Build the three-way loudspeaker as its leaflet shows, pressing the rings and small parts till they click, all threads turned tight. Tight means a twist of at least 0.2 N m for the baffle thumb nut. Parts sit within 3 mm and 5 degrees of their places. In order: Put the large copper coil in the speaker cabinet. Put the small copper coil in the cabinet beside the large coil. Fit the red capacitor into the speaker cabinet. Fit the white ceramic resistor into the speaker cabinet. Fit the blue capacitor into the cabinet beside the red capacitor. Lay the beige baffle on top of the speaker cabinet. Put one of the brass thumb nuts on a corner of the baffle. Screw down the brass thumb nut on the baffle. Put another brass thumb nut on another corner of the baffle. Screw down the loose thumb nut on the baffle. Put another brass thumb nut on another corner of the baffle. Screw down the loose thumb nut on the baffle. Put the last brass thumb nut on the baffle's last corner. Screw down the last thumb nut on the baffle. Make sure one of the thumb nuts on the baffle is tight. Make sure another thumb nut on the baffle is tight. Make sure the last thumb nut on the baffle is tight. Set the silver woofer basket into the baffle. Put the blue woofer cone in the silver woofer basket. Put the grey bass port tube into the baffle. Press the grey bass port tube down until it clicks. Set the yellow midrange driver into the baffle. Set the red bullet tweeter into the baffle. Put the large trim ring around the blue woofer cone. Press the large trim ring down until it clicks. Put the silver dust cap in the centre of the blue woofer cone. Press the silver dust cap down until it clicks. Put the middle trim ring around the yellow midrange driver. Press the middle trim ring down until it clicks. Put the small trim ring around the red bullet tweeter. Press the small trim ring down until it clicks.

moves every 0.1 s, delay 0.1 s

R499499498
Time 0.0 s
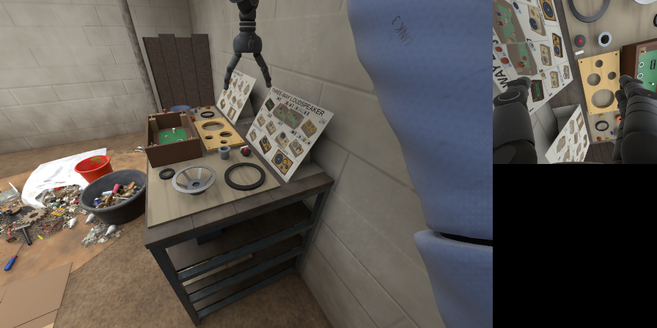C536 R501546454500600500401500488152t500408677i515590678m485590678e539472348 E493536

R499498498
R499496498e496502503
R499492498e497498503
R500488498e496494503
R500486498e495492503
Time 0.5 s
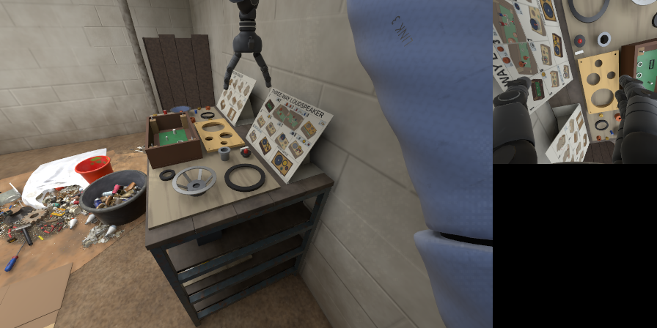C536 R501546454500600500401500488152t500408677i515590678m485590678e538472348 E493536

R499483498e495489503
R499481498e496487504
R499477498e495485503
R499475498e492484502
R499472497e488484501
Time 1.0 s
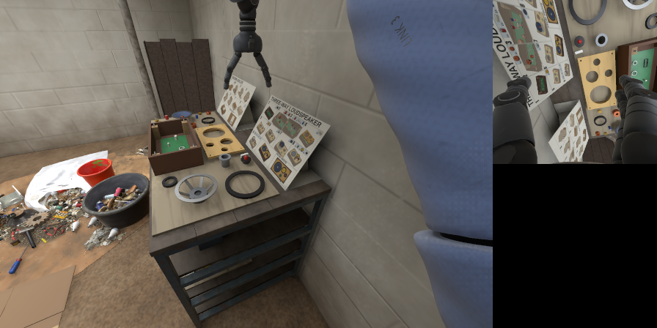C536 R501546454500600500401500488152t500408677i515590678m485590678e538472348 E493536

R499476497e491485502
R499480498e494486503
R500481498e495486504
R499480498e495486504
R499479498e495485504
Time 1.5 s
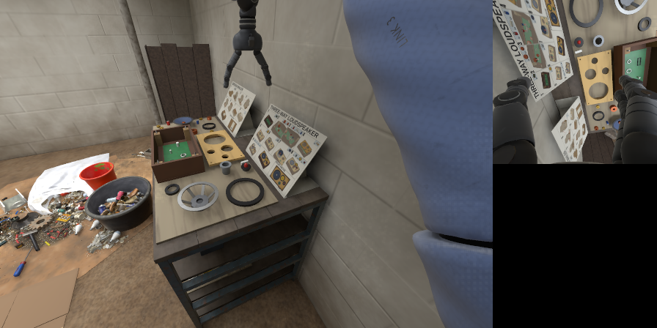C536 R501544454500600499401500488152t500408677i515590678m485590678e537472347 E493536

R499478498e495484503
R499477497e495484503
R499478497e494485503
R500479498e495486503
R499480498e495486504
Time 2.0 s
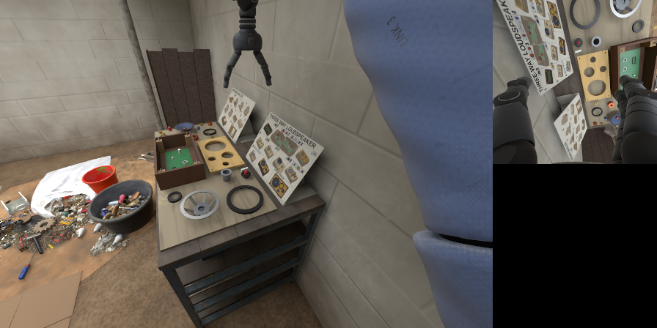C536 R501544454500600500401500488152t500408677i515590678m485590678e537471347 E493536

R499479498e494485503
R499479498e494485503
R499479497e495485504
R499478497e495485504
R500478498e495484503
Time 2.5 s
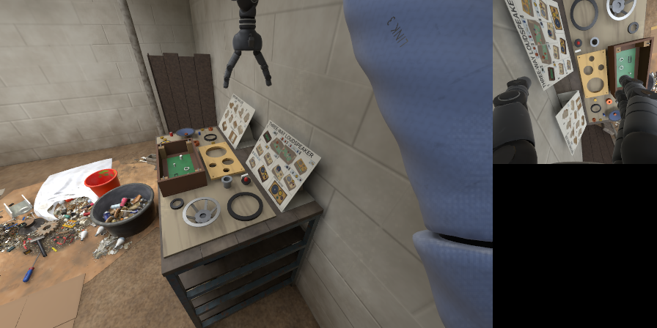C536 R501544454500600500401500488152t500408677i515590678m485590678e537472347 E493536

R499478498e494485503
R499478497e494485504
R499478497e494484503
R499479497e495485503
R499480497e495486504
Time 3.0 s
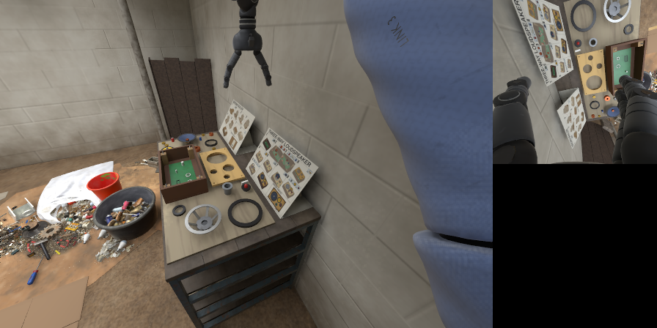C536 R501544454500600500401500488152t500408677i515590678m485590678e537472347 E493536

R499479498e494486504
R499477498e493485503
R499477497e493485503
R499479497e495486504
R499479497e494485504
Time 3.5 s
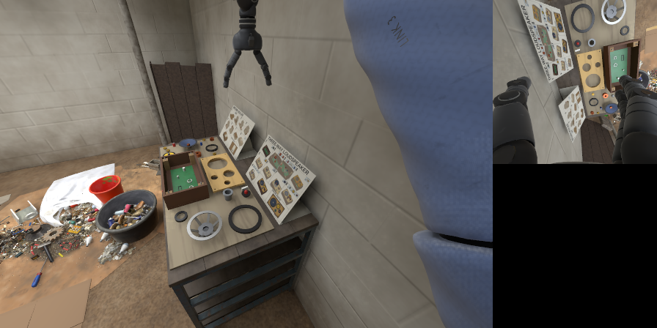C536 R501544454500600500401500488152t500408677i515590678m485590678e537472347 E493536

R499479497e494485503
R499479497e494486503
R499480498e494487504
R499479498e493486504
R499479497e494485504
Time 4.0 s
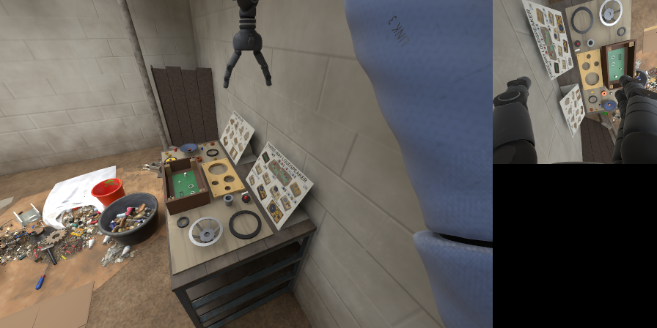C536 R501544454500600500401500488152t500408677i515590678m485590678e537471347 E493536

R499478497e494485503
R499478497e494485503
R499479497e494486504
R499480497e495486504
R499483497e497487505
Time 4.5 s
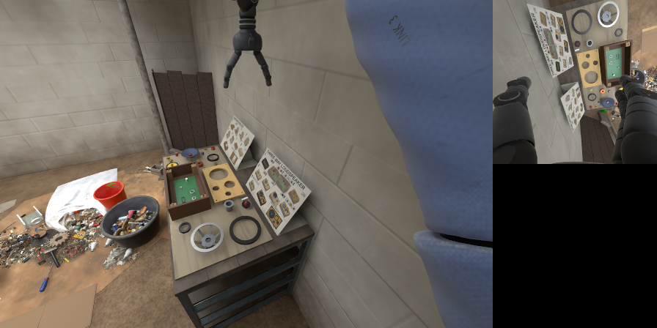C536 R501544454500600500401500488152t500408677i515590678m485590678e537471347 E493536

R499486497e499488505
R499489498e497493505
R499492498e494499504
R499495497
hold
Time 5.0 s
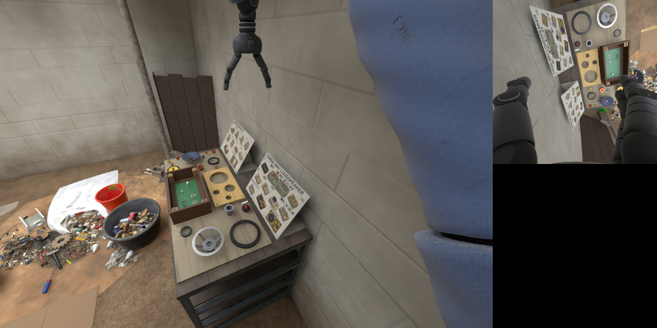C536 R501547454500600500401500488152t500408677i515590678m485590678e539472347 E493536

hold
hold
hold
B500502499
B501507498
B503515495
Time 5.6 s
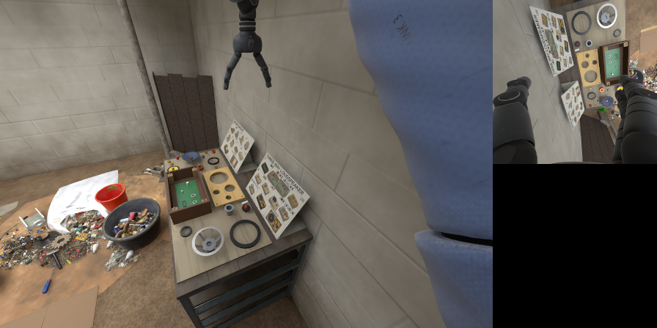C536 R501546454500600500401500488152t500408677i515590678m485590678e538471347 E493536

B504523492
B505530490
B506537488
B508544485
B509550483
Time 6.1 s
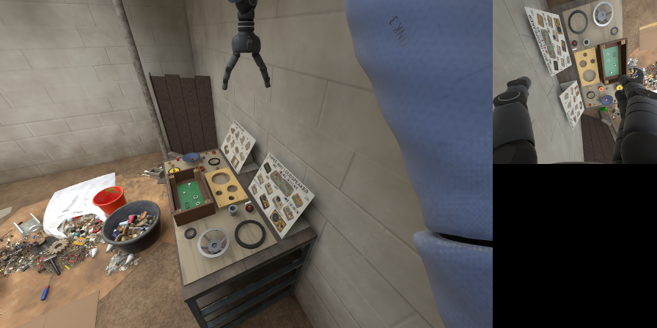C536 R500546454500600500401500488152t500408677i515590678m485590678e537472347 E493536

B510555481
B511559480
B511563479
B511566478
B512568477
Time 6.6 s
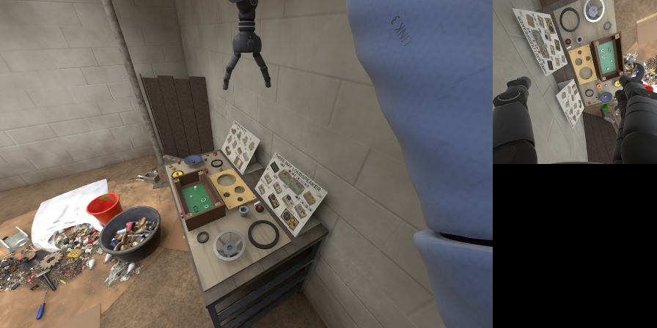C536 R500546454500600500401500488152t500408677i515590678m485590678e537472347 E493536

B513569477
B513569477
B513568477
B512567477
B511564478
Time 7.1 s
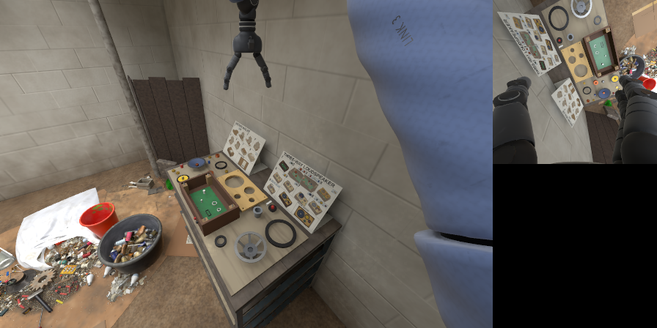C536 R501546454500600500401500488152t500408677i515590678m485590678e539472347 E493536

B511560480
B510556482
B509551483
B508545485
B507539487
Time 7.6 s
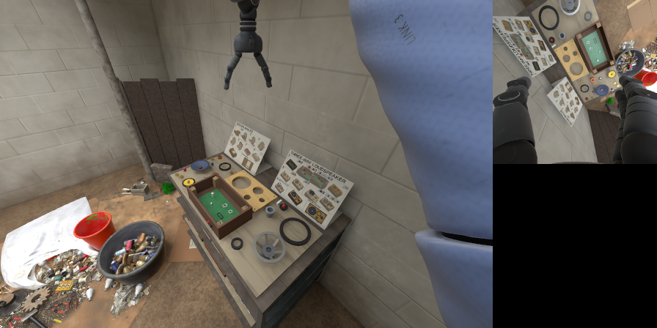C536 R502546454500600500401500488152t500408677i515590678m485590678e538471347 E493536

B505532489
B504524492
B503516494
B502509497
B501504499
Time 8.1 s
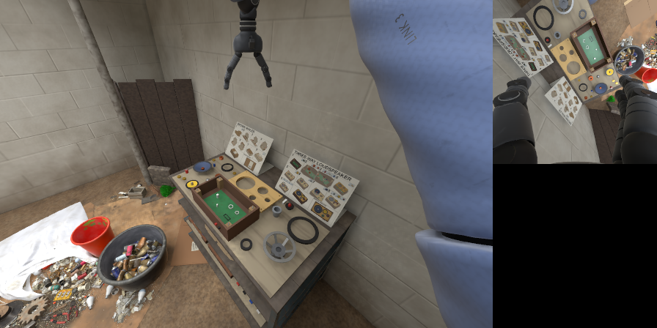C536 R502546454500600500401500488152t500408677i515590678m485590678e540471347 E493536

B504504498
B508508496
B512513495
B516517493
B520521491
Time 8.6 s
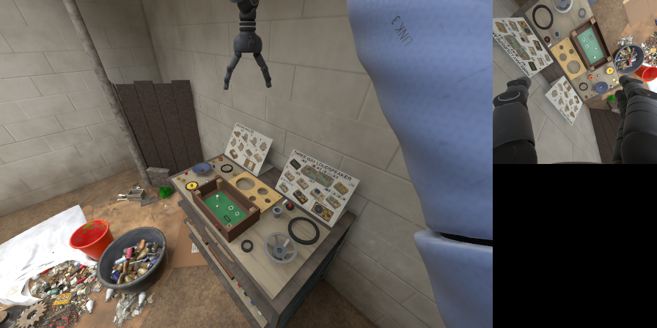C536 R501546454500600500401499488152t500408677i515590678m485590678e536472348 E493536

B524525490
B528529488
B531533487
B534536486
B537538484
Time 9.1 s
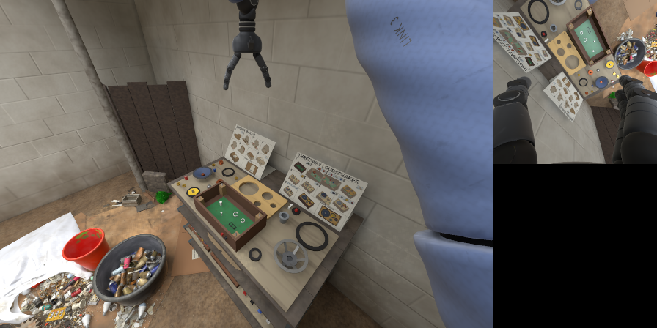C536 R501546454500600500401500488152t500408677i515590678m485590678e538472348 E493536

B539541483
B541543483
B543545482
B544546481
B545547481
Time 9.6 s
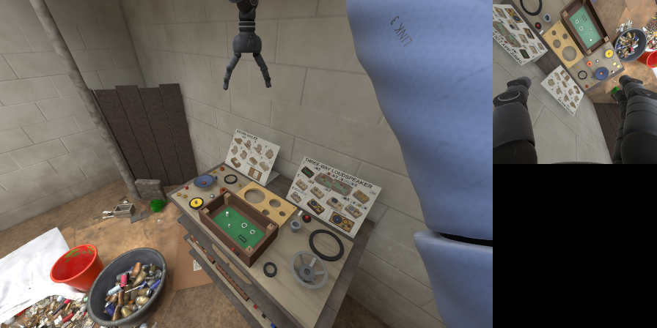C536 R501546454500600500401500488152t500408677i515590678m485590678e538472347 E493536

B546547481
B546547481
B545547481
B544546481
B543545482
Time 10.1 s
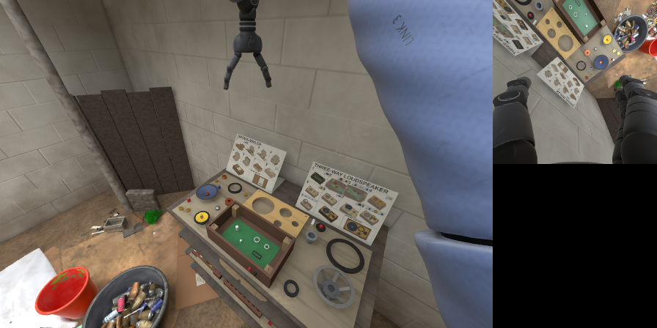C536 R501546454500600500401500488152t500408677i515590678m485590678e539471347 E493536

B542544483
B540541483
B537538484
B534536486
B531533487
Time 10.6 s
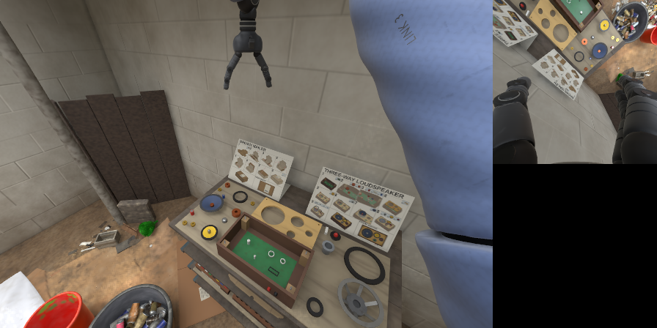C536 R501546454500600500401500488152t500408677i515590678m485590678e540471347 E493536

B528530488
B525526489
B521522491
B516517493
B512513495
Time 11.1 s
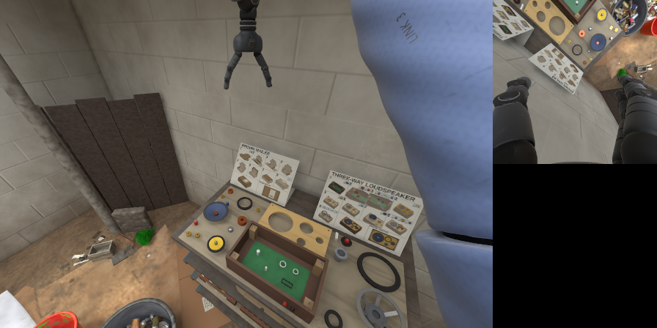C536 R502546454500600500401500488152t500408677i515590678m485590678e539471347 E493536

B509509496
B505505498
hold
hold
hold
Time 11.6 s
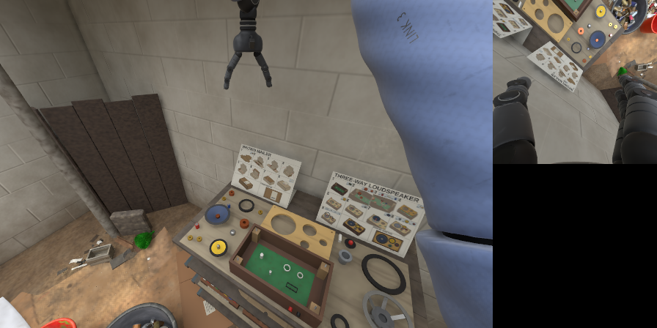C536 R502546453500600500401500488152t500408677i515590678m485590678e540471346 E493536

hold
hold
hold
hold
hold
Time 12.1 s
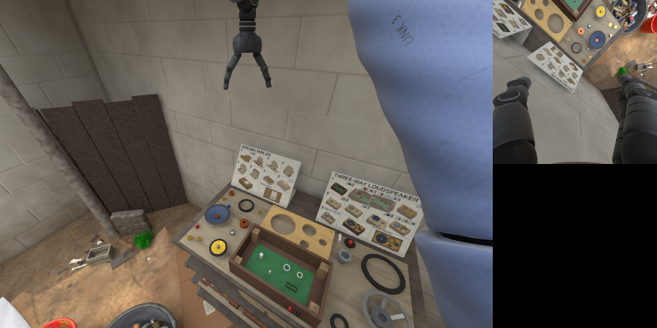C536 R501546454500600499401500488152t500408677i515590678m485590678e538471347 E493536

hold
R499499497t500498499i500502499m500502499
Rt500490494i500510495m500510495
Rt500481487i500520488m500520488
Rt500476482i500524484m500524484
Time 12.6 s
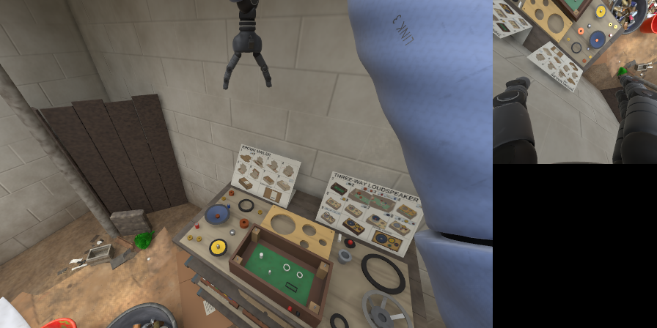C536 R501546454500600500401500488152t500405675i515593677m485593677e538471347 E493536

Rt500481485i500519486m500519486
Rt500490492i500511492m500511492
Rt500497497
hold
hold
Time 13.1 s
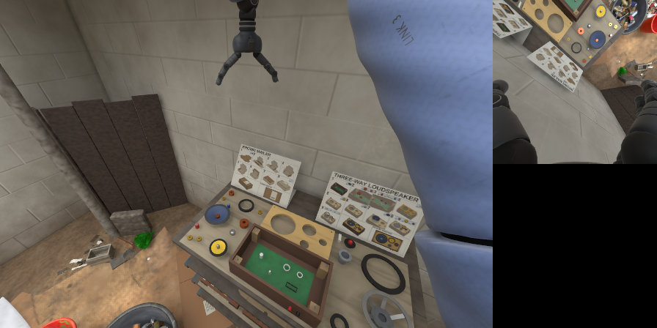C536 R501546454500600500401500488152t500381657i515618660m485618660e538471347 E493536

E490510
E465534
E436562
E419578
E423574
E449550
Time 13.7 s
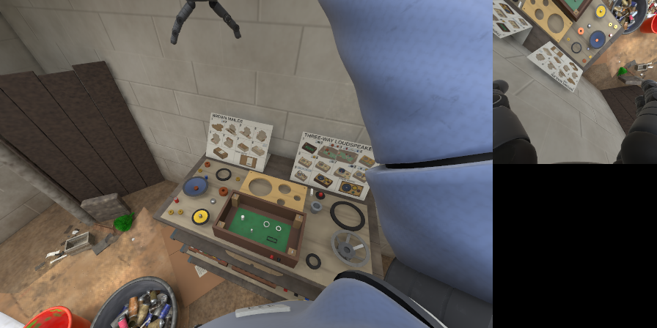C548 R452542451500600500406500467152t500381657i515619660m485619660e512467354 E481548

hold
hold
hold
hold
hold
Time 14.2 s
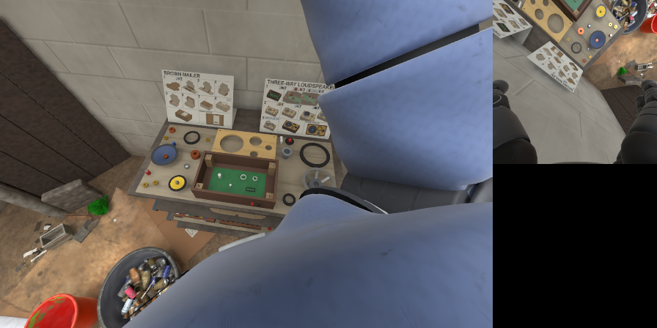C558 R414538441500600500413500451152t500381657i515619660m485619660e490464357 E471558

hold
R501506494500501500500t500505505i500495503m500495503e503502504
R502513491500502500500t500513511i500487509m500487509e513499507
R504522488500502500500t500513511e520498509
R504530487500502500500t500514510i500490506m500490506e523502513
R503535485500502501500t500513509i500490507m500490507
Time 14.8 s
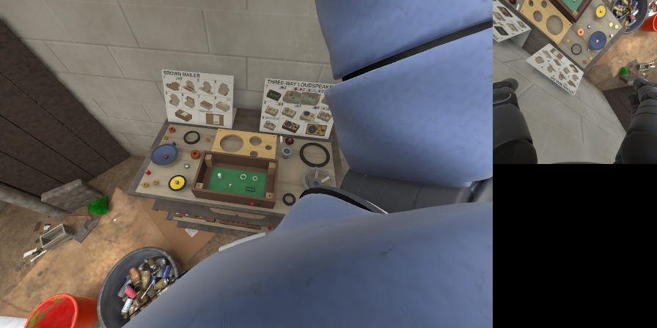C558 R415546438501600500412501453152t500393667i515608668m485608668e497461359 E471558

R503538485500502501500t500512508i500486509m500486509
R503541485500502500500t500511506i500487508m500487508
R503541485500502500500t500511503i500485505m500485505
R503540485500502501500t500509501i500486502m500486502e516518519
R504540485500502501500t500504500i500488501m500488501e515523522
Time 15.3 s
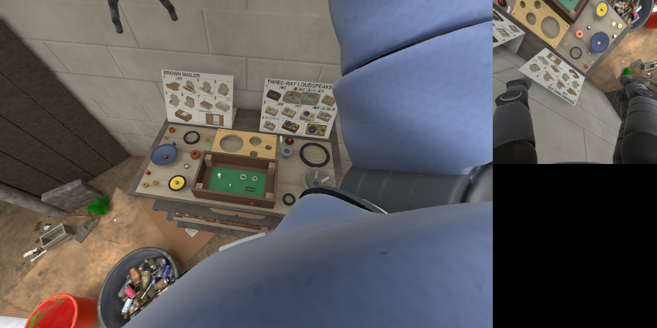C558 R416566432501600500410501456152t500410677i515591677m485591677e510467370 E471558

R504539484500502500500t500500499i500488500m500488500
R504540485500502500500t500502500i500488500m500488500
R503541486500502501500t500510500i500489500m500489500
R503541486500502501500t500511500i500489500m500489500
R504540485499502500500t500510500i500489500m500489500e504523514
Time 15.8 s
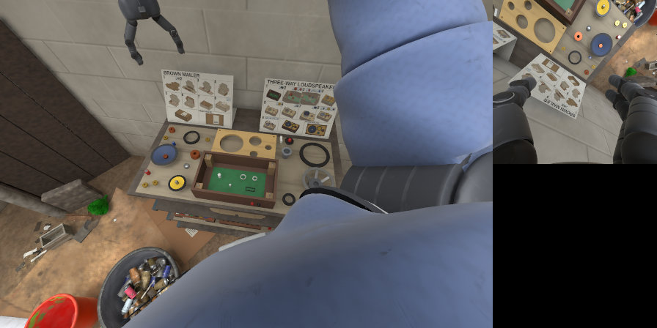C558 R419592424500600500408500460126t500420677i515569678m485569678e518478380 E471558

R504540485500502500500t500509500i500489500m500489500e502522513
R503540485500503500500t500509500i500488500m500488500e503524513
R503540485t500509500i500488500m500488500e502525513
R504541486500502500500t500510500i500488500m500488500e502526513
R504540486500502500500t500510500i500488500m500488500e500525512
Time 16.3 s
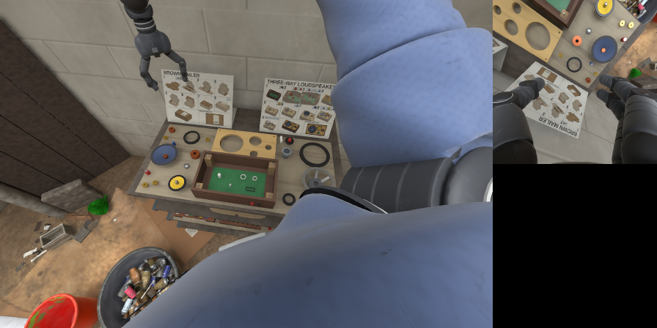C558 R421613417501600500407500464097t500433677i515553678m485553678e521489387 E471558

R503540485500502501500t500510500i500495500m500495500e499525511
R503541485500502501500t500510500i500495500m500495500e500527511
R503541486500502500500t500510500i500496500m500496500e498527510
R504540486500502500500t500511500e496527509
R504540485500502500500t500503499i500497499m500497499e497528509
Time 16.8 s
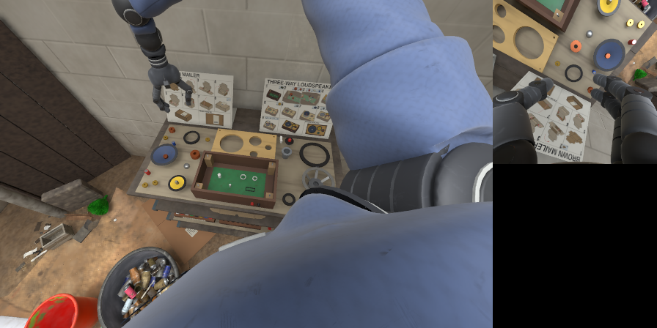C558 R423639409500600500405500468068t500451677i515541678m485541678e520502392 E471558

R504541485500502500500t500513498i500488498m500488498e496528508
R504541486501503500500t500502500i500499500m500499500e496527507
R503540486t500513498i500493499m500493499e496529507
R503540486500502501500t500499501i500506501m500506501e497530507
R504540486500502501500e496530506
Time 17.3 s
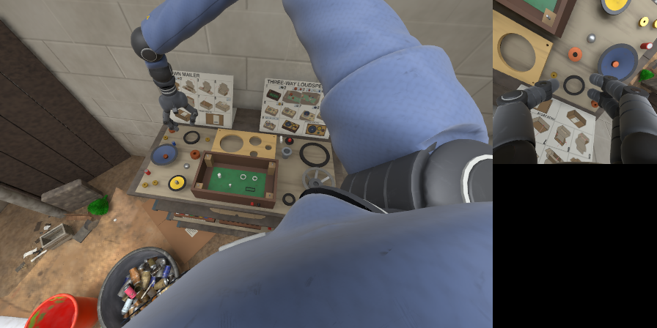C558 R425662402501600500404500472048t500463676i515534677m485534677e518516396 E471558

R504540485500502500500e495530505
R504540485500502500500t500498500i500502500m500502500e493532504
R503537487501502500500e494529503
R503532488501502500500e499533504
R503525490500503500500e505536505
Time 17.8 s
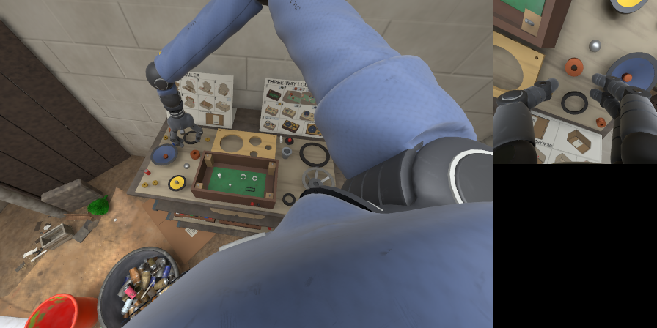C558 R427684396501600500403501476058t500459677i515539678m485539678e515531398 E471558

R502518493e506528504
R501509496500501501500
hold
hold
hold
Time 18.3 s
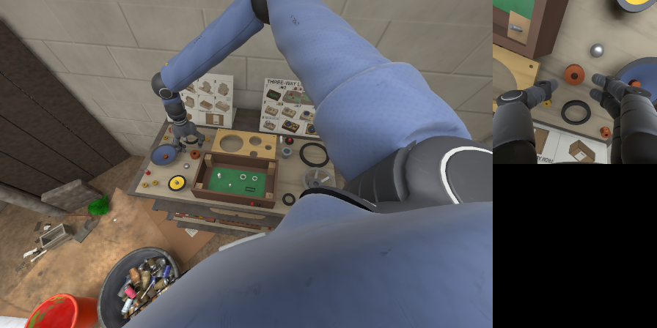C558 R428691393500600500402500479058t500459677i515539678m485539678e517542400 E471558

R499499499
hold
R499499498
R499498498
hold
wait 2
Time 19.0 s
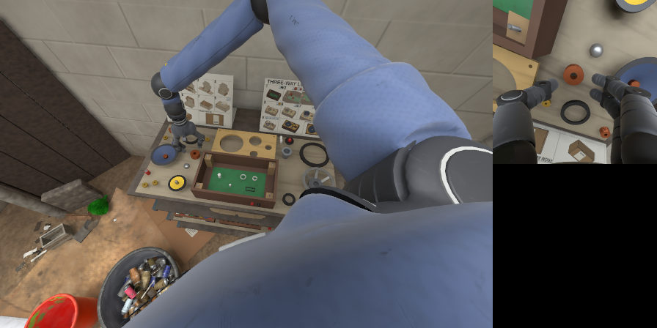C558 R428691393500600500402500479058t500459677i515539678m485539678e517542400 E471558

R501507499
R501516499
R502521499
R501520499501500500500
R501520498e493513499
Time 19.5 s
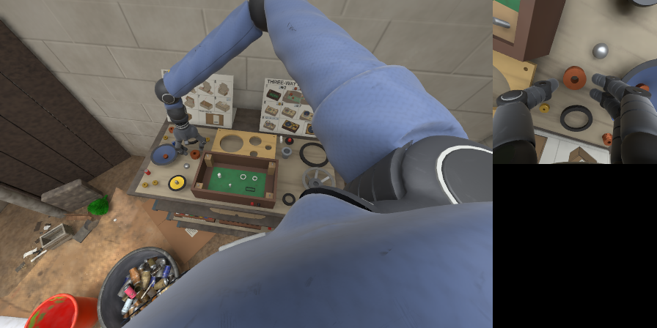C558 R428698394500600500402500479058t500459677i515539678m485539678e516546400 E471558

R501518498e494513499
R500510499
hold
hold
hold
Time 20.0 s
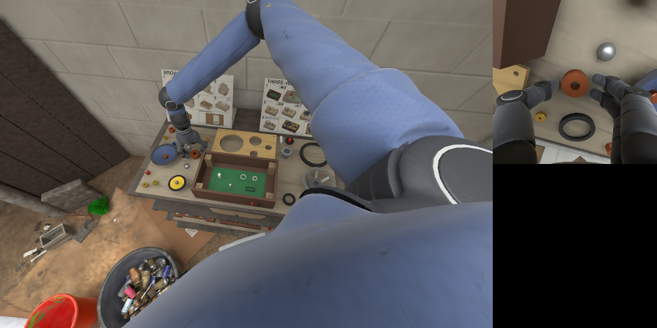C558 R429704393500600500402500479058t500459677i515539678m485539678e514551399 E471558

hold
hold
hold
R500498498
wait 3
R500500498
R500502498
R500504499
R500504499
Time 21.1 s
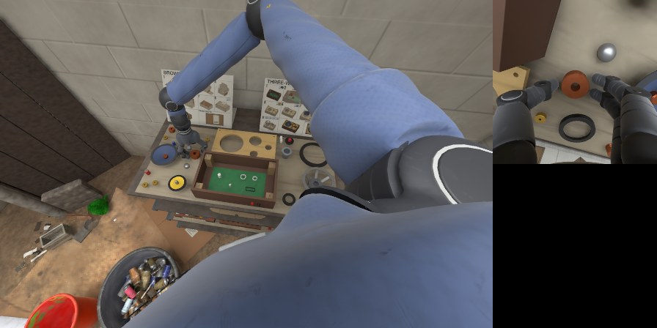C558 R429705393500600500402500479058t500459677i515539678m485539678e514551399 E471558

R499504499
R499504499
R500504499
R500499499
hold
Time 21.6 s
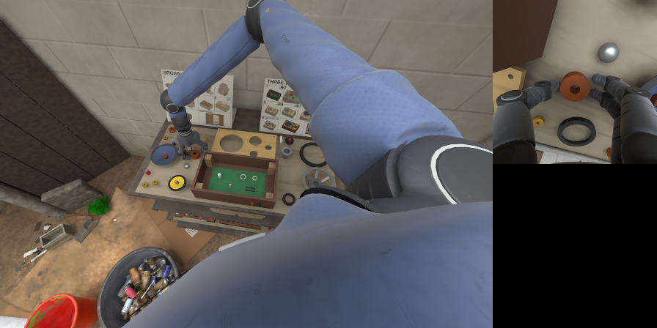C558 R429708393500600500402500479058t500459677i515539678m485539678e514554399 E471558

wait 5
R500499500i500501501
Rt500504500i500497500m500496500
R499499500t500505500i500495500
Rt500505500m500495500
R500499499t500505500i500495500m500495500
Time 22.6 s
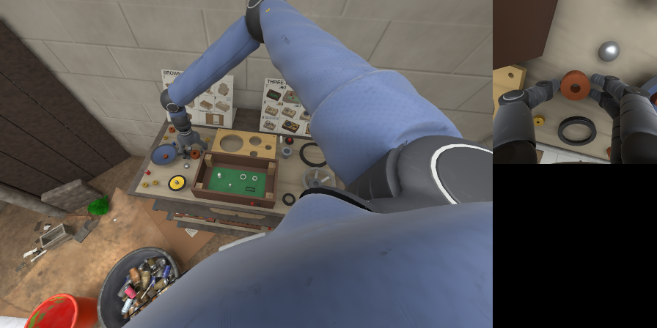C558 R428707394500600500402500479052t500462677i515537678m485536678e514554399 E471558

Rt500505500i500495500m500495500
Rt500505500i500495500m500495500
Rt500500499i500495500m500501500
Rt500499500i500499500m500501500
Rt500505499i500498500m500497500
Rt500511498i500495499m500493499
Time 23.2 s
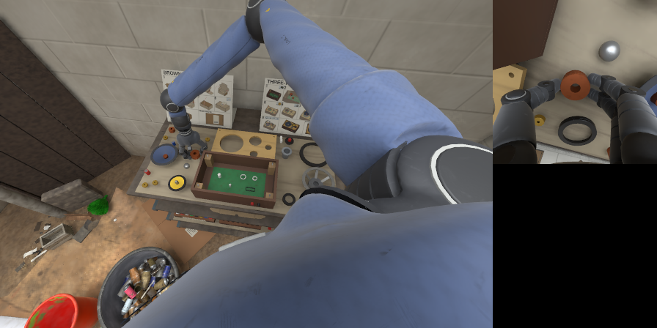C558 R429707394500600500402500479045t500465677i515532678m485533678e514554399 E471558

Rt500514497i500492498m500490498
hold
Ri500491498m500489498
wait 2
R500485498500498499500
R500468498500495499500
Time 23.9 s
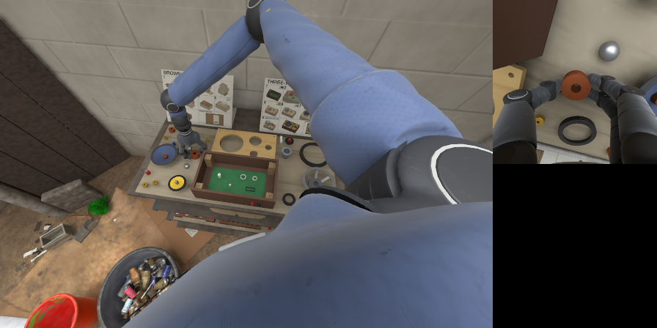C558 R429707394500600500402500478041t500468677i515531678m485532678e514554399 E471558

R500451498500493500500e507465501
R505441493500491500500e513458501
R514441484500491500500e520459501
R525450473500491499500e526463501
R536466464500490499500e528474501
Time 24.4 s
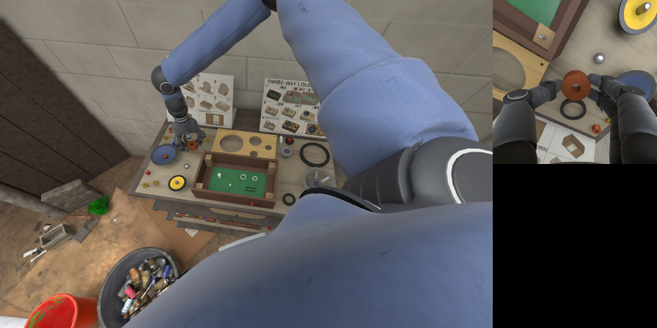C558 R433680389500600501407500464041t500468677i515531678m485532678e522535400 E471558

R542482458499490499500e530486502
R545496454499491499500e537510506
R545507454499491499500e536524507
R541521459499491499500e524525505
R534531466499491499500e516528504
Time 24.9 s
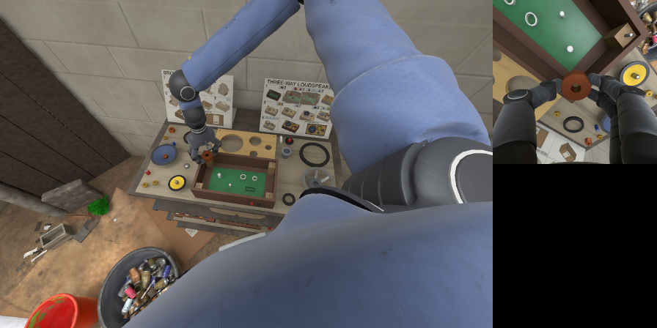C558 R456677367500600501415500448041t500468677i515531678m485532678e539532402 E471558

R521534477500491499500e515542504
R510530488500491500500e512542503
R504517496
R500504498500498500500
hold
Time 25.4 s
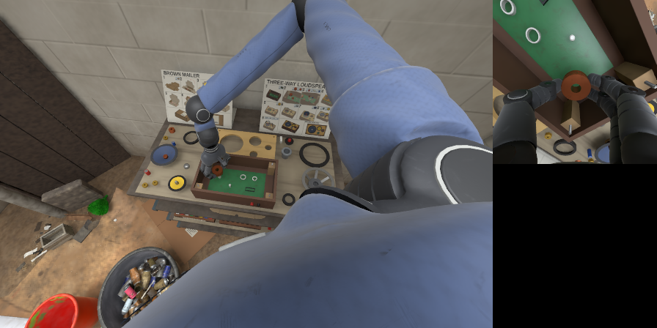C558 R465692359500600500422500437041t500468677i515531678m485532678e544548403 E471558

hold
R500497499
hold
hold
R500498499
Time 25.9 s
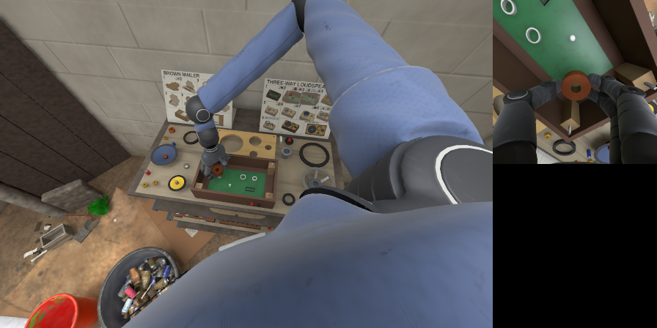C558 R465691359500600500423500437041t500468677i515531678m485532678e544548403 E471558

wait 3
R501500498
R502502498
R502503498
R500503499
R500503499
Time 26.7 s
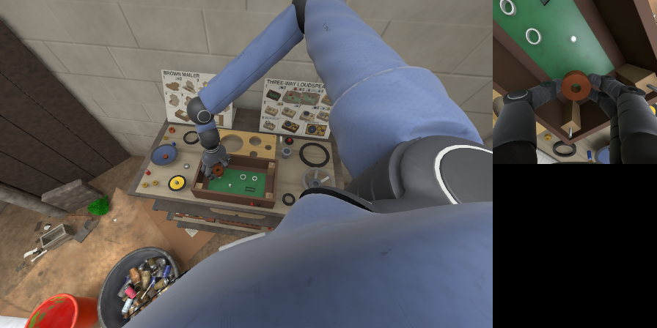C558 R465693359500600500423500437041t500468677i515531678m485532678e545549403 E471558

R500503498
R500504498
R500504498
R500503499
R499503499
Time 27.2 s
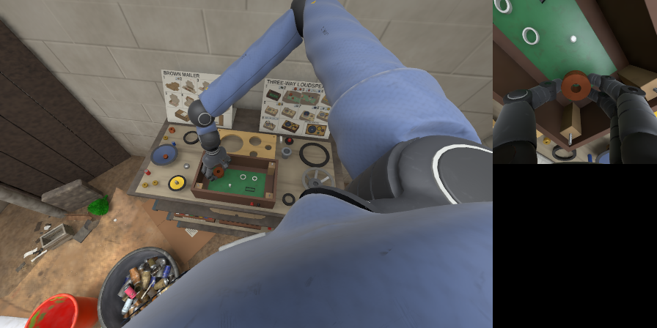C558 R466695359500600500423500437041t500468677i515531678m485532678e545552403 E471558

R499503499
R500503499
R500503499
R500504498
R500504498m500488497
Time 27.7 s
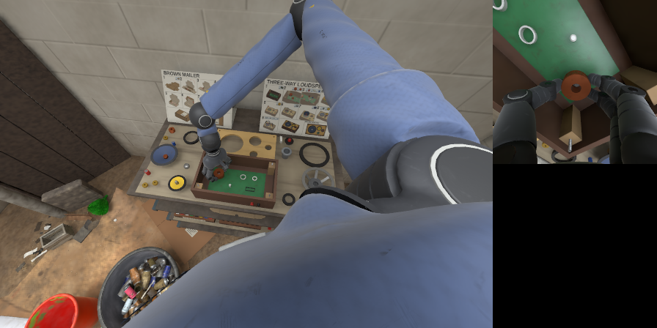C558 R466699359500600500423500437041t500468677i515531678m485532678e544554403 E471558

R500503498
R500503498
R500504499e500502500
R500504499
R500503499
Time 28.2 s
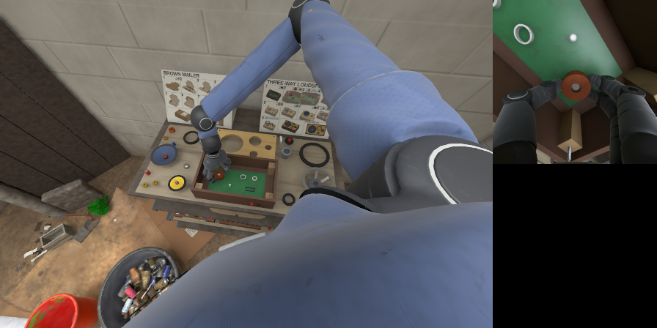C558 R466701359500600500423500437041t500468677i515531678m485532678e544556403 E471558

R500503499
R500503499
R500502499
hold
R499498499
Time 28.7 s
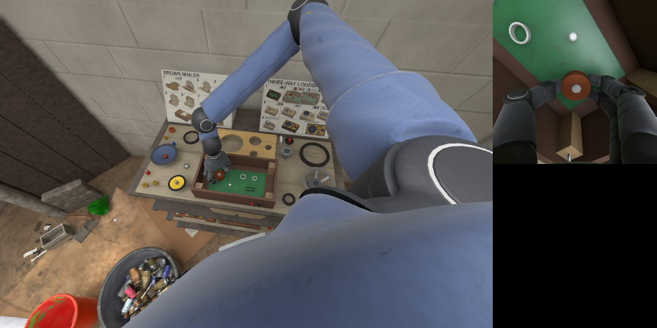C558 R466703359500600500423500437041t500468677i515531678m485532678e544557403 E471558

hold
hold
hold
hold
R500498498
Rt500506498i500496499m500494498
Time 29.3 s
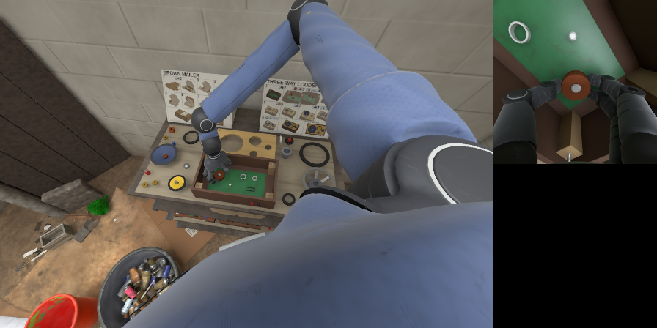C558 R465703359500600500423500437041t500468677i515531678m485532678e543557403 E471558

Rt500499500i500499500m500499500
Rt500499500i500502500m500502500
R499497499t500498500i500503500m500503500
Rt500497500i500504500m500504500
Rt500495500i500505500m500504500
Ri500503500m500502500
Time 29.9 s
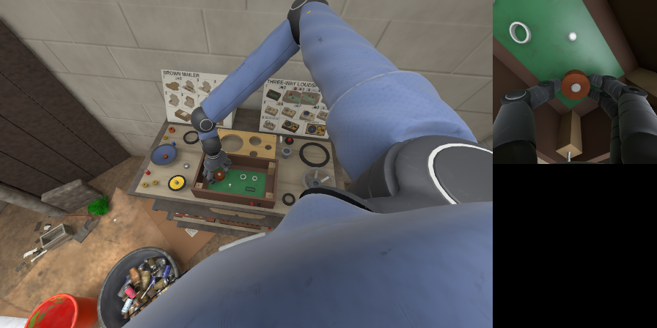C558 R465703359500600500423500437048t500464677i515534678m485536678e543557403 E471558

Rt500498500i500502500
hold
hold
hold
R500499498
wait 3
R499484498
R498468499500501500500t500505500i500496500m500495500
R495455504500503500500i500495500
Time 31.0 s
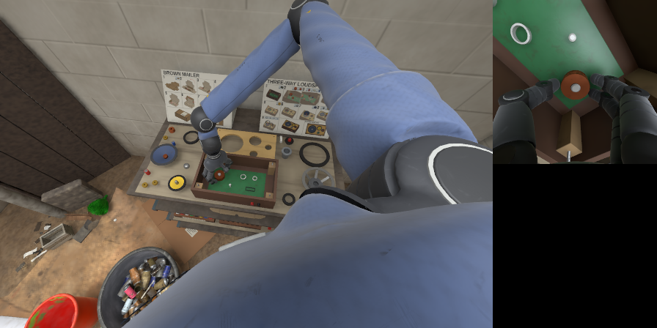C558 R466702359500600500423500437053t500461677i515537678m485537678e544555403 E471558

R489450510500505499500t500505500i500495500m500495500e504465500
R477456521499506499500t500504499m500497499e496467499
R466470531500506499500t500501500m500499500e489478499
R460486538500507500500e481491498
R457494543500506500500
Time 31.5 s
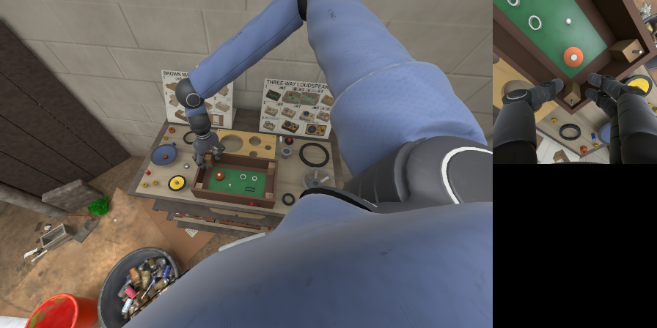C558 R458681366500600500418500443041t500467676i515532678m485531678e542541403 E471558

R458504542500506500500
R458507541501506500500
R458508541501506500500e468510497
R458509541501506501500e465510495
R458509541501506501500e465514494
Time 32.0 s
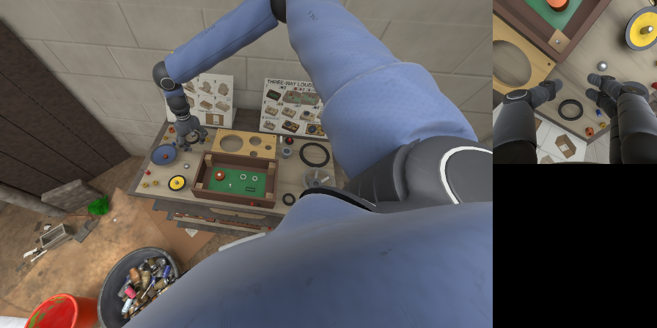C558 R433681392501600499411500454042t500467677i515531678m485531678e527542401 E471558

R459509541501506500500e462516493
R458508542502506500500e457517490
R457509542502506501500e454517488
R458510541501506501500
R459508541502506501500
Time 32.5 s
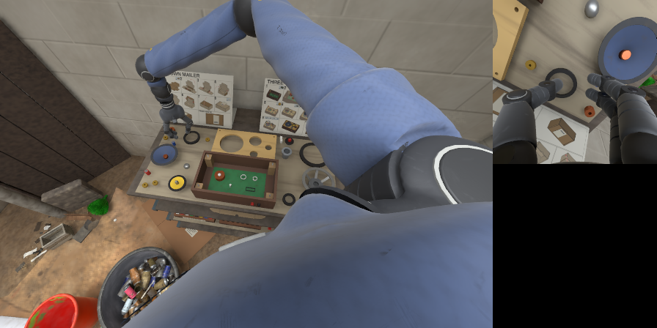C558 R410686415501600498406500465042t500467677i515531678m485531678e504549396 E471558

R464509537502506500500
R468507532502505500500
R472506528502505501500
R476505524502505501500
R483504516502504500500
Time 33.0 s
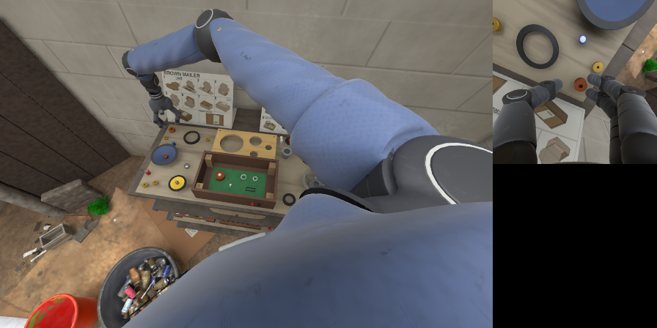C558 R391690436500600498403500475042t500467677i515531678m485531678e478561384 E471558

R492501506
R499499500502501500500
R502499499
hold
R501503497
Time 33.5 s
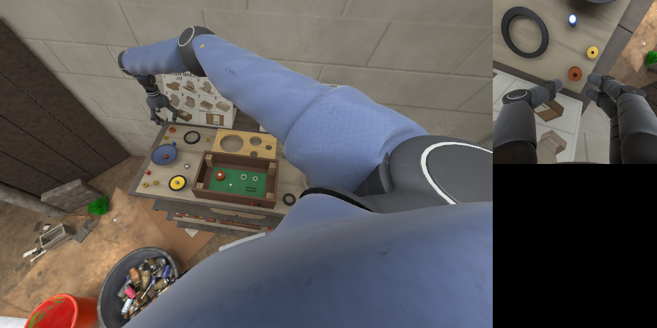C558 R387692441500600500402500479042t500467677i515531678m485531678e470566378 E471558

R501511497e489513491
R501518497
R501520497
R502520497
R502519498
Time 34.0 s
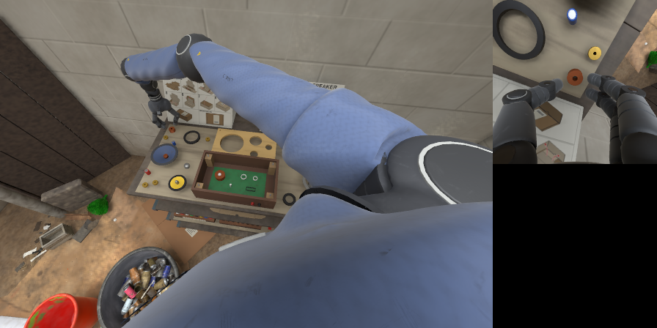C558 R387698441500600500402500479042t500467677i515531678m485531678e467571376 E471558

R501517497
R501512497
R501507497
R502504497
R502502497
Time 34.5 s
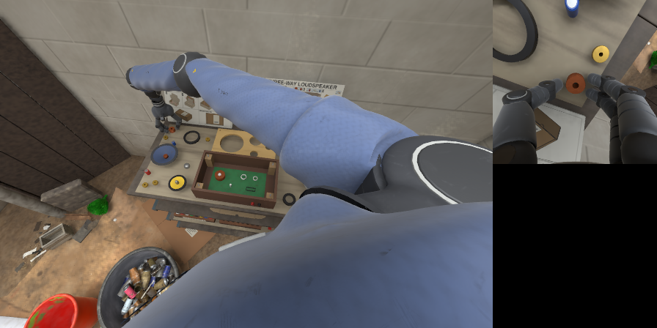C558 R387707441500600500402500479042t500467677i515531678m485531678e463579371 E471558

hold
hold
R503500496t500501500
hold
Rt500506500i500495500m500495500
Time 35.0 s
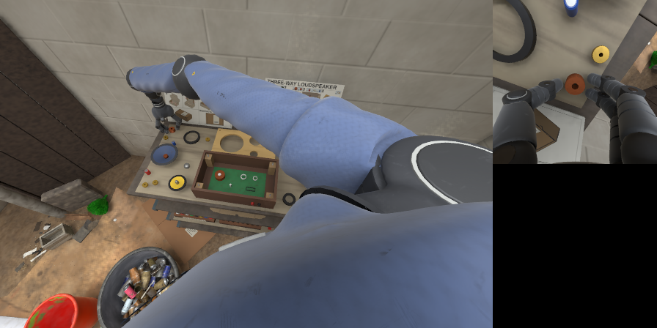C558 R386708441500600500402500479042t500467677i515531678m485531678e463579371 E471558

R503500496
Rt500506500
Rt500506500i500495500m500495500
Rt500506500i500495500m500495500
Rt500506500i500495500m500495500
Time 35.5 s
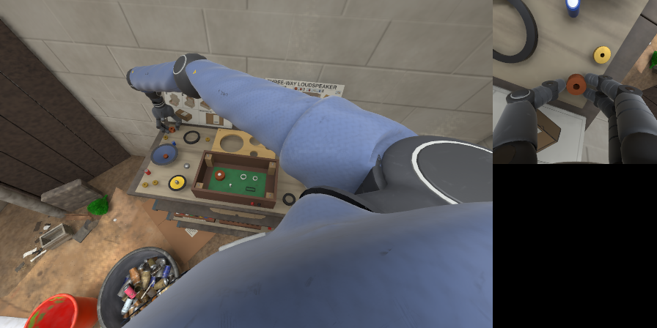C558 R387708441501600500402501479031t500473677i515526678m485526678e463579371 E471558

Rt500501499i500499500m500495500
Rt500504498i500498499m500499499
Rt500509497i500495498m500496498
Rt500514496i500492498m500494498
Rt500513496i500492498m500493498
Ri500491498m500492498
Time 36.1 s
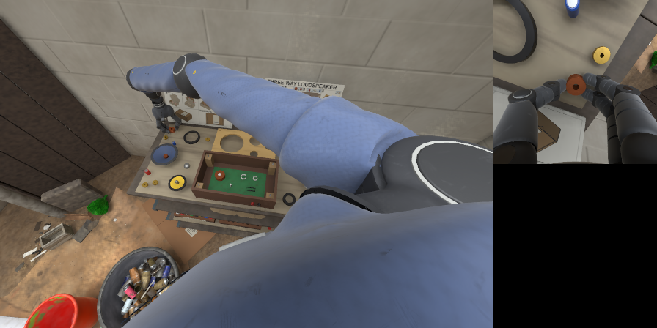C558 R387708441501600500402501479025t500475676i515523678m485522678e463579371 E471558

Ri500491497
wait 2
R503486496
R505473493
R512464489
R519463482
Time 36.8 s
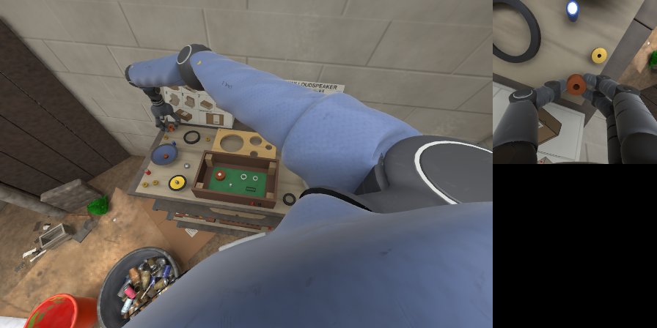C558 R388702440500600500402500479023t500476676i515523678m485522678e469573376 E471558

R523464477499499500500
R527471470
R532477465
R538483460e547483520
R542486456
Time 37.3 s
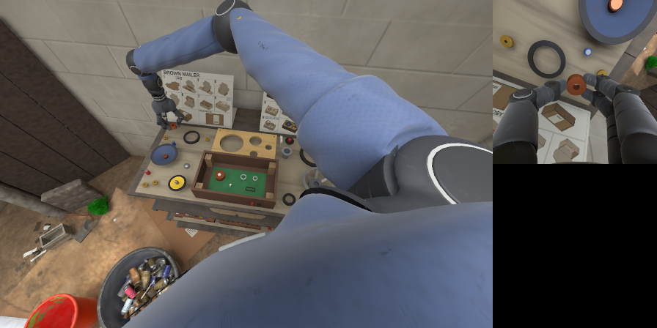C558 R400686426500600501402500478023t500476676i515523678m485522678e496556393 E471558

R544488454499499500500
R544489454
R544490454
R543490454
R543490454499499499500
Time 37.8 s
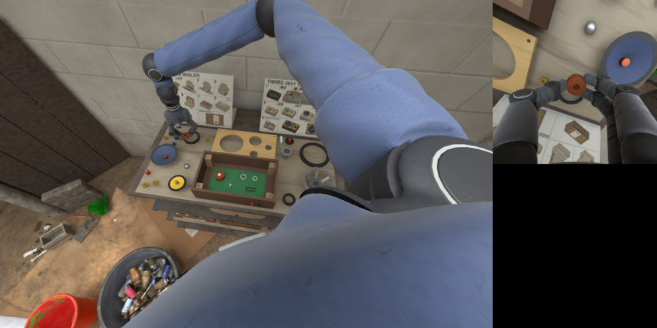C558 R423680402499600501403499477023t500476676i515523678m485522678e523550401 E471558

R544490453
R545490453
R544490454498499498500
R543490454
R544490454
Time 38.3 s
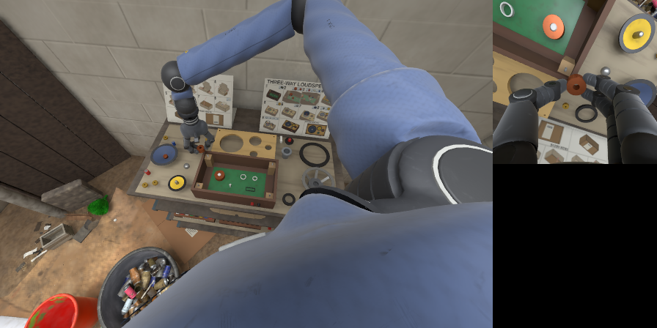C558 R447675378499600501403499476023t500476676i515523678m485522678e544549403 E471558

R544492453
R544496453499499499500
R544505454
R541516457e510495500
R529533469e502504500
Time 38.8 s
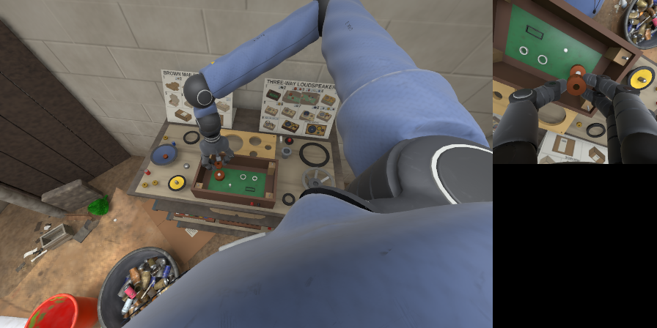C558 R471673354499600501403499475023t500476676i515523678m485522678e559552403 E471558

R515546482e502529499
R507546491499499499500e507541498
R503534497e510534497
R501519498e508522497
Re506507499
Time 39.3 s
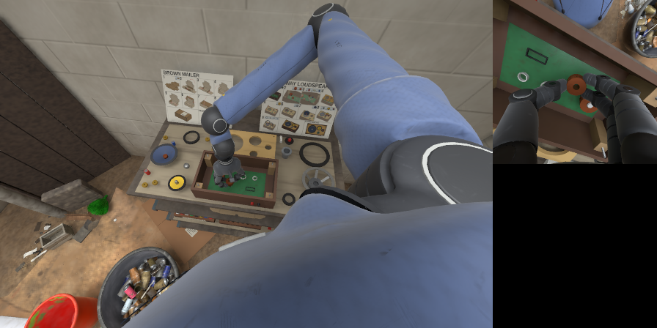C558 R480692345501600500403500474023t500476676i515523678m485522678e559564402 E471558

hold
hold
hold
hold
hold
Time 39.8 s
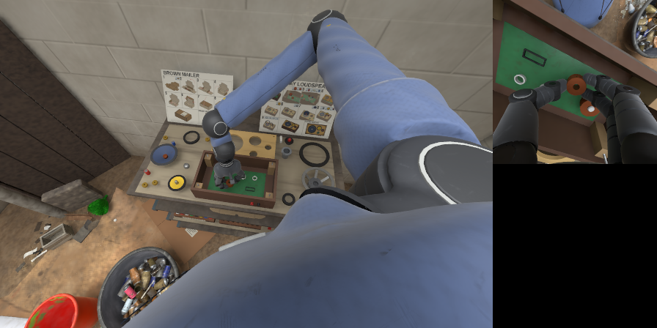C558 R480695344500600500403500474023t500476676i515523678m485522678e559566402 E471558

R500499500
hold
hold
R499498498
hold
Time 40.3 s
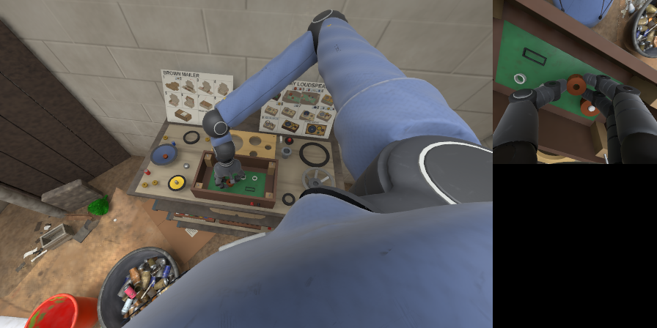C558 R480695345500600500403500474023t500476676i515523678m485522678e560566402 E471558

R499499499
R500501499
R500503499
R500503499
R500503499
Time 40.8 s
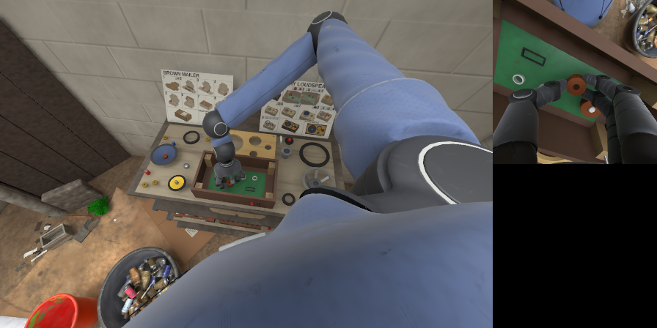C558 R480696345500600500403500474023t500476676i515523678m485522678e560566402 E471558

R500503499
R499504499
R499504498
R500504498
R500504498
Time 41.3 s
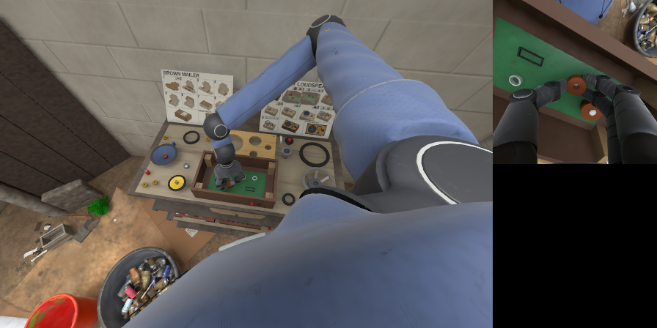C558 R480699345500600500403500474023t500477676i515523678m485522678e559568402 E471558

R500504498
R500504498
R500504498
R500504498
R500504498
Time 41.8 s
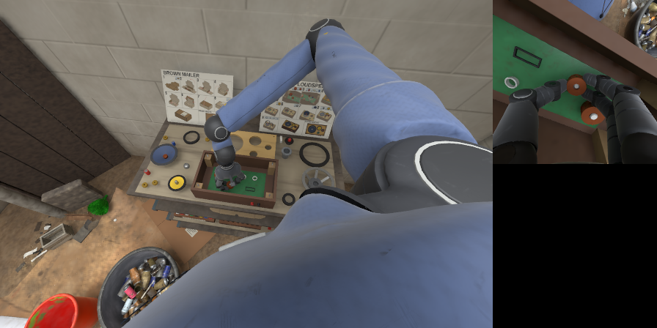C558 R480702345500600500403500474023t500477676i515523678m485522678e560571401 E471558

R500504498
R500503498
hold
R500498498
hold
R500499498t500510497m500491497
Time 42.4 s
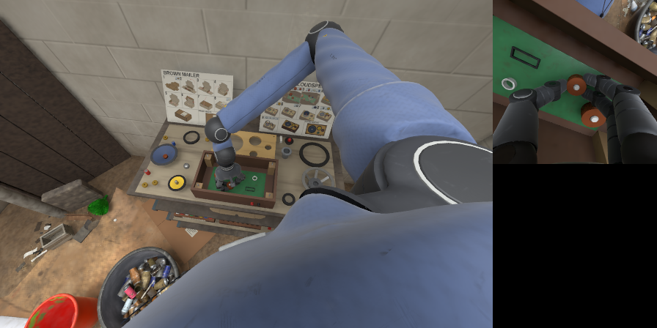C558 R480703345500600500403500474023t500477676i515523678m485522678e560572401 E471558

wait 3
Rt500505499i500495499m500496499
R500498498t500500499i500499500m500499500
Rt500499500i500502500m500502500
R500497498t500498500i500503500m500503500
Rt500497500i500504500m500504500
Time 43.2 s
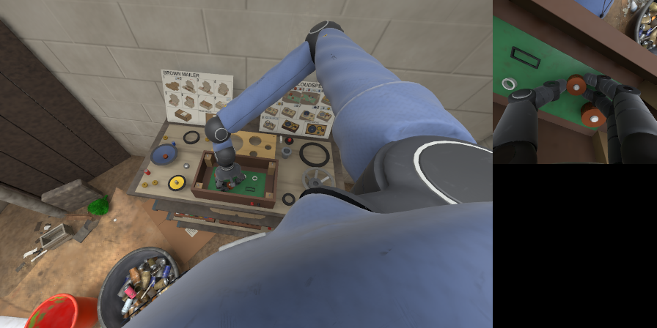C558 R480703345500600500403500474027t500475676i515525678m485524678e560572401 E471558

Rt500496500
Rm500502500
Rt500498500m500502500
R499497499
R500485498t500499500
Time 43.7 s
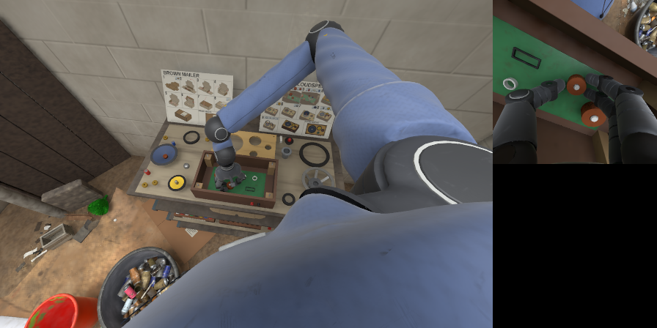C558 R480703345500600500403500474035t500471677i515528678m485528678e560572401 E471558

R498470498t500504500i500496500m500495500
R491456500500502500500t500503499i500498499m500498499e500470504
R483449501500503500500t500506499i500495499m500495499e492465504
R467454504500503500500t500501500i500499500m500499500e479468504
R453466506500503500500t500504499i500497499m500496499e467478503
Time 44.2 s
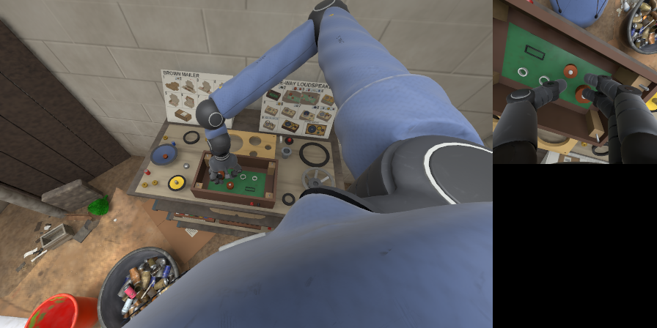C558 R475683346499600500403499477027t500475676i515524677m485524677e558560403 E471558

R443479509500503500500t500500501i500499501m500499501e455478502
R440490510500503500500t500503500i500498500m500498500
R439497510500502501500t500499501i500500501m500501501e449483496
R440500509500503501500
R440501509501503501500
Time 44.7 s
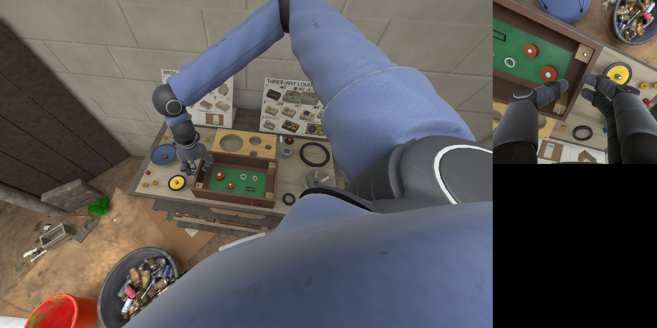C558 R447676351499600499402499481023t500477676i515523678m485523678e532548403 E471558

R440502509501503502500
R439502510500503502500e459505491
R440503510500503502500
R440502509501503502500
R440502509501503501500
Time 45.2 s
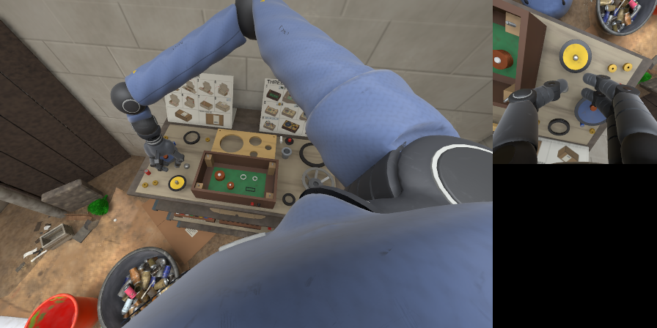C558 R411678358498600499401498488025t500476677i515523678m485523678e506550397 E471558

R439504510501503501500e455507482
R440507510501503502500e455508480
R443512509501502502500
R449517509501502502500
R466526505501503502500
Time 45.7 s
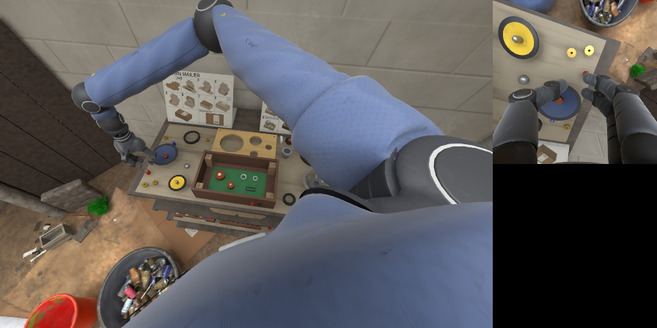C558 R381681363497600499400497492025t500476677i515523678m485523678e481554387 E471558

R481523503501503502500
R494515501
hold
hold
hold
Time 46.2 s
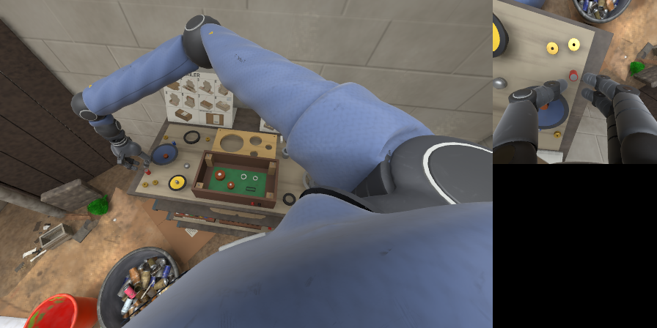C558 R371690365496600499400496496025t500476677i515523678m485523678e474562381 E471558

hold
hold
R500506499
R501512500
R502514500e497508497
R501513500
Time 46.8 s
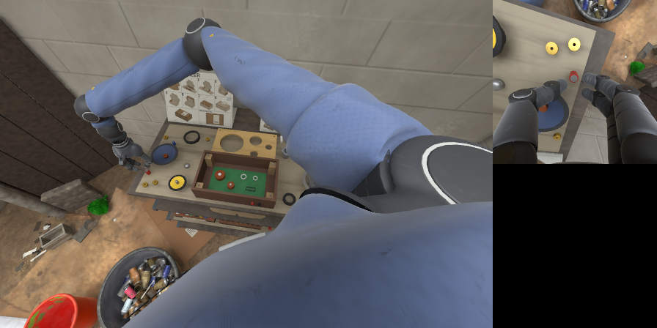C558 R371693365495600500400495496025t500476677i515523678m485523678e474564381 E471558

R500516499
R500519499
R500515499
R500509498
R500505498
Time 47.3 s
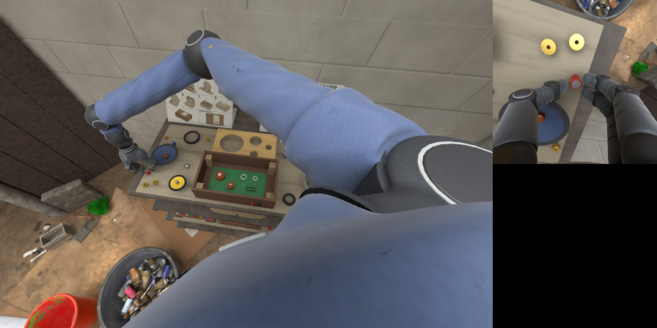C558 R372703366495600500400495496025t500476677i515523678m485523678e473569380 E471558

R500503499
hold
hold
hold
Rt500505500i500495500m500494500
hold
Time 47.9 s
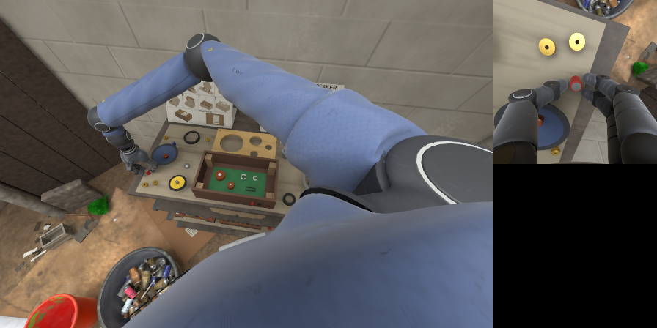C558 R372705366495600500400495496025t500476677i515523678m485523678e472571380 E471558

Rt500505500i500495500m500494500
Rt500505500i500494500m500494500
Rt500505500i500495500m500494500
Rt500501500i500498500m500498500
Rt500505498i500496498m500496498
Rt500510495i500492496m500492496
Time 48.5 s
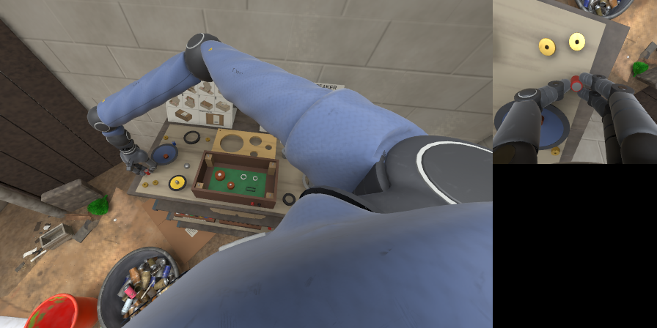C558 R371705366495600500400495496012t500482677i515517679m485516679e472571380 E471558

Rt500515493i500489495m500489495
Rt500514494i500490496m500490496
hold
hold
hold
R501485498
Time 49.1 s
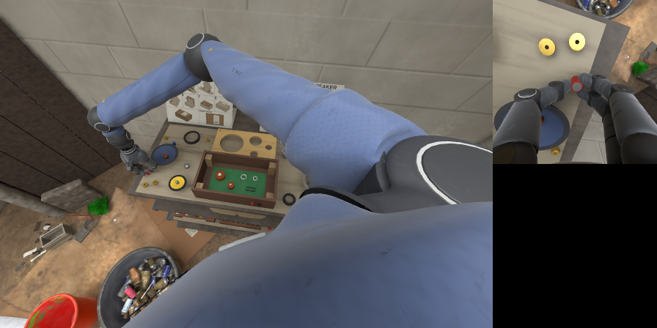C558 R372705366495600500400495496009t500483676i515516678m485514678e472571380 E471558

R505470498e507481507
R518459498e519474515
R533456498e532471521
R547463498500500500500e541474524
R556473498
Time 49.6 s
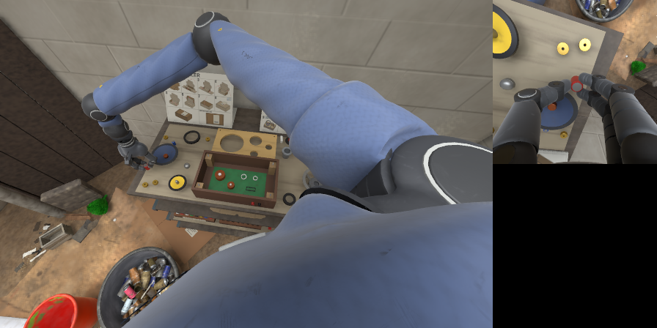C558 R380689365494600500400494496009t500483676i515516678m485514678e482559386 E471558

R562482497
R563487497
R563490497e553491518
R563491497e553489515
R563491496
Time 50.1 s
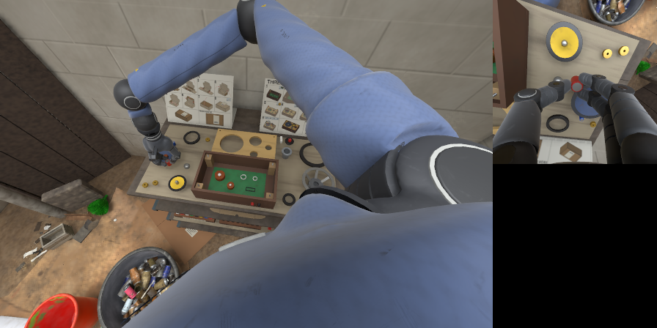C558 R408680364494600501400494496009t500483676i515516678m485514678e510552398 E471558

R563489496
R565492496499499499500
R564491497e562493505
R564491497e562490502
R563491497e565493499
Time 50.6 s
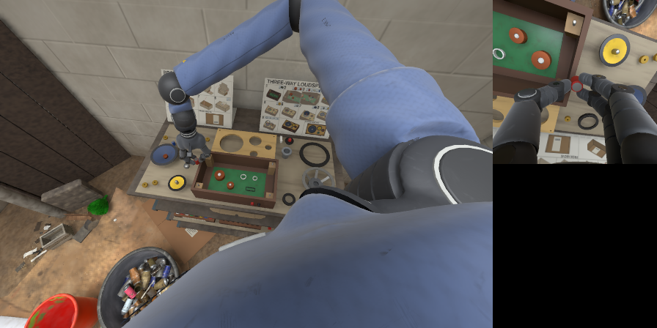C558 R446674363493600500400493495009t500483676i515516678m485514678e543547403 E471558

R562493496e566496495
R564497496e568500492
R561503497e566505489
R556516497
R541537497
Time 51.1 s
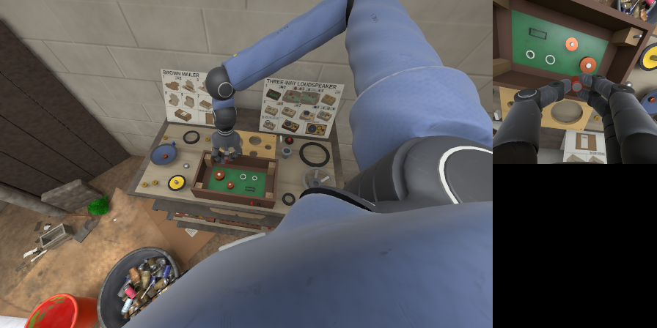C558 R481672362493600500400493495009t500483676i515516678m485514678e578546400 E471558

R523547499500500500500e522528493
R509545499
R501532499
R500517498
hold
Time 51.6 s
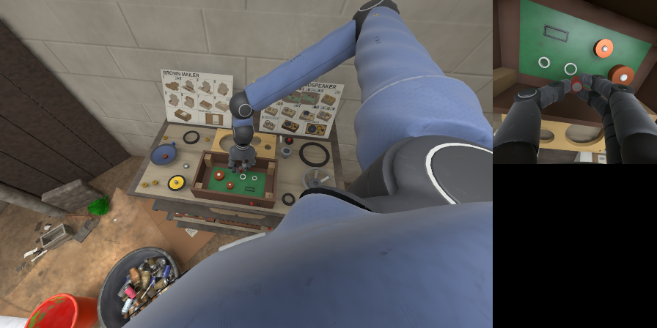C558 R493694362494600500400494495009t500483676i515516678m485514678e587559397 E471558

hold
hold
hold
hold
hold
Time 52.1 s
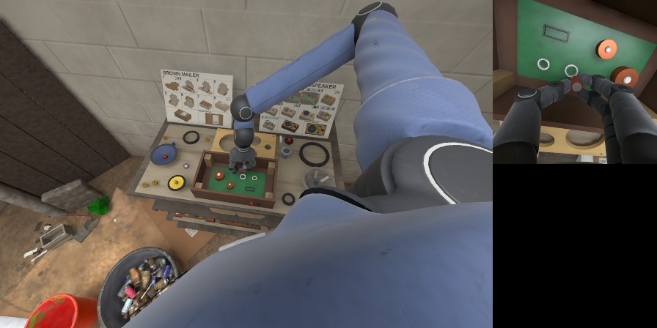C558 R493695362494600500400494495009t500483676i515516678m485514678e588560397 E471558

R498498499
hold
hold
hold
R502501496
R504502493
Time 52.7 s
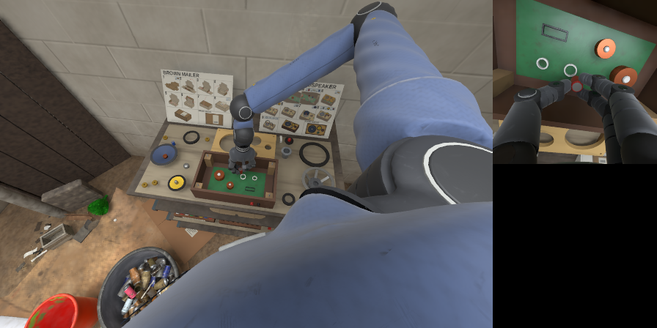C558 R493695362494600500400494495009t500483676i515516678m485514678e588560397 E471558

R504502492
R504502492
R504503492
R504503493
hold
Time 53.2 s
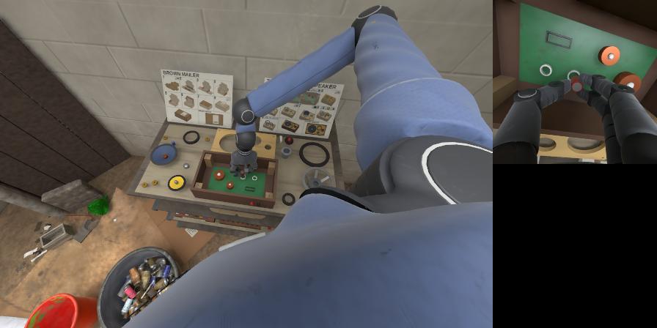C558 R495697359494600500400494495009t500483676i515516678m485514678e589562397 E471558

R501500498
R500500498
hold
hold
hold
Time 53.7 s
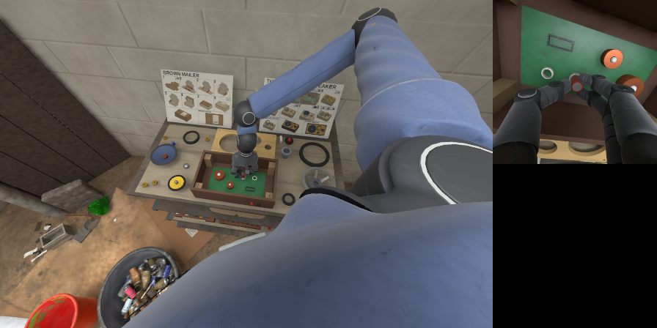C558 R496698358494600500400494495009t500483676i515516678m485514678e589563396 E471558

hold
hold
hold
R500499498
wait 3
R500499499
R500499500
R499500500
R499501499
R499503498e502500500
R500503499
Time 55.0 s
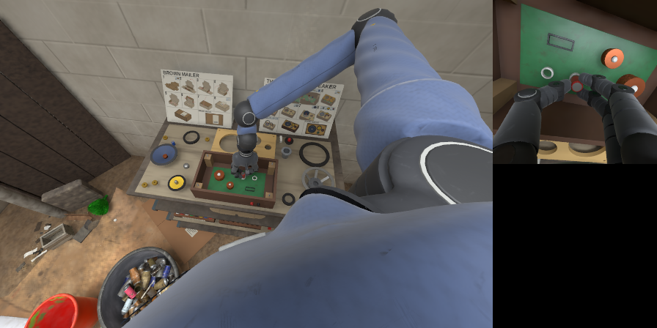C558 R496698358494600500400494495009t500483676i515516678m485514678e589563396 E471558

R500502499
hold
hold
hold
R499500499t500521490i500483493m500484493
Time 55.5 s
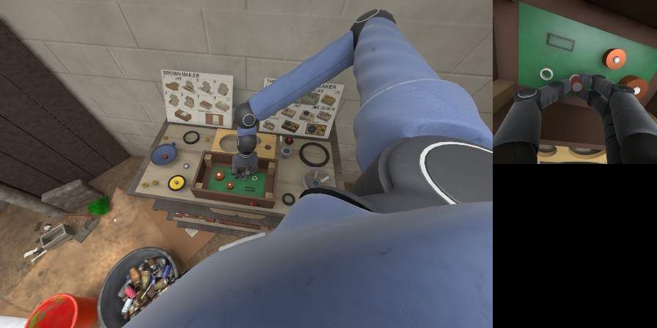C558 R496700358494600500400494495009t500483676i515516678m485514678e589564396 E471558

R499503499t500531483i500475488m500476488
R499505498t500531483i500474488m500476488
R499506498m500476489
R499507499
Rm500476489
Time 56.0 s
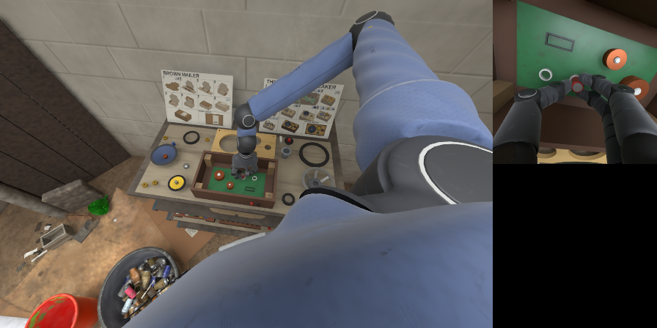C558 R495701358493600500400493495007t500485675i515515677m485513677e588565397 E471558

R500507499
hold
hold
R499507498
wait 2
R499498499t500516493i500487495m500487495
R499497499t500499500i500499500m500499500
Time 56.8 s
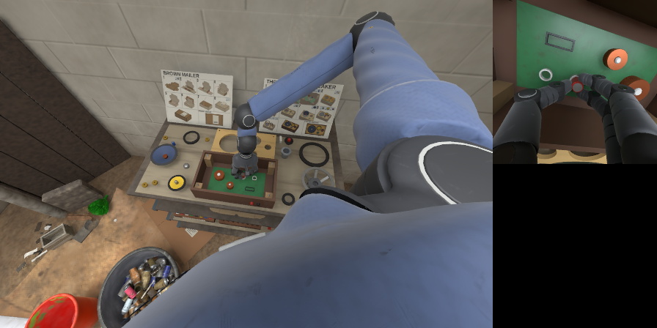C558 R496701359493600500400493495007t500485675i515515677m485513677e589565397 E471558

R499497498t500499500i500501500m500501500
R499497498t500498500i500502500m500503500
Rt500499499i500503499
hold
hold
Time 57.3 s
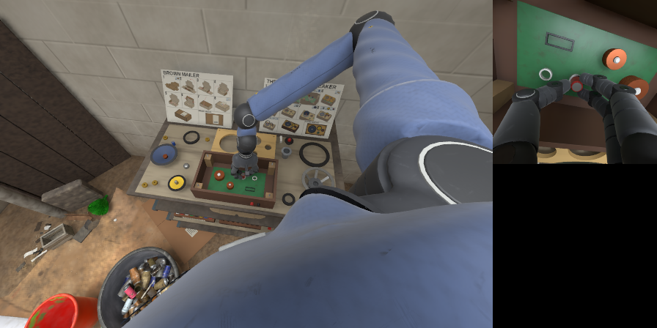C558 R496701358494600500400494495013t500481676i515518677m485516677e589564396 E471558

Rm500501499
R500496499
R500484499500501500500i500500501
R500470499500504500500t500495500i500505500m500507500
R504457503500515500500t500485501i500514501m500516501e514474496
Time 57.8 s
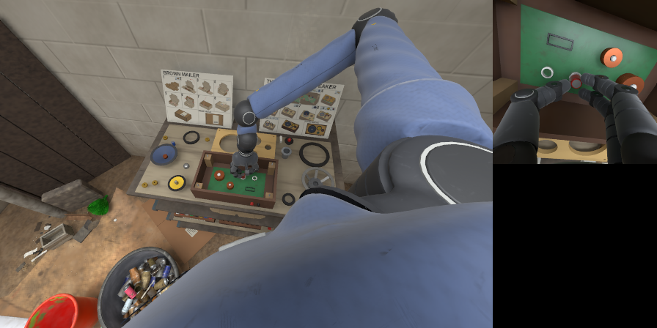C558 R496696358493600500400493496015t500481675i515520677m485517677e590563396 E471558

R509450511500526499500t500484502i500515501m500517502e521469494
R521457522500530499500t500488501m500512501e538474487
R531470533500531499500e548482481
R537486541500531499500e551490476
R539497543500531499500e546497477
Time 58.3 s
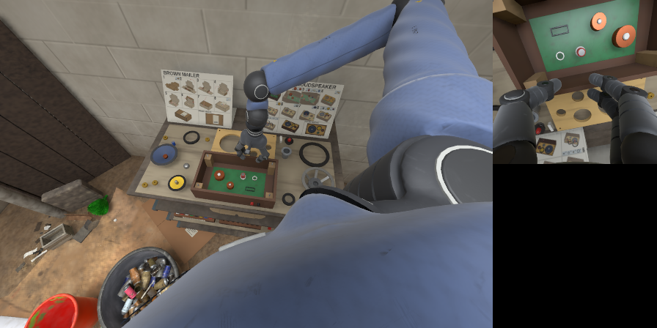C558 R505676368494600503408494539048t500464676i515534678m485535678e606549391 E471558

R539505543500531499500i500501500e540502478
R538508543500531499500e536506478
R538506543500530499500e533505480
R539507542500530499500e527503482
R540510542500531500500e524503483
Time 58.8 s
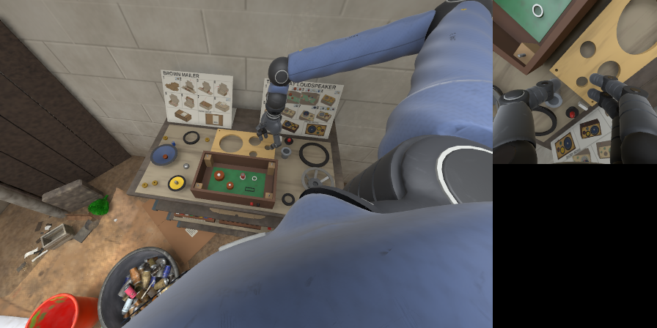C558 R528680395498600503451496587050t500463676i515535678m485536678e626550379 E471558

R539511542501531500500
R537511542501530499500
R534513538501530499500
R525516528501531500500e502506498
R516516517501528500500
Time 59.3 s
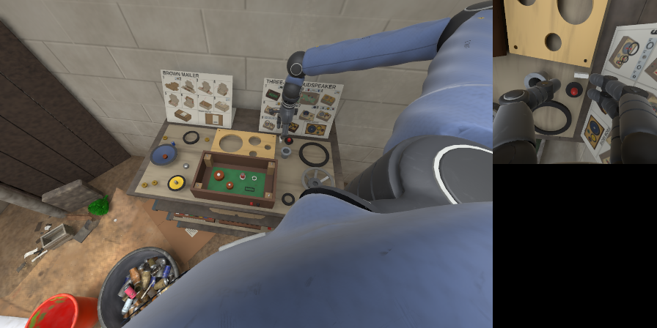C558 R547686416500600503502497600050t500463676i515535678m485536678e634552372 E471558

R507509507501517500500
R501502501501506500500
hold
hold
R499506498500500500500
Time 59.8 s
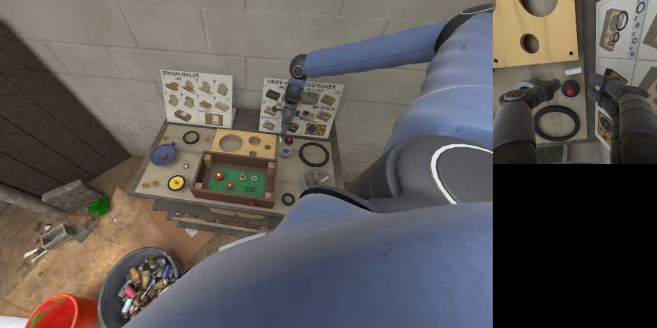C558 R551691421501600503530497595050t500463676i515535678m485536678e634554372 E471558

R499514497500501500500
R498518497
R498518498500501500500
R499518498
R499518498e493506505
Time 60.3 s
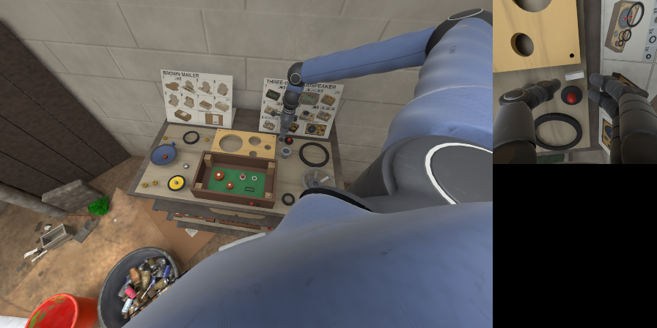C558 R551700421501600503531497595050t500463676i515535678m485536678e632557374 E471558

R500514498
R500509499
R500505498
R500502498
hold
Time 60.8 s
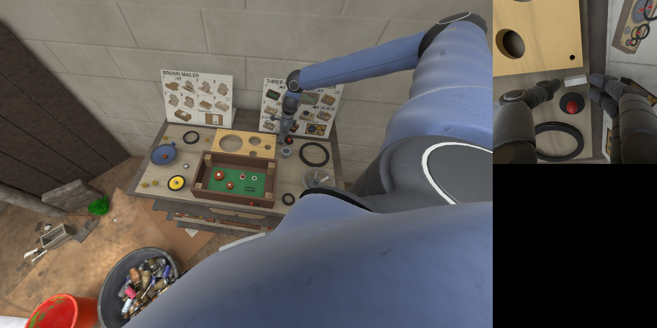C558 R551706420501600503531497595050t500463676i515535678m485536678e630559376 E471558

hold
R499498499
hold
Rt500504500i500496500m500496500
Rt500507500i500494500m500494500
Rt500503500i500497500m500497500
Rt500502500i500497500m500497500
Rt500504500i500495500m500495500
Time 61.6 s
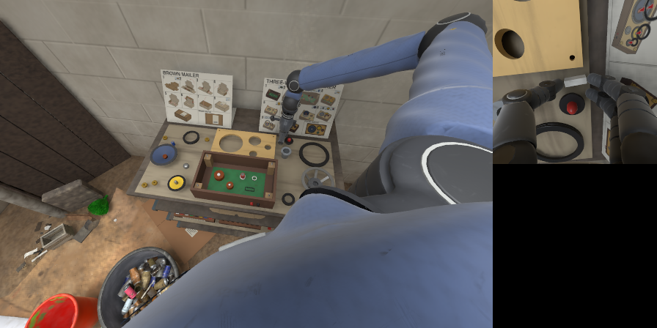C558 R551706421501600503531497595041t500468676i515531678m485531678e630559376 E471558

hold
Rt500501500i500499500m500499500
Rt500503499i500497499m500498499
Rt500508497i500494498m500495498
Rt500511497i500491498m500493498
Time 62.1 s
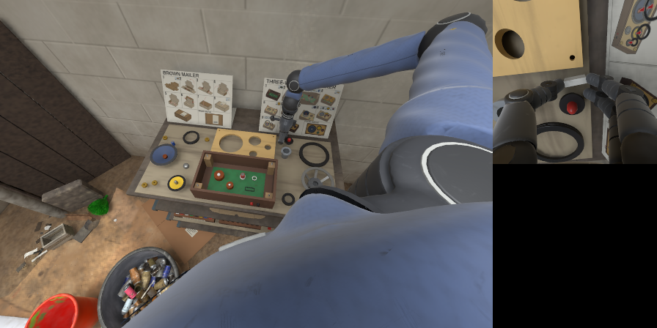C558 R551706421501600503531497595034t500471676i515528678m485527677e630559376 E471558

Ri500491497
Rt500509498i500489497m500495499
Rt500509498i500487497
hold
Ri500486497m500498500
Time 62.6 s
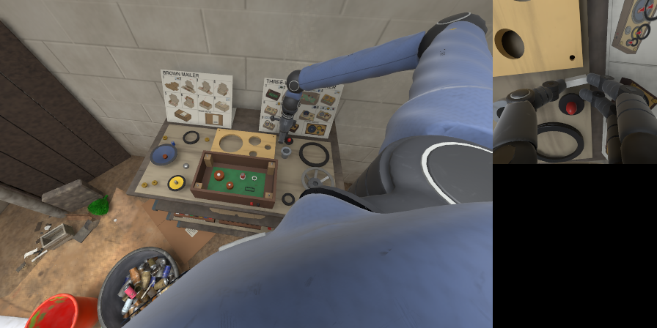C558 R551706421501600503531497595028t500474676i515529678m485519676e630559376 E471558

hold
Rt500508498i500488497
Rt500507498i500489497m500501500
Rt500505499i500491498m500502501
R499487498t500504499m500503501
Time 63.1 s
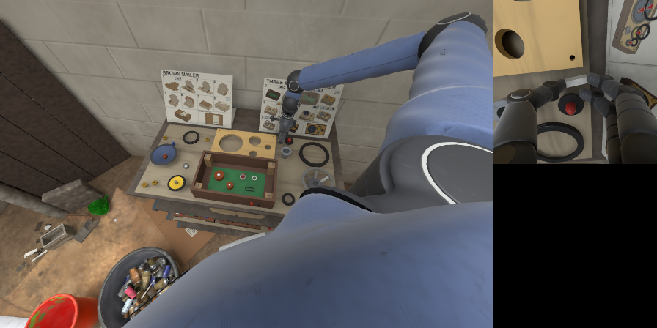C558 R551706421501600503531497595027t500474676i515529679m485518676e630559376 E471558

R499472498t500503499i500492498m500503501
R498456495500493499500e511484493
R494444489500483499500e511481492
R485445477500476500500t500505499i500491498e512484491
R478455463499472500500t500506499i500490498m500499500e507489495
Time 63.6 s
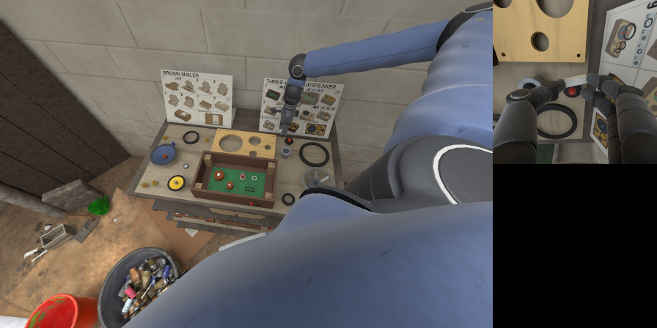C558 R550689418501600504519496598030t500473676i515529679m485521677e635553372 E471558

R472469452499470499500t500507498e499492500
R467481447499470499500i500491498e493495506
R465491444499470499500t500505498i500492498e485498512
R465496442499470499500t500504499i500493498m500501500e481501515
R466499441499470500500t500503499m500502500e477502518
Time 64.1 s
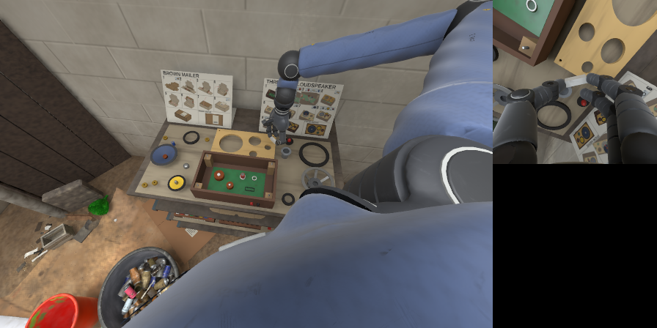C558 R533674391499600504460496591029t500473676i515529679m485521677e633549373 E471558

R466499441499470500500e473502519
R466499442499470500500t500504499i500492498e466502523
R465501442499470500500t500506499i500491498m500499500e459505525
R466507444499472500500t500508498i500490498m500497500
R468516446499476500500i500490497e448516525
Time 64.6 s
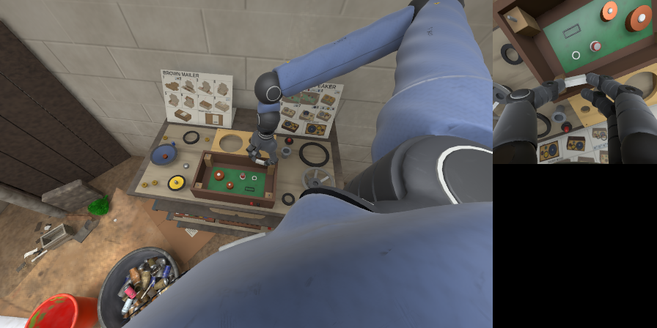C558 R514675360498600503417497555030t500472677i515528679m485522677e613549387 E471558

R474530456499485500500t500506498i500491498m500499500e452524520
R482543468499494500500t500504499i500492498m500501500e464535511
R491544482t500503499i500493498m500503500e484536502
R498537493t500502499i500494498e501528497
R501522498m500503501
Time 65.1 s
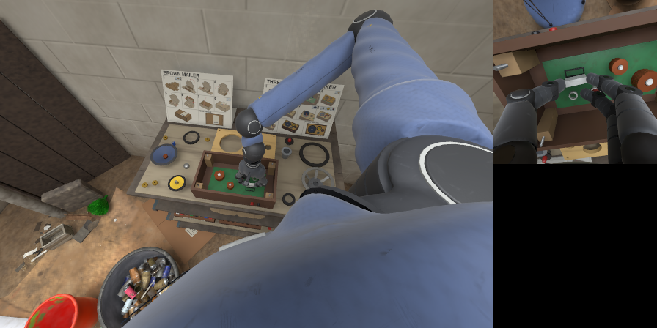C558 R505694342498600502408498538030t500472677i515528679m485522677e588564397 E471558

R501507499t500504499i500493498m500501500
Rt500508498i500491498m500498500
Rt500511497i500489497m500495499
hold
Rt500508497i500490497m500498499
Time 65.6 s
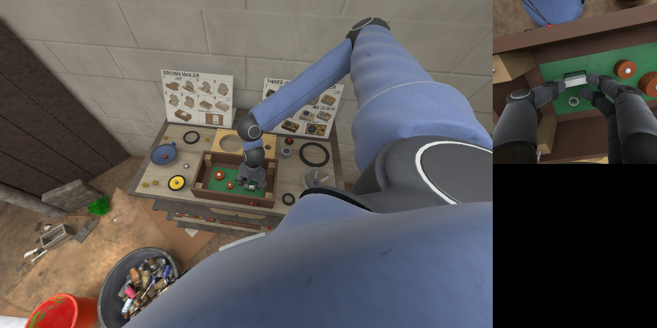C558 R505698342498600502408497538029t500473677i515528678m485520677e588568396 E471558

R500499499500501500500t500509497i500488497m500498499
R500500498500502500500t500511497i500486496m500498499
R499502498500503500500
R499502498500503500500
R499502498501502500500m500499500
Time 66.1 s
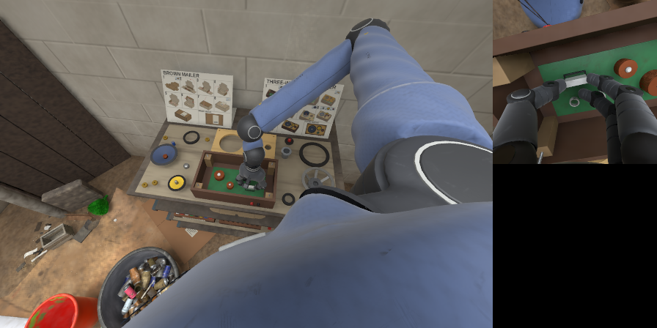C558 R504699342497600501409497541027t500474676i515529679m485518676e588569396 E471558

R500501499
R500501499i500485496
hold
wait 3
R499499498
R500500498
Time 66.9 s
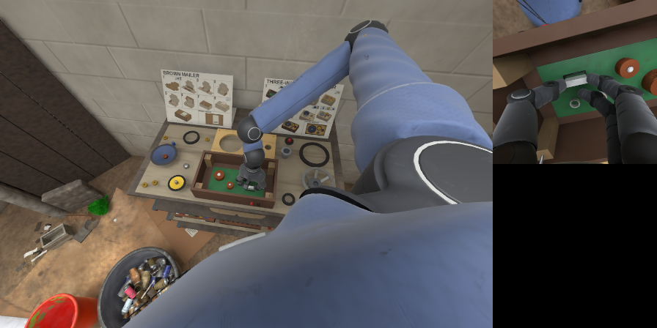C558 R505700342497600502410497543026t500474676i515529679m485517676e588570396 E471558

R500501498
R500502498
R499503498
R499503499
hold
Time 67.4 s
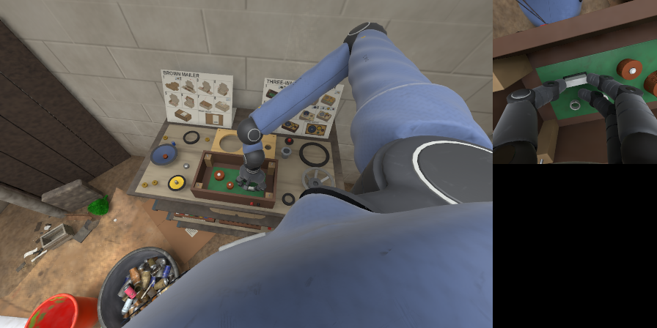C558 R505702342497600502410497543026t500474676i515529679m485517676e588571396 E471558

hold
hold
hold
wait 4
R499500498t500517494i500480494m500495498
R499503498t500527489i500472490m500487495
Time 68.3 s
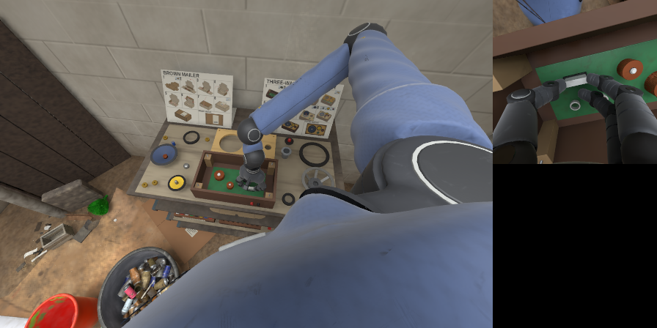C558 R504702342497600502410497543026t500474676i515529679m485517676e588571396 E471558

R499505499t500529487i500471489m500487494
R499505499i500470489m500490496
R499506499500501499500i500469489m500496499
R498506499t500526489
R498506500500500500500t500528488i500471491
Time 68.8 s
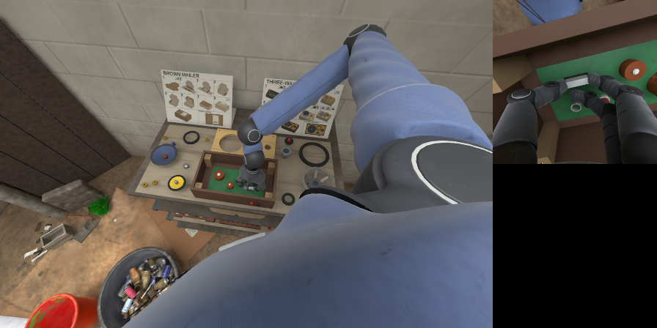C558 R505703342498600502410497543017t500476675i515529678m485503670e588572396 E471558

R498506499
R499506499
hold
R499506499
hold
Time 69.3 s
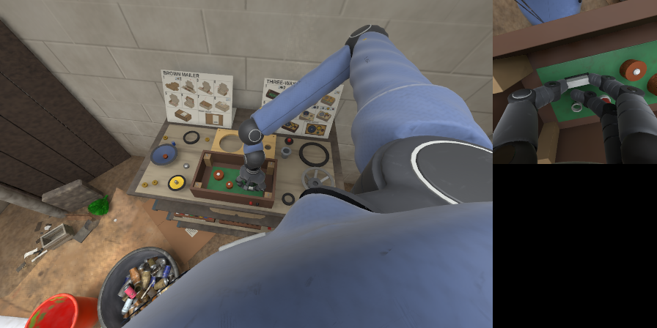C558 R504703343497600502410496543017t500478675i515531678m485503670e589572396 E471558

hold
R500498499500500499500t500515494i500482496
Rt500501500i500498500
R500499498500500498500t500498500i500500499m500501500
Rt500497500i500502500m500503501
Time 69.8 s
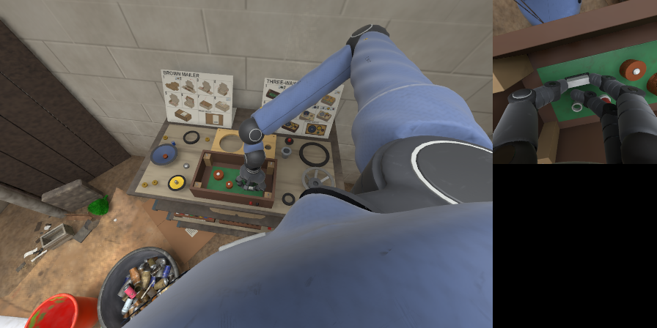C558 R504703342496600501410496543019t500477675i515533678m485503670e590572395 E471558

Rt500497500i500502500m500505501
Rt500494500i500505500m500513503
Rt500494501m500520505
Rt500495501i500502500m500520505
R499496499t500497501i500498500m500515504
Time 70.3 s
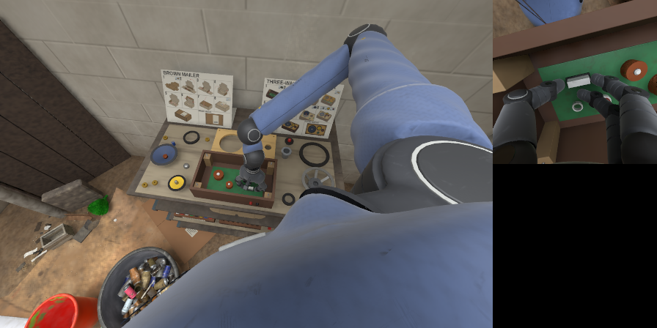C558 R505703342498600501410497543036t500470676i515538678m485519675e588572396 E471558

R499484499i500495500m500509502
R497469499t500504500i500496500m500498501
R490456503500501500500t500505500i500489500m500497501e500470504
R482448510t500505500i500488500e492462505
R468454519500501499500t500505500i500494500m500496500e481465508
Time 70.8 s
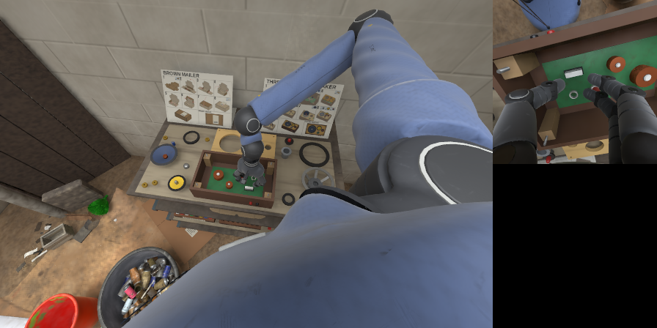C558 R502688344497600502410497543034t500472676i515530678m485526678e587564397 E471558

R456466526500501499500t500505500i500494500m500495500e471472509
R448479531500501500500t500507498i500495498m500494498e467482509
R445489534500501500500t500502500i500497500m500498500e464490508
R445496534500501500500t500506498i500495499m500495499e463496507
R445498534t500498501i500501501m500502501e462497505
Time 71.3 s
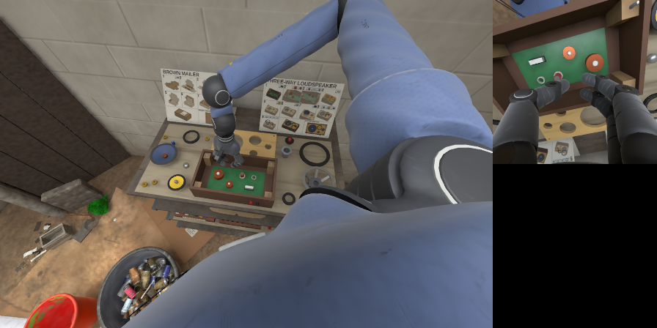C558 R480674358498600501411498545020t500479676i515521677m485521677e570549402 E471558

R446501533501501501500m500501501e462502504
R445499534e461500502
R445499534501501501500i500501500
R446499534
R446499534501501501500e460503499
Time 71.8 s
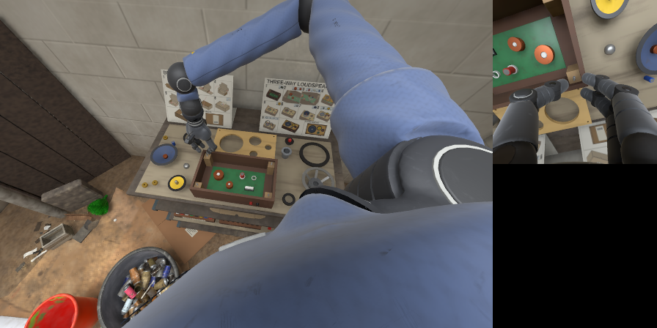C558 R447675380498600501412498547022t500477676i515522678m485522678e547549403 E471558

R445500534e457503497
R445500534502501501500
R446501533
R446503533501501501500e451505491
R447509533e448508488
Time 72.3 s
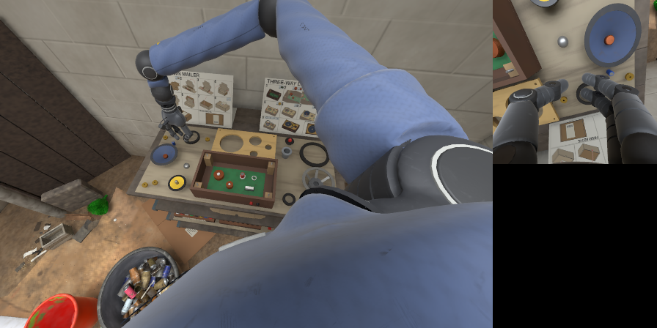C558 R417675399498600501412498548022t500477676i515522678m485522678e522550401 E471558

R451518531502501501500e449518486
R459529527e453523484
R474534517502501501500
R487530508
R498519502
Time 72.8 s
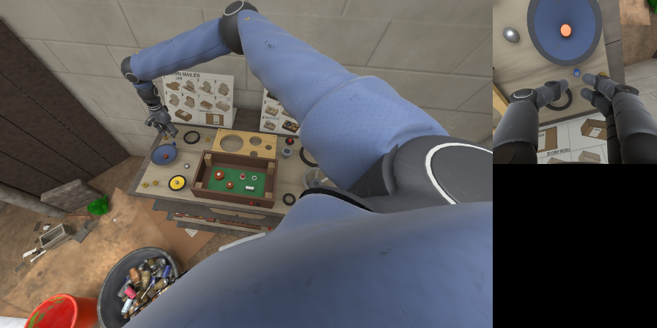C558 R396689413498600501413498550022t500477676i515522678m485522678e498558393 E471558

hold
hold
hold
hold
R500500498
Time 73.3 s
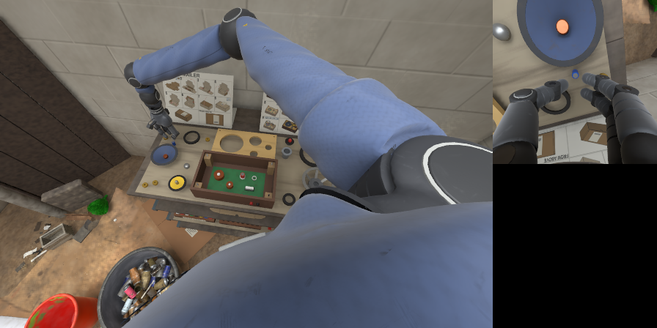C558 R395692414497600502413496550022t500477676i515522678m485522678e496562393 E471558

R500500498
R501500498
hold
hold
hold
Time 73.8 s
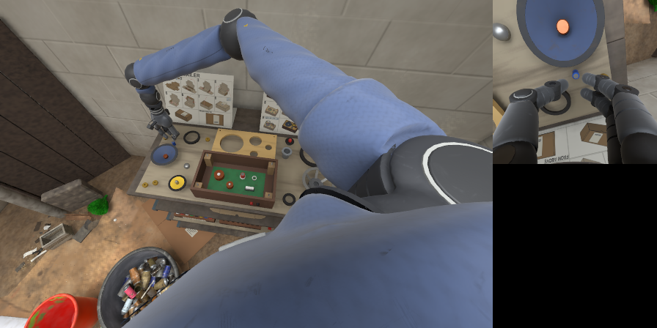C558 R396693413497600502413496550022t500477676i515522678m485522678e496562393 E471558

R499508497
R499517496500500501500
R500521497
R500519500
R500515499500500500500
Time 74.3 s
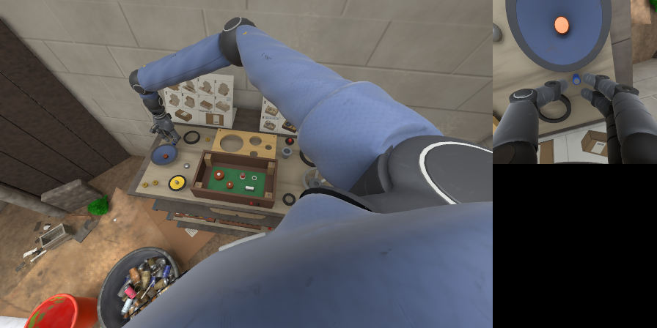C558 R396699413496600502413496550022t500477676i515522678m485522678e496567392 E471558

R500509498
R499504498
R500503498
R500501499
hold
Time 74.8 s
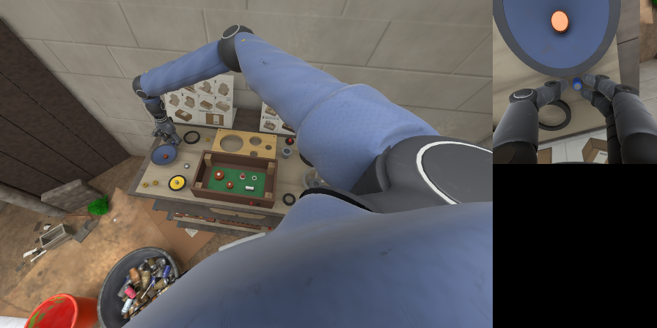C558 R396705413496600502413496550022t500477676i515522678m485522678e495571391 E471558

hold
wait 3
R500497499
hold
hold
hold
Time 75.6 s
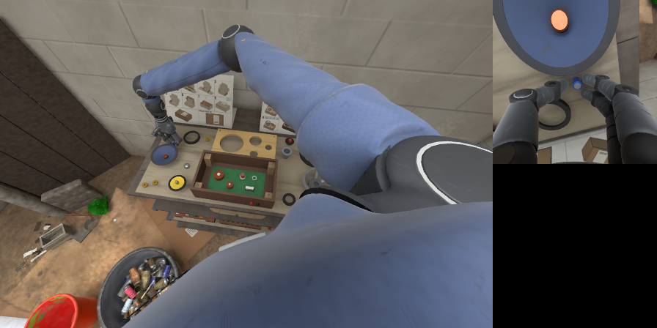C558 R396705413496600502413496550022t500477676i515522678m485522678e495571391 E471558

hold
R499499498t500504500i500496500m500495500
Rt500505500i500495500e495501498
Ri500495500m500494500
Rt500505500i500495500m500494500
Rt500505500i500495500m500494500
Rt500505500i500495500m500494500
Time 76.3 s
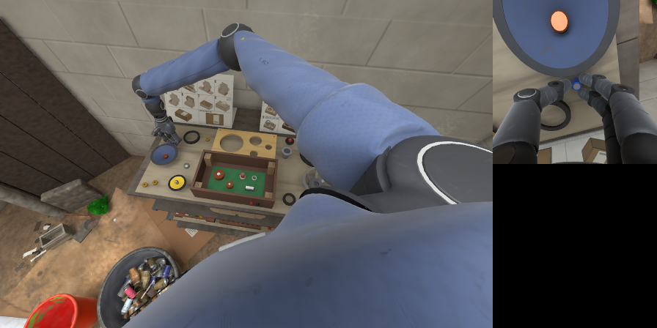C558 R396704413496600502413496550011t500482676i515516678m485515678e495570391 E471558

Rt500499500i500495500m500499500
Rt500499500i500495500m500500499
Rt500504498i500498499m500496498
Rt500510497i500497498m500492498
Rt500512496i500496497m500491497
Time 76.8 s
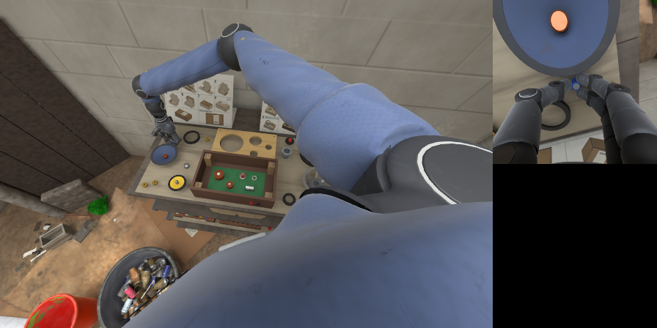C558 R396704413496600502413496550005t500484677i515512678m485512678e495570391 E471558

Rt500510496i500495497
Ri500494498
Ri500494498
hold
hold
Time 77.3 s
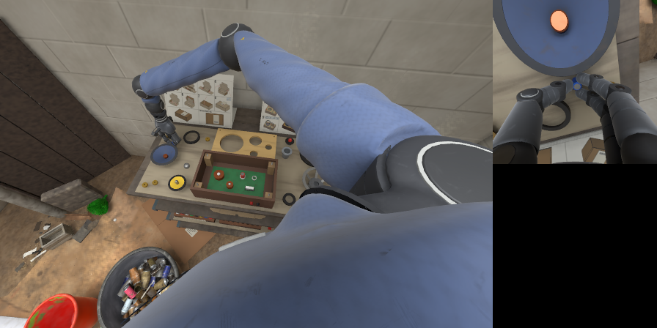C558 R396704413496600502413496550003t500486676i515512678m485512679e495570391 E471558

R500484498
R501467498500499500500
R507451496500497500500e512470508
R516446491500497500500t500510496i500493497m500491496e522465511
R531450485500497500500m500490496e537469514
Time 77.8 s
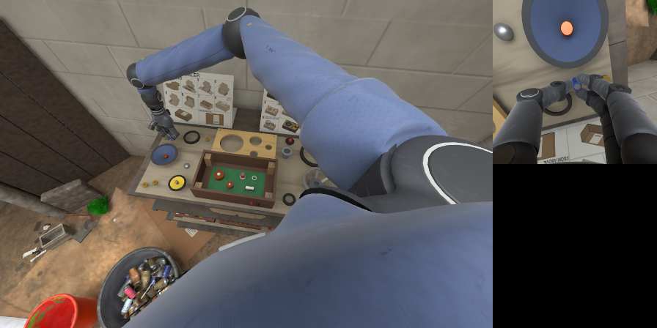C558 R398689412496600502412495547003t500486676i515512678m485512679e499562394 E471558

R546462477500497500500t500511495i500492497m500489496e548475516
R554475474499497500500t500512495e554483514
R559488472499497500500i500492497
R560495471499497499500
R560497470499497499500
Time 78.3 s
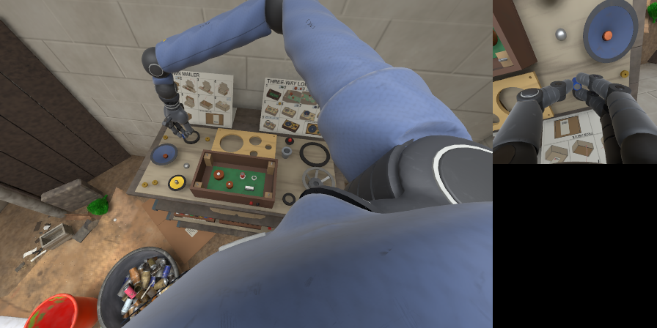C558 R421674401494600503410493543002t500487676i515511677m485512679e527548402 E471558

R560499470499497499500
R560500470499497499500e553496501
R561500469499497499500e554494499
R560499470499497500500e555498496
R561499470e556501493
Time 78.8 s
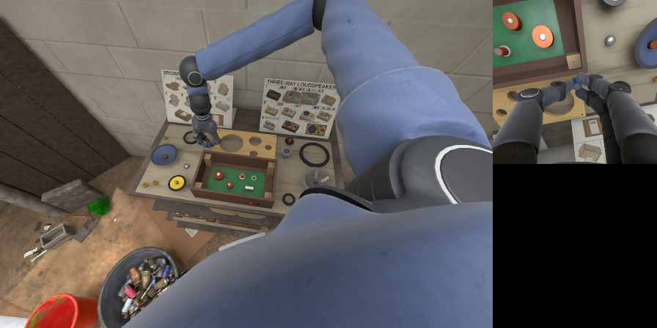C558 R457674384493600503407493537002t500487676i515511677m485512679e557548403 E471558

R561500470499498499500e556504491
R560498471499497499500e559502488
R559500471500496500500e559502485
R559508470500497499500t500510496i500493497m500490496
R556513472499497499500t500512495i500492497m500489495
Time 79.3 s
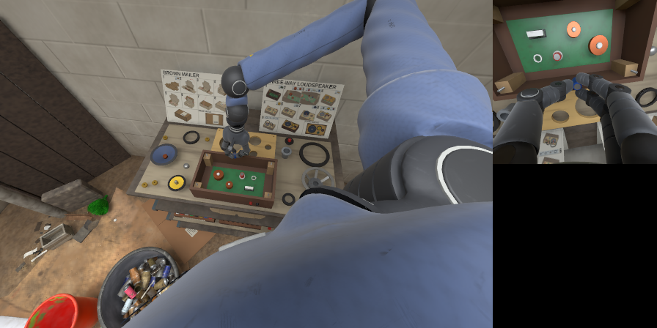C558 R490674369492600503406492532002t500487676i515511677m485512679e588547397 E471558

R547528476499497500500t500510496i500494497m500490496
R536539482500497500500t500508497i500495498m500492497e535523484
R520541489500497499500
R506533496500498500500t500509496i500494498m500491496
R500518498500499500500t500511495i500493497m500490496
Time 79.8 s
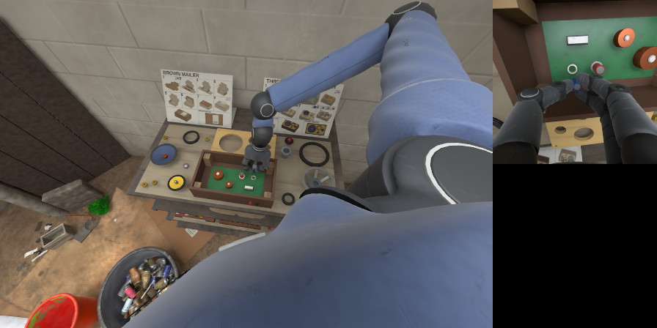C558 R508690360492600502404492527002t500486676i515511677m485512679e606558390 E471558

R500505498t500512495i500492497m500489496
hold
hold
R500499496m500489495
R500501494t500508497i500495498m500492497
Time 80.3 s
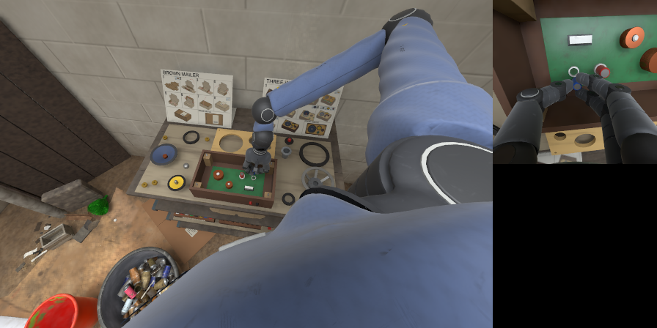C558 R509695359492600502404492526002t500487676i515511677m485512679e607561389 E471558

R500502493
R500502492
R500502491
R500502492
R500502495
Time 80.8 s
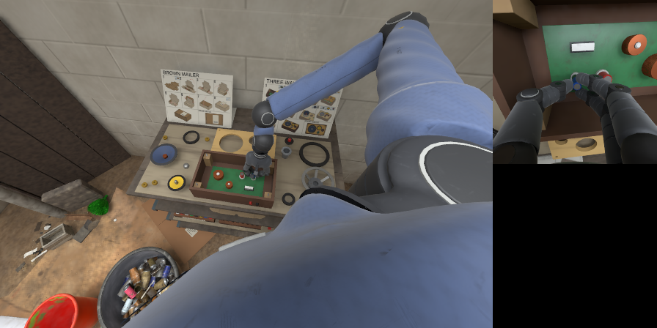C558 R510696356492600502404492526002t500486676i515511677m485512679e607563389 E471558

hold
R499500499
hold
hold
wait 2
R500499499500499500500
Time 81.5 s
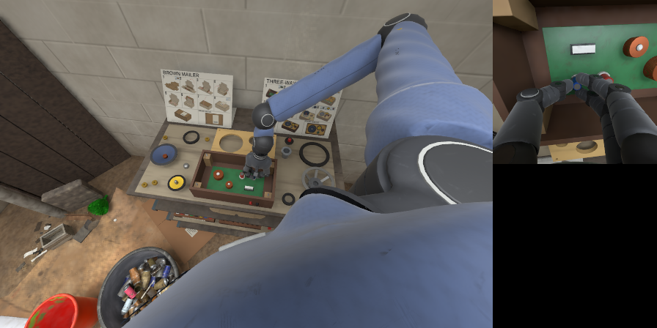C558 R510697355492600502404492526002t500486676i515511677m485512679e606564390 E471558

R500501499
R500502498
R499503498
R499504499
R500498498t500510496i500494498m500491496
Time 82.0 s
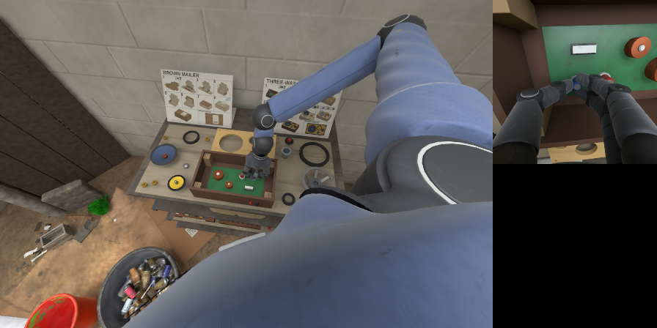C558 R509699356492600502404492525002t500486676i515511677m485512679e606564390 E471558

hold
hold
hold
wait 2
R498498499
hold
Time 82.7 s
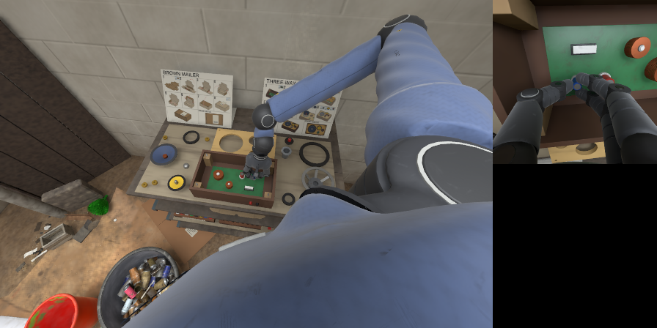C558 R510698355492600502404492525002t500486676i515511678m485512678e607564389 E471558

R498498498
hold
hold
hold
R499501499t500512494i500492496m500489495
R499503499t500513494i500491496m500488495
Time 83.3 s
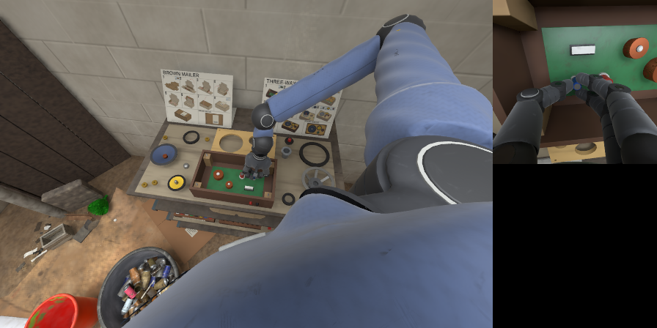C558 R509698355492600502404492525002t500486676i515511678m485512678e606564390 E471558

R499505499t500513494
R499506499t500515494i500490496m500487495
Rt500515493m500486494
R499504498
hold
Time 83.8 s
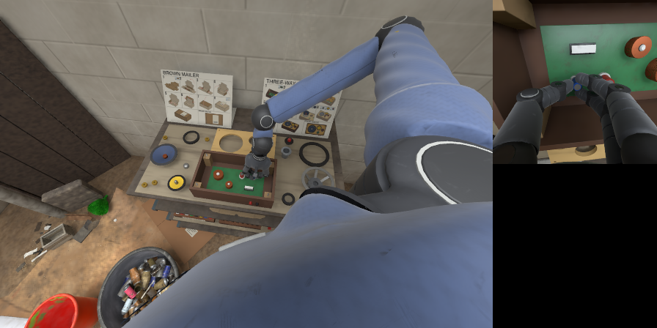C558 R509700356492600502404492525001t500487676i515510677m485511678e605565390 E471558

hold
hold
R499505498
R499506498
R499506498
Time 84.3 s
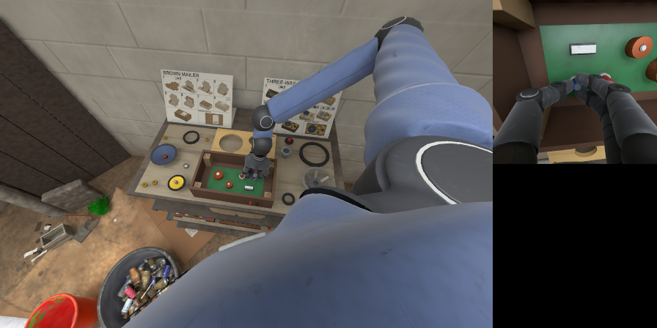C558 R509700356492600502404492525000t500488675i515510677m485511678e605565390 E471558

R499507498
hold
R499506498
hold
R499506498
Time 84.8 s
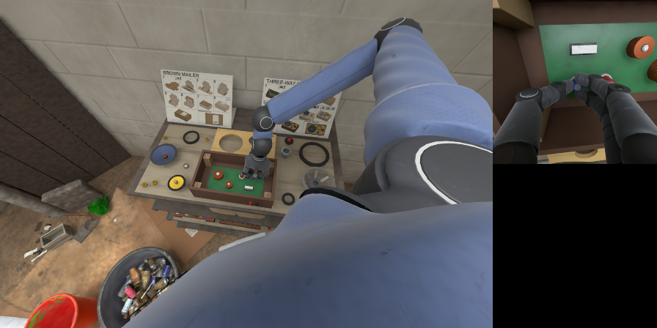C558 R509701356492600502404492525000t500487675i515509677m485511677e605566390 E471558

hold
R498506498
hold
hold
R499498498t500515494m500487495
Rt500510496i500496498m500492497
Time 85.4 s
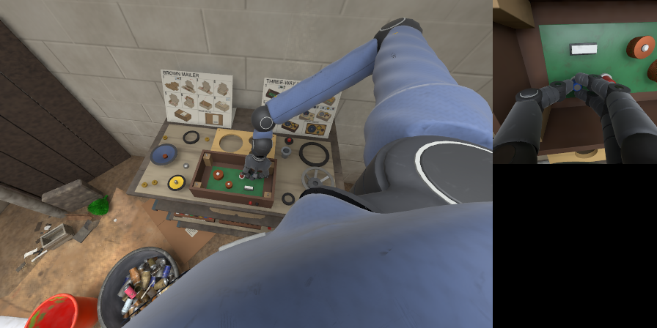C558 R509701356492600502404492525000t500487675i515509677m485511677e605566390 E471558

R498499498t500500499i500503500m500501499
R498498498t500493501i500509501m500507500
Rt500493501i500510501m500508500
Rt500493502i500510502m500508501
R500498499t500497501i500504501
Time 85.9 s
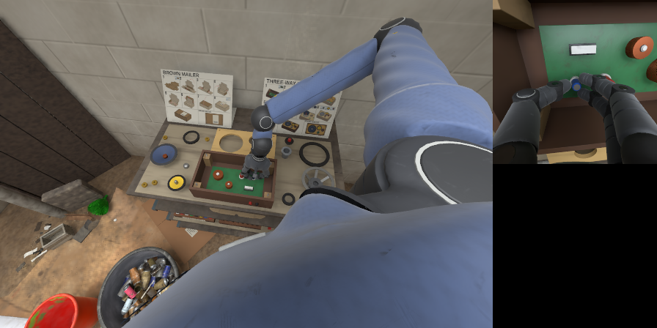C558 R509700355492600502404492525014t500481676i515518678m485517678e605566390 E471558

Ri500501500m500501500
Rt500501500i500499500
hold
R499491498
R499478498
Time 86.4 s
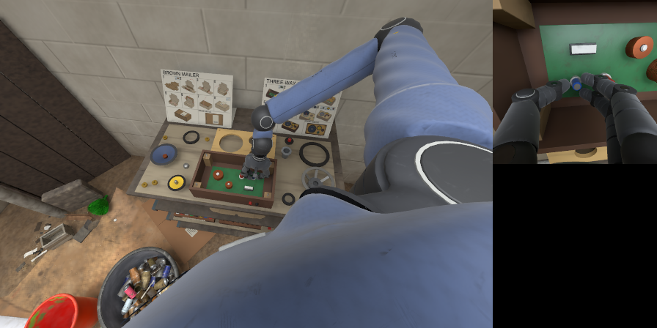C558 R509700355492600502404492525018t500479677i515520678m485520678e605566390 E471558

R498463503500497499500t500492500i500508500m500508500
R497452511500494498500t500484500i500515500m500515500e506469500
R495453523500493498500e506467499
R492464540499492498500e506474499
R490479552499492498500e501482500
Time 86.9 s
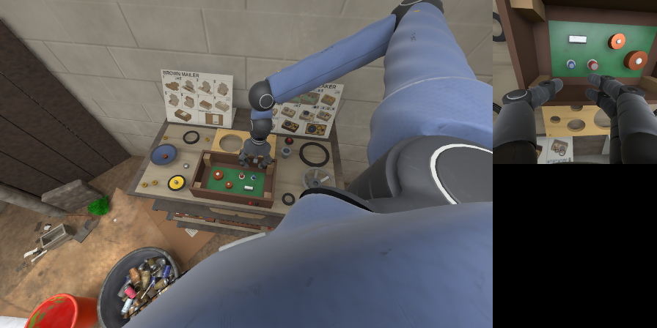C558 R507679363494600501402493517045t500465677i515532678m485533678e608554390 E471558

R489491557500493498500
R488501558500493498500
R489508557500492498500e484500507
R489510556501492498500
R489512554502492498500
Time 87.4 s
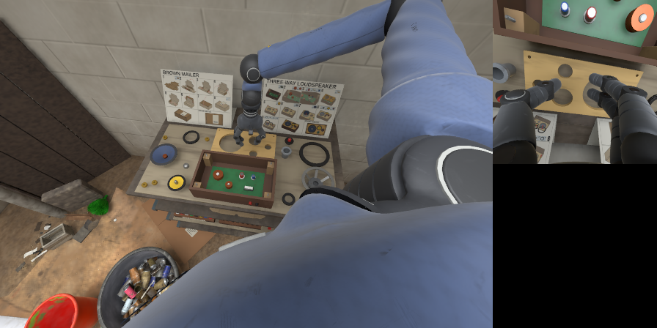C558 R502678395497600499400497502048t500464677i515534678m485535678e603548391 E471558

R491515545502492498500e479504509
R494517531501492498500
R496513516501494499500
R499506505
hold
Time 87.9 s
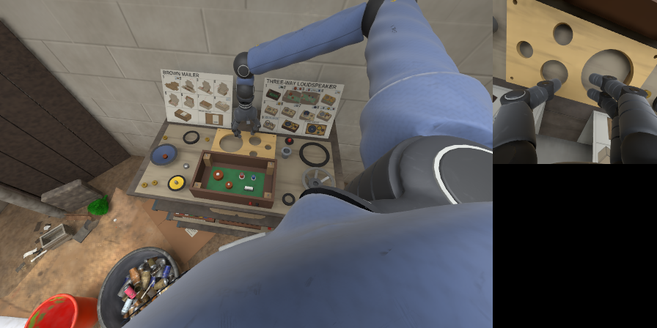C558 R499687414500600499401500489048t500464677i515534678m485535678e592550395 E471558

R500498498
hold
hold
hold
R499499499
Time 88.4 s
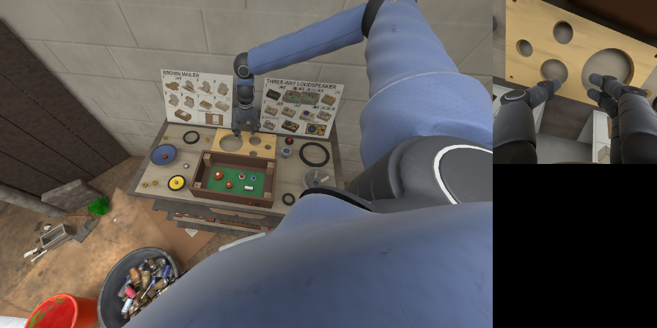C558 R498687414500600500401500489048t500464677i515534678m485535678e592551396 E471558

hold
hold
hold
R500509498
R500520498
R501524498
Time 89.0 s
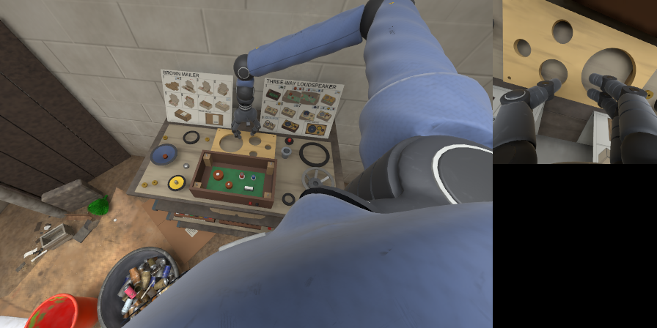C558 R498690414500600499401500489048t500464677i515534678m485535678e592552396 E471558

R501522499
R501521498501500500500e496510501
R499519498
R499514498
R500509498
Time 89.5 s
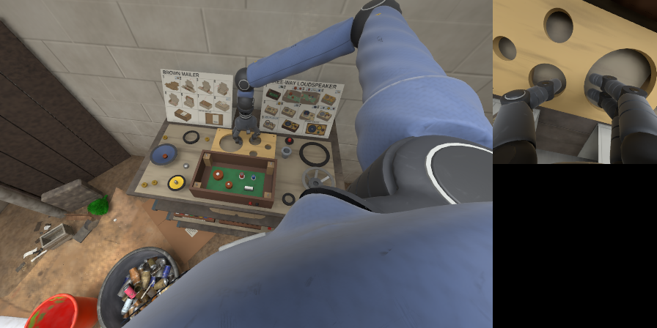C558 R499701414500600500401500489048t500464677i515534678m485535678e589558397 E471558

R500505499
R500502499
R500500499
hold
hold
hold
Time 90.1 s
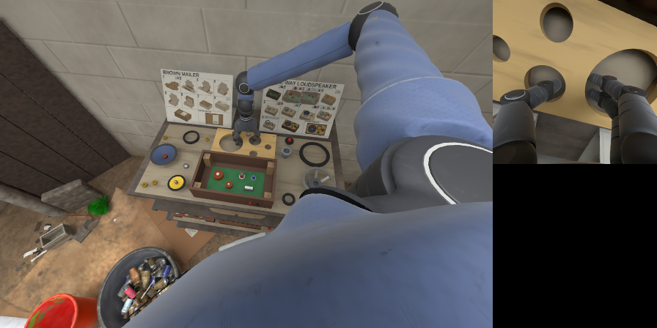C558 R499705414500600500401500489048t500464677i515534678m485535678e588560397 E471558

hold
R500498498
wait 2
Rt500505500i500495500m500496500
Rt500506500i500494500m500495500
Rt500506500
Rt500506500i500494500m500495500
Rt500506500i500499500m500495501
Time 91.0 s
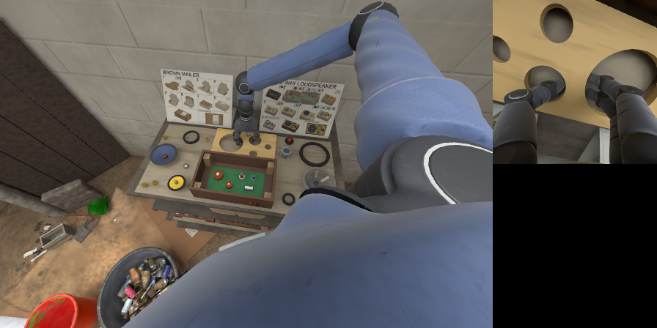C558 R499705414500600500401500489037t500470677i515530679m485530678e588560397 E471558

Rt500506499m500495500
Rt500501500i500498500m500499500
Rt500513495i500487496m500490496
Rt500526489i500477492m500480493
Rt500535482i500471488m500473489
Rt500534483i500472489
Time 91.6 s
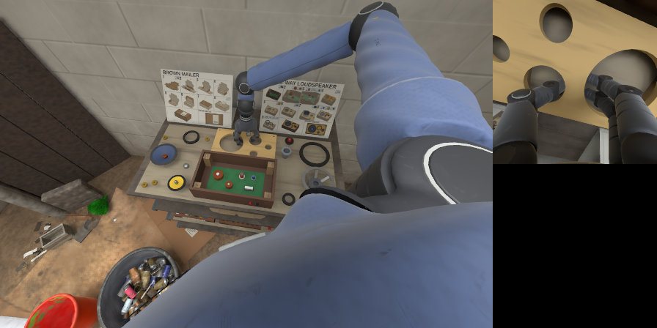C558 R499705414500600500401500489030t500474676i515527678m485527678e588560397 E471558

hold
Rt500533484
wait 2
R500483499
R500467499
R499453499
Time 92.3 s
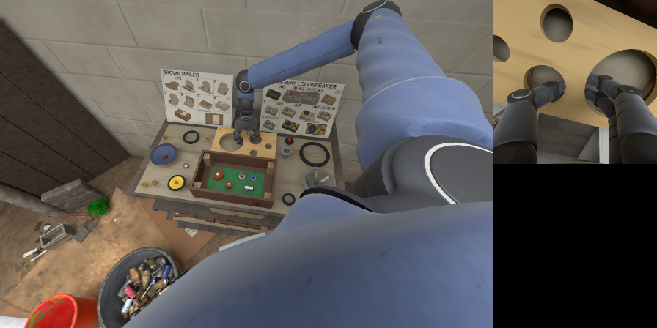C558 R499701414500600500401500489028t500475676i515527678m485526677e589559396 E471558

R498447495e509473498
R496448485
R494456472
R493470460
R491481453
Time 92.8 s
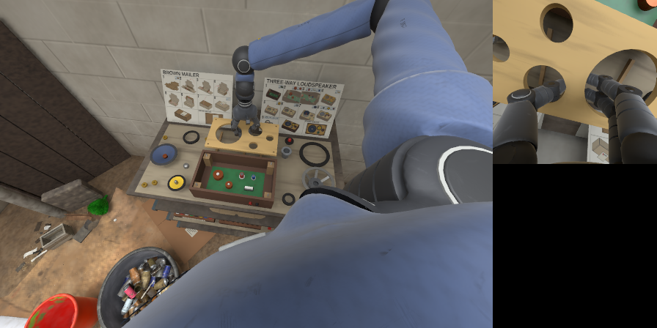C558 R498678408500600501401500489028t500475676i515527678m485526677e595547395 E471558

R490490449
R490495447e489497504
R490497447
R490498447499501500500
R490502447
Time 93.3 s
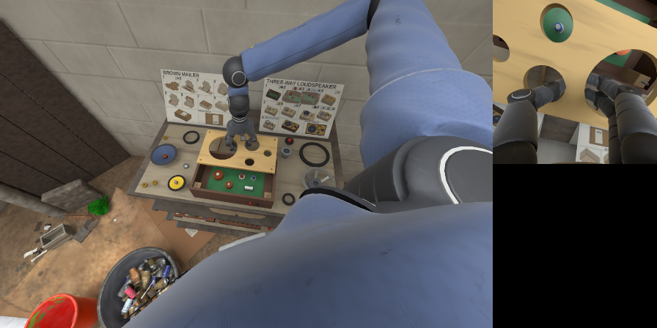C558 R493673378500600501401500489028t500475676i515527678m485526677e590545396 E471558

R491504450e479509506
R493509460e480509506
R495512471
R497507484
hold
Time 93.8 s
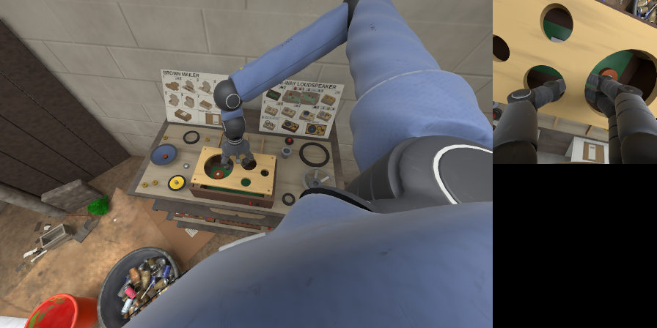C558 R489678357500600501400500490028t500475676i515527678m485526677e578550400 E471558

R500498498
hold
hold
hold
hold
hold
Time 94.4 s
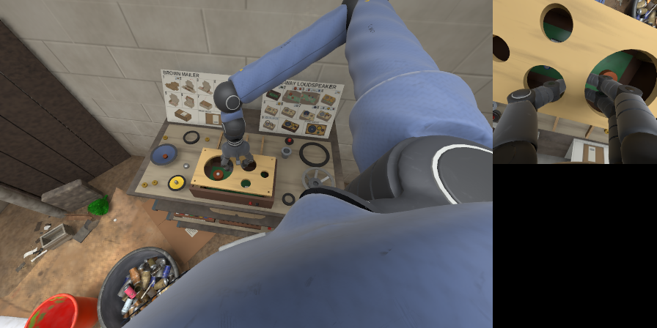C558 R489679357500600500400500490028t500475676i515527678m485526677e577551400 E471558

R499498499
hold
R499497498
hold
R499498498499500500500
R500500498498500500500
R500501499498499500500
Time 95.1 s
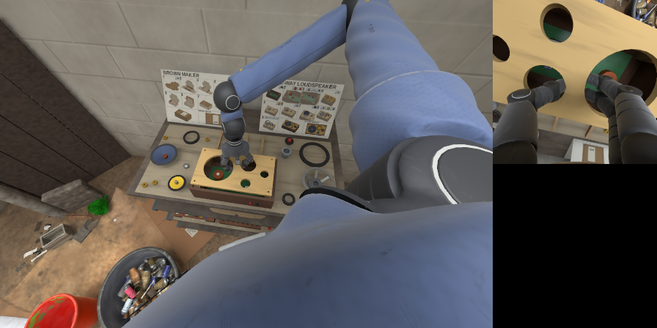C558 R489679357500600500400500490028t500475676i515527678m485526677e577551400 E471558

R500502499
R500503499
R499503498
R499503498
R500503499
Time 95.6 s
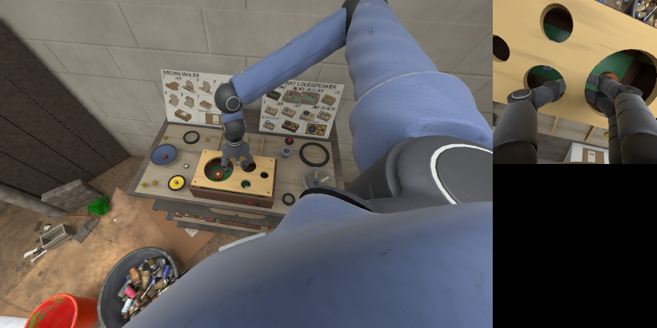C558 R489681357500600498401500489028t500475676i515527678m485526677e578553400 E471558

R500503499
R500503498
R500503498
R499503498
R499503498
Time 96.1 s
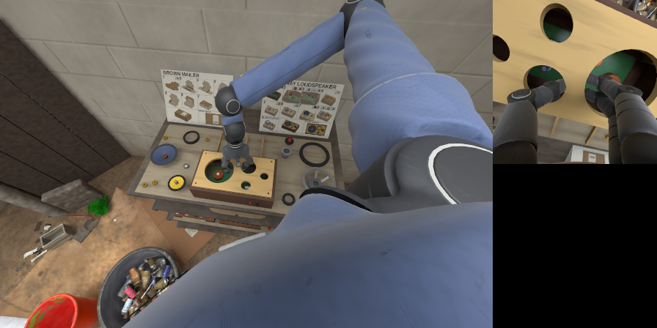C558 R489684357500600498401500489028t500475676i515527678m485526677e578555400 E471558

R499503499
R500503499
R500503498
R500502498
R499500499
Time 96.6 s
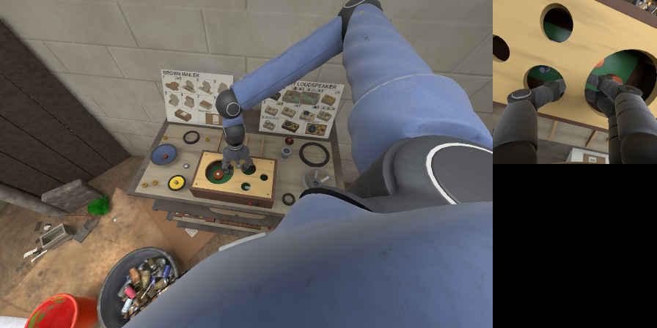C558 R489687357500600498401500489028t500475676i515527678m485526677e577558400 E471558

R500498499
hold
hold
R499498498
hold
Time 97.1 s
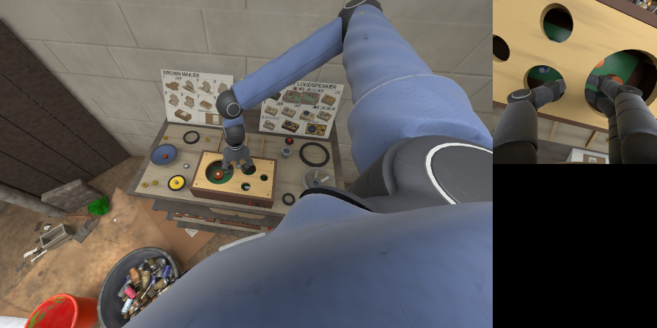C558 R489687357500600498401500489028t500475676i515527678m485526677e578558400 E471558

hold
Rt500524490i500480493m500481493
Rt500507498i500494499m500494499
R500497499t500499500i500501500m500501500
Rt500498500i500502500m500502500
Rt500497500i500503500m500503500
hold
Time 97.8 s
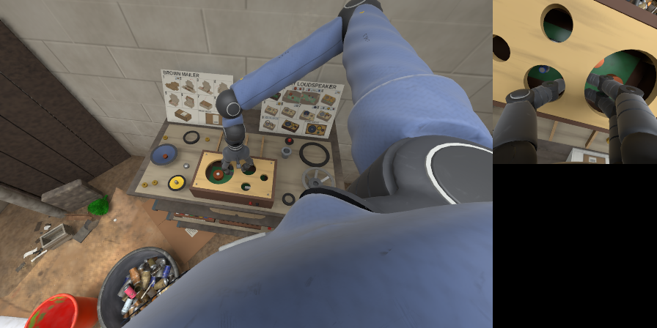C558 R489687357500600498401500489035t500472676i515529678m485529678e578558400 E471558

hold
Rt500498500
R499496498t500498500
R499484499t500498500
R496473502500498500500t500503500i500496499m500497500
R486471517500493500500t500507498i500494498m500495499
R475477533501489499500t500502500i500496500m500498500e488481503
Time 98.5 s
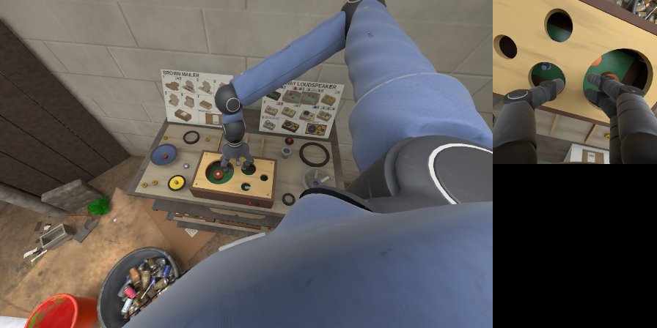C558 R488681357500600498401499488038t500469676i515530678m485529678e578554400 E471558

R466487543501487499500t500508498i500494499m500494499e481485504
R463497547500487500500t500517494i500487496m500487496e479491504
R464501548500487500500t500502500i500498500m500498500
R464501548501486501500t500492503i500505502m500504502
R465505546502486501500e472502503
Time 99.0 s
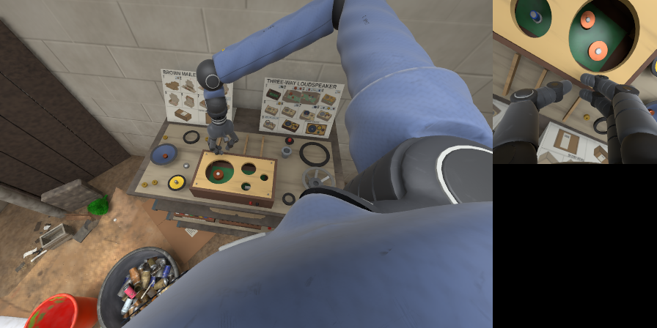C558 R471675381501600498406500465012t500484672i515518675m485519675e567547402 E471558

R465505547502487500500m500504501e467500503
R465506546502487500500e465502502
R465509546502487501500e466505501
R467515544501487501500e465508501
R471520539501487501500
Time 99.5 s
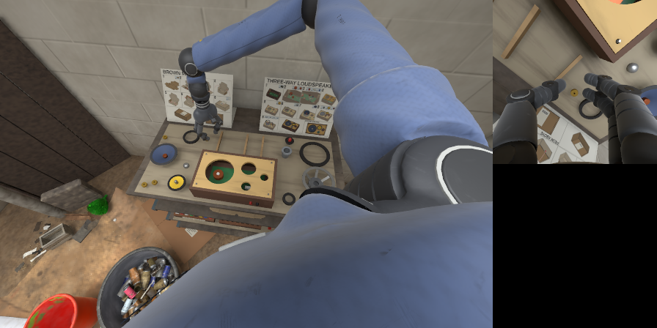C558 R452678408501600499418500442031t500473677i515526678m485526678e549546403 E471558

R480525526502487501500
R490524513502487501500
R497515504502492501500
hold
hold
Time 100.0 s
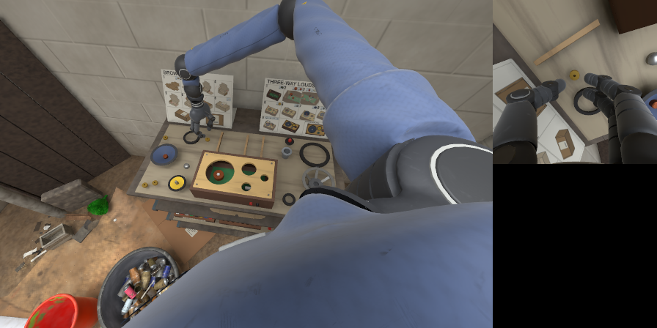C558 R443691421500600499433499426031t500472677i515526678m485526678e537553402 E471558

hold
hold
hold
hold
R500499498
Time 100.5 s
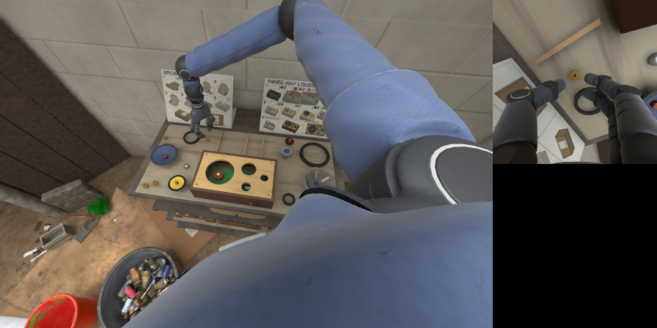C558 R443691421500600500433500426031t500472677i515526678m485526678e537553403 E471558

hold
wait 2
R500508500
R500517501
R501520502e492512499
R501519502e492510499
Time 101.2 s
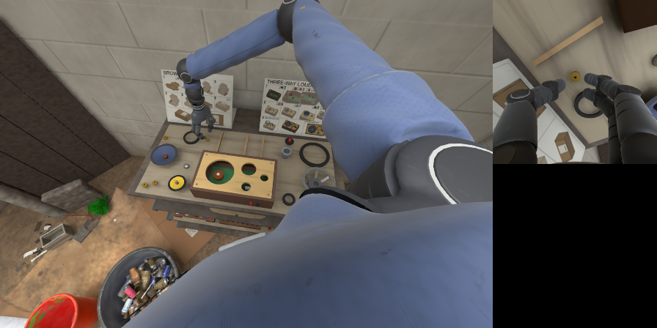C558 R443694421500600500433500426031t500472677i515526678m485526678e536556403 E471558

R500518501e493515499
R500518499
R500514498
R500510498
R500505499
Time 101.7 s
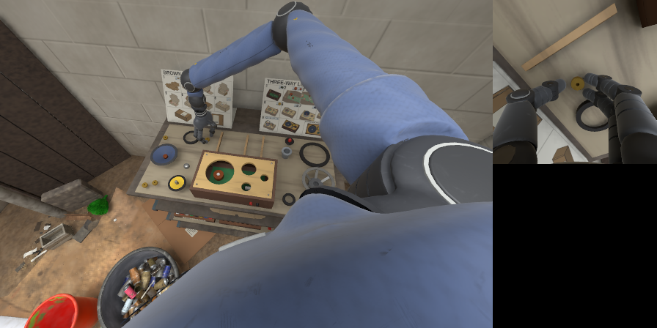C558 R443706422500600500433500426031t500472677i515526678m485526678e534562402 E471558

R500503498
hold
hold
Rt500504500i500496500m500496500
Rt500505500i500495500
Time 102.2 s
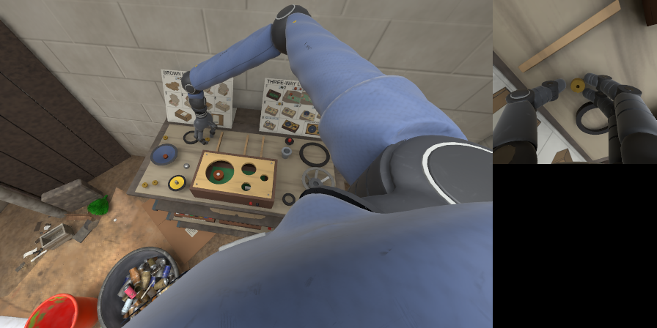C558 R443707422500600500433500426031t500472677i515526678m485526678e533563402 E471558

Rm500495500
Rt500505500i500495500m500495500
Rt500505500i500495500m500495500
Rt500505500i500495500m500495500
Rt500501500i500495500m500495500
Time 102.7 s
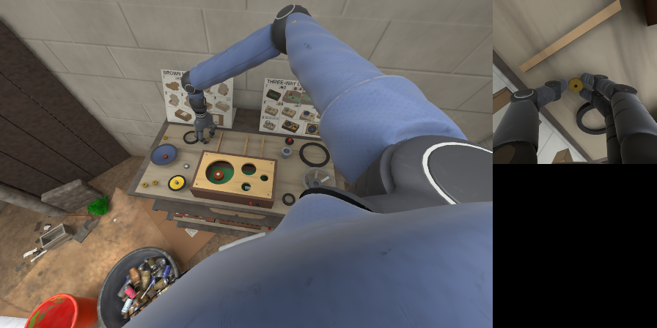C558 R443707422500600500433500426020t500477677i515519678m485520678e533563402 E471558

Rt500504498i500498499m500498499
Rt500508497i500496498m500497498
Rt500512495i500494497m500495497
Rm500494498
Rt500510497
hold
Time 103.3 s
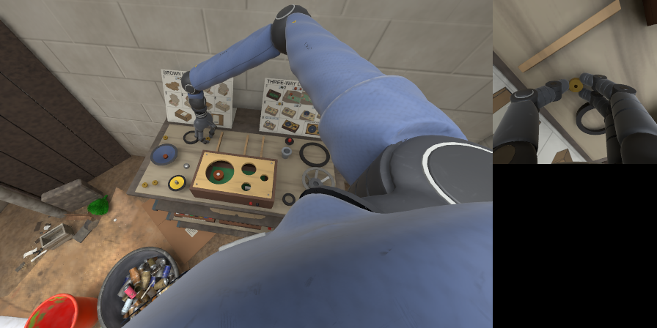C558 R443708422500600500433500426016t500479676i515518677m485518678e533563402 E471558

hold
R501487497500487499500
R505473495500472499500
R516464488500460500500e515463503
R529463478499453500500e526457503
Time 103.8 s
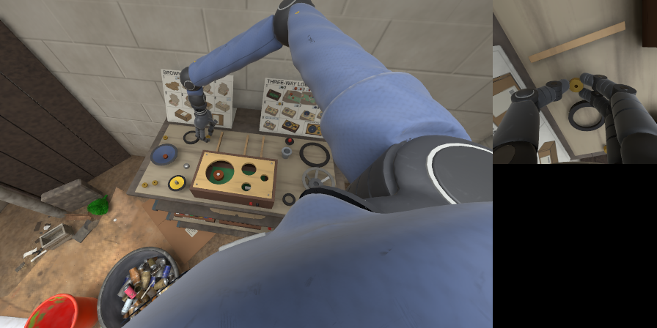C558 R444702421500600500450501414016t500479676i515518678m485518678e534557402 E471558

R540467472499450500500e533458501
R545474470500449499500
R548482468499449499500
R547485467499449499500t500508497i500493498m500492497e537475496
R548487467499450499500e534474494
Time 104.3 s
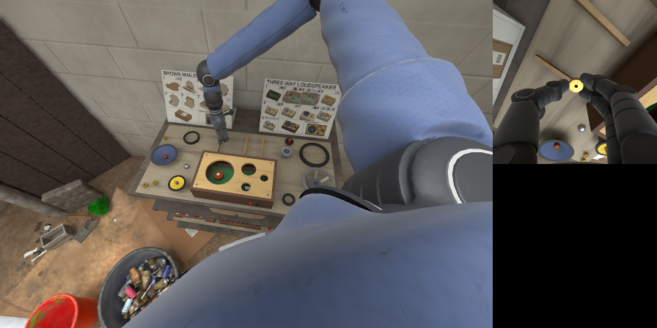C558 R468687406500600501549501413016t500479676i515518678m485518678e552536403 E471558

R548487467499450499500e535476493
R548486467499450499500e536479492
R546487467499452499500e536482491
R546488468499453499500e536485490
R544488469499453499500e537486489
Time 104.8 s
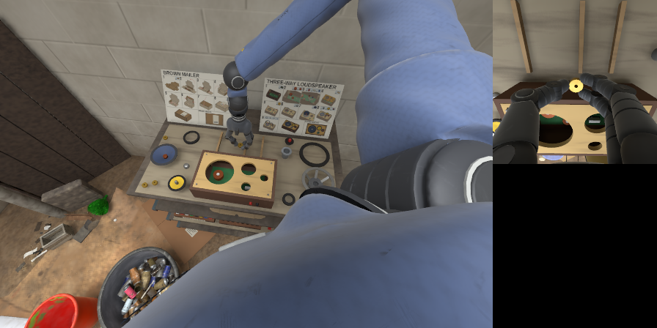C558 R494680388500600501599500488016t500479676i515518678m485518678e572522398 E471558

R543488470499454499500e538489487
R542489471500455499500e545498486
R541490472500456499500e552508485
R540493472499457499500e553515483
R537497474499458499500e553521481
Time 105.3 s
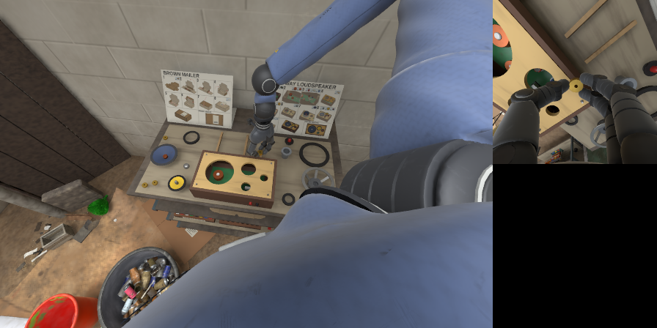C558 R517675373500600501573500568016t500479676i515518678m485518678e596519391 E471558

R528501479500459499500e550534482
R519506484500459499500e547547483
R512506490499469499500e532538487
R505503496500486499500e516518493
hold
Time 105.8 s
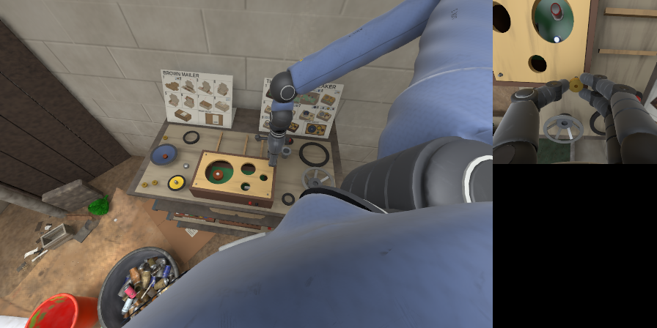C558 R529677365500600500517500599016t500479676i515518678m485518678e619536382 E471558

hold
hold
R500498498500500500500
hold
R499501500e506507497
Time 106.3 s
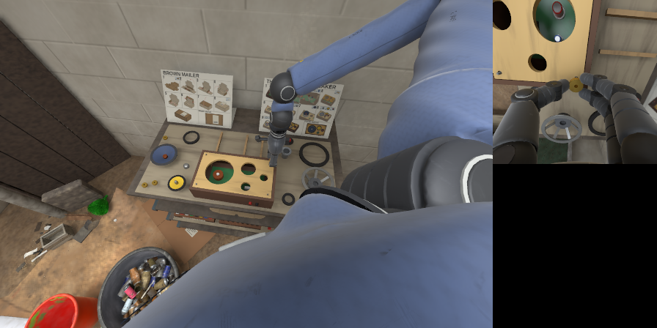C558 R529677365500600500514500599016t500479676i515518678m485518678e620537382 E471558

R498503500e507511497
R498504499e507513497
R499504499e506512497
R500504499e508512496
R500504499e507512496
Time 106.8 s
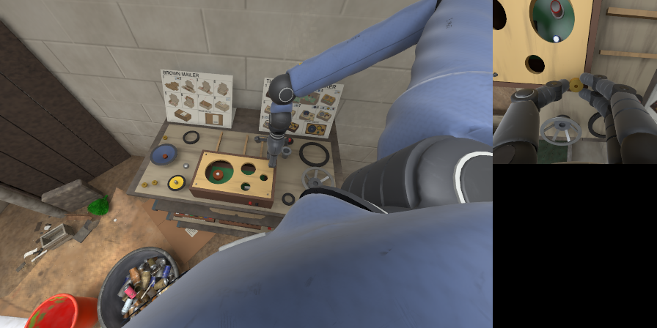C558 R529679365501600500514500599016t500479676i515518678m485518678e621541382 E471558

R500504498e507512496
R499503498e507510496
hold
R500500499
R500499499
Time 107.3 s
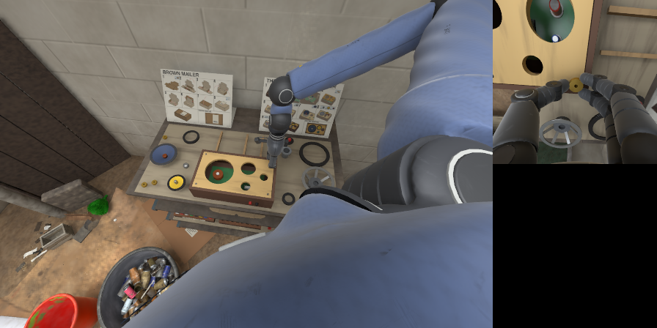C558 R529680365500600500514500599016t500479676i515518678m485518677e622545381 E471558

hold
R499499498
hold
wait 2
R499499498500518500500t500511496i500490496m500491497
R499499498500536500500t500512496
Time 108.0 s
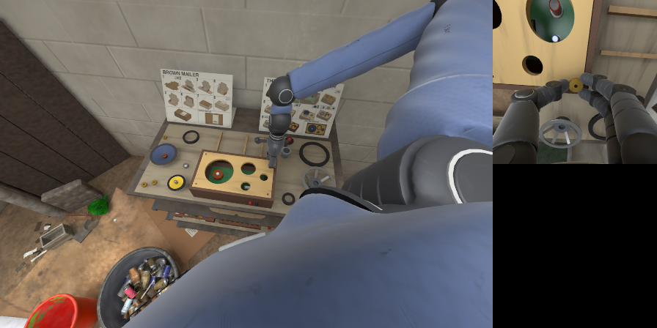C558 R529680365500600500518500598016t500479676i515518678m485518677e622545381 E471558

R499499498500543500500e504503497
R499500498500544500500
R499499499500543500500e505502498
R499500499500543500500
R499500499500544500500
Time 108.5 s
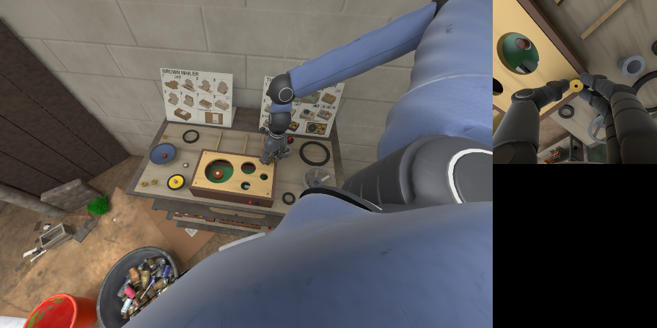C558 R528680365500600500584500555015t500480676i515517677m485517677e623546381 E471558

R499499499501544500500e504502497
R499500499501544500500
R499499499500545500500
R500499499500546500500e505503497
R500499499500546500500
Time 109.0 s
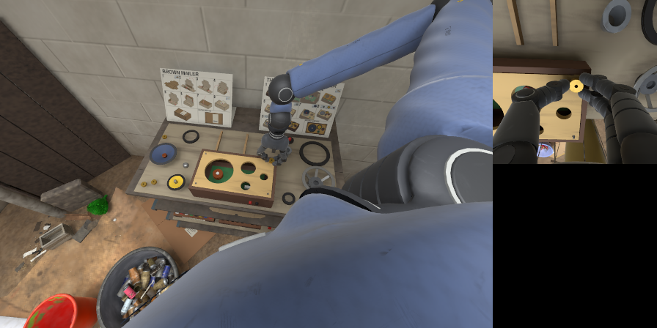C558 R528680366500600500596500473014t500480676i515517677m485517677e623546381 E471558

R500500499500546500500e504502498
R500499499500546500500
R500499499501545500500
R500499499501546500500e504503498
R500499498500546500500
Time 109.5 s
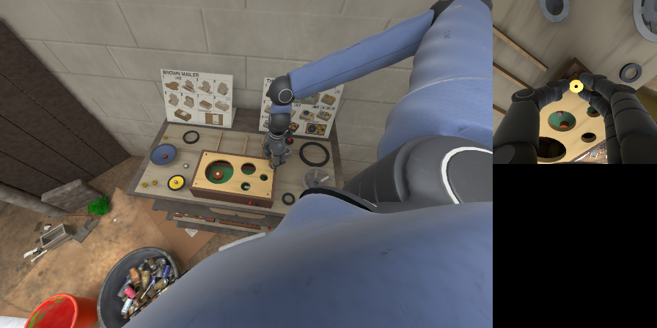C558 R529681366500600500541500409014t500480676i515517677m485517677e624548380 E471558

R500499498500546500500
R500499498500546500500e504501498
R500499498500545500500
R500499498500545500500
R500499498500546500500e505502497
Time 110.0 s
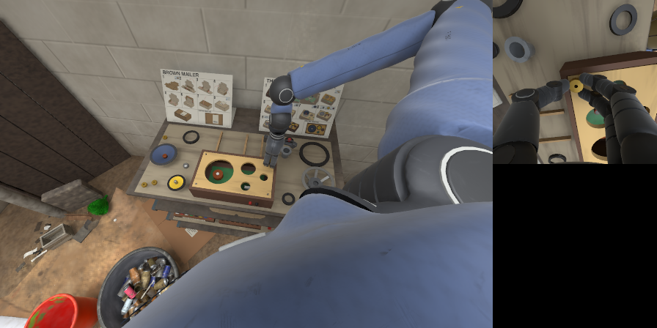C558 R529681366500600500456500410014t500480676i515517677m485517677e625549380 E471558

R500499498500546500500
R500499498500546500500
R500499498500546500500
R500499498500546500500
R500499498501546499500
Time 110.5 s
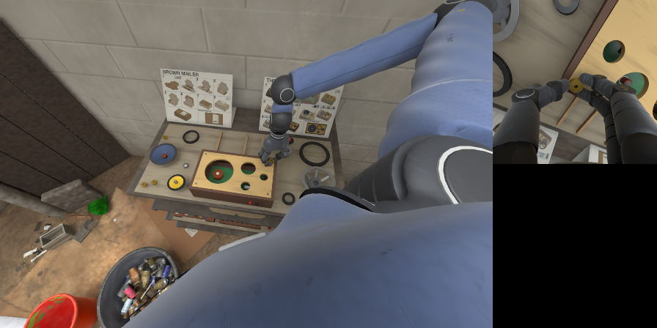C558 R529680366500600500405500468014t500480676i515517677m485517677e626550379 E471558

R500499497501546499500
R499499497500546500500e501496499
R500499498500546500500
R499499498500545500500
R499499498500545500500e504501498
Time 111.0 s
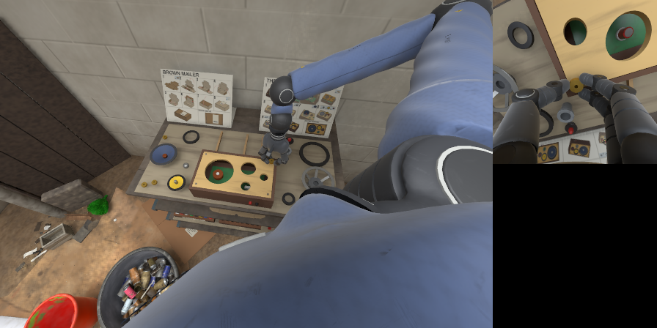C558 R529681365500600500420500560014t500480676i515517677m485517677e626551379 E471558

R499499498500546500500
R499499498501543500500
R500499498501526500500e505500498
R500499498500509500500
hold
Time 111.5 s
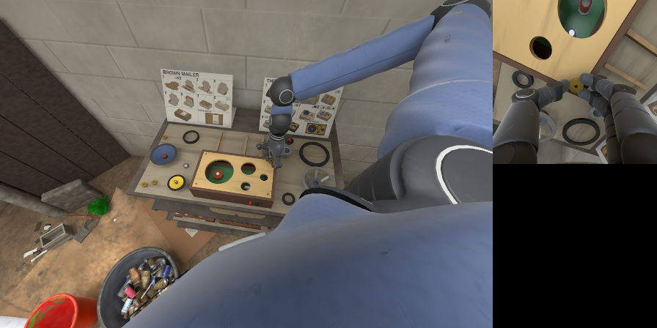C558 R529681365500600500474500597014t500480676i515517677m485517677e626552379 E471558

hold
R500499498500501500500t500509497i500494499m500493498
R500499498500498500500t500503499i500498499m500498499
R500497498500480500500t500499500i500501500m500501500
R500496498500461500500t500498500i500502500m500502500
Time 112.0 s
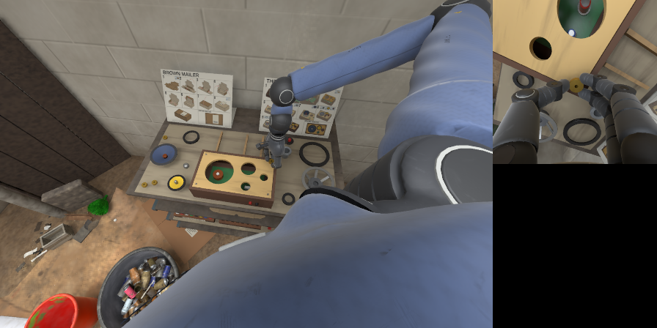C558 R529681365500600500470500595016t500480676i515518677m485518678e626551379 E471558

R500496499500454500500t500497500i500502500m500503500e504497498
R500496499500454500500t500497500i500502500
R500497499500454500500i500501499
R500499499500454500500e504499498
R499499500500454500500i500501500m500502500
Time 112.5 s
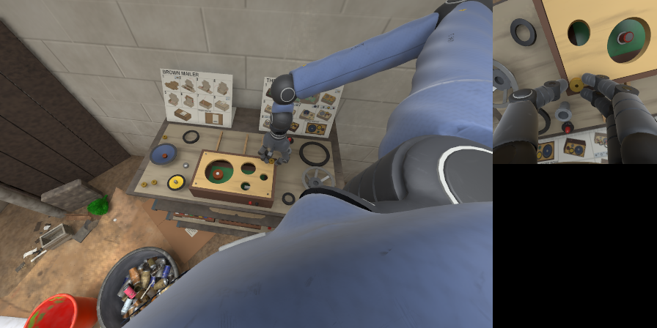C558 R529679365500600500412500547023t500476676i515521677m485521678e627550378 E471558

R499499500500454500500
R500499500500454500500e503498499
R500498500500454500500t500499500i500501501m500501500
R499498499501455500500i500502501
R499499499501455500500m500501500e502500500
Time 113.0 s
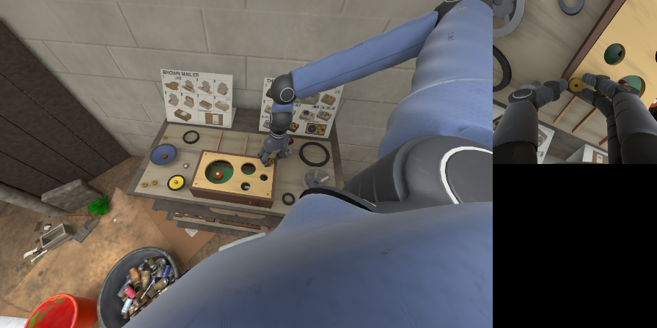C558 R529680366500600499411500454025t500475676i515523678m485523678e626549379 E471558

R499499499500454500500
R498499499500454500500
R498499499500454500500e500499501
R498498499500453500500
R498498499500452500500
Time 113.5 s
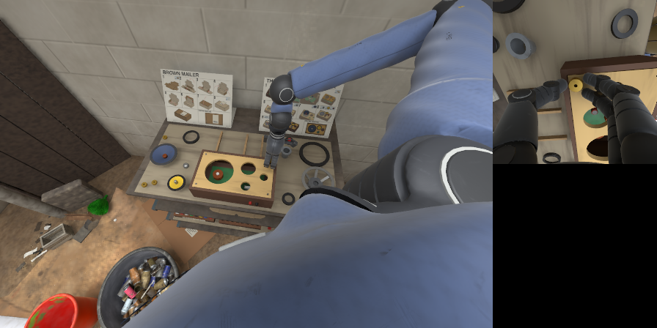C558 R529680366500600500470500405026t500475677i515524678m485524678e625549380 E471558

R499499498500452500500e500498500
R499498498500451500500
R498498498500452500500
R499499497500452500500e502500499
R499499497500452500500
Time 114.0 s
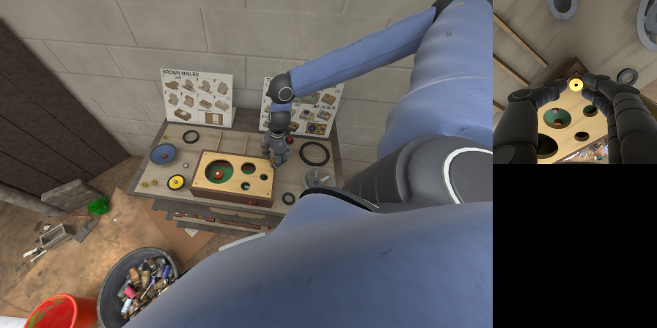C558 R528680366500600499565499424026t500475677i515524678m485524678e624547380 E471558

R499499498500452500500e503499498
R499499498500452500500
R499498498500452501500e503498498
R500498497500453501500
R500498497500454500500
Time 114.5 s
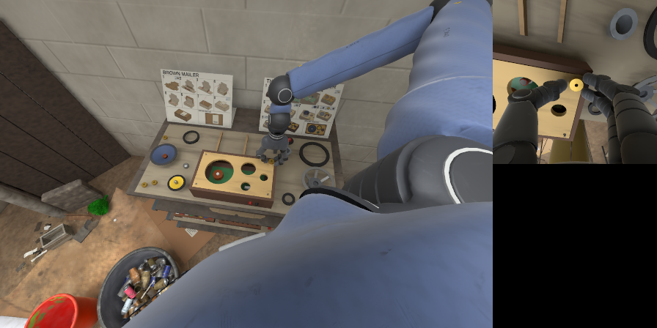C558 R528680365500600499600500506026t500475677i515524678m485524678e623547381 E471558

R500498498500455500500e503499498
R500499498500454500500
R500499498500454500500e503499498
R501500498500454500500t500505500i500495500m500496500
R501500498500453500500t500510500m500490500e505501497
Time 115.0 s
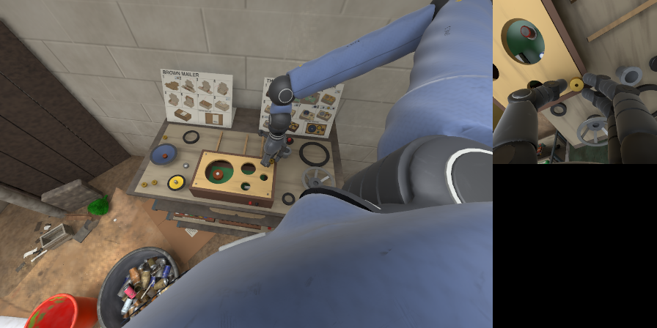C558 R528680365500600500559500581026t500475677i515523678m485524678e623546381 E471558

R501500498500457500500t500505500i500494500
R500499499500475500500i500498500m500495500
R499499499500497500500t500504498i500497499m500499499e506507496
R499499498500516500500t500510497i500494498m500496498e509512495
R499499498500529500500t500514494i500490496m500492496
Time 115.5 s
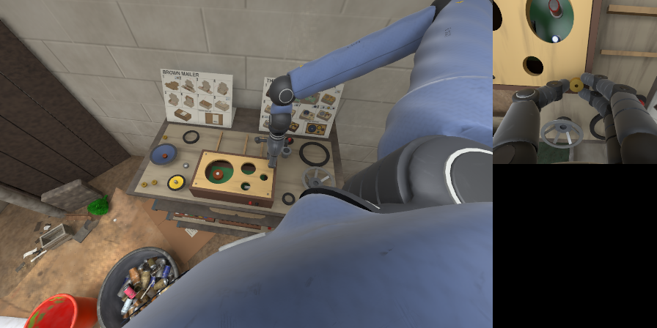C558 R529680365500600500519500598015t500480677i515519678m485518678e624546381 E471558

R499499499501536500500m500490496
R499498499501541500500t500512495m500491497e504502497
R499498499500544500500t500513495
R499498499500546500500e504501498
R499498500500548500500
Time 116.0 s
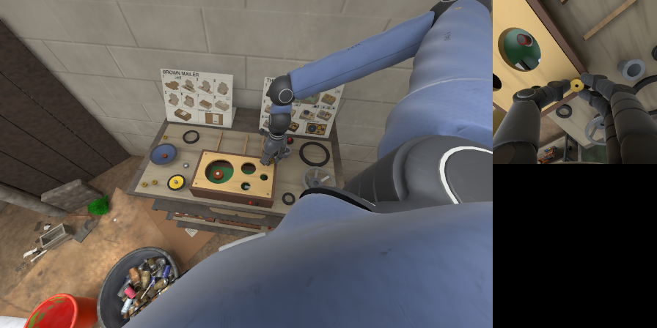C558 R528680365500600500581500559013t500482676i515518678m485517677e625549380 E471558

R500498500500548500500
R500498499501548500500e504500498
R500498499501548500500
R500498499500548500500
R500498499500548500500e503501497
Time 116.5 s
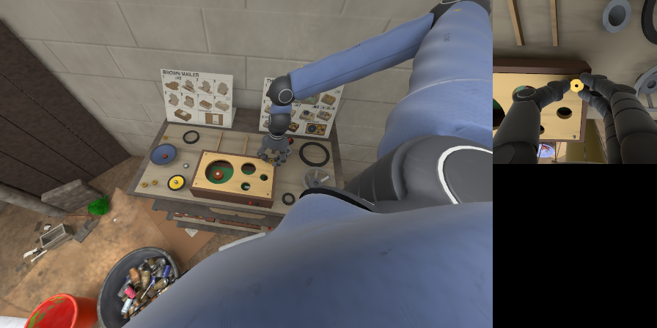C558 R528681366500600500596500472013t500481676i515518678m485517678e625550380 E471558

R501498499500548500500
R501498499500548500500
R501498498500548499500
R501498498500548499500
R501498498500548500500e504498497
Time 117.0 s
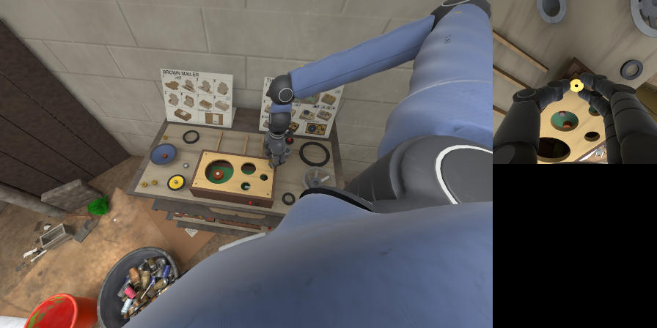C558 R528680366500600500536500407013t500481676i515518678m485517678e626551379 E471558

R501498497500548500500
R501498497500548500500
R501498497500548500500e504501496
R500498497500548500500
R500498497500548500500
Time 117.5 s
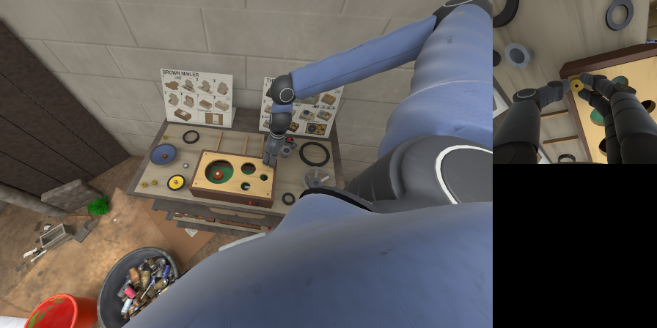C558 R529680366500600500455500411013t500482676i515518678m485517678e627551378 E471558

R500498497500548500500e504500497
R500498496500547500500
R499498497500546500500
R499498497500545500500
R499498497500545500500e504500498
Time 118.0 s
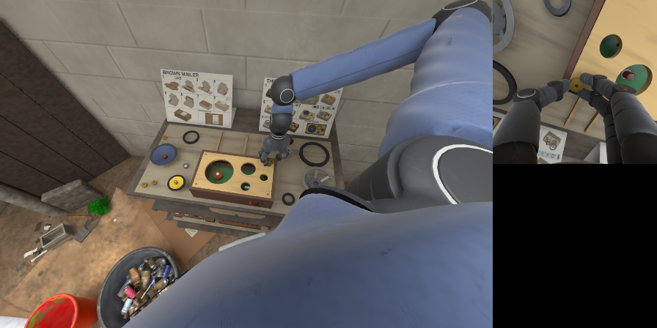C558 R529681366500600500401500488013t500482676i515518678m485517678e627553378 E471558

R499498497500546500500
R498498497500546500500
R498498497500546500500e503501498
R498498497500546500500
R498498498500546500500
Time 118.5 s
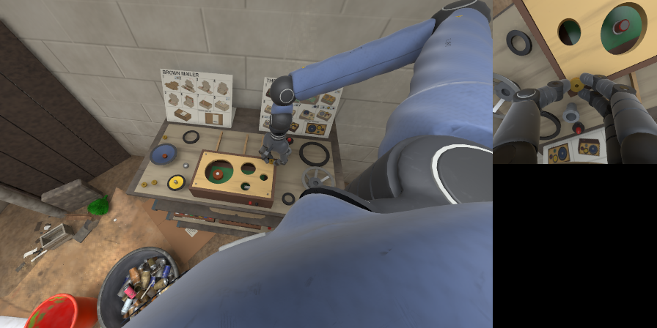C558 R529681365500600500427500569013t500482676i515518678m485517678e627553378 E471558

R498498498500545500500e504500498
R498498498500533500500
R499497498500515500500
R499498499
Rt500511495i500493497m500493497
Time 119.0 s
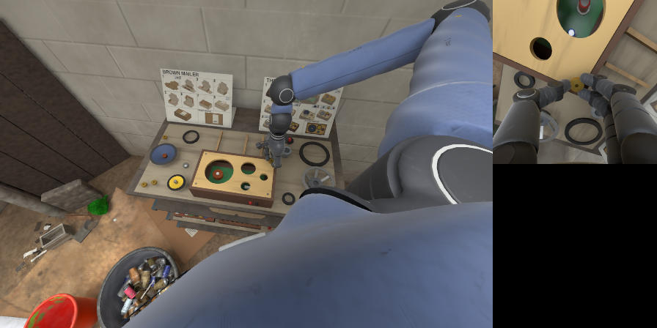C558 R529680365500600499476501597013t500482676i515518678m485517678e627553378 E471558

Rt500509497i500494498m500495498
R499498499501500500500t500504499i500497499m500497499
R500498498501501500500t500499500i500499500m500499500
R500497498500489500500t500499500i500502500m500501500
R501497499500470500500t500498500i500503500m500503500
R501497499500458500500t500497500i500503500m500504500e505498496
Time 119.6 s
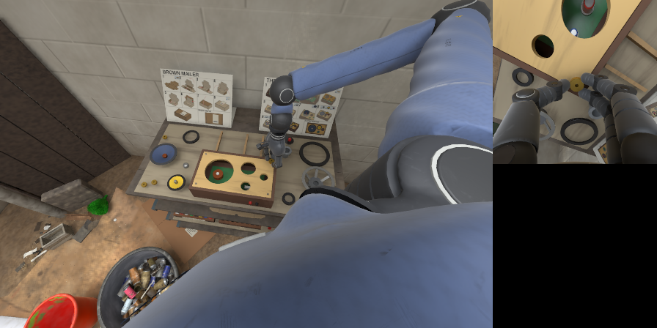C558 R529680365500600500464500593017t500480677i515520678m485518678e627553378 E471558

R500498499500454500500t500496500i500504500m500505500
R499498499500454500500t500496500m500505500
R500499499500454500500m500503500e504498497
R500499500500454500500i500500499m500501500
R500499500500454500500
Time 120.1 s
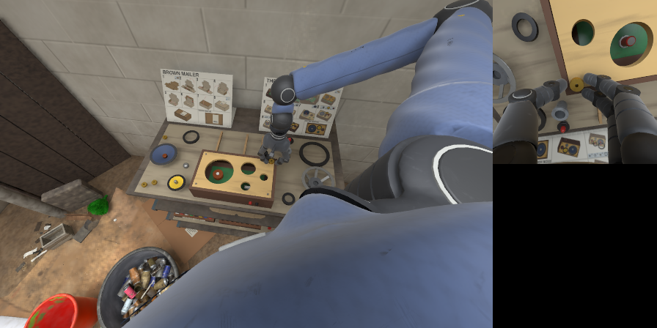C558 R529680366500600500405500532027t500475677i515525678m485524678e628553378 E471558

R500499499500454500500i500499500
R499498499500454500500i500500501e501498498
R499498499500454500500
R498498499501454500500
R499499500501454500500e502497500
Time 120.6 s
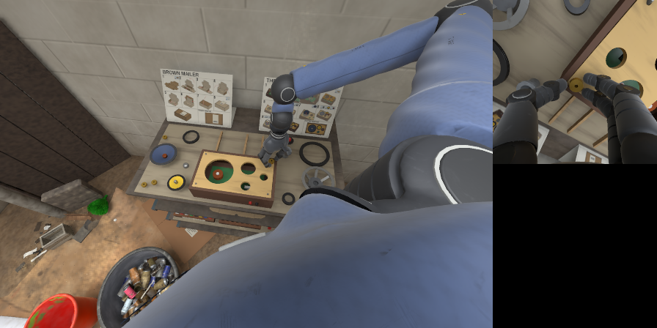C558 R529680366500600500415499447027t500474677i515524678m485524678e628552378 E471558

R499499499500454499500
R498498499500454499500
R498498499500454500500
R499499499500454500500e504500498
R499499498500453500500
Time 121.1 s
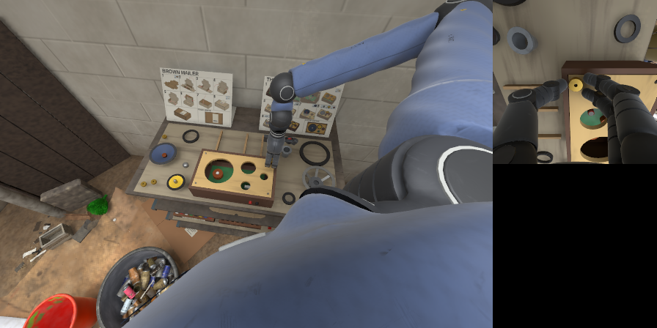C558 R529679366500600500487500401027t500474677i515524679m485524678e627550379 E471558

R498499498500453500500e502498500
R499499498500452500500
R498498498500452500500
R499499497500453500500e503499500
R499498497500453500500
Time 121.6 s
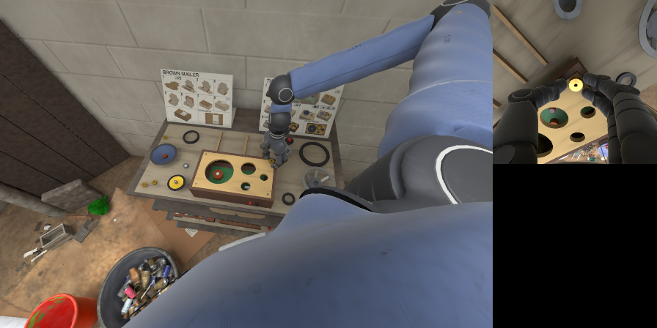C558 R528680366500600500570500429027t500474677i515524679m485524678e625551379 E471558

R499498497500454500500
R499498498500454500500e503499499
R500499498500454500500
R499499498500454500500e504498497
R500499497500454500500
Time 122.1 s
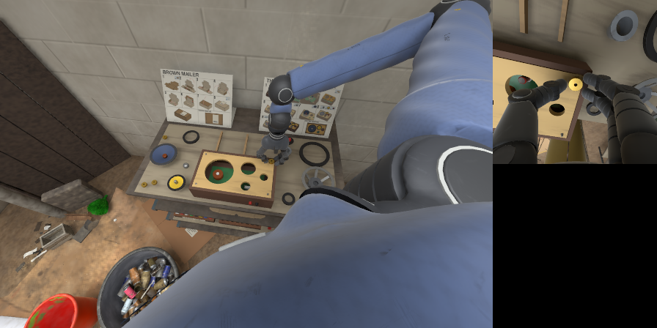C558 R528680365500600500600500501027t500474677i515524679m485524678e625550380 E471558

R500499497500454500500e505499498
R500500497500454501500
R500498498500454501500e506497496
R501499498500454500500t500506500i500494500m500493500
R501499499500453499500m500489500
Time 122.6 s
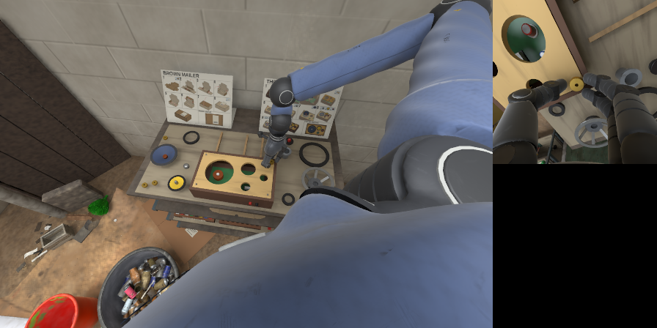C558 R529681365500600500556500583027t500475677i515524679m485524678e625549380 E471558

R500499498500460500500t500506500i500494500m500495500
R500500498500479500500t500501500i500498500m500495500
R500499498500502500500t500505498i500495498m500497499e503499499
R499499498500525500500t500510496i500491496m500493497e503500499
R499499499500540500500t500514494i500488495m500490495
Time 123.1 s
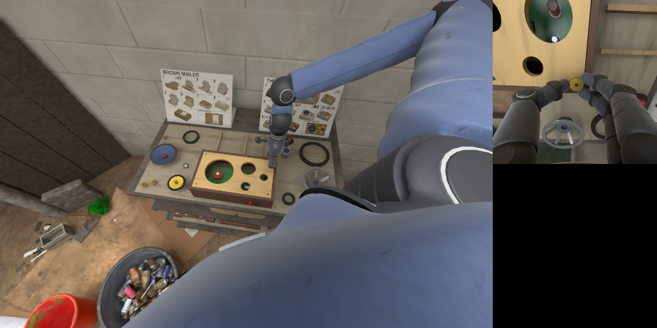C558 R529680365500600500518500598017t500479677i515520679m485517679e625549380 E471558

R499499499500545500500t500512495i500490496m500491496e504502498
R499498499500546500500t500513495i500489497
R499498499500547500500
R499498499501548500500e503501499
R500498499501548500500i500490496
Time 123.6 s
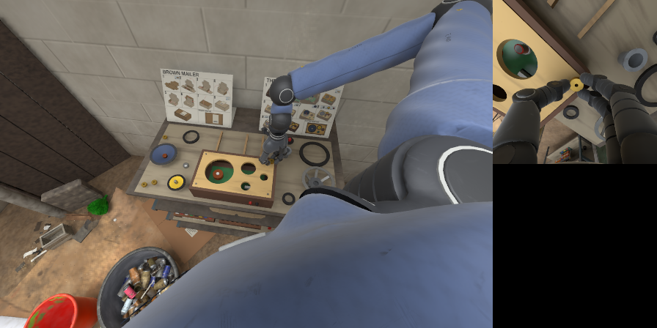C558 R529680365500600500589500545013t500481676i515518678m485515677e625550379 E471558

R500498499500548500500
R500498499500548500500e504501498
R500498499500548500500
R501498499500548500500
R501498499500548500500e504500497
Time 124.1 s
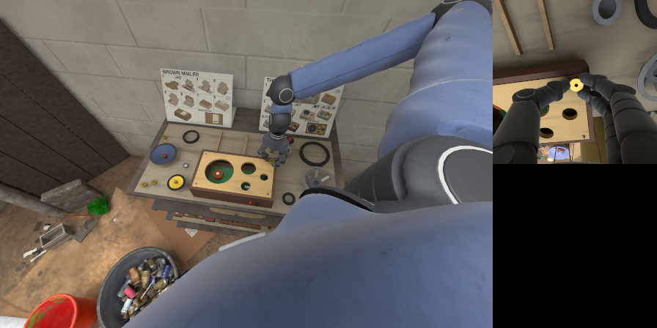C558 R528680365500600500590501457013t500480676i515517678m485515677e626550379 E471558

R501498499500548500500
R501498499500548500500
R501498499500548500500e505501497
R502498498500548500500
R502498498500548500500
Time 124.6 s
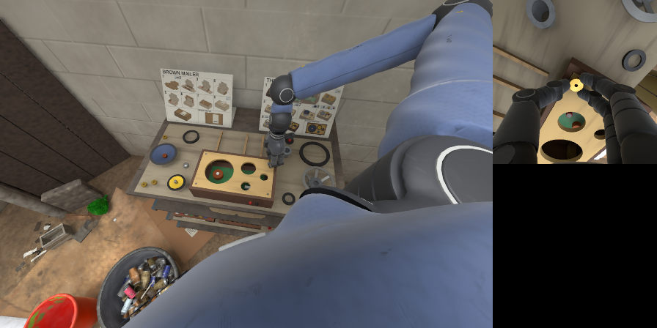C558 R529680366499600500520501402013t500480676i515517678m485515677e626551379 E471558

R502498498499548500500
R502498497499548500500
R502498497500548499500e502499499
R501498497500548499500
R501498497500548500500e505498497
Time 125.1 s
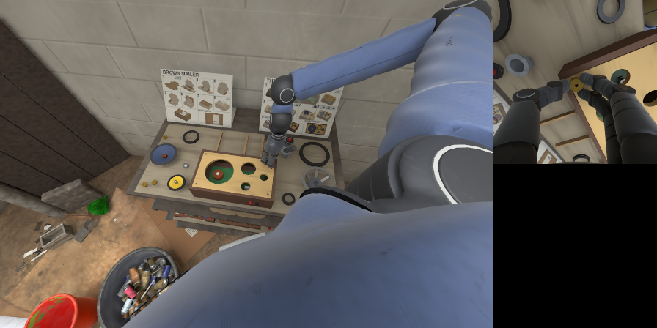C558 R529681366500600500435500424013t500481676i515518678m485516677e627553378 E471558

R501498497500548500500
R501498497500547500500
R500498497500546500500e505501497
R500498496500545500500
R499498497500545500500
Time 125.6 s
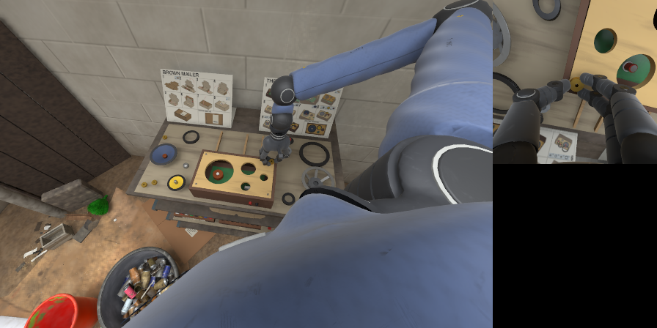C558 R530681366500600500400500504013t500481676i515518678m485516677e627553378 E471558

R499498497500546500500e503502497
R499497497500546500500
R498498497500546500500e503501498
R498498497500546500500
R498497498500545500500
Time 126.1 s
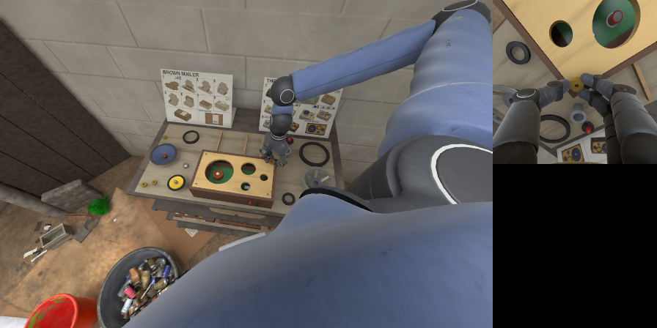C558 R529681365500600500439500579013t500481676i515518678m485516677e627554378 E471558

R498498498501535500500e503499499
R499498498501517500500
hold
Rt500508497i500493498m500495499
hold
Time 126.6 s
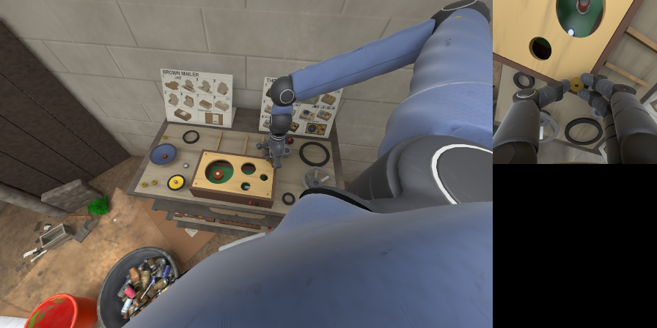C558 R529681365500600500476500597013t500481676i515518678m485516678e627553378 E471558

R499498499500500500500t500504498i500496499m500497499
R499498499500501500500t500501500i500499500m500499500
R499497499500491500500t500499500i500501500m500501500
R500497499500472500500t500498500i500503500m500503500
R500497499500459500500t500497499i500504499m500504499
R500498499500454500500t500497499i500504499m500504499e505498497
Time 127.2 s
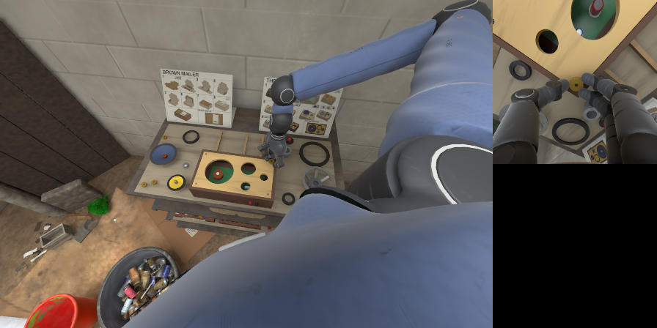C558 R529680365500600500450500587019t500478677i515521678m485518678e628554378 E471558

R500499499500454500500m500503500
R499499499500454500500i500501500m500503500
R500499499500454499500e502499499
R500498500500454500500t500499500m500502500
R499498500500454500500t500499501e504498498
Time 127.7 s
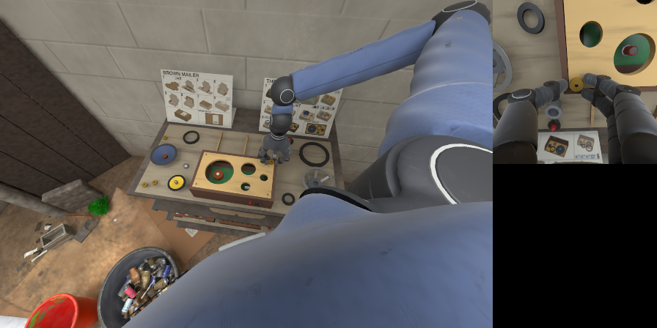C558 R529682366500600500401500517025t500476676i515524678m485523677e627555378 E471558

R500500499500454500500
R499498499500454500500e503497499
R499498499500454500500
R499499499501454500500
R498498499501454500500m500500501
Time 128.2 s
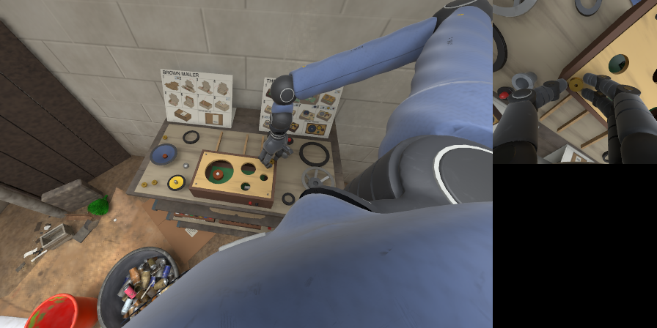C558 R529680366500600499419499441027t500475677i515524678m485524677e627552378 E471558

R499498499500454499500e501498501
R499499499500454499500
R498499499500454500500e502498499
R498498498500454500500
R498498498500454500500
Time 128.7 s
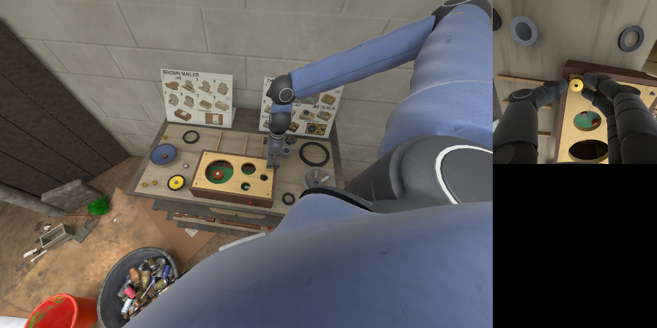C558 R529680366500600500502500400027t500475677i515524678m485524678e626551379 E471558

R499499497500453500500e502499498
R499499498500453500500
R499499498500453500500
R499499497500453500500e503499499
R499498497500454500500
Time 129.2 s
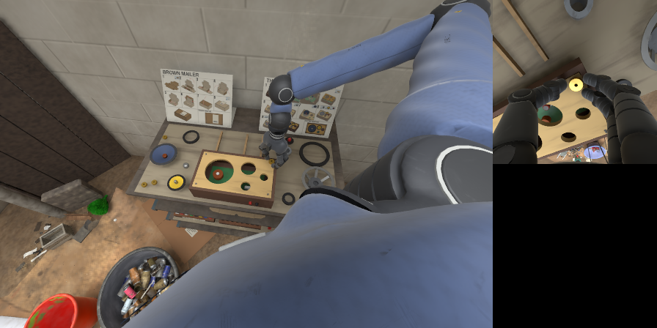C558 R528680366500600500580500440027t500475677i515524678m485524678e625551379 E471558

R499498498500454500500e503498499
R499499498500454500500
R499499498500454500500
R500498497500454500500e505500498
R500498497500454500500
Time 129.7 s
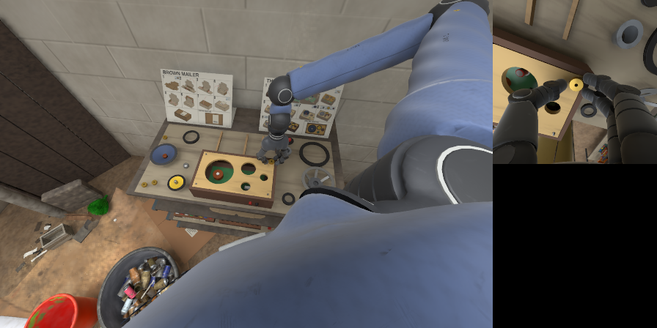C558 R528680365500600500597500523027t500475677i515524678m485524678e625551380 E471558

R500499498500454500500e504499497
R500499498500454500500
R500499498500454500500t500506500i500496501m500494500e504498498
R501501498500453500500i500490501
R501500499500457500500t500506500i500494500m500494500
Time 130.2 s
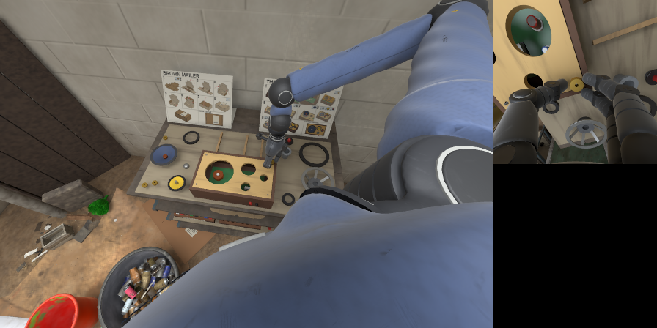C558 R529682365500600500543500590022t500477677i515522678m485521679e624551380 E471558

R501499499500475500500i500498500m500499500
R500499498500497500500t500506498i500496498m500496499e503499498
R499499498500521500500t500511496i500492497m500492497e502498499
R499498499500538500500t500514494i500489496m500489496
R499499499500545500500i500489496
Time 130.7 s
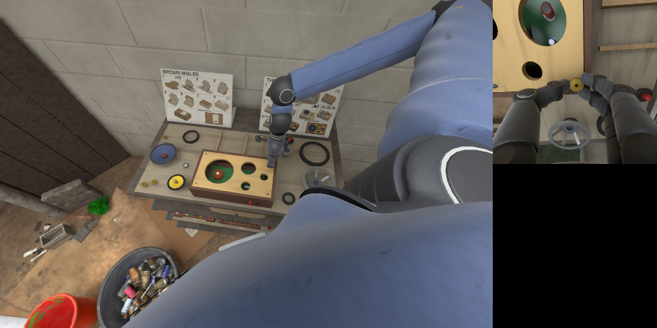C558 R529681365500600500535500594014t500481677i515518678m485517678e625549380 E471558

R499498499500546500500t500515494i500489496m500490496e504501498
R499498499500547500500
R499498499500548500500
R500498499500548500500m500491497
R500498499501548500500e503499498
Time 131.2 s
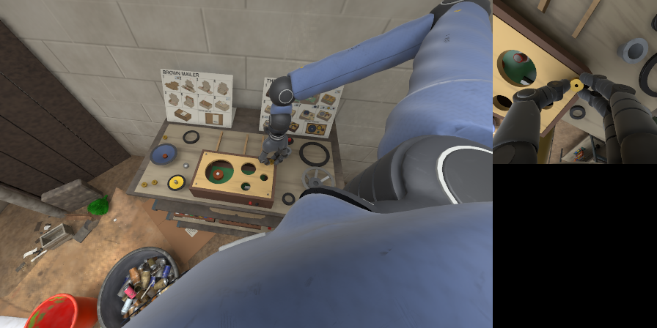C558 R528681365500600500592500540013t500481676i515518678m485516678e625551379 E471558

R500498499501548500500
R500498499500548500500
R500498499500548500500e504502497
R500498499500548500500
R501498499500548500500
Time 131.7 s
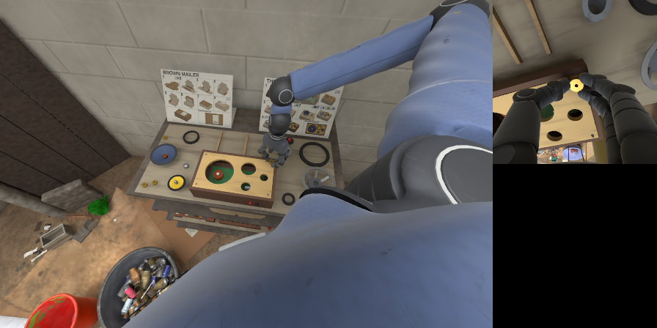C558 R528681366500600500583500444013t500481677i515517678m485516678e625552379 E471558

R501498499500548500500e505500497
R501498498500548500500
R501498498500548500500
R501498498500548500500
R501498498500548500500e504499497
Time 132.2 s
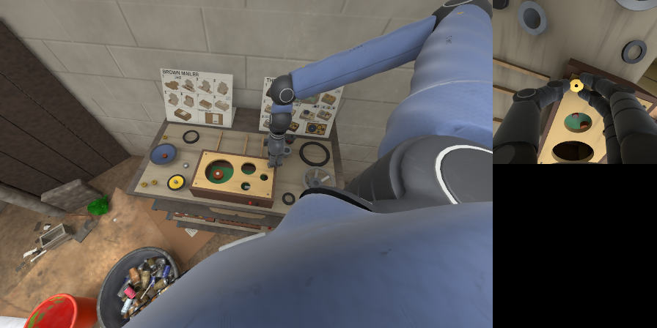C558 R529680366500600500506500400013t500481677i515517678m485516678e627552378 E471558

R501498497500548500500
R500498497500548500500
R500498497500548500500e505502497
R501498497500548500500
R500498497500547500500
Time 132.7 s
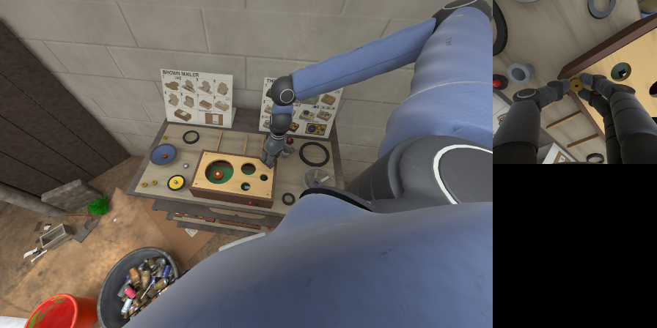C558 R529681366500600500424500435013t500481677i515517678m485516678e627552378 E471558

R500498497500546500500e502500497
R500498497500546500500
R499498497500546500500
R499497497500546500500e503502497
R499498497500546500500
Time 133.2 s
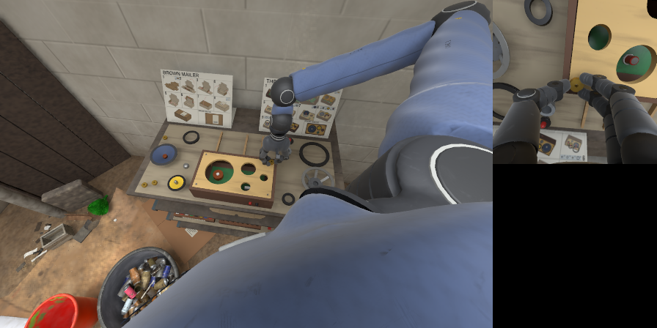C558 R530681365500600500402500518013t500481677i515517678m485516678e628554378 E471558

R499498497500545500500e504499498
R499497497500545500500
R498498498500546500500
R498498498500546500500
R499497498500539500500e503501497
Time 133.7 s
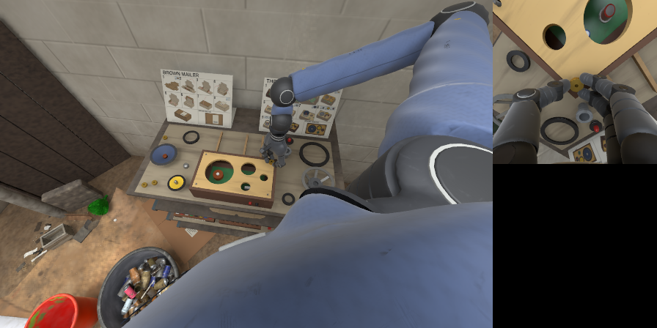C558 R529681365500600500450500587013t500481676i515518678m485517678e627554378 E471558

R499498498500521500500
hold
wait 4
R499497499
R499496499
hold
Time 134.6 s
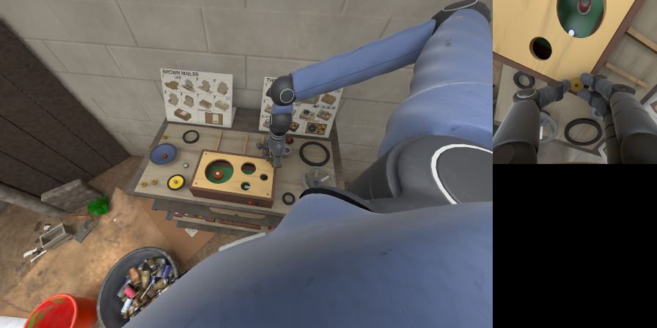C558 R529680365500600500475500597013t500482676i515518678m485517678e627554378 E471558

hold
R500498498
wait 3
R500497499500501500500t500510496i500492497m500493498
R500496499500498500500t500503499i500498499m500498499
R500496499501482500500t500499500i500501500m500501500
R500497499501464500500t500498500i500502500m500502500
R500497499500456500500t500497500i500503500m500503500e505498497
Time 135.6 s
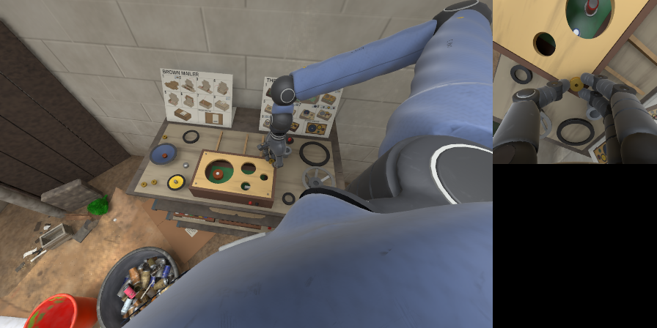C558 R529680365500600500457500590017t500479677i515520679m485518678e628554377 E471558

R500498499500454499500t500496500i500504500m500505500
R500498499500454499500t500496499i500504499m500506499
R500499499500454500500i500502499e505497497
R500499500500454500500t500499500m500502500
R500498500500454500500
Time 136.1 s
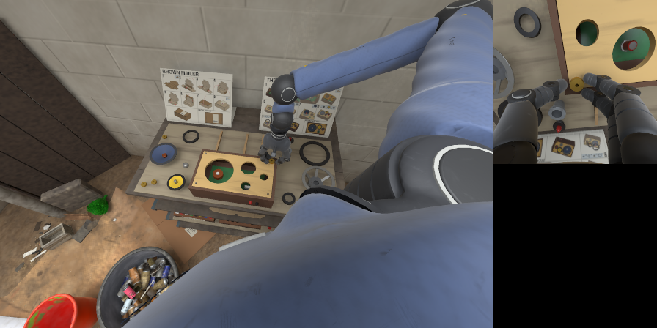C558 R530679365500600500406500533027t500475676i515524678m485524678e628552378 E471558

R500498499500454500500
R499499499500454500500e503499498
R498499500500454499500
R498499500500454499500
R499499499500454500500e502497498
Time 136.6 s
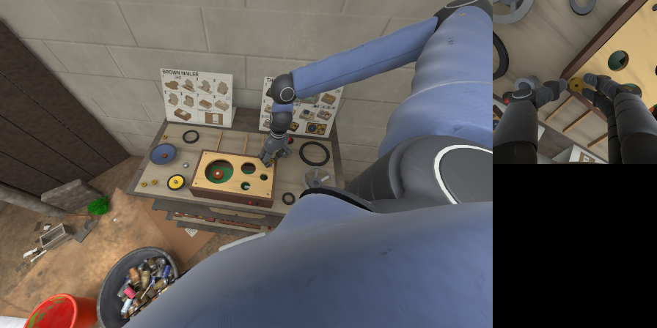C558 R529679366500600500419500441027t500475677i515524678m485524678e627552378 E471558

R499498499500454500500
R499498499501454500500
R499499498500453500500
R499498499500452500500e504499498
R498498499500452500500
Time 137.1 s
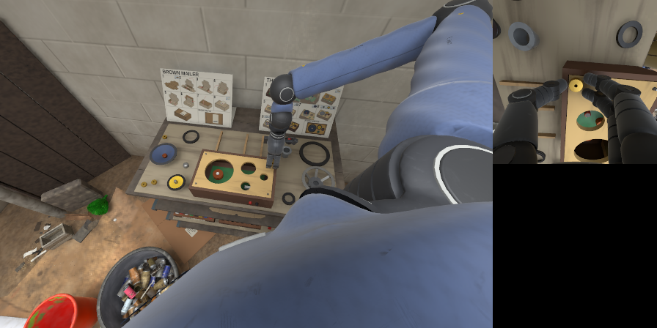C558 R529680366500600500486500401027t500475677i515524678m485524678e627552378 E471558

R498498498500452500500e503499499
R499499497500452500500
R499499498500452500500e502497499
R499499498500452500500
R499498498500452500500
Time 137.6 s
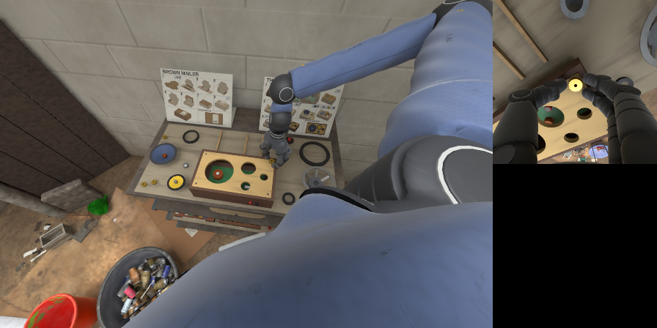C558 R529680366500600500577500436027t500475677i515524678m485524678e626551379 E471558

R499499497500452500500
R499499497500452500500e502499498
R500499497500453500500
R499498498500454500500e503498498
R499498498500454500500
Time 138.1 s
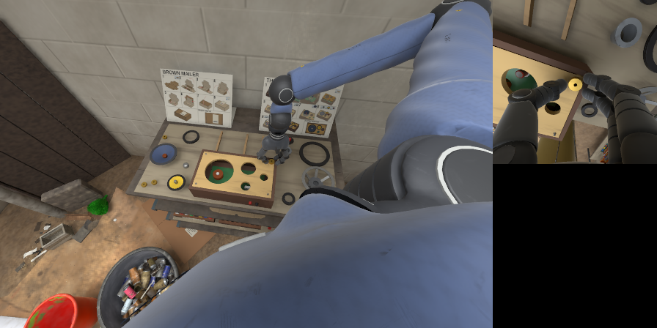C558 R529680365500600500598500521027t500475677i515524678m485524678e625551379 E471558

R500499498500454500500
R501500497500454500500e504499497
R501499498500453500500
R500499498500453500500
R500499498500456500500e505500496
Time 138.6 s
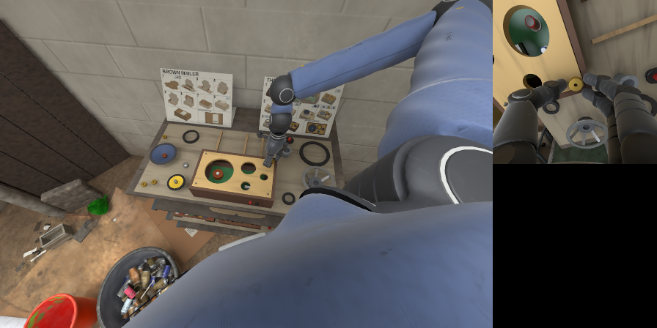C558 R529680365500600500545500589027t500475677i515524678m485524678e625549379 E471558

R500500498500472500500
R500500499500490500500
R500500499500498500500
hold
hold
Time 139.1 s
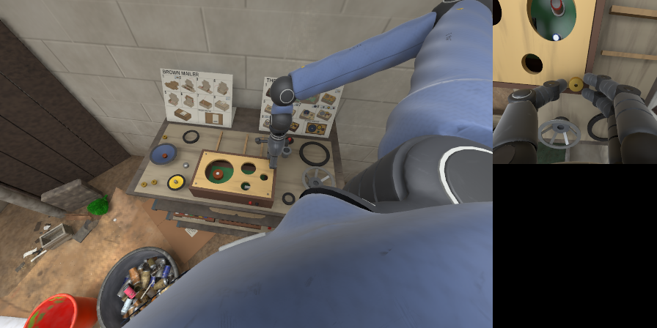C558 R529681365500600500512500599027t500475677i515524678m485524678e626550379 E471558

hold
hold
R500500498
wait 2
R499499499500502500500t500503500i500497500m500497500
R499497499500506500500t500511500i500489500m500489500
R499497499501514500500t500507498i500496499m500495499
R499498499501524500500t500515494i500490496m500489496e502499499
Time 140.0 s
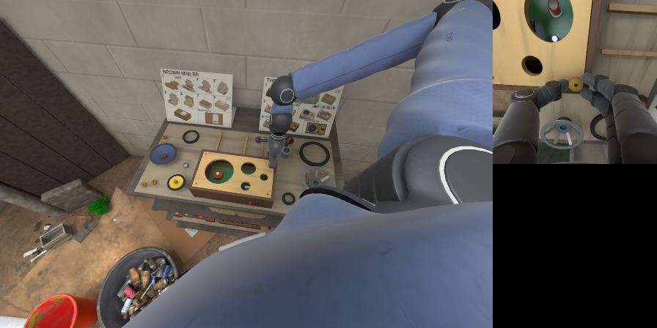C558 R529680365500600500519500598017t500479677i515519678m485519678e626550379 E471558

R499499499500535500500t500524487i500484492m500485492
R498498500500542500500t500526487i500482493m500484493
R499497500500545500500t500526487i500480492m500484493e503501499
R499497500501547500500m500484494
R499497500501548500500
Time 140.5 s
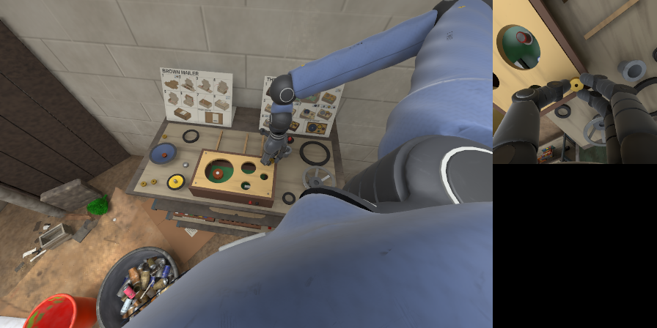C558 R529679365500600500579500561012t500481675i515517677m485514676e625549379 E471558

R500497501500548500500i500481493e505499498
R500497501500548500500
R500497500500549500500
R500497499500549500500
R500497499501549500500e504500498
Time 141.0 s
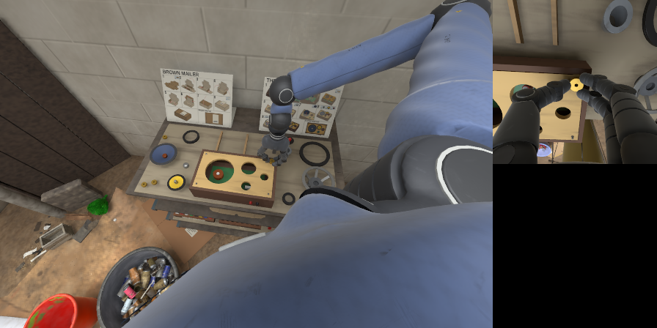C558 R529681366500600500597500475012t500481675i515517677m485514676e626551379 E471558

R501497499501549500500
R501497499500548500500
R501497499500548500500e505500497
R502497499500549500500
R502497498500549500500
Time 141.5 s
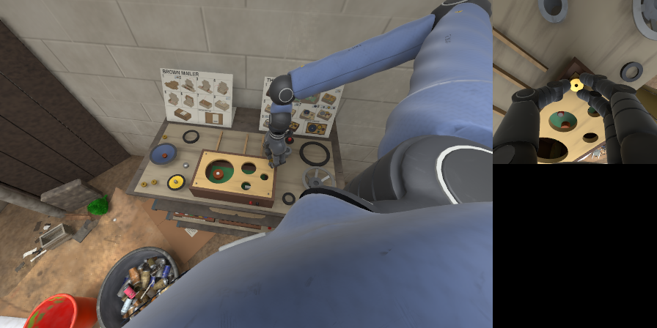C558 R529680366500600500539500408012t500481675i515517677m485514676e626551379 E471558

R502497498500549500500e506502495
R501497498501549500500
R501497498501548500500e506500497
R501497497500548500500
R501497497500548500500
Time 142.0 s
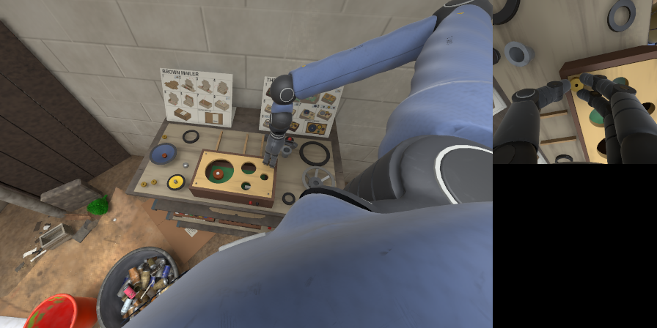C558 R529680366500600500450500414012t500482675i515517677m485515676e627552378 E471558

R501497497500540500500e505500496
R500497497500529500500
R500497497500523500500
R500497498500522500500
R499497498500522500500
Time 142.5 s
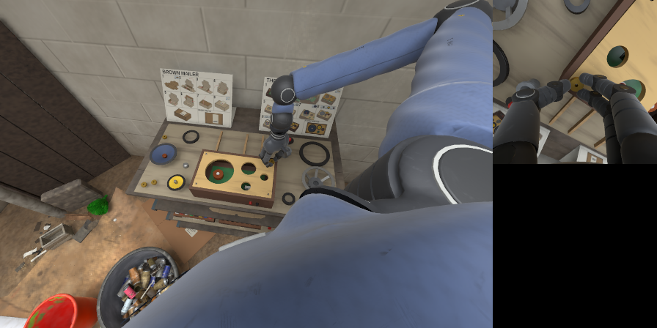C558 R530681366500600500409500459012t500482675i515517677m485515676e628553377 E471558

R499497497501522500500t500524489i500482492
R499497497501522499500t500519492i500486494m500489495
R499497498500521500500t500521490i500484493m500487494e503498498
R499497498500521500500t500524489i500482492m500484493
R499497498500522500500t500526488i500481492m500483493
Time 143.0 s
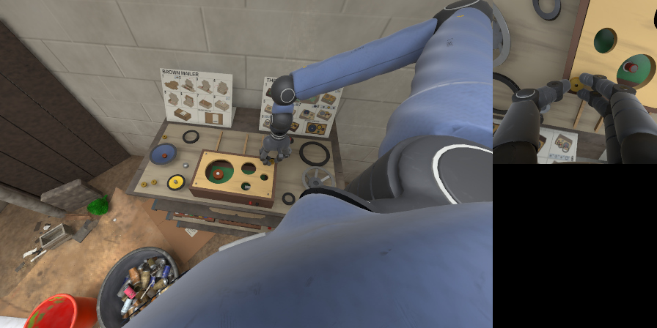C558 R530680366500600500400500499012t500481676i515517677m485515676e628553377 E471558

R499497498500522500500
R499497498500522500500
R498497498500522500500t500525488
R498497498500521500500e504499498
R499497498501517500500
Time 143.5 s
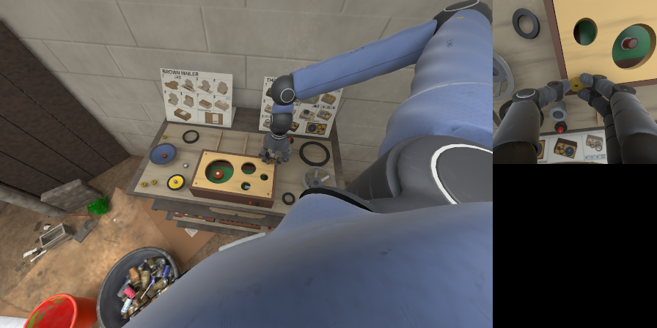C558 R530680365500600500408500540012t500482676i515517677m485515677e628554377 E471558

R498497498501511500500
R498497499500508500500
R499497499500508500500
R500499498500499500500
hold
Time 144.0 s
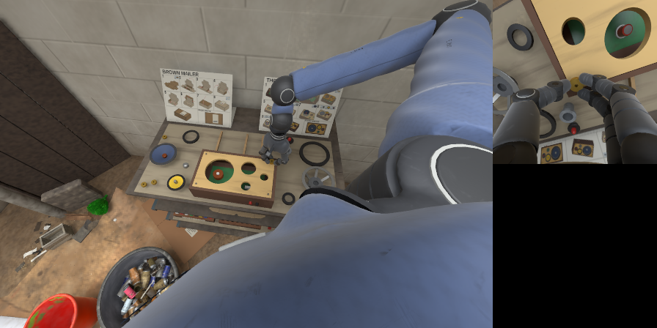C558 R530680365500600500417500555012t500482676i515516677m485516677e627554378 E471558

R499498499
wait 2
R500498499500500500500t500521490i500484493m500484493
R500497498500499500500t500509497i500493498m500493498
R500497498500498500500t500499500i500501500m500501500
R499497498t500498500i500502500m500502500
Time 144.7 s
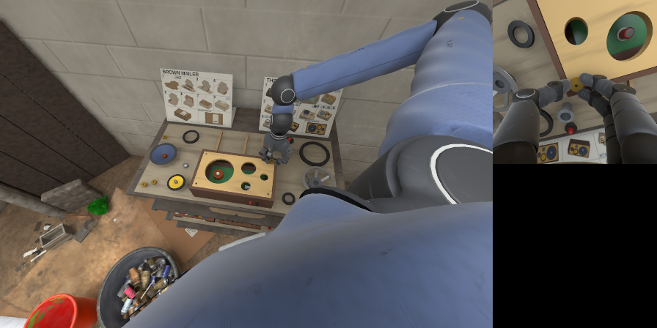C558 R530680365500600500414500551012t500482676i515517677m485516677e628554377 E471558

Rt500497500i500502500m500503500
Rt500497500i500503500m500503500
R500498499
R500498499t500499499
Rt500499500i500501500m500502500
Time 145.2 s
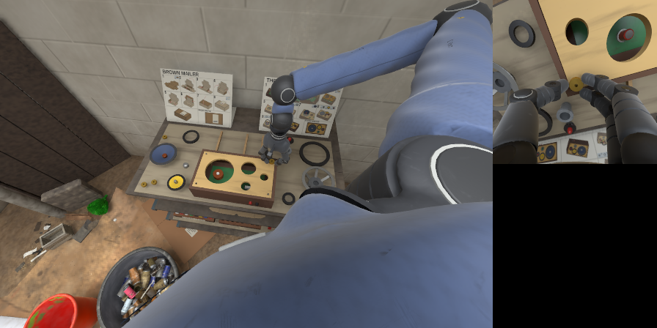C558 R530680365500600500413500550021t500477676i515521678m485520677e628554377 E471558

Ri500502500m500503500
R498491499t500499500
R496478500501499500500t500499500
R483473505t500496500i500503500m500503500
R462479512t500497501m500503501e466488522
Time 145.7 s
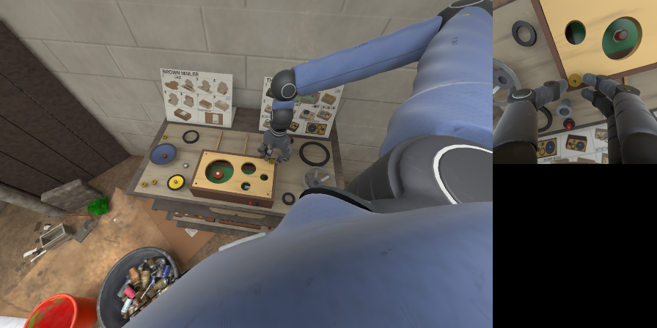C558 R528674366500600501413499549025t500475676i515523678m485523677e628552377 E471558

R446490520e448489532
R439499523
R439504522500499500500
R441505521500499500500
R443506521e445503520
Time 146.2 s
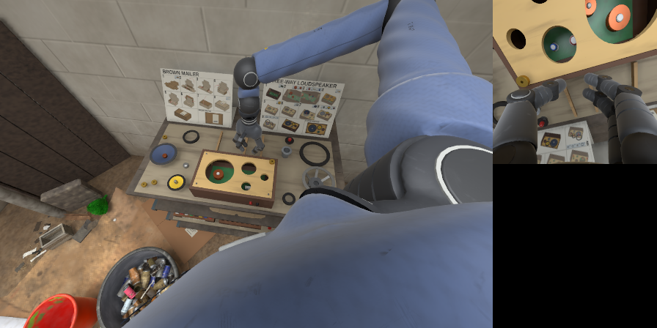C558 R499672377501600500413501549030t500473677i515526678m485526678e601548393 E471558

R442506522e445503516
R440507522e446504514
R440508522501499501500e446506511
R440507522e446507508
R441507522e447508505
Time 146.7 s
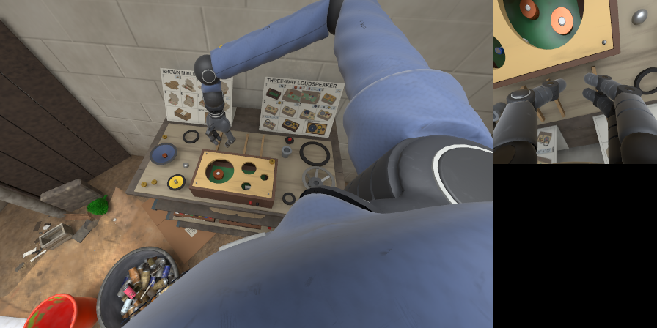C558 R466677391501600500412501548030t500473677i515526678m485526678e568550402 E471558

R441507522
R441507522501499501500
R442507522e444509498
R442507522e444508495
R441507522e443509492
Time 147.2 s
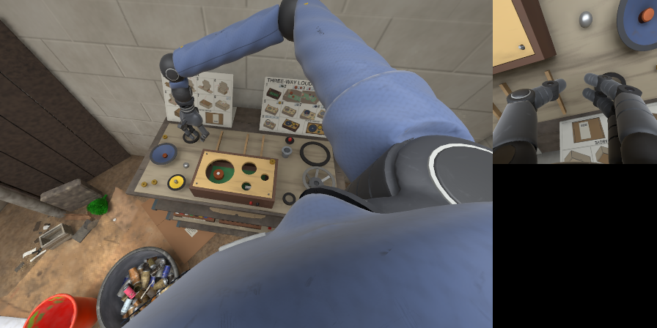C558 R434681403501600499412501547030t500473677i515526678m485526678e536554403 E471558

R441507522e441510489
R441507523e440510485
R441507523502499501500
R443507522
R445507521
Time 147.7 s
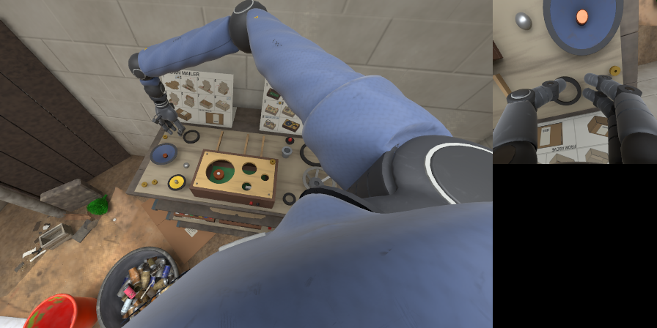C558 R402687416501600499411501546030t500473677i515526678m485526678e503558396 E471558

R451505520
R461504515501499501500
R474502510
R489500505
hold
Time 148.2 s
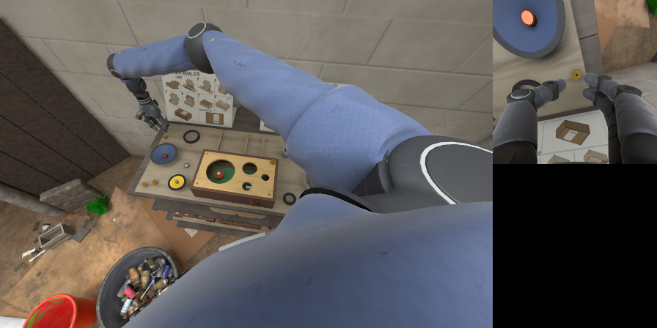C558 R381689425500600499411501545030t500473677i515526678m485526678e475565381 E471558

hold
hold
R500499498501500500500
R500500498
R500507498e491507491
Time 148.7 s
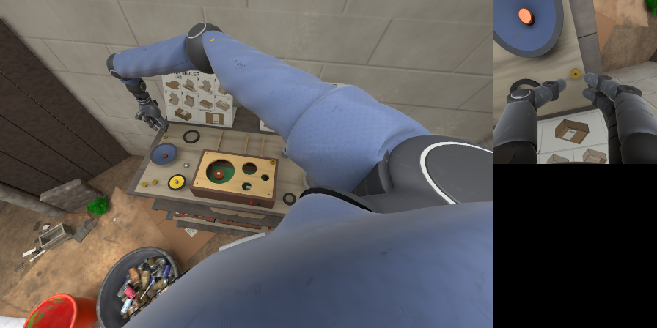C558 R380690425500600500411500545030t500473677i515526678m485526678e474566381 E471558

R501515498
R501520497
R501521497
R501519498
R501518498
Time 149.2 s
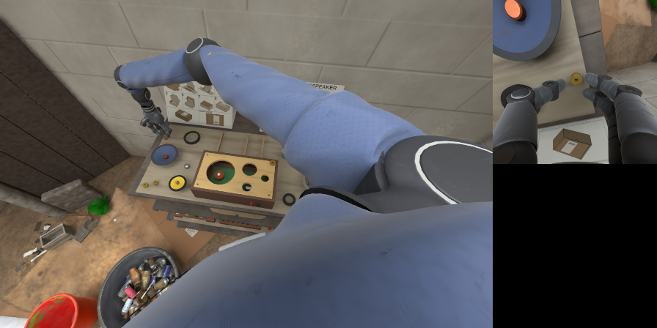C558 R381701425500600500411500545030t500473677i515526678m485526678e472573378 E471558

R501515498
R501510498
R500505498
R500502498
R500501498
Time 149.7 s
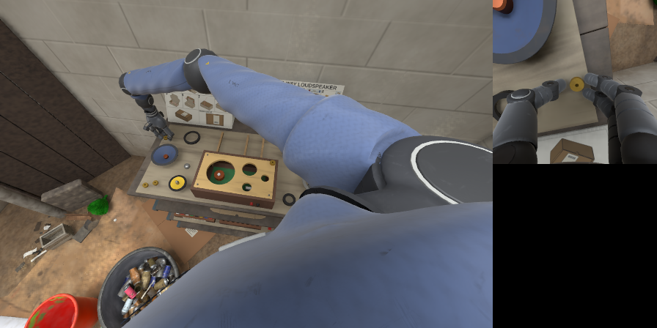C558 R381708425500600500411500545030t500473677i515526678m485526678e470579376 E471558

hold
hold
R500500498t500499500m500501500
R500500497
Rt500505500i500496500m500495500
hold
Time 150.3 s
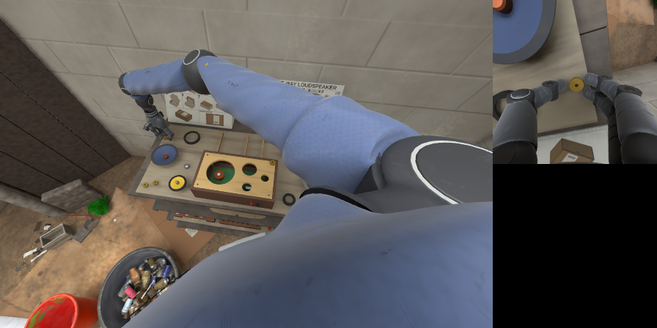C558 R381708425500600500411500545031t500472677i515526678m485526678e469579375 E471558

Ri500496500m500495500
Rt500506500i500496500m500494500
Rt500506500i500496500m500495500
Rt500506500i500496500m500495500
Rt500501499i500495500m500498499
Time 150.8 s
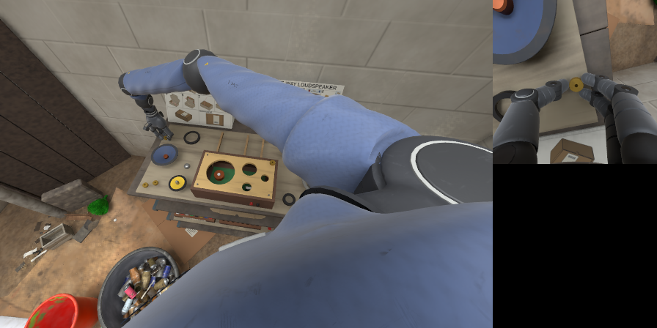C558 R381708425500600500411500545018t500479677i515520678m485518678e469579376 E471558

Rt500503499i500499500m500498499
Rt500507497i500497498m500495498
Rt500511497i500495498m500493498
Rt500512496i500494497m500492497
Rt500510496i500494498
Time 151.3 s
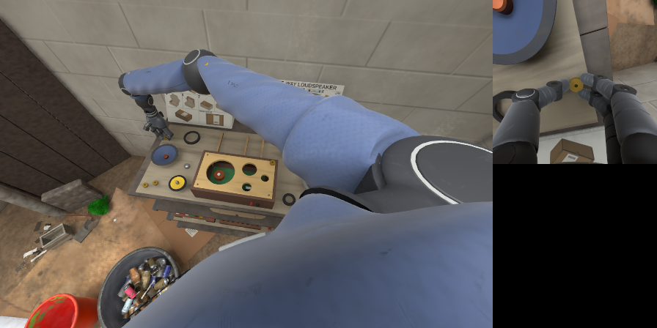C558 R381708425500600500411500545015t500480676i515518678m485517678e469579375 E471558

hold
hold
R501490497500486500500t500509497
R503480496500470500500
R507473495500458500500e509468511
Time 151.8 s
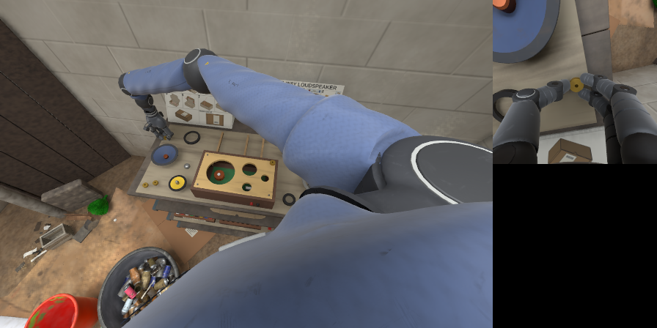C558 R381707424500600500407500538014t500481676i515518678m485517678e470577376 E471558

R513473490500450500500e511461515
R518473486500446500500e516459516
R524475483500446499500e518458514
R527479481499446499500e517459512
R528482479499446499500e516460508
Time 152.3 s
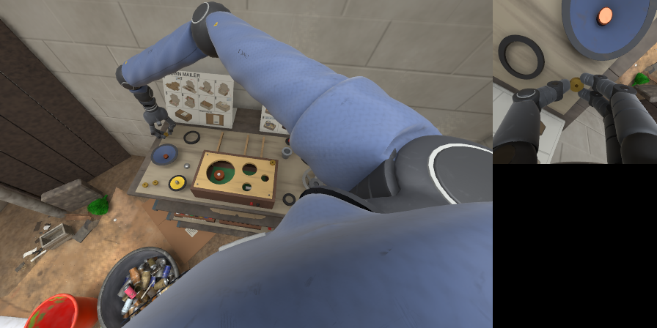C558 R389693419500600501415500448014t500481676i515518678m485517678e481553386 E471558

R529485479499446499500e516461506
R529487479499446499500e513464503
R530488479500446499500e510464500
R530488478500446499500e508464498
R530489478499446499500e506465496
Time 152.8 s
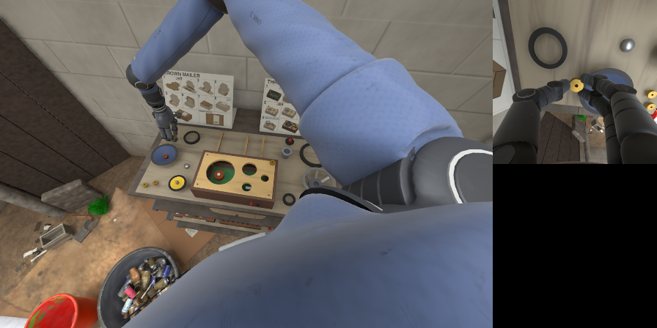C558 R405686408500600501501501400014t500481676i515518678m485517678e490530389 E471558

R530489478499446499500e502466493
R529490478499448499500e502468492
R527490479499450499500e507476496
R527490480500451499500e514484501
R528491481500451499500e518489504
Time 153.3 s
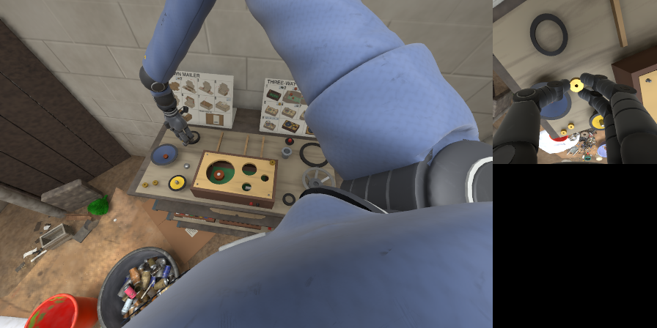C558 R420681398500600501580500440014t500481676i515518678m485517678e493510386 E471558

R528491481499451499500e520491505
R528491480499451499500e521491505
R527492479500451499500e520493505
R526493480500452499500e519495505
R525494481499453499500e519496505
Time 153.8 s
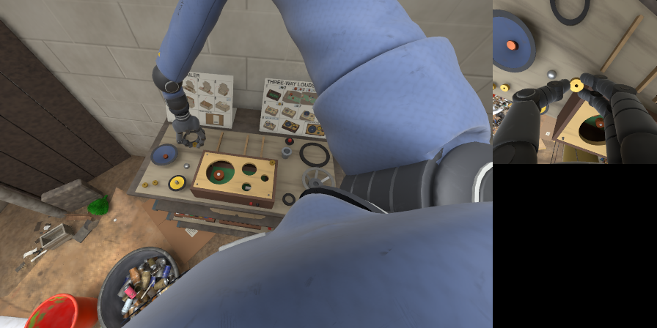C558 R436677388500600501596500529014t500481676i515518678m485517678e504503388 E471558

R523497483499453499500e517499505
R520499485500453499500e515502505
R515502489500453500500e511505505
R510505492499453499500e507508505
R506505494499464499500e505509505
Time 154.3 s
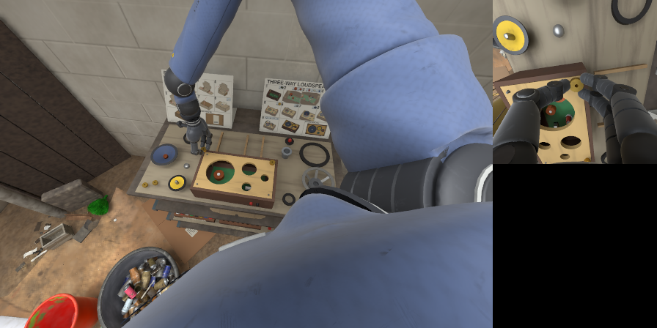C558 R449676379500600501527500596014t500481676i515518678m485517678e513501390 E471558

R502502496500483499500
R500499498500496500500
hold
hold
R501500499
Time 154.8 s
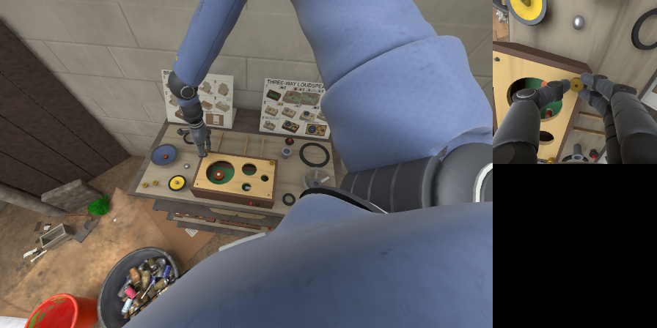C558 R450678377500600500495500600014t500481676i515518678m485517678e514503391 E471558

R502502499e505509504
R502503499e508512506
R501503499e509513507
R500503499e508514507
R500503499e509515507
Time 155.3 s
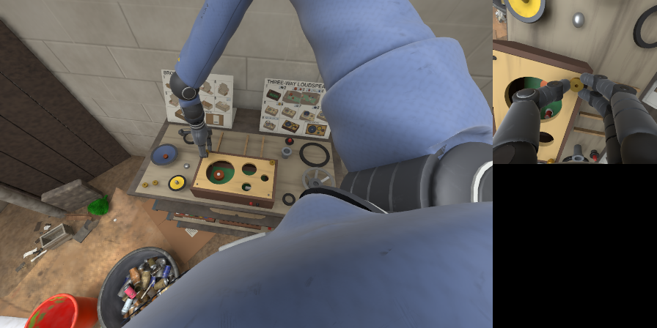C558 R451679378500600500495500600014t500481676i515518678m485517678e517506393 E471558

R500503498i500493497e510516507
R499503498501500500500e508515506
R499503498e508515506
R500502498e505511504
R500498499e502502501
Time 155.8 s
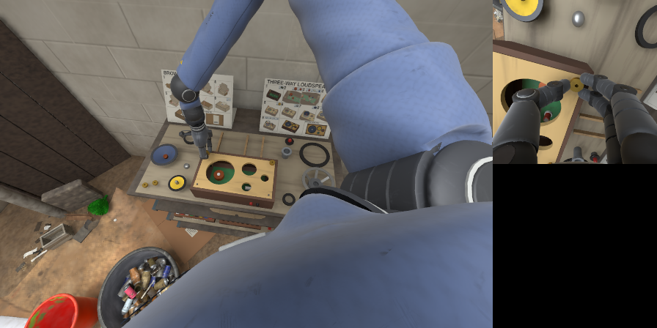C558 R451682378500600500495500600014t500481676i515518677m485517678e521514396 E471558

hold
R500499498
hold
hold
hold
R500499498500503500500e505507503
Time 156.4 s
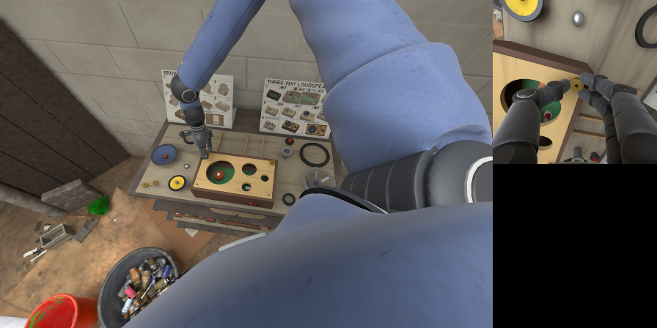C558 R451682378500600500495500600014t500481676i515518677m485517678e521514396 E471558

R499499498500518500500t500512496i500491497m500490497e523528511
R499500498500535500500t500512495i500490497m500489496e530537514
R500500499500542500500
R499500499500544500500
R499500498500544500500
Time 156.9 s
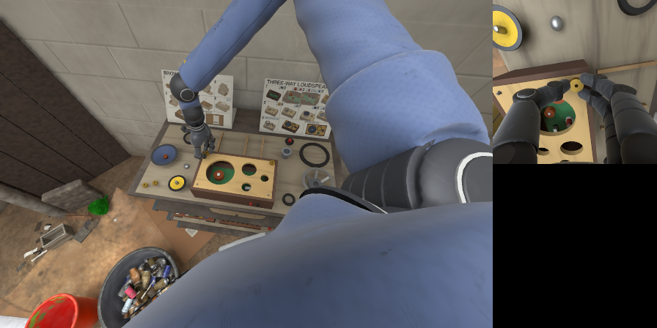C558 R450682377500600500544500590013t500481676i515517677m485516678e529524400 E471558

R499500498500544500500e508515503
R500501499500544500500
R500501499500544500500
R500500499500545500500
R500501499500547500500e507516502
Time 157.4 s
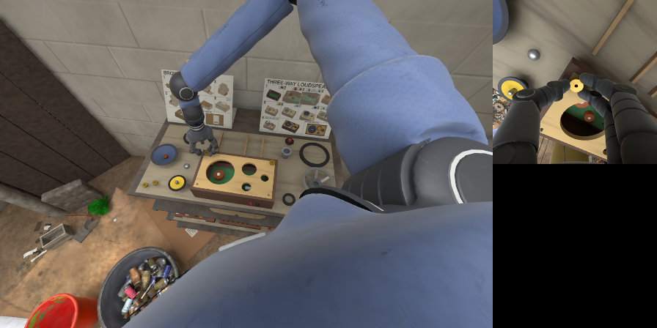C558 R450682378500600500596500527013t500481676i515517677m485516677e535532402 E471558

R500501499500549500500
R500500499500549500500
R501501499500548500500e509515502
R501500499500548499500
R501500498500548499500
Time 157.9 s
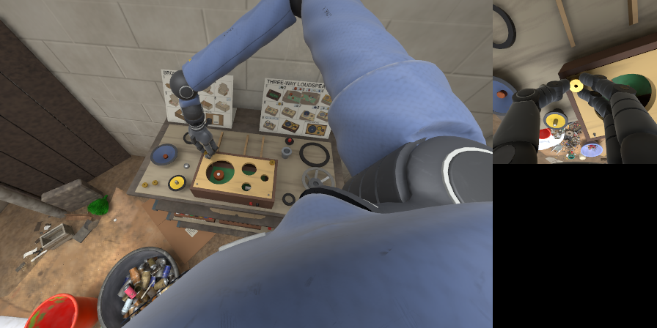C558 R450682379500600500581500441013t500480676i515517677m485516677e539539403 E471558

R501500498501548500500
R501500498501549500500e508515501
R501500498500549500500
R501500498500548500500
R502500498500548500500e505513501
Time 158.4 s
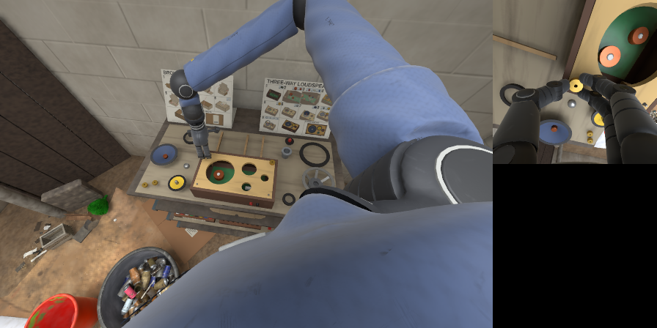C558 R450682379500600500511500401013t500480676i515517677m485515677e543547403 E471558

R502501498500548500500
R501500497500548500500
R502500497500548499500e505512500
R501501497500549499500
R501500497500548500500
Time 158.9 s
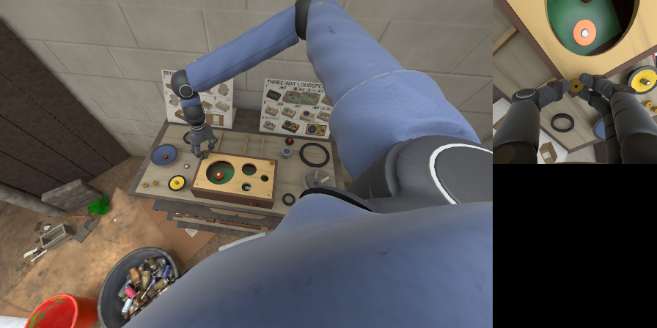C558 R451682379500600500422500437013t500481676i515517677m485516677e546553403 E471558

R501500497500548500500e508511500
R501500496500548500500
R501500496500548500500
R500500496500548500500e504511499
R500500496500549499500e502511499
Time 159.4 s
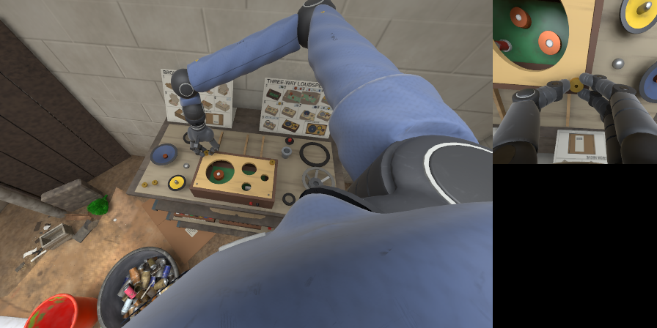C558 R451681378500600500403500523013t500481676i515517677m485516677e549559403 E471558

R500500496500548499500e503512499
R500500497500545500500e504511499
R500500497500528500500
R500500497500510500500
hold
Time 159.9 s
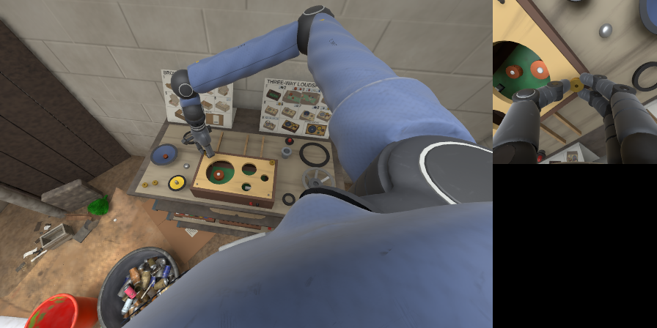C558 R451682378500600500440500580013t500481676i515517677m485516678e550564403 E471558

hold
R500500498500501500500t500509497i500493498m500492498e499497500
R500500499500499499500t500503499i500498499m500497499e495489501
R500499499500486499500t500499500i500501500m500501500e493483501
R500497499500472500500t500498500i500502500m500502500
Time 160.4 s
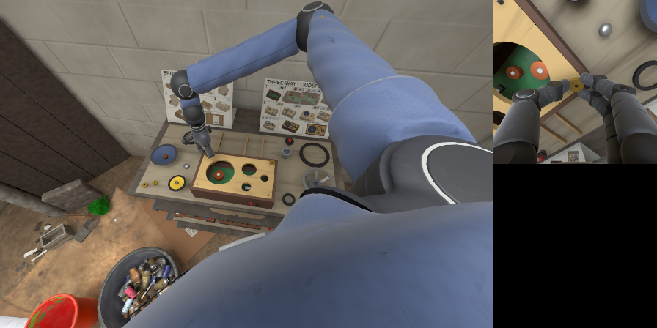C558 R451682378500600500441500581014t500481676i515518677m485516678e549561403 E471558

R500497499500463500500t500497500i500503500m500503500e500488501
R500498499500457500500t500497500i500503500m500504500
R499497499499454500500i500502500m500504500
R500498500500453500500
R499498500500453500500m500503500
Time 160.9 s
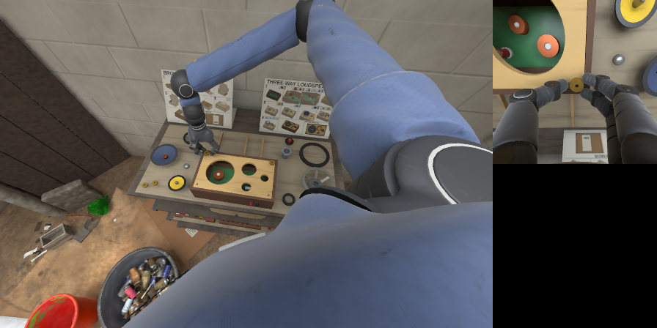C558 R451682378500600500403500523023t500477676i515522678m485521678e547555403 E471558

R499498499500454500500t500499500m500502500e495485501
R499499499500455500500i500501500
R498498500500456500500t500499500e498496500
R499499500500456500500t500499500
R500499499500455500500
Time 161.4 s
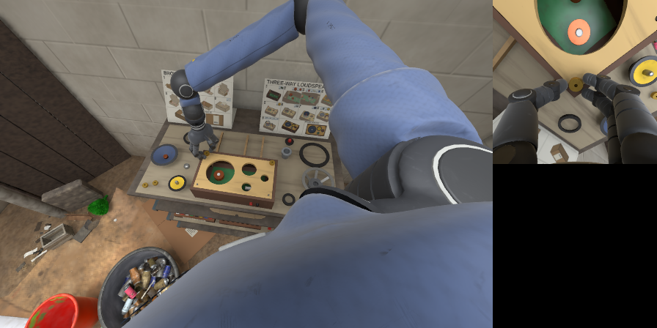C558 R451682379500600500425500434026t500475677i515523678m485524678e545550403 E471558

R499499498500454500500
R498498499500454500500e493490499
R498498499500453500500
R499498498500453500500e494489499
R498497499500454500500
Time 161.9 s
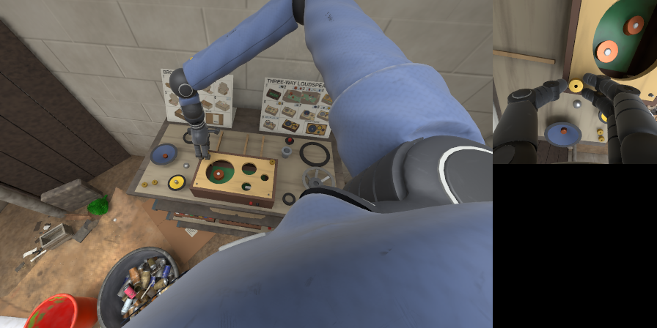C558 R450681379500600499504499400026t500475677i515523678m485524678e542544403 E471558

R499499498500453500500e493489499
R499499498500453500500
R500499498500453500500e494487499
R499499497500453500500
R499498498500454500500
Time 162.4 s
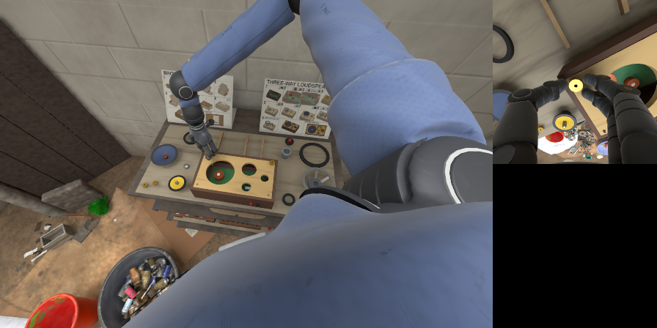C558 R450682379500600500581499441026t500475677i515523678m485524678e538538402 E471558

R500499498500454500500e494488498
R500499498500453500500
R499498497500453500500e491486497
R500498497500453500500
R500498498500453500500
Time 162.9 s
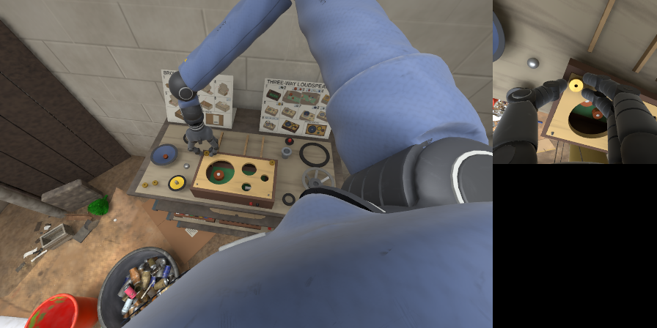C558 R450681378500600500597500526026t500475677i515523678m485524678e533529401 E471558

R500498498500454500500e492487497
R501499498500453500500
R501499498500452500500
R501500498499451500500t500506500i500495500m500494500e488487495
R500499499500451500500t500502500i500500501m500499500
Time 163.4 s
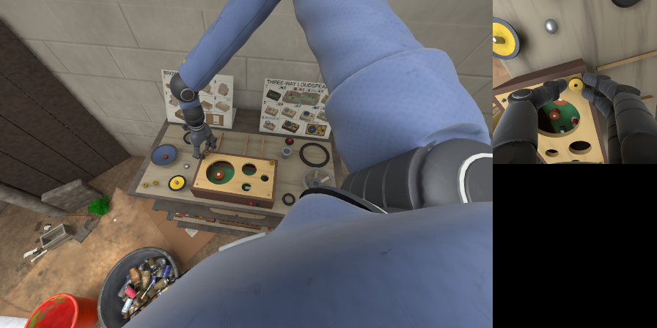C558 R451682378500600500548500588026t500475677i515523678m485524678e528522399 E471558

R500499499500458500500t500505498i500497499m500497499
R500499498500478500500t500509497i500493498m500494498e500502500
R500499499500502500500t500513495i500489496m500489496e513516506
R500499499500525500500t500512496m500491497e518524508
R500499500500540500500m500492498
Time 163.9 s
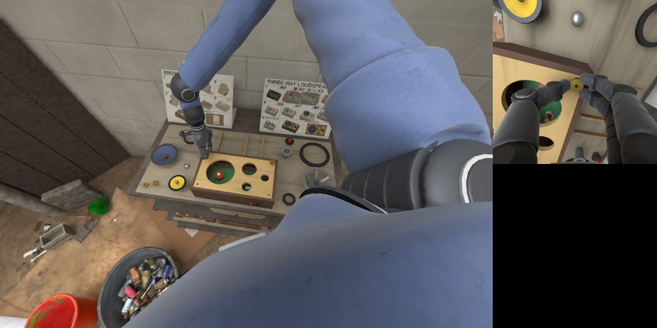C558 R451682378500600500502500600014t500481675i515518677m485517677e526520399 E471558

R499499499500547500500i500493498
R499499499501548500500m500494498
R499499499501549499500e509516504
R499499499500549500500
R500499500500548500500e510514503
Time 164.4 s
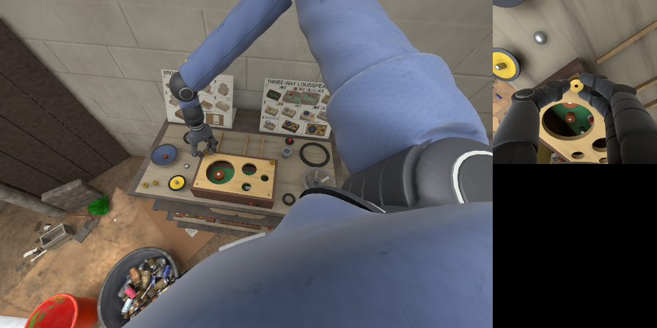C558 R450682378500600500579500561013t500481675i515517677m485517677e533529401 E471558

R500499500500548500500
R500499499501548500500
R500499499501548500500
R500499499500548500500e508513502
R500499499500548500500
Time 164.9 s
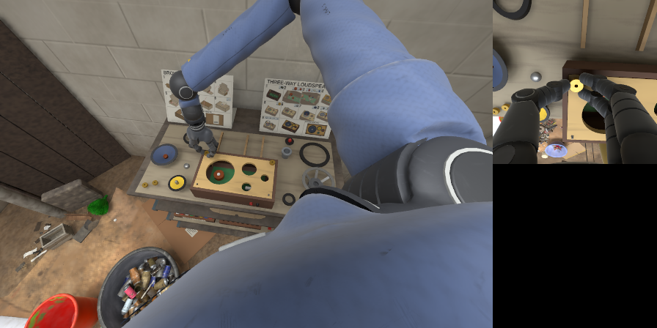C558 R450682378500600500599500483013t500481676i515517677m485517677e538537403 E471558

R501499499500548499500
R501499499500548499500
R501499499500548500500e508513501
R501499499501548500500
R501499499501548500500
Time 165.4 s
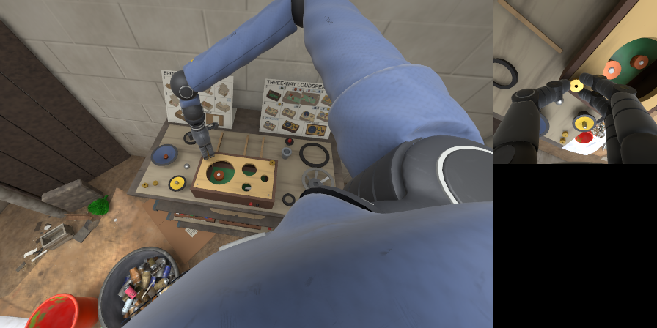C558 R450683379500600500538500408013t500481676i515517677m485517677e542545403 E471558

R501499498500547500500
R501499498500546500500e506511501
R501499498500545500500
R500498498500545500500e501501501
R500499498500547499500
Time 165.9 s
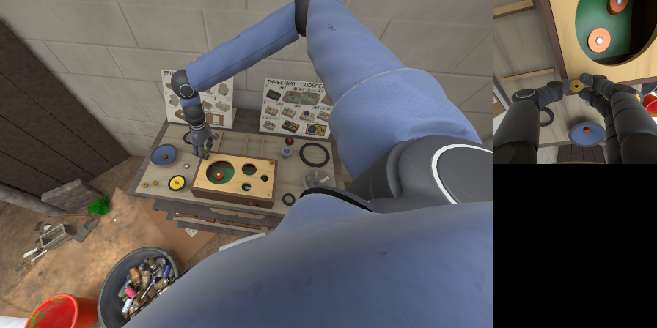C558 R451682379500600500452499412013t500481675i515517677m485517677e546551403 E471558

R500499497500547499500
R500498497501548500500e506511500
R500499498501548500500
R500499498500548500500
R500498498500548500500e507510500
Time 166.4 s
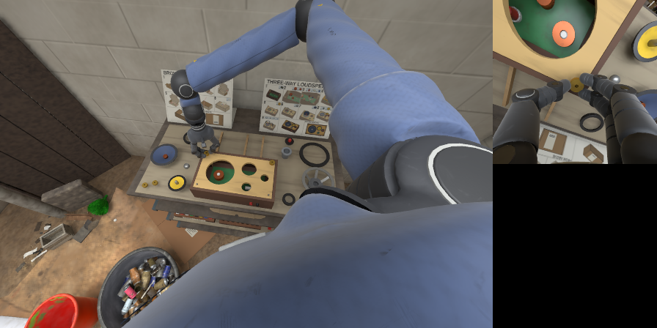C558 R451682379500600500401500483013t500481675i515517677m485517677e547555403 E471558

R500499498500548500500
R499498498501548500500
R499499498501548500500e504510499
R499499498500548500500
R499499498500546500500
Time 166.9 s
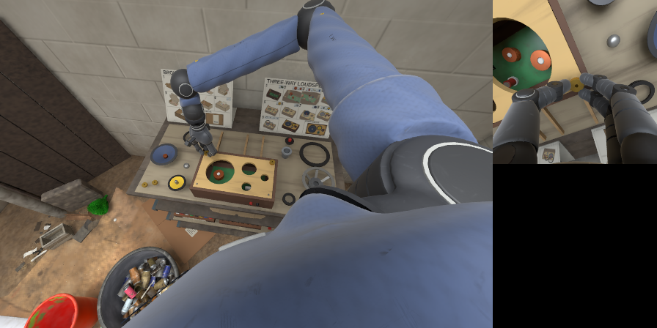C558 R451681378500600500421500561013t500481676i515518677m485517677e549560403 E471558

R499498499500530500500
R500499499500511500500
hold
hold
R499498498501500499500t500509497i500494498m500495499e497493501
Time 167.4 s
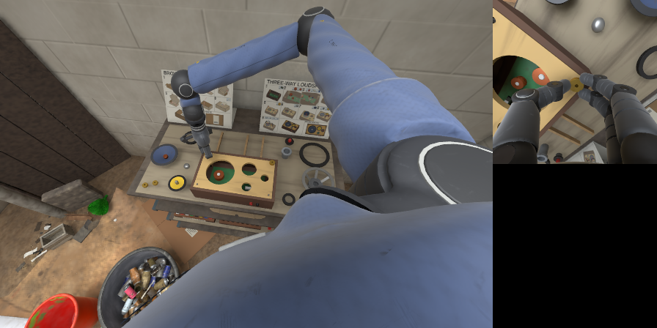C558 R451682378500600499456500590013t500481676i515518677m485517677e550564403 E471558

R499498498501499499500t500503499i500498500m500498500e494484502
R499498498500485500500t500499500i500501500m500501500e493480501
R500497498500470500500t500498500i500502500m500502500
R500498499500462500500t500497500i500503500m500503500e498489501
R500499499499456500500
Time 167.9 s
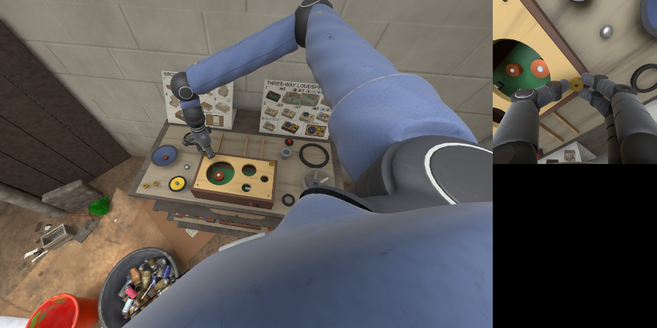C558 R451683378500600500432500573018t500479676i515520678m485519677e547558403 E471558

R500498499499453500500e497490500
R499497500500452500500m500501499
R499499499500451500500t500499500i500501500m500501500
R500500499500451500500t500498500i500502500m500502500
R499498500500453500500m500502501
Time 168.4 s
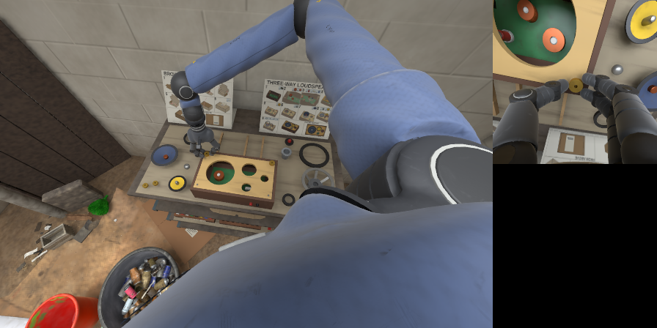C558 R451683378500600500400500491022t500477676i515522678m485522677e545552403 E471558

R499499500500456500500t500498500
R499499500500457500500
R499498499500455500500
R499498499500453500500e493489499
R499498499500452500500m500501500
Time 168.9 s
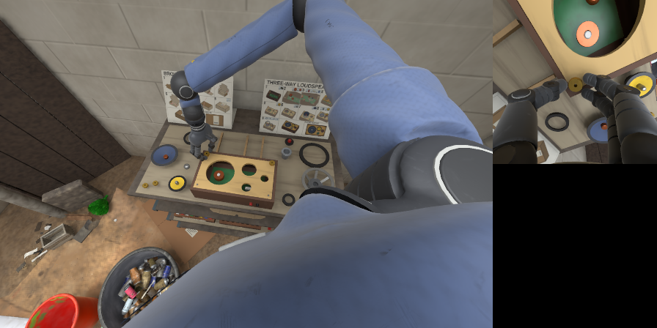C558 R451683379500600500442500418026t500475676i515523678m485523678e544548403 E471558

R498498498500452500500
R498498498500452500500i500501500e493489499
R499499498500452500500
R498499498500451500500e493487499
R499498498500451500500
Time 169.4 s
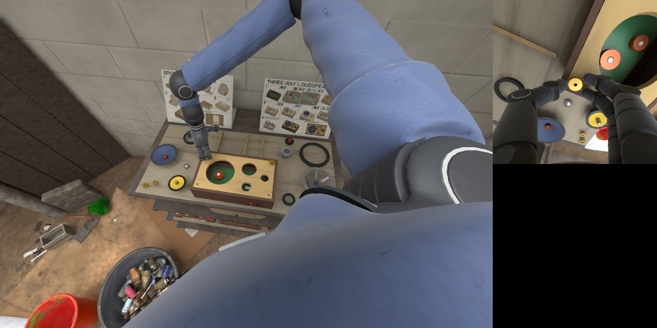C558 R450682378500600500530499405027t500475676i515524678m485524678e540540403 E471558

R499498498500452500500e492487498
R499499498500452500500
R499498498500452500500e493487498
R500498497500452500500
R500499497500451500500e490488497
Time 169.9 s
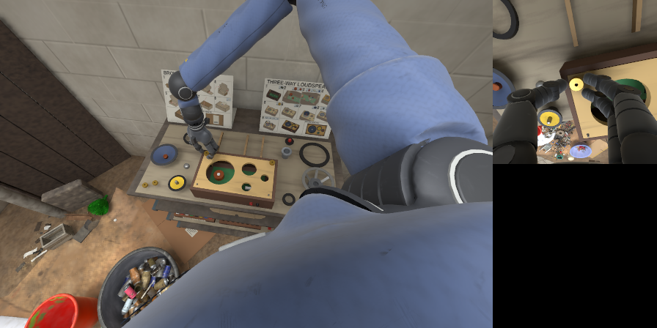C558 R450682378500600500594500467027t500475676i515524678m485524678e534532402 E471558

R500499497500451500500
R500498498500452500500e492487497
R500499498500452500500
R500499498500452500500e490486496
R500498498500452500500
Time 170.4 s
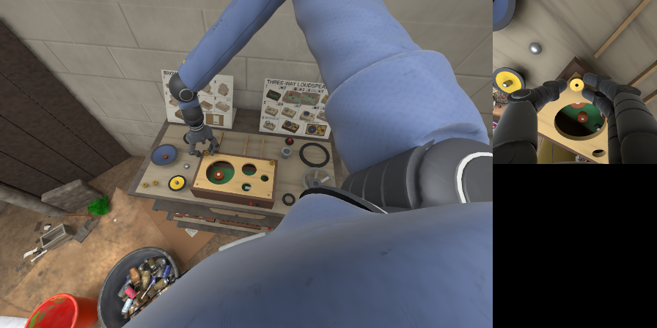C558 R450682378500600500588500548027t500475676i515524678m485524678e529525400 E471558

R501499498500451500500
R501499498500451500500t500504500i500496500m500496500e489487495
R501499498500451500500t500508500i500493500m500493500
R500499499500456500500t500503499i500498499m500498499
R500499499500476499500t500502500i500498500m500497500
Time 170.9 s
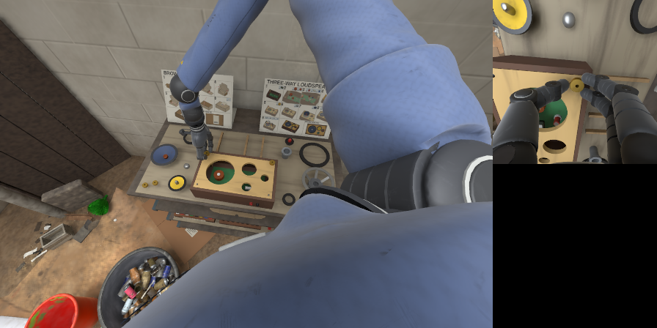C558 R451682377500600500505500600018t500480676i515520678m485520678e522516397 E471558

R499499499500500499500t500501500e509513505
R499499499500524500500t500506499i500494499m500495499e521525510
R499500499500541501500t500509497i500492498m500492498
R499499498500548500500t500510496i500492497m500492497
R499499498500549500500t500511496m500492497e512517505
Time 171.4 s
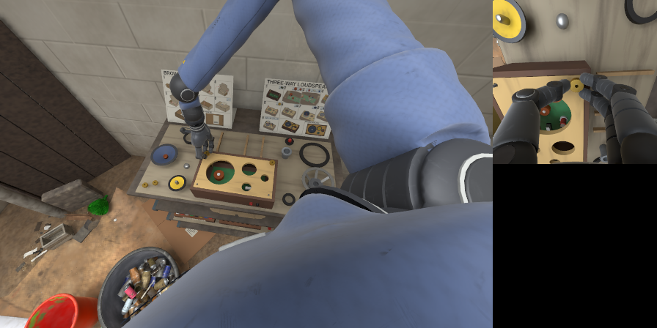C558 R450682377500600500535500594014t500481676i515518677m485518678e527521399 E471558

R498499498501548500500i500492497m500492497
R499498499501548500500t500511496
R499499499500548500500e511517504
R500499499500548500500
R500498498500548500500
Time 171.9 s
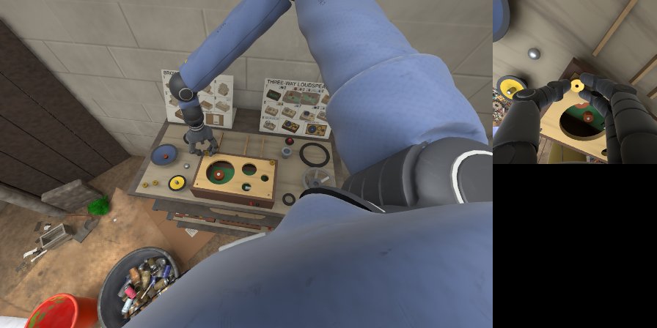C558 R450682378500600500596500529013t500482676i515518677m485518677e533530401 E471558

R500499498500548500500e510515503
R500499498500548500500
R500499498501548500500
R501499498501548500500e509514502
R501499498500548500500
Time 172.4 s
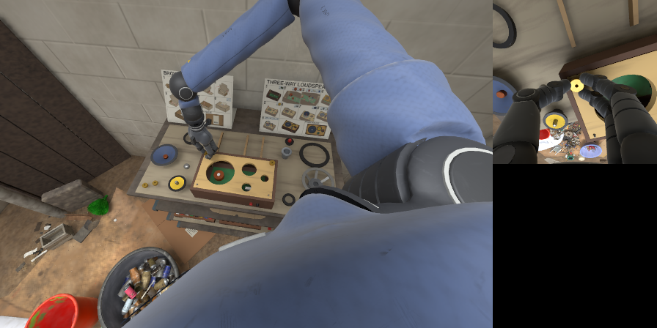C558 R450683378500600500581500441013t500482676i515518677m485517677e538538402 E471558

R500499497500548500500
R500498497500548500500e507513501
R500499497500548500500
R500499497500548500500
R500498497500548500500
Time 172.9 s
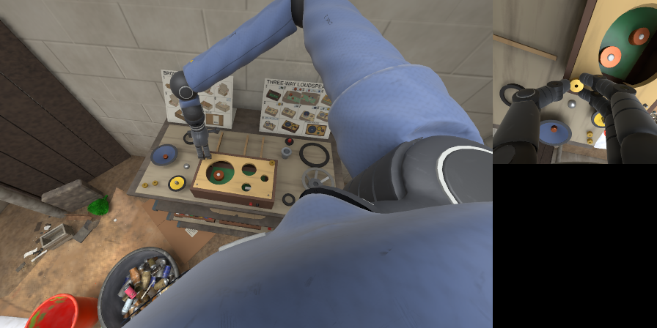C558 R450683379500600500503500400013t500481676i515517677m485517677e542545403 E471558

R500499497500547500500e506512501
R500499497500546500500e502506501
R500498496500545500500e501503501
R500498496500545500500e503505501
R499499497500546500500
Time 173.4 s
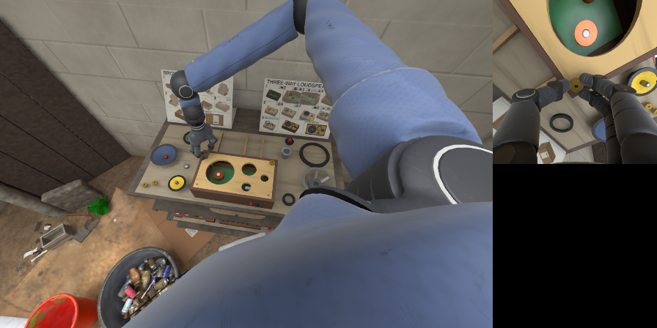C558 R451682379500600500424500435013t500481676i515517677m485517677e544549403 E471558

R499499497500548500500
R499498496500548500500e506511500
R499499496500548500500e506509500
R499499497500548500500e507511500
R499498497501548500500
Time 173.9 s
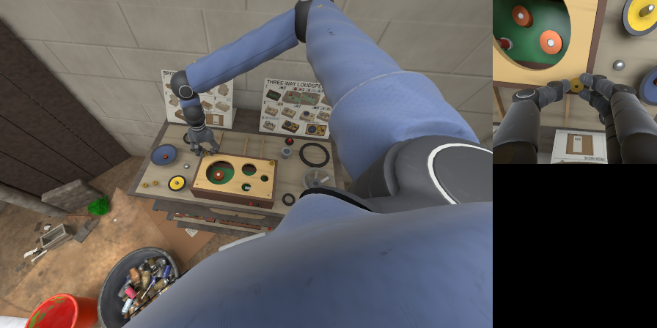C558 R451682378500600500402501520013t500481676i515517677m485517677e546555403 E471558

R499498497501548500500
R498499497500548500500e503511499
R498498497500546500500
R499498497500530500500
hold
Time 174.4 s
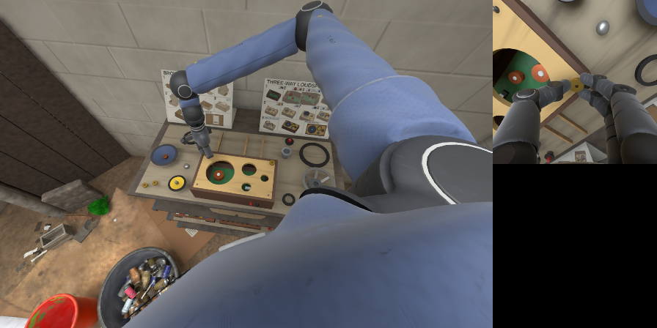C558 R451682378501600500447501585013t500482676i515517677m485518677e548561403 E471558

hold
R499498498501500500500
hold
hold
R500498499t500509496i500494498m500494498
R500498500500498500500t500503498i500498499m500498499
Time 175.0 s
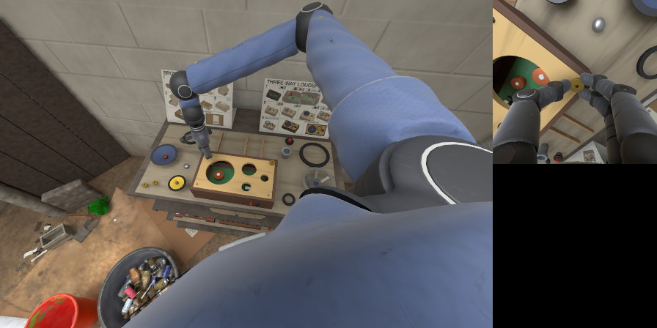C558 R451682377500600500456500590013t500482676i515518677m485518677e548562403 E471558

R501498500500481500500t500499500i500501500m500501500
R501497500500462500500t500498500i500502500m500502500e502490501
R501497500500454500500t500497500i500503500m500504500
R500498500500453500500t500497500i500503500m500504500
R500499500500454500500e497491500
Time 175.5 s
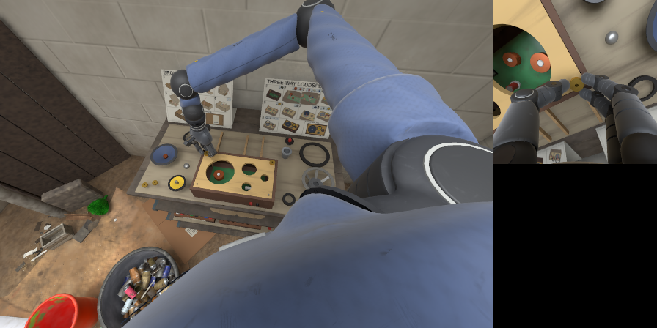C558 R451682378500600500420500560019t500479676i515521678m485520678e548558403 E471558

R500499500500454500500
R499498500500453500500
R499499499500452500500t500499500
R498498499500452500500t500498500m500501500e493486501
R499498499500451499500i500501500
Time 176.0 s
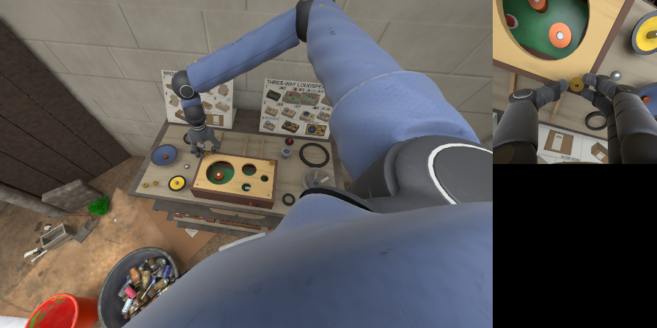C558 R451683379500600500401500484024t500477676i515523678m485523678e547554403 E471558

R499498499500451500500
R499498500500452500500e497488500
R499499500500452500500
R498499499500452500500
R499500497500452500500e493489499
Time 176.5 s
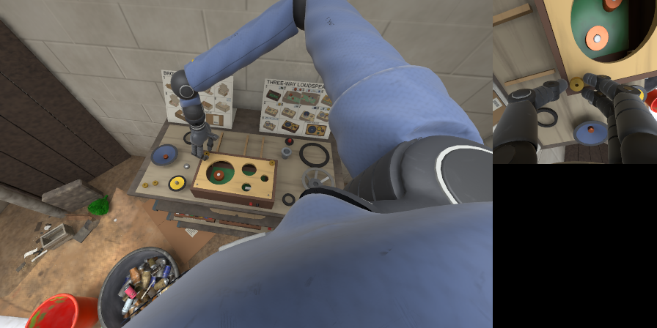C558 R451682379500600500462500407026t500475676i515524678m485524678e543546403 E471558

R498498498500451500500
R498497498500451500500
R499498498500452500500e494488499
R499499498500452500500
R499499498500452500500
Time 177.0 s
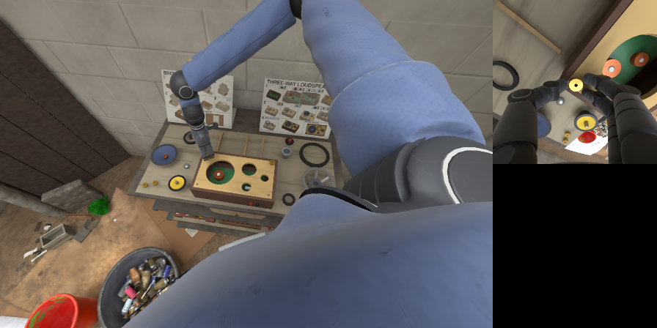C558 R450682379500600500551500414026t500475676i515524678m485524678e539539403 E471558

R499499497500451500500e492488498
R499498498500451500500
R500498498500452500500
R500498497500452500500e491486497
R500498497500452500500
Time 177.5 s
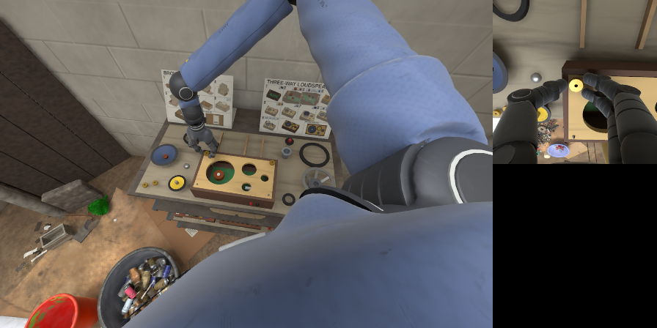C558 R450682378500600500599500490026t500475676i515524678m485524678e534532402 E471558

R500498498500451500500
R500499498500451500500e492486497
R501499498500452500500
R500498498500452500500
R501499498500451500500t500501500i500498500m500498500e488486495
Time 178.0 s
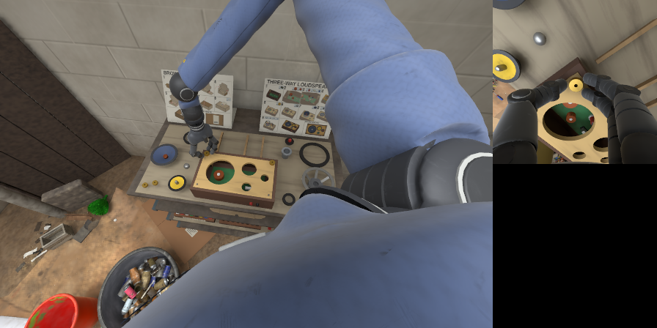C558 R450682378500600500568500573026t500475676i515524678m485524678e528523399 E471558

R501500498500451500500t500510500i500490500m500490500
R500500498500452500500t500502500i500499500m500499500
R500499499500469500500i500499500m500499500
R500498500500492500500t500502499i500498499m500499499e507508503
R500499499500518500500t500509497i500493498m500493498e520523509
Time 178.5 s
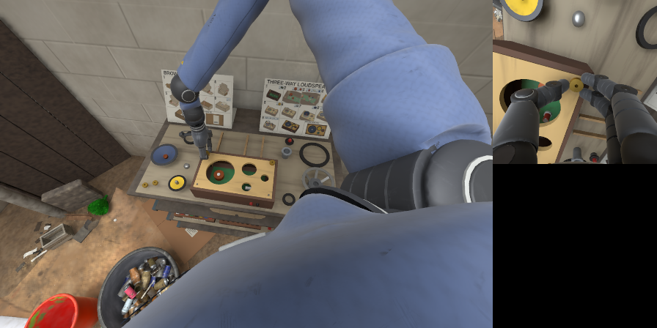C558 R451682378500600500494500600019t500479676i515520678m485520678e523516397 E471558

R500500499500538500500t500514496i500489497m500490497
R499499499500546500500t500513495i500490497m500490497
R499499499500548500500m500493498
R499499499501549500500t500513495e510516504
R499499499501548500500
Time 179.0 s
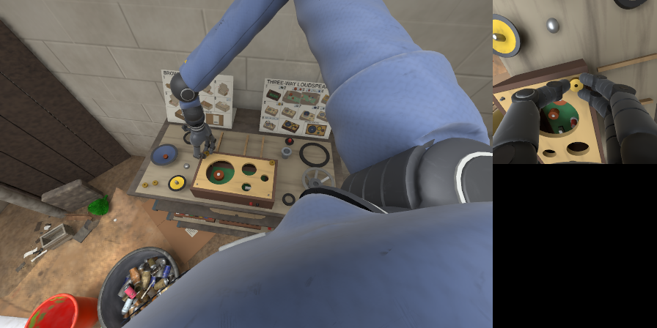C558 R450682378500600499553501585013t500481676i515517677m485516677e531526400 E471558

R499499499500548500500
R499499500500548500500e509516503
R500499500500548500500
R500499500500548500500
R500499500500548499500e507514502
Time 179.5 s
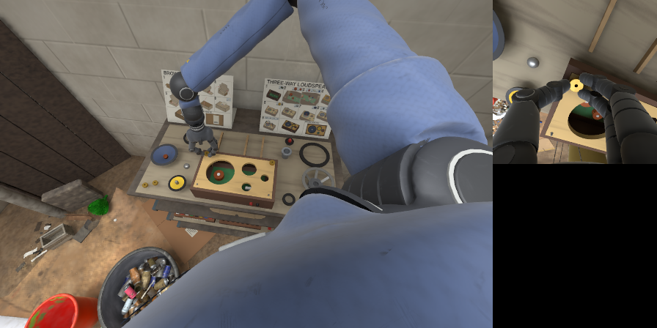C558 R450682378500600500598500518013t500481676i515517677m485516677e536534402 E471558

R500499500501548499500
R500499499501548500500
R501499499500548500500e511513502
R501499499500548500500
R501499499501548500500
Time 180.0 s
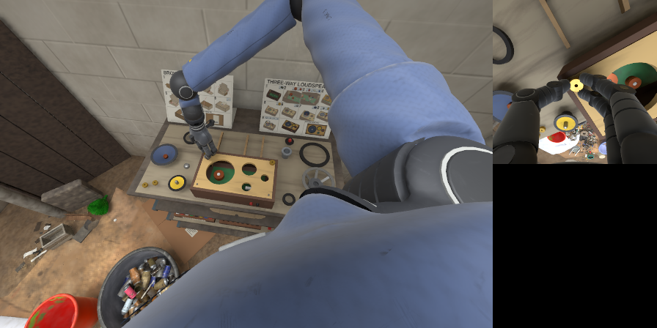C558 R450682379500600499567500426013t500481676i515517677m485516677e541542403 E471558

R501499499501548500500e508513501
R501499499500548500500
R501499498500548500500
R501499498500548500500e506513501
R501499498500546500500e502504501
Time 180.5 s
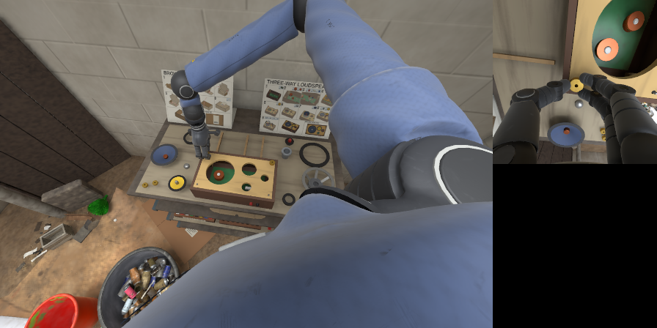C558 R451682379500600500491500400013t500481676i515517678m485517677e545549403 E471558

R501499498500545500500e502502501
R501499497500545500500
R501498497500546499500
R500499497500547499500e505513500
R500499497500548500500
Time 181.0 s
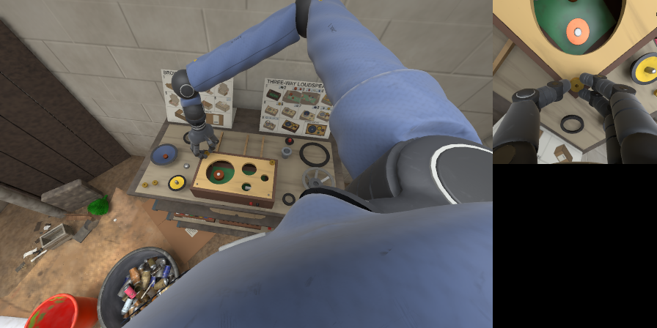C558 R451682379500600500413500451013t500482676i515518678m485517677e547553403 E471558

R500499497501548500500e505509500
R500499497501548500500
R499498497500548500500
R499499498500548500500e503511499
R499499498500548500500
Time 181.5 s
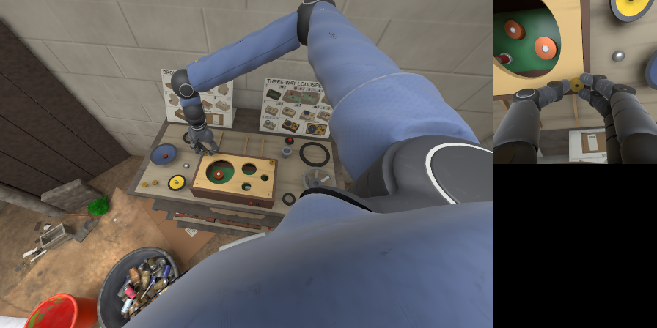C558 R451681378500600500405500531013t500482676i515518678m485517677e549558403 E471558

R499499498500548500500
R499499498500536500500e502509499
R499498499500516500500
R500499499t500509497i500492497m500493498
Rt500508497i500493497m500494498
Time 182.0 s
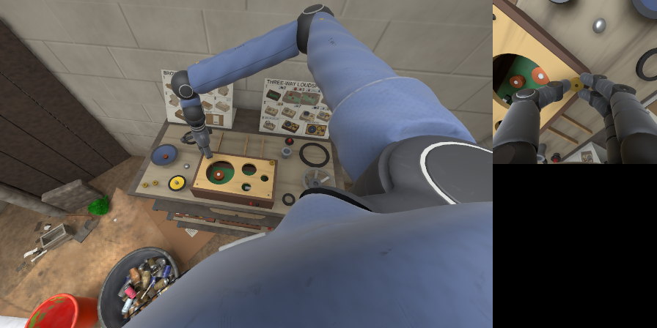C558 R451683378500600500454500589013t500481676i515518678m485517677e550563403 E471558

Rt500509497i500492497
R500499498500500499500t500504498i500496499m500497499
R500498498501501499500t500500499i500500501m500501500e497492501
R500498498501492500500t500499500i500502500m500502500e493482501
R500498498500476500500t500497500i500503500m500503500e494482501
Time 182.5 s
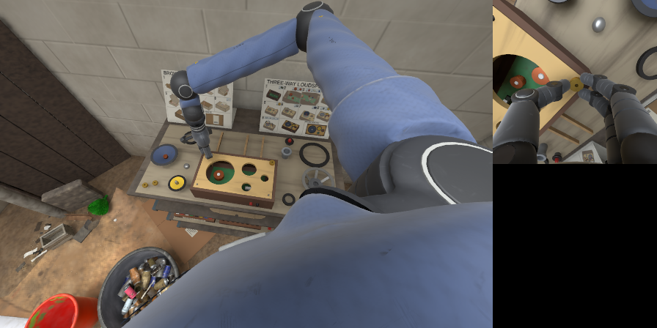C558 R451682378500600500455500589015t500480676i515518678m485517677e549561403 E471558

R500497499499465500500t500496500i500504499m500504500
R500497499499458500500t500497500
R500498500500454500500t500499500m500502500
R499499500500452500500e495486500
R499498500500452500500
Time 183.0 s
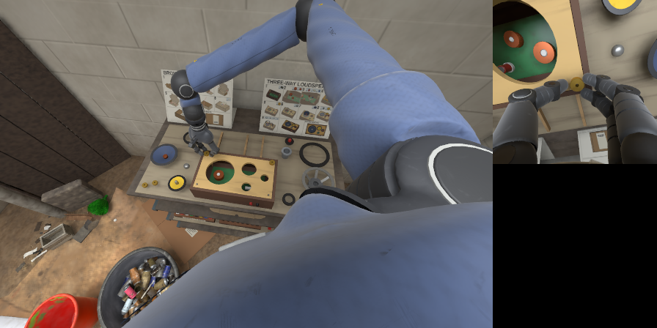C558 R451682378500600500409500543023t500476676i515523677m485522678e547554403 E471558

R499498499500455500500t500499500m500501500
R500499499500457500500i500501500
R500498500500456500500t500498501i500501501
R499499499500454500500m500501501
R499499499500452500500m500501500
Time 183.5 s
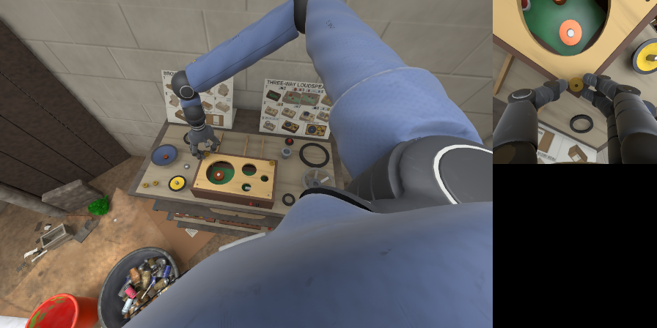C558 R451683379500600500413500450026t500475676i515524678m485523678e545549403 E471558

R499498500500452500500m500501500
R498498499500452500500e493489499
R498499498500452500500
R498498498500452500500e493488499
R499498499500452500500
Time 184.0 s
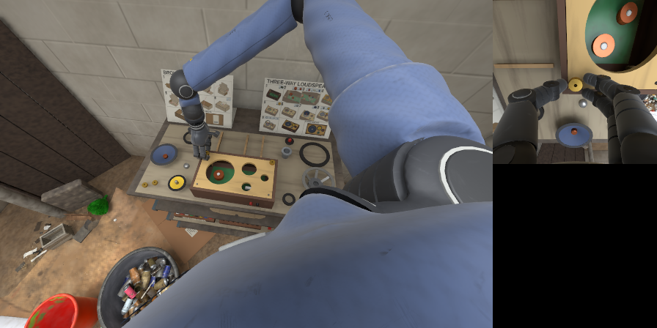C558 R451682379500600500487500401027t500474677i515524678m485524678e541543403 E471558

R499499499501452500500e493488499
R499499498500452500500
R499498498500451500500e492487498
R499499498500452500500
R499498498500452500500
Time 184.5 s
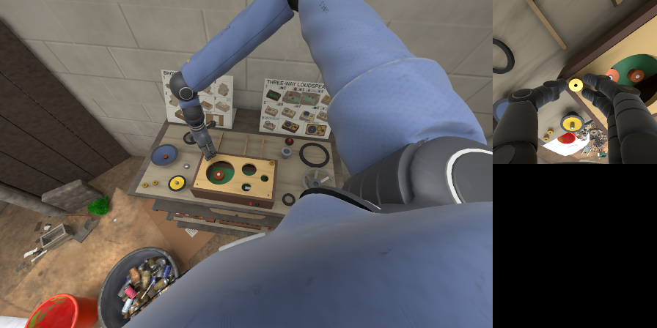C558 R450682379500600500572500430027t500474677i515524678m485524678e537536402 E471558

R499498497500452500500e490487497
R499498497500452500500
R500499497500452500500
R500499498500452500500e489486496
R500498497500452500500
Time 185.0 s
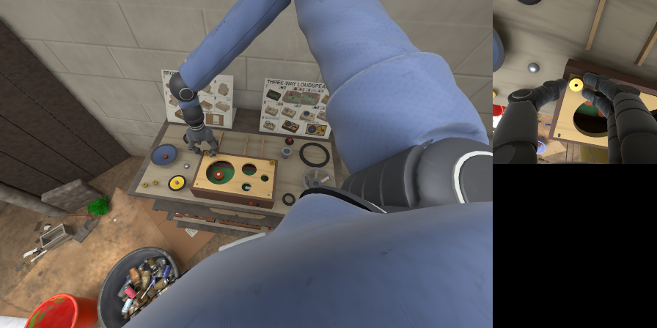C558 R450682378500600500599500515027t500474677i515524678m485524678e532528401 E471558

R500498497500452500500
R501499498500451500500
R501499499500451500500e488486495
R501499499500452500500
R500499498500451499500
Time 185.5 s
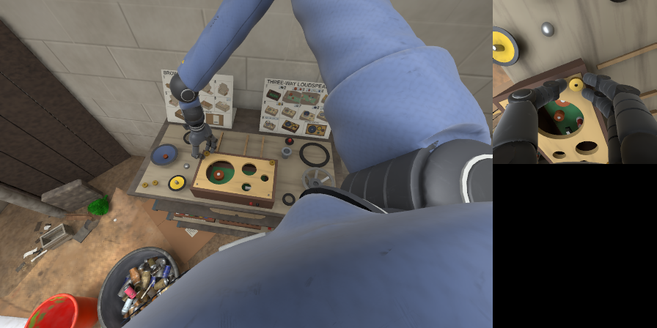C558 R450682378500600500555500583027t500474677i515524678m485524678e525519398 E471558

R500500498500451499500
R500500499500466500500
R501501499500486500500e503505502
hold
hold
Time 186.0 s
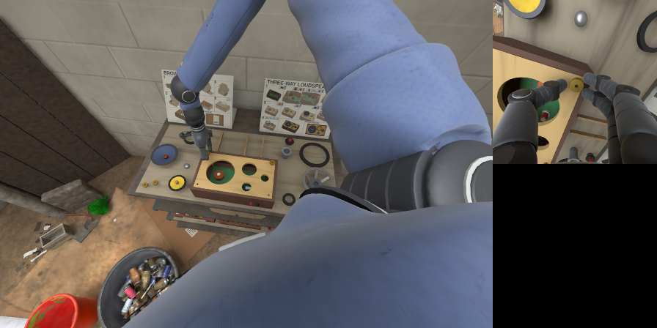C558 R451683378500600500490500600027t500474677i515524678m485524678e521515396 E471558

hold
R499499498500503500500t500502500i500498500m500499500e506508503
R499498498500507500500t500511500i500489500m500490500e513514506
R499497499500515500500t500504499i500497499m500498500e520525509
R499498499501524500500t500511495i500491496m500491497e528534512
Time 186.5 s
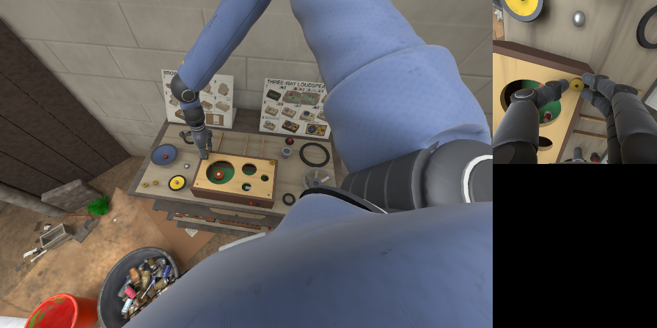C558 R451682378500600500498500600018t500479677i515520679m485520678e524517398 E471558

R500499498501535500500t500520490i500485493m500485493
R499499499500543500500t500526487i500481492m500480492
R499498499500546500500m500484494
R499498499501547500500t500525488i500482493m500484494
R499498499501547500500e507514502
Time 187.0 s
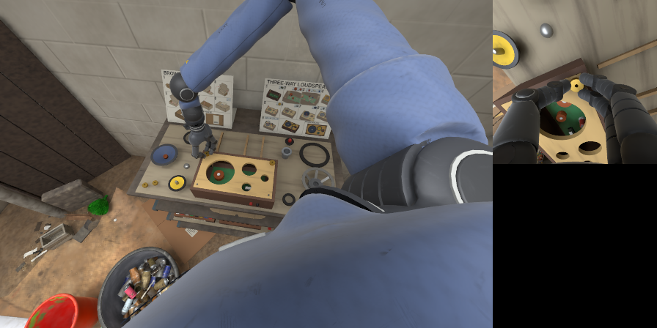C558 R450683378500600500559500581012t500482675i515517677m485516676e534531401 E471558

R500497499500546500500
R500498499500546500500m500483493
R500498499500547500500
R500498499500547500500e508512502
R500498499500547500500
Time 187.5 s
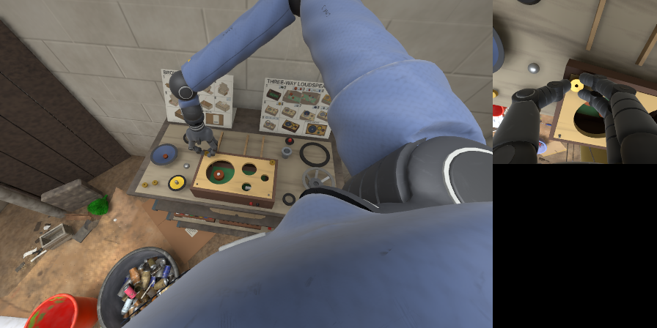C558 R450682378500600500600500505012t500482675i515517677m485516677e539538402 E471558

R500498499501547500500
R501498499501546500500e508514501
R501498498500546500500
R501498498500546500500e506511500
R501498498500547500500
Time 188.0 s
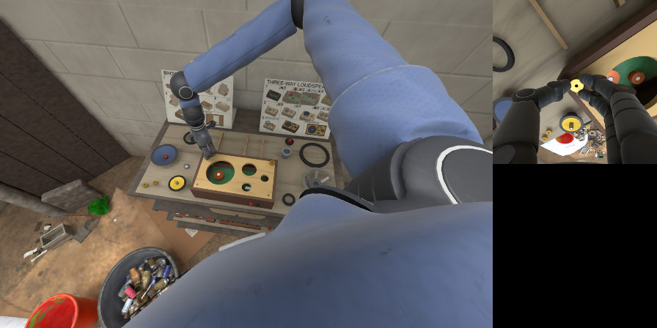C558 R450683379500600500567500426012t500482675i515517677m485516676e542546403 E471558

R501498498500547500500
R501498498500545500500e505510501
R501498497500543500500e500500501
R500498497500544500500
R500498497500545500500
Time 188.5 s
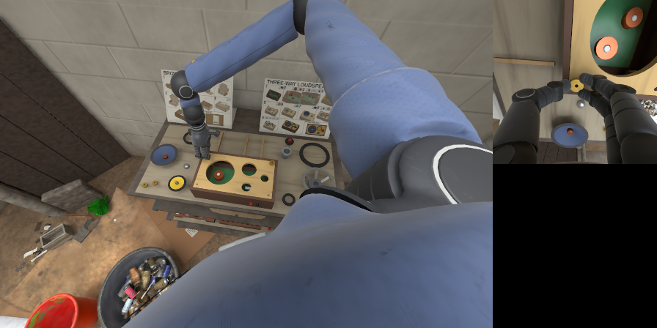C558 R451683379500600500478500402012t500482675i515517677m485516676e544550403 E471558

R501498497500546500500e506511500
R500498497500546500500
R500498497500538500500
R500498497500527500500
R499498497500522500500e502503500
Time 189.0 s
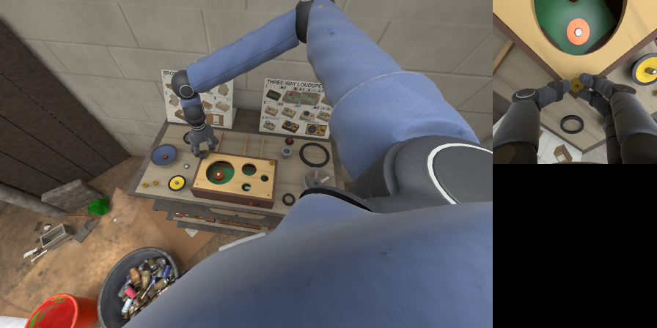C558 R451683379500600500418500443012t500482675i515517677m485517677e547555403 E471558

R499498497500521500500
R499498498500520500500
R499498498500520500500
R499498498501521500500
R499498498501521500500
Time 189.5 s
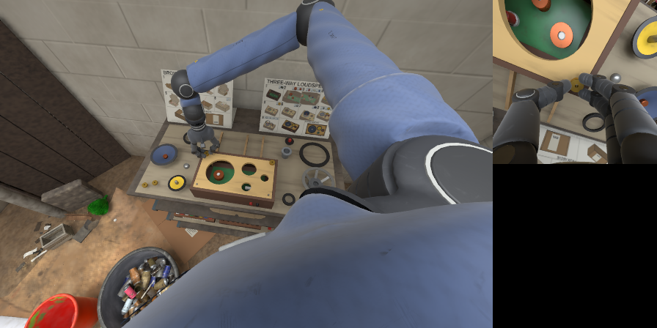C558 R451682378500600500402500480012t500482675i515516677m485517677e548557403 E471558

R499498498500517500500
R499498499500511500500
R499498499500508500500i500484493m500481491e499496500
R500499499500500500500e503501500
hold
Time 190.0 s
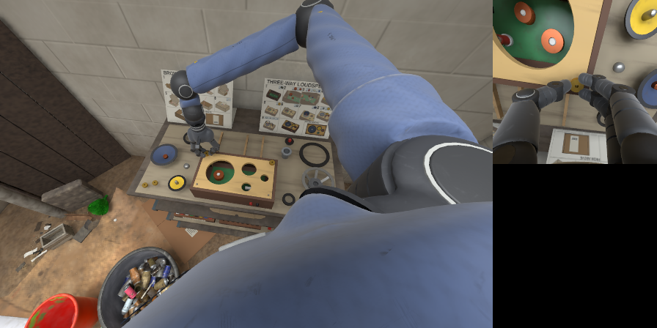C558 R451682378501600500400501506012t500482675i515515677m485518677e548559403 E471558

hold
hold
hold
R499498499500499500500t500521490i500485494m500482493e499497500
R499497499500498500500t500510496i500493497m500492497e497491500
Rt500499500i500501500m500501500e498488501
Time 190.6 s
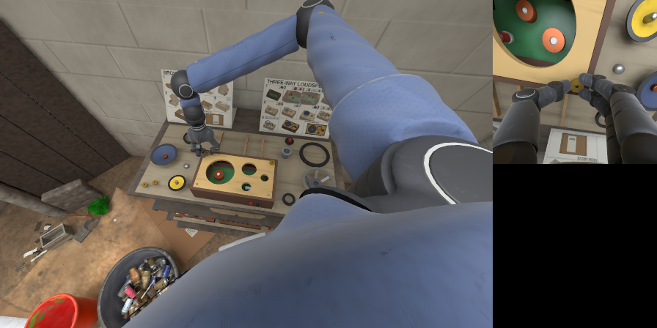C558 R451682378501600500400501502012t500483675i515515677m485518677e548559403 E471558

R499497499501499500500t500498500i500501500m500502500e499488501
Rt500498500i500503500m500503500e499495500
R499497499500499500500
Rt500499500m500501500
hold
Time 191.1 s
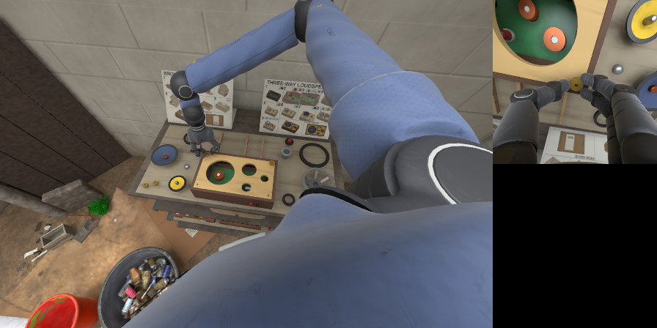C558 R451683378501600500400501500018t500480675i515519677m485521677e546555403 E471558

R499496498m500499500
R497485497500496500500
R492475495500489500500t500497500i500504500m500502500
R473479488500478500500t500496501i500505501m500504501
R454492480500469500500t500495501i500505501m500504501e452492498
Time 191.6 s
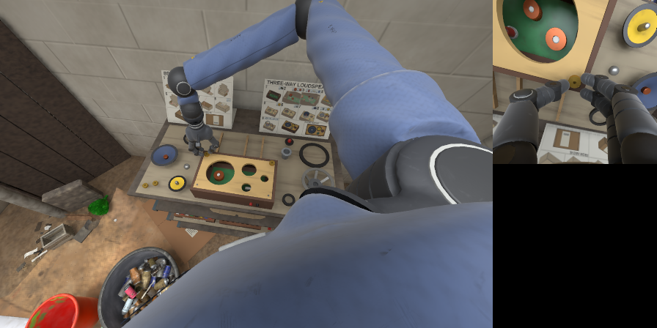C558 R450677378500600500400500492020t500478675i515520677m485521677e546552403 E471558

R444504477500465500500i500504501m500503501e440497495
R442511476500464499500m500502500
R444515476500464500500t500498500
R445515477500464501500m500501500e442505485
R446515477500464501500
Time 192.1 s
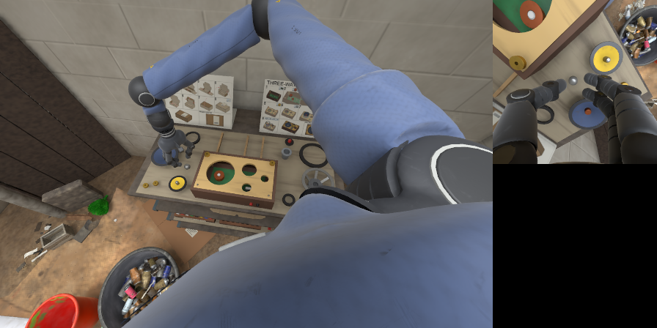C558 R422681366501600500426501433030t500473676i515526678m485525678e514552399 E471558

R445515477501464501500
R445515477501464501500
R448515478500464501500
R458512482500464501500e455499477
R470509487500467501500
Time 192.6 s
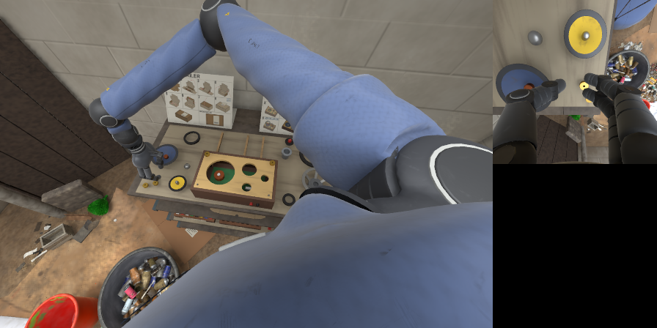C558 R392689355501600500485500401031t500472676i515526678m485526678e482554387 E471558

R485503493500480501500
R496499497500493501500
hold
hold
hold
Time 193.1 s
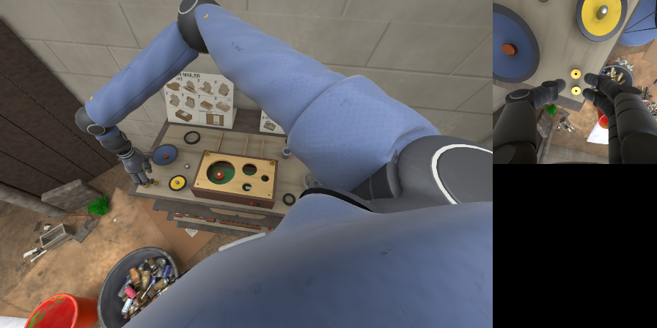C558 R384691352500600500518500402031t500472676i515526678m485526678e473551382 E471558

hold
R500508499
R500517499
R501521500
R501521499501500500500e495515496
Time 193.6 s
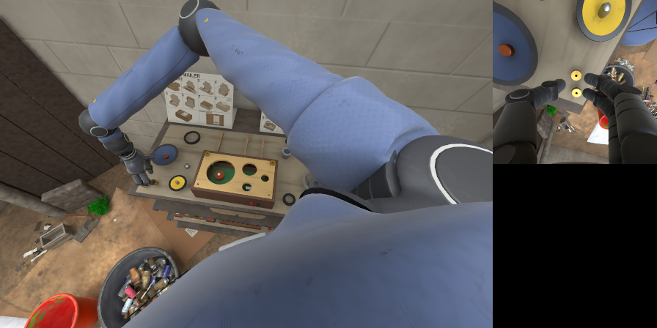C558 R384695352500600500518500402031t500472676i515526678m485526678e473554382 E471558

R500521499e494513495
R499519499
R500515498
R500510499
R500505500
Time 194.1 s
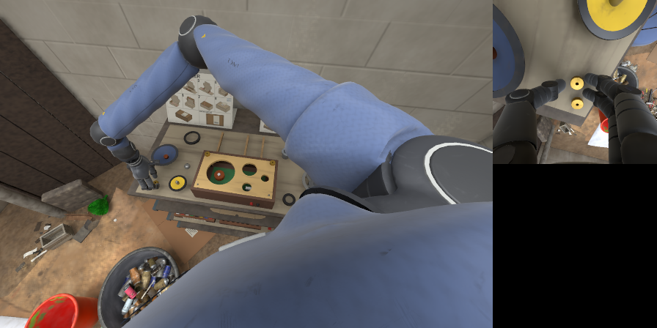C558 R384707352500600500518500402031t500472676i515526678m485526678e471562380 E471558

R501502499
R500501498
R500500498
Ri500501500
hold
Rt500503500i500497500m500496500
Rt500504500i500496500
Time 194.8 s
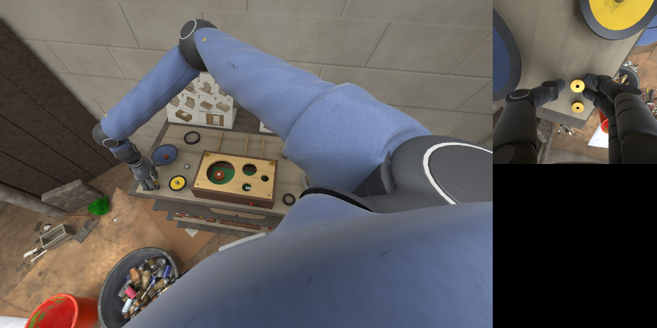C558 R384708352500600500518500402031t500472676i515525678m485526678e471563380 E471558

Ri500496500m500496500
Rt500504500i500496500m500496500
Rt500504500i500496500m500496500
Ri500496500m500496500
Rt500501500i500496500m500496500
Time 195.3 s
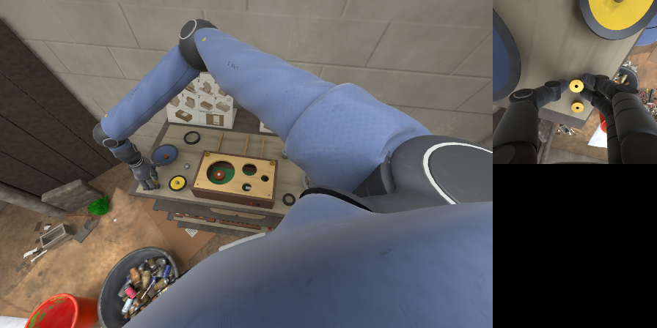C558 R384708352500600500518500402021t500477676i515521678m485521678e471563380 E471558

Ri500499500m500499500
Rt500505499i500497499m500497499
Rt500509497i500495498m500495498
Rt500509497i500494498m500494498
Rt500509497i500493498m500492498
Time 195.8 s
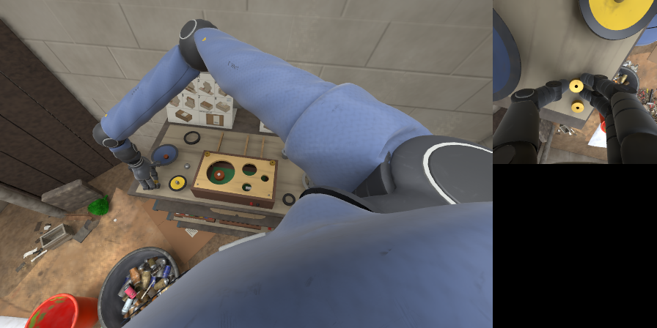C558 R384708352500600500518500402017t500479676i515519678m485519678e471563380 E471558

hold
hold
R501489499500487500500
R503478498500472500500
R509469497500460500500e498459502
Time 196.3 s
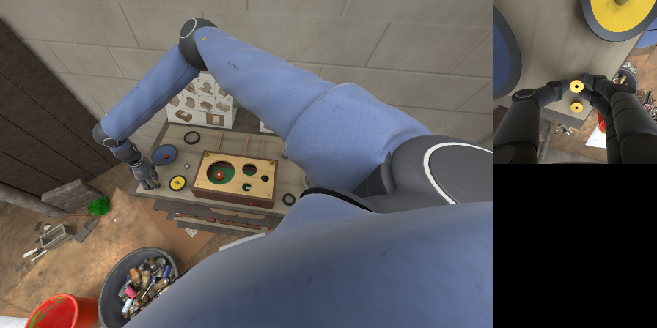C558 R384707352500600500525500403015t500481676i515518678m485519678e471561380 E471558

R518468493500452499500e502453502
R527469492500449499500e507452503
R534472490500449499500e510455503
R537475490500449500500e513456503
R539480489499448499500e511460500
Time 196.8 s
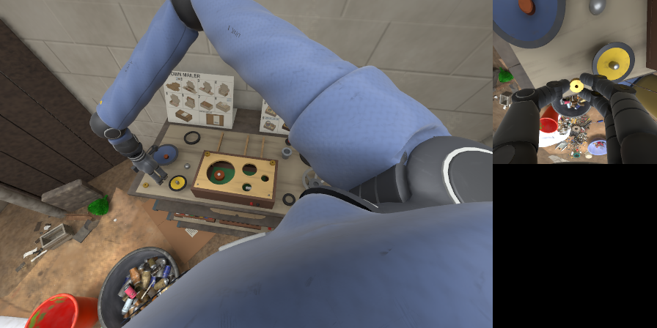C558 R396692349500600501591501458015t500481676i515518678m485519678e474536382 E471558

R540482489499448499500e510462498
R540483488500448499500
R541484488500449499500
R541485488500449499500e511468496
R541487489499450499500e510470495
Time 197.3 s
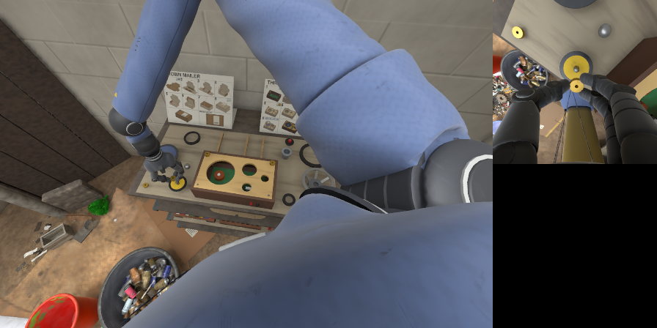C558 R416683344499600501589500545015t500481676i515518678m485519678e480514381 E471558

R540488489499450499500e510473495
R537490490500451499500e508478496
R533494490500451499500e505483496
R526499492500452499500e500489495
R518504494500453499500e496495495
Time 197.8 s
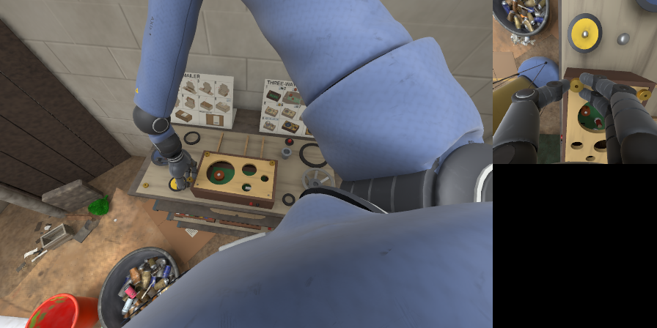C558 R439677338499600500506500600015t500481676i515518678m485519678e484499377 E471558

R509504496500465499500e495499496
R503502498500485499500e498501499
hold
hold
R500499498500500500500
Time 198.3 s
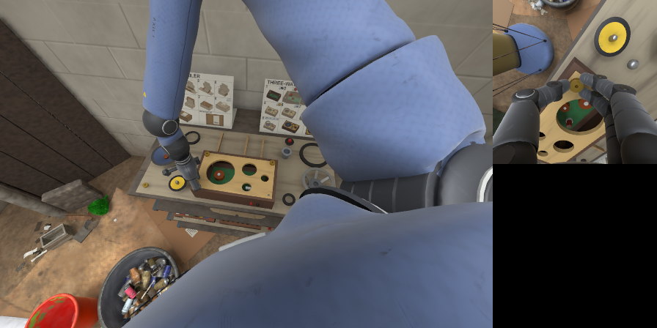C558 R445678337500600500458500591015t500481676i515518678m485519678e482497375 E471558

R500500499
R499502500e507509509
R499504500e510514513
R500504500e510515512
R500504499e509514511
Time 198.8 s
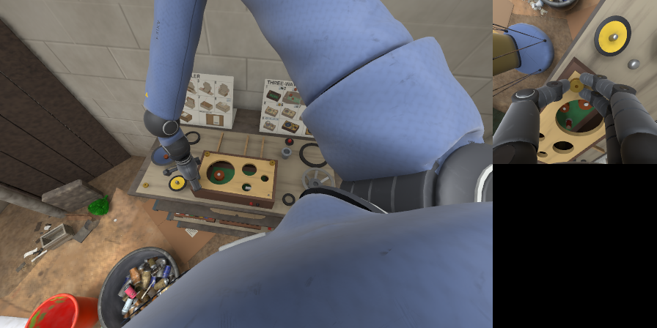C558 R445680338500600500458500591015t500481676i515518678m485519678e484500378 E471558

R500504498e509515511
R499503498e510515511
R499503498e511515511
R500503499e509513509
Re505507505
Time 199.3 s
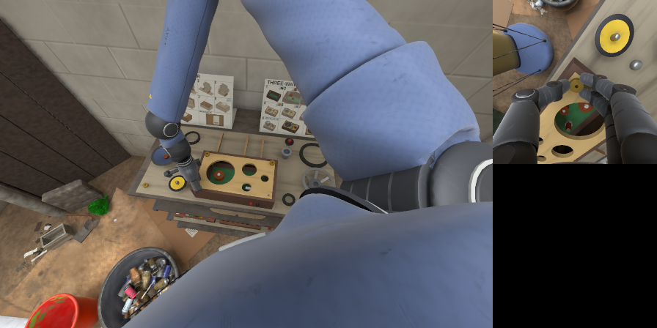C558 R445682338500600500458500591015t500480676i515517678m485518678e489508383 E471558

R500499499
hold
hold
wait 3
R499499498500518500500t500510496m500491496e524527519
R499500497500537500500t500511496i500493498m500490496e548556536
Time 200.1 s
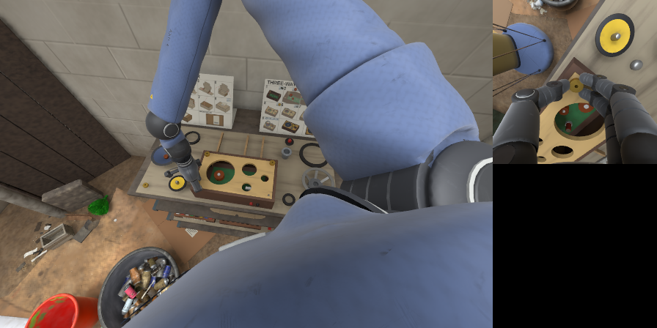C558 R445683338500600500458500591015t500480676i515517677m485518678e490509384 E471558

R500500498500543501500m500489495e551568534
R500500498500544501500t500511496e537552522
R499500498500544500500i500492497
R499500497500544499500
R499501497500544499500
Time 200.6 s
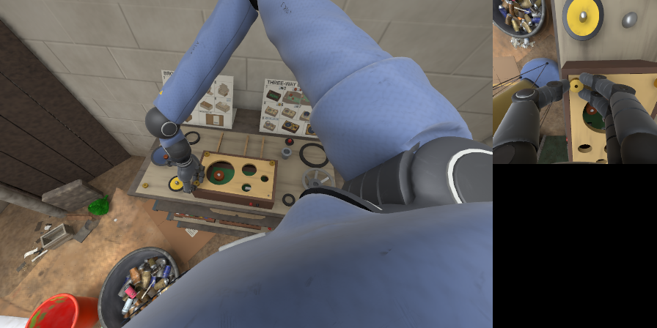C558 R444683337499600500532501595014t500481676i515517677m485517677e508534396 E471558

R499501498500544500500
R500500498501546500500e508511504
R500500498500548500500
R500501498500548500500e508513503
R500500498500548500500
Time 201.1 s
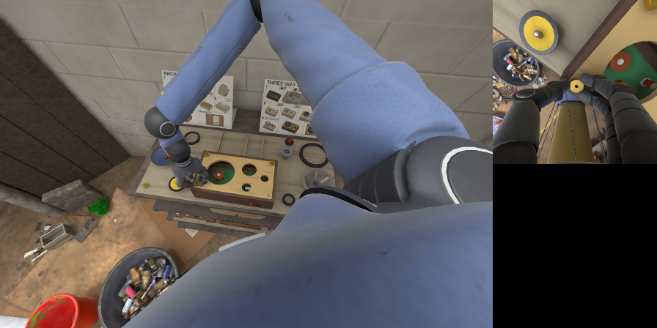C558 R444683338500600500589500545014t500481676i515517677m485518677e512541399 E471558

R500500497500548500500
R500500497500549500500e507513502
R500500498500549500500
R501500497500548500500
R500500497500548500500
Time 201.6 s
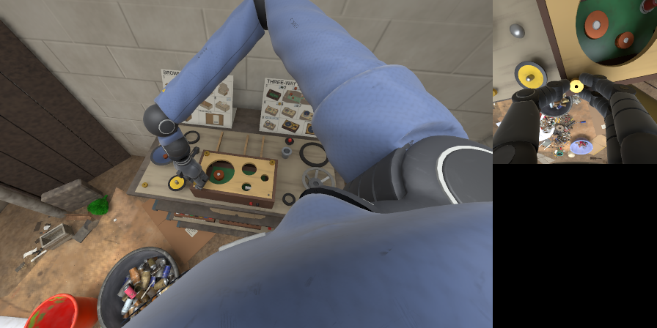C558 R444681338500600500586500448014t500481676i515517677m485518677e516545400 E471558

R500500497500548500500
R500500497500547500500
R500500497500545500500t500512495i500494498m500491497
R500500497500546501500e501493501
R500500497500547501500
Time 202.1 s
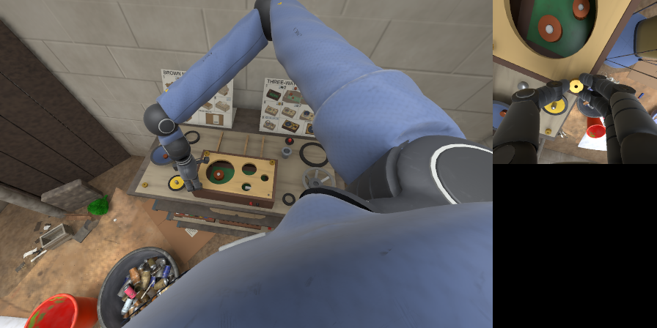C558 R444682339500600500514500401014t500480676i515516677m485517677e519553401 E471558

R500500497500548500500
R500500497499548500500e510513502
R500500497500548500500
R500500497500548500500e508510502
R500500497500549500500
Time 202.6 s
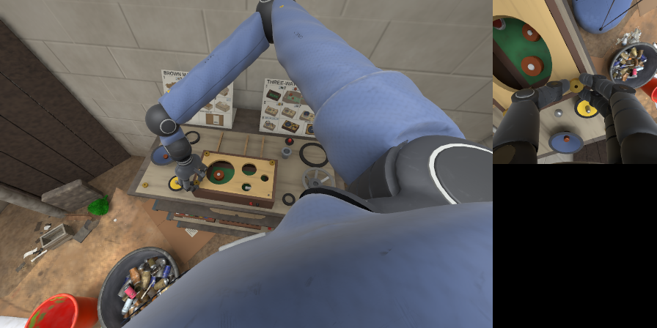C558 R444682338500600500430500429014t500480676i515516677m485517677e520555401 E471558

R500500497500549500500e507510501
R500500497500547500500
R500500497500546500500
R500500497500546500500e506511500
R499500497501546500500
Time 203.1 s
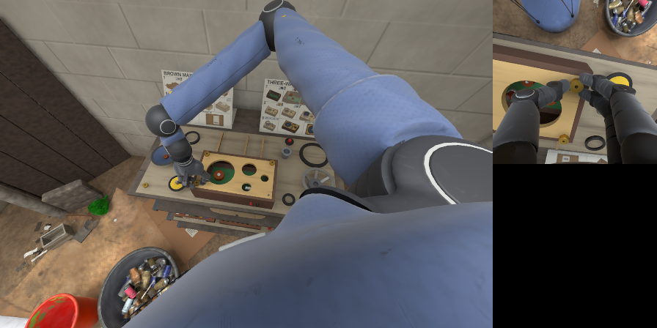C558 R445683338500600500400500503014t500481676i515517677m485518677e523561401 E471558

R499500497501534500500
R500500498500515500500
hold
R500499498
R500499499500500500500
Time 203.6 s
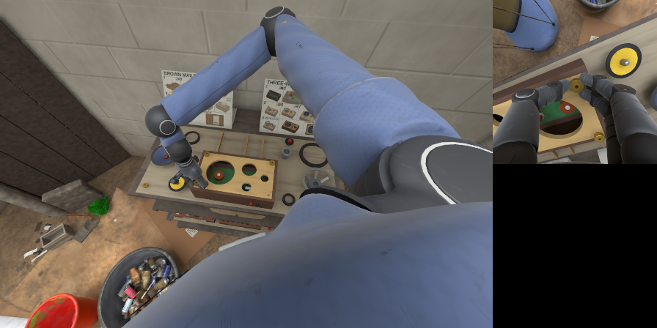C558 R445683338500600500418500557014t500481675i515517677m485518677e524564401 E471558

hold
hold
hold
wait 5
R500499499500501500500t500508497i500495498m500494498e501497500
R500499499500499500500t500502500i500499500m500498500e497487500
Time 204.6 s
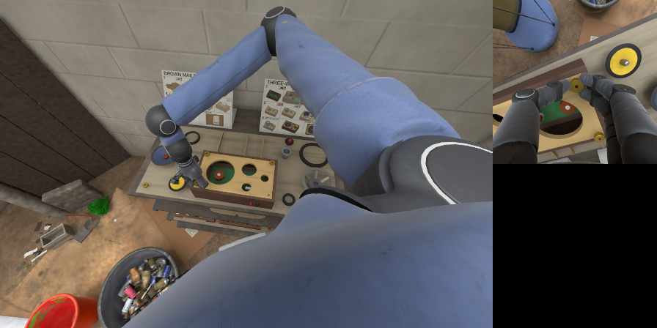C558 R445683338500600500418500557014t500481676i515517677m485518677e524564401 E471558

R500498499500486500500t500499500i500501500m500501500e494478500
R500497499500471500500t500498500i500502500m500502500
R500496499500463500500t500497500i500503500m500504500
R500497500500457500500m500503500e500490500
R499498500500454500500
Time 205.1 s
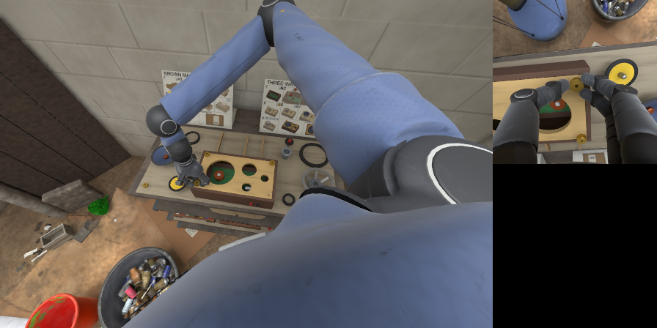C558 R445682338500600500403500524019t500478676i515520678m485520677e522556401 E471558

R499498499500453500500i500500499
R499499499500453500500e498489500
R499499499500453500500t500499500i500501500m500501500
R499499499501454499500t500498500i500502501
R499499499500456500500i500502501m500502500e502500501
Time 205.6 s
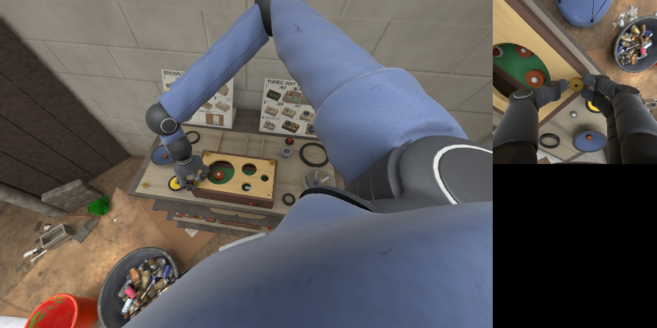C558 R445681338499600500416499446022t500477676i515521677m485522677e519549401 E471558

R498499499500456500500
R499499499500455500500i500501500
R499499499500453500500i500501500
R498498499501453500500
R498498498501453500500t500499500e496489499
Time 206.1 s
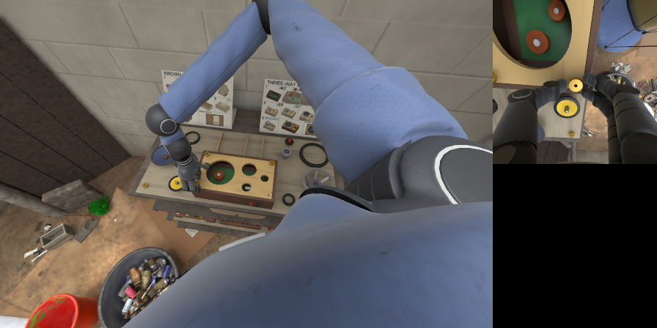C558 R444682339500600499495499400026t500475676i515523678m485524678e518548400 E471558

R498499497500453500500
R499499498500453499500e496489499
R500498498500452500500
R499499498500453500500e496491498
R500500498500453500500
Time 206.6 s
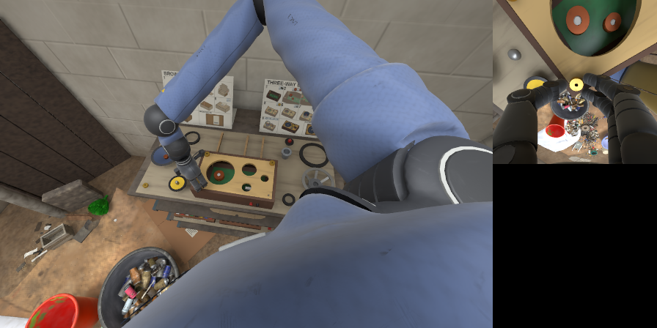C558 R444682338500600500576500435027t500474676i515524678m485524678e514542399 E471558

R499498497500453500500e494489497
R499498497500453500500
R500499497500453500500
R500499498500453500500e495490497
R501499498500453500500
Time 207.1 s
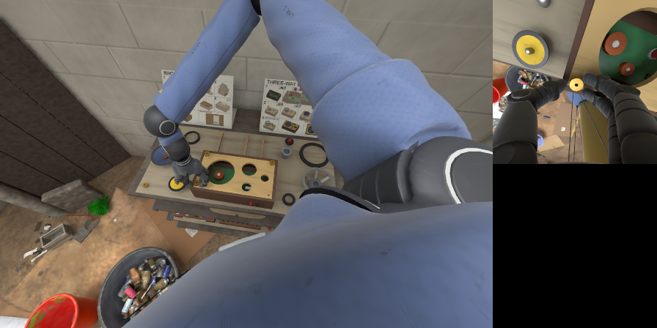C558 R444682338500600500598500519027t500474676i515524678m485524678e510535398 E471558

R500499498500453500500e495488497
R500499498500453500500
R500498498500453500500
R501499498500453500500e494489496
R501500499500453500500
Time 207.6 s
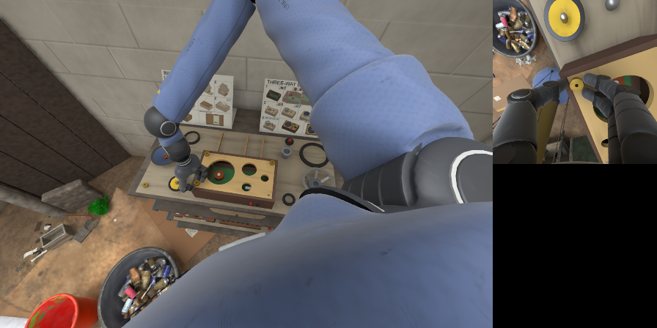C558 R444682337500600500546500589027t500474676i515524678m485524678e506529396 E471558

R500499499500453500500t500504500i500495500m500496500
R501500499500453500500t500508500i500493500m500493500
R501500499500457500500t500503499i500497499m500498499e493490495
R500499499500475500500t500504500i500495500m500496500
R499498499501498500500t500499501i500501500m500497501
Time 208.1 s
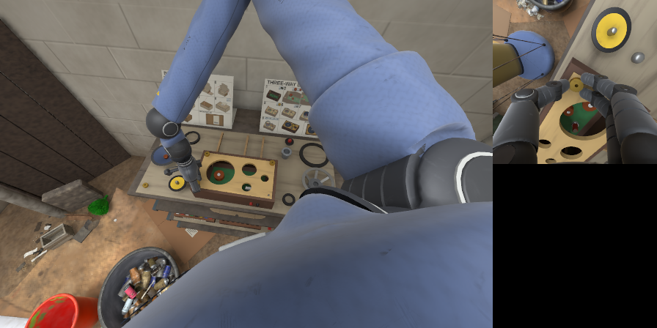C558 R445683337500600500461500592017t500479676i515520678m485519677e502523393 E471558

R499499498500522500500t500499501i500501500m500497501
R499499498500540500500t500504498i500497499m500499499
R499499499500547500500t500509496i500493497m500495497
R499499498500548500500t500513495i500489497m500492496e509513505
R499499498500548500500
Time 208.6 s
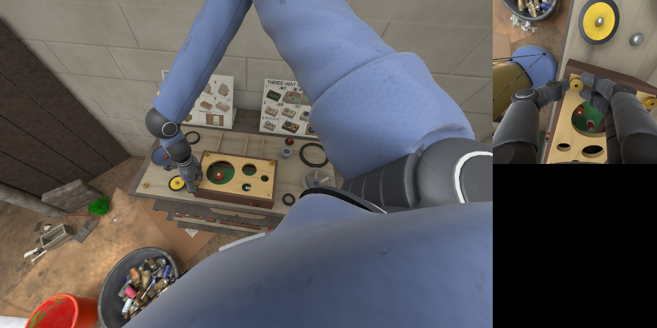C558 R444682338500600500504500600016t500480676i515518678m485518678e504526395 E471558

R499499499500548500500m500492497
R499499499500548500500i500490497e508512504
R499499499500548500500
R499499499500548500500
R500498499500548500500
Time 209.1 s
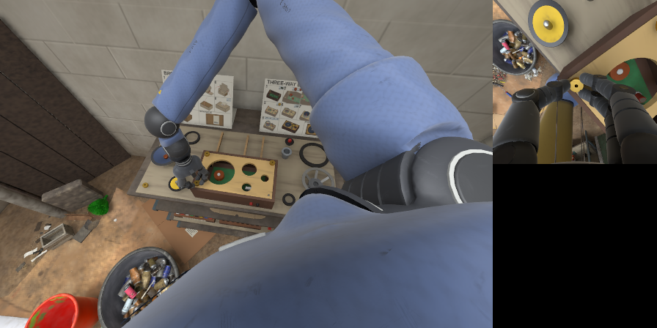C558 R444682338500600500582500557014t500481676i515517678m485518677e508532397 E471558

R500499499501548500500e508511504
R500499499501548500500
R500498499500548500500
R500499499500548500500e509513503
R500499499500548500500
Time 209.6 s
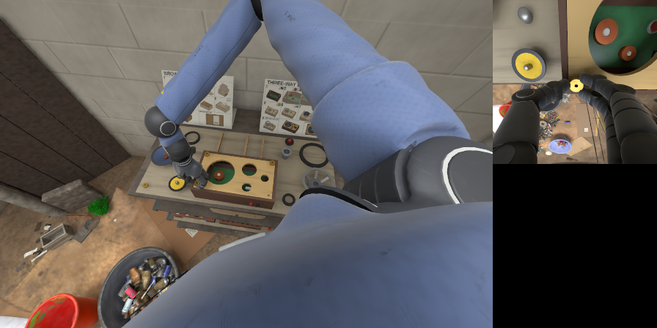C558 R444683338500600500595500470014t500481676i515517678m485517677e513540399 E471558

R500498499500548500500e509510503
R500499499500548500500
R500499498500548500500e507511502
R501498498500548500500
R501499498500548500500
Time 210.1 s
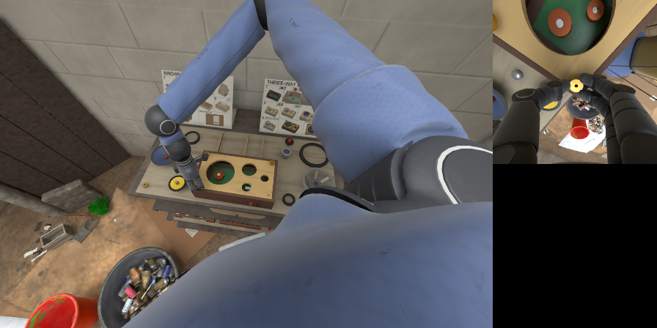C558 R444683339500600500542500409014t500481676i515517678m485517677e516545400 E471558

R500499498500548500500
R500498498500548500500t500512495i500491496m500494498e507508502
R500498498501548500500
R500499498501548500500
R500498498500548500500e509510502
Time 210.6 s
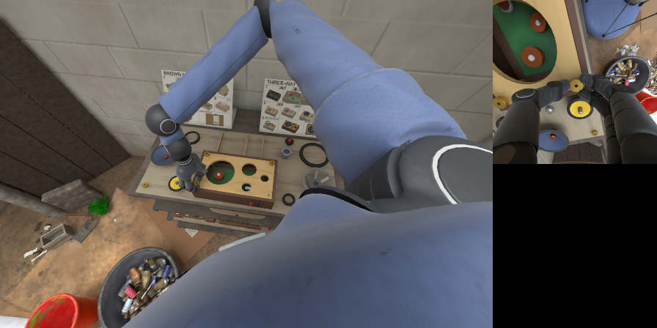C558 R444682338500600500446500416014t500481676i515517677m485517677e519551400 E471558

R500498498500548500500
R500498497500548500500e507510501
R500498497500548500500
R500498497500548500500e507508501
R500498497501549500500
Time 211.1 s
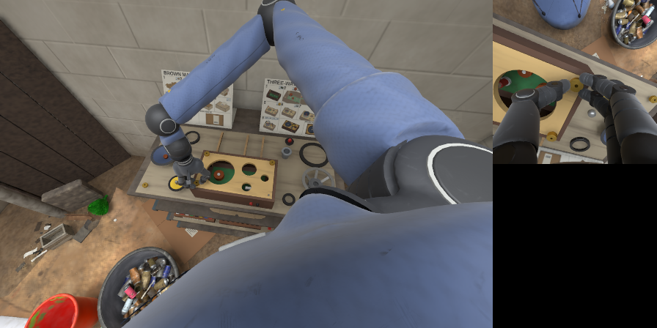C558 R445682338500600500400500492014t500481676i515517677m485518677e522557401 E471558

R499499497501548500500
R499498498500545500500e508510501
R500498498500528500500
hold
R500498499500501500500
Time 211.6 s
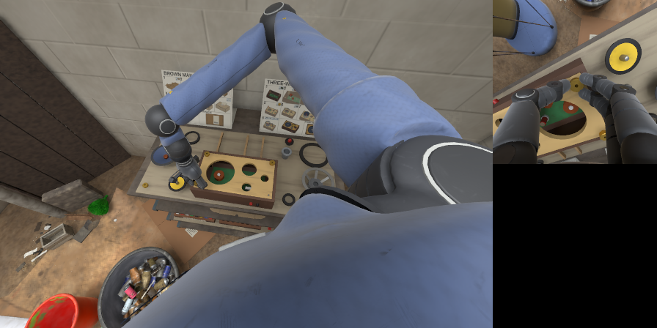C558 R445683338500600500424500565014t500481676i515517677m485518677e523562401 E471558

hold
hold
hold
R500498499501501500500t500506498i500495498m500497499e500493501
R500498499501499500500t500501500i500499500m500499500e495484500
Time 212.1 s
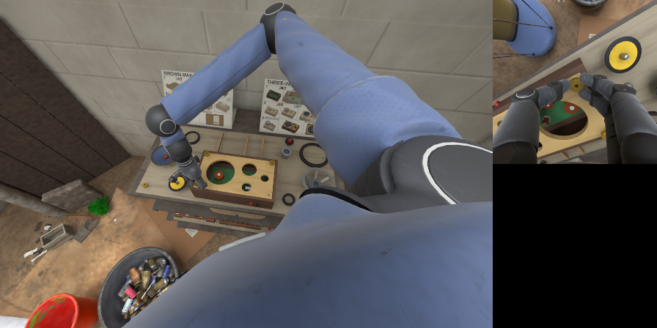C558 R445683338500600500425500566014t500481676i515517677m485518677e523562401 E471558

R500498499500485500500t500499500i500501500m500502500e495479500
R500497499500471500500t500497500i500502500m500503500
R500497500500463500500t500497500i500503500m500504500
R500498500500458500500
R500499499500455499500
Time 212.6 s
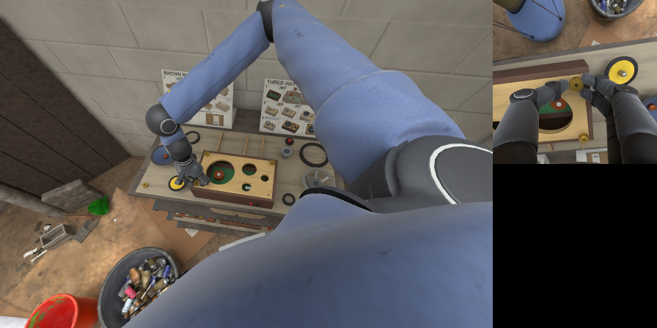C558 R445682338499600500404499527021t500477676i515521678m485521677e521554401 E471558

R499499499500454499500e494484499
R498499499500454500500
R498498500500455500500t500499500i500501500e504499501
R500499499500455500500t500498500m500501500
R500499500500454500500
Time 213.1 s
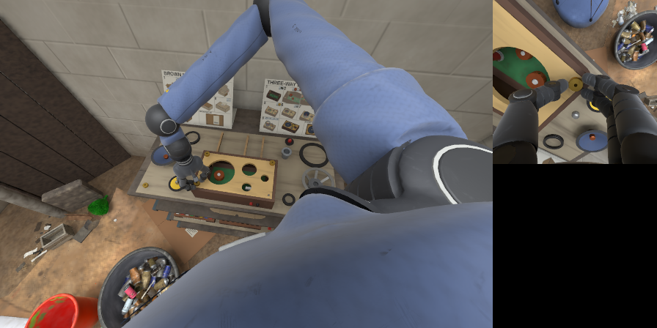C558 R445682339500600500417500444023t500476676i515522678m485522678e519549401 E471558

R499499499500453500500i500501500e496491499
R498499499501452500500i500501500
R498498499501452500500m500501500e494487498
R498499498500452500500
R499499498500451500500
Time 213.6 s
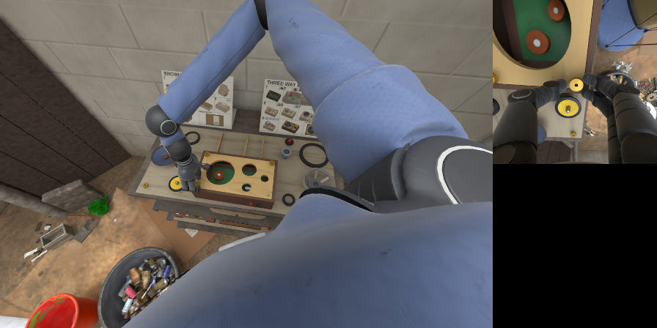C558 R444683339500600500484500401026t500475676i515523678m485523678e516545400 E471558

R499498498500452500500e495488498
R499499498500452499500
R499499498500452499500
R499499497500452500500
R499498498500451500500e496487498
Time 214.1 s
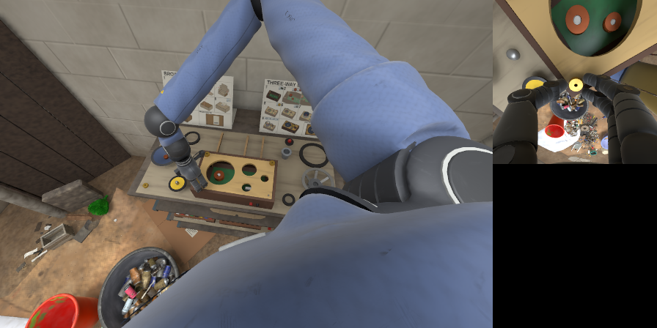C558 R444683338500600500576500435026t500475676i515524678m485524678e512539399 E471558

R499498498500452500500
R500499497500452500500
R500499497500452500500e495489497
R500499497500451500500
R500498498500452500500
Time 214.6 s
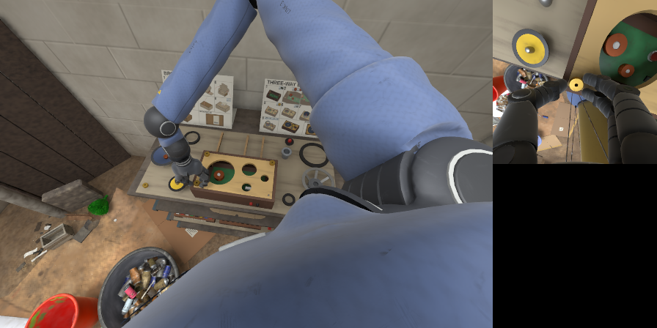C558 R444682338500600500598500522026t500475676i515524678m485524678e508532397 E471558

R500498498500452500500e494488496
R501499498500452500500
R500499498500452500500
R501499499500452500500e495488496
R501499499500452500500
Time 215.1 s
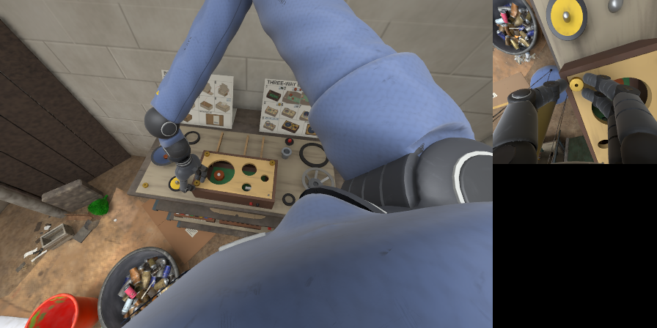C558 R444682337500600500542500591026t500475676i515524678m485524678e504526394 E471558

R500499499500453500500t500503500i500497500m500498500
R500500499500453500500t500510500i500490500m500490500e493490495
R501500499500455500500t500502500i500498500m500498500
R501500499501471500500t500503500i500496500m500497500e499498499
R500499499501493500500i500497499e508510505
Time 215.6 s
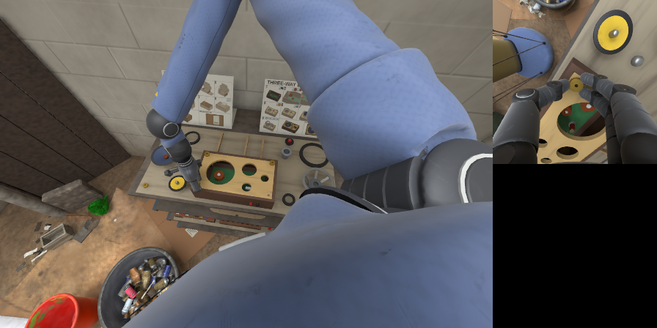C558 R445683338500600500459500591018t500479677i515520678m485519678e499519391 E471558

R499499499500516500500t500508498i500493498m500494499e517522511
R499499499500534500500t500513495i500490496m500491497
R499499498500543500500t500514494i500490496m500490496
R499499498500547500500t500514494i500490496m500491497
R499499498500548500500e511513506
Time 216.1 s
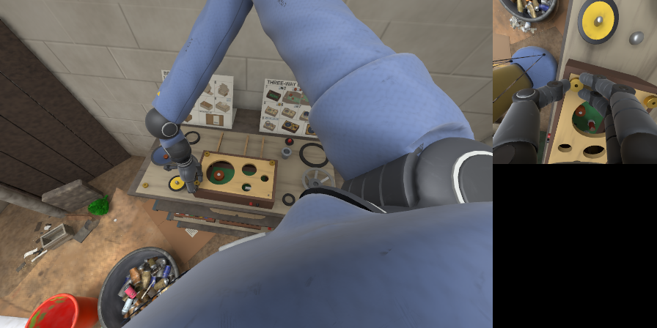C558 R444683337500600500506500600013t500481676i515517678m485517677e504527395 E471558

R499499499500548500500
R499499499500548500500m500492497
R499498499500548500500e507512503
R499499499500548500500
R500499499500548500500
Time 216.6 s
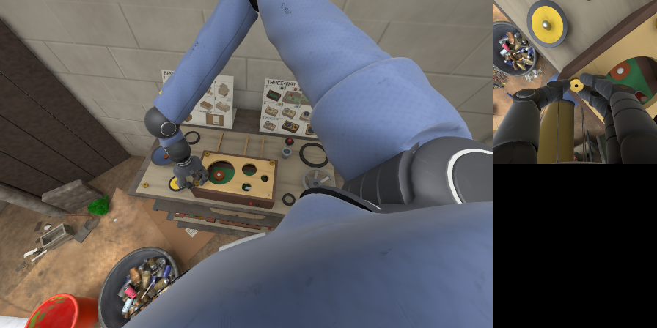C558 R444683338500600500583500556013t500481676i515517678m485517677e508533397 E471558

R500498499501548500500e509511504
R500499499501548500500
R500499499500548500500e508510503
R500498499500548500500
R500498499500548500500
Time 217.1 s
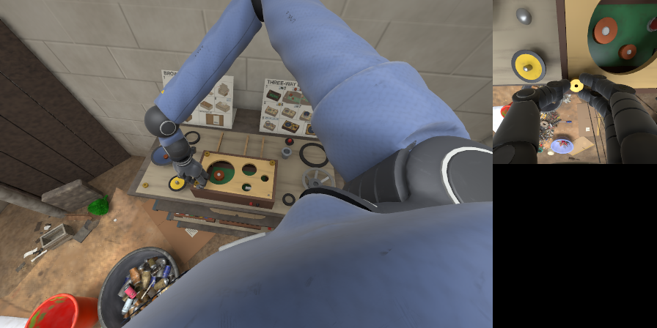C558 R444683338500600500595500468013t500481676i515517678m485517677e512540399 E471558

R501498499500548500500
R501499499500548500500e508511502
R501498498501548500500
R501498498501548500500
R501499498500548500500
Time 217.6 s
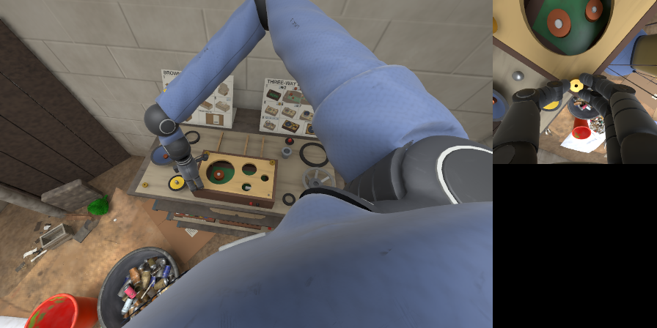C558 R444682339500600500532500405013t500481676i515517677m485517677e516545400 E471558

R501498498500547500500e508510503
R501498498500545500500e506505502
R500499498500545500500e502499501
R500498498500546500500
R500498497500547500500e507507502
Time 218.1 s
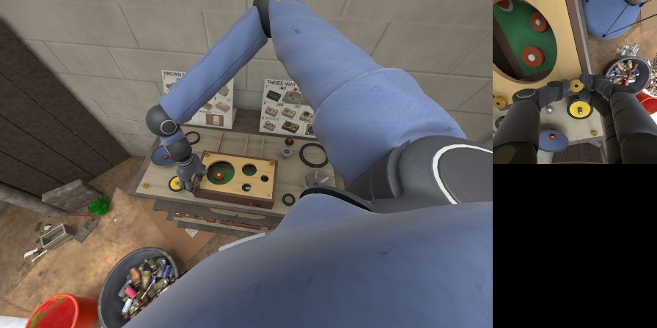C558 R444683339500600500447500415013t500481676i515517678m485517677e518550400 E471558

R501498497500548500500
R500498497501548500500e506509502
R500498497501548500500
R500498497500548500500e505509500
R500498497500548500500
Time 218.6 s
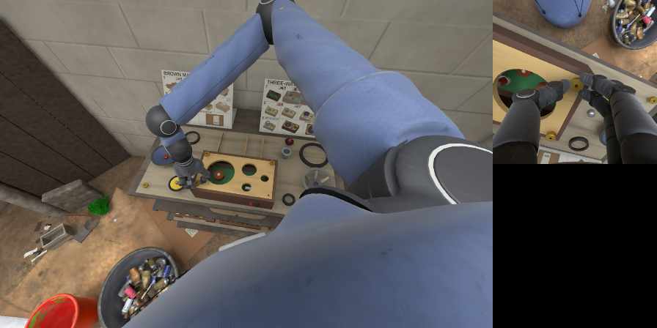C558 R445683338500600500400500491013t500481676i515517678m485517677e521555401 E471558

R500498497500548500500
R499498498500548500500e505509500
R499498498500539500500
R500498498500520500500
hold
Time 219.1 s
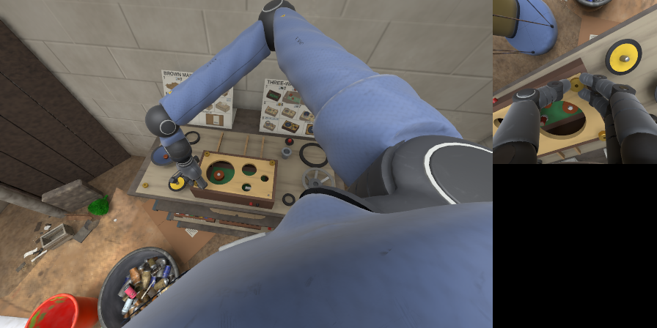C558 R445683338500600500422500563013t500481676i515517678m485517677e522560401 E471558

hold
R499498499501501500500t500511496i500492498m500493498
R498498499501499500500t500504499i500497499m500497499
R499497499500481500500t500499500i500501500m500501500
R499497500500463500500t500498500i500502500m500502500e500491500
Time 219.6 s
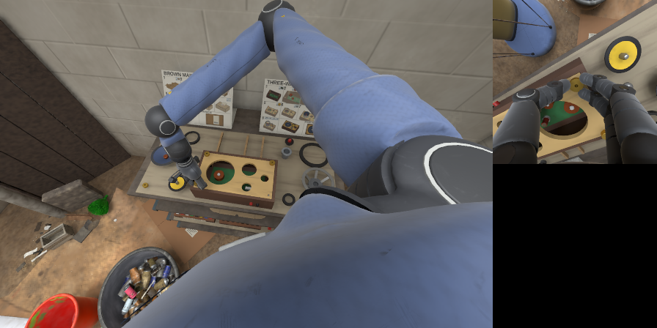C558 R445683338500600500425500566014t500481676i515517678m485517677e522560401 E471558

R499497500500455500500t500497500i500503500m500503500
R499498499500454500500t500497500i500504500m500504500
R500499499500454500500t500499499e500491500
R499499500500454500500t500499499
R499499500500454500500m500502500
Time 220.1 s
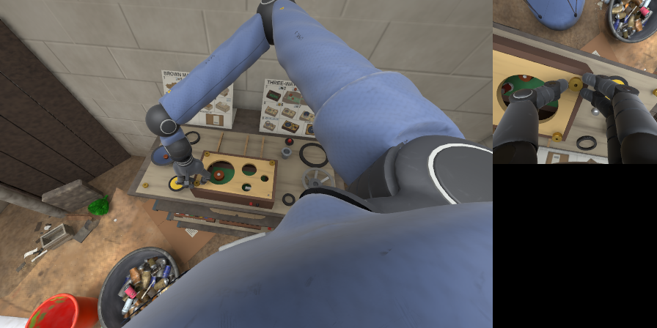C558 R445682338500600500400500492023t500476677i515522678m485521678e521555401 E471558

R500499499501454499500t500499500i500501500e496490500
R499499499501453499500
R498499499500452500500e497490500
R498499499500452500500
R499498499500452500500
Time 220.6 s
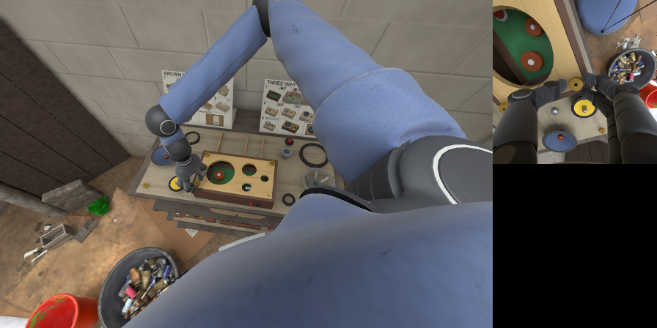C558 R444683339500600500452500412025t500475676i515524678m485523678e518550400 E471558

R499499498500452499500e496490499
R498498499500451499500t500499501
R498498498500451500500e495489498
R499499498500452500500m500501500
R499499498500452500500e495488498
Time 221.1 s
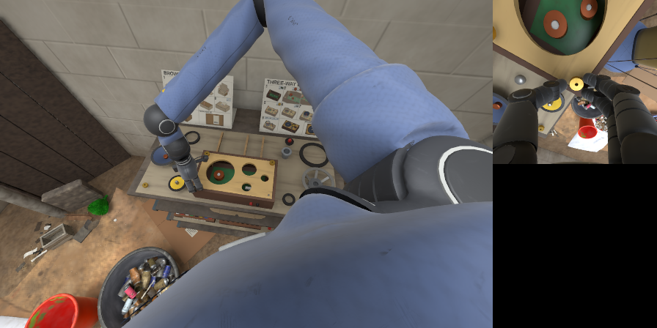C558 R444682339500600500541500409026t500474677i515524678m485523678e515543399 E471558

R499499497500452500500
R499498497500452500500
R500499498500452500500e495491497
R500499498500452500500
R499498497500451500500
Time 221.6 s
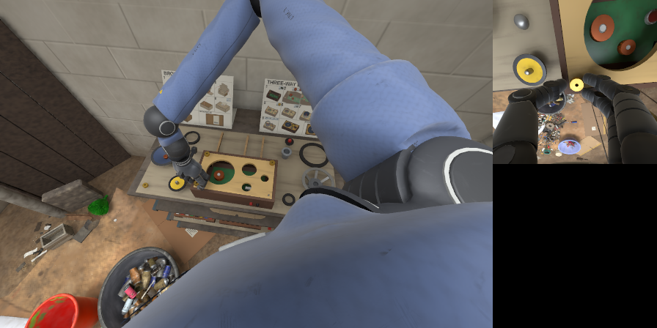C558 R443682338500600500595500469027t500474677i515524678m485524678e510537398 E471558

R500498498501451500500e494487497
R500499498500452500500
R500499497500452500500
R501499498500452500500e493488495
R501498498500452500500
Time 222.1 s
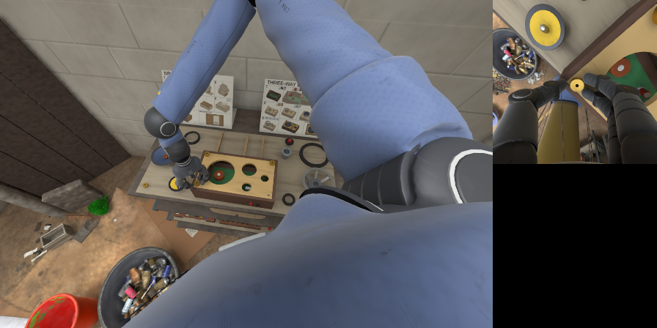C558 R443682337499600500576500565027t500474677i515524678m485524678e507531396 E471558

R501499498500452499500
R501499499500452499500
R500500499500453500500e494489496
R500500499500453500500t500506500i500495500m500492501
R500499499500453500500m500489501
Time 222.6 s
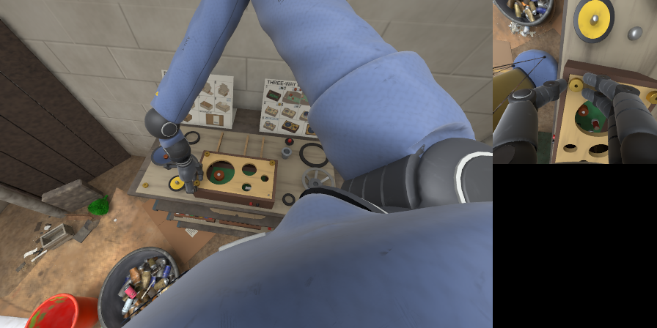C558 R444683337500600500496500600026t500475677i515523678m485524678e502524393 E471558

R500499499500463500500t500506500i500495500m500495500
Rt500501499i500495500
R500500498500508500500t500501499i500495500m500500499
R499500499500530500500t500506498i500497499m500493498e506508504
R499499499500544500500t500512496i500495497m500489496
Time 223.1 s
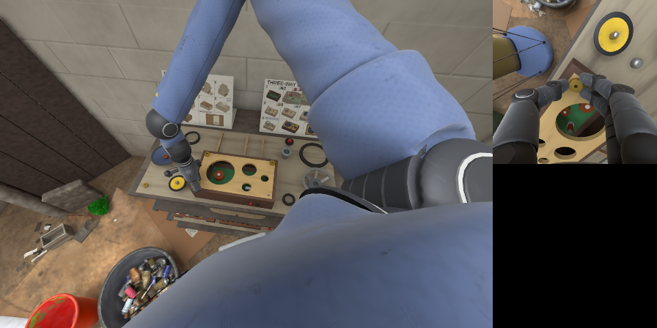C558 R444683338500600500467500594016t500479677i515516678m485519679e500521392 E471558

R499499498500548500500t500516494i500493496m500486495
R499499498500548500500i500492497e510513506
R499498498501548500500
R499498499501548500500
R499499499500548500500i500492497e510513505
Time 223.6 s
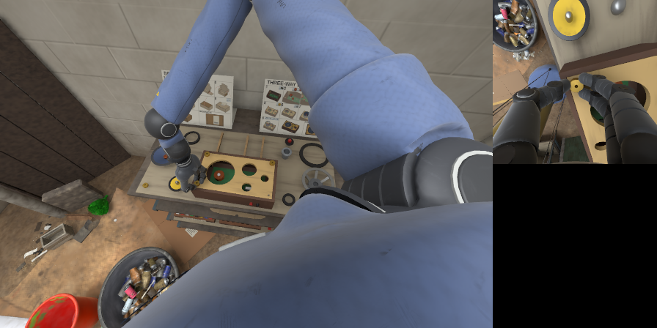C558 R444683338500600500554500584013t500481676i515516678m485518678e504528395 E471558

R499498499500548501500
R499498499500548501500
R499499499500548500500e508512504
R499498498500548500500
R499498498500548500500
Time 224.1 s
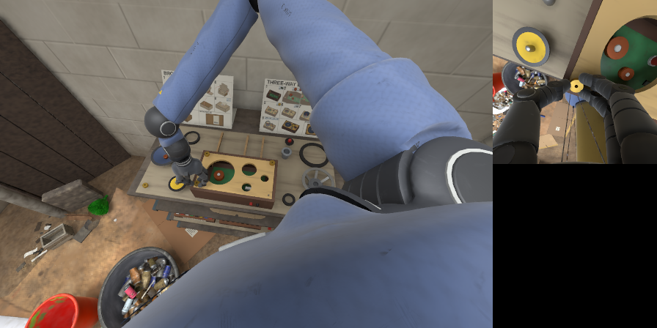C558 R443683338500600500600500508013t500481676i515516678m485518678e508534397 E471558

R499498498500548500500e510513504
R499498498500548500500
R499498498501548501500e508510503
R499498498501548501500
R499498498500548500500
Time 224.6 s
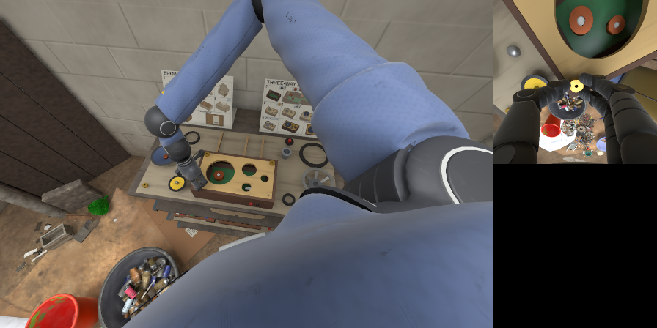C558 R444683338500600501567501426013t500481676i515516678m485517678e512541399 E471558

R499498498500548500500e509511503
R499498498500548501500
R499498498500548501500
R499498498500548500500
R499498498500548500500e506509502
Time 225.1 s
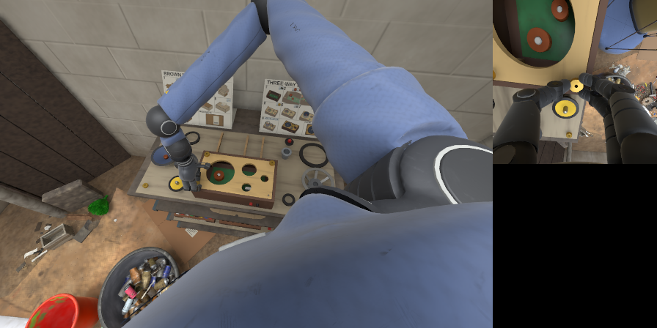C558 R444683339500600500481500402013t500481676i515516677m485517678e517548400 E471558

R499498498500548500500
R498498498500548500500e508510502
R499498498501548501500
R499498498501548501500e507510501
R499498498500548500500
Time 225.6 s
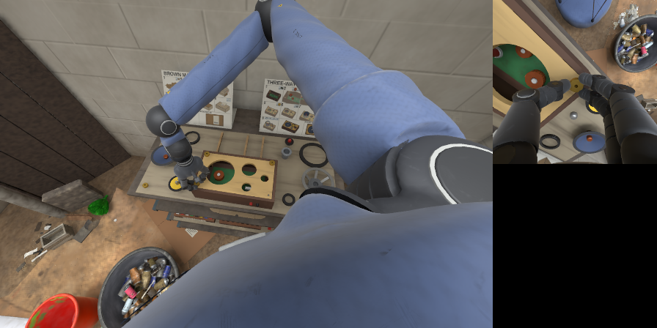C558 R445683338500600500411500455013t500481676i515516677m485517678e520553401 E471558

R499498498500548500500e506508501
R498498498500549500500
R499498498500549500500
R499498498500548500500e507509501
R499498499501539500500
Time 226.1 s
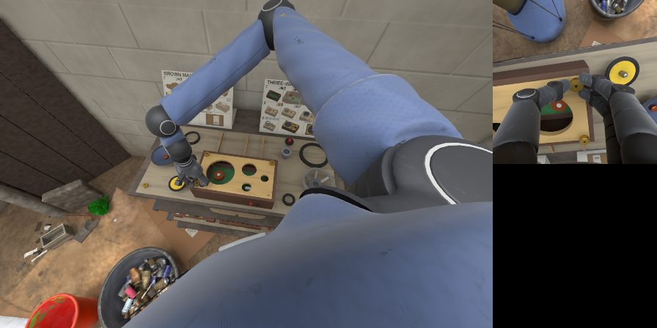C558 R445683338500600500410500544013t500481676i515516677m485517678e522559401 E471558

R499498499501520500500
hold
hold
R500498499500500500500t500511496i500494498m500490497
R500498498500498500500t500504499i500498499m500496499
R500497498500482500500t500499500i500501500m500501500
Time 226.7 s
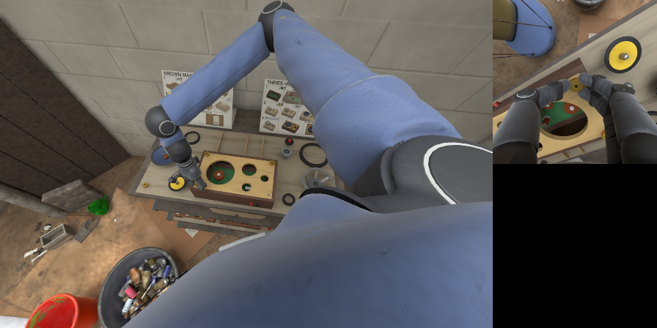C558 R444683338500600500425500567013t500481676i515516677m485517678e522561401 E471558

R501497499500463500500t500498500i500502500m500502500e502491501
R500498499500455500500t500497500i500503500m500503500
R499498499500454500500t500496500i500503500m500504500
R500499499500454500500t500495499i500504499m500505499e500492500
R500499500500454500500i500504500
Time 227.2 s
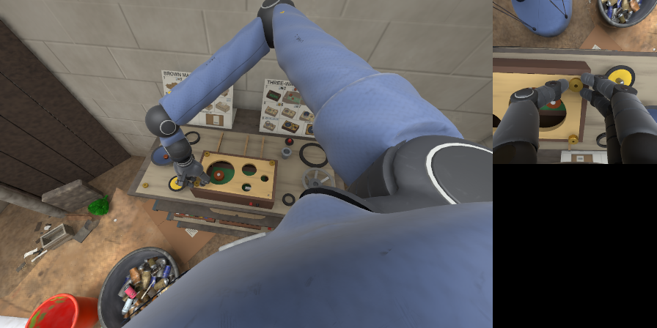C558 R445683338500600500400500510021t500477677i515520678m485521679e521557401 E471558

R499498500500453500500t500499500
R499498499500454500500m500501500e496489500
R499499499501454499500
R498499499501454500500m500499500
R498499499500454500500e498492500
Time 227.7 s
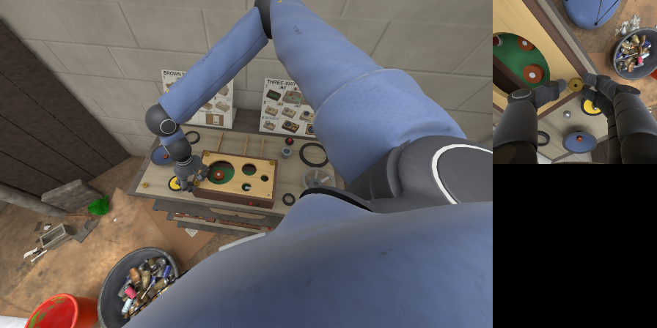C558 R444682338500600500424500436027t500474677i515523678m485525678e518550400 E471558

R499499499500453499500
R499499498500452500500e497490499
R499499498500451500500
R498497499500451500500e495488498
R499498498500452500500
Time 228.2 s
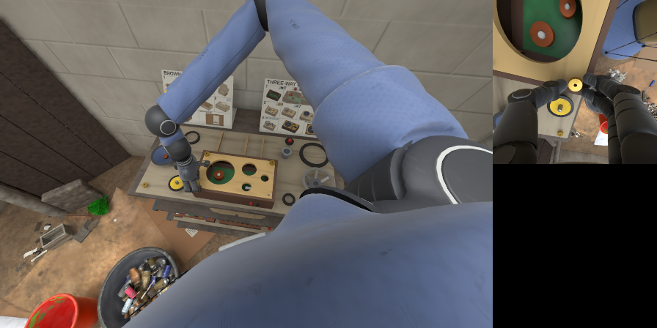C558 R444682338500600500503500400027t500474677i515523678m485524678e516545400 E471558

R499499498500452500500
R499499497500452500500e494491497
R499499498501451500500
R499499497500451500500e494490497
R500498497500452499500
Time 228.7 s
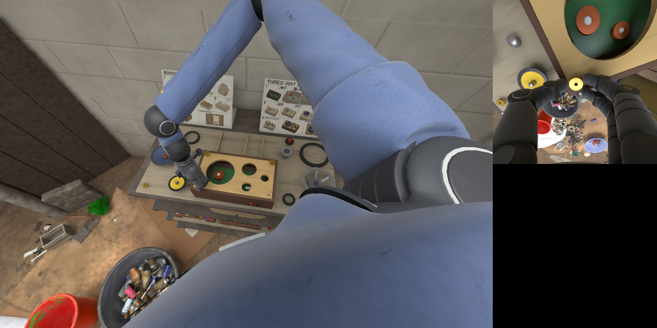C558 R443682338499600500587501451027t500474677i515523678m485524678e512539398 E471558

R500499498500452500500e496488498
R500499498500451500500
R500498498500452500500
R500499497500452500500
R501499498501451500500e495488497
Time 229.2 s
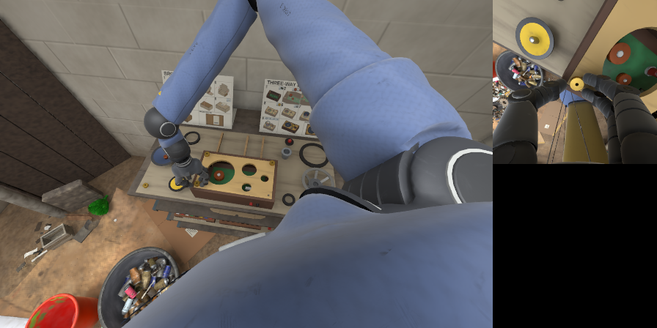C558 R444683337500600500592500540027t500474677i515523678m485524678e508533397 E471558

R500499498500452500500
R500498498500452499500e494487496
R501499498500452500500
R501499499500453500500e495489496
R501500499500453500500
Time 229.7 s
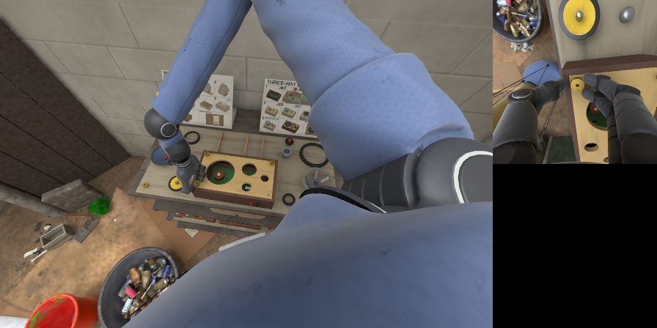C558 R444682337500600500523500597027t500474677i515524678m485524678e503526394 E471558

R500500499500453500500
R500500499500461500500
R500500499501479500500e497495498
R500501499
hold
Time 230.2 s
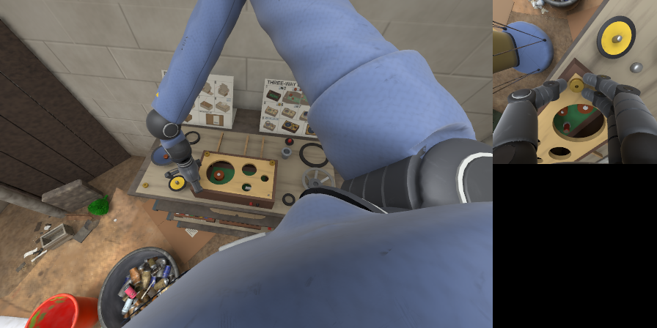C558 R445683337499600500453499588027t500474677i515524678m485524678e500521392 E471558

hold
R500499499500502500500t500503500i500498500m500498500
R500497499500506499500t500511500i500490500m500490500
R499497498500515500500t500504499i500498500m500498500e507509504
R499498498500524500500t500512495i500491497m500491497e520524512
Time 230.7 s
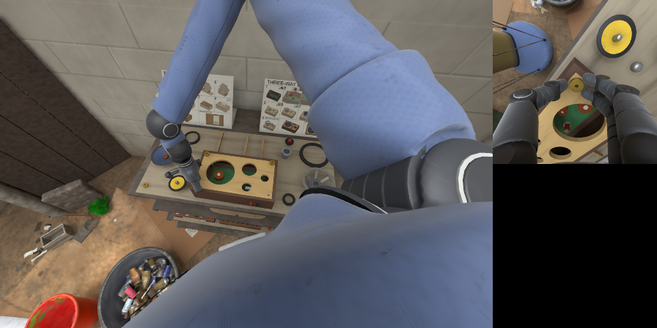C558 R445683337500600500457500590020t500478677i515521678m485521678e500521392 E471558

R499499498500535500500t500520490i500485493m500484493
R499499499500544500500t500525488i500480492m500478491
R499499499500547500500t500523489m500480492
R499499498501547500500t500524488m500480492
R499499498501548500500i500481492e507511504
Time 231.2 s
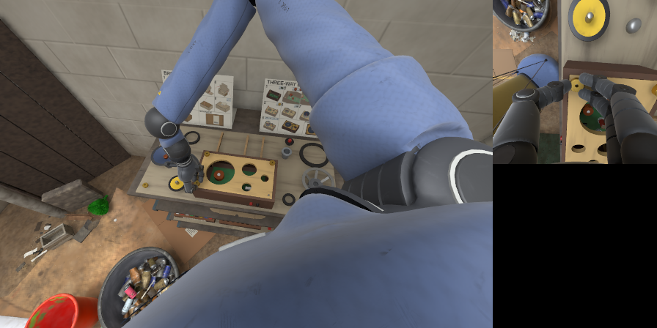C558 R444683337500600500515500599012t500483675i515517677m485517677e507531396 E471558

R499499498500548500500
R500499499500547500500t500523489
R500499498501547500500e507513503
R500499498501548500500
R500499498500548500500e508512503
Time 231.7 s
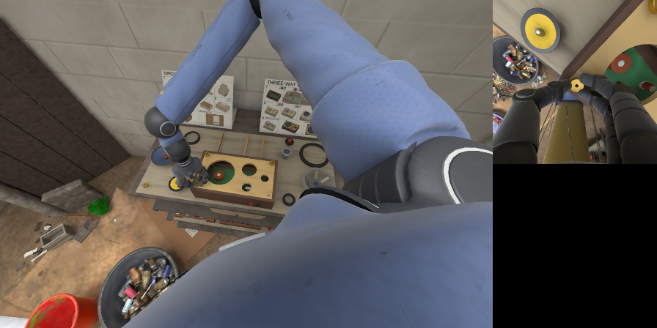C558 R444683338500600500591500541011t500483675i515517677m485517677e511538398 E471558

R501499498500548500500
R501499498500547500500
R501499497500547500500e509511503
R501499497500547500500
R500499497500547500500
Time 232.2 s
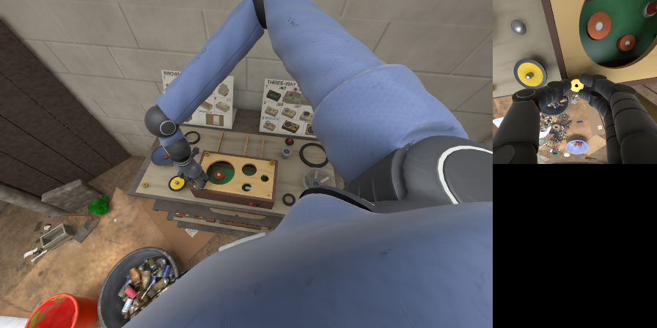C558 R444683338500600500588500453011t500483675i515516677m485517677e515544399 E471558

R500499497500548500500
R500499497500548500500
R500499497500547500500e505507502
R500499497499547500500
R500499497499546500500
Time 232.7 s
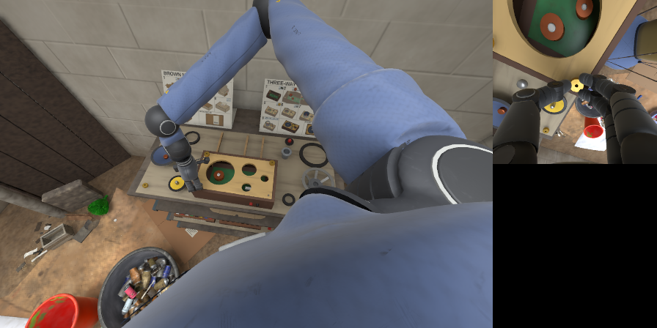C558 R444683339500600501517501401011t500483675i515516677m485517677e518551400 E471558

R500499497500537500500e501497501
R499499496500527500500
R499499496500523500500
R499499497500522500500
R499499497500522500500e505504502
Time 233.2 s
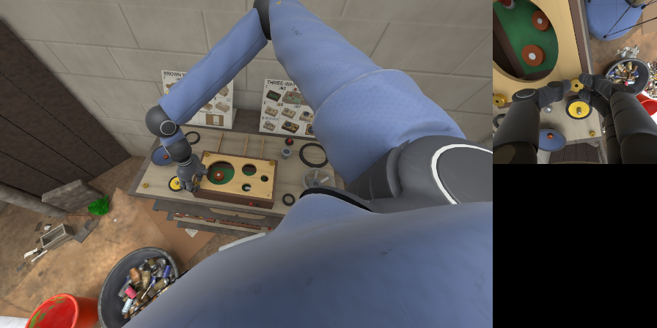C558 R444683339500600500457500410011t500482675i515516677m485517677e519552400 E471558

R499499497499522500500
R499499497499522500500
R499499497500521501500
R499499497500516501500e504503500
R499499497500511500500
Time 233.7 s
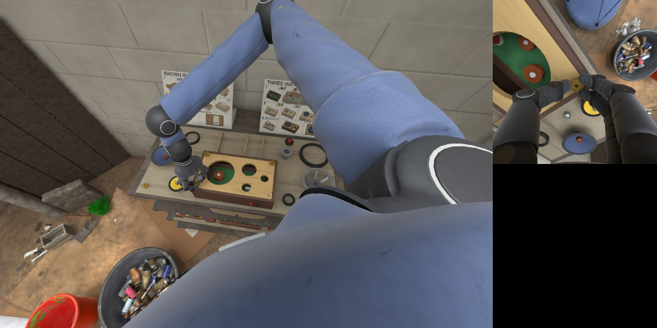C558 R445683338500600500422500438011t500482675i515516677m485517677e520555401 E471558

R498499497500508500500
R498499497500507500500
R500499499500498500500
hold
hold
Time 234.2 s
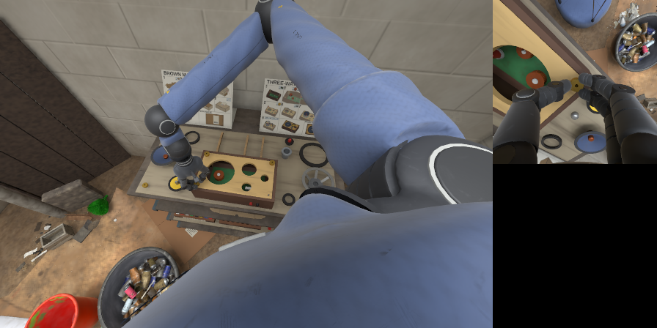C558 R445682338500600500416501446011t500483675i515516677m485517677e520554401 E471558

hold
hold
R499498498500499500500t500513494i500490496m500488495
R499498498500498500500t500501500i500499500m500499500
R500498499500498500500t500499500i500501500m500501500
R500497499t500498500i500502500m500502500
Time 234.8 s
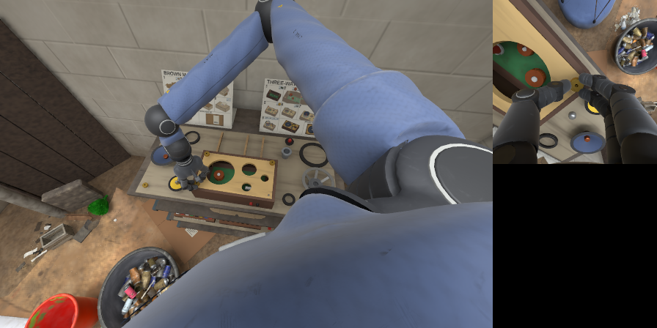C558 R445682338501600500418501443013t500482675i515516677m485518678e520554401 E471558

R500498498500499500500t500497499i500503499m500503499
R499498498
Rt500499500
Ri500502500m500502500
R500497499t500498501i500502501m500502501
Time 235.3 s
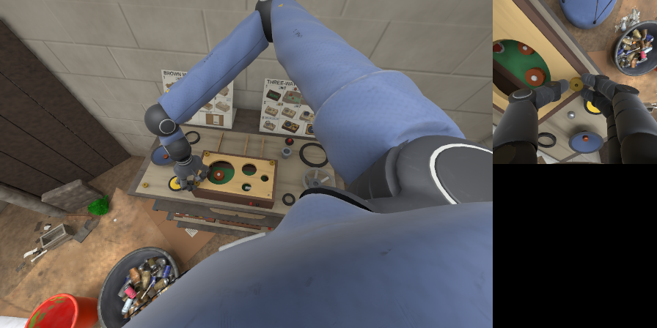C558 R445682338500600500419501442020t500478675i515520677m485522677e520553401 E471558

R500486499t500497501i500503501
R500474498t500497501
R500471498t500498501e506480501
R499475498500500500500e506482501
R499484499e506490501
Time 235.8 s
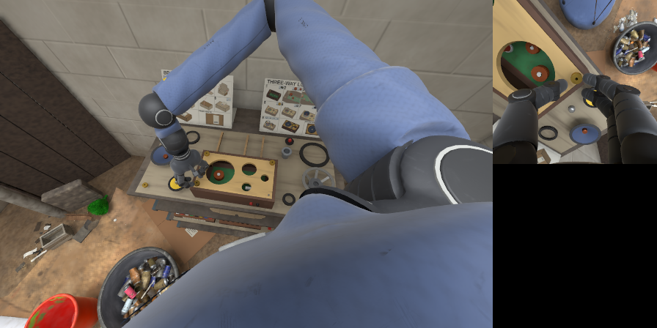C558 R445673338500600500419500442025t500476676i515523677m485524678e521547401 E471558

Re504496501
R500500499500500500500
hold
B499501499
B492506492
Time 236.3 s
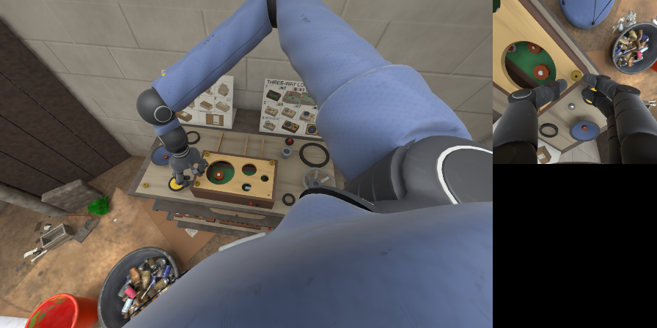C558 R445670338500600500419500442026t500475676i515523677m485524678e522544401 E471558

B481514479
B471523467
B465527462
B466526463
B474519472
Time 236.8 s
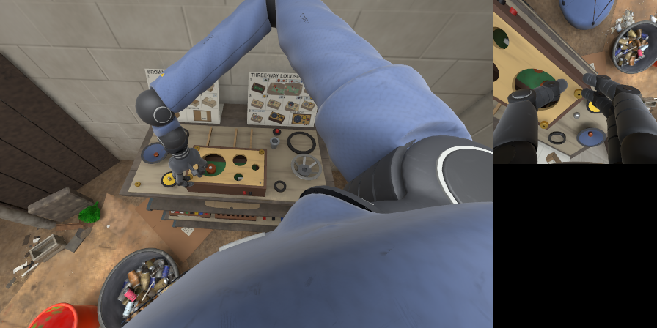C558 R445669337500600500419500442026t500475676i515523677m485524678e518544403 E471558

B487509486
hold
hold
hold
hold
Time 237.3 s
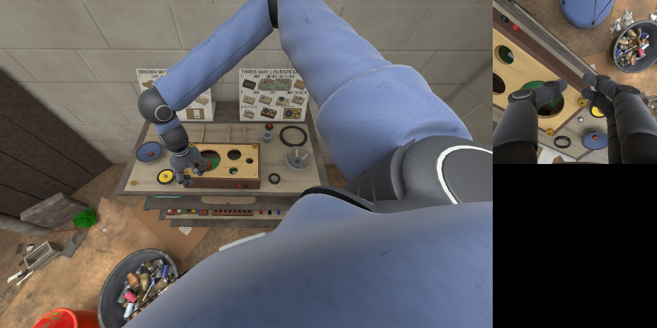C558 R445670339500600500419500442026t500475676i515523677m485524678e523544400 E471558

hold
hold
hold
hold
R488499502t500497500i500503501m500503500
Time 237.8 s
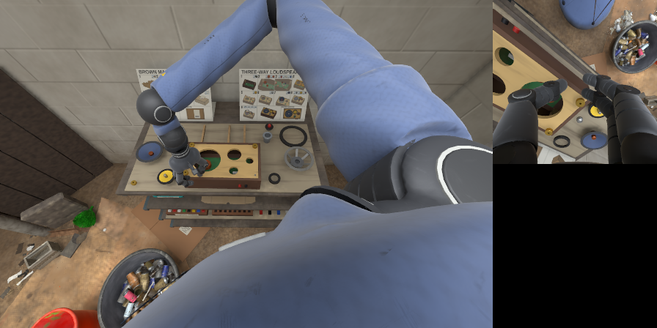C558 R445670339500600500419500442026t500475676i515523677m485524678e522544402 E471558

R473499503500499500500
R458503503t500498500m500502500
R448508505500499500500i500501500e464506491
R443512506500499500500
R442514508
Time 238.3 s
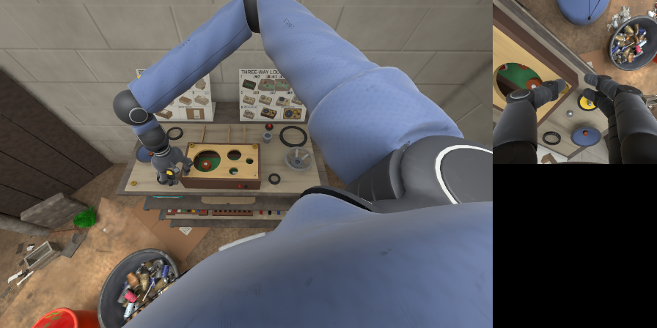C558 R425673341501600500419500441031t500472677i515526678m485526678e509546398 E471558

R442516508501499501500
R443515508501498501500
R442515508e457511480
R441515508501499501500e458511478
R441516507e459513476
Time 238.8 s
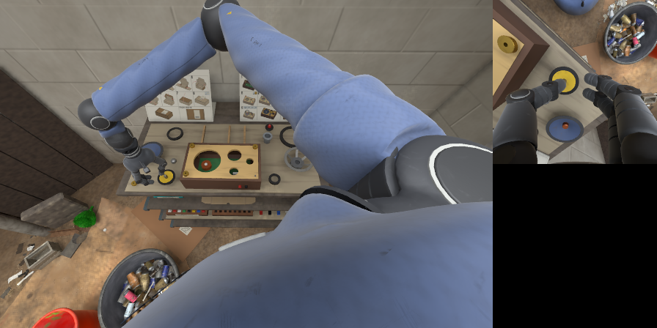C558 R393683346501600499421501439031t500472677i515526678m485526678e485554389 E471558

R443516507501499501500e460515474
R443514508e460515471
R446514508501499501500e458514468
R456512505501498501500
R468507504
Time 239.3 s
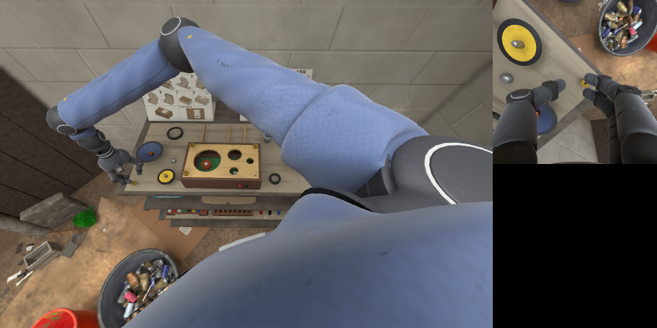C558 R364691351502600499422501437031t500472677i515526678m485526678e462560373 E471558

R484503502
R496500500
hold
R501499500
R500501499
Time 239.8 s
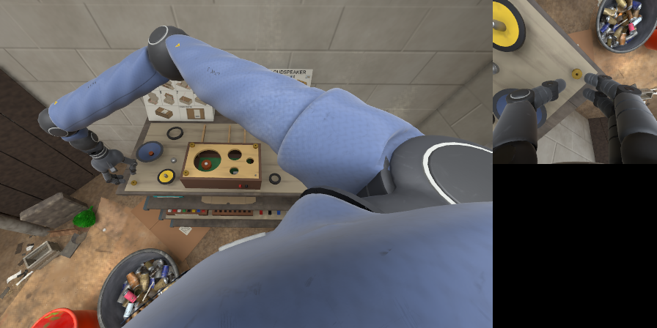C558 R357692352501600500423500437031t500472677i515526678m485526678e455562367 E471558

R500508498
R501516498
R501519498
R501519498500500501500
R501519498
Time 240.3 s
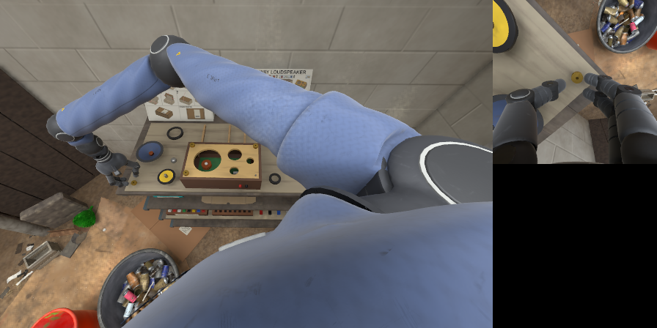C558 R357699352501600500423500437031t500472677i515526678m485526678e455566366 E471558

R501519499
R500514499
R500510499
R500505499
R500503499
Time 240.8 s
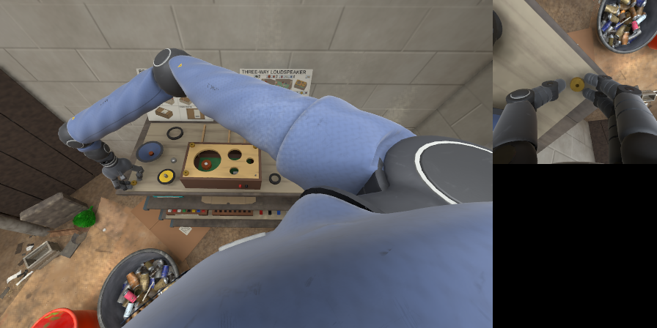C558 R358708352500600499423500437031t500472677i515526678m485526678e454573365 E471558

Re497500497
hold
Ri500501500
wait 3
Rt500504500i500497500m500496500
Ri500496500
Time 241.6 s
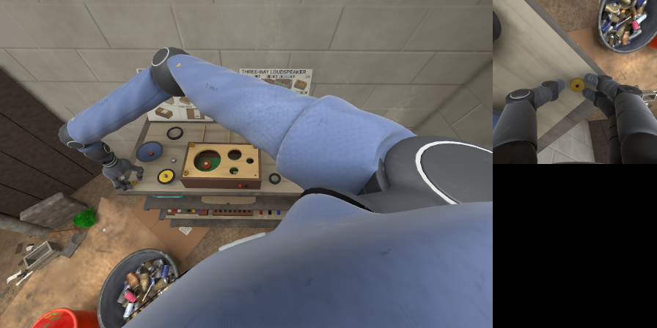C558 R357708352500600500423500437031t500472676i515526678m485526678e453572365 E471558

Rt500505500i500496500m500495500
Rt500505500i500496500m500495500
R500500498i500496500m500495500
Rt500505500i500496500m500495500
Rt500505500i500495500m500495500
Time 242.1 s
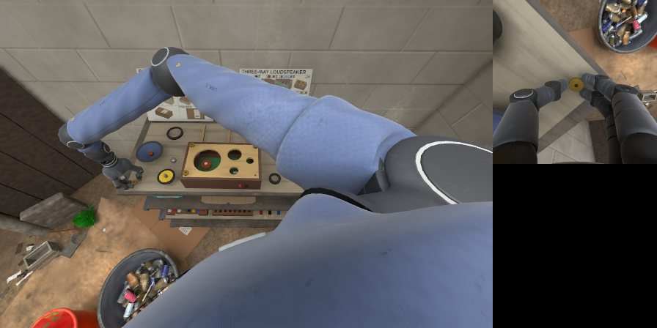C558 R357708352500600500423500437021t500477677i515521678m485520678e453572365 E471558

R500501498t500501500i500495500m500499500
Rt500504498i500498499m500498499
Rt500507497i500496498m500496498
Rt500511496i500494497m500494497
Rm500494498
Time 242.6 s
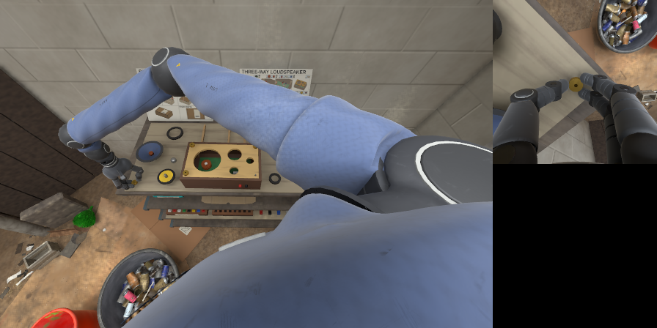C558 R357708352500600500423500437016t500479676i515518678m485517678e453572365 E471558

hold
hold
R500486498500489500500
R501470498500478500500
R506454499500469500500
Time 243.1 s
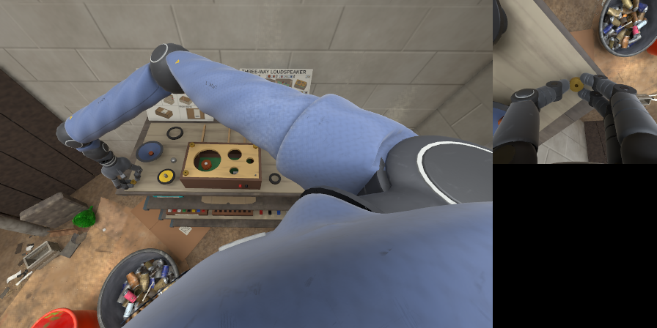C558 R358704352500600500430500428015t500480676i515518678m485516677e454570365 E471558

R514447499500463500500e509449513
R529448499500461500500
R543457498500460499500e528447522
R553469499500460499500e534454523
R559479499499460499500e537460522
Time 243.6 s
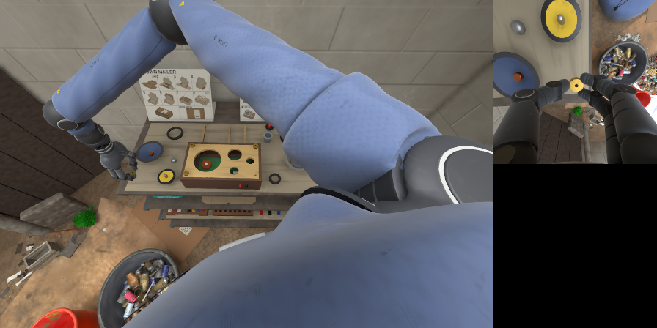C558 R372680351499600501494501400015t500480676i515518678m485516677e463542374 E471558

R562488498499460499500e537467520
R563493498499460498500e535472517
R563494498500460498500e535473515
R562494497500460499500e534473512
R563495497499460499500e537474512
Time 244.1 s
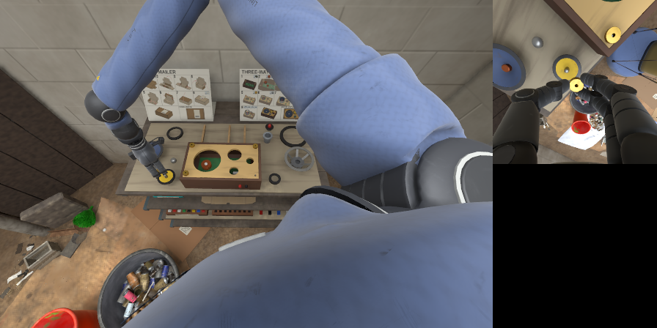C558 R406675351499600501565501424015t500480676i515518678m485516678e483523384 E471558

R563495498499460499500
R563494498500460499500
R562494498500460499500e536479507
R562495498500460498500e537480507
R562494498500460498500e538482506
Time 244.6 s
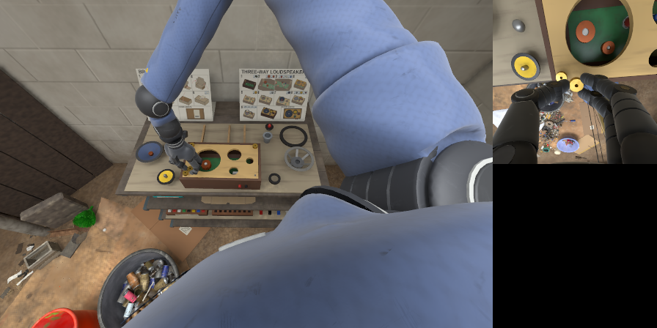C558 R440672350499600501600501490015t500480676i515518678m485516678e503509390 E471558

R561494498500460499500e541484506
R562494497500460499500e544487506
R562494497500460499500e547489505
R561495498500461499500e552493505
R557496498500463499500e561505508
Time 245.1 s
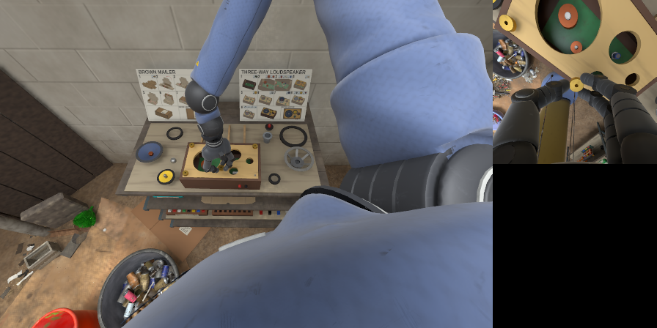C558 R471670350499600501583500556015t500480676i515518678m485516678e526500393 E471558

R554497498500465498500e572517511
R551502498500467498500e573527509
R548508498500467499500e574532506
R542512497500466499500e570539503
R529517497500465499500e557546502
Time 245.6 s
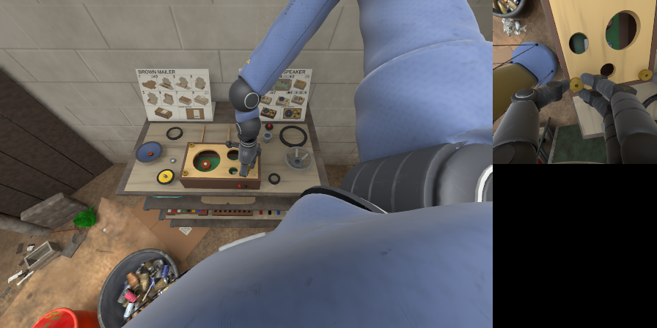C558 R501671349499600500530500595015t500480676i515518678m485516678e563509396 E471558

R516520498500467499500e544549502
R506512499501479499500e527533501
R501503499e513515499
Rt500507498i500492498m500494498e506503499
hold
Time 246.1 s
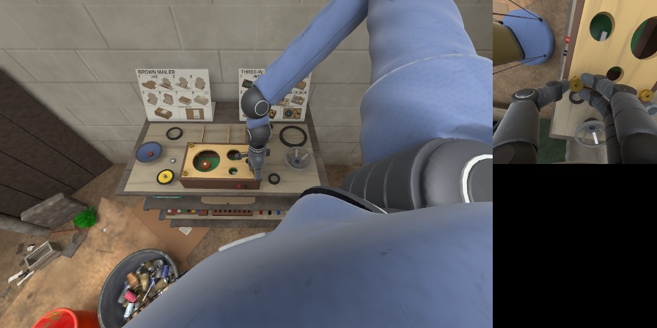C558 R509678349500600500485500599015t500480676i515518678m485516678e581527397 E471558

hold
R499502499e508508499
R498504499e510512500
R499504498e511516499
R498503499e513514499
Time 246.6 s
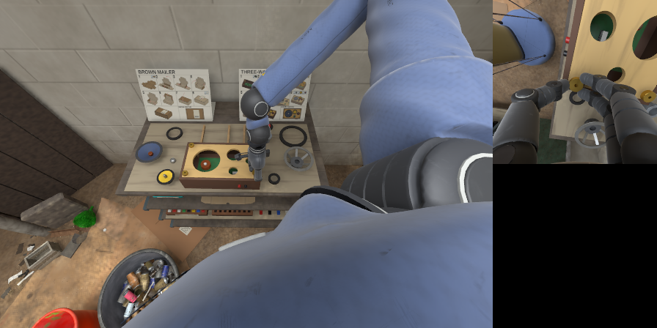C558 R509680349500600500486500599015t500480676i515518678m485516677e582530398 E471558

R499504498e513514499
R499503498e514515498
R500504498e512515498
R499502499e511512498
R499500499e510508498
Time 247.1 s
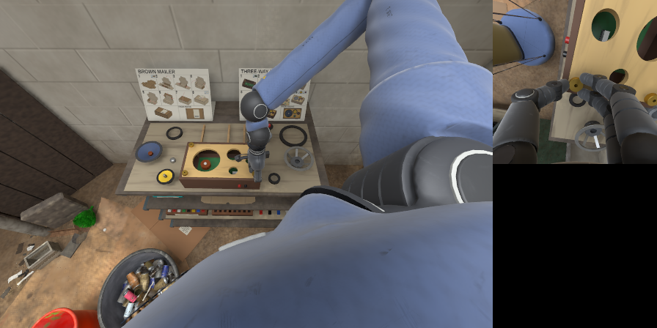C558 R509682349500600500486500599015t500479677i515517678m485516677e586538397 E471558

hold
R499499498
hold
hold
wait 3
R498499498500518500500t500512496i500491497m500494498e520521495
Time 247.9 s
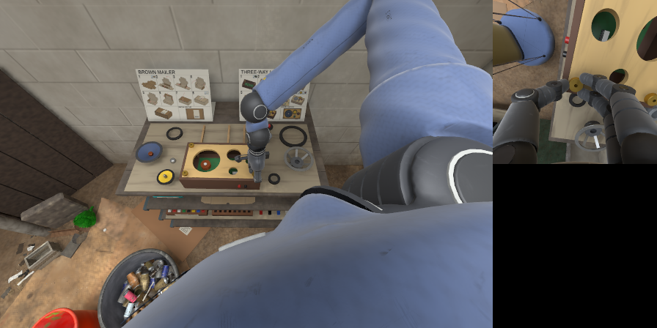C558 R509682349500600500486500599015t500479676i515517678m485516677e587540397 E471558

R498499497499537500500t500512495i500491496m500493497e528535493
R499500498500543500500m500492497
R499500498500544500500i500491496m500491497
R498500498500544500500e507504499
R499500498500544500500
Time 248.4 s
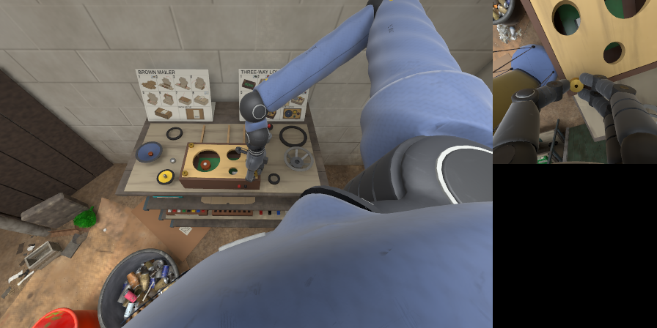C558 R508682349500600499552501585013t500481676i515517677m485516677e592549396 E471558

R499500499501543500500e505502499
R499500499501543500500
R499500499500544500500
R500500499500546500500e507503497
R500500499500546500500
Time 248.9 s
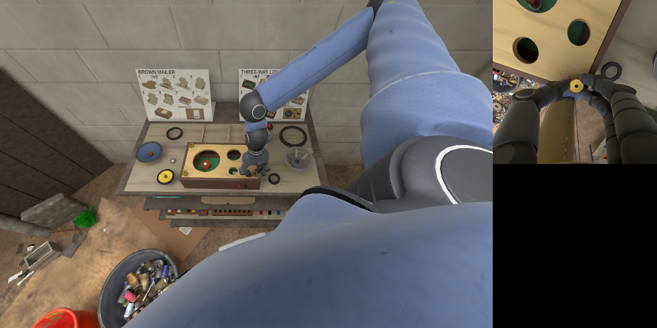C558 R508683349500600500598500519013t500481676i515517677m485516677e593550396 E471558

R500500499500545500500e508503497
R500500499500546500500
R500500499500546500500e508502498
R500500499501546500500
R500500499501545500500e506503498
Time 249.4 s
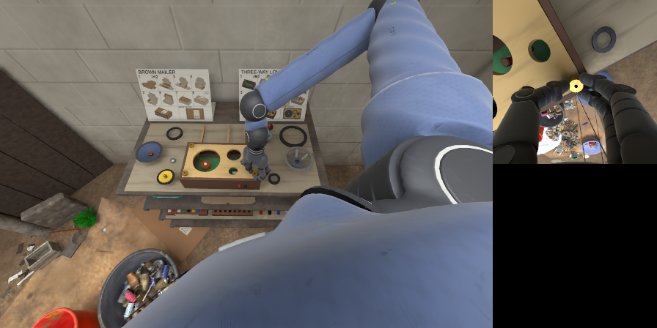C558 R508683350500600499577500437013t500480676i515517677m485516677e594551395 E471558

R500499499500545500500
R500500499500546500500e507502498
R501500499500546500500
R501499498500546500500e507502496
R501500498500546500500
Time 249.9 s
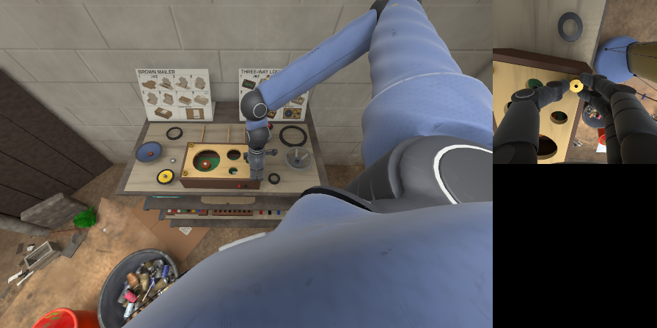C558 R509682350500600500501500400013t500480676i515517677m485516677e595552395 E471558

R501500498500546500500
R501499498500545499500e505501499
R501499498500545499500
R500500498501546500500e506503498
R501499497501546500500
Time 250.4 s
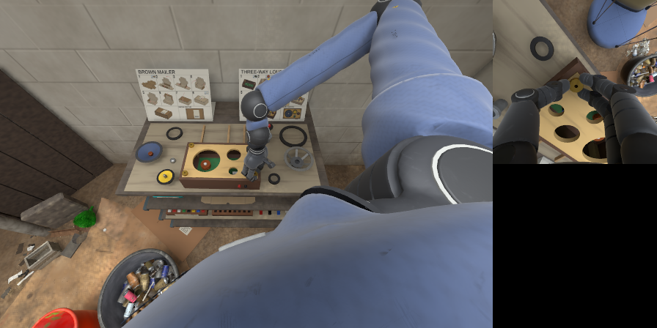C558 R509683350500600500424500435013t500480676i515517677m485516677e596553395 E471558

R501499497500546500500e506502497
R500500497500546500500
R500499497500545500500e504500498
R500499497500545500500
R500499497500546500500
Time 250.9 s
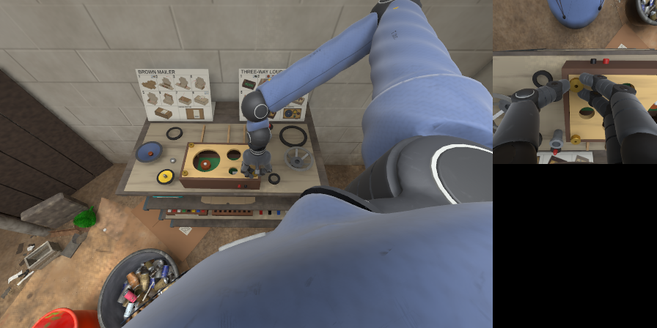C558 R509683349500600500401500517013t500481676i515517677m485516677e597553394 E471558

R500499497500546500500e506504497
R499500497500545500500
R499499497500542500500e504500499
R500499498500526500500
R500499498500509500500
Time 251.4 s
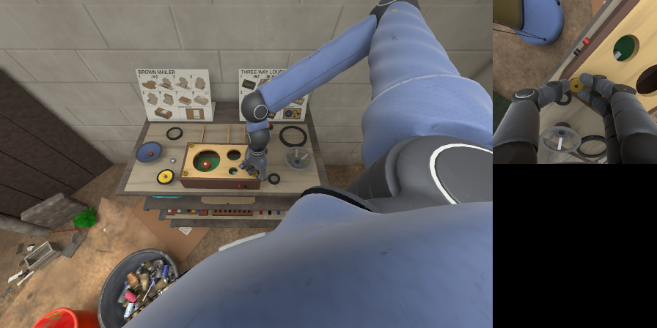C558 R509683349500600500444500583013t500481676i515517677m485516677e597555394 E471558

R500499498
hold
Rt500508498i500494498m500493498
R499499498499501500500t500503499i500498499m500498499
R499499499499498499500t500499500i500501500m500501500
R500498499500480499500t500498500i500502500m500502500
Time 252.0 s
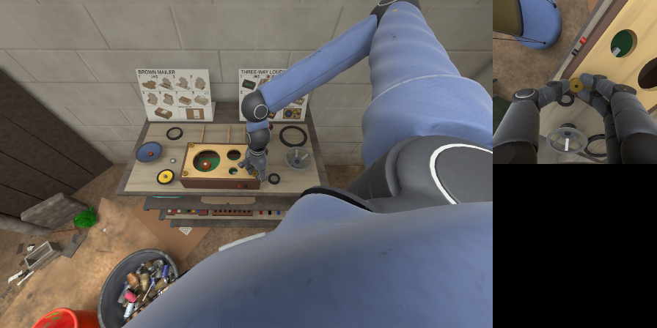C558 R509683349500600500448500585014t500480676i515517677m485516678e597555394 E471558

R500496499500462500500t500497500i500503500m500503500
R500497500500455500500m500503500e506497498
R500498500500454500500i500501500m500502500
R499498499500453500500e505499498
R499498499500454500500
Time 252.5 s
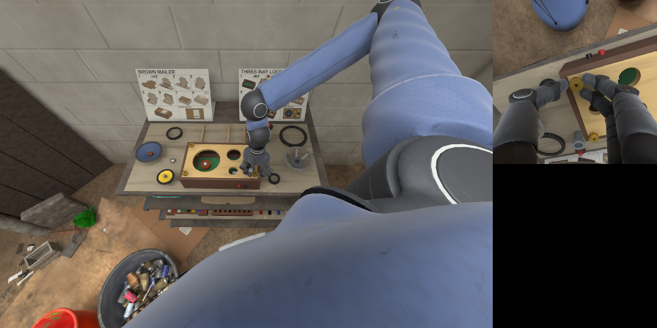C558 R509682349500600500407500537021t500477676i515521677m485520678e597553394 E471558

R499499500500454500500i500501500m500503500e504497499
R499499500500454500500t500499500i500502500
R499498500500454500500m500503500
R499499499500455500500t500499500e504498499
R499499499500455500500t500499500
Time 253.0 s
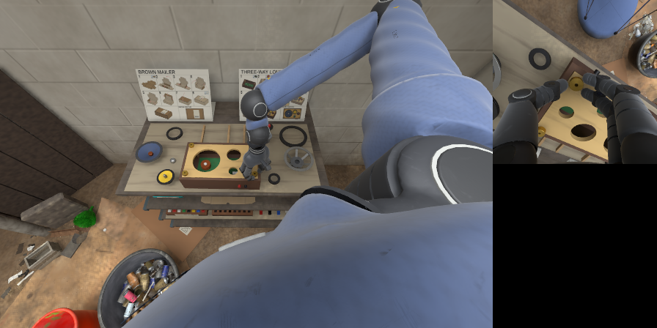C558 R509682350500600500417500444025t500476676i515523677m485523678e597553394 E471558

R498498499500454500500e503498499
R498499498500453500500
R498499498500452500500
R499499499500452500500e503497499
R499499499500452500500
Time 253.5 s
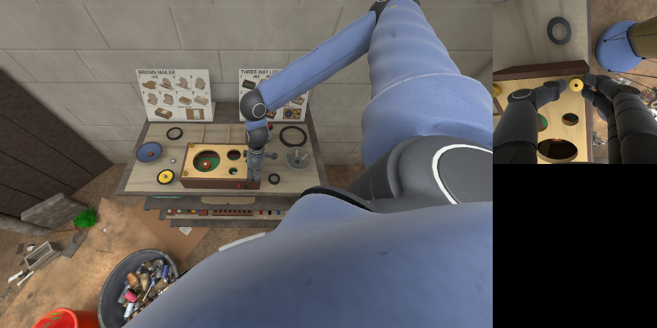C558 R509682350500600500492500400026t500475676i515523677m485524678e595552395 E471558

R499498498500452500500
R498498498500452500500
R499499498500452500500e502496500
R499499497500452500500
R499499497500452500500
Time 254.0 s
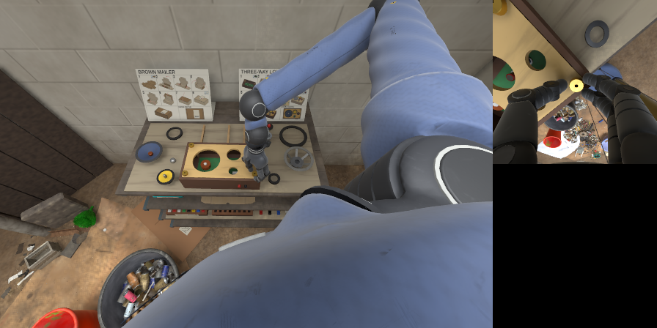C558 R508682350500600500574499433026t500475676i515523677m485524678e594551395 E471558

R499499497500452500500
R499498498500452500500
R500498498500452500500e503495499
R500499497500452500500
R499499497500453500500
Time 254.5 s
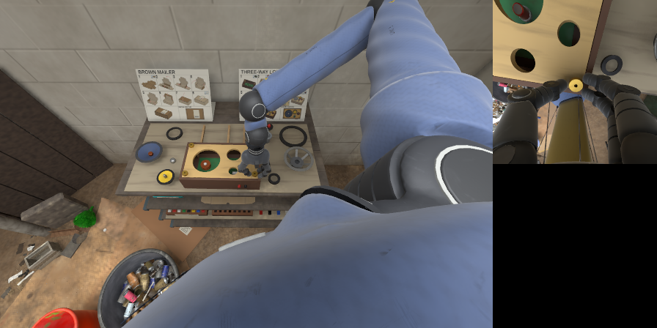C558 R508682349500600500598500519026t500475676i515523677m485524678e593550396 E471558

R500499497499454500500e506498498
R501499498499454500500
R501499499500454500500
R501500498500454500500e505499498
R500499498500454501500t500505500i500496500m500495500
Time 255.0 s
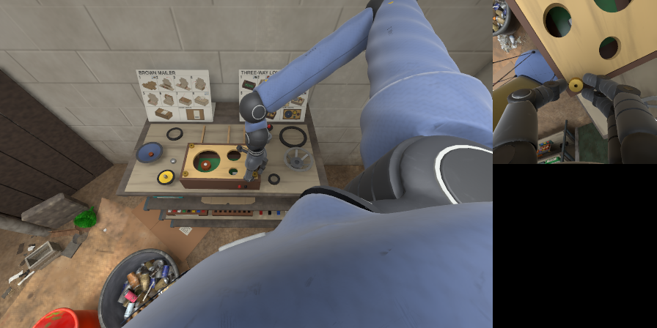C558 R509683349500600500548500588026t500475676i515523677m485524678e593550396 E471558

R500499498500453500500t500504500i500497500m500497500
R500499499500458500500t500503499m500497499e504498499
R500500499500478500500t500499500i500496500m500496500
R500499499500500500500
R499499499500523500500t500499501i500496501m500502501
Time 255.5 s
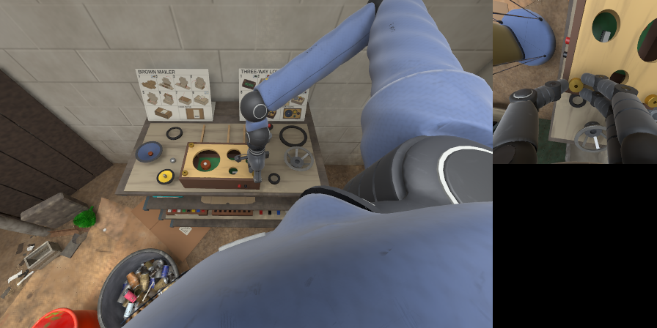C558 R509682349500600500486500599019t500477676i515519678m485519678e593548396 E471558

R499499498500539500500t500503499i500499499m500499499e505501499
R499499498500545500500t500509497i500496498m500495498
R498499498500546500500t500513495i500492496m500490496
R499499499501546500500e505503499
R499498499501547499500i500491497m500491497
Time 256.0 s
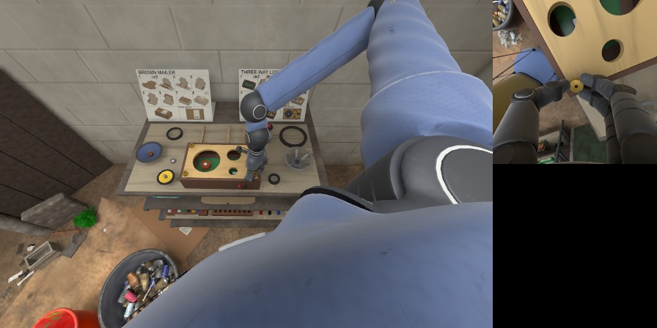C558 R509683349500600499550501587014t500480675i515517677m485518677e593550396 E471558

R499498499500548500500m500492498
R499498500500549500500e507500498
R499498499500548500500t500511496
R499498499500548500500
R499498499500548500500e507501497
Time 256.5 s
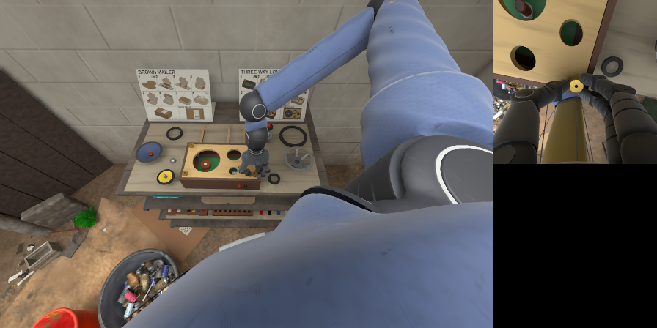C558 R508683349500600499600500504014t500481675i515517677m485517677e593550396 E471558

R499498499501548500500
R499498499501548499500
R500498499500548500500
R500498499500548500500e508499498
R500498499500548500500
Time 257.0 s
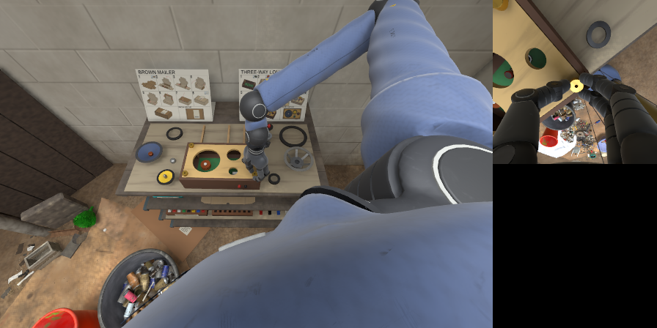C558 R508683350500600499564500423013t500481675i515517677m485517677e595552395 E471558

R500498499500548500500
R500498499501548500500e507501498
R500498499501548499500
R500498499500548500500
R500498499500548500500e510502497
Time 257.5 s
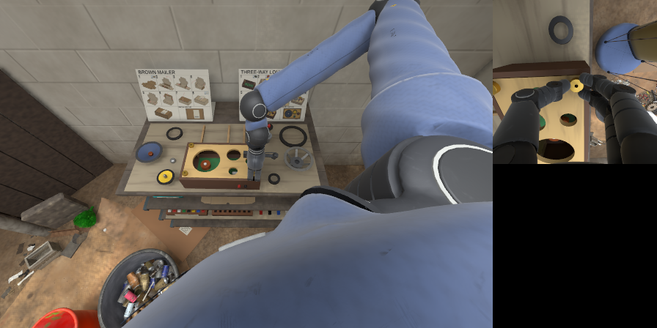C558 R509683350500600500478500402013t500481675i515517677m485517677e595552395 E471558

R500498498500548500500
R500498498500548500500m500491496e505501498
R500498498500547500500
R500498498500546499500
R500498498500545499500e504500498
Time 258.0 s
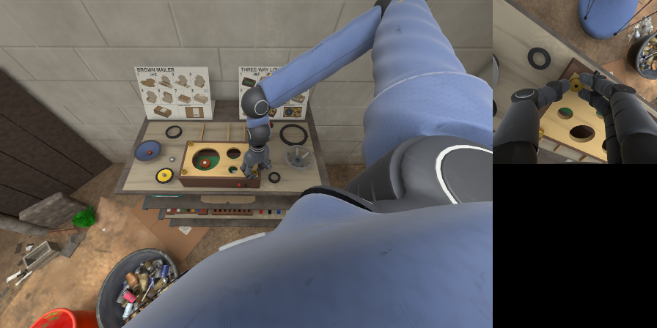C558 R509679350500600499410499457013t500481675i515517677m485517677e597550394 E471558

R499498498501546500500
R499499498501546500500
R499498498500546500500e508503497
R499498498500546500500
R499498498500546500500e505500497
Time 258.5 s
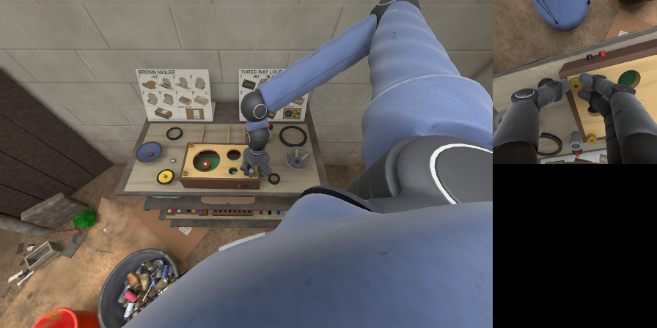C558 R509683349500600499409500542013t500480676i515516677m485516677e597555394 E471558

R499498498501546500500
R499498498501537500500
R499498498500518500500
hold
hold
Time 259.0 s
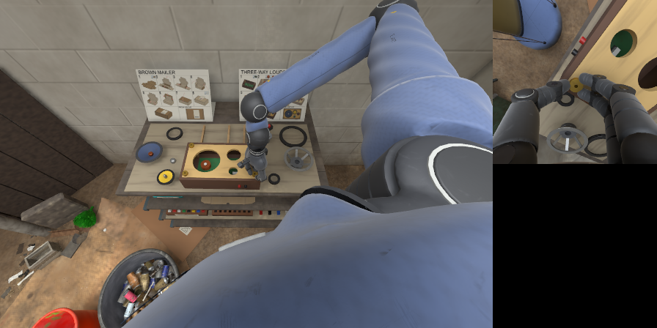C558 R509683349500600500449500586013t500480676i515516677m485516677e597556394 E471558

R500498498500500500500
hold
Rt500506498i500496499m500496499
R500498498501501500500t500501500i500499500m500499500
R501498498501493500500t500499500i500501500m500501500
R501497498500474500500t500497500i500502500m500502500e505497497
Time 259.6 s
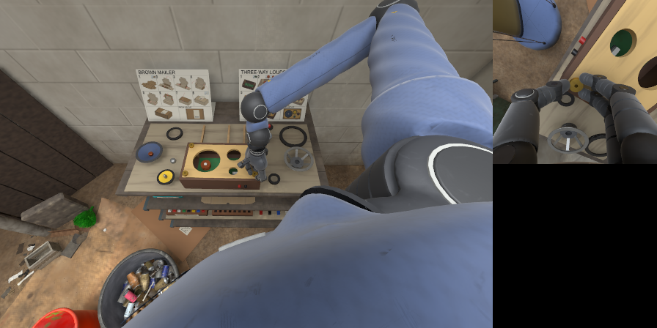C558 R509683349500600500448500585015t500480676i515518678m485517677e597556394 E471558

R501497499500459500500i500502499m500503499
R500498499500454500500t500497500e506497498
R500499499500454500500t500499500i500500499
R499499499500454499500
R500499499500454499500e503498500
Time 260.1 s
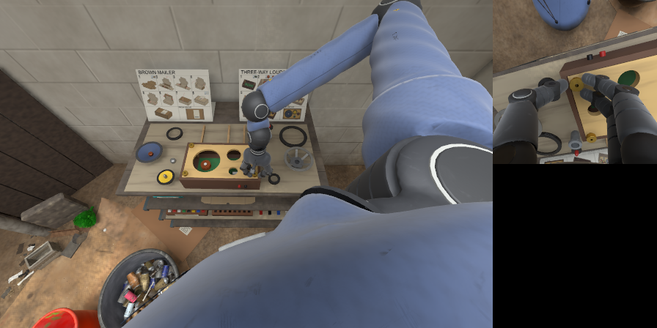C558 R510682349500600500403500524022t500476676i515521677m485521676e598554394 E471558

R499498500500454500500
R499498500500454500500e506497499
R499499499500454500500
R499499499500454500500
R499499499500454500500i500502501m500501501e503497498
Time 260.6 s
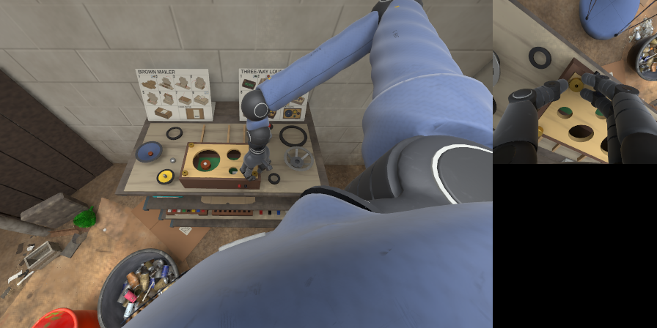C558 R510682350500600500415500447022t500476676i515521677m485521676e597553394 E471558

R499499499500454500500t500499500
R498498499500454500500m500501501
R499499498500454500500
R499498498500454500500i500501500m500501500
R498498499500453500500t500499500m500501500e501495500
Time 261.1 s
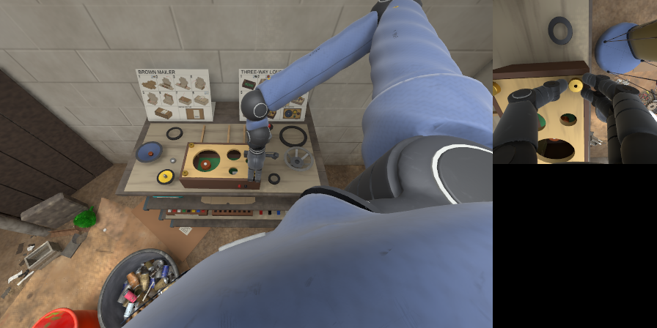C558 R509682350500600499486499401024t500476676i515522678m485522677e597553394 E471558

R498499499500452500500i500501500
R498499498501451500500i500501500e501498500
R499499497500452500500
R499498497500452500500
R499498498500452500500
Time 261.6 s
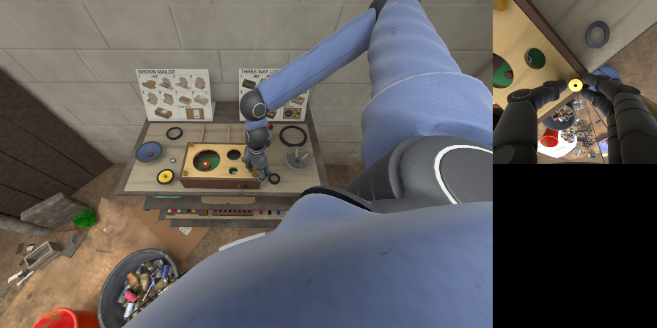C558 R509682350500600500576500435026t500475676i515524678m485523678e595551395 E471558

R500499497500452500500e502495500
R500499497500452500500
R499499498500453500500
R499499498500454500500e505500499
R500498498500454500500
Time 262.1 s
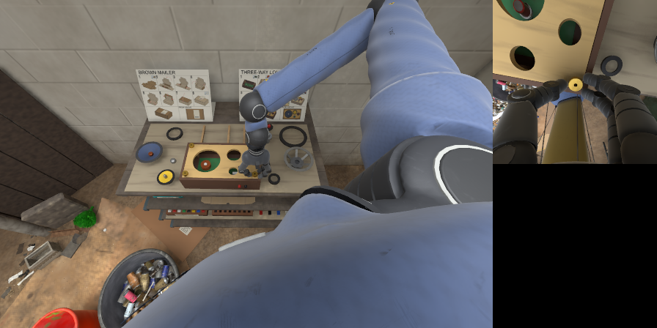C558 R509683349500600500599500512026t500475676i515524678m485523678e593551396 E471558

R500498497500454500500
R500499497500454500500
R500499498500454500500e504497499
R501499499500454500500
R501500499500454500500t500505500i500494500m500495500e506497498
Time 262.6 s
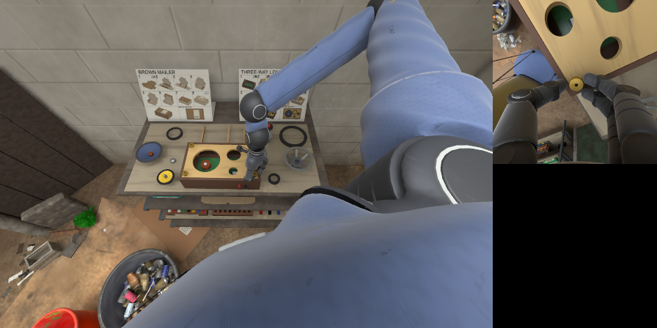C558 R509682349500600500546500589026t500475676i515524678m485523678e593550396 E471558

R501500498500454500500t500502500i500499500m500501500
R500499498500460500500t500499500i500499500m500500501
R500499499500479500500t500504501i500495500m500496501
R500499499500502500500t500504500i500495500m500496500
R499499498500525500500t500504500i500499500m500494500e504499499
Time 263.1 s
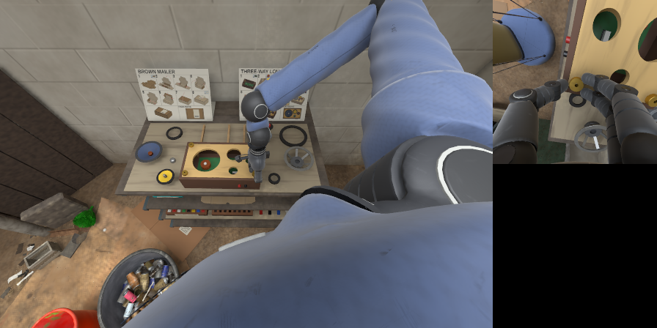C558 R509682349500600500485500599022t500477676i515521678m485522678e594549395 E471558

R498499498500540500500t500501500i500499500m500498500
R498499498500545500500t500506498i500495498m500496498
R499499498500546500500t500511496i500490497m500492497
R499499499500546500500t500513495i500488496m500489496e504499499
R499499499500546500500i500489496m500490496
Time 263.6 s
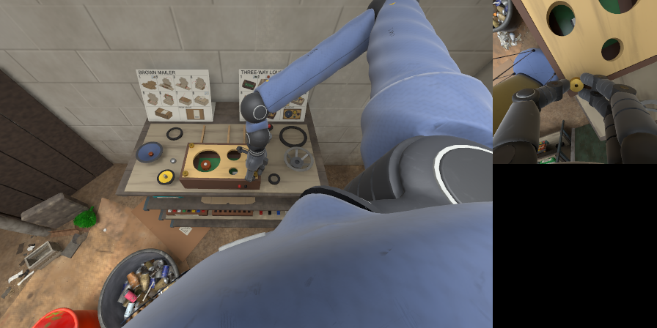C558 R509683349500600500559500581014t500481676i515518678m485517678e594551395 E471558

R499498499500547500500t500513495
R500498499500548500500e505502498
R500498499500548499500m500491497
R500498499500547499500
R500498499501548500500e506501498
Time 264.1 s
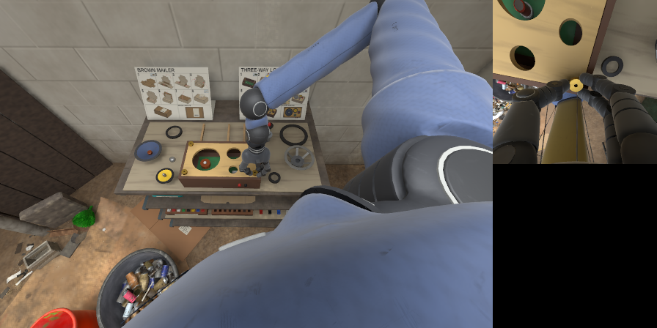C558 R509680349500600499600500504013t500480676i515517678m485516677e594548395 E471558

R500498499501548500500
R500499499500548500500
R500498499500548500500e507502497
R501498499500548500500
R501498499500548500500e508500498
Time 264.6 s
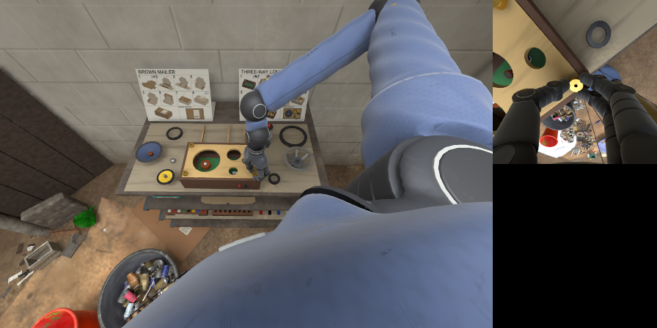C558 R508683350500600500571500430013t500480677i515517677m485516678e595552395 E471558

R501499499500548500500
R501498499500548499500
R501498498500548499500e504501498
R501498498501548500500
R501499498501548500500e507501498
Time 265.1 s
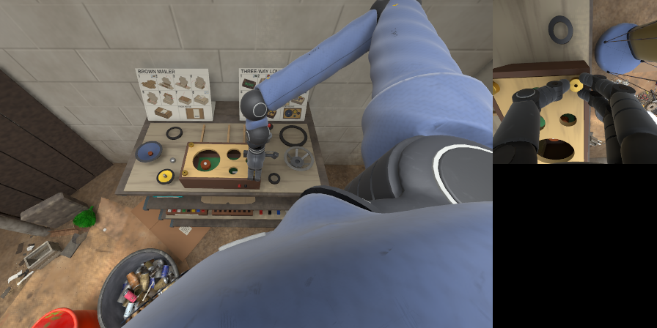C558 R509683350500600500478500402013t500480676i515517678m485516678e596553395 E471558

R502498498500548500500
R501498498500547500500
R501498497500546500500e506501497
R501498497500546500500
R501498497500546500500
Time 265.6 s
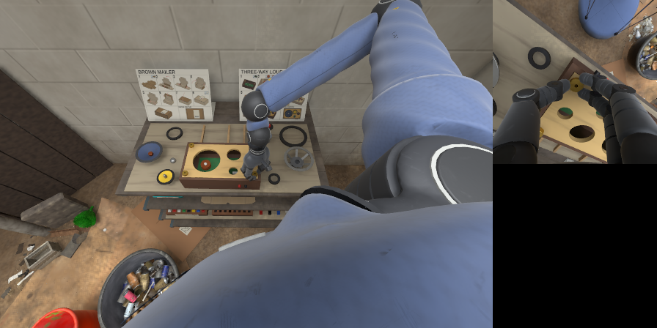C558 R509683350500600500410500457013t500481676i515517678m485516678e597554394 E471558

R501498497500546500500e506501497
R500498497500546499500
R500498497500545499500
R499498497500545500500e504501497
R500498497500546500500
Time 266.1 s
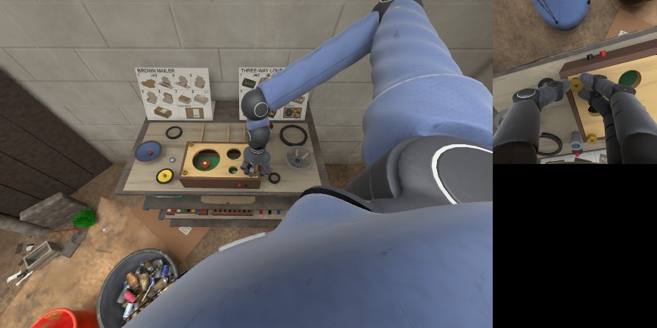C558 R510681349500600500406500533013t500481676i515518678m485517678e597553394 E471558

R499499497500546500500e505501498
R499498497500537500500
R500498498500519500500
hold
hold
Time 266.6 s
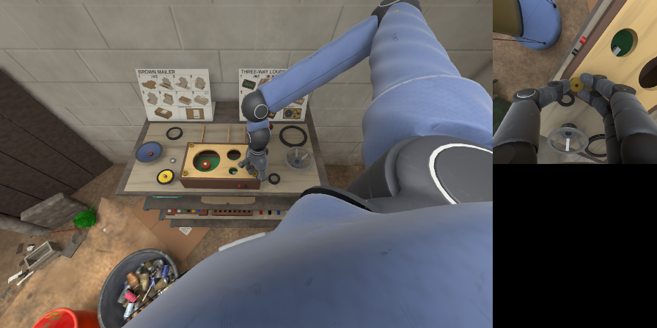C558 R510683349500600500449500586013t500481676i515518678m485517678e598555394 E471558

R499498499500500499500t500510496i500492498m500492497
R498498499501498499500t500504499i500497499m500497499
R498497499501481500500t500499500i500501500m500501500
R499497499500463500500t500498500i500502500m500502500e506498498
R500497500499455500500t500498500i500503500m500504500
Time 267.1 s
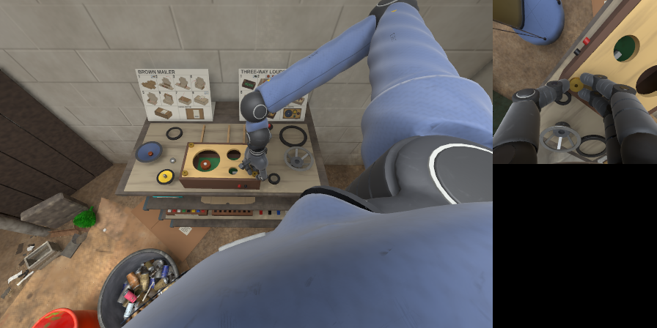C558 R509682349500600500434500575016t500479677i515519678m485517678e596555394 E471558

R499498500500454500500t500497500i500504500m500504500e505496498
R499499499500454500500t500496499i500504500m500506500
R499498500500454500500t500496499
R500498500500454500500t500498500m500502500e505498498
R500499499500454500500
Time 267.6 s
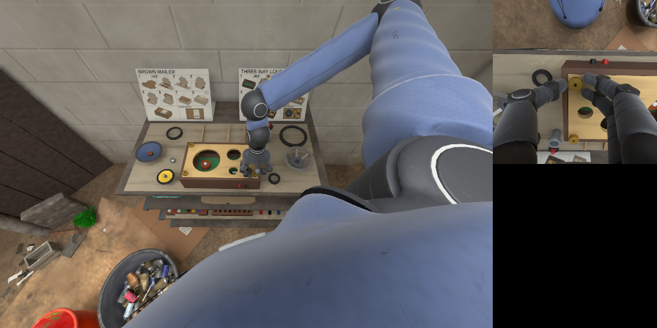C558 R509681350500600500400500497027t500474676i515523678m485524678e597553394 E471558

R499498499500454500500t500501500
R498497500500454500500e503496499
R498500499500454499500
R498499499500454499500
R499499499500454500500e505498499
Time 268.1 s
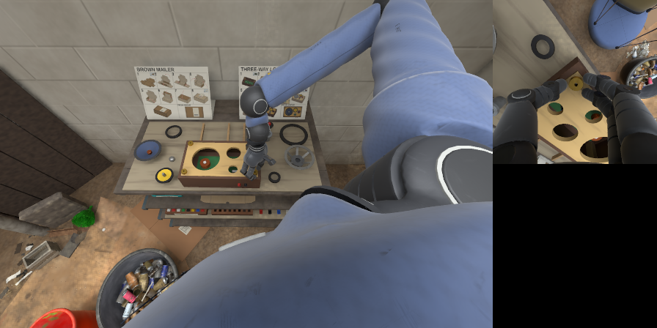C558 R509678350500600500439500421027t500475676i515524678m485524678e596549395 E471558

R499499498500454500500
R499499498500454500500
R499499498500454500500e505500499
R498498499500454500500
R498499498500453500500e502498500
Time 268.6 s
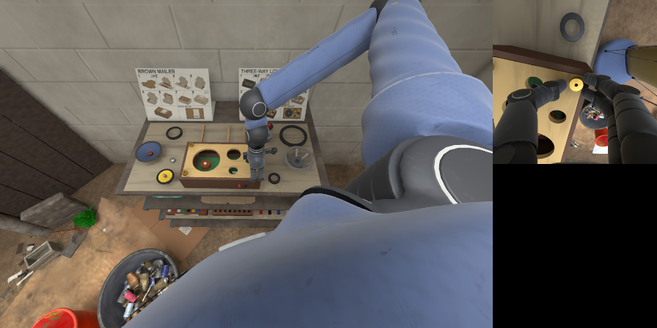C558 R509681350500600500514499401027t500475676i515524678m485524678e595551395 E471558

R499500497500452500500
R499498498500452500500
R499498498500452500500
R499498497500452500500
R499499497500452500500
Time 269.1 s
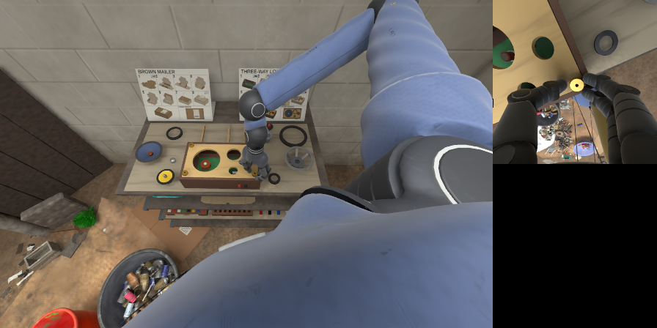C558 R508682350501600500591499459027t500475676i515524678m485524678e594551395 E471558

R500499497500453500500e501493500
R500499497500453500500
R500498498500454500500e505496499
R500499498500455500500
R500499498500454500500
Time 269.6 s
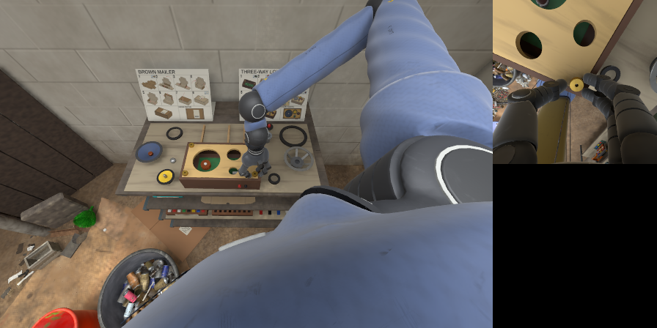C558 R508682349500600500593499537027t500475676i515524678m485524678e592550396 E471558

R501499498499454500500e507498498
R501498498499454500500
R501499498500453500500t500502500i500497500m500497500e506499499
R500500498500453500500t500510500i500490500m500490500
R500500499500454500500t500502499i500498499m500498499e505499499
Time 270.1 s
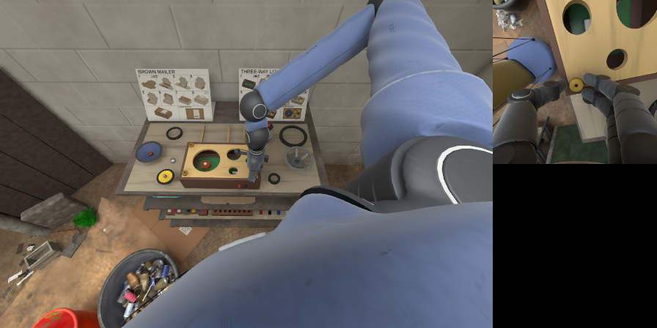C558 R509682349500600500521500598024t500476676i515522678m485522678e593549396 E471558

R500500499500469500500t500502500i500497500m500496500
R500499499500490500500t500503499i500498499m500498499
R499499498500514500500t500509498i500493499m500494499
R499499498500534500500t500511497i500492498m500492498e505501499
R499498499501544500500
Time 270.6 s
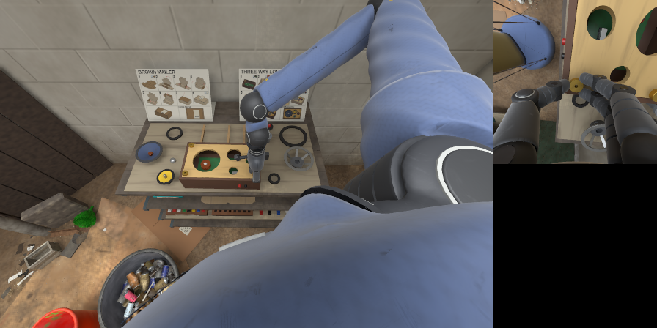C558 R509683349500600500502500600015t500481676i515517678m485518678e593549396 E471558

R498498499501546500500t500511496i500492497m500491497
R498499499500547500500t500513494i500491496m500490496e506503498
R499499499500547500500t500513495
R499498499500548500500e506500499
R499498499501548500500
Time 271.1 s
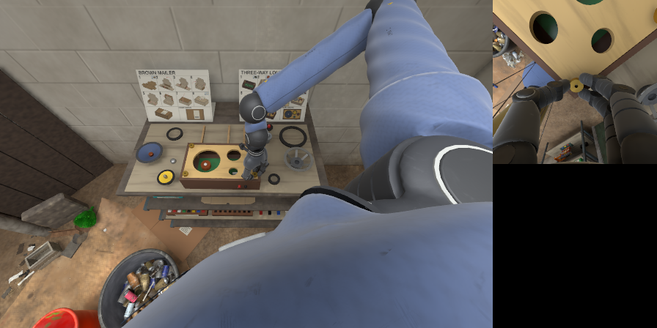C558 R508684349500600500579500562013t500481676i515517677m485517678e593551396 E471558

R499498499501548500500
R499498499500548500500e507501498
R499498499500548500500
R499498499501548500500
R499498499501548500500
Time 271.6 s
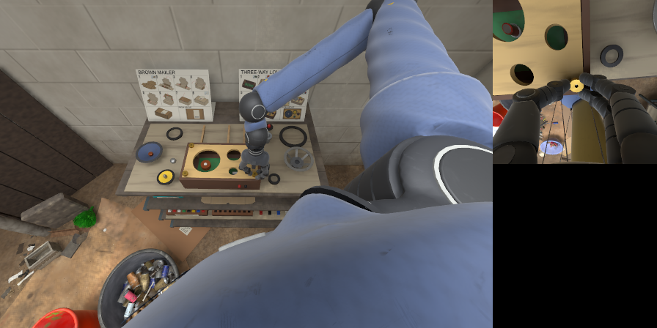C558 R508683350500600500597500475013t500481676i515517677m485517678e593551396 E471558

R500498499500548500500e508500498
R500498499500548500500
R500498498500548500500e507500497
R500498498501548500500
R500498498501548500500
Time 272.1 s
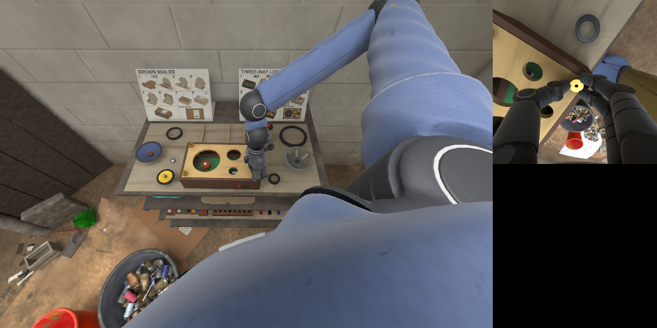C558 R508683350500600500539500408013t500481676i515517678m485517678e594552395 E471558

R500498498500548500500e508502497
R500498498500548500500
R499498498500548500500e508501498
R499498498500548500500
R499498498500548500500e506501497
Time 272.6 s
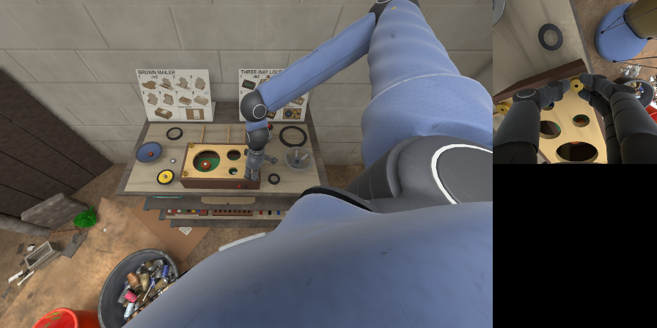C558 R509683350500600500450500413013t500481676i515517677m485517678e595554395 E471558

R499498498501547500500
R499498498501546500500e507502498
R499498498500546500500
R499498498500546500500e508501498
R499498498501545501500
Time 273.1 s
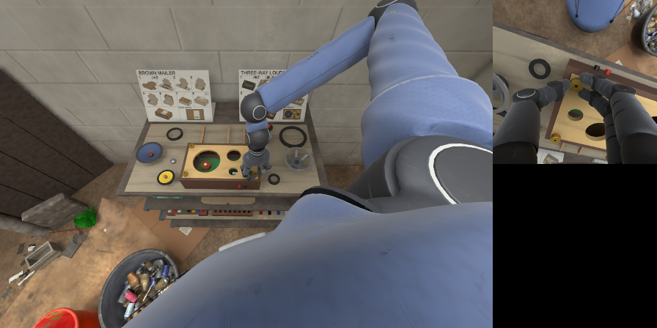C558 R509684350501600500401501484013t500481676i515517677m485517678e596555395 E471558

R499498498501545500500e507501499
R498498498500546500500
R498498498500546500500e506499499
R498498498500546500500
R498498498501543500500
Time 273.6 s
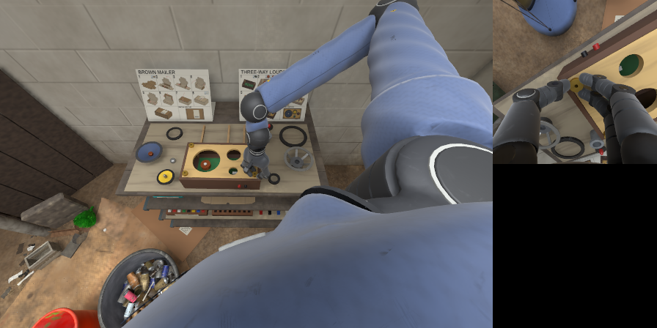C558 R509683349500600500419500558013t500481676i515517677m485517678e596555394 E471558

R499498499501527500500
R499498499
hold
hold
R500498499500501501500t500506498i500495499m500496499
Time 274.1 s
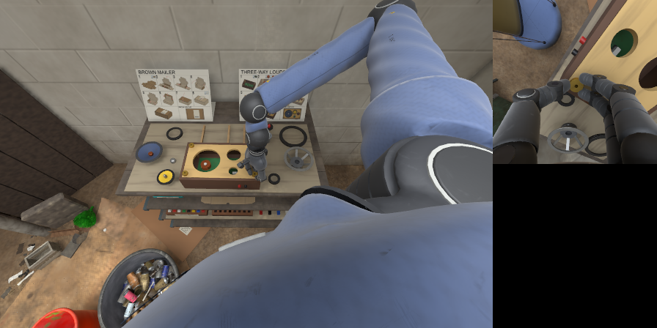C558 R509683349501600500449500586013t500481676i515517677m485517678e596556395 E471558

R500497499500498501500t500501500i500499500m500500501
R500497499500481500500t500499500i500501500m500501500e506497498
R500497499500464500500t500497499i500502499m500502499
R500497499500456500500t500496499i500503499m500504499e506496498
R500498499500454500500i500504500m500504500
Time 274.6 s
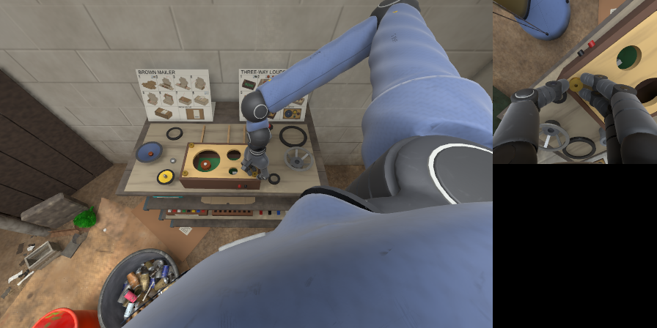C558 R509683349500600500422500563019t500478676i515519678m485519678e597555394 E471558

R500498499500453500500t500498500i500503500m500504500
R500499499500453500500e505498498
R499499499501454500500
R499499500501454500500i500501500
R499498500500454499500t500499500e504498500
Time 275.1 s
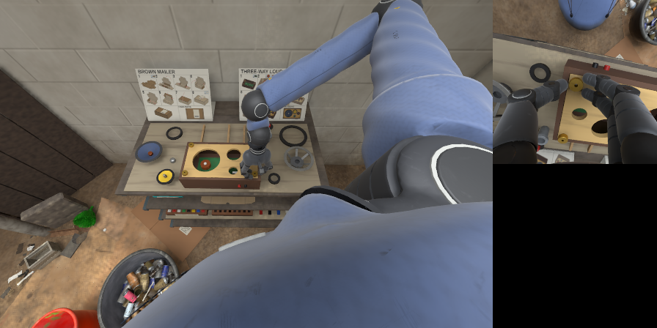C558 R509682350500600500401500487025t500476676i515523678m485523678e597553394 E471558

R499499499500454499500
R498499499500454500500e502496499
R499499499500454500500
R499498499500454500500
R499499498500454500500e504500498
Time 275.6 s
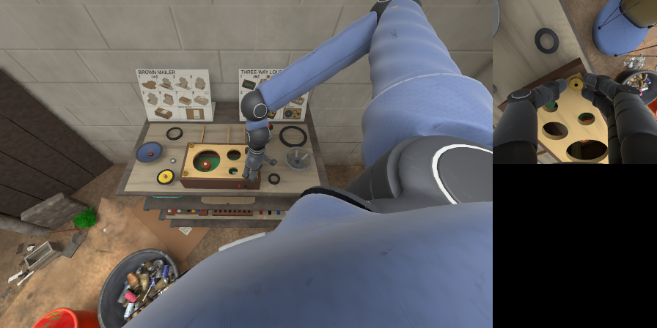C558 R509682350500600500447500415026t500475676i515523678m485524678e596553395 E471558

R498498499500454500500
R498498499500454500500
R498499498500454500500e502498499
R499499497501454500500
R499499497501454500500
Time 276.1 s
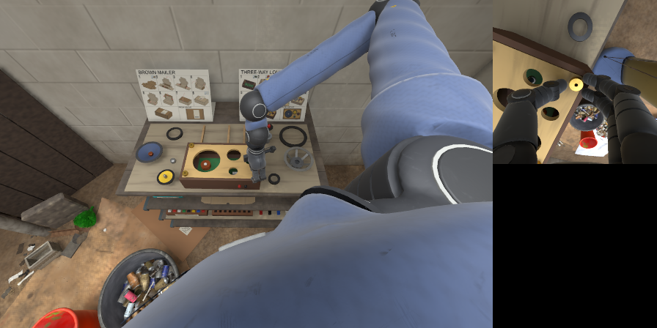C558 R508683350500600500540500408026t500475676i515523678m485524678e595553395 E471558

R499499497500454500500e503498498
R499498498500454500500
R499498498500454500500
R500499497500454500500
R500499497500454500500
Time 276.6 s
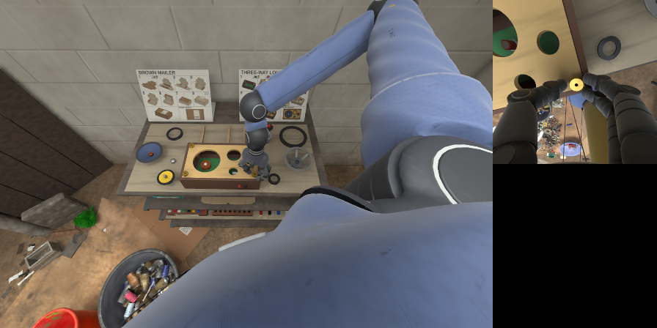C558 R508683350500600500596500473026t500475676i515524678m485524678e594552395 E471558

R500499497500454500500e502494500
R500499498500454500500
R499498498500454500500
R500498498500454499500e503500499
R501499498500454500500
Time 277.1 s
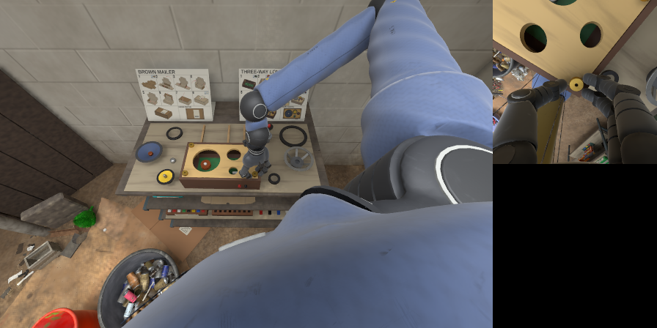C558 R508682349500600500582500557026t500475676i515524678m485524678e594550395 E471558

R500499498500454500500e505498499
R501500498500454500500
R500500498500453500500e504498499
R501500498500453500500
R500499499500462500500
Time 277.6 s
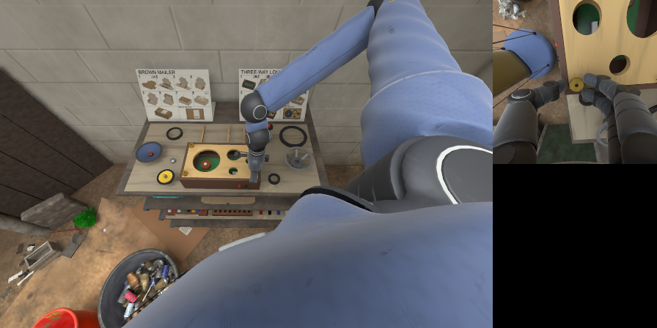C558 R509683349500600500507500600026t500475676i515524678m485524678e593549396 E471558

R500500499500481500500
R500501499
hold
hold
R499498498500502500500t500502501i500498501m500498501
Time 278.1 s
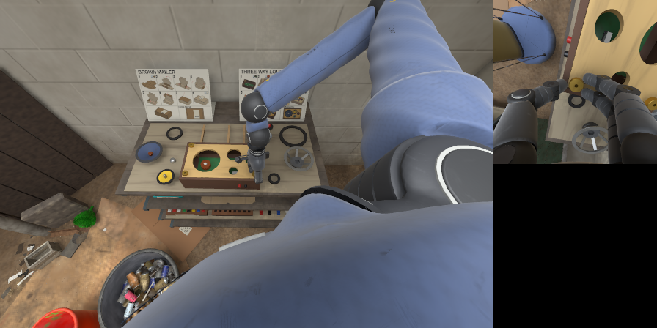C558 R509683349500600500482500598026t500475676i515523678m485523678e594550396 E471558

R499497498500506500500t500511501i500490501m500490501
R499497498501515500500t500503499i500498499m500498499
R499498498501524500500t500512495i500490496m500490496e502498500
R499499498500534500500t500521490i500484493m500484493
R498499499500541500500t500526487i500479491m500480492
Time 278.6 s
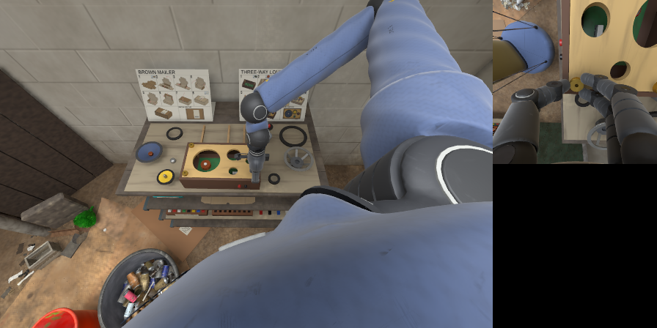C558 R509683349500600500504500600016t500480676i515519677m485519677e593550396 E471558

R499498499500544500500i500480492e507502499
R499498499500544500500i500480492m500481493
R499498499500544500500m500482493
R499498499500545500500e506500499
R499498499501545500500
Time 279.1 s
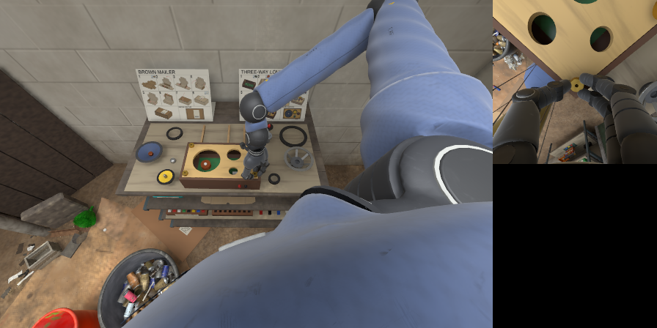C558 R508683349500600500581500559012t500482675i515517677m485516677e593551396 E471558

R500498499501545500500
R500498499500545500500e508501498
R500498499500544500500
R500498499500544500500
R500498499500545500500e507500498
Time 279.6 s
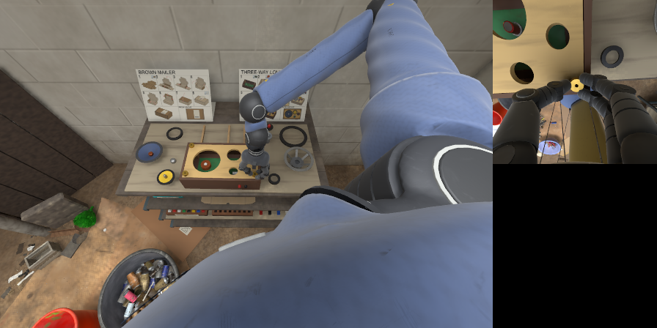C558 R508683349500600500598500478012t500482675i515517677m485516677e594552396 E471558

R501498499500545500500
R501498498501544500500
R501498498501545500500e507501499
R501498498500545500500
R501498498500544500500
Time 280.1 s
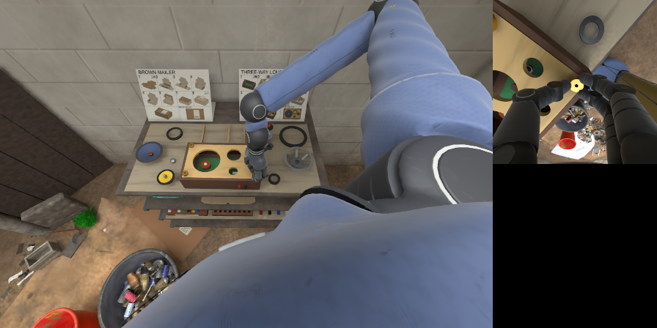C558 R509683350500600500547500412012t500482675i515517677m485516677e595552395 E471558

R501498498500544500500e507501497
R501498498500545500500
R500498497500543500500
R500498497500535500500e506500498
R500498497500527500500
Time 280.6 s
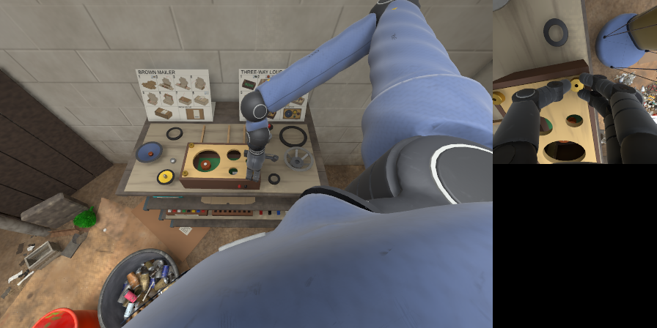C558 R509683350500600500474500404012t500482675i515517677m485516677e596554394 E471558

R500498497500523500500
R500498497500522500500
R500498497500522500500
R499498497500523500500e503498499
R499498497500523500500
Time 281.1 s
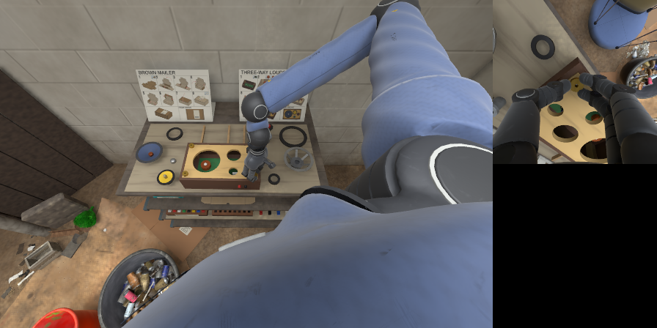C558 R509684350500600500429500429012t500482675i515517677m485516677e597555394 E471558

R499497497500522500500
R499498497500522500500
R499498497500522500500
R499498497500523500500
R499498498500523500500
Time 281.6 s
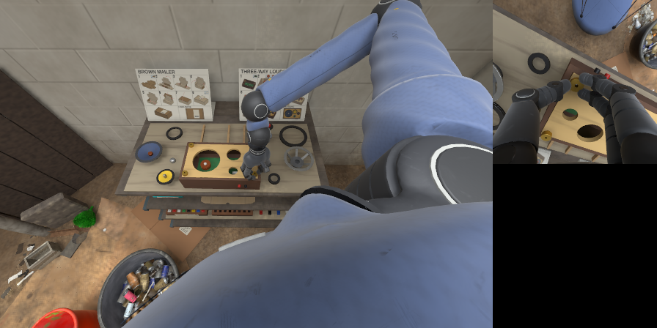C558 R509683350500600500406500465012t500482675i515516677m485516677e597554394 E471558

R499498498500522500500e503497498
R499498497500522500500
R499498498500523500500
R499498498500522500500
R499498498500517500500
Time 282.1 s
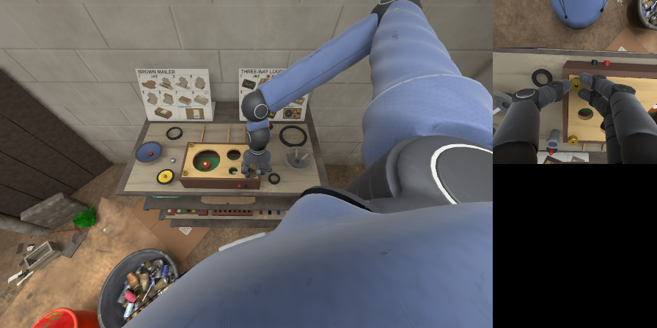C558 R510683349500600500400500507012t500482675i515516677m485516677e597554394 E471558

R499498498500511500500
R499499499500500500500
hold
hold
hold
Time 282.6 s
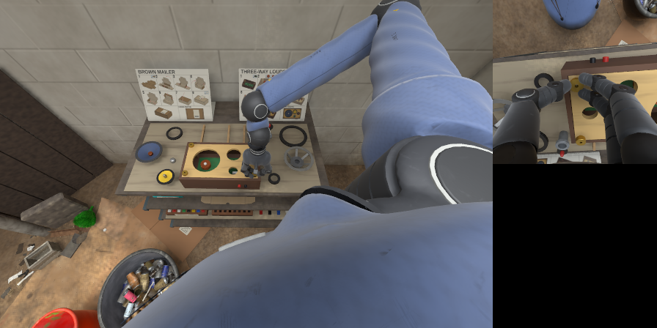C558 R510683349500600500401500516012t500482675i515516677m485517677e597554394 E471558

hold
R499498499500502500500
R499498498500508500500
R500498498501513500500
R500498498501510500500t500524489m500480492
hold
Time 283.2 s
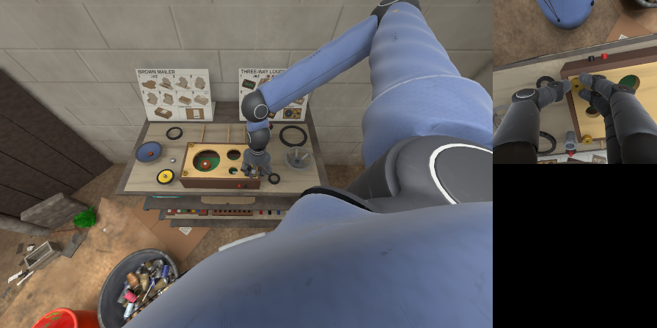C558 R510682349500600500403500526012t500482675i515516677m485518677e597555394 E471558

hold
R499498499500500500500t500518492i500486494m500484493
R499497499t500506498i500495498m500494498
R499497499500499500500t500499500i500501500m500501500
Rt500498500i500502500m500502500
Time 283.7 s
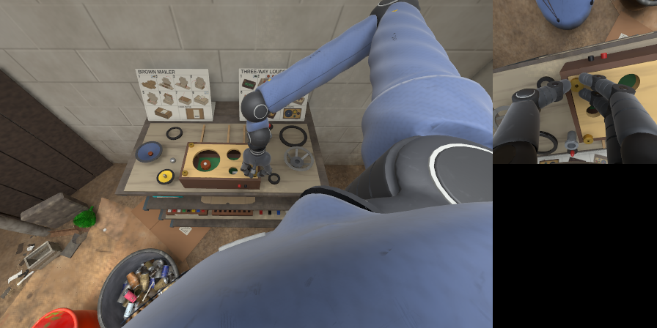C558 R510682349500600500404500527013t500481675i515516677m485519678e597555394 E471558

R500497499500500500500t500497500i500503500m500503500
hold
R500498499500500500500
Rt500500499i500501500
R498497498i500501499
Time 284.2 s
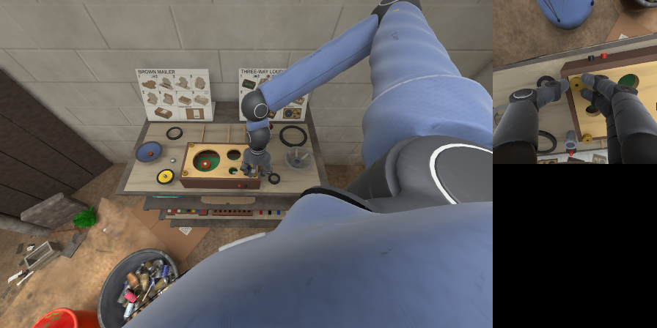C558 R510682349500600500403500526020t500478676i515520678m485522678e597555394 E471558

R494488498500499500500
R486478499500498500500t500497501i500504500m500503500e492485504
R465480499500497500500t500496501i500505501m500504500e465484512
R445487499500496500500t500496501e441490518
R434491500500495500500t500497501i500503501e432494517
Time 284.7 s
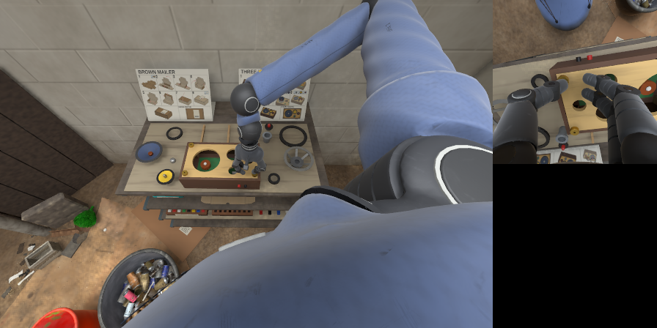C558 R502675350500600500403500523025t500476675i515523677m485524678e588550397 E471558

R432493501500495500500e433497512
R434495500500495500500e437498507
R435495499500495501500t500499500e440498504
R435494500500495501500e441498500
R434495500501495501500e442499498
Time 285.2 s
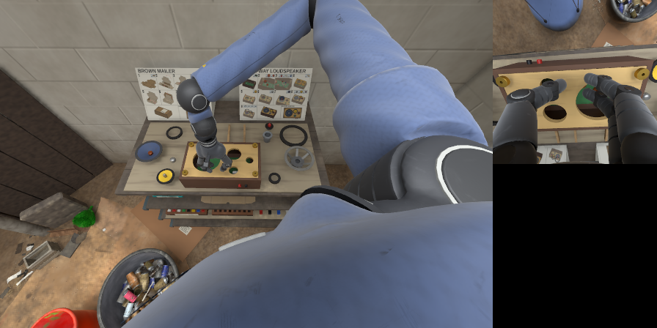C558 R467672350501600500401501514030t500473676i515526678m485526678e550546403 E471558

R435500499501495501500e445506495
R437501500500495501500e449504493
R452508500500495501500
R467510500501495501500
R485509499
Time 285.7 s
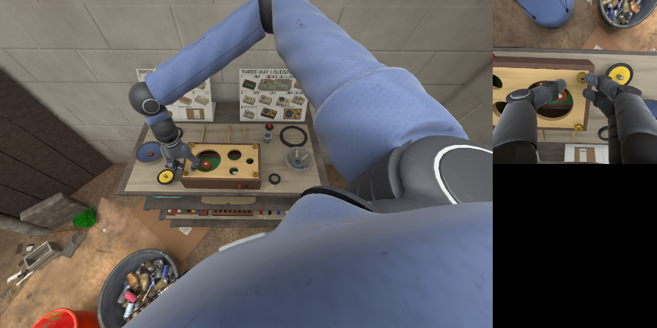C558 R434674351501600500400501505030t500473676i515526678m485526678e520548401 E471558

R496502499500499501500
hold
hold
R501501499
R502504499
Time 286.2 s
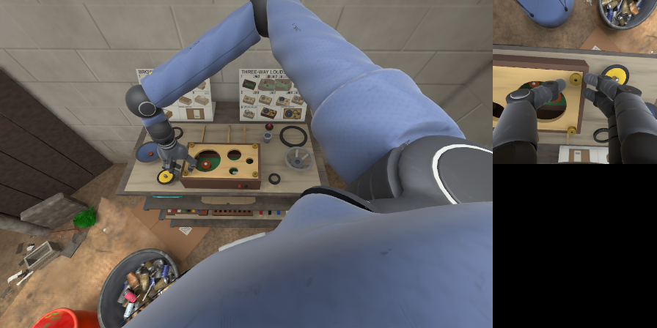C558 R429676351500600500400500502030t500473676i515526678m485526678e516550400 E471558

R501507499
R500509499
R500510499
R500510498
R500508498
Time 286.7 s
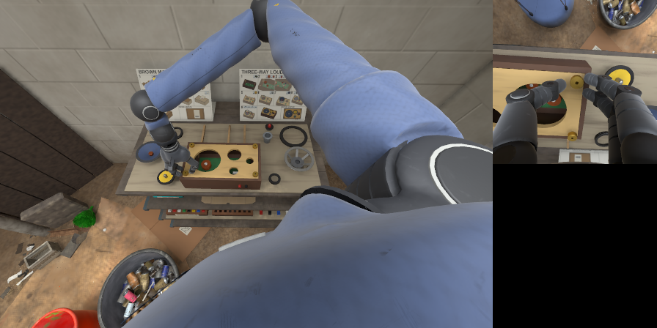C558 R430681352500600500400500502030t500473676i515526678m485526678e516553400 E471558

R500505498
R500502499
R500500499501500500500
hold
hold
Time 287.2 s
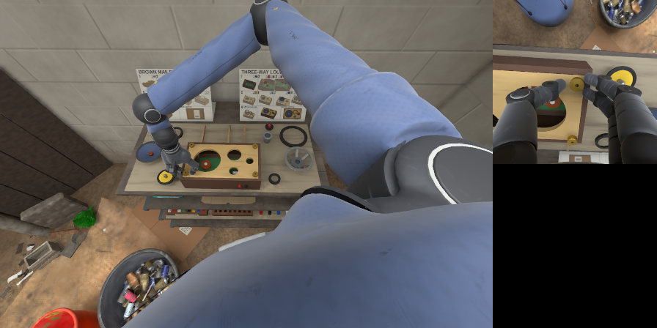C558 R430683352500600500400500502030t500473676i515525678m485525678e516555400 E471558

R500498499t500504500i500496500m500496500
Re500498500
R500498498500501500500t500504500i500495500m500496500
R500498498500504500500t500504500i500495500m500496500
R500498498500512500500t500504500i500501500m500496500
R500498498500519500500t500504501m500496501
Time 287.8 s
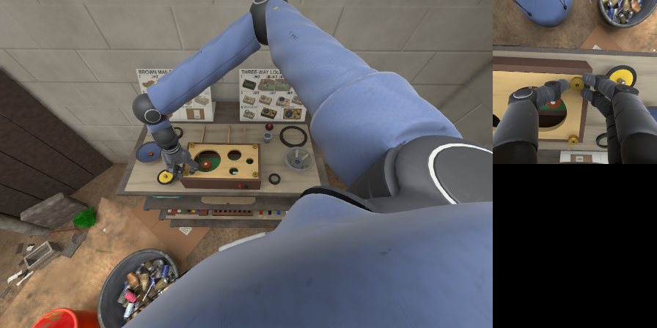C558 R430683351500600500400500505021t500478676i515522678m485521678e516555400 E471558

R500499498500514500500t500504500m500499500
Rt500499500i500499500
Rt500509496i500490497m500491496
Rt500520491i500482494m500483493
R500499498500501500500t500527487i500477491m500477491
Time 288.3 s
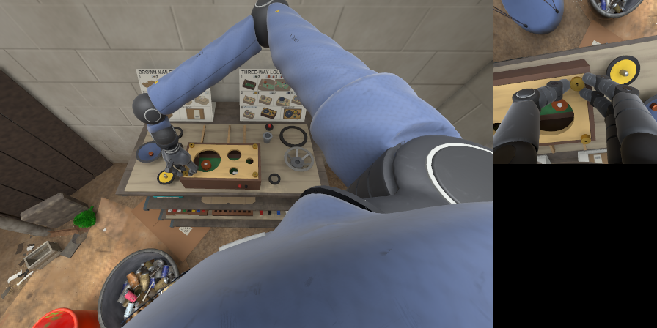C558 R430683351500600500403500523017t500481676i515522678m485519678e517557400 E471558

R500498498500508500500m500479491e500498500
R499498498501515500500i500478491
R499498498501517500500t500525487m500480492
R499498497500517500500i500477491m500484493
R499499498500511500500
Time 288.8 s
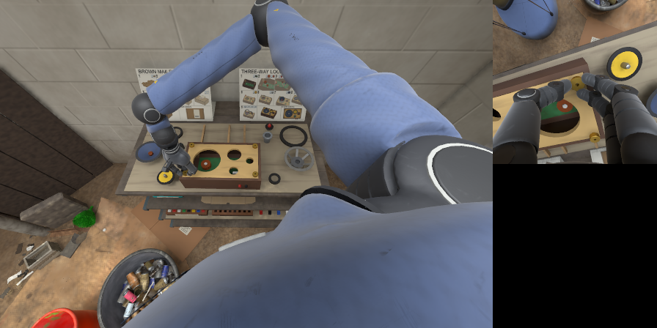C558 R430683351500600500408500539012t500483676i515521678m485514676e517556400 E471558

hold
hold
R498499497500506500500
R498498497500510500500
R498498497500508500500
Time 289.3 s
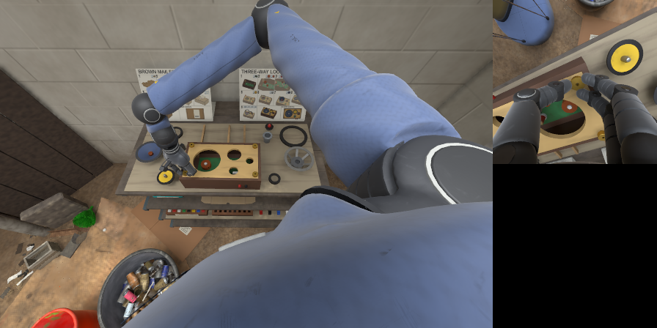C558 R430683351500600500412500548011t500483676i515521678m485514676e517558400 E471558

hold
hold
R498499498500506500500
R498499498500510500500
R498499498500507500500
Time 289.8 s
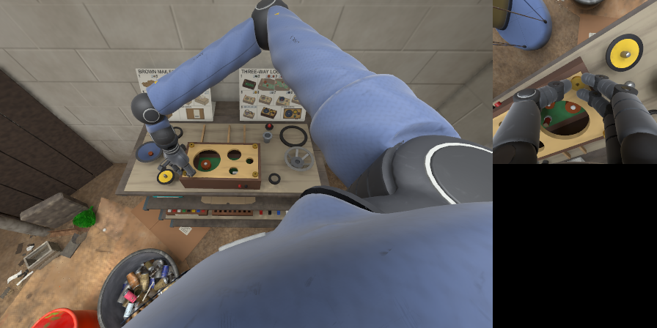C558 R430683351500600500419500558012t500483675i515520678m485514676e517559400 E471558

hold
hold
R498498499t500519491i500484494m500487495
R498498499500499500500t500507497i500494498m500495498
R499497499500498501500t500499500i500501500m500501500
R499497498501497501500t500498500i500502500m500502500
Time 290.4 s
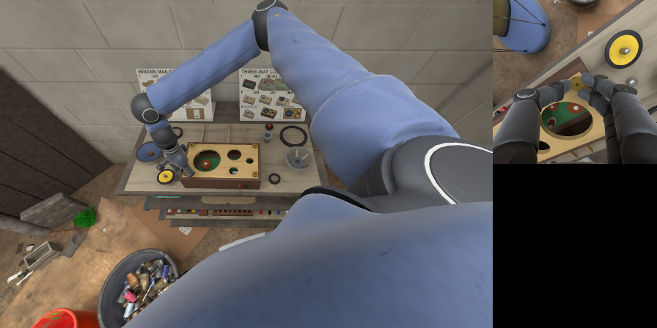C558 R430682351501600500422501563012t500483675i515519678m485516677e517559400 E471558

Rt500498500i500503500m500503500
Rt500498500i500503500m500503500
R499498499500500500500
Ri500500499
R499497499i500499500m500501500
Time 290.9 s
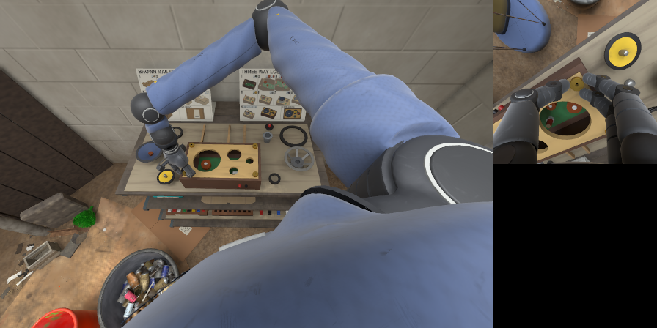C558 R430682351500600500420500560020t500479676i515523678m485520677e517559400 E471558

R500490499500495500500i500499500
R500482499500489500500t500496500i500502500m500504500e502485501
R500483499500479500500t500495500i500503500m500504500e500481502
R500489498500469499500m500504501
R499495499500465499500t500497501m500503501
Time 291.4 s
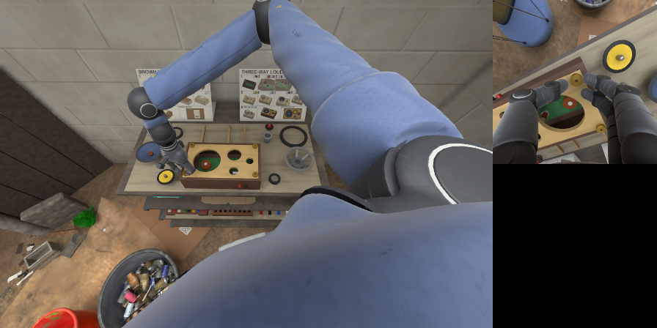C558 R430677351500600500411500545025t500476676i515524678m485523677e517553400 E471558

R499500500500467500500
R500501500500480500500
R500499500500493500500
hold
hold
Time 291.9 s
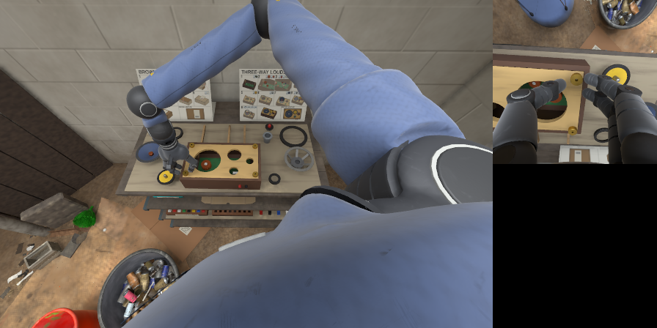C558 R430676352500600500400500501030t500473677i515526678m485525678e517551400 E471558

R500506498
R499512498
R499513498e497509499
R500511499e500505500
R500508498e501506500
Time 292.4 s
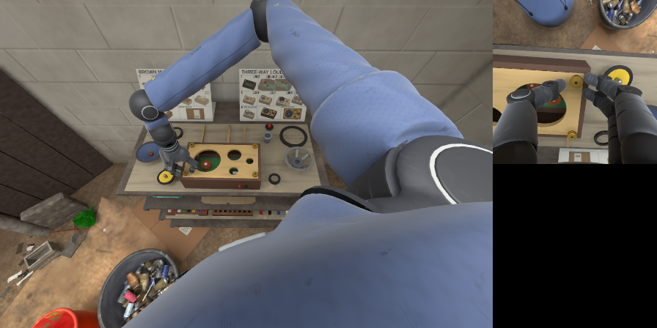C558 R430680352500600500400500502030t500473677i515526678m485525678e516553400 E471558

R500505498
hold
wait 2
Rt500499500
Rt500505500i500496500m500495500
R499498499
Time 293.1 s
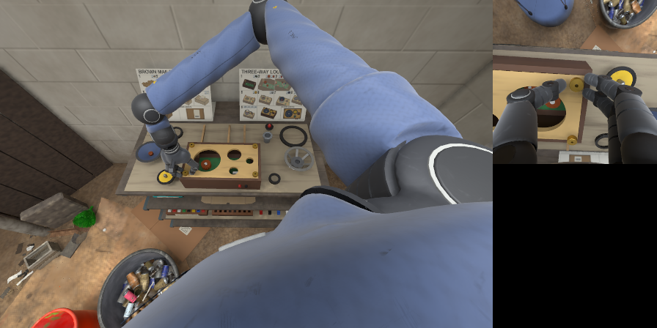C558 R430683351500600500400500502030t500473677i515526678m485525678e515554400 E471558

Rt500505500i500496500m500495500
R500498499500501500500t500505500i500496500m500495500
R500498498500507500500t500505500i500496500m500495500
R500498498500517500500t500505500i500496500m500495500
R500499498500518500500t500500499i500501500m500495500
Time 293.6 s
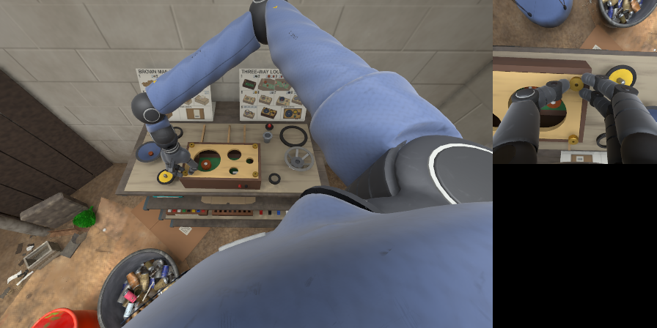C558 R430683352500600500400500506017t500480677i515520678m485518678e516555400 E471558

Rt500510496i500493498m500492497
Rt500520491i500486494m500485493
Rt500529486i500478491m500478490
hold
R499498498500507500500
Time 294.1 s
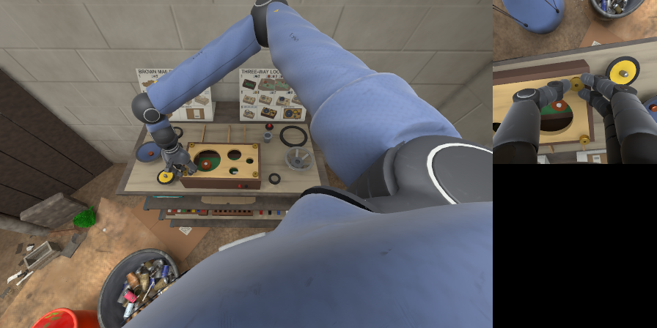C558 R430683351500600500402500522013t500482676i515519677m485516678e517556400 E471558

R499498498501517500500e500502500
R499498498501518500500
hold
R499498499500503500500
hold
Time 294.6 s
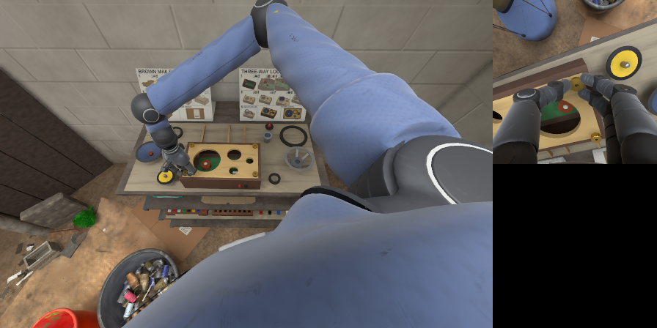C558 R430683351500600500408500540013t500482676i515518677m485517678e516557400 E471558

hold
R499497499500500500500t500514494i500489496m500489496
R499497499500499500500t500499500i500499500m500499500
R499497499500499500500t500499500i500501500m500501500
R500497498500499500500t500498500i500503500m500503500
R500497498t500498499i500504499m500504499
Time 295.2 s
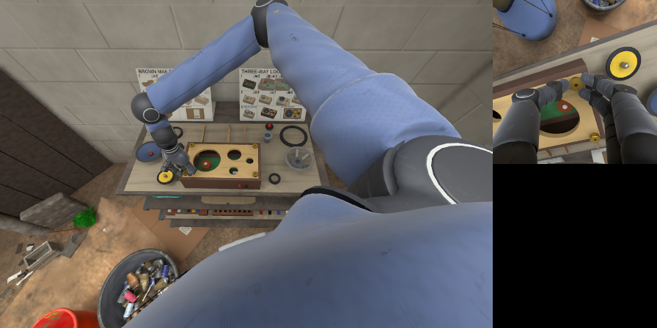C558 R430682351500600500408500538017t500479677i515519678m485518678e517557400 E471558

Rt500498499
Ri500502500
Rt500498500i500500501m500503500
R500497499500499500500i500500501
R500488503500497500500
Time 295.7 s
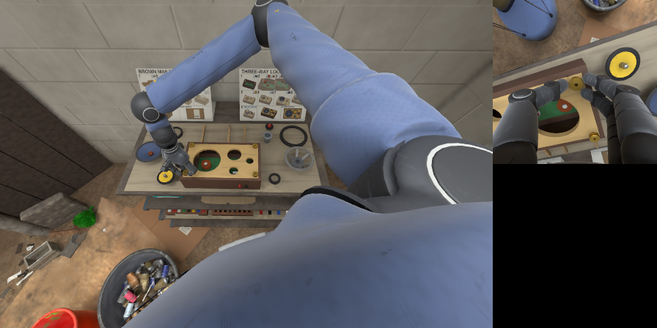C558 R430682351500600500407500538024t500476676i515523678m485522678e517556400 E471558

R500480509500494499500t500497500i500503500m500503500
R500482525500488499500
R501491541500482500500e519486504
R501497550500480500500e519488504
R501499553500480500500e516489503
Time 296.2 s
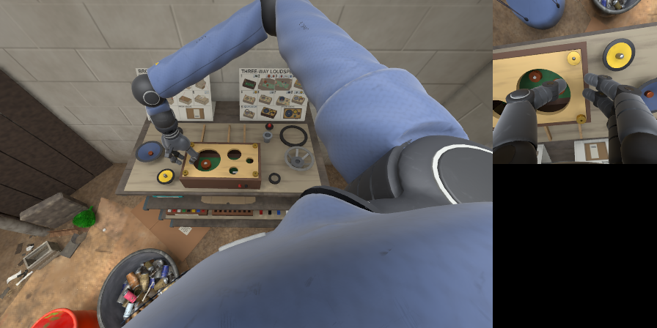C558 R430675366500600500401500516030t500473676i515526678m485526678e522549401 E471558

R501499551501479500500
R501500546501479500500
R500500536501480500500
R500499526501481500500
R500499512501488500500
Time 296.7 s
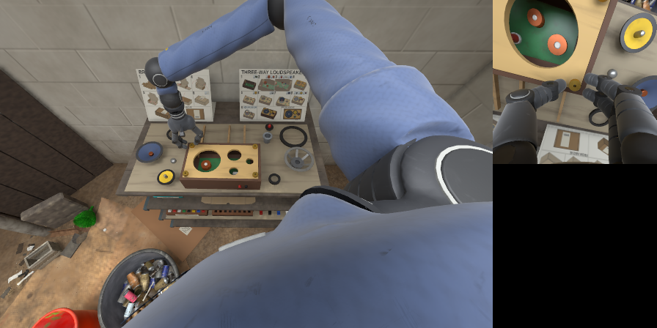C558 R431677390500600500403500477030t500473676i515526678m485526678e528546402 E471558

R500499502
hold
hold
R500505499
R499512500
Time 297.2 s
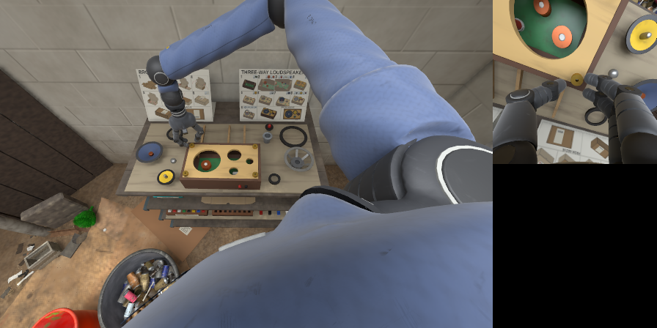C558 R431677393500600500404500471030t500473676i515526678m485526678e528545402 E471558

R499514499
R499512498e497507500
R499508498
R500503499
R501501499
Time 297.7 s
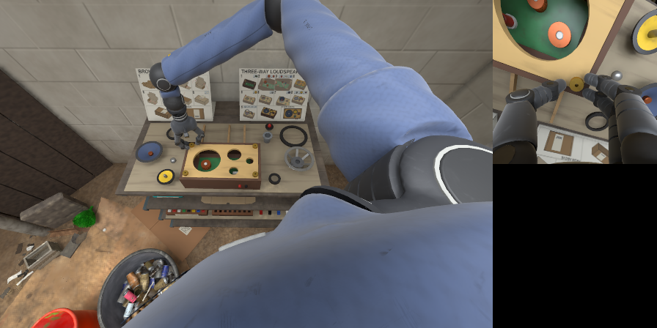C558 R430683393500600500404500471030t500473676i515525678m485526678e526548402 E471558

R501501499500500500500m500501501
hold
Rt500499501
Rt500503501i500497501m500497501
R500499499i500496500m500496500
R500498498t500505500i500495500m500495500
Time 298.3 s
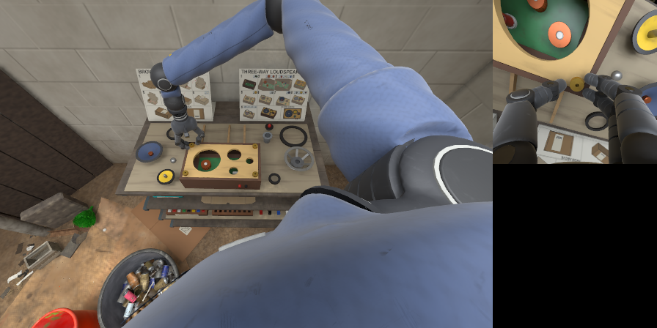C558 R430683393500600500404500471030t500473677i515526678m485526678e527548402 E471558

R500498498500501500500t500506500i500495500m500494500
R500498499500503500500t500506500i500495500m500495500
R500498498500512500500t500505500i500499500m500495500
R500498498500519500500m500495500
R500499498500514500500t500502499i500498499m500499499
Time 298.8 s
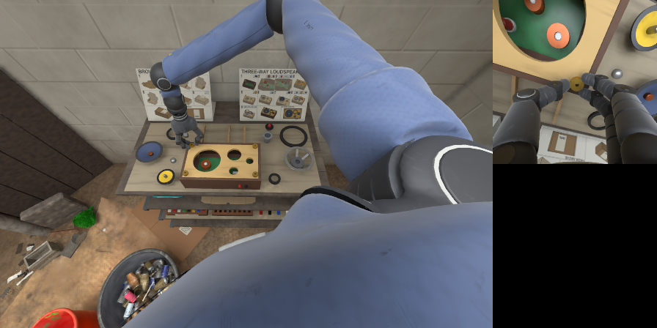C558 R431683393500600500402500479017t500480677i515521679m485519678e527549402 E471558

Rt500511495i500490496m500491496
Rt500522490i500482494m500483493
Rt500528485i500477491m500477490
R499498499501501500500
R499498499501506500500t500527486
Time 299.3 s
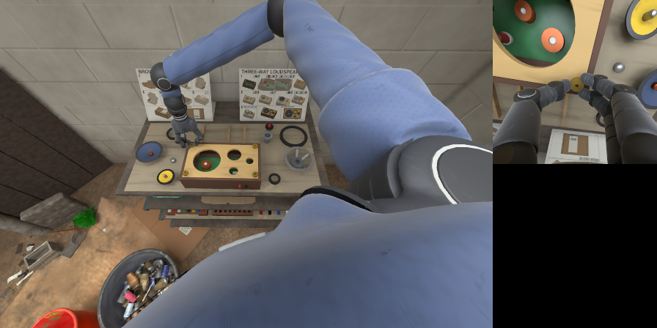C558 R431683392500600500400500491013t500482676i515519678m485517678e528551402 E471558

R499498498500512500500m500479491
R499498498500515500500e500503500
R499498498500515500500
R499498498500509499500
hold
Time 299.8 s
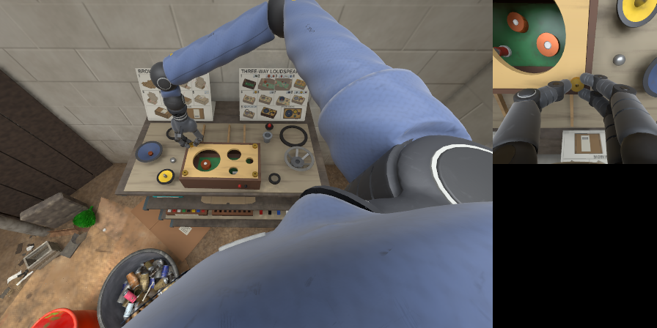C558 R431682392500600500401500510012t500483676i515518677m485517678e528551402 E471558

hold
R499497499t500514494i500489496m500489496
R499497499501500500500t500501500i500499500m500499500
R500496499501499500500t500499500i500501500m500501500
R500496498500499500500t500498500i500503500m500503500
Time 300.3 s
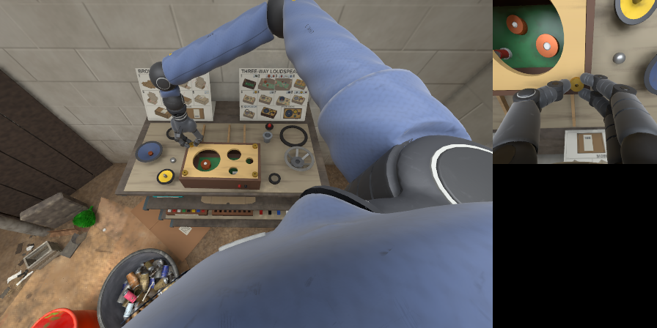C558 R430682392500600501401500511015t500481677i515519678m485518678e528551402 E471558

Rt500497499i500504499m500503499
R500498499500500500500t500497499m500503499
Ri500503500
Rt500498500i500501500m500502500
R500497498i500500501
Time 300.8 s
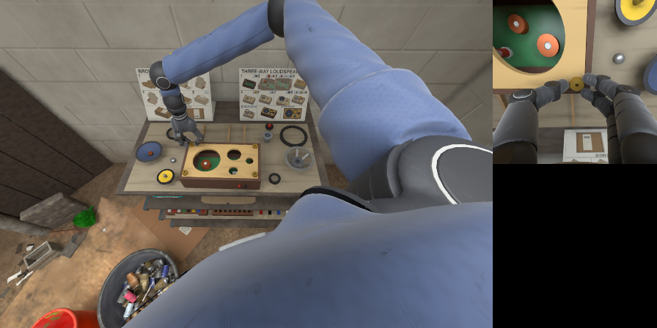C558 R431682393500600500400500510023t500477676i515523677m485522677e528551402 E471558

R505488498500499500500t500498501
R514479498500498500500t500496501i500502501m500503501
R534480497500497500500
R554487497500496500500i500502500e551489503
R565491498500496500500m500501500e561492501
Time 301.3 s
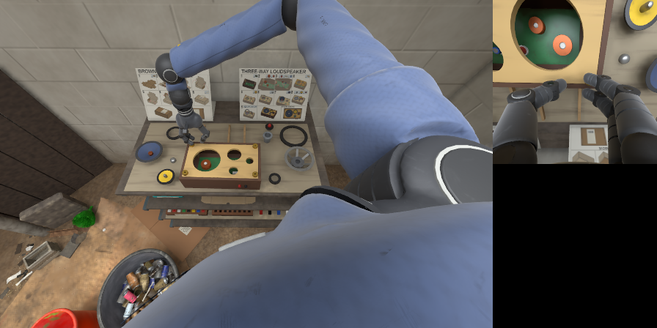C558 R442675392500600501400500506029t500473677i515525678m485525678e538547403 E471558

R566494498500496500500e563495498
R565496497499495499500e561496495
R564495497499495499500e562496491
R564496497500496499500e564499488
R565496496500496499500e567501484
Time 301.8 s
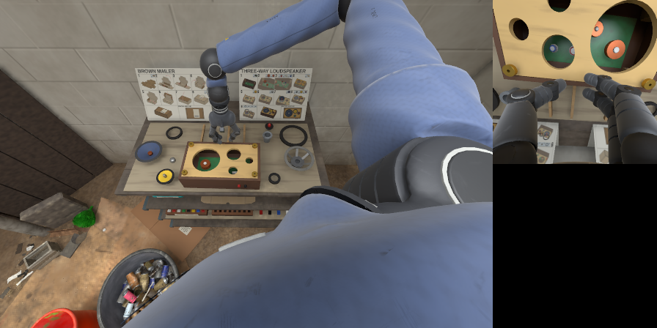C558 R477671391499600501400499498030t500473677i515526678m485526678e572541401 E471558

R564498497499495499500e565499482
R562503497499495499500e559504479
R547507498500496499500e547505482
R531513497500496499500e531510487
R514507499e514504494
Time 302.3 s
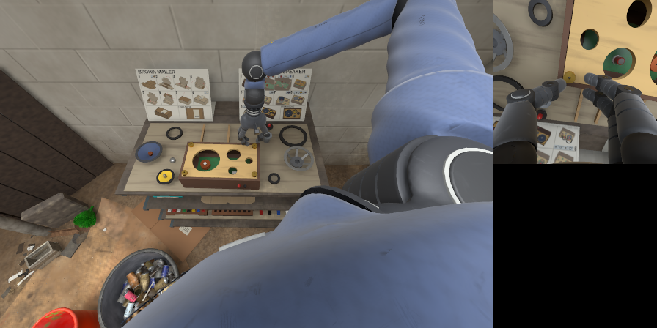C558 R508674390499600500401499489030t500473677i515526678m485526678e604543391 E471558

hold
R499498499
hold
hold
hold
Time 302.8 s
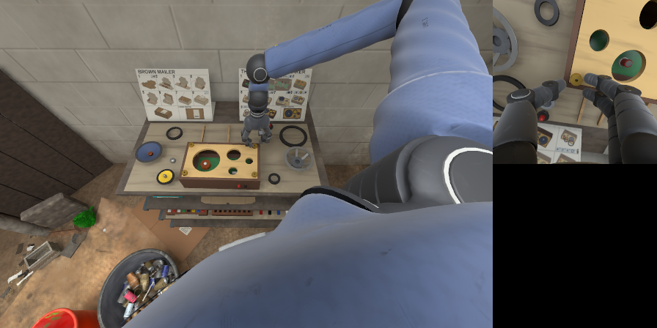C558 R511676390500600500401500488030t500473677i515526678m485526678e608544389 E471558

R500504498
R499509498
R499511498
R499510499
R500507499
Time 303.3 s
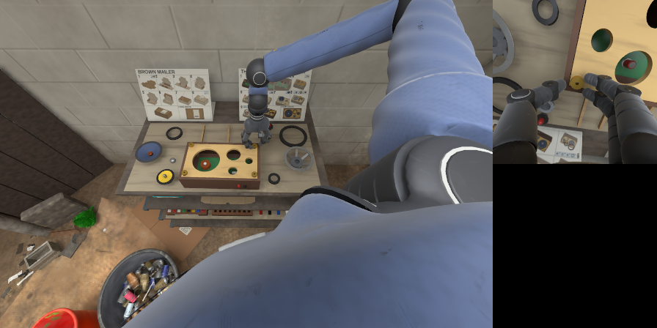C558 R511681390500600500401500488030t500473677i515526678m485526678e607546390 E471558

R500504498
hold
R499499498
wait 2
Rt500505500i500495500m500495500
R500498499
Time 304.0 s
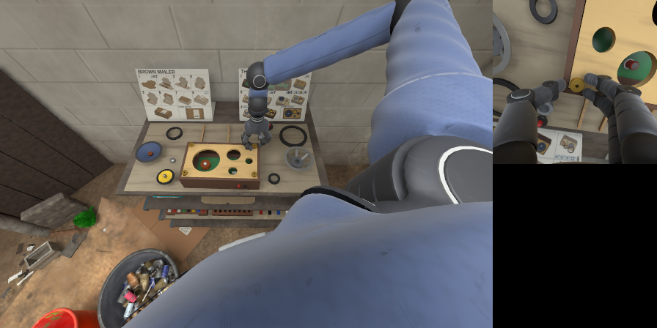C558 R510683390500600500401500488030t500473677i515526678m485526678e606548390 E471558

R500498499500501500500t500506500i500495500m500495500
R499498499500504500500t500506500i500494500m500495500
R499498498500512500500t500505500i500499500m500494500
R500498498500519500500t500501499i500498499m500499499
R500499498500514500500t500511495i500491496m500492496e502502499
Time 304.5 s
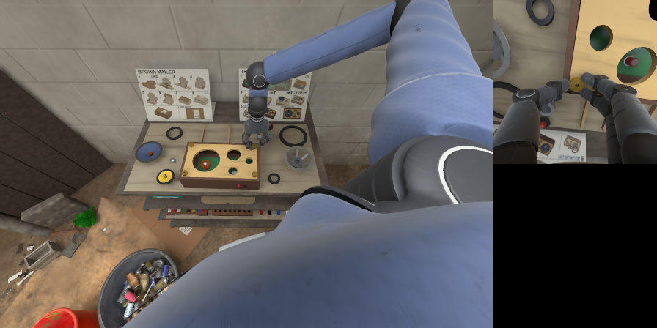C558 R510682390500600500400500493018t500479677i515521679m485520679e606548390 E471558

Rt500519491i500484494m500485494
Rt500519491i500484494m500485494
Ri500484494
Rt500521490i500482493m500484494
Rt500523489i500480492m500482493
R499497499t500526487i500478491m500480492
Rm500481492
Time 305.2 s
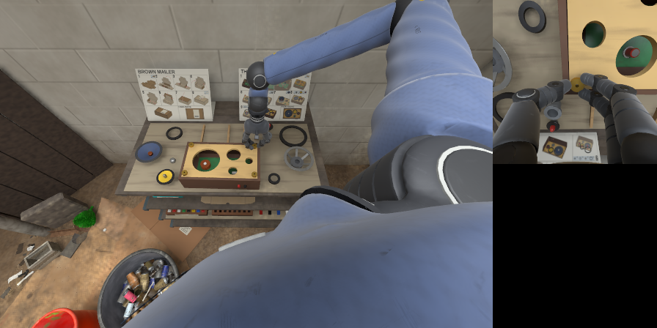C558 R510683390500600500400500509013t500482675i515518678m485517677e607548390 E471558

Ri500479491
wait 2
R499497499501508500500
R499497498501517500500
R499497498500520500500
R499497499500519500500
R500497499500512500500e502499499
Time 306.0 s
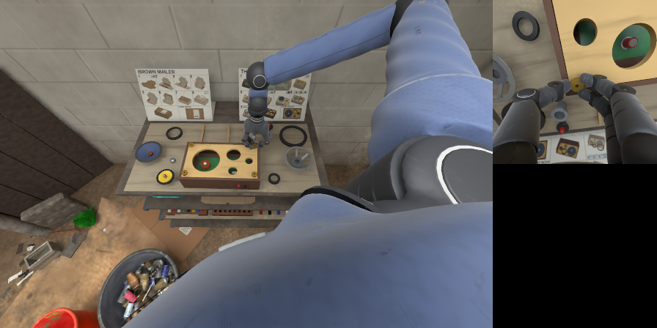C558 R510682390500600500404500529012t500483675i515517677m485517677e607550390 E471558

R500497499500505500500
hold
hold
R500497500501506500500
R500497500501510500500
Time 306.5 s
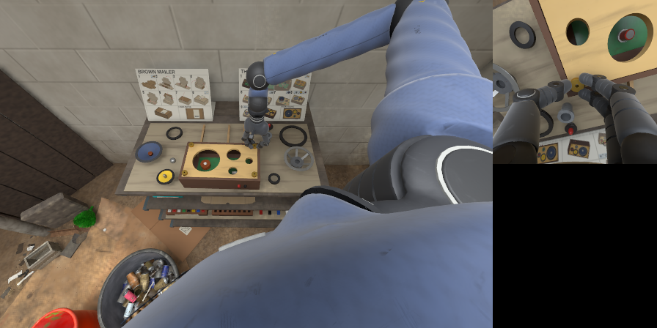C558 R510682390500600500408500538011t500483675i515516677m485517677e607549390 E471558

R500497499500508501500
hold
R500498499t500524488i500482492m500479491
hold
R500497499500502500500
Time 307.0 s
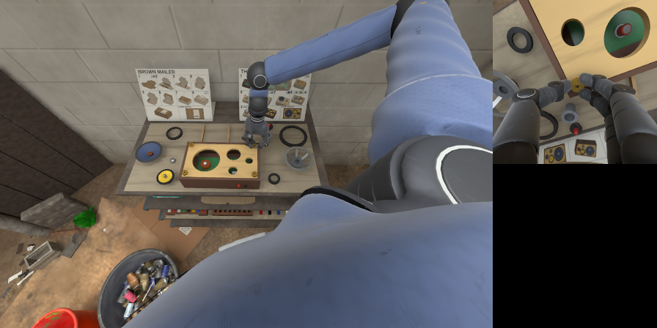C558 R510683390500600500411500546011t500483675i515516677m485518677e607550389 E471558

R500497499500506500500
R500497499500510500500
hold
R500497498501503500500
hold
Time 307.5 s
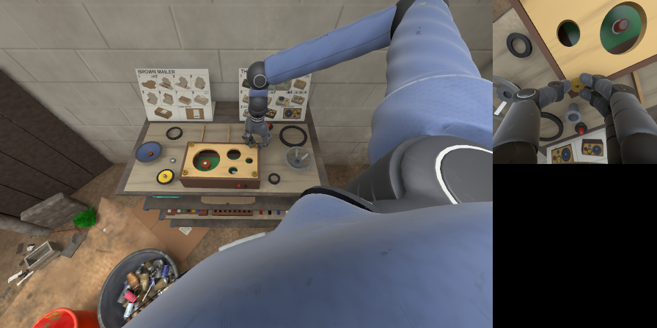C558 R510682390500600500416500554011t500483675i515516677m485518677e608550389 E471558

hold
hold
hold
R499497499500500500500t500512495i500491496m500488496
R499496499500499500500t500501500i500499500m500499500
R499496499500499500500t500499500i500502500m500501500
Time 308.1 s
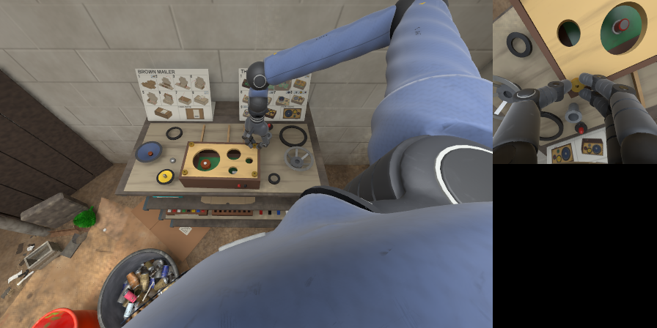C558 R510682390500600500415500553012t500483675i515517677m485519678e607550390 E471558

R499496499500499500500t500498500i500503500m500502500
Rt500497499i500503499m500503499
R500498498
hold
Rt500498501i500502501
Rt500497502i500503501m500501501
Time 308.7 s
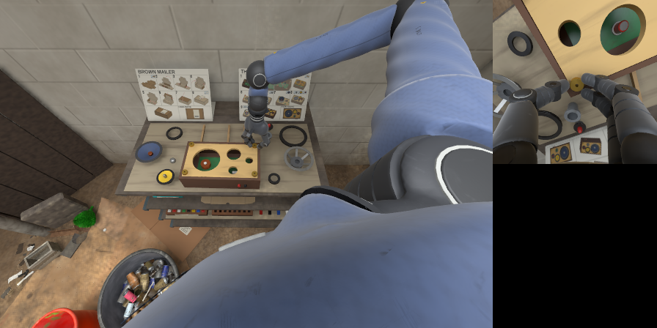C558 R510682390500600500415500552020t500479675i515520677m485523677e607550390 E471558

hold
R500499498
Rt500499500
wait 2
R500489499
R501479498t500496500i500504500m500504500
R504479497t500487500i500513500m500512500e510489495
R508485497t500480500i500520500m500520500
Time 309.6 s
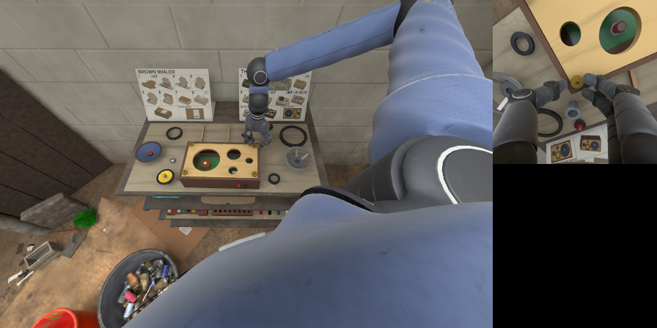C558 R511679390500600500415500552026t500475677i515523678m485524678e609548389 E471558

R513491496500499500500t500475500i500525500m500525500
R517495496t500474500i500527500m500527500
R519497496t500473500i500528500m500527500
R520499495t500474500i500527500m500527500
R520500495t500473499i500527499m500522499
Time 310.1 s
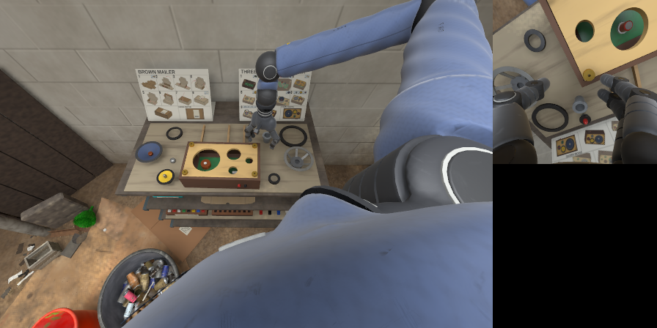C558 R519674389500600500414500551099t500438677i515560679m485560679e618546384 E471558

R519501495t500477499i500523499m500520499
R519501495t500487499i500516498m500517498
R520502495t500493499i500507499
R520503495500499500500t500496499e519501486
R519503495t500498499
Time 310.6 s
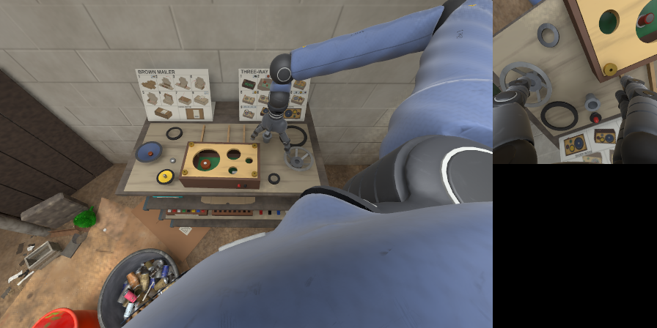C558 R530675387500600500414500551152t500408676i515592677m485592677e629548377 E471558

R519503495
R520504494
R520504495
R519503495
R519503495
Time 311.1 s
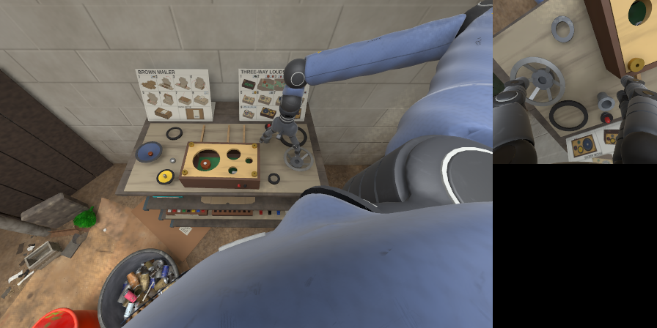C558 R541678385499600500414499550152t500406675i515593677m485593677e639550369 E471558

R519504495500499499500
R519504495
R519504496
R520504495
R520503495
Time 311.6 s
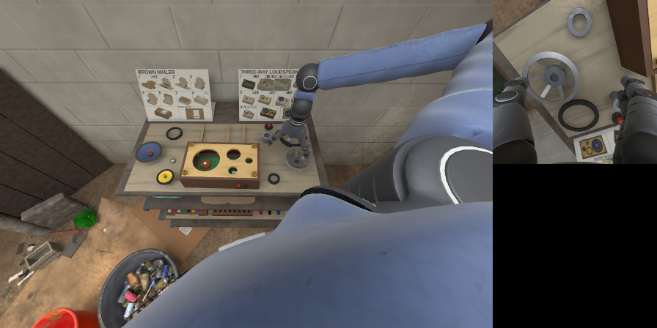C558 R550680383500600500413500549152t500406675i515593677m485593677e647552361 E471558

R518503495
R516503496
R514503496500499500500
R513502496
R511501496
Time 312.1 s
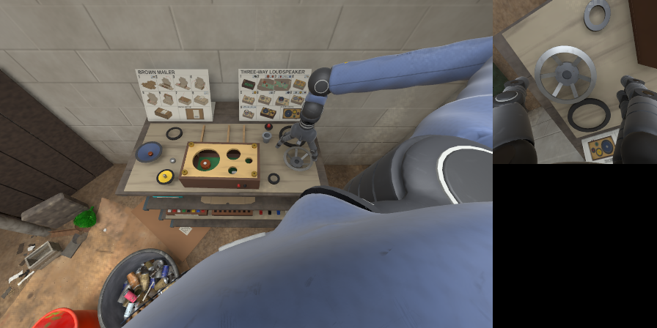C558 R561683381500600500413500549152t500406675i515593677m485593677e655553352 E471558

R510501497
R508501497
R506500497
R503499498
hold
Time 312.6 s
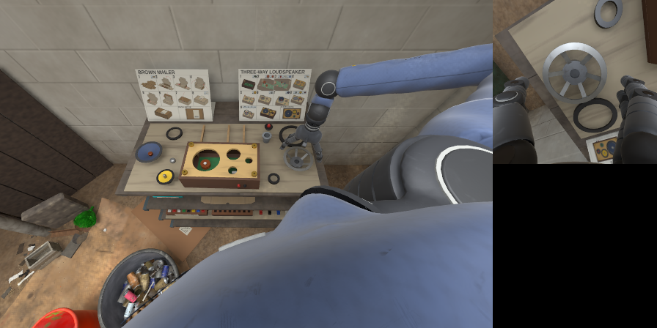C558 R566685380500600500413500549152t500406675i515593677m485593677e658554347 E471558

hold
R500510500
R500522500
R500524500
R500520499
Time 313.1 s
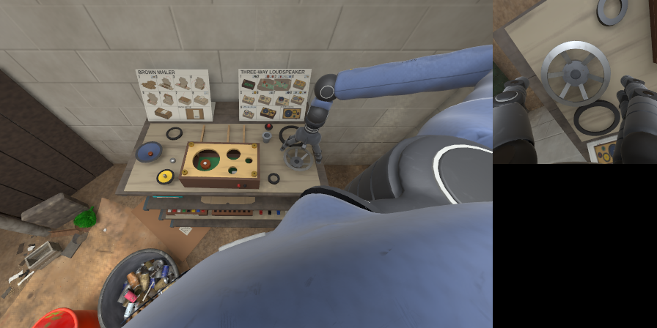C558 R567690381500600500413500549152t500406675i515593677m485593677e657555349 E471558

R500514499
R500509499
R500504498
R499502498
hold
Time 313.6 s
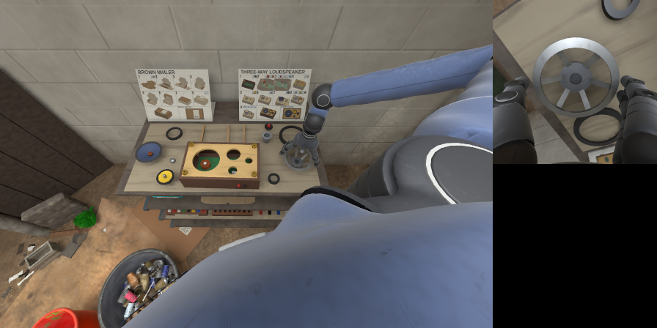C558 R567698381500600500413500549152t500406675i515593677m485593677e655556352 E471558

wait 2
Rt500508501i500494501m500494501
hold
Rt500507501
Rt500505500i500495500m500495500
Rt500499500i500499500m500495500
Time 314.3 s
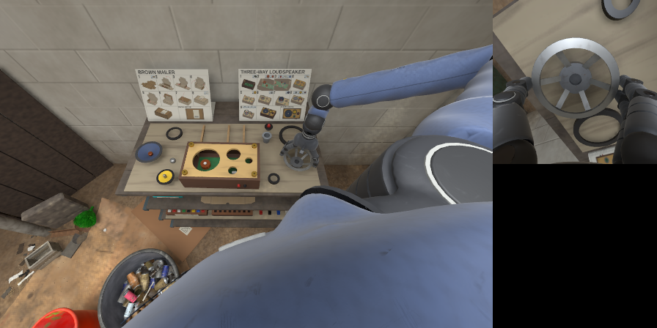C558 R567698381500600500413500549150t500414676i515587678m485586678e655556352 E471558

Rt500505503i500495502m500495502
Rt500521506i500483505m500484505
Rt500538506i500471506m500473506
R500499498t500542505i500468506m500468506
Rt500541504i500467505m500467505
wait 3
R500485498501498500500
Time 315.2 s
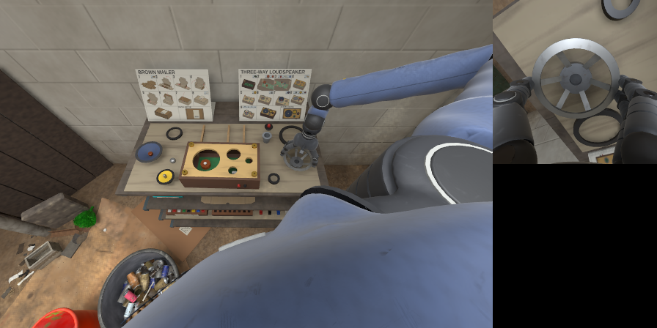C558 R567698381500600500413500549146t500416678i515585678m485585678e655556352 E471558

R499469498501497500500
R494455498500496501500
R488447497500495500500
R477449497500495499500t500539504i500469505m500469505
R466457497500495499500
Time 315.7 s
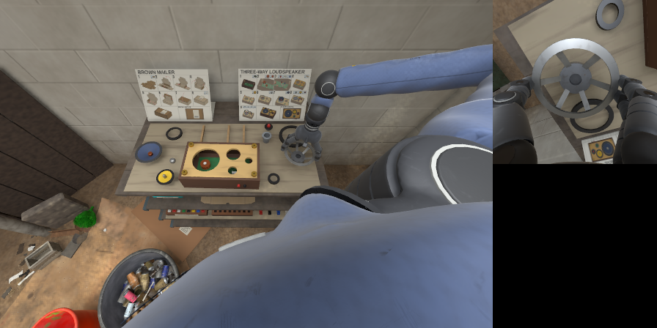C558 R564682380500600501410499543146t500416678i515584679m485584678e658554347 E471558

R456467497499495500500
R451475496499494500500
R448483495500494500500
R447488494500495500500t500538504i500470505
R447491494500495500500
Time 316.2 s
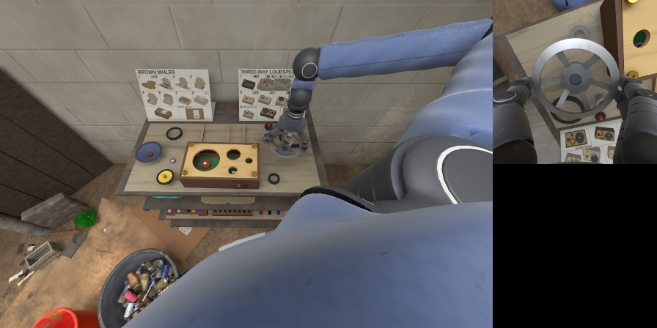C558 R542666379500600500406500534146t500416678i515584679m485584678e643551365 E471558

R447492494500495500500
R447492494500495500500
R447492494500494501500
R447492494500494501500e443465529
R447491494500495500500e438460528
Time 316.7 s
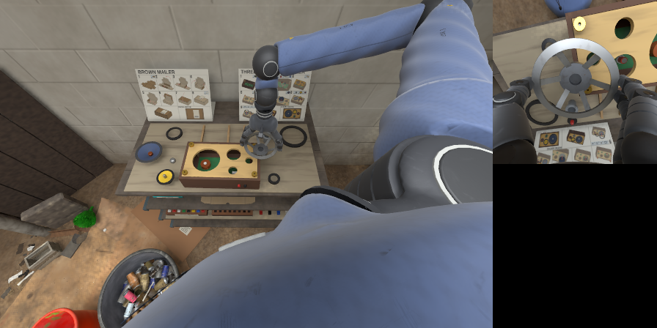C558 R516664376501600500403501525146t500416678i515584679m485584678e615550386 E471558

R442488494501495500500t500537504i500471505m500470505e434469526
R441490494500494500500e440488520
R446493494500494501500t500536504m500471505e451498514
R449492495500495501500e451497511
R449493494500495501500e451498510
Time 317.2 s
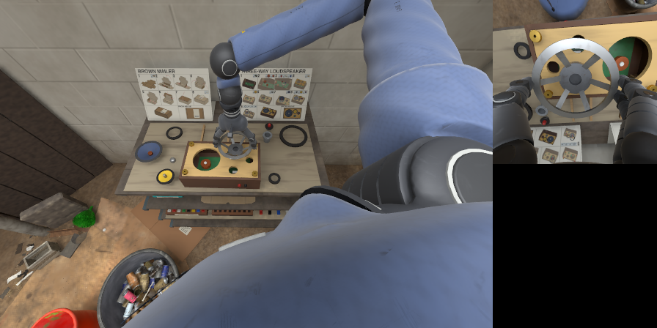C558 R484660374501600500401501514146t500416677i515584679m485584678e581537399 E471558

R447497493500495501500i500472505e446490507
R447502494500495501500e444484504
R451507495500495501500t500535505m500472505e448494501
R464514496501495501500e463508501
R479519497501495501500e478515501
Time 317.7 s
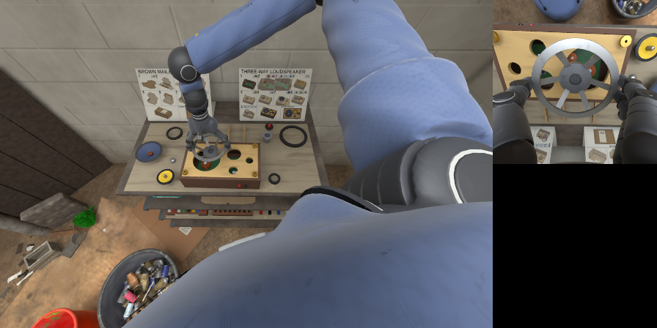C558 R456662371501600500400501505146t500416677i515584679m485584678e549533402 E471558

R493512498500497501500e494512501
R500502499500499501500e501505500
hold
hold
hold
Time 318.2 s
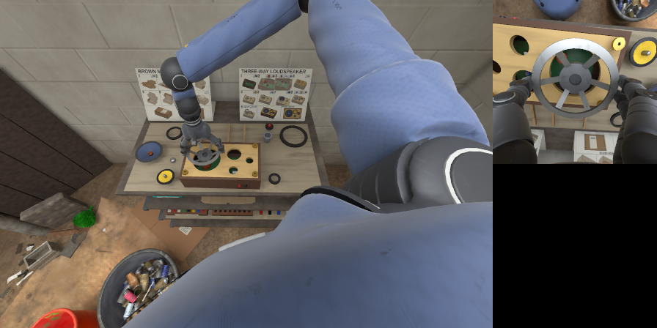C558 R451668371500600500400500500146t500415677i515584679m485584678e543536402 E471558

hold
R500504499
R501511500
R501516500
R500517499
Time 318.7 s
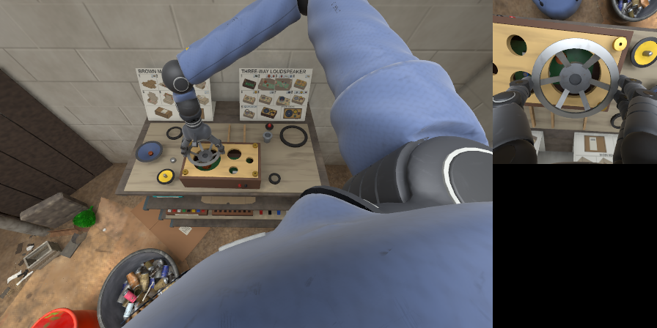C558 R451671371500600500400500500146t500415677i515584679m485584678e543539403 E471558

R499518499
R499517498
R500512498e498508500
R500505499
R500501498
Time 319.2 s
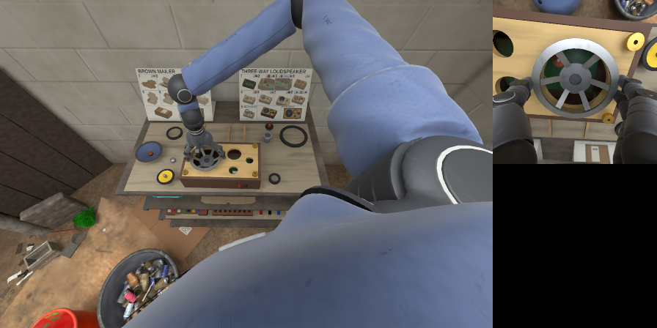C558 R451681371500600500400500500146t500415677i515584679m485584678e541546403 E471558

R500500498
hold
hold
R500497498
hold
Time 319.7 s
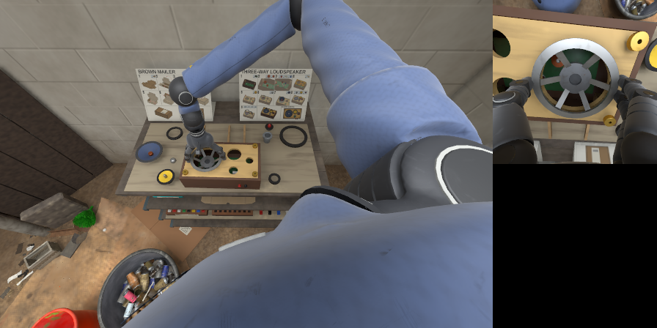C558 R451683372500600500400500500146t500415677i515584679m485584678e541547403 E471558

R500499498t500526505i500479505m500479505
R499498499t500509502i500493502m500493502
Rt500499500i500501500m500501500
R499496499t500498500i500502500m500502500
R500496498t500498500i500503500m500503500
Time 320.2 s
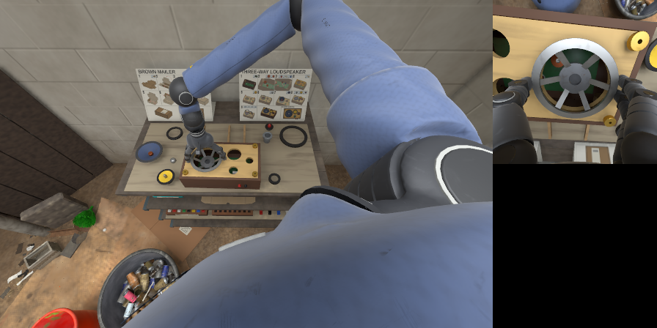C558 R451683372500600500400500500149t500413677i515585678m485585678e541547403 E471558

Rt500495500i500504500m500504500
R500499498i500503500m500503500
Rm500502500
hold
R499497499t500504500i500497500m500497500
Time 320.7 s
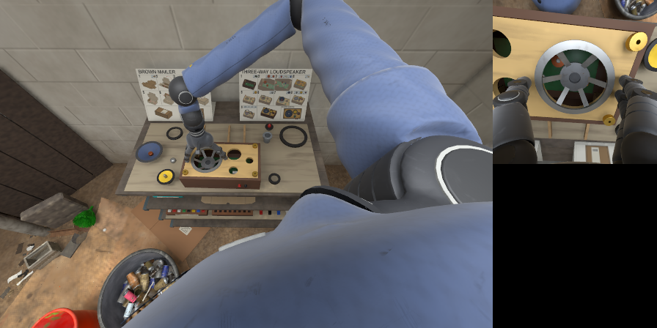C558 R451683372500600500400500500152t500408677i515590678m485590678e541547403 E471558

R495487500t500508503i500494502m500494502
R487478502t500502500i500498500m500498500
R469480506500499500500t500507502i500494502m500494502e478489498
R451488511t500518504i500486503m500486503e461493496
R441495514t500501500i500499500m500499500e452500494
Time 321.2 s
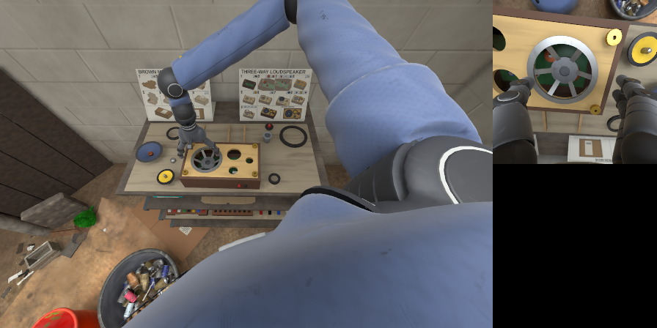C558 R441676374499600500400499499144t500416679i515583680m485583680e536543403 E471558

R440501514t500492497i500506498m500506498e453506493
R441504514501499501500i500509497m500509497e451507490
R442504514501499501500
R442504514t500498499
R442506514501499501500
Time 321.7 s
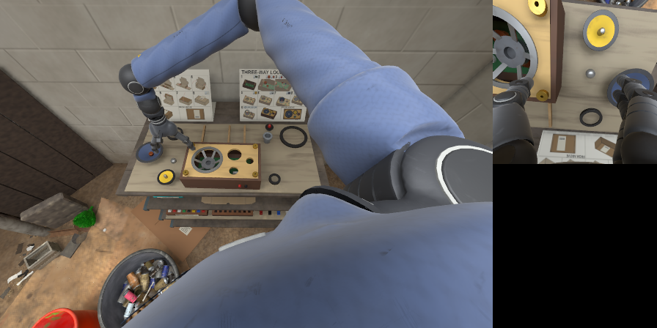C558 R412678382500600500400500498150t500413677i515586679m485586679e509545398 E471558

R441506515
R441507515e446511477
R443510513501499501500
R447511512
R460514510
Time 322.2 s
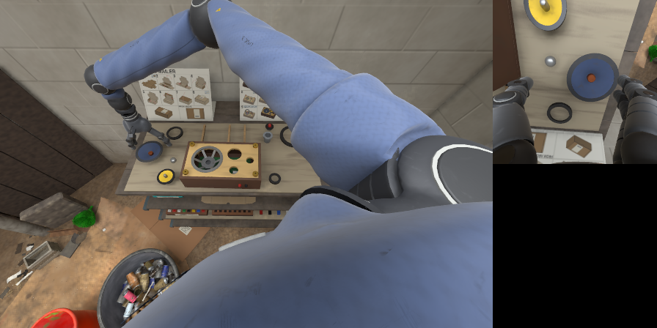C558 R380681391500600499400500497152t500412677i515586678m485586678e480550386 E471558

R475515506
R489510503
hold
R501499500501499501500
hold
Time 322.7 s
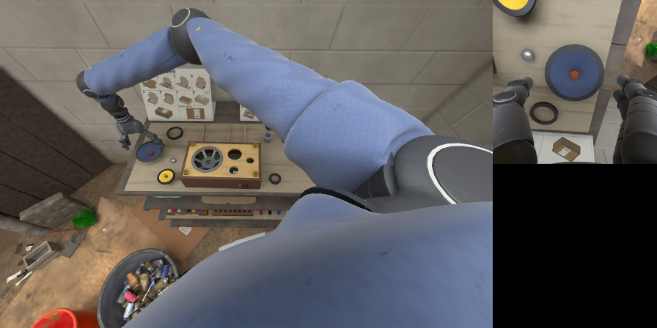C558 R368687394499600500400499496152t500412677i515586678m485586678e468557378 E471558

hold
hold
hold
R500511498
R501522499
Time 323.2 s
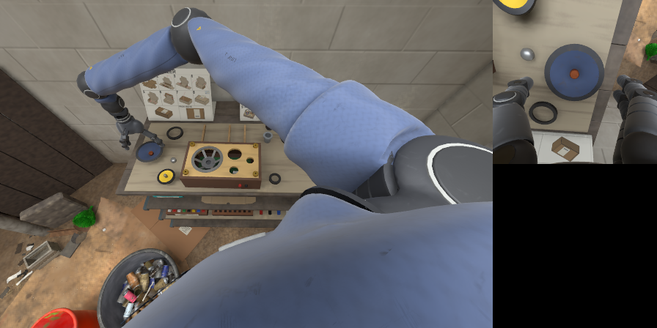C558 R368688394499600500400499495152t500412677i515586678m485586678e468557378 E471558

R501525499
R500520499e494516493
R500515498e494510493
R500509498
R500505498
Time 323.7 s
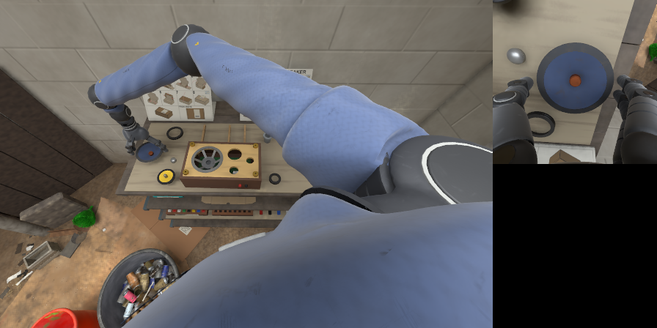C558 R368699394499600500400499495152t500412677i515586678m485586678e466564376 E471558

R500503498
hold
R500499499
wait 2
Rt500505500i500496500m500496500
Rm500495500
Rt500505500i500496500m500496500
Rt500503500i500496500m500496500
Ri500496500m500496500
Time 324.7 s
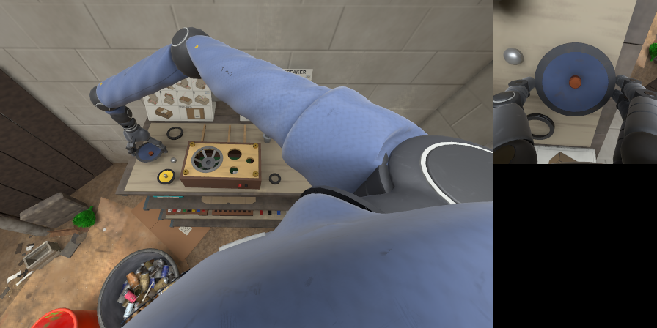C558 R368701394499600500400499495141t500418677i515581679m485581678e466566376 E471558

Rt500502500i500496500m500496500
Rt500498500i500496500m500501500
Rt500499500i500501500m500501500
Rt500504501i500499500m500498500
Rt500508502i500497501m500494501
Rt500509502i500494501m500492501
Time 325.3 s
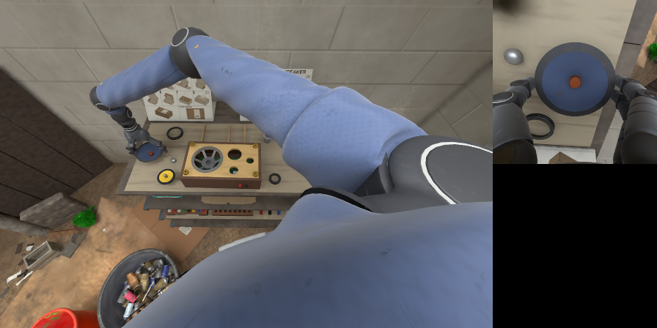C558 R368701394499600500400499495137t500419677i515578678m485578678e466566376 E471558

Ri500494501
Rt500508501i500493501
hold
hold
R503485498
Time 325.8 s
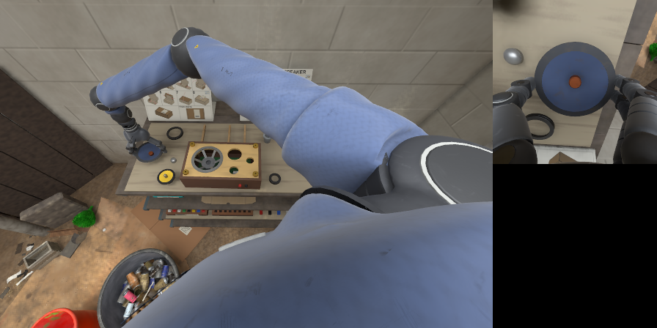C558 R368701394499600500400499495135t500420677i515576678m485577678e466566375 E471558

R508470496
R525463492
R544465487
R555468485e552475530
R559473484
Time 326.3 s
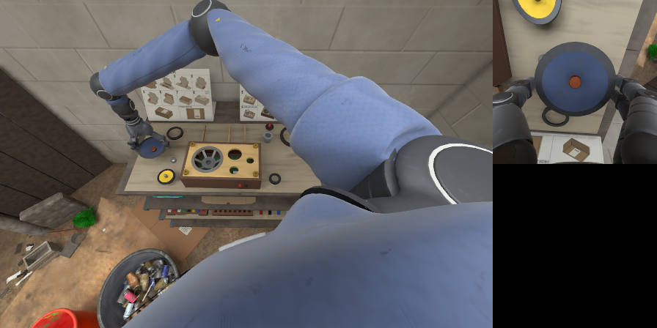C558 R382686391498600501400498495135t500420677i515577678m485577678e480555385 E471558

R561476483e554480524
R561478482499501499500e555482521
R560479482e553484517
R560479482e553486514
R561479482e555486512
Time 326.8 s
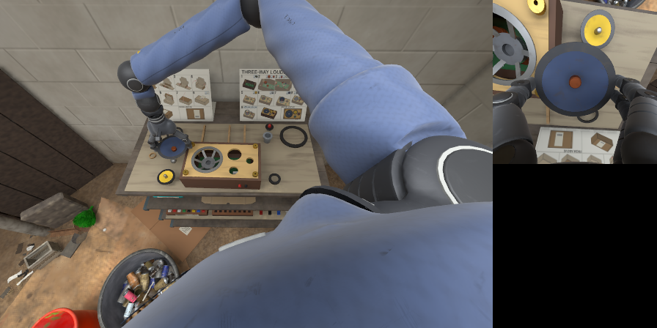C558 R411675382498600501400498496135t500420677i515577678m485577678e510543398 E471558

R562481482e554487509
R562487482e554491507
R558495483e551498505
R543508487e535506503
R526517492
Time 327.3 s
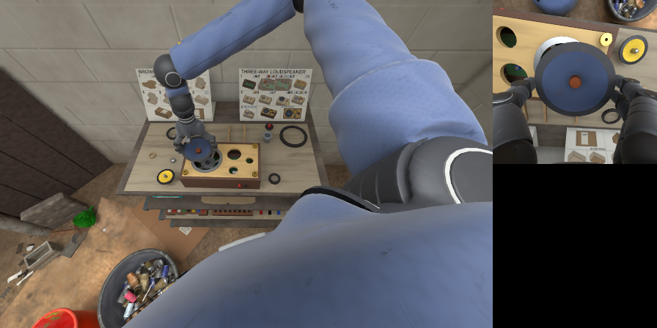C558 R446667373498600501400498496135t500420677i515577678m485577678e539536403 E471558

R510513496
R502505498499500499500
hold
hold
hold
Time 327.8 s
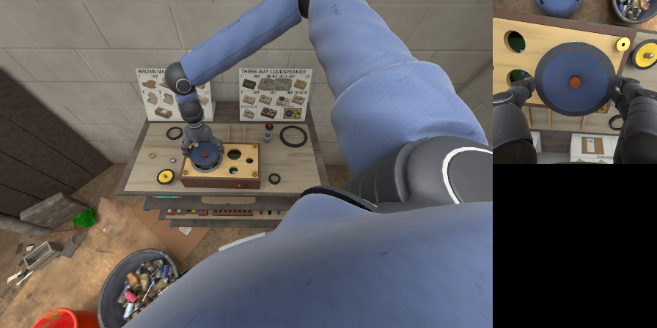C558 R451672372499600500400499496135t500420677i515577678m485577678e544540403 E471558

hold
R499505499
R499513499
R499519499
R500521499
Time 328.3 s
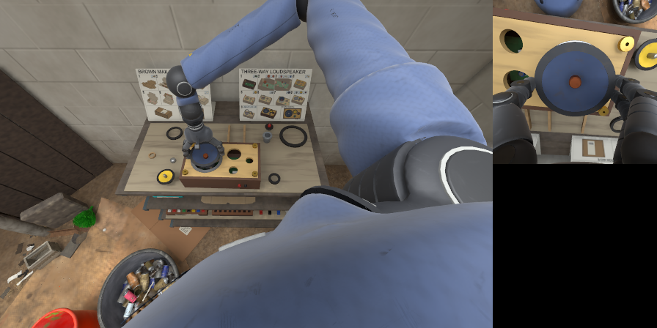C558 R451676372499600500400499496135t500420677i515577678m485577678e544542403 E471558

R500515498
R500507498e499504500
R500503498
R500502498
hold
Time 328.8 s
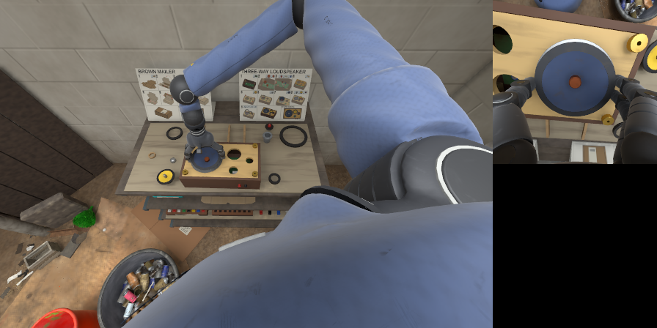C558 R451682372499600500400499496135t500420677i515577678m485577678e542546403 E471558

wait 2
Rt500506501i500495501m500495501
R499498499t500502500i500498500m500498500
Rt500499500i500501500m500501500
R500497498t500498500i500502500m500502500
Rt500497500i500504500m500504500
Rt500496500i500504500m500504500
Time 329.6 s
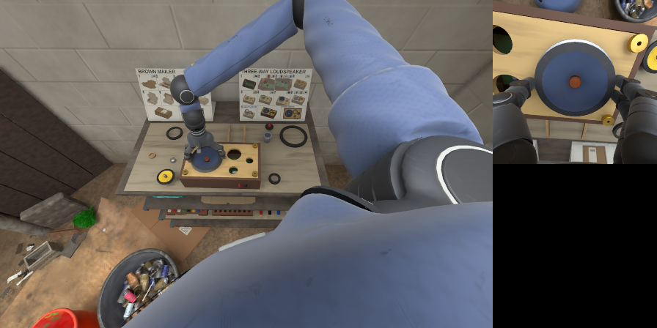C558 R451682372499600500400499496139t500417676i515579678m485579678e542546403 E471558

R499499499t500497500i500504500m500504500
Ri500503500
hold
Rt500501500
R503494500t500511500i500491500m500491500
R509487504t500514500i500488500m500487500
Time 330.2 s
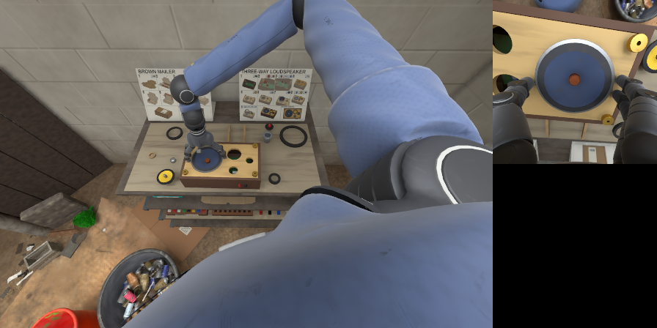C558 R451682372499600500400499496147t500414676i515584678m485584678e542546403 E471558

R521484511t500511500i500488500m500488500
R535488521t500506500i500488500m500488500e545491499
R545492527t500504500i500488500m500487500e555492497
R549495528t500504500i500488500m500487500e556496494
R548496529t500506500i500488500m500488500e555497492
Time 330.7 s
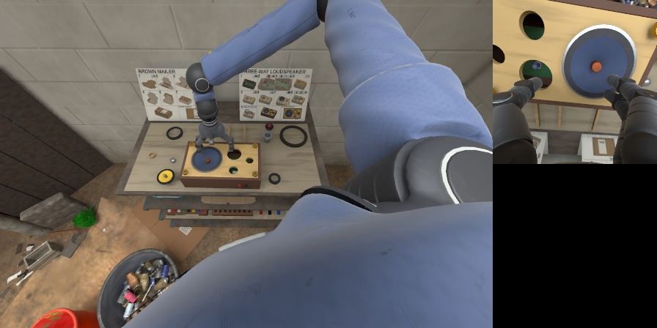C558 R466676381498600500400498496113t500429677i515565678m485565678e561542403 E471558

R548497529500500500500t500508500i500488500m500488500e554496490
R548496529t500509500i500488500m500488500
R549497528t500510500i500488500m500488500
R549498528t500510500i500495500m500495500e549502484
R549497529t500509500i500495500m500496500e546498483
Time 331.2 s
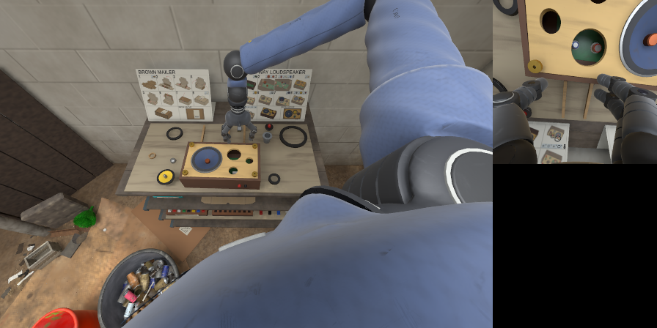C558 R492676397498600499400498496083t500441677i515547678m485546678e590541396 E471558

R549498529t500510500i500497500e541499483
R548499529t500501500i500498500e541503482
R546506527t500503500i500495500m500495500e538519482
R544512526t500505500i500499500m500499500
R535517520t500505500
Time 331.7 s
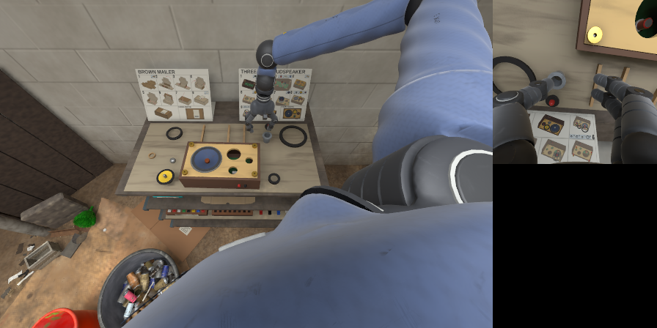C558 R519676414498600499400498496069t500450677i515542678m485542678e614542386 E471558

R520520512t500501500
R508516504t500502500
R502507500t500502500
hold
hold
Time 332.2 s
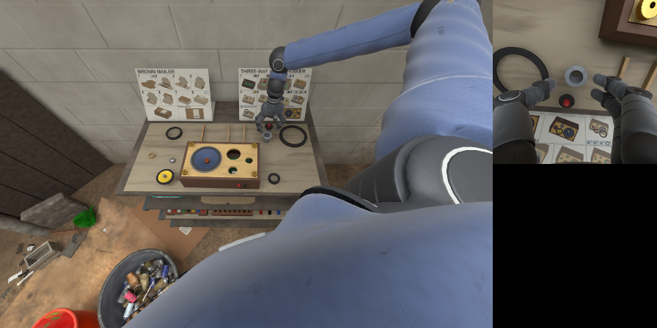C558 R530685421498600499400498496064t500455677i515542678m485541678e619547383 E471558

hold
R499511500
R498522500
R498525500e491511505
R499520500e494509503
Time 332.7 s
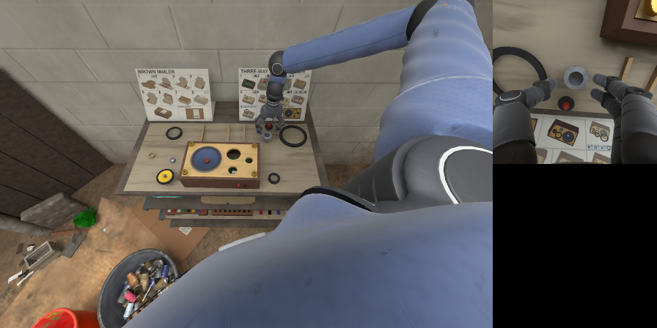C558 R529688421498600500400498496063t500456677i515542678m485542678e617550384 E471558

R500514498e498507501
R501509498e498504501
R500505498
R500502498
hold
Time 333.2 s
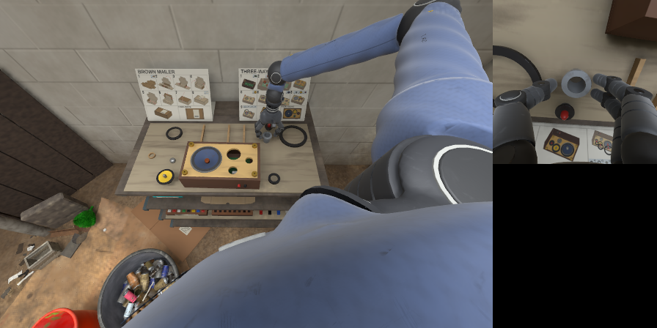C558 R529698421498600500400498496063t500456677i515542678m485542678e615552386 E471558

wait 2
R499498499
Rt500504500i500496500m500496500
Rt500505500i500495500m500495500
R499498498t500505500i500495500m500495500
Rt500505500i500495500m500495500
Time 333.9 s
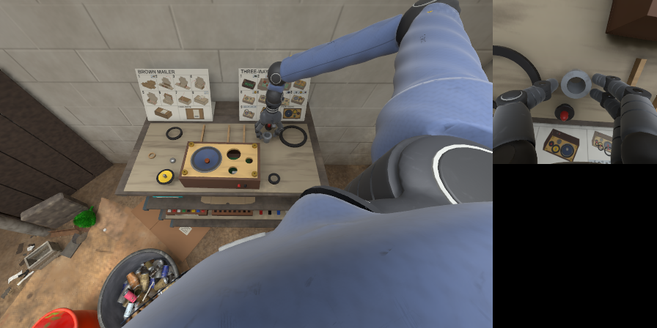C558 R529699421498600500400498496059t500458677i515540678m485540678e615553386 E471558

Rt500505500i500495500m500495500
Rt500505500i500495500m500495500
Rt500501500i500499500m500495500
Rt500504499i500497499m500498499
Rt500509498i500494499m500495499
Rt500513497i500492498m500493498
Ri500492498
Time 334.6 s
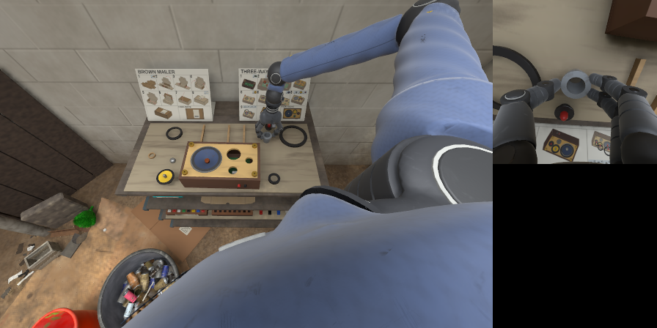C558 R529699421498600500400498496047t500464677i515534678m485534678e615553386 E471558

Ri500490498m500491498
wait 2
R500485499
R499470498
R497456494
R493449488500500500500e512482493
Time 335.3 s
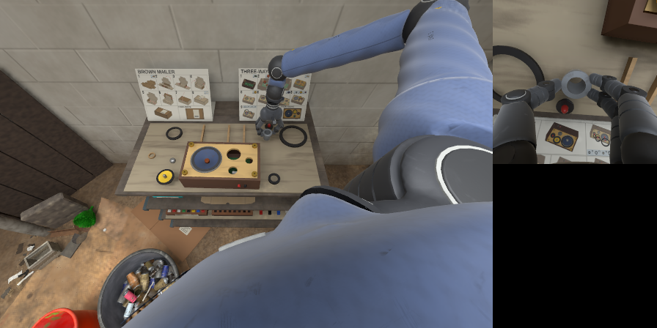C558 R529691420498600500400498496045t500465677i515533678m485533678e617551384 E471558

R485449478e506482496
R478456468e500483500
R471467460e492486505
R467476454e484490509
R465484451
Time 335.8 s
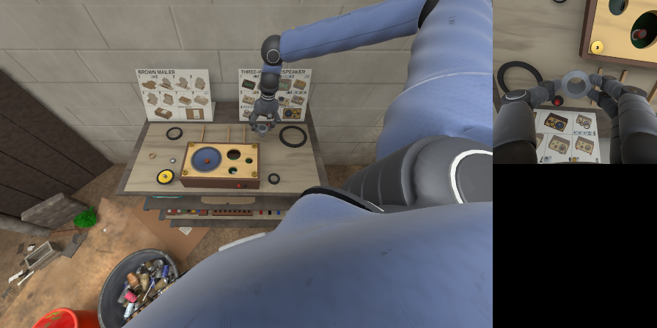C558 R520670408497600501400497496045t500465677i515533678m485533678e618542383 E471558

R465489450
R465492449e470497515
R465492449e468497515
R465493449e463496516
R466496450e460498516
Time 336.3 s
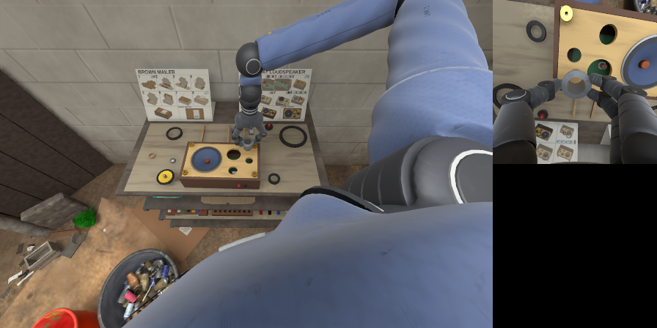C558 R500663378498600501400498496045t500465677i515533678m485533678e602538391 E471558

R466502452e456503516
R469510455e455511514
R478516468e466515509
R488519483e485515505
R496512492
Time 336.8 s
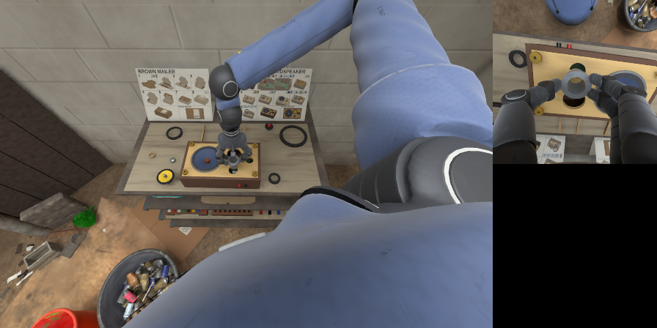C558 R485668357499600500400499496045t500465677i515533678m485533678e577540400 E471558

R500503497
hold
hold
hold
hold
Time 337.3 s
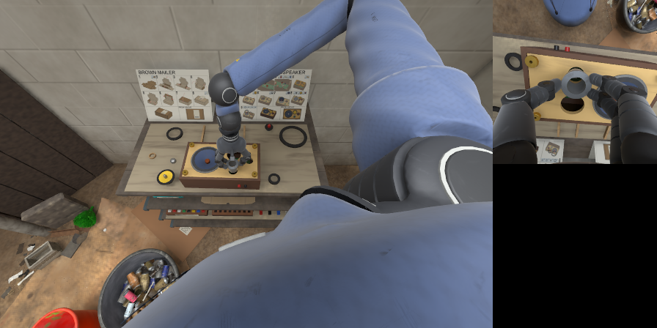C558 R484671356498600500400498496045t500465677i515533678m485533678e574544401 E471558

hold
R499499499
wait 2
R500499498
R500500498
R500501498
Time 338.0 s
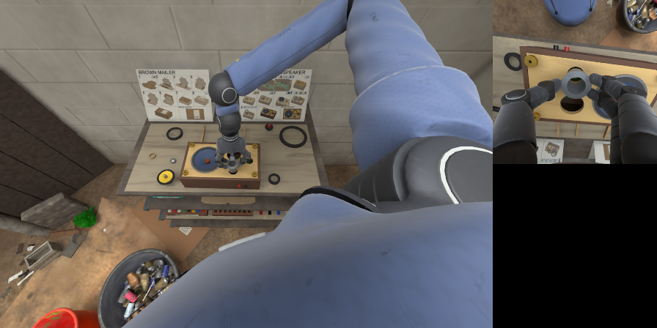C558 R484672356498600500400498496045t500465677i515533678m485533678e574544401 E471558

R500502499
R499503499
R499503499
R499503498
R500503498
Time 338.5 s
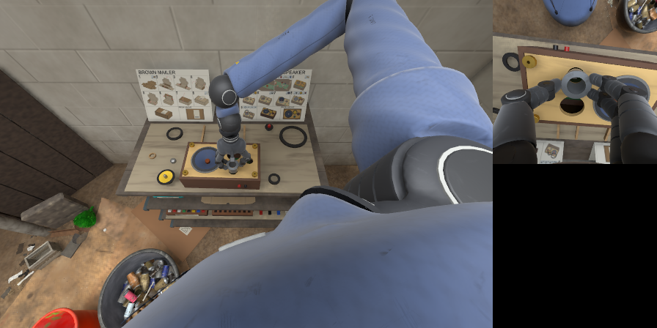C558 R484674356498600500400498496045t500465677i515533678m485533678e574546401 E471558

R500503498
R500503499
R499503498
R499502498
hold
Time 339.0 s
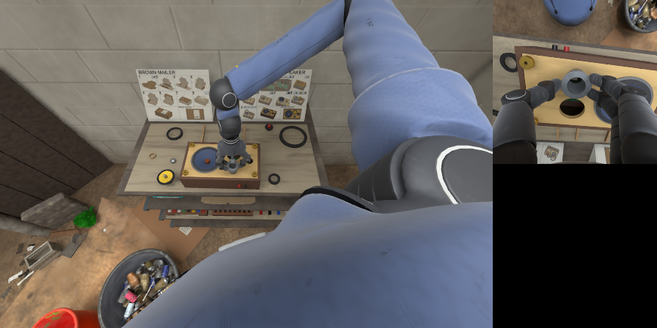C558 R484676356498600500400498496045t500465677i515533678m485533678e574547401 E471558

hold
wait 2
R500504498
R500510498
R500513499
R499512499
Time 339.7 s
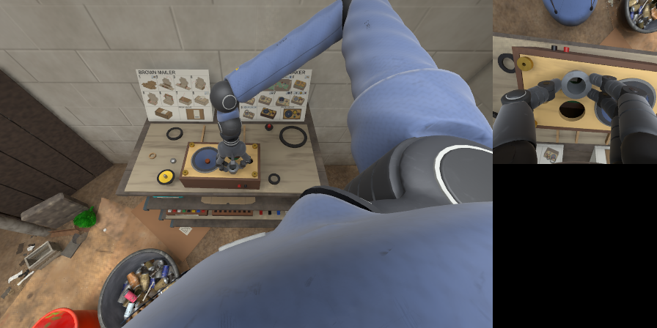C558 R484678356498600500400498496045t500465677i515533678m485533678e573550401 E471558

R500509498
R500505498
hold
hold
Rt500508498i500493499m500493499
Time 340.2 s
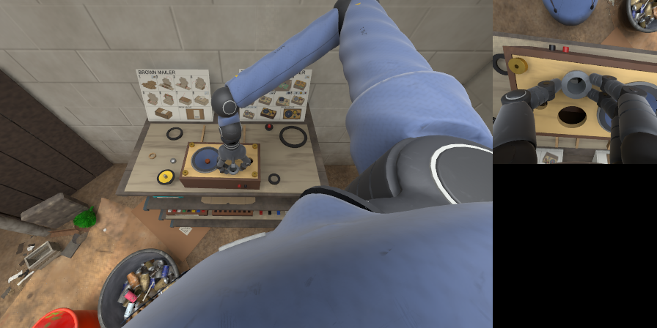C558 R485683356498600500400498496045t500466677i515534678m485533678e573553401 E471558

R499498499t500503500i500498500m500498500
R499497499t500499500i500501500m500501500
R499496498t500498500i500502500m500502500
R500493498t500497500i500503500m500503500
R500490499t500502499i500498499m500498499e504491500
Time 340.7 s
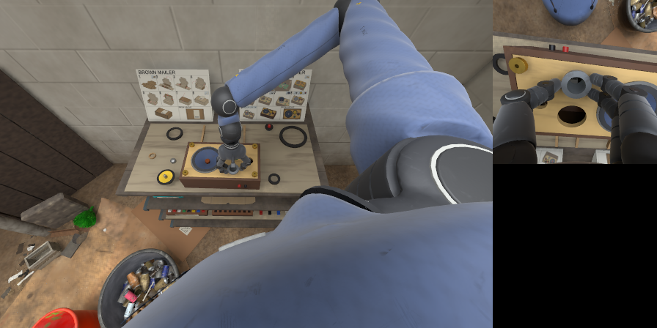C558 R484683356498600500400498496049t500464677i515535679m485535678e573553401 E471558

R500492499t500506499i500495499m500495499e503492500
Rt500508498i500493499m500494499e502499500
Rt500502500i500497500m500498500
Rt500508501i500491501m500492501
R500499499501500499500t500510501i500489501m500489501
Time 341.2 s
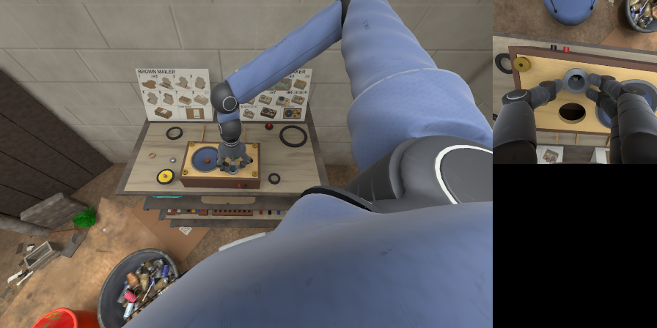C558 R485679356498600500400498496039t500469676i515531678m485531677e573549401 E471558

Rt500510500i500489500m500489500
Rt500503499i500497499m500497499
R500499498t500502500i500497500m500497500
Rt500502499i500497499m500498499
R500499498500500499500t500505499i500495499m500496499
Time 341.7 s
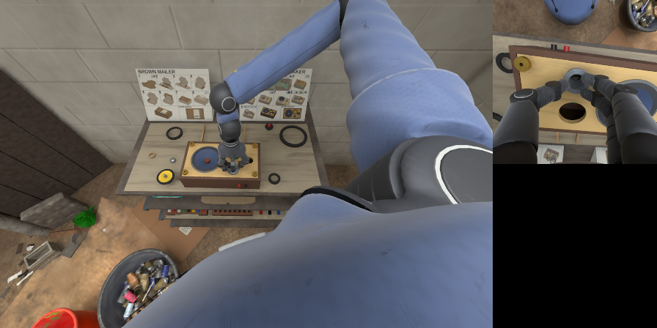C558 R485679357499600501400499496020t500478676i515521678m485521678e572549401 E471558

Rt500500501i500499500m500499500
Rt500502500i500498500m500498500
R500500499t500498501i500502501m500500501
R500502499
R500503499
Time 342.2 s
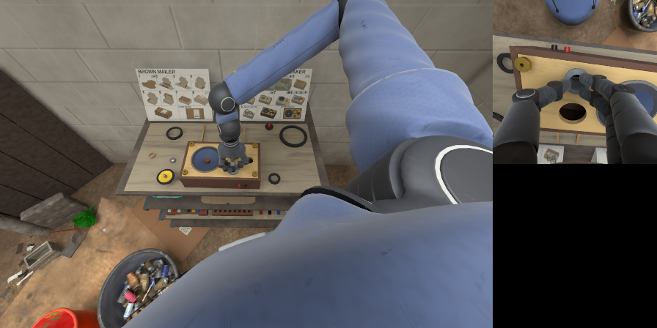C558 R485680356500600500400500496014t500481676i515517678m485518678e571549401 E471558

R500504499
R500506498
R500508498m500501500
R500510499i500503501
R500511499
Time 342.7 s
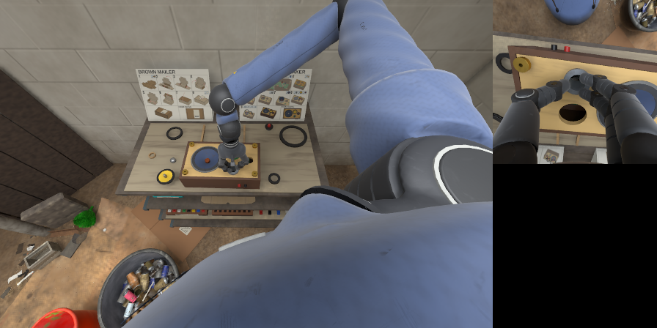C558 R485681357500600501400500496015t500480676i515518678m485518678e571550402 E471558

Rm500501501
Rt500499502
Ri500503502
hold
R499509498t500494502i500507502m500506502
R496499498t500493502i500508502
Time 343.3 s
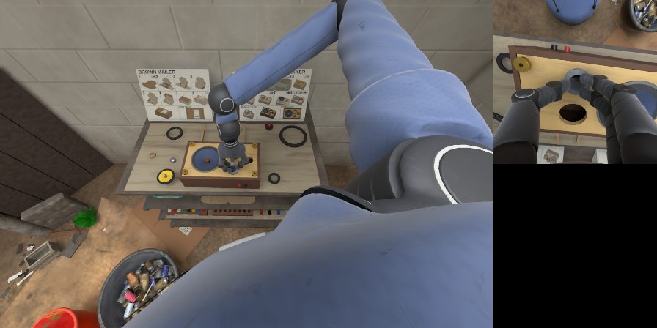C558 R485681358500600500400500496015t500480676i515518677m485519677e570550403 E471558

R489488498500502501500t500491502i500511502m500509502
R468483498500506501500t500484501i500517501m500516501
R447484497500509501500t500482499i500518499m500518499e452491505
R436490496501510500500t500479499i500521499m500522499e438495504
R433493497501510500500t500477499i500522499m500524499e440499502
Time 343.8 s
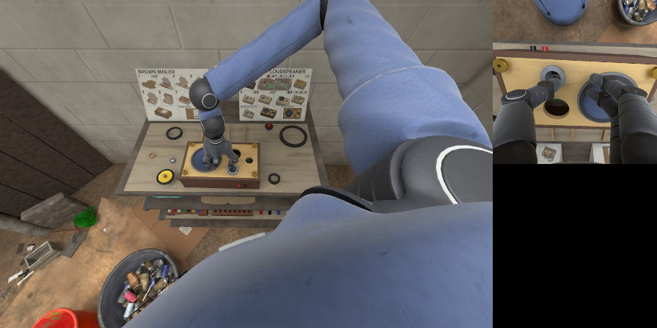C558 R471676356499600500400499504049t500464678i515535679m485534679e557547403 E471558

R435495498500510500500e445501499
R435495499500510501500i500510500e446500496
R436497498500510501500i500504500
R435495498501510502500
R435499498501510501500e449507490
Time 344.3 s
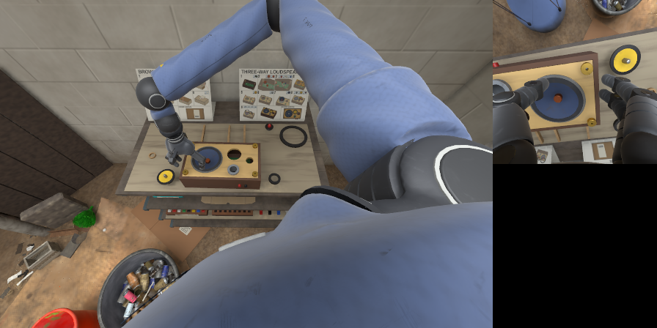C558 R432673356500600500403500525094t500441677i515558678m485558678e524547401 E471558

R436504498501509501500e448509487
R440515498501509501500
R448526498501510501500
R467531499501510502500e474526489
R486530499501509502500e489524494
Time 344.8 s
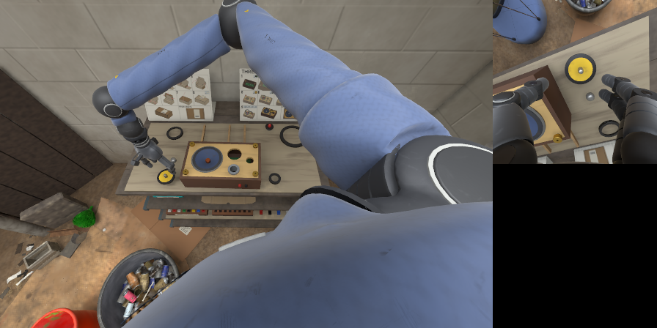C558 R403679356500600500409500541094t500441677i515558678m485558678e496554394 E471558

R497518500501506502500e497514498
Re501507500
hold
hold
hold
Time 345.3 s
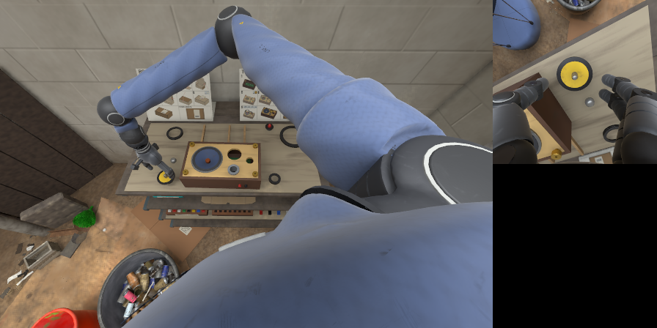C558 R399688356498600501413498550094t500441677i515558678m485558678e493560392 E471558

hold
hold
R501500499
hold
hold
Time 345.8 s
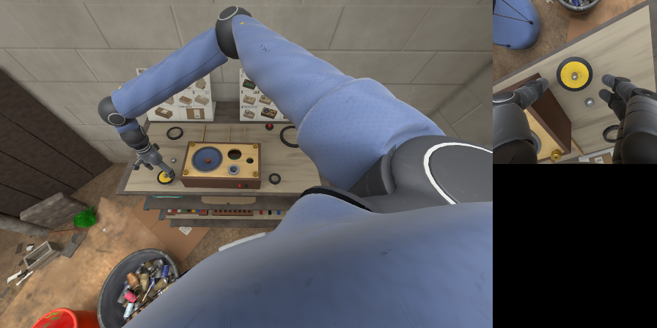C558 R399688356498600501413498549094t500441677i515558678m485558678e493561392 E471558

hold
R499507497
R499515496500500499500
R500517497
R499514499500500500500
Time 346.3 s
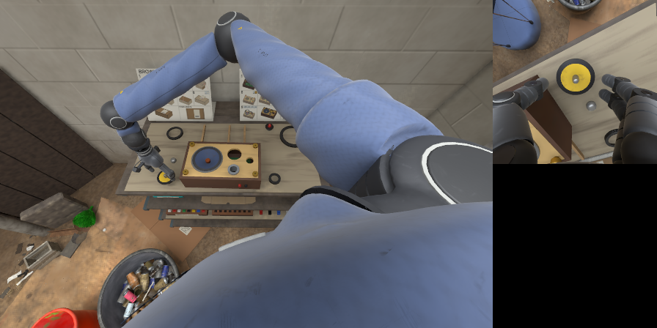C558 R399693356499600501413499549094t500441677i515558678m485558678e492563391 E471558

R499513499
R500513498
R500512498e497506498
R499509499e499504499
R500505499
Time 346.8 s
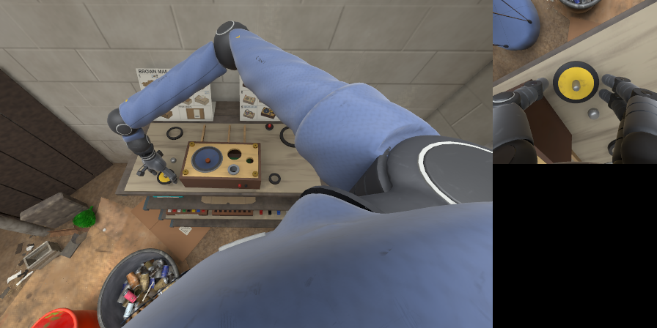C558 R399700356499600501413499549094t500441677i515558678m485558678e491568390 E471558

R500503498
hold
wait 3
Rt500505500i500496500m500496500
Ri500495500m500495500
Rt500505500m500495500
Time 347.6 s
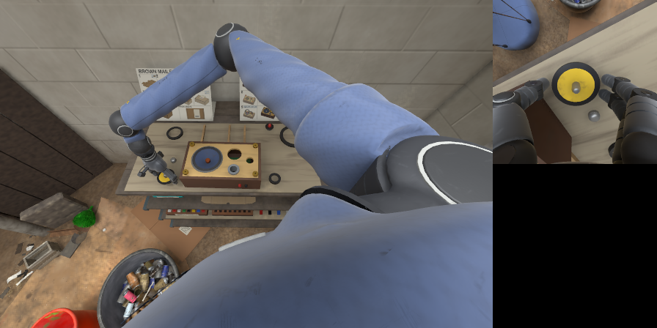C558 R399702356499600501413498549090t500443677i515556678m485556678e491569390 E471558

Rt500504500i500495500m500495500
Rt500504500i500495500m500499500
Rt500504500i500495500m500501500
Rt500501500i500499500m500499500
Rt500509499i500493499m500492499
Rt500518498i500486499m500484499
Rt500525496i500480498m500480498
hold
Rt500526495i500479497m500479498
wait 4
R500498499
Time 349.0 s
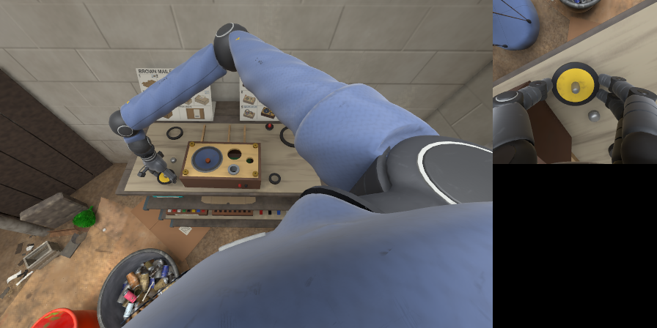C558 R399702356499600501413498549078t500450676i515549678m485551678e491569390 E471558

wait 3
R499484498
R500468498
R502454499e507472506
R505446500e510467507
R515445504e520468510
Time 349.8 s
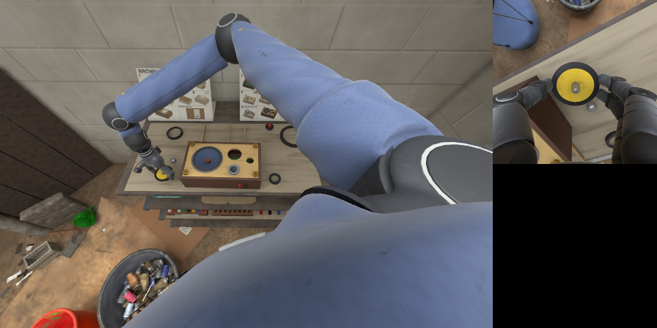C558 R400690356498600501413498549078t500450676i515549678m485551678e493562392 E471558

R528452507
R541465511
R549476513e548476515
R554487514499501499500e546468511
R555493514e550475510
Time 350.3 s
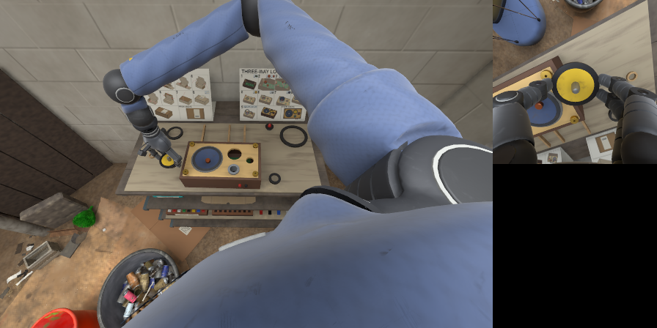C558 R417669361498600501413497549078t500450676i515549678m485551678e512547399 E471558

R555498514e554491509
R555499515e558497508
R556500514e558499505
R555499514e558499502
R556500514e561499500
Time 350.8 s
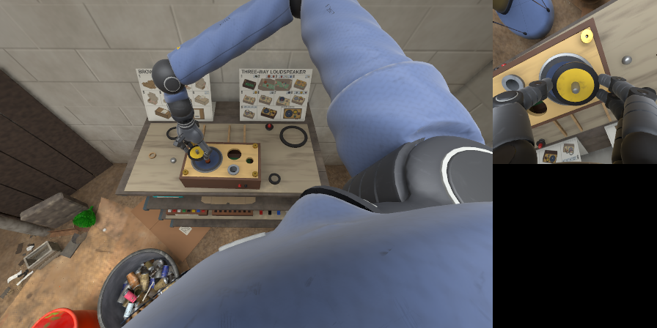C558 R447667369498600501413498550078t500450676i515549678m485551678e542539403 E471558

R555500514500501499500e560502497
R554503514e558504494
R551507513e555506492
R539509510e546510493
R526512506e532517494
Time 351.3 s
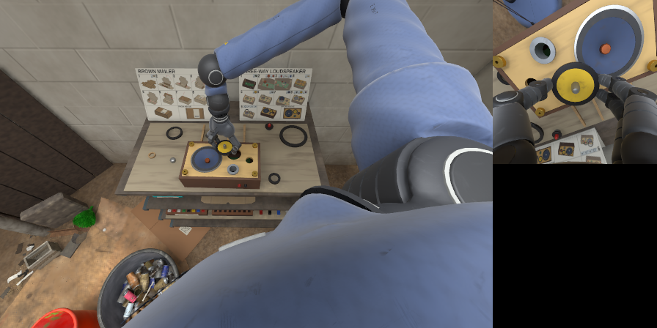C558 R477669378498600501414498551078t500450676i515549678m485551678e573540400 E471558

R512508502e517511497
R503502499
R498496499
hold
R500498498
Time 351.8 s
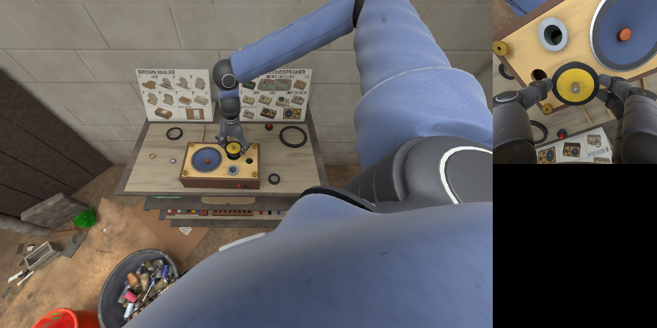C558 R484674380499600500414499551078t500450676i515549678m485551678e581545399 E471558

R500504498
R499511497
R498514498
R499513499
R500509498
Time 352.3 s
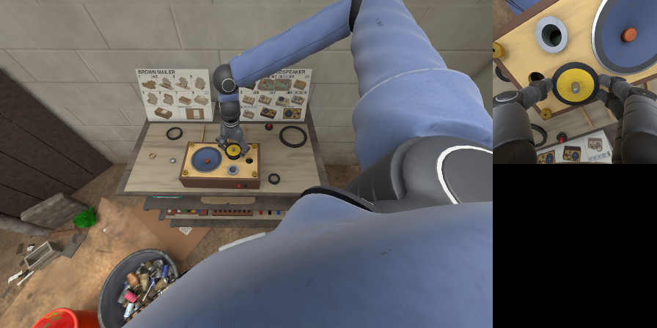C558 R484679379499600501414499551078t500450676i515549678m485551678e580548399 E471558

R500505498
R500502498
R500501498
hold
hold
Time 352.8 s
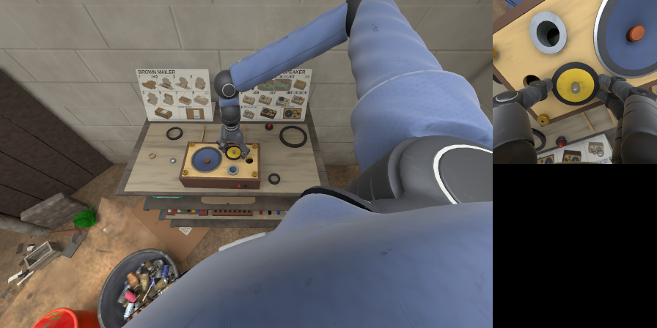C558 R484683379499600501414499551078t500450676i515549678m485551678e579551400 E471558

hold
Rt500516498i500488499m500488499
Rt500503500i500498500m500498500
Rt500499500i500501500m500501500
R500497499t500498500i500502500m500502500
Rt500497500i500503500m500503500
Rt500495500i500504500m500504500
Rm500502500
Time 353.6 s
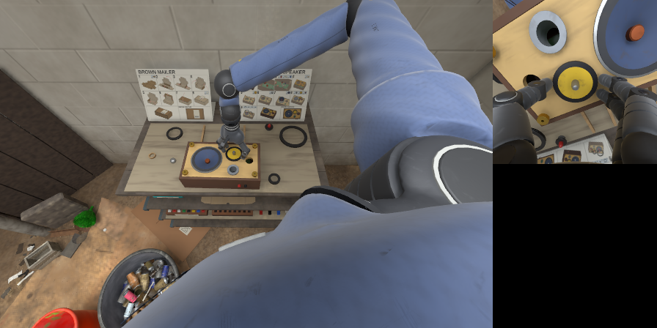C558 R484683379499600501414499551082t500447677i515552678m485553678e580550400 E471558

hold
R499496498
R499484498i500501500
R502472501t500504500i500496500m500496500e510484497
R514474516t500512500i500488500m500488500e525482494
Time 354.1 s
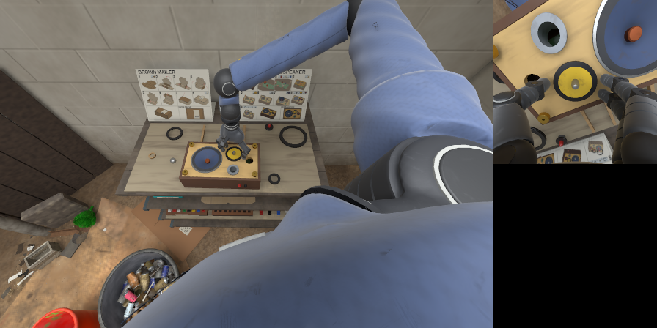C558 R484680379499600501414499551089t500443677i515555678m485555678e580549399 E471558

R526483533500500500500t500512500e539489489
R534496543t500511500i500489500m500489500e541496487
R537509545t500506499i500495499m500495499e538506487
R536512547500499500500t500502500i500497500m500497500e532507488
R535515546t500506499i500495499m500495499e528508489
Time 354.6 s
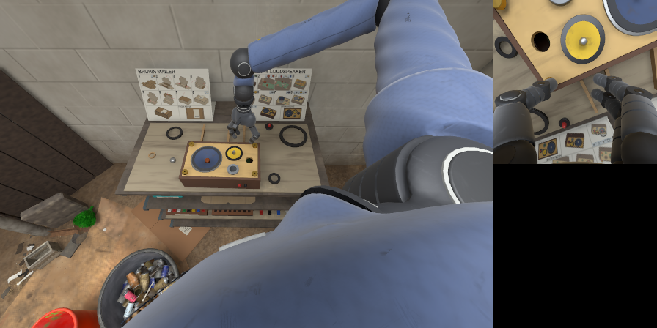C558 R496673395498600500414498551063t500457677i515542678m485543678e597544394 E471558

R535515545t500513498i500490499m500490499e524508490
R535515544t500503500i500497500m500497500e518506492
R536515544502499500500t500495501i500503501m500503501e514506493
R536516544m500505501e512509494
R535515544e508508496
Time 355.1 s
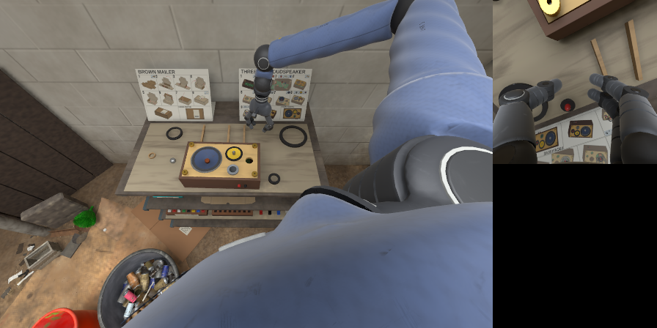C558 R518684423498600500413498549051t500463676i515536678m485537678e609547389 E471558

R532514542e504506499
R527511534
R519506524501499500500
R509502511
R502499502
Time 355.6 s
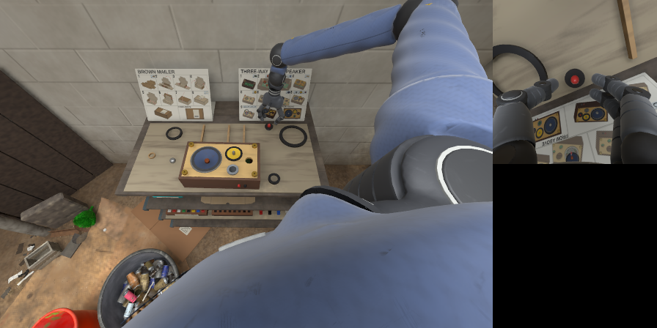C558 R534691444498600500412498548058t500459677i515539678m485539678e611550387 E471558

hold
hold
hold
R499509498
R499519498
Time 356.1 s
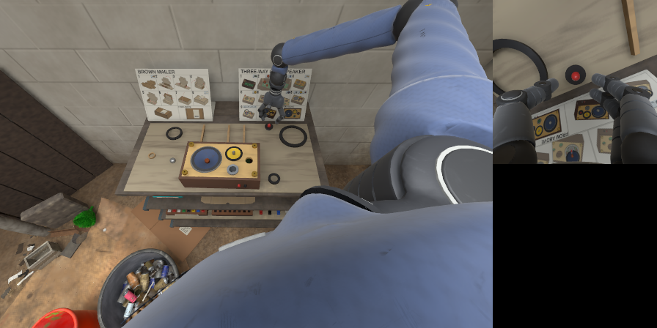C558 R534692445498600501412498548058t500459677i515539678m485539678e611550387 E471558

R499519499
R499515499
R500514498e492507504
R500513498501500500500
R500510499
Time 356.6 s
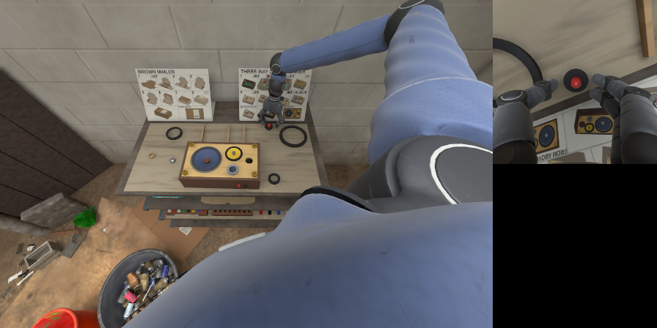C558 R534702445498600500412498548058t500459677i515539678m485539678e608555389 E471558

R500508498
R499505498
R499503499
R500500499
hold
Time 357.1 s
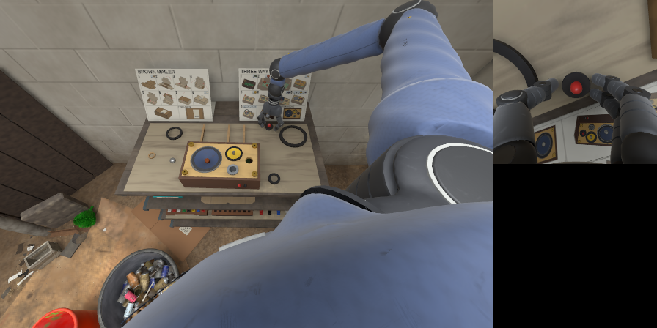C558 R534707445498600501412498548058t500459677i515539678m485539678e607557389 E471558

hold
hold
Rt500505500i500495500m500495500
hold
Rt500505500i500495500m500495500
Rt500505500i500494500m500495500
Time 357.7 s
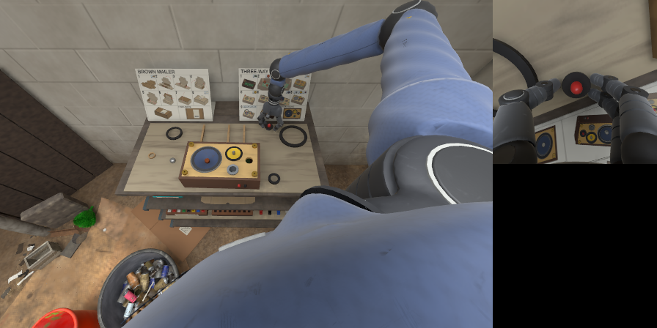C558 R534707445498600501412498548050t500463677i515536678m485536678e607557389 E471558

Rt500505500m500495500
Rt500501500i500499500m500495500
Rt500503499i500497499m500498499
Rt500509497i500493498m500494498
Rt500515496i500489497m500490497
Rt500516496i500488497m500489497
Ri500488497
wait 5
R499497498
hold
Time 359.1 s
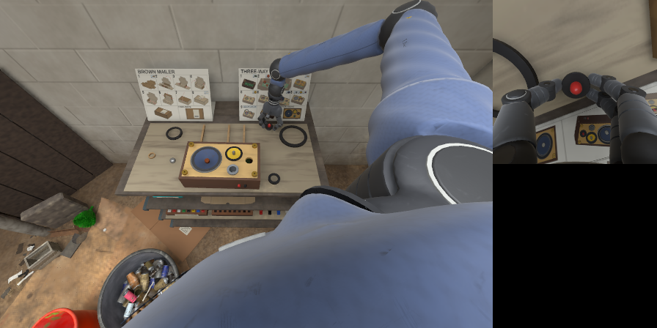C558 R534707445498600501412498548043t500467676i515532678m485532678e607557389 E471558

hold
hold
R500483498500495500500
R498467495500490500500
R494453486500486500500e511477496
R490447474500483499500e512474494
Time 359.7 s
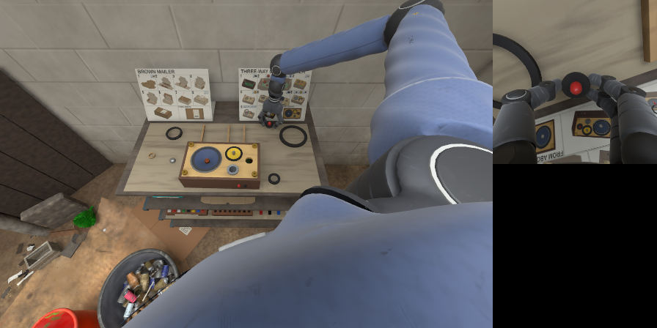C558 R534700444498600501409497541043t500467676i515532678m485532678e609554388 E471558

R483451461500482499500e510480494
R479462450499482500500e510485494
R476473444499482500500e504490497
R474481441499482499500e498492501
R474485439499481499500e494495503
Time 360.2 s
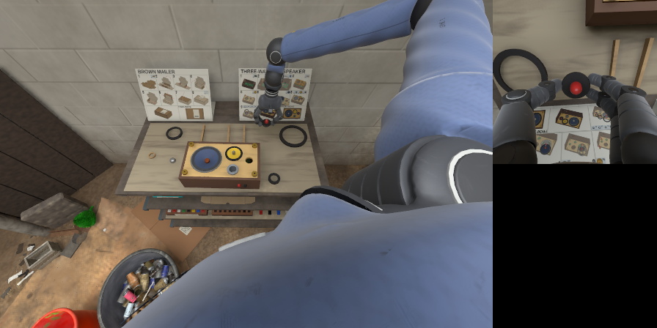C558 R525678423498600501400497509043t500467676i515532678m485532678e616542385 E471558

R473487438499481500500e492496504
R473489436499482500500e486495507
R473490436499482500500
R474495438499482500500
R476504442499482500500
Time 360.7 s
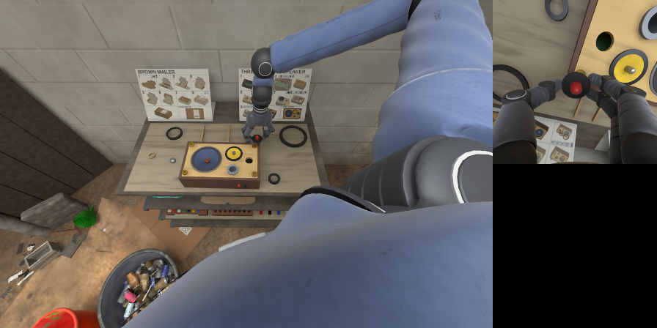C558 R511672389498600501403498474043t500467676i515532678m485532678e609539388 E471558

R482514458499482500500e473507512
R489520475499483500500e482511508
R495514488499489500500e494510503
hold
hold
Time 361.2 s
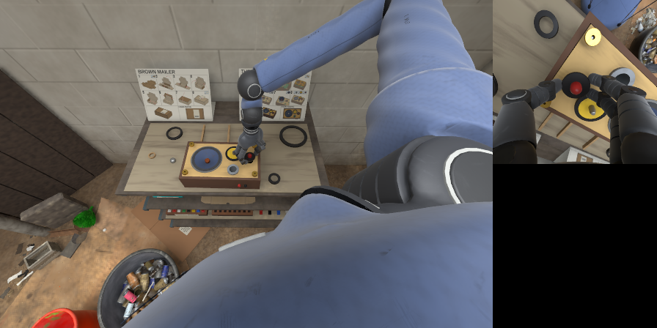C558 R504679370499600500415499447042t500467676i515532678m485532678e597543394 E471558

hold
hold
R499500499
R498502499
R499503499
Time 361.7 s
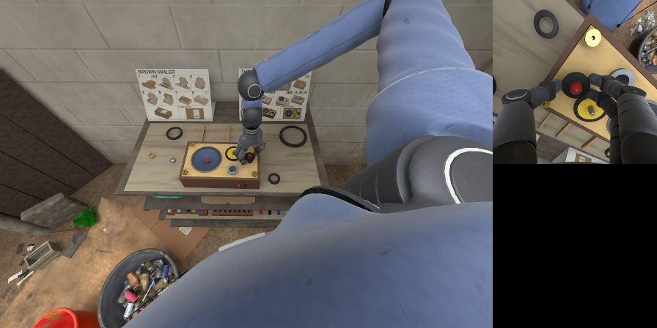C558 R503679370498600499416498447042t500467676i515532678m485532678e597543394 E471558

R500503499
R500503499
R500503498
R500503498
R499502498
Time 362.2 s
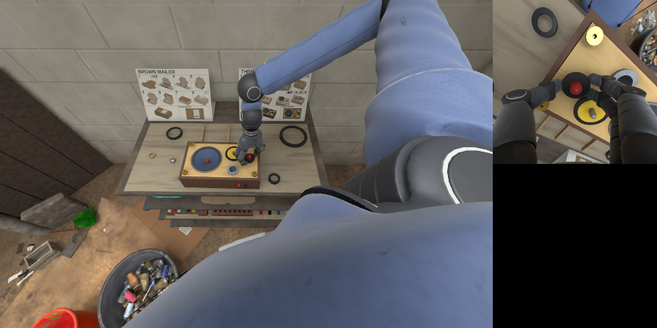C558 R503681370498600499415498447042t500467676i515532678m485532678e596545394 E471558

R499501499
hold
hold
hold
hold
hold
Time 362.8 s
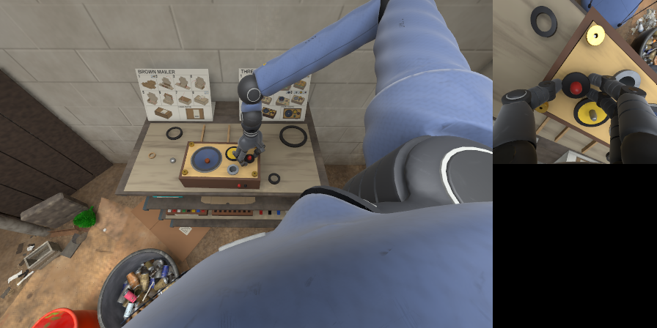C558 R503683370498600499415498447042t500467676i515532678m485532678e596546394 E471558

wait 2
Rt500507498i500494499m500494499
R500498498t500499500i500499500m500499500
Rt500499500i500501500m500502500
R499497498t500498500i500503500m500503500
Rt500497500i500504500m500504500
hold
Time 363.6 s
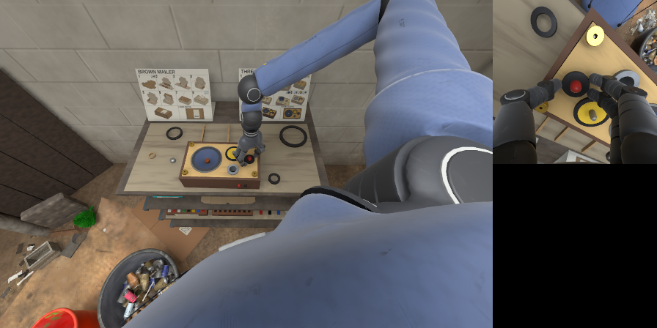C558 R503682370498600499415498447047t500465676i515534678m485534678e596545394 E471558

hold
hold
R500485498
R501471499t500496500i500504500m500504500e511484495
R507470505t500487500i500512500m500513500e518482492
R514478512t500480500i500520500m500520500
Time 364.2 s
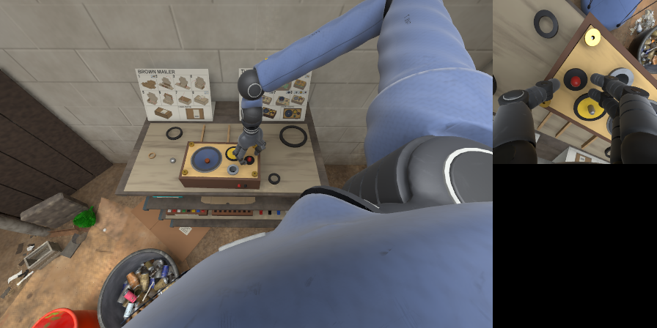C558 R503676370498600499415498447054t500461676i515538678m485537678e598542393 E471558

R521488518t500475500i500525500m500525500
R526496521t500475500i500527500m500526500
R527501522500499500500t500474500i500526500m500527500
R526503522t500473499i500521500m500522500e529502484
R525504522t500477497i500524495m500523496
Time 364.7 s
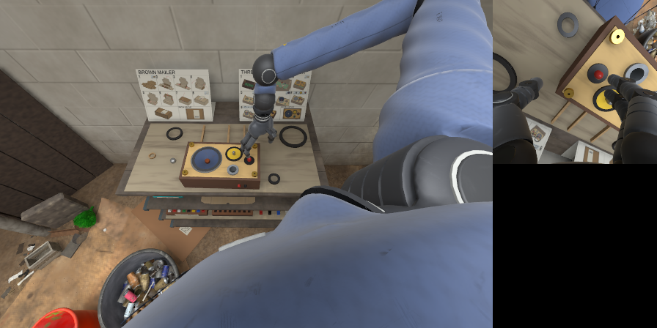C558 R515672381498600499416498446125t500426677i515573679m485573679e614540386 E471558

R525504522t500485496m500516495
R526505521500499499500m500510496e525514485
R526506521t500496498e524517485
R527507521t500498499e522512485
R526507522e518507487
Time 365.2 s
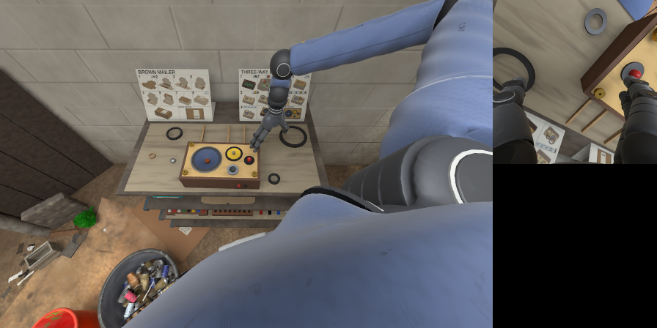C558 R529675394498600498417498445152t500402673i515597675m485597674e627544378 E471558

R525505522e516505488
R526505521501499499500e515502489
R526506521
R526506522
R526507522501500500500
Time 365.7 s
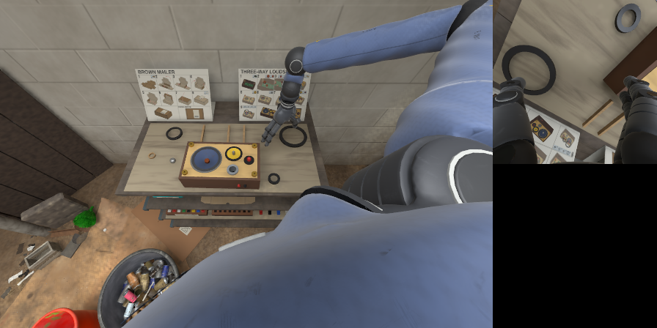C558 R544679406499600498417498444152t500401673i515597674m485597674e635546372 E471558

R525507521
R525507521
R525507521501499500500
R525508521
R524509519
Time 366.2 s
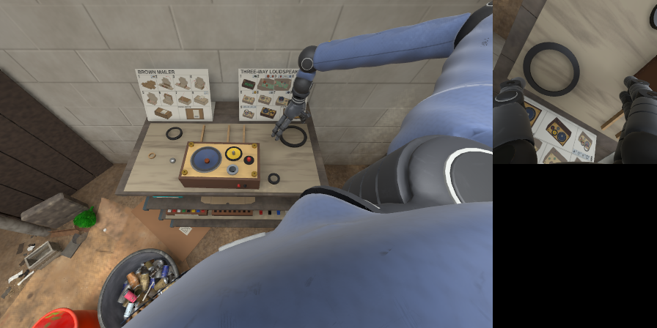C558 R558684419498600499418498443152t500401673i515597674m485597674e640549367 E471558

R520510516501500499500
R516510513501499499500
R510510509
R507509505
R503505501
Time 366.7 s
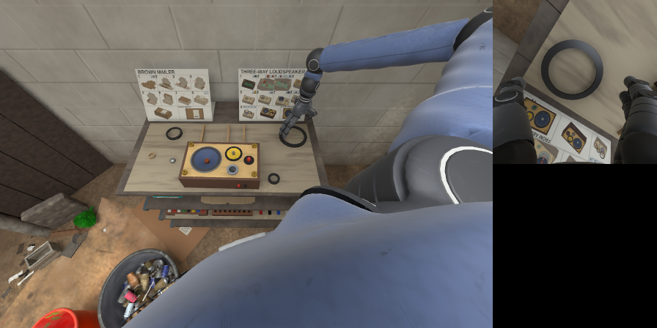C558 R568689428499600499418498442152t500401673i515597674m485597674e641551366 E471558

hold
hold
hold
R499507499
R499517499
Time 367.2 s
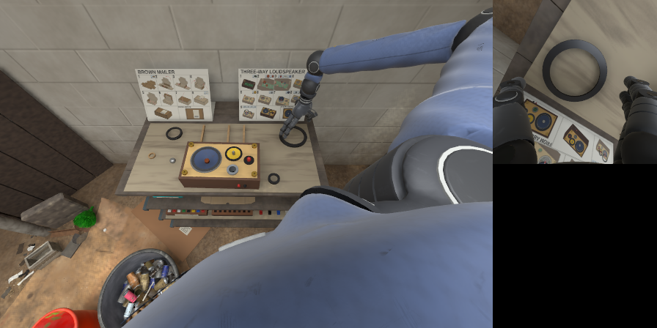C558 R569692429499600499418499442152t500401673i515597674m485597674e641552367 E471558

R499521499
R500520499
R500519499
R499518498
R500514498
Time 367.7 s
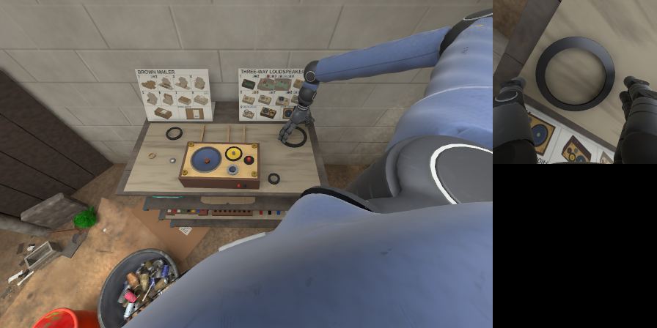C558 R569703429499600499418499442152t500401673i515597674m485597674e637555370 E471558

R500509498
R500505498
R499502499
R499500499
hold
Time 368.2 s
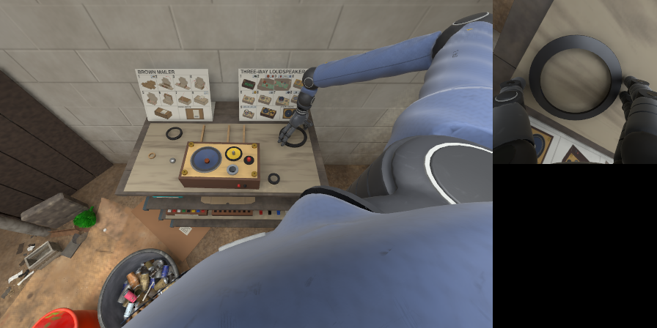C558 R569709429499600499418499443152t500401673i515597674m485597674e635557371 E471558

hold
hold
Rt500508504i500495503m500496503
hold
Ri500495503m500495503
Ri500495502m500493502
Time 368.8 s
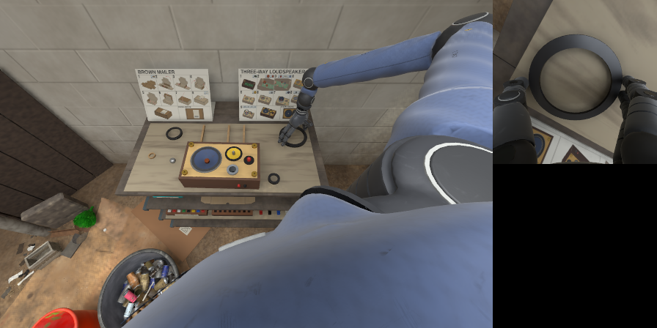C558 R569709429499600500418499443152t500405675i515594676m485595676e635557371 E471558

Ri500494501m500493501
Rt500503501m500495501
Rt500500499i500494501m500499501
Rt500504502i500497502m500497502
Rt500508504i500495503m500493503
Rt500513505i500492503m500490503
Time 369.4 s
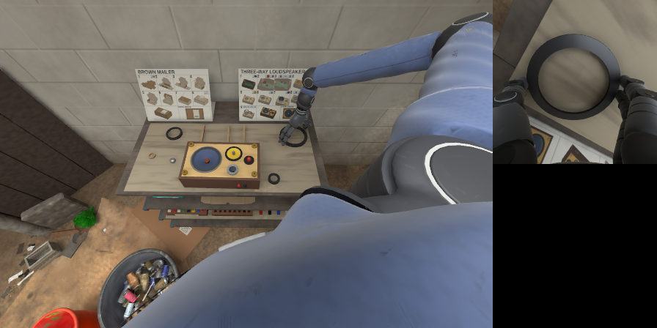C558 R569709429499600499418499443152t500405675i515589677m485589678e636557371 E471558

hold
Ri500491502
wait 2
R500485498500499500500
R498468498500497500500
R493453496500496500500
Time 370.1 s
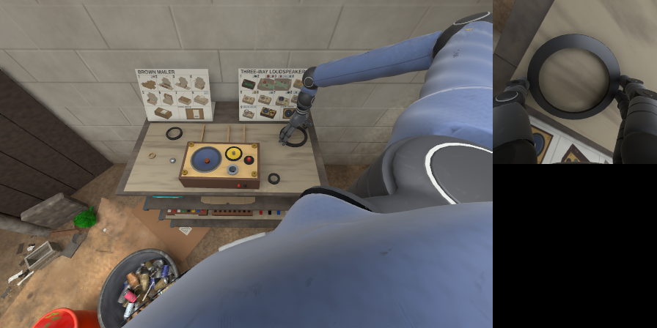C558 R569707429499600499419499442152t500407676i515588678m485588678e637557370 E471558

R485444492500495500500e509484493
R472447485500495500500e501485501
R458456479499495499500e490488509
R448470475499494499500e481491517
R443480473499494499500e474493522
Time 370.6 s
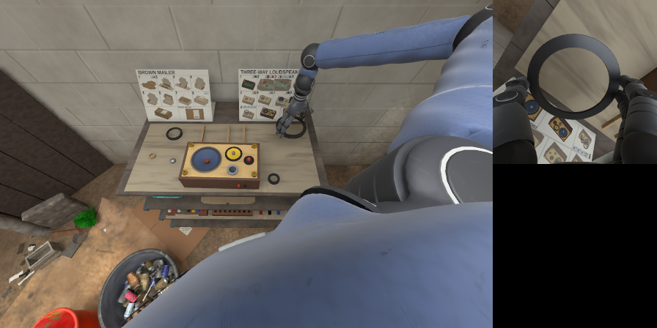C558 R557681423499600500424499435152t500407676i515588678m485588678e639549368 E471558

R441487472499495500500e467495525
R440491471500495500500e464497526
R441493470500494500500e462497526
R440492470499494500500e456497527
R440492470499495500500e454498526
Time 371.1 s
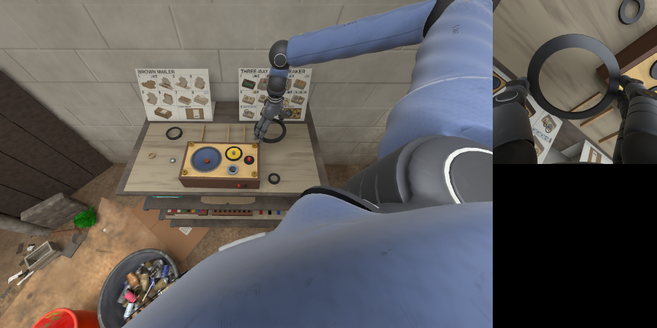C558 R529675410500600500431500428152t500407676i515588678m485588678e621546381 E471558

R440493470500495500500e453500524
R441493471500495501500e450498522
R442492471500495501500e449497520
R441491471500494501500e444498518
R441494470499494500500e442500517
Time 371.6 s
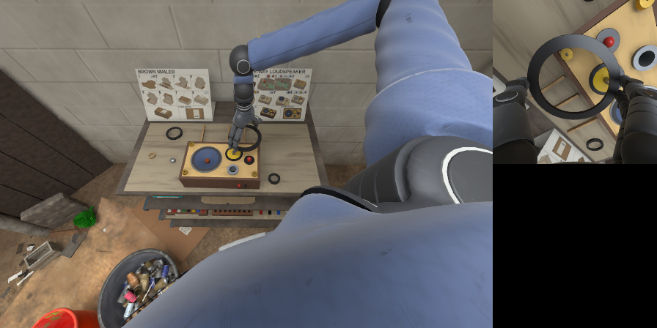C558 R494671393500600501439500421152t500407676i515588678m485588678e593544395 E471558

R441493470500495500500e441499514
R441495471500495500500e440500511
R444504470500494500500e439509507
R447508474500494501500e444510504
R462517480500495501500e460515502
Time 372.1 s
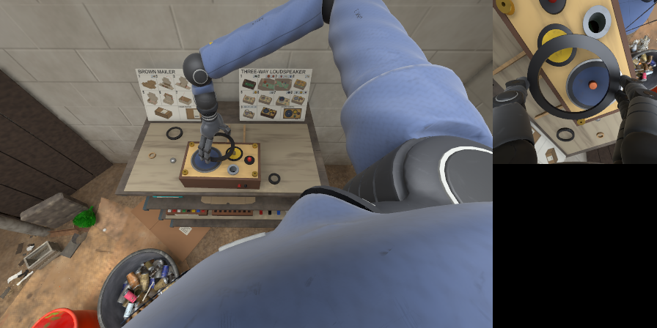C558 R462669378501600501448501415152t500407676i515588678m485588678e557543403 E471558

R478520489500495501500e475515500
R492515494e492513500
R499504498
hold
hold
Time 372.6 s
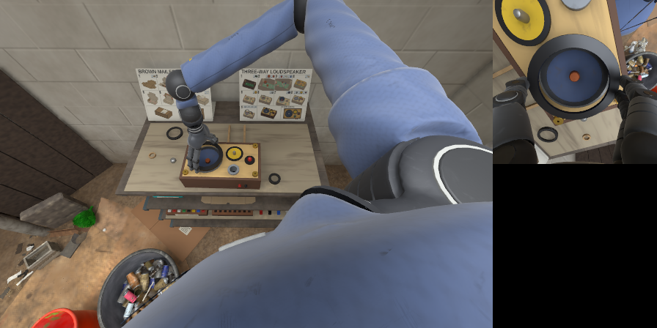C558 R451678372500600500454500411152t500407676i515588678m485588678e544549403 E471558

hold
R499501498
R499503497500500501500
R500504498
R501504499
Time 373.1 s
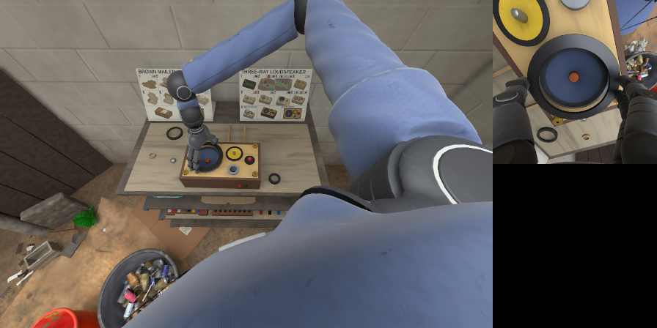C558 R451679372499600500454500411152t500407676i515588678m485588678e545550403 E471558

R500504499
R499504498
R499504498
R499503498
R500503498t500512505i500491503m500492502
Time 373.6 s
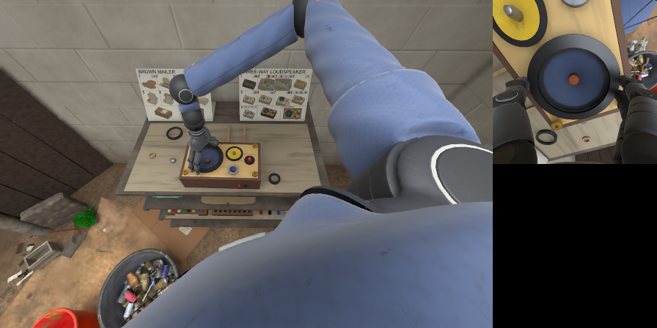C558 R451682372499600500453500411152t500407676i515588678m485588678e544552403 E471558

R500504498
hold
hold
hold
R500499499t500510504i500492503m500494502
R500498499t500504502i500497501m500497501
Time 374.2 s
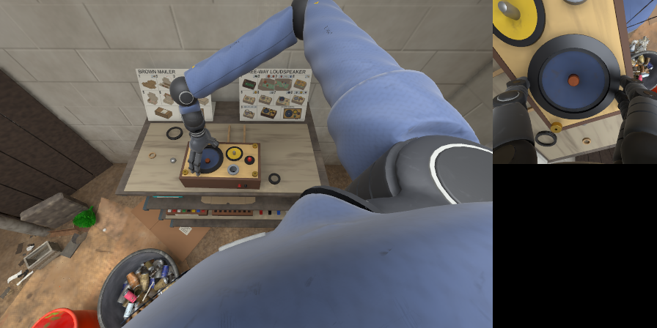C558 R451683372499600500453500411152t500407676i515588678m485588678e544553403 E471558

R500497498t500499500i500501500m500501500
R500496498t500498499i500502500m500502500
R500491499t500497498i500503500m500503500
R499487499t500502501i500494501m500498501
R499490498i500487501m500498501
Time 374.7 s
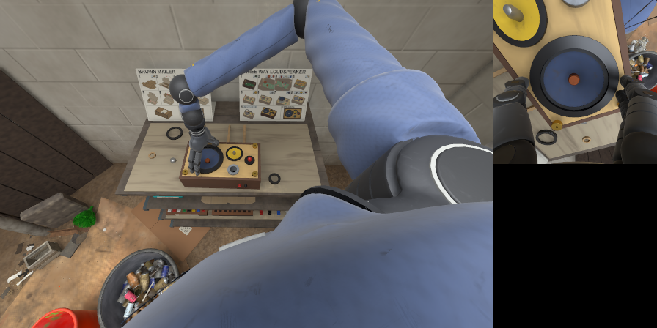C558 R451681372499600500454500411152t500405675i515591678m485591677e545552403 E471558

R499495499i500488500m500501499
Ri500490499m500503499
R500499500t500503501i500502500m500498501
Rt500507502i500501501m500493502
R500499499t500507500i500495500m500491501
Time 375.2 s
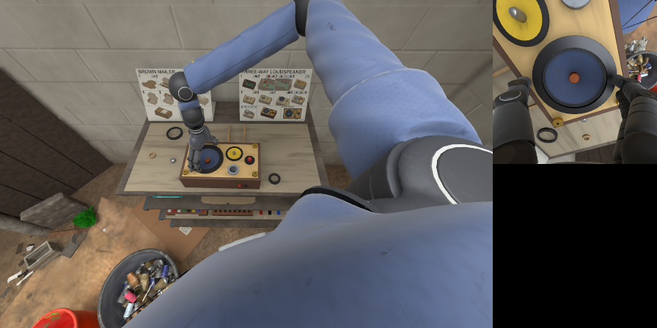C558 R451679372499600500453500411152t500409677i515578678m485590678e545551403 E471558

R499499499500500499500t500510499i500496500m500489500
Rt500509498i500497499m500490499
Rt500509499i500498499m500491499
R500498499t500506499m500497499
Rt500501500i500499500m500498500
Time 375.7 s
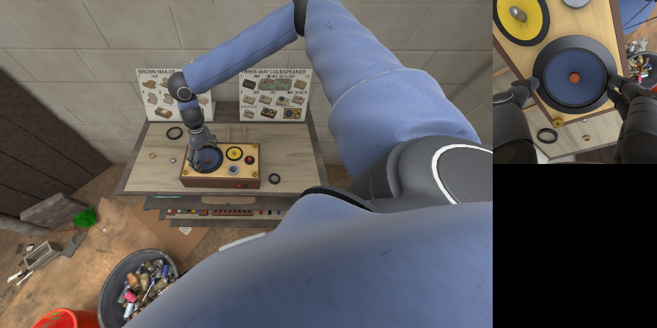C558 R451680372500600500453500411128t500423677i515573678m485574678e544551403 E471558

R500499499t500501500m500499500
R500499499t500499500i500499500m500498500
R500499499t500503501i500496501m500495501
R500499499t500501500i500499500m500499500
R500500499i500501500m500501500
R500502499
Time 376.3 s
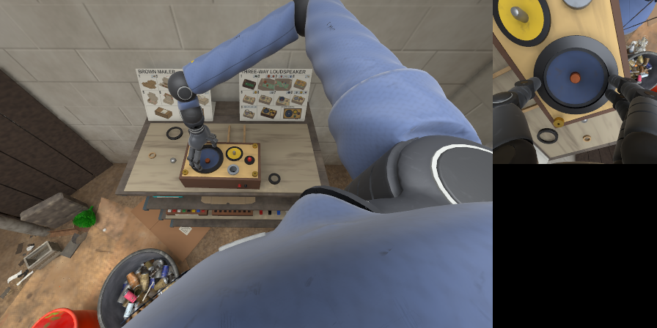C558 R451680372500600500453500411122t500426677i515570678m485570678e545551403 E471558

R500504498
R499506498e498502500
R499507498
R500509498i500501500
R500510498m500502500
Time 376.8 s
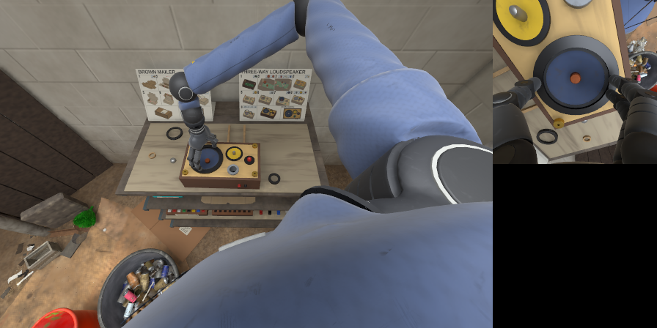C558 R451680373499600499454499411122t500426677i515571678m485571678e545551404 E471558

R500511498i500502500
hold
hold
R499498497t500498500i500504501m500505500
R497486498t500505501i500495501m500496501
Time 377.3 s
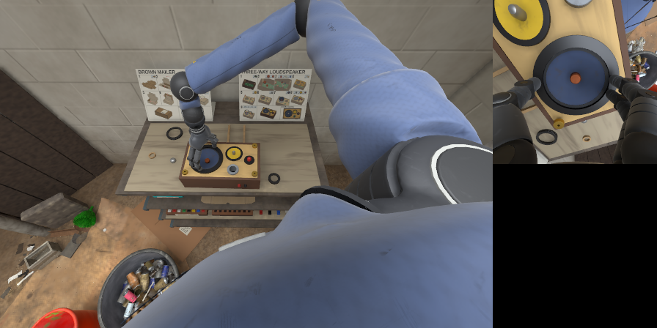C558 R451681373499600498454498411123t500426676i515572678m485572678e545551404 E471558

R488479501501500499500t500513500i500488500m500488500
R479478503t500512500
R471485505t500508500i500489500m500489500
R466492507500500500500i500488500m500488500e472494498
R464496508t500503500i500488500m500488500e470497497
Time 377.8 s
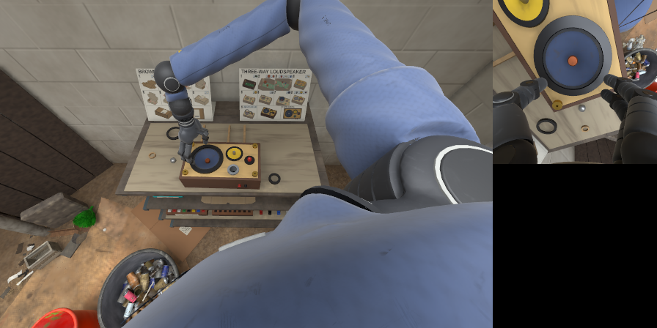C558 R441672375500600499454499411099t500438677i515559678m485560678e538547403 E471558

R463498508500499501500t500505500i500488500m500488500
R464501507t500508500i500488500m500488500
R465502508t500509500i500488500m500488500
R465503508500500500500t500509500i500488500m500488500
R465505507t500511500i500488500m500488500
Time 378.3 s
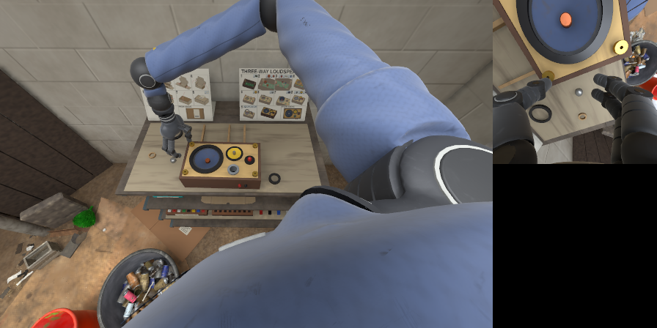C558 R421673380500600498454498411071t500448677i515541678m485541678e522547401 E471558

R466509507500500501500t500512500i500490500m500490500
R467512507t500512500i500495500m500495500
R471517506t500512500i500497500m500496500e472513492
R475521505500500501500t500502500i500497500e474514492
R482522503t500504499i500495499m500495499
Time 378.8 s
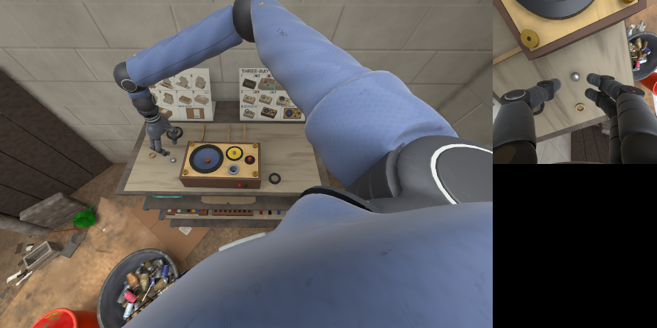C558 R405679385499600497454497411044t500463677i515530678m485530678e505552397 E471558

R488521501i500499500m500499500
R495519500500499501500t500506499i500499500m500498500
R498514500t500503500i500502500m500502500
R500507499t500501500i500499500m500499500
Rt500501500i500501500m500502500
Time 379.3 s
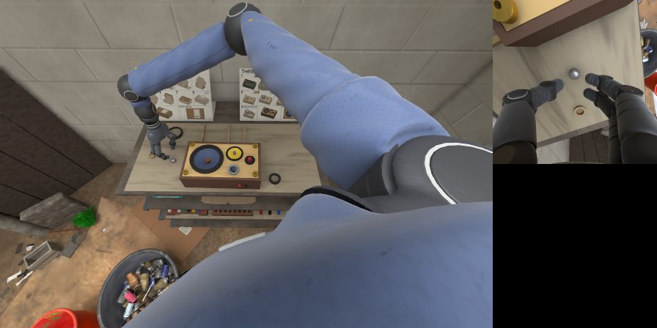C558 R400691386499600496455495411036t500469676i515528678m485528678e499559394 E471558

R499499498m500501500
R499499498
R500500499
R500508499i500501500
R500516499
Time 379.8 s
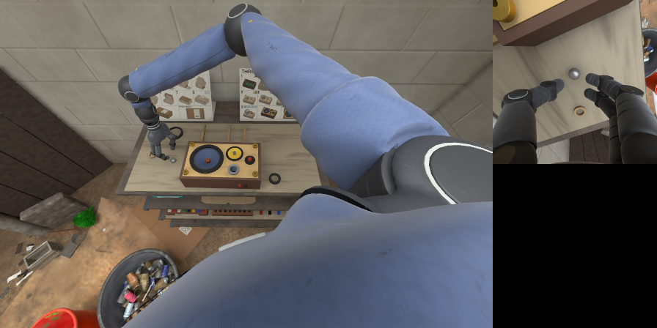C558 R399692386498600496455496411036t500470676i515528678m485529678e499560394 E471558

R500520499
R500520499
R499520499
R499519499
R500515498e497510497
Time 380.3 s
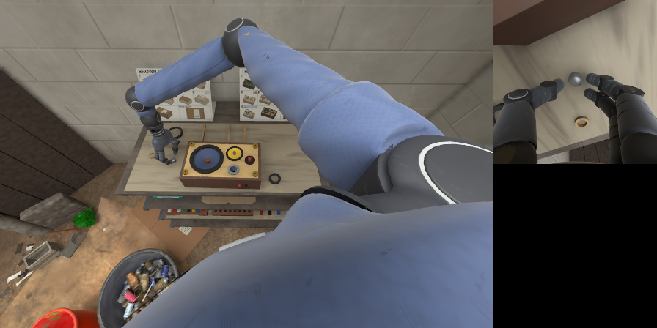C558 R399703386499600496455495411036t500470676i515529678m485529678e498567393 E471558

R500509499e498505498
R500505499
R500503499501500500500
hold
Rt500499501
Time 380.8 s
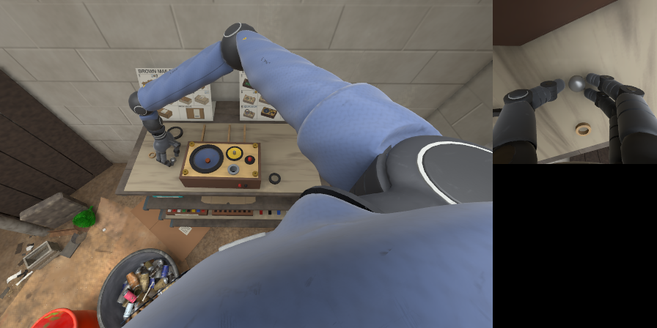C558 R399707387498600497455496411036t500471676i515529678m485529678e496570392 E471558

hold
Rt500498501
Rt500498501
R499500498
Rt500502501i500496500m500496500
Rt500504500
Rt500504500i500496500m500495500
R499500497t500505500i500496500m500495500
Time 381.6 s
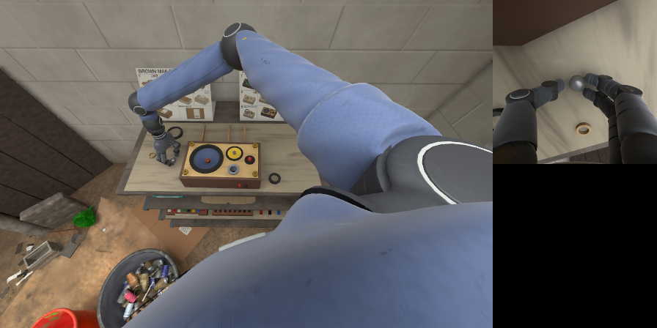C558 R399707387499600497455497411031t500472676i515526678m485526678e496570392 E471558

Ri500496500m500496500
Rt500505500i500496500m500496500
Rt500505500i500496500m500495500
Rt500505500i500495500
Rt500501500i500499500m500499500
Rt500504498i500498499m500498499
Rt500506498i500498499m500497499
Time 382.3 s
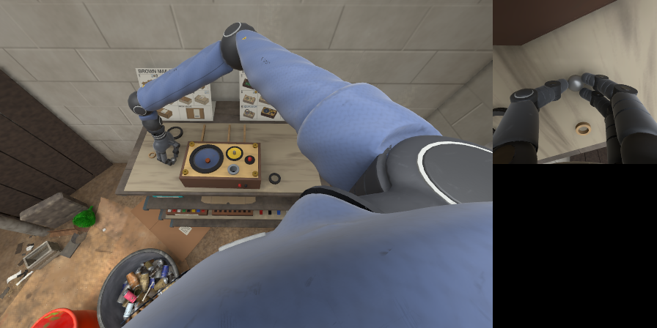C558 R399707387499600497455497411021t500477677i515521678m485520678e496569392 E471558

Ri500496499m500496499
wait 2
R500486498
R501470498
R505453497
R514446494e519468509
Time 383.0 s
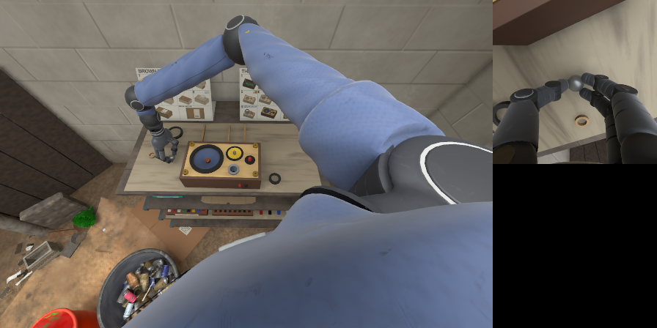C558 R400699386498600497455496411020t500477677i515520678m485520678e498566393 E471558

R528451492e531470512
R542462489499501500500e542477514
R551474485
R553477486
R556485484
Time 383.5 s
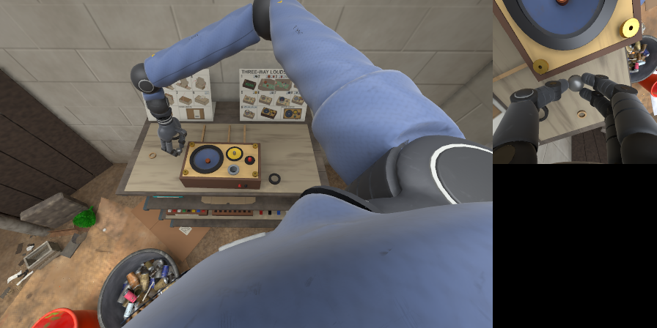C558 R417679382497600497454496411020t500477677i515520678m485520678e518552400 E471558

R555488484
R554496484
R551504485499501499500
R537513489
R520519494e511506501
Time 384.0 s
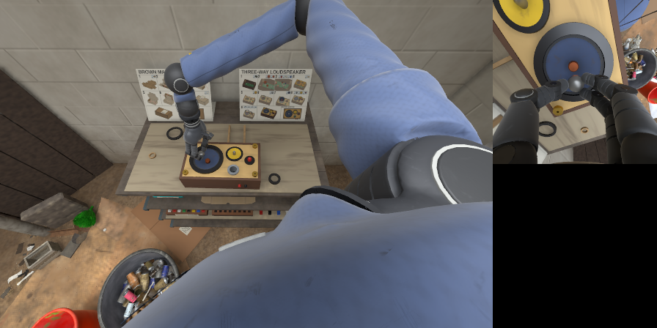C558 R446675374497600497454496411020t500477677i515520678m485520678e545550403 E471558

R507513497e502502500
R501503498500500499500
hold
hold
hold
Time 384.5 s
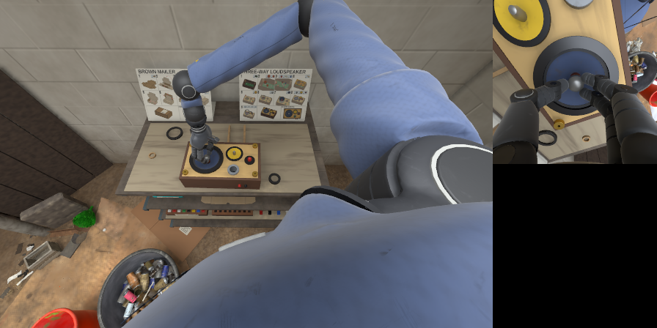C558 R452680373498600496454496411020t500477677i515520678m485520678e548551403 E471558

hold
R499500499
R498501498
R498502498
R499503498
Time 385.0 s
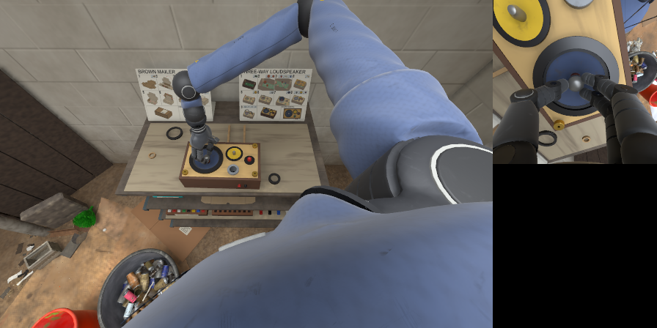C558 R451681373498600496454496411020t500477677i515520678m485520678e548552403 E471558

R500503498
R500503498
R500504499
R500504499
R499503498
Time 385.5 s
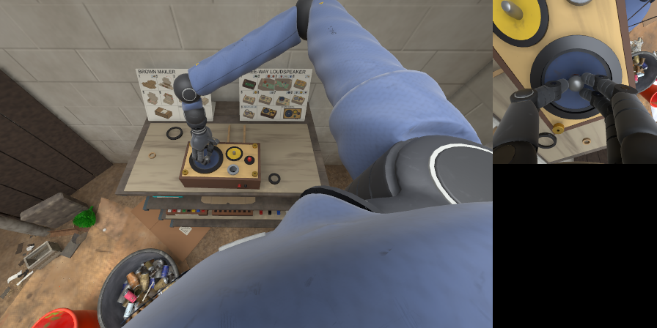C558 R451684373498600496454496411020t500477677i515520678m485520678e547553403 E471558

R499503498
R500504498
R500503498
R500502498
R500498499m500495498
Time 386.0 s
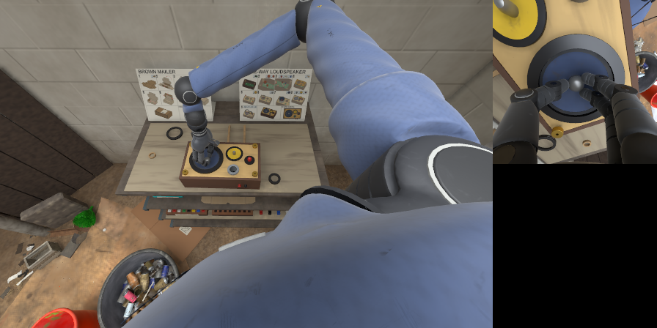C558 R451686373498600496454496411020t500478676i515521678m485520678e547555403 E471558

R500498499
hold
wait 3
Rt500503499i500497499m500497499
R499498498t500501500i500499500m500499500
R499497498t500499500i500501500m500501500
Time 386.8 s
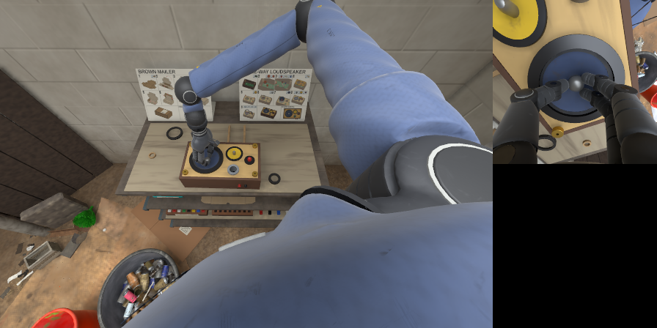C558 R451686373498600496454496411020t500478677i515521678m485520678e547555403 E471558

R500496499t500497500i500503500m500503500
R500491499t500496500i500504500m500504500
R500486498t500501500i500494500m500499500
R500489499t500501500i500494500m500499500
R500496499501500499500t500501500i500494500
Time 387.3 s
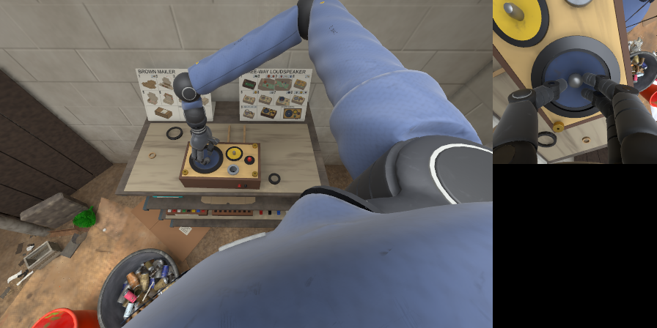C558 R451682373498600496454496411024t500475677i515521679m485522678e548553403 E471558

Ri500494500
R499499500501500499500i500494500
Ri500494500
R500499499502500500500i500494500
Rt500501499i500498499m500499499
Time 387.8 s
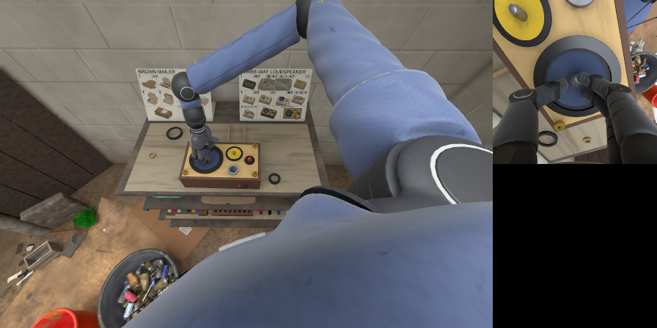C558 R452681373499600497454497411019t500476677i515513679m485522678e547552403 E471558

R500498499501500499500t500505499i500497499m500496499
R500498499501500499500t500504500i500497500m500496500
R499500499t500504500i500497500m500496500
R500503499501500500500t500504500m500496500
R500506499t500504500m500495500
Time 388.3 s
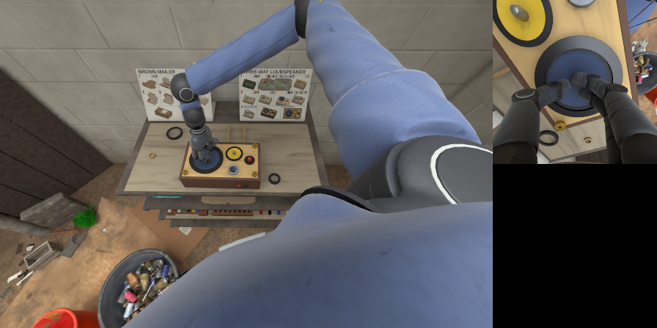C558 R452682374500600500454500411009t500480676i515507678m485517678e546552403 E471558

R500507499t500504500
R500507499t500504500m500496500
R500509499t500504500m500496500
R501511500t500504501
R501513500t500504500
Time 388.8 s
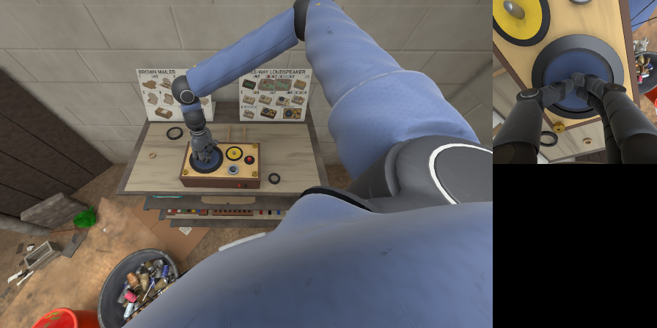C558 R451684374499600500454499411000t500487676i515502675m485512677e545554404 E471558

R502514501t500505500
Rm500499502
Rt500503499m500502502
Rt500506497i500502502m500499501
Rt500507496i500500501m500498500
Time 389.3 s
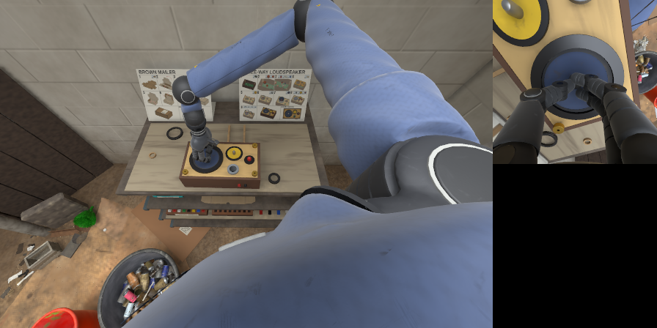C558 R451684374499600500454499411000t500489677i515502675m485512676e545555405 E471558

Rt500507497
R501510499
R500507498t500505498i500501502m500498501
R499504498
R499501497
R499501497
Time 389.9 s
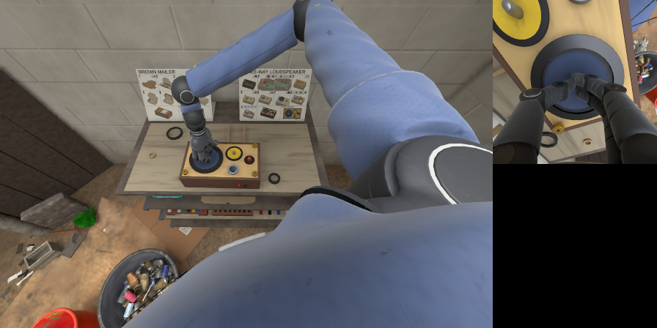C558 R451684374499600500454499411000t500489676i515502675m485513676e545554404 E471558

R499501497t500506498i500501501e498498500
hold
Rm500498500
hold
hold
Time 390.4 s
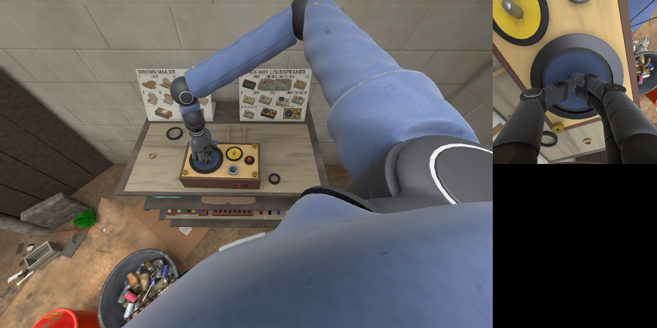C558 R451684373500600500454500411000t500490677i515502676m485512677e544553404 E471558

R499490498
R497479500t500505498i500501501m500499500
R490473509t500490501i500514503m500512502
R481474518t500470504i500534505m500535504
R474482525500499499500t500447501i500551502m500544502
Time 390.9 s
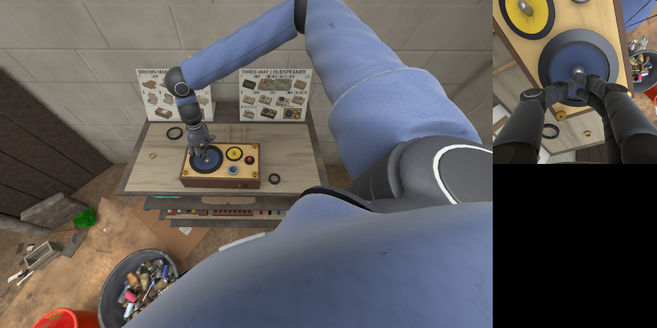C558 R448675376499600500454500411005t500487677i515511678m485517678e544549403 E471558

R469491529i500540500m500537500e478492499
R466497532500499500500t500472497i500529497m500524498
R467501532
R468504532m500505499
R468504531i500503499
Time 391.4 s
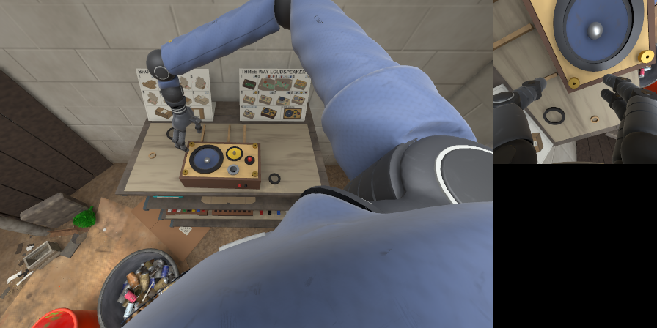C558 R431673393500600499455499411103t500436677i515561679m485562679e532546402 E471558

R468504532501499501500e470503495
R468505532
R467505531
R468506531
R468507532501499500500
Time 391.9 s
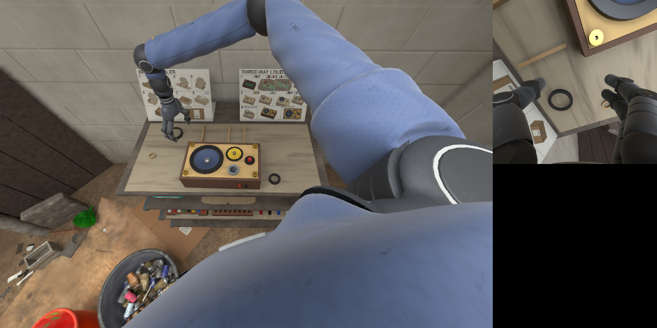C558 R413676412500600499456499410105t500435677i515563678m485563678e515549399 E471558

R469508531
R469510530
R470513529e455516481
R474518526501499501500e456519480
R479521521
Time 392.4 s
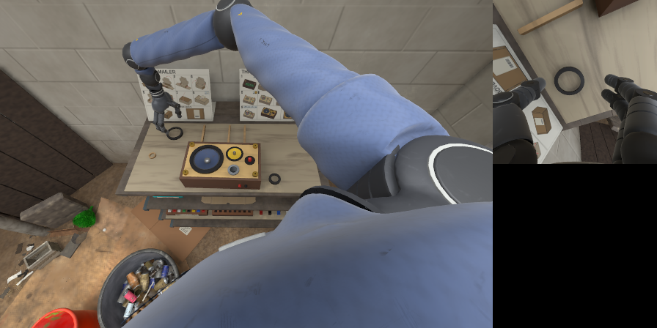C558 R397683429500600498457498410105t500435677i515563678m485563678e493555392 E471558

R487521513
R494518505
R498510501
R500503499
R500500498501499500500
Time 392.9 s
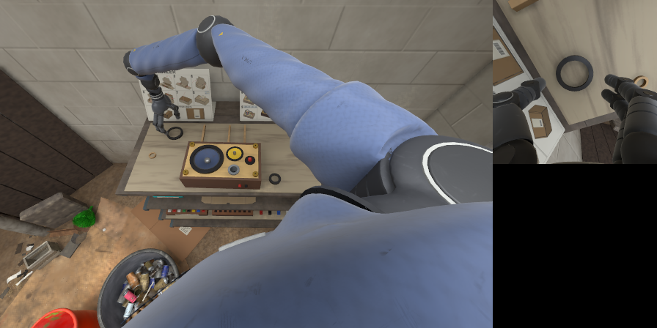C558 R392691435500600498457498410105t500435677i515563678m485563678e481563385 E471558

hold
hold
R500508498
R500517498
R500521499
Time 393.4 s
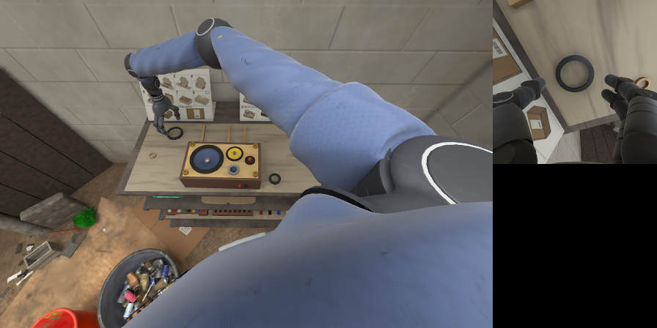C558 R392695435500600499458499409105t500435677i515563678m485563678e480564385 E471558

R500520500
R500520499
R500518498
R500514497
R501510498
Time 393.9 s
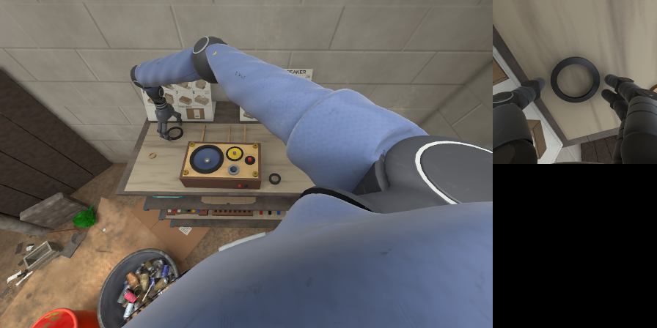C558 R391706435500600499458499409105t500435677i515563678m485563678e476573381 E471558

R501505499
R501503498
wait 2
Rt500507500i500495500m500495500
hold
Ri500495500
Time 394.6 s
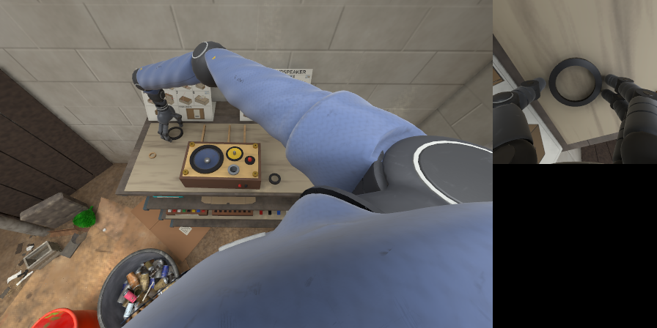C558 R391708435499600499458499409104t500436677i515562678m485563678e475576380 E471558

Rt500503500i500495500m500495500
Ri500495500m500495500
Rt500502500i500495500m500495500
Rt500503500i500494500m500495500
Rt500504500m500494500
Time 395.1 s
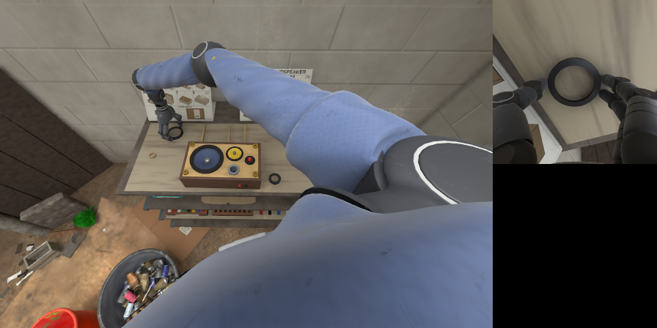C558 R391708435499600499458499409095t500440676i515556678m485557678e475576380 E471558

Rt500499500i500499500
Rt500499500m500499500
Rt500504500i500496500m500497500
Rt500509500i500494500m500494500
Rt500512500i500491500m500492500
Rm500492500
Rt500511500i500490500m500491500
Rt500511500
Rm500491500
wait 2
R502486498500497500500
R504470497500494500500
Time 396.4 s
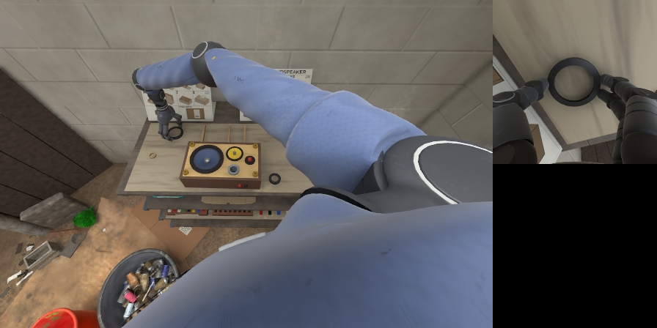C558 R391708435500600499459499409089t500442676i515554678m485554678e475576380 E471558

R512454493500491500500
R520448485500489500500e532458524
R531452480500488500500e542456524
R540462475499488499500
R547472471499488499500
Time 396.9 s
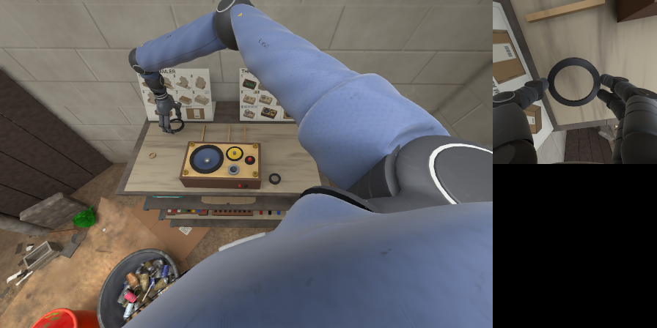C558 R402685429499600500477500403089t500442676i515553678m485553678e494555392 E471558

R551479468499487499500
R555484466498487499500
R556486465498487499500e555484511
R556488465498487499500e551482507
R556488465499487499500
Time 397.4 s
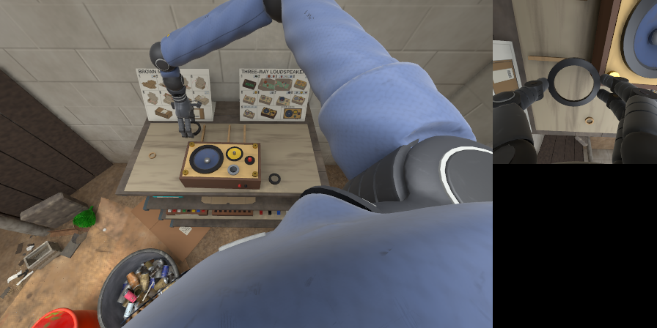C558 R431675411499600500501500400089t500442676i515553678m485553678e525541401 E471558

R556487464499487499500
R557486465498488499500
R557488465498487499500e552490499
R556490465499487499500e548488496
R555495466499487499500
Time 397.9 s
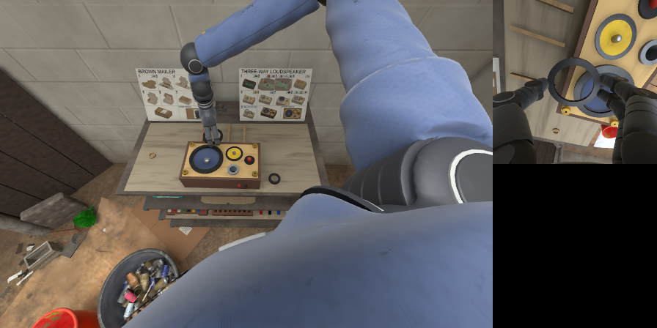C558 R461669393499600500525500403089t500442676i515553678m485553678e555533402 E471558

R555502466499487499500
R543510473499487499500
R527520482499488499500
R512517491499491499500e504509500
R503507497
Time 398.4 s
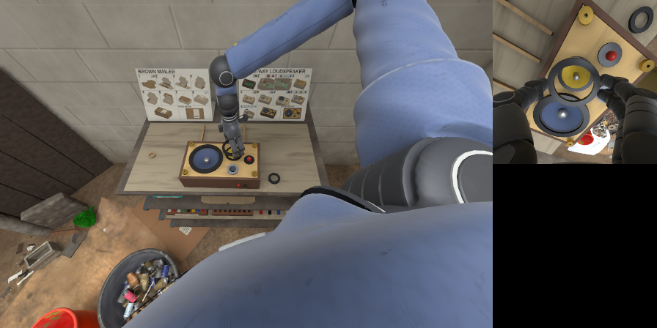C558 R483673380500600499547499412089t500442676i515553678m485553678e575534400 E471558

hold
hold
hold
hold
hold
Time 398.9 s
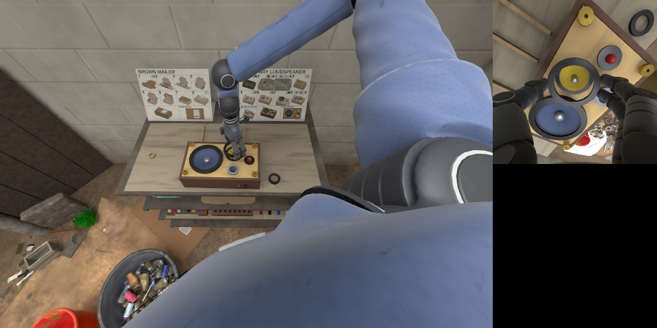C558 R484675380500600499549499413089t500442676i515553678m485553678e575534400 E471558

R499501498
R498504496
R499504497
R500504498
R500504498
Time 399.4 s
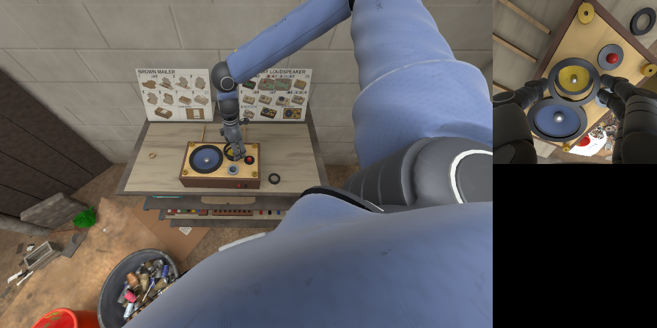C558 R484676379500600499549499413089t500442676i515553678m485553678e574535400 E471558

R500504498
R499504499
R499504499
R499504498
R500504498
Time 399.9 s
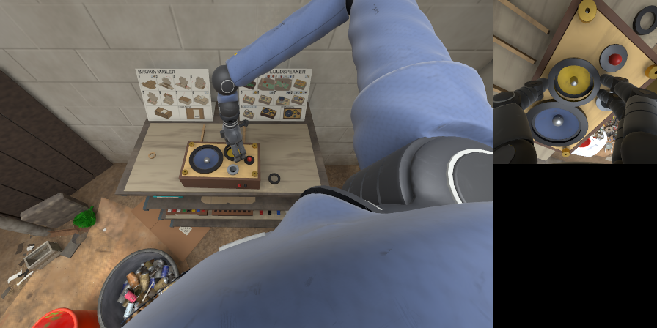C558 R484679379500600499549499413089t500442676i515553678m485553678e574538400 E471558

R500504498
R500504498e504512500
R499504499e507516500
R500504499e506517499
Re504510499
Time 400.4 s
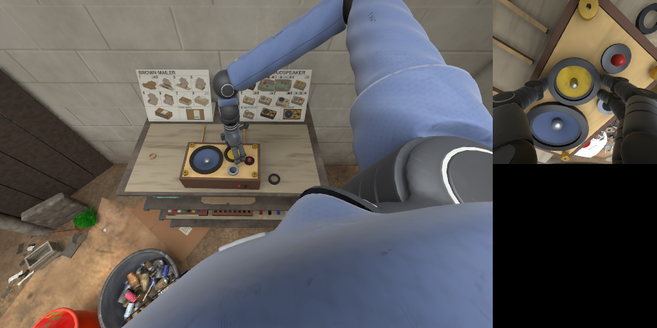C558 R484684379500600499549499413089t500442676i515553678m485553678e574543401 E471558

R500499499
hold
R499499498
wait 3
R500499498i500492500m500493500
R500498498t500505500i500496500m500497500
R500497498t500499500i500501500m500501500
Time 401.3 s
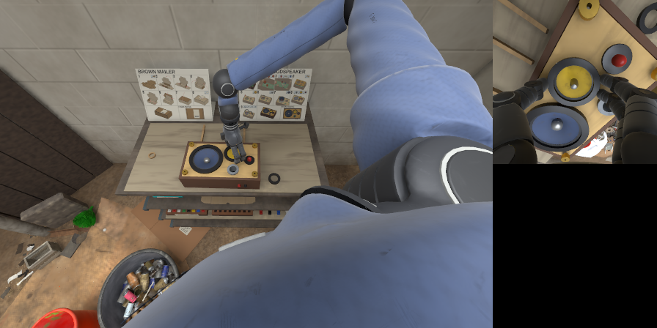C558 R484683379500600499549499413089t500441676i515553678m485553678e575544400 E471558

Rt500498500i500502500m500502500
R500496498t500498500i500503500m500503500
R499491499t500497500i500504500m500504500
R499487499t500502500i500495500m500495500
R500490498i500488500m500488500
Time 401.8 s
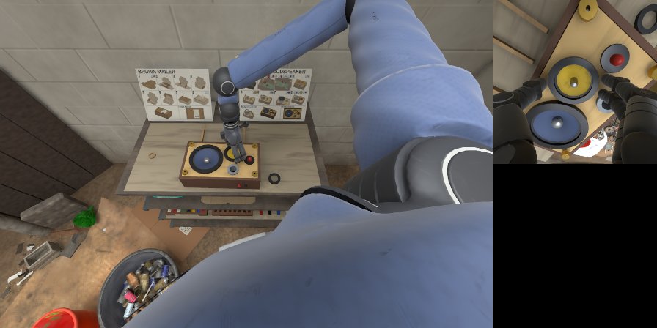C558 R484680379500600499549499413096t500438676i515557678m485556678e576543400 E471558

R500496498i500488500m500488500
R499499499i500495500m500495500
Rt500506500
R499499499501500500500t500504500i500497500m500497500
Rt500511500i500495500m500495500
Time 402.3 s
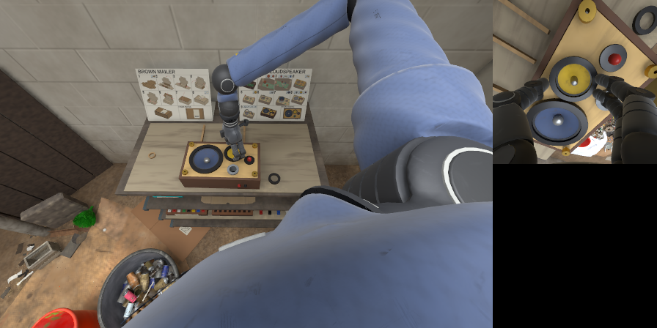C558 R484679379500600499549499413081t500442676i515546678m485545678e576542400 E471558

Rt500512500
Rt500512500i500497500
Rt500501500i500496500m500497500
Rt500502500i500499500m500499500
Rt500502500i500499500m500498500
R500499499501500500500t500507499i500497499m500497499
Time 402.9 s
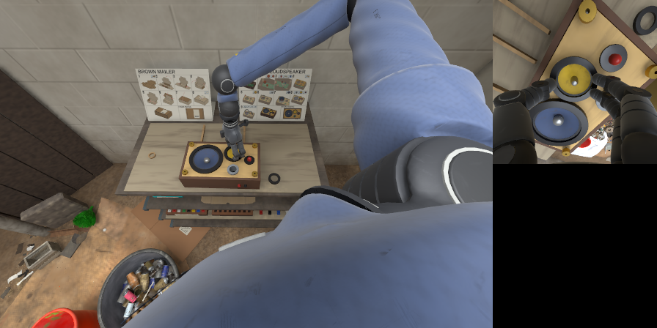C558 R484679379500600500549500413063t500455677i515540678m485540678e576542400 E471558

Rt500501500i500499500m500499500
R500500498t500501500i500501500m500502500
R499502498t500499500
R499504499
R499505499
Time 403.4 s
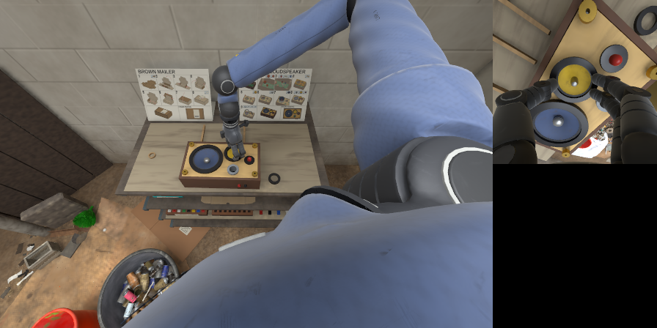C558 R484679379500600500549500413058t500458676i515539678m485539678e576542400 E471558

R500507499t500499501
R500509499i500501501m500501501
R500511499
hold
Rm500501502
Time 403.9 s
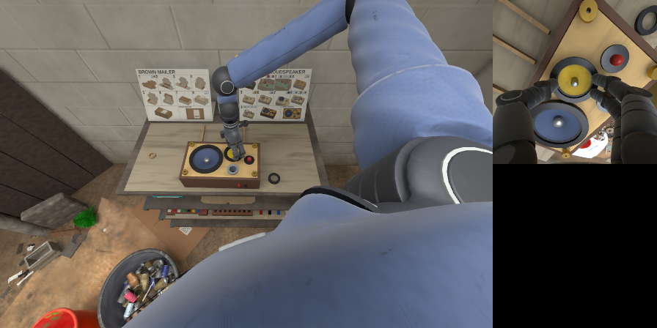C558 R484680380500600500549500413059t500459676i515540677m485540677e575543401 E471558

Ri500502502
Rt500498501
R500508498t500495501i500504502m500504502
R502496497t500494501i500505502e503496499
R506483495t500492501i500507501m500506501
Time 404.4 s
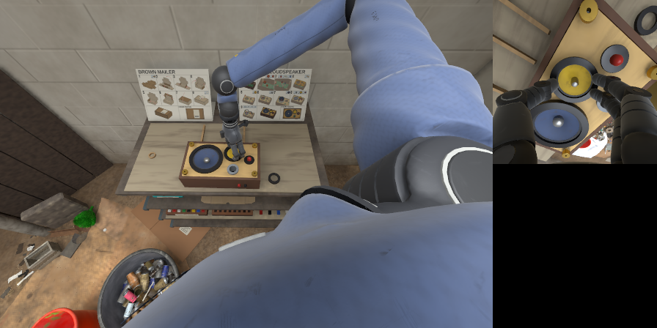C558 R484680380500600499549499413060t500458677i515540678m485540678e575543401 E471558

R525476487501501500500t500496500
R546478477t500500499i500501499m500502499
R558488472500501500500m500500499e560498481
R561498471e560503478
R560506473499501499500
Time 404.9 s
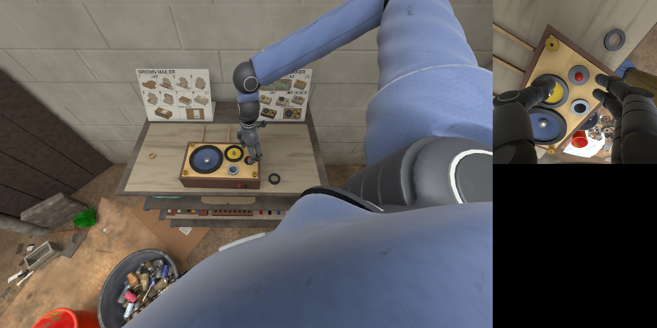C558 R505672370500600500547500412069t500454676i515545678m485545678e595538395 E471558

R558513474
R552524475
R545532479499501499500e543522476
R529535486e525518485
R514531492
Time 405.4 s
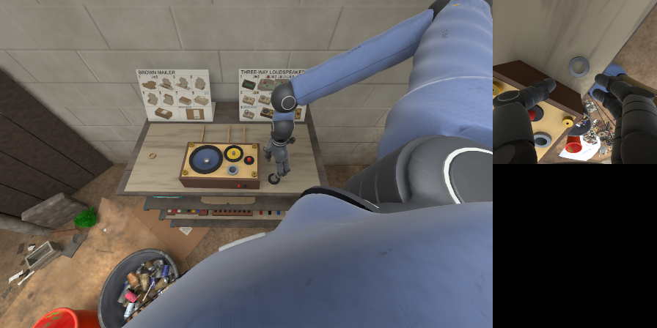C558 R531683359501600499546499411069t500454676i515545678m485545678e623548381 E471558

R504518497
hold
hold
R500498498
R500500498
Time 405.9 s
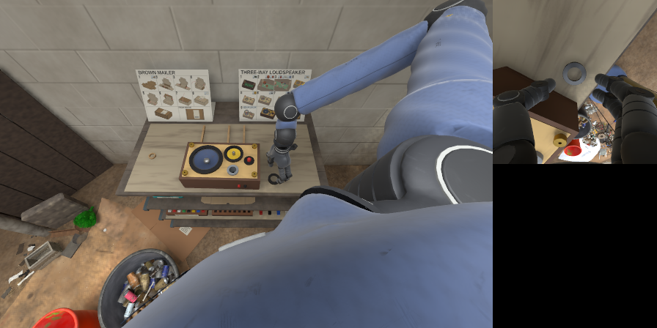C558 R535692357501600499546498411069t500454676i515545678m485545678e625552379 E471558

R499508499e503510497
R499516500e504518496
R499520500e507522495
R499520499500500500500e505522495
R500520499e503519496
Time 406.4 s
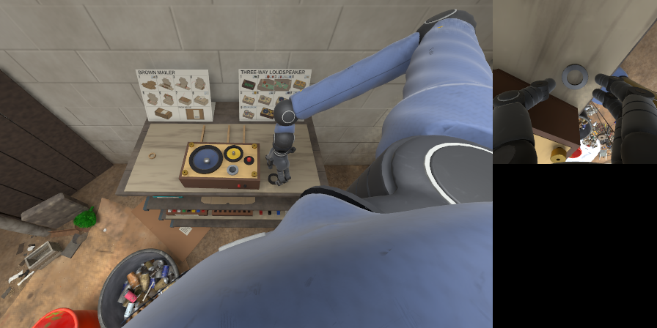C558 R535699358501600498546498411069t500454676i515545678m485545678e625558379 E471558

R500518499e502511498
R500514499e500508498
R499510498
R499506498
R500502499
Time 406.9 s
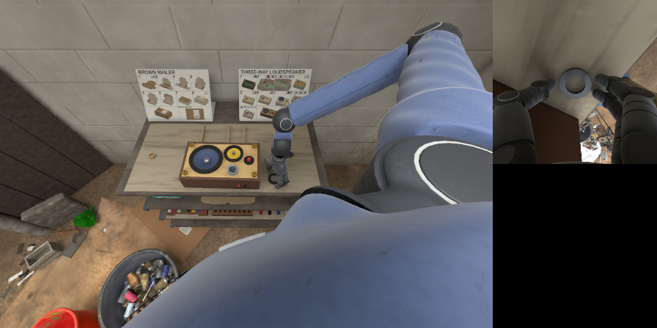C558 R535708358501600498546498411069t500454676i515545678m485545678e624565380 E471558

R500500499
hold
hold
Rt500505501i500495500m500495500
hold
R500500498t500505500i500495500m500495500
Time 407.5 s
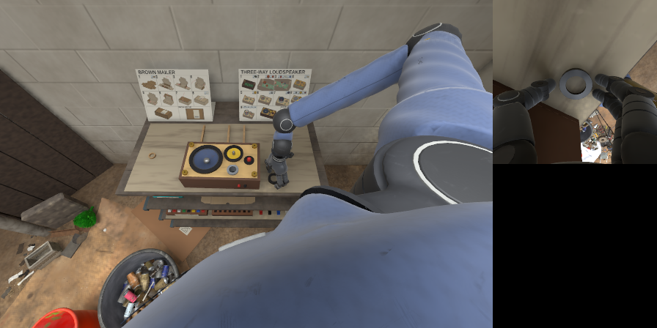C558 R535708358501600499546499411067t500454676i515545678m485544678e624565379 E471558

Rt500505500i500495500m500495500
Rt500505500i500494500m500495500
Rt500505500i500494500m500495500
Rt500505500i500494500m500495500
Rt500506500i500494500m500495500
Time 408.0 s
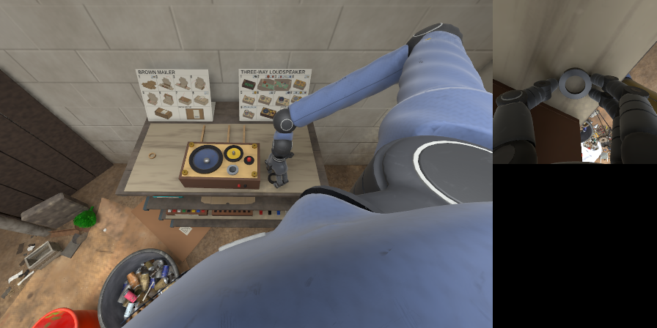C558 R534708358501600499546499411057t500458677i515537678m485537678e624565379 E471558

Rt500501500i500499500m500495500
Rt500504499i500497499m500498499
Rt500508498i500495498m500496499
Rt500512497i500492498m500494498
hold
Rt500511498m500493498
hold
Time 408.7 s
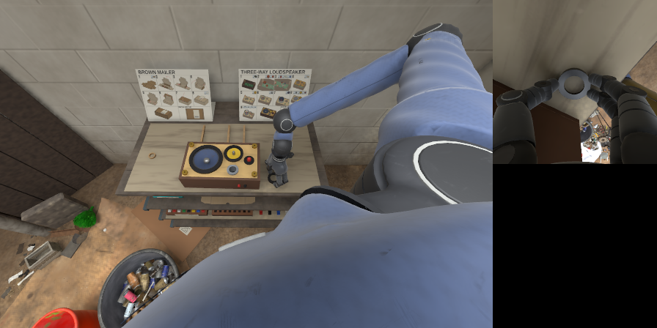C558 R535708358501600499546499411051t500460676i515533678m485534678e624565379 E471558

hold
R500487498499502499500
R499472498499503499500
R497458500500504500500
R493449501500505500500e509478495
R484446504500505500500e497475502
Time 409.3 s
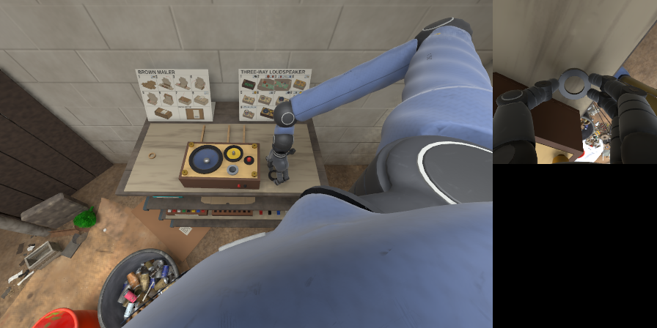C558 R534700358501600498543498410051t500460676i515533678m485534678e627561377 E471558

R474450508500505499500e484476512
R463460513499506499500e472480520
R455470517499506499500e462485523
R451479519500505499500
R452488518500505500500
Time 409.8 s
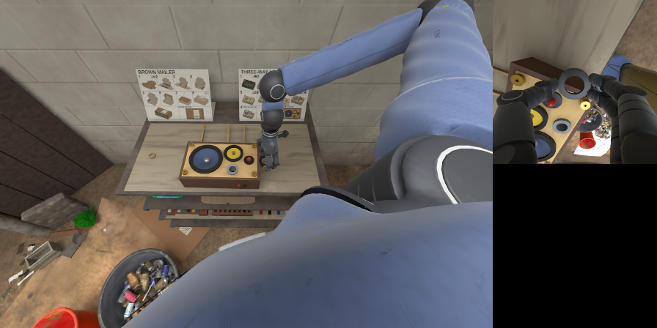C558 R521675363500600498533498406051t500460676i515533678m485534678e615549386 E471558

R463499513500505500500e468499515
R477507508500505500500e479503509
R489506503e490502504
Re500500500
hold
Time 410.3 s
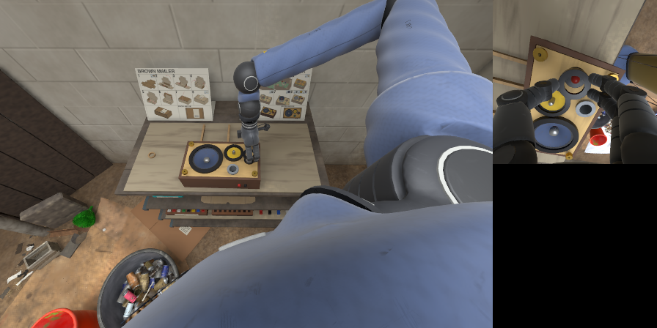C558 R503674371501600497524497403051t500460676i515533678m485534678e599547393 E471558

hold
hold
R499501498
R500503496
R501504496
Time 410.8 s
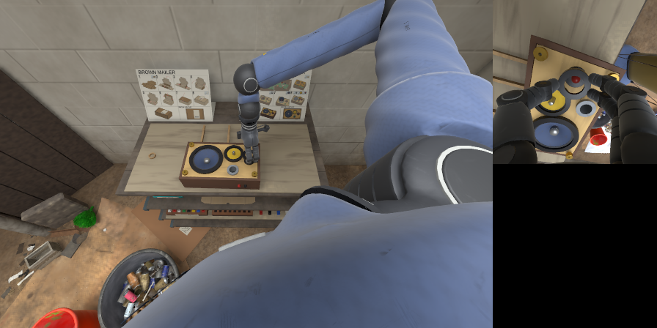C558 R502674371501600498525497403051t500460676i515533678m485534678e598548394 E471558

R501503497
R500503499
R499504499
R499504499
R499503498
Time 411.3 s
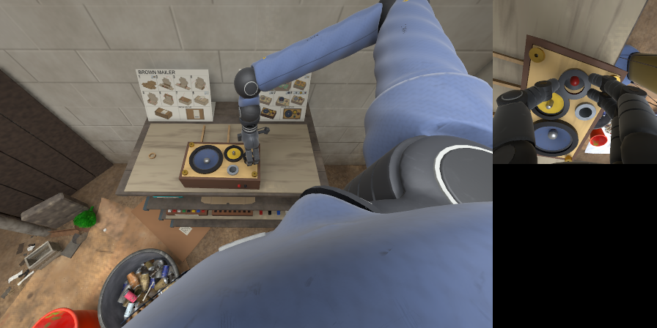C558 R503677370501600497525497403051t500460676i515533678m485534678e598550394 E471558

R499503498
R500504498
R500504498
R500504498
R499503499
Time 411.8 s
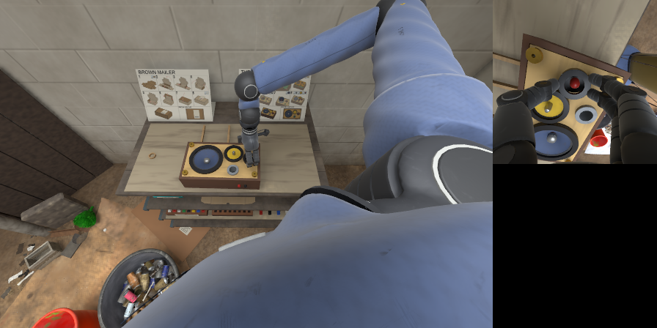C558 R503680370501600498525497403051t500460676i515533678m485534678e598552394 E471558

R499503499
R500504499
R500504499
R500502499
hold
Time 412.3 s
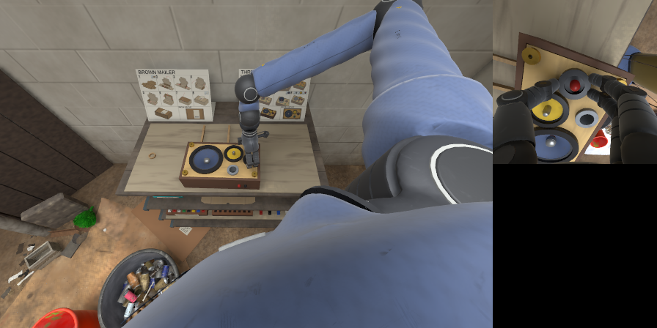C558 R503683370501600497525497403050t500460676i515533678m485534678e597553394 E471558

hold
R499499498
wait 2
R500499499
hold
Rt500507499i500494499m500494499
R499498498t500502500i500498500m500498500
Rt500499500i500501500m500501500
R500497498t500498500i500502500m500502500
R500496499t500497500i500503500m500503500
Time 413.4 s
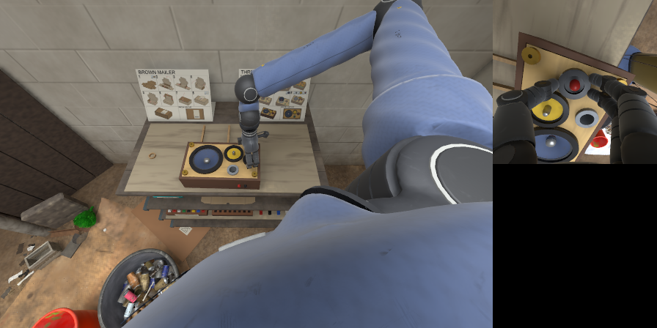C558 R503683370501600498525497403052t500459676i515534678m485535678e597553394 E471558

R499491499t500496500i500504500m500504500
R499487498t500504500i500495500m500496500
R499490498501500500500t500512500i500487500m500488500
hold
Rt500512500i500494500m500488500
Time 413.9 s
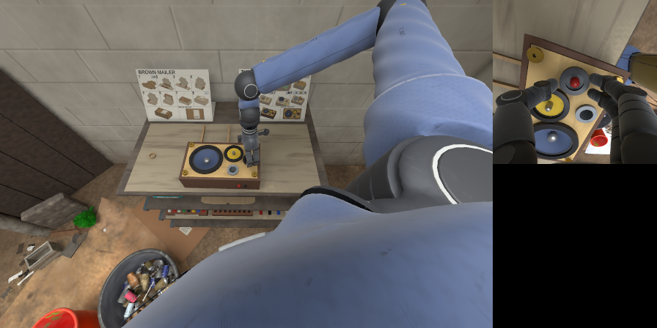C558 R503679370501600498524498403048t500461677i515531678m485533678e598552394 E471558

Rt500512500i500495500m500495500
R500499499501500500500t500505500m500496500
Rt500505500m500498500
Rt500502499i500497499m500497499
Rt500502500i500499500m500499500
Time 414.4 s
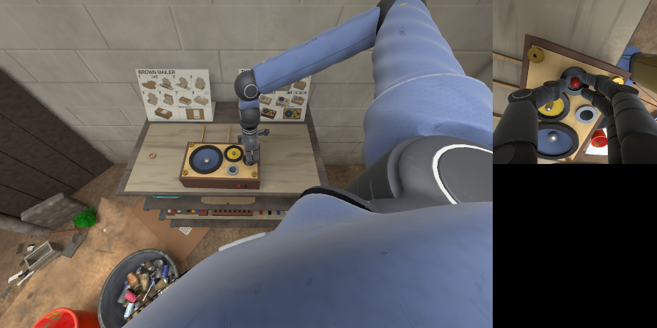C558 R503679370501600499525499403024t500475677i515522678m485522678e598552394 E471558

R499499499501500500500
hold
hold
hold
R500500498501500501500
R500502498
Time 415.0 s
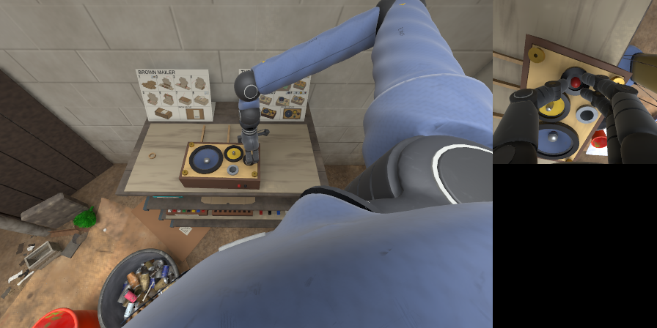C558 R503679371501600500525500403021t500477676i515521678m485521678e598552394 E471558

R500503499500500500500
R499504499
R499506499
R499508499
R500510499
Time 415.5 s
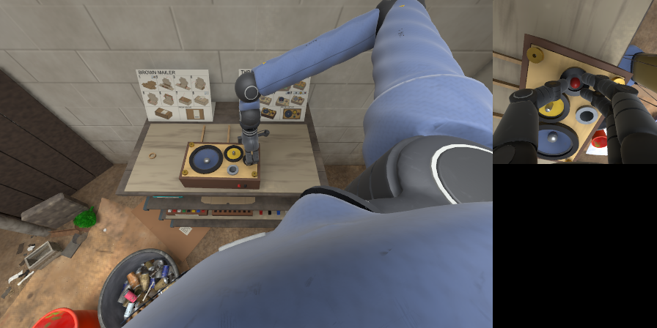C558 R503680371500600500525500403021t500477676i515521678m485521678e598553394 E471558

R500512499
Rt500501501
Rm500500501
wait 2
R500498499t500496501i500504501m500504501
R500482498t500493501i500507501m500506501e506489498
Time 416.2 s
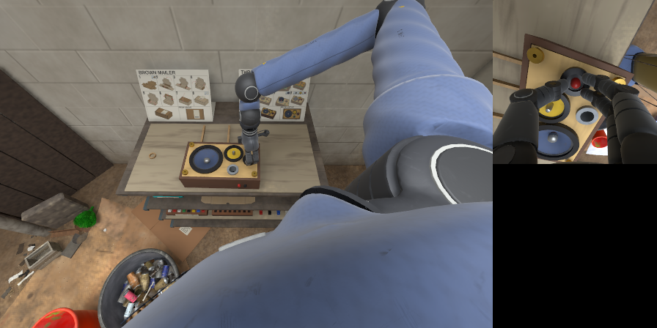C558 R502681372500600501525501403021t500478676i515522678m485522678e598553395 E471558

R503461498t500485500i500514500m500514500
R507447496t500481500i500519500m500519500
R514446495t500478500i500522500m500523500e527474487
R519450496m500516500e530474484
R519460498t500491499e525475485
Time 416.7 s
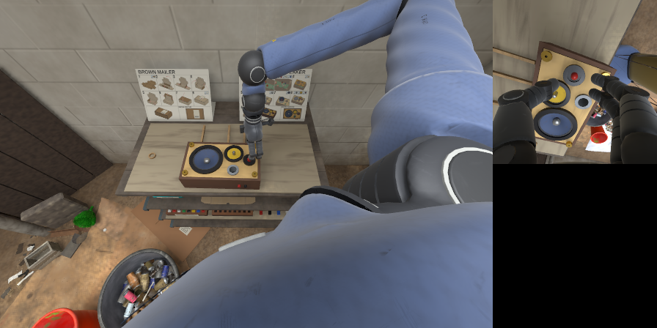C558 R506661370499600501525501403062t500457677i515542679m485542679e606542390 E471558

R514472499e519476488
R507485499e509485493
hold
hold
hold
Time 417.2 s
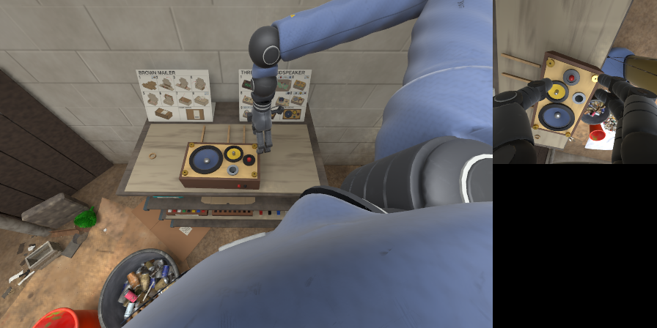C558 R512649370500600500525500403080t500448676i515550679m485550678e613533386 E471558

hold
hold
hold
hold
hold
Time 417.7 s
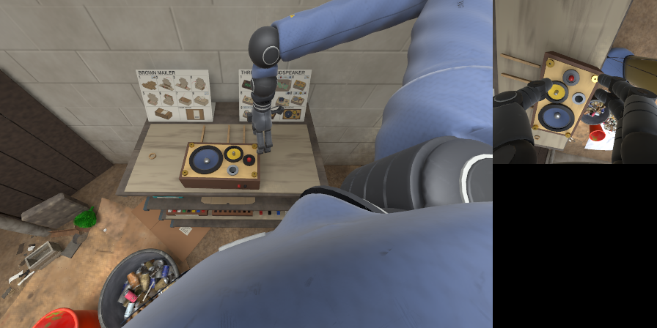C558 R512649370500600500525500403080t500448676i515550679m485550678e613533386 E471558

hold
hold
hold
hold
hold
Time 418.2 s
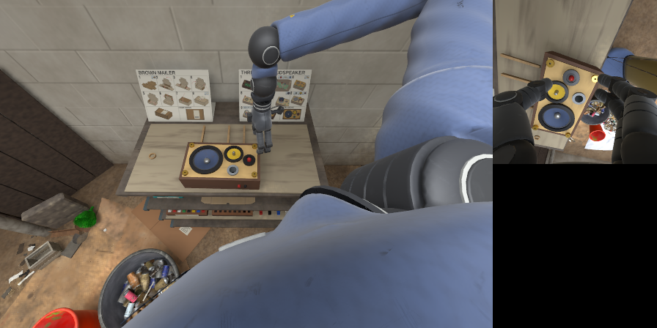C558 R512649370500600500525500403080t500448676i515550679m485550678e613533386 E471558

hold
hold
hold
hold
hold
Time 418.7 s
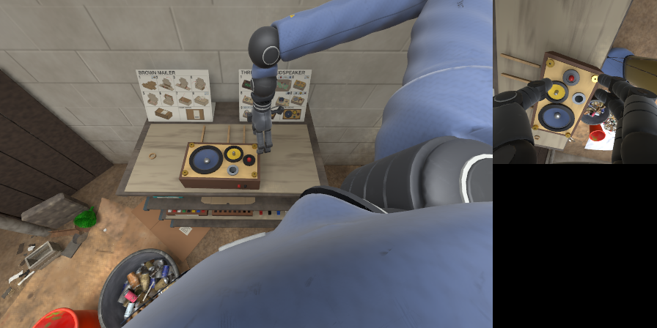C558 R512649370500600500525500403080t500448676i515550679m485550678e613533386 E471558

done
